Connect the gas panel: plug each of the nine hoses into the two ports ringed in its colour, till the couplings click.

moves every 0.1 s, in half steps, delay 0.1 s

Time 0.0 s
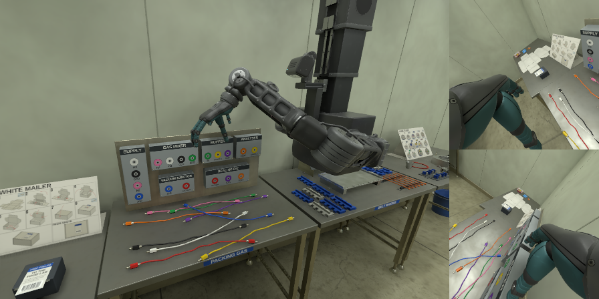C519 R493560543501600500408501462096t515488623i521606624m504606625r487607622e575520621 L489551427500600500592500538096t515512623i521394624m504394625r487393622e577546388

hold
R500498500 L500498500
R500492500e500492500 L500492500e500492500
R500482500e500482500 L500482500e500482500
R500474500e500472500 L500474500e500474500
R500466500e500466500 L500468500e500466500
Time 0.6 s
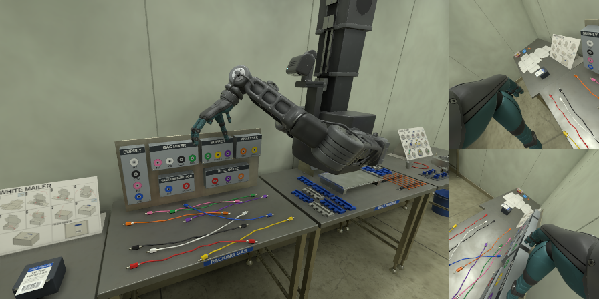C519 R493558543501600500408501462096t515488623i521606624m504606625r487607622e575518621 L489549426500600500592500538096t515512623i521394624m504394625r487393622e577544388

R500460500e500462500 L500460500e500460500
R500452500e500458500 L500452500e499456502
R500448500e501456498 L500448500e499454504
R500454500e500458500 L500454500e499458502
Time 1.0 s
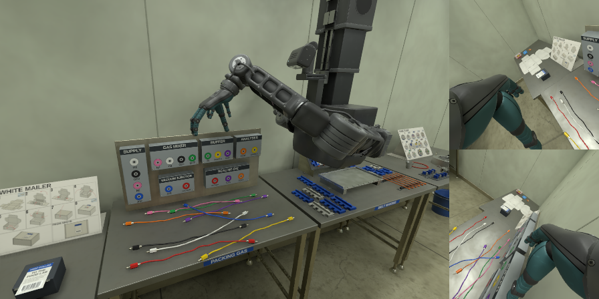C519 R493548543501600500408501462096t515488623i521606624m504606625r487607622e575507621 L489539426500600500592500538096t515512623i521394624m504394625r487393622e577533389

R500458500e500460500 L500458500e500458500
R500462500e500460500 L500462500e500460500
R500462500e500460500 L500462500e500460500
R500460500e500460500 L500460500e500460500
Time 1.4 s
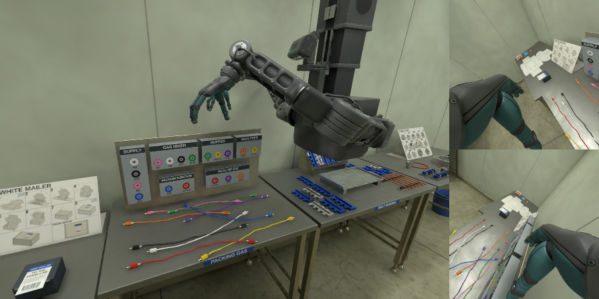C519 R493539543501600500408501462096t515488623i521606624m504606625r487607622e575501621 L489530426500600500592500538096t515512623i521394624m504394625r487393622e577526389

R500460500e500460500 L500460500e500460500
R500462500e500460500 L500462500e500462500
R500460500e500460500 L500460500e500460500
R500460500e500460500 L500460500e500460500
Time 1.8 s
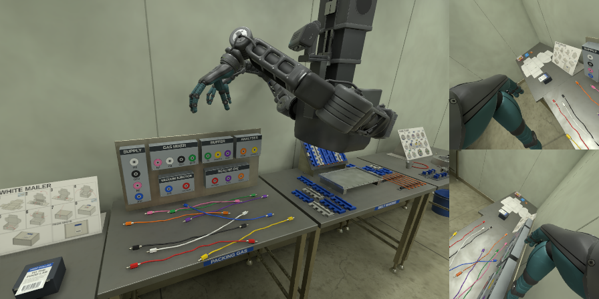C519 R493531543501600500408501462096t515488623i521606624m504606625r487607622e575492621 L489522426500600500592500538096t515512623i521394624m504394625r487393622e577517389

R500462500e500460500 L500460500e500460500
R500464500e500460500 L500462500e500462500
R500460500e500460500 L500460500e500460500
R500460500e498460499 L500460500e500460500
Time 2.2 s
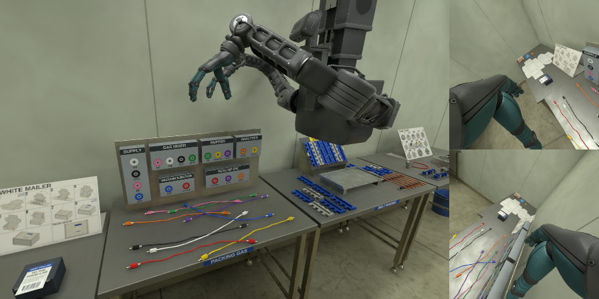C519 R493522543501600500408501462096t515488623i521606624m504606625r487607622e575483621 L489513426500600500592500538096t515512623i521394624m504394625r487393622e577509389

R500458500e498460499 L500458500e500458500
R500460500e500460500 L500462500e500460500
R500460500e500460500 L500462500e500460500
R500460500e500460500 L500460500e500460500
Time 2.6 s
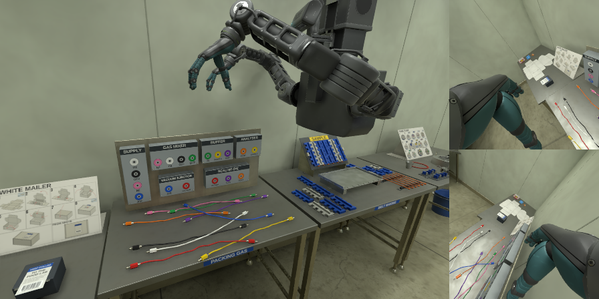C519 R493512543501600500408501462096t515488623i521606624m504606625r487607622e575472621 L489503426500600500592500538096t515512623i521394624m504394625r487393622e577498389

R500460500e500460500 L500458500e500460500
R500462500e500460500 L500460500e500460500
R500460500e500460500 L500462500e500460500
R500460500e500460500 L500462500e500460500
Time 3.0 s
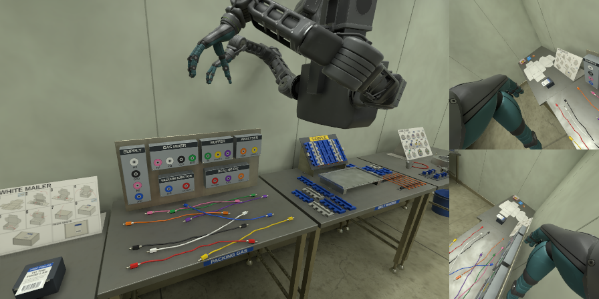C519 R493504543501600500408501462096t515488623i521606624m504606625r487607622e575465621 L489495426500600500592500538096t515512623i521394624m504394625r487393622e577491389

R500460500e500460500 L500460500e500460500
R500460500e500460500 L500460500e500460500
R500462500e500460500 L500460500e500460500
R500466500e499460502 L500466500e501464498
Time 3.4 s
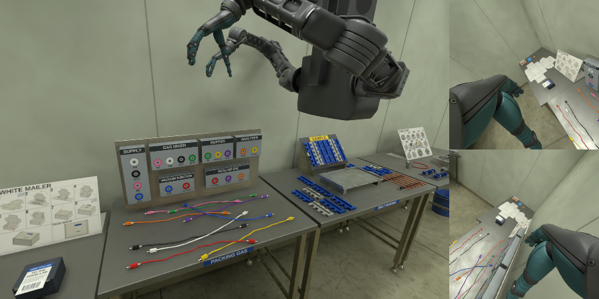C519 R493494543501600500408501462096t515488623i521606624m504606625r487607622e575454621 L489485426500600500592500538096t515512623i521394624m504394625r487393622e577480389

R500474500e499464502 L500474500e501468496
R500482500e500476500 L500482500e501478498
R500492500e500490500 L500492500e500490500
hold
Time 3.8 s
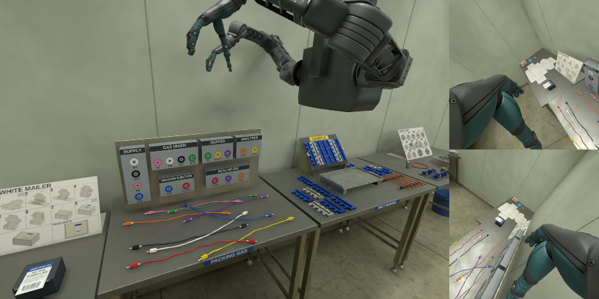C519 R493489543501600500408501462096t515488623i521606624m504606625r487607622e575449621 L489480426500600500592500538096t515512623i521394624m504394625r487393622e577475388

R500498500
hold
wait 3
Li501500500r500511501
Li502500500m501500500r500542494
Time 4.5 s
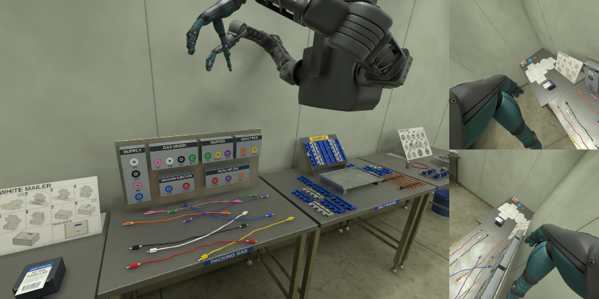C519 R493489543501600500408501462096t515488623i521606624m504606625r487607622e575449621 L489480426500600500592500538096t515512623i521394624m504394625r487393622e577475388

Lm502500500r502564467
Li502500500r503553447
hold
Lr501503475
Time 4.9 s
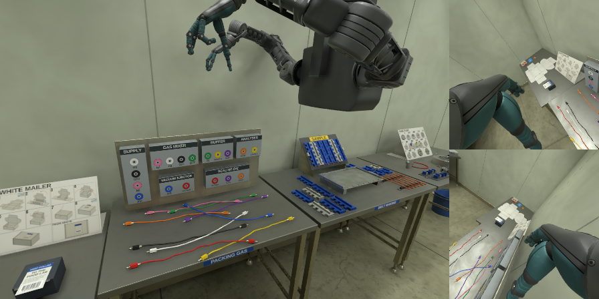C519 R493489543501600500408501462096t515488623i521606624m504606625r487607622e575449621 L489480426500600500592500538096t515512623i523395624m506394625r490460582e577475388

Lr500500492
Lr500499496
Lr500500498
Ri501500500r500489501
Ri502500500m501500500r500458494
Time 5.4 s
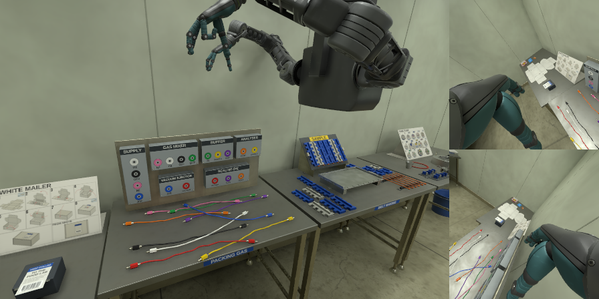C519 R493489543501600500408501462096t515488623i521606624m504606625r487607622e575449621 L489480426500600500592500538096t515512623i524395624m506394625r490460566e577475388

Rm502500500r502436467
Ri502500500m502500500r503447447
Rr502475456
Rr501496477
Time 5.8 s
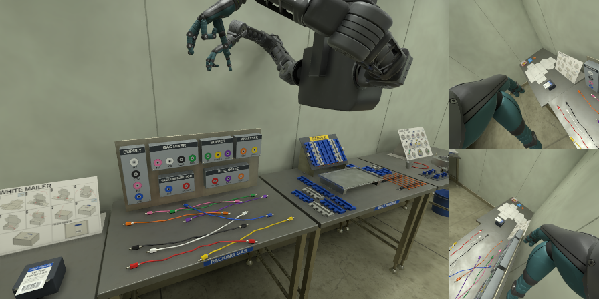C519 R493489543501600500408501462096t515488623i523605624m506606625r490540582e575449621 L489480426500600500592500538096t515512623i524395624m506394625r490460566e577475388

Rr500499493
Rt500501500i500499500m500499500r500500495 Lt500499500i500501500m500501500
R508500477t500512501i500485501m500488500r500501496 Lt500488501i500515501m500512500
R524500442 Li500515501
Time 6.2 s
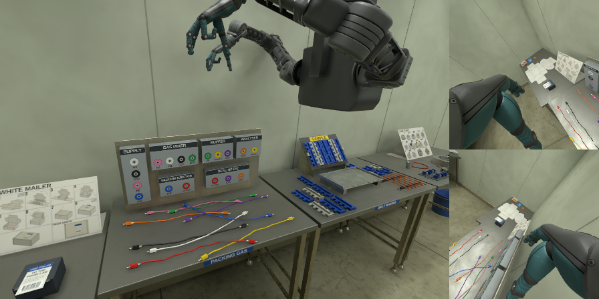C519 R493489542501600500408501462096t515489623i524604625m506606625r490539568e575448620 L489480427500600500592500538096t515512623i524396625m506394625r490460566e577475388

R534500420t500514501i500487500m500488500 Lt500486501i500513500m500512500
R536502415t500512500i500489500m500488500e491442450 Lt500489500i500511500m500512500
R536502415t500513500i500488500m500488500e488446447 Lt500488500i500512500m500512500
R537500413t500513500i500488500m500488500e469466454 Lt500487500i500512500m500512500
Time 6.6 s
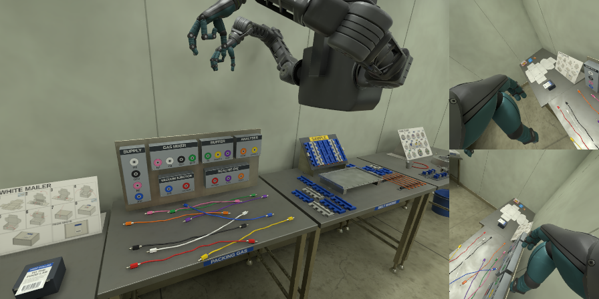C519 R500489528501600501408501462071t515504624i524588625m506591625r490540566e573439613 L489480426500600500592500538071t515497624i524412625m506409625r490460566e577475388

R536500415t500512500i500488500m500488500e450484461 Lt500488500i500512500m500512500
R536500416t500510500i500488500m500488500e442490461 Lt500489500i500512500m500512500
R525500439t500509500i500489500m500488500e457492469 Lt500491500i500511500m500512500
R512500472t500509500i500495500m500489500 Lt500491500i500505500m500510500
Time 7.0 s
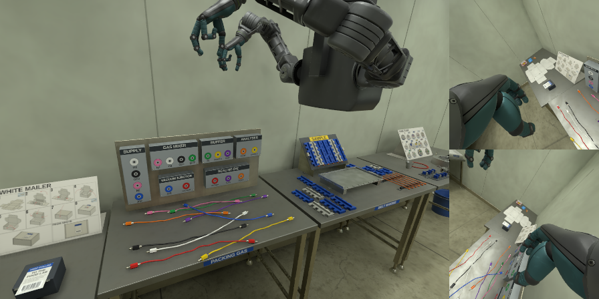C519 R507489509500600501407501462041t515518624i524572625m506576625r490540566e564433603 L489480426500600500592500538041t515482624i524428626m506424625r490460566e577475388

Rt500508500i500496500m500495500 Lt500492500i500504500m500505500
Rt500503500m500496500 Lt500497500m500504500
Li500501500m500501500
Rt501510497i499494498m500494498r500500499 Lt501490497i499506498m500507498r500500498
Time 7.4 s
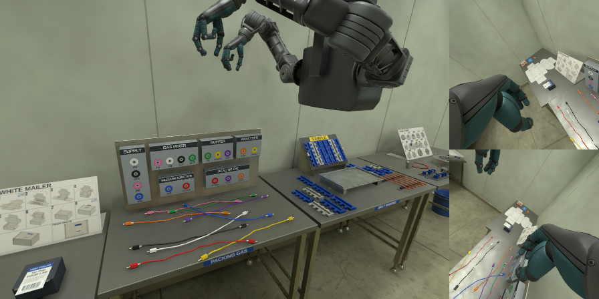C519 R509489506501600500407501462024t515527624i524566626m506566626r490540566e562433601 L489480427500600500592500538024t515473625i524435626m506433625r490460566e577475388

Rt500502500i500501500m501500500r500499500 Lt500498500i500500499m501500500r500500499
Ri500501500m500501500r500499500 L499502502i500499500r500500501
Rr500500501 L499506504500502500500m500497501r500500501
Rm500501500 L498510506502504499500
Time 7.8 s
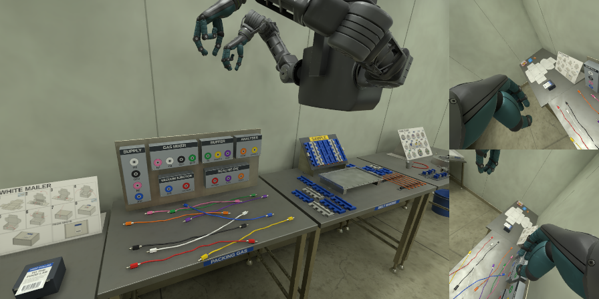C519 R509489506501600500407501462020t515530624i524565625m506565625r490540566e562433601 L489480427500600500593500538020t515471624i524435625m507435625r490460566e577475388

Rt500499500 L498516508505506497500
L496522513505508497500e493520502
L495528517507510498500e494530500
L497532520509512498500e494534498
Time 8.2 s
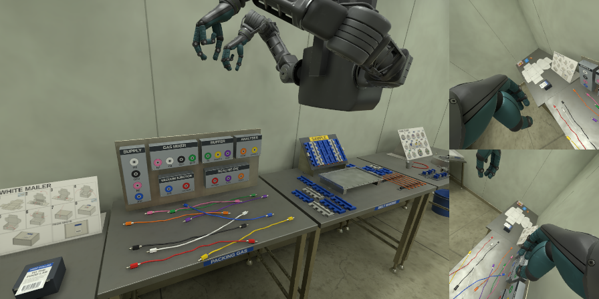C519 R509489506501600500407501462021t515529624i524565625m506565625r490540566e562433601 L488484429502600502594497534022t515471625i524435625m506435625r490460566e576478388

L496536522509514498500e494536498
L497540524509514496500e496540499
L496544528511516497500e493544502
L498548529513518497500e496550501
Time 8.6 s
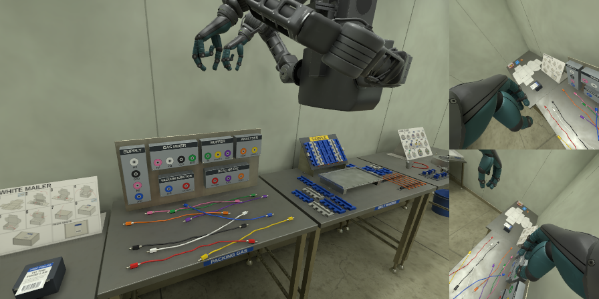C519 R509489506501600500407501462022t515528624i524565625m506565625r490540566e562433601 L488492434504600508597494524022t515471625i524435625m506435625r490460566e575486388

L500552531515518498500e498552501
L502554532517518498500e499558502
L504554532519518499500e501564504
L506554531521518500500e505570505
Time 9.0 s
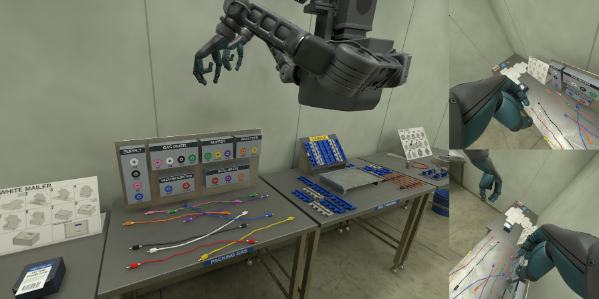C519 R509489506501600500407501462022t515528624i524565625m506565625r490540566e562433601 L488503441508598519599490510022t515471625i524435625m506435625r490460566e574497388

L507554533523518500500e509570507
L508556531523518500500e512572510
L510556530524516503500e516576511
L513554528526514505500e522578512
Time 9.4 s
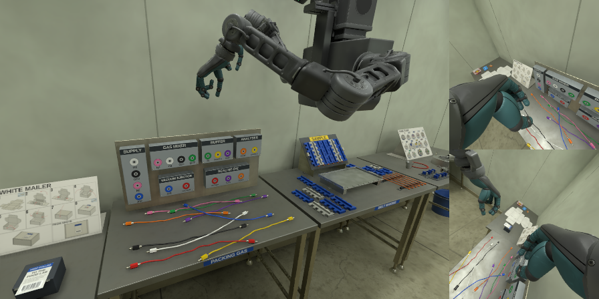C519 R509489506501600500407501462022t515528624i524565625m506565625r490540566e562433601 L489516449512593535599490492022t515471625i524435625m506435625r490460566e577517391

L514554525526512505500e527580516
L514552523528510506500e533580517
L518554517528508506500e538580519
L520552512528506506500e544580522
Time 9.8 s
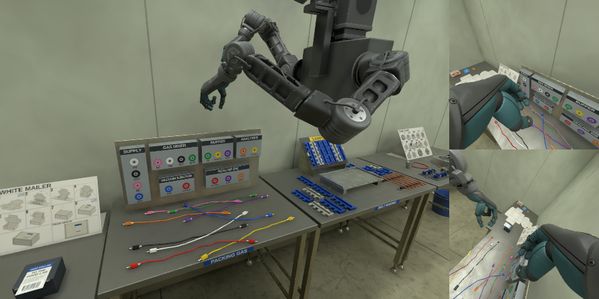C519 R509489506501600500407501462022t515528624i524565625m506565625r490540566e562433601 L492526454512586550599496483022t515471625i524435625m506435625r490460566e582530393

L521554506529504508500e551578525
L521554500529500508500e557576526
L522554494527496507500e562572530
L526556489525494509500e568568533
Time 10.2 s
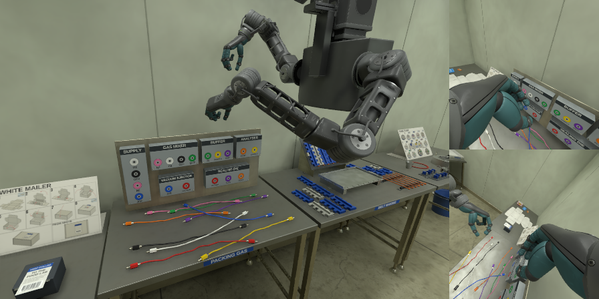C519 R509489506501600500407501462022t515528624i524565625m506565625r490540566e562433601 L497539456508572569598507481022t515471625i524435625m506435625r490460566e596551400

L528558483523490508500e574564533
L529560477523486508500e578558534
L535562472521484508500e581552537
L538566467517484505500e584546540
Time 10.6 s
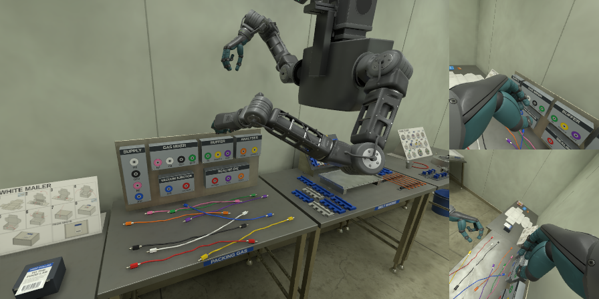C519 R509489506501600500407501462022t515528624i524565625m506565625r490540566e562433601 L503551452497559581598516492022t515471625i524435625m506435625r490460566e614564408

L541570464515482504500e586540542
L546572463513478504500e590532543
L552574461510476503500e594524545
L559576458508476502500e594516545
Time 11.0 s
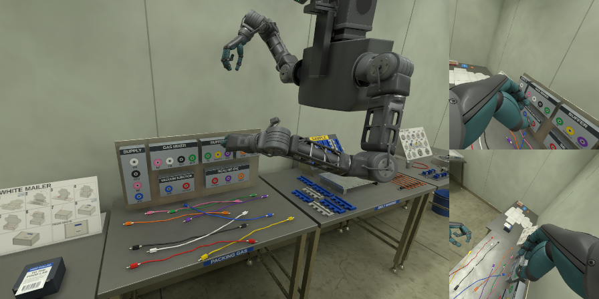C519 R509489506501600500407501462022t515528624i524565625m506565625r490540566e562433601 L510564445485550585598519507022t515471625i524435625m506435625r490460566e628570415

L564578457504476499500e592510544
L570578457503476497500e590502543
L574578456499476496500e590496543
L580576458497476495500e588490543
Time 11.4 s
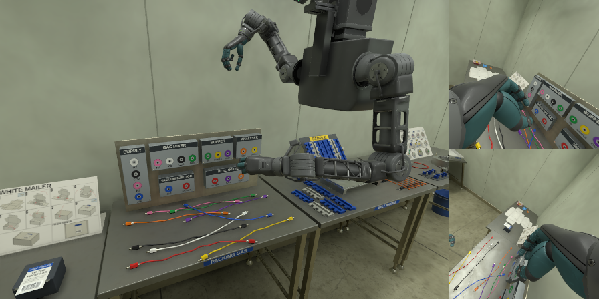C519 R509489506501600500407501462022t515528624i524565625m506565625r490540566e562433601 L526583435467547582594518528022t515471625i524435625m506435625r490460566e653572427

L584572459496476493500e584482542
L588568458494476490500e581476539
L592564459491478489500e577472538
L596560460489480489500
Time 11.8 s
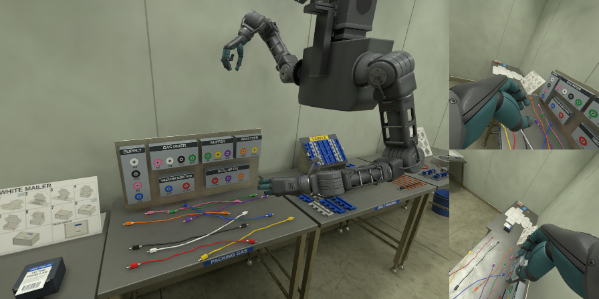C519 R509489506501600500407501462022t515528624i524565625m506565625r490540566e562433601 L542597426457551574590514542022t515471625i524435625m506435625r490460566e667569434

L596554462489480489500
L597550465489482487500
L596544466487484486500
L594536468487486486500
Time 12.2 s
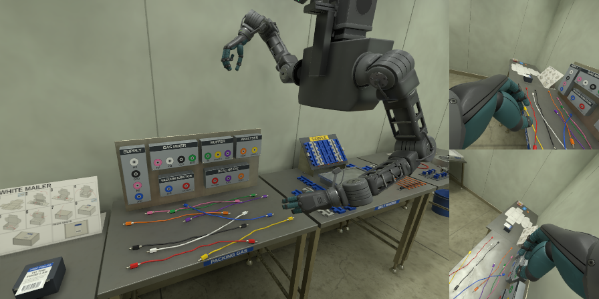C519 R509489506501600500407501462022t515528624i524565625m506565625r490540566e562433601 L563610417452561562583510554022t515471625i524435625m506435625r490460566e683561442

L591532471487488486500
L588528473487488486500
L586522476487490486500
L579516476487492488500
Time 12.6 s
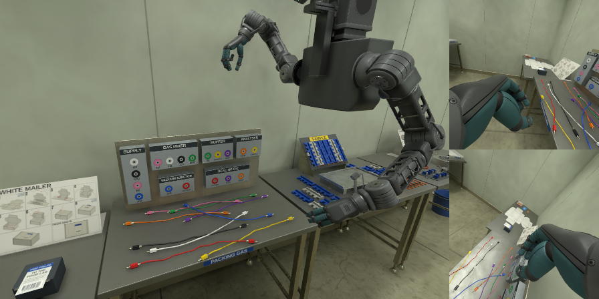C519 R509489506501600500407501462022t515528624i524565625m506565625r490540566e562433601 L586618409453573549578507562022t515471625i524435625m506435625r490460566e696550449

L572514478489492489500e534462513
L565510481489492489500e530464510
L561506484491496489500e524466511
L551504487492496490500e518472509
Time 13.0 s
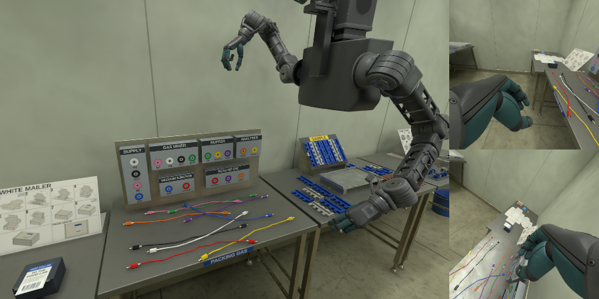C519 R509489506501600500407501462022t515528624i524565625m506565625r490540566e562433601 L600621405457581541575507566022t515471625i524435625m506435625r490460566e701544451

L544504489492496492500e516476509
L536504491493498494500
L527502493495498495500
L520500495
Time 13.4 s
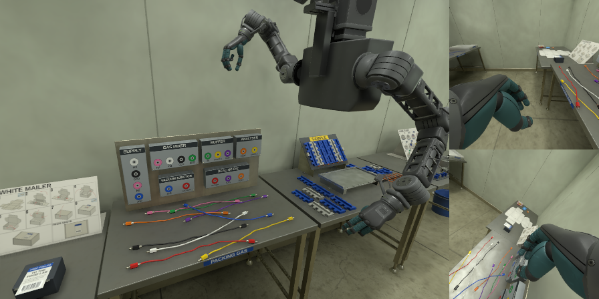C519 R509489506501600500407501462022t515528624i524565625m506565625r490540566e562433601 L611622402462586535574506567022t515471625i524435625m506435625r490460566e705537453

L511500497499500498500
hold
L500500500
hold
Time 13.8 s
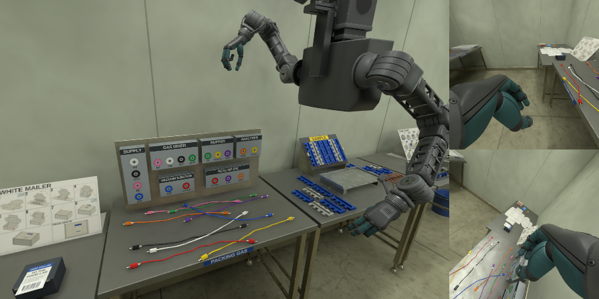C519 R509489506501600500407501462022t515528624i524565625m506565625r490540566e562433601 L613622401463587534574505567022t515471625i524435625m506435625r490460566e705537454

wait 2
B501500497
B504500491
B508500484
B512500478
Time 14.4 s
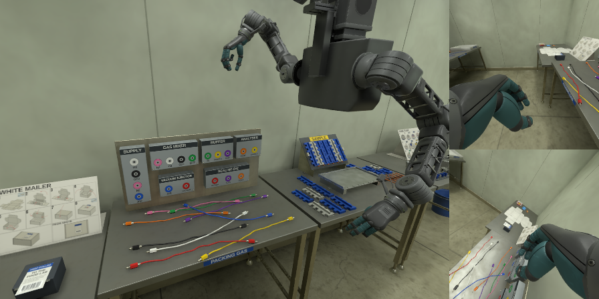C519 R508489507501600500407501464022t515528624i524565625m506565625r490540566e563433602 L611622401464587534575505566022t515471625i524435625m506435625r490460566e702537451

B515500472
B518501465
B522502459
B526502453
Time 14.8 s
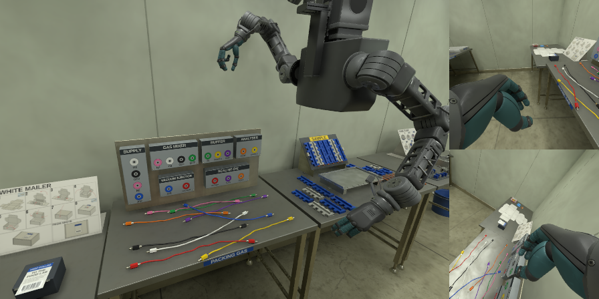C519 R504489514501600500404501471022t515528624i524565625m506565625r490540566e565433604 L597622400466586537580505560022t515471625i524435625m506435625r490460566e694537443

B529503447
B532506442
B536508438
B540510434
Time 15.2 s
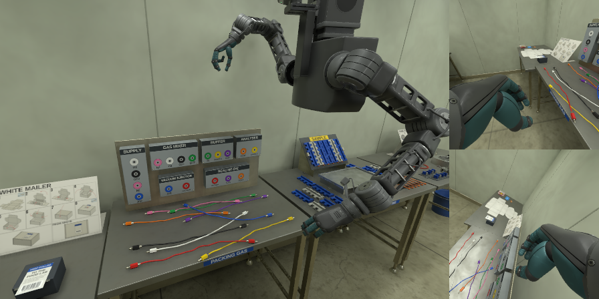C519 R496489527501600500401501487022t515528624i524565625m506565625r490540566e571433606 L571622400473587542588505547022t515471625i524435625m506435625r490460566e673537427

B542513429
B544516426
B546520423
B547524421
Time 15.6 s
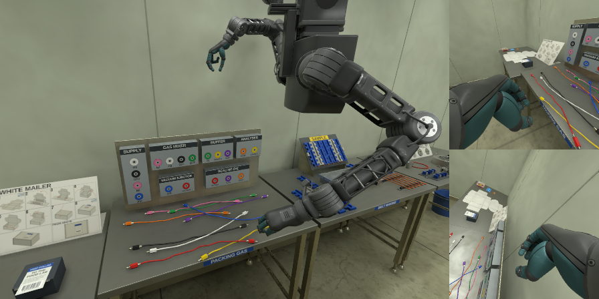C519 R487489544501600500401501511022t515528624i524565625m506565625r490540566e580433602 L529622403484587547597505524022t515471625i524435625m506435625r490460566e629537402

B547527419
B546531417
B545535416
B543537416
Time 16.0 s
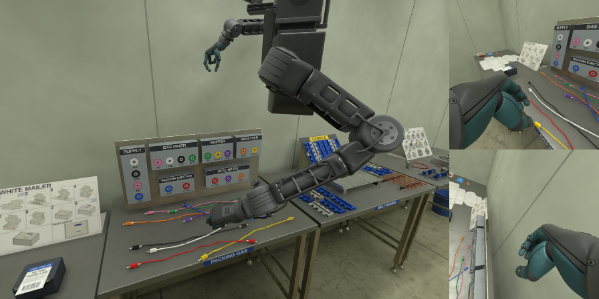C519 R482489557500600500406501535022t515528624i524565625m506565625r490540566e587433589 L488622410496587550600505499022t515471625i524435625m506435625r490460566e585537383

B540539416
B537542417
B533543419
B529543420
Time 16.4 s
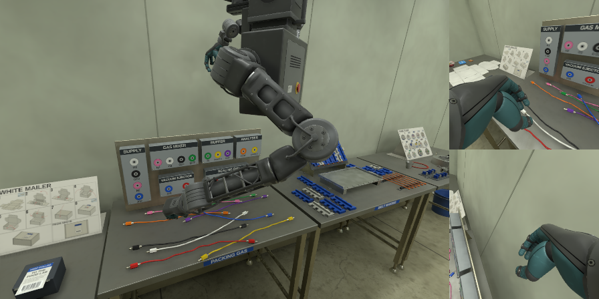C519 R483489565500600499417501555022t515528624i524565625m506565625r490540566e591433575 L455622420507587550597505477022t515471625i524435625m506435625r490460566e550537373

B525542422
B522542425
B518540429
B514538433
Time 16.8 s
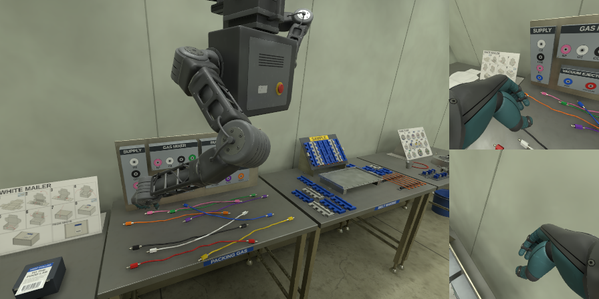C519 R487489568500600499432501573022t515528624i524565625m506565625r490540566e595433551 L426622433519587546589505455022t515471625i524435625m506435625r490460566e507537365

B511535437
B508531442
B506528447
B504525452
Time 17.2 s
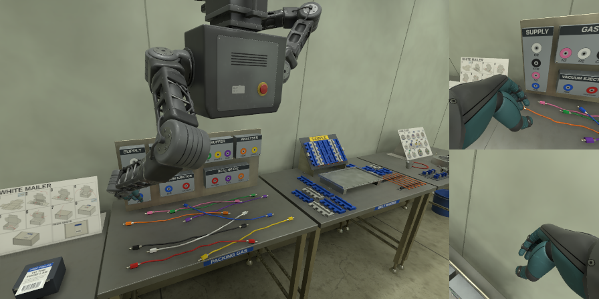C519 R493489566500600499448500585022t515528624i524565625m506565625r490540566e597433529 L407622446527587542578505438022t515471625i524435625m506435625r490460566e474537364

B502521458
B502518464
B501515470
B500511477
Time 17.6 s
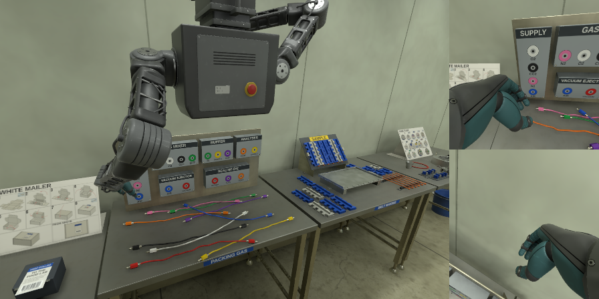C519 R500489563500600499459501591022t515528624i524565625m506565625r490540566e597433513 L399622456533587538570505428022t515471625i524435625m506435625r490460566e453537365

B500508483
B500505490
hold
hold
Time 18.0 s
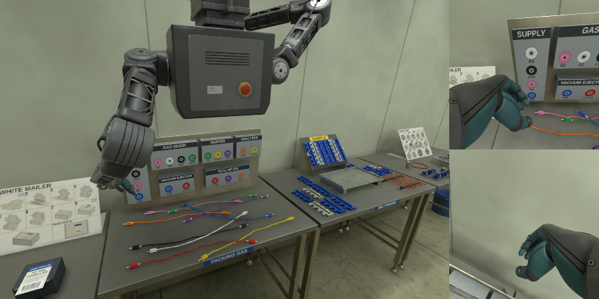C519 R502489561500600499465501593022t515528624i524565625m506565625r490540566e597433506 L395622460535587536565505425022t515471625i524435625m506435625r490460566e445537366

hold
hold
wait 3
R501502502499498502500
R501504502497496503500
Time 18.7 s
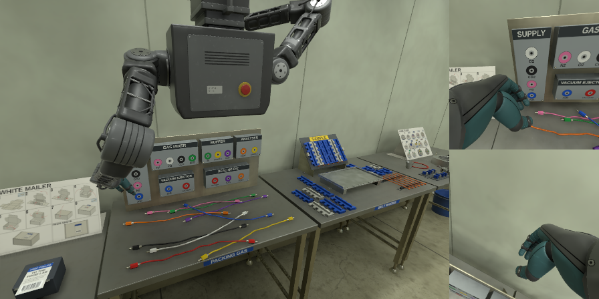C519 R502489561500600499464501593022t515528624i524565625m506565625r490540566e597433506 L395622460535587536566505425022t515471625i524435625m506435625r490460566e445537366

R501506502497494503500e516522517
R503506505496494505500
R505506505496494507500e524532519
R507508506496492507500
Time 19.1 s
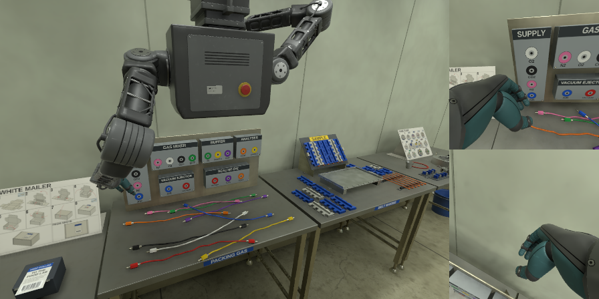C519 R503490562497600497461501592022t515528624i524565625m506565625r490540566e600437509 L395622460535586536566505425022t515471625i524435625m506435625r490460566e445537366

R508512508495490509500e531546523
R510512509497490512500e534556526
R511514511497492512500e535560524
R513516512497492512500e532564521
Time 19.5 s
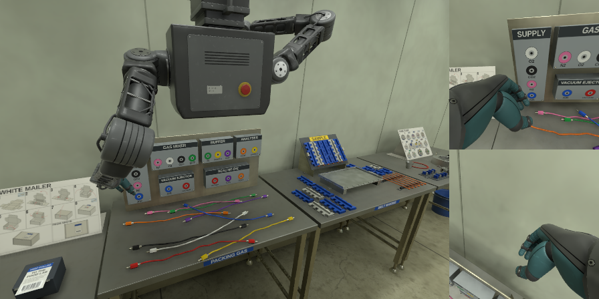C519 R504493564489599494454501589022t515528624i524565625m506565625r490540566e608450515 L395622460535587536566505425022t515471625i524435625m506435625r490460566e445536366

R517520513494490513500e533572517
R519522515496492515500e534578513
R522522518498494516500e533584509
R526526518498494516500e532588503
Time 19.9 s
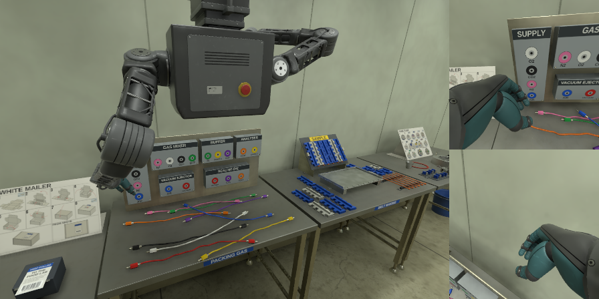C519 R507497566481598490449499586022t515528624i524565625m506565625r490540566e614462517 L395622460535587536566505425022t515471625i524435625m506435625r490460566e445537366

R530530519497494518500e530596496
R534534520497498518500e526598489
R538540519498500516500
R540542519500502516500
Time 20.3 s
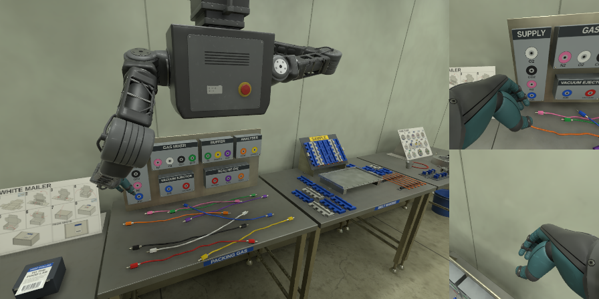C519 R513503570469594487447494584022t515528624i524565625m506565625r490540566e620483517 L395622460535586536566505425022t515471625i524435625m506435625r490460566e445537366

R543546518500504516500e517598461
R548550515500504515500
R553556512499508512500
R554558509499510512500e501590438
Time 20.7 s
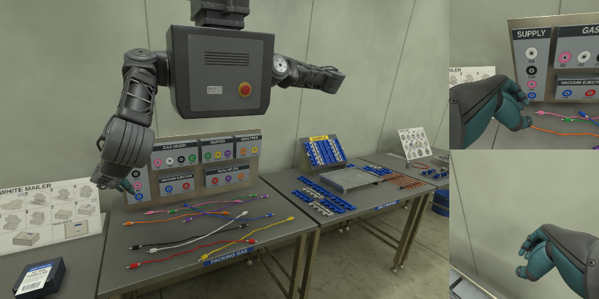C519 R523513574457589487450488586022t515528624i524565625m506565625r490540566e624505508 L395622460535587536566505425022t515471625i524435625m506435625r490460566e445537366

R557562505499512510500e496582431
R560564502500512508500e492576425
R559566498500514508500
R560568492498516506500
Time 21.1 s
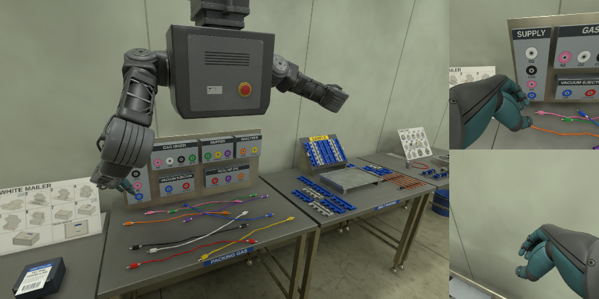C519 R536528575448585491460484590022t515528624i524565625m506565625r490540566e622528489 L395622460535587536566505425022t515471625i524435625m506435625r490460566e445537366

R560568485497516503500
R559568481497516503500
R558566479498516501500
R557564474496516499500e466534420
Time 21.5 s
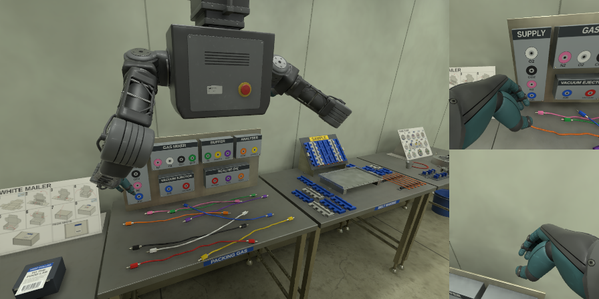C519 R549543572444583496472485595022t515528624i524565625m506565625r490540566e616538471 L395622460535587536566505425022t515471625i524435625m506435625r490460566e445537366

R556562470497516497500e463528423
R551560466497516497500e464520426
R547556465495516496500e465514432
R543550464495514496500e465510438
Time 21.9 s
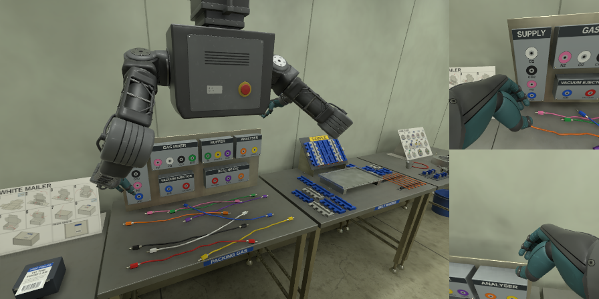C519 R560555566445583501482487597022t515528624i524565625m506565625r490540566e610543458 L395622460535587536566505425022t515471625i524435625m506435625r490460566e445537366

R539546463495512496500e466506443
R534540466495512496500e468504450
R531534469495510496500e472502457
R527530470497508495500e475500464
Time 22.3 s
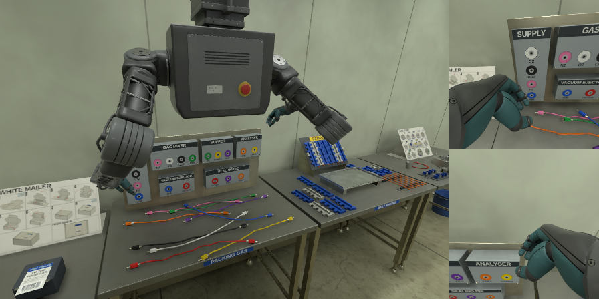C519 R568565558447585503492491599022t515528624i524565625m506565625r490540566e602545445 L395622460535587536566505425022t515471625i524435625m506435625r490460566e445536366

R521524475497508497500e477498469
R516518480497506497500e484498477
R513514485e488498484
R507510489498502499500
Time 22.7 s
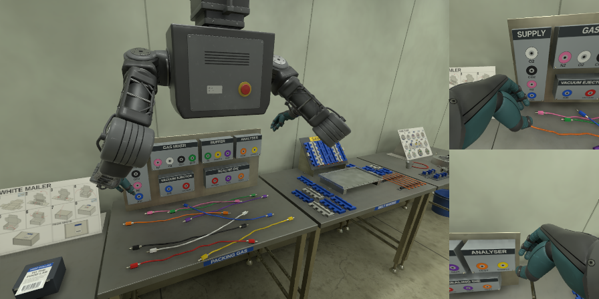C519 R573571553449586504497494600022t515528624i524565625m506565625r490540566e597544438 L395622460535587536566505425022t515471625i524435625m506435625r490460566e445536366

R504504495
hold
hold
hold
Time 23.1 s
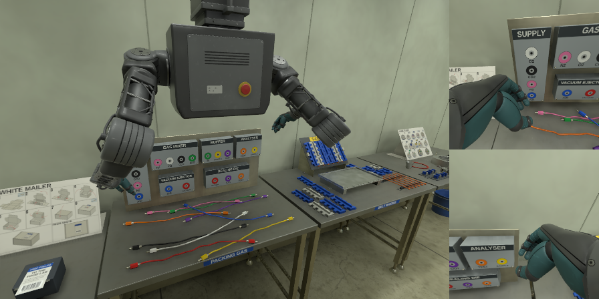C519 R575572551450586503498495600022t515528624i524565625m506565625r490540566e596544437 L395622460535586536566505425022t515471625i524435625m506435625r490460566e445536366

R489538480e462516479
R476578458e435518457
R469594448
R475592449501500498500
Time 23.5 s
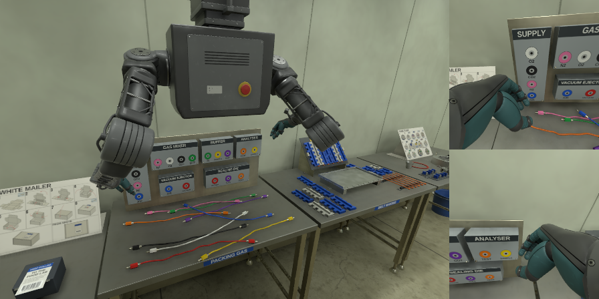C519 R571583545449586503498495600022t515528624i524565625m506565625r490540566e589546432 L395622460535587536566505425022t515471625i524435625m506435625r490460566e445537366

R475592449
R473592449
R475592449
R475592449e479486478
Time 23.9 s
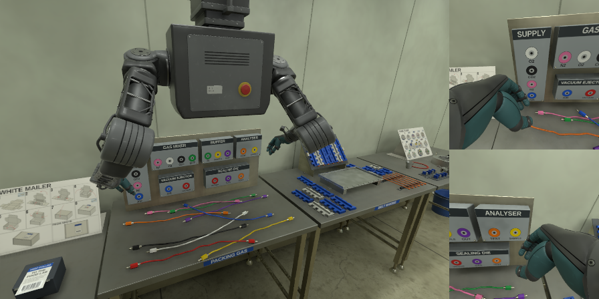C519 R565603534450586504498494600022t515528624i524565625m506565625r490540566e577545423 L395622460535587536566505425022t515471625i524435625m506435625r490460566e445537366

R472590451e507476483
R475584454499500498500e503484488
R485552471e493496494
R494518490e495500496
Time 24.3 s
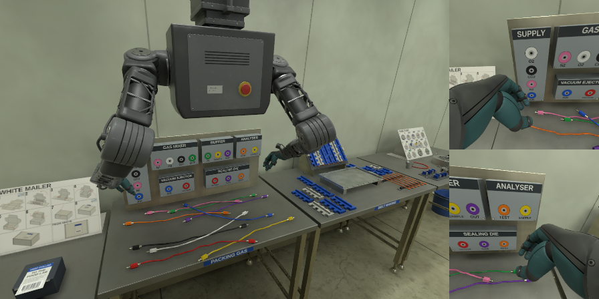C519 R559622523450587504498495600022t515528624i524565625m506565625r490540566e574542419 L395622460535587536566505425022t515471625i524435625m506435625r490460566e445536366

Re501500498
hold
hold
hold
hold
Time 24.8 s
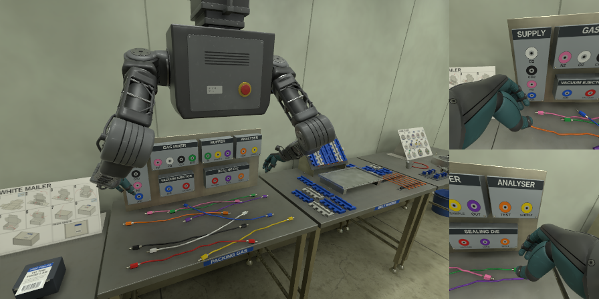C519 R559622523451587503498495600022t515528624i524565625m506565625r490540566e574542419 L395622460535587536566505425022t515471625i524435625m506435625r490460566e445537366

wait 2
R503516490500498494500 L521516522494512507500
R506534479499496487500 L542534545488524513500
R505540474500496485500e509492496 L551540556487528515500e470532517
R503540474498496485500e523486498 L552540552487530515500e458528515
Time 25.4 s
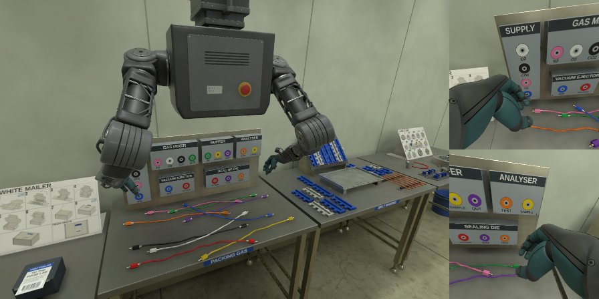C519 R560627520456590503496495600022t515528624i524565625m506565625r490540566e574542419 L401627466533590527556504417022t515471625i524435625m506435625r490460566e441541369

R505540474498494485500e516490500 L550538551489530516500e465532521
R505540474500494485500 L550538553491530516500e483540533
R505540474500494484500 L550540551491532516500e482540534
R505542474500494484500 L551540549494532515500e482540536
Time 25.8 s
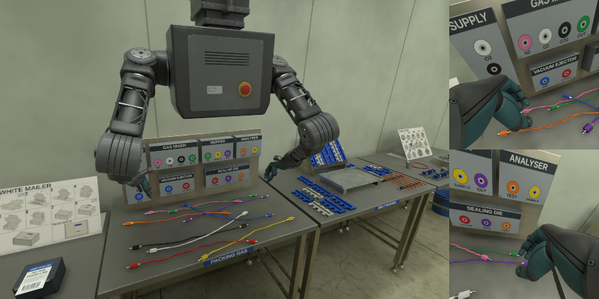C519 R561635515465594501491496600022t515528624i524565625m506565625r490540566e576541419 L411635475527595515538503408022t515471625i524435625m506435625r490460566e437547373

R503542474500494485500 L551540549494530515500e491540541
R505540474500494485500 L553542550494530515500e498540545
R505540474500492485500e511498505 L550540551496532515500e497538549
R503540474500492485500e528494510 L549540549498532514500e492538550
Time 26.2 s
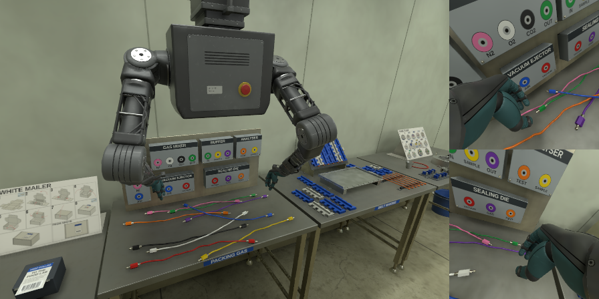C519 R563645509477597499486497599022t515528624i524565625m506565625r490540566e576541419 L423645487517599503512501401022t515471625i524435625m506435625r490460566e434558385

R505540474500492485500e536494512 L551540547499532512500e489536549
R505540474502492486500e534496513 L551540547499532512500e486534552
R504538476502492486500e523500513 L547538548501534511500e483530555
R504538476502492486500 L546538544502534509500e478528556
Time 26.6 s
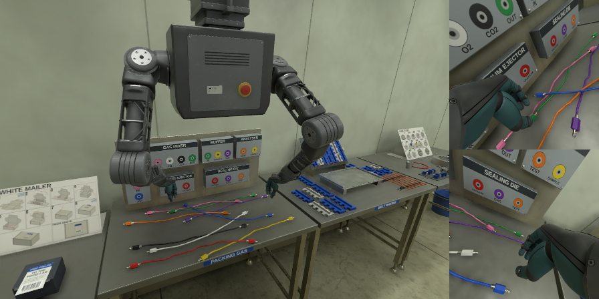C519 R564653504487599499480498598022t515528624i524565625m506565625r490540566e581540421 L432653497508600500490500400022t515471625i524435625m506435625r490460566e432564393

R504536478502490486500 L541536540502534509500
R506532479501490488500 L537532537502534507500
R503528482501488490500 L535528532501534504500
R502524486500488492500 L530522527501532502500
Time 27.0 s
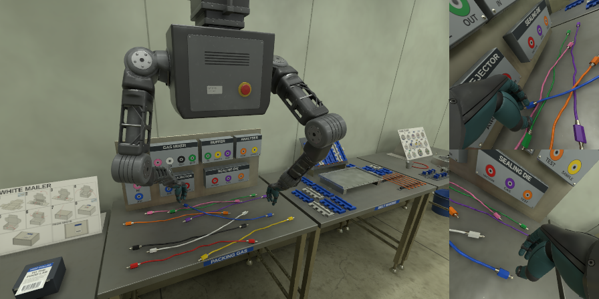C519 R565661499497600500473499596022t515528624i524565625m506565625r490540566e586541424 L441661506501600500465500406022t515471625i524435625m506435625r490460566e426569406

R500514492501492496500 L516512517499520502500
R501504496
hold
L499500498
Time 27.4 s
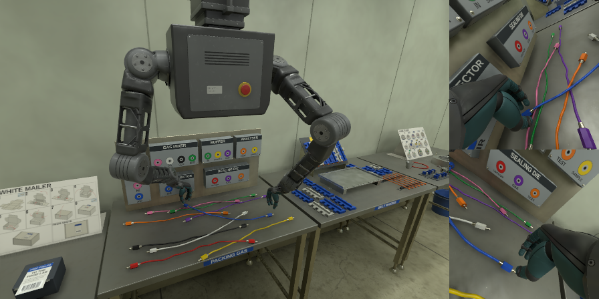C519 R566664497501600500467500594022t515528624i524565625m506565625r490540566e591541428 L445664510499600500451499413022t515471625i524435625m506435625r490460566e421571413

hold
hold
R483510495 L528512495500504500500t500502500i500499500m500499500
R465522490 L557522491500510500500
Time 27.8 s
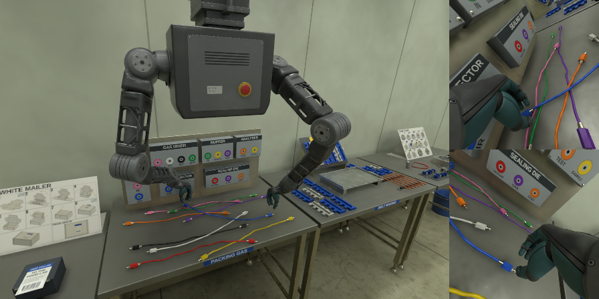C519 R566664497500600500467500594022t515528624i524565625m506565625r490540566e591541428 L445664510500600500451499413022t515471625i524435625m506435625r490460566e421571413

R460526487 L567526490500512500500
R464526488500498500500 L563524490500510500500i500499500
R472526490 L550524491500508500500e503504518
R481526495 L537526494501506498500
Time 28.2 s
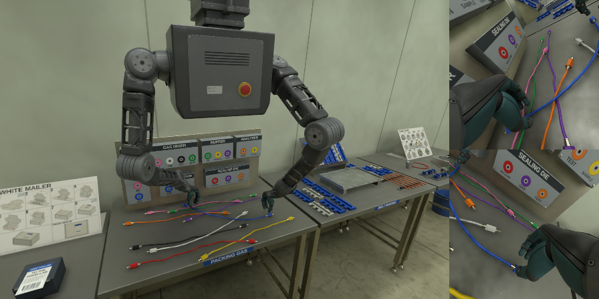C519 R558669494500600500467500594022t515528624i524565625m506565625r490540566e586545429 L458669508499600500444499417024t515473624i524434625m506434625r490460566e426572415

R486526498 L515526498
R494524498 L507524498500502500500
R501514498 L502514499
hold
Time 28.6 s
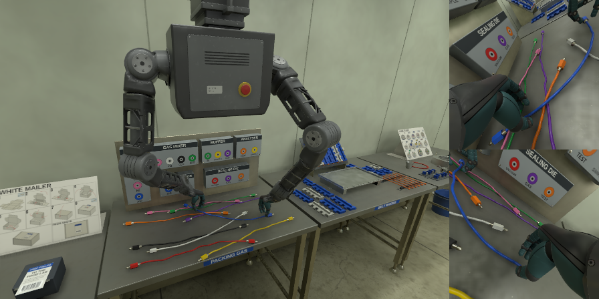C519 R555675493500600500466500594022t515528624i524565625m506565625r490540566e587549434 L463675507500600500441500419025t515473624i524433625m506434625r490460566e426573420

hold
L500500500
hold
R502504501 L500504500
R502510501 L500510500
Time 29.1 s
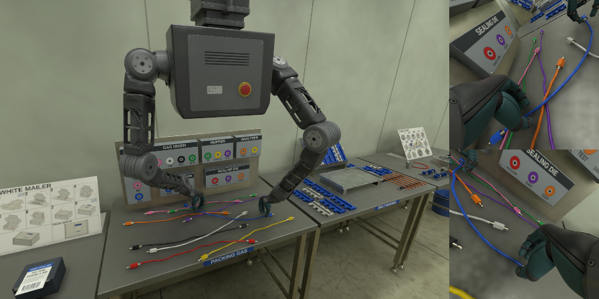C519 R555675493500600500466500594022t515528624i524565625m506565625r490540566e587549434 L463675507500600500441500419025t515473624i524433625m506434625r490460566e426573420

R501510502 L500512500
R500510500 L500510500
R498512499 L500510500
R500512500 L500512500
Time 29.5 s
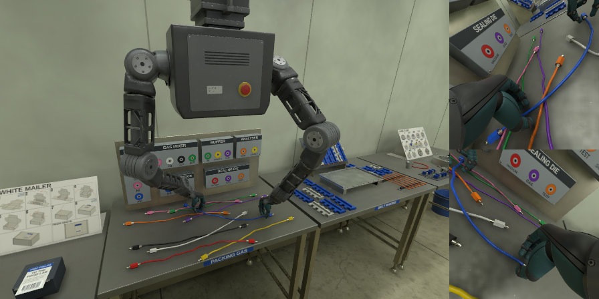C519 R555677493500600500466500594022t515528624i524565625m506565625r490540566e589550436 L463677507500600500442500419025t515473624i524433625m506434625r490460566e426573422

R500510500 L500510500
R500496500 L501500498t499499500
R500496500 Lt499498500
hold
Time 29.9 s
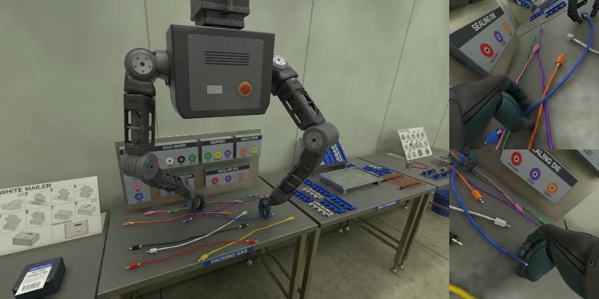C519 R555678494500600500466500594022t515528624i524565625m506565625r490540566e589551437 L463678507500600499441499419026t515474625i524433625m506434625r490460566e426573422

hold
hold
R500500500
R500502500
R500504500
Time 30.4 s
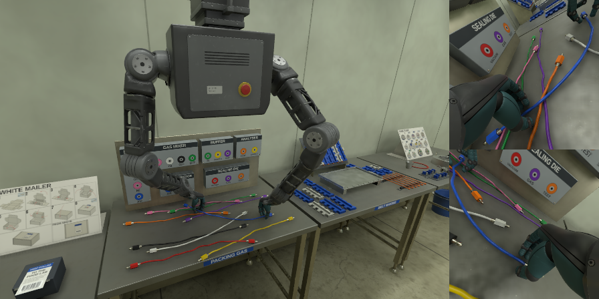C519 R555678493500600500466500594022t515528624i524565625m506565625r490540566e589551437 L463678507500600500441500419025t515473625i524433625m506434625r490460566e426573422

R500508500
R500500500 L500500500
hold
Lt500499499
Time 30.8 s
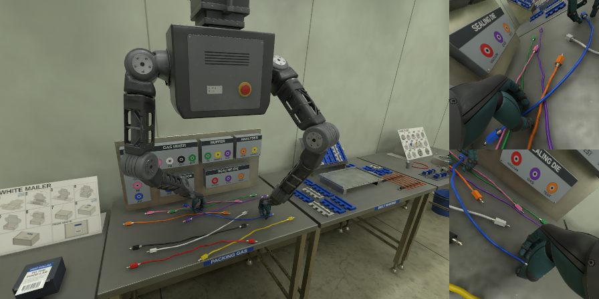C519 R555679493500600500466500594022t515528624i524565625m506565625r490540566e589551438 L463678507500600500441500419025t515473625i524433625m506434625r490460566e426573422

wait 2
Lt500501500
hold
L500502500t500501501
L500506500
L500510500
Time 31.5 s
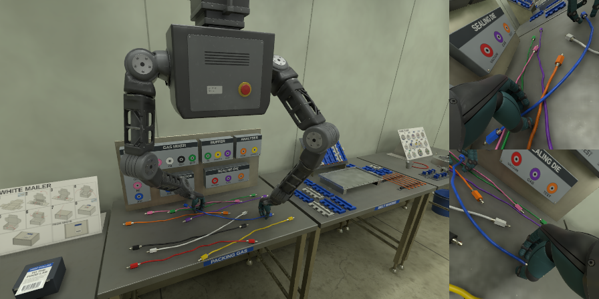C519 R555679493500600500466500594022t515528624i524565625m506565625r490540566e589551438 L463678507500600500441500419025t515474624i524433625m506434625r490460566e426573422

L501500498
hold
hold
Rt499500500
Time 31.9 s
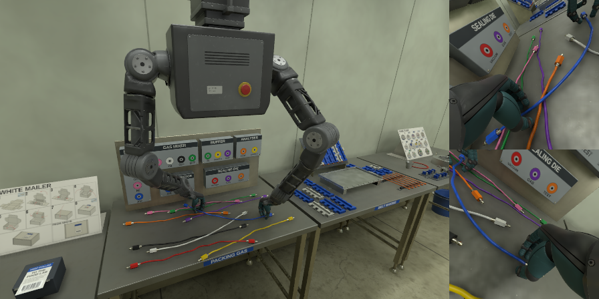C519 R555679493500600500466500594022t515528624i524565625m506565625r490540566e589551438 L463678507500600499441499419025t515473625i524433625m506434625r490460566e426573422

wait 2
R500506500
R498512499t500505500i500496500m500495500 Lt500494500i500504500m500505500
R498512499t500504500
Ri500496500m500495500 Lt500494500i500504500m500505500
Rt500504500i500495500m500495500 Lt500493499i500504500m500505500
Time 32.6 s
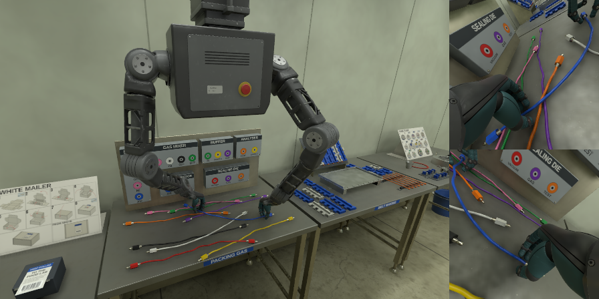C519 R555679493500600499466501594017t515530624i524562625m506562625r490540566e588551438 L463678507500600500441500419019t515471625i524436625m506437625r490460566e426573422

Rm500495500 Lt500493499i500504500m500505500
Rt500505500i500495500m500495500 Li500504500m500505500
R498514501i500495500m500495500 Lt500495500i500505500m500505500
Rt500506500i500495500m500495500 Lt500496500i500505500m500505500
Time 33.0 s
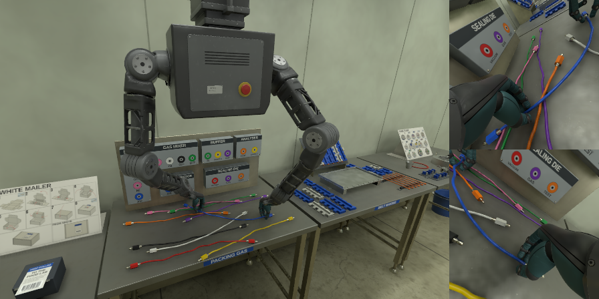C519 R555679493500600499466501594011t515531625i524557626m506556625r490540566e588551437 L463678507500600500441499419007t515465624i524441625m506444625r490460566e426573422

Ri500494500m500495500 Lt500496500i500505500m500505500
Rt500509498i499496499m500497499r500500499 Lt500494499i500505500m500506499
Rt501523492i497490496m499491495r500500497 Lt500493499i500505500m500507499
Rt503535485i496485493m498485491 Lt500497499i500506499m500507499
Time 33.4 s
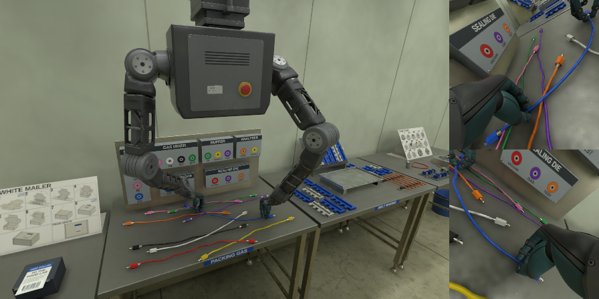C519 R555679493500600499466501594005t516532625i524552625m507551625r490540566e588551437 L464678507500600500441500419003t515464625i524446626m506446626r490460566e426573422

Rt504537482i496484492m498484490r500500497 Li499507499m500503499
Rr500500497 Lt500487496m499506497
Rt504536483 Lt502473490i496510495m499511493r500500497
Rr500500497 Lt504462482i495515492m498517489
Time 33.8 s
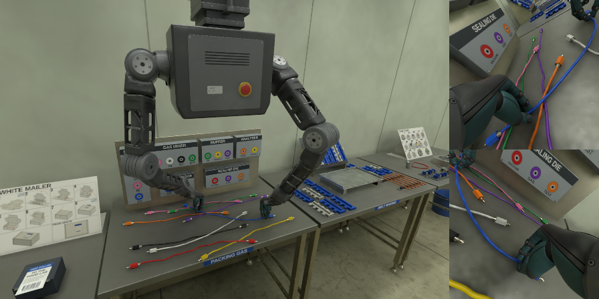C519 R555679493500600499466501594001t516534624i524550625m507551625r490540562e588551437 L464678507500600500441500419002t515466626i525449626m506448626r490460566e426573422

R496510501m498483490r500500497 L496500499t505459480i495517491m498518488r500500497
R491496502t504536483 L500482500m497517489r500500497
R489482503r500501497 L504462501t505462481i497520491r500500497
R489468501 L506454500
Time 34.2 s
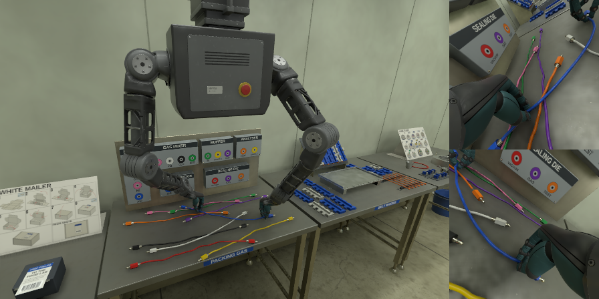C519 R555678493500600499466501594001t516535624i524550625m506551625r490540559e588551437 L464677507500600500441500419000t514462625i522446626m506450625r490460562e426573421

R494462500 L508454500r500500497
R493462502r500501499 L506454500
R493462502 L506454500r500499497
R493462502r500501499 L506454500
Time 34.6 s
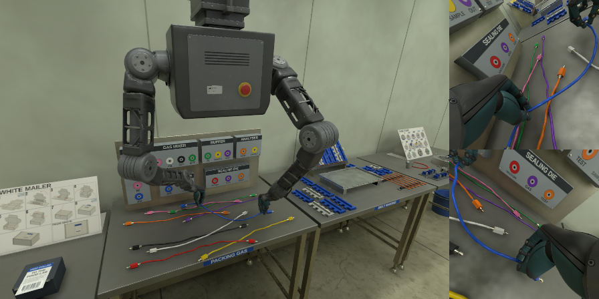C519 R553670494500600500466500594001t516535624i524551625m506552625r490542557e578546425 L465665507500600500442500419000t515462625i523447626m507449626r490460559e427572413

R496466501r500501499 L508456500
R496480501 L504474499r500499499
hold
R499500502 Lr500499499
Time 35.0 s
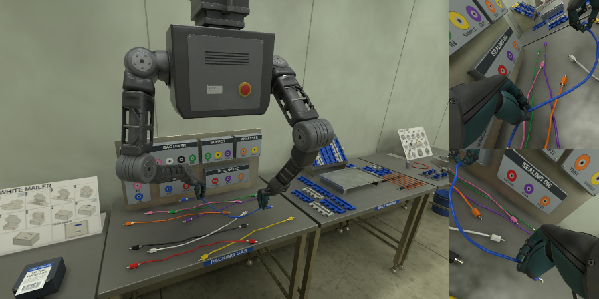C519 R552664494500600500466500594001t516535624i524551625m506552625r490543556e573544420 L466658506500600500441499419000t515462625i523447626m507449626r490458557e428571410

Lr500499499
R500500500
hold
hold
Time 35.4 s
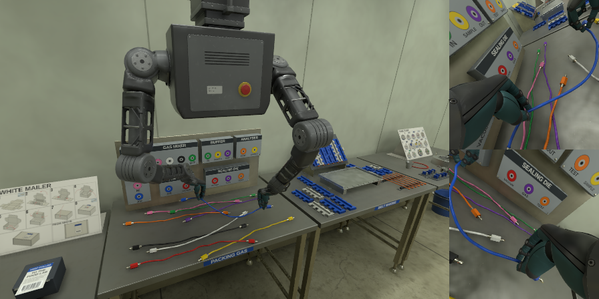C519 R552664494500600500466500594001t516535624i524551625m506552625r490543556e573544420 L466658507500600500442499419000t515462625i523447626m507449626r490457556e428571410

R498502499
hold
hold
hold
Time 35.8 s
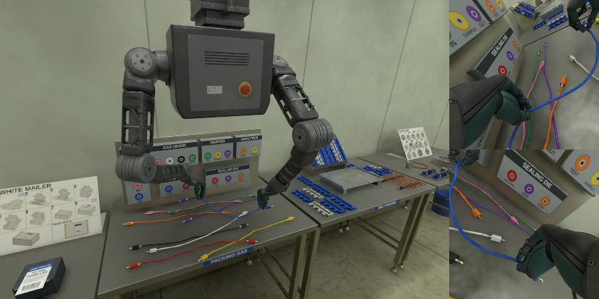C519 R552664494500600500466500594001t516535624i524551625m506552625r490543556e573544420 L466658507500600500442500419000t515462625i523447626m507449626r490457556e428571410

hold
hold
hold
hold
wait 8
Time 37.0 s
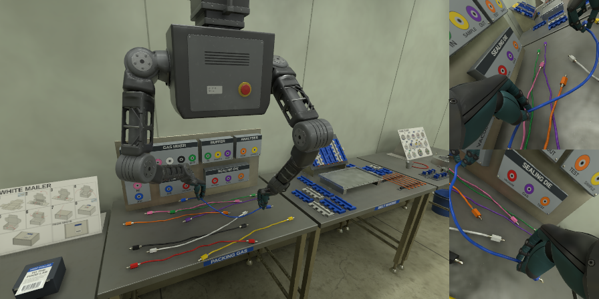C519 R552664494500600500466500594001t516535624i524551625m506552626r490543556e573544420 L466658507500600500442500419000t515462625i523447626m507449626r490457556e428571410

hold
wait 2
R502500501 L509510461500486500500e512488466
R504500499 L515522423500472500500e529476433
R505500495 L520528404501466498500e549468420
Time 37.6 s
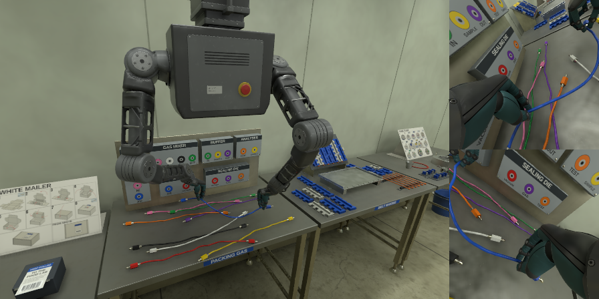C519 R552664495500600500466500594001t516535624i524551625m506552626r490543556e573544420 L467659504500600500445500416000t515462625i523447626m507449626r490457556e429570408

R504500501 L518526412502464499500e575462425
R503498503 L518524414502466501500
R504500499 L516526419499468502500
R502500501 L509528451499480502500
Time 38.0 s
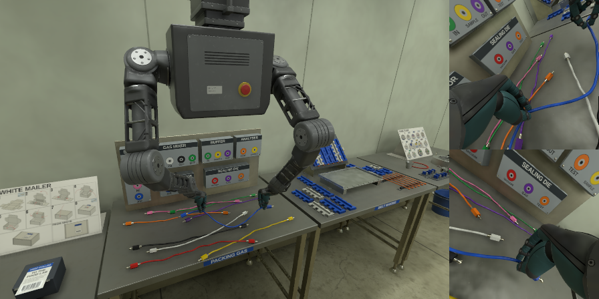C519 R553664494500600500466500594001t516535624i524551625m506552626r490543556e574544421 L471665484500600500468501405000t515462625i523447626m507449626r490457556e443562392

L504530485
L498530501
L499532502
L500532500
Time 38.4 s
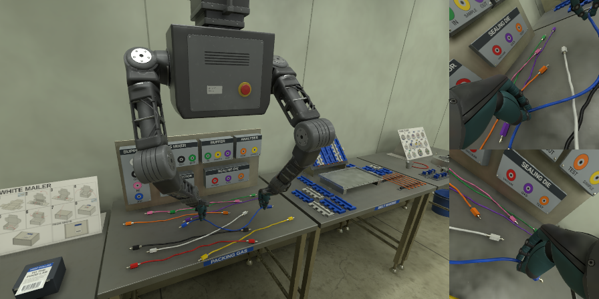C519 R553664494500600500466500594001t516535624i524551625m506552626r490543556e574544421 L472671478500600500477500403000t515462625i523447626m507449626r490457556e451560391

L500528500
L500518500
L500506500
hold
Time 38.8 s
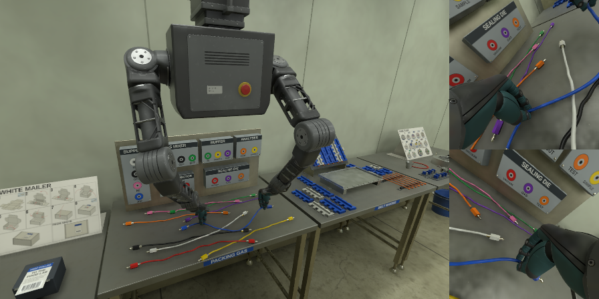C519 R553664494500600500466500594001t516535624i524551625m506552626r490543556e574544421 L472677478500600500477500403000t515462625i523447626m507449626r490457556e450562395

hold
L500500500t504463481m498517490
Lt503473487i497512494m499510493r500501502
Lt501493496i500499498m500496498r500502506
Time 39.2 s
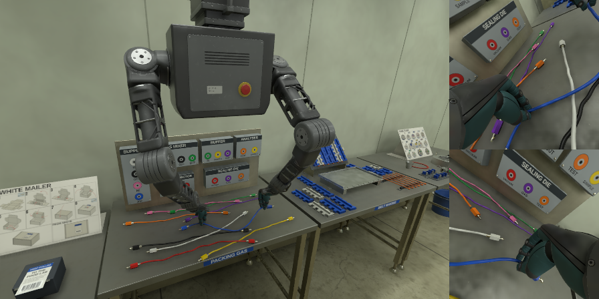C519 R553664494500600500466500594001t516535624i524551625m506552625r490543556e574544421 L472677478500600500477500403000t515462625i523447626m507449625r490457556e450562395

Lt500508499i500489499m500486499r500501507
Lt499512500i500488499m498485500r500500507
Lt498514501i500488500m498487501r500501505
Lt499507501i500495501m499495501
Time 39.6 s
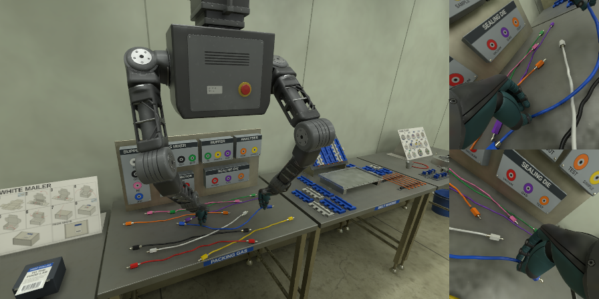C519 R553664494500600500466500594001t516535624i524551625m506552625r490543556e574544421 L472677478500600500477500403017t515469624i523437625m506436625r490459564e450562395

Lt500501500i500500501m500500501r500501502
L500496500m501502500
L496476499500498500500
L488458497500494500500
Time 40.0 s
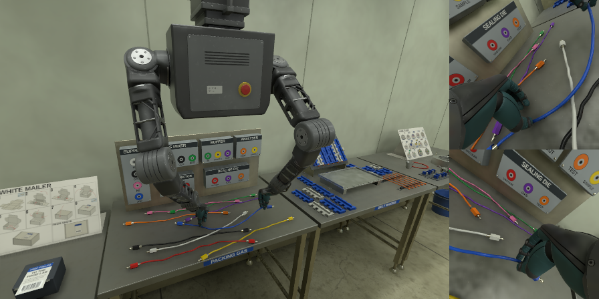C519 R553664494500600500466500594001t516535624i524551625m506552625r490543556e574544421 L472676478500600500477500403023t515472624i523435626m506434625r490460566e450562395

L465460490500482500500
L443470488500472500500
L429478487500466500500
L425482486500462500500e524478482
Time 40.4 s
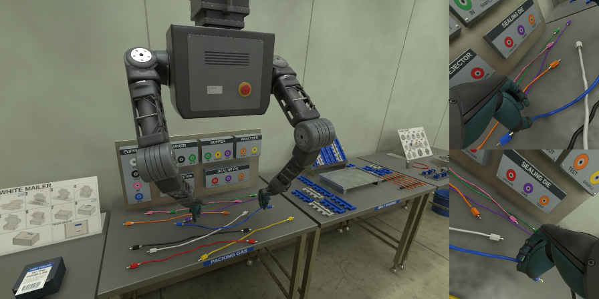C519 R553664494500600500466500594001t516535624i524551625m506552625r490543556e574544421 L463668476500600500492500400022t515472624i523435626m507435625r490460566e454557388

L423482485500462500500e521480485
L429482487500466500500e520484489
L457490490500478500500e514490495
hold
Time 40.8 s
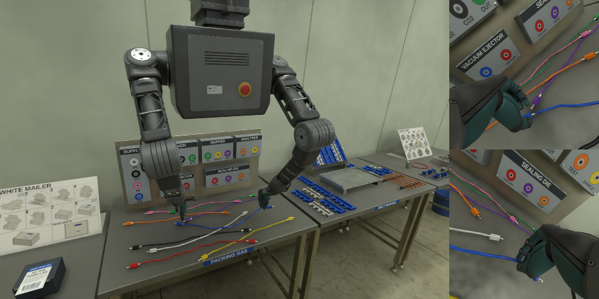C519 R553664494500600500466500594001t516535624i524551625m506552625r490543556e574544421 L447664472500600500520500402022t515472624i523435626m507435625r490460566e458553384

L500500500
hold
L498500501500502500500
L488500507500510500500
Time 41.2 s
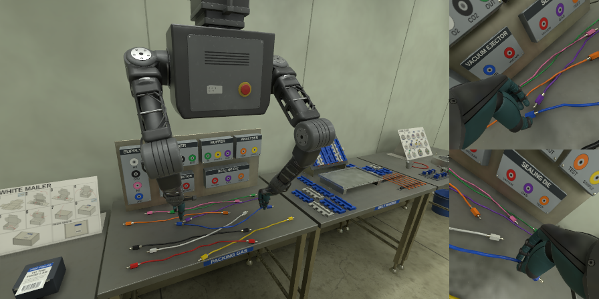C519 R553664494500600500466500594001t516535624i524551625m506552625r490543556e575544421 L446664472500600500520500402022t515472624i523435626m507435625r490460566e458553384

L473500513500518500500
L466500518500522500500
L469500514500522500500
L481500507500514500500
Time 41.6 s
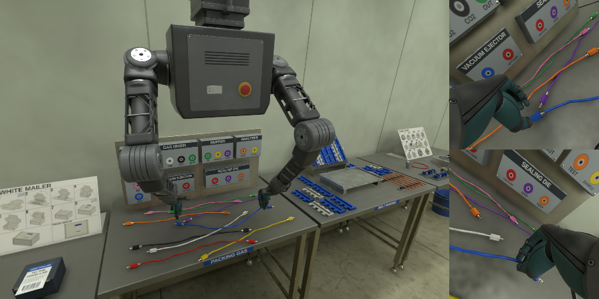C519 R553664494500600500466500594001t516535624i524551625m506552625r490543556e575544421 L440664476500600500505500400022t515472624i523435626m507435625r490460566e440556383

L493500502
L502500501
hold
hold
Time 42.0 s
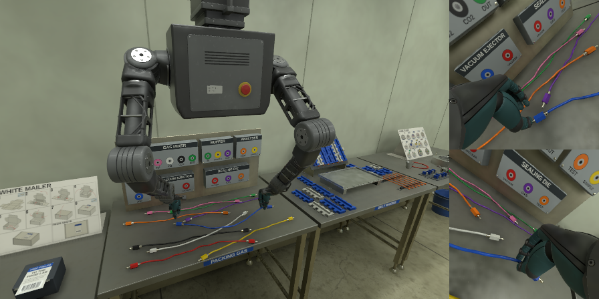C519 R553664494500600500466500594001t516535624i524551625m506552625r490543556e575544421 L439664476500600500503500400022t515472624i523435626m507435625r490460566e437557383

hold
hold
hold
L518514501t500498500i500503500m500501500
L539526500500498500500t501487497i499508498m499506498r500500498
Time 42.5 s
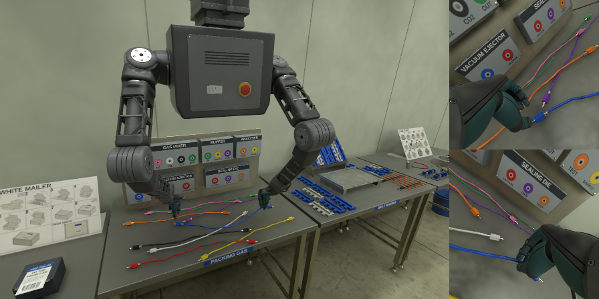C519 R553664494500600500466500594001t516535624i524551625m506552625r490543556e574544421 L439664476500600500503500400022t515472624i523435626m507435625r490460566e439557384

L547530503500496500500t501496499i500504499m500502499r500500499
L539528502t502485495i499508497m500508497r500500498
L527526501t500499500i500501500m500501500r500500501
L515524500t501488496i499506498m500506498r500500498
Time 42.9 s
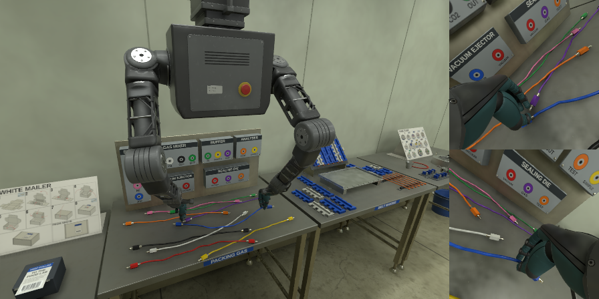C519 R553664494500600500466500594001t516535624i524551625m506552625r490543556e574544421 L448670476500600500505500400009t516464622i523441624m506439624r490460565e447558388

L506522500t499510503i501495502m500496502r500500501
L500518500i501494501m500496502r500500501
L500510500t499511504i501493502
hold
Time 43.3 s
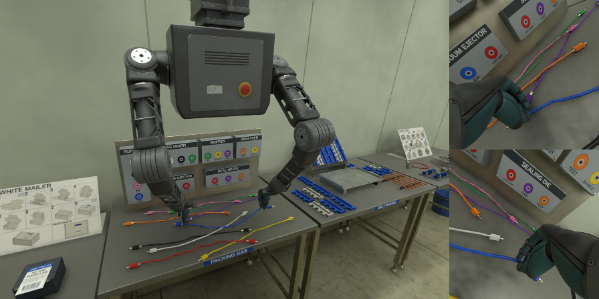C519 R553664494500600500466500594001t516535624i524551625m506552625r490543556e574544421 L450675476500600500505500400013t516466623i523439625m506438625r490460565e449560391

L500500500
hold
hold
L500504500
L500510500
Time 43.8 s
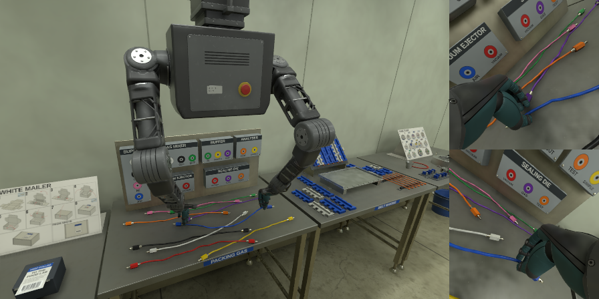C519 R553664494500600500466500594001t516535624i524551625m506552625r490543556e574544421 L450675476500600500505500400017t515469625i523437625m506437625r490460566e449560391

L500512500
L500512500
L500510500
L500510500
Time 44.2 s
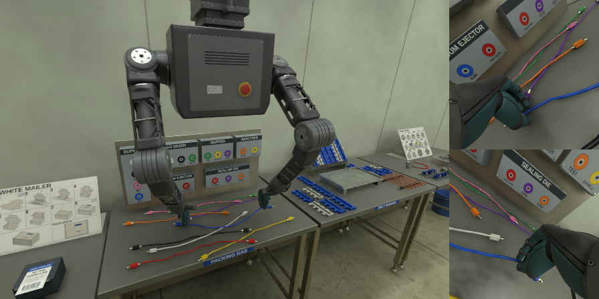C519 R553664494500600500466500594001t516535624i524551625m506552625r490543556e575544421 L450678476500600500505500400016t515469625i523437625m506439624r490460566e449562393

L500498500
Lm501497502
hold
hold
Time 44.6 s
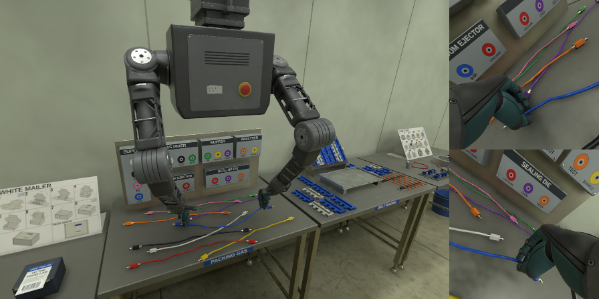C519 R553664494500600500466500594001t516535624i524551625m506552625r490543556e575544421 L450678476500600500505500400016t515469625i523437625m506438625r490460566e449561393

Lm500499500
hold
L502504499
L502510499
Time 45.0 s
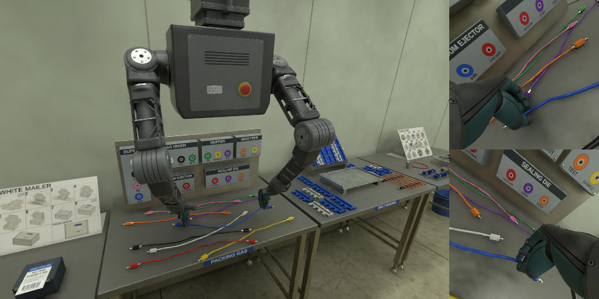C519 R553664494500600500466500594001t516535624i524551625m506551625r490543556e574544421 L450678476500600500505500400016t515469625i523437625m507437625r490460566e449561393

L503514497
Lm500498501
Lt500494500i500505500m500502502
Lt500495500
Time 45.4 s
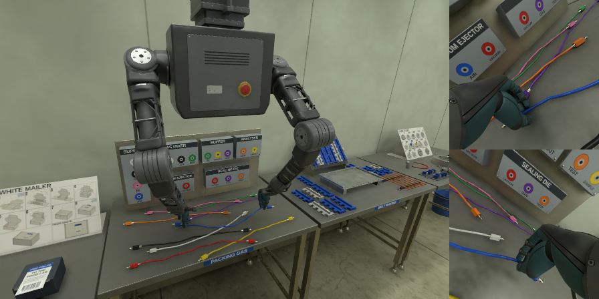C519 R553664494500600500466500594001t516535624i524551625m506551625r490543556e575544421 L450679476500600501505501400015t515468624i523437625m506440624r490460566e449562393

Lt500494500i500505500m500503501
Lt500493499i500506500m500505500
Lt501493500i500505500m500505500
Lt501492499i500506500m500505500
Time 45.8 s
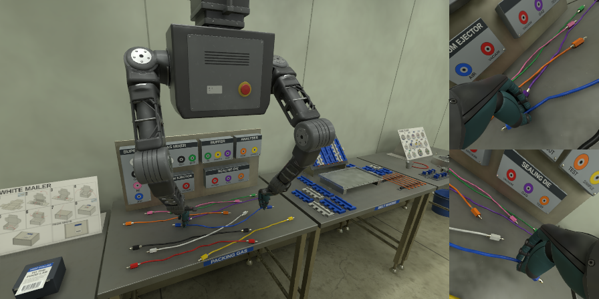C519 R553664494500600500466500594001t516535624i524551625m506551625r490543556e575544421 L450678476500600500505500400007t514466625i524444626m506445625r490460566e449562393

L501500502t501491499i500506500m500505500
L505482504t501489499i500506499m500506500
L509460505t501493499i500506498m500506499
L510450501t502483495i498507498m499507496r500500499
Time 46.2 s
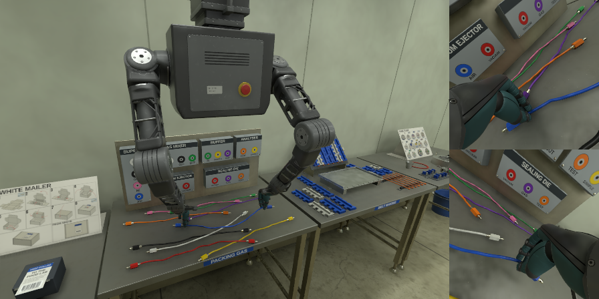C519 R553664494500600500466500594001t516535624i524551625m506551625r490543556e574544421 L451677476500600500505500400001t514464626i524448626m506447627r490460566e449561392

L508450500t503469487i496514494m498514491r500500497
L508450502t506458479i494518492m498519488
L508458502m497520488r500500497
L504478501t505459479r500500497
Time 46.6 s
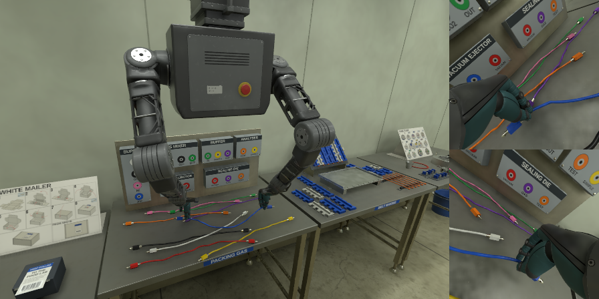C519 R553664494500600500466500594001t516535624i524551625m506551625r490543556e574544421 L452666476500600500505500400000t515461626i524457623m509448627r490460563e452556386

L502494501t506462481
Lt505471487i498508496m498516491r500500497
Lt504479492i499505498m499512494r500499497
R496486499500494500500 L504486501500504500500t503480493i499504498
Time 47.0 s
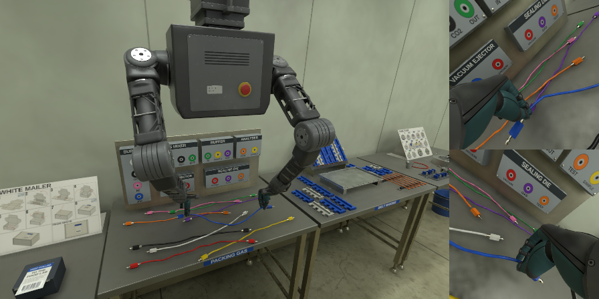C519 R553664494500600500466500594001t516535624i524551625m506551625r490543556e575544421 L453663476500600500505500400000t513459625i522456624m507447627r490460560e453555385

R489450495500480500500 L509450505500516500500r500499497
R479422492500468500500 L514422508500528500500e418488465
R471416494500464500500 L514418508500534500500t502478491m497513493r500499498e396492471
R461424500501462498500e528462487 L508426510500534500500t503474489i497507497m497515492e396496486
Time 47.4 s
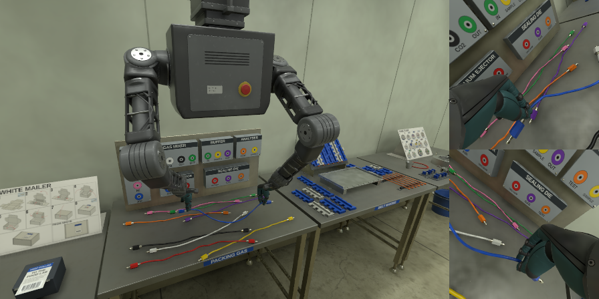C519 R550652493500600500451500587001t516535624i524551625m506551625r490543556e577536415 L455651478499600500490500401000t514459626i524455624m508447627r490458557e438553379

R449438505501462498500e524478496 L499438512500532500500t504470487i496509496m497517491r500498499e398500503
R435452509500462500500e515498506 L487454515499532502500t505469486m499518490
R421466516500464500500e521514520 L477468516499532502500t506468485i496509496
R414474518500464500500e533528538 L474476518499532502500t506466483i495510495m498519488
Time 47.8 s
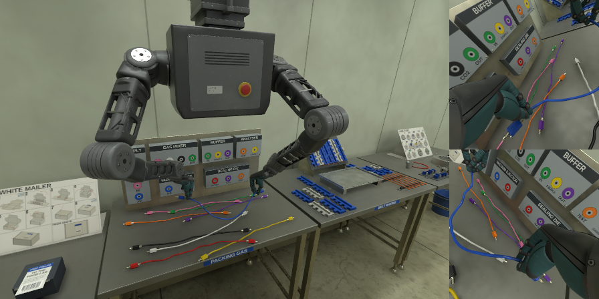C519 R540640494502600501431500572001t516535624i524551625m506551625r490543556e580533415 L454640480498600500469500405000t513458625i524457623m506447627r490457555e422553380

R410476519502462501500e540538550 L470480519499534502500t506465483m498520488
R410478519502462501500e532546557 L468480518499534502500t506465482i496513493
R409478521500464500500e510552555 L468480518499532504500t506463481m497521487
R410480519501464498500 L470482519501532504500m497521487
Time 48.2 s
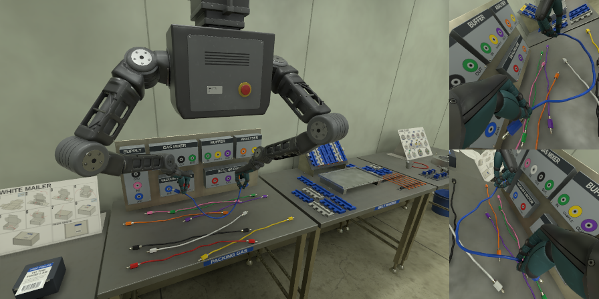C519 R521635498502600502413500550001t516535624i524551625m506551625r490543556e587541425 L448635484496600501446498416000t514457625i523456624m507447627r490456555e399552389

R412482519502464499500 L470484517501532502500
R416488518502464501500 L471488515499532502500
R427498515500464500500 L475500514501532504500
R442514513501462498500 L480518513501532504500
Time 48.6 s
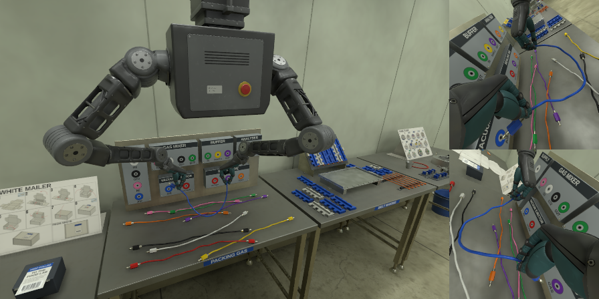C519 R500631503502600504402501521001t516535624i524551625m506551625r490543556e583556440 L441631488493600503425496434000t514457625i523456624m507447627r490456555e381547403

R461536508502462499500e493542571 L486538506501532502500
R478542506502470501500e497528557 L490542506501526502500
R491526502 L498524501501514502500
R499506502500496500500 L502506501
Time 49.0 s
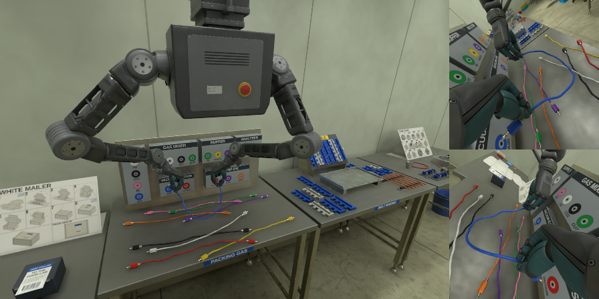C519 R492637504501600506400502498001t516535624i524551625m506551625r490543556e581562451 L438637490491600505413495450000t514457625i523456624m507447627r490456555e378548409

R501500498
hold
hold
B500505500
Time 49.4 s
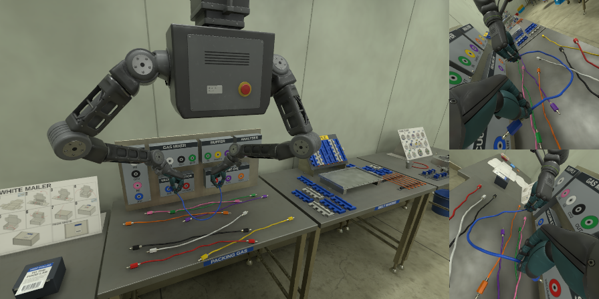C519 R492638504501600506400502496001t516535624i524551625m506551625r490543556e581563452 L438638490491599506412495452000t514457625i523456624m507447627r490456555e378548410

B500516500
B499531500
B499545500
B499554499
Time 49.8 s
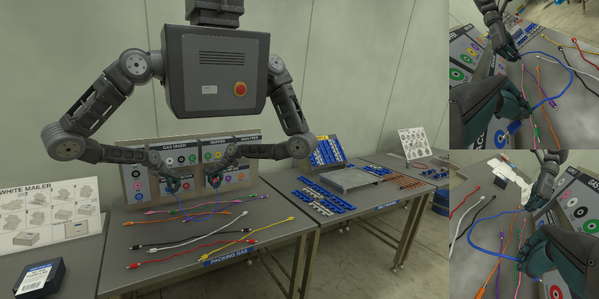C519 R486638502501600506400502496001t516535624i524551625m506551625r490543556e575563450 L433638488491599506412495452000t514457625i523456624m507447627r490456555e372548407

B498557499
B498554499
B499546500
L501500502 B500534500
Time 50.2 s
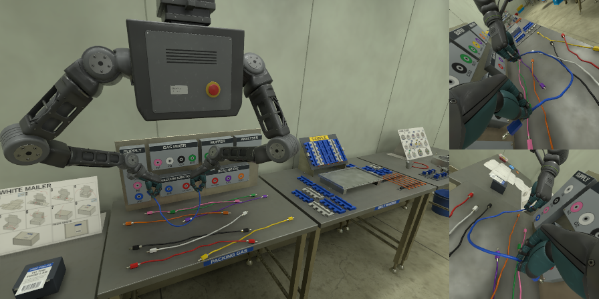C519 R461638491501600506400501496001t516535624i524551625m506551625r490543556e549563438 L407638477491599506412495452000t514457625i523456624m507447627r490456555e345548397

B500520500
hold
hold
hold
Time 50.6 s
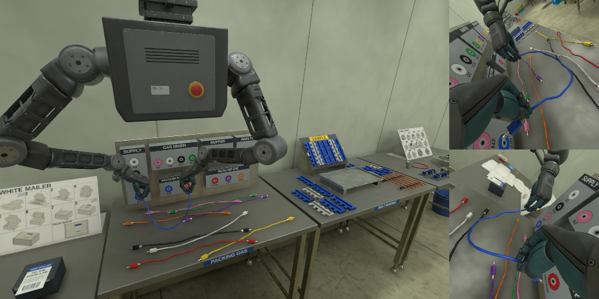C519 R454638489501600506400502496001t516535624i524551625m506551625r490543556e544563436 L400638474491599506412495452000t514457625i523456624m507447627r490456555e340548395

hold
hold
hold
hold
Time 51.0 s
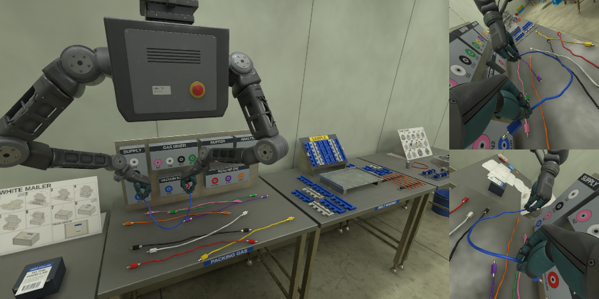C519 R455638489501600506400502496001t516535624i524551625m506551625r490543556e544563437 L401638475491599506412495452000t514457625i523456624m507447627r490456555e340548395

R473478509500488500500 L469492491500510500500
R447460519500476500500 L440488485501522502500
R433466523502472501500 L434496492501526502500
R442488515502470501500 L457514497501524502500
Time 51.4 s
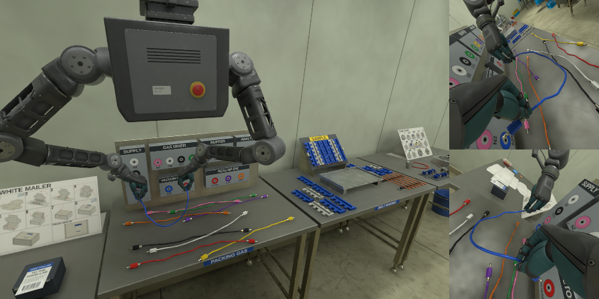C519 R447633492500600507401501485001t516535624i524551625m506551625r490543556e540567445 L393637473490599508408494462000t514457625i523456624m507447627r490456555e333541397

R449516511500470500500 L485534508501524502500
R452540508502472501500e454522547 L503548519503526503500
R460554503502472501500 L518558524503526503500
R463558500502472501500 L523560523503524505500
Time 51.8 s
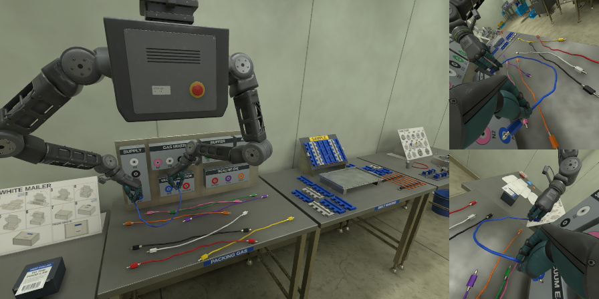C519 R437636494499600508406502466001t516535624i524551625m506551625r490543556e533571454 L390643475491599510403493477000t514457625i523456624m507447627r490456555e334544402

R468554504504472501500 L523554523505524505500
R473546501504474501500e473506546 L519546520505522504500
R484526498501484502500i495484492e485502533 L511528511503514503500
R496508501
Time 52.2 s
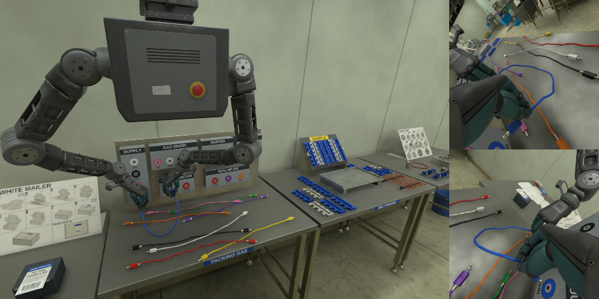C519 R429648494497599510415502447001t516535624i524551625m506551625r490543556e525573464 L395655480490598515401491495000t514457625i523456624m507447627r490456555e341553410

R501502498500500500500
Ri496483492
hold
hold
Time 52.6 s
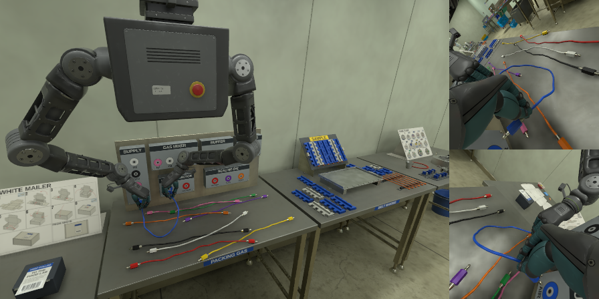C519 R429649494496599510416502445001t516536624i523552625m506551625r490543556e524573465 L395656480490598516401490497000t514457625i523456624m507447627r490456555e342554411

hold
hold
R493504509504498501500 L494504515500492500500
R486508519508496502500 L490508530500486500500
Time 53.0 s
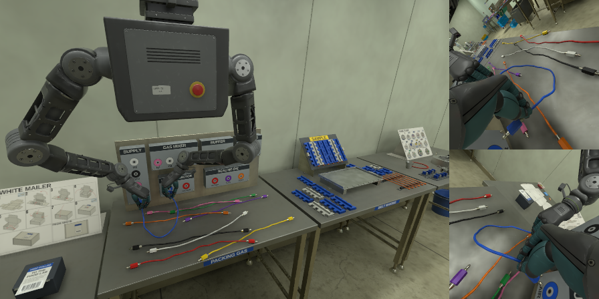C519 R429649494496599510416502445001t516536624i523552625m506551625r490543556e524573465 L395656480490598516401490497000t514457625i523456624m507447627r490456555e342554411

R485508523510496503500 L488508534500486500500
R489506518508498502500e496500522 L491506526500488500500
R492506514e499498527 L495504519
R496504515e499498525 L493502517
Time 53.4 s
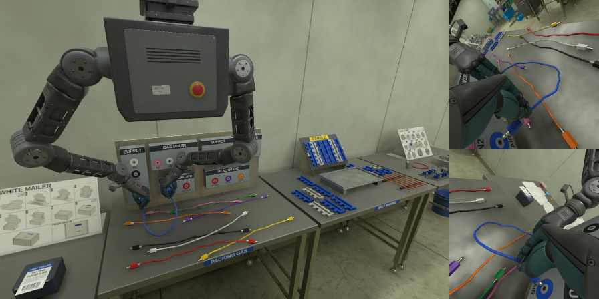C519 R426651498494599515418504443001t516536624i523552625m506551625r490543556e522574469 L393658486488598515401490487000t514457625i523456624m507447627r490456555e344556413

R495500511 L494500513
R495502509 L497502510
R496500507 L498502506
L499500504
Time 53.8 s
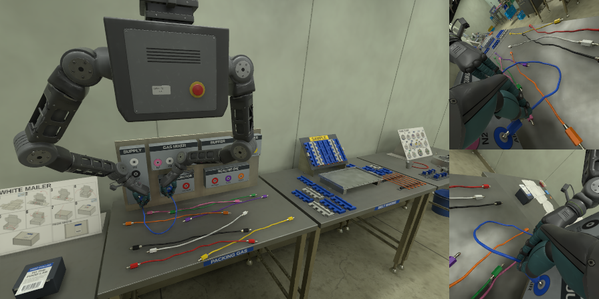C519 R425652500494599516418504443001t516536624i523552625m506551625r490543556e521573472 L392658489488598515401490486000t514457625i523456624m507447627r490456555e345557415

R497498503
Lt505466483i496511494m497520488
Lt504474489i497508496m498516491
Lt503482493i498505498m498513493
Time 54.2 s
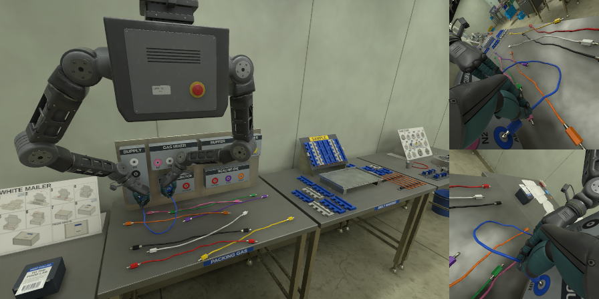C519 R425652500494599516418504443001t516536624i523552625m506551625r490543556e521573473 L392659490488598515401490486000t514457625i523455624m507447627r490456555e345557415

L497496503t503480492
L494492507t504476490i497506497m499515492
L493488511t505473488i497509496m500517491
L490486514t505469486i496511495m498518490
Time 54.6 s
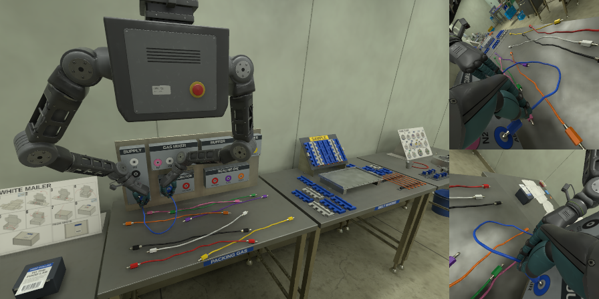C519 R425652500494599516418504443001t516536624i523552625m506551625r490543556e521573473 L392658490489598514401490487000t515457625i524454624m509447628r490456555e344556415

L490486514t504466483i494513494m495520488
L486484519t505463481i493512494m496522487
L486486521i494513493m496523486
L486488521
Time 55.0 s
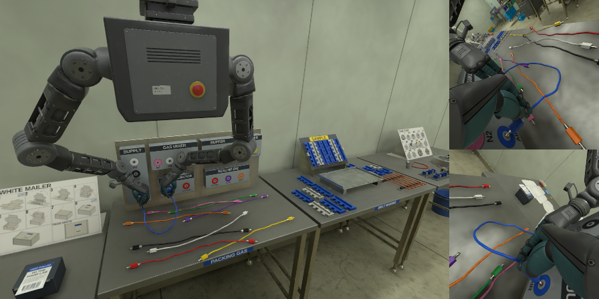C519 R425652500494599516418504443001t516536624i523552625m506551625r490543556e521573473 L391656490489599513401491487000t515453624i524455624m508445629r490456555e343556415

hold
Lt505468482i494515492m496526485
hold
hold
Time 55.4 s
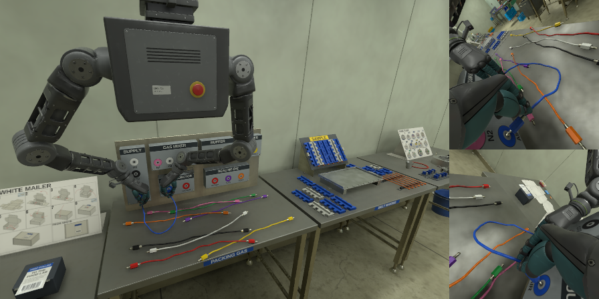C519 R425652500494599516418504443001t516536624i523552625m506551625r490543556e521573473 L391656490489599513401491487000t514450623i523454624m507446629r490456555e343556415

L495494505t506469483i494515492
L496494499
L497490497501500502500
L497490497t501507501i500495501m500502497r500502503
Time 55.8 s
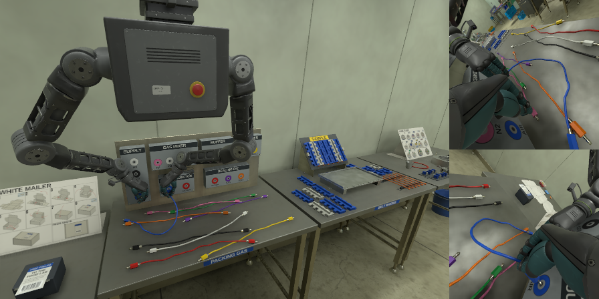C519 R425652500494599516418504443001t516536624i523552625m506551625r490543556e521573472 L389654492488598515401490486000t514450623i524455624m506448628r490456555e342555415

L499490498502498501500r500503506
L497490497r500503507
L497492497t502493497i498503499m499509494r500501503
L496490499t503488494i498506498m499512493r500499497
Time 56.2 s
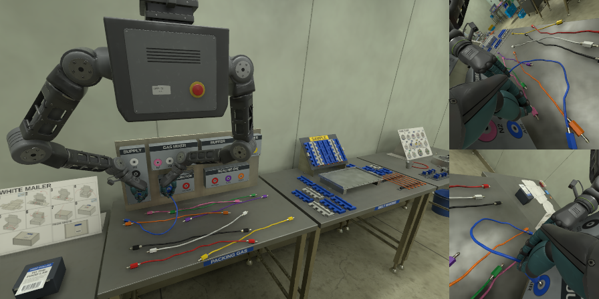C519 R425652500494599516418504443001t516536624i523552625m506551625r490543556e521573472 L389652491487598516402489485000t514452623i524452624m506446627r490460561e341554414

L499490498502500501500t503495497i499503499m499508495r500500497
L497490497t502504501i501498501m500504498r500499497
Lt502504500r500499499
Li501498501r500499500
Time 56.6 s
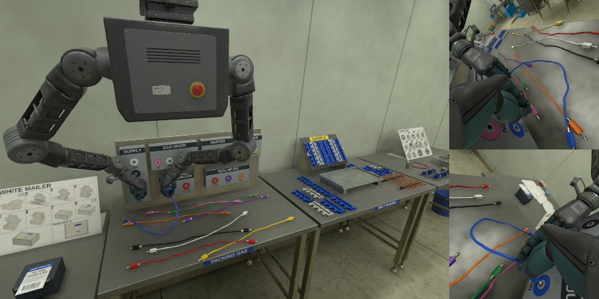C519 R425652500494599516418504443001t516536624i523552625m506551625r490543556e521573472 L388650490487598517402489485000t513452622i524452625m506446627r490459558e340552412

Lm499503499r500500501
Li501498501r500500502
hold
Lt501502501r500500501
Li501499501
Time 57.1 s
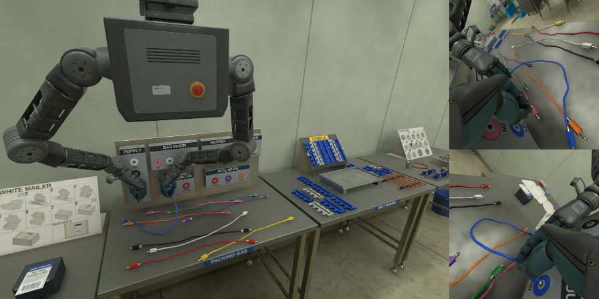C519 R425652500494599516418504443001t516536624i523552625m506551625r490543556e521573472 L388650490487598517402489485000t514453621i525451625m505447627r490458560e340552412

Lt501501500
L501498502t501501500
hold
L499500502
hold
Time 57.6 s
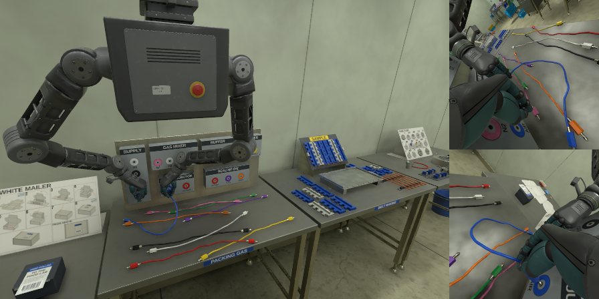C519 R425652500494599516418504443001t516536624i523552625m506551625r490543556e521573472 L388650491487598517402489485000t514454621i525450625m505448627r490458560e340552412

R500496506
R502490509
R501488511
R500488515502500501500
R497490518506502502500
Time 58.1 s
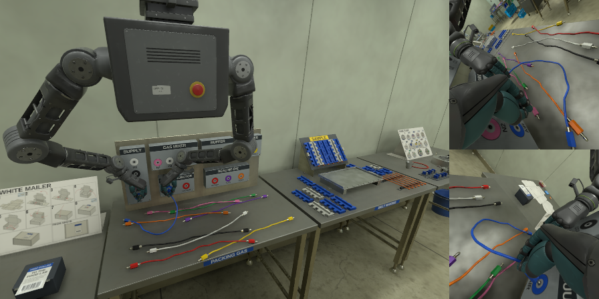C519 R425650501494599515418504443001t516536624i523552625m506551625r490543556e522573473 L388650491487598517402489485000t514454621i525450625m505448627r490458560e340552413

R495494519508504502500
R493498519508504502500
R492496523509504505500
R489496526509504505500
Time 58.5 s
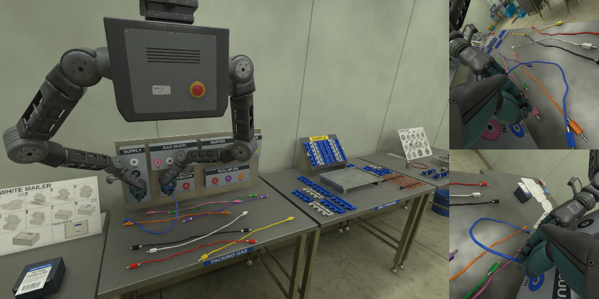C519 R424650502493598519417505445001t516536624i523552625m506551625r490543556e522573472 L388650490487598517402489485000t514454621i525450625m505448627r490458560e340552412

R487496532510502503500 Li499500500
R486494536510502503500
R485492539511504505500 Li499501500
R484490541 Li500501500
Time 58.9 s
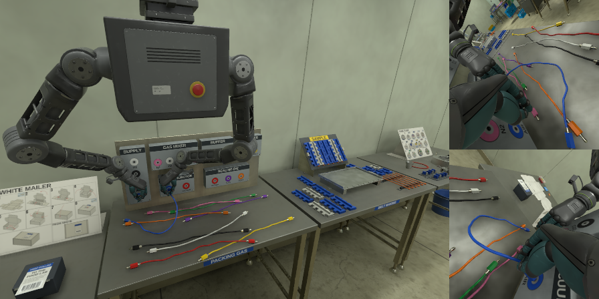C519 R424650503493597522416506446001t516536624i523552625m506552625r490543556e522573472 L389650490487598516402489485000t514454621i525450625m505448627r490458560e340552413

R486488542
R488486542m498481489
R491486539
R491484539 Lm500502499
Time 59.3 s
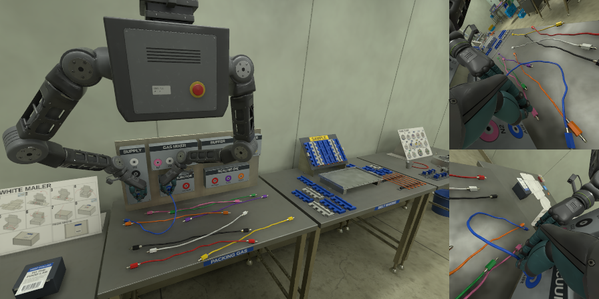C519 R424650504492597524416506447000t520539623i523552626m507553626r490543556e522573472 L389650490487598516402489485000t514454621i525450626m505448627r490458560e340552412

R495486534
R495484534
hold
Ri496481491
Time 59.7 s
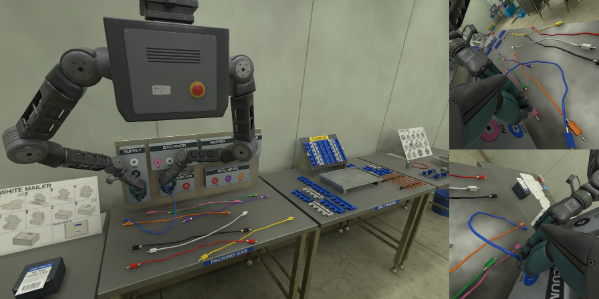C519 R424649505492597524416506447000t520539623i523552626m507553627r490543556e523573472 L388650490487598516402489485000t514454621i525450626m505448627r490458560e340552412

hold
hold
R497494512504502501500i495482492
R502498494502500501500
R502500492500500500500t498522490i497490495m498488492r500499502 Li499501500
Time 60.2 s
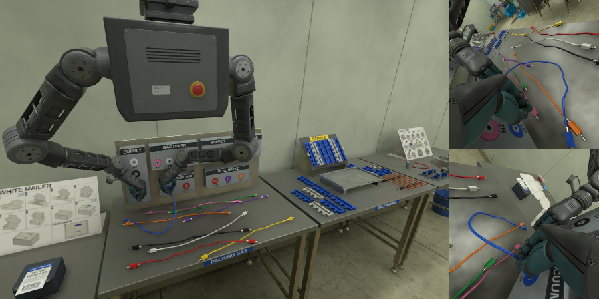C519 R424649505492597524416506447000t521539624i524552625m507553627r490543556e523573472 L388650490487598517402489485000t514454621i525450626m505448627r490458560e340552412

Rt495503498i499505499m500504497r500499505
R504500495t494489501i499516500m500515499r500498509
Rt494486501i500517500m501516500r500498508
Rt495485501i500514500m501514501r500499505
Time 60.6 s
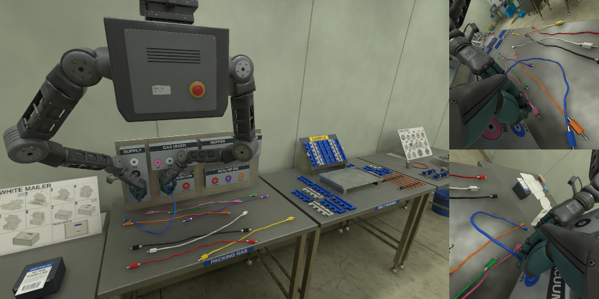C519 R424649504492597524416506447005t518537623i524557625m506557624r490541560e524573471 L388650491487598517402489485000t514454621i525450625m505448627r490458560e340552413

Rt499493500i500505500m500505500r500500502
Rt500499500r500500501
Rm500499500
Ri500499500
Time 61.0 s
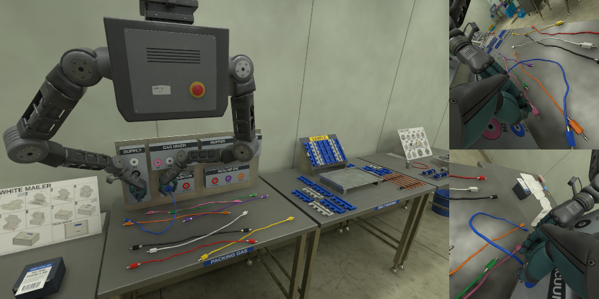C519 R424649504492597524416506447029t515525624i524569625m506569625r490540566e524573471 L388650491487598517402489485000t514454621i524450626m505448627r490458560e340552413

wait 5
R502500501
hold
hold
hold
R503498503
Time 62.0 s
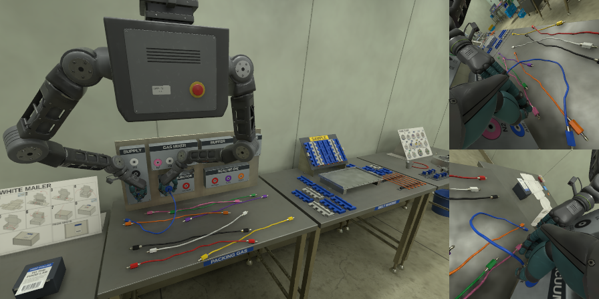C519 R425649504492597524416506447028t515525624i524568625m506569625r490540566e524573471 L388650491487598517402489485000t514454621i524450626m505448627r490458560e340552413

R509496505
R511482497
R508470486
R507464481
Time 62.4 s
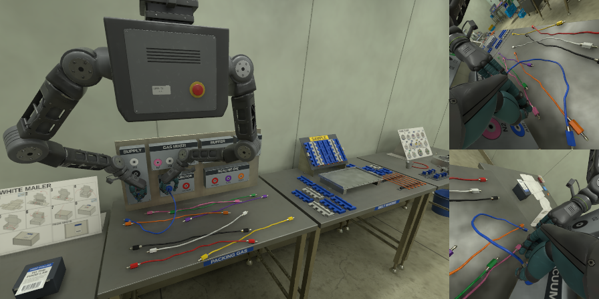C519 R426646503492597524416506447028t515525624i524568625m506569625r490540566e526573471 L388650491487598517402489485000t514454621i524450626m505448627r490458560e340552412

R510464480498502499500m500499500 L499500496500498500500r500500501
R526476480494514498500t501509498i499496499m500496499r500500499 L492500469497490495500t500506501i501496500m501498499r500501502
R545492479492528498500t500503500i500497500m500497500r500500501e535492447 L483500441497480489500t500516502i502486502m500488500r500501504
R554500476490536499500t501512497i499495499m500495498r500500499 L480500430495476486500t500522502i501484501m500482500r500501505
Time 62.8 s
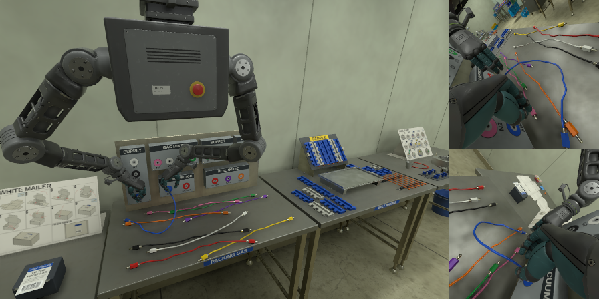C519 R432640499495598522410505456021t515530623i523566625m506566625r490540566e533571464 L386650484490598514403493478000t514459622i525447626m505445626r490459562e338549407

R556498476490536499500t500498501i500500501m500499501r500500501 L481502435495476486500t500518501i501484500m501484500
R560494479490536499500t501510497i500496499m500495498r500500499 L482504452497476487500t500510501i499491499
R561492475492536500500t500495501i501502500m500502501r500500501 L481508464499476487500i499495499m501498499
R561488473492536500500t500496501i501501500 L478512482499474487500t501501501
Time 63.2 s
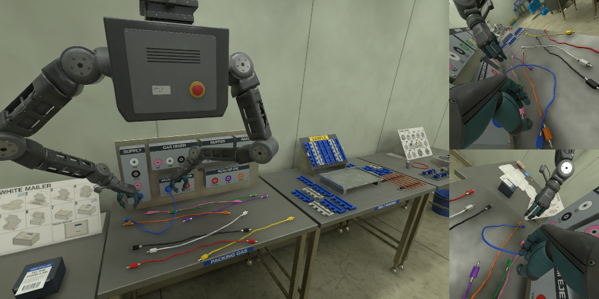C519 R446639493501599514402503482012t516536622i523563624m506562624r490540566e543567450 L383651473498599511408502460031t514477624i525431626m506430626r490459566e335544398

R564484472491536502500t499493502i500502501 L478516496499474487500i499499500
R566482472493536502500m500501501e534456420 L481518509501474490500t501499500
R566482471494536500500 L482520512501474490500t501499500i499500500
R563480468493536502500 L478520513501474490500
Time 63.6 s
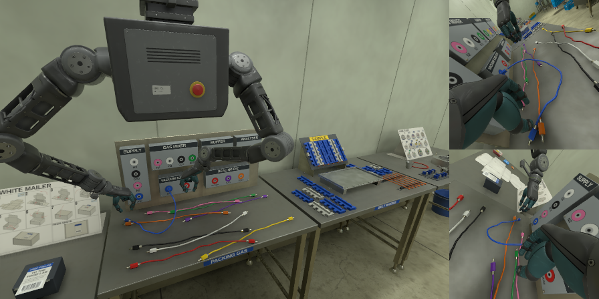C519 R460635487503600508400502510022t515529624i524565625m506566625r490540567e551557433 L378654473504599511419510443031t515476624i524430626m506430625r490459566e338546395

R565480468495536503500 L479520515501474490500
R567482469495536503500 L481518516502474492500
R564482470495538503500 L482518514502474492500
R562482471497538503500 L482518512502474492500
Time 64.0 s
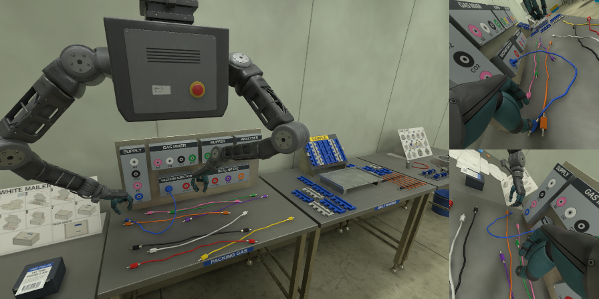C519 R473631481502600503406501534022t515529624i523565625m506566626r490540567e556547421 L375658476508599513431515430031t515476624i524431626m506430625r490459566e342549394

R557482472498534501500 L483518510504474495500
R543488479498526501500 L488512507502480499500
R527494487498518499500e511468484 L492506506501486498500
R519496493500516500500e552480531 L492504506501488498500
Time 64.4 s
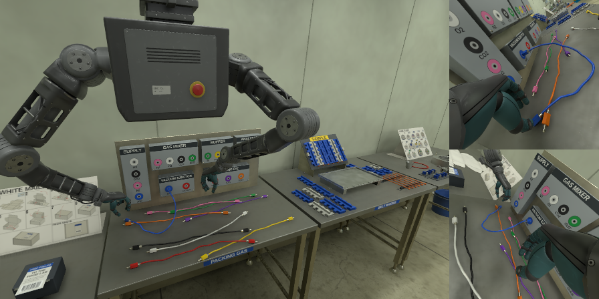C519 R484628475501600501416501555022t515529624i523565625m506566626r490540567e556533408 L372661478510598516444519419031t515476624i524431626m506430625r490459566e348553391

R517494492499514502500e578482563 L495506505500490500500
R517494490499512502500e576482571 L499506504502490499500
R518494488498516501500e565482572 L495506505502488499500
R520494487498520501500e557482570 L495506503500486500500
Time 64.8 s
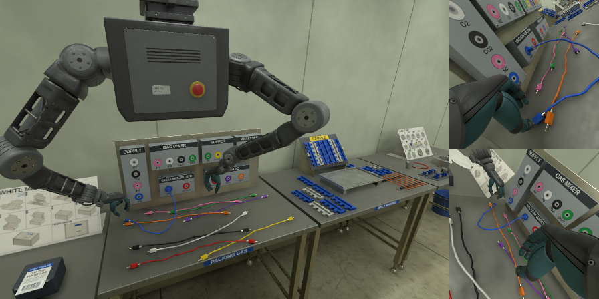C519 R488627473501600500424501564022t515529624i523565625m506566626r490540567e573528422 L370662479510598518452521415031t515476624i524431626m506430625r490459566e352555390

R522494489499520502500e545482562 L493506504500486500500
R519496493499520502500e532486548 L495506505501486498500
R512498495e517492528
L498500499
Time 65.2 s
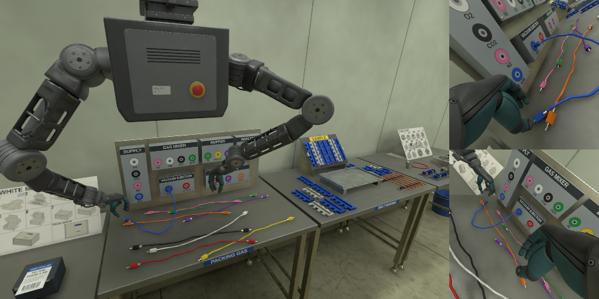C519 R492626471500600500432500573022t515529624i523565625m506566626r490540567e579525431 L369664480509598519460521411031t515476624i524431626m506430625r490459566e354556389

R500500500
hold
L504506501
L509526505
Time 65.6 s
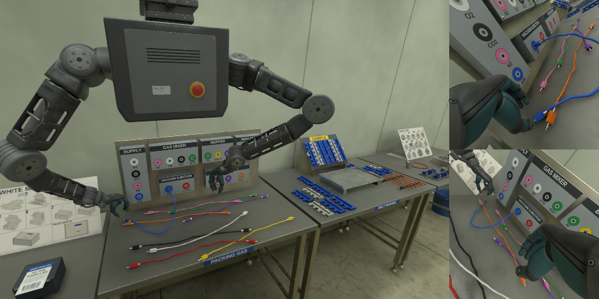C519 R492626471500600500432500574022t515529624i523565625m506566626r490540567e580524433 L369664480509598519460521411031t515476624i524431626m506430625r490459566e354557389

L516544509
L516546511
L508536508
L503528505
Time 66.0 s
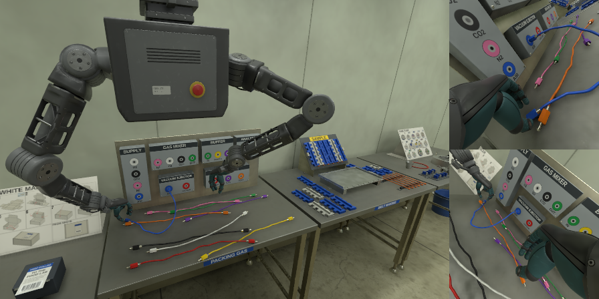C519 R492626471500600500432500574022t515529624i523565625m506566626r490540567e580525433 L372672482509598519460521411031t515476624i524431626m506430625r490459566e361562393

L501520504
L501512502
hold
hold
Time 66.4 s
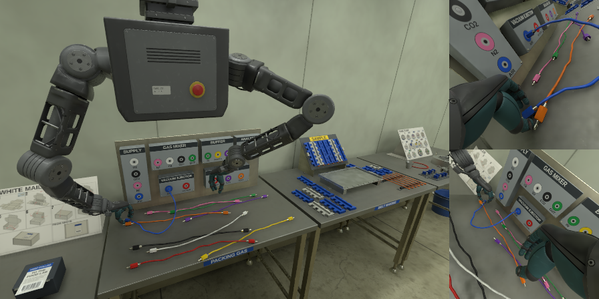C519 R492626471500600500432500574022t515529624i523565625m506566626r490540567e580525433 L372676483509598519460521411031t515476624i524431626m506430625r490459566e365565396

hold
L500502500
L500506500
L502510501
L501510502
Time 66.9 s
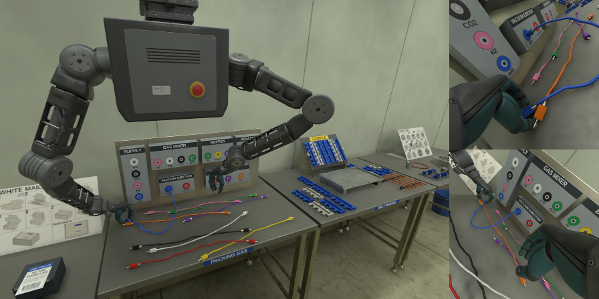C519 R492626471500600500432500574022t515529624i523565625m506566626r490540567e580525433 L372677483509598519461521411030t515476624i524431626m506430625r490459566e366566397

L500500500
hold
hold
hold
hold
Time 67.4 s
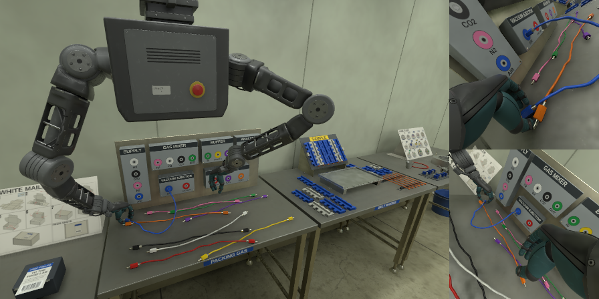C519 R492626471500600500432500574022t515529624i523565625m506566626r490540567e580525433 L372677483509598519460521411030t515476624i524431626m506430625r490459566e366566397

hold
Lt499498501i500504500m500504500
Lt500496500i500506500m500505500
Lm500505500
Lt500494500i500506500m500505500
Li500506500m500505500
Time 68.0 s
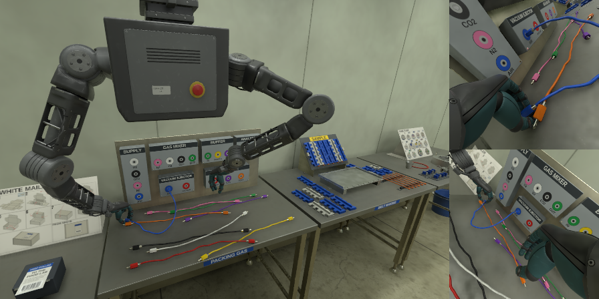C519 R492626471500600500432500574022t515529624i523565625m506566626r490540567e580525433 L372677483509598519460521411022t515472624i524436626m506435625r490459566e366566397

Lt500496500i500506500m500505500
Lt500495500m500505500
Lt500500499i500501500m500506500
Lt500495499i499504499m500502499
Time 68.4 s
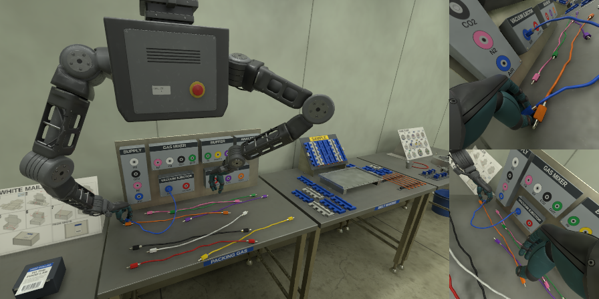C519 R492626471500600500432500574022t515529624i523565625m506566626r490540567e580524433 L372677483509598519460521411014t515470625i524440626m506441626r490459566e366566397

Lt501482494i498511496m500507496r500500498
Lt503469488i497516494m499512493r500500497
Lt504465484i496519492m499516492
L500498500m499516492r500500497
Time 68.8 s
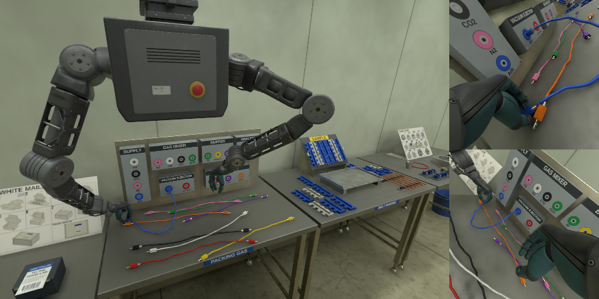C519 R492626471500600500432500574022t515529624i523565625m506566626r490540567e580525433 L372677483509598519460521411011t515468624i524441626m506441625r490459563e366566397

L504484501t504466484i497520491m499516491r500500497
L508464500
L508452500r500500497
L510450501i494518492
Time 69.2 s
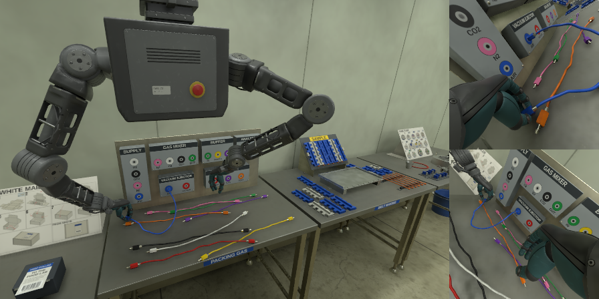C519 R492626471500600500432500574022t515529624i523565625m506566626r490540567e580525433 L373672483509598519460521411010t514467624i526443625m505441625r490459560e363564395

L510448503
L510450501t507466484i495517493r500499498
L506468500
hold
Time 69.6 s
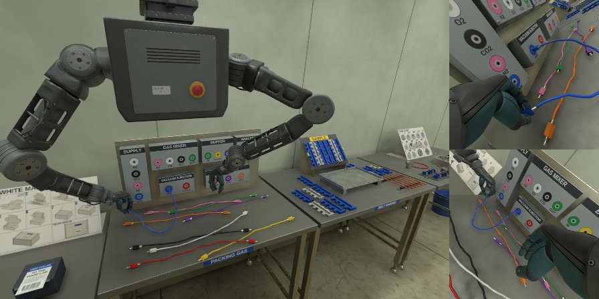C519 R492626471500600500432500574022t515529624i523565625m506566626r490540567e580524433 L375661483508598519460521411010t514467624i525442626m505442625r490459557e352556390

L502498501i495518492r500499499
hold
hold
hold
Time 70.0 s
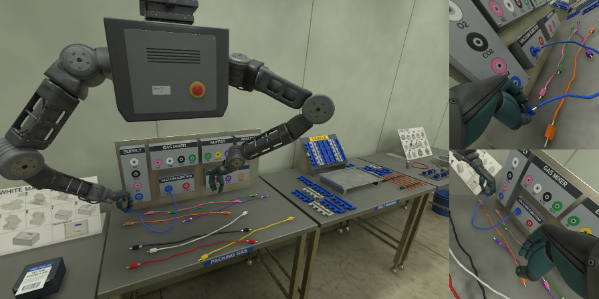C519 R492626471500600500432500574022t515529624i523565625m506566626r490540567e580524433 L375661483509598519460521411000t516454620i522448624m505450621r490458556e352556390

L501502496500498500500t503480490i498514494m500507497r499499499
L498510470500492500500
L494516446500486500500t499507505i500501502m501496505r500502510
L497512458t499508506i498500502m502496505e530500465
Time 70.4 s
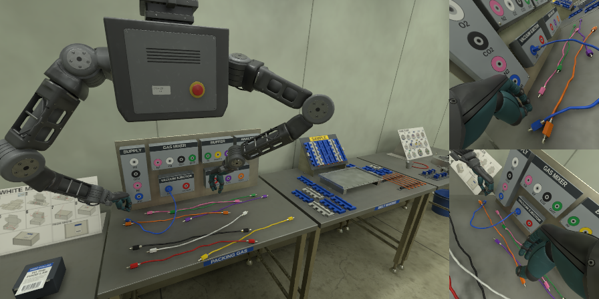C519 R492626471500600500432500574022t515529624i523565625m506566626r490540567e580525433 L375662479508598519464521409000t516449619i526451623m505452620r489457556e355556387

Lt499507505e507498489
L497498503t499503501i498504498m501497501r500500502
Lt499501500i498505498m500499500r500500498
Lt499502500i499504499m499499501r500500497
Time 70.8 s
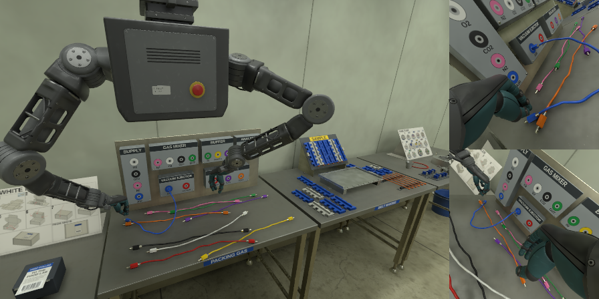C519 R492626471500600500432500574022t515529624i523565625m506566626r490540567e580525433 L375663475507598519466521408000t516453622i525447626m506451623r490459566e359556383

L499500502t500503500m499498501r500500497
L500500500r500500497
Lm500498501r500499498
Li499503499m500497502
hold
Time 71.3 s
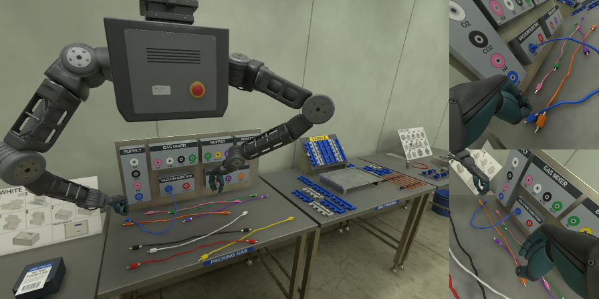C519 R492626471500600500432500574022t515529624i523565625m506566626r490540567e580525433 L375663475507598519466521408000t516454622i525448626m505451624r490459561e359556382

hold
L500506506498502501500t500503500i499501499
L499512512495504503500t500509501i501496500m500492502r500501501
L496514515493506502500t499517502i501488501m500484502r500501504
L497516512493506502500t500520502i500483500m500482501r500501505
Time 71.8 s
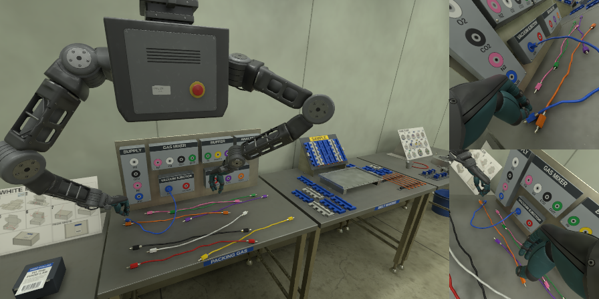C519 R492626471500600500432500574022t515529624i523565625m506566626r490540567e580525433 L375664477507598518465519408000t516456621i525448626m505449625r490459561e356556385

L498514514493504502500
L498514514493504502500i499493499
L496514513495504503500m501499500
L497516512495506503500t499500501
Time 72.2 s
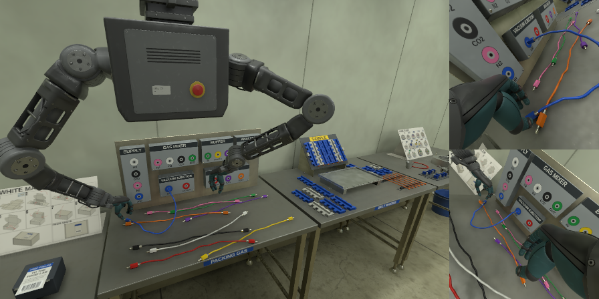C519 R492626471500600500432500574022t515529624i523565625m506566626r490540567e580525433 L374668480505599512461513409029t516475623i525431626m505431626r490460566e350556395

L499516512493506502500
L496514513493504502500
L497516512495502503500t500499500i499501500
L500520508498502501500
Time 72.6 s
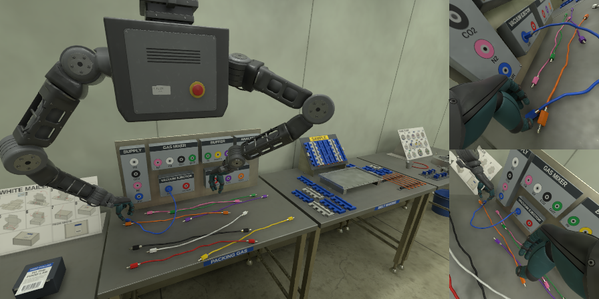C519 R492626471500600500432500574022t515529624i523565625m506566626r490540567e580525433 L373671482504600508458509410028t515475624i525432626m506432626r490460566e347556401

L500520506
L499520502
L499514502
hold
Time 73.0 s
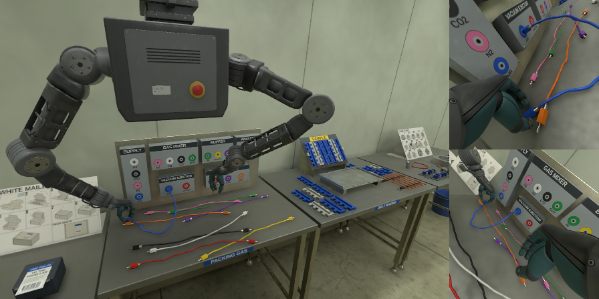C519 R492626471500600500432500574022t515529624i523565625m506566626r490540567e580525433 L373675483504600507457507410027t515474624i524432626m506432626r490460566e351560403

L498500499499500502500
hold
hold
hold
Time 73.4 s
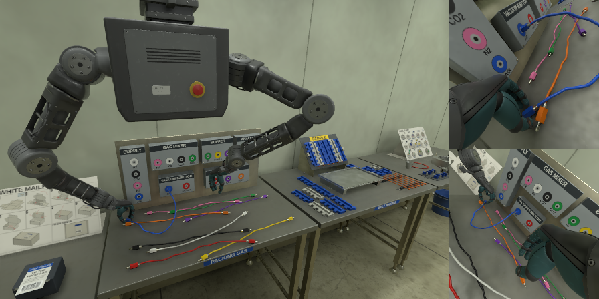C519 R492626471500600500432500574022t515529624i523565625m506566626r490540567e580525433 L373676483503600506457507410027t515474624i524432626m506432626r490460566e352560403

L500500500
hold
hold
L501500498
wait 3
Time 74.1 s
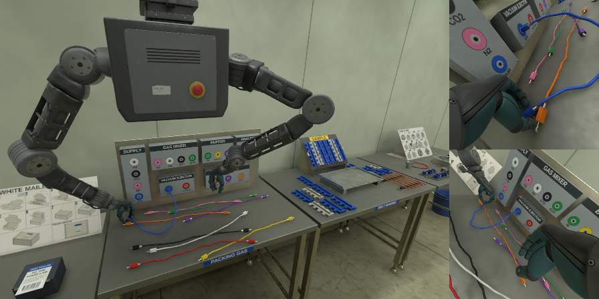C519 R492626471500600500432500574022t515529624i523565625m506566626r490540567e580525433 L373676483503600506457507410027t515474624i524432626m506432626r490460566e352560403

L500502500
L500508500
L500510500
L500510500
L500510500
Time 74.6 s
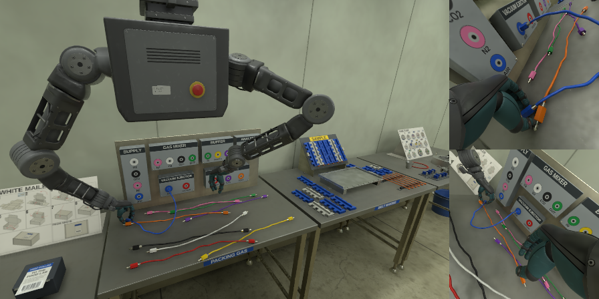C519 R492626471500600500432500574022t515529624i523565625m506566626r490540567e580525433 L373677483503600506457507410027t515474624i524432626m506432626r490460566e353561403

L500512500
L500500500
hold
hold
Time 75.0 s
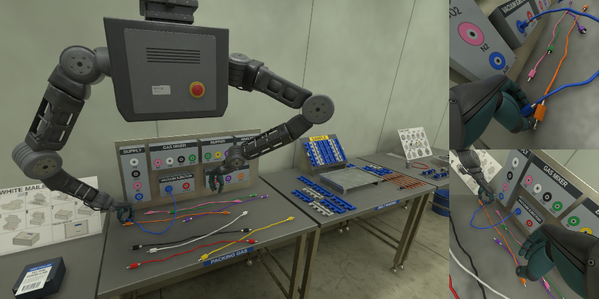C519 R492626471500600500432500574022t515529624i523565625m506566626r490540567e580525433 L373678483503600506456506410027t516474624i524432626m506432626r490460566e354562403

hold
hold
hold
Lt500496501i500505500m500506500
Lt500496500
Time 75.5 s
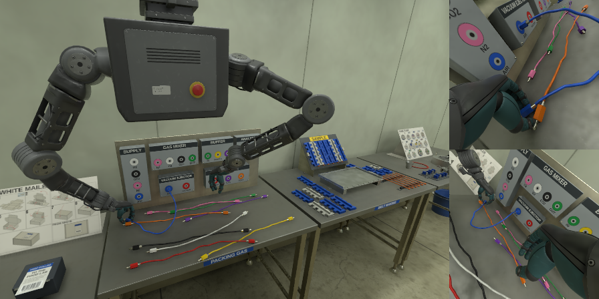C519 R492626471500600500432500574022t515529624i523565625m506566626r490540567e580525433 L373678483503600506457507410027t515474624i524433626m506432626r490460566e354562403

Lt500495500i500506500m500506500
Lt500494500i500506500m500506500
Li500506500m500506500
Lt500495500i500502500m500506500
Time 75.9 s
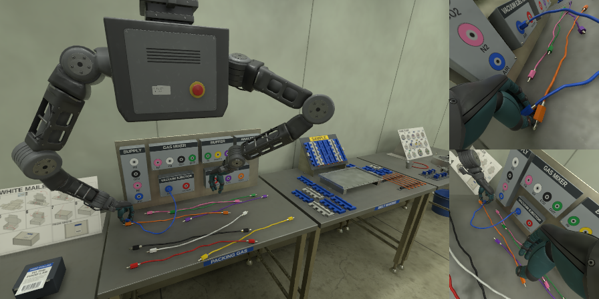C519 R492626471500600500432500574022t515529624i523565625m506566626r490540567e580525433 L373678483503600506457507410016t515470625i524439626m506440626r490460566e354562403

Lt500493498i499504498m500503498
Lt502479493i498510496m500509495r500500498
Lt503468486i497516494m499514492r500500497
Lt504465484i497518493m499516491
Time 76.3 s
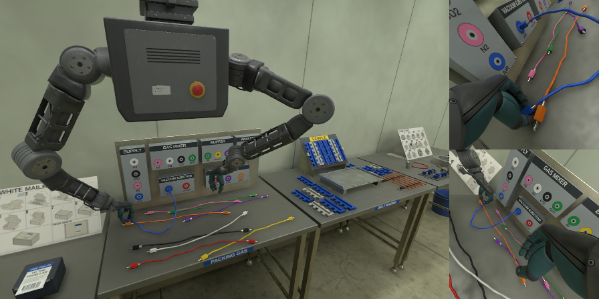C519 R492626471500600500432500574022t515529624i523565625m506566626r490540567e580525433 L373678483503600506457507410012t515468625i524441625m507442625r490460565e354562403

L499496502i497519493m499517491r500500497
L499478502i497519492r500500497
L499460502
L499452502i496517493m494518491r500500497
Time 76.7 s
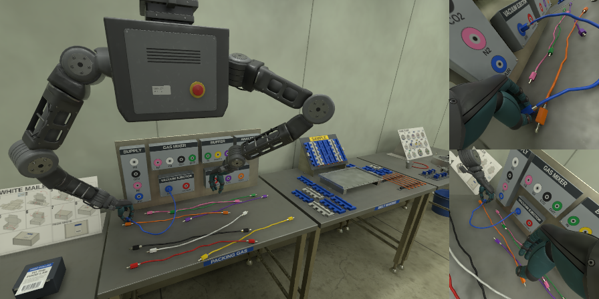C519 R492626471500600500432500574022t515529624i523565625m506566626r490540567e580525433 L373675483503600506457507410010t515467624i525442625m511442625r490460561e352560403

L502452501
L504458499501502496500e459464505
L503466497t506467484i495518492m504515492r500499497e498490470
L508472494498500499500e514502458
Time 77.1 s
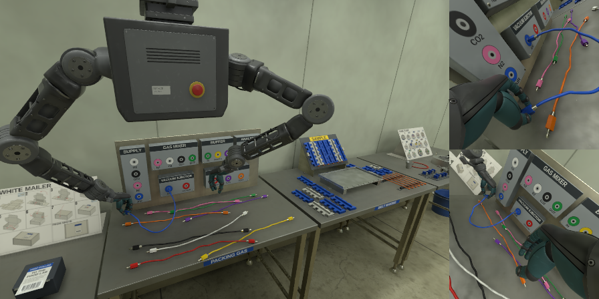C519 R492626471500600500432500574022t515529624i523565625m506566626r490540567e580524433 L373665484504600507456508411008t515466624i526442626m500444625r490460559e339550406

L499476502e511502468
Li494519491m505514492r500499499e504502485
L498498499
hold
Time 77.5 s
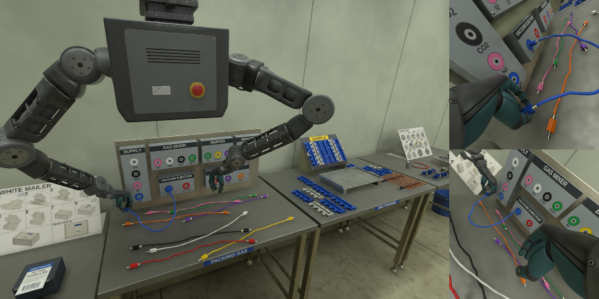C519 R492626471500600500432500574022t515529624i523565625m506566626r490540567e580525433 L373662483503600506456507410008t516466624i526442626m504443625r490458556e341551400

Lt501474489i495516493m499513493r500499499
Lt500477491i496514495m498511495
hold
L501502496500498500500
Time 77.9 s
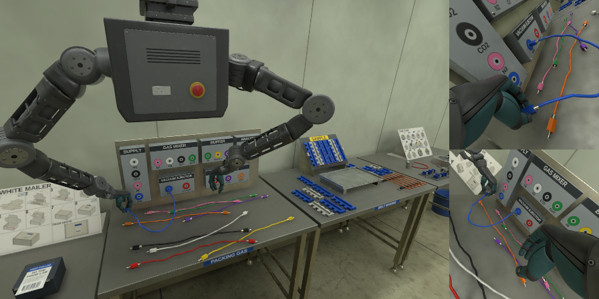C519 R492626471500600500432500574022t515529624i523565625m506566626r490540567e580525433 L373662483503600506456507410009t517466624i524442626m506443625r490457555e341551400

L500508471500490500500
L499514442500484500500
L499516427500480500500t501475490i497515494m500512494
L498516433502480501500t500477491i497514494m500511494
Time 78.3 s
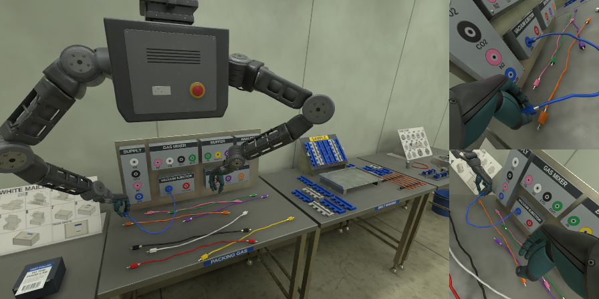C519 R492626471500600500432500574022t515529624i523565625m506566626r490540567e580525433 L373664473502600506466507406009t516467624i524442626m506443625r490457555e347551389

L498516433500480500500
L496518441500480500500
L500524463
L499528487
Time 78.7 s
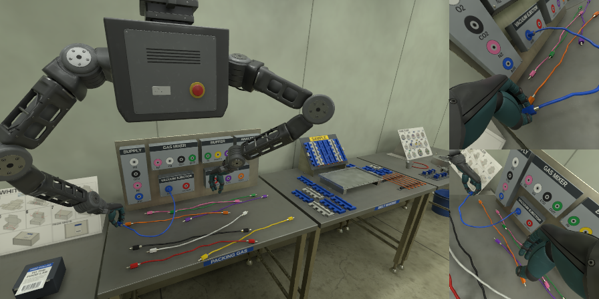C519 R492626471500600500432500574022t515529624i523565625m506566626r490540567e580525433 L373668461502600507478507403009t516467624i524442625m506443625r490457555e354551380

L498530501500500500500
L500532500
L500532500
L498528501
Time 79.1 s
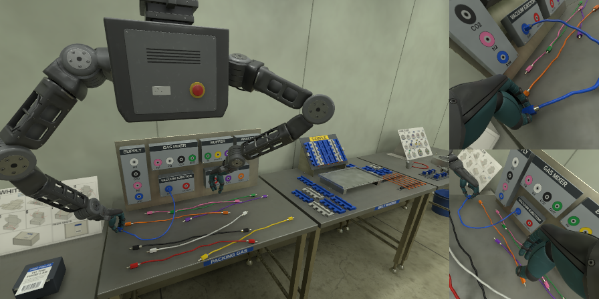C519 R492626471500600500432500574022t515529624i523565625m506566626r490540567e580525433 L373674461502600507478507403009t516467624i524442625m506443625r490457555e352553385

L498518499
hold
hold
hold
Lt500488496i499507497m500506497
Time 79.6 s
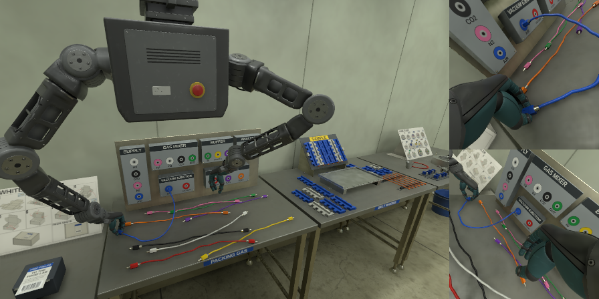C519 R492626471500600500432500574022t515529624i523565625m506566626r490540567e580525433 L372678461502600507478507403009t516467624i524442625m506443625r490457555e351555389

Lt500501500i500501500m500501500
Lt500502500i500498500m500498500
Lt500504500i499496500m500496500
Lt500509500i500489500m500488500r500501503
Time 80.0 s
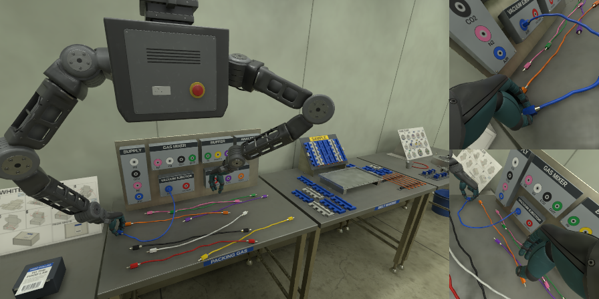C519 R492626471500600500432500574022t515529624i523565625m506566626r490540567e580525433 L372678461502600507478507403014t516470624i524441626m506442625r490457555e351555389

Lt499508500i500489500m500489500r500502506
Lt499504500i500493500m500493500r500502508
Lr500502506
Lr500501505
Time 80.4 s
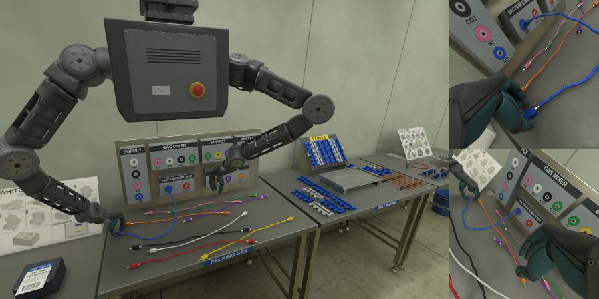C519 R492626471500600500432500574022t515529624i523565625m506566626r490540567e580525433 L372678461502600507478507403031t515477624i524430626m507431625r490459562e351555389

hold
L500488500
L502468501
L494452498t500496500i500502500m500502500
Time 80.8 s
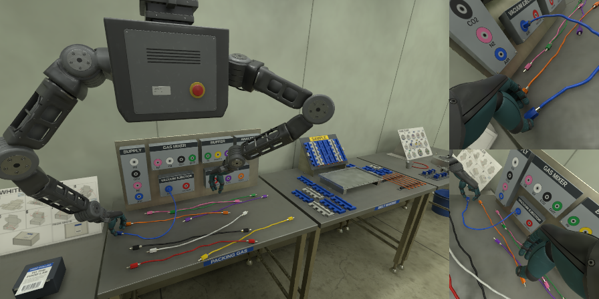C519 R492626471500600500432500574022t515529624i523565625m506566626r490540567e580525433 L372676461502600507478507403031t515476624i524430625m507431625r490460566e351554388

L482440499t501485497i499507499m500507498r500500499
L477448500t500495499i500503499m500503499r500500501
L490474499t501484495i499509497m499508497r500499498
Lt500498500i500502500m500501500r500500501
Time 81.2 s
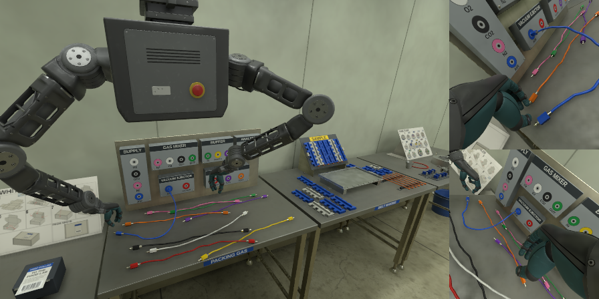C519 R492626471500600500432500574022t515529624i523565625m506566626r490540567e580525433 L369665460502600507478507403017t516467623i523435625m506435624r490460566e351549379

Lt501486496i499507499m500507498r500500498
Lt499509503i501495502m500496502r500500501
L513508499500496500500t499510503i501496501r500500501
L535518495496492501500
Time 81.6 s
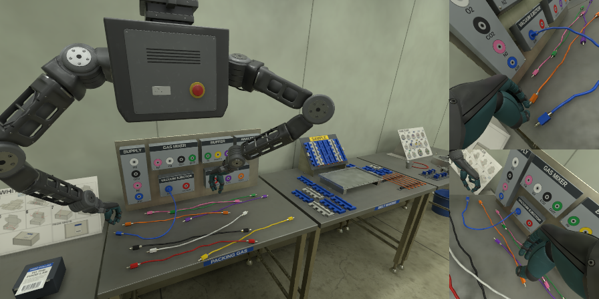C519 R492626471500600500432500574022t515529624i523565625m506566626r490540567e580525433 L370665461502600507479507402014t515466623i524436625m506436624r490460565e353549378

L551528489491488502500
L551530489491488502500t500502500
L540528490493490502500
L524524494498492501500
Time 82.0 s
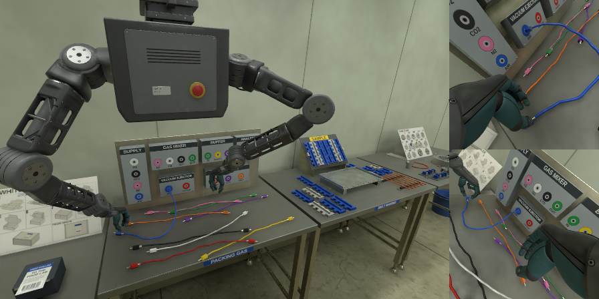C519 R492626471500600500432500574022t515529624i523565625m506566626r490540567e580525433 L379670458501600501487502401021t515471624i524435625m506435625r490460566e371556373

L515522498498496501500
L504522499
L502516501500500500500
L498508499
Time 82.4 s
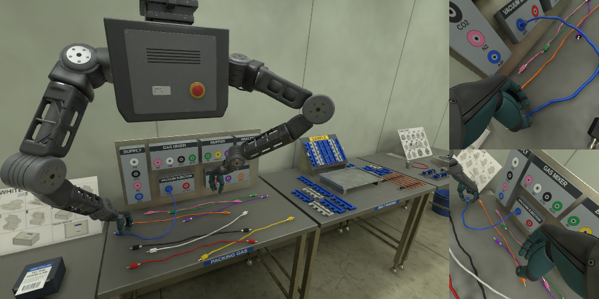C519 R492626471500600500432500574022t515529624i523565625m506566626r490540567e580525433 L382675458500600500489500401022t515471624i524435625m506435625r490460566e378559374

hold
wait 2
L500502500
L500506500
L500510500
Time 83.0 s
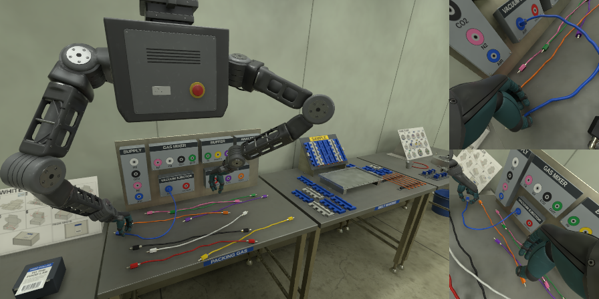C519 R492626471500600500432500574022t515529624i523565625m506566626r490540567e580525433 L382676458500600500489500401022t515471624i524435625m506435625r490460566e377560376

L500510500
L500510500
L498510499
L500510500
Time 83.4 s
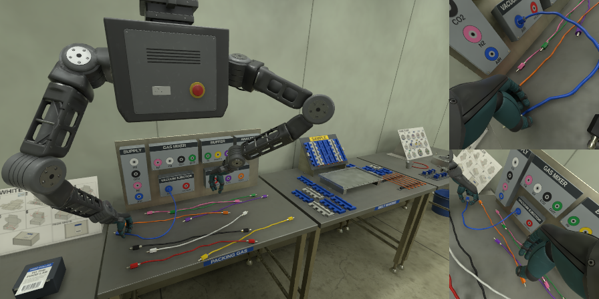C519 R492626471500600500432500574022t515529624i523565625m506566626r490540567e580525433 L382678458500600500489500401022t515471624i524435625m506435625r490460566e376560377

L500500500
hold
hold
L500500500
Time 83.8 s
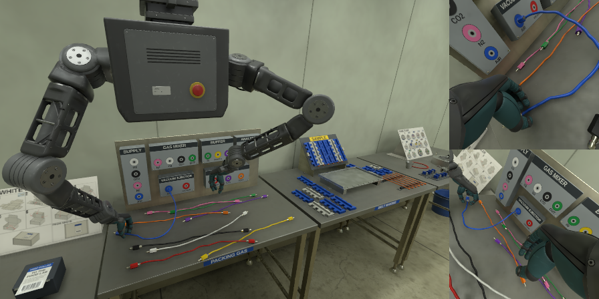C519 R492626471500600500432500574022t515529624i523565625m506566626r490540567e580525433 L382679458500600500489500401022t515471624i524435625m506435625r490460566e376561377

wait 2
L500508500
L499512502t500496500i500504500m500504500
L500514500
Li500504500m500504500
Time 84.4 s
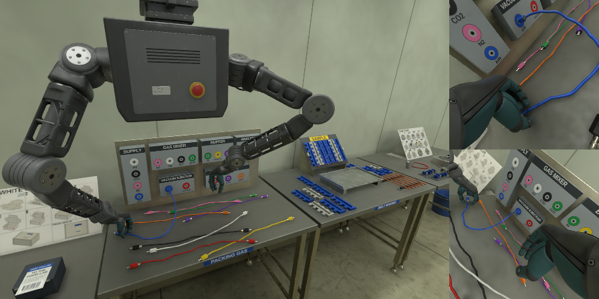C519 R492626471500600500432500574022t515529624i523565625m506566626r490540567e580525433 L382679458500600500489500401022t516472624i524435625m506435625r490460566e376561378

Li500505500m500504500
Lt498495500i500505500m500504500
Li499505500m500504500
Lt498499500i499506500m500504500
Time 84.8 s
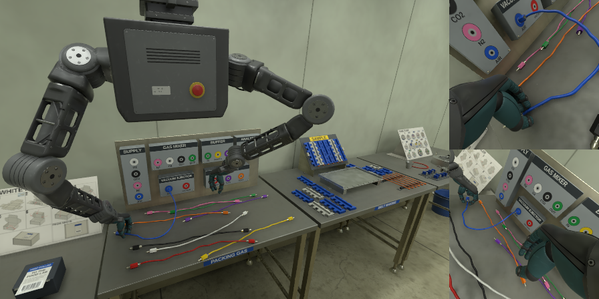C519 R492626471500600500432500574022t515529624i523565625m506566626r490540567e580525433 L381678458501600499489499401017t517472625i524440625m506441625r490460566e376561378

Li500505500m500504500
Li500506500m500504500
Li500506499m500505500
Li500506499m500505500
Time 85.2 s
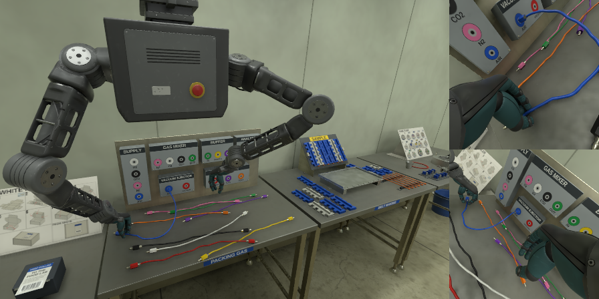C519 R492626471500600500432500574022t515529624i523565625m506566626r490540567e580525433 L381678458501600499489499401012t517473625i524446626m506445625r490460566e376561378

Li500505499m500505500
Lm500505500
Lt499491498i499502499m500502499
Lt500477493i497508496m499508495r500500498
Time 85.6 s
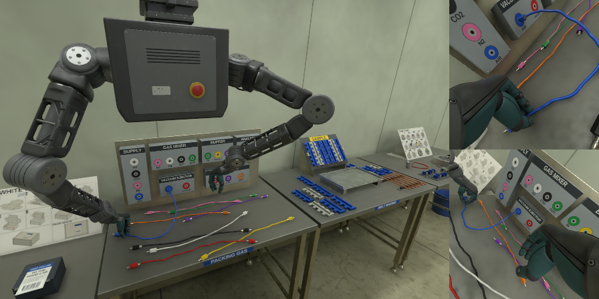C519 R492626471500600500432500574022t515529624i523565625m506566626r490540567e580525433 L381679458501600499489499401005t517472625i524452625m506452625r490460566e376561378

Lt502465486i495514493m499513491r500500497
L504510501t503463484i494516493m499514491
L507492506r500500497
L511470507r500500497
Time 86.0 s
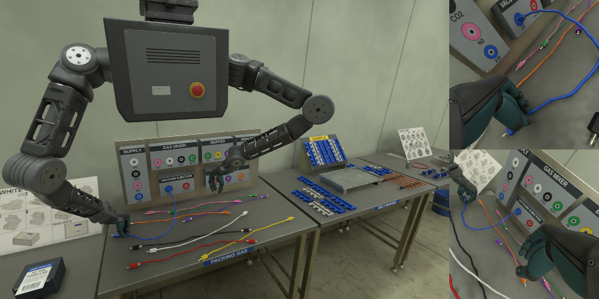C519 R492626471500600500432500574022t515529624i523565625m506566626r490540567e580525433 L381679457501600499489499401000t516469624i523453625m505454623r490460563e376561377

L511454505t503463484i494516492m499514492
L510450501r500500497
L508450502
L508454502t503463483m498515491r500499497
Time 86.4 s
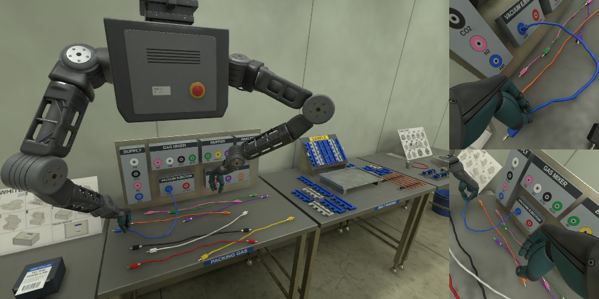C519 R492626471500600500432500574022t515529624i523565625m506566626r490540567e580525433 L384670458500600500489500401000t517467624i524452625m506455624r490460560e382558371

L504470501
Lr500499498
Lr500499498
hold
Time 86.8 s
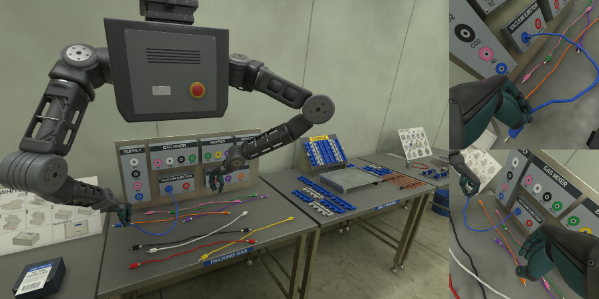C519 R492626471500600500432500574022t515529624i523565625m506566626r490540567e580525433 L385664459500600500489500401000t517467624i524452625m506455624r490459557e385556368

Lr500499499
Lr500499500
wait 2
L505496512500514500500
Re505502514 L511492522500530500500
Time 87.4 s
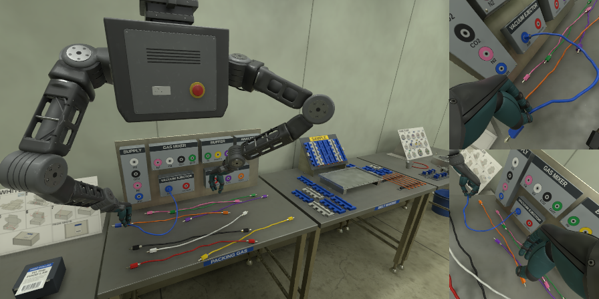C519 R492626471500600500432500574022t515529624i523565625m506566626r490540567e580525433 L385664459500600500488500401000t517467624i524452625m506455624r490457556e382556368

L510488525499536502500
Re507502519 L512490524499536502500
L513490522499536502500
Re507502521 L511490526499536502500
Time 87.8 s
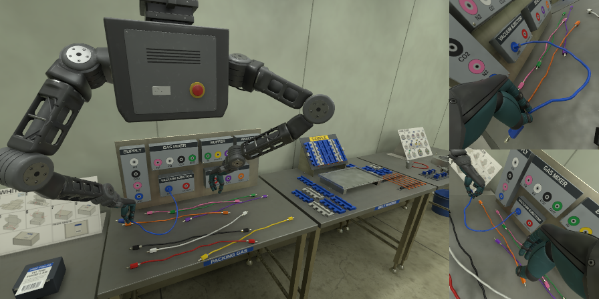C519 R492626471500600500432500574022t515529624i523565625m506566626r490540567e581525436 L387662464499600500462499407000t517467624i524452625m506455624r490457556e366556375

L513490522499536502500e441496542
Re505504520 L511490522501536502500e448496544
L509490521501536502500e453496543
R499500502e505504520 L511490522501536502500
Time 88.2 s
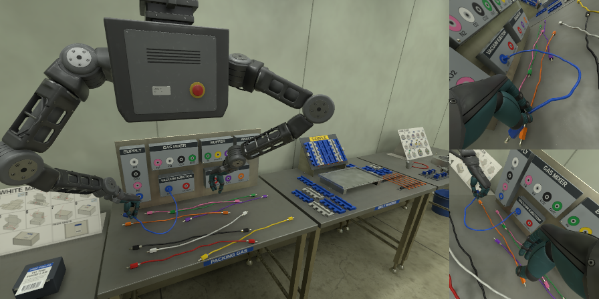C519 R492626471500600500432500574022t515529624i523565625m506566626r490540567e582525439 L390660469497600501441499419000t517467624i524452625m506455624r490457556e358555382

Re504504522 L511492520501536502500
L509492519501534502500
Re503502518 L508492517501534504500
L508494515503536505500
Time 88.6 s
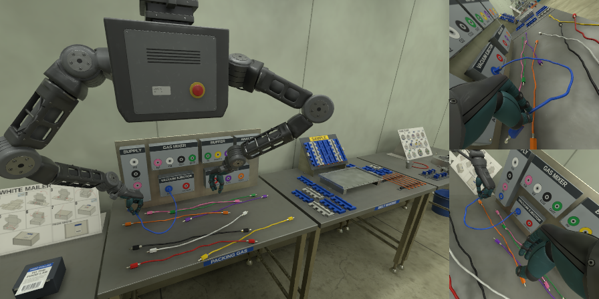C519 R492626471500600500433500574022t515529624i523565625m506566626r490540567e583526444 L392657474494600504420498441000t517467624i524452625m506455624r490457556e349555393

Re503502519 L508494517503536503500
L506494514503536503500
Re502504521 L506492514503536503500
L507494512503534503500
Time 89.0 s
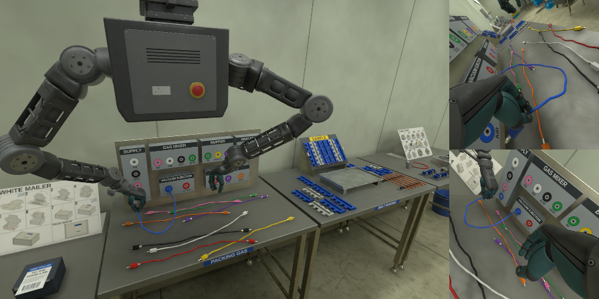C519 R492626472500600501432499574022t515529624i523565625m506566626r490540567e584526446 L393656477493599508408496462000t517467624i524452625m506455624r490457556e346555399

R499500502e503502519 L505494512505534504500
Re503502519 L506496510505532504500
L502498507503520503500
hold
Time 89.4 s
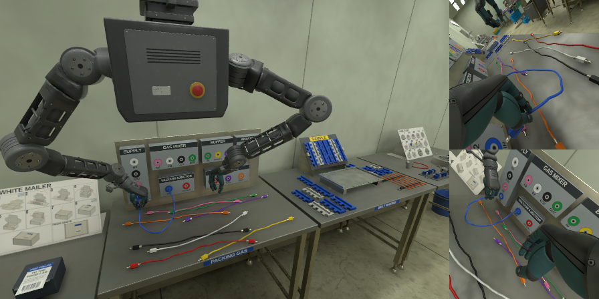C519 R492626472500600500432499574022t515529624i523565625m506566626r490540567e585527451 L395655480493599514401495488000t517467624i524452625m506455624r490457556e345556405

L501500498
hold
hold
L498502514502500501500
L496506528
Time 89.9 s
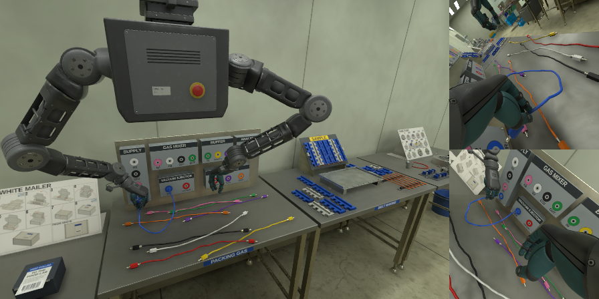C519 R492626472500600500432500574022t515529624i523565625m506566626r490540567e585527451 L395655480493599514401494489000t517467624i524452625m506455624r490457556e345556405

L495506532503500503500
L495504526
L495504517
L496502515502500501500
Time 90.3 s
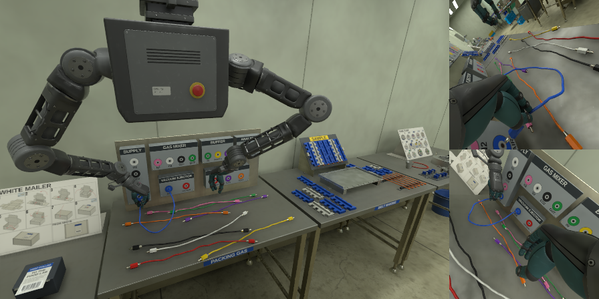C519 R492626472500600500432500574022t515529624i523565625m506566626r490540567e585527451 L394656486491598516401493489000t517467624i524452625m506455624r490457556e346558409

L496500513
L497502512
L498502508
hold
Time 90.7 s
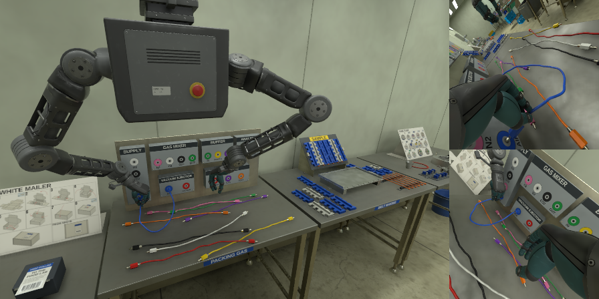C519 R492626472500600500432500574022t515529624i523565625m506566626r490540567e585527451 L393656489491598516401493489000t517467624i524452625m506455624r490457556e347559411

hold
hold
hold
L495492505
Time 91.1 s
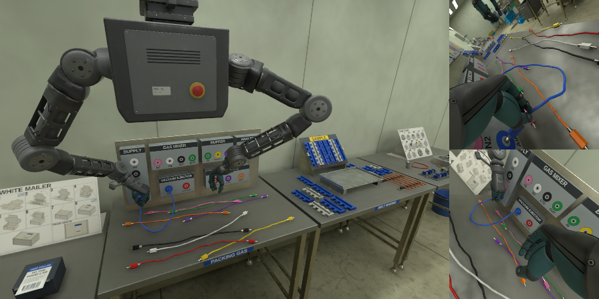C519 R492626472500600500432500574022t515529624i523565625m506566626r490540567e585527451 L393657489491598516401493489000t517467624i524452625m506455624r490457556e347559411

L493486504
L490482506i493518491
L489482509
L490486514504500501500
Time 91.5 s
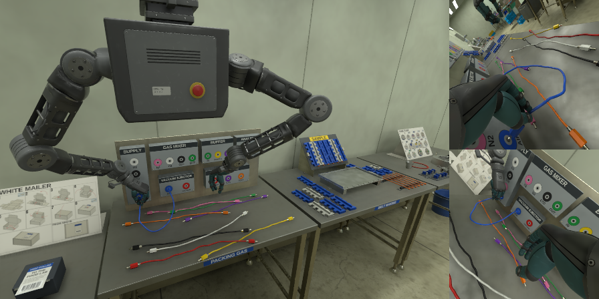C519 R492626471500600500432500574022t515529624i523565625m506566626r490540567e585527451 L392654488491598516401493489000t517467624i525452625m506455625r490457556e346557410

L491490516508498502500t502463483
L490494520509496505500
L489496526511496505500
L491496525511496505500
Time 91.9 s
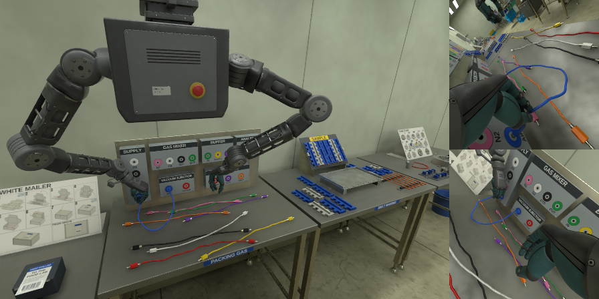C519 R492626471500600500432500574022t515529624i523565625m506566626r490540567e585527451 L391653490489598519401492487000t518466624i525451625m506454625r490457556e346557409

L488494530513496506500
L486494536513498504500
L483492541512498503500
L481490545511496505500
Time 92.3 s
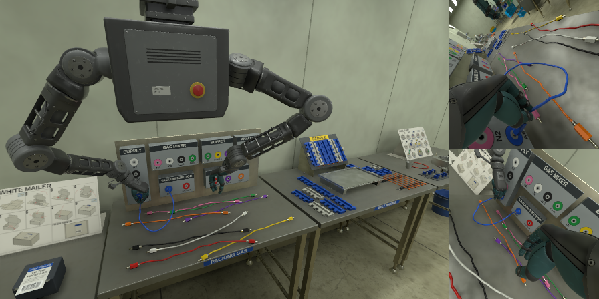C519 R492626471500600500432500574022t515529624i523565625m506566626r490540567e585527451 L391654491487596524402491485000t520464624i526450626m506454625r490457556e346557408

L481490547511498505500
L480488544m497516489
L476484543510498503500
L476482543
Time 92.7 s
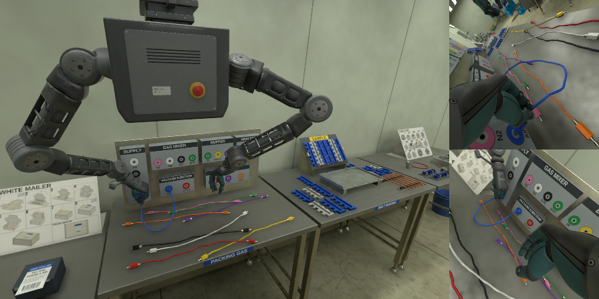C519 R492626470500600500432500574022t515529624i523565625m506566626r490540567e585527451 L391654491486596525402490484000t522463624i527448626m506454625r490457556e346557408

L474482543
L474482541
L474482541
hold
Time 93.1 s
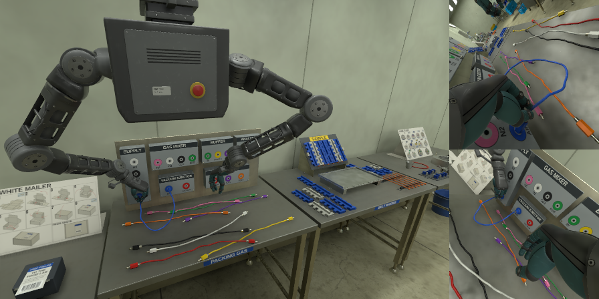C519 R492626471500600500432500574022t515529624i523565625m506566626r490540567e585527451 L390652492486596526402490483000t522463624i527448626m507453626r490457556e345557408

R496500507500500500500 L480484536
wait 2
L481484530
L485484525i491521490m497516489
L485486525t497477489i494513494m498508493r500501502
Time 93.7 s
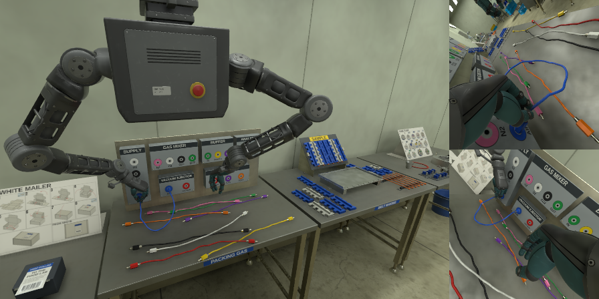C519 R492626471500600500432500574022t515529624i523565625m506566626r490540567e585527451 L390652492486596526402490483000t522463624i527448626m507453626r490457556e345556407

Lt495496497i497497499m500491498r500502506
Lt494511500i499485500m500480500r500501507
Lt492514501i497484499m499480500r500500507
Lt489516501i497486498m499483500r500501505
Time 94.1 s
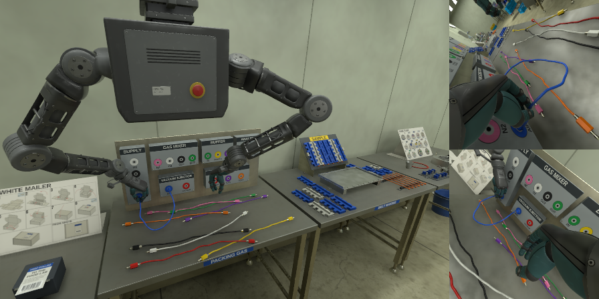C519 R492626471500600500432500574022t515529624i523565625m506566626r490540567e585527451 L388651495485595528402489483011t520466623i525439626m507440625r490459562e345556408

Lt495509501i499494499m499494500
Lt499502500i500499500m499500500
Lt501498501i501502501
Lt502497500m500502500
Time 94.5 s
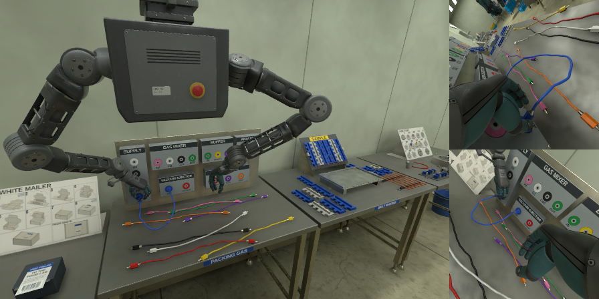C519 R492626472500600500432500574022t515529624i523565625m506566626r490540567e585527451 L388650495485595529402489483032t513477624i524430625m506430625r490460566e345556408

Li500501500
hold
hold
L503506480496502499500
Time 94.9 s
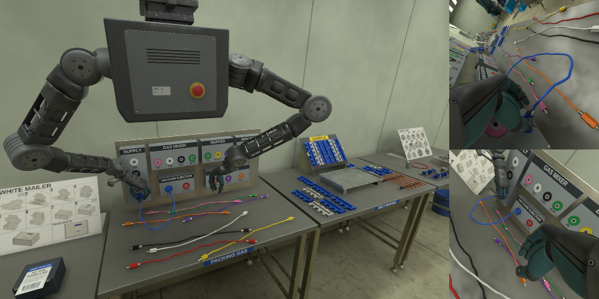C519 R492626472500600500432500574022t515529624i523565625m506566626r490540567e585527451 L388650495485595529402489483028t515475624i524432625m506432625r490460566e345556408

L508510465493502496500
L510494465
L509472475
L510462480
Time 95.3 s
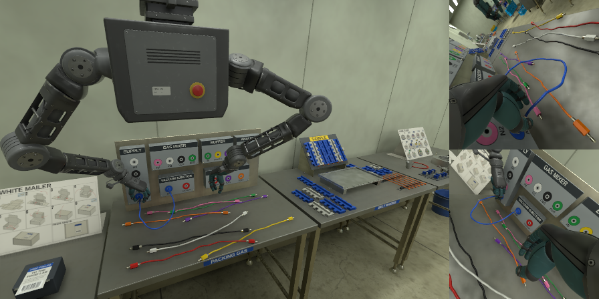C519 R492626472500600500432500574022t515529624i523565625m506566626r490540567e585527451 L390650489487596526402491484028t515474624i524432625m506432625r490460566e343554404

R499500502500502500500t500501500i500499500m500499500 L512464480498498499500t500497500i500503500m500503500
R494508513500508500500t501509498i500496499m500495498r500500499e494514507 L522476479495486496500t501492498i499504499m500503499r500500499
R487514525500512500500t500503500i500497500m500497500e488528513 L532492476491474493500t500498500i500503500m500503500r499500500
R485516531500514500500t501512497i499494499m500494498r500500498e484532506 L539498473489470493500t501488497i499506498m500505498r500500499
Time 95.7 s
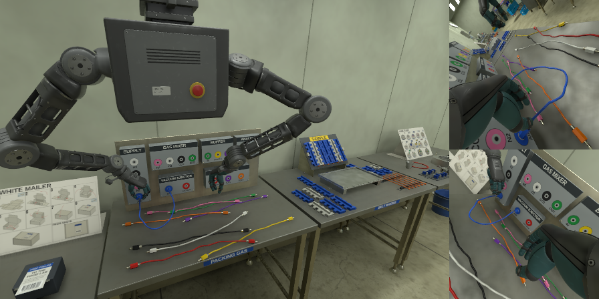C519 R491626473500600500434500575019t515530624i523564625m506564625r490540566e584528451 L392644485486596524402491480023t515472624i524434625m506434625r490460566e342552400

R483516533500514500500t499497501i500501501m500501501r500500501 L539498473489470493500t499503501i500499501m500499501r500500501
R483518531500514500500t499497501i500501501m500501501r500500501 L538496475491468493500t501489497i499505499m500505499r500500499
R485518531500516500500i501502501m500502501r500500501 L538498475494468492500t499506501i501497501m500498501r500500501
R485516531500516500500 L539498473494468492500t500505501
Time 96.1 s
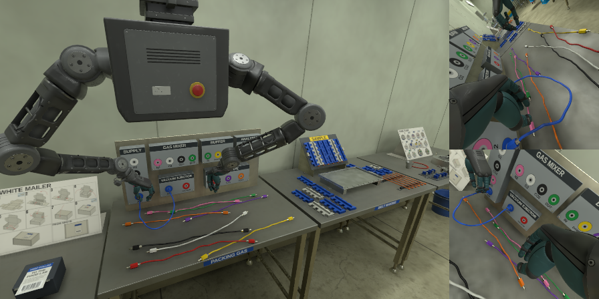C519 R487631480500600500444500583014t515533624i523562626m506562625r490540566e579537450 L402643478487598512411494455013t516465623i523438625m506437624r490460565e350555391

R483516531500514500500 L537498473494468492500m500497501
R483516531500514500500 L539498473496468493500
R485518531501516498500 L537498473496468493500
R485516531502516501500 L537498473496468493500
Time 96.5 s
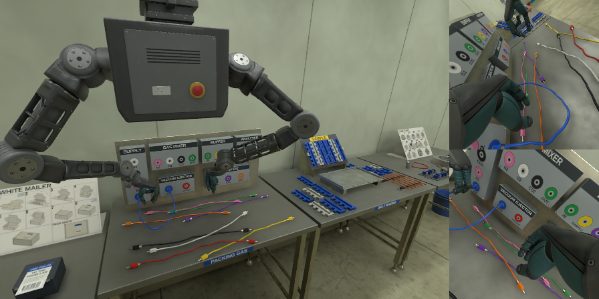C519 R484634486500600499452500588016t515532624i524562626m506562625r490540566e575542448 L409643473491599506422497437022t515471624i524435625m506435625r490460566e358556383

R483516531502514501500e470530481 L536498475497468495500
R486516529500514500500 L536498475499468496500
R486516527500514500500 L534498474499466496500
R486514527500514500500 L534498476499466498500
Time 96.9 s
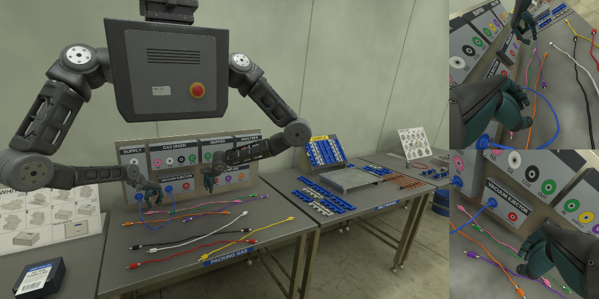C519 R481638493500600500463500593016t515532624i524562626m506562625r490540566e568549445 L417643467495600502440498420022t515472624i524435625m506435625r490460566e374556372

R489514524500514500500 L531498477501470498500
R491508516500510500500 L518498486500482500500
L505498495500494500500
L499500502
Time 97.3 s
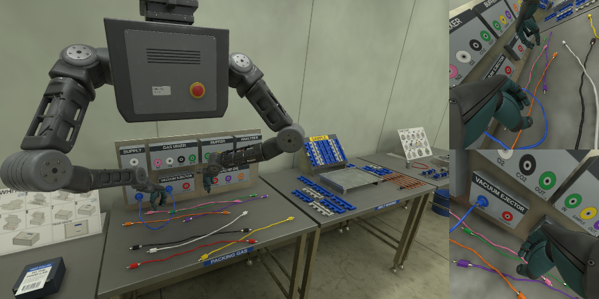C519 R478641497500600500472500596016t515532624i524562626m506562625r490540566e563553444 L423643462496600500458499409022t515472624i524435625m506435625r490460566e392553363

R500500500 L500500500500500500500
L500500500 B500499500
B500493500
B500480500
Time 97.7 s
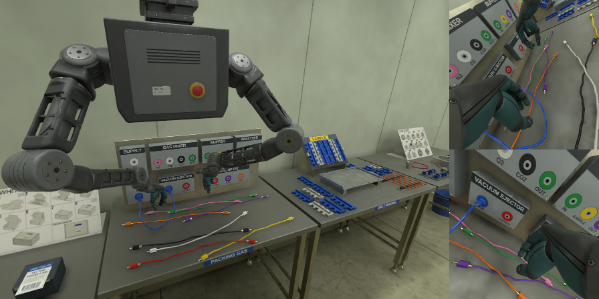C519 R478641498500600500472500596016t515532624i524562626m506562625r490540566e564553444 L423642462496600500458499409022t515472624i524435625m506435625r490460566e393553363

B501466500
B501454500
B501446500
B502441500
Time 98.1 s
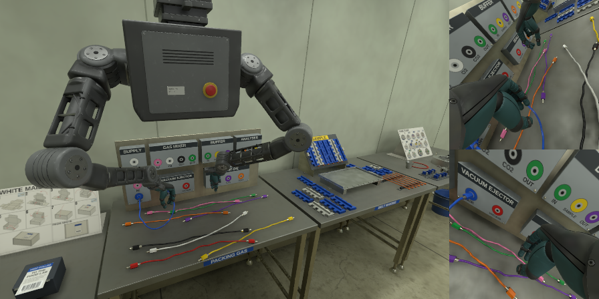C519 R490641503500600500472500596016t515532624i524562626m506562625r490540566e575554449 L435642467496600500458499409022t515472624i524435625m506435625r490460566e405553368

B502439500
B501441500
B501447500
B502457500
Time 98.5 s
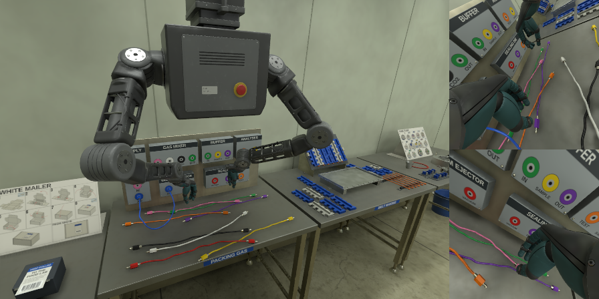C519 R515641513500600500472500596016t515532624i524562626m506562625r490540566e599553459 L460642477496600500458499409022t515472624i524435625m506435625r490460566e429553378

B501469500
B500482500
hold
hold
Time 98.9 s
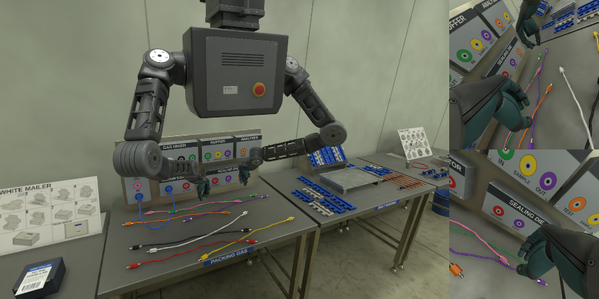C519 R529641518500600500472500596016t515532624i524562626m506562625r490540566e613553465 L474643483496600500458499409022t515472624i524435625m506435625r490460566e443553384

hold
hold
hold
hold
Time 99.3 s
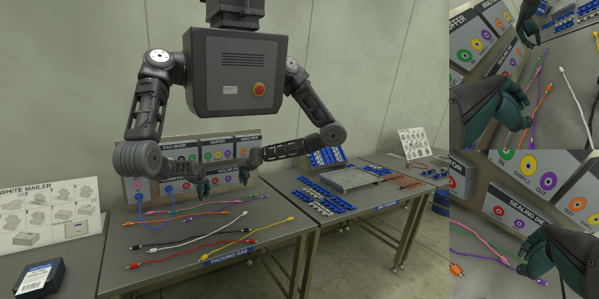C519 R528641518500600500472500596016t515532624i524562626m506562625r490540566e613553464 L473642483496600500458499409022t515472624i524435625m506435625r490460566e442553384

R494528515500506500500 L518520488501488498500
R490556528500510500500 L533540478501476498500e575490492
R489566532500512500500 L541548472499470496500e578488495
R487562532500512500500 L538544475499470496500e577488500
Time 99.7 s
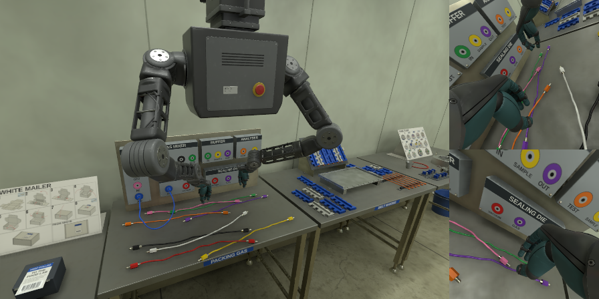C519 R527647521500600500476500597016t515532624i524562626m506562625r490540566e608557465 L477647480497600500467499406022t515472624i524435625m506435625r490460566e450552383

R486556527500514500500 L533540478501472498500e588484506
R489550524500514500500 L533536480501472498500
R492546523500512500500 L530532481501472498500
R492538521500512500500 L523528484500474500500e589476524
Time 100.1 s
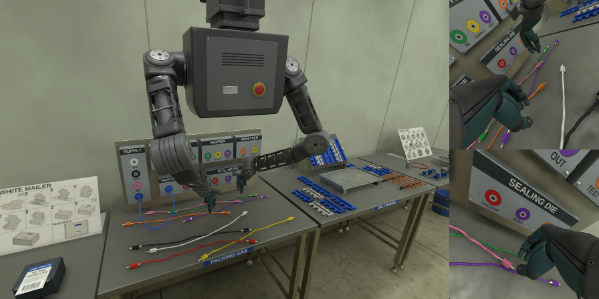C519 R524659527500600500485500599016t515532624i524562626m506562625r490540566e598564466 L484656475500600500488500401022t515472624i524435625m506435625r490460566e469548384

R497522512 L513516489500484500500e553486517
L505504497500494500500e519494507
Le504500501
hold
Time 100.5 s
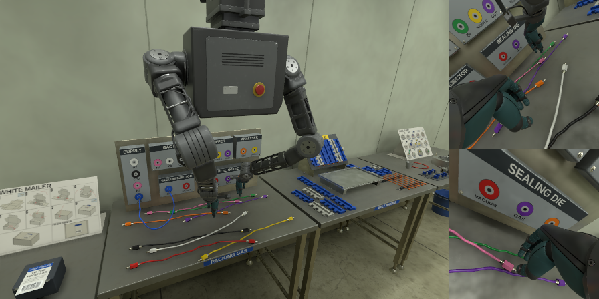C519 R523665530500600500491500600016t515532624i524562626m506562625r490540566e592567467 L488660473500600500501500400022t515472624i524435625m506435625r490460566e481545388

hold
L500500500
hold
R498500499
L498500499
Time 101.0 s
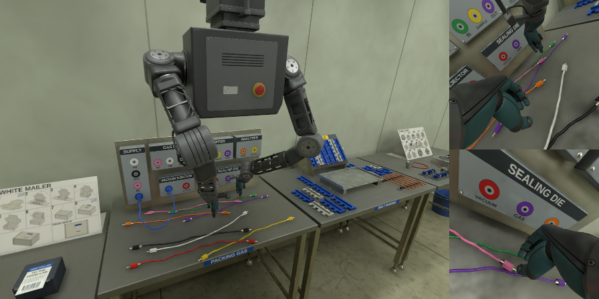C519 R523665530500600500491500600016t515532624i524562626m506562625r490540566e593567467 L488660473500600500501500400022t515472624i524435625m506435625r490460566e481545388

hold
hold
hold
R475516499
R453530497500498500500
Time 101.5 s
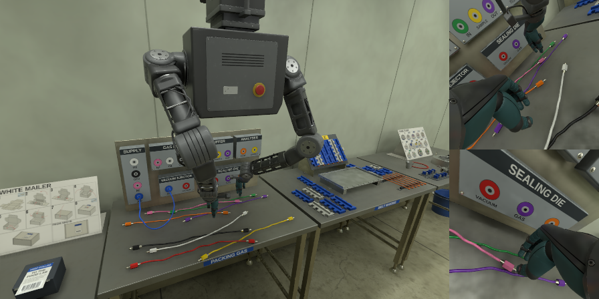C519 R523665530500600500491500600016t515532624i524562626m506562625r490540566e590568467 L488660473500600500501500400022t515472624i524435625m506435625r490460566e481545388

R445534497
R459534499
R473534499e466510520
R488532499500498500500e482508528
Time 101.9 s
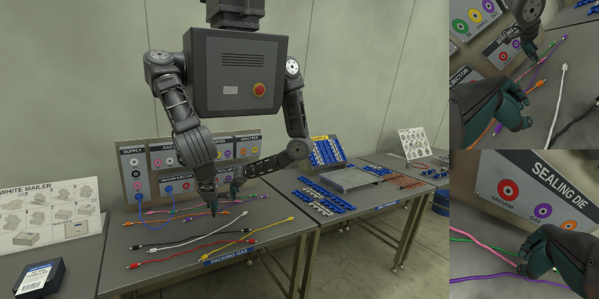C519 R512673529500600500490500599016t515532624i524562626m506562625r490540566e580572470 L488660473500600500501500400022t515472624i524435625m506435625r490460566e481545388

R498534499e491506531
R502532501e489506524
R499518502e492504512
Rt502501500
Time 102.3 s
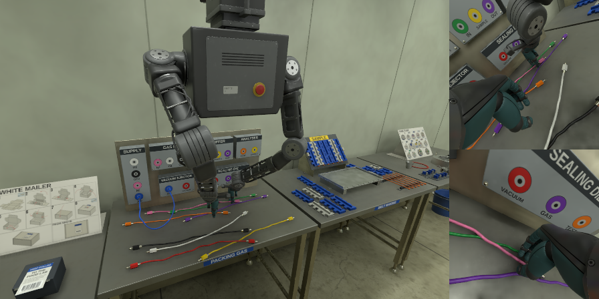C519 R511678530500600500489500599017t512530624i524562626m506562625r490540566e578572474 L488660473500600500501500400022t515472624i524435625m506435625r490460566e481545388

Rt504502500i500500499
hold
Rt505503500
L500500500
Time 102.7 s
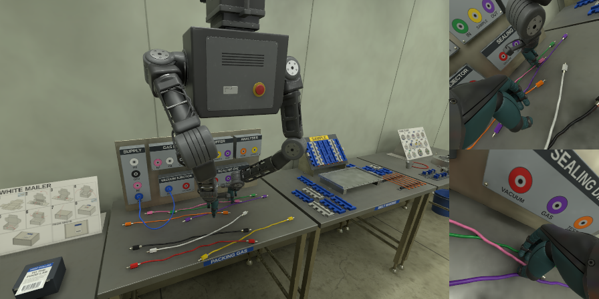C519 R511678530500600499489501599017t512530624i524562625m506562625r490540566e578573475 L488660473500600500501500400022t515472624i524435625m506435625r490460566e481545388

R505514497t506503500
Rt504502500i500497500m500495500
Rt503501500
Ri500496500m500495500
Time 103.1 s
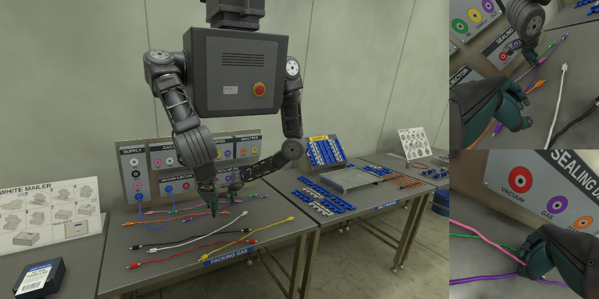C519 R511678530500600499489501599016t513530624i524562625m506561625r490540566e578573475 L488660473500600500501500400022t515472624i524435625m506435625r490460566e481545388

Ri500496500m500495500
Rt503501500m500495500
Ri500496500m500495500
Ri500496501m500495500
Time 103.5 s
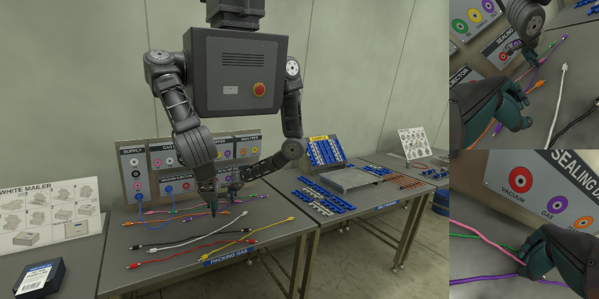C519 R511678530500600499489501599010t512530624i524557625m506555626r490540566e578573475 L488660473500600500501500400022t515472624i524435625m506435625r490460566e481545388

Rt503500501i500496501m500495500
R507514498i500495500m500494500
Ri500493498m500499499
Rt503511498i498494498m499495497r500500499
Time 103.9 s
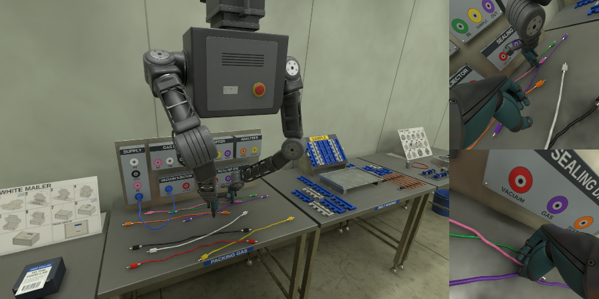C519 R511678530500600499489501599006t512529624i524551626m507549626r490540566e578573475 L488660473500600500501500400022t515472624i524435625m506435625r490460566e481545388

Rt505525492i496489495m498489493r500500497
Rt506536485i495485493m498483490
Rt507537484i495484492m497482489r500500497
R504510499i496484492r500500497
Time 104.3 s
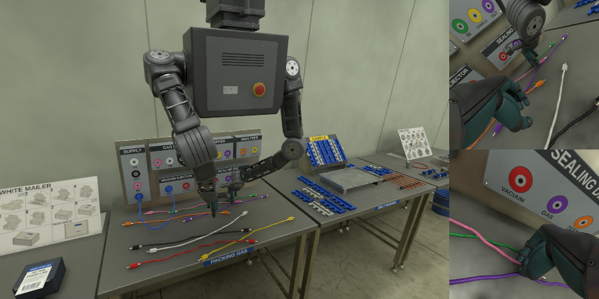C519 R511678529500600499489501599002t513531624i522548625m508549625r490540564e578573475 L488660473500600500501500400022t515472624i524435625m506435625r490460566e481545388

R501490498m497481489
R497470497t507537483r500500497
R493454496t506534486i496486494m497482490r500500497
R490450497t505526491i497490496m498486493
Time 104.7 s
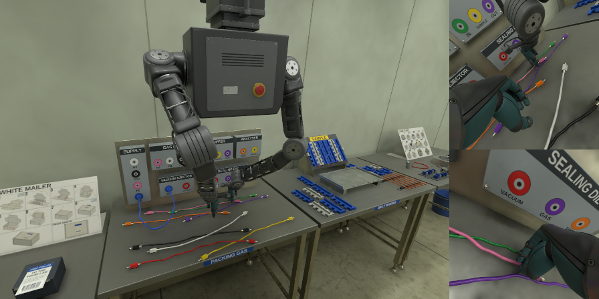C519 R510674529500600499489501599001t513532624i523547624m507550626r490540560e581572472 L488660473500600500501500400022t515472624i524435625m506435625r490460566e481545388

R490450497t504520494i498493497m499489494r500501497
R492454498i499493497
R496474499t504521494r500501498
R498492499i498493497r500501499
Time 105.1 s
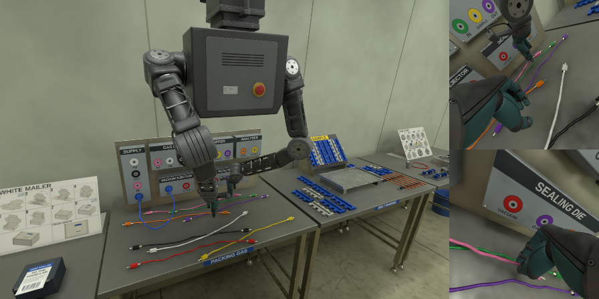C519 R509665529500600500489500599002t513531625i523546624m508549626r490541557e584571470 L488660473500600500501500400022t515472624i524435625m506435625r490460566e481545388

Rr500501499
Rr500502499
hold
hold
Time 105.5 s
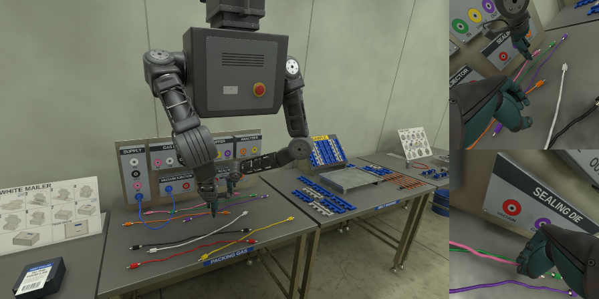C519 R509663529500600500489500599002t513531625i523546624m509550627r490542556e584570470 L488660473500600500501500400022t515472624i524435625m506435625r490460566e481545388

hold
R497464497504494487500
R491426495507488475500e505498497
R488412492507486469500t504523493i498492497m497488494e502498499
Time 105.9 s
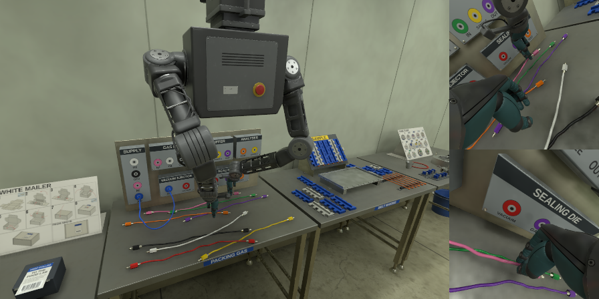C519 R509660528504600501487500599002t513531625i523546624m508550627r490544555e584570469 L488660473500600500501500400022t515472624i524435625m506435625r490460566e481545388

R491414495507486469500t504527491i497491496m496487493
R495416496506488471500t505530488i496489495m496485491
R502420499506488471500t505533486i496487494m496483490
R513428504505490474500t505536484i495485493m495482489
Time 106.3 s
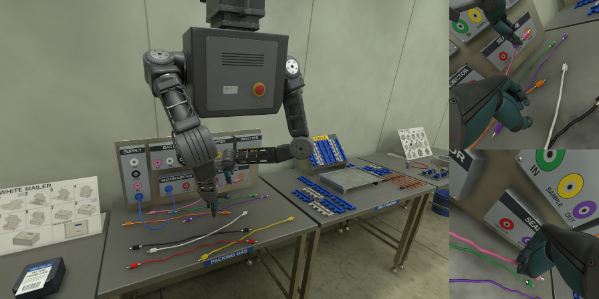C519 R508639527528596508476499597001t513532625i524546624m508550627r490544555e584570468 L488660473500600500501500400022t515472624i524435625m506435625r490460566e481545388

R527438507506492479500t507540481i493486493m496480487
R542448514505494483500i494485492m497480487
R555456519504496487500
R567464521503500490500e553482511
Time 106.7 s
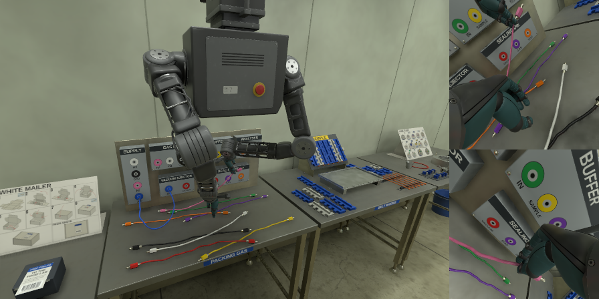C519 R514627529541590513470500596000t513532625i524546624m507550627r490544555e587569469 L488660473500600500501500400022t515472624i524435625m506435625r490460566e481545388

R574472516502502492500
R576478509502504494500
R577484498502506494500t505533487i495488494m497484490
R577490486501508496500t504525492i496492496m498487493r500500499
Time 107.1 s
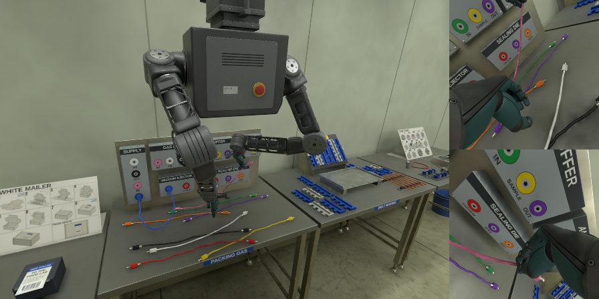C519 R530620533546588514471500596001t513532625i524546624m507550627r490544555e600564470 L488660473500600500501500400022t515472624i524435625m506435625r490460566e481545388

R577492476501510498500t504521493i497493497m498489494
R576496465501514498500
R575500461500514500500i498491496r500500501e553450481
R576502457498514499500e554446486
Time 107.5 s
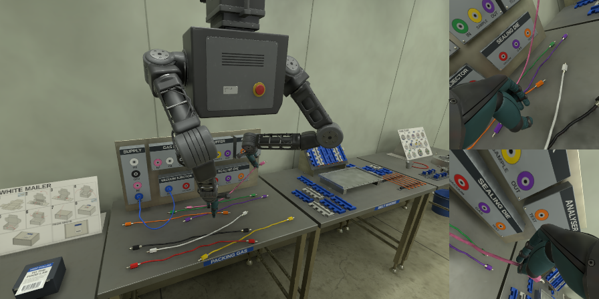C519 R549618527549587510480500598001t512532625i523547625m506550627r490543555e615552465 L488660473500600500501500400022t515472624i524435625m506435625r490460566e481545388

R578500457498514499500e550442485
R576500457500516500500e545440486
R576500459500516500500
R578502459501514498500
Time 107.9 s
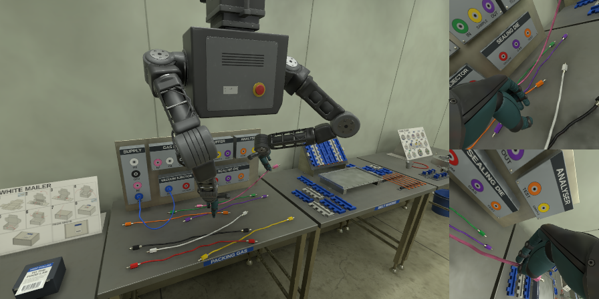C519 R566618517549587504491500600001t512532625i524547624m506550627r490544556e626538462 L488660473500600500501500400022t515472624i524435625m506435625r490460566e481545388

R571502460501512498500e539442509
R542500474500508500500e525464515
R514498494e508488508
hold
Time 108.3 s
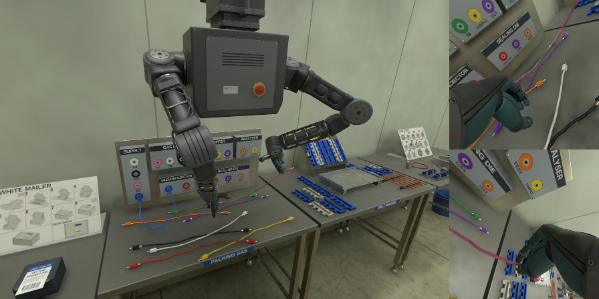C519 R578618510550587501498500600001t512532625i524547624m506550627r490544556e631530463 L488660473500600500501500400022t515472624i524435625m506435625r490460566e481545388

hold
hold
hold
hold
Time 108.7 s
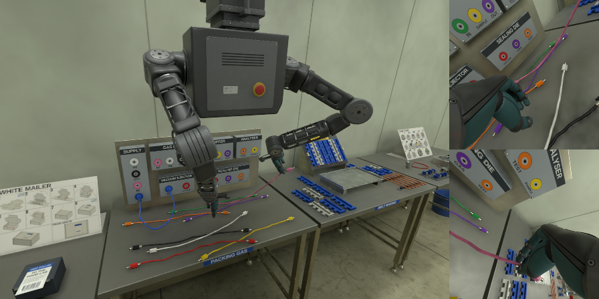C519 R578618510550587501499500600001t512532625i524547624m506550627r490544556e631530464 L488660473500600500501500400022t515472624i524435625m506435625r490460566e481545388

hold
hold
hold
L495504532e486522513
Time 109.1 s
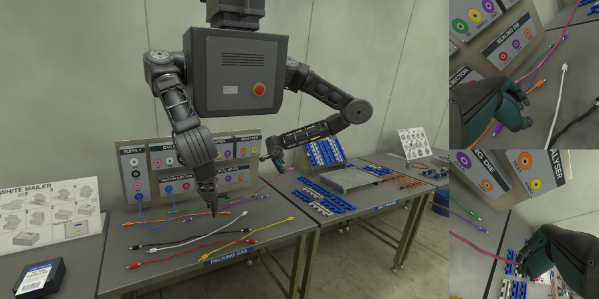C519 R578618510550587501499500600001t512532625i524547624m506550627r490544556e631530464 L488660473500600500501500400022t515472624i524435625m506435625r490460566e481545388

L491506564500502500500e470544527
L488506582e457554536
L489508576e452554539
L487508575500502500500e447554543
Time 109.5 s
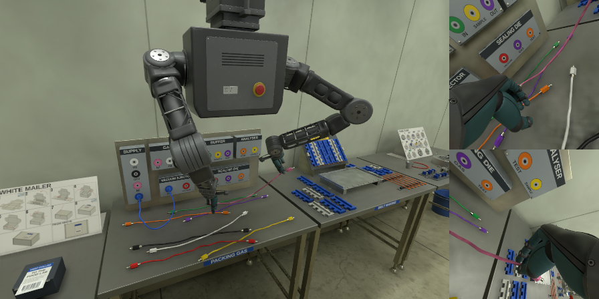C519 R578618510550587501499500600001t512532625i524547624m506550627r490544556e631530464 L486661484500600500500500400022t515472624i524435625m506435625r490460566e476553393

L487508577e443552549
L487508575500502500500e441548556
L489508576e440544560
L487508575e440542566
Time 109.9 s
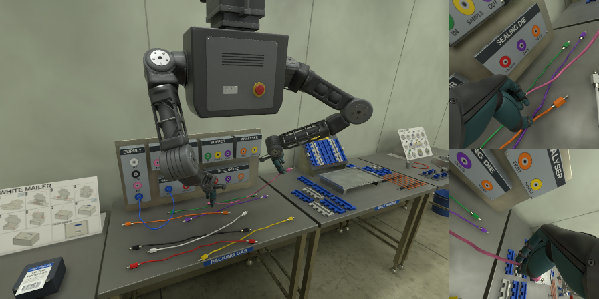C519 R578618510550587501499500600001t512532625i524547624m506550627r490544556e631530464 L483663501500600500499500400022t515472624i524435625m506435625r490460566e464564404

L487508575500502500500e443536571
R500500500 L487508575e453528574
L489508572
L494504544
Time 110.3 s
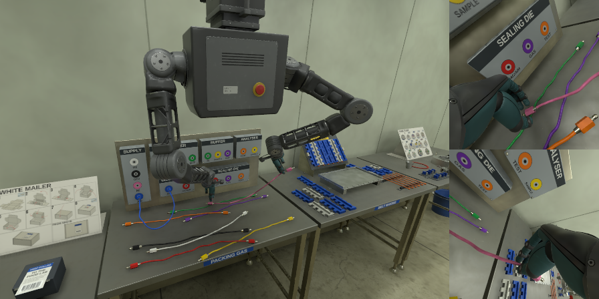C519 R578618510550587501499500600001t512532625i524547624m506550627r490544556e631530464 L481664518499600500498500400022t515472624i524435625m506435625r490460566e452572419

L500500515
hold
hold
hold
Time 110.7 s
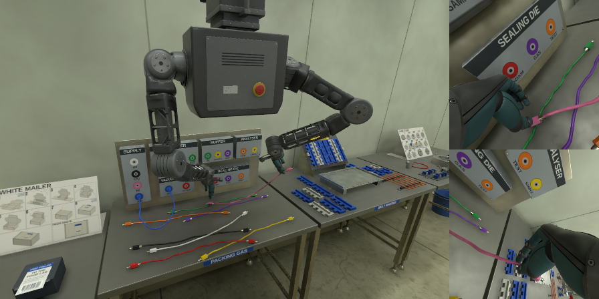C519 R578618510550587501499500600001t512532625i524547624m506550627r490544556e631530464 L480665524500600500498500400022t515472624i524435625m506435625r490460566e451573424

hold
hold
L516512494501516498500
L533524486499528498500
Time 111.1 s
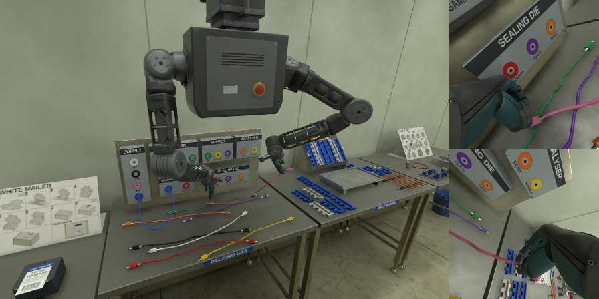C519 R578618510550587501499500600001t512532625i524547624m506550627r490544556e631530464 L480665524500600500497500400022t515472624i524435625m506435625r490460566e449573425

L530528488500528500500
L525528490500522500500
L514528494500514500500
L505526495
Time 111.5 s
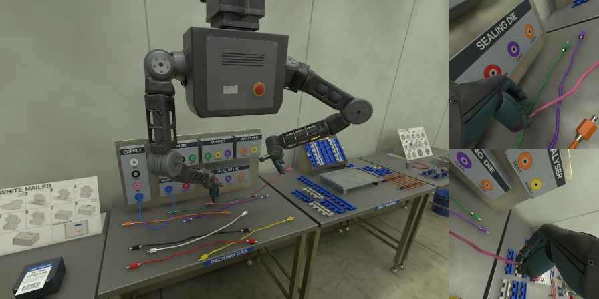C519 R578618510550587501499500600001t512532625i524547624m506550627r490544556e631530464 L487671521500600500478500403022t515472624i524435625m506435625r490460566e446574430

L502526499
L500524500
L499514502500502500500
hold
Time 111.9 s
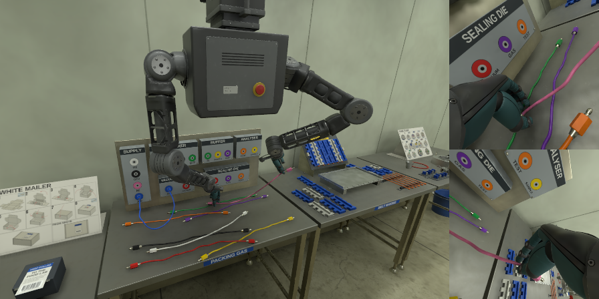C519 R578618510550587501499500600001t512532625i524547624m506550627r490544556e631530464 L487676521500600500477500403022t515472624i524435625m506435625r490460566e448574432

L500500500
hold
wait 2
Lt500495500i500505500m500505500
hold
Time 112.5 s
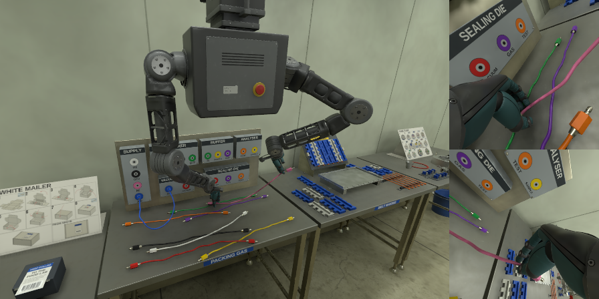C519 R578618510550587501499500600001t512532625i524547624m506550627r490544556e631530464 L487677521500600500476500403022t515472624i524435625m506435625r490460566e447574432

Li500505500m500505500
Lt500496500i500505500m500505500
Lt500496500i500505500m500505500
Li500505500m500505500
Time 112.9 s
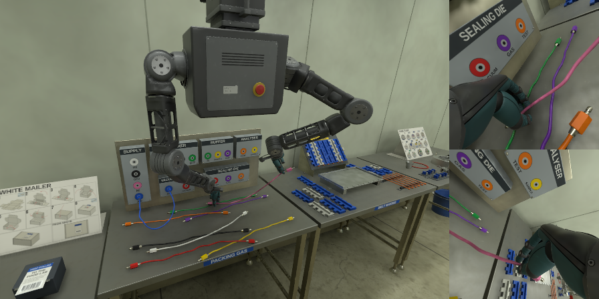C519 R578618510550587501499500600001t512532625i524547624m506550627r490544556e631530464 L487677521500600500476500403012t515467624i524440625m506440625r490460566e447574432

Lt500496500i499506500m500505500
Lt499496500i499506500m500505500
Lt499496500i500506500m500505500
Lt500495500i500506499m500500499
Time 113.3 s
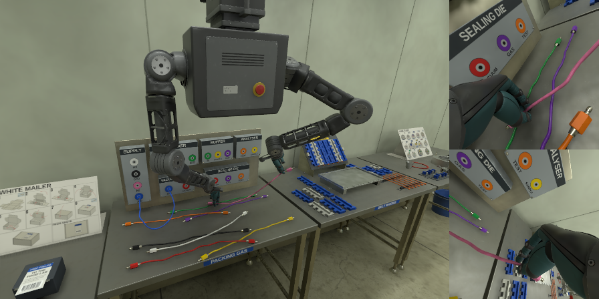C519 R578618510550587501499500600001t512532625i524547624m506550627r490544556e631530464 L487677521500600500476500403002t515463624i524447626m506446626r490460566e447574432

Lt500494499i500506498
Lt500491497i498506498m500506497r500500499
Lt501483493i497510496m499512495r500500497
Lt501481493i496510496m499513495
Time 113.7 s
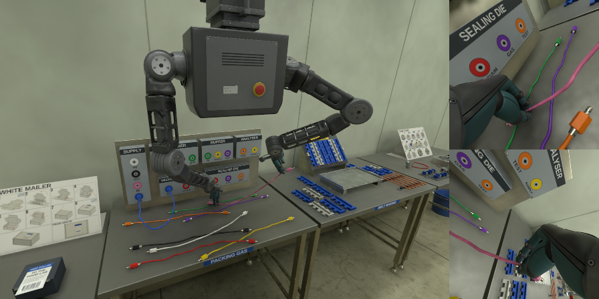C519 R578618510550587501499500600001t512532625i524547624m506550627r490544556e631530464 L487677521500600500476500403000t515462625i525449626m506445626r490460566e447574432

L502490501r500500497
L505470504r500500497
L507454504t502481493
L507450504i497510496r500500497
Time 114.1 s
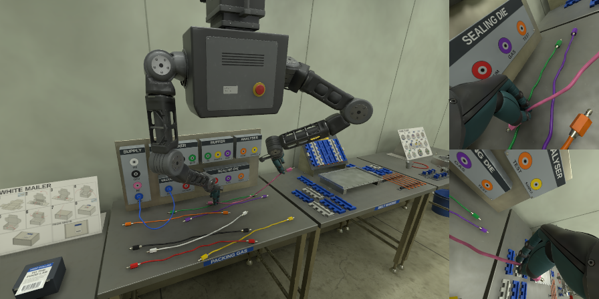C519 R578618510550587501499500600001t512532625i524547624m506550627r490544556e631530464 L488674521500600500476500403000t515462625i524450626m507448626r490460563e446574431

L510450503t502480492m499510495r500499497
L510452503t502479492
L507462504i497511496r500499497
L503482503t502478491m498511494
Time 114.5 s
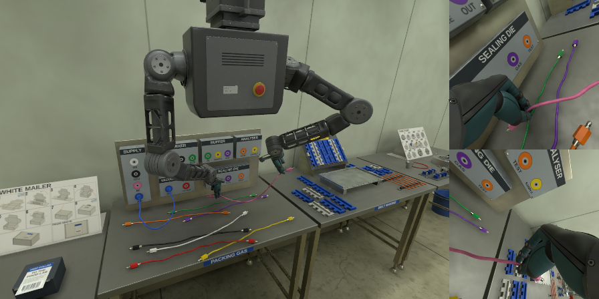C519 R578618510550587501499500600001t512532625i524547624m506550627r490544556e631530464 L489663522500600500476500403000t515462625i524450626m507448626r490459559e444574427

Lt502477491i496512495r500499498
Lt502475490m498512494
Lr500499499
Lt502473489i496512495m497512494r500499499
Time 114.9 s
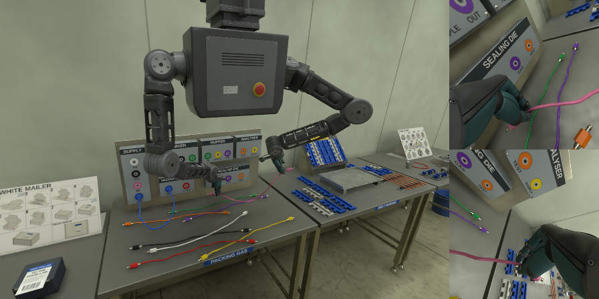C519 R578618510550587501499500600001t512532625i524547624m506550627r490544556e631530464 L490660522500600500476500403000t515463625i524451625m509449625r490458556e444574426

hold
Lt502477492i497510496m497510495
Lt502480493i498509497m497509496
hold
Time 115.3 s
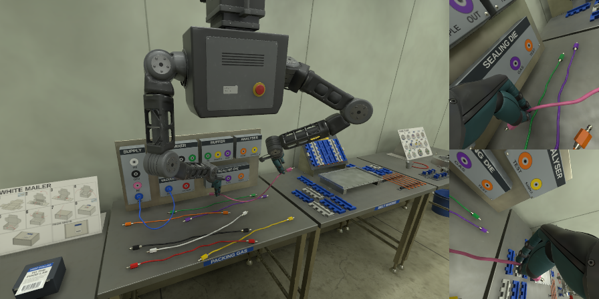C519 R578618510550587501499500600001t512532625i524547624m506550627r490544556e631530464 L490661522500600500476500403000t515463625i523451625m509449626r490457556e444574426

hold
Li497509496
Lt501479492i497510496m498511494
hold
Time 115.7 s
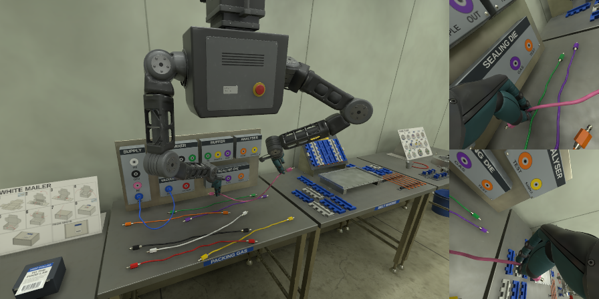C519 R578618510550587501499500600001t512532625i524547624m506550627r490544556e631530464 L490661522500600500476500403000t516462625i524451625m508448627r490457556e444574426

Lt501479492m497511494
Lt501477491i496511496m496512494
hold
Lt502476490i496511495m499512493
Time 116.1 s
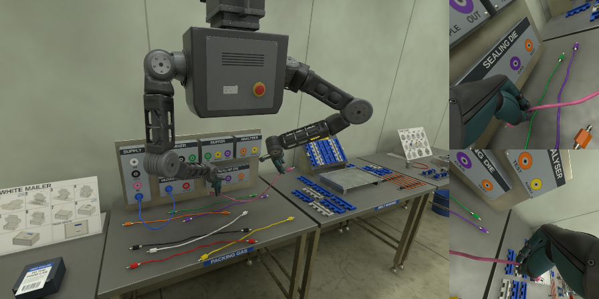C519 R578618510550587501499500600001t512532625i524547624m506550627r490544556e631530464 L490661522500600500476500403000t516462625i525451625m506449626r490457556e444574426

Lt502475490
Lt501480493i496509497m499509495
hold
hold
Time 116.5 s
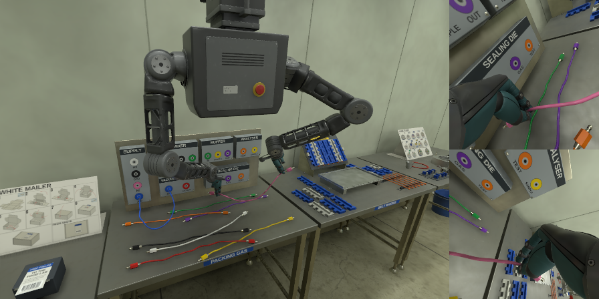C519 R578618510550587501499500600001t512532625i524547624m506550627r490544556e631530464 L490661522500600500476500403000t516462625i525451625m508449626r490457556e444574426

hold
hold
hold
R473496499498486506500e509500534 L491492489500506500500
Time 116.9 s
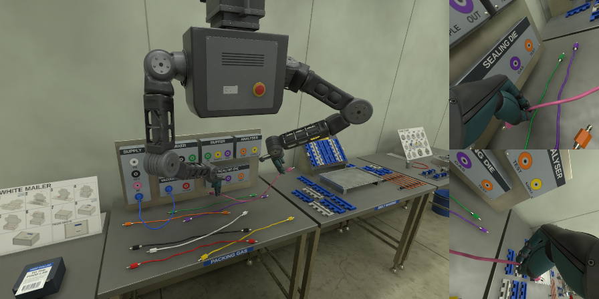C519 R578618510550587501499500600001t512532625i524547624m506550627r490544556e631530464 L490661522500600500476500403000t515461625i523450626m505449626r490457556e444574426

R449492496499472512500e517496565 L481484478500514500500
R438492498498468516500e517494567 L476482475500518500500
R441492496496468515500e510494546 L480480476500520500500
R439492496496466515500 L480480476500520500500
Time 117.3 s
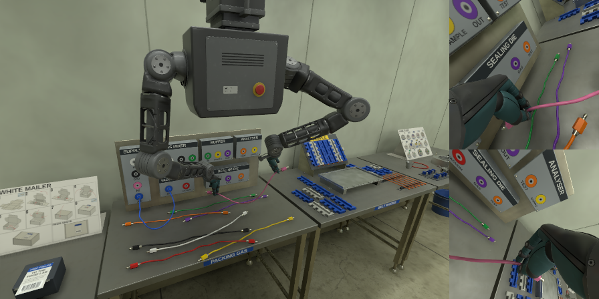C519 R569617510542590508482500598001t512532625i524547624m506550627r490544556e634529474 L486658519500600500468500405000t515461625i523450626m505449626r490457556e436573424

R438492498496466515500 L478482475500518500500
R440492498494466513500 L478482473498518499500
R440490498494466513500 L480482476500518500500
R438492498492466512500 L477482477500518500500
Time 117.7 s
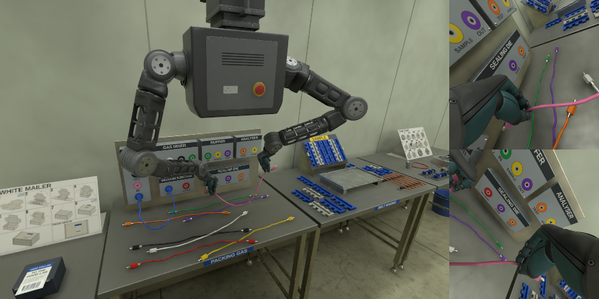C519 R554615510528595514455500589001t512532625i524547624m506550627r490544556e634529480 L481653513500600500453500412000t515461625i523450626m505449626r490457556e420569423

R440492498493466511500 L480482474500518500500
R438492499493464511500 L477480477499518502500
R440492500491464510500 L478482475499520502500
R439494502492466508500t505524492m499488493 L479482478500520500500
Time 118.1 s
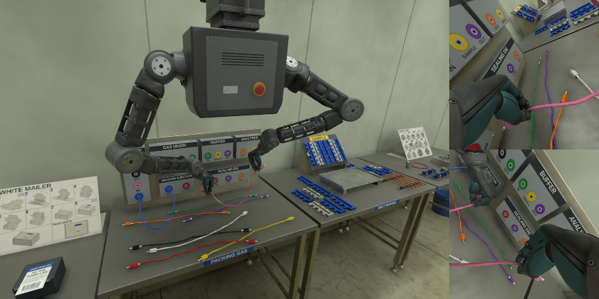C519 R540614509517597515433500574001t512532625i524547624m506550627r490544556e633532485 L477649507499600500441499419000t515461625i523450626m505449626r490457556e408564424

R438494499493466509500t504522493m499489494 L478482475500518500500
R438492499492464506500 L478482475501516502500
R440490500493464504500t504523492m499488493 L480480476501518502500
R440490500493464504500 L479480478500518500500
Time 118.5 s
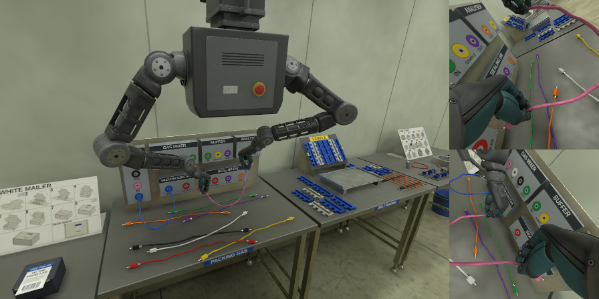C519 R526612509508599512415501553001t511532625i524546624m504550627r490544556e629538491 L472645502497600502430499429000t515461625i523450626m505449626r490457556e399558424

R440492500493466504500t505522493i497493497m502489494 L478482475500518500500
R441492502495464503500 L480482476502518501500
R444494501495464503500 L480482476502518501500
R444494501496464501500t506522493 L481484478499518502500
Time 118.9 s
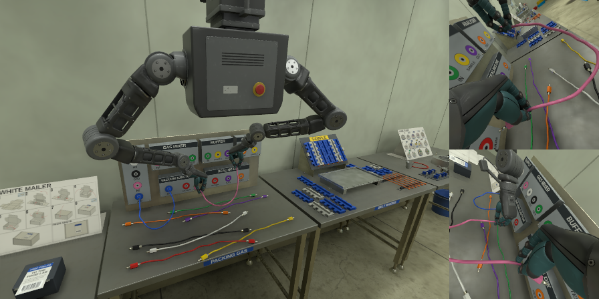C519 R514611509504599510405500532001t511532625i524547624m502549626r490544556e624543497 L468641497497600503422500438000t515461625i523450626m505449626r490457556e392553425

R448494500496466501500 L483484481499518502500
R467494499498478501500t506525491i496491496m503488493 L489490489
R490498499t506524492i497492496m503489494
Rt506522493i497492496m502489494
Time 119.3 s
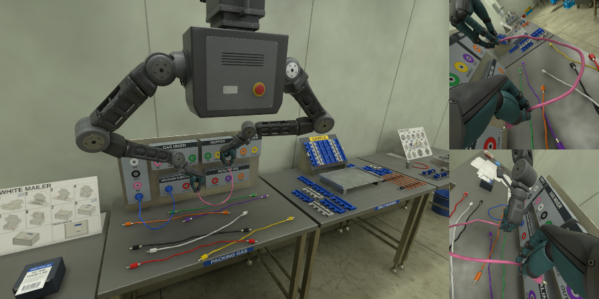C519 R503609509500600508400500508001t512532625i524548625m505549626r490544556e617549506 L464638493497600504415499447000t515461625i523450626m505449626r490457556e386547426

Ri497491496 L500500500500500500500
hold
B500501500
Rt505522493 B500502500
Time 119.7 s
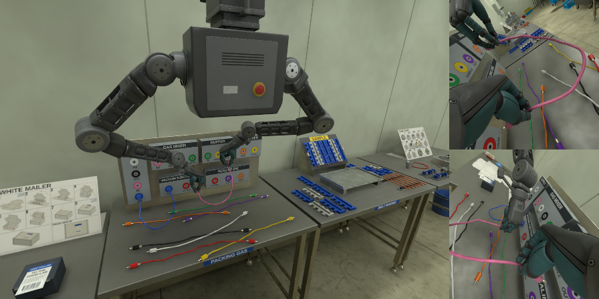C519 R503610509500600508400500508001t511532625i523547624m503549626r490544556e617549506 L464638493497600504415499447000t515461625i523450626m505449626r490457556e386547426

B500503500
B500504500
B500506500
B500507500
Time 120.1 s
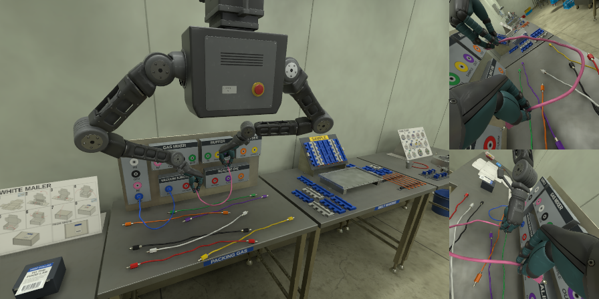C519 R502610509500600508400500508001t511532625i523547624m503549626r490544556e616549505 L463638493497600504415499447000t515461625i523450626m505449626r490457556e385547426

B499508500
B499509500
B500510500
B500510500
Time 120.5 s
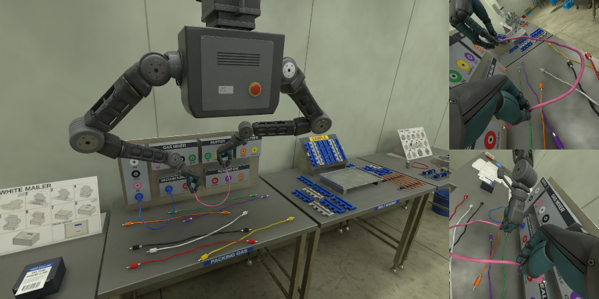C519 R499610507500600508400500508001t511532625i523547624m503549626r490544556e613549504 L460638491497600503415499447000t515461625i523450626m505449626r490457556e382547424

B500510500
B500510500
B500509500
B500509500
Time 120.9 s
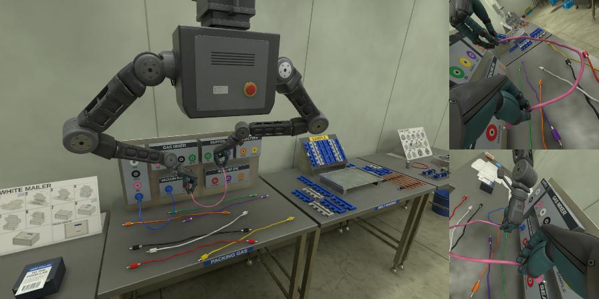C519 R494610505500600508400500509001t511532625i523547624m503549626r490544556e608549502 L455638489497600504415499447000t515461625i523450626m505449626r490457556e377547422

B499508500
B499507500
B500506500
B500504500
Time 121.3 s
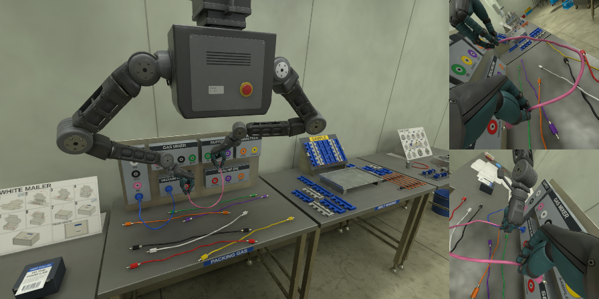C519 R492610504500600508400500508001t511532625i523547624m503549626r490544556e605549501 L453638488497600503415499447000t515461625i523450626m505449626r490457556e374547421

B500503500
hold
hold
B500502500
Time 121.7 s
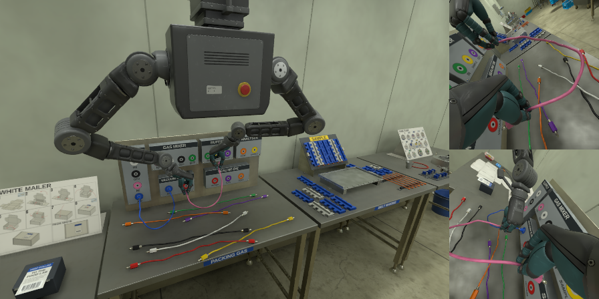C519 R490609504500600508400500509001t511532625i523547624m503549626r490544556e604549500 L451638488497600504415499447000t515461625i523450626m505449626r490457556e373547421

B500504500
B500505500
B500506500
B500508500
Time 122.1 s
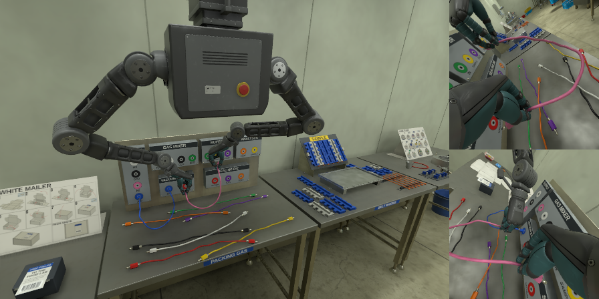C519 R489610503500600508400500508001t511532625i523547624m503549626r490544556e602549499 L450638487497600504415499447000t515461625i523450626m505449626r490457556e371547420

B500509500
B499509500
B499510500
B500510500
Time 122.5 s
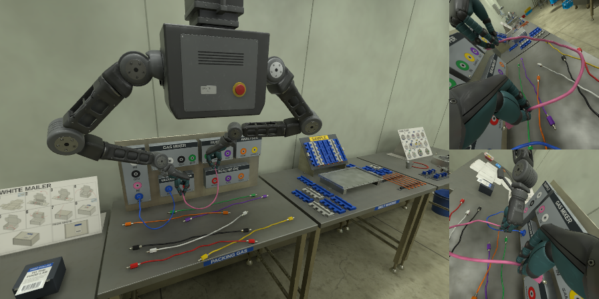C519 R486609502500600508400500509001t511532625i523547624m503549626r490544556e599549498 L447638486497600504415499447000t515461625i523450626m505449626r490457556e368547419

B500510499
B500510499
B500510500
B500509501
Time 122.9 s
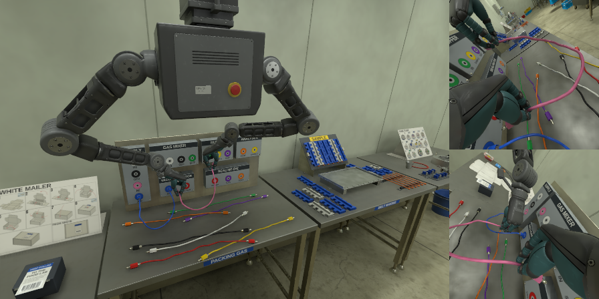C519 R481610500500600508400500509001t511532625i523547624m503549626r490544556e594549496 L442638484497600504415499447000t515461625i523450626m505449626r490457556e363547417

B500507500
B499506500
B499505500
B500504500
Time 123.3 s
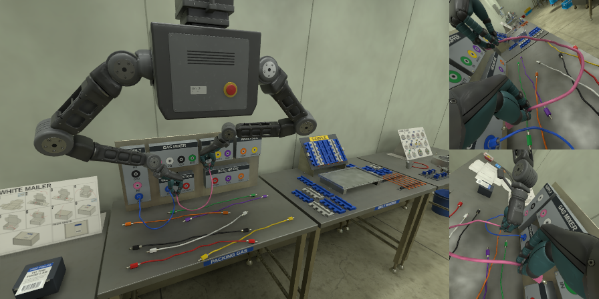C519 R478609499500600508400500509001t511532625i523547624m503549626r490544556e592549495 L439638483497600504415499447000t515461625i523450626m505449626r490457556e361547416

hold
hold
B500501500
B500503500
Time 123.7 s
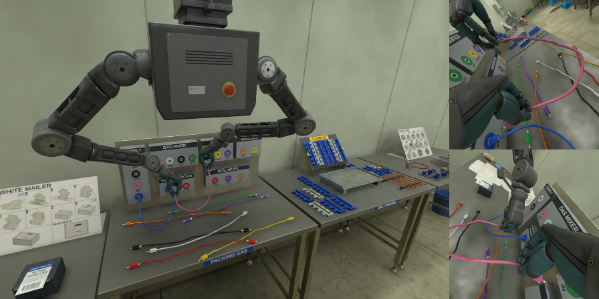C519 R478610498500600508400500509001t511532625i523547624m503549626r490544556e591549495 L439638482497600504415499447000t515461625i523450626m505449626r490457556e360547415

B500505500
R500500500 B500506500
B500507500
B500508500
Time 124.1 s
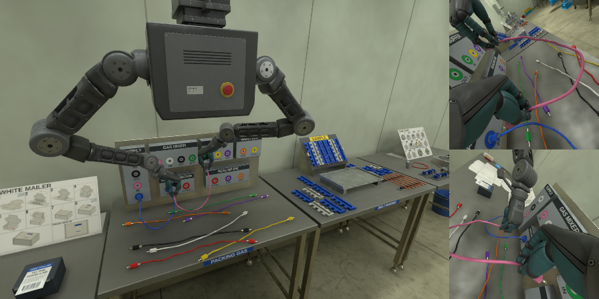C519 R475610497500600508400500509001t511532625i523547624m503549626r490544556e589549494 L436638482497600504415499447000t515461625i523450626m505449626r490457556e358547415

B500509500
B500510500
B499510500
B499510500
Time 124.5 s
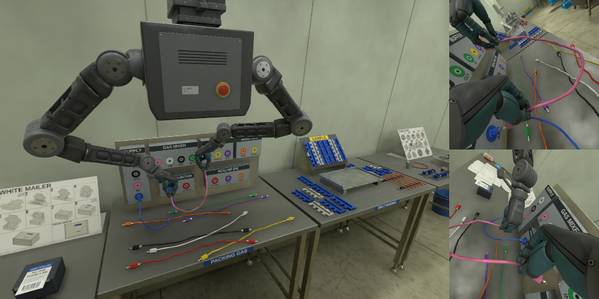C519 R472610496500600508400500509001t511532625i523547624m503549626r490544556e586549493 L433638480497600504415499447000t515461625i523450626m505449626r490457556e355547413

B500510500
B500510500
B500509500
B500508500
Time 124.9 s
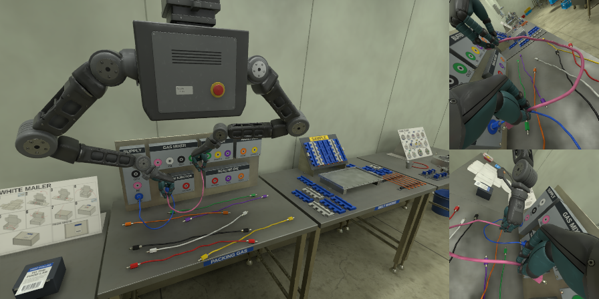C519 R468610494500600508400500509001t511532625i523547624m503549626r490544556e582549491 L429638479497600504415499447000t515461625i523450626m505449626r490457556e351547412

B500507500
B500505500
B500504500
hold
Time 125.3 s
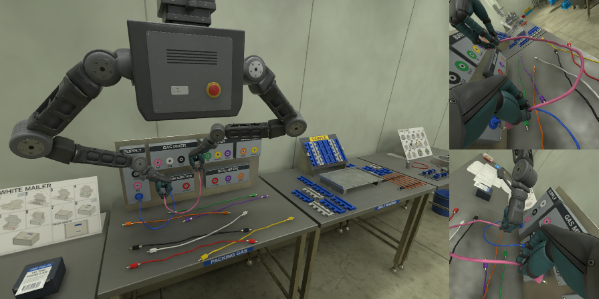C519 R465610493500600508400500509001t511532625i523547624m503549626r490544556e579549490 L426638477497600504415499447000t515461625i523450626m505449626r490457556e348547410

hold
B500501500
B500503500
B499504500
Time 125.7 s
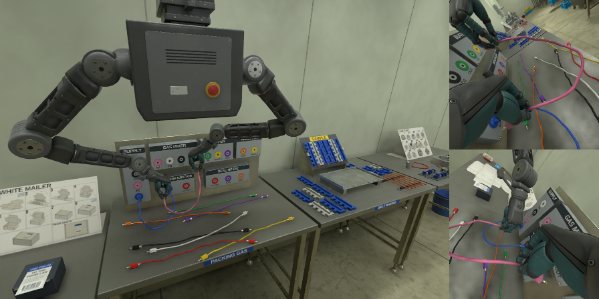C519 R465610493501600508400500509001t511532625i523547624m503549626r490544556e578549490 L426638477497600504415499447000t515461625i523450626m505449626r490457556e347547410

B499505500
B500507500
B500508500
B500509500
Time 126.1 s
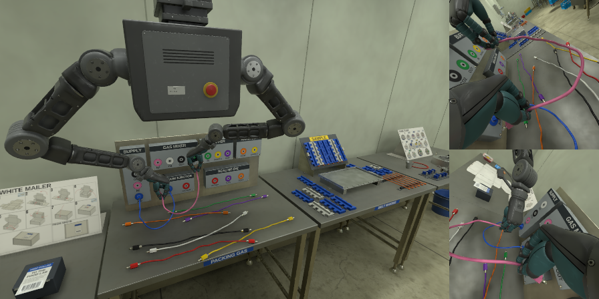C519 R463610492500600508400500509001t511532625i523547624m503549626r490544556e576549489 L424638476497600504415499447000t515461625i523450626m505449626r490457556e345547409

B500509499
B500510499
B500510500
B499510500
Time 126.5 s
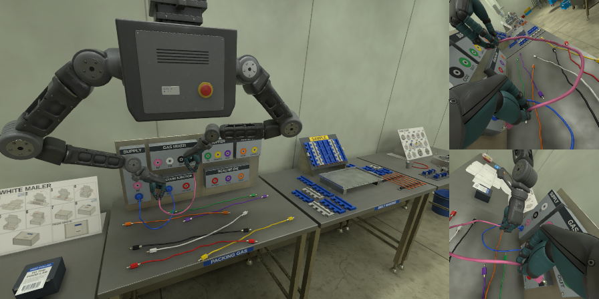C519 R458610490500600508400500509001t511532625i523547624m503549626r490544556e572549487 L419638475497600504415499447000t515461625i523450626m505449626r490457556e340547408

B499510500
B500509500
L499500502 B500508500
B500507500
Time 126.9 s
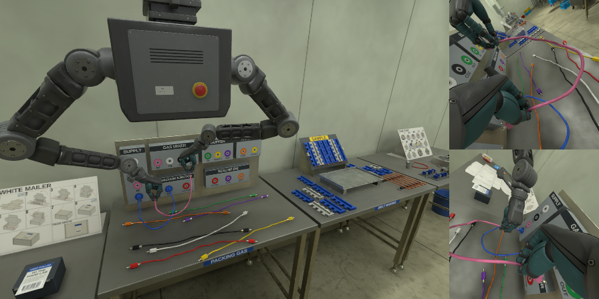C519 R455610489500600508400500509001t511532625i523547624m503549626r490544556e569549485 L416638473497600504415499447000t515461625i523450626m505449626r490457556e337547406

B500507500
B500505500
B500503500
hold
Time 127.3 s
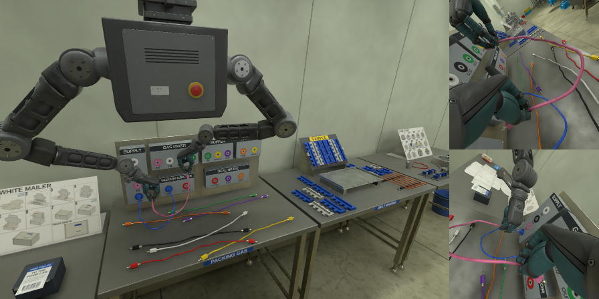C519 R452610488500600508400500509001t511532625i523547624m503549626r490544556e566549484 L413638472497600503415499447000t515461625i523450626m505449626r490457556e335547405

B500501500
B500502500
hold
hold
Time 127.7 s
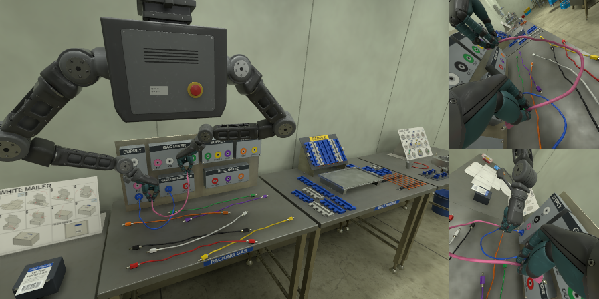C519 R452610488500600508400500509001t511532625i523547624m503549626r490544556e565549484 L413638472497600504415499447000t515461625i523450626m505449626r490457556e334547405

hold
hold
hold
hold
R470496504498486499500 L483496508500508500500
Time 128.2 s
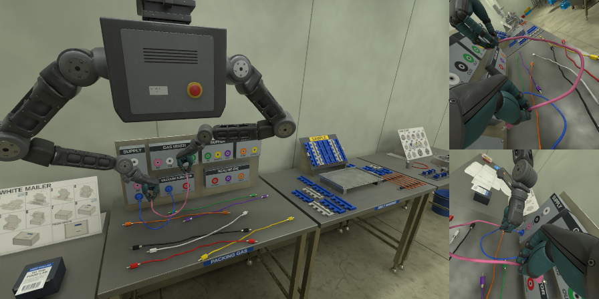C519 R452610488500600508400500509001t511532625i523547624m503549626r490544556e565549484 L413638472497600504415499447000t515461625i523450626m505449626r490457556e334547405

R440492508496472501500 L465494515500514500500
R424490512496466501500t505524492m502489494 L452492524501516502500t502479492i497511495m500510494
R432492506494466498500t505522493m502490494 L462494518502518501500t502481493i498510496m500510495
R434492507494466498500 L462494518502518501500
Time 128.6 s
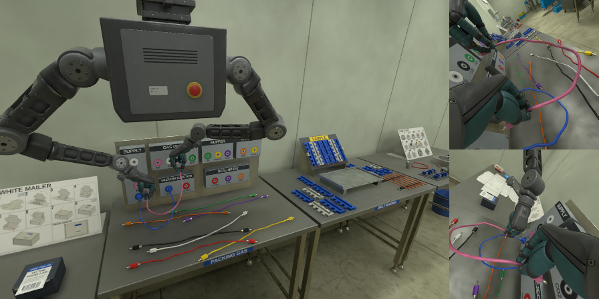C519 R441608489499600506400500492001t511532625i523547624m503549626r490544556e556554491 L406637475496600504411499455000t515461625i523450626m505449626r490457556e330543410

R435492509496466499500t506525491i497491496m503488493 L462494518502516501500
R442492509496466499500t505522493i498492497m503490495 L467494516502516501500m501509495
R448494506496466499500 L472496513504518501500
R453494506498466499500 L474496511504518501500
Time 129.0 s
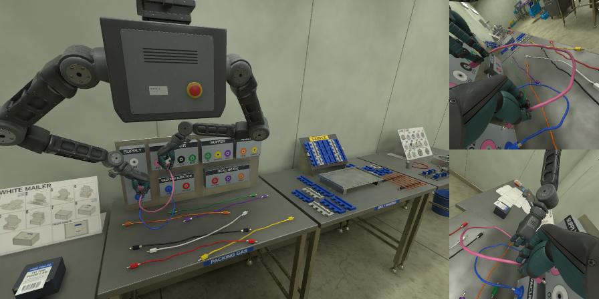C519 R426607490500600502407500463002t513532625i524548625m507549626r490544556e536558505 L398636479497600507405499469000t516461625i525450626m506450626r490457556e325537416

R460496503500468500500 L477496508504516501500
R476496504500480500500t503522493 L486498506
Rt503523492m497489494 L495500503499504502500
Rt503524492
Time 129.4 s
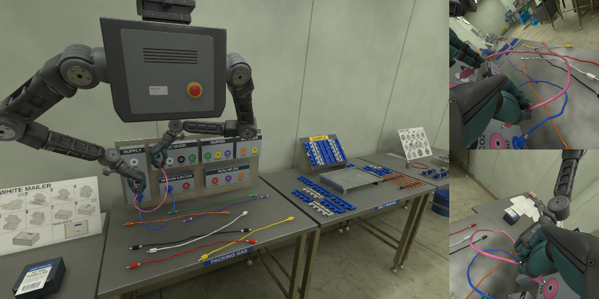C519 R419606491499600501416500446001t514532625i525548625m508549626r490544556e528558509 L394635480497600509403499477000t516461625i525450626m507451626r490457556e324535418

R500500500i495491496 L500500500500500500500
Rt504525492
Rt504526491i495490495m497488493
Ri496489495
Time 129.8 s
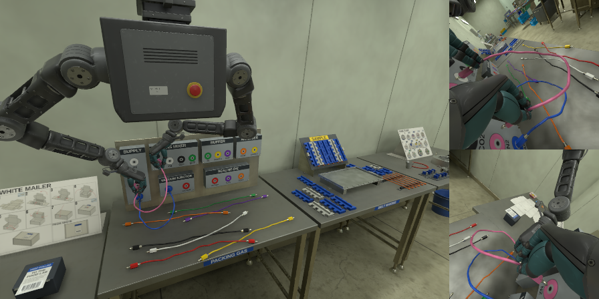C519 R419606491500600501416500446002t513532625i524548625m508549626r490544556e528558509 L394635480497600509402499478000t516461625i525450626m507451626r490457556e324535418

Rt504527490
Rt505524492i498492497m501489494 L502500501
Rt505522493i498493497
hold
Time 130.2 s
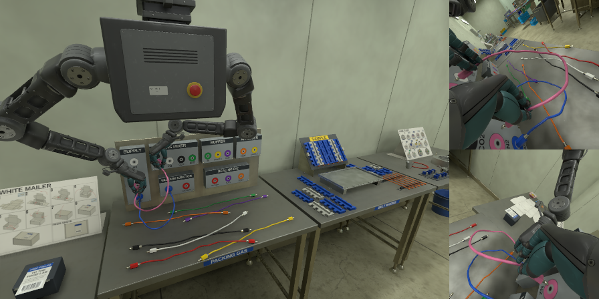C519 R419606491499600501416500446000t511532625i523546624m502549626r490544556e528558509 L394635481497600509402499478000t516461625i525450626m507451626r490457556e324535418

hold
hold
hold
R492504506495504496500 L495506511498488499500
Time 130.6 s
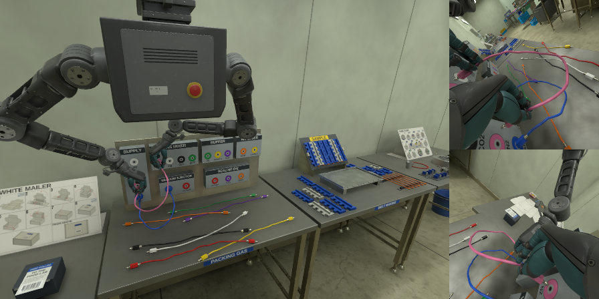C519 R419606491500600501416500446000t511532625i524546624m502549626r490544556e528558509 L394635481497600509402499478000t516461625i525450626m507451626r490457556e324535418

R487506511489508495500 L489510524497478497500
R484506512489508495500m503490495 L486510527495478496500
R487504511491506495500 L489508524497482497500
R490504512 L493506519
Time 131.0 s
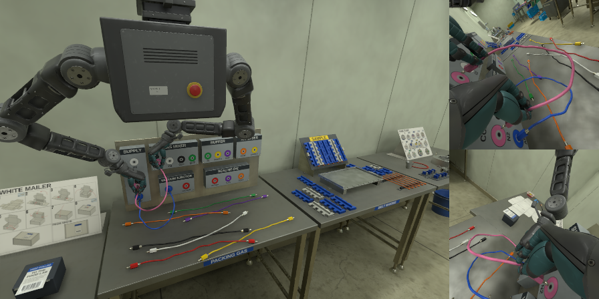C519 R416607492503600494413500450000t511532625i524546624m502549626r490544556e524558509 L392637485497600506406500465000t516461625i525450626m507451626r490457556e325537418

R492502512 L494504513500496500500
R493502511 L496502513
R495502511 L497500512
L498500508
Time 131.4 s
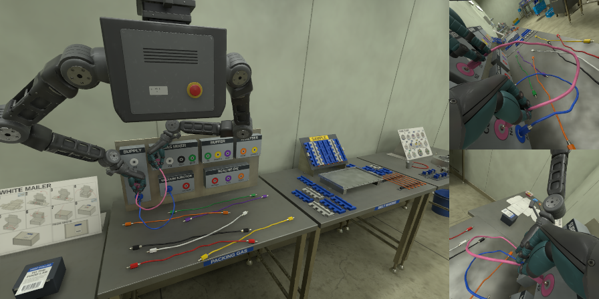C519 R415608495504600493413500451000t511532625i524546624m502549626r490544556e522558510 L391638488498600506408500462000t516461625i525450626m507450626r490457556e325538420

Rt506524492i497493497m503489494
Rt506527490i496491496m502488493
Rt507530488i496489495m502486492
Rt507533486i496488494m502485491
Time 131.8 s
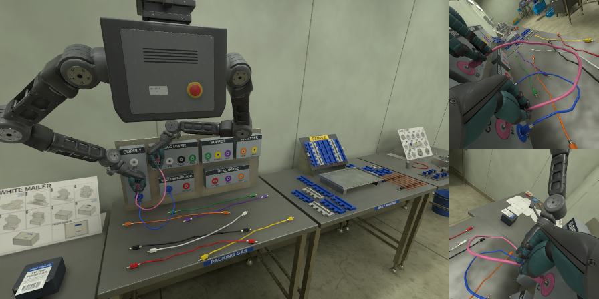C519 R415608495504600493413500451000t511532625i523546624m502549626r490544556e522558510 L391638488498600506408500462000t516461625i525450626m507450626r490457556e325538420

Rt505532487
R499498504t504524492i501493497m498489494r500500499
Rt503522493i500495498m498490495
hold
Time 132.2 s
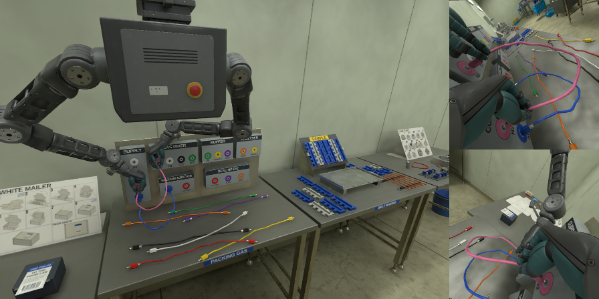C519 R415608496504600493413500451000t514532626i521544623m505549626r490544556e522558510 L391638489498600506408500462000t516461625i525450626m507450626r490457556e325538420

Rm503491495
Rr500500501
hold
hold
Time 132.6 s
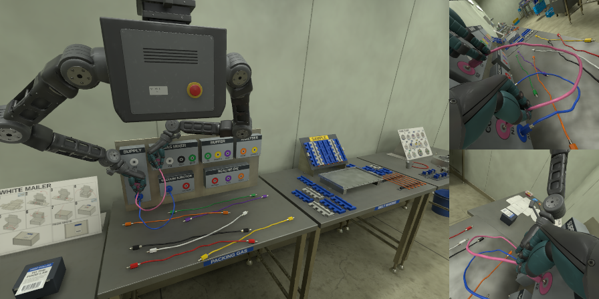C519 R415608496504600493413500451000t516532626i522545624m507548626r490544555e522558510 L391638489498600506408500462000t516461625i525450626m507450626r490457556e325538420

hold
hold
hold
hold
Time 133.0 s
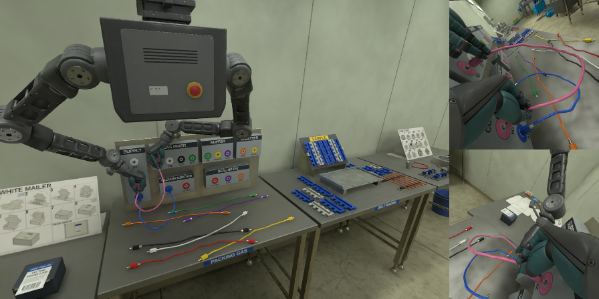C519 R415608496504600493413500451000t516532626i522545624m508548626r490544556e522558510 L391638489498600506408500462000t516461625i525450626m507450626r490457556e325538420

hold
hold
hold
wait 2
R499494504 L495496503
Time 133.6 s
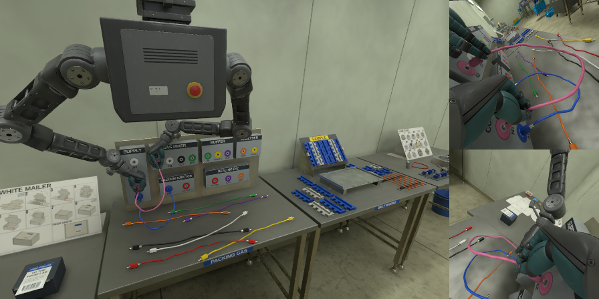C519 R415608496504600493413500451000t516532626i522545624m508548626r490544556e522558510 L391638489498600506408500462000t516461625i525450626m507450626r490457556e325538420

R500488508502502501500 L491494504
R496490513508504502500 L488494507505498504500
R496494515513506504500t501523492i498493497m497490494 L490496512509496505500t501478491i495512495m498510494
R493496517519508507500t501527490i497492496m497488493 L491498516513494506500t501475489i494513494m498512493
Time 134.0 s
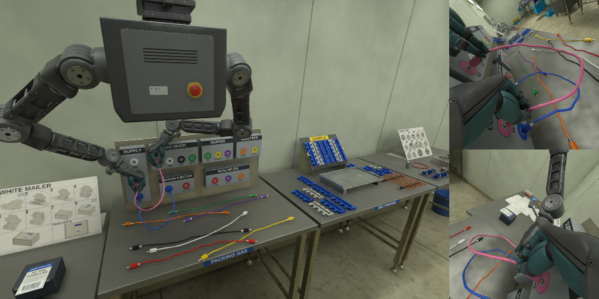C519 R414606497503600495412500452000t516532626i523545624m508548626r490544556e522558511 L390637489497600507408500461000t517460625i525450626m507450626r490457556e325537419

R490498522522510510500t501530488i497490495m496486492 L492496523517492507500t502472487i494515493m497514491
R489498526522510510500t502533485i496488494m497484490 L491494525517494507500t503469485i494517492m499516490
R489498526521508508500t503535483i497485492m498483489 L491494526517494505500t505467483i497520491m501517489
R487498534521508508500t504538481i498483491m497482488 L490494530515494504500t505466482i496521490m498518489
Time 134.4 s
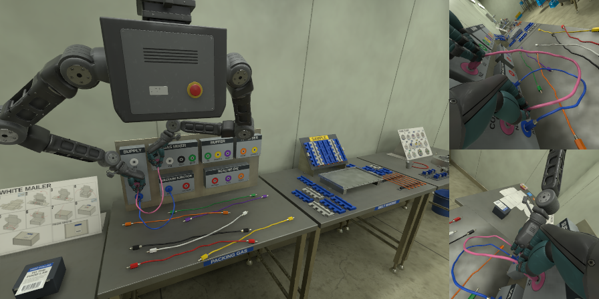C519 R413606498498600507410501457000t516534625i519547624m507548626r490544556e525558509 L389638490493599515410500457000t515459624i521449626m506450626r490457556e325538417

R486496536521508508500 L487494534515494506500i493520491
R487494538519506507500i494485492 L486492536515494506500
R486492542515506506500 L483488539513496506500
R488490544513504506500 L481484538m497517489
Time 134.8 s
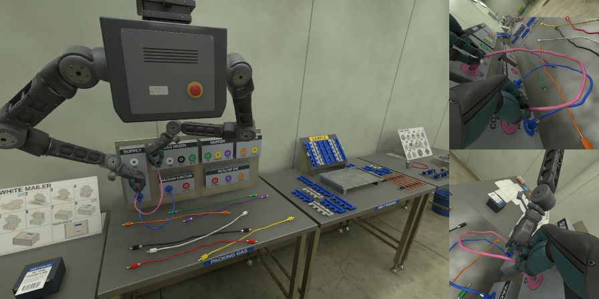C519 R412607499494598518408502462000t520534625i524546624m507548626r490544556e526560507 L389638491489597522411501454000t517459624i525450626m507450626r490457556e327540413

R490488545 L479482538i492519491
R492486545 L479482538
R492484545508502502500 L480480536
R494486546 L480480536
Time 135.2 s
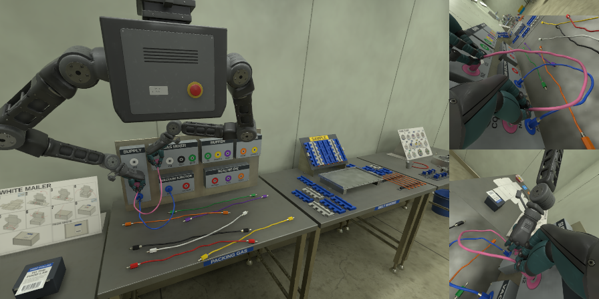C519 R412606499493598520407501463000t521534625i524546624m507549626r490544556e526560507 L389638491488597523411500454000t517459624i525450626m507450626r490457556e327540412

R494486544 L480480536
R492486543 L480480536508498502500
R490488543
hold
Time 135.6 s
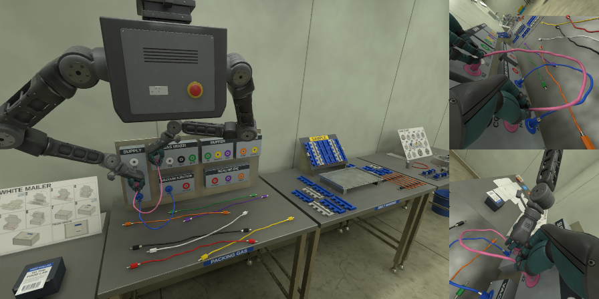C519 R413605500493598519407501463000t521535625i525547625m507550627r490544556e527559507 L388637491488597523412500453000t517459624i525450626m507448627r490457556e327539412

hold
R490490543 L483484541512498503500
R492492545510502503500 L481486545515496504500
L480486549517494507500
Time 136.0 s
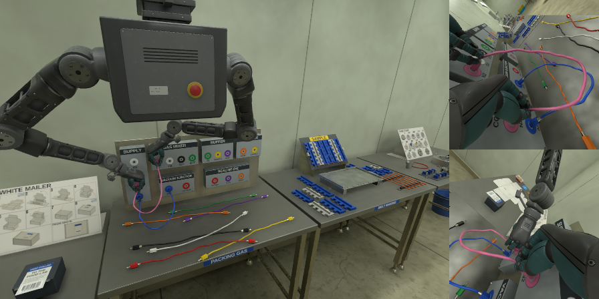C519 R413605500493598519407501463000t521535625i525547625m507550627r490544556e527559507 L388637491488596525412501453000t517459624i525450626m507449627r490457556e327539411

R491494547510504503500 L480486550519494507500
R493496548512504503500 L481486555519494507500
R493496548 L482486551519494507500
L480484550
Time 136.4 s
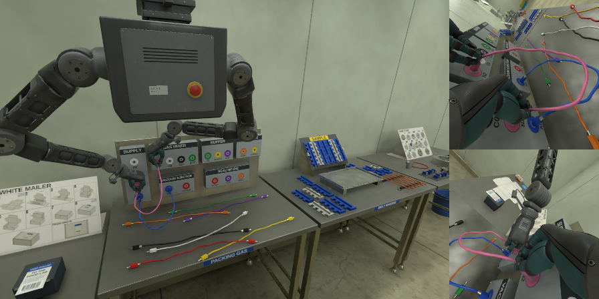C519 R413606500493598521407501463000t521535625i525547625m507550627r490544556e527559507 L388638492484594530414502450000t517459624i525450626m507449627r490457556e330543407

hold
hold
R500496516504502501500 L493490519506500502500
R504498495500500500500t499536482i493485492 L504496493502500501500t503467482i493518491
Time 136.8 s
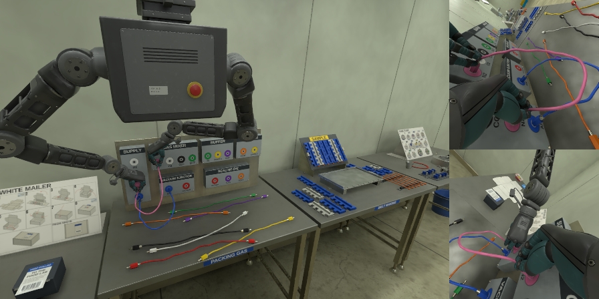C519 R413606500492597522407501463000t521535625i525547625m507550627r490544556e527559507 L388638492483593532414502449000t517459624i525450626m507449627r490457556e331544405

R504498493t498527488i496493496m498489492r500499502 L507500489498500499500t501477489i496510495m498510492r500501502
Rt496507496i500508500m500506497r500497506 L507500491t499499498i500491501m500495497r500501505
R502502499t495492499i500520502m500520500r500499507 Lt499515501i500482501m501483499r500502509
Rt495488500i501522501m500522501r500497507 Lt500519501i500481500m500483499r500502508
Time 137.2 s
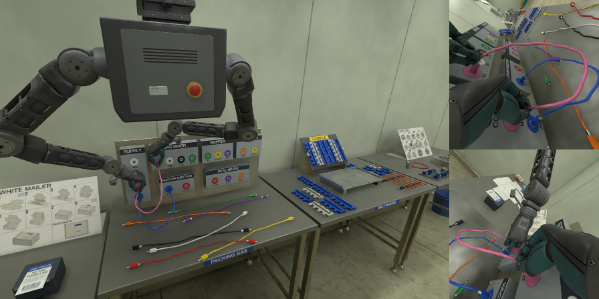C519 R414606499493597521407501463000t519537624i524550624m507550624r490541559e529560505 L389638491483593532414501449000t514458623i524447625m507446625r490458559e331544403

Rt496486500i499519500m499516501r500499505 Lt501519501i499487499m499486500r500501505
Rt498493500i499506499m499506500 L501500498t500508500i499495499m499495500r500500502
Rt500498500m499500500 Lt500501500m499500500r500500501
Rt500501500
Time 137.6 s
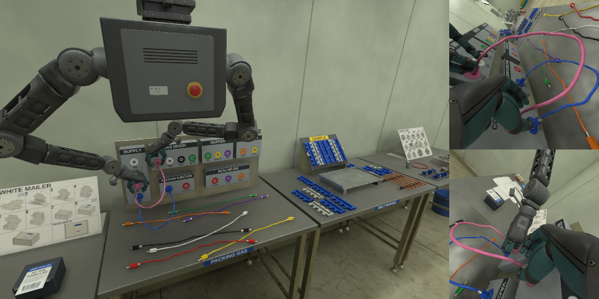C519 R413606499492597522407501463031t514524624i523570625m506569625r490540566e529560505 L389638490483593532414502449031t515477624i524431625m507430625r490460565e332544402

Rm500499500
Rt500501500
hold
hold
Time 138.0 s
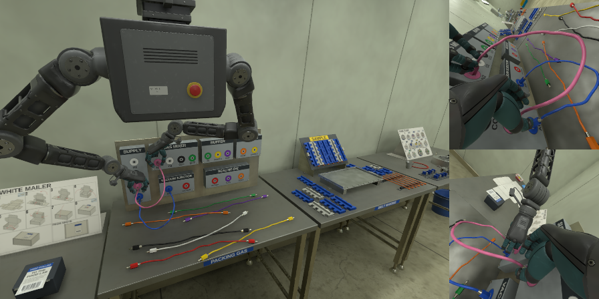C519 R413606499493597522407501463029t515525624i523569625m506568625r490540566e529560505 L389638490483593532414502449029t515475624i524431625m506432625r490460566e332544402

hold
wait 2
R501500498
hold
hold
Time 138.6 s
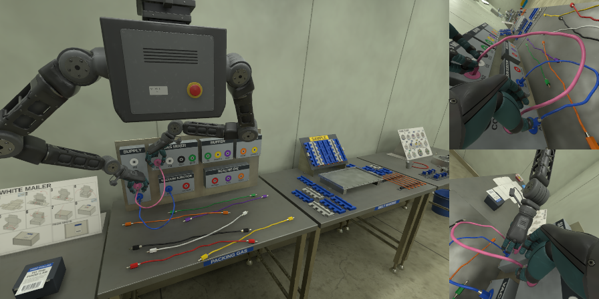C519 R413606499492597522407501463029t515525624i523569625m506568625r490540566e529560505 L389638490483593532414502449029t515475624i524431625m506432625r490460566e332544402

hold
R505500504 L495500496
R510498503 L491498493
R510484494 L497484487
R510468486 L505470481
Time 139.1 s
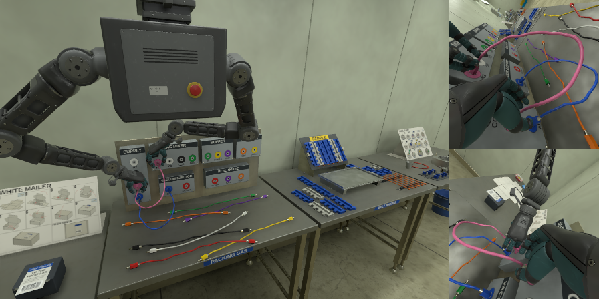C519 R415605499493597521407501463029t515525624i523569625m506568625r490540566e530559505 L388637489483593532414502449029t515475624i524431625m506432625r490460566e331542401

R507462481 L510462478
R507460483t500503500i500497500m500497500 L506462477t500497500i500504500m500503500
R507462483 L476462466t500492498i500503499m500504499r500500499
R507464481i500497500 L448464457t500497500i500503500m500503500r500500501
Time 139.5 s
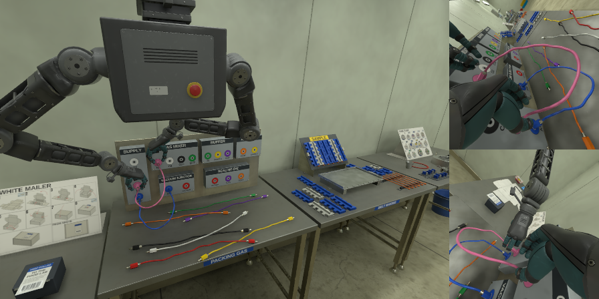C519 R417597496492597522407501463026t515526624i523568625m506567625r490540566e531559506 L389629484483593532414502449026t515474624i524433625m506433625r490460566e328536396

R508466477t501506499i500498500m500497499 L439464452t501490497i499504499m500505498r500500499
R517468476t500501500m500499500 L451466451500498500500t500502501i500500501m500500501r500500501
R527476470498504499500t501511497i500496499m500495498r500500499 L475468449498496499500t501491498i500504499m500505499r500500499
R538484461496506499500t500498501i500501501m500501501r500500501 L500472446497496497500t499505502i501498501m500498501r500500501
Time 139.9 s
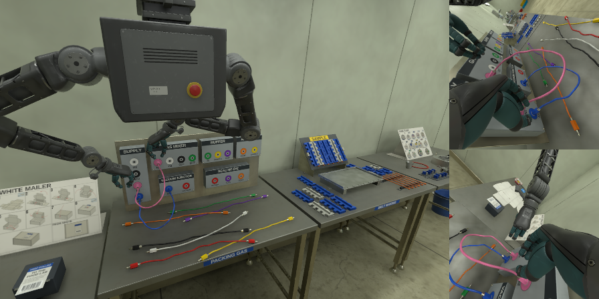C519 R419590491492597522407501463019t515531623i523565625m506564625r490540566e532559505 L378622475483593532414502449015t516467623i523436625m506437624r490460566e322522391

R546494455496508499500t501510498i500495499m500495499r500500499 L524474442497494497500i500499500
R549504451497512497500t499494502i500502501m500503501r500500501 L541476441495492496500i500498501
R546518446497512497500 L554478440495490496500
R538530446496512499500 L560478442495490496500e518498464
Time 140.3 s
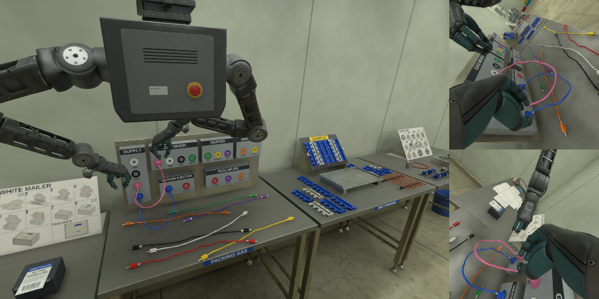C519 R428589482495598520405501470011t516536623i523562625m506561624r490540565e540559500 L382617462483594528417502445020t515471624i523435625m506436625r490460566e322514385

R539540442496512499500 L567482440495490496500e526506459
R539544440496512499500 L567488440494490498500e532512453
R546546432496512499500 L567496438495488496500e533516457
R553544428498512499500 L565500437495488496500e530518467
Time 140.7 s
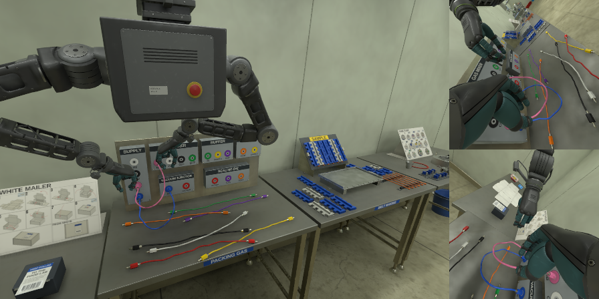C519 R438598468497599517402501480021t515529624i523565626m506565625r490540566e552559486 L398613447483596523422501437021t515471625i523435626m506435625r490460567e330516373

R563538424498514499500 L565500437497490497500e528518473
R568532425498514499500 L567498440497490497500e525518478
R568526436498512501500 L559494450497490497500e523520484
R565522452498512501500 L549492464497488497500e520520487
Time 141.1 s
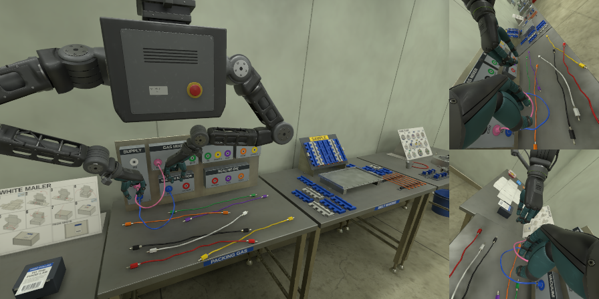C519 R450605453499599515401501489021t515529624i523565626m506565625r490540566e562554476 L411613435484597519427501431021t515471625i523435626m506435625r490460567e334519369

R556518478498512499500 L532498482497488497500e517520492
R540514505498512499500 L516508502496490499500e516522496
R522514533498514499500 L500528523498490499500e519530499
R513512551498514499500 L490548535499488498500e520538501
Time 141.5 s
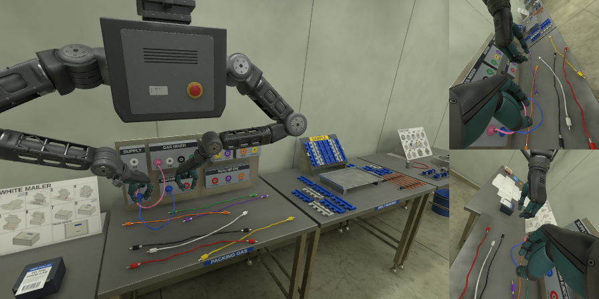C519 R462609448500599514400500498022t515529624i523565626m506565625r490540566e572545472 L418613431484598515434501425021t515471625i523435626m506435625r490460567e338523367

R505510557498514499500 L484562541499488498500
R500506552500512500500 L484562541498488499500
R500502531 L491538525
R501500511500502500500 L498512508
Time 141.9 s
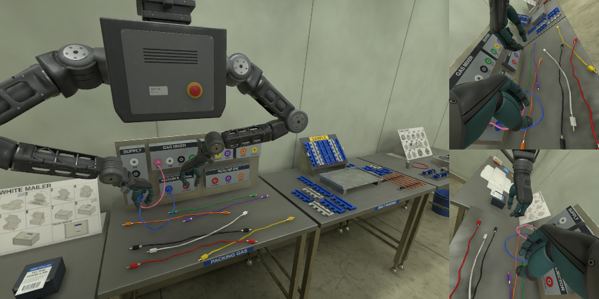C519 R464611459502599512400500509022t515529624i523565626m506565625r490540566e573542476 L416625439484598513441501420021t515471625i523435626m506435625r490460567e344533367

hold
L500500500
B500499500
B500491500
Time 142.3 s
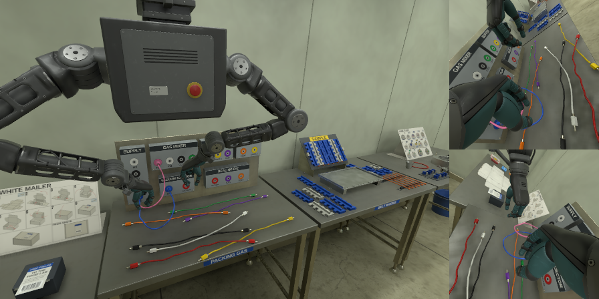C519 R464611460502599512400500510022t515529624i523565626m506565625r490540566e573542476 L415626440484598512441500419021t515471625i523435626m506435625r490460567e344534368

R500500500 B500477500
B501462500
B502451500
B502446500
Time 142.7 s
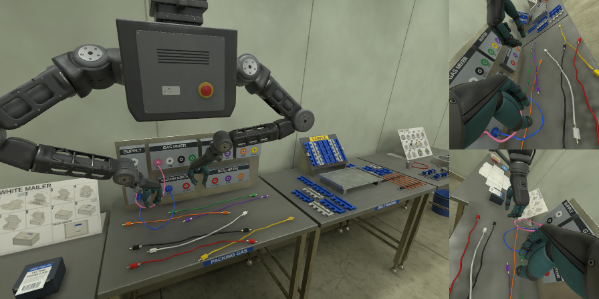C519 R475611464502599512400501510022t515529624i523565626m506565625r490540566e582542480 L426626444484598513441501419021t515471625i523435626m506435625r490460567e353534371

B501448500
B501456500
B501469500
B501485500
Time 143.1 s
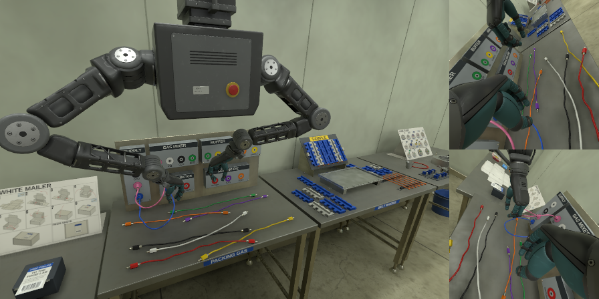C519 R495611473502599512400501510022t515529624i523565626m506565625r490540566e602542488 L446626453484598513441501419021t515471625i523435626m506435625r490460567e373534380

hold
hold
L499500498
hold
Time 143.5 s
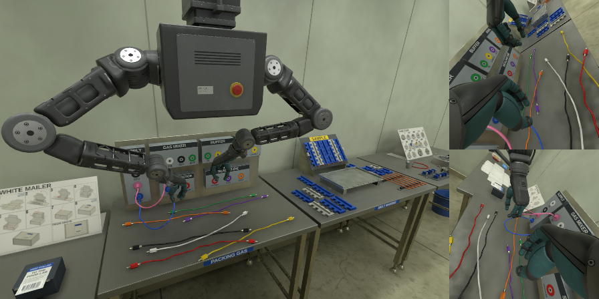C519 R496611473502599512400500510022t515529624i523565626m506565625r490540566e606542490 L447626453484598512441500419021t515471625i523435626m506435625r490460567e377534381

hold
hold
R523522531498512499500 L505514504499490498500
R543544564496524501500 L509528507495478495500
R555552578496530501500 L514532510496474493500
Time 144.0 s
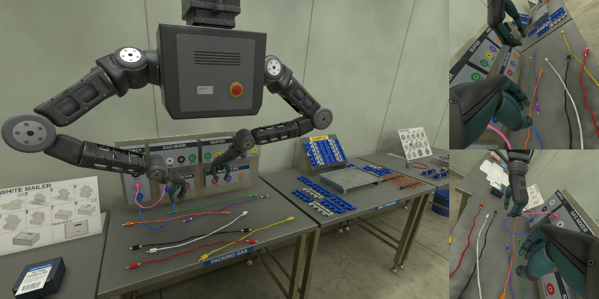C519 R499615478503599511401501516022t515529624i523565626m506565625r490540566e608538492 L448628454484598511446501416021t515471625i523435626m506435625r490460567e380536380

R552550575495530503500 L510532509496474493500
R550550574495530503500 L511532507496474493500
R552550576496530501500 L512532510498474493500
R552550575498528501500 L510532509497474495500
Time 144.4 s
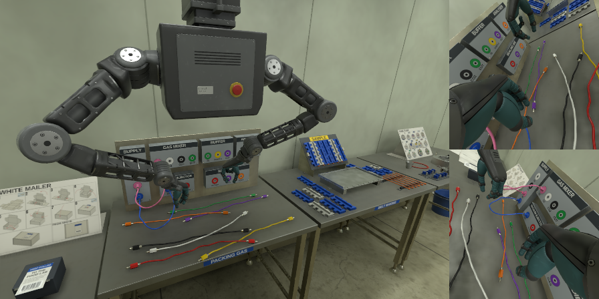C519 R511626495503600507407500538022t515529624i523565626m506565625r490540566e611532494 L451636455489599505463501407021t515471625i523435626m506435625r490460567e391542376

R552550575498528501500 L511532507497474495500
R552550575498530501500 L511532507498474493500
R551552572498530501500 L511532507498474493500
R551552572498530501500 L510530509499474496500
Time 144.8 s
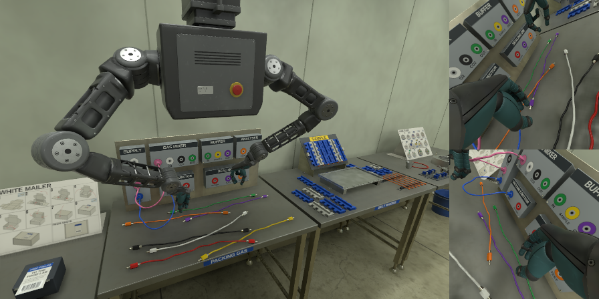C519 R521636509503600504416500555022t515529624i523565626m506565625r490540566e612531494 L453642457492600502480500402021t515471625i523435626m506435625r490460567e399545374

R552550575498530501500e494512500 L512530510499474496500e551518497
R552550575499530502500e492516500 L511532507499474496500
R550548576499528502500e488522492 L510532509501474496500
R549548572499528502500e486526490 L511532507501474496500
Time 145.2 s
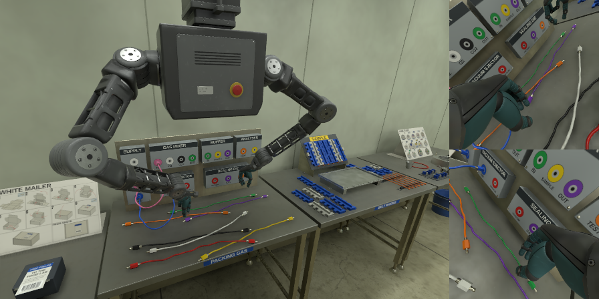C519 R532647525502600501431500572022t515529624i523565626m506565625r490540566e611534493 L455649458496600500500500400021t515471625i523435626m506435625r490460567e411549374

R549548570499530502500e482530491 L511530507501474496500
R546546567499530502500e479532492 L509528507501474498500
R543542562499530502500e479532494 L509526505499474498500
R538536556502530501500 L509524507501474498500
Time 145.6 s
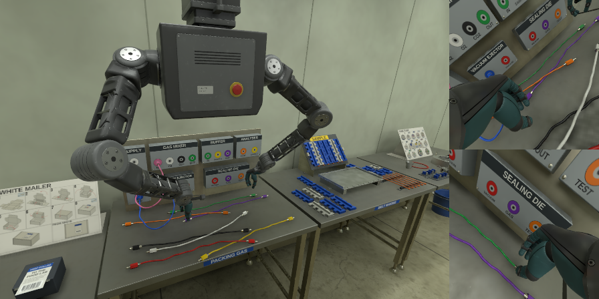C519 R544659542500600500451500587022t515529624i523565626m506565625r490540566e605542491 L458656460499600500523500403021t515471625i523435626m506435625r490460567e426552375

R531530546500528500500 L507520506501474498500
R518518526500518500500 L506512502500484500500
R505506512
L498500499500500500500
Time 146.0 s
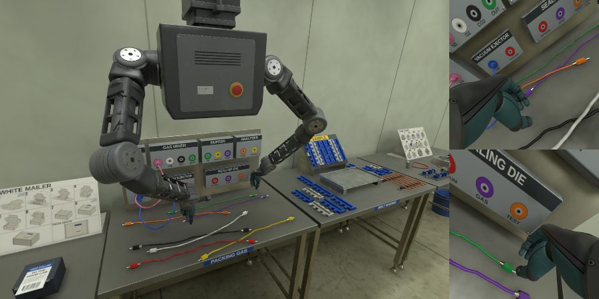C519 R549664550499600500466500594022t515529624i523565626m506565625r490540566e602546491 L459660461500600500537500407021t515471625i523435626m506435625r490460567e432553377

hold
R498502499
R478514490
R457528482500502500500
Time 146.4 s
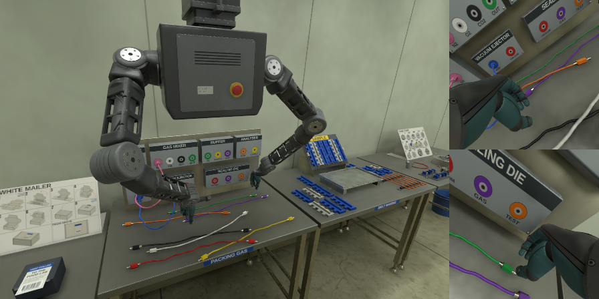C519 R549665550500600500466500594022t515529624i523565626m506565625r490540566e602546490 L459660461500600500536500407021t515471625i523435626m506435625r490460567e432553377

R451536480500504500500
R461534485
R477532492
R488532497
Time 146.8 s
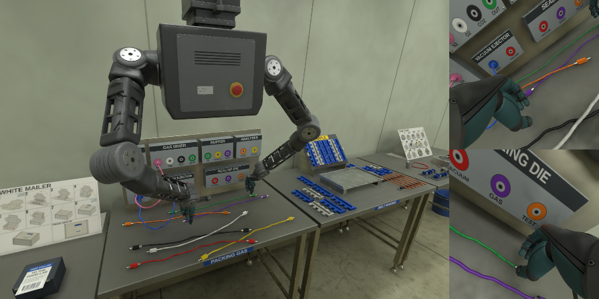C519 R540672546500600500468500595022t515529624i523565626m506565625r490540566e593555487 L459660461500600500536500407021t515471625i523435626m506435625r490460567e432553377

R496534499500502500500
R500532500e475518499
R501518498e487510503
Re496502501
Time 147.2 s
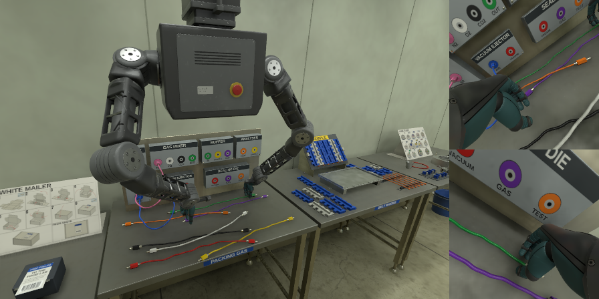C519 R539679545500600500468500595022t515529624i523565626m506565625r490540566e589559486 L459660461500600500536500407021t515471625i523435626m506435625r490460567e432553377

R501504498
R500504500
hold
R500508500
R500512500t500506500i500495500m500496500
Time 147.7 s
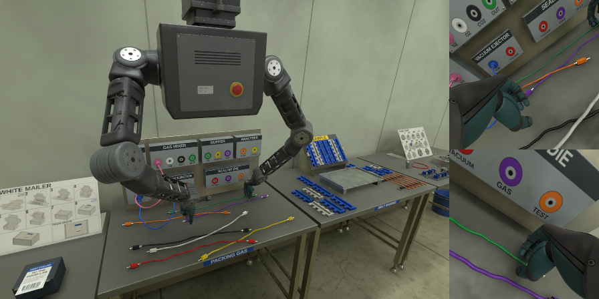C519 R539679546500600500468500595022t515528624i523565626m506565625r490540566e589559486 L459660461500600500536500407021t515471625i523435626m506435625r490460567e432553377

hold
Ri500494500m500496500
R501514498t500507499i500494499m500495500
Rt500507499i500494500
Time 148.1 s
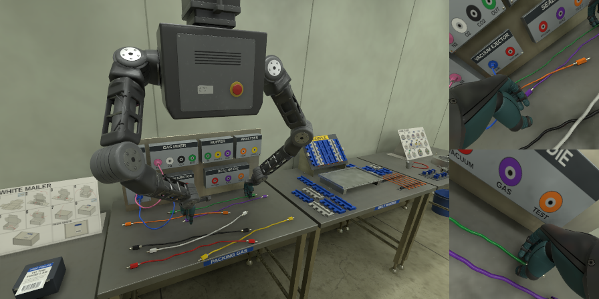C519 R539679546500600499468501595017t515529625i523561626m506562625r490540566e589559487 L459660461500600500536500407021t515471625i523435626m506435625r490460567e432553377

Ri500495500m500495500
Ri500496500m500495500
Rt500508499i500495500m500495500
Rm500495500
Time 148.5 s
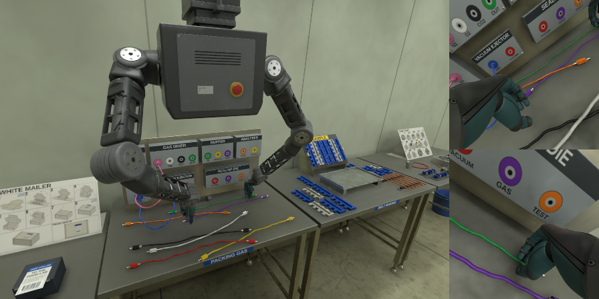C519 R539679546500600499468501595011t515529625i523554626m506556625r490540566e589559487 L459660461500600500536500407021t515471625i523435626m506435625r490460567e432553377

Rt500508499m500496500
Rt500509499
Rt500509499i500495499m500497500
Rt500510499m500500499
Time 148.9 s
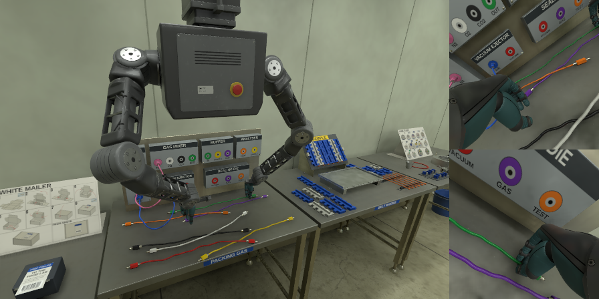C519 R539679545500600498468501595006t515530625i524551626m506552626r490540566e589559487 L459660461500600500536500407021t515471625i523435626m506435625r490460567e432553377

Rt500511499
Rt500512498
Rt500513498
Rt500514498
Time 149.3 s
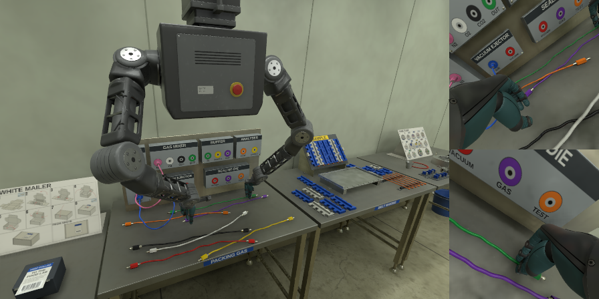C519 R539679545500600498468502595005t515531626i525550626m506552625r490540566e589558487 L459660461500600500536500407021t515471625i523435626m506435625r490460567e432553377

Rt501521494i497493498m500495498r500500499
Rt503534486i495487494m499488494r500500497
Rt505545478i493481491m498483491
R499512504r500500497
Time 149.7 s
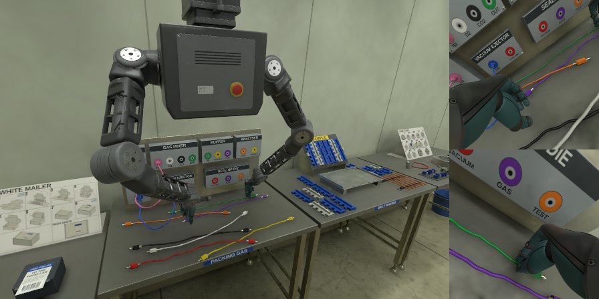C519 R539679545500600498468502595002t515533627i524549625m506551625r490540565e589558488 L459660461500600500536500407021t515471625i523435626m506435625r490460567e432553377

R497494503r500500497
R491472502
R490454499t504541481i494485492m497485491r500500497
R493450496t503534487i496488495m498489494r500500497
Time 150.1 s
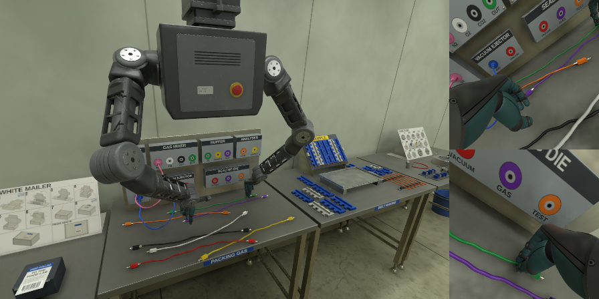C519 R538676545500600499468501595000t515534626i524547625m507551625r490540561e591557487 L459660461500600500536500407021t515471625i523435626m506435625r490460567e432553377

R491450495t502526491i497492496m498492496
R491454495r500501497
R495472496
hold
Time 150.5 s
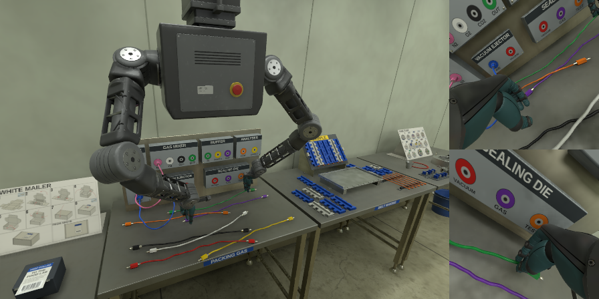C519 R536665545500600500468500595001t515534626i525549625m507551625r490540558e598551488 L459660461500600500536500407021t515471625i523435626m506435625r490460567e432553377

Ri496490496r500501499
hold
R499500502r500501499
Rr500501499
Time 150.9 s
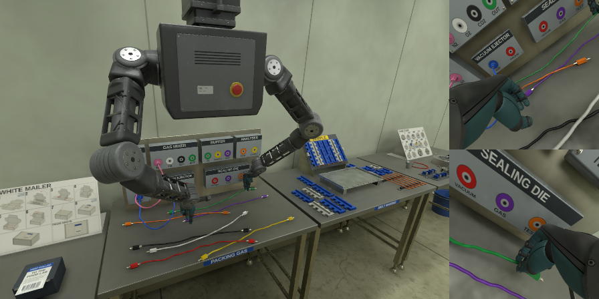C519 R536664544500600500468500595001t515534626i525549625m506551625r490542556e598551488 L459660461500600500536500407021t515471625i523435626m506435625r490460567e432553377

hold
hold
R523500508 L499510510
R545500519 L496520522
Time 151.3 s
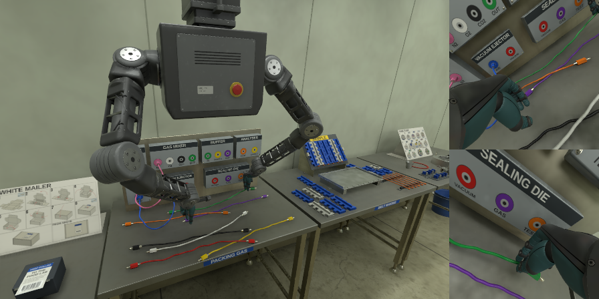C519 R537664545500600500468500595001t515534626i525549625m506551625r490543555e599550489 L459660461500600500536500407021t515471625i523435626m506435625r490460567e432554378

R556500524 L494522536
R547500519 L488520544e484530535
R528500512 L478514556e467534543
R513500506 L472506565e474532543
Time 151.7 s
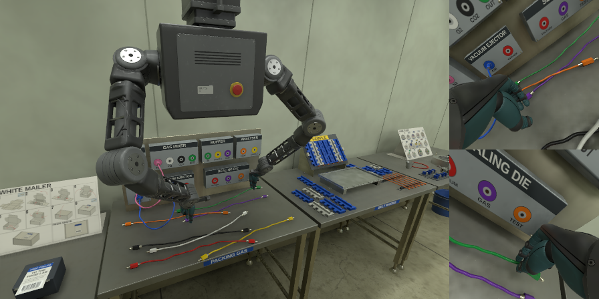C519 R547664549500600500468500595001t515534626i525549625m506551625r490543555e601547489 L457664469500600500536500407021t515471625i523435626m506435625r490460567e431558383

L473500569
L472500571
L469500574
L470500573
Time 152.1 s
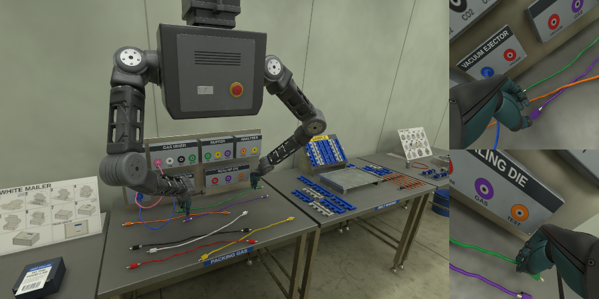C519 R548664549500600500468500595001t515534626i525549625m506551625r490543555e602547489 L450665487500600500536500407021t515471625i523435626m506435625r490460567e427566394

L470500573
L470500573e481522553
R499500502 L470500573e463522560
L471500567e461518560
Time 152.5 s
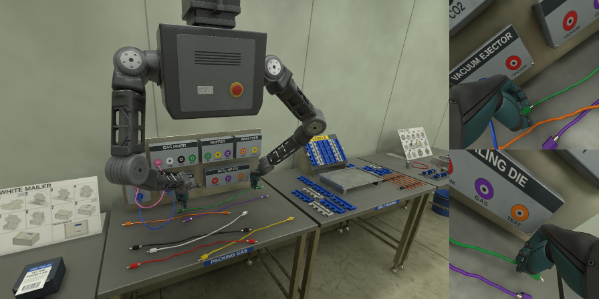C519 R548664549500600500468500595001t515534626i525549625m506551625r490543555e602547489 L444665501500600500536500407021t515471625i523435626m506435625r490460567e424569402

L481500540
L497500512500500500500
hold
L500500500
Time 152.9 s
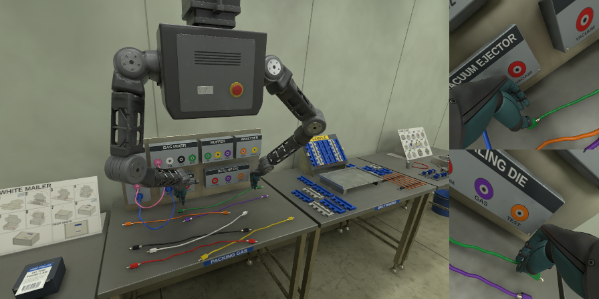C519 R548664549500600500468500595001t515534626i525549625m506551625r490543555e602547490 L441665508500600500536500407021t515471625i523435626m506435625r490460567e419572411

hold
hold
L512520503
L523538506500502500500
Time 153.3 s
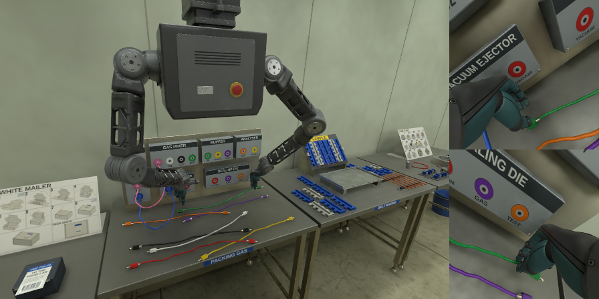C519 R547664549500600500468500595001t515534626i525549625m506551625r490543555e602547490 L441665508500600500536500407021t515471625i523435626m506435625r490460567e419572410

L523542506
L513538504
L506532502
L502528501
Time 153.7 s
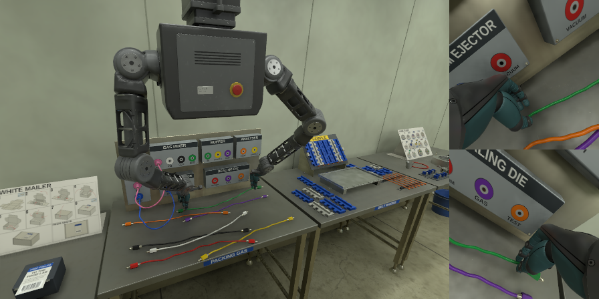C519 R547664549500600500468500595001t515534626i525549625m506551625r490543555e602547490 L445675509500600500536500407021t515471625i523435626m506435625r490460567e425573417

L499528498
L500524500
L499514502
hold
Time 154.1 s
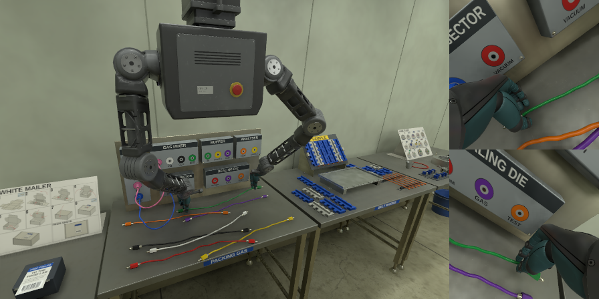C519 R547664549500600500468500595001t515534626i525549625m506551625r490543555e602547490 L445678509501600500536500407023t513473625i523435625m506435625r490460567e426574420

Lt502498500
Lt503497500
hold
L499512496
Lt503492500i500505500m500504501
Lt502493500m500504500
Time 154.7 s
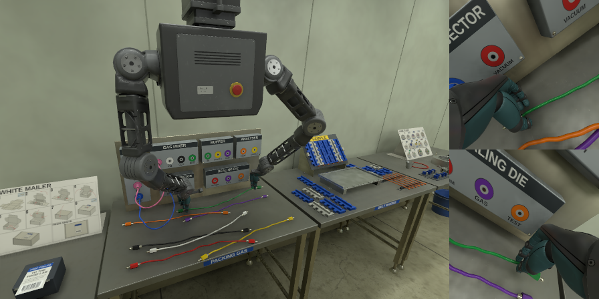C519 R547664549500600500468500595001t515534626i525549625m506551625r490543555e602547490 L445678510501600500535499406023t513474625i523435625m506435625r490460567e426574420

Li500506500m500505500
L497514495t502491499i500506500m500506500
Lt503491499i500506500
Li500506500m500505500
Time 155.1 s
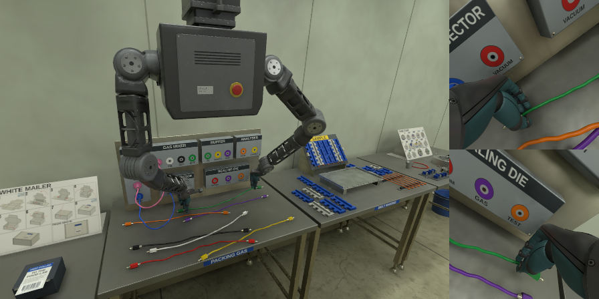C519 R547664549500600500468500595001t515534626i525549625m506551625r490543555e602547490 L446678509501600499535499406015t512472625i524442626m506442626r490460567e426574420

Lt503490499i500506500m500506500
Lt503490499i500506499
Lt503489499i500507499m500506500
Lt503488499m500506500
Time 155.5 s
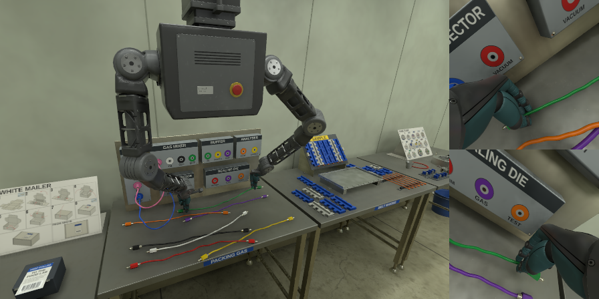C519 R547664549500600500468500595001t515534626i525549625m506551625r490543555e602547490 L446678509501600499535499406007t512471626i524449626m506448626r490460567e426574419

Lt503488499
Lt503486498m500501499
Lt503484498
Lt503483498
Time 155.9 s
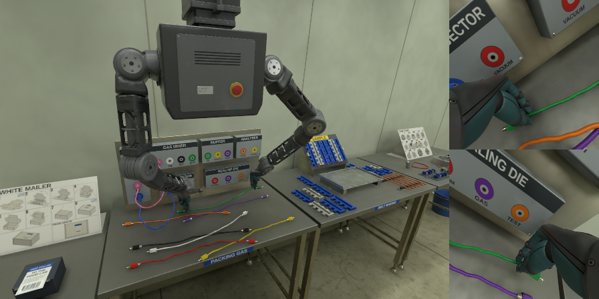C519 R547664549500600500468500595001t515534626i525549625m506551625r490543555e602547490 L446678509501600499535499406004t512470627i524452625m507450626r490460567e426574419

Lm500502499
Lt505475492i498505498m499508496r500500498
Lt506460485i495513494m498515492r500500497
Lt508450478i493517492m497520489
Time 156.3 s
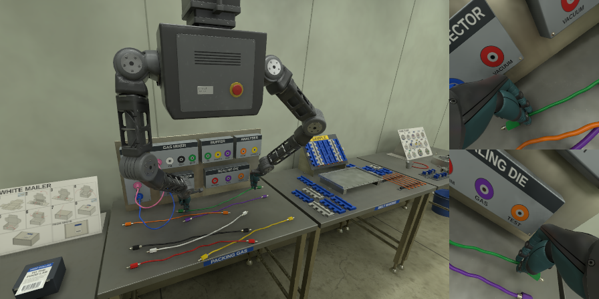C519 R547664549500600500468500595001t515534626i525549625m506551625r490543555e602547490 L446678509501600499535499406000t512467627i524453625m507451626r490460565e426574419

L495512496t508452478m497519489r500500497
L497494495i493515492r500500497
L501472496
L506454502t507455481i494513494m497517490r500500497e487494478
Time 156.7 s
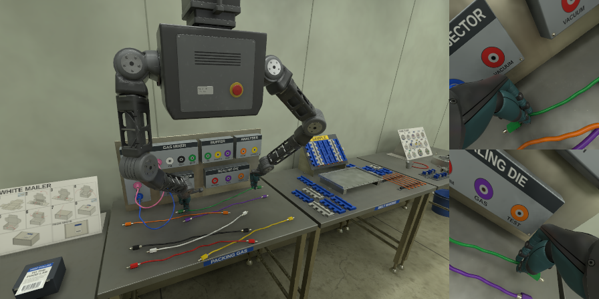C519 R547664549500600500468500595001t515534626i525549625m506551625r490543555e602547490 L446676509500600499536499407000t512466627i524454624m507451626r490460561e426574418

L509450505t506464486i496510495m498513492e485494479
L510450503t505472491i497507497m498510495r500499497e480496484
L508454502r500499497e472496490
Rt502522493i497492497m499494497 L506472502e480498499
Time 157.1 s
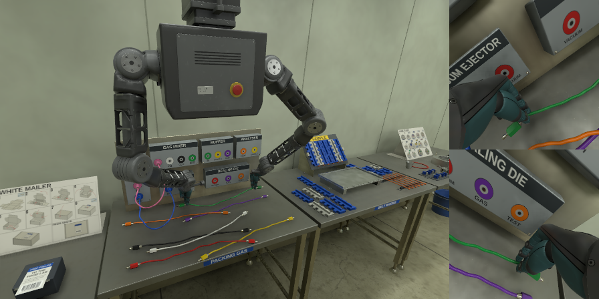C519 R548664549500600500468500595001t515534626i525549625m506551625r490543555e602547490 L448666510500600500536500407000t511467627i521453624m504452626r490459559e423573414

Rt501521494i497493497r500500501 Li499507497r500499498
Rt501522493i497492497r500500502 L500500500
Rt502523493m500493497 Lr500499499
Rt501518495i499495498m500496498r500499502 Lt504469490r500499499
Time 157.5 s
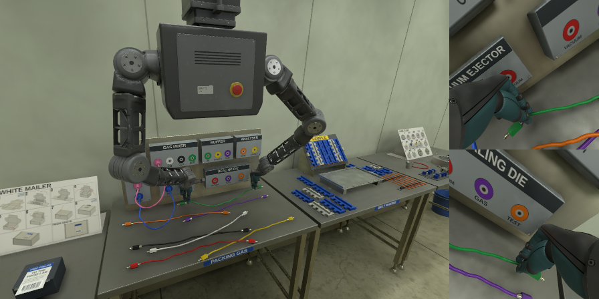C519 R547664549500600500468500595001t515533627i524548625m506551625r490543557e602547490 L448663510500600500536500407000t513467627i523454624m502454625r490458556e420573414

Rr500499502 Li497507497
Rr500499502 Lm503509495
Rr500499502 Lt504468489i497508497
Lt504467489
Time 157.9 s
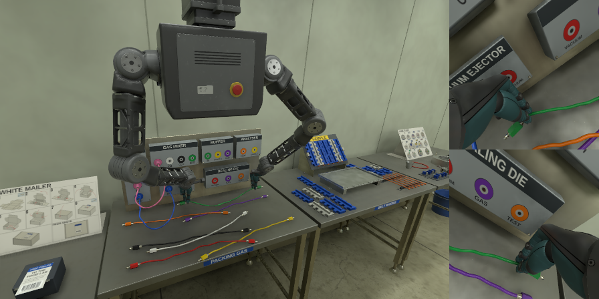C519 R547664549500600500468500595002t515533627i524547625m506551625r490542559e602547490 L448664510500600500536500407000t513467627i523454624m502454625r490457555e420573414

Li497509496
Rr500500501 Lt504466488m502510494
Lt504465488
R500484492500490500500 L508486494500508500500t505465487i496511495m501511493
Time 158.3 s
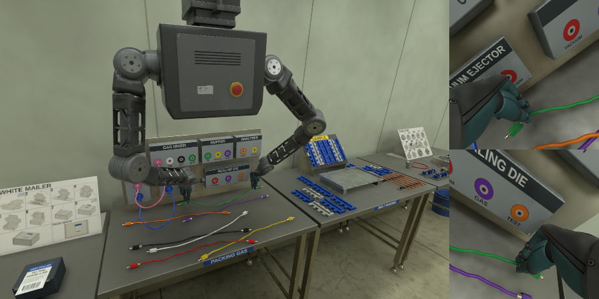C519 R547664549500600500468500595002t515533627i524547625m506551625r490541561e602547490 L448664510500600500536500407000t514465627i524451625m507453625r490457555e420573414

R498458479500476500500 L517458484502524501500t503472491i497510496m498508496
R498440470502466499500e544436520 L525438476501534502500
R495434465504462501500 L526432474501536502500m499507496
R492434469503462503500 L525434476504538501500t503467489i497511496m502509495
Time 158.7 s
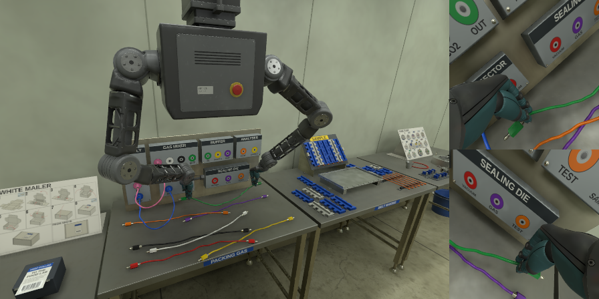C519 R547652544500600502448498585002t515533627i524547625m506551625r490541561e610535493 L453652506499600501514501401000t515466627i525452625m503454626r490457555e411570408

R486438467503462503500 L523438477506538502500t503464487i495512495m502511494
R477442471505464504500r500500501 L515444483506536502500t503460484i494513494m500513492
R466448472505464504500 L510450488506536502500t503460484i493512494
R456454473505464504500 L504454493508536502500t503459483i493514493m499514491
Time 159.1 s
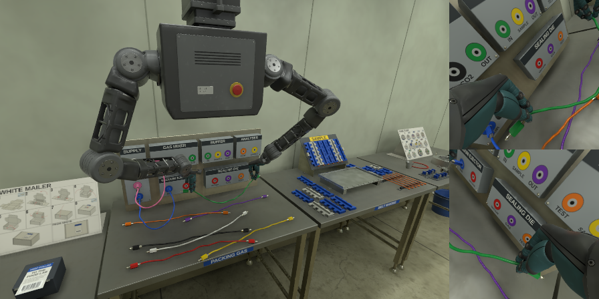C519 R543641538497600505429494570002t515533627i524547625m506551625r490541561e614526495 L456641502498600505490505401000t515465627i525451625m506454625r490457555e402567406

R449456475507464506500 L499458496508536500500t503461484i494515493m498512492
R445458474507464506500 L497460495508536500500t501469489i494510495m498509494r500499500
R443460474506464508500r500500499 L497460497508534500500t501470490i494509496m499509495
R442460476506464508500 L496462499511534499500t501472491i495510496m498508496
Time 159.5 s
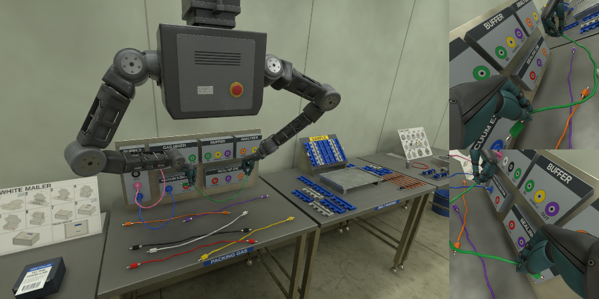C519 R531631532491599509413488547002t515533627i524547625m506551625r490541562e615520498 L456631501499599512463511408000t516464627i525449626m507454625r490457555e388562408

R442460476506462510500 L497462497511536497500m498507496
R442458478505464512500 L494462498511536497500
R444460476505464512500 L494462498511536497500r500501500
R442460476505464512500 L494462498512534495500
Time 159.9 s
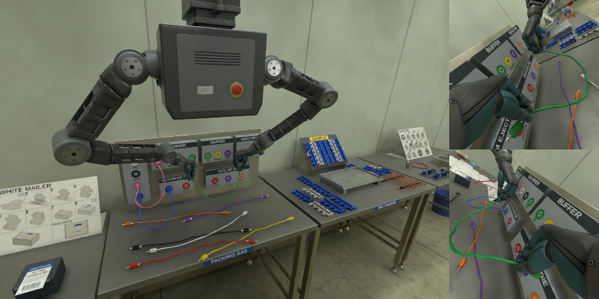C519 R518622527481598509404480521002t515533627i524547625m506551625r490541561e614518504 L456623501505598520440519423000t515465627i524450626m507454625r490456555e375555414

R442460478503466511500 L494462498512534495500
R444460478503466513500 L496462499510534494500
R443462480503466513500 L498464501510534492500t502470490i496511495m498508495
R443466480500466515500 L503468505511534491500t502466488i495513495m497510494
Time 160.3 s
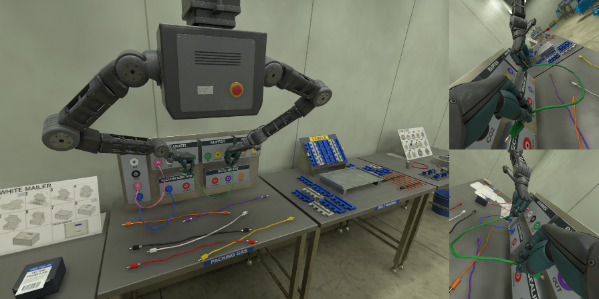C519 R504612521469595505405469491002t515533627i524547625m506551625r490541561e610517514 L455613501516595527421529446000t515465627i524450626m508454625r490457555e361542425

R442472486500466515500t501520494i498495498 L509474513511534491500t503463486i495515494m497511493
R446482491500466515500t501521494m500494497r500500499 L515482521511532489500t504460483i495518492m497513492
R449490496498468514500t501522493i497494498r500501498 L520490526511530489500t504463486i498518493m497511494
R454494500498470514500t501523493m500493497 L525496530509530490500t503467488i499515494m498509495
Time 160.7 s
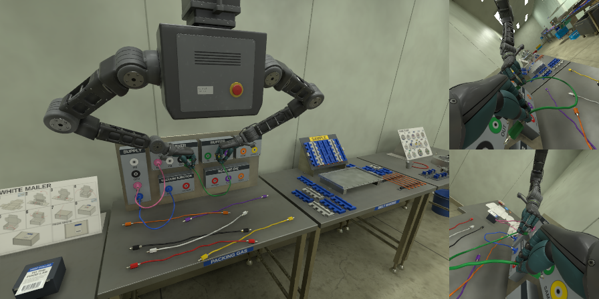C519 R493608519459591498413461471001t515533627i524547625m506551625r490541560e606520518 L458609504529591529414538467000t514464627i522449626m506454625r490457555e355534439

R458498503498470516500t502524492i497493497r500501498 L526498532508532488500t502472491i498511496m499508496
R463500504496472513500t502525492m499492497 L521500529507528489500m498508495
R479500502498484508500t502526491i496490496m499492496r500500498 L508502515504516495500
Rm498491496 L504502501501506498500
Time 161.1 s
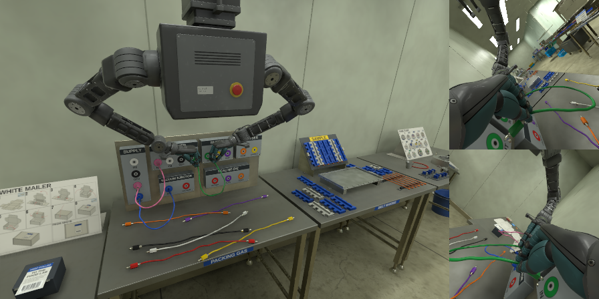C519 R484607519452587486426451454001t515534626i525549625m507551625r490542558e597529523 L464608511542587527412546488000t515465627i524451625m505453626r490457555e358522468

R501500498t502527491r500501498
Rt502526491
Rm500492496
hold
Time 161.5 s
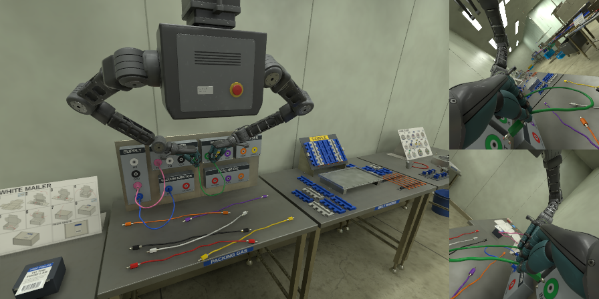C519 R484607519452587486426451454001t514533626i523549625m505550625r490543556e597530523 L464609510542587527412546489000t515465627i524451625m504453626r490457555e359521468

hold
hold
hold
hold
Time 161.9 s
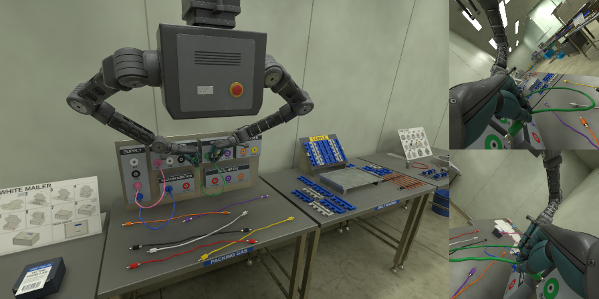C519 R484607518452587486426451454001t514534626i523549625m506551625r490543556e597529523 L464609510542587527412546489000t515465627i524451625m504453626r490457555e359521468

hold
R498498508494504498500 L500498515499500502500
R493494517490508497500 L501496527499500504500
R492492521490508497500 L500496531
R493496517493506496500 L497498524499500502500
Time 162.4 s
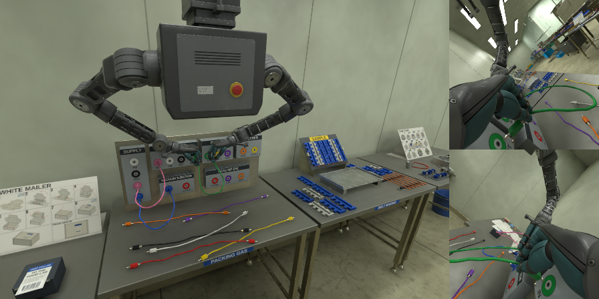C519 R483607521452586484424450459001t514534626i523549625m506551625r490543556e597530524 L464608514541587527411545489000t515465627i524451625m504453626r490457555e359520471

R494500513 L497500518
R492500512498502499500 L498500516
R493500511 L496502513
R493500511 L497502512
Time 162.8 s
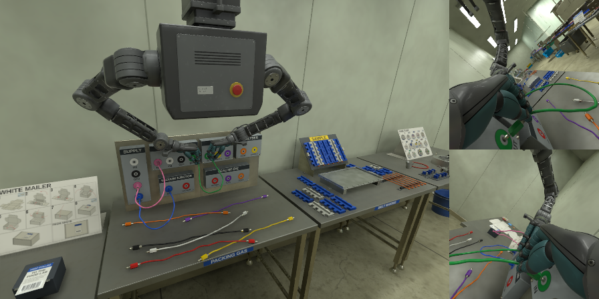C519 R481606524453587482422450462001t514534626i523549625m507551625r490543556e595530525 L463608518540588527411544489000t515465627i524451625m504453626r490457555e361518475

hold
R498500506t503528490i497489495m499491495 L498498506
Rt503532488i497488495m499489495 Lt502468489i496512495m500510494
Rt504535486i496486494m498488494 Lt502464487i496514494m500512493
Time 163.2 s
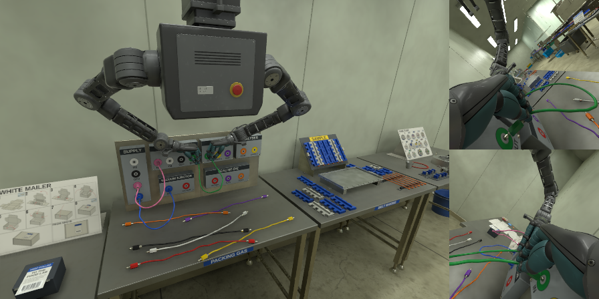C519 R481607524453587482422450463001t515534626i525549625m507551625r490543556e595530526 L464608519540588526411544489000t516465627i524451625m505453626r490457555e362518475

Rt504538483i494485493m497486492 Lt503461484i495515493m499513492
Rt504542481i494484492m497484491 Lt503458482i493517492m496514491
Rt506543479i495482491m500484490 Lt502462485i494514494m497513492
Rt505544478m498483490 Lt502460483i494516493m497514491
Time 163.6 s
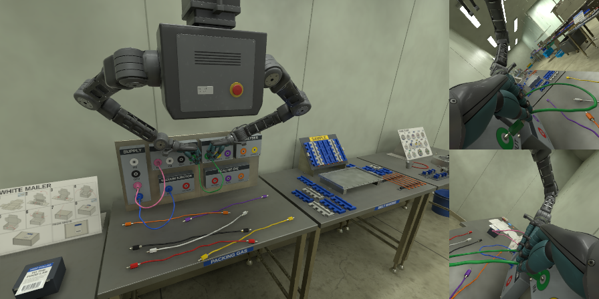C519 R481607524453587482422450463000t515534626i524548625m507551625r490543556e595530526 L464608519540588526411544489000t516464627i525451625m507453626r490457555e362518475

Lt503457480i494518491m497515490
Lt505454478i495521490m497516489
Rt505544478
Lm497517489
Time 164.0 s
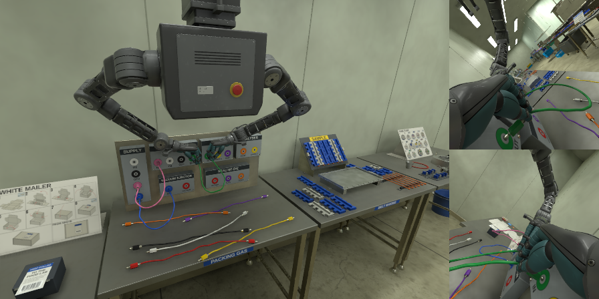C519 R481607524453587482422450462000t515534626i525548625m506551625r490543556e595530526 L464608519540588526411544489000t516464627i524450626m507453625r490457555e362518475

hold
hold
hold
hold
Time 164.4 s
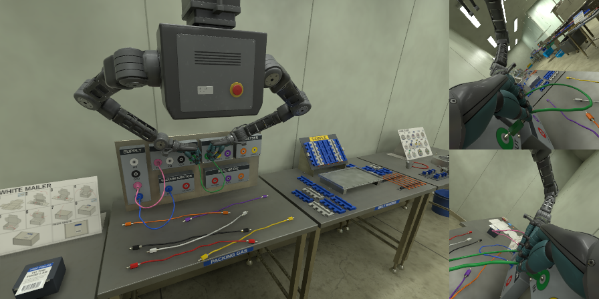C519 R481607524453587482422450462000t515534626i525548625m506551625r490543556e595530526 L464608519540588526411544489000t516464627i524450626m507453625r490457555e362518475

hold
hold
hold
L497498503
R498498506 L491494502
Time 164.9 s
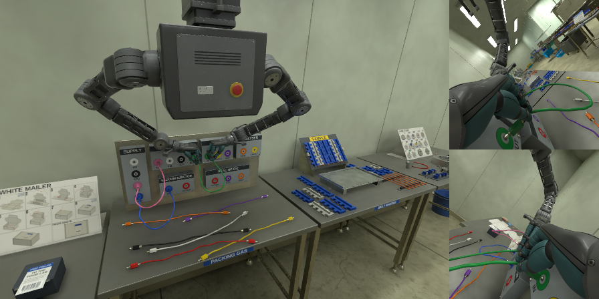C519 R481607524453587482422450462000t515534626i525548625m506551625r490543556e595530526 L464608519540588526411544489000t516464627i524450626m506453625r490457555e362518475

L487490501
R498498508 L482488503
R497496510 L482488505
R497496510502502501500 L481488507503498503500
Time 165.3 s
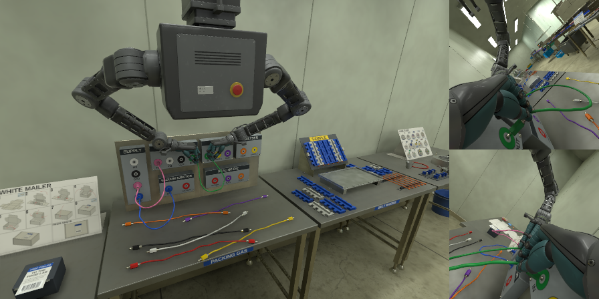C519 R481606525453587482422450463000t515534626i525548625m506551625r490543556e595530526 L461606518541588526411545489000t516464627i524450626m507452626r490457555e360515475

R497496512504504501500 L483490510505496504500
R494498515508508502500t504539483i494485493m498486492 L487494515508492502500
R490498520509510505500t503534486i495488494m499488493r500500501 L490496522509488505500
R490500520509512505500t502528490i496490496m499490495r500499501 L489498524511488505500t503456479i493519491m497517489
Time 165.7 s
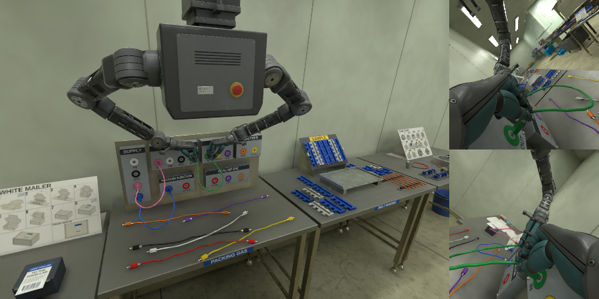C519 R480606526451586487421450464000t515535626i523548625m506551625r490543556e596530525 L460605519538587531411544486000t517464627i525450626m507452626r490457555e358518469

R490498522512512503500t502522493i498492497m500493497r500499502 L489498526511488505500t502461483i494517492m498514491r500500501
R488496530512512503500t502517495i500495498m503496498r500498503 L487496532511488505500t501466487i495514494m498512493
R487498532510510503500m500496498r500499504 L484496535511490505500t500472491i496511496m498509495r500501502
R486496536510510503500 L481496540511490505500t499478493i496509496m499507496r500501503
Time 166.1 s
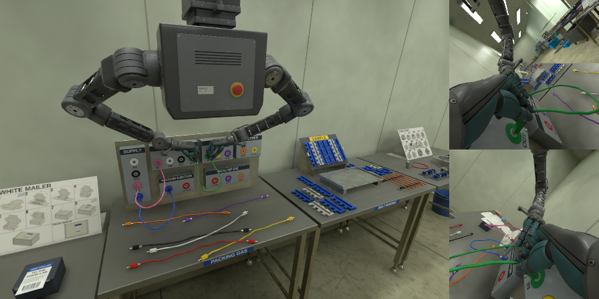C519 R479606526449586494420450468001t516534627i525549625m507551625r490542559e597531523 L460605520534586537412543482000t518463627i527450626m506452626r490457556e357523463

R487494540510510503500r500500503 L480494542511492505500t497483495i495507498m500505498r500501504
R489494540 L476492541
R493492542508504502500 L475490539509496505500
R495490542t499518495i497494498m499494498 L475492539r500501502
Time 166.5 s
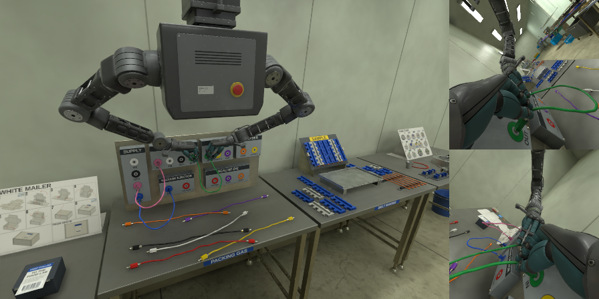C519 R479606528449586498419450470001t516534627i525549625m507552625r490541562e597531522 L459605520532586540412542480000t522460626i527445627m506450627r490458560e356527457

R496490536t499517495m499495498 L473492536
R497490534 L473490536
R497490534 L473490536r500500501
R497490534 Lm499510495
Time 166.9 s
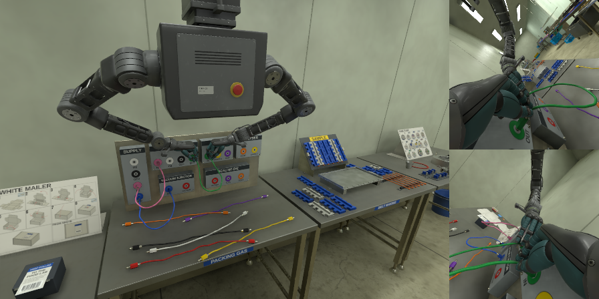C519 R480606528448586498419450470001t517536626i526550626m507553626r490541562e598530522 L458604520532586540412542480000t522457626i528443627m507447629r490459562e356526457

Rr500499500
Lt494489496
R494492529506504502500 Lt492491497
hold
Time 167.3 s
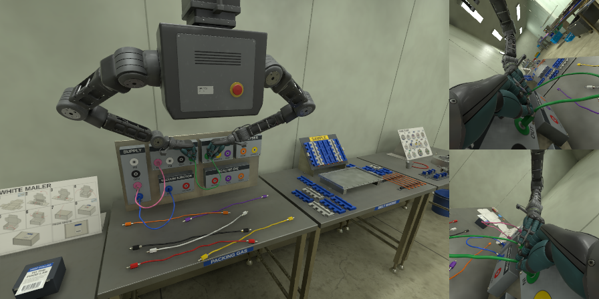C519 R480606529448586498419450469001t517536626i526551626m507553626r490541562e598530522 L457603522531585542411542480000t524455625i526446627m506451627r490459562e355525457

hold
hold
hold
hold
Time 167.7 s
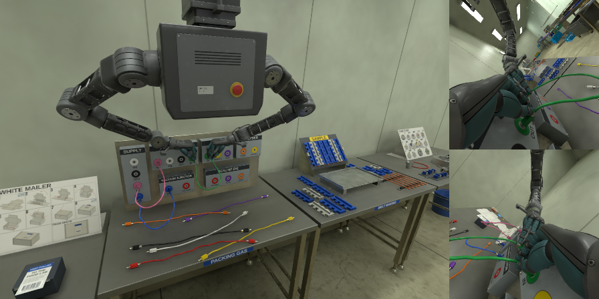C519 R480606529448585498419450470001t517536626i526551626m507553626r490540562e598530522 L457603522531585542412542480000t524456625i526446627m506451627r490459562e355525457

L496500507502500501500
L501500496500500500500t492491497
L501500496t492497498i498505498m500499498r500500501
Lt495510500i499494500m501487500r500501503
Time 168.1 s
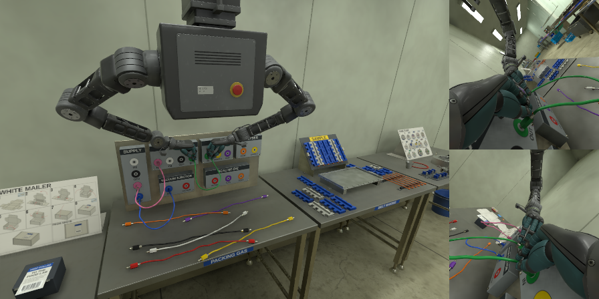C519 R480606529448585498419450470001t518536626i526551626m507553626r490540562e598530522 L457603521532585541412542480000t519455625i525447627m506454625r490459562e355526456

Lt496518500i499486500m501479501r500501503
Lt497519500i500484500m501481501
Lt496518499i499490499m499489500r500500501
Lt498508499i499496499m499496500
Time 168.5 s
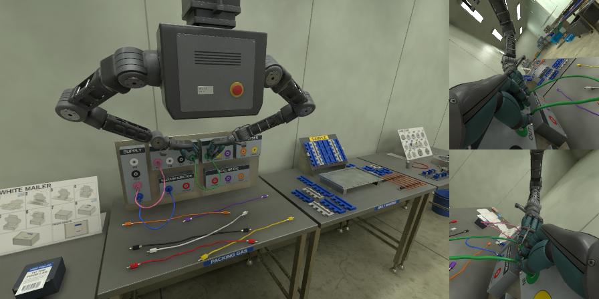C519 R480605529448586497419450470001t518536626i526551626m507553626r490540562e598530522 L457604521531586541412542480026t515473625i525432626m507433625r490460565e355526455

Lt499502500
hold
Lt501498500
hold
hold
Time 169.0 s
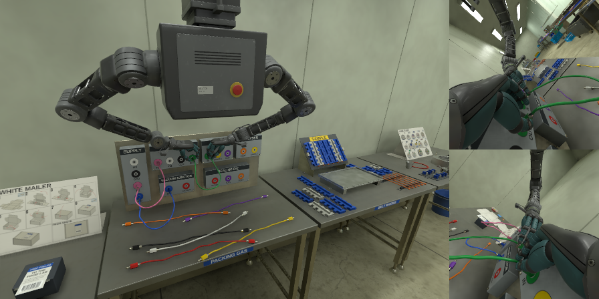C519 R480605529448586497419450470001t518536626i526551626m507553626r490540562e598530522 L457604521531585541412542480028t515475624i524432626m506432625r490460566e355526455

hold
hold
L497498510
L497496512
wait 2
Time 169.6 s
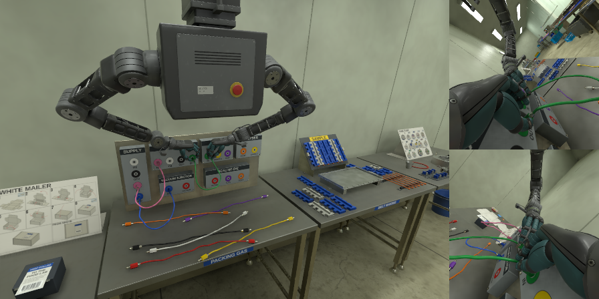C519 R480605529448586497419450470001t518536626i526551626m507553626r490540562e598530522 L457603521531585541412542480028t515475624i524432626m506432625r490460566e355526456

hold
L501498496
L505500489500500500500
L507506489498502499500
L507510498497504497500
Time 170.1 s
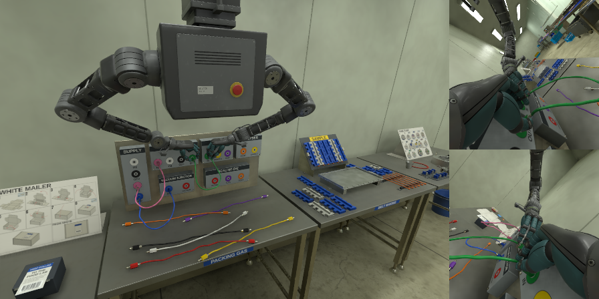C519 R480605529448586498419450470001t518536626i526551626m507553626r490540562e598530522 L458604519531586541412542480028t515475624i524432626m506432625r490460566e355527455

L505516504495504495500
L504518509493504496500
L502512509
hold
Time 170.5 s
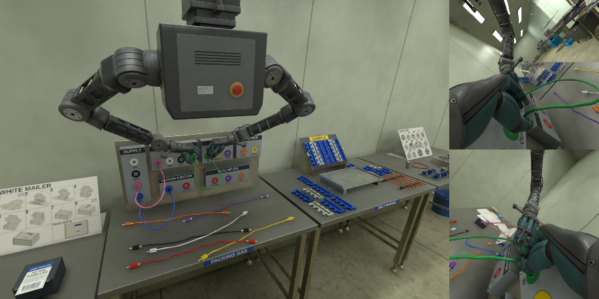C519 R480605529448586498419450470001t518536626i526551626m507553626r490540562e598530522 L460607518535586537412544480028t515475624i524432626m506432625r490460566e357526460

hold
Lt500496500i500505500m500505500
hold
Li500506500m500506500
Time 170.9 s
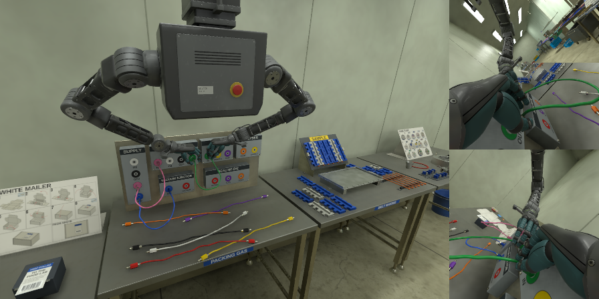C519 R480605529448586497419450470001t518536626i526552626m507553626r490540562e598530522 L460608518535587536412544480024t515473624i524434626m506434626r490460566e357526460

Lt500497501i500506500m500506500
Lt500497501i500506500m500506500
Lt500496500i500506500m500506500
Lt500494500i500506500m500506500
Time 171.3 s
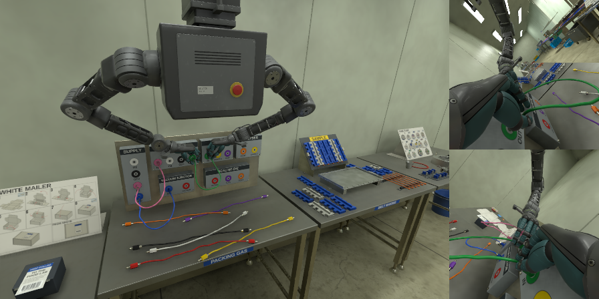C519 R480605529448585498419450470001t518536626i526552626m507553626r490540562e598530522 L460608518535587536412544480015t515470625i524440626m506440626r490460566e357526460

Lt500494500i500506500m500506500
Lt500495500i500506500m500506500
Lt500494499i500506499m500506499
Lt500493499i500507498m500501499
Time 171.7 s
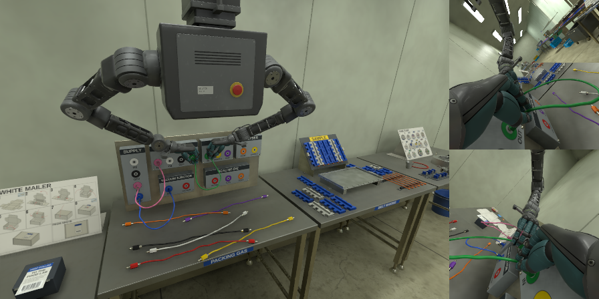C519 R480605529448585497419450470001t518536626i526552626m507553626r490540562e598530522 L460608518535587536412544480003t515465625i524447626m506447626r490460566e357526460

Lt500495499i499505499m500502499
Lt501484495i497508497m499508496r500500499
Lt502471488i494515494m499515492r500500497
Lt504462481i494519491m498520489
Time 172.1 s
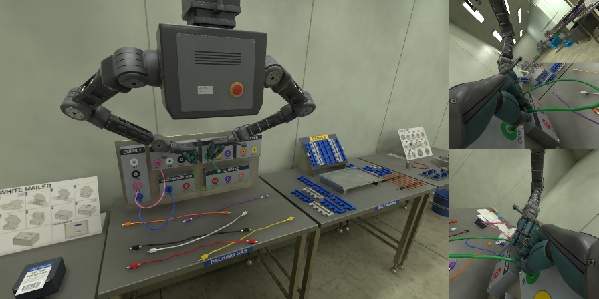C519 R480605529448585498419450470001t518536626i526552626m507553626r490540562e598530522 L460608518535587536412544480000t515464625i524450626m506448626r490460565e357526460

Lt505463481r500500497
L495498509i497518491m502518489r500500497
hold
L497498510t504469484i495517492m499516490r500500497
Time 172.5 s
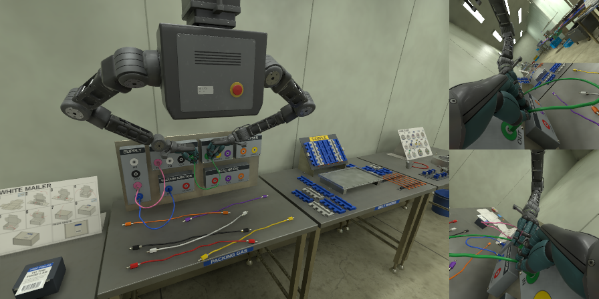C519 R480605529448585498419450470001t518536626i526552626m507553626r490540562e598530522 L460608518535586536412544481000t515461624i524451625m506450626r490460561e357526461

L498496514t504470486i495515493m499515491r500499497
L497494518502498501500t504467484i494515493m499515491
L494494521506496502500t504464482i494517492m499517490r500499498
L491496526508494502500r500499498
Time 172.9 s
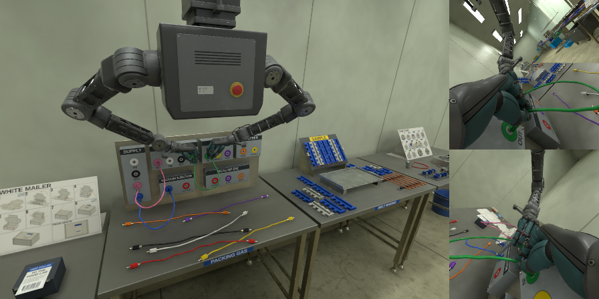C519 R480605529448585498419450470001t518536626i526552626m507553626r490540562e598530522 L460607519535586536412544480000t516462625i525451625m506450625r490459558e357527460

L488496528508492502500
L485494533507492504500m498517489r500499499
L483494539507494504500i494518491r500499499
L482492543509494505500
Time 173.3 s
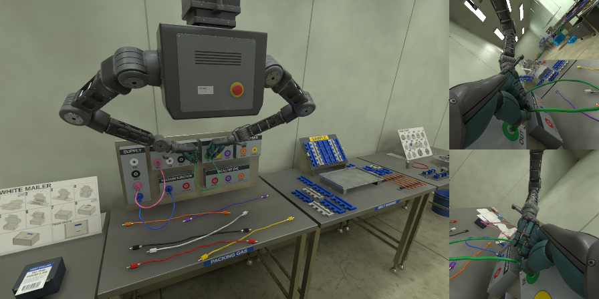C519 R480605529448585498419450470001t518536626i526551626m507553626r490540562e598530522 L460608520533586540413544478000t516462625i524451625m506450626r490458556e357530456

L481492547509494505500
L478490548
L477488546508496502500t502466482
L474488543
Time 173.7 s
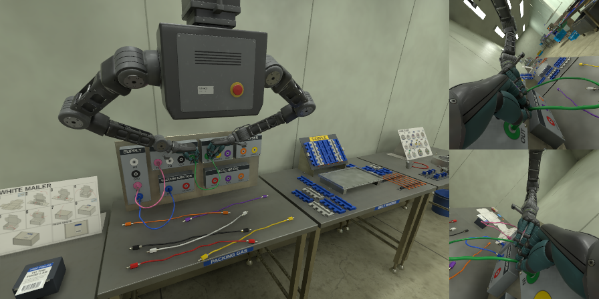C519 R480606529448585498419450470001t518536626i526551626m507553626r490540562e598530522 L460608521531585541413543476000t518460624i525449626m507449626r490457556e358533453

L472488542
L472486542
L470486540
L470486540
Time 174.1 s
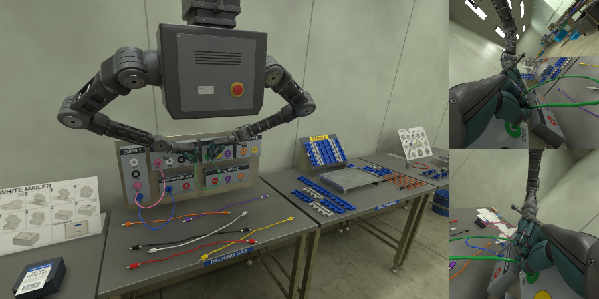C519 R480605529448585498419450470001t518536626i526551626m507553626r490540562e598530522 L459607521531585542413544476000t520458624i525449626m507448627r490457556e357532453

hold
hold
L474490543
L474492543
L473494544
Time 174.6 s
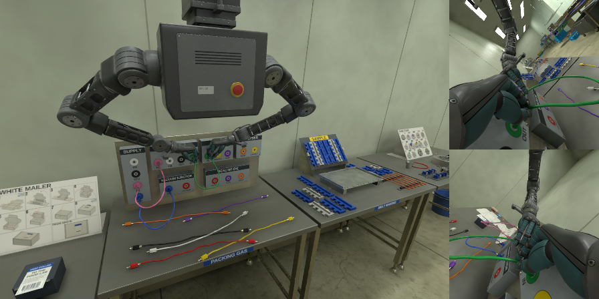C519 R480605529448585498419450470001t518536626i526552626m507553626r490540562e598530522 L459607521532585542413544476000t520458624i525448626m508447627r490457556e357532453

L475496545
L475498547
L475498547
hold
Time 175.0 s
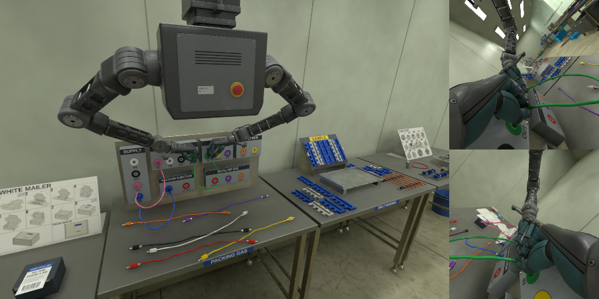C519 R480605529448585498419450470001t518536626i526552626m507553626r490540562e598530522 L458608522531585542413544476000t520458624i525448626m508447627r490457556e357532454

hold
R499496512502500501500 L491496516503498503500
R503500497500500500500i497492497 L501498496500500500500t500469483i493520491
R502500494t498508497i498498499m499499498r500500501 L504498495t499479490i496512495m498512492r500501502
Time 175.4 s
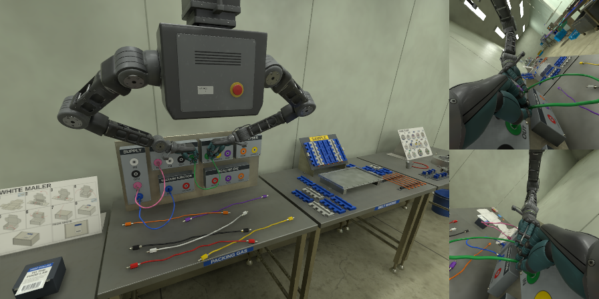C519 R481605528448585497419450470001t517536626i526551626m507552626r490540562e599530521 L459608521531585543413544477000t520458624i525449626m507448627r490457556e357533452

Rt498498498i499509500m500509499r500500503 L501498496t497500498i499496499m500496497r500502506
Rt498491498i499516500m500516500r500500504 Lt496514501i500485500m500485499r500501507
Rt499489499i499518499m500516501 L501498496t495517501i501479501m499483499r500500507
Lt496518501i499484500m499486501r500501505
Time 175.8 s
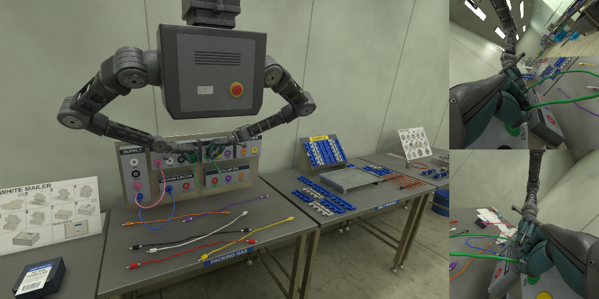C519 R481605528448585498419450470015t515532625i524560626m507563625r490540565e599530521 L459608521532585542413544477009t517465624i524441626m507440625r490459562e357533452

Rt500496500i500505500m500503500 Lt498508500i499494499m499494500
Ri500501500 Lt500501500i499501499m499499500r500501502
hold
Lm500501500
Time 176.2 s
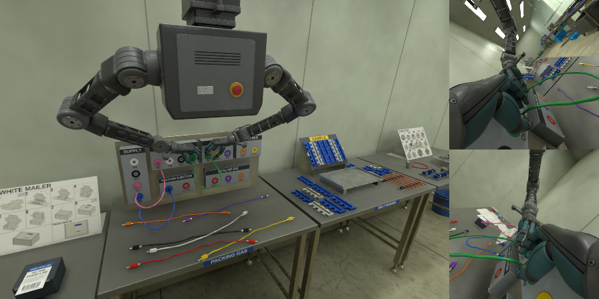C519 R481605528448585498419450470028t515525625i524569625m506568625r490540566e599530521 L459608520531585542413544476030t515476624i524431625m506431625r490460566e357533451

hold
hold
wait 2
L501502496
L502502494
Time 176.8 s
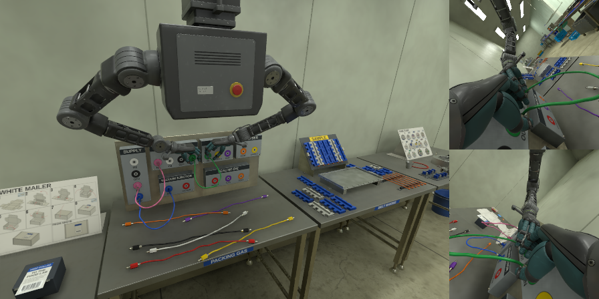C519 R481605528448585498419450470028t515525624i524569625m506568625r490540566e599530521 L459608520531585542413544476028t515475624i524432625m506432625r490460566e357533451

hold
hold
R506504502 L496502499
R512502503 L491500495
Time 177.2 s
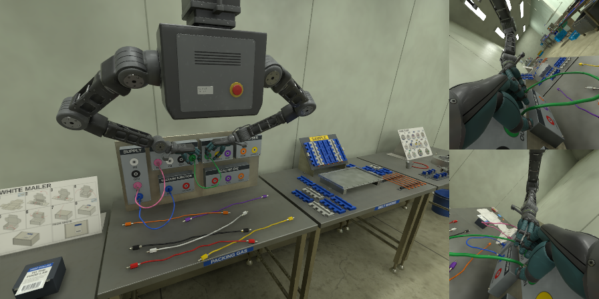C519 R481606528448585498419450470028t515525624i524569625m506568625r490540566e599530520 L459608520531585542413544476028t515475624i524432625m506432625r490460566e357533450

R521482500 L486482484
R531458494 L485458471
R536448489 L485448463
R534450491 L486450467
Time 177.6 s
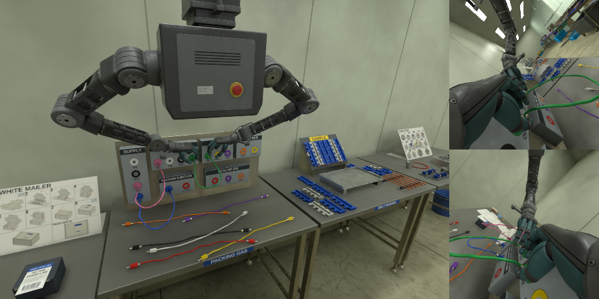C519 R485601528448586498419450470028t515525624i524569625m506568625r490540566e603525519 L456604516531585543413544476028t515475624i524432625m506432625r490460566e355530447

R520468495 L491470481
Re509502484 L498490493
R500500500e503520480
Re503520480
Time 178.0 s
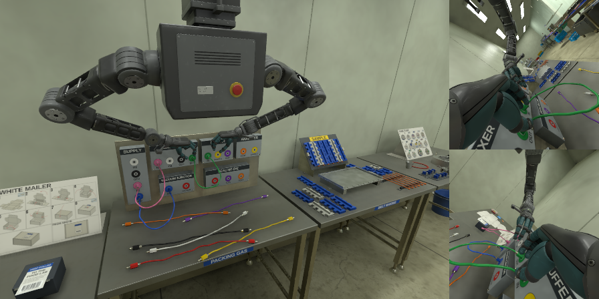C519 R490594527448585498419450470028t515525624i524569625m506568625r490540566e608519516 L454597512531585543413544476028t515475624i524432625m506432625r490460566e351525442

Re503518482
Re501518480
Re502520478
R498500499500498500500e500524477
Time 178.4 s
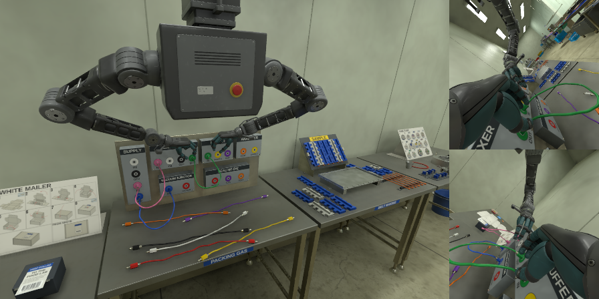C519 R490595526448585498419450470028t515525624i524569625m506568625r490540566e609523512 L454597511531585542413544476028t515475624i524432625m506432625r490460566e351525442

Re501524475
Re501524473
R502502499501502498500t500505500i500496500m500495500e502522471 L501500498500498500500t500497500i500503500m500503500
R517500492499510496500t500506500i500495500e513494475 L494500484498492499500t501492498i500504499m500503499r500500499
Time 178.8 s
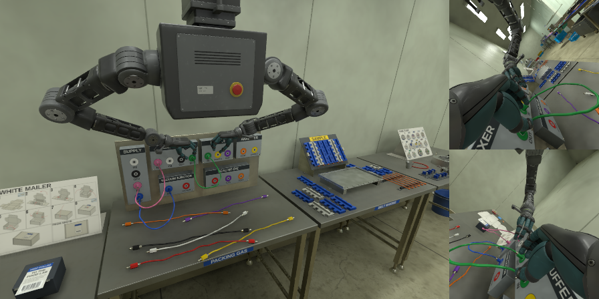C519 R490594526448585498419450470028t515525624i524569625m506568625r490540566e609529506 L454597511531585542413544477028t515475624i524432625m506432625r490460566e351525442

R533500486500518494500m500495500e527462476 L486500469494486498500t500497500i500503500m500503500r500500499
R540500484500522494500t500504500i500495500m500496500e530448481 L482502462492482498500t501489498i499505499m500505499
R536502483498524493500t500508498i499496499m500496499r500500499 L482502462494480498500t499502501i500499501m500499501r500500501
R533506484498524493500t500502500i500498500m500498500r500499500 L483504462494480498500i500499501m500499501r500500501
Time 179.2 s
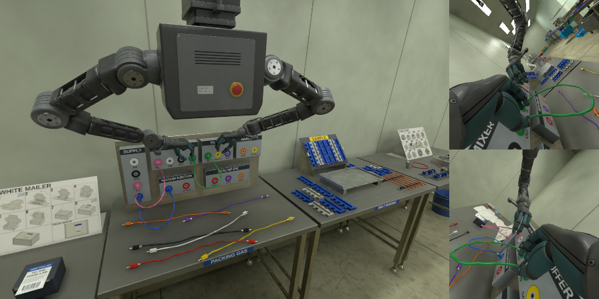C519 R497595524452588504413454482016t515532625i524562625m506562625r490540566e615520501 L451597505528586542417544465015t516467623i523437625m506436625r490460565e353529424

R531508486500522494500r500499500 L485506465494482498500i501498501m500498501
R525514486499522496500r500500501 L490512468497482497500
R517520484497524495500 L496520468497480497500t500501500
R514526485496524493500t500499500r500501500 L499524466495480496500
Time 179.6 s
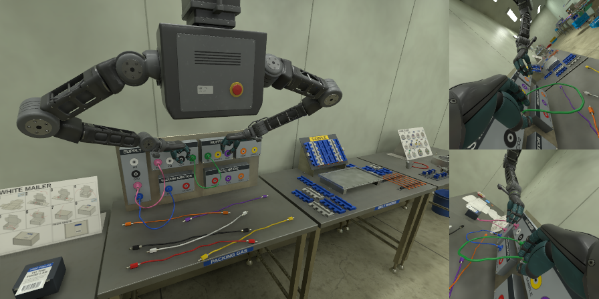C519 R503597522457590510410457496013t515533624i524561625m506561625r490540566e617515498 L448599498524587543423544454022t515471624i524435626m506434626r490460566e357532411

R508536486496528493500 L501532467495478496500
R503550482496532493500 L505542466495474496500
R500558477496534493500 L509550461493472494500
R499560481495534495500 L508554463493470494500
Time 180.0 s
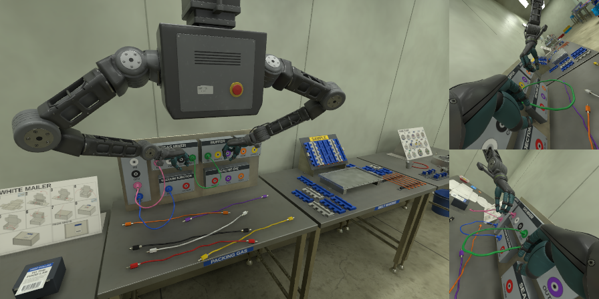C519 R505605518465592515409462517014t515533624i524561625m506561625r490541566e617519491 L448606491519588543433544440022t515472624i524435626m506435626r490460566e369538393

R499562481495536495500 L508554463495470496500
R498562479493536494500 L509554461495470496500
R497562482493536494500 L508554463497470495500
R498562483495536495500e461554415 L508554463497468495500
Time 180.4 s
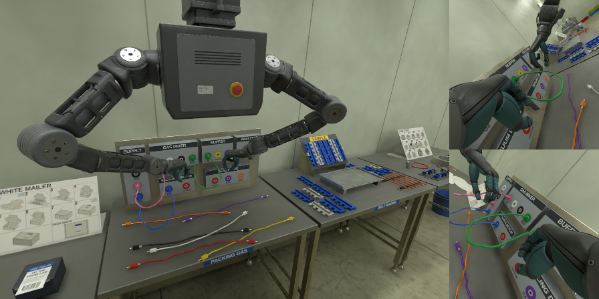C519 R505618514473594519415468542014t515532624i524561625m506561625r490541566e613532476 L450618483513590542451543424022t515472624i524435626m506435626r490460566e392542375

R500562479495538496500e453550408 L508554463497468495500
R497562481494538498500e443546405 L508554463497470495500
R497562482494536498500e433542405 L508552463497470495500
R498560483495536496500e426536409 L510552463499470496500
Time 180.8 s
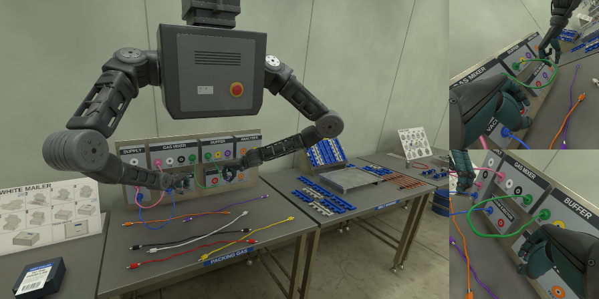C519 R505634509483596521432473568014t515532624i524561625m506561625r490541566e599546452 L451631473506590543474543413022t515472624i524435626m506435626r490460566e423541366

R501562482495536496500e420530416 L510554463499470498500
R498562483496536499500e416526427 L508554465499470498500
R498562483496536501500e420526445 L507554467499470498500
R498562483496538501500e425524463 L507554469499470498500
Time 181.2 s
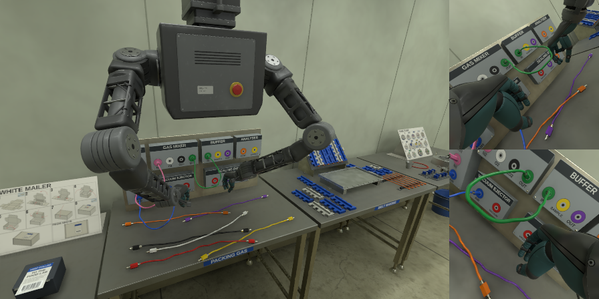C519 R505646506489597521450476583014t515532624i524561625m506561625r490541566e586551438 L453642466500590543493543410022t515472624i524435626m506435626r490460566e438540366

R499560487496538499500e436526484 L505554474499470498500
R498560491496536499500e454532510 L503556480501470498500e542524535
R499560496498536499500e466538532 L503558488501470498500e525534538
R499556498498536499500e468538539 L502556494501470498500e519536543
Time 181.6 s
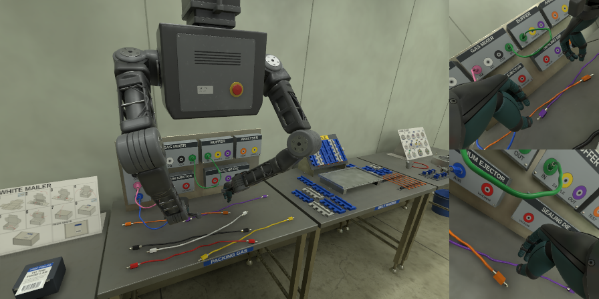C519 R505659503495598521476479595014t515532624i524561625m506561625r490541566e572557435 L454654460492590542515543411022t515472624i524435626m506435626r490460566e451544373

R500536500498524499500e479526532 L502536499498480499500e512524530
R501514502e497512520 L500514500e505508512
R502504501500502500500e503502511
Re503500505 L500500500500500500500
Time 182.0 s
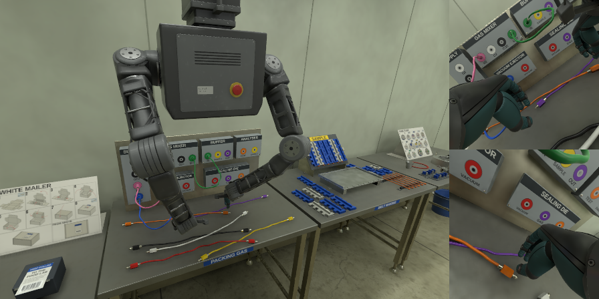C519 R505667502498598521493479598014t515532624i524561625m506561625r490541566e568563442 L454662459487591540528542414022t515472624i524435626m506435626r490460566e454549379

hold
R500498500
R498500499t500497500i500503500m500504500
R480508499490500499500t500496500i500504500e491508510
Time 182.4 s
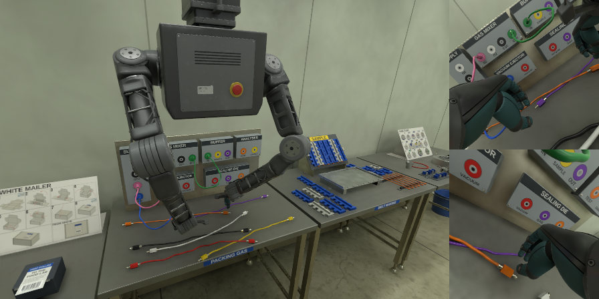C519 R505667502498598521493479598014t515532624i524561625m506561625r490541566e568563442 L454662459487591540528542414022t515472624i524435626m506435626r490460566e454549379

R455516498476502497500m500504500e482520526
R447520498473502499500e477524537
R455522496478502498500e477522539
R472526494484500498500e483518539
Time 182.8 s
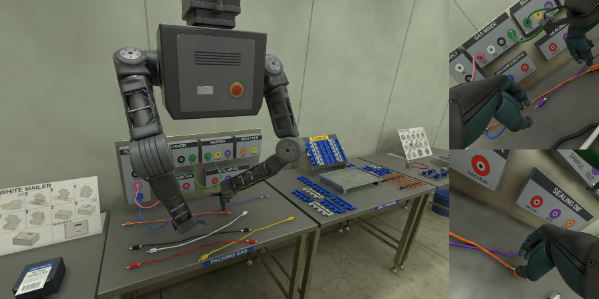C519 R497671501499600508494492600021t515529624i524565625m506565625r490541566e565566447 L454662459487591540528542414022t515472624i524435626m506435626r490460566e454549379

R486530498492500500500e486514529
R498532501
R500530500
R498520499
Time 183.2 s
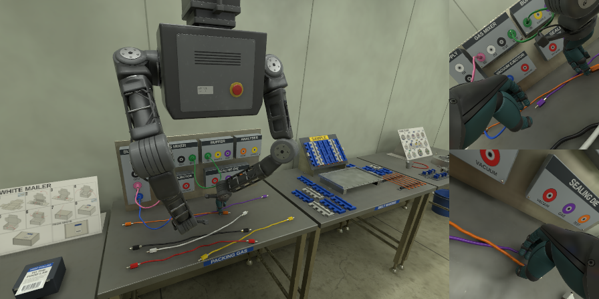C519 R494678501500600500494500600022t515529624i524565625m506565625r490541566e560570454 L454662459487591540528542414022t515472624i524435626m506435626r490460566e454549379

hold
hold
hold
R503512497t501501500
Rt501506500i501497501m500495500
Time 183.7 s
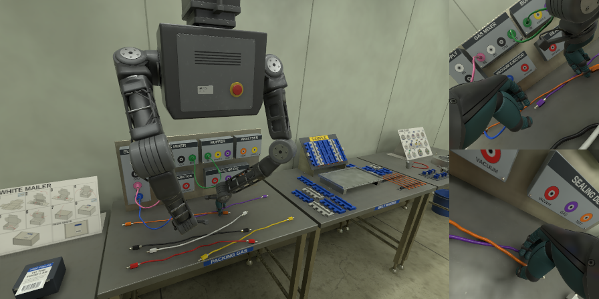C519 R493678501500600501494499600022t514528624i523564625m506565625r490541566e560570454 L454662459487591540528542414022t515472624i524435626m506435626r490460566e454549379

hold
Ri500496500m500495500
R501514496t500507500i500493500m500494500
Rt500507500i500493500m500495500
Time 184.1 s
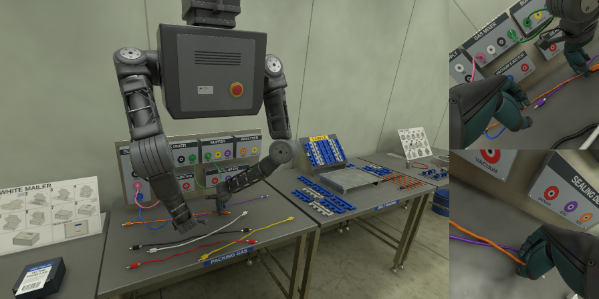C519 R493678501499600500494500600015t514531625i524561626m506560625r490541566e560570454 L454662459487591540528542414022t515472624i524435626m506435626r490460566e454549379

Ri500494500m500495500
Rt502507500i500493500m500494500
Rt502508499i500493499
Rt502509499i500493498m500494499
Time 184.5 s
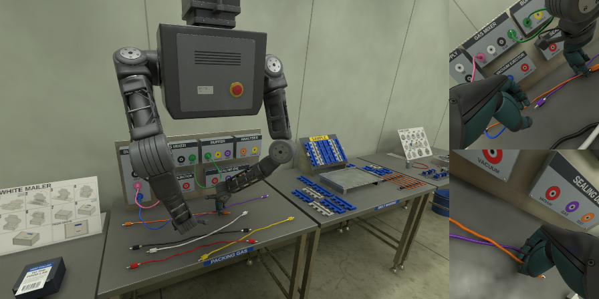C519 R493678500500600499494501600004t513534626i524553626m507553626r490541566e560570454 L454662459487591540528542414022t515472624i524435626m506435626r490460566e454549379

Rt502510499i500494498m500499499
Rt503507498i499498499m500498499
Rt504520493i497492497m499491496r500500498
Rt506533486i495485494m498484492r500500497
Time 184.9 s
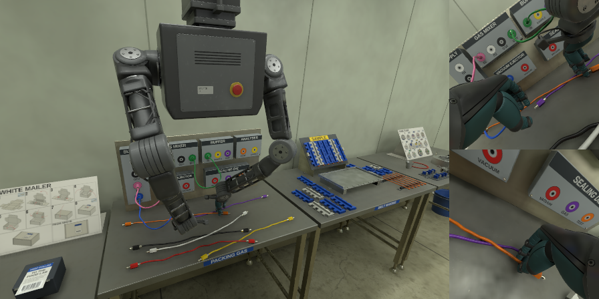C519 R493678500500600499494501600003t512534626i525551626m507552626r490541566e560570454 L454662459487591540528542414022t515472624i524435626m506435626r490460566e454549379

Rt507541480i494481491m497481489
R507510504i493484492r500500497
R507492504515500500500i493488494r500500497
R506470500525500501500i494486493
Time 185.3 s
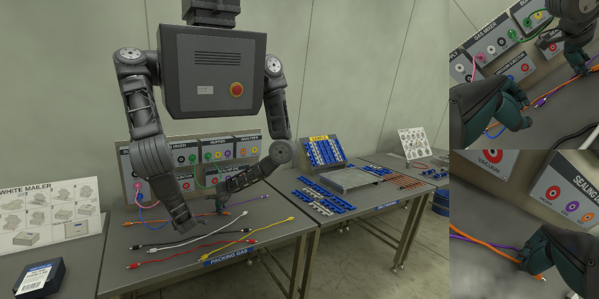C519 R493678500500600500494500600000t513538625i524547624m507551625r490541563e560570454 L454662459487591540528542414022t515472624i524435626m506435626r490460566e454549379

R500454494529500502500t506534484i495487494m497484491r500500497
R500452494527500501500t506528489i495490496m498488494
R499468498518500501500r500501497
Rt507531487i496487494m497486493r500501497
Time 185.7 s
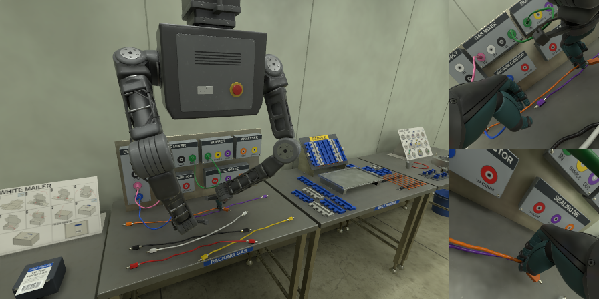C519 R494669500499598520494480598000t512537625i522548625m509551625r490541559e563568450 L454662459487591540528542414022t515472624i524435626m506435626r490460566e454549379

Rt507535484i497486493m496485492
Rt508538481i495485492m496483490r500501498
Rt507540480m498482489
Ri494484492r500501499
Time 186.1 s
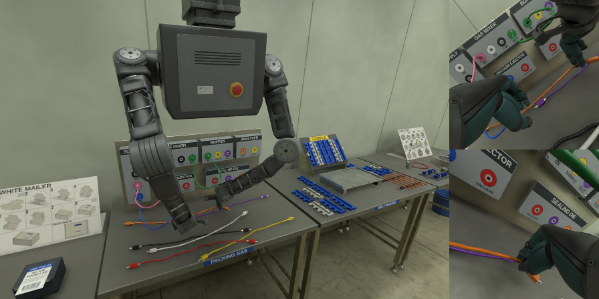C519 R494668500499598521494479598000t512538625i524547625m507551626r490542556e563567450 L454662459487591540528542414022t515472624i524435626m506435626r490460566e454549379

hold
R509500505
R536500518
R562500532
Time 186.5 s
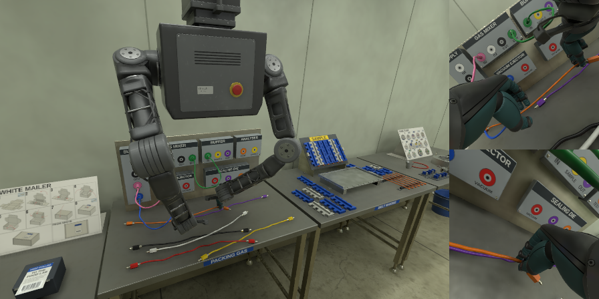C519 R495669501499598521494479598000t512537625i524547625m506551626r490543556e564567450 L454662459487591540528542414022t515472624i524435626m506435626r490460566e454549379

R569500536
R568500533t507538481i494485492
R568500531t506531487i495489495m498485492r500501500
R570498534t505523492i497492497m499489495r500501499 Le490504497
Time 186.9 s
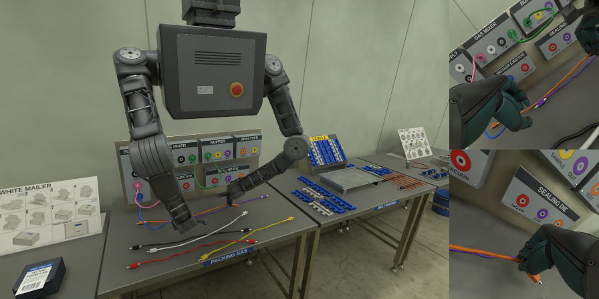C519 R510669508499598521494479598000t512538625i524547625m506551626r490543556e574565453 L454662459487591540528542414022t515472624i524435626m506435626r490460566e454549379

R569498536t505521493i499492497m499490495 L501502502
R567500535e543482524 L501504504e489506501
R570500534r500500501e541480526 L504504507e490508506
R570500534e539480523 L504506509e492510508
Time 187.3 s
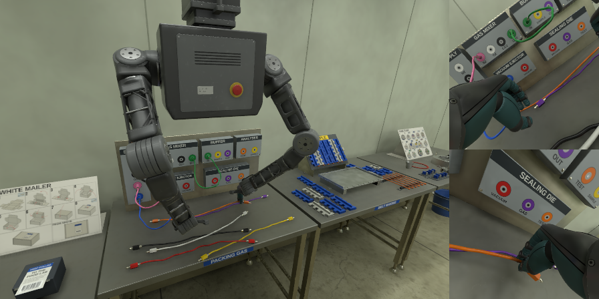C519 R525669516499598521494479598000t512537625i524547625m508551626r490544555e584561457 L454662460487591540528542414022t515472624i524435626m506435626r490460566e452550379

R570500534 L505510512e493512511
R570500534 L507510512e494514513
R567498535 L506510514e494514513
R568498533 L506510516e494514513
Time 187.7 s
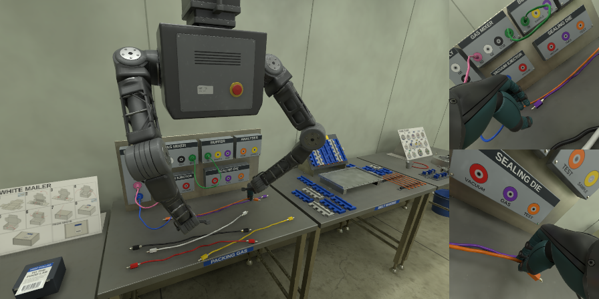C519 R542668524499598521494479598000t512537625i524547625m508551626r490544556e593555463 L456664463487591540528542414022t515472624i524435626m506435626r490460566e450553382

R560500531 L502510521e492516514
R553500525 L498508529e493516517
R540500519 L492506537e489518518
R531500515 L487506546500498500500e486520521
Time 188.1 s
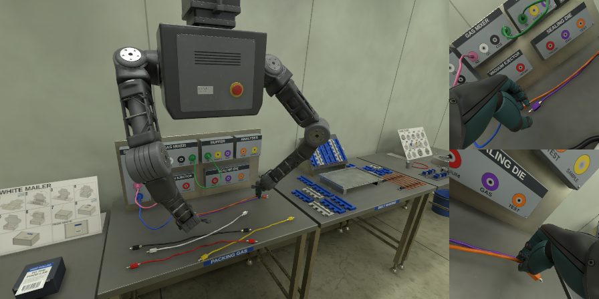C519 R554668530499598521494479598000t512537625i524547625m508551626r490544556e598552467 L456666469487591540528543414022t515472624i524435626m506435626r490460566e448556385

R518500509 L479504554
R509500507 L474502563
R504500501 L473500569e486522527
L472500571e483522531
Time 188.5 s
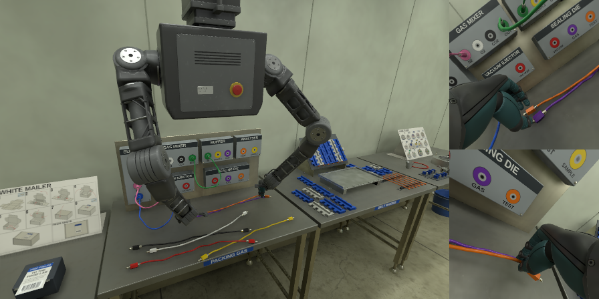C519 R557668532499598521494479598000t512537625i524547625m508551626r490544556e599551468 L451667481487591540529542414022t515472624i524435626m506435626r490460566e447560390

L470500571e487522534
L475500560e485520531
L487500534e489512518
L495500509
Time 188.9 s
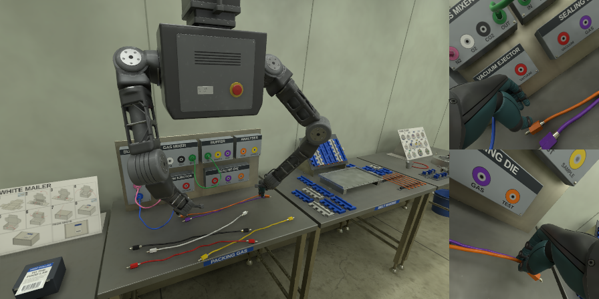C519 R557668532499598521494479598000t512537625i524547625m508551626r490544556e599551468 L445667495487590541528543414022t515472624i524435626m506435626r490460566e444565396

hold
hold
hold
Le478504498
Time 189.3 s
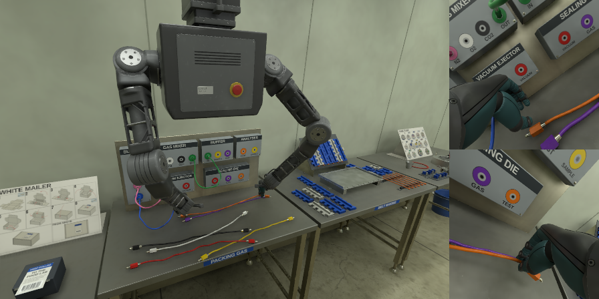C519 R557668531499598521494479598000t512537625i524547625m508551626r490544556e599551468 L445667495487591540528543414022t515472624i524435626m506435626r490460566e443565397

Le458508501
Le451510503
Le453508506
Le450508509
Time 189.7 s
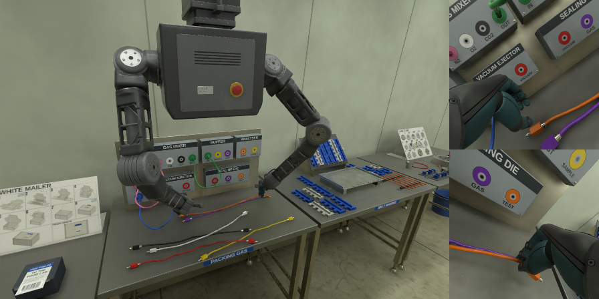C519 R557668531499598521494479598000t512537625i524547625m508551626r490544556e599551468 L445667495487590541528543414022t515472624i524435626m506435626r490460566e436567397

L501500498e449508513
Le448508517
Le449508521
L500502500e449508525
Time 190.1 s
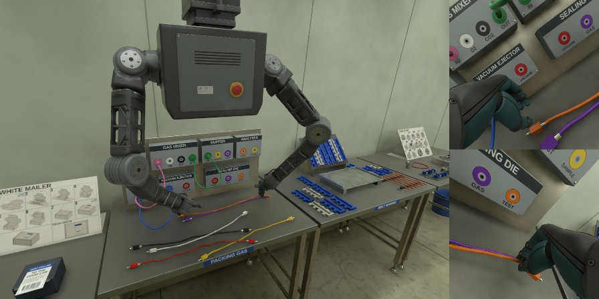C519 R557668531499598521494479598000t512537625i524547625m508551626r490544556e599551468 L446666495487590541528543414022t515472624i524435626m506435626r490460566e425568400

L500502500498500499500e451506528
Le455504529
L505504504487500496500e474502518
L512510508472498490500
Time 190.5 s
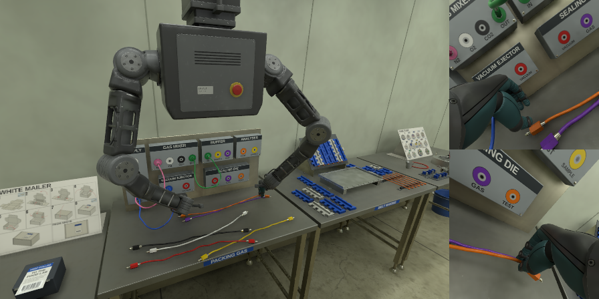C519 R557668531499598521494479598000t512537625i524547625m508551626r490544556e599551468 L446667495487592537529539412022t515472624i524435626m506435626r490460566e414570407

L520512512464496488500
L520514512464496488500
L518516509466498488500e512506516
L514516508470498490500e498508529
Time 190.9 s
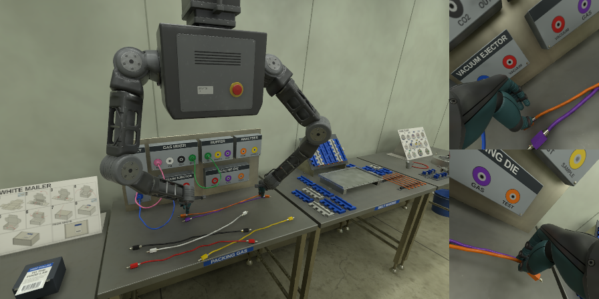C519 R557668531499598521494479598000t512537625i524547625m508551626r490544556e599551468 L450670496495599514533515407022t515472624i524435626m506435626r490460566e417570407

L511522507477498492500e500510531
L507528504487500494500
R500500500 L504532499494500498500
L502532501
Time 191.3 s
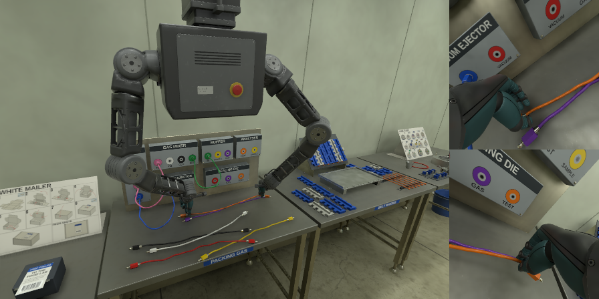C519 R557668531499598521494479598000t512537625i524547625m508551626r490544556e599551468 L452675497500600500534500406022t515472624i524435626m506435626r490460566e418572413

L500524500
hold
hold
Lt501499500i500498500
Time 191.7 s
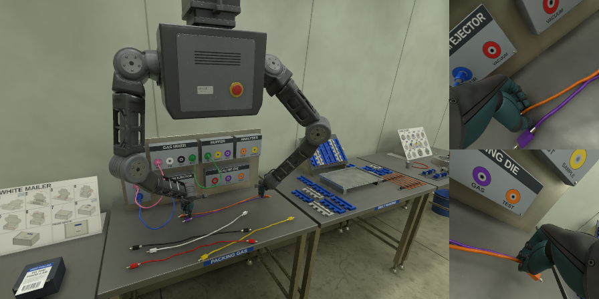C519 R557669532499598521494479598000t512537625i524547625m508551626r490544556e599551468 L452678497500600500534500406022t514472624i524436625m506435625r490460566e420573415

hold
L499510496
L499512498t501496500i500502500m500504500
Lt501495500i500504500m500505500
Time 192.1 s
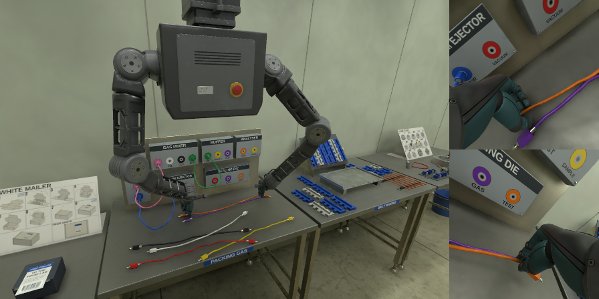C519 R556669532499598521494479598000t512537625i524547625m508551626r490544556e599551468 L452678497500600500534500406022t514472624i524436625m506435625r490460566e419573415

Lm500505500
Lt501494500i500505500m500505500
Lt502494500i500505500m500505500
Lt502494500i500505500m500505500
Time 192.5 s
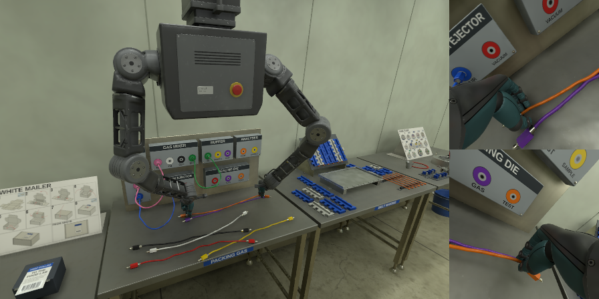C519 R557669532499598521494479598000t512537625i524547625m508551626r490544556e599551468 L453678497500600499534499406016t513471625i524440625m506441625r490460566e420573415

Lt502492500i500505500m500505500
Lt502492499i500505500m500505500
Lt502491499i500505500m500505500
Lt502490499i500505500m500506500
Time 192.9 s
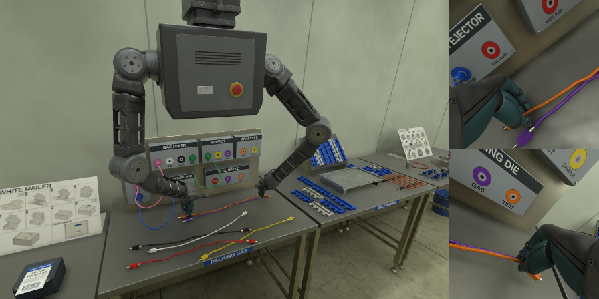C519 R557669531499598521494479598000t512537625i524547625m508551626r490544556e599551468 L453678497501600499534499406008t513469625i524446626m506447626r490460566e419573415

Lt502490499i500505499m500506499
L495502496515500506500t502489499i500505499
L495488495530500512500t502487499m500504499
L498476491537500515500t503482495i498506498m499507496r500500499
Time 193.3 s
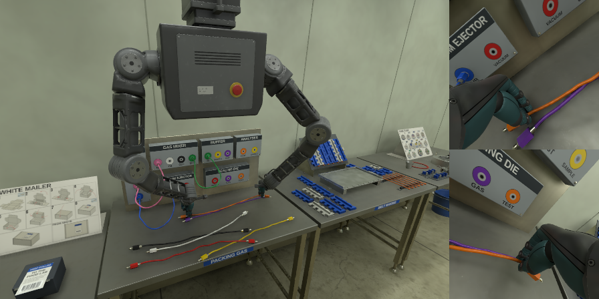C519 R557668532499598521494479598000t512537625i524547625m508551626r490544556e599551468 L452677497498600505534506406003t513467626i525450626m507450627r490460566e420573414

L502468494540500513500t504470489i495512495m498514492r500500497
L501466496538500513500t505463483i494516493m497518489
L502466494536500512500r500500497
L501478496525500509500t505471489i497513495m499514493r500500497
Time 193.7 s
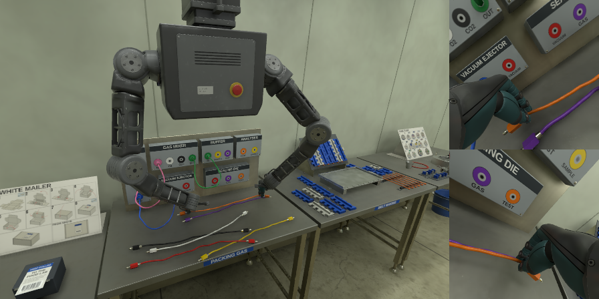C519 R557668532499598521494479598000t512537625i524547625m508551626r490544556e599551468 L452670497487593536532538413000t512465626i523450626m506450626r490460563e420572410

L501492498t504476492i498511496m499511495
L501498502502500501500m499511494r500500497
Lr500499497
hold
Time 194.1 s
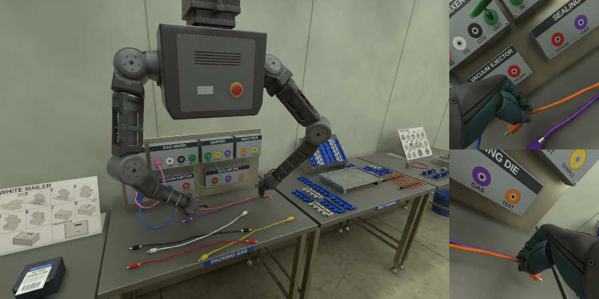C519 R557668532499598521494479598000t512537625i524547625m508551626r490544556e599551468 L452668496486591539531542415000t514466626i526450626m508451627r490460560e420572410

Lr500499497
hold
Lr500499498
R502500494 L503500490
R507500483 L514500464r500499499
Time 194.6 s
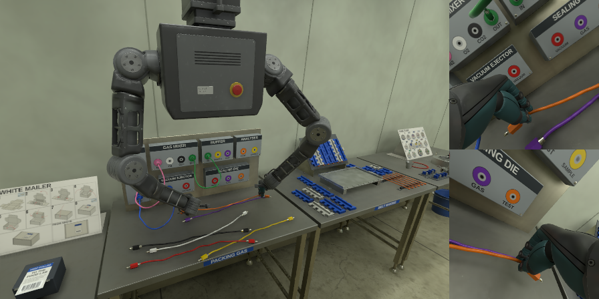C519 R557668532499598521494479598000t512537625i524547625m508551626r490544556e599551468 L452668496486591539531542415000t514466626i526450626m508451627r490458557e420572410

R512500470 L524500442r500499499e503494480
R514502464 L528500435
R513490462500494500500 L528490437500504500500
R515464444498482499500 L535464435496516501500
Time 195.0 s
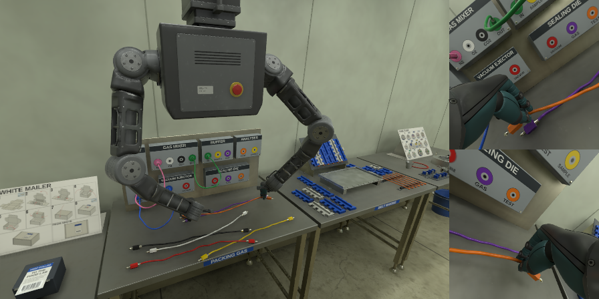C519 R559668525499598521494479597000t512537625i524547625m508551626r490544556e600549466 L457668485486591539531542415000t514466626i526450626m508451627r490457555e420570406

R517442430498470499500 L541442435493524502500
R514434425500466500500t505524491i497492496m498489494 L540432436493528502500t503473491m497511494
R508434425500466500500t505527489i496490495m497487493 L539434440494528500500t504470489i495512495m497513493e451466451
R500438425500466500500t506531487i495488495m497485492 L538436444494528500500t504466486i494514494m496515491e454468462
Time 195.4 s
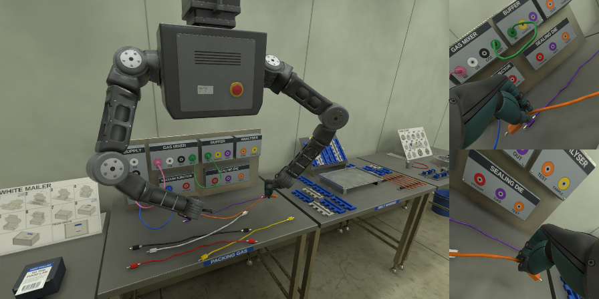C519 R562654508494598520470480593000t513538625i525547625m509551626r490544556e613531468 L467654469492593537512537408000t514466626i526451625m508450627r490457555e411562391

R488442430502466501500t506533485i494487494m496484491e531442540 L538440452495528503500e461470468
R471448434502466499500t506536483i494486493m496482490e521458553 L534446460495528503500t503474491i495509496m499512493
R455452436501466498500t507539480i493484492m498480488e513472551 L529452471495528503500t502473490
R442456438501466498500e506482531 L527454476495528503500t502475491m497511494
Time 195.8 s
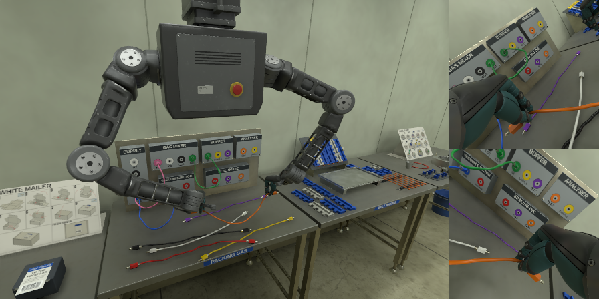C519 R558643495491598519449479584000t513538625i525547625m506551626r490544556e618523475 L474643460497594534494534406000t515465626i527450626m508451627r490457555e405558386

R436460439500464500500t507537482i494484492m498481489e503488511 L529458479498530501500
R434462440500464500500t505529487i496487494m498485491r500500499e502494501 L526460480498530501500
R435468443502466499500t505524491i497490496m498488494e500502508 L526468482498528501500
R441480451502466499500t505521493i498491497m498489495e495512511 L523480484498528501500
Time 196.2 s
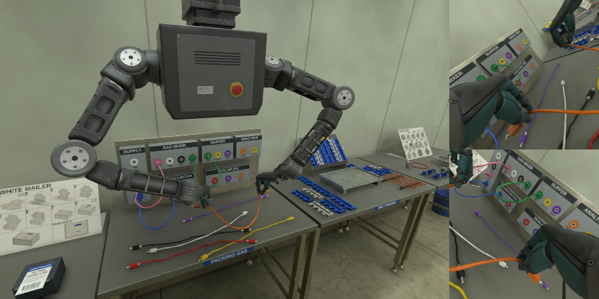C519 R544634482487598517429479567000t511539625i521549625m507551626r490544555e619520479 L480634456503595532472532409000t514465626i525450626m502451626r490457555e399553384

R452500462502466501500m499489494 L517500490498528501500
R466528472500466500500r500500501 L512526493498528501500t503474491
R482538483500472500500 L508536494500524500500i495511495
R491522493500484500500t505524491i497490496m500487493 L501524498500514500500t503473490i495512495m503511494
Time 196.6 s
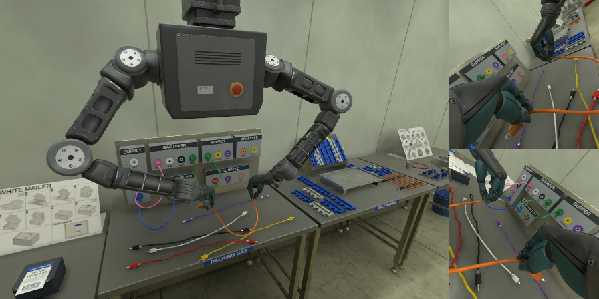C519 R534637474483597515413478545000t512538625i523548625m505551627r490544556e617525479 L484637453509595530452530418000t513465626i525450626m502451626r490457555e395554387

R499506498 Lt504472490
Rt505521492i498491496m501489494
Rt505522492 Lt502476491i496513495m499510494
Rt505524491i497490496m503489494
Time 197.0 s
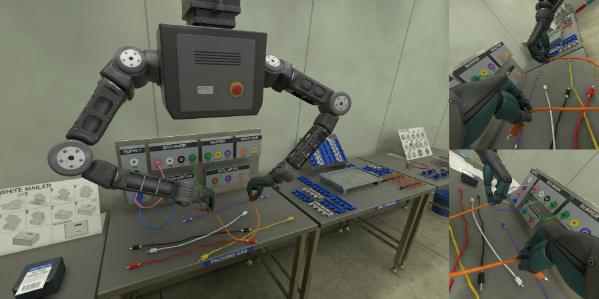C519 R534638473483598514412479543000t512538625i524548625m503551627r490544556e616526479 L484638453509595529450530419000t515464626i525448626m507451626r490457555e394554387

Rm501488493
hold
Rt504521492i497492496m499490494
Li495511496 B500498500
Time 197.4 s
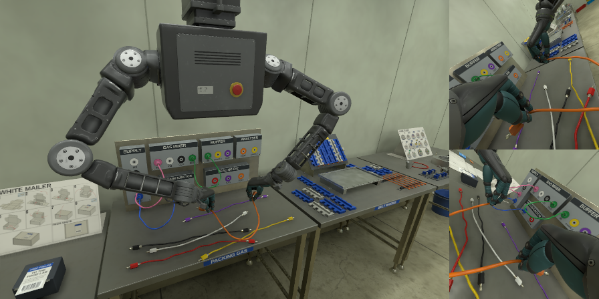C519 R534638473483598514412479543000t512539625i524548625m508550626r490544556e617526479 L484638453509595529450530418000t515465626i526449626m507451626r490457555e394554387

B500496500
Rt504520493m499489494 B500494500
B500493500
B500492500
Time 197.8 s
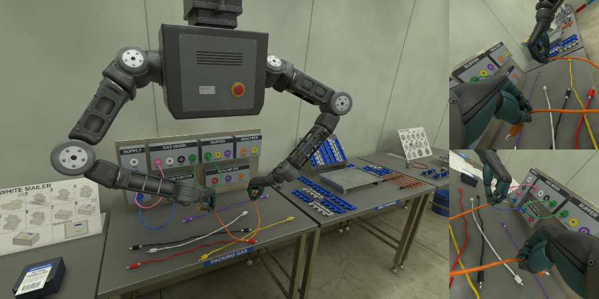C519 R536638474483598514412479543000t513540625i525549625m505551627r490544556e619526480 L486638454509595529450530418000t515465626i525449626m506452626r490457555e396554388

B500491500
B500490500
B500490500
B501490500
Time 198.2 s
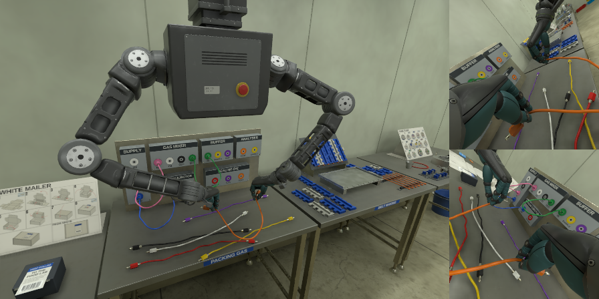C519 R539638475483598514412479543000t513540625i525549625m505551627r490544556e622526481 L490638455509595529450530418000t515465626i525449626m506452626r490457555e399554389

B501490500
B500490500
B500491500
R500500500 B500492500
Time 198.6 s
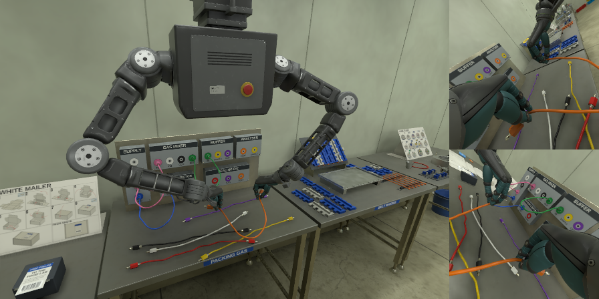C519 R543638477483598514412479543000t513540625i525549625m505551627r490544556e626526483 L494638457509595529450530418000t515465626i525449626m506452626r490457555e403554391

B500493500
B500494500
B500496500
B500497500
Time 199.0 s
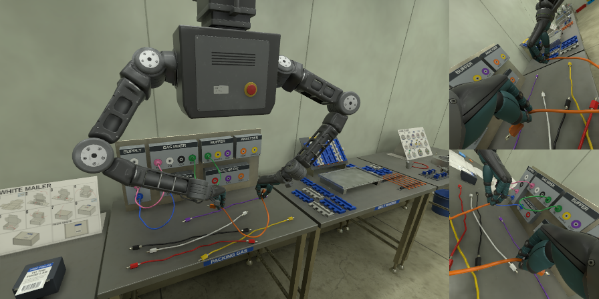C519 R546638478483598514412479543000t513540625i525549625m505551627r490544556e629526484 L497638458509595529450530418000t515465626i525449626m506452626r490457555e407554392

hold
hold
B500499500
B500497500
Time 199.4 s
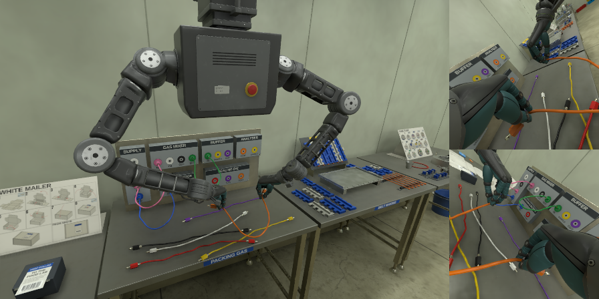C519 R546638478483598514412479543000t513540625i525549625m505551627r490544556e629526484 L497638458509595529450530418000t515465626i525449626m506452626r490457555e407554392

B501495500
B501493500
B500492500
B500491500
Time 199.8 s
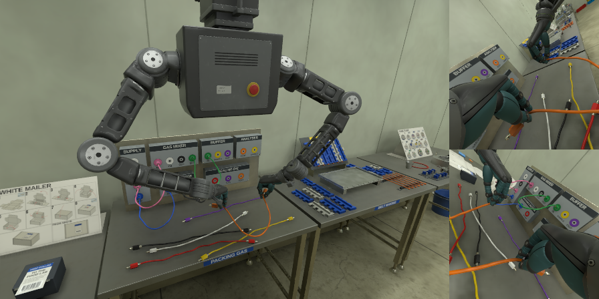C519 R549638480483598514412479543000t513540625i525549625m505551627r490544556e631526485 L499638459509595529450530418000t515465626i525449626m506452626r490457555e409554393

B500491500
B500491500
B500490500
B501490500
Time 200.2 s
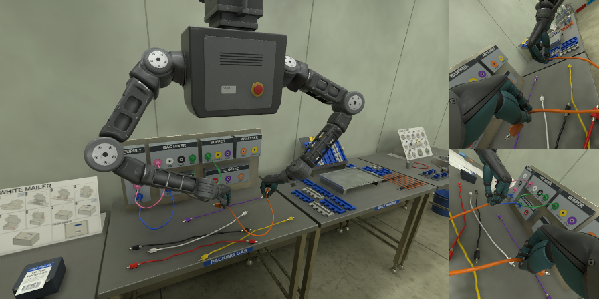C519 R553638481483598514412479543000t513540625i525549625m505551627r490544556e636526487 L503638461509595529450530418000t515465626i525449626m506452626r490457555e414554395

B501490500
B500490500
B500491500
B500492500
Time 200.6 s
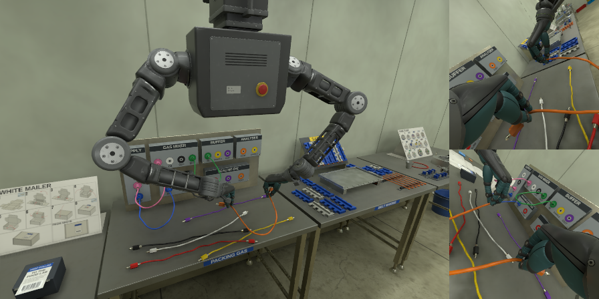C519 R557638483483598514412479543000t513540625i525549625m505551627r490544556e639526488 L507638462509595529450530418000t515465626i525449626m506452626r490457555e417554397

B500493500
B500494500
B500496500
B500497500
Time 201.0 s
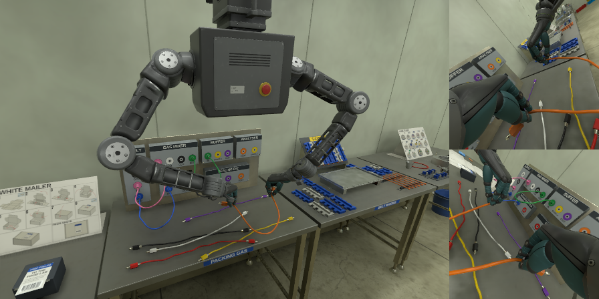C519 R559638484483598514412479543000t513540625i525549625m505551627r490544556e642526489 L510638463509595529450530418000t515465626i525449626m506452626r490457555e420554398

hold
hold
B500499500
B500497500
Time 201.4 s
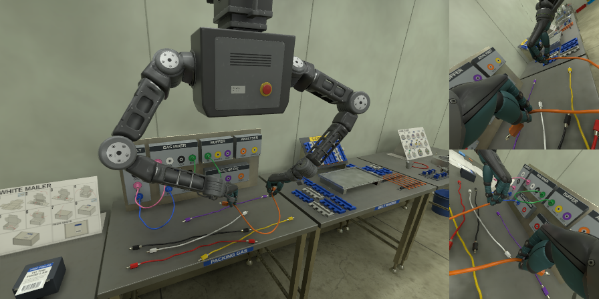C519 R560638484483598514412479543000t513540625i525549625m505551627r490544556e643526489 L510638464509595529450530418000t515465626i525449626m506452626r490457555e420554398

B501495500
B501493500
B500492500
B500492500
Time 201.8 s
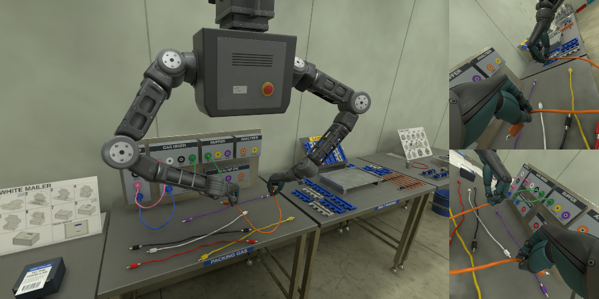C519 R562638485483598514412479543000t513540625i525549625m505551627r490544556e645526491 L513638465509595529450530418000t515465626i525449626m506452626r490457555e423554399

B500491500
B500490500
B500490500
B501490500
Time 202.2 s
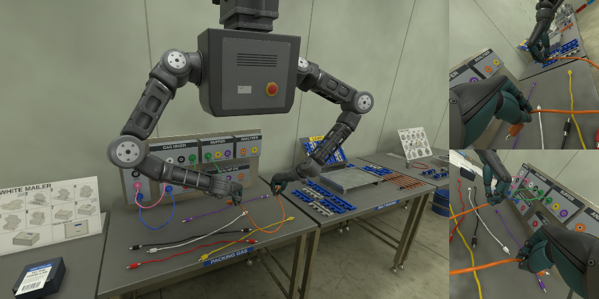C519 R566638486483598514412479543000t513540625i525549625m505551627r490544556e648526492 L516638466509595529450530418000t515465626i525449626m506452626r490457555e426554400

B501490500
B500490500
B500491500
B500492500
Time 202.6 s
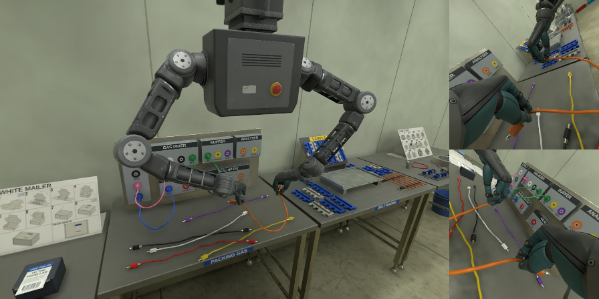C519 R570638488483598514412479543000t513540625i525549625m505551627r490544556e652526494 L520638468509595529450530418000t515465626i525449626m506452626r490457555e430554402

B500493500
B500494500
B500496500
B500497500
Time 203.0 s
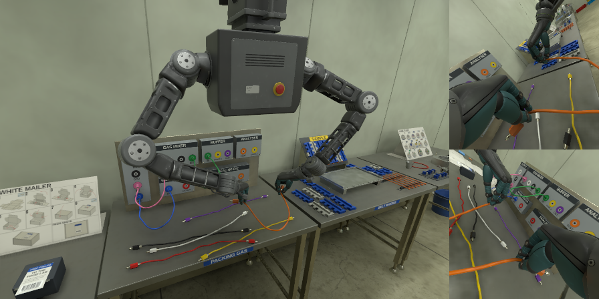C519 R573638489483598514412479543000t513540625i525549625m505551627r490544556e655526495 L523638469509595529450530418000t515465626i525449626m506452626r490457555e433554403

hold
hold
B500499500
B500497500
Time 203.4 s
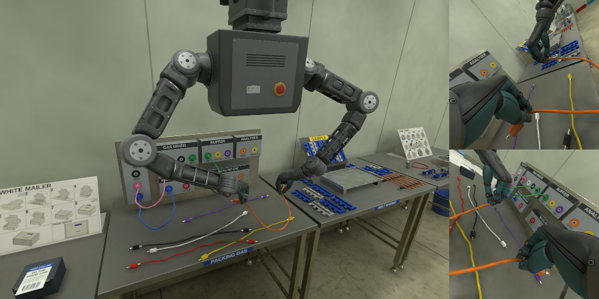C519 R573638489483598514412479543000t513540625i525549625m505551627r490544556e656526495 L523638469509595529450530418000t515465626i525449626m506452626r490457555e433554403

B501495500
B501493500
B500492501
B500491501
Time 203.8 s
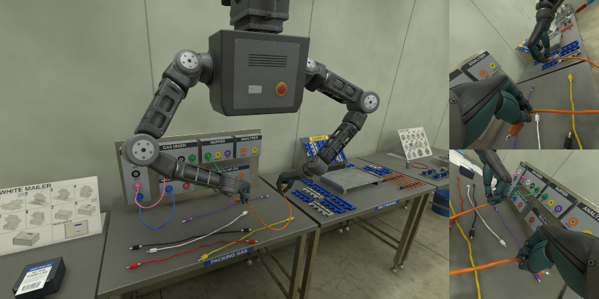C519 R575638491483598514412479543000t513540625i525549625m505551627r490544556e657526496 L526638470509595529450530418000t515465626i525449626m506452626r490457555e435554404

B500491500
B500491499
B500490500
B500490500
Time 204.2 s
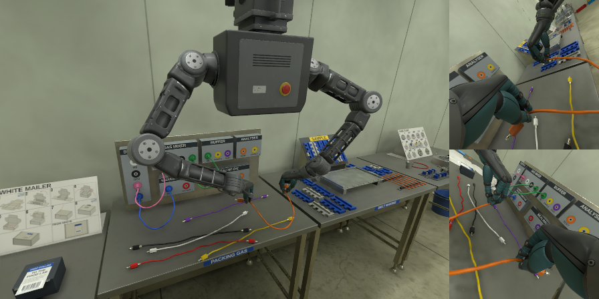C519 R579638492483598514412479543000t513540625i525549625m505551627r490544556e662526498 L530638472509595529450530418000t515465626i525449626m506452626r490457555e440554406

B501490500
B501490500
B500491500
B500492500
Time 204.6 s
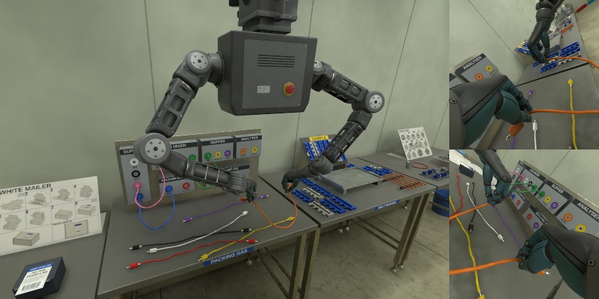C519 R583638494483598514412479543000t513540625i525549625m505551627r490544556e666526499 L534638473509595529450530418000t515465626i525449626m506452626r490457555e444554408

B500493500
B500495500
B500496500
hold
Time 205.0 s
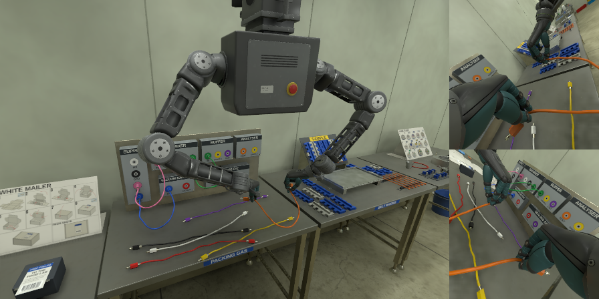C519 R586638495483598514412479543000t513540625i525549625m505551627r490544556e668526500 L536638474509595529450530418000t515465626i525449626m506452626r490457555e446554409

B500499500
B500499500
B500498500
B500496500
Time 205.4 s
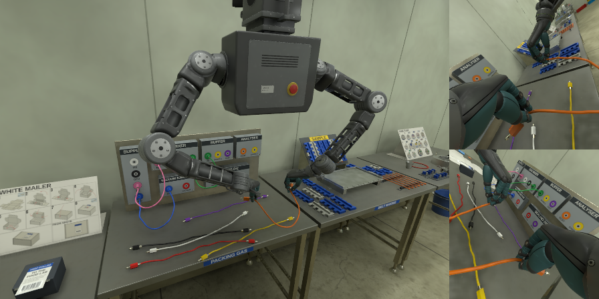C519 R586638495483598514412479543000t513540625i525549625m505551627r490544556e669526500 L537638474509595529450530418000t515465626i525449626m506452626r490457555e447554409

B500494500
B501493500
B501492500
B500491500
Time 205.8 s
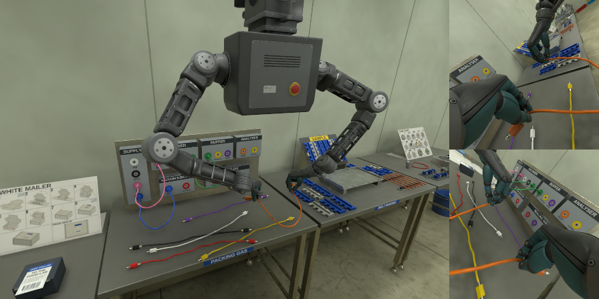C519 R589638496483598514412479543000t513540625i525549625m505551627r490544556e672526502 L539638476509595529450530418000t515465626i525449626m506452626r490457555e449554410

B500490500
B500490500
B500490500
B501490500
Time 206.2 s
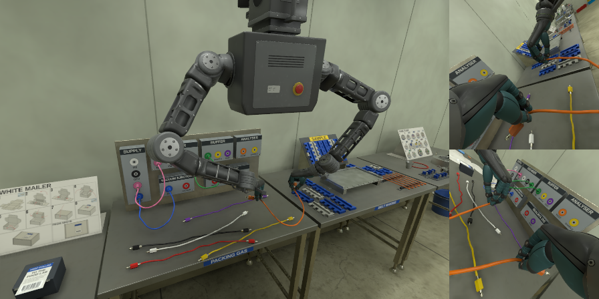C519 R592638498483598514412479543000t513540625i525549625m505551627r490544556e675526503 L543638477509595529450530418000t515465626i525449626m506452626r490457555e453554411

B501491500
B500492500
B500493500
B500494500
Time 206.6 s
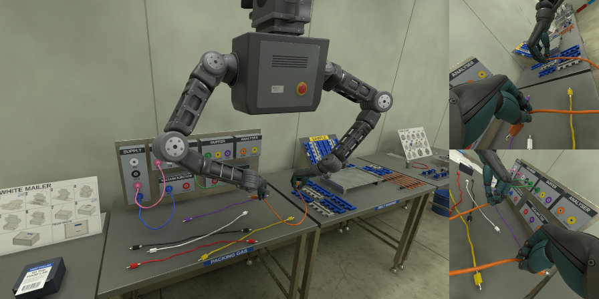C519 R596638499483598514412479543000t513540625i525549625m505551627r490544556e679526505 L547638479509595529450530418000t515465626i525449626m506452626r490457555e457554413

B500496500
B500498500
hold
hold
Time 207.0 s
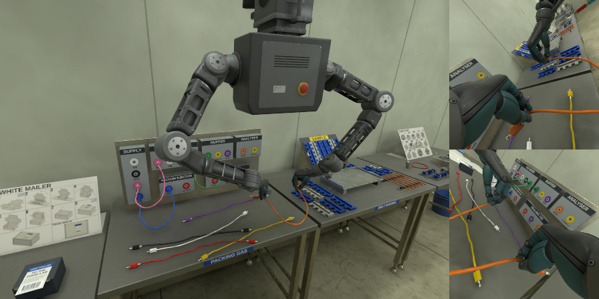C519 R597638500483598514412479543000t513540625i525549625m505551627r490544556e680526505 L548638479509595529450530418000t515465626i525449626m506452626r490457555e458554414

hold
R467508520500486500500 L488478530499512502500
R435516540500472500500 L478454558497524503500
R417520554502466501500t504521492i496490496m500488494 L471444575498528501500t502474490i496512495m499511494
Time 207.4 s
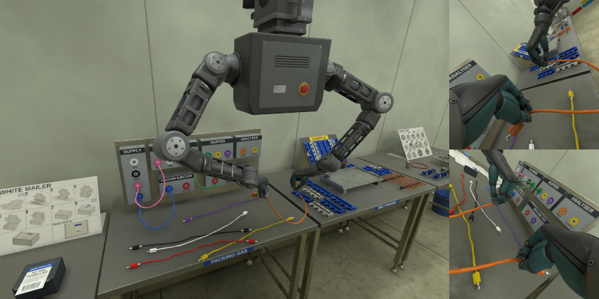C519 R593639502482598513409479537000t513540625i525549625m505551627r490544556e680527506 L547634483510595528445529421000t515465626i525449626m506452626r490457555e456553414

R423520545502466501500t504524490i495488495m500487492 L477444568498530501500t502476492m499510495
R430518543502468501500t505528488i495487494m499485491 L478448564499528502500
R433514542502470501500t505531486i494485493m499483490e470544527 L477452560499526502500i497510496
R443512534502476501500t506534483i493484492m499482489e471536554 L483462547498520501500
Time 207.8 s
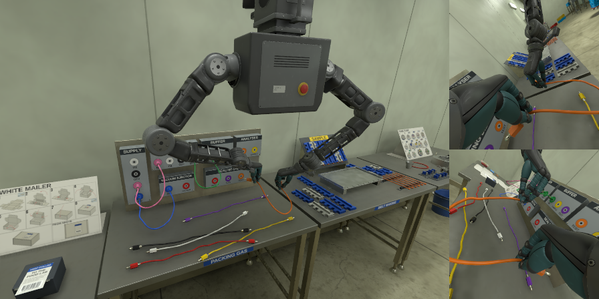C519 R574644513479597509403478510000t514540625i527548625m507550626r490544556e673539509 L541621499514596525428527436000t515466626i525450625m508453626r490457555e438552435

R457508528502482501500t506537481i491484492m497481489e473524561 L486472536498516501500
R470508519500486500500t505533484i493485493m497483490e477514554 L493478527498512499500e470486556
R472508517500488500500t504525489i494488495m498487493r500500499e476512549 L493478527500510500500e467480576
R470508519502488501500t503519493i495491496m499490495e474512549 L492478529500510500500e462472600
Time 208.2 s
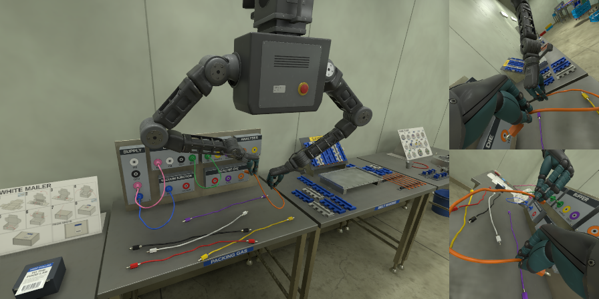C519 R567646517478597508402478499000t514541625i525549625m507550626r490544556e668543518 L539616506516596523422526443000t515466626i525451625m508452626r490457555e433550445

R470506519502486501500e474510551 L491480531500512500500t502473490i495511496e464460615
R469506521500486500500m497491495e471510552 L491482531500512500500t502474491i496510496e471452621
R469506523500486500500i497489496 L491482533500512500500t502473490m497509494e480444619
R469506521502486501500r500500501 L490482535499512502500t502475492m497509495e488440611
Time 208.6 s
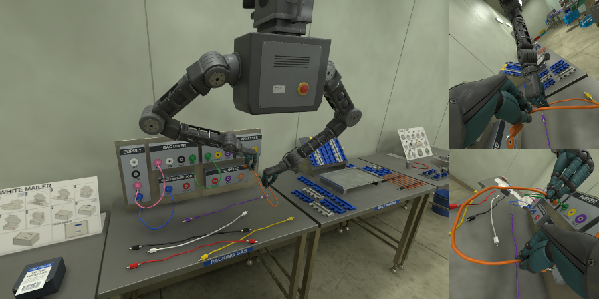C519 R559648522477597506403478488000t513541625i524550625m508550626r490544555e660546532 L537611513518596521417526451000t515466626i526450626m507452626r490457555e424539474

R469506521502486501500 L492482535499512502500e497438601
R460506526502482501500 L498484545500516500500t502475491e508428612
R446504537502476501500 L499486562500520500500e522414624
R440502546503472503500t504520492m498490494 L500488575499524502500t502472489i494512495m501511493e534410617
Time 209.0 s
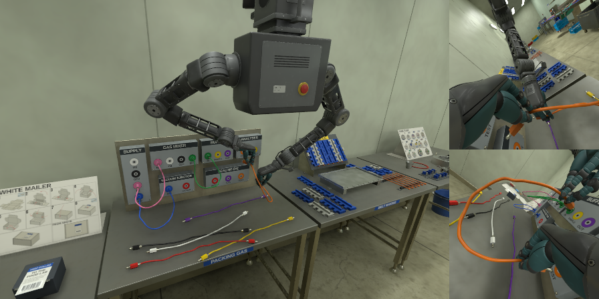C519 R550649528475597505406477473000t513541625i524550626m507550626r490544556e649546546 L536608522520596519411526462000t515465626i526450626m503452626r490457555e426524499

R440502544503468503500t505524490i496487494m498488493 L504492574499528502500t503468487i494514494m501513492e542424595
R445502541504466501500t504519493i497490496m498491495 L509496571500530500500t503467486e544440574
R449498542505466504500t504520492i496489495m499490494 L510498567500528500500t502474491i495513495m498510495e542458557
R463498529503474503500t502519493i494490496e445492535 L509498550500522500500t500475491i493509496m498510495
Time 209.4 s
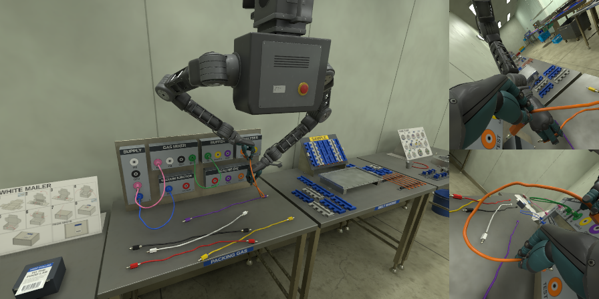C519 R537649537472596502417476450000t514542624i526550626m506548625r490544556e633545559 L538607538522596514405525482000t517465626i528451625m506452626r490457555e435510516

R482500512502488501500t502517494m499492496 L504498522500512500500t501472489i493511495m498511493
Lt502468487i494513494m499512493
Lt502475491i496511496m499508495
R501500498
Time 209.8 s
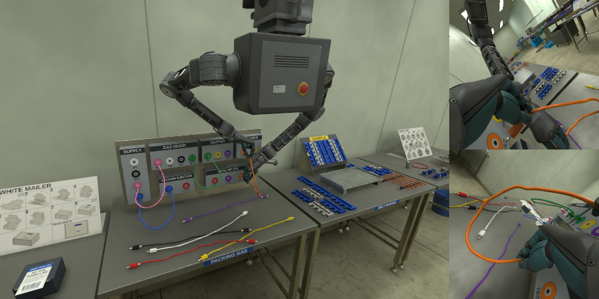C519 R535649539471596501420477445000t514542624i524551626m506549626r490544556e629544561 L538607540523597513404524487000t515465626i525449626m508453625r490457555e436509518

hold
hold
L502500501
hold
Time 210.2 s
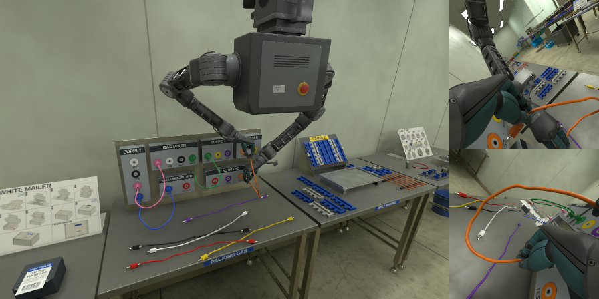C519 R535649539471596501419477445000t514542624i524551626m505549626r490544556e630544561 L538607540523597513404524487000t515465626i524449626m508453625r490457555e436509518

hold
hold
hold
hold
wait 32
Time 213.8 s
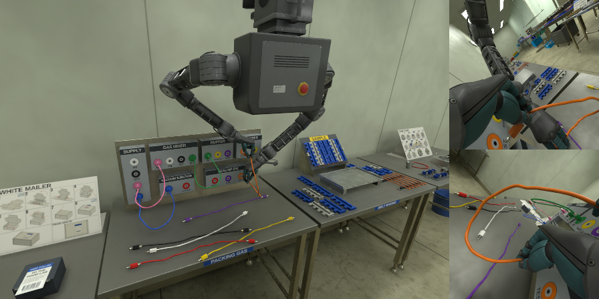C519 R535649539471596501419477446000t514542624i524551626m505549626r490544556e630544561 L539607540523596513404524487000t515465626i524449626m508453625r490457555e436509518

hold
L503500513501506502500
L502500523505514505500
L503500528507514504500
L500500523505510504500
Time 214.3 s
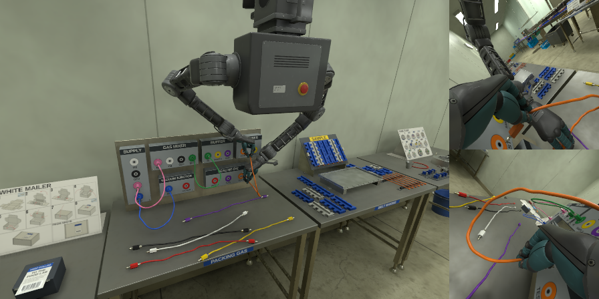C519 R535649539471596501419477446000t514542624i524551626m505549626r490544556e630544561 L539607544521597514403522494000t515465626i524449626m508453625r490457555e439507521

L499500518
L498502516
L497502512
L497502510
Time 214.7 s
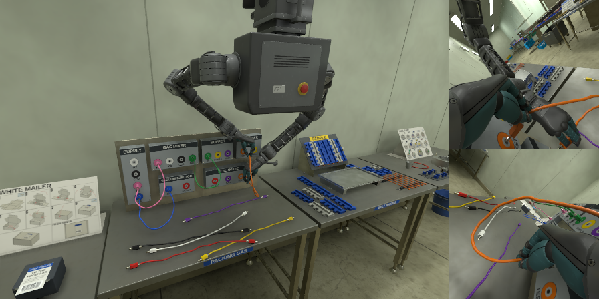C519 R535649539471596501419477446000t514542624i524551626m505549626r490544556e630544561 L539607548521597515402521497000t515465626i524449626m508453625r490457555e440506522

L496500507
L498500506500500500500t502473490i496513495
Lt502470488i496514494m497510494
Lt503467486i495516493m497512493
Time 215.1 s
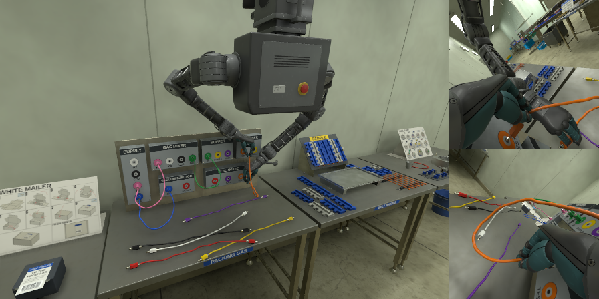C519 R535649539471596501419477446000t514542624i524551626m505549626r490544556e630544561 L538607548521597514402521497000t515465626i524449626m508453625r490457555e440507522

Lt503463484i494517492m497513492
Lt503460481i492518491m496515490
Lt503459480i492519491m497516490
Lt504458479m497517489
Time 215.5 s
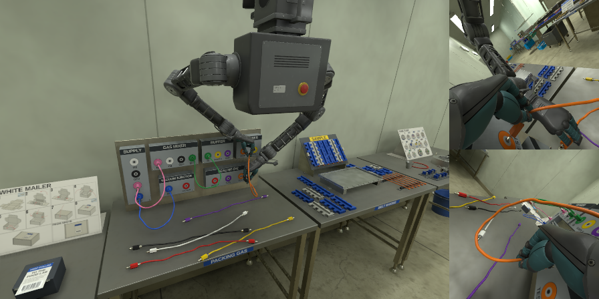C519 R535649539471596501419477446000t514542624i524551626m505549626r490544556e630544561 L538607548521597514402521497000t516464626i526449626m507452625r490457555e440507522

L495496503m497517489
L491492504i492521490
L486490506502498501500
L487492511506496502500
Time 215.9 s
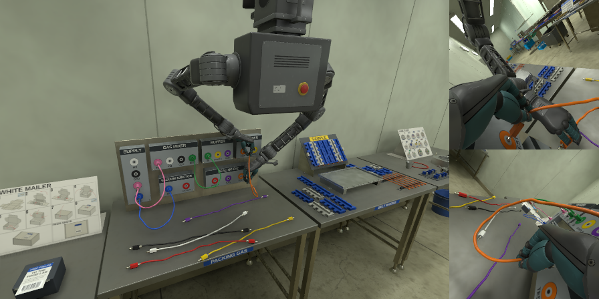C519 R535649539471596501419477446000t514542624i524551626m505549626r490544556e630544561 L537606548521597515402522497000t516464626i526449626m506452625r490457555e439506521

L487494515509494505500
L490496520513490506500
L491498526517488507500i491520491e511482511
L491498525517490507500e515478514
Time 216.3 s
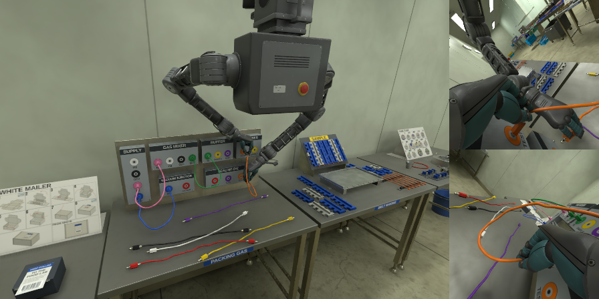C519 R535649538472596501419477446000t514542624i524551626m505549626r490544556e630544561 L536606550517596521402519493000t517464626i527449626m506452626r490457555e439504521

L489496532517490507500
L485496537515490506500
L484494543515490506500
L483492547515490506500
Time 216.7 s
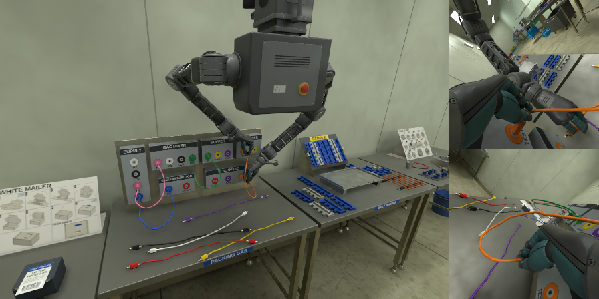C519 R536649538472596501419477446000t514542624i524551626m505549626r490544556e630544561 L536606551512595530402516489000t517463626i526448626m506452626r490457555e443500525

L482492543513492504500
L482490543
L480488542
L478488542
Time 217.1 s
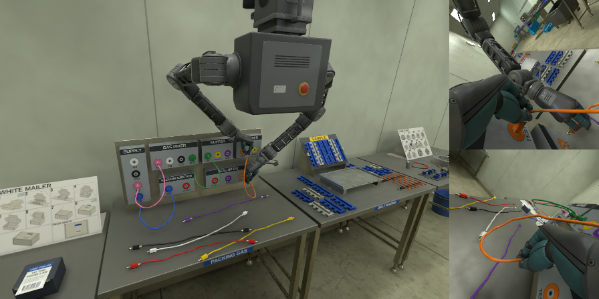C519 R535649538472596501419477446000t514542624i524551626m505549626r490544556e630544561 L535606551511594532402516487000t517463626i526448626m506451626r490457555e444499525

L478486542
L476484541
hold
L479488540t502461481
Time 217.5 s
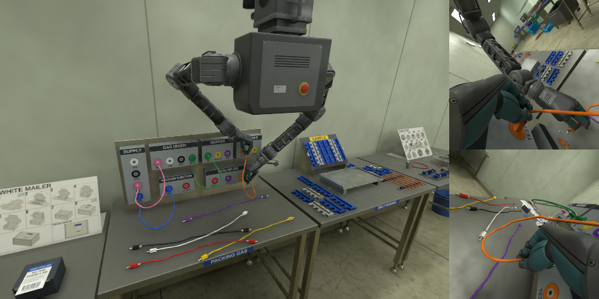C519 R536649538472596501419477446000t514542624i524551626m505549626r490544556e630544561 L535605551511594532402516487000t517463626i526448626m507451626r490457555e443498525

Lt501466484i493518492m498516490r500500501
Lt500471488i494515494m498514493
Lt500477491i495513495m499511494r500501502
Lt498484494i496512495m499509495r500501503
L491494518506498502500t496487496i495510497m498508496r500501504
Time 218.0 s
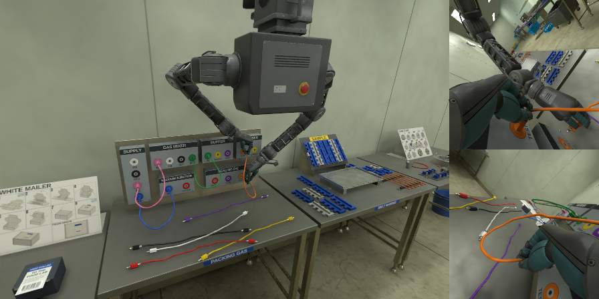C519 R536649538472596501419477446000t514542624i524551626m505549626r490544556e630544561 L534605551511594532402516487000t520462626i528447627m508449627r490457557e442498524

L507500491500500500500r500501503
L511502484498500499500t494492497i497508497m499505497r500501503
L508502486t494502498i498498499m500494498r500501504
Lt494510498i498488499m501484499r500501505
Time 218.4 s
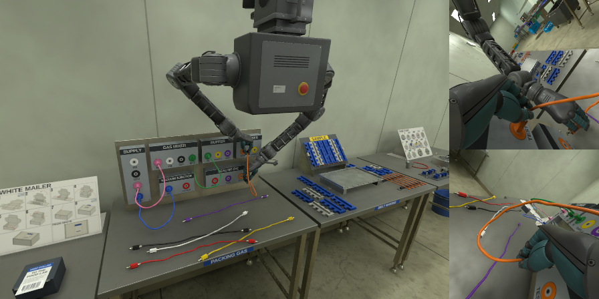C519 R535649539471596501419477445000t514542624i524551626m505549626r490544556e630544561 L535605551511594533402516487000t521462626i526446627m507450627r490459561e443498525

Lt497511498i498484499m501482499r500501504
L501498498t499511499m499487500
Lt499506500i499494500r500500501
Lt500501500
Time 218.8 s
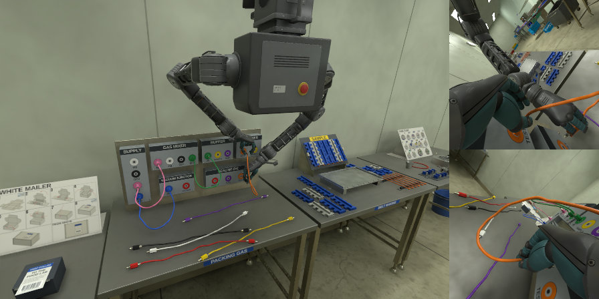C519 R535649539471596501419477446000t514542624i524551626m505549626r490544556e630544561 L536605549511594532402516487025t515473624i524433625m508433625r490460566e444498525

hold
hold
R498514506500506500500
R497528512500512500500
R494534513500514500500
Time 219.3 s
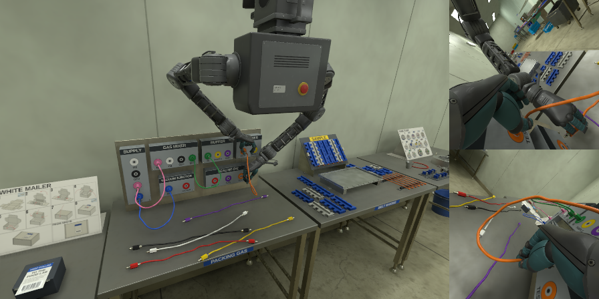C519 R535650539472596501419477447000t514542624i524551626m505549626r490544556e630545560 L536605549511594532402516487028t515475624i523431626m506432625r490460566e444498525

R494534515500514500500
R494532513500514500500
R495530511500514500500
R494520513502510501500
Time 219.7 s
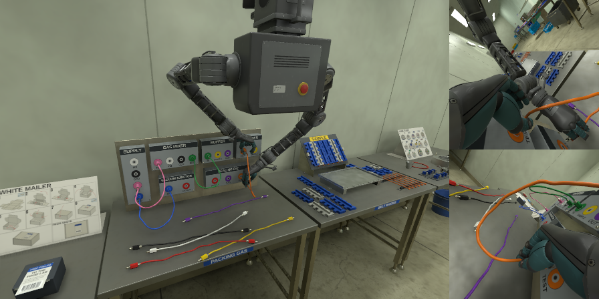C519 R533658542472596504413476457000t514542624i524551626m505549626r490544556e629553552 L536605549511594532402516487028t515475624i523431626m506432625r490460566e444498525

R494510515502506501500
R494504515
R495502511
R498500508
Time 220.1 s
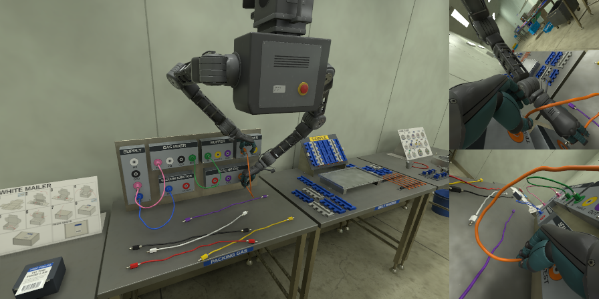C519 R532661545472596506411477461000t514542624i524551626m505549626r490544556e628554551 L536605549511594532402516487028t515475624i523431626m506432625r490460566e444498525

R499498504
hold
hold
hold
R497500503
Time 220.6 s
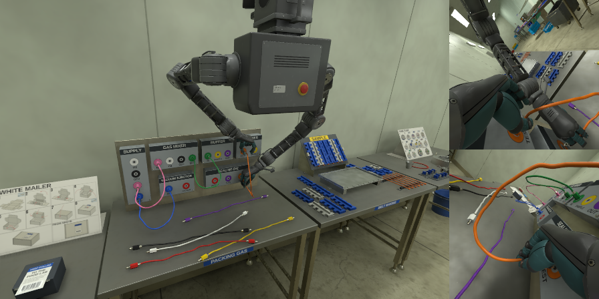C519 R532661546472596506411477460000t514542624i524551626m505549626r490544556e627554552 L536605549511594532402516487028t515475624i523431626m506432625r490460566e444498525

R496500505
R496500507
R496500507
R495498509
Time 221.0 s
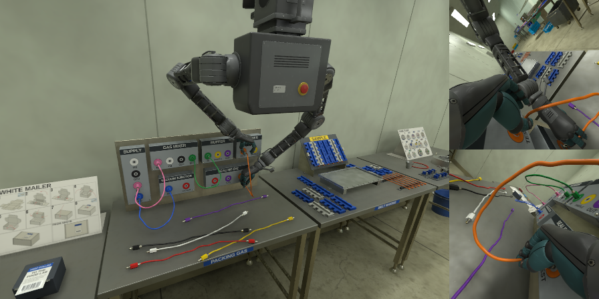C519 R531661547472596506411477460000t514542624i524551626m505549626r490544556e627554552 L536605549511594532402516487028t515475624i523431626m506432625r490460566e444498525

R495498509
R495498509
R495498509t503519493i497487495m500491495
R500500500t504524489i496484493m500488493
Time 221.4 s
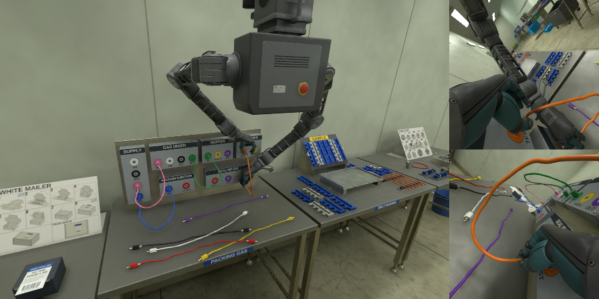C519 R531661549472596506411477460000t514543624i524551626m506548626r490544556e625554553 L536605549511594532402516487028t515475624i523431626m506432625r490460566e444498525

hold
hold
hold
R499498502
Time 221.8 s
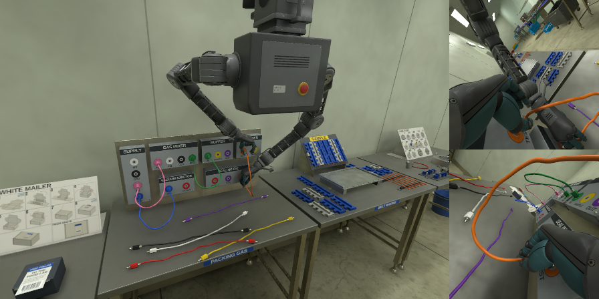C519 R531661548472596506411477460000t514544624i523552626m503548625r490544556e626554552 L536605549511594532402516487028t515475624i523431626m506432625r490460566e444498525

hold
R501496502t505527487i495482492m501487492
R502490501t505530484i495480491m501486491
R502486499502502501500t505533482i493479490m500485490
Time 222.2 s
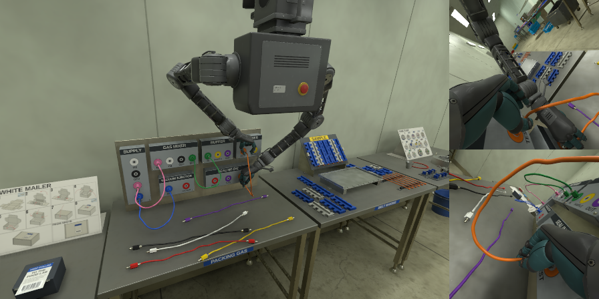C519 R531660548472596506411477460000t515544624i525551626m505547625r490544556e626554553 L536605549511594532402516487028t515475624i523431626m506432625r490460566e444498525

R502486499504502501500
R502486499504502501500t504533482
R502486501504502501500
R499484502503502503500
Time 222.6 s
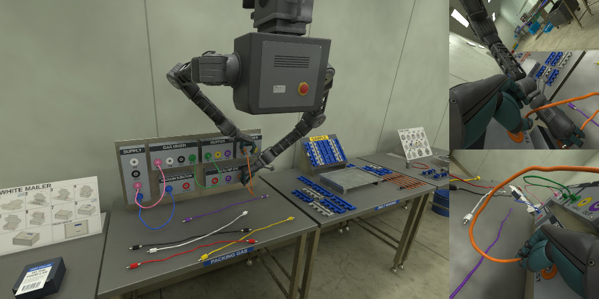C519 R531658548472596508411477461000t516544624i526551626m506547625r490544556e628553553 L536605549511594532402516487028t515475624i523431626m506432625r490460566e444498525

R499484504503504503500
R500484506
R500484508504502501500
R499484512
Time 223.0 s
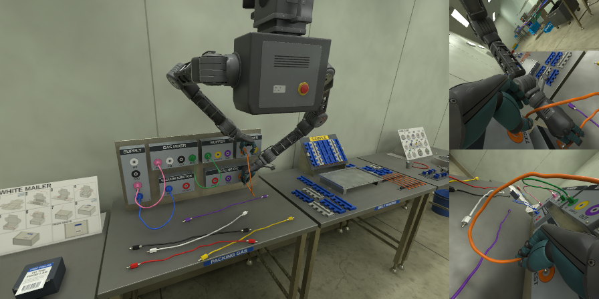C519 R532655547471595510410477462000t516544624i526551626m506548625r490544556e631552553 L536605549511594532402516487028t515475624i523431626m506432625r490460566e444498525

R499484512506504502500
R496486513
hold
hold
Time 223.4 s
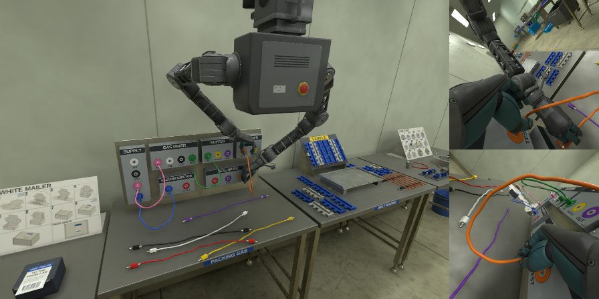C519 R532653547471595512410477463000t516545624i526551626m507548626r490544556e632550554 L536605549511594532402516487028t515475624i523431626m506432625r490460566e444498525

R497494510
hold
R499494512
R496494515
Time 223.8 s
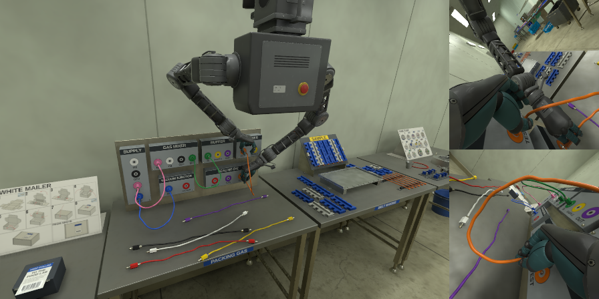C519 R532653547471595512410477463000t516545624i526551626m507548626r490544556e632550554 L536605549511594532402516487028t515475624i523431626m506432625r490460566e444498525

R495492519
R492492523505502504500
R492494521505504504500
R491494526506504502500
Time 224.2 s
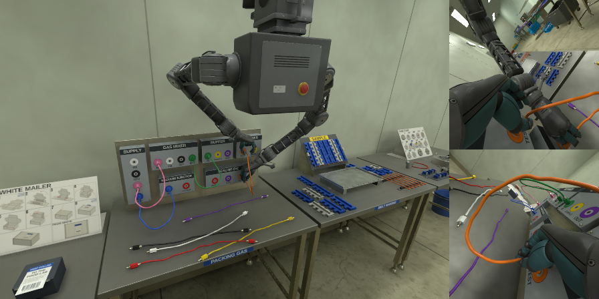C519 R531652548470595512410476463000t516545624i526550626m507549626r490544556e632550554 L536605549511594532402516487028t515475624i523431626m506432625r490460566e444498525

R490494530508504502500
R488494536
R485492537508504502500
R482490543508506502500
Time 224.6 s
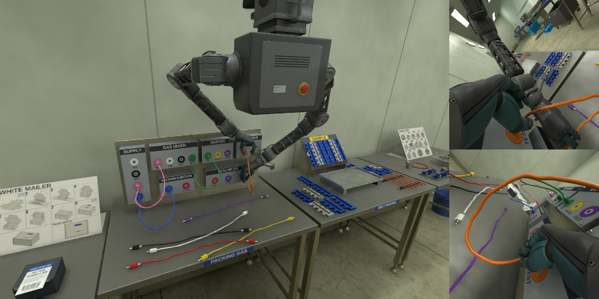C519 R530653549470594514410476464000t516545624i526551626m507549626r490544556e632551553 L536605548511594532402516487028t515475624i523431626m506432625r490460566e444498525

R484490543
R488488544
R491486539
R493484540
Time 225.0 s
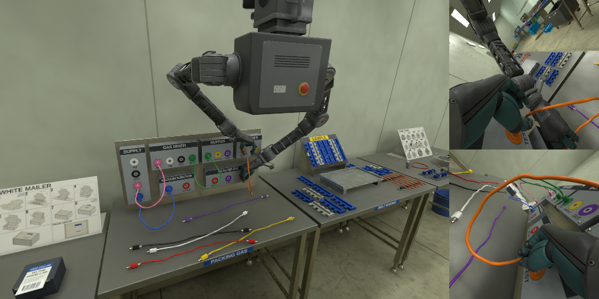C519 R530653550470594515409477465000t516545624i526550626m507548626r490544556e632551553 L536605548511594532402516487028t515475624i523431626m506432625r490460566e444498525

R493482540
R495482542
R495480542m497482488
hold
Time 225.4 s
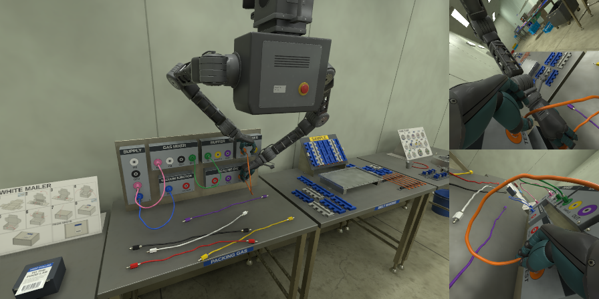C519 R531652550470594515409477465000t516545624i526550626m507550627r490544556e632551553 L536605548511594532402516487028t515475624i523431626m506432625r490460566e444498525

hold
R497492518504502501500
R501502496500500500500t503531483i492481491r500499500
R502504492t502520490i495489495m498490492r500498502
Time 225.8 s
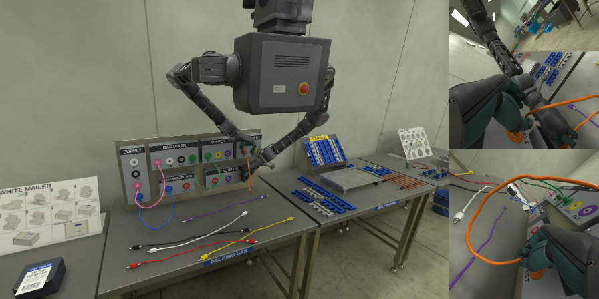C519 R531652550470594515409477465000t516545623i526550626m507550627r490544556e633550554 L536605549511594532402516487028t515475624i523431626m506432625r490460566e444498525

Rt500498498i498505499m500507497r500499505
Rt500482501i499516500m500519500r500497507
Rt501478501i500520500m501519499r500498507
Rt500479502i499515500m501516500r500498506
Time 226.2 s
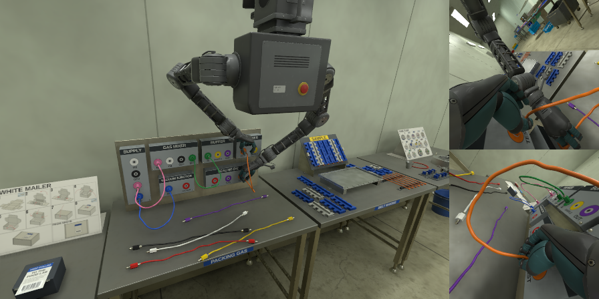C519 R531653549470594514409477465007t515538623i524559625m506561625r490541562e633551553 L536605549511594532402516487028t515475624i523431626m506432625r490460566e444498525

Rt500491501i500506500m500505500
Rt500498500
Rt500501500m500498500
Ri500499500
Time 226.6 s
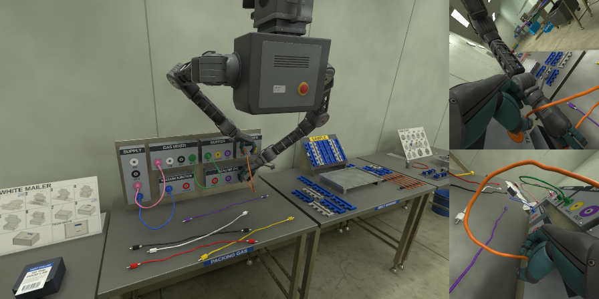C519 R531653549470594515409477465030t515524624i524569625m506570625r490540566e633551553 L536605549511594532402516487028t515475624i523431626m506432625r490460566e444498525

Rm500499500
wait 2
R506502502 L494500498
R512498501 L490498497
R516476494 L492486490
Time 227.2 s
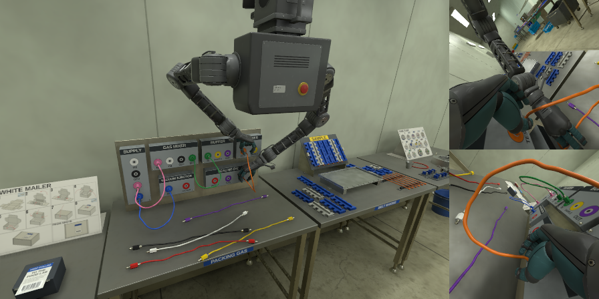C519 R532653549470594515409477465028t515525624i524568625m506569625r490540566e634551552 L535605549511594532402516487028t515475624i523431626m506432625r490460566e443498525

R521452485 L497470482
R523442484 L499462481
R521446483 L500466479
R511466489 L500480485
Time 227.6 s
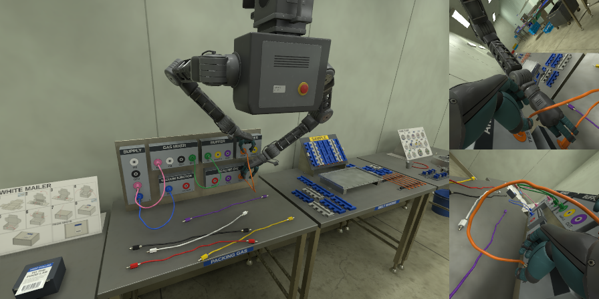C519 R536645547470594515409477465028t515525624i524568625m506569625r490540566e639545556 L534600546511594533402516487028t515475624i523431626m506432625r490460566e442493524

hold
hold
hold
hold
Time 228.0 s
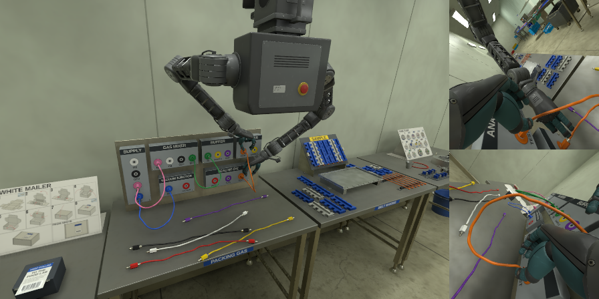C519 R538640545470594515409477465028t515525624i524568625m506569625r490540566e641541557 L534597544511594532402516487028t515475624i523431626m506432625r490460566e442490524

Re507506489
R499498502e508508488
hold
R500498500499500502500
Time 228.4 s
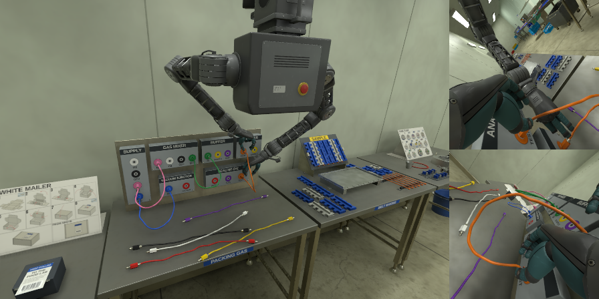C519 R538640545471594515409477465028t515525624i524568625m506569625r490540566e642542556 L534597544511594532402516487028t515475624i523431626m506432625r490460566e442490524

R500500500
hold
hold
Re505508489
R499500502500502500500e508508486
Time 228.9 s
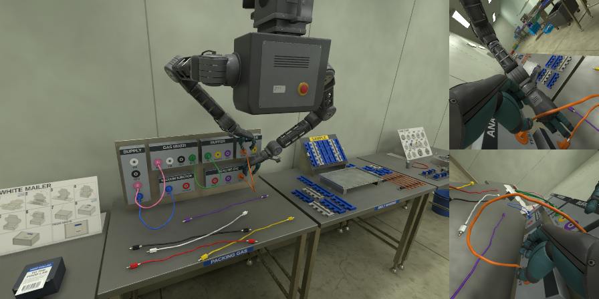C519 R538640545470594514409476465028t515525624i524568625m506569625r490540566e642542556 L534597544511594532402516487028t515475624i523431626m506432625r490460566e442490524

Re509512482
hold
R502500501502500501500t500503500i500497500m500497500 Lt500497500i500504499m500503500
R529500506502508501500t500505499i499497499m500497499r500501499 L502500494498488499500t500495499m500503499
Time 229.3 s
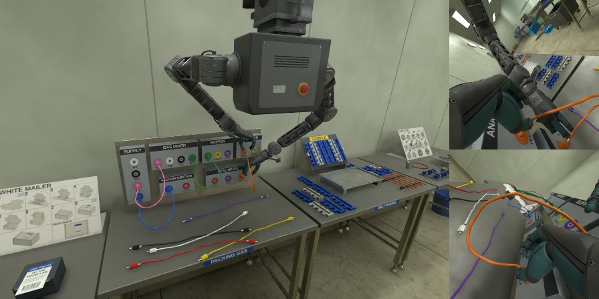C519 R538640545470594514409477465028t515525624i524568625m506569625r490540566e644543554 L534597544511594532402516487028t515475624i523431626m506432625r490460566e442490524

R565500512500518500500t500501500i500498500m500498500r500501500 L506500487494474498500t500499500i500503500m500502500
R586502513498524499500t501507498i499496499m500496499r500500499 L507502481493466496500t501493499i500503500m500503499r500500499
R579502514499526502500t500499501i500500501m500499501r500500501 L500506479493464496500t500501501i500500501m500501501r500500501e496528499
R562506507499526502500t501508498i500497499m500496499r500500499 L485516473493464496500t501492498i500504499m500504499r500500499
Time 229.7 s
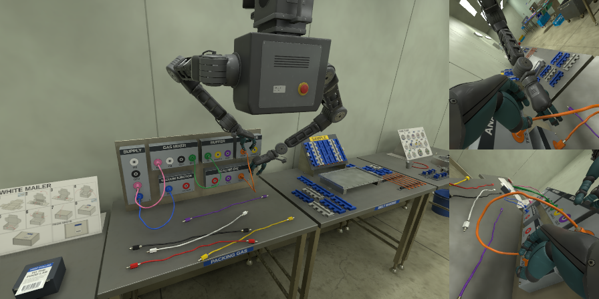C519 R549640548472594517406477476022t515529624i524565625m506565625r490541566e655543545 L535597542507595530406517471021t515471624i523435625m506434625r490460566e444491526

R548510499498526501500t500498501i501501500m500501500r500500501 L474526468493466496500t499503501i500499500m500499501r500500501
R531514494498524501500i500501500m500501500 L459536462493466496500
R521516491499524502500i500502501 L449544459495466495500e448570446
R514520487499526502500 L443548457495466495500e429588412
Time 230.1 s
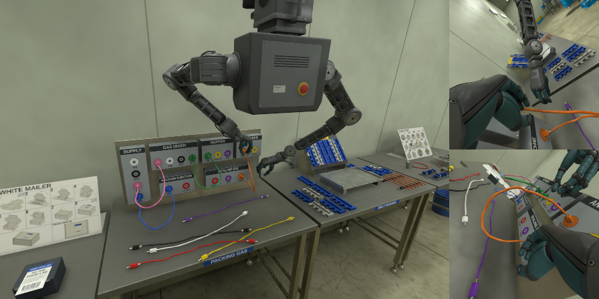C519 R561643548475594521403475497020t515530624i524565625m506565625r490540566e664546523 L528604534503597526419518443020t515471624i523436625m506435625r490460566e435505518

R513522485498526501500 L440550454495464495500e424594384
R511520484497526503500 L438550456497464495500e433588365
R510518486499526504500 L439550458497466495500e448574359
R509518484499526504500 L439550456497466495500e464560361
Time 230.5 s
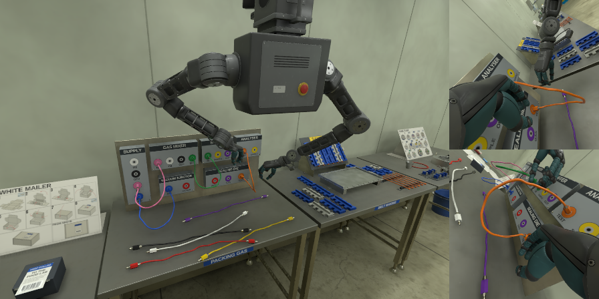C519 R564647545477594524405473517021t515529624i524565626m506565625r490540567e662552503 L515615525500597523439519423022t515472624i523435625m506435625r490460567e421524490

R508520486499524504500 L439550456500466494500e478548367
R510520486497524503500 L439552456500464494500e490538377
R510518486496526505500 L438552456499464496500e499526398
R511520484498526506500 L438550454499464496500
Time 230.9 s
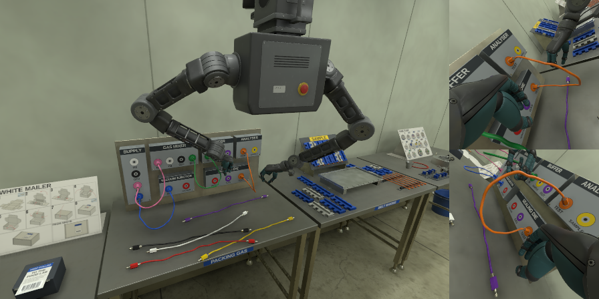C519 R566650542479594526410471532021t515529624i524565626m506565625r490540567e659554491 L503624516499598522459519411022t515472624i523435625m506435625r490460567e418531469

R510518486498524506500 L439550456500466494500
R510518486498524506500 L439550456502466494500
R510518486498526506500 L439550456501464496500r500500499
R509520484498526506500 L440550454501464496500
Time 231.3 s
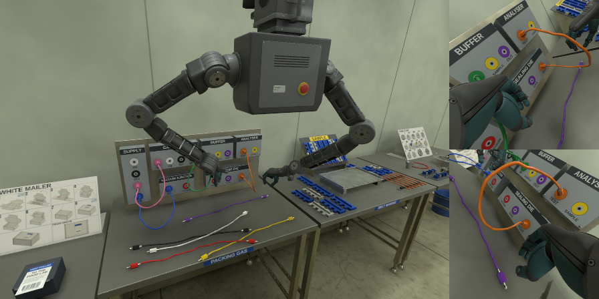C519 R568655539480594528420468551021t515529624i524565626m506565625r490540567e651556477 L487637505497598521488520403022t515472624i523435625m506435625r490460567e419534455

R508520486500524506500e477506471 L439550456501464496500
R510520486500524506500e479506478 L439550456501464498500
R511518484500524506500 L441550457501464498500
R509518484500524508500 L439550456501464496500
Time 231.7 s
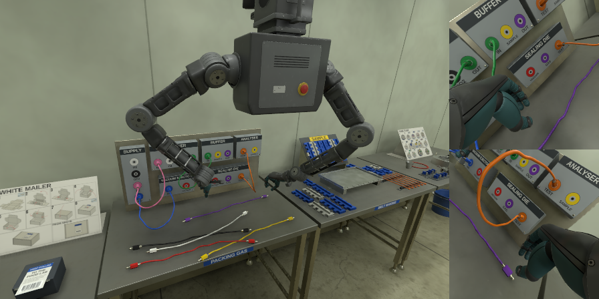C519 R570659536481593531431465564021t515529624i524565626m506565625r490540567e647557473 L475647497494598520512521403022t515472624i523435625m506435625r490460566e421537451

R510520486500524508500 L437548458502464499500e516520494
R510518488500524508500 L441548459502466499500
R510518486500524508500 L443548459501466498500
R511518484502524509500 L443548457500464500500
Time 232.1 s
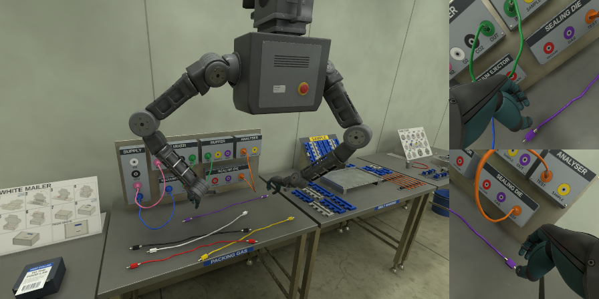C519 R572663533481592535449461576021t515529624i524565626m506565625r490540567e641558468 L460659486491598519541521411022t515472624i523435625m506435625r490460566e426543448

R508518488502524507500 L446544462500464500500
R495512517501516504500 L462528479500476500500
R477504552 L481510501
R470500577 L493502517
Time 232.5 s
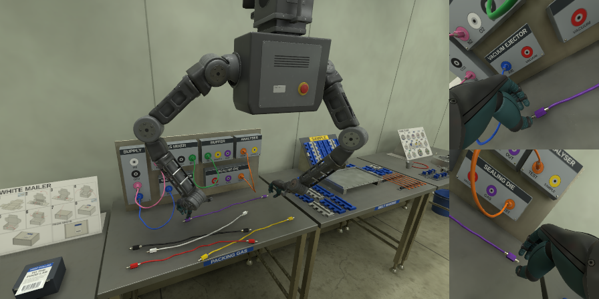C519 R573666532482591538462458582021t515529624i524565626m506565625r490540567e636560467 L451667480488598517558521421022t515472624i523435625m506435625r490460566e429546447

R472500573500500500500e481524532 L495500517
R481500547e489516524
R493498519e497506510
L501500498
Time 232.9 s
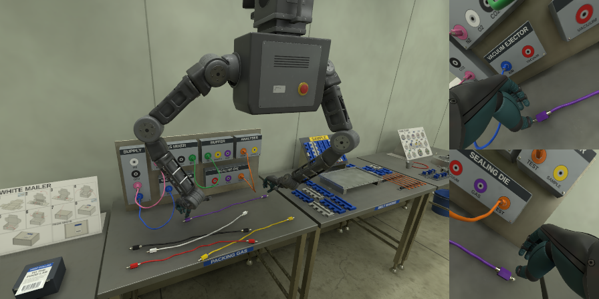C519 R567666547482591538462458582021t515529624i524565626m506565625r490540567e632565473 L450667483487598517558521422022t515472624i523435625m506435625r490460566e428546448

hold
hold
hold
hold
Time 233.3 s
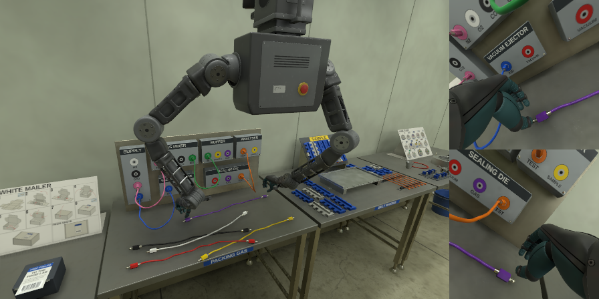C519 R567666547482591538462458582021t515529624i524565626m506565625r490540567e632565473 L450667483487598517558521422022t515472624i523435625m506435625r490460566e428546448

hold
hold
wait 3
Re516502519
Re528502535
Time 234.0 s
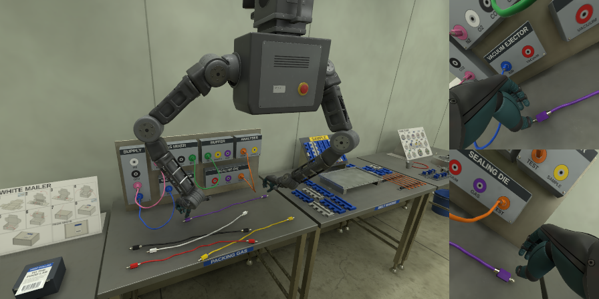C519 R567666546482591538462458582021t515529624i524565626m506565625r490540567e634565475 L450667482487598517558521422022t515472624i523435625m506435625r490460566e428546448

Re529502539
Re526502542
R500502500e525502544
Re524502548
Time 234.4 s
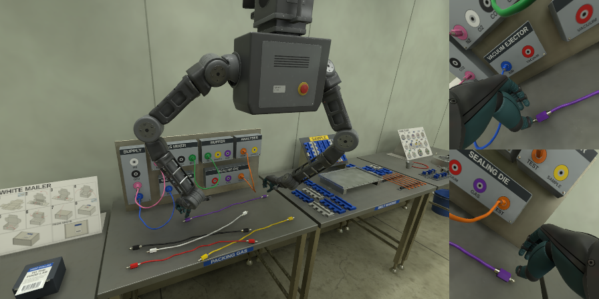C519 R567666546482591538462458582021t515529624i524565626m506565625r490540567e638565481 L450667483487598517558521422022t515472624i523435625m506435625r490460566e428546448

R496502499495500496500e515500535 L505502505496500499500
R483508493480500490500e496502499 L514506516491504493500
R468514489469500485500e476506468 L524510525488506490500
R464512488465500484500e464508465 L527512524486508490500
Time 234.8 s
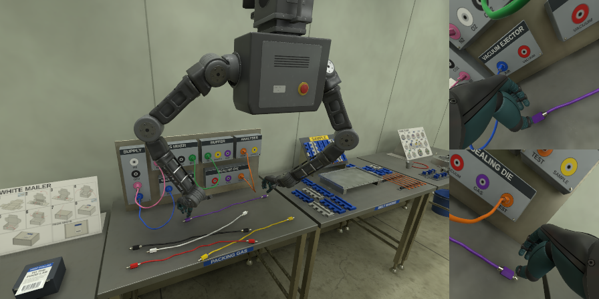C519 R565668545487595529460468586021t515529624i524565626m506565625r490540567e641565487 L452668485491599513557516420022t515472624i523435625m506435625r490460566e428546449

R466512488467500485500e469510485 L528514526484508489500
R470514490469500485500e477512514 L526516526486506492500
R474520489472498488500e483514531 L523518523489506493500
R484526491481498493500 L515524513491504493500
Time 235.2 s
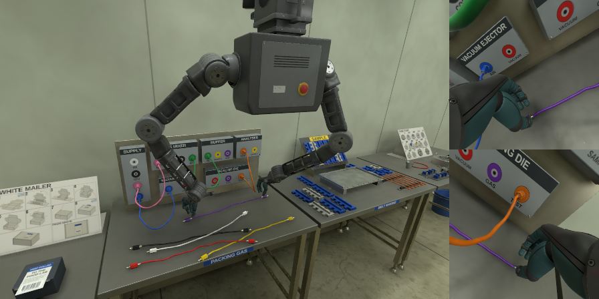C519 R558671542497600506458493590021t515529624i524565626m506565625r490540567e634567484 L458671490498600503554504416022t515472624i523435625m506435625r490460566e428546453

R491532493491500495500 L507530506
R497534497 L502534501e520522516
R500530500 L500530500
R499516502 L499516502
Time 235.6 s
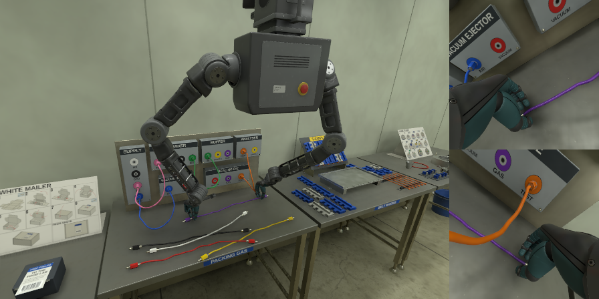C519 R556678541500600500458500591021t515529624i524565625m506565625r490540567e628570488 L460678491500600500553500415022t515472624i523435625m506435625r490460566e432551457

hold
Lt501499500
hold
R504506499 L500508500
R504508499 L500510500
R504510499t500505500i500496500m500496500 L500512500t501495500i500504500m500505500
hold
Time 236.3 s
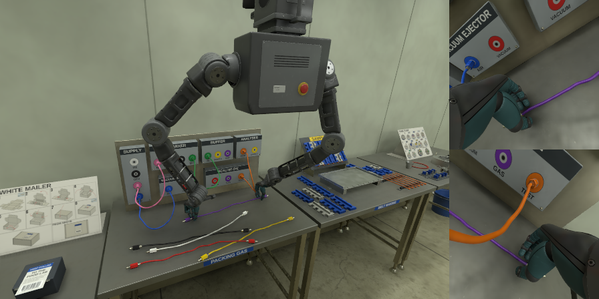C519 R556678541499600500458500591022t515528624i523564625m506565625r490540567e628570489 L460679491500600500553500415022t515472624i523435625m506435625r490460566e432551457

Ri500495500m500495500 Li500504500m500505500
R506510500501500498500t501506500i500495500m500495500 Lt501494500i500505500m500505500
Rt501506500i500495500 Li500505500m500505500
Ri500495500m500495500 Lt501494500i500505500m500505500
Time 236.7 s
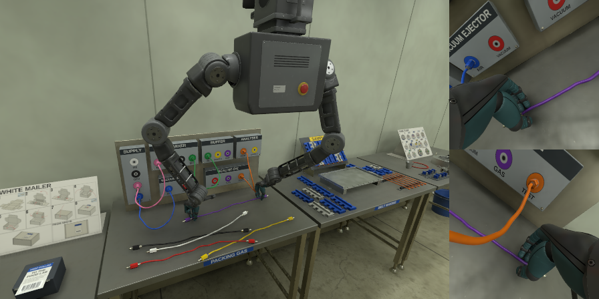C519 R556678541500600499457501590015t514529625i523559626m506559625r490540567e628570489 L460678491501600499553499415015t514471625i524440625m506441625r490460566e432551457

Rt501508499i500495500m500495500 Lt501493500i500505500m500505500
Rt501508499i500495500m500495500 Lt501493500i500505500m500505500
Rt501509499i500494500m500495500 L498514501t501492499i500505500m500505500
R506512502i500494499m500495500 Lt501490499i500504500
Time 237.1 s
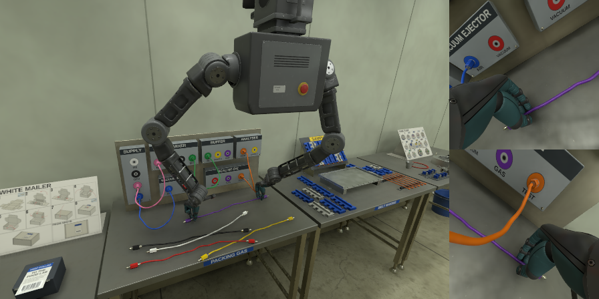C519 R556678541500600499457501590008t514530625i524553626m506553625r490540567e628570489 L460678491501600499553499415007t514469626i524446626m506447626r490460566e432550457

Rt501510499i500494499m500495500 Lt501490499i500504500m500503500
Rt502510499m500495500 Lt501490499i500505499m500505500
Rt502511499 Lt501488498m500502499
Rt502511498i499497499m500497499r500500499 Lt501487498m500503499
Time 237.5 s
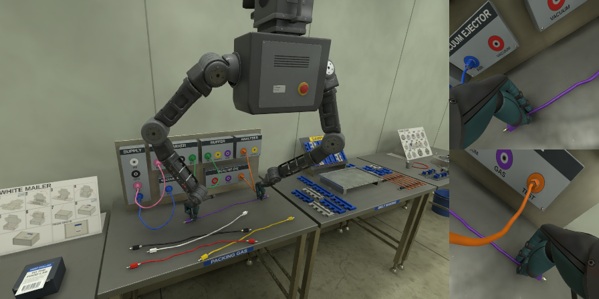C519 R556678541500600499457501590004t513530626i524549625m507549626r490540567e629570489 L460678491501600499553499415004t514469627i524450626m506450627r490460566e431550457

Rt503526492i497491497m499490495r500500498 Lt502474492i497509497m499509495r500500499
Rt505539484i494486493m497484490r500500497 Lt504462484i494515493m498516491r500500497
R506508500508500502500t506545479i493482491m496481488r500500497 L498512501505500504500t506455478i493519491m497519488
R506496500520500510500r500500497 L497498503511500507500m497519488r500500497
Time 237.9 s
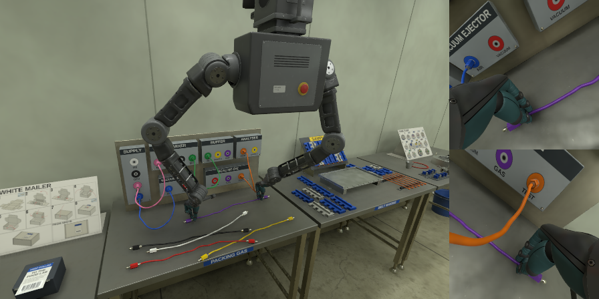C519 R556678541500600499457501590002t514532626i525548625m508549626r490540565e629570489 L460678491501600499553498415001t514467627i525451625m507450626r490460565e431550457

R509482498531502515500i492485492r500500497e503490459 L500484500516500511500i491516492r500500497
R506470493537500516500i493483492r500500497e515488475 L503470497518500511500t505457479i493518491
R504464495537500516500r500500497e523490498 L501464496518500511500t505459481i493517492m498516490r500500497
R501466498537500516500r500501497 L501464498518500511500t505457479i492518491m497517489r500499497
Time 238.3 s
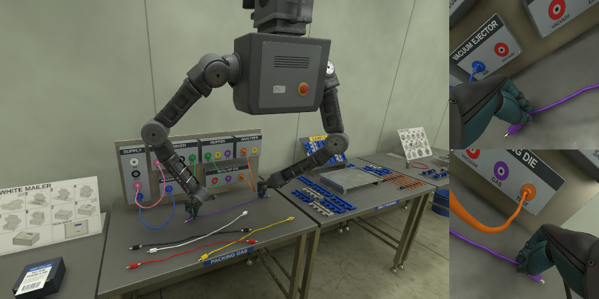C519 R557675541492598518459481589001t514533626i524547625m507549627r490540561e630569483 L460675491495600508553509415000t515466626i525451625m506452626r490460561e432551455

R501470498533500515500r500501497 L501472498514500510500t505459480i493518491
R498482499518498509500 L499486498509500507500t505456479i493518491m498518489r500499498
R500496500505498504500r500501498 L498496499t504461482i493516492m497516490r500499498
Lt503469488i495513494m498512493r500499498
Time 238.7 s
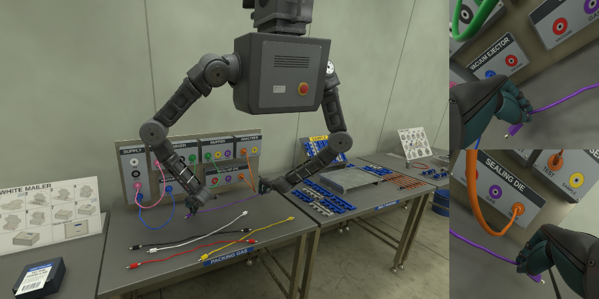C519 R557668541483591538461458582000t514533626i524547625m507549627r490541557e633568485 L460669491489598518552521417000t515465626i525451625m507452626r490459558e432550452

Rr500501499 Lt502475491i496511496m499509495
Rr500501499 Lr500499499
hold
hold
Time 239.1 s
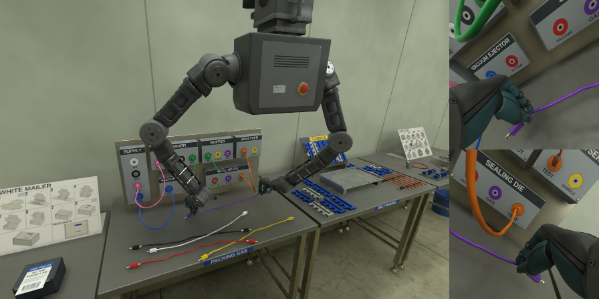C519 R556668541482591538461458582000t514533626i524547625m507549627r490542556e633568486 L460669491489598518552521417000t515465626i526449626m508452626r490458556e432550452

hold
R503500497 L501500498
R512500470 L506500487
R524502442 L509502474
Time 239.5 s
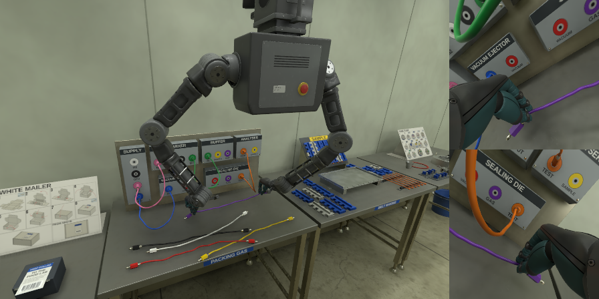C519 R557668540482591538461458582000t514533626i524547625m507549627r490543556e634567484 L460669491489598518552521417000t515465626i525449626m508452626r490457555e432550452

R530502429 L513502466
R527498431 L515498467498502499500
R523486423500488500500 L528484452497514497500e492492490
R520472414500476500500 L541472433497528497500e483482485
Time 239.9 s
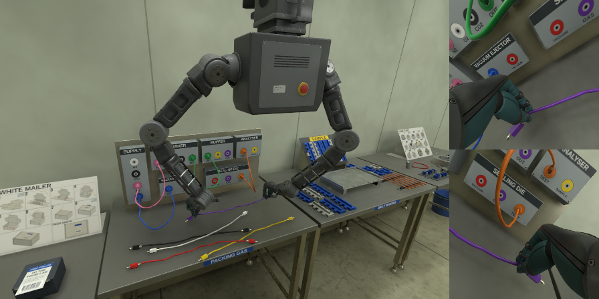C519 R562668527482591538461458582000t514533626i524547625m507549627r490543556e637565480 L463669485489598518551521417000t515465626i525449626m508452626r490457555e432551450

R518466414500470500500 L551464429494534498500e483478481
R512468420502470501500 L553462436494536498500e484478483
R500472432502472499500 L555456453495536496500
R491476443501472498500 L558452470495534496500t502473491i496513495m497510495e482474483
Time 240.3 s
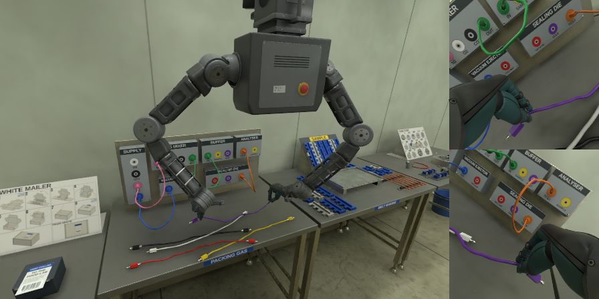C519 R566661508475591534446458572000t514533626i524547625m507549627r490543556e649558478 L473661470494599516530517406000t515465626i525449626m508452626r490457555e429546446

R479480457500470500500 L560448494494534498500e482470483
R471484471502470501500 L565444512494536498500t502475491i496512495m497509495
R462488481502470499500 L566438524496536499500t501474491i495510496
R457490484502472499500e501508525 L567438527496534501500
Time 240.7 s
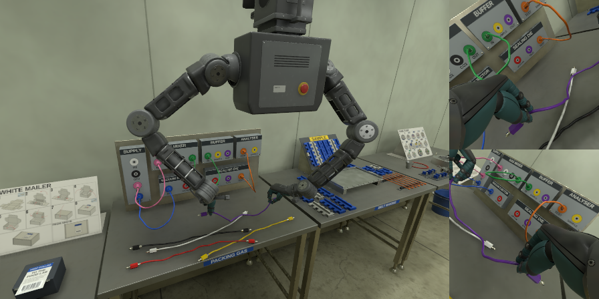C519 R562657498469590529431457558000t514533626i524547625m507549627r490543556e653555480 L487650467499599513504513401000t516466627i526451625m506452626r490457555e425540443

R457488482502472501500 L569438529494534500500t501472490m501510494
R459488484502470501500 L569438529494536498500t501474491m502509495
R457490484502470499500 L567436529496536499500e491486504
R457490484502472499500 L569436529496536501500e495494505
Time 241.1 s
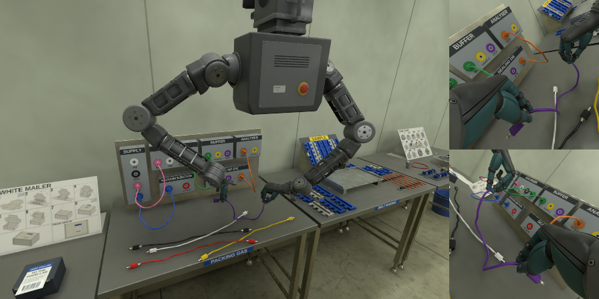C519 R552654494463590523420457541000t514533626i524547624m507549627r490543556e653557485 L502636473501600509478509403000t516466626i526450626m506452626r490457555e421536445

R457488484502472501500 L569438529496536501500t501474491e499502520
R459488484502470501500 L568438531496534501500t502473490
R458488488504470501500 L566438531496534501500
R458490488504472501500 L564440532498536501500
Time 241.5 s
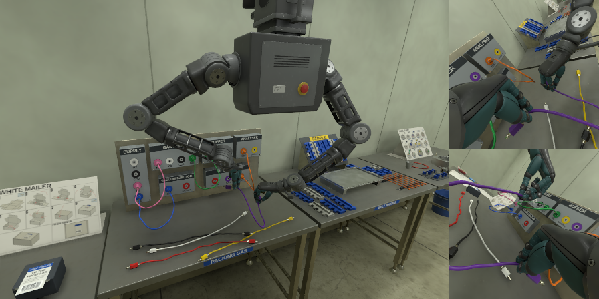C519 R541651490459590516412456518000t514533626i524547624m507550627r490543556e650560491 L518620480502600505450505413000t516466626i526451625m505452626r490457555e421537452

R457490498502472501500 L556452538498536501500
R461490508502474501500 L547466542498534501500
R476494510502484501500 L527482530498520501500
hold
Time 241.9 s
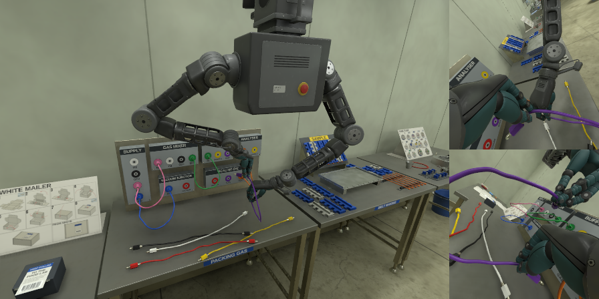C519 R533649490456589510411455500000t514533626i524547624m507550627r490543556e647563498 L530610489502600503430503429000t516466626i526451625m505453626r490457555e423540465

L499500498500500500500
hold
R499500502
hold
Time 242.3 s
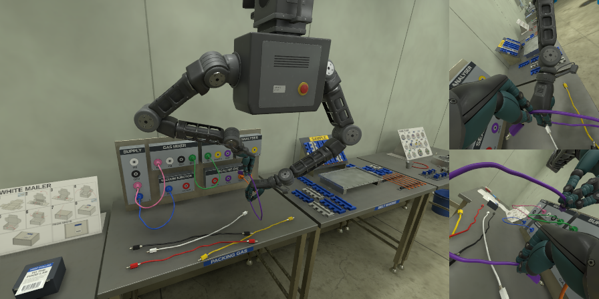C519 R532649490455589510411455499000t514533626i524547624m507550627r490543556e647563498 L530610489501600502429503429000t516466626i526451625m505453626r490457555e423539465

hold
hold
L500500500500504494500
L499500502501506488500
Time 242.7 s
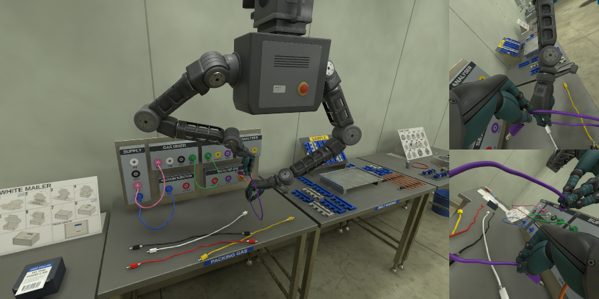C519 R533649490456589510411455499000t514533626i524547624m507550627r490543556e647563498 L530610489502600502429503429000t516466626i526451625m505453626r490457555e423539465

L498500501500508485500
L498500499500508485500
L499500502500508485500
L498502501500510485500
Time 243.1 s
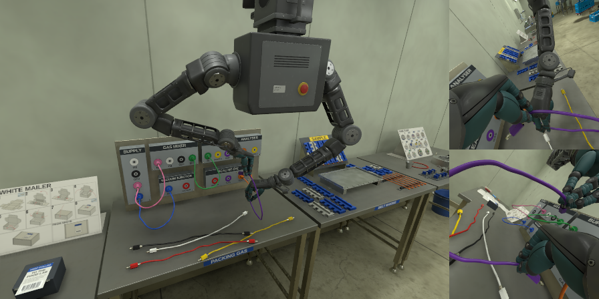C519 R532649490455589510411455499000t514533626i524547624m507550627r490543556e647563498 L530610489513599502426511434000t516466626i526451625m505453626r490457555e420535463

L498500501500510485500
L498500499500510485500
L500500500500510484500
L498502501500510484500
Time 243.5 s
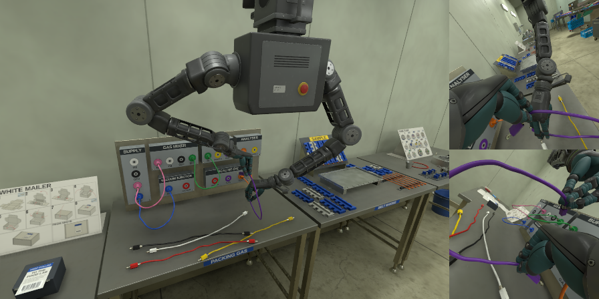C519 R533649490455589510411455499000t514533626i524547624m507550627r490543556e647563498 L530610489524597501422520440000t516466626i526451625m505453626r490457555e417531462

L496502501502510486500
L498500501502510486500
L498500501500512485500e496490505
L498500501500512485500
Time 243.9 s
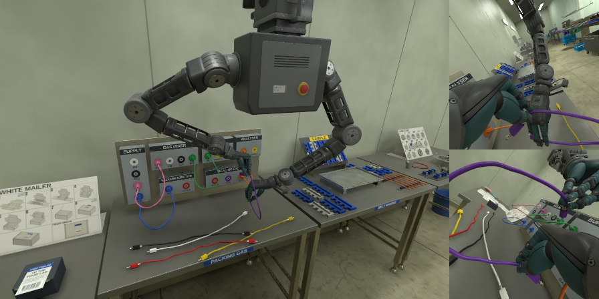C519 R533649490455589510411455499000t514533626i524547624m507550627r490543556e647563498 L530610489535594499421529446000t516466626i526451625m505453626r490457555e416529460

L499502502502512484500
L500502500500512484500
L498500501500514485500
L497500503502514486500e503510480
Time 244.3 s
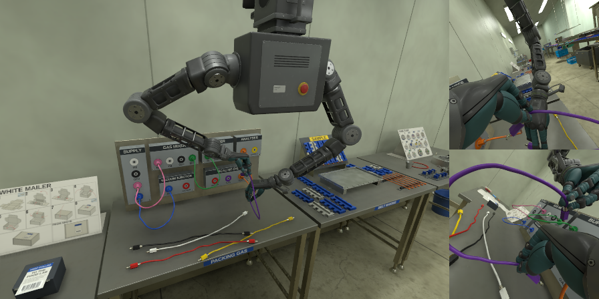C519 R533649490456589510411455499000t514533626i524547624m507550627r490543556e647563498 L530610489546589495419539456000t516466626i526451625m505453626r490457555e416528459

L498502499502514484500i495511495
L499504498500516485500t502471489i495512495m500510494
L501500504499516496500t502468487i494513494m500511493
L503498505498514506500
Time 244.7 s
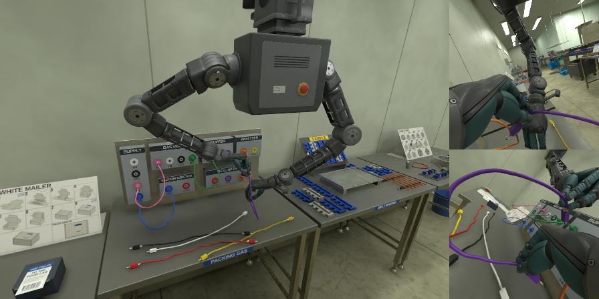C519 R532649490455589510411455499000t514533626i524547624m507550627r490543556e647563498 L530610489552585490418546465000t516466627i526452625m505453626r490457555e417531458

L504498501499510510500
L502498501499508512500t501474491i495508497m500508495
L504498501500506515500
L501498502500504515500t501472490i495510496m501509495
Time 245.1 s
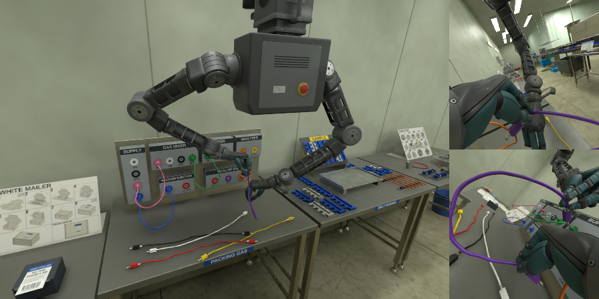C519 R532649490455589510411455499000t514533626i524547624m507550627r490543556e647563498 L530610489543589486412538471000t515466626i526451625m503453625r490457555e416526472

L504498501501500513500t501474491i495510496m503508496
L502498501501496513500
L500498500501494513500
L498500499501492511500t502473490i496512495m497508495e509484536
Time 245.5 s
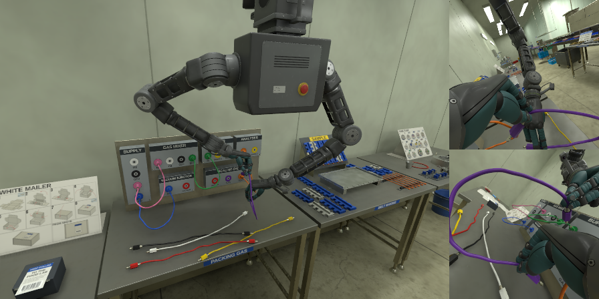C519 R532649490455589510411455499000t514533626i524547624m507550627r490543556e647563498 L530610489535593487410530469000t515466626i525450626m508454625r490457555e419520488

L499502498501488511500t502474491i496511496e504498509
L501500496500486508500
L501498498501486504500
L501498498501484502500m503507496
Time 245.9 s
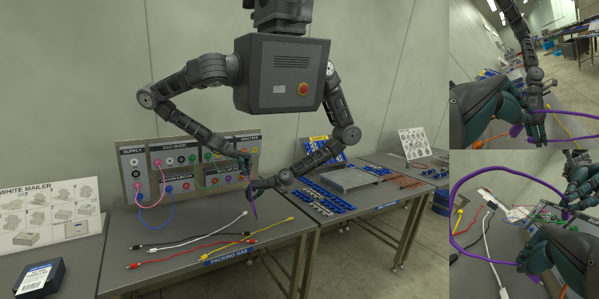C519 R532649490455589510411455499000t514533626i524547624m507550627r490543556e647563498 L530610489531595491411525462000t514466626i524450625m502454625r490457555e419519490

L499500498502482501500
L500500500502482499500i497511496m502508496e489520449
L501500498503482497500
L501500498503482497500
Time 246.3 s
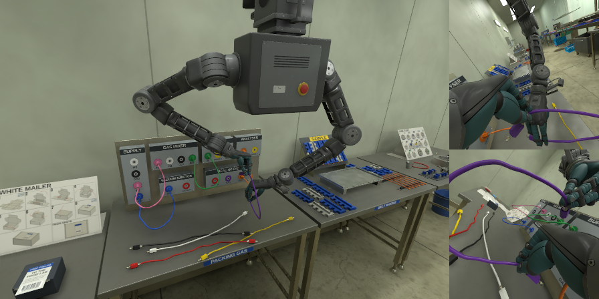C519 R532649490455589510411455499000t514533626i524547624m507550627r490543556e647563498 L530610489532595496417526451000t515466626i525450626m508453625r490457555e417522482

L500500500503482505500
L502500501500484516500e509512513
L504498499499486520500e514518518
L502498499500486523500e514524508
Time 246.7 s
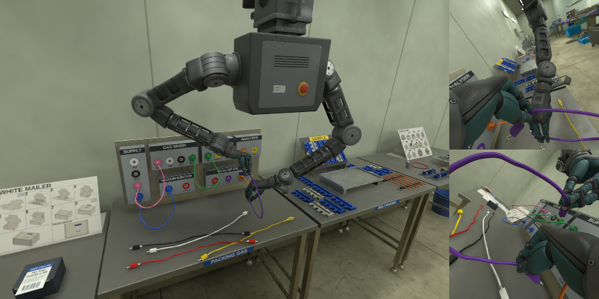C519 R533649490456589510411455499000t514533626i524547624m507550627r490543556e647563498 L530610489525597500422521440000t515466626i525451626m508453625r490457555e417526478

L502500499500486523500e516532500
L504500499500486521500e518536495
L504500499500486521500e519540491
L502498499500488521500e520538489
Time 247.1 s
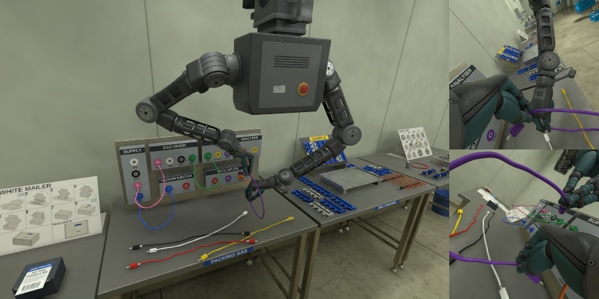C519 R532649490456589510411455499000t514533626i524547624m507550627r490543556e647563498 L530610489509600503427509432000t515466626i525451626m508453625r490457555e421532478

L501500498501494513500
L500500500501498504500
hold
hold
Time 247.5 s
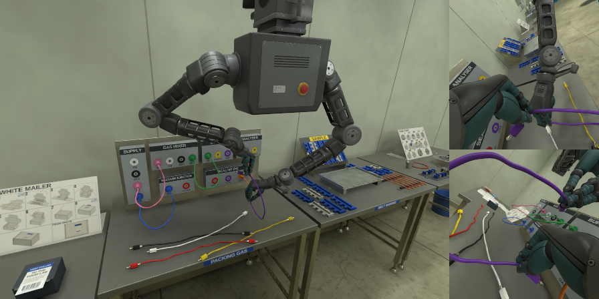C519 R533649490456589510411455499000t514533626i524547624m507550627r490543556e647563498 L530610489501600503430503429000t515466626i525451626m508453625r490457555e424537477

hold
R490498512500490500500 L502494515504514499500
R480498526502478501500 L504488530509530496500
R474498551502476501500 L490486551512534493500t502472490m497509495
R471498560502476501500 L477490560515530490500
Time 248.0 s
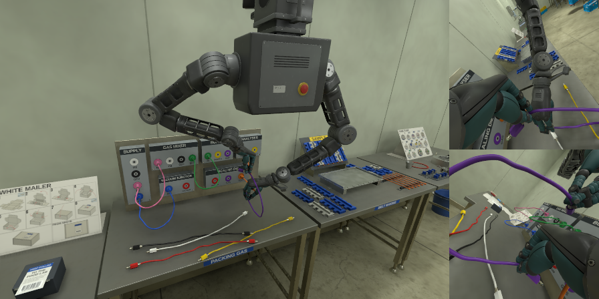C519 R530649494454589506411455490000t514533626i524547624m507550627r490543556e646564505 L530608494504600507420507440000t515466626i525451626m508453625r490457555e423534481

R468498572501476502500 L468494570518528486500t502469488i495513495m497510494
R467498580501476502500 L467498576519526484500t503464484i494515493m497513492
R469498583503476503500 L466500578517524482500t504461482i493516492m497514491e480468474
R467498580503476503500 L467502576518524480500t504457480i492516492m497516490e483486462
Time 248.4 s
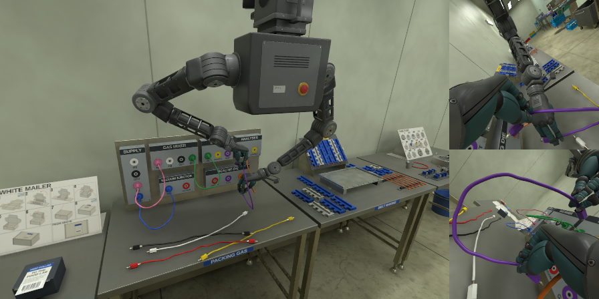C519 R523649509453588499415454473000t514533626i524547624m507550627r490543556e636562534 L524607510516597519411523460000t515466626i524451625m506453625r490457555e417521482

R469500576503476503500 L468500570520524479500t505456479i493519491m498516490e492510448
R472498571503478503500 L470502562518522478500t505456478e500536432
R477498560503478503500 L471506552517522478500i492518491e510556426
R479500552505478504500 L474504549518520478500i492518491e519562437
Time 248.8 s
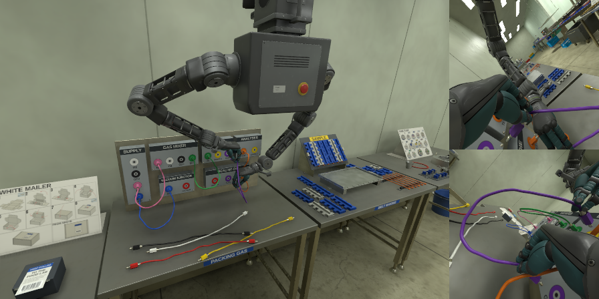C519 R517649524451587494422453458000t514533626i524547624m507550627r490543556e617552557 L518607525535590527411541480000t515466626i525451625m506453625r490457555e415523471

R486500536503484503500 L483502533513514485500e517542461
R494498513 L494498513e508518486
Lt504458480m498516490e502504499
Lt503466486i494515494m498512493
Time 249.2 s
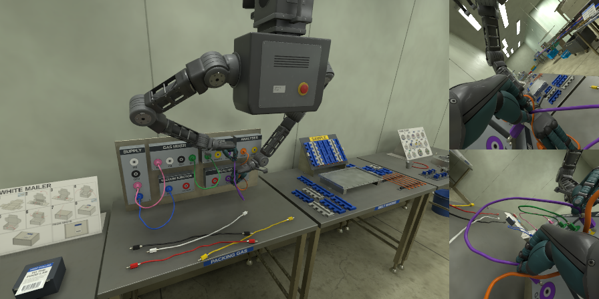C519 R514649530450586491428453450000t514533626i524547624m507550627r490543556e606547564 L515607530545584530414550490000t515465626i525451626m506453625r490457555e418532462

Lt502474491i496511496m499508496r500499499
Lr500499500
Lt501474491
Li495510496
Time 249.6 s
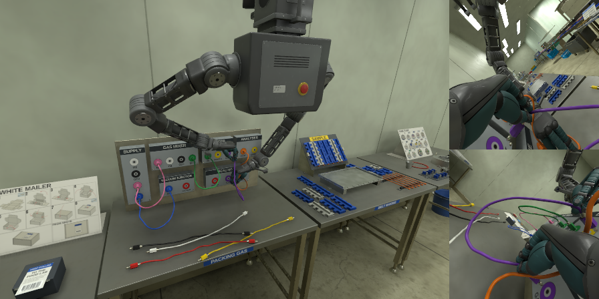C519 R514649530450586491428453450000t514533626i524547624m507550627r490543556e606547564 L515607530545584530414550490000t516466626i526451625m507453626r490456555e418532462

Lr500501500
hold
hold
R496500505501506502500 L497496512504502501500
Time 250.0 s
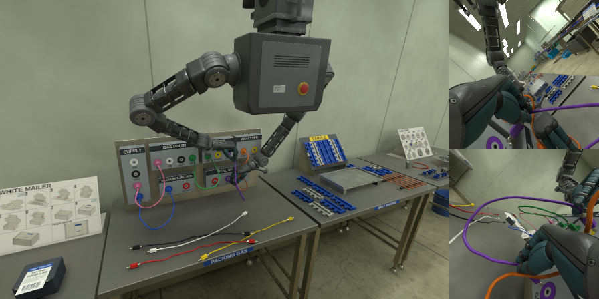C519 R514649530450586491428453450000t514533626i524547624m507550627r490543556e607547564 L515607530545584530414550490000t515466626i525450625m506454625r490457555e418532462

R491502510503512503500 L492494523508506502500e503506503
R492504512505512504500 L491494525510506503500
R490502512503510503500 L494498521506504502500
R492502512 L495498519504502501500
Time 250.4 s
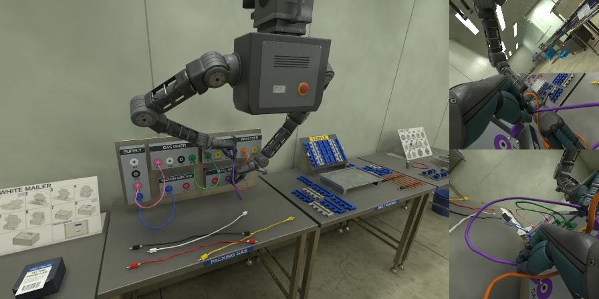C519 R512649532448585497425452454000t514533626i524547624m507550627r490543556e609549561 L514606534545583533413549496000t515466626i525450625m506454625r490457555e418532463

R494500513502502501500 L496498515
R495500511 L496500513
R495500509 L499502512
R495498509 L498502508
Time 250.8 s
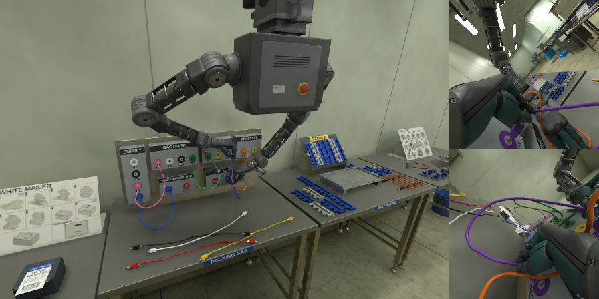C519 R511650535447585498424452455000t514533626i524547624m507550627r490543556e609550561 L513606538545583533413549497000t515466626i525450626m506454625r490457555e419533465

Lt502472490i496511495m499508495
R496498507 Lt502469488i495513495m498510494
Lt503466486i494514494m498512493
Lt503463484i492516493m496514492
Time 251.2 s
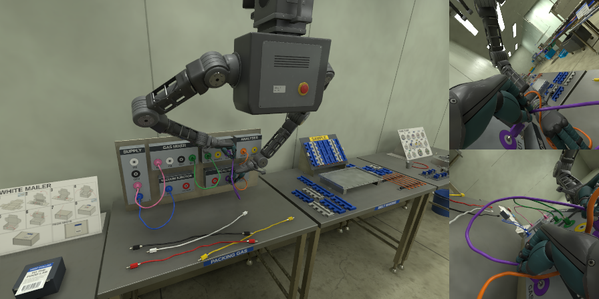C519 R511650535448585498424452455000t514533626i524547624m507550627r490543556e609550561 L513606538545583534413549497000t516465626i526450626m508453626r490457555e419533465

Lt503460481i492518492m496515491
Lt504458480m498516490
Lt504456478i492518491m497517489
Li492518491m497516489
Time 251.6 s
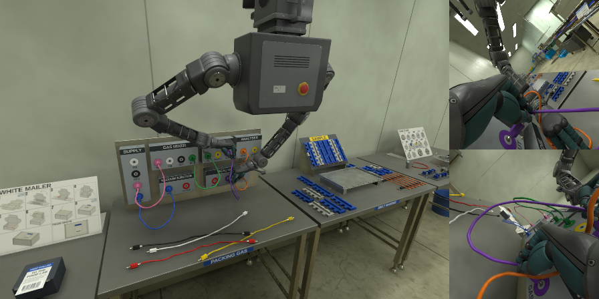C519 R511650535448585498424452455000t514533626i524547624m507550627r490543556e609550561 L513606538545583533413549497000t515465626i525451625m506454625r490457555e419533465

hold
hold
hold
hold
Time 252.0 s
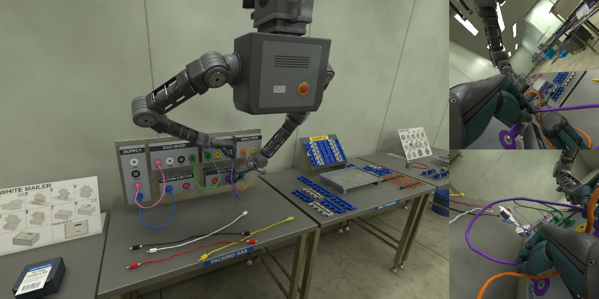C519 R511650535448585498424452455000t514533626i524547624m507550627r490543556e609550561 L513606538545583533413549497000t515465626i525450626m506453625r490457555e419533465

hold
R499496512 L492494506
R500496516 L487492509
R497496520502502501500 L486492513503496503500
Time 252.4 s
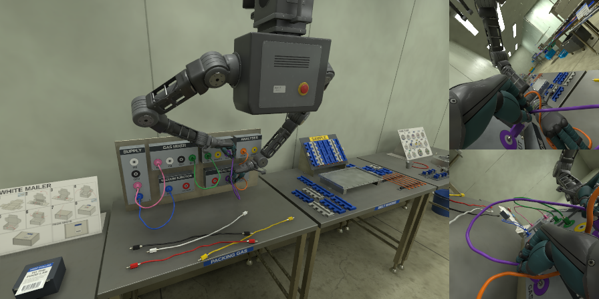C519 R511650535448585498424452455000t514533626i524547624m507550627r490543556e609550561 L512606538545583533413549497000t515465626i525450626m506453625r490457555e419533465

R494496523503506503500 L486496519507490504500
R490494528505508504500 L485496523509486505500
R488494534508508502500 L486496529511486505500
R485494537508508502500 L488496530511488505500
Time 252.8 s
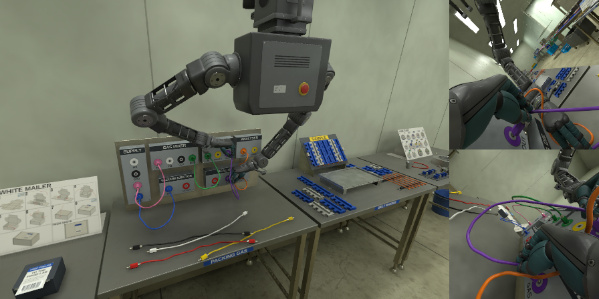C519 R511649536447585502423452457000t514533626i524547624m507550627r490543556e611551560 L511605539541582540412548492000t516465626i525450626m507453625r490457555e418533462

R485496537508508502500 L485496533511486505500
R482494543507506504500 L483494541511488505500
R480492549507506504500 L479492546511488505500
R481492553510506503500 L476492549513488506500
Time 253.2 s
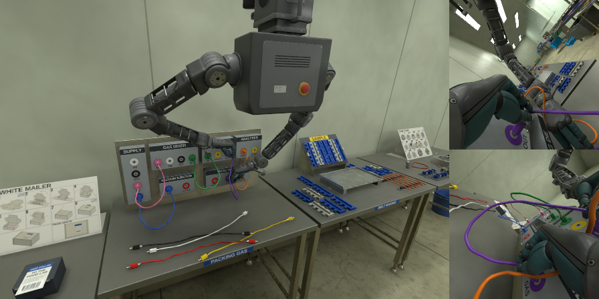C519 R510650537446584504422452459000t514534626i524547625m507550627r490543556e612552558 L512606540538581544412547488000t516464626i526450626m507452626r490457555e419534460

R480490557 L473490553512490508500
R482488557 L471488552
R486488558 L469488552
R488486559 L467488551
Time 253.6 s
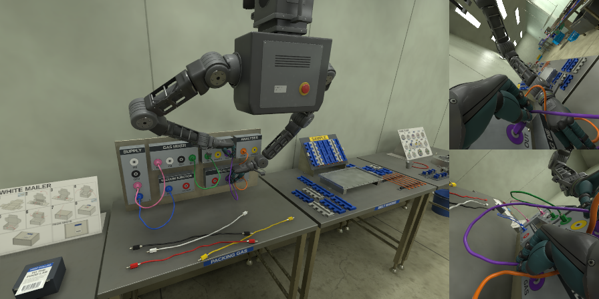C519 R510650537446584506421453460000t515534626i524547625m507550627r490543556e613553558 L511605540535581547413546486000t517463626i526449626m507452626r490457555e419534459

R488486559 L466488549
R489486555 L466488547
R489486555 L472490542
Lt502464483i492518492m497516491r500500501
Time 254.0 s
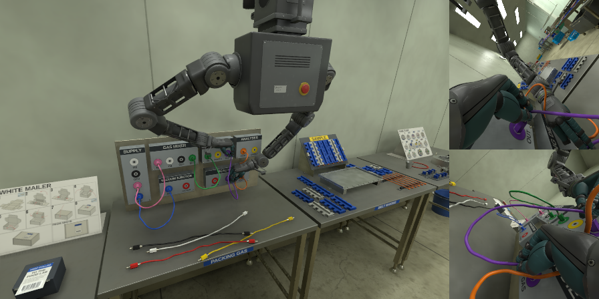C519 R511649539446584506421453460000t515534626i524547625m507551627r490543556e614552558 L510605541535581548412546486000t517463626i526449626m507452626r490457555e419534458

Lt501469487i493516494m498514493
Lt500475490i494513495m498511494r500501502
R487490546 Lt498480493i495511496m498509496r500501503
L477490539t497487496i496510497m499506497r500501503
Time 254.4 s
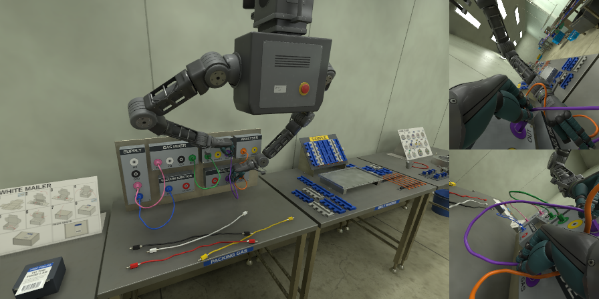C519 R511649539446584506422453460000t515534626i524547625m507551627r490543556e614552558 L509605541535581548412546486000t520462626i526447626m508451627r490458557e419534458

R490492537 L484492527505498504500r500501504
R499494510502502501500 L497496503502498501500
R504496495500500500500t505539481i494485493m497481488 L508500488500500500500t495489496i497509497m499506497
R504498495t503525490i498497498m498493493r500499504 L508500488t495496498i498501499m500498498r500501503
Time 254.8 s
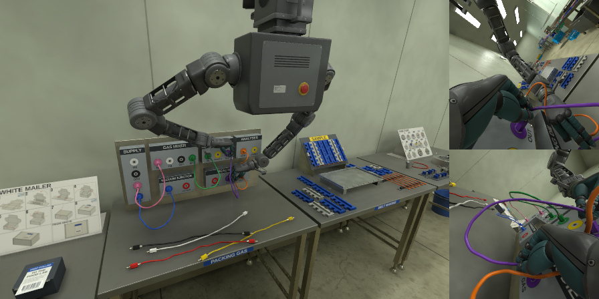C519 R511649538446584506421453460000t515534626i524547625m507551627r490543556e615553557 L509605540534580548412546486000t520463626i525449626m507451627r490459561e419534457

Rt501503497i501515502m500510498r500497507 Lt495507498i500489500m501486499r500501504
Rt501491498i501517500m500517498r500498506 Lt496510498i500485500m501480500r500501504
Rt501488499i500522500m500517499r500499506 Lt498510498i500481500m499483500r500500503
Rt501487500i499513500m500511500r500500505 L500500500i499489499m499492500
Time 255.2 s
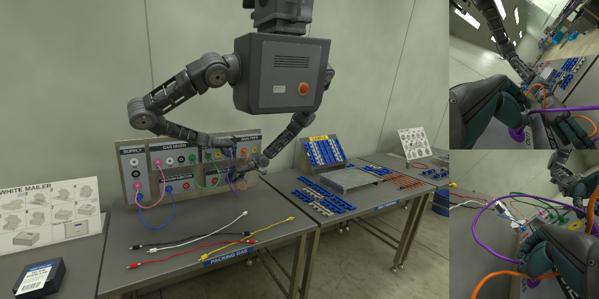C519 R512648538446584507422453460014t515532624i524560625m507562625r490540562e616553557 L510605539535580548412546487018t515470624i525439626m508436626r490460565e419534456

Rt500495500i499506500m500503500 Lt500503500i499496499
Rt500499500
Rt500502500i500499500
R500500500
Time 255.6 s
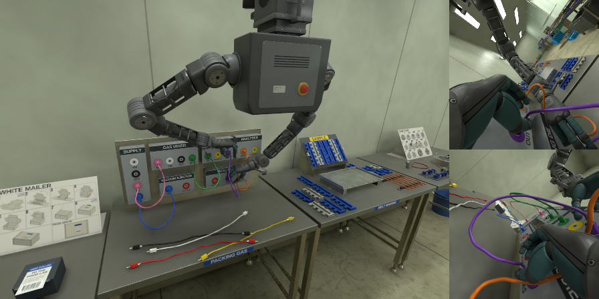C519 R512648538446584507422453460030t515524624i523569625m507569625r490540566e616553557 L510605539535580548412546487029t515475624i524432625m507432626r490460566e419534456

hold
hold
R505502504 L494502498
R511502505 L491502495
R517490498 L489492487
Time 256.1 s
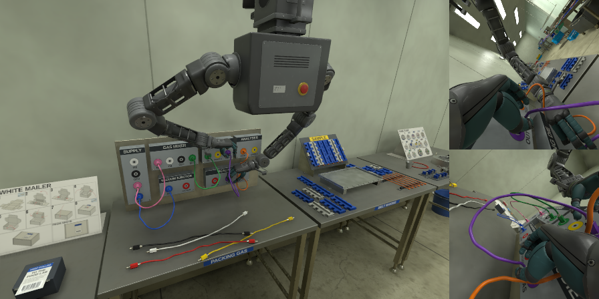C519 R512649538446584507422453460028t515526624i523569625m507568625r490540566e616553557 L509605539535581548412546486029t515475624i524432625m507432626r490460566e419534456

R521474491 L490476476
R525466486 L491468473
R528460489498500499500t500503500i500496500m500497500 L489462474498500499500t500496500i500503500m500503499
R535440501500502494500t500507499i500496499m500496499r500500499 L483442481495506503500t501491498i499503499m499505498r500500499
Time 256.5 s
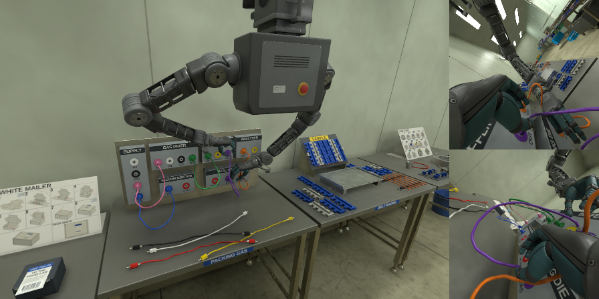C519 R518642536447584506421453460027t515526624i523568625m507568625r490540566e625550558 L507599533535581548412546486028t515475624i524432625m507432625r490460566e416527450

R542418512501502490500t500502500i500497500m500497500 L477420487490512506500t500497500i500503500m500503500r500501500
R547410511499502487500t501509498i499495499m499495499 L478412490488514507500t501490497i499504499m500505498r500500499
R548414501500504485500t500498501i500501501m500501501 L483420485488514507500t499502501i500500501m500499501r500500501
R549424480500504485500t501510497i500495498m500495498r500500499 L496438478490516508500t500490497i499504499m500505498r500499499
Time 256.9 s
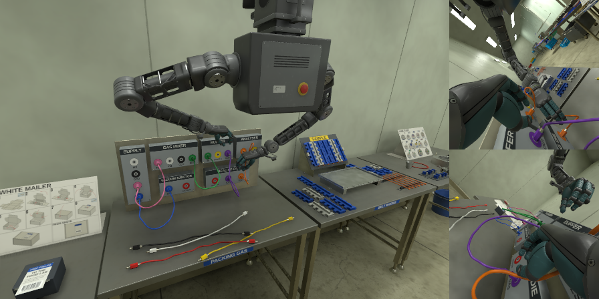C519 R527626538454588508417460461015t516533623i523563625m506563624r490540565e639542558 L502583530534585539409541491016t516467623i523436625m506437624r490460566e411515450

R552434461499502487500t499495502i501502501m500502501r500500501 L507454473490516508500t499505501i500498500m500498501r500500501
R553442442499502487500r500500501 L518468466490516508500t500504501i501499500
R555450430500504485500t499493502i500503501 L523478463490516508500e495486509
R556454424500504485500 L519492468490516508500
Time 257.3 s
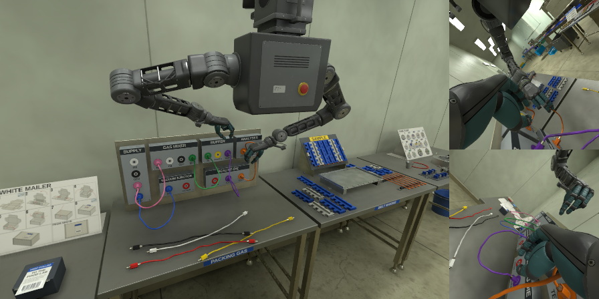C519 R541611526465593509412470464020t515530625i524565626m506565625r490540566e661538542 L505574522532591527406534500020t515470624i524435625m506436625r490460566e410508449

R554456424500504485500 L515500475492516508500
R552470425499504487500 L513504477492516508500
R547488428499504487500 L506506477492516508500
R539508428500504485500 L506508479494518507500
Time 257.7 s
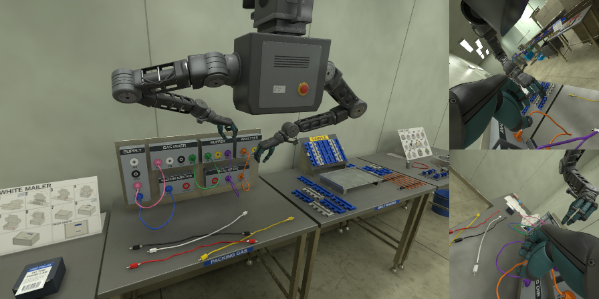C519 R552605510475596511408479467021t515529624i523565625m506565625r490540566e671534530 L507574516529594518404528510021t515471624i524435625m506435625r490460566e410509453

R533522426500504485500 L508510477494518507500
R524522428499504487500 L516518473494518507500
R514516435499504487500 L525524470496518507500
R499510450499506487500 L535532464496518507500
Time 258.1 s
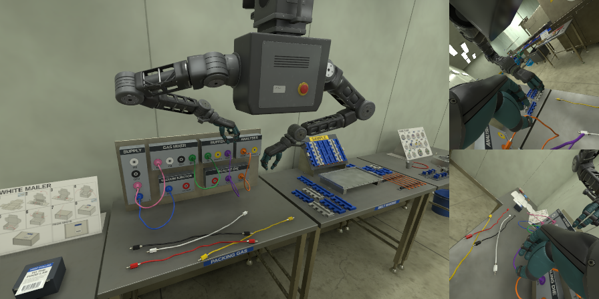C519 R558608497484598511405488470021t515529624i523565625m506565625r490540566e672536522 L510578511527596511405524520021t515471624i524435625m506435625r490460566e410511457

R487508465497506487500 L540538461496520505500
R475520477499508489500 L537552473497520503500
R471532484499508489500 L528558487499518504500
R480524490500506494500 L516540494499512502500
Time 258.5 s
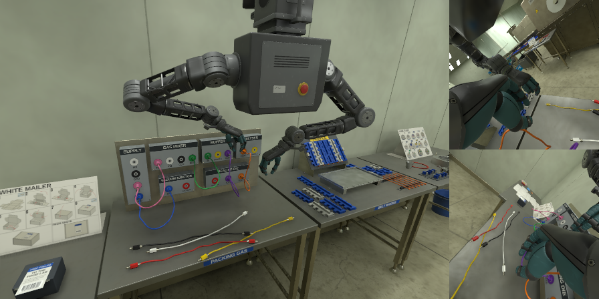C519 R555612490493599511403496476021t515529624i523565625m506565625r490540566e668544513 L517588505524597505408521533021t515471624i524435625m506435625r490460566e412518465

hold
hold
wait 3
L499500502
L499498502
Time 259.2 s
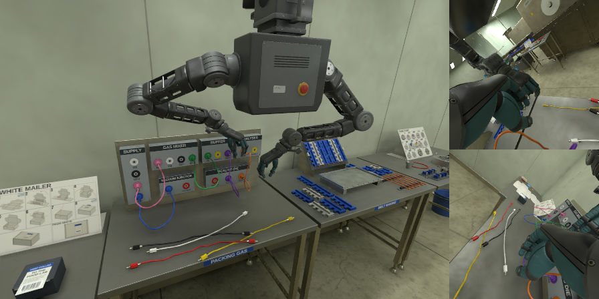C519 R553614489495599511403498477021t515529624i523565625m506565625r490540566e665548510 L519591504524597504409520537021t515471624i524435625m506435625r490460566e414522469

hold
hold
hold
B500503500
B500511500
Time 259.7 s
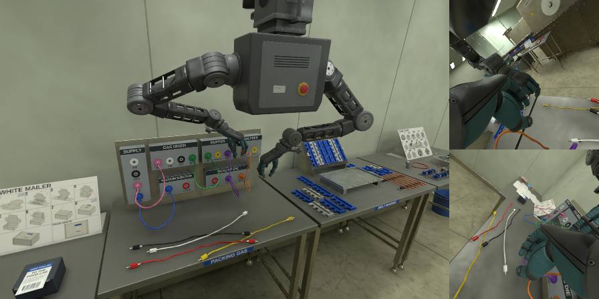C519 R553614489495599511403498477021t515529624i523565625m506565625r490540566e665548510 L519591504524597504409521537021t515471624i524435625m506435625r490460566e414522469

B499523500
L496500499 B499536500
B499547500
B498554500
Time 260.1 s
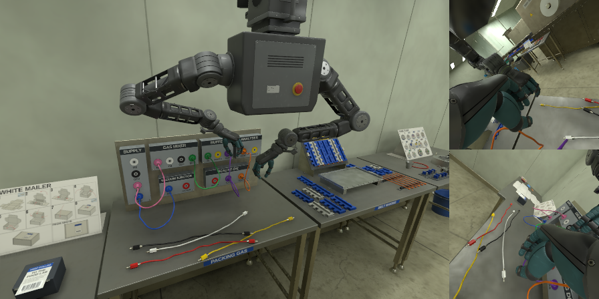C519 R545614486495599511403498477021t515529624i523565625m506565625r490540566e657548507 L510591501524597504409521537021t515471624i524435625m506435625r490460566e405522466

B498560500
B498563500
B498564500
B499562500
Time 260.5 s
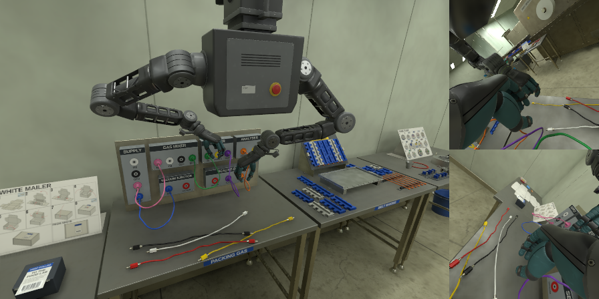C519 R518614474495599511403498477021t515529624i523565625m506565625r490540566e627548494 L483591489524597504409520537021t515471624i524435625m506435625r490460566e375522453

B499557500
B498550500
B498542500
B499532500
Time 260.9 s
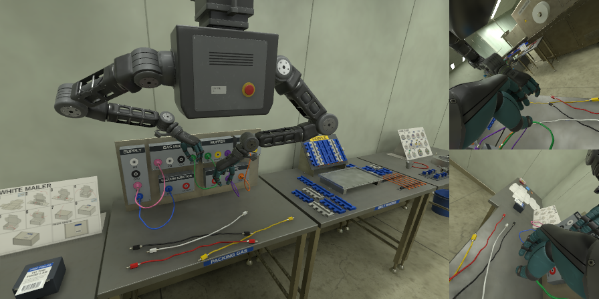C519 R498614466495599511403498477021t515529624i523565625m506565625r490540566e610548487 L463591481524597504409520537021t515471624i524435625m506435625r490460566e358522446

B500520500
hold
hold
hold
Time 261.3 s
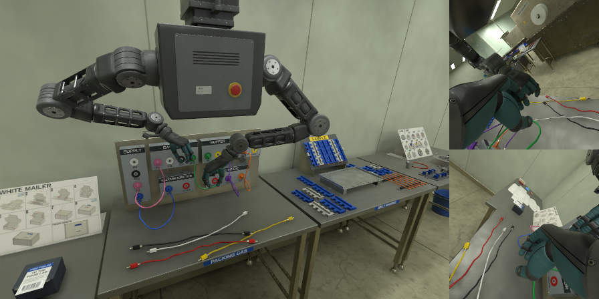C519 R488614462495599511403498477021t515529624i523565625m506565625r490540566e601548483 L453591477524597504409520537021t515471624i524435625m506435625r490460566e349522442

hold
hold
hold
Le502508492
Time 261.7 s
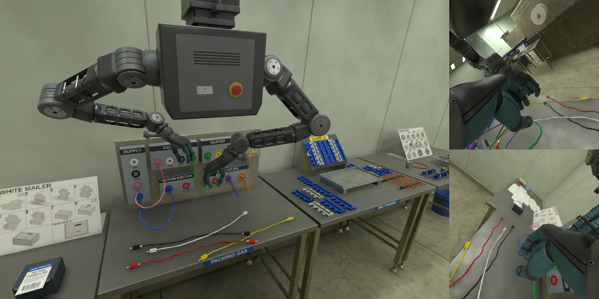C519 R489614462495599511403498477021t515529624i523565625m506565625r490540566e601548483 L454591478524597504409520537021t515471624i524435625m506435625r490460566e350522443

Le506522479
Le510532470
Le511534468
Le513534468
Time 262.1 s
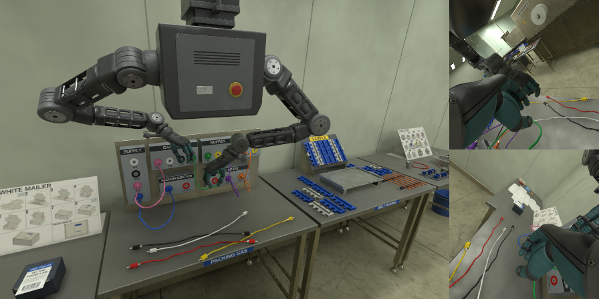C519 R489614462495599511403498477021t515529624i523565625m506565625r490540566e601548483 L454591478524597504409521537021t515471624i524435625m506435625r490460566e351526439

Le515536467
Le519536468
Le521536468
Le523536469
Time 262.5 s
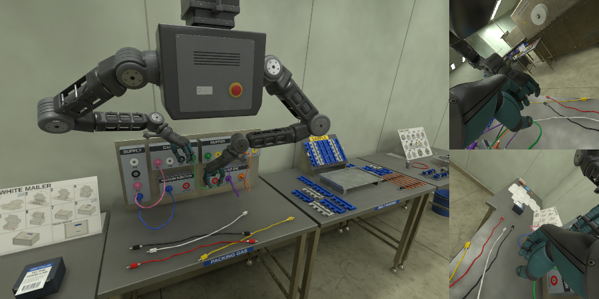C519 R489614462495599511403498477021t515529624i523565625m506565625r490540566e601548483 L454591478524597504409521536021t515471624i524435625m506435625r490460566e355535430

Le526536468
Le530538467
L502500501e534540466
Le538540467
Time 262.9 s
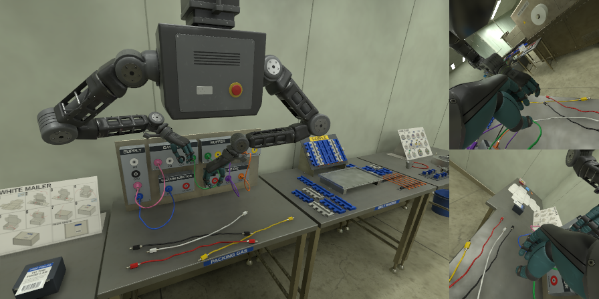C519 R489614462495599511403498477021t515529624i523565625m506565625r490540566e601548483 L454591478524597504409521536021t515471624i524435625m506435625r490460566e362544422

Le543540466
Le547542465
Le553542465
Le559542467
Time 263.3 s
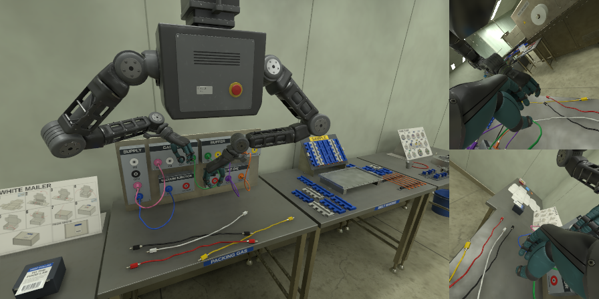C519 R489614462495599511403498477021t515529624i523565625m506565625r490540566e601548483 L454591478524597504409521536021t515471624i524435625m506435625r490460566e369550416

Le565542466
L502500501502502501500e571542470
Le576538471
Le582536475
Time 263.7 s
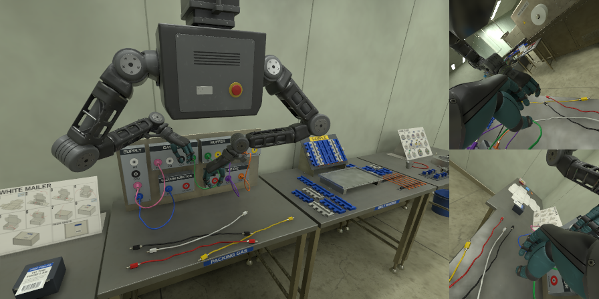C519 R489614462495599511403498477021t515529624i523565625m506565625r490540566e601548483 L454591478524597504409521537021t515471624i524435625m506435625r490460566e383559409

Le587532478
Le590528483
Le591522488
L500500500499500502500e564514495
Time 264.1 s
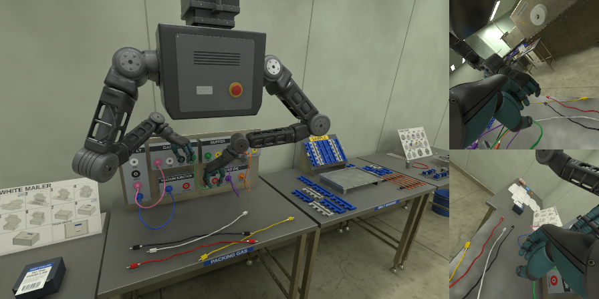C519 R489614462495599511403498477021t515529624i523565625m506565625r490540566e601548483 L454591478524597505409521537021t515471624i524435625m506435625r490460566e407567403

hold
hold
hold
hold
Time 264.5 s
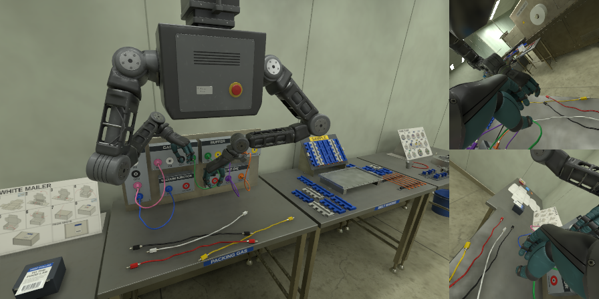C519 R489614462495599511403498477021t515529624i523565625m506565625r490540566e601548483 L454591478524597504409520537021t515471624i524435625m506435625r490460566e410568403

hold
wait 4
Le485498502
Le451490505
Le425482510
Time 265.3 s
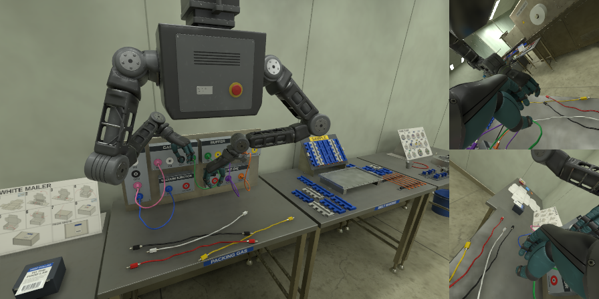C519 R489614462495599511403498477021t515529624i523565625m506565625r490540566e601548483 L454591478524597504409520537021t515471624i524435625m506435625r490460566e408568403

Le417476514
Le420472519
Le423470522
Le427468523
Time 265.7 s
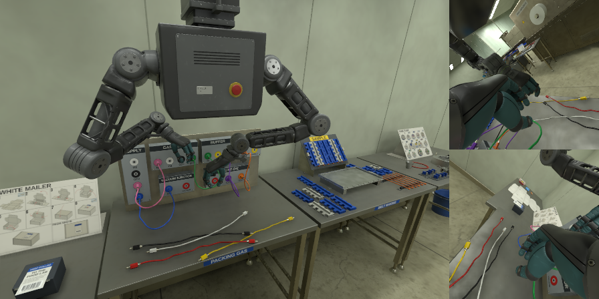C519 R489614462495599511403498477021t515529624i523565625m506565625r490540566e601548483 L454591478523597504409520537021t515471624i524435625m506435625r490460566e387562408

Le430464526
Le436462528
Le440462529
Le446462531
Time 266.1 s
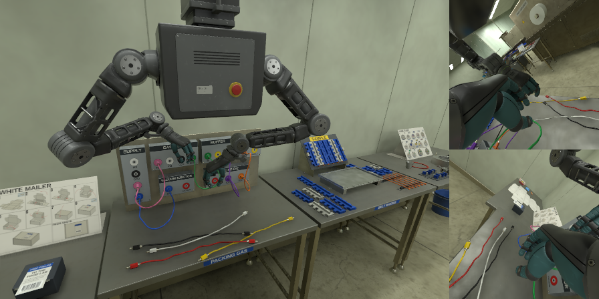C519 R489614462495599511403498477021t515529624i523565625m506565625r490540566e601548483 L454591478523597505409520537021t515471624i524435625m506435625r490460566e373554414

L498500499e450462530
Le454462531
Le460462531
Le464462532
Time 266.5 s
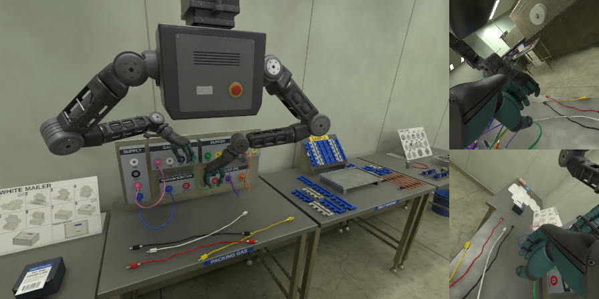C519 R489614462495599511403498477021t515529624i523565625m506565625r490540566e601548483 L454591478523597505409520537021t515471624i524435625m506435625r490460566e365547419

Le469464531
L500500500498498499500e471466529
Le473466530
Le477468529
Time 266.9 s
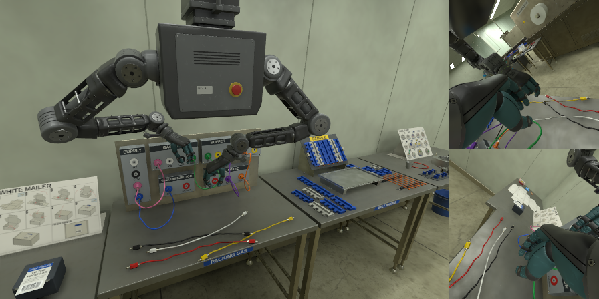C519 R489614462495599511403498477021t515529624i523565625m506565625r490540566e601548483 L454591478523597504409520536021t515471624i524435625m506435625r490460566e357538428

Le479466530
Le482468528
Le484468529
L500500500e484468529
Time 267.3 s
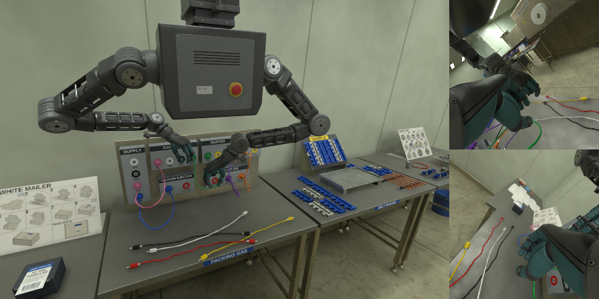C519 R489614462495599511403498477021t515529624i523565625m506565625r490540566e601548483 L454591478523597504409520536021t515471624i524435625m506435625r490460566e354532433

Le486468529
R500500500500502500500 L500502494500496500500e488470520
R502502499498512499500 L507506473499484502500e489478487
R505504497496524499500 L512512456499470504500
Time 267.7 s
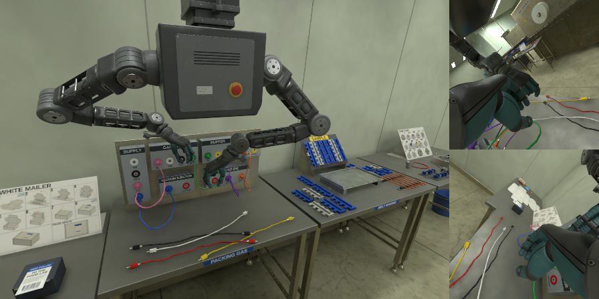C519 R489614463495599511402498479021t515529624i523565625m506565625r490540566e601548483 L454591477523597505408520534021t515471624i524435625m506435625r490460566e351525438

R512510493496528499500 L505528454496466505500
R516516494498526499500 L492546462498464506500
R522520494498526499500 L481552464498464506500
R525524490498528499500 L472548457497464503500
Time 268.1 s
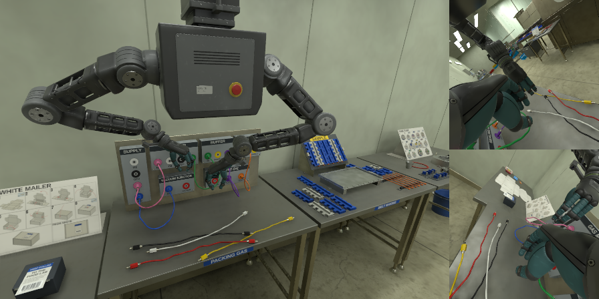C519 R493617461499600509400498502021t515529624i523565625m506565625r490540566e604545473 L453600467516598509401516505021t515471624i524435625m506435625r490460566e350523425

R528526489498528499500 L469540454497464503500
R528526487498528501500 L468534452496464505500
R532528490498526499500 L470528452496464505500
R530528490498526499500 L469524454497466503500
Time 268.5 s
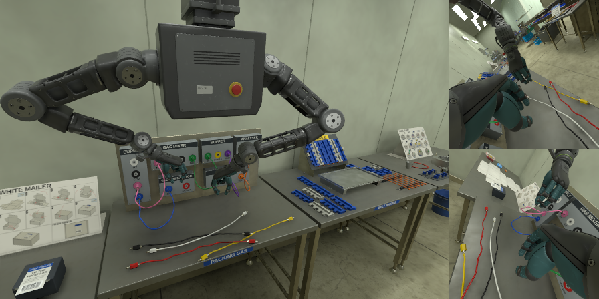C519 R499623459500600507403499523021t515529624i523565625m506565625r490540566e606540464 L446608456510599510404513477021t515471624i524435625m506435625r490460566e350517411

R527524491498524499500 L471522461497468503500
R525522490498522499500 L474524466497470503500
R525522492500522500500e502488471 L476526468497472503500
R523522492499522502500e500488471 L476530466497472503500
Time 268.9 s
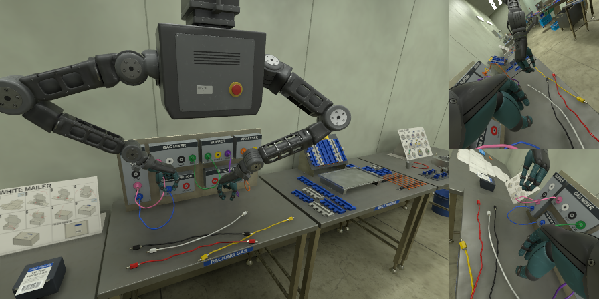C519 R505628457502600506407499538021t515529624i523565625m506565625r490540566e607538457 L441613449507599510410510457021t515471624i524435625m506435625r490460566e351513405

R525522492498522501500e500488471 L474534468495472503500
R525522490498522499500e499492481 L474536466496470501500
R527524491498524499500e498498493 L472538465498468501500
R528526489498526499500e498504501 L469540462496466501500
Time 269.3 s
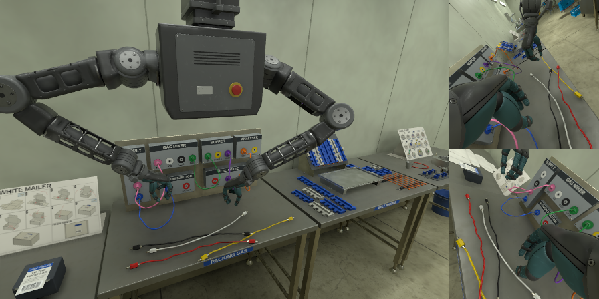C519 R510633455502600504415499553021t515529624i523565625m506565625r490540566e607535452 L435620442503600508422508438021t515471624i524435625m506435625r490460566e353512399

R531528492498526499500e499506504 L469542462496464501500
R529526491499526502500e497504495 L467542462496464501500
R532526490499528502500e494500486 L469542460496464501500
R530528488498528499500 L467544462498464501500
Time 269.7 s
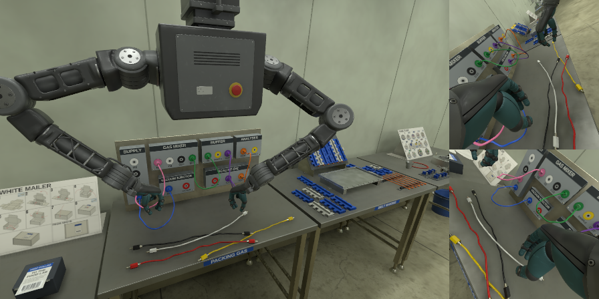C519 R517638453501600503428499569021t515529624i523565625m506565625r490540566e606536452 L427629434501600506441505419021t515471624i524435625m506435625r490460566e356513394

R532528490498528499500e492504490 L467544462498464501500e514520485
R532528490498528501500e494512500 L467542462496462501500
R531528492500528500500e492510498 L466542464496462501500
R532528490500528500500 L468544460496464499500
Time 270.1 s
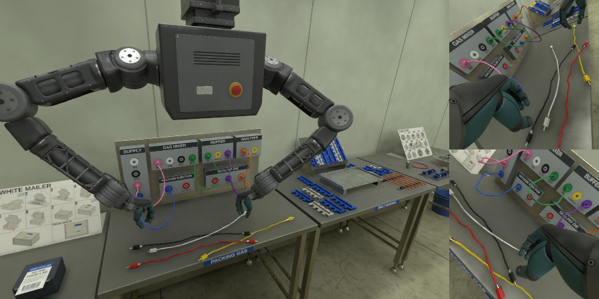C519 R524645451501600501446500584021t515529624i523565625m506565625r490540566e604538449 L419640425499600503470503405021t515471624i524435625m506435625r490460566e360518389

R530528488500526500500 L465544461498464499500
R530528490498526499500 L466544464498464501500
R529528491498528501500 L468542464496464501500
R527530493499528502500 L471542469498464499500
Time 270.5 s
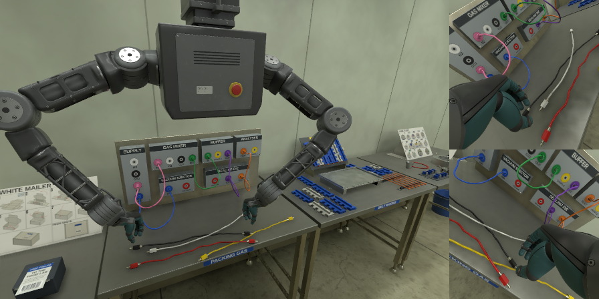C519 R530651448501600500462500593021t515529624i523565625m506565625r490540566e602539446 L413649417499600502493502400021t515471624i524435625m506435625r490460566e364522386

R523532492500528500500 L476542475498462499500
R514536494500528500500 L484542481498462499500
R509538498500526500500 L491542489498464499500
R504538501500526500500 L495542496498466501500
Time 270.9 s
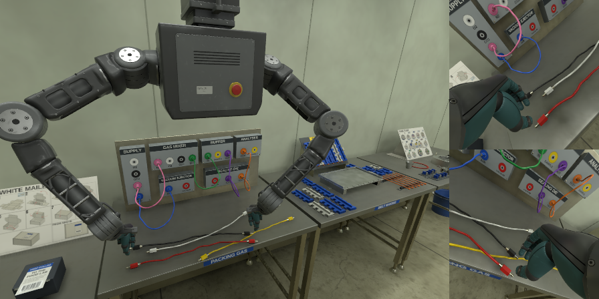C519 R534658447500600500483500598021t515529624i523565625m506565625r490540566e597542442 L408658412500600501521501402021t515471624i524435625m506435625r490460566e371528382

R502536501500528500500 L498538499499464502500
R500524500500518500500 L500524500500476500500
L500510500
R500502500499502498500 L499502502
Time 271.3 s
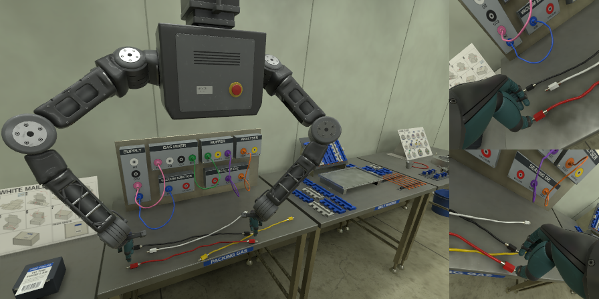C519 R535664447499600500498500600021t515529624i523565625m506565625r490540566e591546438 L408664411500600500541500409021t515471624i524435625m506435625r490460566e378535379

L502500501500500500500
R501500498500500500500
hold
hold
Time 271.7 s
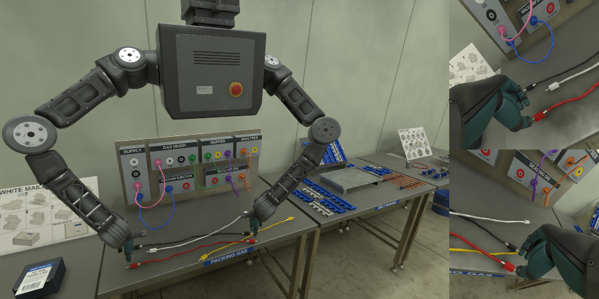C519 R535665447500600500499500600021t515529624i523565625m506565625r490540566e590546438 L408665412500600500541500409021t515471624i524435625m506435625r490460566e379535380

R476516497500496500500t500504500i500497500m500496500 L522514512
R455530496500494500500t501506499i500498500m500497499 L541530524
R451534497500494500500t502516495i499493498m500493497r500500498 L544536527
R462532496500494500500t501506498i500497499m500497499r500500499 L534532520
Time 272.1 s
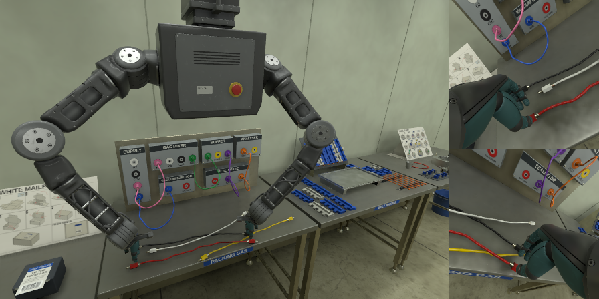C519 R528670446500600500495500600011t516535623i523562625m506561624r490540566e584551437 L414670416500600500541500409021t515471624i524435625m506435625r490460566e385541380

R478528498t501515495i499492498m500492498r500500498 L522528510500502500500
R492524500t499498501i500500501m500500501r500500501 L509524505
R498518499t501511496i499494498m500495497r500500498 L501518502
R499512498t499488504i501504502m500505502r500500501 L500512500
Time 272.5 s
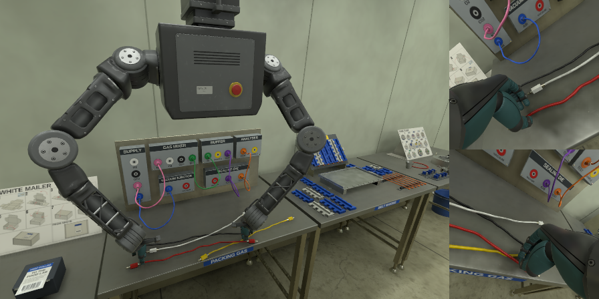C519 R524675446500600500494500600000t516543621i523557624m506557623r490540565e579555438 L417675417500600500540500408021t515471624i524435625m506435625r490460566e389546381

R501510496i501504501r500500501 L500508500
R501508496 L500508500
R501508496 L500510500
R501510496 L500510500
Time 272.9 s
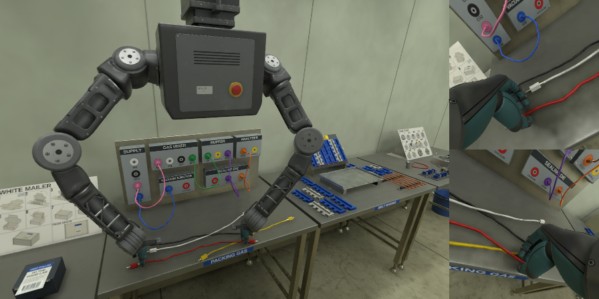C519 R524677445500600500494500600012t515534624i524561625m506561625r490540566e577556438 L417677417500600500540500408021t515471624i524435625m506435625r490460566e390547381

R501512496 L500512500
R499514498 L500512500
R501512498 L499508498
Lm500499501
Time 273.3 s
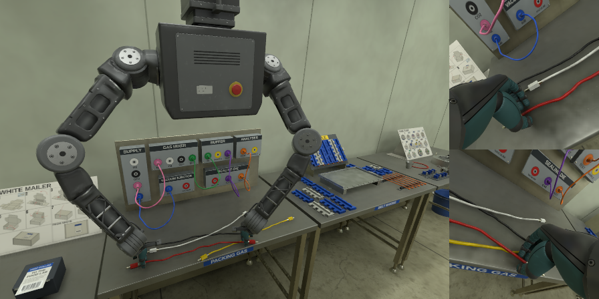C519 R524678445500600501494499600013t515533624i523561625m506561625r490540566e576557438 L418679417500600501540500408021t515471624i524435625m506435625r490460566e391548382

Lt500501501i499500501
hold
Rt500505500i500497501m500495500 Lt500496501i500504501m500504501
Lt500495500i500505500
Ri500501500m500495500 Lt500494500i500506500m500505500
Rt500507500m500495500 Lt500492499i500508499m500506499
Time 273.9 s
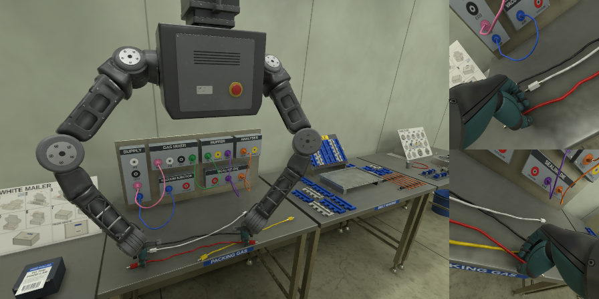C519 R525678445499600501494499600009t515535625i523561626m506557625r490540566e576556438 L418678417501600501540501408017t515470625i524437626m506439626r490460566e391548382

Rm500495500 Li500507500m500506500
Rt500505500m500499500 Lt500493499i500507499m500505500
Rt500507499m500500499 L496508505499500502500t500494499i500506500m500505500
Rt500508499 L498508501t500494500i500506500m500505500
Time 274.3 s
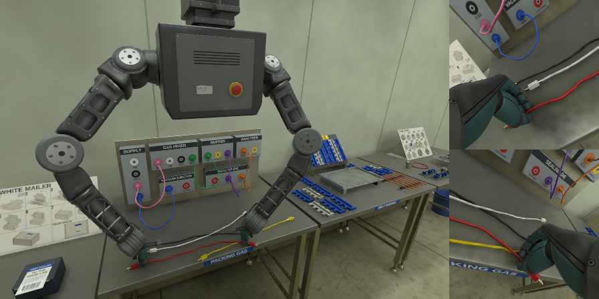C519 R524678444500600500494500600006t515538625i523562625m506555626r490540566e576556438 L418678417501600500540500408006t515465625i524445626m506445625r490460566e391548382

Lt500494500i499506500m500501500
Rt501508497i500498499m500496498 Lt500497499i499505499m500501500
Rt503520491i499490497m499489495r500500498 Lt501482494i497510496m499509496r500500498
Rt504532483i498484494m499483491r500500497 Lt503470487i495516493m498515492r500500497
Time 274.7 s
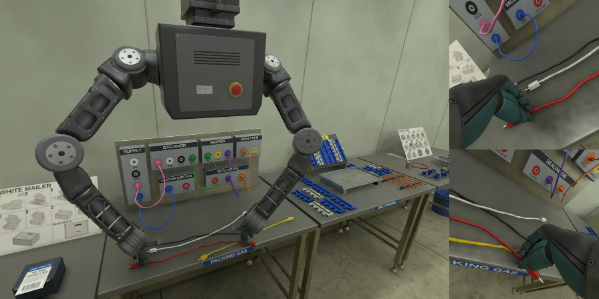C519 R524678443500600499494501600005t514541625i524562625m506558626r490540566e576556438 L418678417500600500540500408003t515464626i524447626m507446626r490460566e391548382

R500508508t505536480i497483494m499481490 L500506500t504460480i494520490m498519489
R497490510t505536481i497485494r500500497 L501488502r500500497
R492470506r500500497 L503466503r500500497
R490454497t506532484i499488496m501483492 L508452502t505464483i495519491m498515491
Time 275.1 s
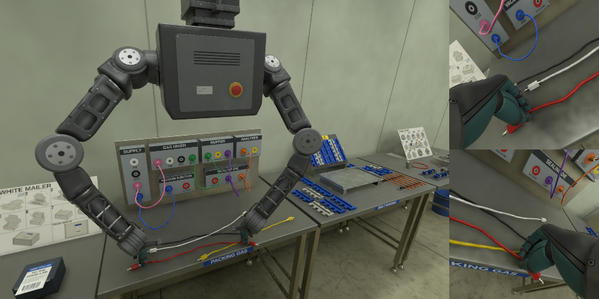C519 R524677445500600500494500600002t513541624i523558624m504557625r490540563e577556438 L418677417500600500540500408000t515464625i523447626m506449625r490460563e390548382

R491450493t506531485i499489496m502484492r500500497 L510450501t503472489i496515494m499511494r500500497
R490450497t505532484m501483492 L510450503t501479493i497511496m499508496
R492454498t503529487i497489496m498485493r500501497 L508454502r500499497
R496472499t501521491i498493497m497489495r500501497 L504472501i498513495r500499497
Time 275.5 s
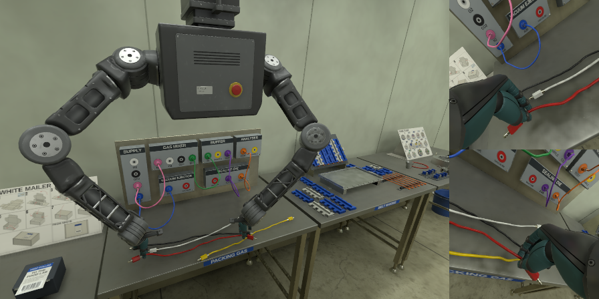C519 R522665444500600500494500600002t516541625i524560625m509557626r490541559e584549435 L420665418500600500540500408000t515464625i524447627m507450625r490460559e384539378

Rt501518493i499494498m497490496 Lt501478492i497513495m498508496
R499500502i499494498r500501498 Lr500499498
hold
Rr500502499 Lr500499499
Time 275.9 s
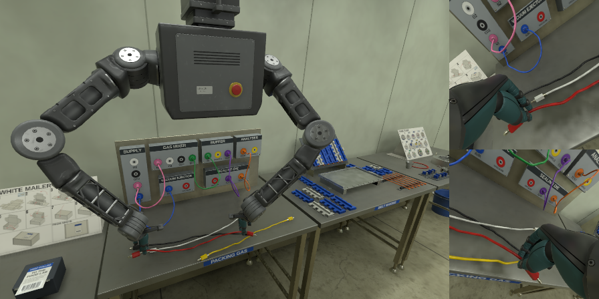C519 R522663444500600500494500600003t515541625i523560625m507557626r490542556e584549434 L420663418500600500540500408000t516464626i525448626m505449625r490458556e384538378

Rr500501500 Lr500498499
R500502500 L502502501
hold
R500502500
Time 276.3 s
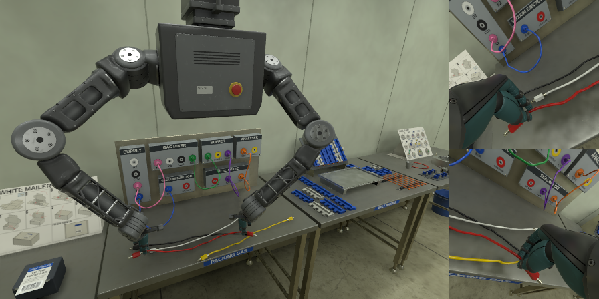C519 R522663444500600500494500600003t515541625i523560625m507557626r490543556e584549434 L420663418500600500540500408000t517464626i526448626m505450625r490456555e384539378

hold
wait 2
R492468498498484499500 L508470502500514500500
R485438494498468499500 L513438506500528500500
R485428494496462499500 L517428507498532499500
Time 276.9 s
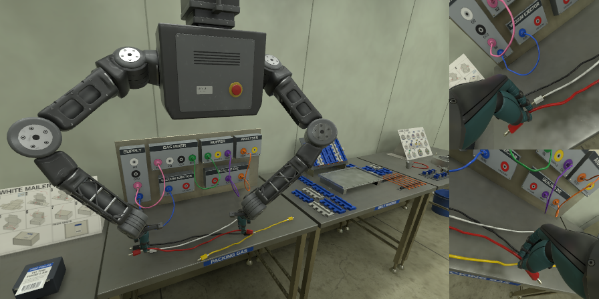C519 R521658444500600499486501599003t515541625i523560625m507557626r490543556e586548435 L421659418500600500534500406000t517464626i526448626m505450625r490456555e382537378

R484432498495462496500t502522491i499492497m499488494 L518432511498532499500t501475491i495514495m500510495
R484442506493464496500t502518493i500494498m499490496 L522442518496530501500
R484454514491464493500 L527456524496530501500t501475490
R486472527492464492500 L535474537496530501500t501474490
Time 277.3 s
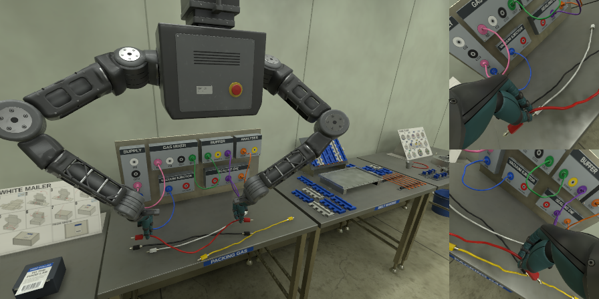C519 R517644444505600494456507589002t515541625i523559625m507558626r490543556e598540440 L427644422499600497508497400000t516465626i525448626m505451625r490456555e371527381

R485488537490464491500i499494498e519508545 L541488547495530503500t501473490i495514495
R487500548492466492500e513518551 L545500554495530503500t501472489m500510494
R488506551494466490500 L547506556497530503500
R486508550496466491500 L549508557499530504500t502472488i496516493
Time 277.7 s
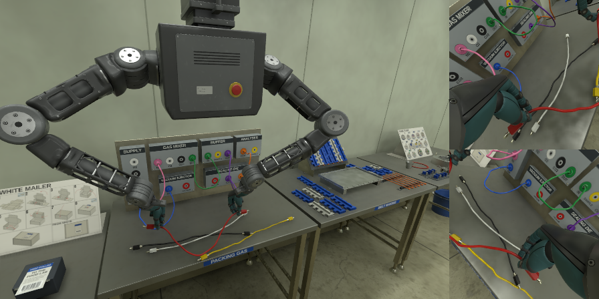C519 R514643453514599491435516574002t515541625i523559625m507557626r490543556e601543450 L436643433495600494485493401000t515464626i523447627m504451625r490456555e372532383

R486508550496466491500 L549508557499530502500t503471488m501510494e513546527
R488508551500466492500 L548510559501528502500i497517493
R490510551504466495500 L548510559503528503500t502475490i498516494m501509495
R491510549506466500500 L549508555508530502500t501479492i499514495m499508496
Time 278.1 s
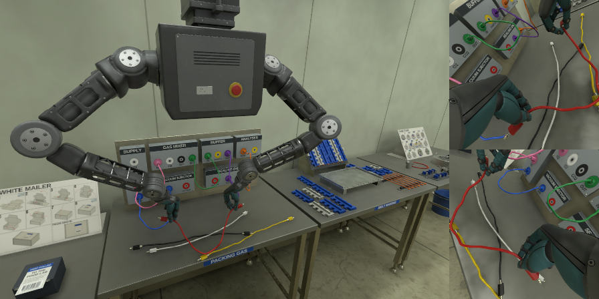C519 R512644463522598495421521557002t515541625i523559625m507557626r490543556e601546459 L445645444491600495467493406000t516463626i524446627m507450625r490456555e375540387

R490508551507466504500 L547508556511530499500m498508496
R491508547508466508500t502520492i499493498m499489495 L545510554513528497500
R492508545511466513500 L544510552516528496500
R494508544510468515500t502523490i499492497m499487494 L542508549516526494500
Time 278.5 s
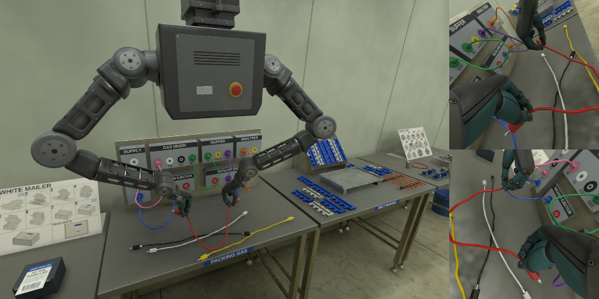C519 R510647476516598508406512533002t515541625i523559625m507557626r490543556e602548472 L457647458492599507444502417000t517464626i526448626m506450625r490456555e380551395

R495508542509470519500t503527488i499490496m498486493 L537508547517526492500t500476491i495513495m499509495
R495506542509470521500t503530486i498488495m498484492 L533508546517524490500
R495506542508472523500t504533483i498487495m498483491 L525508544518524488500t500474490i495514495m499510495
R492506545508472525500t505535481i498486494m499481490 L518506547518522488500t501470488i494515494m499511494
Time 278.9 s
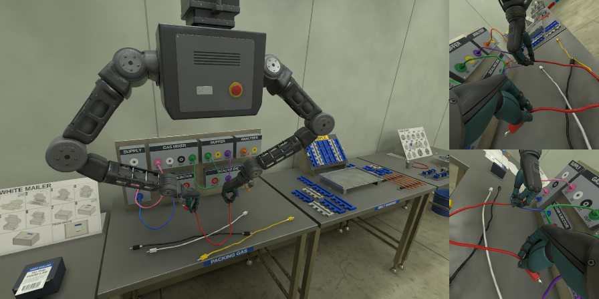C519 R508648484500599516401498514002t515541625i523559625m506558626r490543556e604546479 L464649468500598519432514428000t517465626i525448626m506450625r490456555e382555400

R490504545507472527500 L508504546516522488500t501468487i494516493m499512493
R489502547505472526500t505535481 L500504546516522486500t501466486i494517493m499513493
R488504544503474526500 L491504547517522484500t504465484i497520491m499512492
R487502548503474528500 L487504546517520484500t505462482i497522490m499514491
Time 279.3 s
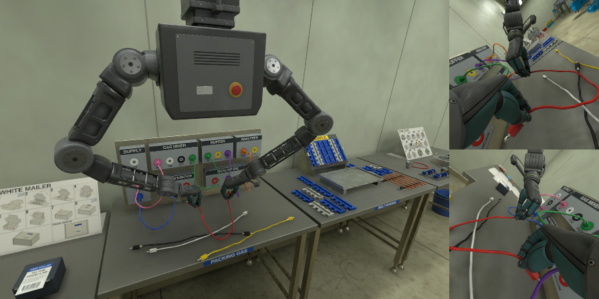C519 R504649496475595518403476490001t516542625i523559625m507557626r490543556e603546482 L466649480516593532422532446000t517464626i525448626m506451625r490456555e383558405

R485500548501474527500 L481502547514520485500t503459479i493522490m498516490
R486500552501474527500 L477502546514522485500e517514513
R484500552501472527500 L474500551515522483500e519518520
R487502548499472527500 L480502544513522483500e516520531
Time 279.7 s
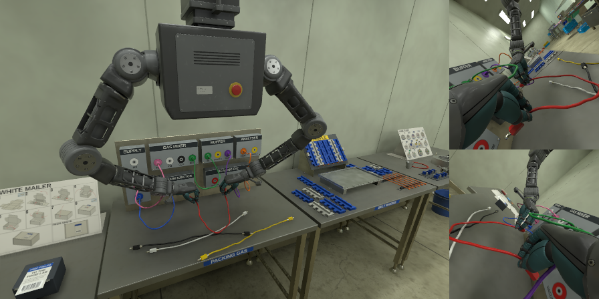C519 R501649505455588513413460473001t516542625i523559625m507557626r490543556e600549484 L462650489530588538419544461000t517464626i524448626m506452625r490456555e386560407

R484502550497472526500 L478502548515520483500e512520545
R484500550497472524500 L477502546513522483500e512518553
R485502548497472524500 L476502543511522482500e512518561
R487502546496470524500 L478502544511524482500
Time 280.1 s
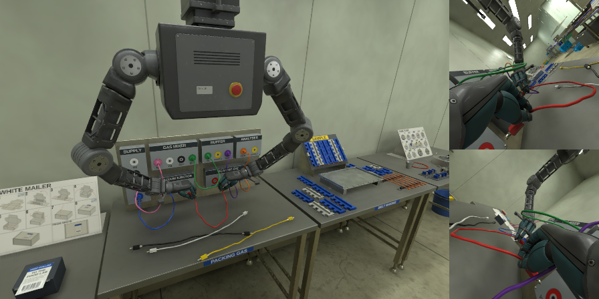C519 R496650516436577498432442455001t516542625i523559625m507557626r490543556e586558495 L457650500549577540422559482000t517464626i524448626m506452625r490456555e390566419

R486500542496470522500 L481502538511524484500
R493498527497482512500 L489500524507514489500
hold
Rt503528486i498489496m498484492 L503500497498502499500
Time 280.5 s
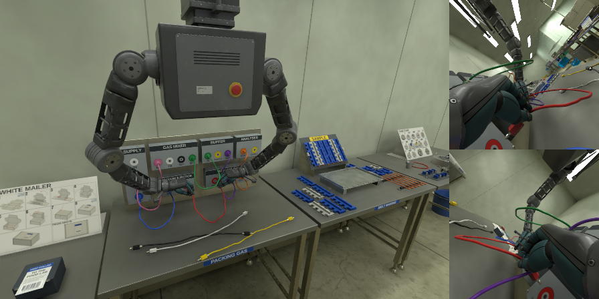C519 R494649522429569488445435448001t516542625i523559625m507557626r490543556e576562502 L455650506559571539425566493000t517464626i524448626m506452625r490456555e392568429

Rt502520492i499493498m499488495r500501499
Rt501517493i499495498m499490495
hold
Rr500499500
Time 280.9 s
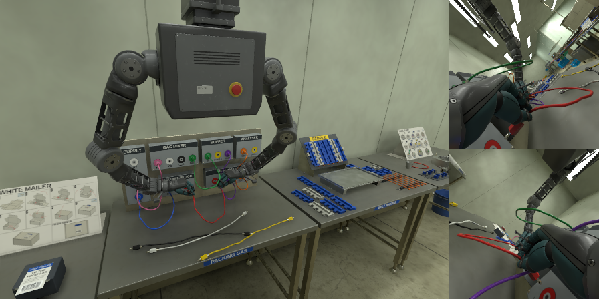C519 R494649521429570487445435448002t516541625i523559625m506557626r490544555e576562502 L455650505559571538425566494000t517464626i524448626m506452625r490456555e392568429

hold
hold
Rr500500501
hold
hold
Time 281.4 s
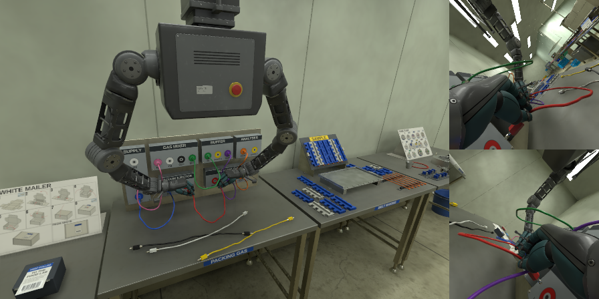C519 R494649521429570487445435448002t515542625i523559625m506557626r490543555e576562502 L455650505559571538425566493000t517464626i524448626m506452625r490456555e392568429

hold
hold
hold
hold
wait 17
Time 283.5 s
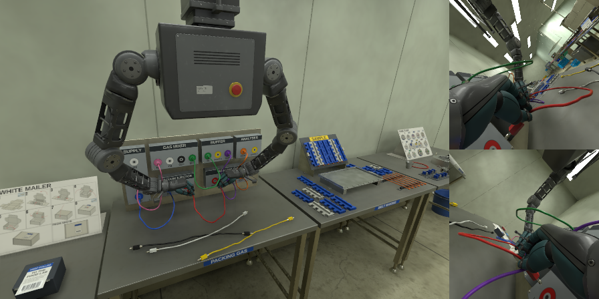C519 R494649521429570487445435448002t515542625i523559625m506557626r490543556e576562502 L455650505559571538425566493000t517464626i524448626m506452625r490456555e392568429

hold
hold
hold
hold
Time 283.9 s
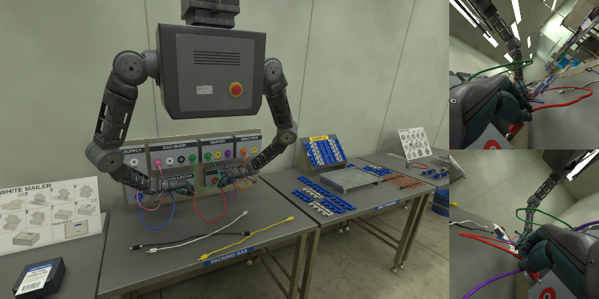C519 R494649521429570487445435448002t515542625i523559625m506557626r490543556e576562502 L455650505559571538425566493000t517464626i524448626m506452625r490456555e392568429

hold
hold
R499500502 L499500504
R493506511504504501500 L497502518503496503500
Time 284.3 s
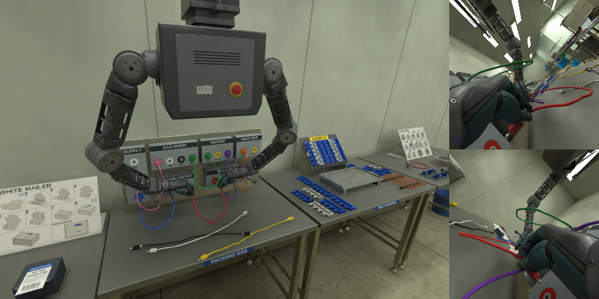C519 R494649521429570487445435448002t515542625i523559625m506557626r490543556e576562502 L455650505559571538425566493000t517464626i524448626m506452625r490456555e392568429

R486514521507510504500 L495504534507490504500
R485514523507510504500 L494504538507490504500
R486512521506508502500 L495504532505492504500
R490506520 L497502526
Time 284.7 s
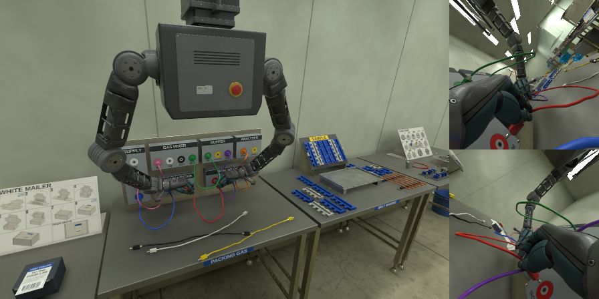C519 R491652525427569495443436448002t515542625i523559625m506557626r490543556e572564501 L454650512555571544424564492000t517464626i524448626m506452625r490456555e394569431

R492502514502502501500 L497500518
R492500512 L496500515
R493500511 L497500512
R496500507
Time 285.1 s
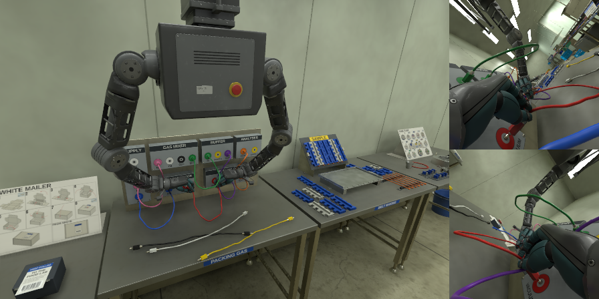C519 R490652528427568497442436448002t515542625i523559625m506558626r490543556e570564502 L454651516554571546424564491000t517464626i525448626m506452625r490456555e395569433

Rt502521492i499492498m499488495 L496498507
Rt502524489i499491497m499486494
Rt503528487i498489496m499485493
Rt503531484i498488495m499483491
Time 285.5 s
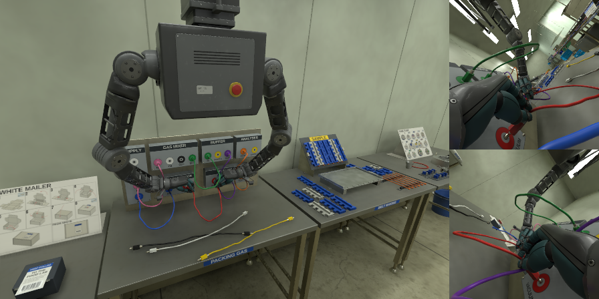C519 R490653528427569497442437449002t515542625i523559625m506558626r490543556e570564503 L454651516554571545424564491000t517464626i525448626m506452625r490456555e395569434

Rt504534482i498486494m499482490
Rt505535481i498485494m501481490
hold
hold
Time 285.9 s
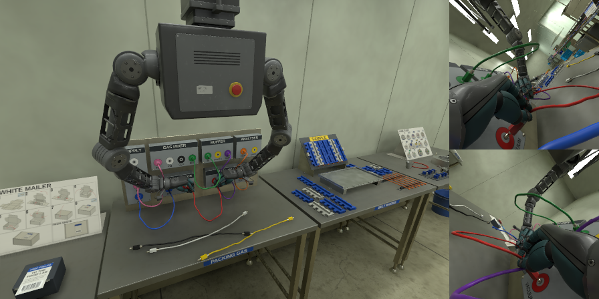C519 R489652528427568497442437448001t517543624i524560625m506558626r490543556e570564503 L454651516554571545424564491000t517464626i525448626m506452625r490456555e395569434

hold
hold
hold
hold
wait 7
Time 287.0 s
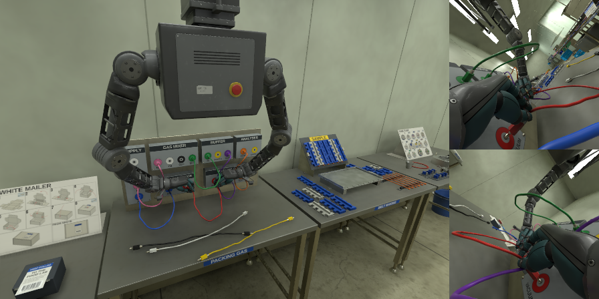C519 R489653528427568497442437448000t517543624i523560625m503557626r490543556e570564503 L454651516554571545424564491000t517464626i525448626m506452625r490456555e395569434

R500498508 L489496503
R503496511 L482492503
R503496511 L479490502
R503494513 L478490506
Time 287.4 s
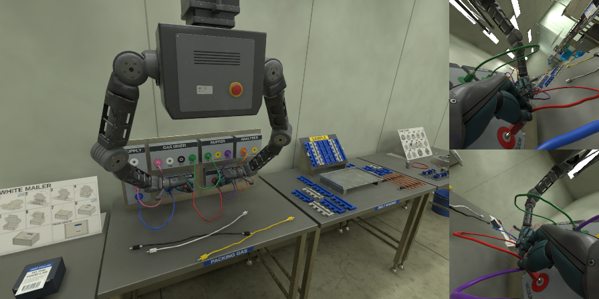C519 R490652529427569497443436448000t517543624i523560625m503557626r490543556e570564503 L452650515555571545424564491000t517464626i525448626m506452625r490456555e394568433

R502494515 L475488510
R502494517500502500500 L476488512502496501500
R499494520502506501500 L480492519503492503500
R493496525504508501500 L483494524505490504500
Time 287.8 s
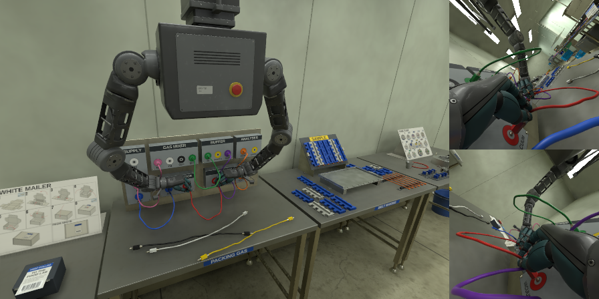C519 R491652529427568497442436449000t517543624i523560625m503557626r490543556e571564503 L450649514554571546424565490000t517464626i525448626m506451625r490456555e392568432

R492496529506510502500 L485492531507488504500
R490494530506510502500 L485494531507488504500
R488492534504510501500 L484492537507488504500
R485492539503510503500 L482492543507488504500
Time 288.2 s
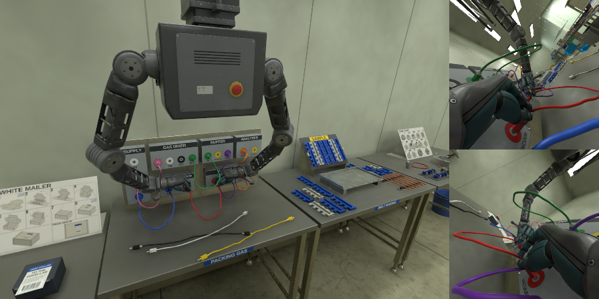C519 R490652530427568502440437450000t517544624i523560625m503558626r490543556e571564502 L449649515550570551424564487000t518463626i525448626m506451625r490456555e393568429

R483490545505510504500 L478490548507490504500
R482490549506508502500 L475488551507490504500
R484488552 L474488551
R488488553504506501500 L470486550
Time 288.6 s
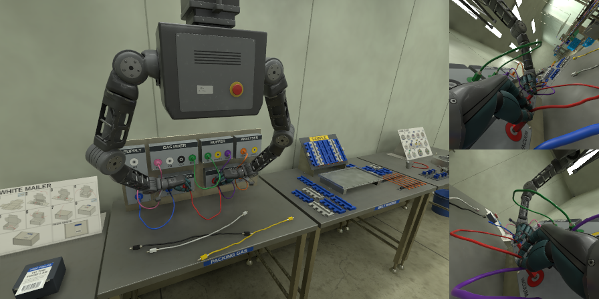C519 R490652531426568505439437452000t517544624i523560625m503558626r490543556e571564501 L449649515547570554424563484000t518463626i525447626m506451625r490456555e394568428

R491488554 L468486549t502461480i492522490
R493488554 L466486547t502460480
R494488552 L469488545t501464483i493520491m498515491r500501501
R495490542 L471488538t501463483
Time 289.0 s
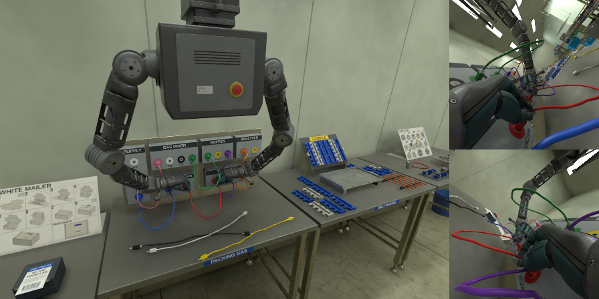C519 R491651533426567505439437452000t517544624i523560625m503559627r490543556e572564502 L448648516547570554424564484000t518463626i526448626m507451626r490456555e393568427

Lt501463482i492521491m498516490
R495490542 Lt502463482
Lt501468486i493520492m498514492
Lt499472489i494516494m499512493r500500501
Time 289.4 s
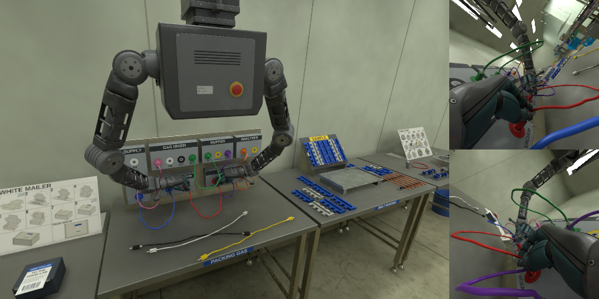C519 R491651533426567505439437452000t517544624i523560625m503559627r490543556e571564502 L447648516547570554424564484000t519463626i526447626m506450626r490457556e393568427

Lt498478492i494513495m499510495r500501502
R497492532 L481492532t497483494i495510496m499508496r500501503
R502496509502502501500 L492496512502498501500t497486496i495509497m502506497r500501503
R506500493500500500500t502530484i498486495 L506502493500500500500t497488496i496509497m499505497r500501503
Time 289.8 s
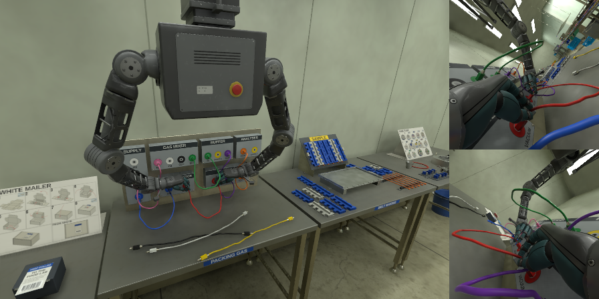C519 R491651532426567506439437452000t517544624i523560625m503559627r490543556e572564501 L447648516547570554424563484000t519463626i527446627m506449627r490458559e393568427

R506502493t501515492i499493497m502488493r500498503 L507502491500500500500t496496498i497502499m500498499r500501503
Rt499493499i500503500m503502497r500497507 Lt497506498i498490500m500487499r500501505
R505502495t498482501i500509501m502509499r500499506 Lt497510498i500483500m500483499r500501505
Rt498481500i501510501m502511499r500499507 Lt498511498i500480499m500485499
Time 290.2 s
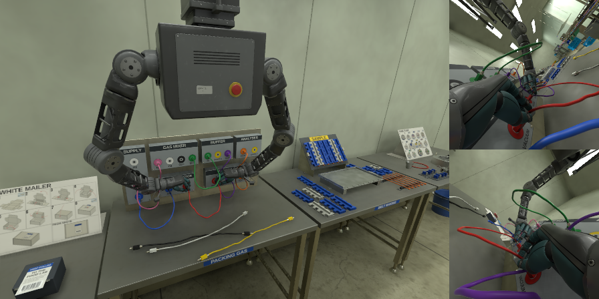C519 R491651532426567506439437452004t516541623i523560624m505560625r490541560e573564500 L448649515547569554425564484007t516466625i524444627m506443625r490460563e393568425

Rm502510501r500500507 Lt499508499i499490498m500492500
Rt500494500i500502500m501504500 Lt500503500i499498499
Rt500499500m500500501 L500500500
Rm500499500r500500501
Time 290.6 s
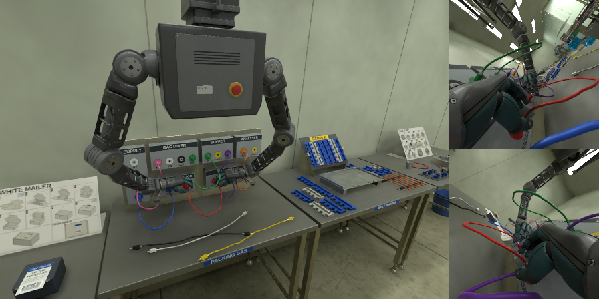C519 R492652531426567506439437452030t515524624i524569625m507570625r490540568e573564500 L448649515547569554425564484029t515475624i524431625m506432625r490460566e393568425

Rt500501500m500499500
Rr500499500
Rr500499499
hold
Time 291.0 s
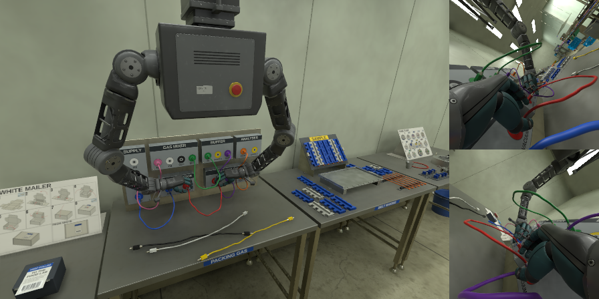C519 R492652531426567506439437452029t515525624i523569625m506569625r490540568e573564500 L448649515547569554425564484029t515475624i524432625m506432625r490460566e394568425

Rr500500498
hold
hold
L499498502
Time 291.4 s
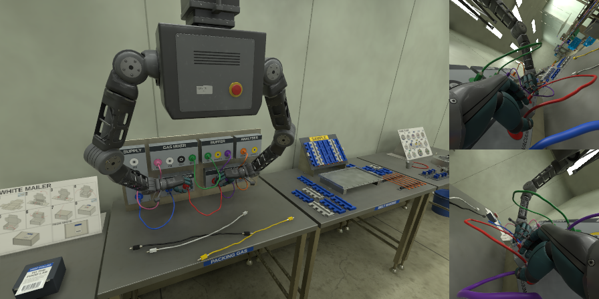C519 R492652531426567506439437452028t515525624i523569625m506569625r490540566e573564500 L448649515547569554425564484029t515475624i524432625m506432625r490460566e394568425

hold
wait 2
R503502503 L494502498
R507504504r500501500 L491504495
R516494500 L487494486
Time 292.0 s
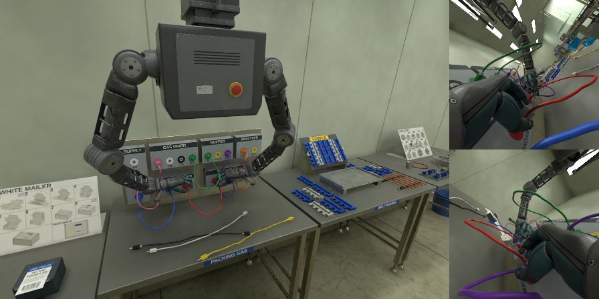C519 R492652532426567506439437452028t515525624i523569625m506569625r490540566e573564500 L447649515547569554425564484029t515475624i524432625m506432625r490460566e393568425

R527482493 L488482476
R533478486 L490478470
R532480482 L493478465
R531482477 L499482458
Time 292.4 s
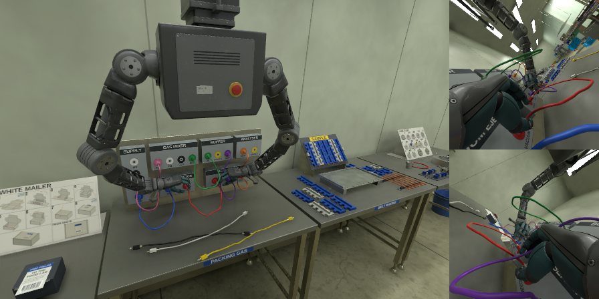C519 R497649530426567506439437452028t515525624i523569625m506569625r490541566e579562498 L445646510547569554425564484029t515475624i524432625m506432625r490460566e390566420

R533484470 L506488448
R537488465 L514490442
R536492460 L519492437
R534494460m500499500 L522496436
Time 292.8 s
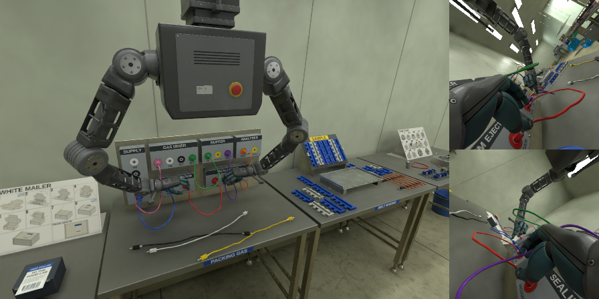C519 R505646523426568506439437452028t515525624i523569625m507569625r490541566e589557493 L447642498547570554424563484029t515475624i524432625m506432625r490460566e387561408

R534492460e528484473 L522496436
R536492458e528484473 L522494436
R536492458 L522494436
R534492460m499500500 L522496436
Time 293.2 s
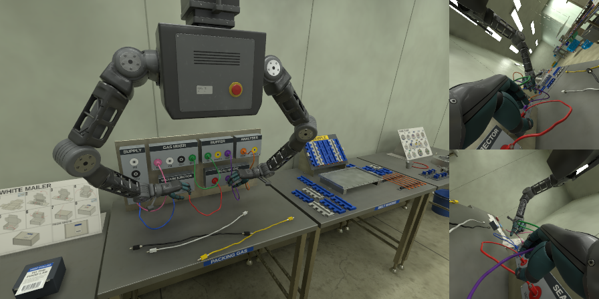C519 R512644515426567506439437452028t515525624i523569625m507568625r490541566e594554488 L451642485547570554424563484029t515475624i524432625m506432625r490460566e387558400

R532494461 L520496441
R520496474 L513496462
hold
Rm501500500 L499500502
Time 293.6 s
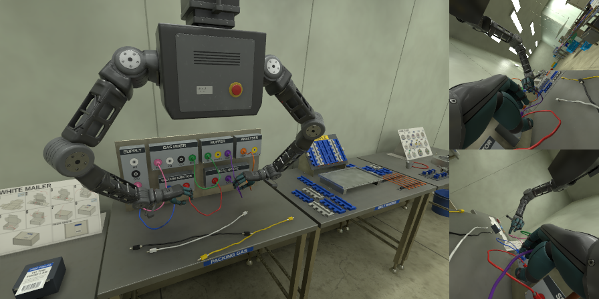C519 R519643507426567506439437452028t515525624i523569625m506568625r490541566e599550485 L455641473547570554424563484029t515475624i524432625m506432625r490460566e388555393

hold
hold
hold
hold
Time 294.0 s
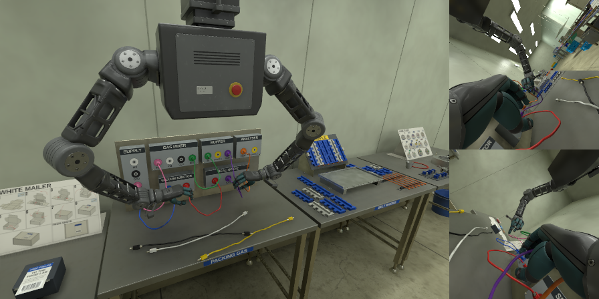C519 R518643507426567506439437452028t515525624i523569625m507568625r490541566e599550485 L455641473547570554424563484029t515475624i524432625m506432625r490460566e388555393

hold
hold
R523502508 L506500487
R543504516 L512500472
R552502508 L514500464e513492477
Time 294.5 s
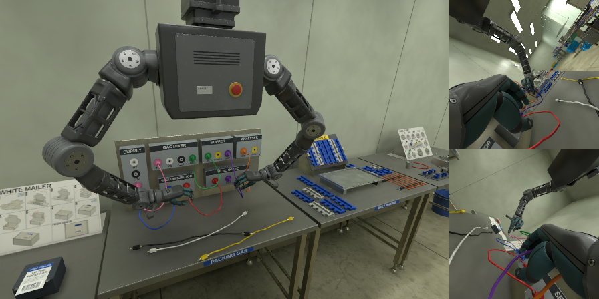C519 R521643508426567506439437452028t515525624i523569625m507568625r490541566e599549485 L456641471547570554424563484029t515475624i524432625m506432625r490460566e388555392

R546500492 L512500464
R543498464 L511498461501500498500
R540494445 L507498458
R540492432 L506500454
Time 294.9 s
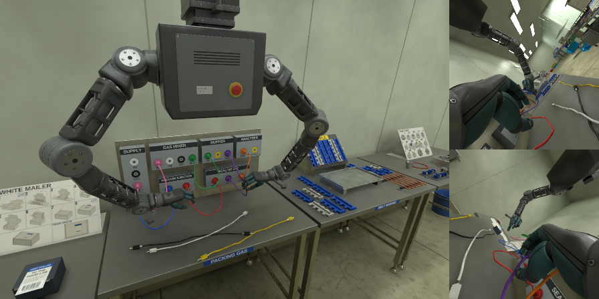C519 R532643504426567506439437452028t515525624i523569625m507568625r490541566e602547484 L458641463547569554425564484029t515475624i524432625m506432625r490460566e390553387

R534494437 L507500458
R521496460 L504500476e483492502
Le463496523
Le456496533
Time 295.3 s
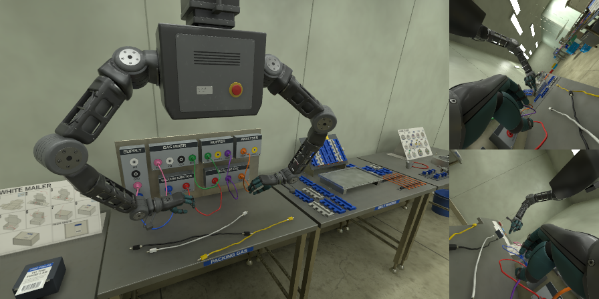C519 R538642493426568506439437452028t515525624i523569625m507568625r490541566e607542480 L460641456548569554425564484029t515475624i524432625m506432625r490460566e390550385

Le459496536
Le463498535
Le465498536
Le469498537
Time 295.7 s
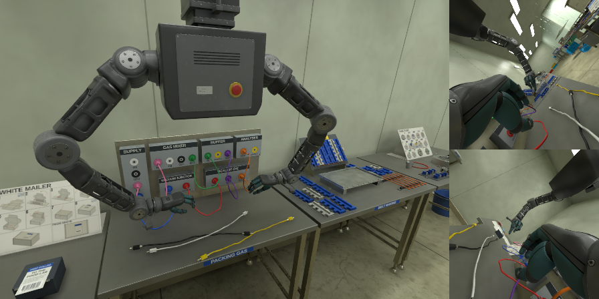C519 R538642494426567506439437452028t515525624i523569625m507568625r490541566e607542480 L460641456548569554425564484029t515475624i524432625m506432625r490460566e381549392

L498500499e471498538
Le473498536
Le475498537
L500500500500498500500e477498539
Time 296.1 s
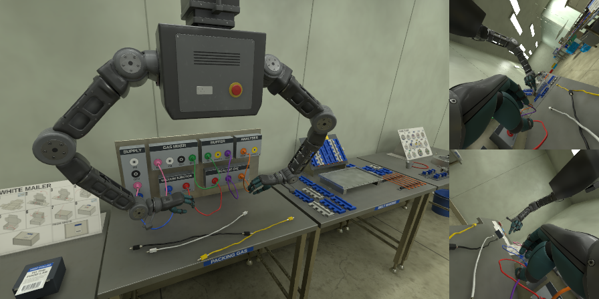C519 R537642494426567506439437452028t515525624i523569625m507568625r490541566e607542480 L460641456548569554425564485029t515475624i524432625m506432625r490460566e373549402

Le479498540
Le481500540
Le483500541
Le486500542
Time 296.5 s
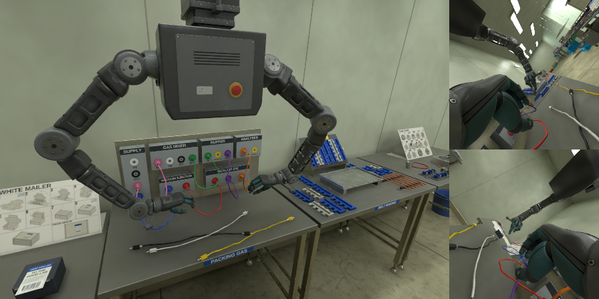C519 R538642494426567506439437452028t515525624i523569625m507568625r490541566e607542480 L460641456547569554425564484029t515475624i524432625m506432625r490460566e369549411

Le488498542
R497498495499504496500t500502500m500498500 L497502497495496503500t500495500i500504500m500505500e489496526
R492496485500512485500t501512497i500494499m499494498r500500498 L490506485489486511500
R487492478500516479500t500503500i500499500m500498500r500499500 L487508473483478518500t500495500i500504500m500505500
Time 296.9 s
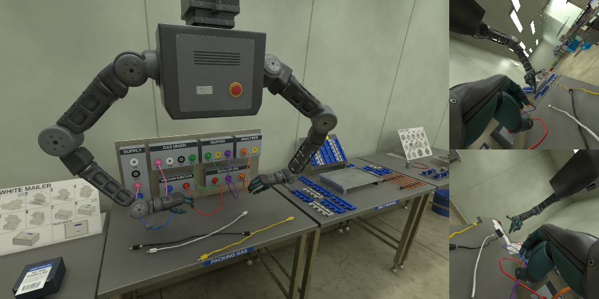C519 R537641493430571509434440455024t515528624i523568625m506566625r490541566e609539478 L458642455542573554423560478022t515472624i524434625m506435625r490460566e367548415

R486490475498518477500t501514496i499492498m499493497r500500498 L487506472480476521500i500501500m500501500
R486492482499520475500t500499501i500499500m500499500r500500501 L489506480480478521500t501487497i499506499m500506498r500499498
R486494482501518475500t501512496i499493498m500493497r500500498 L489508480478478521500t500496499i500502499m500502499r500499500
R488492484500518477500t500497501i500502501m500501501r500500501 L489508480478478521500t501485495i499508498m499508497r500500498
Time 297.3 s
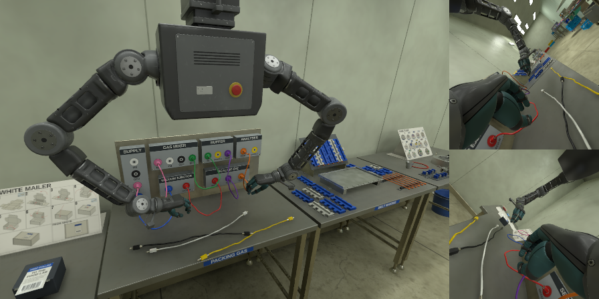C519 R535640489444582516420452464012t516536622i523563624m506562624r490541565e613532476 L455643450524585548421545459011t515465623i523438625m506439624r490460565e367544406

R488492484498518477500t499493502i501503501m500504502 L488506482478480521500t499506502i501498501m500497502r500500501e516484450
R488494484498518477500 L490506483478480519500m500497502
R485494486498518477500 L490506485478480519500r500500502
R486494482498518477500 L488508482476480518500
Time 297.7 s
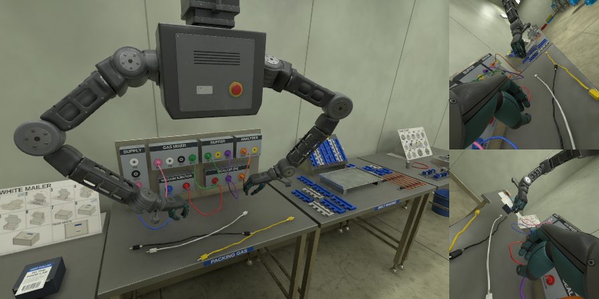C519 R533639486462590521409467476020t515530624i524565625m506565625r490540566e616526472 L452645445504594534424525441014t515467624i524438625m506438625r490459565e370541395

R488494484498518477500 L486508482476478518500
R486494484496518478500 L487510480476478518500
R486494484494520478500 L486510477475476516500
R484494481493522479500 L484510475476476512500
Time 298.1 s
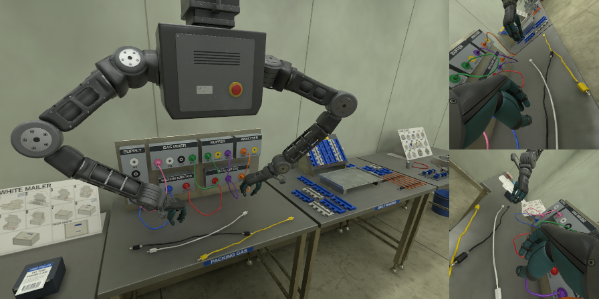C519 R531638482485596522401486492021t515529624i524565625m506565625r490541566e616523465 L448647440487598514435502424016t515469625i524437626m506438626r490460566e376540387

R483492479493522481500 L481512470479474509500
R486492477492524485500 L479514469482472503500
R486492477490524491500 L477514469488472499500
R484492477490524497500 L476512468497472495500
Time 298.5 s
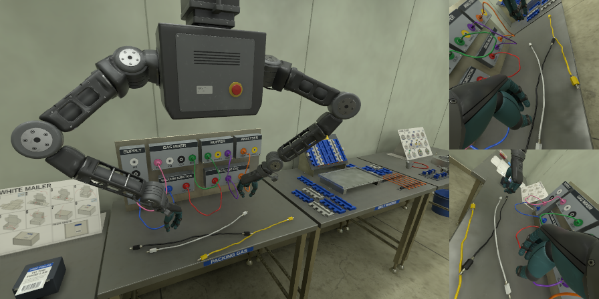C519 R528636477498598518400497508021t515529624i524565625m506565625r490541566e614524457 L445650434483598499449490414016t515469625i524437626m506438626r490460566e377540386

R486492477492524500500e483500450 L476512468505472491500
R487494478493524504500e491498471 L477512469509474490500
R491494481496522507500e498498493 L481510472511476491500
R493494481498520508500e501498502 L482510474513478491500
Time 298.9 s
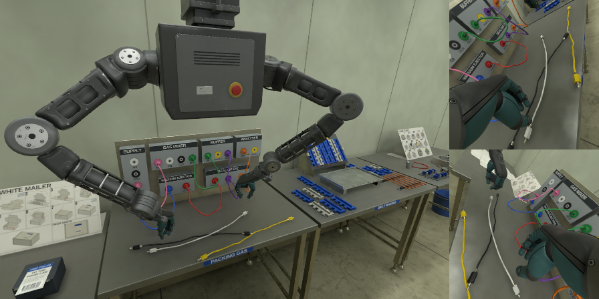C519 R525635473500599512404496527021t515529624i524565625m506565625r490541566e611524448 L440653427489599499467495406016t515469625i524437626m506438626r490460566e378537382

R491496479496520507500e501500502 L481510472515476492500
R489496478497524510500e499502498 L479512471514472494500
R489494478498528508500e495500488 L480512467514468494500
R487492478498532506500e491502481 L482512468512466495500
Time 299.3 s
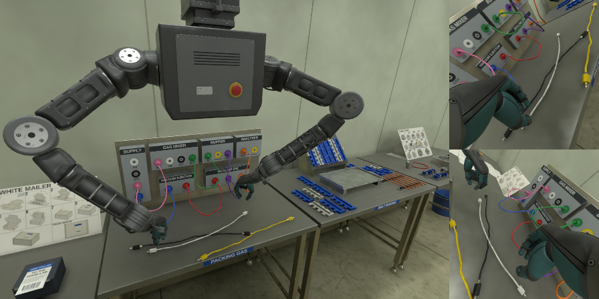C519 R523633468495599511410491543021t515529624i524565625m506565625r490541566e612524448 L435655421494600507486507401016t515469625i524437626m506438626r490460566e380536379

R490494483499526504500e492504485 L486508475505474497500
R494496492 L492504490502488501500
hold
hold
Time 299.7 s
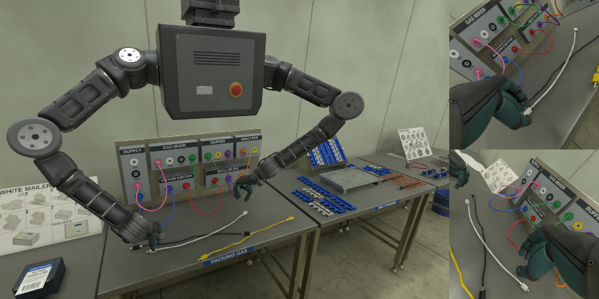C519 R521632465495599511417489555021t515529624i524565625m506565625r490541566e610524445 L433657417494599511501511401016t515469625i524437626m506438626r490460566e383538377

hold
B500496500
B500487500
B501474500
B501462500
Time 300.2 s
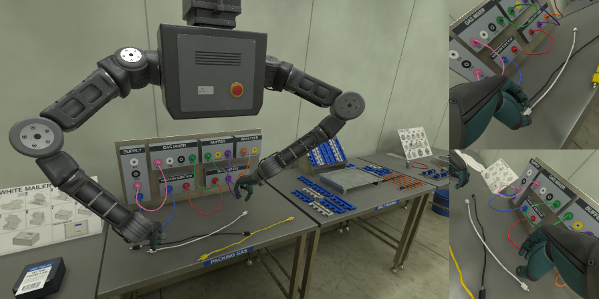C519 R523632466495599511417489555021t515529624i524565625m506565625r490541566e612524446 L434656417494599511501511401016t515469625i524437626m506438626r490460566e385537378

B501451500
B502444500
B502439500
B502438500
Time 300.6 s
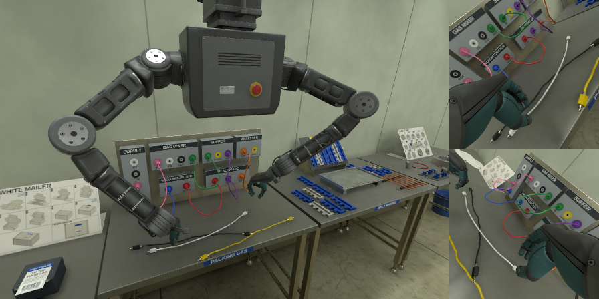C519 R545632475495599512417489555021t515529624i524565625m506565625r490541566e637524456 L456657427494599511501511401016t515469625i524437626m506438626r490460566e410537388

B502440500
R499500502 B501445501
B501452501
B501462500
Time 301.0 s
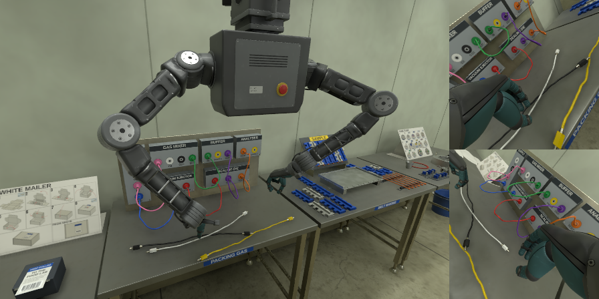C519 R567632484495599511417489555021t515529624i524565625m506565625r490541566e655524464 L478657435494599511501511401016t515469625i524437626m506438626r490460566e428537396

B501475500
B501488500
hold
hold
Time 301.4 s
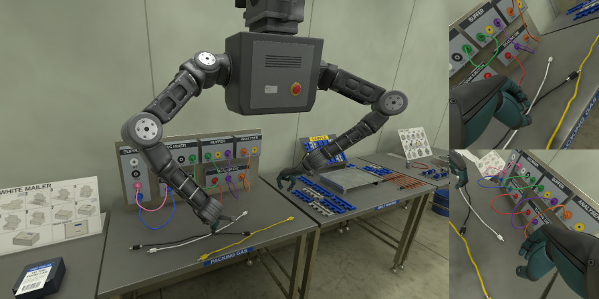C519 R578632489495599511417489555021t515529624i524565625m506565625r490541566e666524469 L489657440494599511501511401016t515469625i524437626m506438626r490460566e440538400

hold
hold
hold
R512530501496512499500e497518512 L490506485497488497500
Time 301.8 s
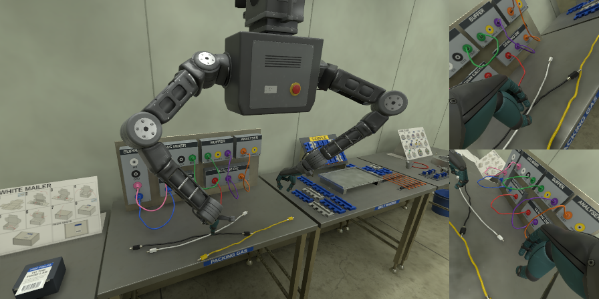C519 R577632489495599511417489555021t515529624i524565625m506565625r490541566e666524468 L489657440494599511501511401016t515469625i524437626m506438626r490460566e439537400

R524560503493524496500e494536523 L477512471493474496500
R529570506491528495500e489544526 L473514463493470496500
R529568506490528497500e487542525 L472514465493470496500
R530566504492528498500e485540525 L474512466493468494500
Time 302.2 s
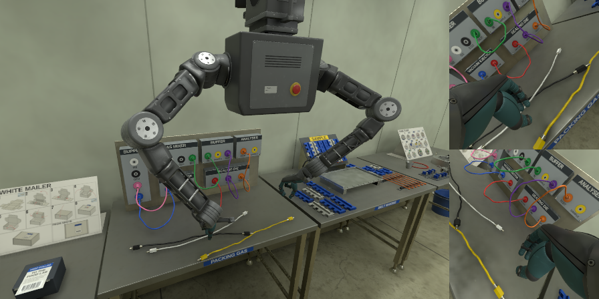C519 R583646489499600506429495571021t515529624i524565625m506565625r490541566e664533474 L484659433496600505522505403016t515469625i524437626m506438626r490460566e441537398

R528564504492528498500e480536511 L476512466495468495500
R524558503494528498500e477530494 L477512469497470497500
R522552502494528498500e474526482 L480510474497470497500
R520546503496528499500 L482508476497468497500
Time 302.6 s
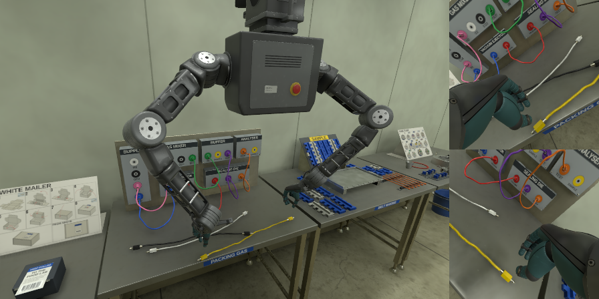C519 R588658490500600502444498583021t515529624i524565625m506565625r490541566e660539475 L479662426499600501542502409016t515469625i524437626m506438626r490460566e443537397

R516540502498526499500 L485508479498470499500
R510522501498516499500 L491506487498482499500
R504506501500506500500
hold
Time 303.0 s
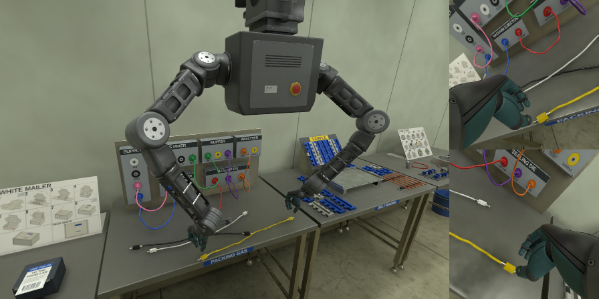C519 R591664490500600500457500590021t515529624i524565625m506565625r490541566e655543471 L477663423500600500557500418016t515469625i524437626m506438626r490460566e446537396

R500500500500500500500
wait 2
R498500499
L498500499
hold
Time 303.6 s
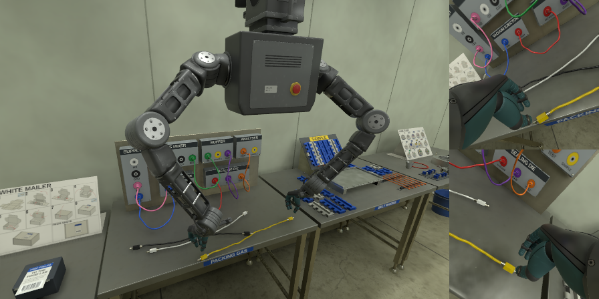C519 R591664490500600500457500590021t515529624i524565625m506565625r490541566e655543471 L477663423500600500557500418016t515469625i524437626m506438626r490460566e446537396

hold
hold
R482514491 L520516516
R463528484 L538534529
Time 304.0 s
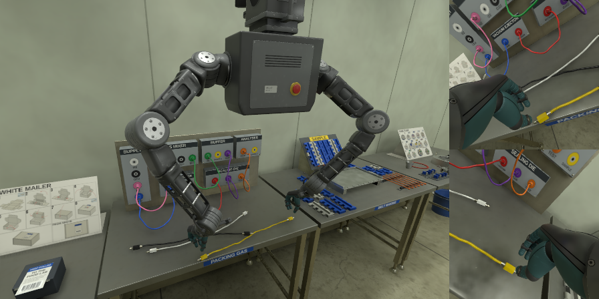C519 R590666489500600500457500590021t515529624i524565625m506565625r490541566e654544470 L478664424500600500557500418016t515469625i524437626m506438626r490460566e447538396

R459534483500502500500 L543540533
R467534483 L536538527
R478534488 L524536517500498500500
R489534495 L512536508
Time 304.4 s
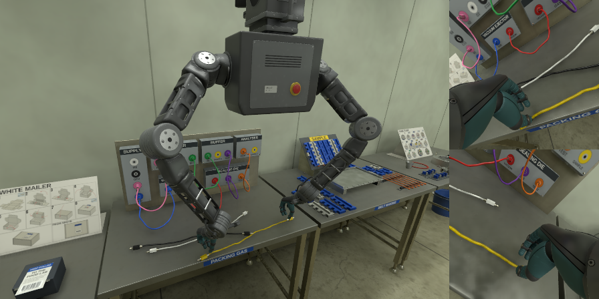C519 R583672486500600500458500591021t515529624i524565625m506565625r490541566e647550468 L485672429500600500557500418016t515469625i524437626m506438626r490460566e454545397

R496534499 L503534503
R500532500 L500532500
R500518500 L500520500
L500506500
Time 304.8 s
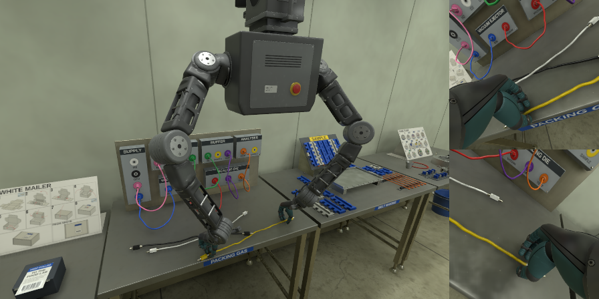C519 R582678486500600500458500591021t514529624i524565625m506565625r490541566e642554469 L487679430500600500558500418016t514468624i524437626m506438626r490460566e460550400

Lt501501500
Rt502499500 Lt502501500
R502510501t502499501
Rt503499501 L498508499t502501500i499500500m500499500
R502512501t502503501i500496501m501496501 L498512499t502496500i500505500m500505500
Rt502504500m500496500 Lt501496500
Ri500495500m500495500
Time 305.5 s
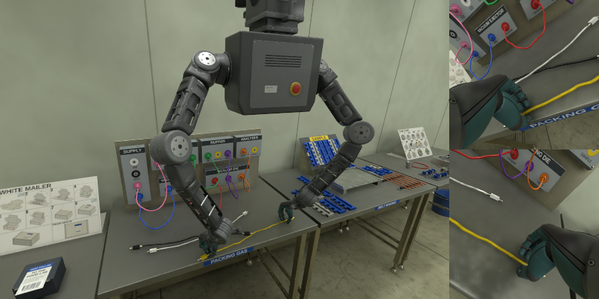C519 R581678486500600500458500591020t514528624i524564626m506563625r490541566e642554469 L486679430500600500558500418015t514469624i524438626m506440625r490460566e460550401

Rt502507500i500493500m500494500 L498514499t501494500i500507500m500505500
Lt501494500m500505500
Ri500493500m500495500 Lt501493500i499508500m500505500
Rt502508499i500492499m500494500 Lt501492499i499508499m500504500
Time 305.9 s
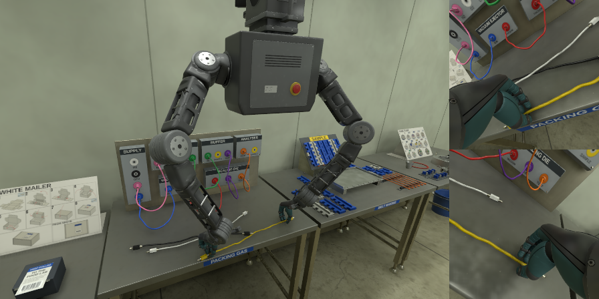C519 R581678486499600500458500591014t513530625i524560626m506557626r490541566e642554469 L486679430500600500558500418009t514467625i524442626m506445626r490460566e460550401

Rt502509499i500492499m500494500 Lt501491499i499510498m500506500
Lt501490499i499510497m500501499
Rt502508500i499494499m500494500 Lt501491498m500505498
Rt502505499m500496499 Lt503477491i496513495m499512494r500500497
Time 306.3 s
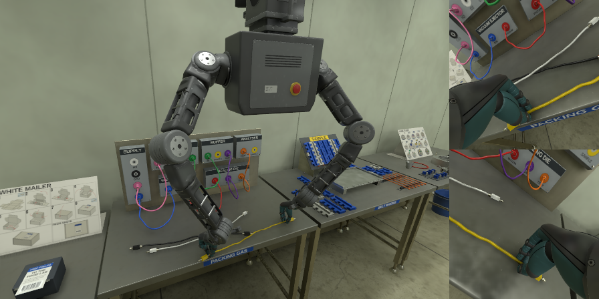C519 R581678485500600499458501591004t513533625i525552626m507552626r490541566e642554469 L486679430501600500558499418002t514463626i525447627m506447626r490460566e460550400

Rt503518494i497492497m499492496r500500499 Lt504466483i494520491m498519490
Rt505533487i495485494m498486492r500500497 Lt505462480i493522490m497520489r500500497
Rt507542480i494481491m497481489 Lr500500497
R503510505r500500497 L496510501r500500497
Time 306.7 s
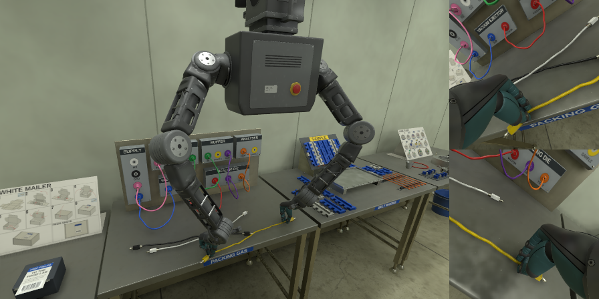C519 R581678485500600499458501591003t513533625i522551626m507551626r490541564e642554468 L487679430501600500558499418000t514463625i523447627m507449626r490460563e460550400

R499492504i496481491r500500497 L499492504
R496472501 L503472505r500500497
R492454498t506537483i495485493m497482489r500500497 L507454504t505465483i494520491m498516490e475474485
R492450492t505529489i497489495m497485492r500501497 L510450503t504472488i496516493m498513493r500499497
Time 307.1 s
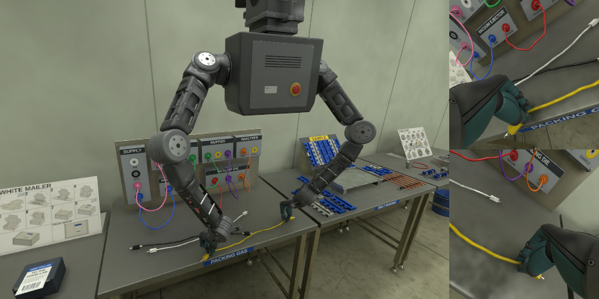C519 R581674485500600500458500591001t513534625i523548625m507552627r490541561e645551467 L487675431500600499558499418000t514463625i524447626m507449626r490459560e457547398

R491450493t503522493i498493497m498489494 L509450505t503480492i497512495m499509495r500499497
R493454496t503523492i497493497m498488494r500501497 L507454504t502479493i495511496
R494472498 L506472502r500499498
Rr500501498 L501492502
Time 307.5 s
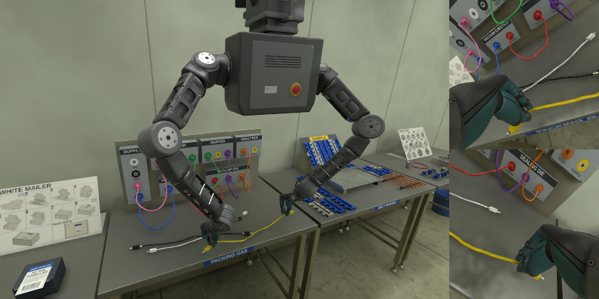C519 R580664484500600500458500591002t513534626i525549625m508552627r490542558e649547465 L489665431500600499558499418000t515463625i526447626m507449626r490458557e453542396

R500500500 Lr500498499
Rr500501499 Li496513495m498509495
hold
hold
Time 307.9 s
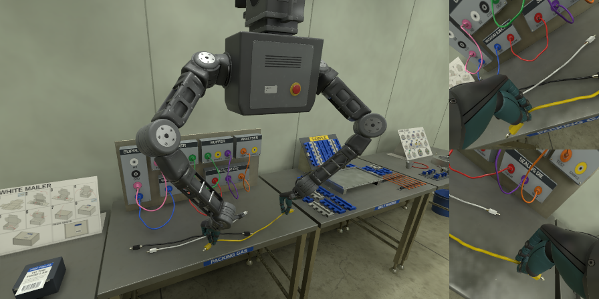C519 R579663484500600500458500591002t514534626i525550626m509551627r490543556e649546465 L489664432500600500558500418000t515463625i525447627m507449626r490457555e453542395

R498502499 L500502500
R499504498 Lm500510495
L500502500
hold
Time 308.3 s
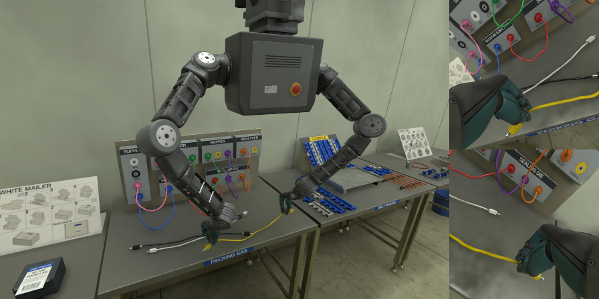C519 R579664484500600500458500591002t514534626i525550626m509551627r490543555e649546465 L489664432500600500558500418000t515463625i524447627m506449626r490456555e453542395

hold
hold
hold
R494476498500492500500 L504478501501514490500
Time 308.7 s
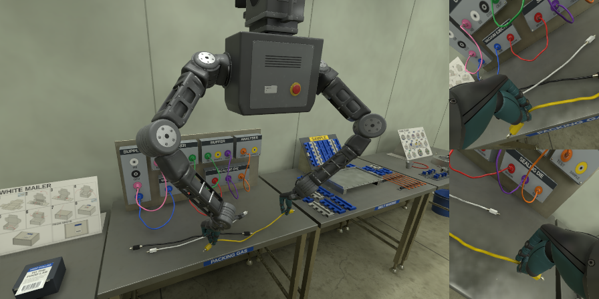C519 R579664484500600500458500591002t514534626i525550626m509551627r490543555e649546465 L489664432500600500558500418000t515463625i525446627m508449626r490456555e453542395

R488454497500484500500 L507454504501526480500
R487446494500482500500 L505446504500532477500t502478492i496515495m497510495
R490448497500482500500 L509448507502532478500t501479492i496514495
R490448497500480500500 L508450508501532480500
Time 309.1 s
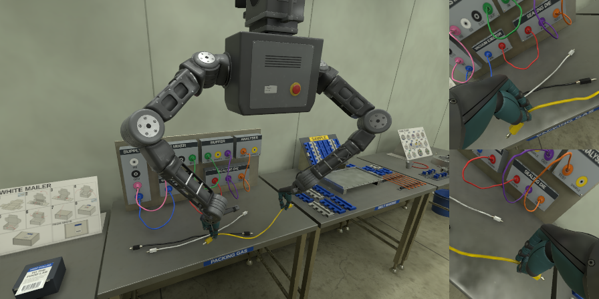C519 R577653483500600500447500585002t514534625i525550626m509551627r490543555e655540466 L491654433515599499538493408000t515464626i524448626m506449626r490456555e438533397

R490450499500480500500e532480534 L509450511501532480500
R491452502500482500500e532486548 L510452515501534480500
R494452507500482500500e531484546 L513454522501534480500
R494452507499480502500 L515454527503534482500t502477492i497513495
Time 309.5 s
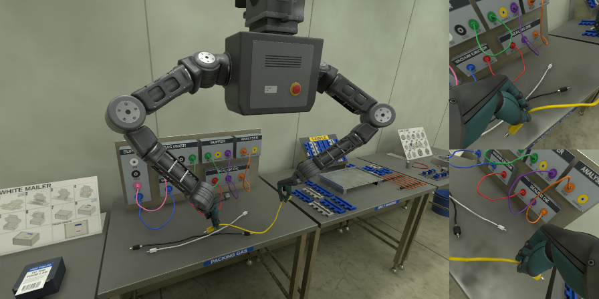C519 R575643483501600500436500577002t514534625i525550626m509551627r490543555e660537472 L493644435527596495515490402000t515464626i524448626m505450626r490456555e429526402

R495452509499478502500 L518454534505534483500t502477491
R498454516500478500500 L520454541505532481500t502476491m500511494
R497454518500476500500 L521454545507532481500t502475491i496514495
R498452522500476500500 L524452548509534484500
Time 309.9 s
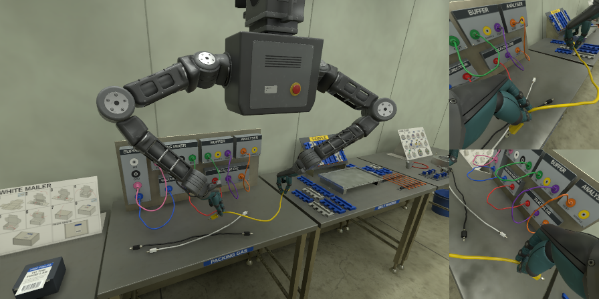C519 R574631487500600500423500564002t514534626i525550626m509551627r490543555e668531484 L499632444539591489485495401000t516463626i525448626m504450626r490456555e418519410

R500454523500478500500 L522456548510532486500
R500472515500486500500 L514472531507520491500t501475490
Lt500478492i495511496m502508496
R499500498
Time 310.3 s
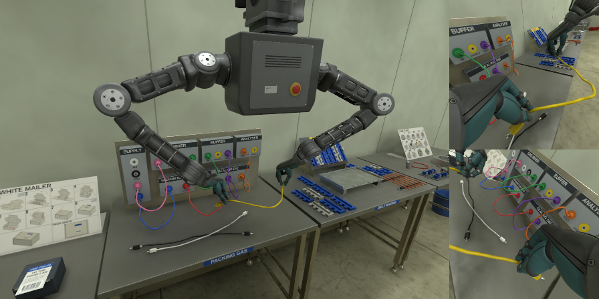C519 R574625490500600500416500555002t514534626i525550626m509551627r490543555e671528491 L502626450543589487470501405000t517464626i526449626m504450626r490456555e415517414

hold
Lm500509495
R500500500 Lt500477492
R500488506500492500500 L506488514503508497500i494512495
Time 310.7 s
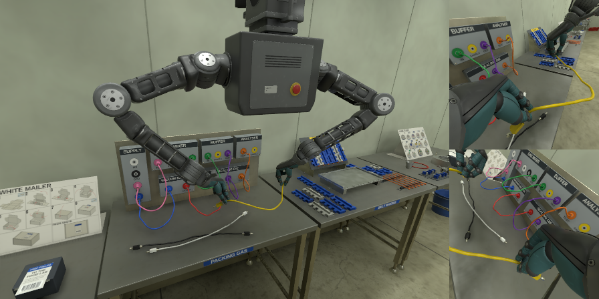C519 R574625490500600500416500555002t514534626i525550626m509551627r490543555e671528491 L502626450543589487470501405000t517464626i526448626m506450626r490456555e415517414

R500468515500482500500 L517470536508520492500t501476491i494513495m499510495
R500458523500478500500 L524456550513528489500t501476491
R500460521500476500500 L525452551513532489500i495515494m499510494
R499472518500478500500 L525462546512528493500t501478492i496514495m499509495
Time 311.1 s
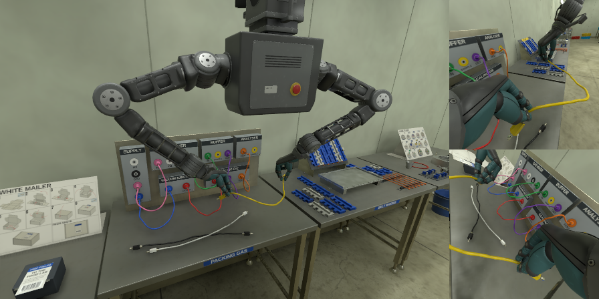C519 R574618493500600500410500544002t514534626i525550626m509551627r490543555e673524499 L506619458546588486455509411000t516463626i525447627m506451626r490456555e413517416

R499484518500482500500 L524476540512522495500e493516525
R500490515500484500500 L524484532510518494500e491518533
R501492519500482500500 L524488540510518494500e500528521
R501496525500476500500 L532490548512520493500
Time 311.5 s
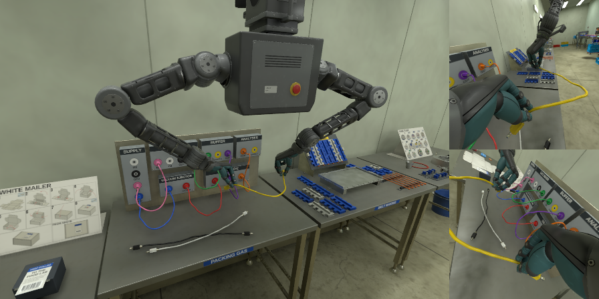C519 R574615497500600500405500530002t514534626i525550626m509551627r490543555e674520508 L510613466547587486441518421000t517464626i527448626m506450626r490456555e411519422

R500498537500474500500 L535494562516522496500
R494496546500474500500 L526494570517524498500
R490490551500474500500 L516492571518526501500
R485486556499476502500 L504490569519526505500
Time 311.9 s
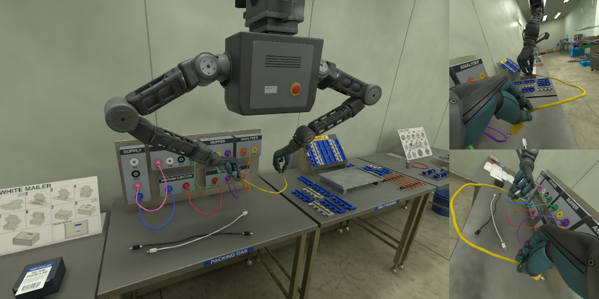C519 R573614507500600500400500508002t514534626i525550626m509551627r490543555e672517520 L517612482546588488427529438000t517464626i527448626m506450626r490456555e415532426

R482482559500476500500 L494486567518526509500
R478480558500478500500 L485482562519526514500
R476474556498480499500 L478478556519526515500
R478472550498480499500 L475476551516526517500
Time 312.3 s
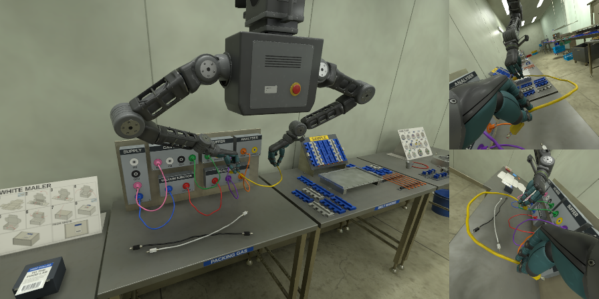C519 R569610518500600500400500493002t514534626i525550626m509551627r490543555e671515527 L514609494537593492416530455000t517464626i527448626m506450626r490456555e416536432

R477472547500478500500 L475474547516526517500
R478474544500478500500 L474476543514526518500
R477480547500478500500 L475484547511524520500
R474494555500474500500 L476498558511522520500
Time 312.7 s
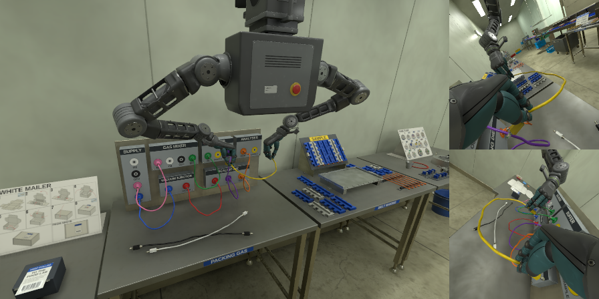C519 R564604528500600500403500476002t514534626i525550626m509551627r490543555e668516532 L508604504523597497405521476000t517464626i527448626m506450626r490456555e414537439

R473504561500472500500 L477510562509520521500
R473510561500472500500 L477514560504518522500
R478512556500472500500 L480512557502514521500
R480510550500472500500 L482512551502510517500
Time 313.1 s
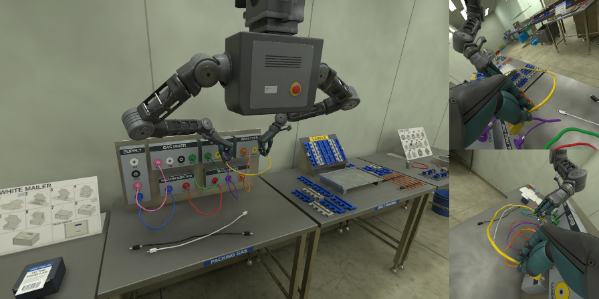C519 R558605541500600500410500457002t514534626i525550626m509551627r490543555e662524537 L502606518507600500401507491000t517464626i527448626m506450626r490456555e417543450

R485508539500478500500 L487510538501506511500
R493504519 L493504519
R499502504
L501500498
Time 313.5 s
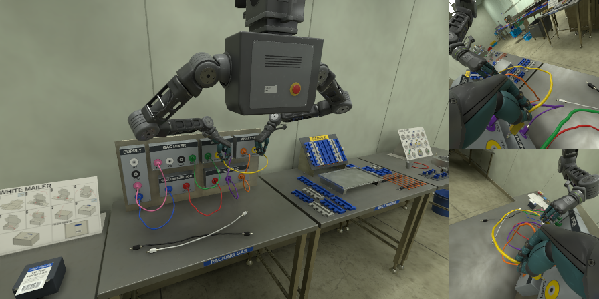C519 R556607547500600499416500446002t514534626i525550626m509551627r490543555e656530541 L500607524500600501400500495000t517464626i527448626m506450626r490456555e419546458

hold
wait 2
R501498498
R501498498500498500500 L501500498
hold
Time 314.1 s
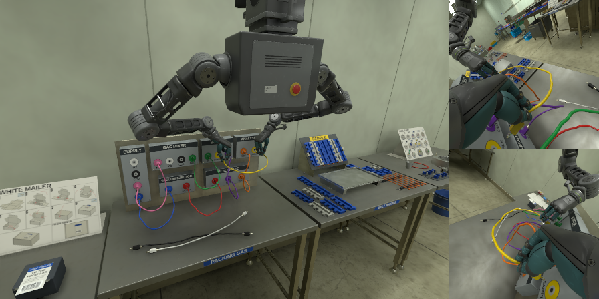C519 R556606547500600500416500446002t514534626i525550626m509551627r490543555e656530541 L500607524500600501400500495000t517464626i527448626m506450626r490456555e419546458

hold
hold
R495498509502512501500 L494496513502496501500
R491498516502524501500 L489494524504494501500
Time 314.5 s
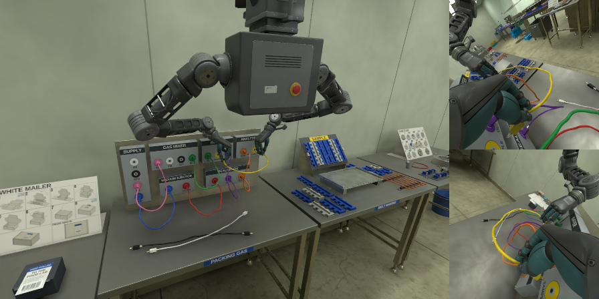C519 R556606547500600500416500446002t514534626i525550626m509551627r490543555e656530541 L500607524500600501400500494000t517464626i527448626m506450626r490456555e419546458

R491498518502524501500 L490494528504494501500
R493498517502518501500 L491496525
R494500513 L492498521502498501500
R495502511 L496500515
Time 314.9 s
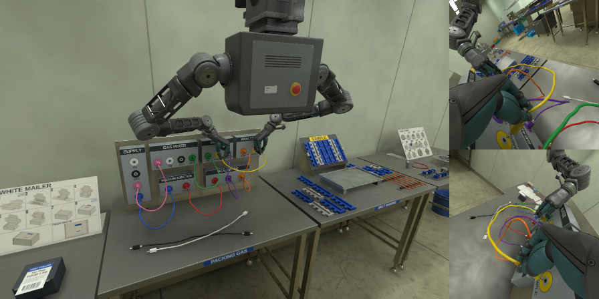C519 R554606551500600501408500460002t514534626i525550626m509551627r490543555e657530541 L497606530499600503400500491000t517464626i527448626m506450626r490456555e419546459

R493502511 L497502512
R495502511 L497502512
R496502507
Lt500476491i494513495m499510495
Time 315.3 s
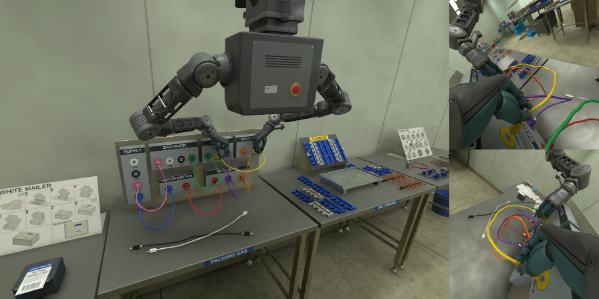C519 R553607553500600501408500460002t514534626i525550626m509551627r490543555e656531541 L497606532499600503400500491000t517464626i527448626m506450626r490456555e419546461

Rt503525492i496490496m496488494 Lt501473489i493515494m499512493
Rt503529490i495488495m496486493 Lt502469487i493516493m499513492
Rt504532487i495487494m497484491 Lt503466485i493519492m500514492
Rt505535485i494485494m499482490 Lt503463482i494522490m497516490
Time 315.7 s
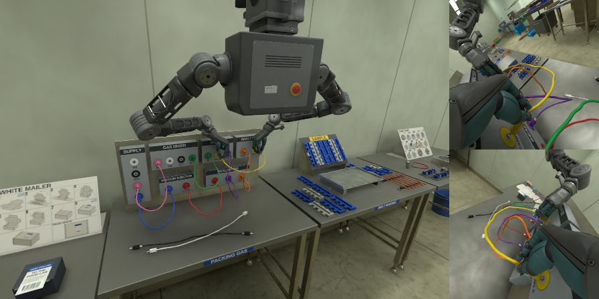C519 R553607553500600501408500460002t514534626i525549625m506552627r490543555e656531541 L497606532499600503400500491000t516463626i524446627m508451626r490456555e420546461

Rt505537483i493485493m498481489 Lt503462481
Rt505540481i492485493m498479488 Lt502464482i493520491
Rt506541480i492484492m498479487 Lt503462481i493522490
Ri493484492 Lt503461479i493523489m498517489
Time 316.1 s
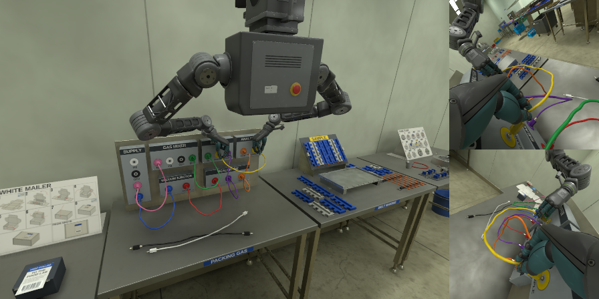C519 R553607553500600501408500460000t514535626i525548625m506552627r490543555e656531541 L497606532499600503400500491000t517462626i525447627m506451626r490456555e420546461

Rt506541480m498478487
hold
Ri493481491 Lt503461480
hold
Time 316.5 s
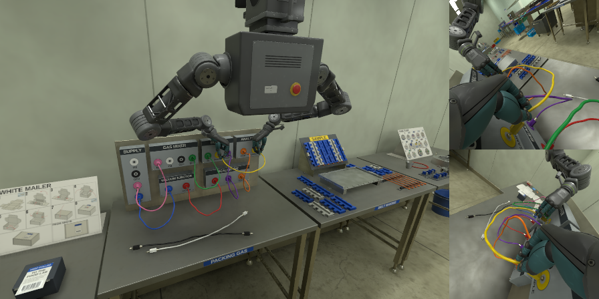C519 R553607553500600501408500460000t514536626i525550626m506552627r490543555e656531541 L497606532499600503400500491000t517462625i525446627m506451625r490456555e420546461

hold
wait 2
R500496508 L496496507
R499496512502502501500 L493496511502498501500
R497498518507504504500 L492496514509496505500
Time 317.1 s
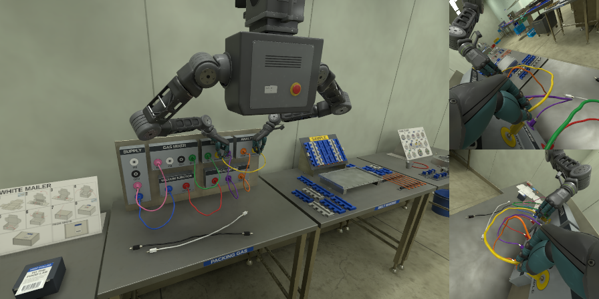C519 R553606553500600501408500460000t514536626i524549625m506552627r490543555e656531541 L497606533500600503400500490000t517462625i525446627m506451626r490456555e419546461

R495498519513506506500 L493498519517494507500
R492498523517508507500 L491498525521492508500
R490498520517508507500 L490498522522490510500
R489496526517506507500 L488496528522492510500
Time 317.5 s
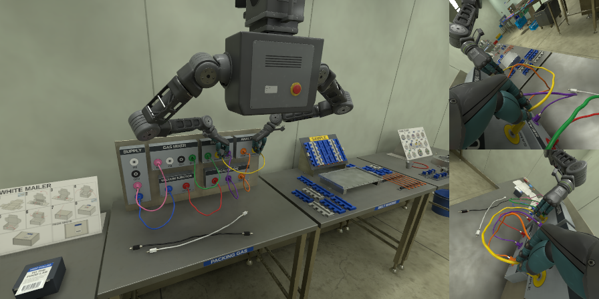C519 R552607555496599510406500465000t514536626i524549625m506552627r490543555e657530540 L496606534494599514401496485000t517462625i525446627m506450626r490456555e419546458

R487494532515504506500 L486496536519494507500
R485494537515504506500 L484496541519494507500
R484492541515506506500 L481492545519494507500i492524489
R488490542513504506500 L480490544515496506500t501463480
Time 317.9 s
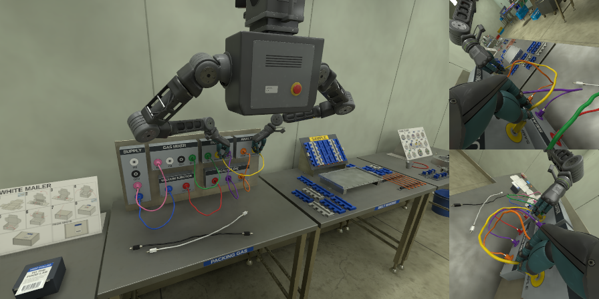C519 R551607556494598516405500468000t514536626i524549625m507552627r490543555e658530539 L496607535489597523402494480000t521460625i526446627m506450626r490456555e419546456

R490486543 L479488540
R490484543510500503500 L477486539
R492484535 L477484537
R494482536 L475484537
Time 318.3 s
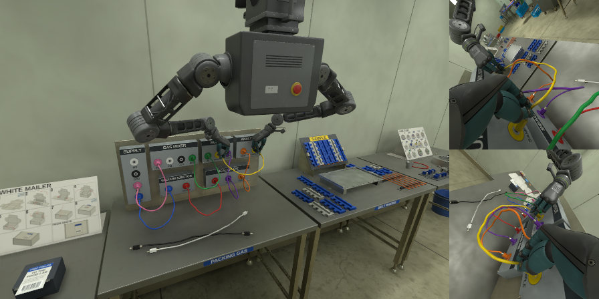C519 R551607557494598518405500468000t514536626i524549625m507552627r490543555e658530539 L496606536489597524402494480000t522459625i526446627m506449626r490456555e419546456

R494482536 L475484537
hold
L477486537t498465481
hold
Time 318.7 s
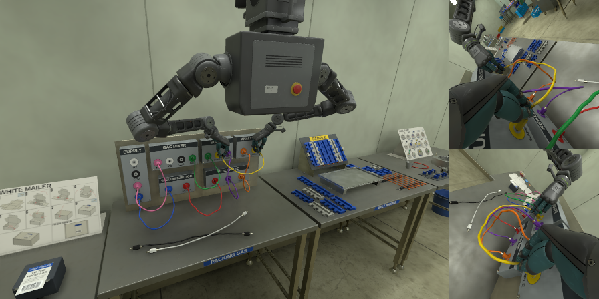C519 R551606557493598518405499468000t514536626i524549625m507553628r490543555e659529539 L496605535489597524402494480000t522459625i526446627m507448627r490456555e419546455

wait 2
L479490538
L477492537510496503500
L477494539
L477496539509496505500
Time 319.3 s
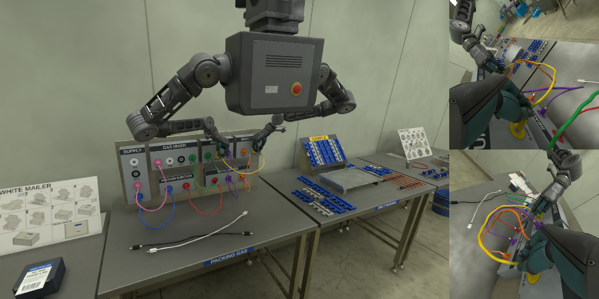C519 R551606557493598518405499468000t514536626i524549625m507553628r490543555e659529539 L496605535489596524402494480000t523459625i526446627m507448627r490456555e419546455

L477498539
L475498539509498505500
hold
hold
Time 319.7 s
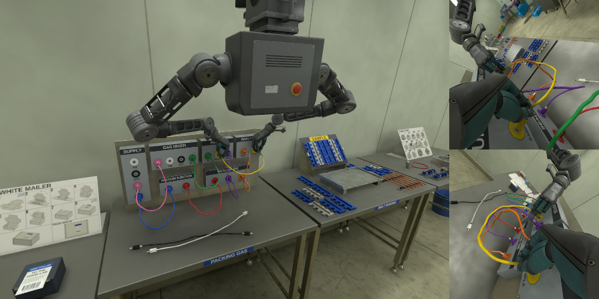C519 R551606557493598518405499468000t514536626i524549625m507553628r490543555e659529539 L496606536489596525402494480000t523459625i526446627m507448627r490456555e419546455

hold
L474494543511496507500
Ri494482491 L471492544514494508500
L471490544515494506500
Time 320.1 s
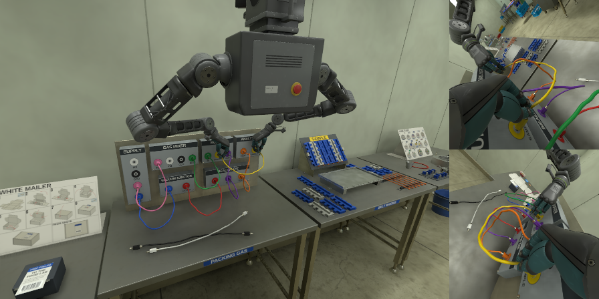C519 R551606557493598518405499468000t514536626i524549625m507553628r490543555e659529539 L496606536488596526402494480000t523459625i526446627m507448627r490456555e419546455

L468488547515494506500
L471488546514494508500
L471488544516494509500
hold
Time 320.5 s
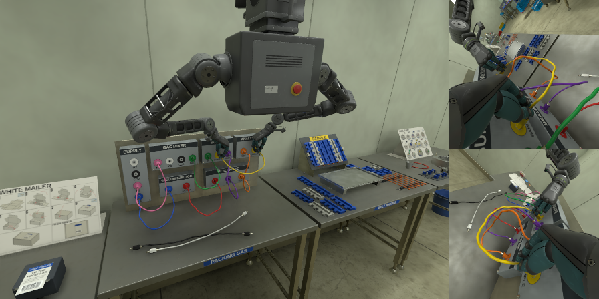C519 R551606557493598518405499468000t514536626i524549625m507553628r490543555e659529539 L495606537486594531403493477000t524459625i527444627m507447627r490456555e419546453

hold
L471488546509496505500
R494490528506500502500 L478490533507496504500
R498494506502500501500 L494496507504500501500
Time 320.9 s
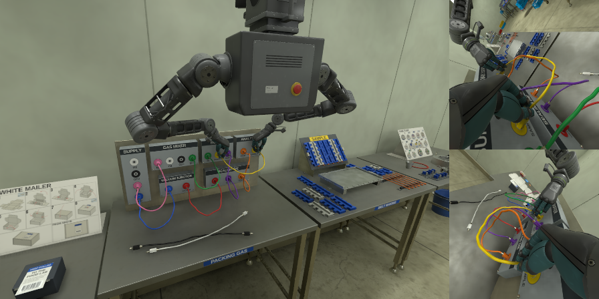C519 R551606557493598518405499468000t514536626i524549625m507553628r490543555e659529539 L495606537485593532403493476000t525459625i527443627m507447627r490456555e419546452

R502498492500500500500t505538481i494483492m497479487r500500501 L506502487500502500500t497467483i491525490m497520489r500501501
R502500494t503523490i498495497m499491493r500499504 L506502487t494482491i495513494m499508493r500502504
Rt501501497i501513501m500508497r500497507 Lt493504498i499494498m500492497r500503507
Rt501490499i500519501m500516499r500499506 Lt492515500i499484500m500483499r500504508
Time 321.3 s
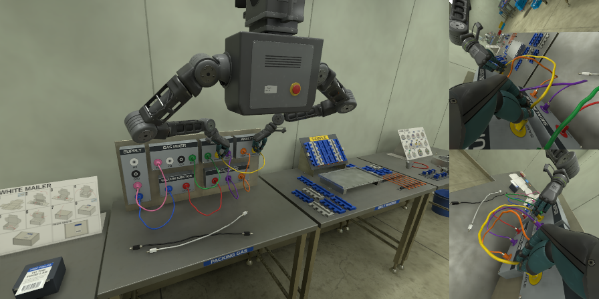C519 R552606556493598518405499468002t514536625i524551625m507555627r490542559e660528538 L495606536485593533403492477000t522460624i524446626m507447625r490459559e419546451

Rt501487499i499520499m499515498r500499506 Lt492517500i499484499m500483500r500502507
R501498498t501487500i499512499r500500505 Lt494515500i499488499r500500504
Rt500495500i499504499m499503499 Lt498505500i499496499m499497500r500499502
Li501500500
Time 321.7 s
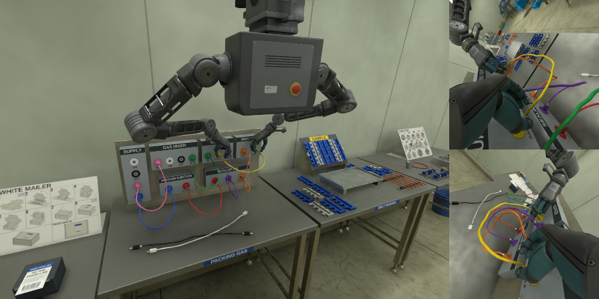C519 R552606555493598518405499468031t515523624i523569625m506569625r490541566e660528538 L495606535485593532403492477031t514477624i523430625m507431625r490460566e419546450

Rt500502501i500499501 Lt501498500i500501500m500501500
Li500501500
Rt500501500 Lt501499500
hold
hold
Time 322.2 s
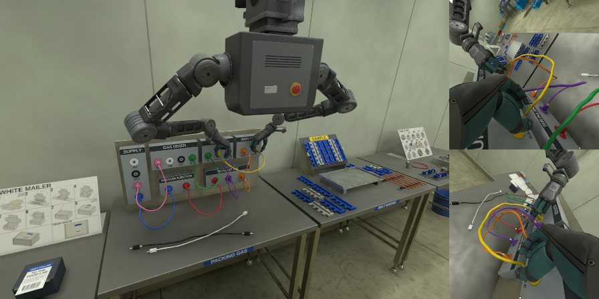C519 R552606555493598518405499468028t515525624i523568626m506569625r490541566e660528538 L495606535485593532403492477029t515475624i524431625m507431625r490460566e419546450

R506500502 L494500498
R510496503 L491496495
R510484494 L497482489
R508468488 L505470481
R507462483 L510464478
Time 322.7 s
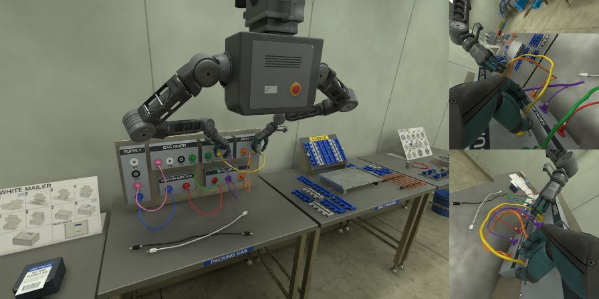C519 R554603555493598518405499468029t515525624i523568626m506569625r490541566e662525538 L495603533485593533403492477028t515475624i524431625m507431625r490460566e417544448

R508464479 L511466476
R513476468 L515480467
R518490457 L522494456
R520498451 L528502452
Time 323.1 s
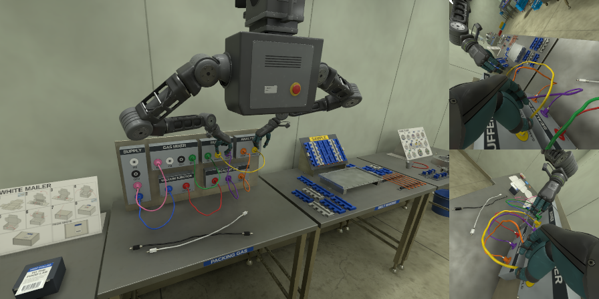C519 R555597550493598518405499468029t515525624i523568626m506569625r490541566e664520537 L497598528485593533403492477028t515475624i524431625m507431625r490460566e416542446

R518498457 L524504457
R511500474 L514502473
R505500491
hold
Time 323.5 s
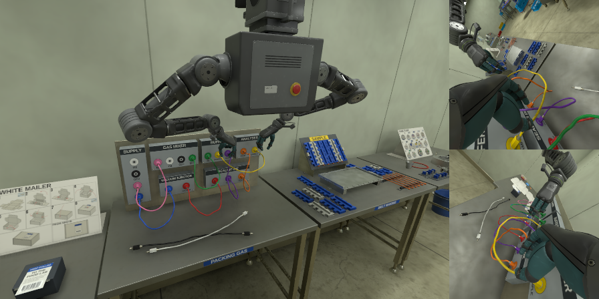C519 R559597542493598518405499468029t515525624i523568626m506569625r490541566e667515534 L502599519485593533403492477028t515475624i524431625m507431625r490460566e417542442

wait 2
L500500500
hold
R499502502
hold
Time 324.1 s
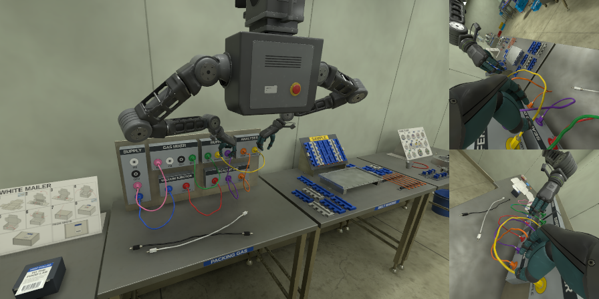C519 R559597542493598518405499468029t515525624i523568626m506569625r490541566e667515534 L502598519485593533403492477028t515475624i524431625m507431625r490460566e417542442

R500500500
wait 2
B500503500
B499511500
B499522500
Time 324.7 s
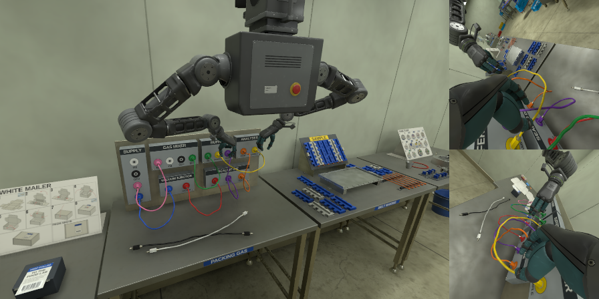C519 R559597542493598518405499468029t515525624i523568626m506569625r490541566e667515534 L502598519485593533403492477028t515475624i524431625m507431625r490460566e417542441

B500533500
B499543500
B498551500
B498558500
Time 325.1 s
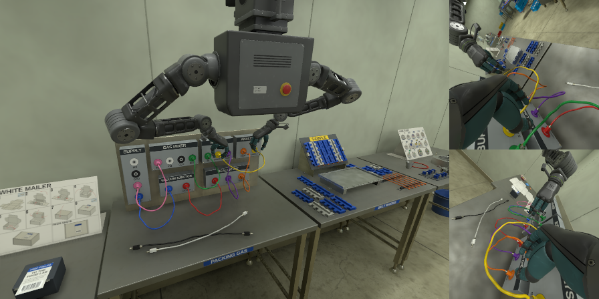C519 R544597536493598518405499468029t515525624i523568626m506569625r490541566e649515527 L487599513485593532403492477028t515475624i524431625m507431625r490460566e399542434

B498562500
B498565501
B499565501
B499564500
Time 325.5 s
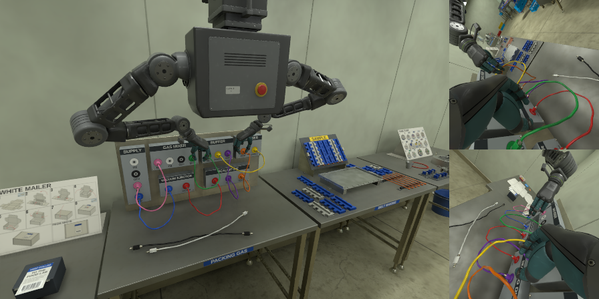C519 R522597526493598518405499468029t515525624i523568626m506569625r490541566e630515519 L464598503485593532403492477028t515475624i524431625m507431625r490460566e380542426

B498560500
B498555500
B499548500
B499539500
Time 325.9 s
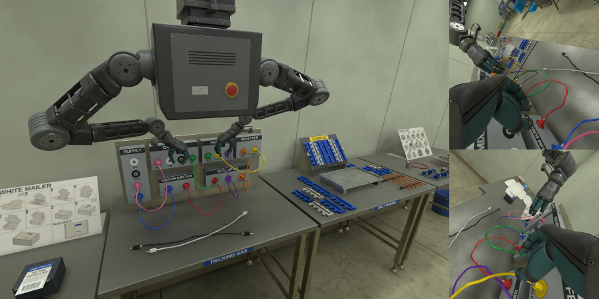C519 R494597515493598518405499468029t515525624i523568626m506569625r490541566e601515507 L437598492485593532403492477028t515475624i524431625m507431625r490460566e351542414

B499528500
B500518500
hold
hold
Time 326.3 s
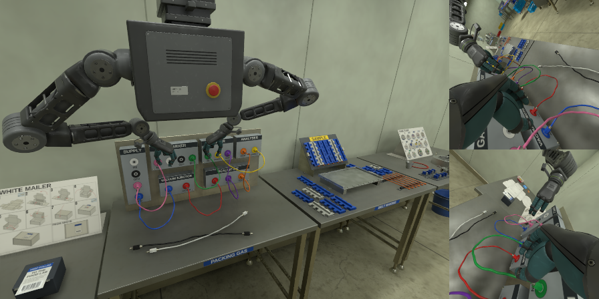C519 R484597511493598518405499468029t515525624i523568626m506569625r490541566e593515504 L427598488485593533403492477028t515475624i524431625m507431625r490460566e343542410

hold
hold
hold
hold
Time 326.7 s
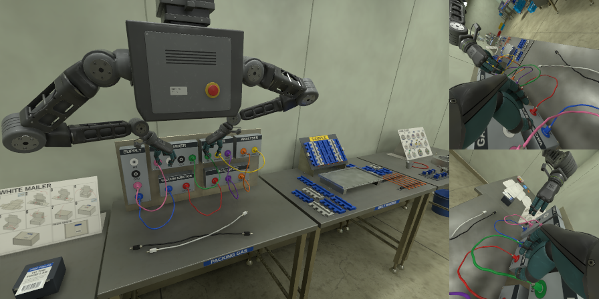C519 R485597511493598518405499468029t515525624i523568626m506569625r490541566e593515504 L427598488485593532403492477028t515475624i524431625m507431625r490460566e343542410

R506526479498508499500t500503500i500497500m500496501 L517516476497488497500t500497500i500503500m500503500
R512552456496518499500t500508498i500495498m500497499r500500499 L537534450493476496500t500493499i500502500m500503499
R519560433494520498500t500503500i500497500m500497500 L547538428491472495500t500497500i500503500m500503500
R521552425494520498500t501510497i499494498m500496498 L545534427491472495500t501491498i500503499m500504499r500500499
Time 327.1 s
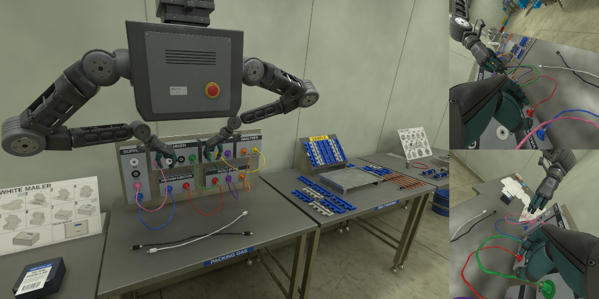C519 R487604504496599517403500476021t515530624i523565625m506566625r490541566e593518500 L432603480483595527406493466022t515471624i524433625m507434625r490460566e348547403

R523546415494520498500t500497501i500502501m500501501 L545528419491474493500t502481494i499510498m499510497r500500497
R528540414496520499500t501511497i499495498m500495498r500500499 L542524414493474494500t500497499i500501500m500502499r500499500
R528532423496520501500t499495502i501503501m500501501r500500501 L529518417493472494500t501490497i499505499m500505498r500499499
R528526437496520501500 L514516421493472494500t499514504i501495502m500494503r500500502
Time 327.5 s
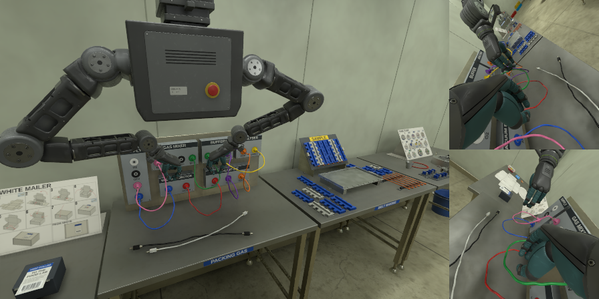C519 R491613489498599513401500490017t516532623i523563625m506564624r490541565e595521493 L440609465483597519414494450003t516458620i523440624m506441623r490460564e355548392

R526520459496520499500 L493514429495472495500t499511503m500495502
R525518478496520499500 L478514436496472493500
R526520495496520499500 L467520447496472493500
R528526504496522501500 L460530456495472495500
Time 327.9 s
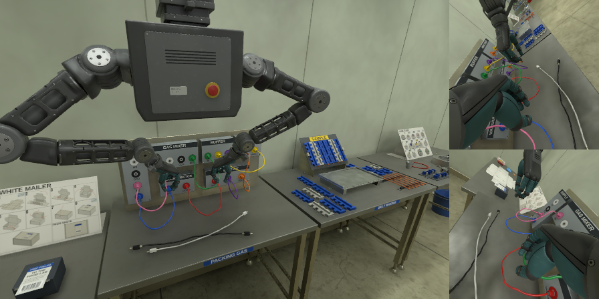C519 R498618478501600510400500507021t515529625i524565625m506565625r490541566e598521484 L439613447485598510428496430021t515471624i524435626m506435625r490460566e356536376

R531538509496522501500 L456544463495472495500
R537550510496520501500 L456556465496472493500
R541562509496520501500 L455566467498470493500
R544570506498522499500 L457570467497470495500
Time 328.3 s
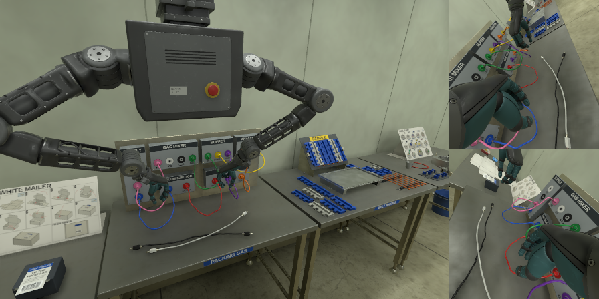C519 R504626480501600507402500522021t515529625i524565625m506565625r490541566e598521479 L431622439488599505442497418022t515471624i524435626m506435625r490460566e355530372

R547572503498522499500 L459574468497470495500
R549572503498522501500 L459576470498470493500e537504471
R553568504498522501500 L459576468500470494500e534510480
R553564502498520501500 L457574467499470496500e531514486
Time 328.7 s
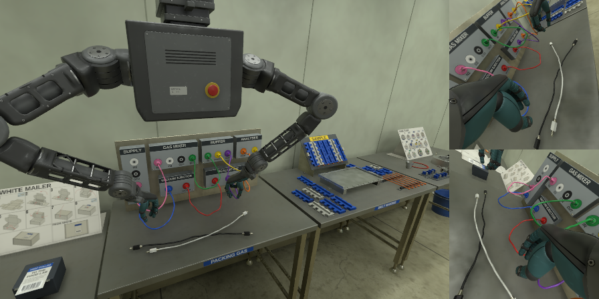C519 R515641481501600504407500537021t515529625i524565625m506565625r490541566e597526464 L421638432492600501462498407022t515471624i524435626m506435625r490460566e362530366

R553560502498520501500 L457572474499470496500
R550556506498522499500 L460568479499470496500
R545550510498522499500 L464562482499472496500
R539544517500522500500 L463554492501472496500
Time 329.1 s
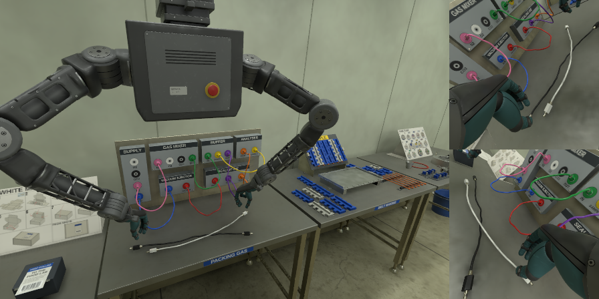C519 R528656481501600501416500554021t515529625i524565625m506565625r490541566e589534442 L411655425496600500487499401022t515471624i524435626m506435625r490460566e373535362

R529536529499522502500 L464542509501470496500
R518526538499520502500 L467530520501470498500
R507516550500520500500 L474518534501470498500
R499508549500522500500 L479510540501470498500
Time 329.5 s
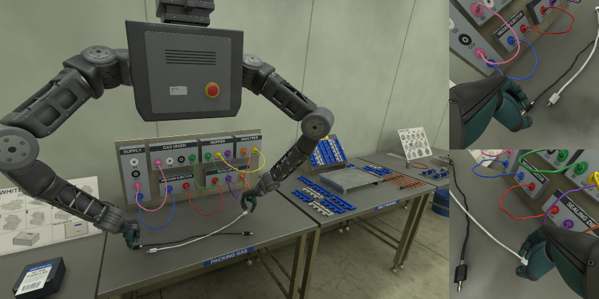C519 R533663487500600501424500565021t515529625i524565625m506565625r490541566e584538439 L405663427499600500506500400022t515471624i524435626m506435625r490460566e378539362

R497504547500522500500 L480504542501470498500e516520509
R499500541500520500500 L483502539500472500500
R499500527500512500500 L490500522500484500500
L498500508500494500500
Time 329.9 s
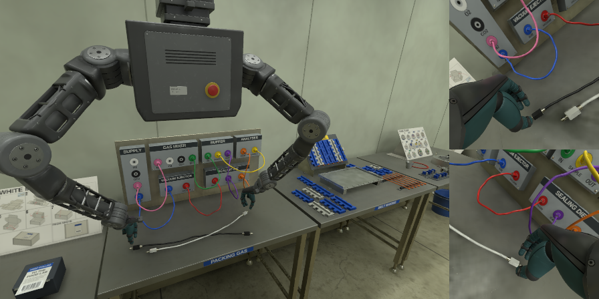C519 R533664497500600500435500576021t515529625i524565625m506565625r490541566e583542442 L400665435500600500528500404022t515471624i524435626m506435625r490460566e382543364

hold
hold
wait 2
L502498501
R502498501 L501498502
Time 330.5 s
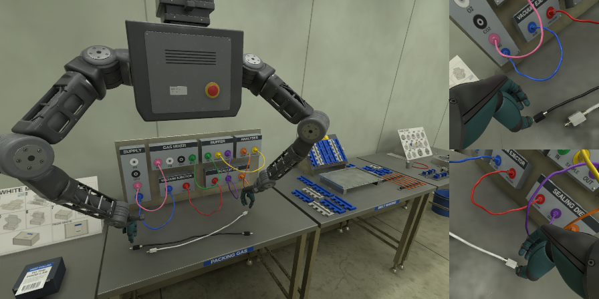C519 R533664498500600500437500577021t515529625i524565625m506565625r490541566e583542443 L400665436500600500530500405022t515471624i524435626m506435625r490460566e382544364

hold
hold
hold
R480516488500494500500
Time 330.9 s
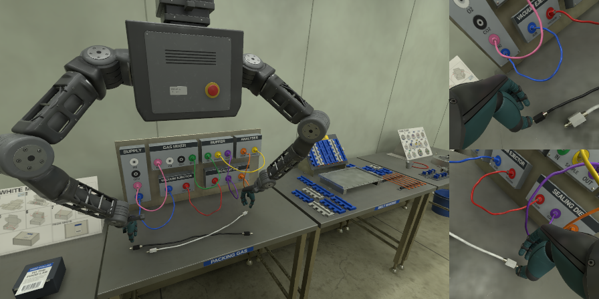C519 R533664498500600500437500577021t515529625i524565625m506565625r490541566e583542443 L400665437500600500530500405022t515471624i524435626m506435625r490460566e382544364

R460532479500486500500
R454536479500486500500
R467534485500488500500
R482534489 L502500501
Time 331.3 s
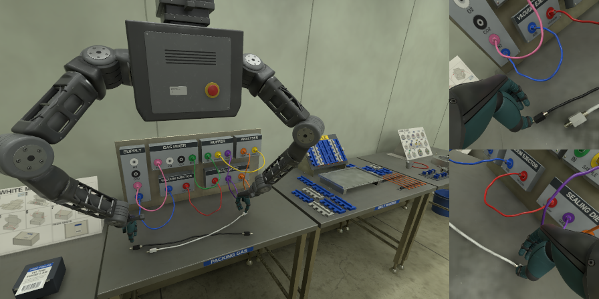C519 R525671494500600500429500571021t515529625i524565625m506565625r490541566e578548443 L400665437500600500530500405022t515471624i524435626m506435625r490460566e382544364

R491534493
R496532499
R499528502
R502516501
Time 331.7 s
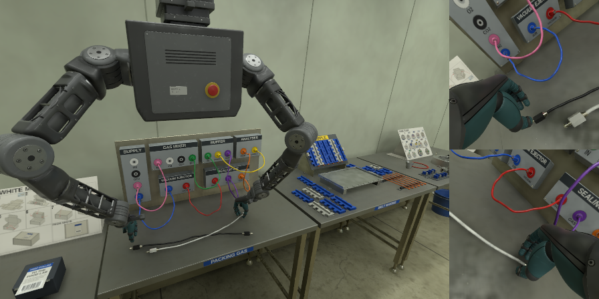C519 R523678493500600500429500570021t515529625i524565625m506565625r490541566e573552442 L400665437500600500530500405022t515471624i524435626m506435625r490460566e382544364

R501506498
hold
hold
R500508500t501499500
R500510500
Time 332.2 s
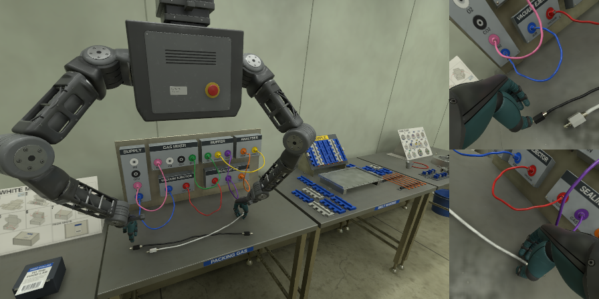C519 R524679493500600500429500570021t515529624i524565625m506565625r490541566e571554442 L400665437500600500530500405022t515471624i524435626m506435625r490460566e382544364

R500512500t500505500i500495500m500496500
Rt500504500
Ri500495500m500495500
Rt500505500i500494500m500495500
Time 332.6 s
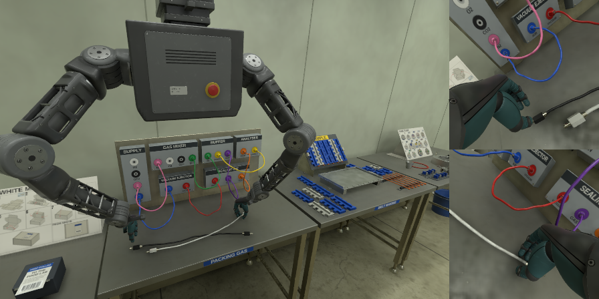C519 R524679493500600500429500570017t515530624i524562626m506561625r490541566e571554443 L401665437500600500530500405022t515471624i524435626m506435625r490460566e382544364

Ri500494500
Ri500494500m500495500
Rt500507500i500493500m500495500
Ri500494500m500495500
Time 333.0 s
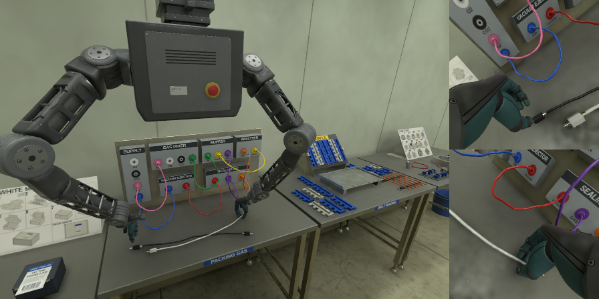C519 R524679493500600499429501570011t515531625i524556626m506556625r490541566e572553443 L401665437500600500530500405022t515471624i524435626m506435625r490460566e382544364

Rt500508499m500495500
Rt500509499i499497499
Rt500509499i499495498m501500500
hold
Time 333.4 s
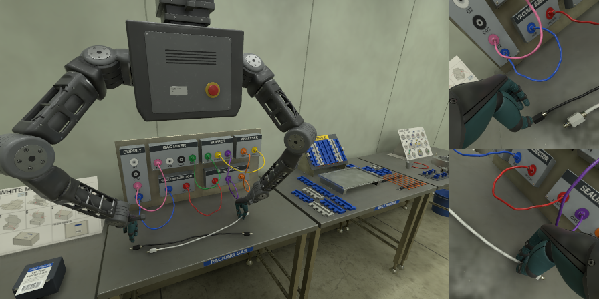C519 R524679493500600499429501570004t515533626i524552626m506552626r490541566e572553443 L401665437500600500530500405022t515471624i524435626m506435625r490460566e382544364

Rt500511499
Rt501513497m499495498r500500499
Rt503526490i496489496m498488494r500500497
Rt505538481i494483492m498482490
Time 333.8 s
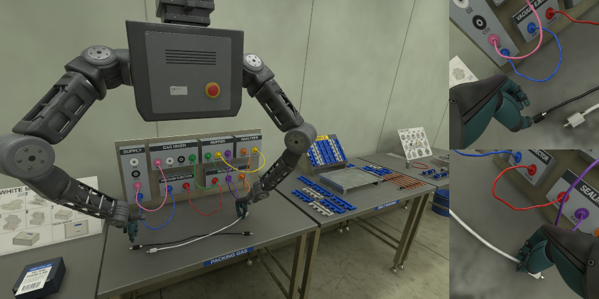C519 R524678493501600499429501570003t515534626i525551626m506553626r490541566e572553443 L401665437500600500530500405022t515471624i524435626m506435625r490460566e382544364

R496502505t505541479i494481491m498481489r500500497
R496482507r500500497
R496460505
R502450501t505537483i495484493m498485492r500500497
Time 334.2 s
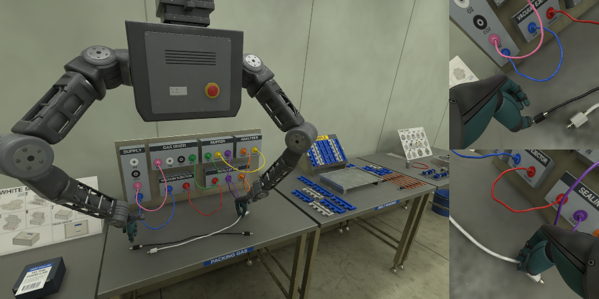C519 R523676493500600500429500570000t515537625i523549625m507550625r490541562e573552443 L400664437500600500530500405022t515471624i524435626m506435625r490460566e382544364

R501450498500498500500t504531486i496486494m498487493r500500497
R499450498t503524491i497490496m499491496
R500462500t502521492i496494497m498492496r500501497
R498482499m498492496
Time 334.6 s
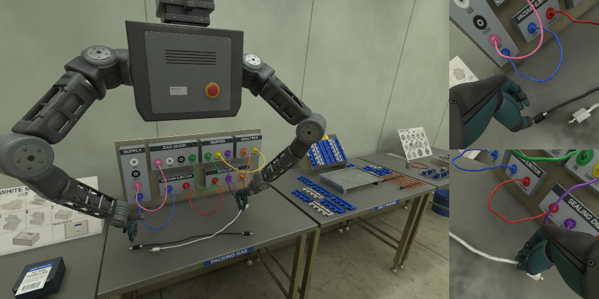C519 R524665493501600500428500570000t515537625i525547625m508550625r490541559e582544446 L400664437500600500530500405022t515471624i524435626m506435625r490460566e382544364

R498496499t502522493i497492497m498492496r500501498
Rr500501498
Rr500501499
Rt502522492r500501499
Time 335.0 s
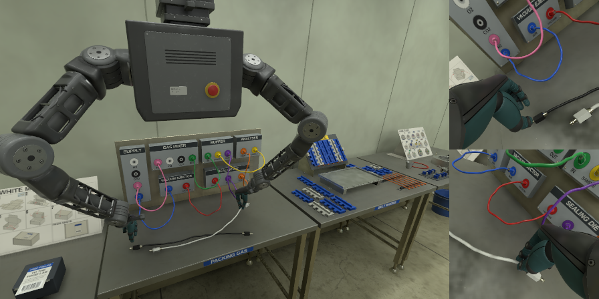C519 R524664493500600500428500570000t515537626i524548625m506550625r490542556e584542446 L400664437500600500530500405022t515471624i524435626m506435625r490460566e382544364

R504498495500502500500
R518480472500510500500
R533460447499516502500
R543460433500520500500t502523491i497490496m499490495
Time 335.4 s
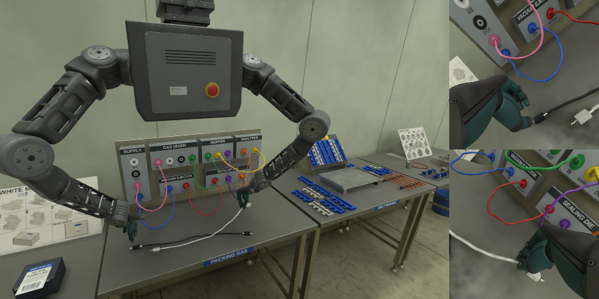C519 R526661489500600500432500573000t515537626i524548625m506550625r490543555e584541442 L400664437500600500530500405022t515471624i524435626m506435625r490460566e382544364

R544470439500520500500t503527489i496489495m499488494
R534486453500514500500t503530487i495487494m499487493
R523498471502510501500t503533485i494486494m499486492e451492437
R516506480502508501500t504536483i494483492m497484491e429506433
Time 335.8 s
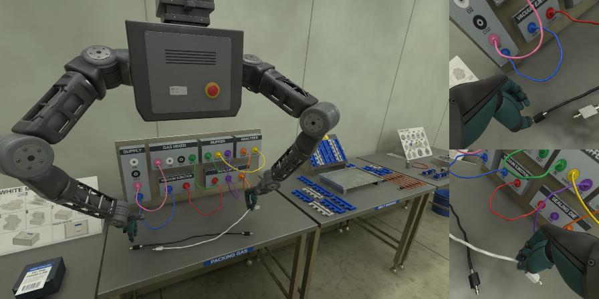C519 R535655478500600500441500581000t516538625i525550626m508549625r490543555e578531422 L400665437500600500530500405022t515471624i524435626m506435625r490460566e382544364

R516510473500508500500t504539480i493481491m496483490e416510435
R519510470499508498500t503533485i494485493m497486492e415510446
R525522461499510498500t502527489i496487495m498489494e409516454
R533538447500516500500t501521492i497490496m499491496e410524467
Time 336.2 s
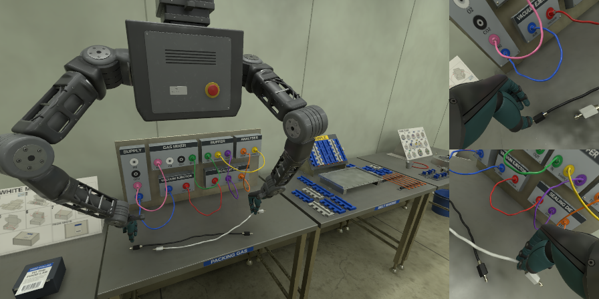C519 R540658470500600500448500585000t515538626i524549625m505549626r490543555e556534406 L400665437500600500530500405022t515471624i524435626m506435625r490460566e382544364

R534546443502518501500e435526486
R532548451501514498500t501523491e466526503
R524548467501510498500i496490496m499491495e484528514
R514546481500506500500t501523492e492530521
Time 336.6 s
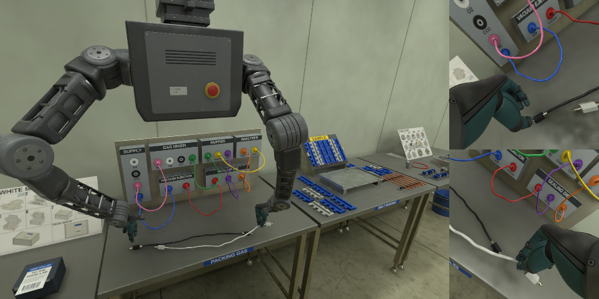C519 R546667460500600500457500590000t516538626i524549625m508548626r490543555e547538404 L400665437500600500530500405022t515471624i524435626m506435625r490460566e382544364

R507544491t501522492m497492495e499532525
R502542499e499532527
R499528502e497522518
R499512502e498508508
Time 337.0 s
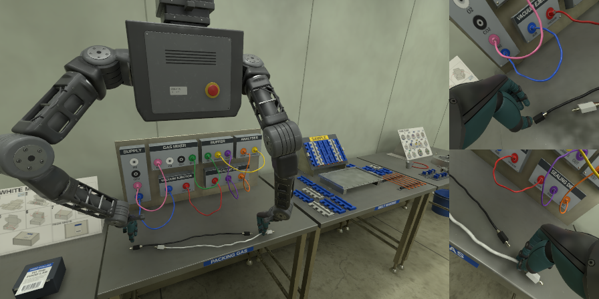C519 R547677458500600500458500591000t516538626i524549625m505549626r490543555e545545409 L400664437500600500530500405022t515471624i524435626m506435625r490460566e382544364

Rt501523492e500502500
Rt501523491m501491495
Rt501524491i497489496
Rm500490494
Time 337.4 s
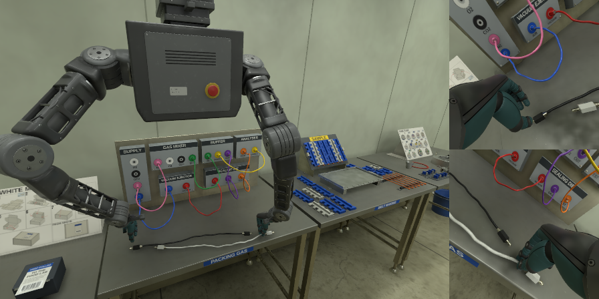C519 R547677459500600500458500591000t516538626i524549625m506549626r490543555e545547410 L400665437500600500530500405022t515471624i524435626m506435625r490460566e382544364

Rt501525490i496488495
Rt500522491i495491496m498492495r500500501
Rt499510496i497500499m500502498r500499505
Rt498496498i499511500m500512499r500497507
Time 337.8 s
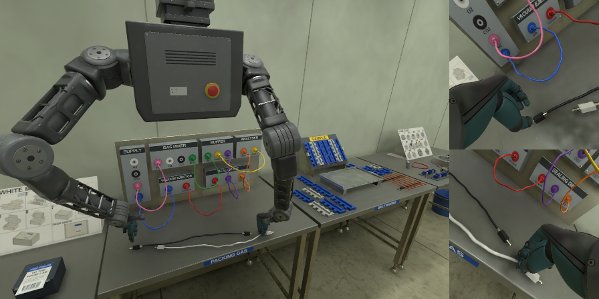C519 R547677458500600500458500591000t517538625i525550626m506549626r490543556e545546410 L400665437500600500530500405022t515471624i524435626m506435625r490460566e382544364

Rt498489499i500516501m500515500r500499506
Rt498487499i499515499m500514500r500499506
Rt499492500
Rt500497500i499502499m500502500r500499503
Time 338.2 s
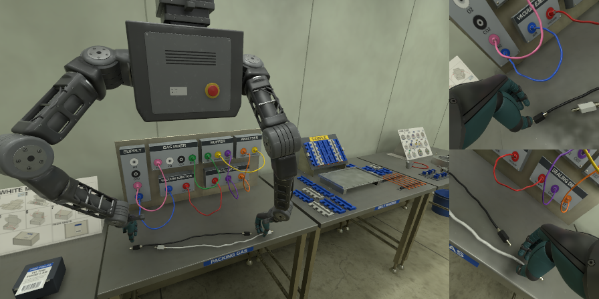C519 R547677458500600500458500591021t515529624i524565625m506565625r490541564e545546410 L400665437500600500530500405022t515471624i524435626m506435625r490460566e382544364

hold
Re510496503
Rt500501500e528492506
Re539490509
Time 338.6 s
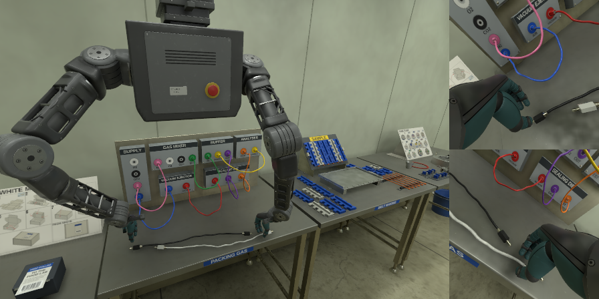C519 R547677459500600500458500591023t515527624i524566625m506566625r490540566e546546410 L400664437500600500530500405022t515471624i524435626m506435625r490460566e382544364

R502500501500502500500e539490511
Re536492512
Re534494513
Re531494515
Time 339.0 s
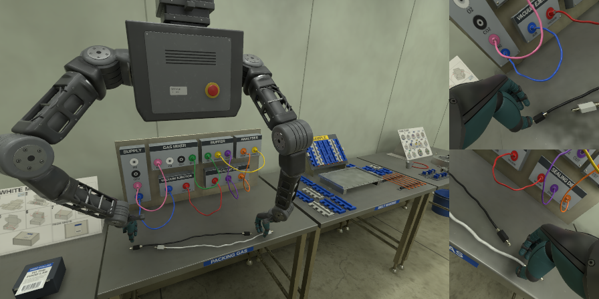C519 R547677458500600500459500591022t515528624i524566625m506566625r490540566e554544413 L400665437500600500530500405022t515471624i524435626m506435625r490460566e382544364

Re531494515
Re529496514
Re529496516
Re528496518
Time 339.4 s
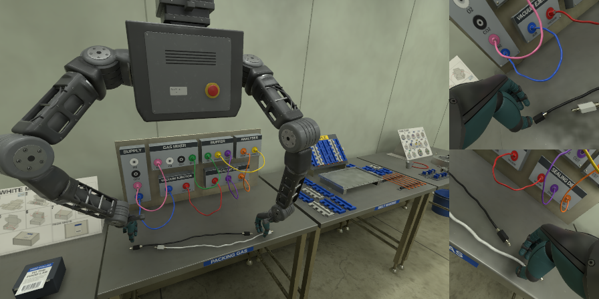C519 R547677458500600500459500591022t515528624i524566625m506566625r490540566e562543417 L400665437500600500530500405022t515471624i524435626m506435625r490460566e382544364

Re526496520
Re526498520
Re527498522
Re527498524
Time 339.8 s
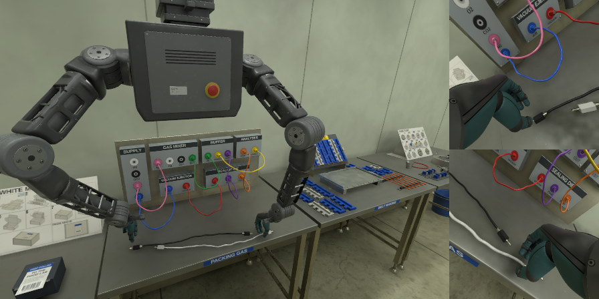C519 R547677458500600500459500591022t515528624i524566625m506566625r490540566e566542420 L400665437500600500530500405022t515471624i524435626m506435625r490460566e382544364

Re526498526
R502500501e526500526
R502500501501500498500e527500528
Re526500532
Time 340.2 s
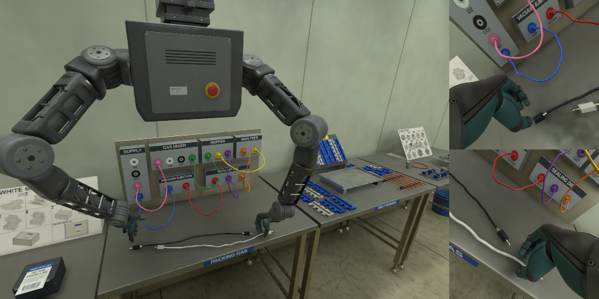C519 R547677458500600500458500591022t515528624i524566625m506566625r490540566e573542427 L400665437500600500530500405022t515471624i524435626m506435625r490460566e382544364

Re525500536
Re526502540
Re525504544
Re522504548
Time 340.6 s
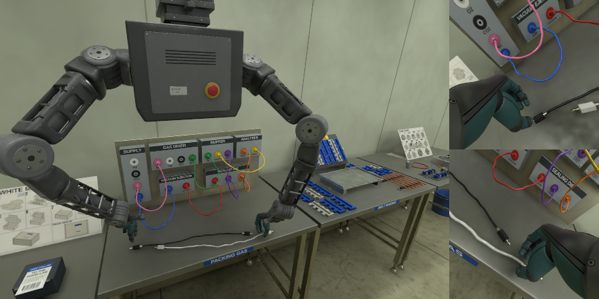C519 R547677458500600500458500591022t515528624i524566625m506566625r490540566e579542435 L400665437500600500530500405022t515471624i524435626m506435625r490460566e382544364

Re520506549
R502500501e519508551
R501496502e518504548
R499476502500502500500e523486536
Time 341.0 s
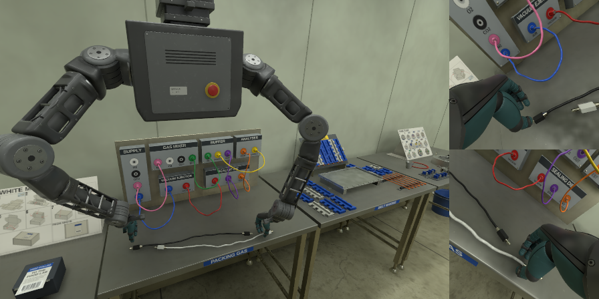C519 R547677459500600500458500591022t515528624i524566625m506566625r490540566e583543446 L400665437500600500530500405022t515471624i524435626m506435625r490460566e382544364

R494458500500506500500e527470514
R479460500500514500500
R463470504500522500500
R454478508500528500500
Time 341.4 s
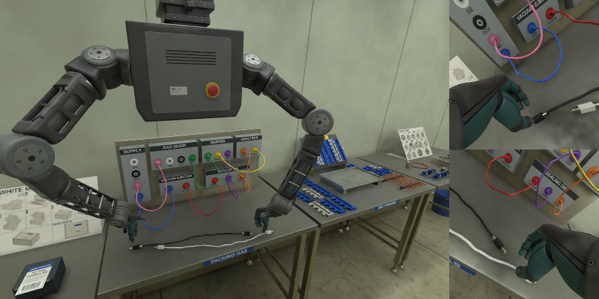C519 R544670459500600500466500594022t515528624i524566625m506566625r490540566e587539447 L400665437500600500530500405022t515471624i524435626m506435625r490460566e382544364

R452480509500532500500
R449482511500534500500
R454484510500530500500
R474490505500518500500
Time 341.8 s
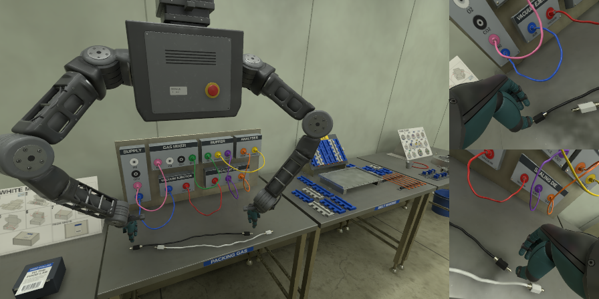C519 R532665461500600500491500600022t515528624i524566625m506566625r490540566e582539437 L400665437500600500530500405022t515471624i524435626m506435625r490460566e382544364

hold
R500500500
hold
R494504498 L504504501
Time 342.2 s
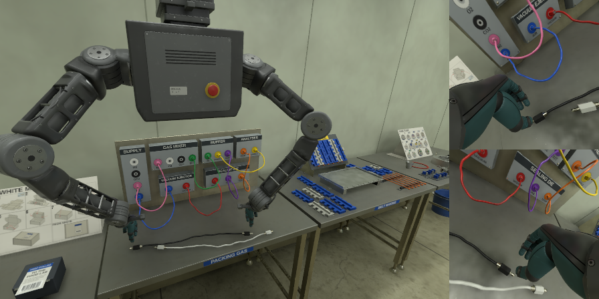C519 R531664462501600500494500600022t515528624i524566625m506566625r490540566e581540436 L400665437500600500530500405022t515471624i524435626m506435625r490460566e382544364

R472516494502502501500 L523516508
R453528489502504501500 L540528513500502500500
R449534488500506500500 L541532516
R459534491 L536534512
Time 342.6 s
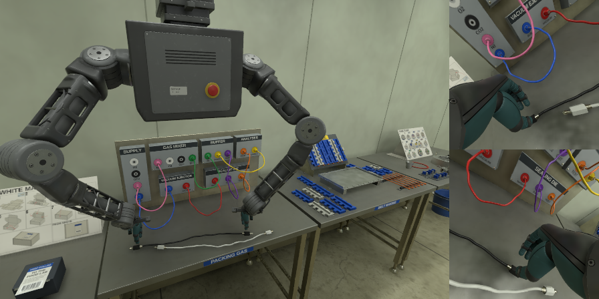C519 R524669460500600501496499600022t515528624i524566625m506566625r490540566e576544433 L406669439500600500530500404022t515471624i524435626m506435625r490460566e386547366

R474534495500502500500 L523534508
R488534499500502500500 L510534503
R496532501 L502534501
R500528500 L500530500
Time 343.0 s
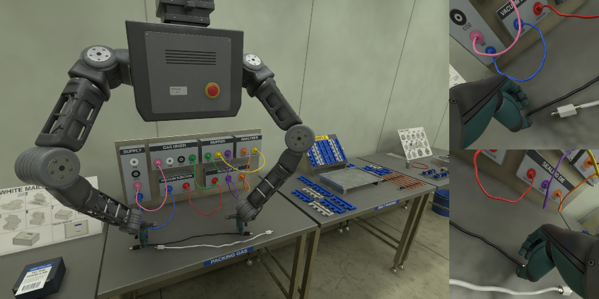C519 R519676459500600501498500600022t515528624i524566625m506566625r490540566e568551432 L410676440500600500529500404022t515471624i524435626m506435625r490460566e392553370

R502518499 L500516500
hold
Rt501499501
Rt501502500i500499500m500498499 Li500498500
Rt502515496i499493498m500492497r500501498 L501508498
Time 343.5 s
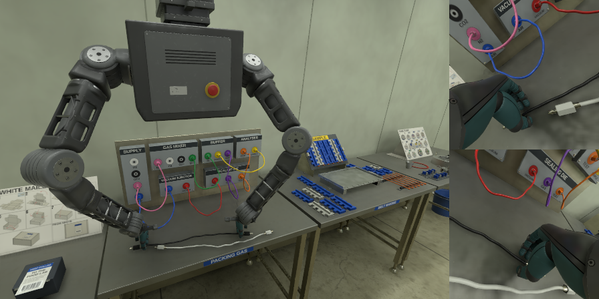C519 R519679459500600500498500600021t514529623i524566625m506566625r490540566e566553433 L410678440500600500529500404021t515472624i524436625m506435625r490460566e393555372

R501510502t504527490i498487496m499486495r500500497 L501510498m500500501
R501510504t504530487i498486495m499486494 Lt500496501i500503501m500504501
R502508499t503521490i499489497m499489496r500500497 L499512498
Rt503521490i499489497r500500497 Li500504500m500504500
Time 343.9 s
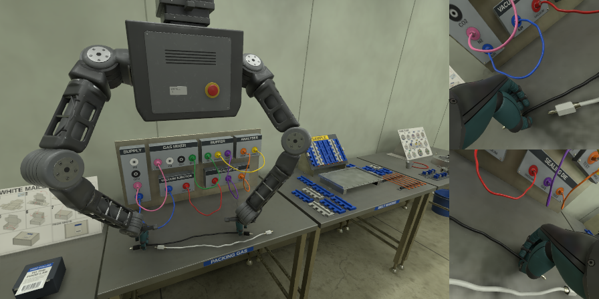C519 R519679459500600500498500600003t515541621i522559623m506558622r490540563e566553433 L410679440500600500529500404021t515472624i524436625m506436625r490460566e393555372

Rt503522490m500489496 Lt500493500i500507500m500505500
Rt503523489i498488496m500488495r500500497 Lt500492499m500505499
Rt503524489i498487496m500487494 Lt501493499i500506500m500505500
Rr500501497 Lt501491499i500507499m500505500
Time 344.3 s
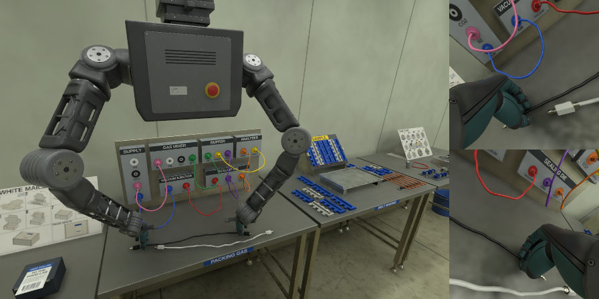C519 R519679459500600501498499600002t516541621i523559623m506558623r490540560e566553433 L410678440501600500529499404014t514470625i524441626m506442625r490460566e393555372

Ri498486495m499487494 L499514498i500508499m500504500
Rt503525488m499486494r500501498 Lt501491499m500505500
Ri498485495r500501498 Lt501492499i500506499m500505500
Lt501491499i500506499m500505500
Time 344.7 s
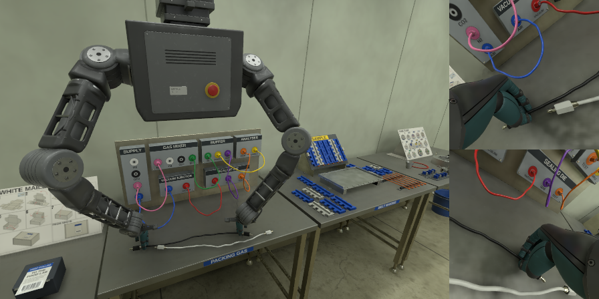C519 R519679459500600501498499600002t515541621i522559624m506557624r490541557e566553433 L411678440501600499529499404004t514466625i524447626m506446625r490460566e393555371

Rt503526487r500501499 Lm500500499
Ri498485494m498486493r500501500 Lt502479493i497508497m499508496r500500499
Rt503527487 Lt504466486i494514494m498515492r500500497
R499504498 L499510502t505457479i493518491m498520489
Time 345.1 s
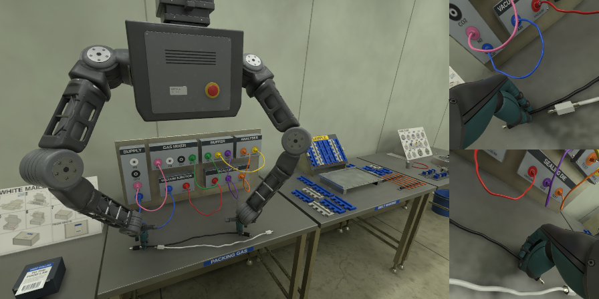C519 R519679459500600501498499600002t516540622i523558624m507556624r490543556e566553433 L410678440501600499529499404002t515466626i524451625m506448626r490460565e393555371

R495486496 L501490502i495519491r500500497
R491466495i497484494 L503468503r500500497
R492452498t503524489i498486495m498487493e527472493 L510452503t504463483i496519492m498514492
R493450496t502517494i498489497m499490496r500501499 L510450503t502470488i496514494m499510494r500500497
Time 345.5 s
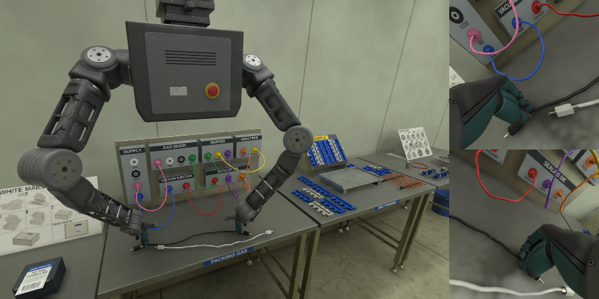C519 R518674459500600500498500600002t516541622i523559625m507557624r490543556e569549431 L411674440500600500530499404000t516465626i525449626m506452625r490460561e393552368

R490450497t501511497i499492498m499493497 L508450502t501477492i497511496m499507497r500499497
R492456498 L508454500t501476492m499507496e484476483
R496476499t501512496i499491497m499492497 L504474501r500499497
R498494501
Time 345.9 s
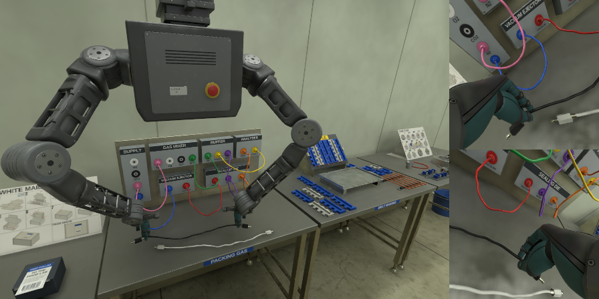C519 R516665458500600500498500600003t516540623i523559625m506557625r490544555e573545430 L413665440500600500529500404000t517465626i526449626m505452625r490459558e390548365

Lr500499498
Rt501513495m500492496
Rr500499501 Lr500498499
hold
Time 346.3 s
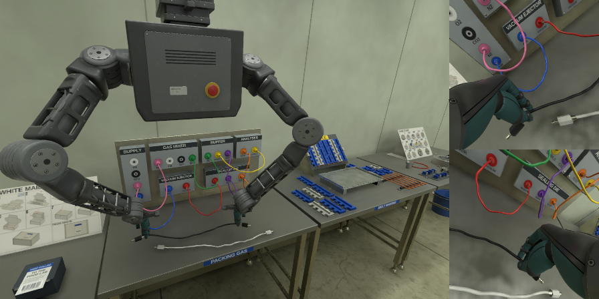C519 R516664459500600500498500600003t516540623i523558625m506556626r490544555e573544430 L413664440500600500529500404000t517465626i526449626m505452625r490458556e390547364

hold
hold
R497478497497486510500 L509480511500508500500
R493454496495474517500 L519460522500518500500
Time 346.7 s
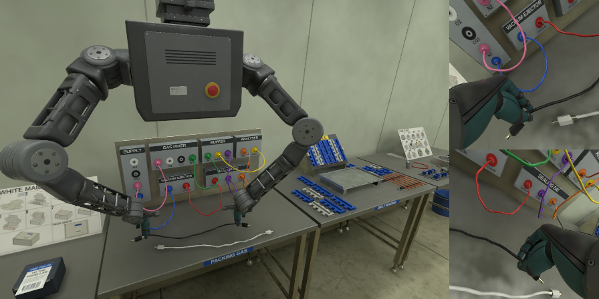C519 R516663458499600500497500600003t516540623i523558625m506556625r490543556e573544430 L413663441500600500529500404000t517465626i526449626m505452625r490456555e390547364

R493444496495468519500t501515495i499490497m499491496 L526454526500520500500
R488448499495466519500t501513495i499491497m499492496e559464564 L521458522500520500500
R488450499495466517500e555470579 L520460518500518500500
R487452501498466516500t501516494i498490496m499491495e548474588 L520464518502518501500
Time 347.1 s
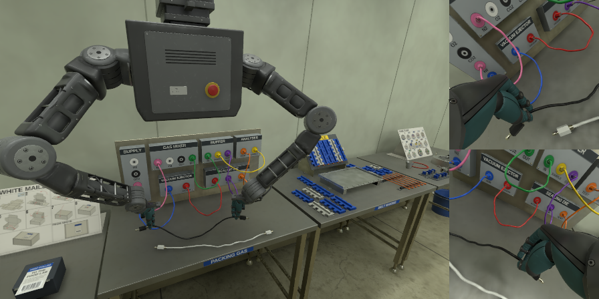C519 R514651457486599495473501596003t516539624i524558626m506556626r490543556e586536439 L418653446500600500514500401000t517465626i526449626m505452625r490456555e383545365

R487458501496466515500t500514495i498491497m500491496e537478585 L518468511500516500500
R484462504496466513500t501515494e528478570 L514472508500516500500
R482462503498466514500t500514495 L512476508500516500500
R481462503498464514500m499492496 L513476506500514500500
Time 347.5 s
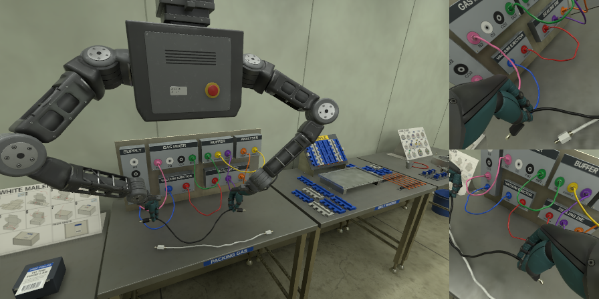C519 R509641457477596487446499584003t516539624i524558626m507556625r490543556e595529459 L422646448499600500500500400000t517465626i526449626m505452625r490456555e375544367

R477462508498464514500t500514495 L511476507500514500500
R473464509498466514500 L509478505500516500500
R471464509498466514500 L507478504500518500500
R471464509501468513500 L507478504501516498500
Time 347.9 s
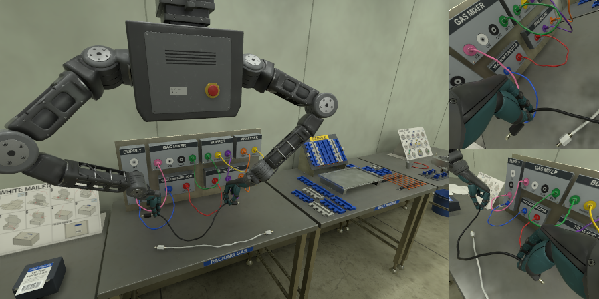C519 R504632459472594479426493567002t516539624i524558626m506556625r490543556e598525470 L424641450499600500488500401000t517465626i526449626m505452625r490456555e369542370

R481478507500480508500 L505488504501510498500
hold
L501500498
R500500500500500500500
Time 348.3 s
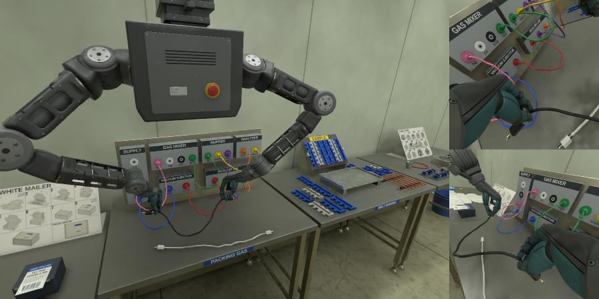C519 R502630459470592476421490560002t516539624i524558626m506556625r490543556e598524473 L425639450500600500483500401000t517465626i526449626m505452625r490456555e367542371

L500500500
hold
hold
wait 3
R482480505500486506500 L502486501499510502500
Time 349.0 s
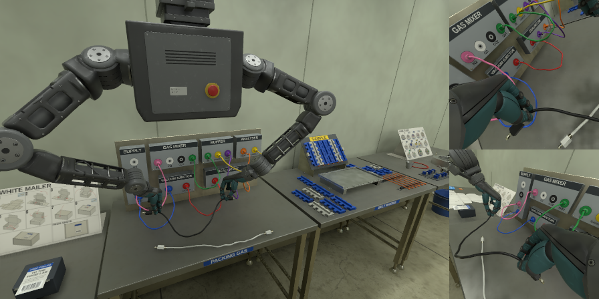C519 R502629459470593476420490560002t516539624i524558626m506556626r490543556e598524473 L425639450500600500483500401000t517465626i526449626m505452625r490456555e367541371

R466462511501470513500 L505472504499518502500
R458454515503464513500 L502462507500520500500
R458450511503464513500 L503456503500522500500
R451450511502466515500 L501446502499524502500
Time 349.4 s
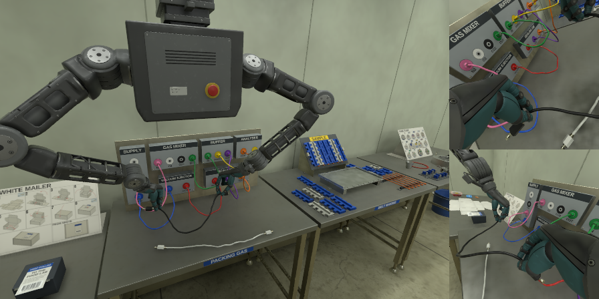C519 R496623461469591472412484545002t516539624i524558626m506556626r490543556e598523478 L426634451499600500473500404000t517465626i526449626m505452625r490456555e361539373

R446454514504468516500 L501438504499526502500
R441462511504472516500e489528493 L496438505500526500500
R435470509505474514500e483544481 L492446506500528500500
R429478509505476514500t501516494i498490496m500491495 L488462507499528502500
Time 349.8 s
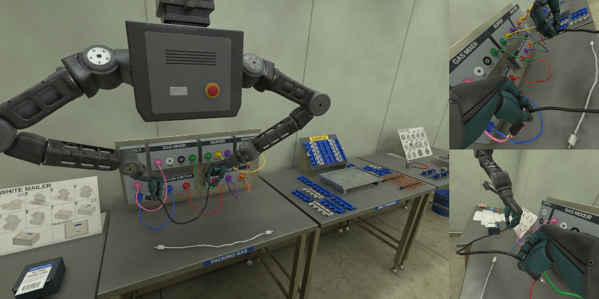C519 R483612464466588466406471519002t516539624i524558626m506556626r490543556e595528480 L425620452498600501453499412000t517465626i526449626m505452625r490456555e347531382

R423482514506478514500t500514495i499491497m500492496 L485476510499528502500
R421478516508478515500 L478486511500528500500
R421470522510476515500t500514495 L473492515502528501500
R427464530515474513500 L470492519502528501500
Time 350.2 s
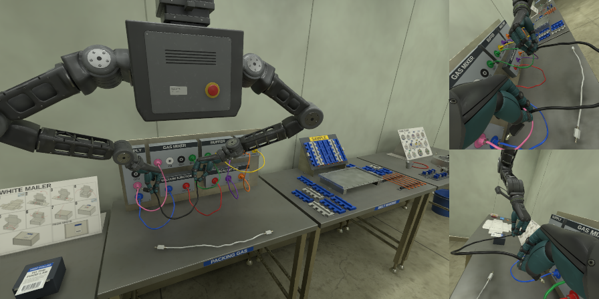C519 R468608466463586465408462503002t517539624i524557626m507556626r490543556e589539478 L422615453497600501437499423000t517465626i526449626m505452625r490456555e341526388

R438462535518474509500 L469488523499528502500
R453462541521474506500m499491496 L470484527499526502500
R469464543524474503500 L475482530502524501500
R486470542526474497500 L477482531502524501500
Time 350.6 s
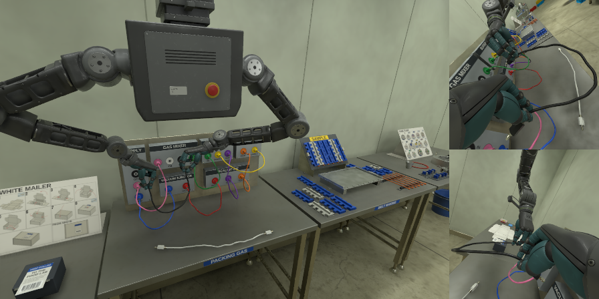C519 R455600474464588469412457479002t517539624i524557626m507556626r490543556e579550484 L416613458495600502422498438000t517465626i526449626m505452625r490456555e335520395

R499476541527474493500 L479482532501524502500
R508482539525474490500 L478486533499524502500
R510490538525476486500 L476494533500524500500
R496510545521480483500 L466514540502526501500
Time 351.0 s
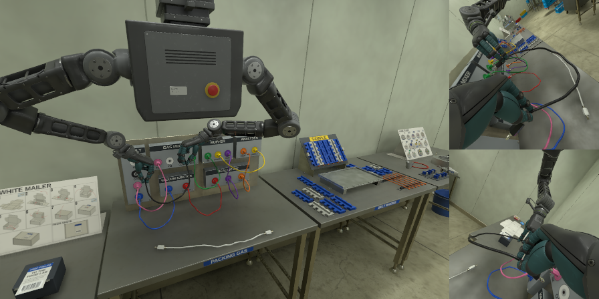C519 R454595485474595483418469452002t517539624i524557626m507556626r490543556e573551496 L410609466495600504411497455000t517465626i526449626m505452625r490456555e332517401

R480530550518484480500 L459534545501528502500
R473536553517486478500 L454538545501528502500
R474534549517488478500t500517494i498490496m499490495 L455534542502528501500
R478530544512492480500t501520492i497488495m499489494 L457532536504528501500
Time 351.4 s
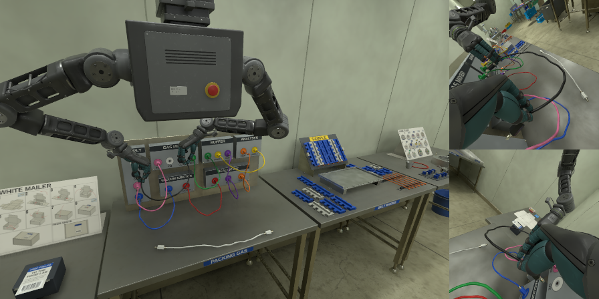C519 R452600495489599493421487440002t517539624i524557626m507556626r490543556e563555502 L402614475495600506404497472000t517465626i526449626m505452625r490456555e332522406

R482526536509496484500t501523490i497486494m498487493 L463528529503526503500
R490516522t501522491i497487495m498488494 L479516517501516502500
Rt500515495i498490497m499491496r500501499 L493504504500506500500
hold
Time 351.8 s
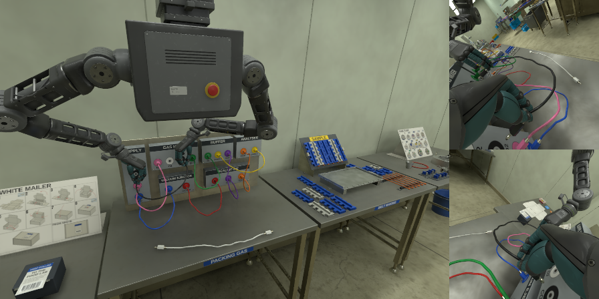C519 R448606503500600500423500436002t517540624i524557626m506556626r490543556e553558508 L395619481496600509401496489000t517465626i526449626m505452625r490456555e333526411

L500500500
Ri498489496
Rt500516494m499490495
Rr500499501
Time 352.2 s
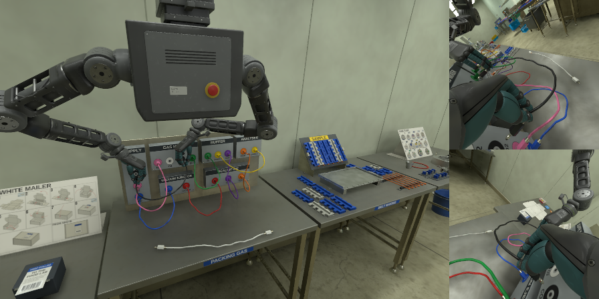C519 R448606503500600500423500436002t517540624i525558626m507556626r490544555e553558507 L395620481496600509401497490000t517465626i526449626m505452625r490456555e333526411

Ri497489496
hold
hold
hold
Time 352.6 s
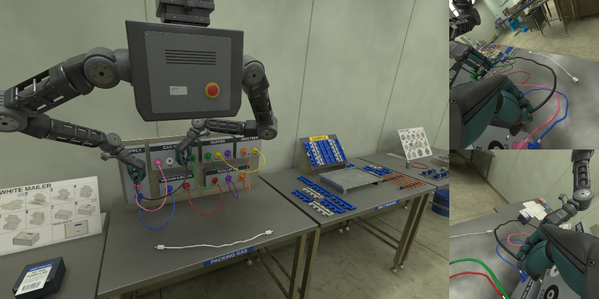C519 R448606502500600500423500436002t517539624i525558626m507555626r490543556e553558507 L395620481496600509401497490000t517465626i526449626m505452625r490456555e333526411

hold
R495504511502502499500 L495500511
R490508520506502500500 L489500524502498501500
R489508524506502502500 L488500528502496501500
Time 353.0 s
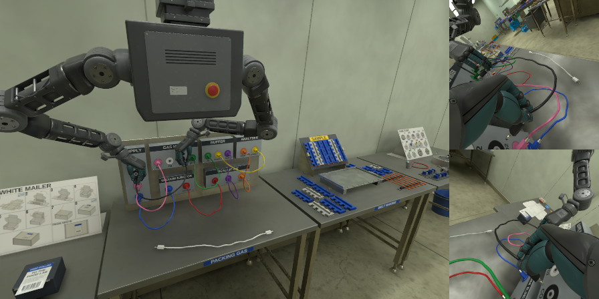C519 R448606503500600501423501437002t517539624i524558626m507555626r490543556e553558508 L395620482496600509401497490000t517465626i526449626m505452625r490456555e333526411

R491508518504504501500 L492500521
R491506516 L493500517
R492502512 L494500515
R494502513 L496502513
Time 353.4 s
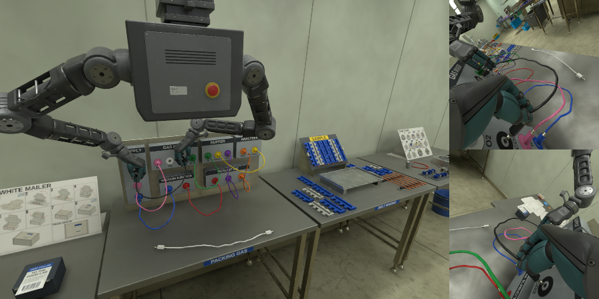C519 R446608508500600504421502438002t517539624i524558626m507555626r490543556e551558508 L393620487495599509401497488000t517465626i526449626m505452625r490456555e333528413

R495502511 L499502512
hold
Rt500518493i497488495m498490495 L496500505t500474490i495512495m500508495
Rt500521491i497486495m498488494 Lt500470488i494514494m500509494
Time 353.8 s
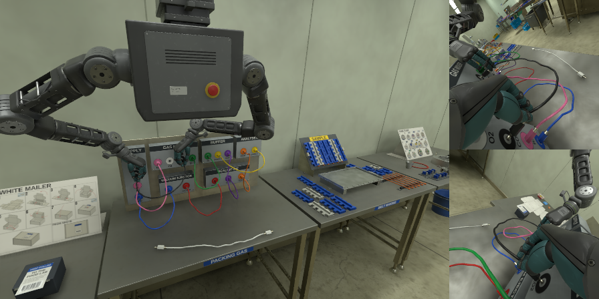C519 R445608509500600503421502438002t517539624i524558626m507555626r490543556e550558509 L392620489496600509401497488000t517465626i526449626m505452625r490456555e334529414

Rt501524489i497484494m498487493 Lt501467486i493516493m500511493
R498498506t502527487i497483493m499485492 Lt501464484i493518492m499513492
Rt502531485i496482492m499483491 Lt502461481i492519491m499514491
Rt503533483i495480492m498482490 Lt502459480i491520491m499515491
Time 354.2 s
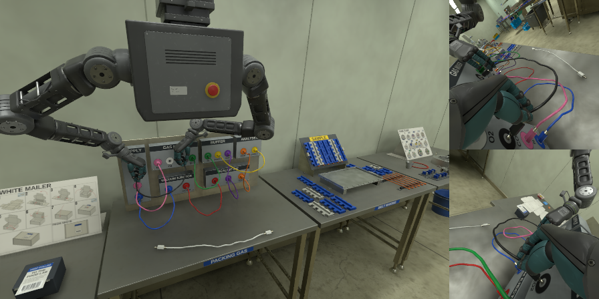C519 R445608509500600503421502438002t517540624i525557626m507555626r490543556e550558509 L392620489496599509401497488000t518464626i527448626m505453624r490456555e334529414

Ri495480491 Lt503459479i493523489
Ri496479491
Rt503533482 Li492521490
hold
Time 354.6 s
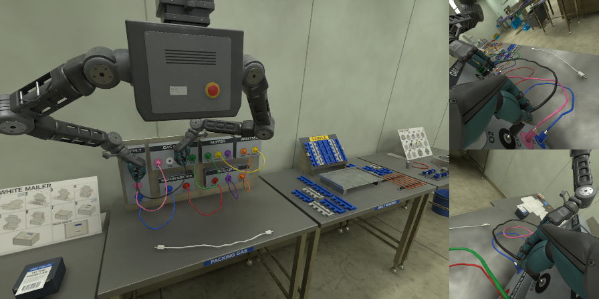C519 R445608509500600503421502438001t517540624i523558627m507554626r490543556e550558509 L392620489496599509401497488000t517464626i525448626m506453625r490456555e334529414

Rm498483490
hold
Lm498515490
hold
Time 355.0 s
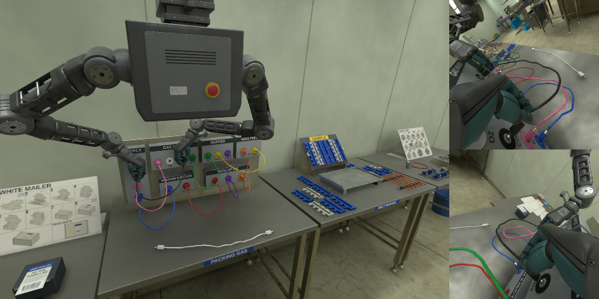C519 R445608509500600503422502438001t516540624i517558626m506554626r490543556e550558509 L392620489496599509401497488000t518464626i526448626m506453625r490456555e334529414

hold
hold
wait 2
R498492508 L495492505
R499488512 L490486508
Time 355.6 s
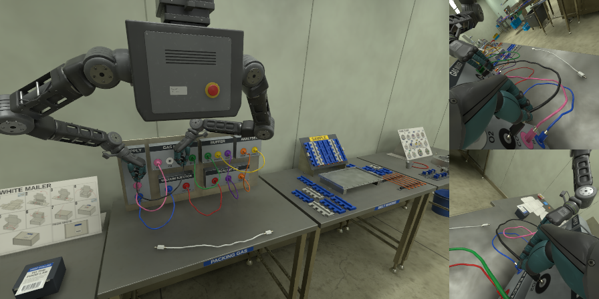C519 R445608509500600503422502438001t516540624i517558626m506554626r490543556e550558509 L392620489496600509401497488000t518464626i526448626m506453625r490456555e334529414

R496488513506502502500 L487488511504498501500
R495490517510504503500 L489490516510496503500
R493492519513504506500 L490492520513494506500
R491494525517506507500 L489494526516494509500
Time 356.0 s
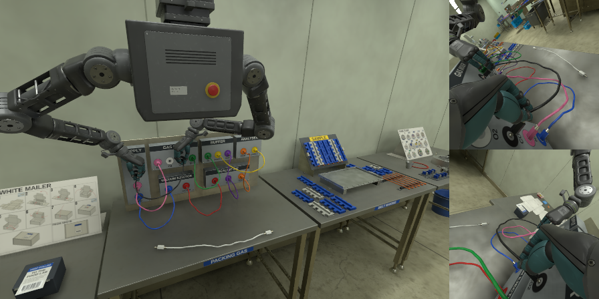C519 R445607510499600507421503439001t516540624i517558626m506554626r490543556e550558510 L391618489495599512401496486000t518464626i526448626m506452625r490456555e333528413

R492498523517508507500 L489498524517494507500
R491498526517506507500 L488496530519494507500
R487496532517506507500 L484494535517494507500
R485494537517506507500 L483492541517496507500
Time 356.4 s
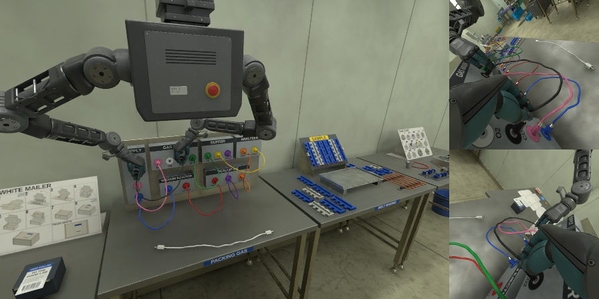C519 R444607511495598517418506443001t517540624i517558626m506554626r490543556e552558508 L391619491490597521402494481000t519463626i527447626m506452625r490456555e333526411

R484492541515506506500 L481490547517496507500
R483490545515506506500 L480488550517496507500
R488490544 L478486548
R490488543 L477484546
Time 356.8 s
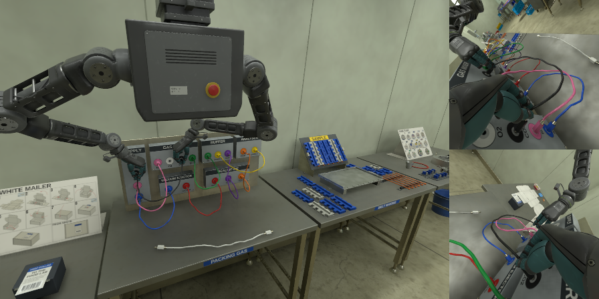C519 R443607512494597522417507445000t521541624i518557626m507553625r490543556e552558507 L391619491487596525403492478000t521461626i527446627m506451625r490456555e333526410

R492484543 L475482545t499462480
R494484544t499533483 L473482544
R494486544 L474480543m498518489
R494486536 L474480543
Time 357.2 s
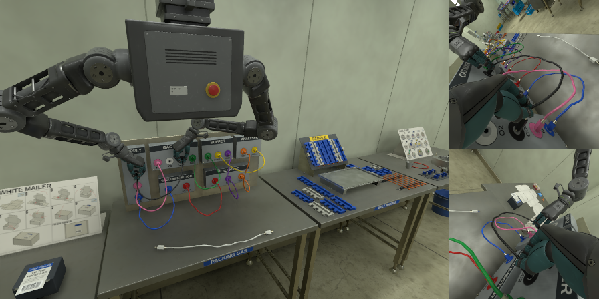C519 R443606513493597522417507445000t521541624i517557626m507554626r490543556e553558508 L390618492487596525403493479000t523460625i527446627m506450626r490456555e333526410

R494486536i502479491
hold
L478486542
hold
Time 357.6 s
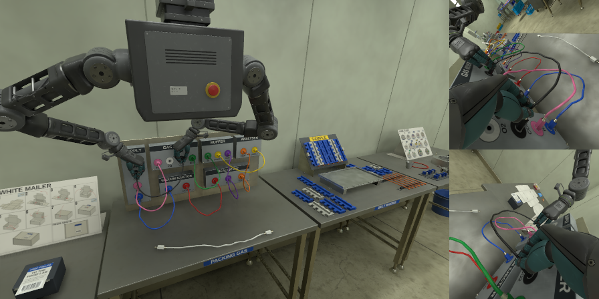C519 R443605514493597522417507445000t523542624i520558626m508555627r490543556e553558508 L389617492487596525403493479000t523459625i528445627m506449627r490456555e333525410

hold
R499494512504502501500 L494494515504500501500
R504500495502500501500 L504498495500500500500t498465481
R504500493500500500500t496521489i500485494m498489492r500499502 L507500491t496475488i493516494m499511492r500501503
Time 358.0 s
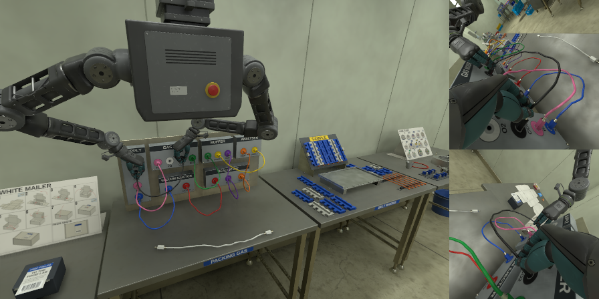C519 R443605513493597523417507445000t523542624i521558626m507555627r490543556e553558507 L389617492487596526402493479000t523459625i527445627m506449627r490456555e333525410

R505500495t493501497i502498497m499503497r500498506 Lt494497496i497499498m500495497r500501505
Rt492486500i502509499m500514500r500499507 Lt493513499i499488499m501482500r500503508
Rt491483501i502511500m500516501r500500507 Lt493515499i500482499m500480500r500501506
Rt493482501i502512500r500499505 Lt494515500i499485498m499485501r500501505
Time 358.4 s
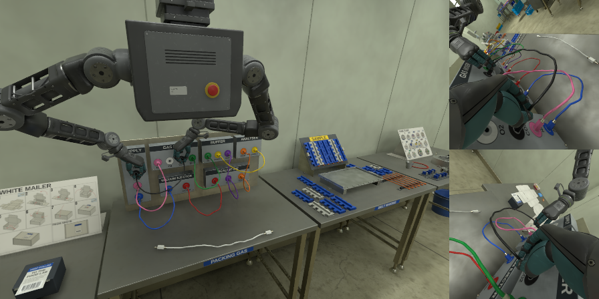C519 R444605512493597522417507445010t517536623i523562625m507561624r490541562e554558507 L390617491487596525403493479011t518466624i524440626m507441625r490459562e333524409

Rt498492500i501505500m500505500 Lt498508500i499494499m499494500r500501503
Rt500499500i500501500 L499500498t500502501i499501500m499499501
Ri500499500m500499500 Lt501499500
Lm500501500
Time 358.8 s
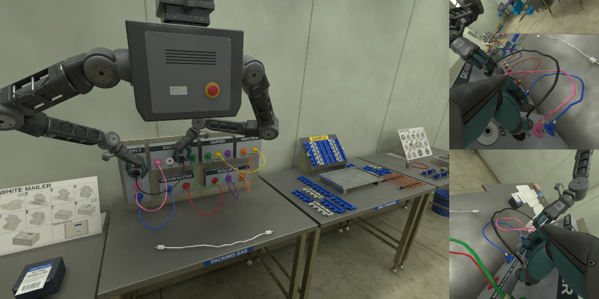C519 R444605512493597522417507445030t514524624i524569625m507569625r490540566e555558506 L390617491487596526403493479030t515476625i524431625m506431626r490460566e333524409

Ri500499500
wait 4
R500498500
hold
hold
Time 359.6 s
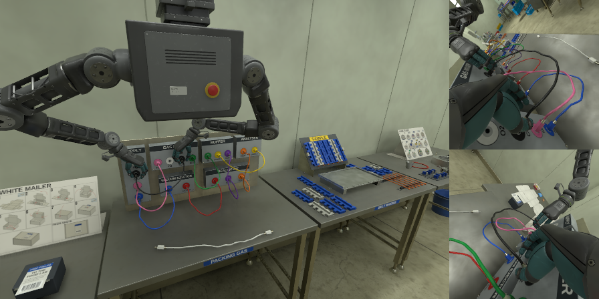C519 R444605512493597522417507445028t515525624i524568625m507568625r490540566e555558507 L390617491487596526403493479029t515475624i523431626m506432625r490460566e333524409

hold
R505500504 L494500498
R509496505 L490496497
R509482496 L496484491
R506468487 L504470485
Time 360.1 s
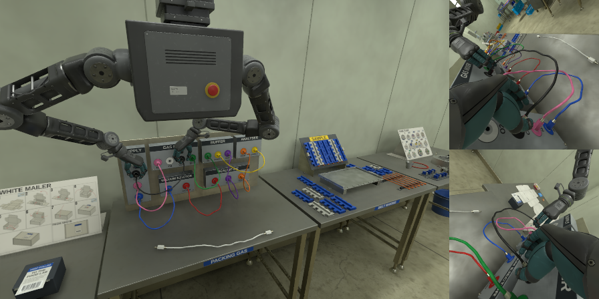C519 R445605513493597522417507445028t515525624i524568625m507568625r490540566e556557507 L389617490487596526403493479029t515475624i523431626m506432625r490460566e332523409

R505464483e505500497 L510462480
R508462477 L513460477
R516460457 L528460460
R526460437t500501500i500499500 L542460445t500496500i500504500m500503500
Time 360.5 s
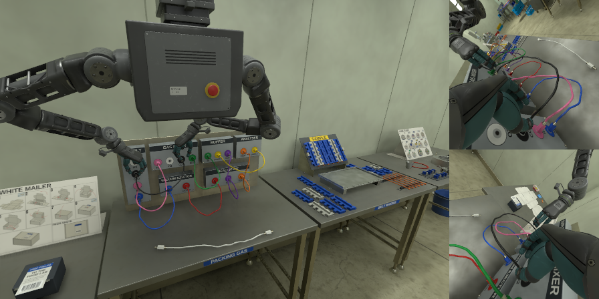C519 R447596508493597523417507445028t515525624i524568625m507568625r490540566e558556506 L391608485487596526403492479029t515475624i523431626m506432625r490460566e330515404

R524466430t501509498i500496499m499496499r500500499 L544468439499500502500t500493499i500505499m500504499
R514474435t500503500i500497500m500497500r500500501 L538482446499498504500t500497500i500503500m500503500
R500484440t501512497i499494499m500494498r500500499 L531502455498498506500t501490498i500506499m500505499r500500499
R491494443t500497500i500501500m500501500r500500501 L524518459498498508500t500502500i500499500m500499500r500500501
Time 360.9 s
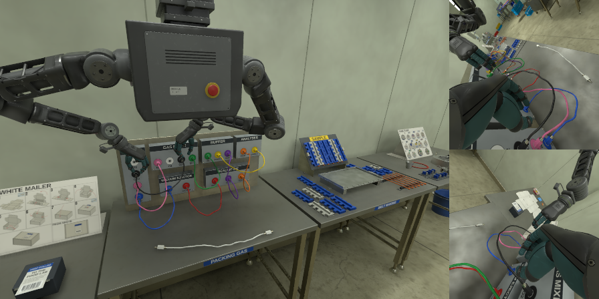C519 R451590496493597523417507445020t515530623i524565625m506566625r490540566e561556503 L399603474485595526403491478020t515470624i523435625m506435625r490460566e330510401

R488506445t501511497i499495498m500494498r500500498 L520528458498496508500t500502501m500499501
R492514446498502499500t499494502i501502501m500502501r500500501 L523530453496496507500m500498501r500500501
R506526450498506499500 L530530450495494509500
R521538454498512499500r500500501 L537528456495488509500
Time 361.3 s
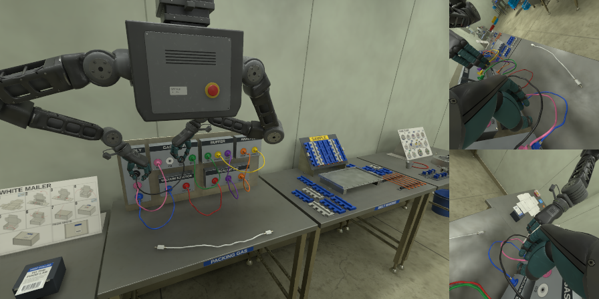C519 R449591482494597522416507447014t515534623i523563625m506563624r490540566e559561495 L405609463478595523405484475022t515471624i523435625m506435625r490460566e332515399

R542548460496518499500t500497501i500501500 L542526460493484509500
R559554467496520499500 L545522465492482508500
R576558473494524500500 L548518470492480506500e531560494
R589556477494528500500 L548514476492478506500
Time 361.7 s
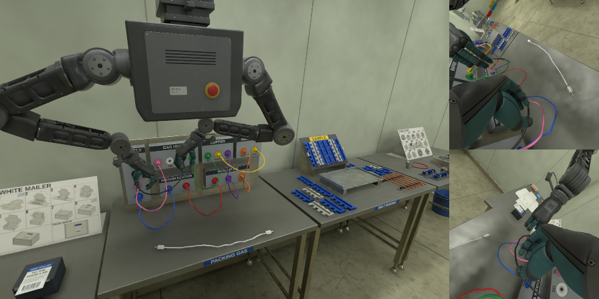C519 R460602474498598520409506458022t515528625i524565625m506565625r490540566e574554486 L414614455470594514410476464022t515472625i523435625m506435625r490460566e337527396

R597548481496530501500 L545512481490476506500
R600542484496530501500 L541514486491476504500
R597532487494530500500 L535526493491476502500
R594524491494530500500 L530538498492476500500
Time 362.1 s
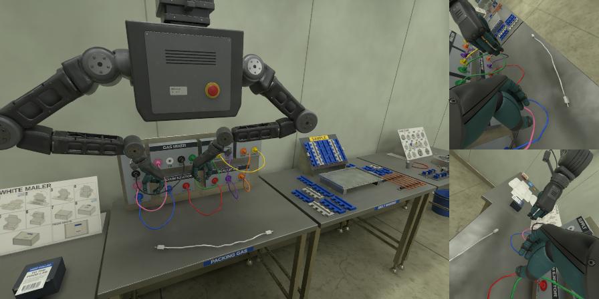C519 R478611470501599516403505477022t515528625i524565625m506565625r490540566e588540481 L422617451465594504417471452022t515472625i523434625m506435625r490460566e344537395

R589516492496530501500 L522540504494476498500
R583510492496530501500 L517536507495476496500
R577508492496532501500 L513534506495478495500
R572510495496532501500 L511532507498478493500
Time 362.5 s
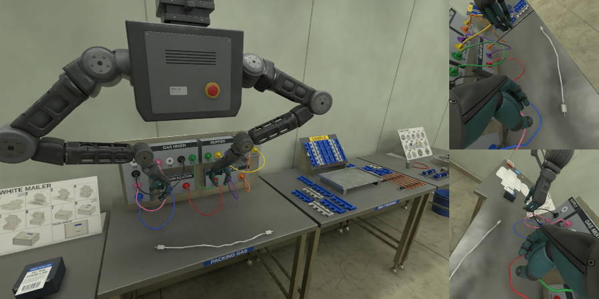C519 R498615468504599512400504500022t515528625i524565625m506565625r490540566e598522480 L427625451467594492427469439022t515472625i523434625m506435625r490460566e352546394

R568518496496530501500e509456519 L507532504500478494500
R565526497495530503500e503470528 L505536504500476492500
R565534497495532503500e502482517 L503540503503476490500
R566542495496534501500e500496506 L502540501503478490500
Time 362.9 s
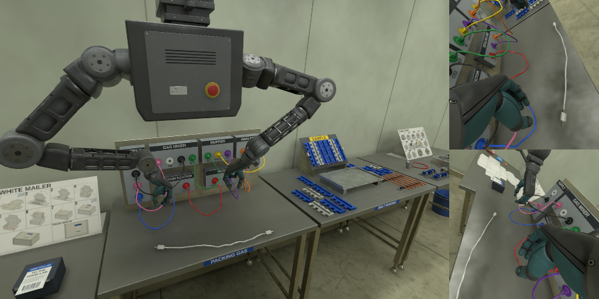C519 R515620467504600507403502526022t515528625i524565625m506565625r490540566e600511484 L430634452475596486439473426022t515472625i523434625m506435625r490460566e357549391

R565550497498534501500e499508498 L500540500505478489500
R565556499497532503500e499514487 L499540498507476489500
R566556495497532503500 L498538491509476490500
R566556495498532501500 L501536488509478490500
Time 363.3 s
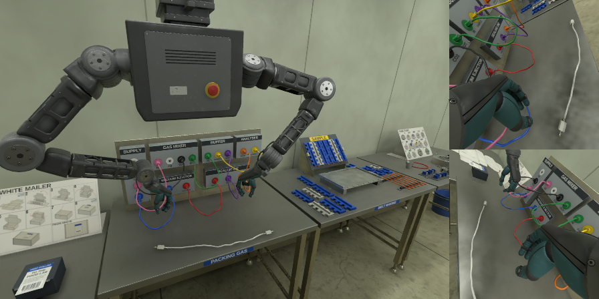C519 R530631466503600503412501548022t515528625i524565625m506565625r490540566e600513482 L430643451485598486451481415022t515472625i523434625m506435625r490460566e360550387

R565556497498532501500 L503536480508478492500
R565556499499532502500 L503534474510476492500
R563554497499532502500 L505532468510476492500
R557554495499532502500 L503530466510478494500e543492456
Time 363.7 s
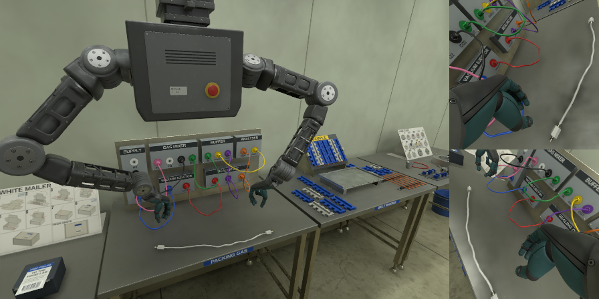C519 R544643465502600502426500568022t515528625i524565625m506565625r490540566e600518475 L431650447494599491466490407022t515472625i523434625m506435625r490460566e368549378

R552554498499532502500 L500528469510476494500
R546552498498532501500 L497528472507476496500
R536550497498532499500 L494530478507476496500
R525548501500532500500 L489532487507476498500
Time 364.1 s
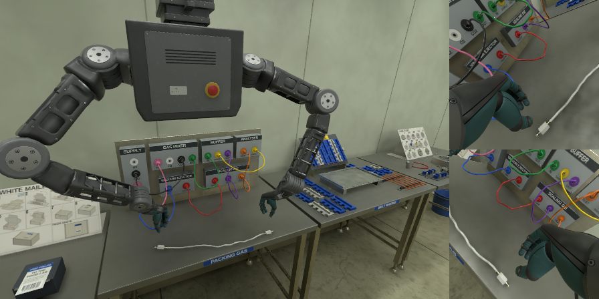C519 R555655464500600500445500583022t515528625i524565625m506565625r490540566e597526467 L431657440499600497483497402022t515472625i523434625m506435625r490460566e379547369

R513546499500532500500 L482536491502476499500
R506538500500528500500 L482536497502478501500
R500522500500518500500 L488522499502486501500
hold
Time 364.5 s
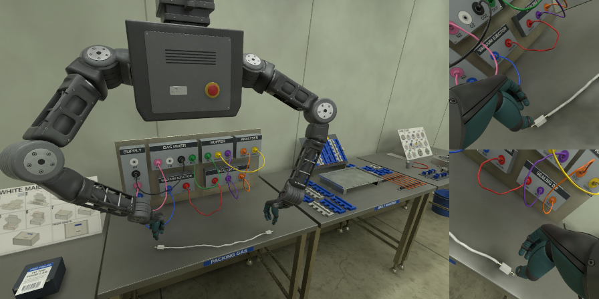C519 R557663464500600500463500593022t515528625i524565625m506565625r490540566e594532461 L427664439500600500498500400022t515472625i523434625m506435625r490460566e387549367

R499500502
hold
hold
hold
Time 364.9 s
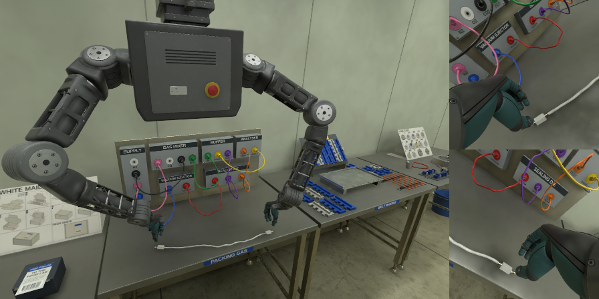C519 R557664464500600500465500594022t515528625i524565625m506565625r490540566e593533460 L427665439500600500501500400022t515472625i523434625m506435625r490460566e389549366

hold
L500498500
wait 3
R478516490 L523514500500498500500e517514507
R456530480 L544530500500496500500e538524513
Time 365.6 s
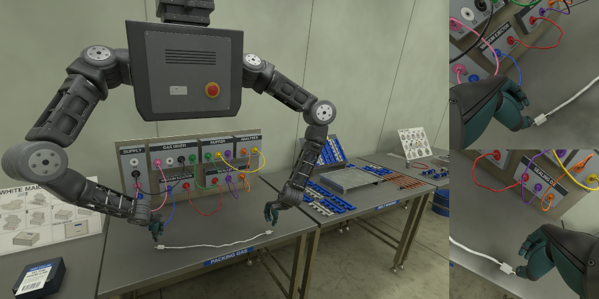C519 R557665464500600500465500594022t515528625i524565625m506565625r490540566e593534459 L427665438500600500501500400022t515472625i523434625m506435625r490460566e390550367

R453536477 L548534499500496500500
R462534481 L540534499500496500500
R474534489 L525534499
R489532495 L511534499
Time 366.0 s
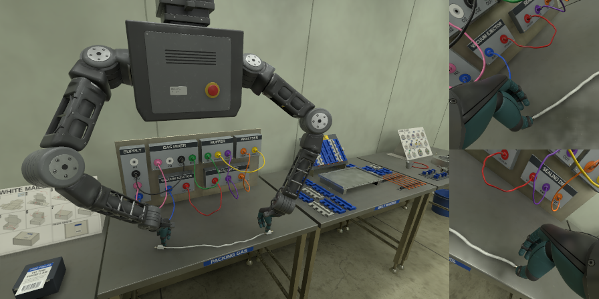C519 R547672459500600500465500594022t515528625i524565625m506565625r490540566e586542453 L437672438500600500504500400022t515472625i523434625m506435625r490460566e398555371

R496532499 L502534501
R500530500 L500530500
R500520500 L500518500
hold
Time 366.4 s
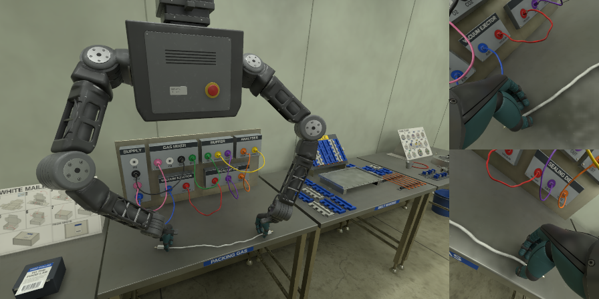C519 R546678459500600500465500594022t515529624i524565625m506565625r490540566e583546453 L438678438500600500504500400022t515472625i523434625m506435625r490460566e400558374

L498506499
hold
hold
R501510502502502499500t501499500 L498508499m500499500
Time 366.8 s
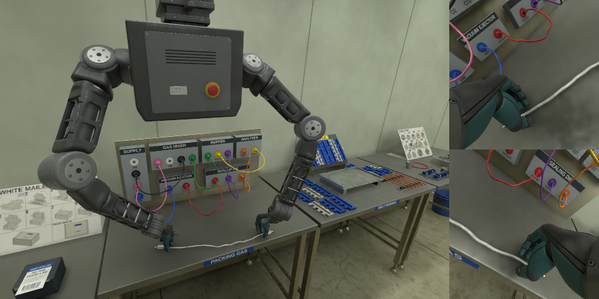C519 R546678459500600499465501594021t515529624i524565625m506565625r490540566e583546453 L438679438500600500504500400022t514472624i523434625m506435625r490460566e400558374

Rt501505500i500496500m500496500 L498510499t501494500i500504500m500505500
hold
Rt501505500m500496500 Lt501495500
Rt500505500i500495500m500496500 Lt502494500i500504500m500505500
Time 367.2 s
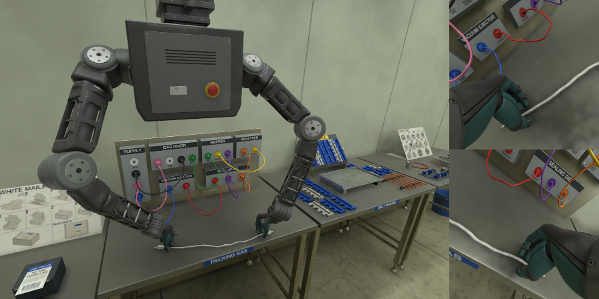C519 R547678459500600500466500594018t515530625i524563625m506563625r490540566e583546452 L438679438500600500504500400017t513470624i523437625m506438625r490460566e400558374

R498512506t500505500m500496500 Lt502495500i500504500m500504500
Ri500495500m500496500 Lt502494500i500504500m500505500
R498512506502500501500t500506500i500495500m500495500 Lt502493500i500504500m500505500
Rt500507499i500495500m500495500 Li500504500m500505500
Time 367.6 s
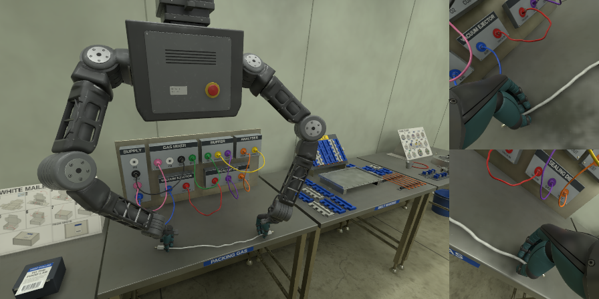C519 R547678458500600499466501594011t515532625i524558625m506558625r490540566e583546452 L438678438500600499504499400010t513468625i523442625m506444625r490460566e400558374

Ri500495500m500495500 Lt502492499i500504500m500505500
Rt501508499i500494500m500495500 Lt502490499i500505500m500505500
Ri500494500m500495500 Li500505500m500505500
Rt500509499i499494499m500495500 Lt502489499i500505500m500505500
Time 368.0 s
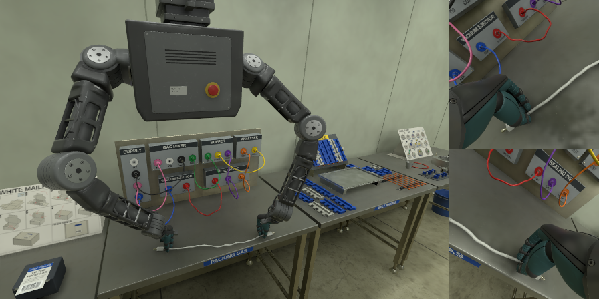C519 R547678458500600499466501594005t515533625i524554626m507553625r490540566e583546452 L439678438501600499504499400005t513467626i524446625m506448626r490460566e400558374

Rt500510499i499494499m500500499 Lt502487498i500505499
Rt502519494i497492497m499493496r500500499 Li500505499m500504499
Rt503532487i495485494m498486492r500500497 Lt503476493i498507498m499508496r500500498
Rt505541479i493480491m497480489 Lt505463486i496512495m498514492r500500497
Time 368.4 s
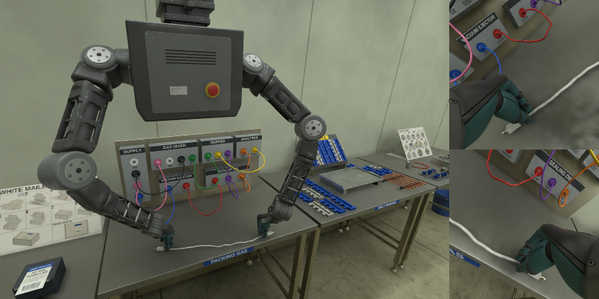C519 R547678458500600499466502594003t515534626i525551626m507553626r490540566e583546453 L438678438500600499504499400002t513467627i524451625m507451627r490460566e400558374

R500510508r500500497 L495510503t507454478i494517492m497519488
R495492509r500500497 L497492503r500500497
R490470508 L501470504t507454478r500500497
R490454499t504539482i494484492m497482490r500500497 L507454504t506458481i495515493m497518489
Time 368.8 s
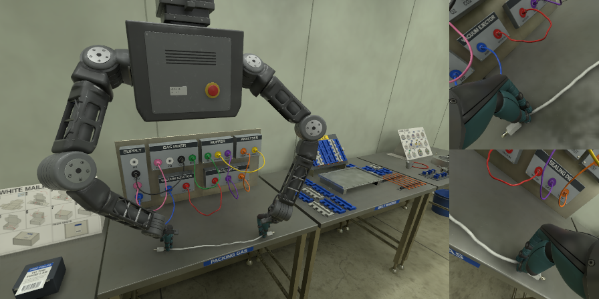C519 R546677459500600499466501594000t515534626i524548625m507551626r490540562e584545453 L438678438500600500504500400000t513465626i524452625m507451626r490460563e400558373

R493450496t503531487i495487494m497485492r500501497 L510450501t505466487i497511495m498514492r500500497
R490450499t502524492i497491496m498488494 L510448503t504474492i499503499m498511495
R490454499r500501497 L508452502t504474491m498511494r500499497
R494472498m497488494 L506472502r500499497
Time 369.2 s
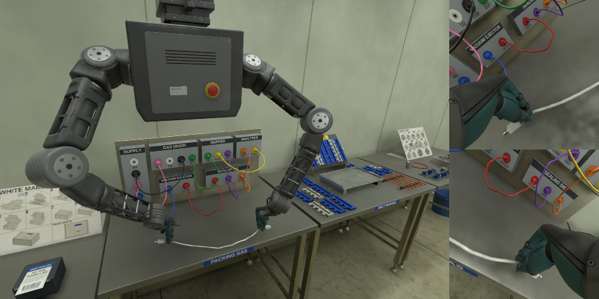C519 R544667459500600500466500594001t515534626i526548625m508552627r490541559e589538454 L440667439500600500504500400000t513465627i523458623m506450627r490460560e399552367

Rr500501498
Lr500499498
Rr500501499
Rr500501499 Lr499499499
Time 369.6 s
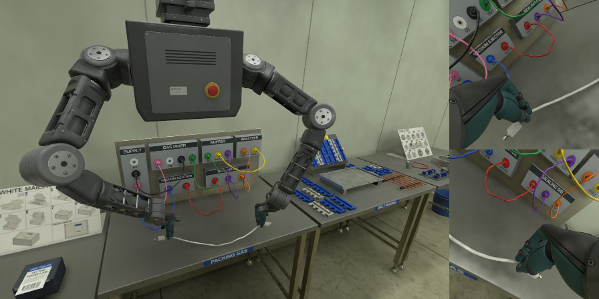C519 R543663459500600500466500594001t515534626i526549625m508552627r490542556e591536454 L441663439500600500504500400000t512464626i522455624m505450626r490458556e399551366

Lr499498499
hold
R500502500 L500502500r500499500
hold
hold
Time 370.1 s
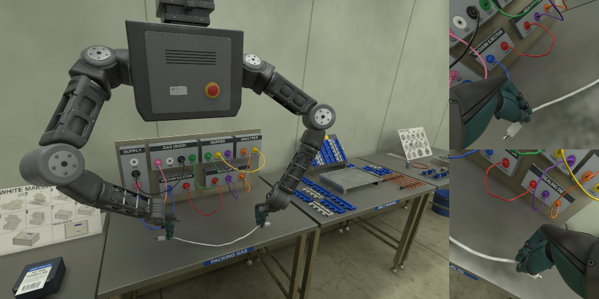C519 R543663459500600500466500594001t515534626i526549625m508552627r490543555e591536454 L441664439500600500504500400000t512464626i522455624m505450626r489457556e399551366

hold
L494526498
L488550497
L486558498
L488554497
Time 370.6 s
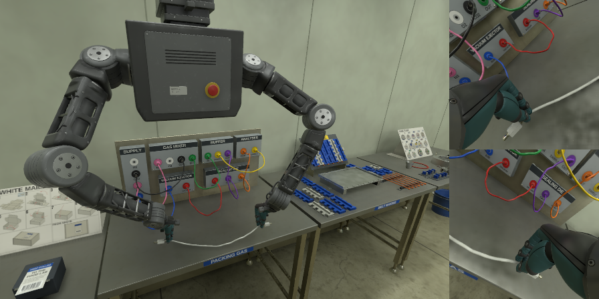C519 R543664459500600500466500594001t515534626i526549625m508552627r490543555e591536454 L439669439500600500504500400000t512464626i522455624m505450626r490457556e400553368

L493534496t504482494i500499500m501505496r500501502
Lt503497498i501488502m501494499r501503506
Lt503507498i502481502m501486499r500502506
Lt501511498i501480501m500486498r500503507
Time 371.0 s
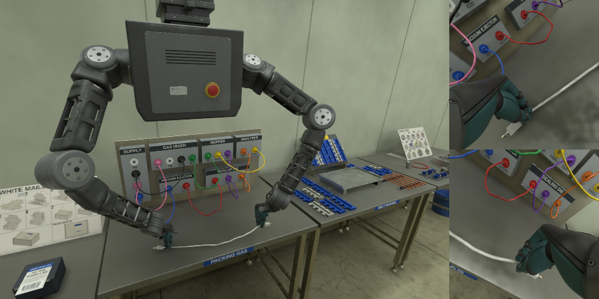C519 R543663459500600500466500594001t515534626i526549625m508552627r490543555e591536454 L438676438500600500504500400000t514462626i523451625m506447626r490458558e400557372

Lt500511499i500486499m500489499r500501506
Lt500505500i500496499m500496500
Li500501500
L498498501
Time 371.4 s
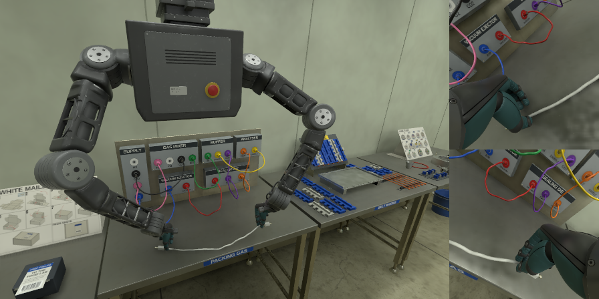C519 R543664459500600500466500594001t515534626i526549625m508552627r490543555e591536454 L438676438500600500504500400024t515472624i524433625m506434625r490460566e400556372

L491488502
L484480500
L488484499
hold
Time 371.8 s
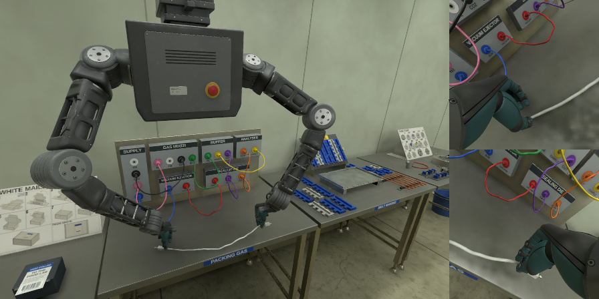C519 R543664459500600500466500594001t515534626i526549625m508552627r490543555e591536454 L435673438500600500504500400023t515472624i524435626m506434625r490460566e398554370

hold
hold
L510508492501508504500
L522516487499514510500
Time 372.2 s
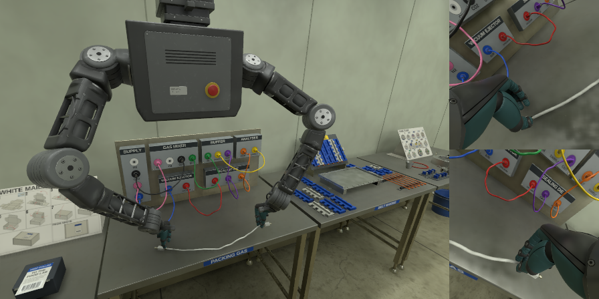C519 R543664459500600500466500594001t515534626i526549625m508552627r490543555e591536454 L435673438500600500504500400022t515472624i524435626m506434625r490460566e398554370

L519518491500512508500
L509518496
L500520500
L500518500
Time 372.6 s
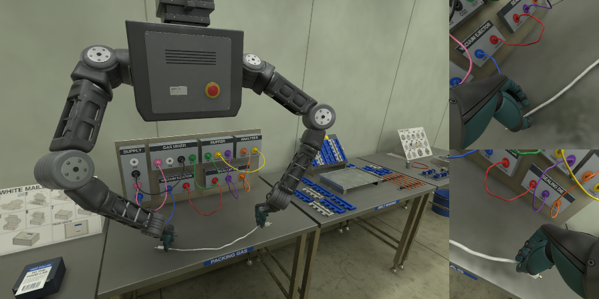C519 R543664459500600500466500594001t515534626i526549625m508552627r490543555e591536454 L438677436495600501496500400022t515472624i524435626m506434625r490460566e400557372

L501512498
L499508498
Lt500499500
Li500499500
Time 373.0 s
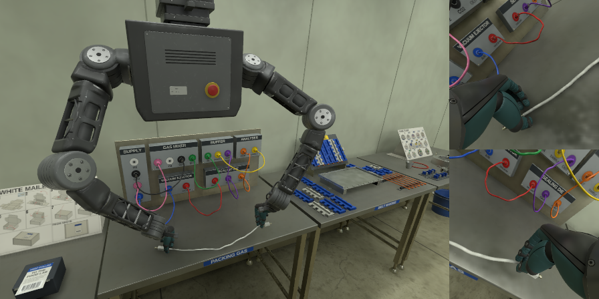C519 R543664459500600500466500594001t515534626i526549625m508552627r490543555e591536454 L439678437495600501496501400022t515472624i524435625m506434625r490460566e400558374

hold
L499510498
L499512498t500495500i500504500m500505500
hold
hold
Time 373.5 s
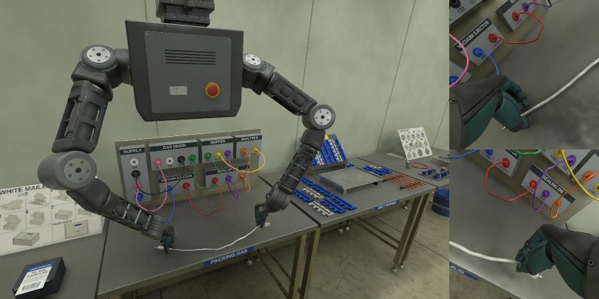C519 R543664459500600500466500594001t515534626i526549625m508552627r490543555e591536454 L439678437496600501496500400020t514472624i523436625m506437625r490460566e400558374

Lt501495500i500504500m500505500
Lt501495500i500504500m500505500
Lt501494500i500505500m500505500
Lt501493500i500505500m500505500
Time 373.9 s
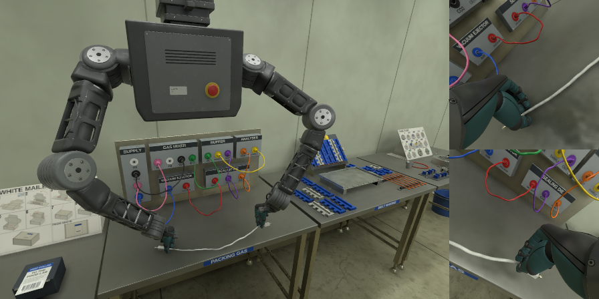C519 R543664459500600500466500594001t515534626i526549625m508552627r490543555e591536454 L439678436496600500496500400014t514470625i524440625m506443625r490460566e400558373

Lt501493500i500505500m500505500
Lt502492499i500505500m500505500
Lt502491499i500506500m500505500
Lt502491499i500506500m500505500
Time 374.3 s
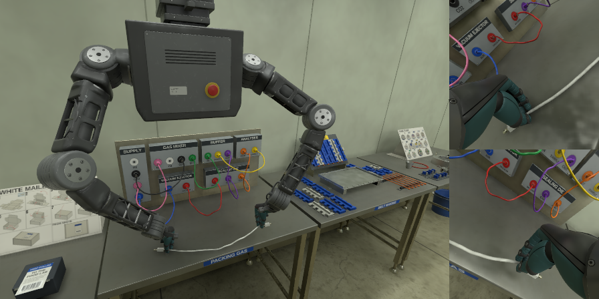C519 R543664458500600500466500594001t515534626i526549625m508552627r490543555e591536454 L439678436496600499496499400005t513467625i524446626m506448626r490460566e401557373

Li500506499m500505499
Lt502489499i500506499m500501499
Lt502485496i499505498m499505497r500500499
Lt504472490i496511496m498512494r500500497
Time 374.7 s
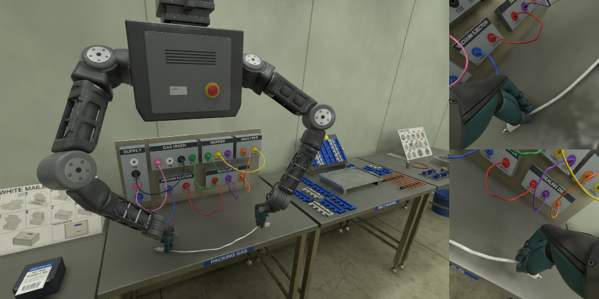C519 R543664458500600500466500594001t515534626i526549625m508552627r490543555e591536454 L439678436496600499496499400002t513467626i525450626m507449626r490460566e401557373

Lt506460481i494516492m498519489
L495510505t507457479i494517492m499520488r500500497
L498492506i494518491r500500497
L504472509r500500497
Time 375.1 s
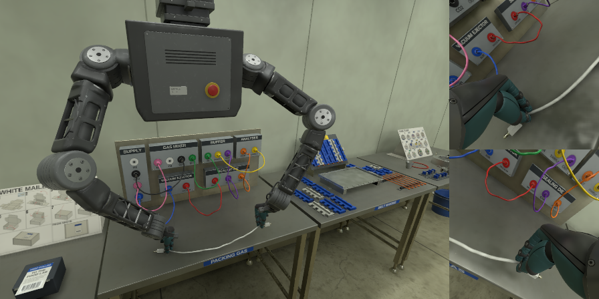C519 R543664458500600500466500594001t515534626i526549625m508552627r490543555e591536454 L439678436495600499496499400000t513465626i524450626m506451626r490460563e401557373

L509454505t506461482i494518492m498517490r500500497
L508448502t504469487i495514494m498513492r500500497
L507448504t503474491i496511496m499511495
L508454502t503470489i495513495m498513493r500499497
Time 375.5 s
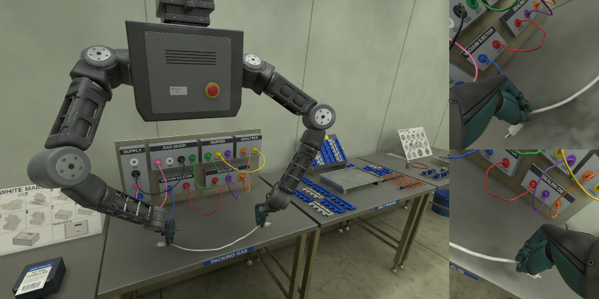C519 R543663459500600500466500594001t515534626i526549625m508552627r490543555e591536454 L440669437495600500496500400000t515465626i526451625m507451626r490460559e400553368

L506472500t503466486i493513494m496515491
Lt504463484i493516493m496515491
Lt505460481i493518491m497517489r500499499
Lt506457479i493521490m497519488r500498499
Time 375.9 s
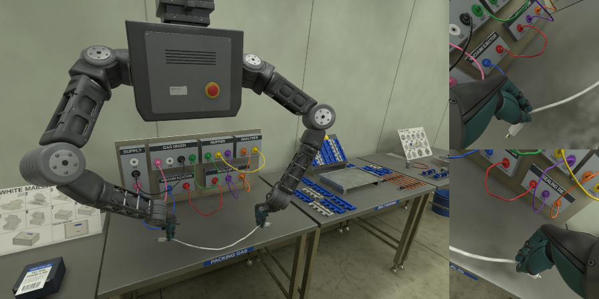C519 R543663459500600500466500594001t515534626i526549625m508552627r490543555e591536454 L441664437495600500496500400000t514465626i524449626m507451626r490459557e400550365

Lm497519488
hold
hold
hold
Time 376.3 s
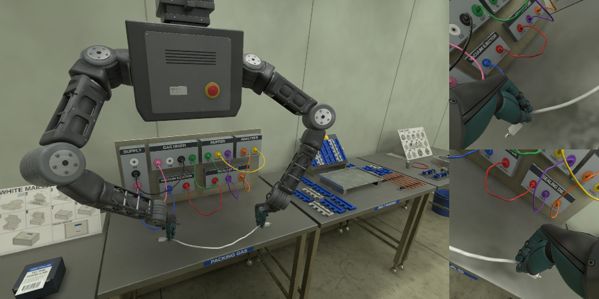C519 R543664459500600500466500594001t515534626i526549625m508552627r490543555e591536454 L441664437495600500496500400000t514465626i525450626m507451627r490457556e400550365

hold
hold
hold
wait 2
R468476497500488500500 L498480522500510500500
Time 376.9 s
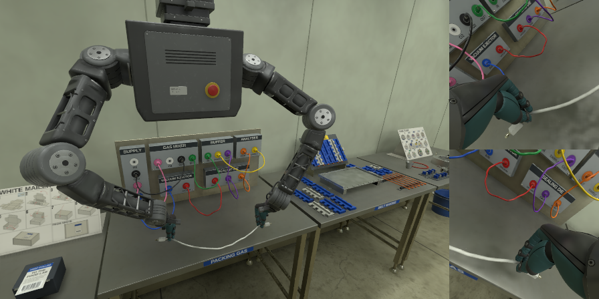C519 R543664459500600500466500594001t515534626i526549625m508552627r490543555e591536454 L441664437495600500496500400000t514465626i525450626m507451627r490457556e400550365

R435452495500474500500 L497460541501520498500
R421442495500470500500 L501454535501524498500
R421444495500470500500 L508460517501524498500
R423444493500472500500 L509466513501524498500
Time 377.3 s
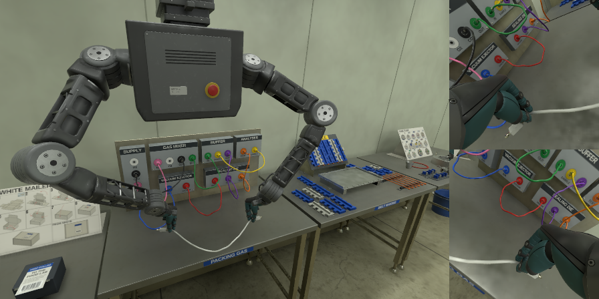C519 R528652457501600500448500585001t515534626i526549625m508552627r490543555e593532457 L442655443496600501480500402000t514465626i525451625m507451627r490457556e391549366

R422442495500472500500 L506468516499524498500
R421442493500470500500 L505466514499524498500
R421444493499470502500 L502462509501524498500
R423444493499472502500 L501460504501524498500
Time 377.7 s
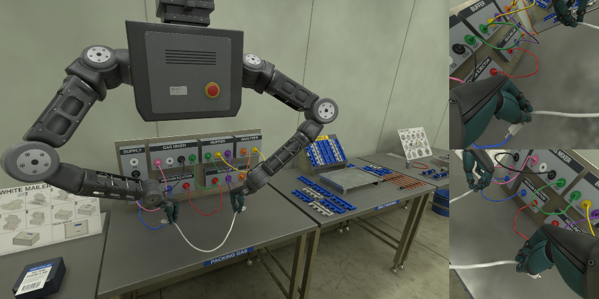C519 R511639456501600500430501572001t515534626i526549625m508552627r490543555e594531459 L443647446498600501462500408000t514465626i525451625m507451627r490457556e378549372

R422442495502472501500 L499458504499524498500
R422442495502470501500e490518512 L498456501499524498500
R422444495500470500500e488524513 L494452500499524498500
R422444497500472500500e485530510 L492452500499522498500
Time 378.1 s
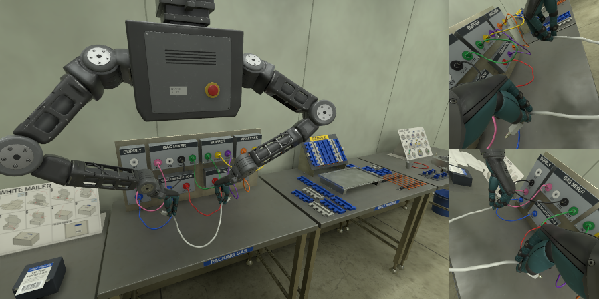C519 R494627455501600501416500555001t515534626i526549625m508552627r490543555e593534461 L443637447499600501446500416000t514465626i525451625m507451627r490457556e364547378

R421444495502472501500e479534507 L486454498499522498500
R422444495502470501500 L480462497499524498500
R422444495500470500500 L474470497498524499500
R422444497500472500500 L468478497500524500500
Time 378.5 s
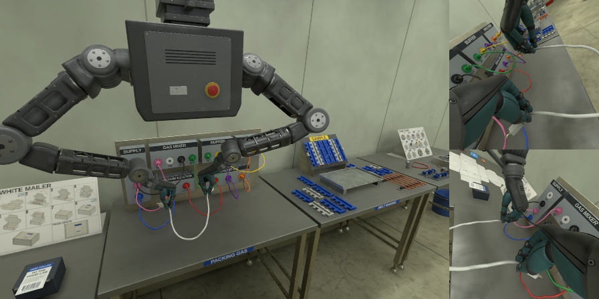C519 R479616454501600502408500538001t515534626i525549625m508552627r490543555e589540462 L440629446500600500433500426000t514465626i525451625m507451627r490457556e355542383

R422444495502472501500 L462482496499524498500
R423448500502470501500 L452478499499522498500
R426454506501470498500 L448468508501522498500
R431462516501472498500 L444454522498524499500
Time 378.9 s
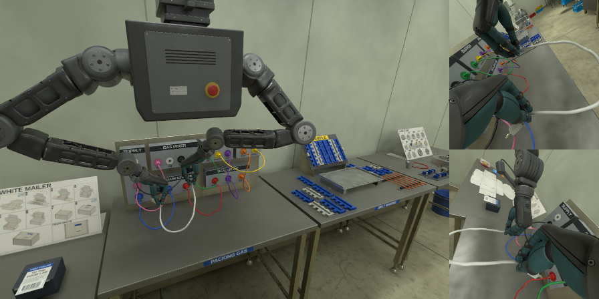C519 R460603454501600503401500514001t515534626i526549625m508552627r490543555e574556464 L429623446501600500420501441000t515465626i525451625m507451627r490457556e341530393

R436472528500472500500 L442442538498524499500
R448484546500472500500 L443436555498522499500
R456494561502472501500 L449434565498522499500
R461504574502474501500 L457436567500522500500
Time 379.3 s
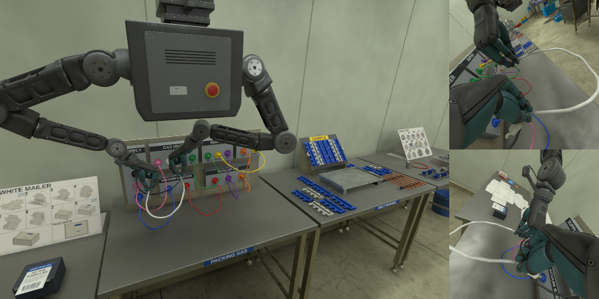C519 R449599461500600503400501495001t515534626i526549625m508552627r490543555e563564471 L418612455501600498411500454000t515465626i525451625m507451627r490457556e333519400

R464512579500474500500 L460444564500524500500
R465518582500472500500 L460452553498524499500
R466518584500472500500 L460460547499524498500
R468516578500472500500t502527491i495490496m497487494 L452484547499524498500
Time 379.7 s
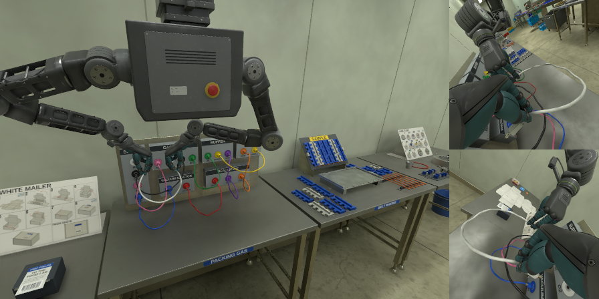C519 R440602481499600505404501471001t515534626i526549625m508552627r490543555e552565493 L408599469501600498404500473000t515465626i525451625m507451627r490457556e329512406

R472516573500472500500t502530489i494488495m497485493 L442506552500524500500
R474514565500472500500t503534486i494486494m497484491 L441514550500524500500
R479510554501474502500t503526491i497489496m499488494 L445514541500522500500
R487506532501484502500t503525492 L466508526500514500500
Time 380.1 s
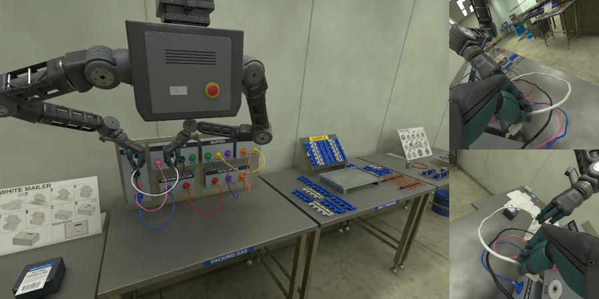C519 R435605494498600505411501454001t514534626i523549625m505551627r490543555e546563503 L397600478501600498401501489000t515465626i525451625m507451627r490457556e329515410

Rt503525491
hold
Ri497491496
hold
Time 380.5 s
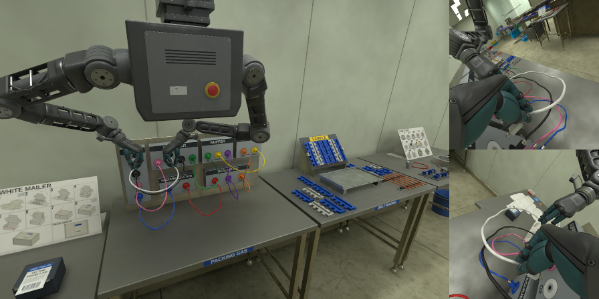C519 R434606496497600505414500450001t514533626i524548625m506551627r490543555e544562507 L394601480501600497400501493000t515465626i525451625m507451627r490457556e329516412

hold
L499500498
hold
hold
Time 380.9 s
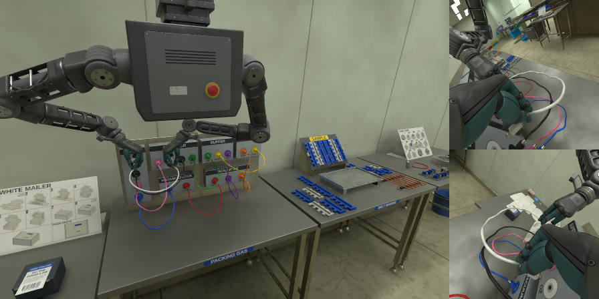C519 R434606496497600505414500450001t514533626i524547625m506551627r490543555e544562507 L394601480501600497400501493000t515465626i525451625m507451627r490457556e329516412

hold
R494500507502512501500 L494498513499494502500
R487500515503524503500 L491498525501490502500
R485500519505524504500 L491498526504490501500
R487500517505520504500 L492498523502492501500
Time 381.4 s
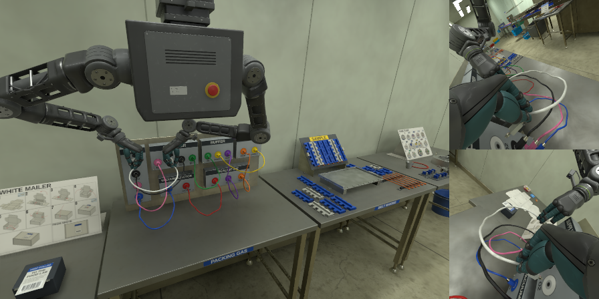C519 R432606499497600507408500460001t514533626i524547625m506551627r490543555e544563504 L393600483500600498401500488000t515465626i525451625m507451627r490457556e329516413

R488500513502512501500 L495500519
R492500512 L498502516
R494500513 L496502513
R495502511 L495502511
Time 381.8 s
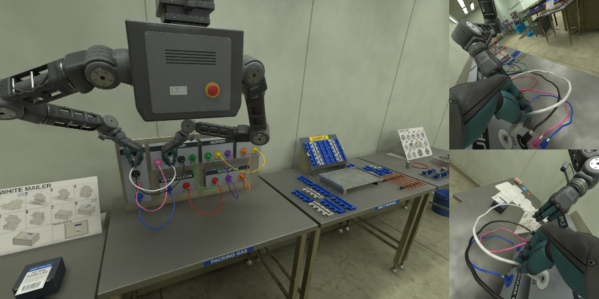C519 R430606501497600509406500467001t514533626i524547625m506551627r490543555e543564504 L392600487500600499401500485000t515465626i525451625m507451627r490457556e329518414

hold
R499500504502500501500
Rt503530490i497490496m499487493
Rt504533487i496488495m499486491
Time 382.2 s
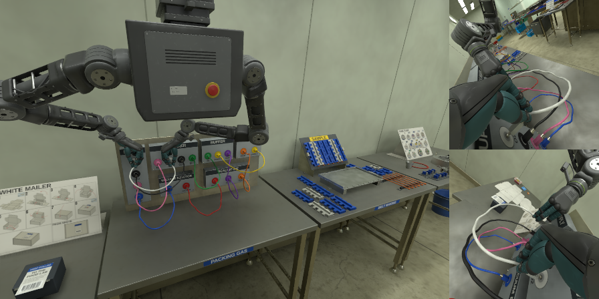C519 R429606502497600509406500466001t514533626i524547625m506551627r490543555e542564504 L391601488500600498401500485000t515465626i525451625m507451627r490457556e330518415

R499500504t504538484i495486494m499483490 L498498506
R498498508t505541481i493486493m500482489 L495496509
R495498511t505544478i493484492m499480487 L492494512504498501500
R492498514506502502500i494483491 L491496516510496503500
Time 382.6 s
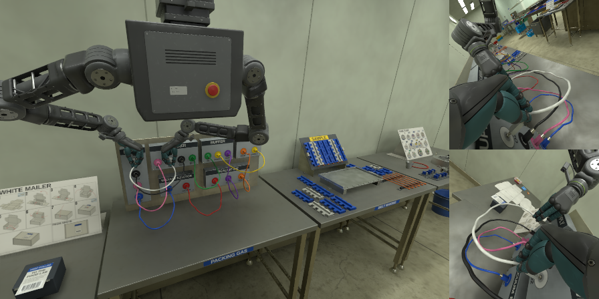C519 R429606503497600509406500466000t514534626i524548625m506551627r490543555e542564505 L391601488500600498401500485000t515465626i525451625m507451627r490457556e329518415

R491498518511504505500t505543479 L490498520517494507500
R492498523513506506500 L492498521521492508500
R492500523513506506500 L491498525521492508500
R488498528513506506500 L488496530519494507500
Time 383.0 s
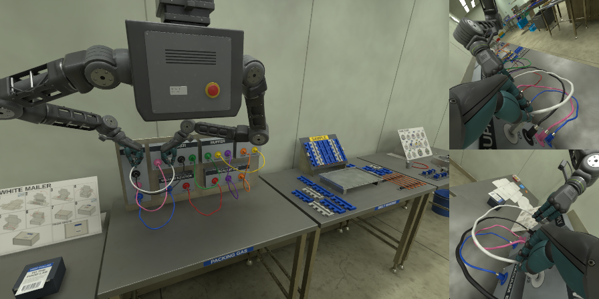C519 R428606504495599515405500469000t515535626i525550626m507551627r490543555e542564503 L391601490496600508402498480000t515464626i525451626m507451627r490457556e329516412

R487496534511506505500 L486494536519494507500
R485496539511504505500 L484494543519494507500
R483494545513504504500m497480488 L482492549519494507500
R485492546 L478490548517496507500
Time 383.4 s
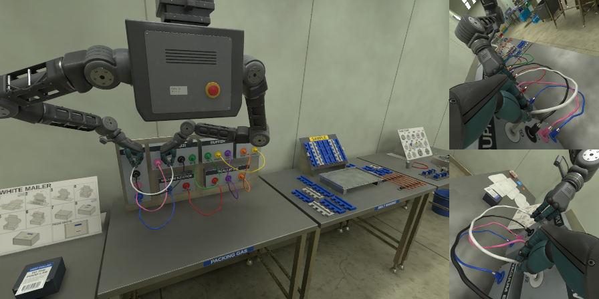C519 R427607504493598520404499472000t516535626i525550626m507551627r490543555e542565502 L391601491493599515403496476000t517463626i526449626m507450627r490457556e329515411

R487488546 L477486546
R489486547 L477484546
R491484547 L475482545
R492484545 L476482543
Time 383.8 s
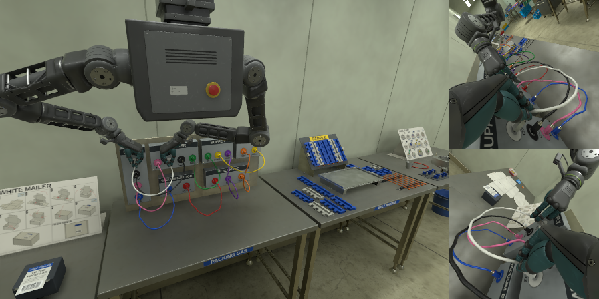C519 R427606506493597522404499473000t515535626i525549625m507551627r490543555e542565502 L390601492491598518403496475000t517462626i527448626m507450627r490457556e329514410

R492484537 L480482536t502463482i491519491m497518489
Lt501468486i492517493m497516491
Rt504539482i493483492m497481489 Lt500473489i493514494m498513492r500500501
Rt503534485i494485493m498483490r500500501 Lt498479492i493511496m498511494r500501502
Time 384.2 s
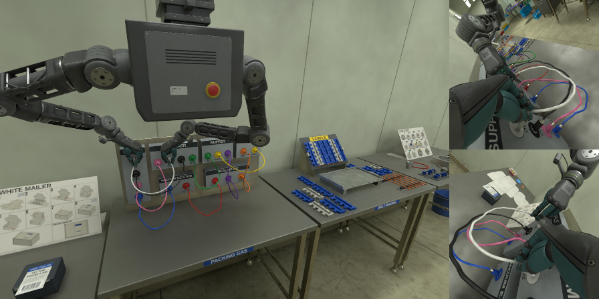C519 R428606506493598521404499472000t515535626i525549625m507551627r490543555e543565503 L389600492491598518403496475000t518462626i529449626m507450627r490457556e329514410

Rt502529489i495488495m498486492 Lt497484495i494509497m498508496r500501503
Rt501524492i495491497m498488494r500499502 Lt498483494m499509495r500501503
R493490527r500499503 L486488527508500502500t498482494i494511496m499510495r500501503
R502496507504500501500t501526491i496490496m498487493 L498496506504500501500t498481493
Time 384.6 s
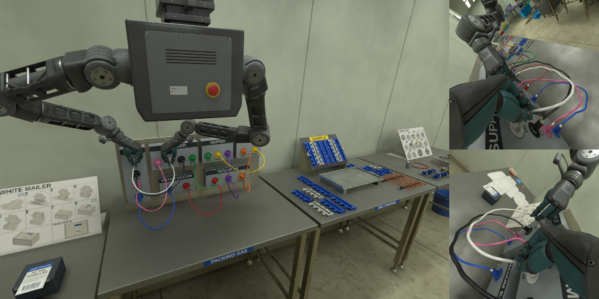C519 R428605506493597521404499472001t516534626i525549625m507552627r490543557e543564503 L389600492491598518403496475000t518462626i528447626m506449627r490458559e329514410

R507502489500500500500t500525491i496491496m497488493 L507500491500500500500t498482494i494511496m500510495
R505502491t499514495i498500499m499497496r500499503 L507500491t498492496i497503498m500500497r500500502
Rt498499497i499513501m501511498r500499505 Lt498506498i499492499m500488498r500501504
R504500495t498492498i499515500m500518500r500498507 Lt498512498i500484499m501483498r500501505
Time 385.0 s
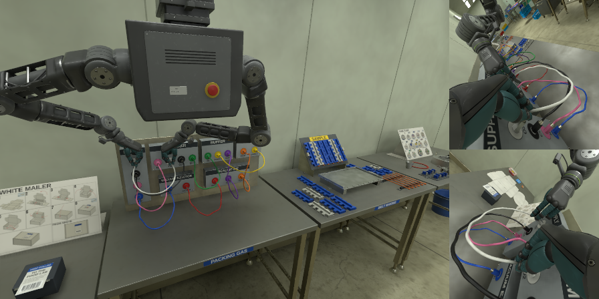C519 R428605505493597522404499473001t517533627i525548625m508550626r490542559e544565501 L390600491491598518403496475000t517463626i526447627m507449627r490459561e329513409

Rt499490498i499521499m499519500r500499505 Lt499513499i500483499m500483500
R501500498i500514499m500510500 Lt500509500i498490500m500491501r500500502
Rt500497500i500507500 Li498498500m499497500
hold
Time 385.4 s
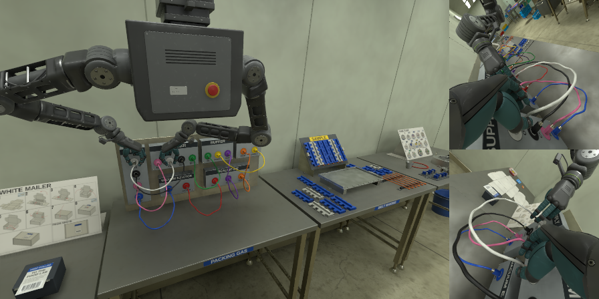C519 R429605505493597522404499473028t514526624i524568625m507569625r490540566e545565501 L390600490491598518403496475028t515475624i525431625m507432625r490460566e329513409

Ri500499500
Lt500499500
hold
hold
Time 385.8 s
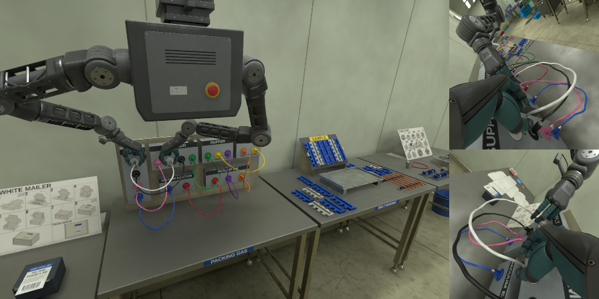C519 R429605505493597522404499472029t515525624i524569625m507569625r490540566e544565501 L390600490491598518403496475029t515475624i524432625m506432625r490460566e329513408

hold
hold
hold
R499500502
hold
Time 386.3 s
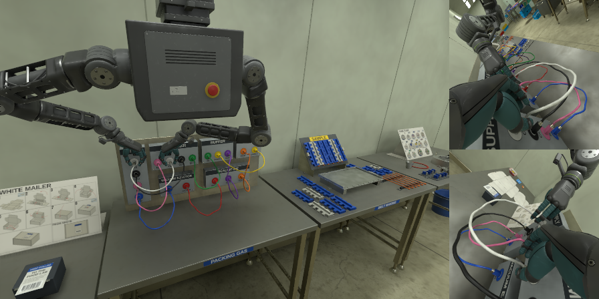C519 R429605505493597522404499472029t515525624i524569625m507569625r490540566e544565501 L390600490491598518403496475028t515475624i524432625m506432625r490460566e329513408

hold
hold
R506498502 L494500500
R510496501 L490496497
R510484494 L496482491
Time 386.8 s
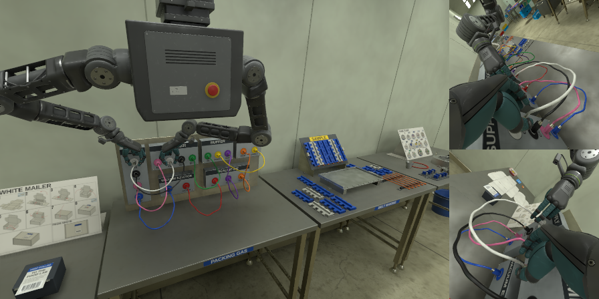C519 R430605505493597522404499472029t515525624i524569625m507569625r490540566e545565501 L389600490491598518403496475028t515475624i524432625m506432625r490460566e329513408

R508470486 L502468486
R507462481 L506462485
R508462477 L510462480
R516466457 L515470463
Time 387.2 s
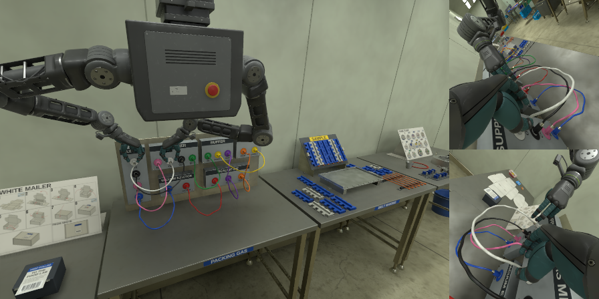C519 R431599502493597522404499473029t515525624i524569625m507569625r490540566e546564501 L390593487491598518403496475028t515475624i524432625m506432625r490460566e328508406

R526468435 L517482445
R531470426 L510500442
R529472425t500493500i500506500m500506500 L499516450
R525478426t500481500i500518500m500518500 L494528448
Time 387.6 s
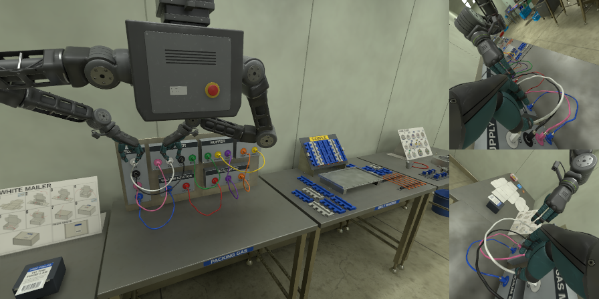C519 R437591488493597522404499473029t515525624i524569625m507569625r490540566e550565497 L392591476491598518403496475028t515475624i524432625m506432625r490460566e329499400

R520488427t500479500i500521500m500521500 L494536438t500506500i500494500m500494500
R514496425 L498540425t500518500i500482500m500482500
R511504422i500507500 L502542411t500522500i500478500m500479500
R512510420 L506540402
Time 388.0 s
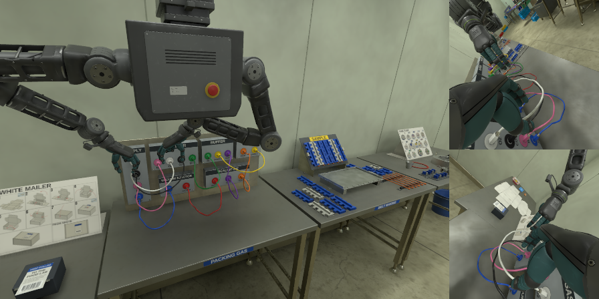C519 R441589472493597522404499473070t515505624i524590625m507590625r490540566e552567488 L391599461491598518403496475049t515484625i524421626m506421625r490460566e330493396

R517512422499498498500 L513536402
R525516426 L521530408
R530520436500500500500 L527524418
R536524452 L530520438
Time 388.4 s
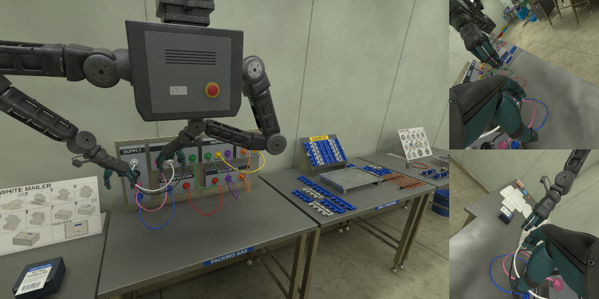C519 R446593454494597522404500472073t515503624i524591625m507591625r490540566e557567476 L396607439491598518403496475073t515497624i524409625m506410625r490460566e332488392

R540526469 L532516459
R538528490 L533514478
R537528502 L530514488
R533526509 L522518496498500499500
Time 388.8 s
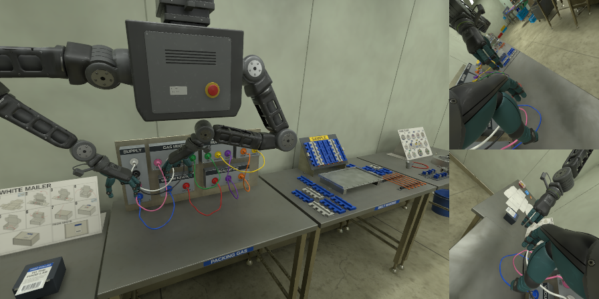C519 R454598450493597522404500473073t515503624i524591625m507591625r490540566e564563475 L401610433491598519403496475073t515497624i524409625m506410625r490460566e333492389

R526522509 L515522498
R514512508 L508514500
L502504499
hold
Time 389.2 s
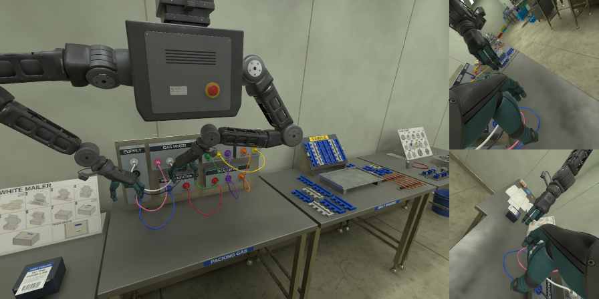C519 R458602452493597522404500472073t515503624i524591625m507591625r490540566e570559477 L404613433491598518403496475073t515497624i524409625m506410625r490460566e332497391

hold
R500500500
hold
hold
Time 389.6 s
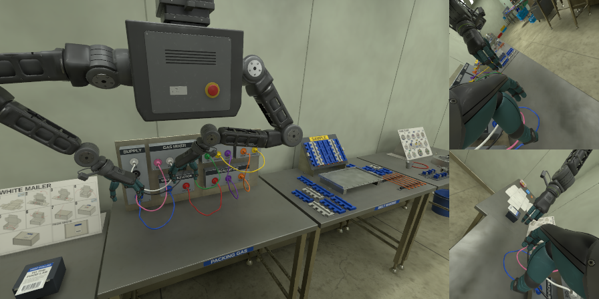C519 R458602452493597522404500473073t515503624i524591625m507591625r490540566e570559477 L404613432491598518403496475073t515497624i524409625m506410625r490460566e332497391

hold
hold
hold
hold
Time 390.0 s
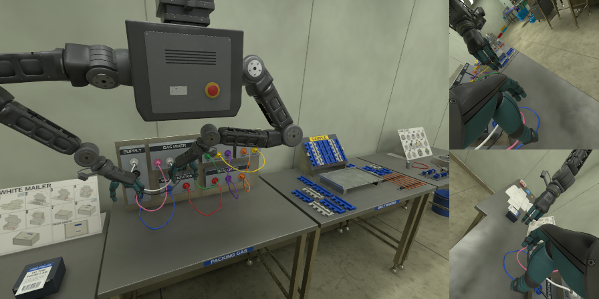C519 R458602452493597522404500473073t515503624i524591625m507591625r490540566e570559477 L404613432491598518403496475073t515497624i524409625m506410625r490460566e332497391

done
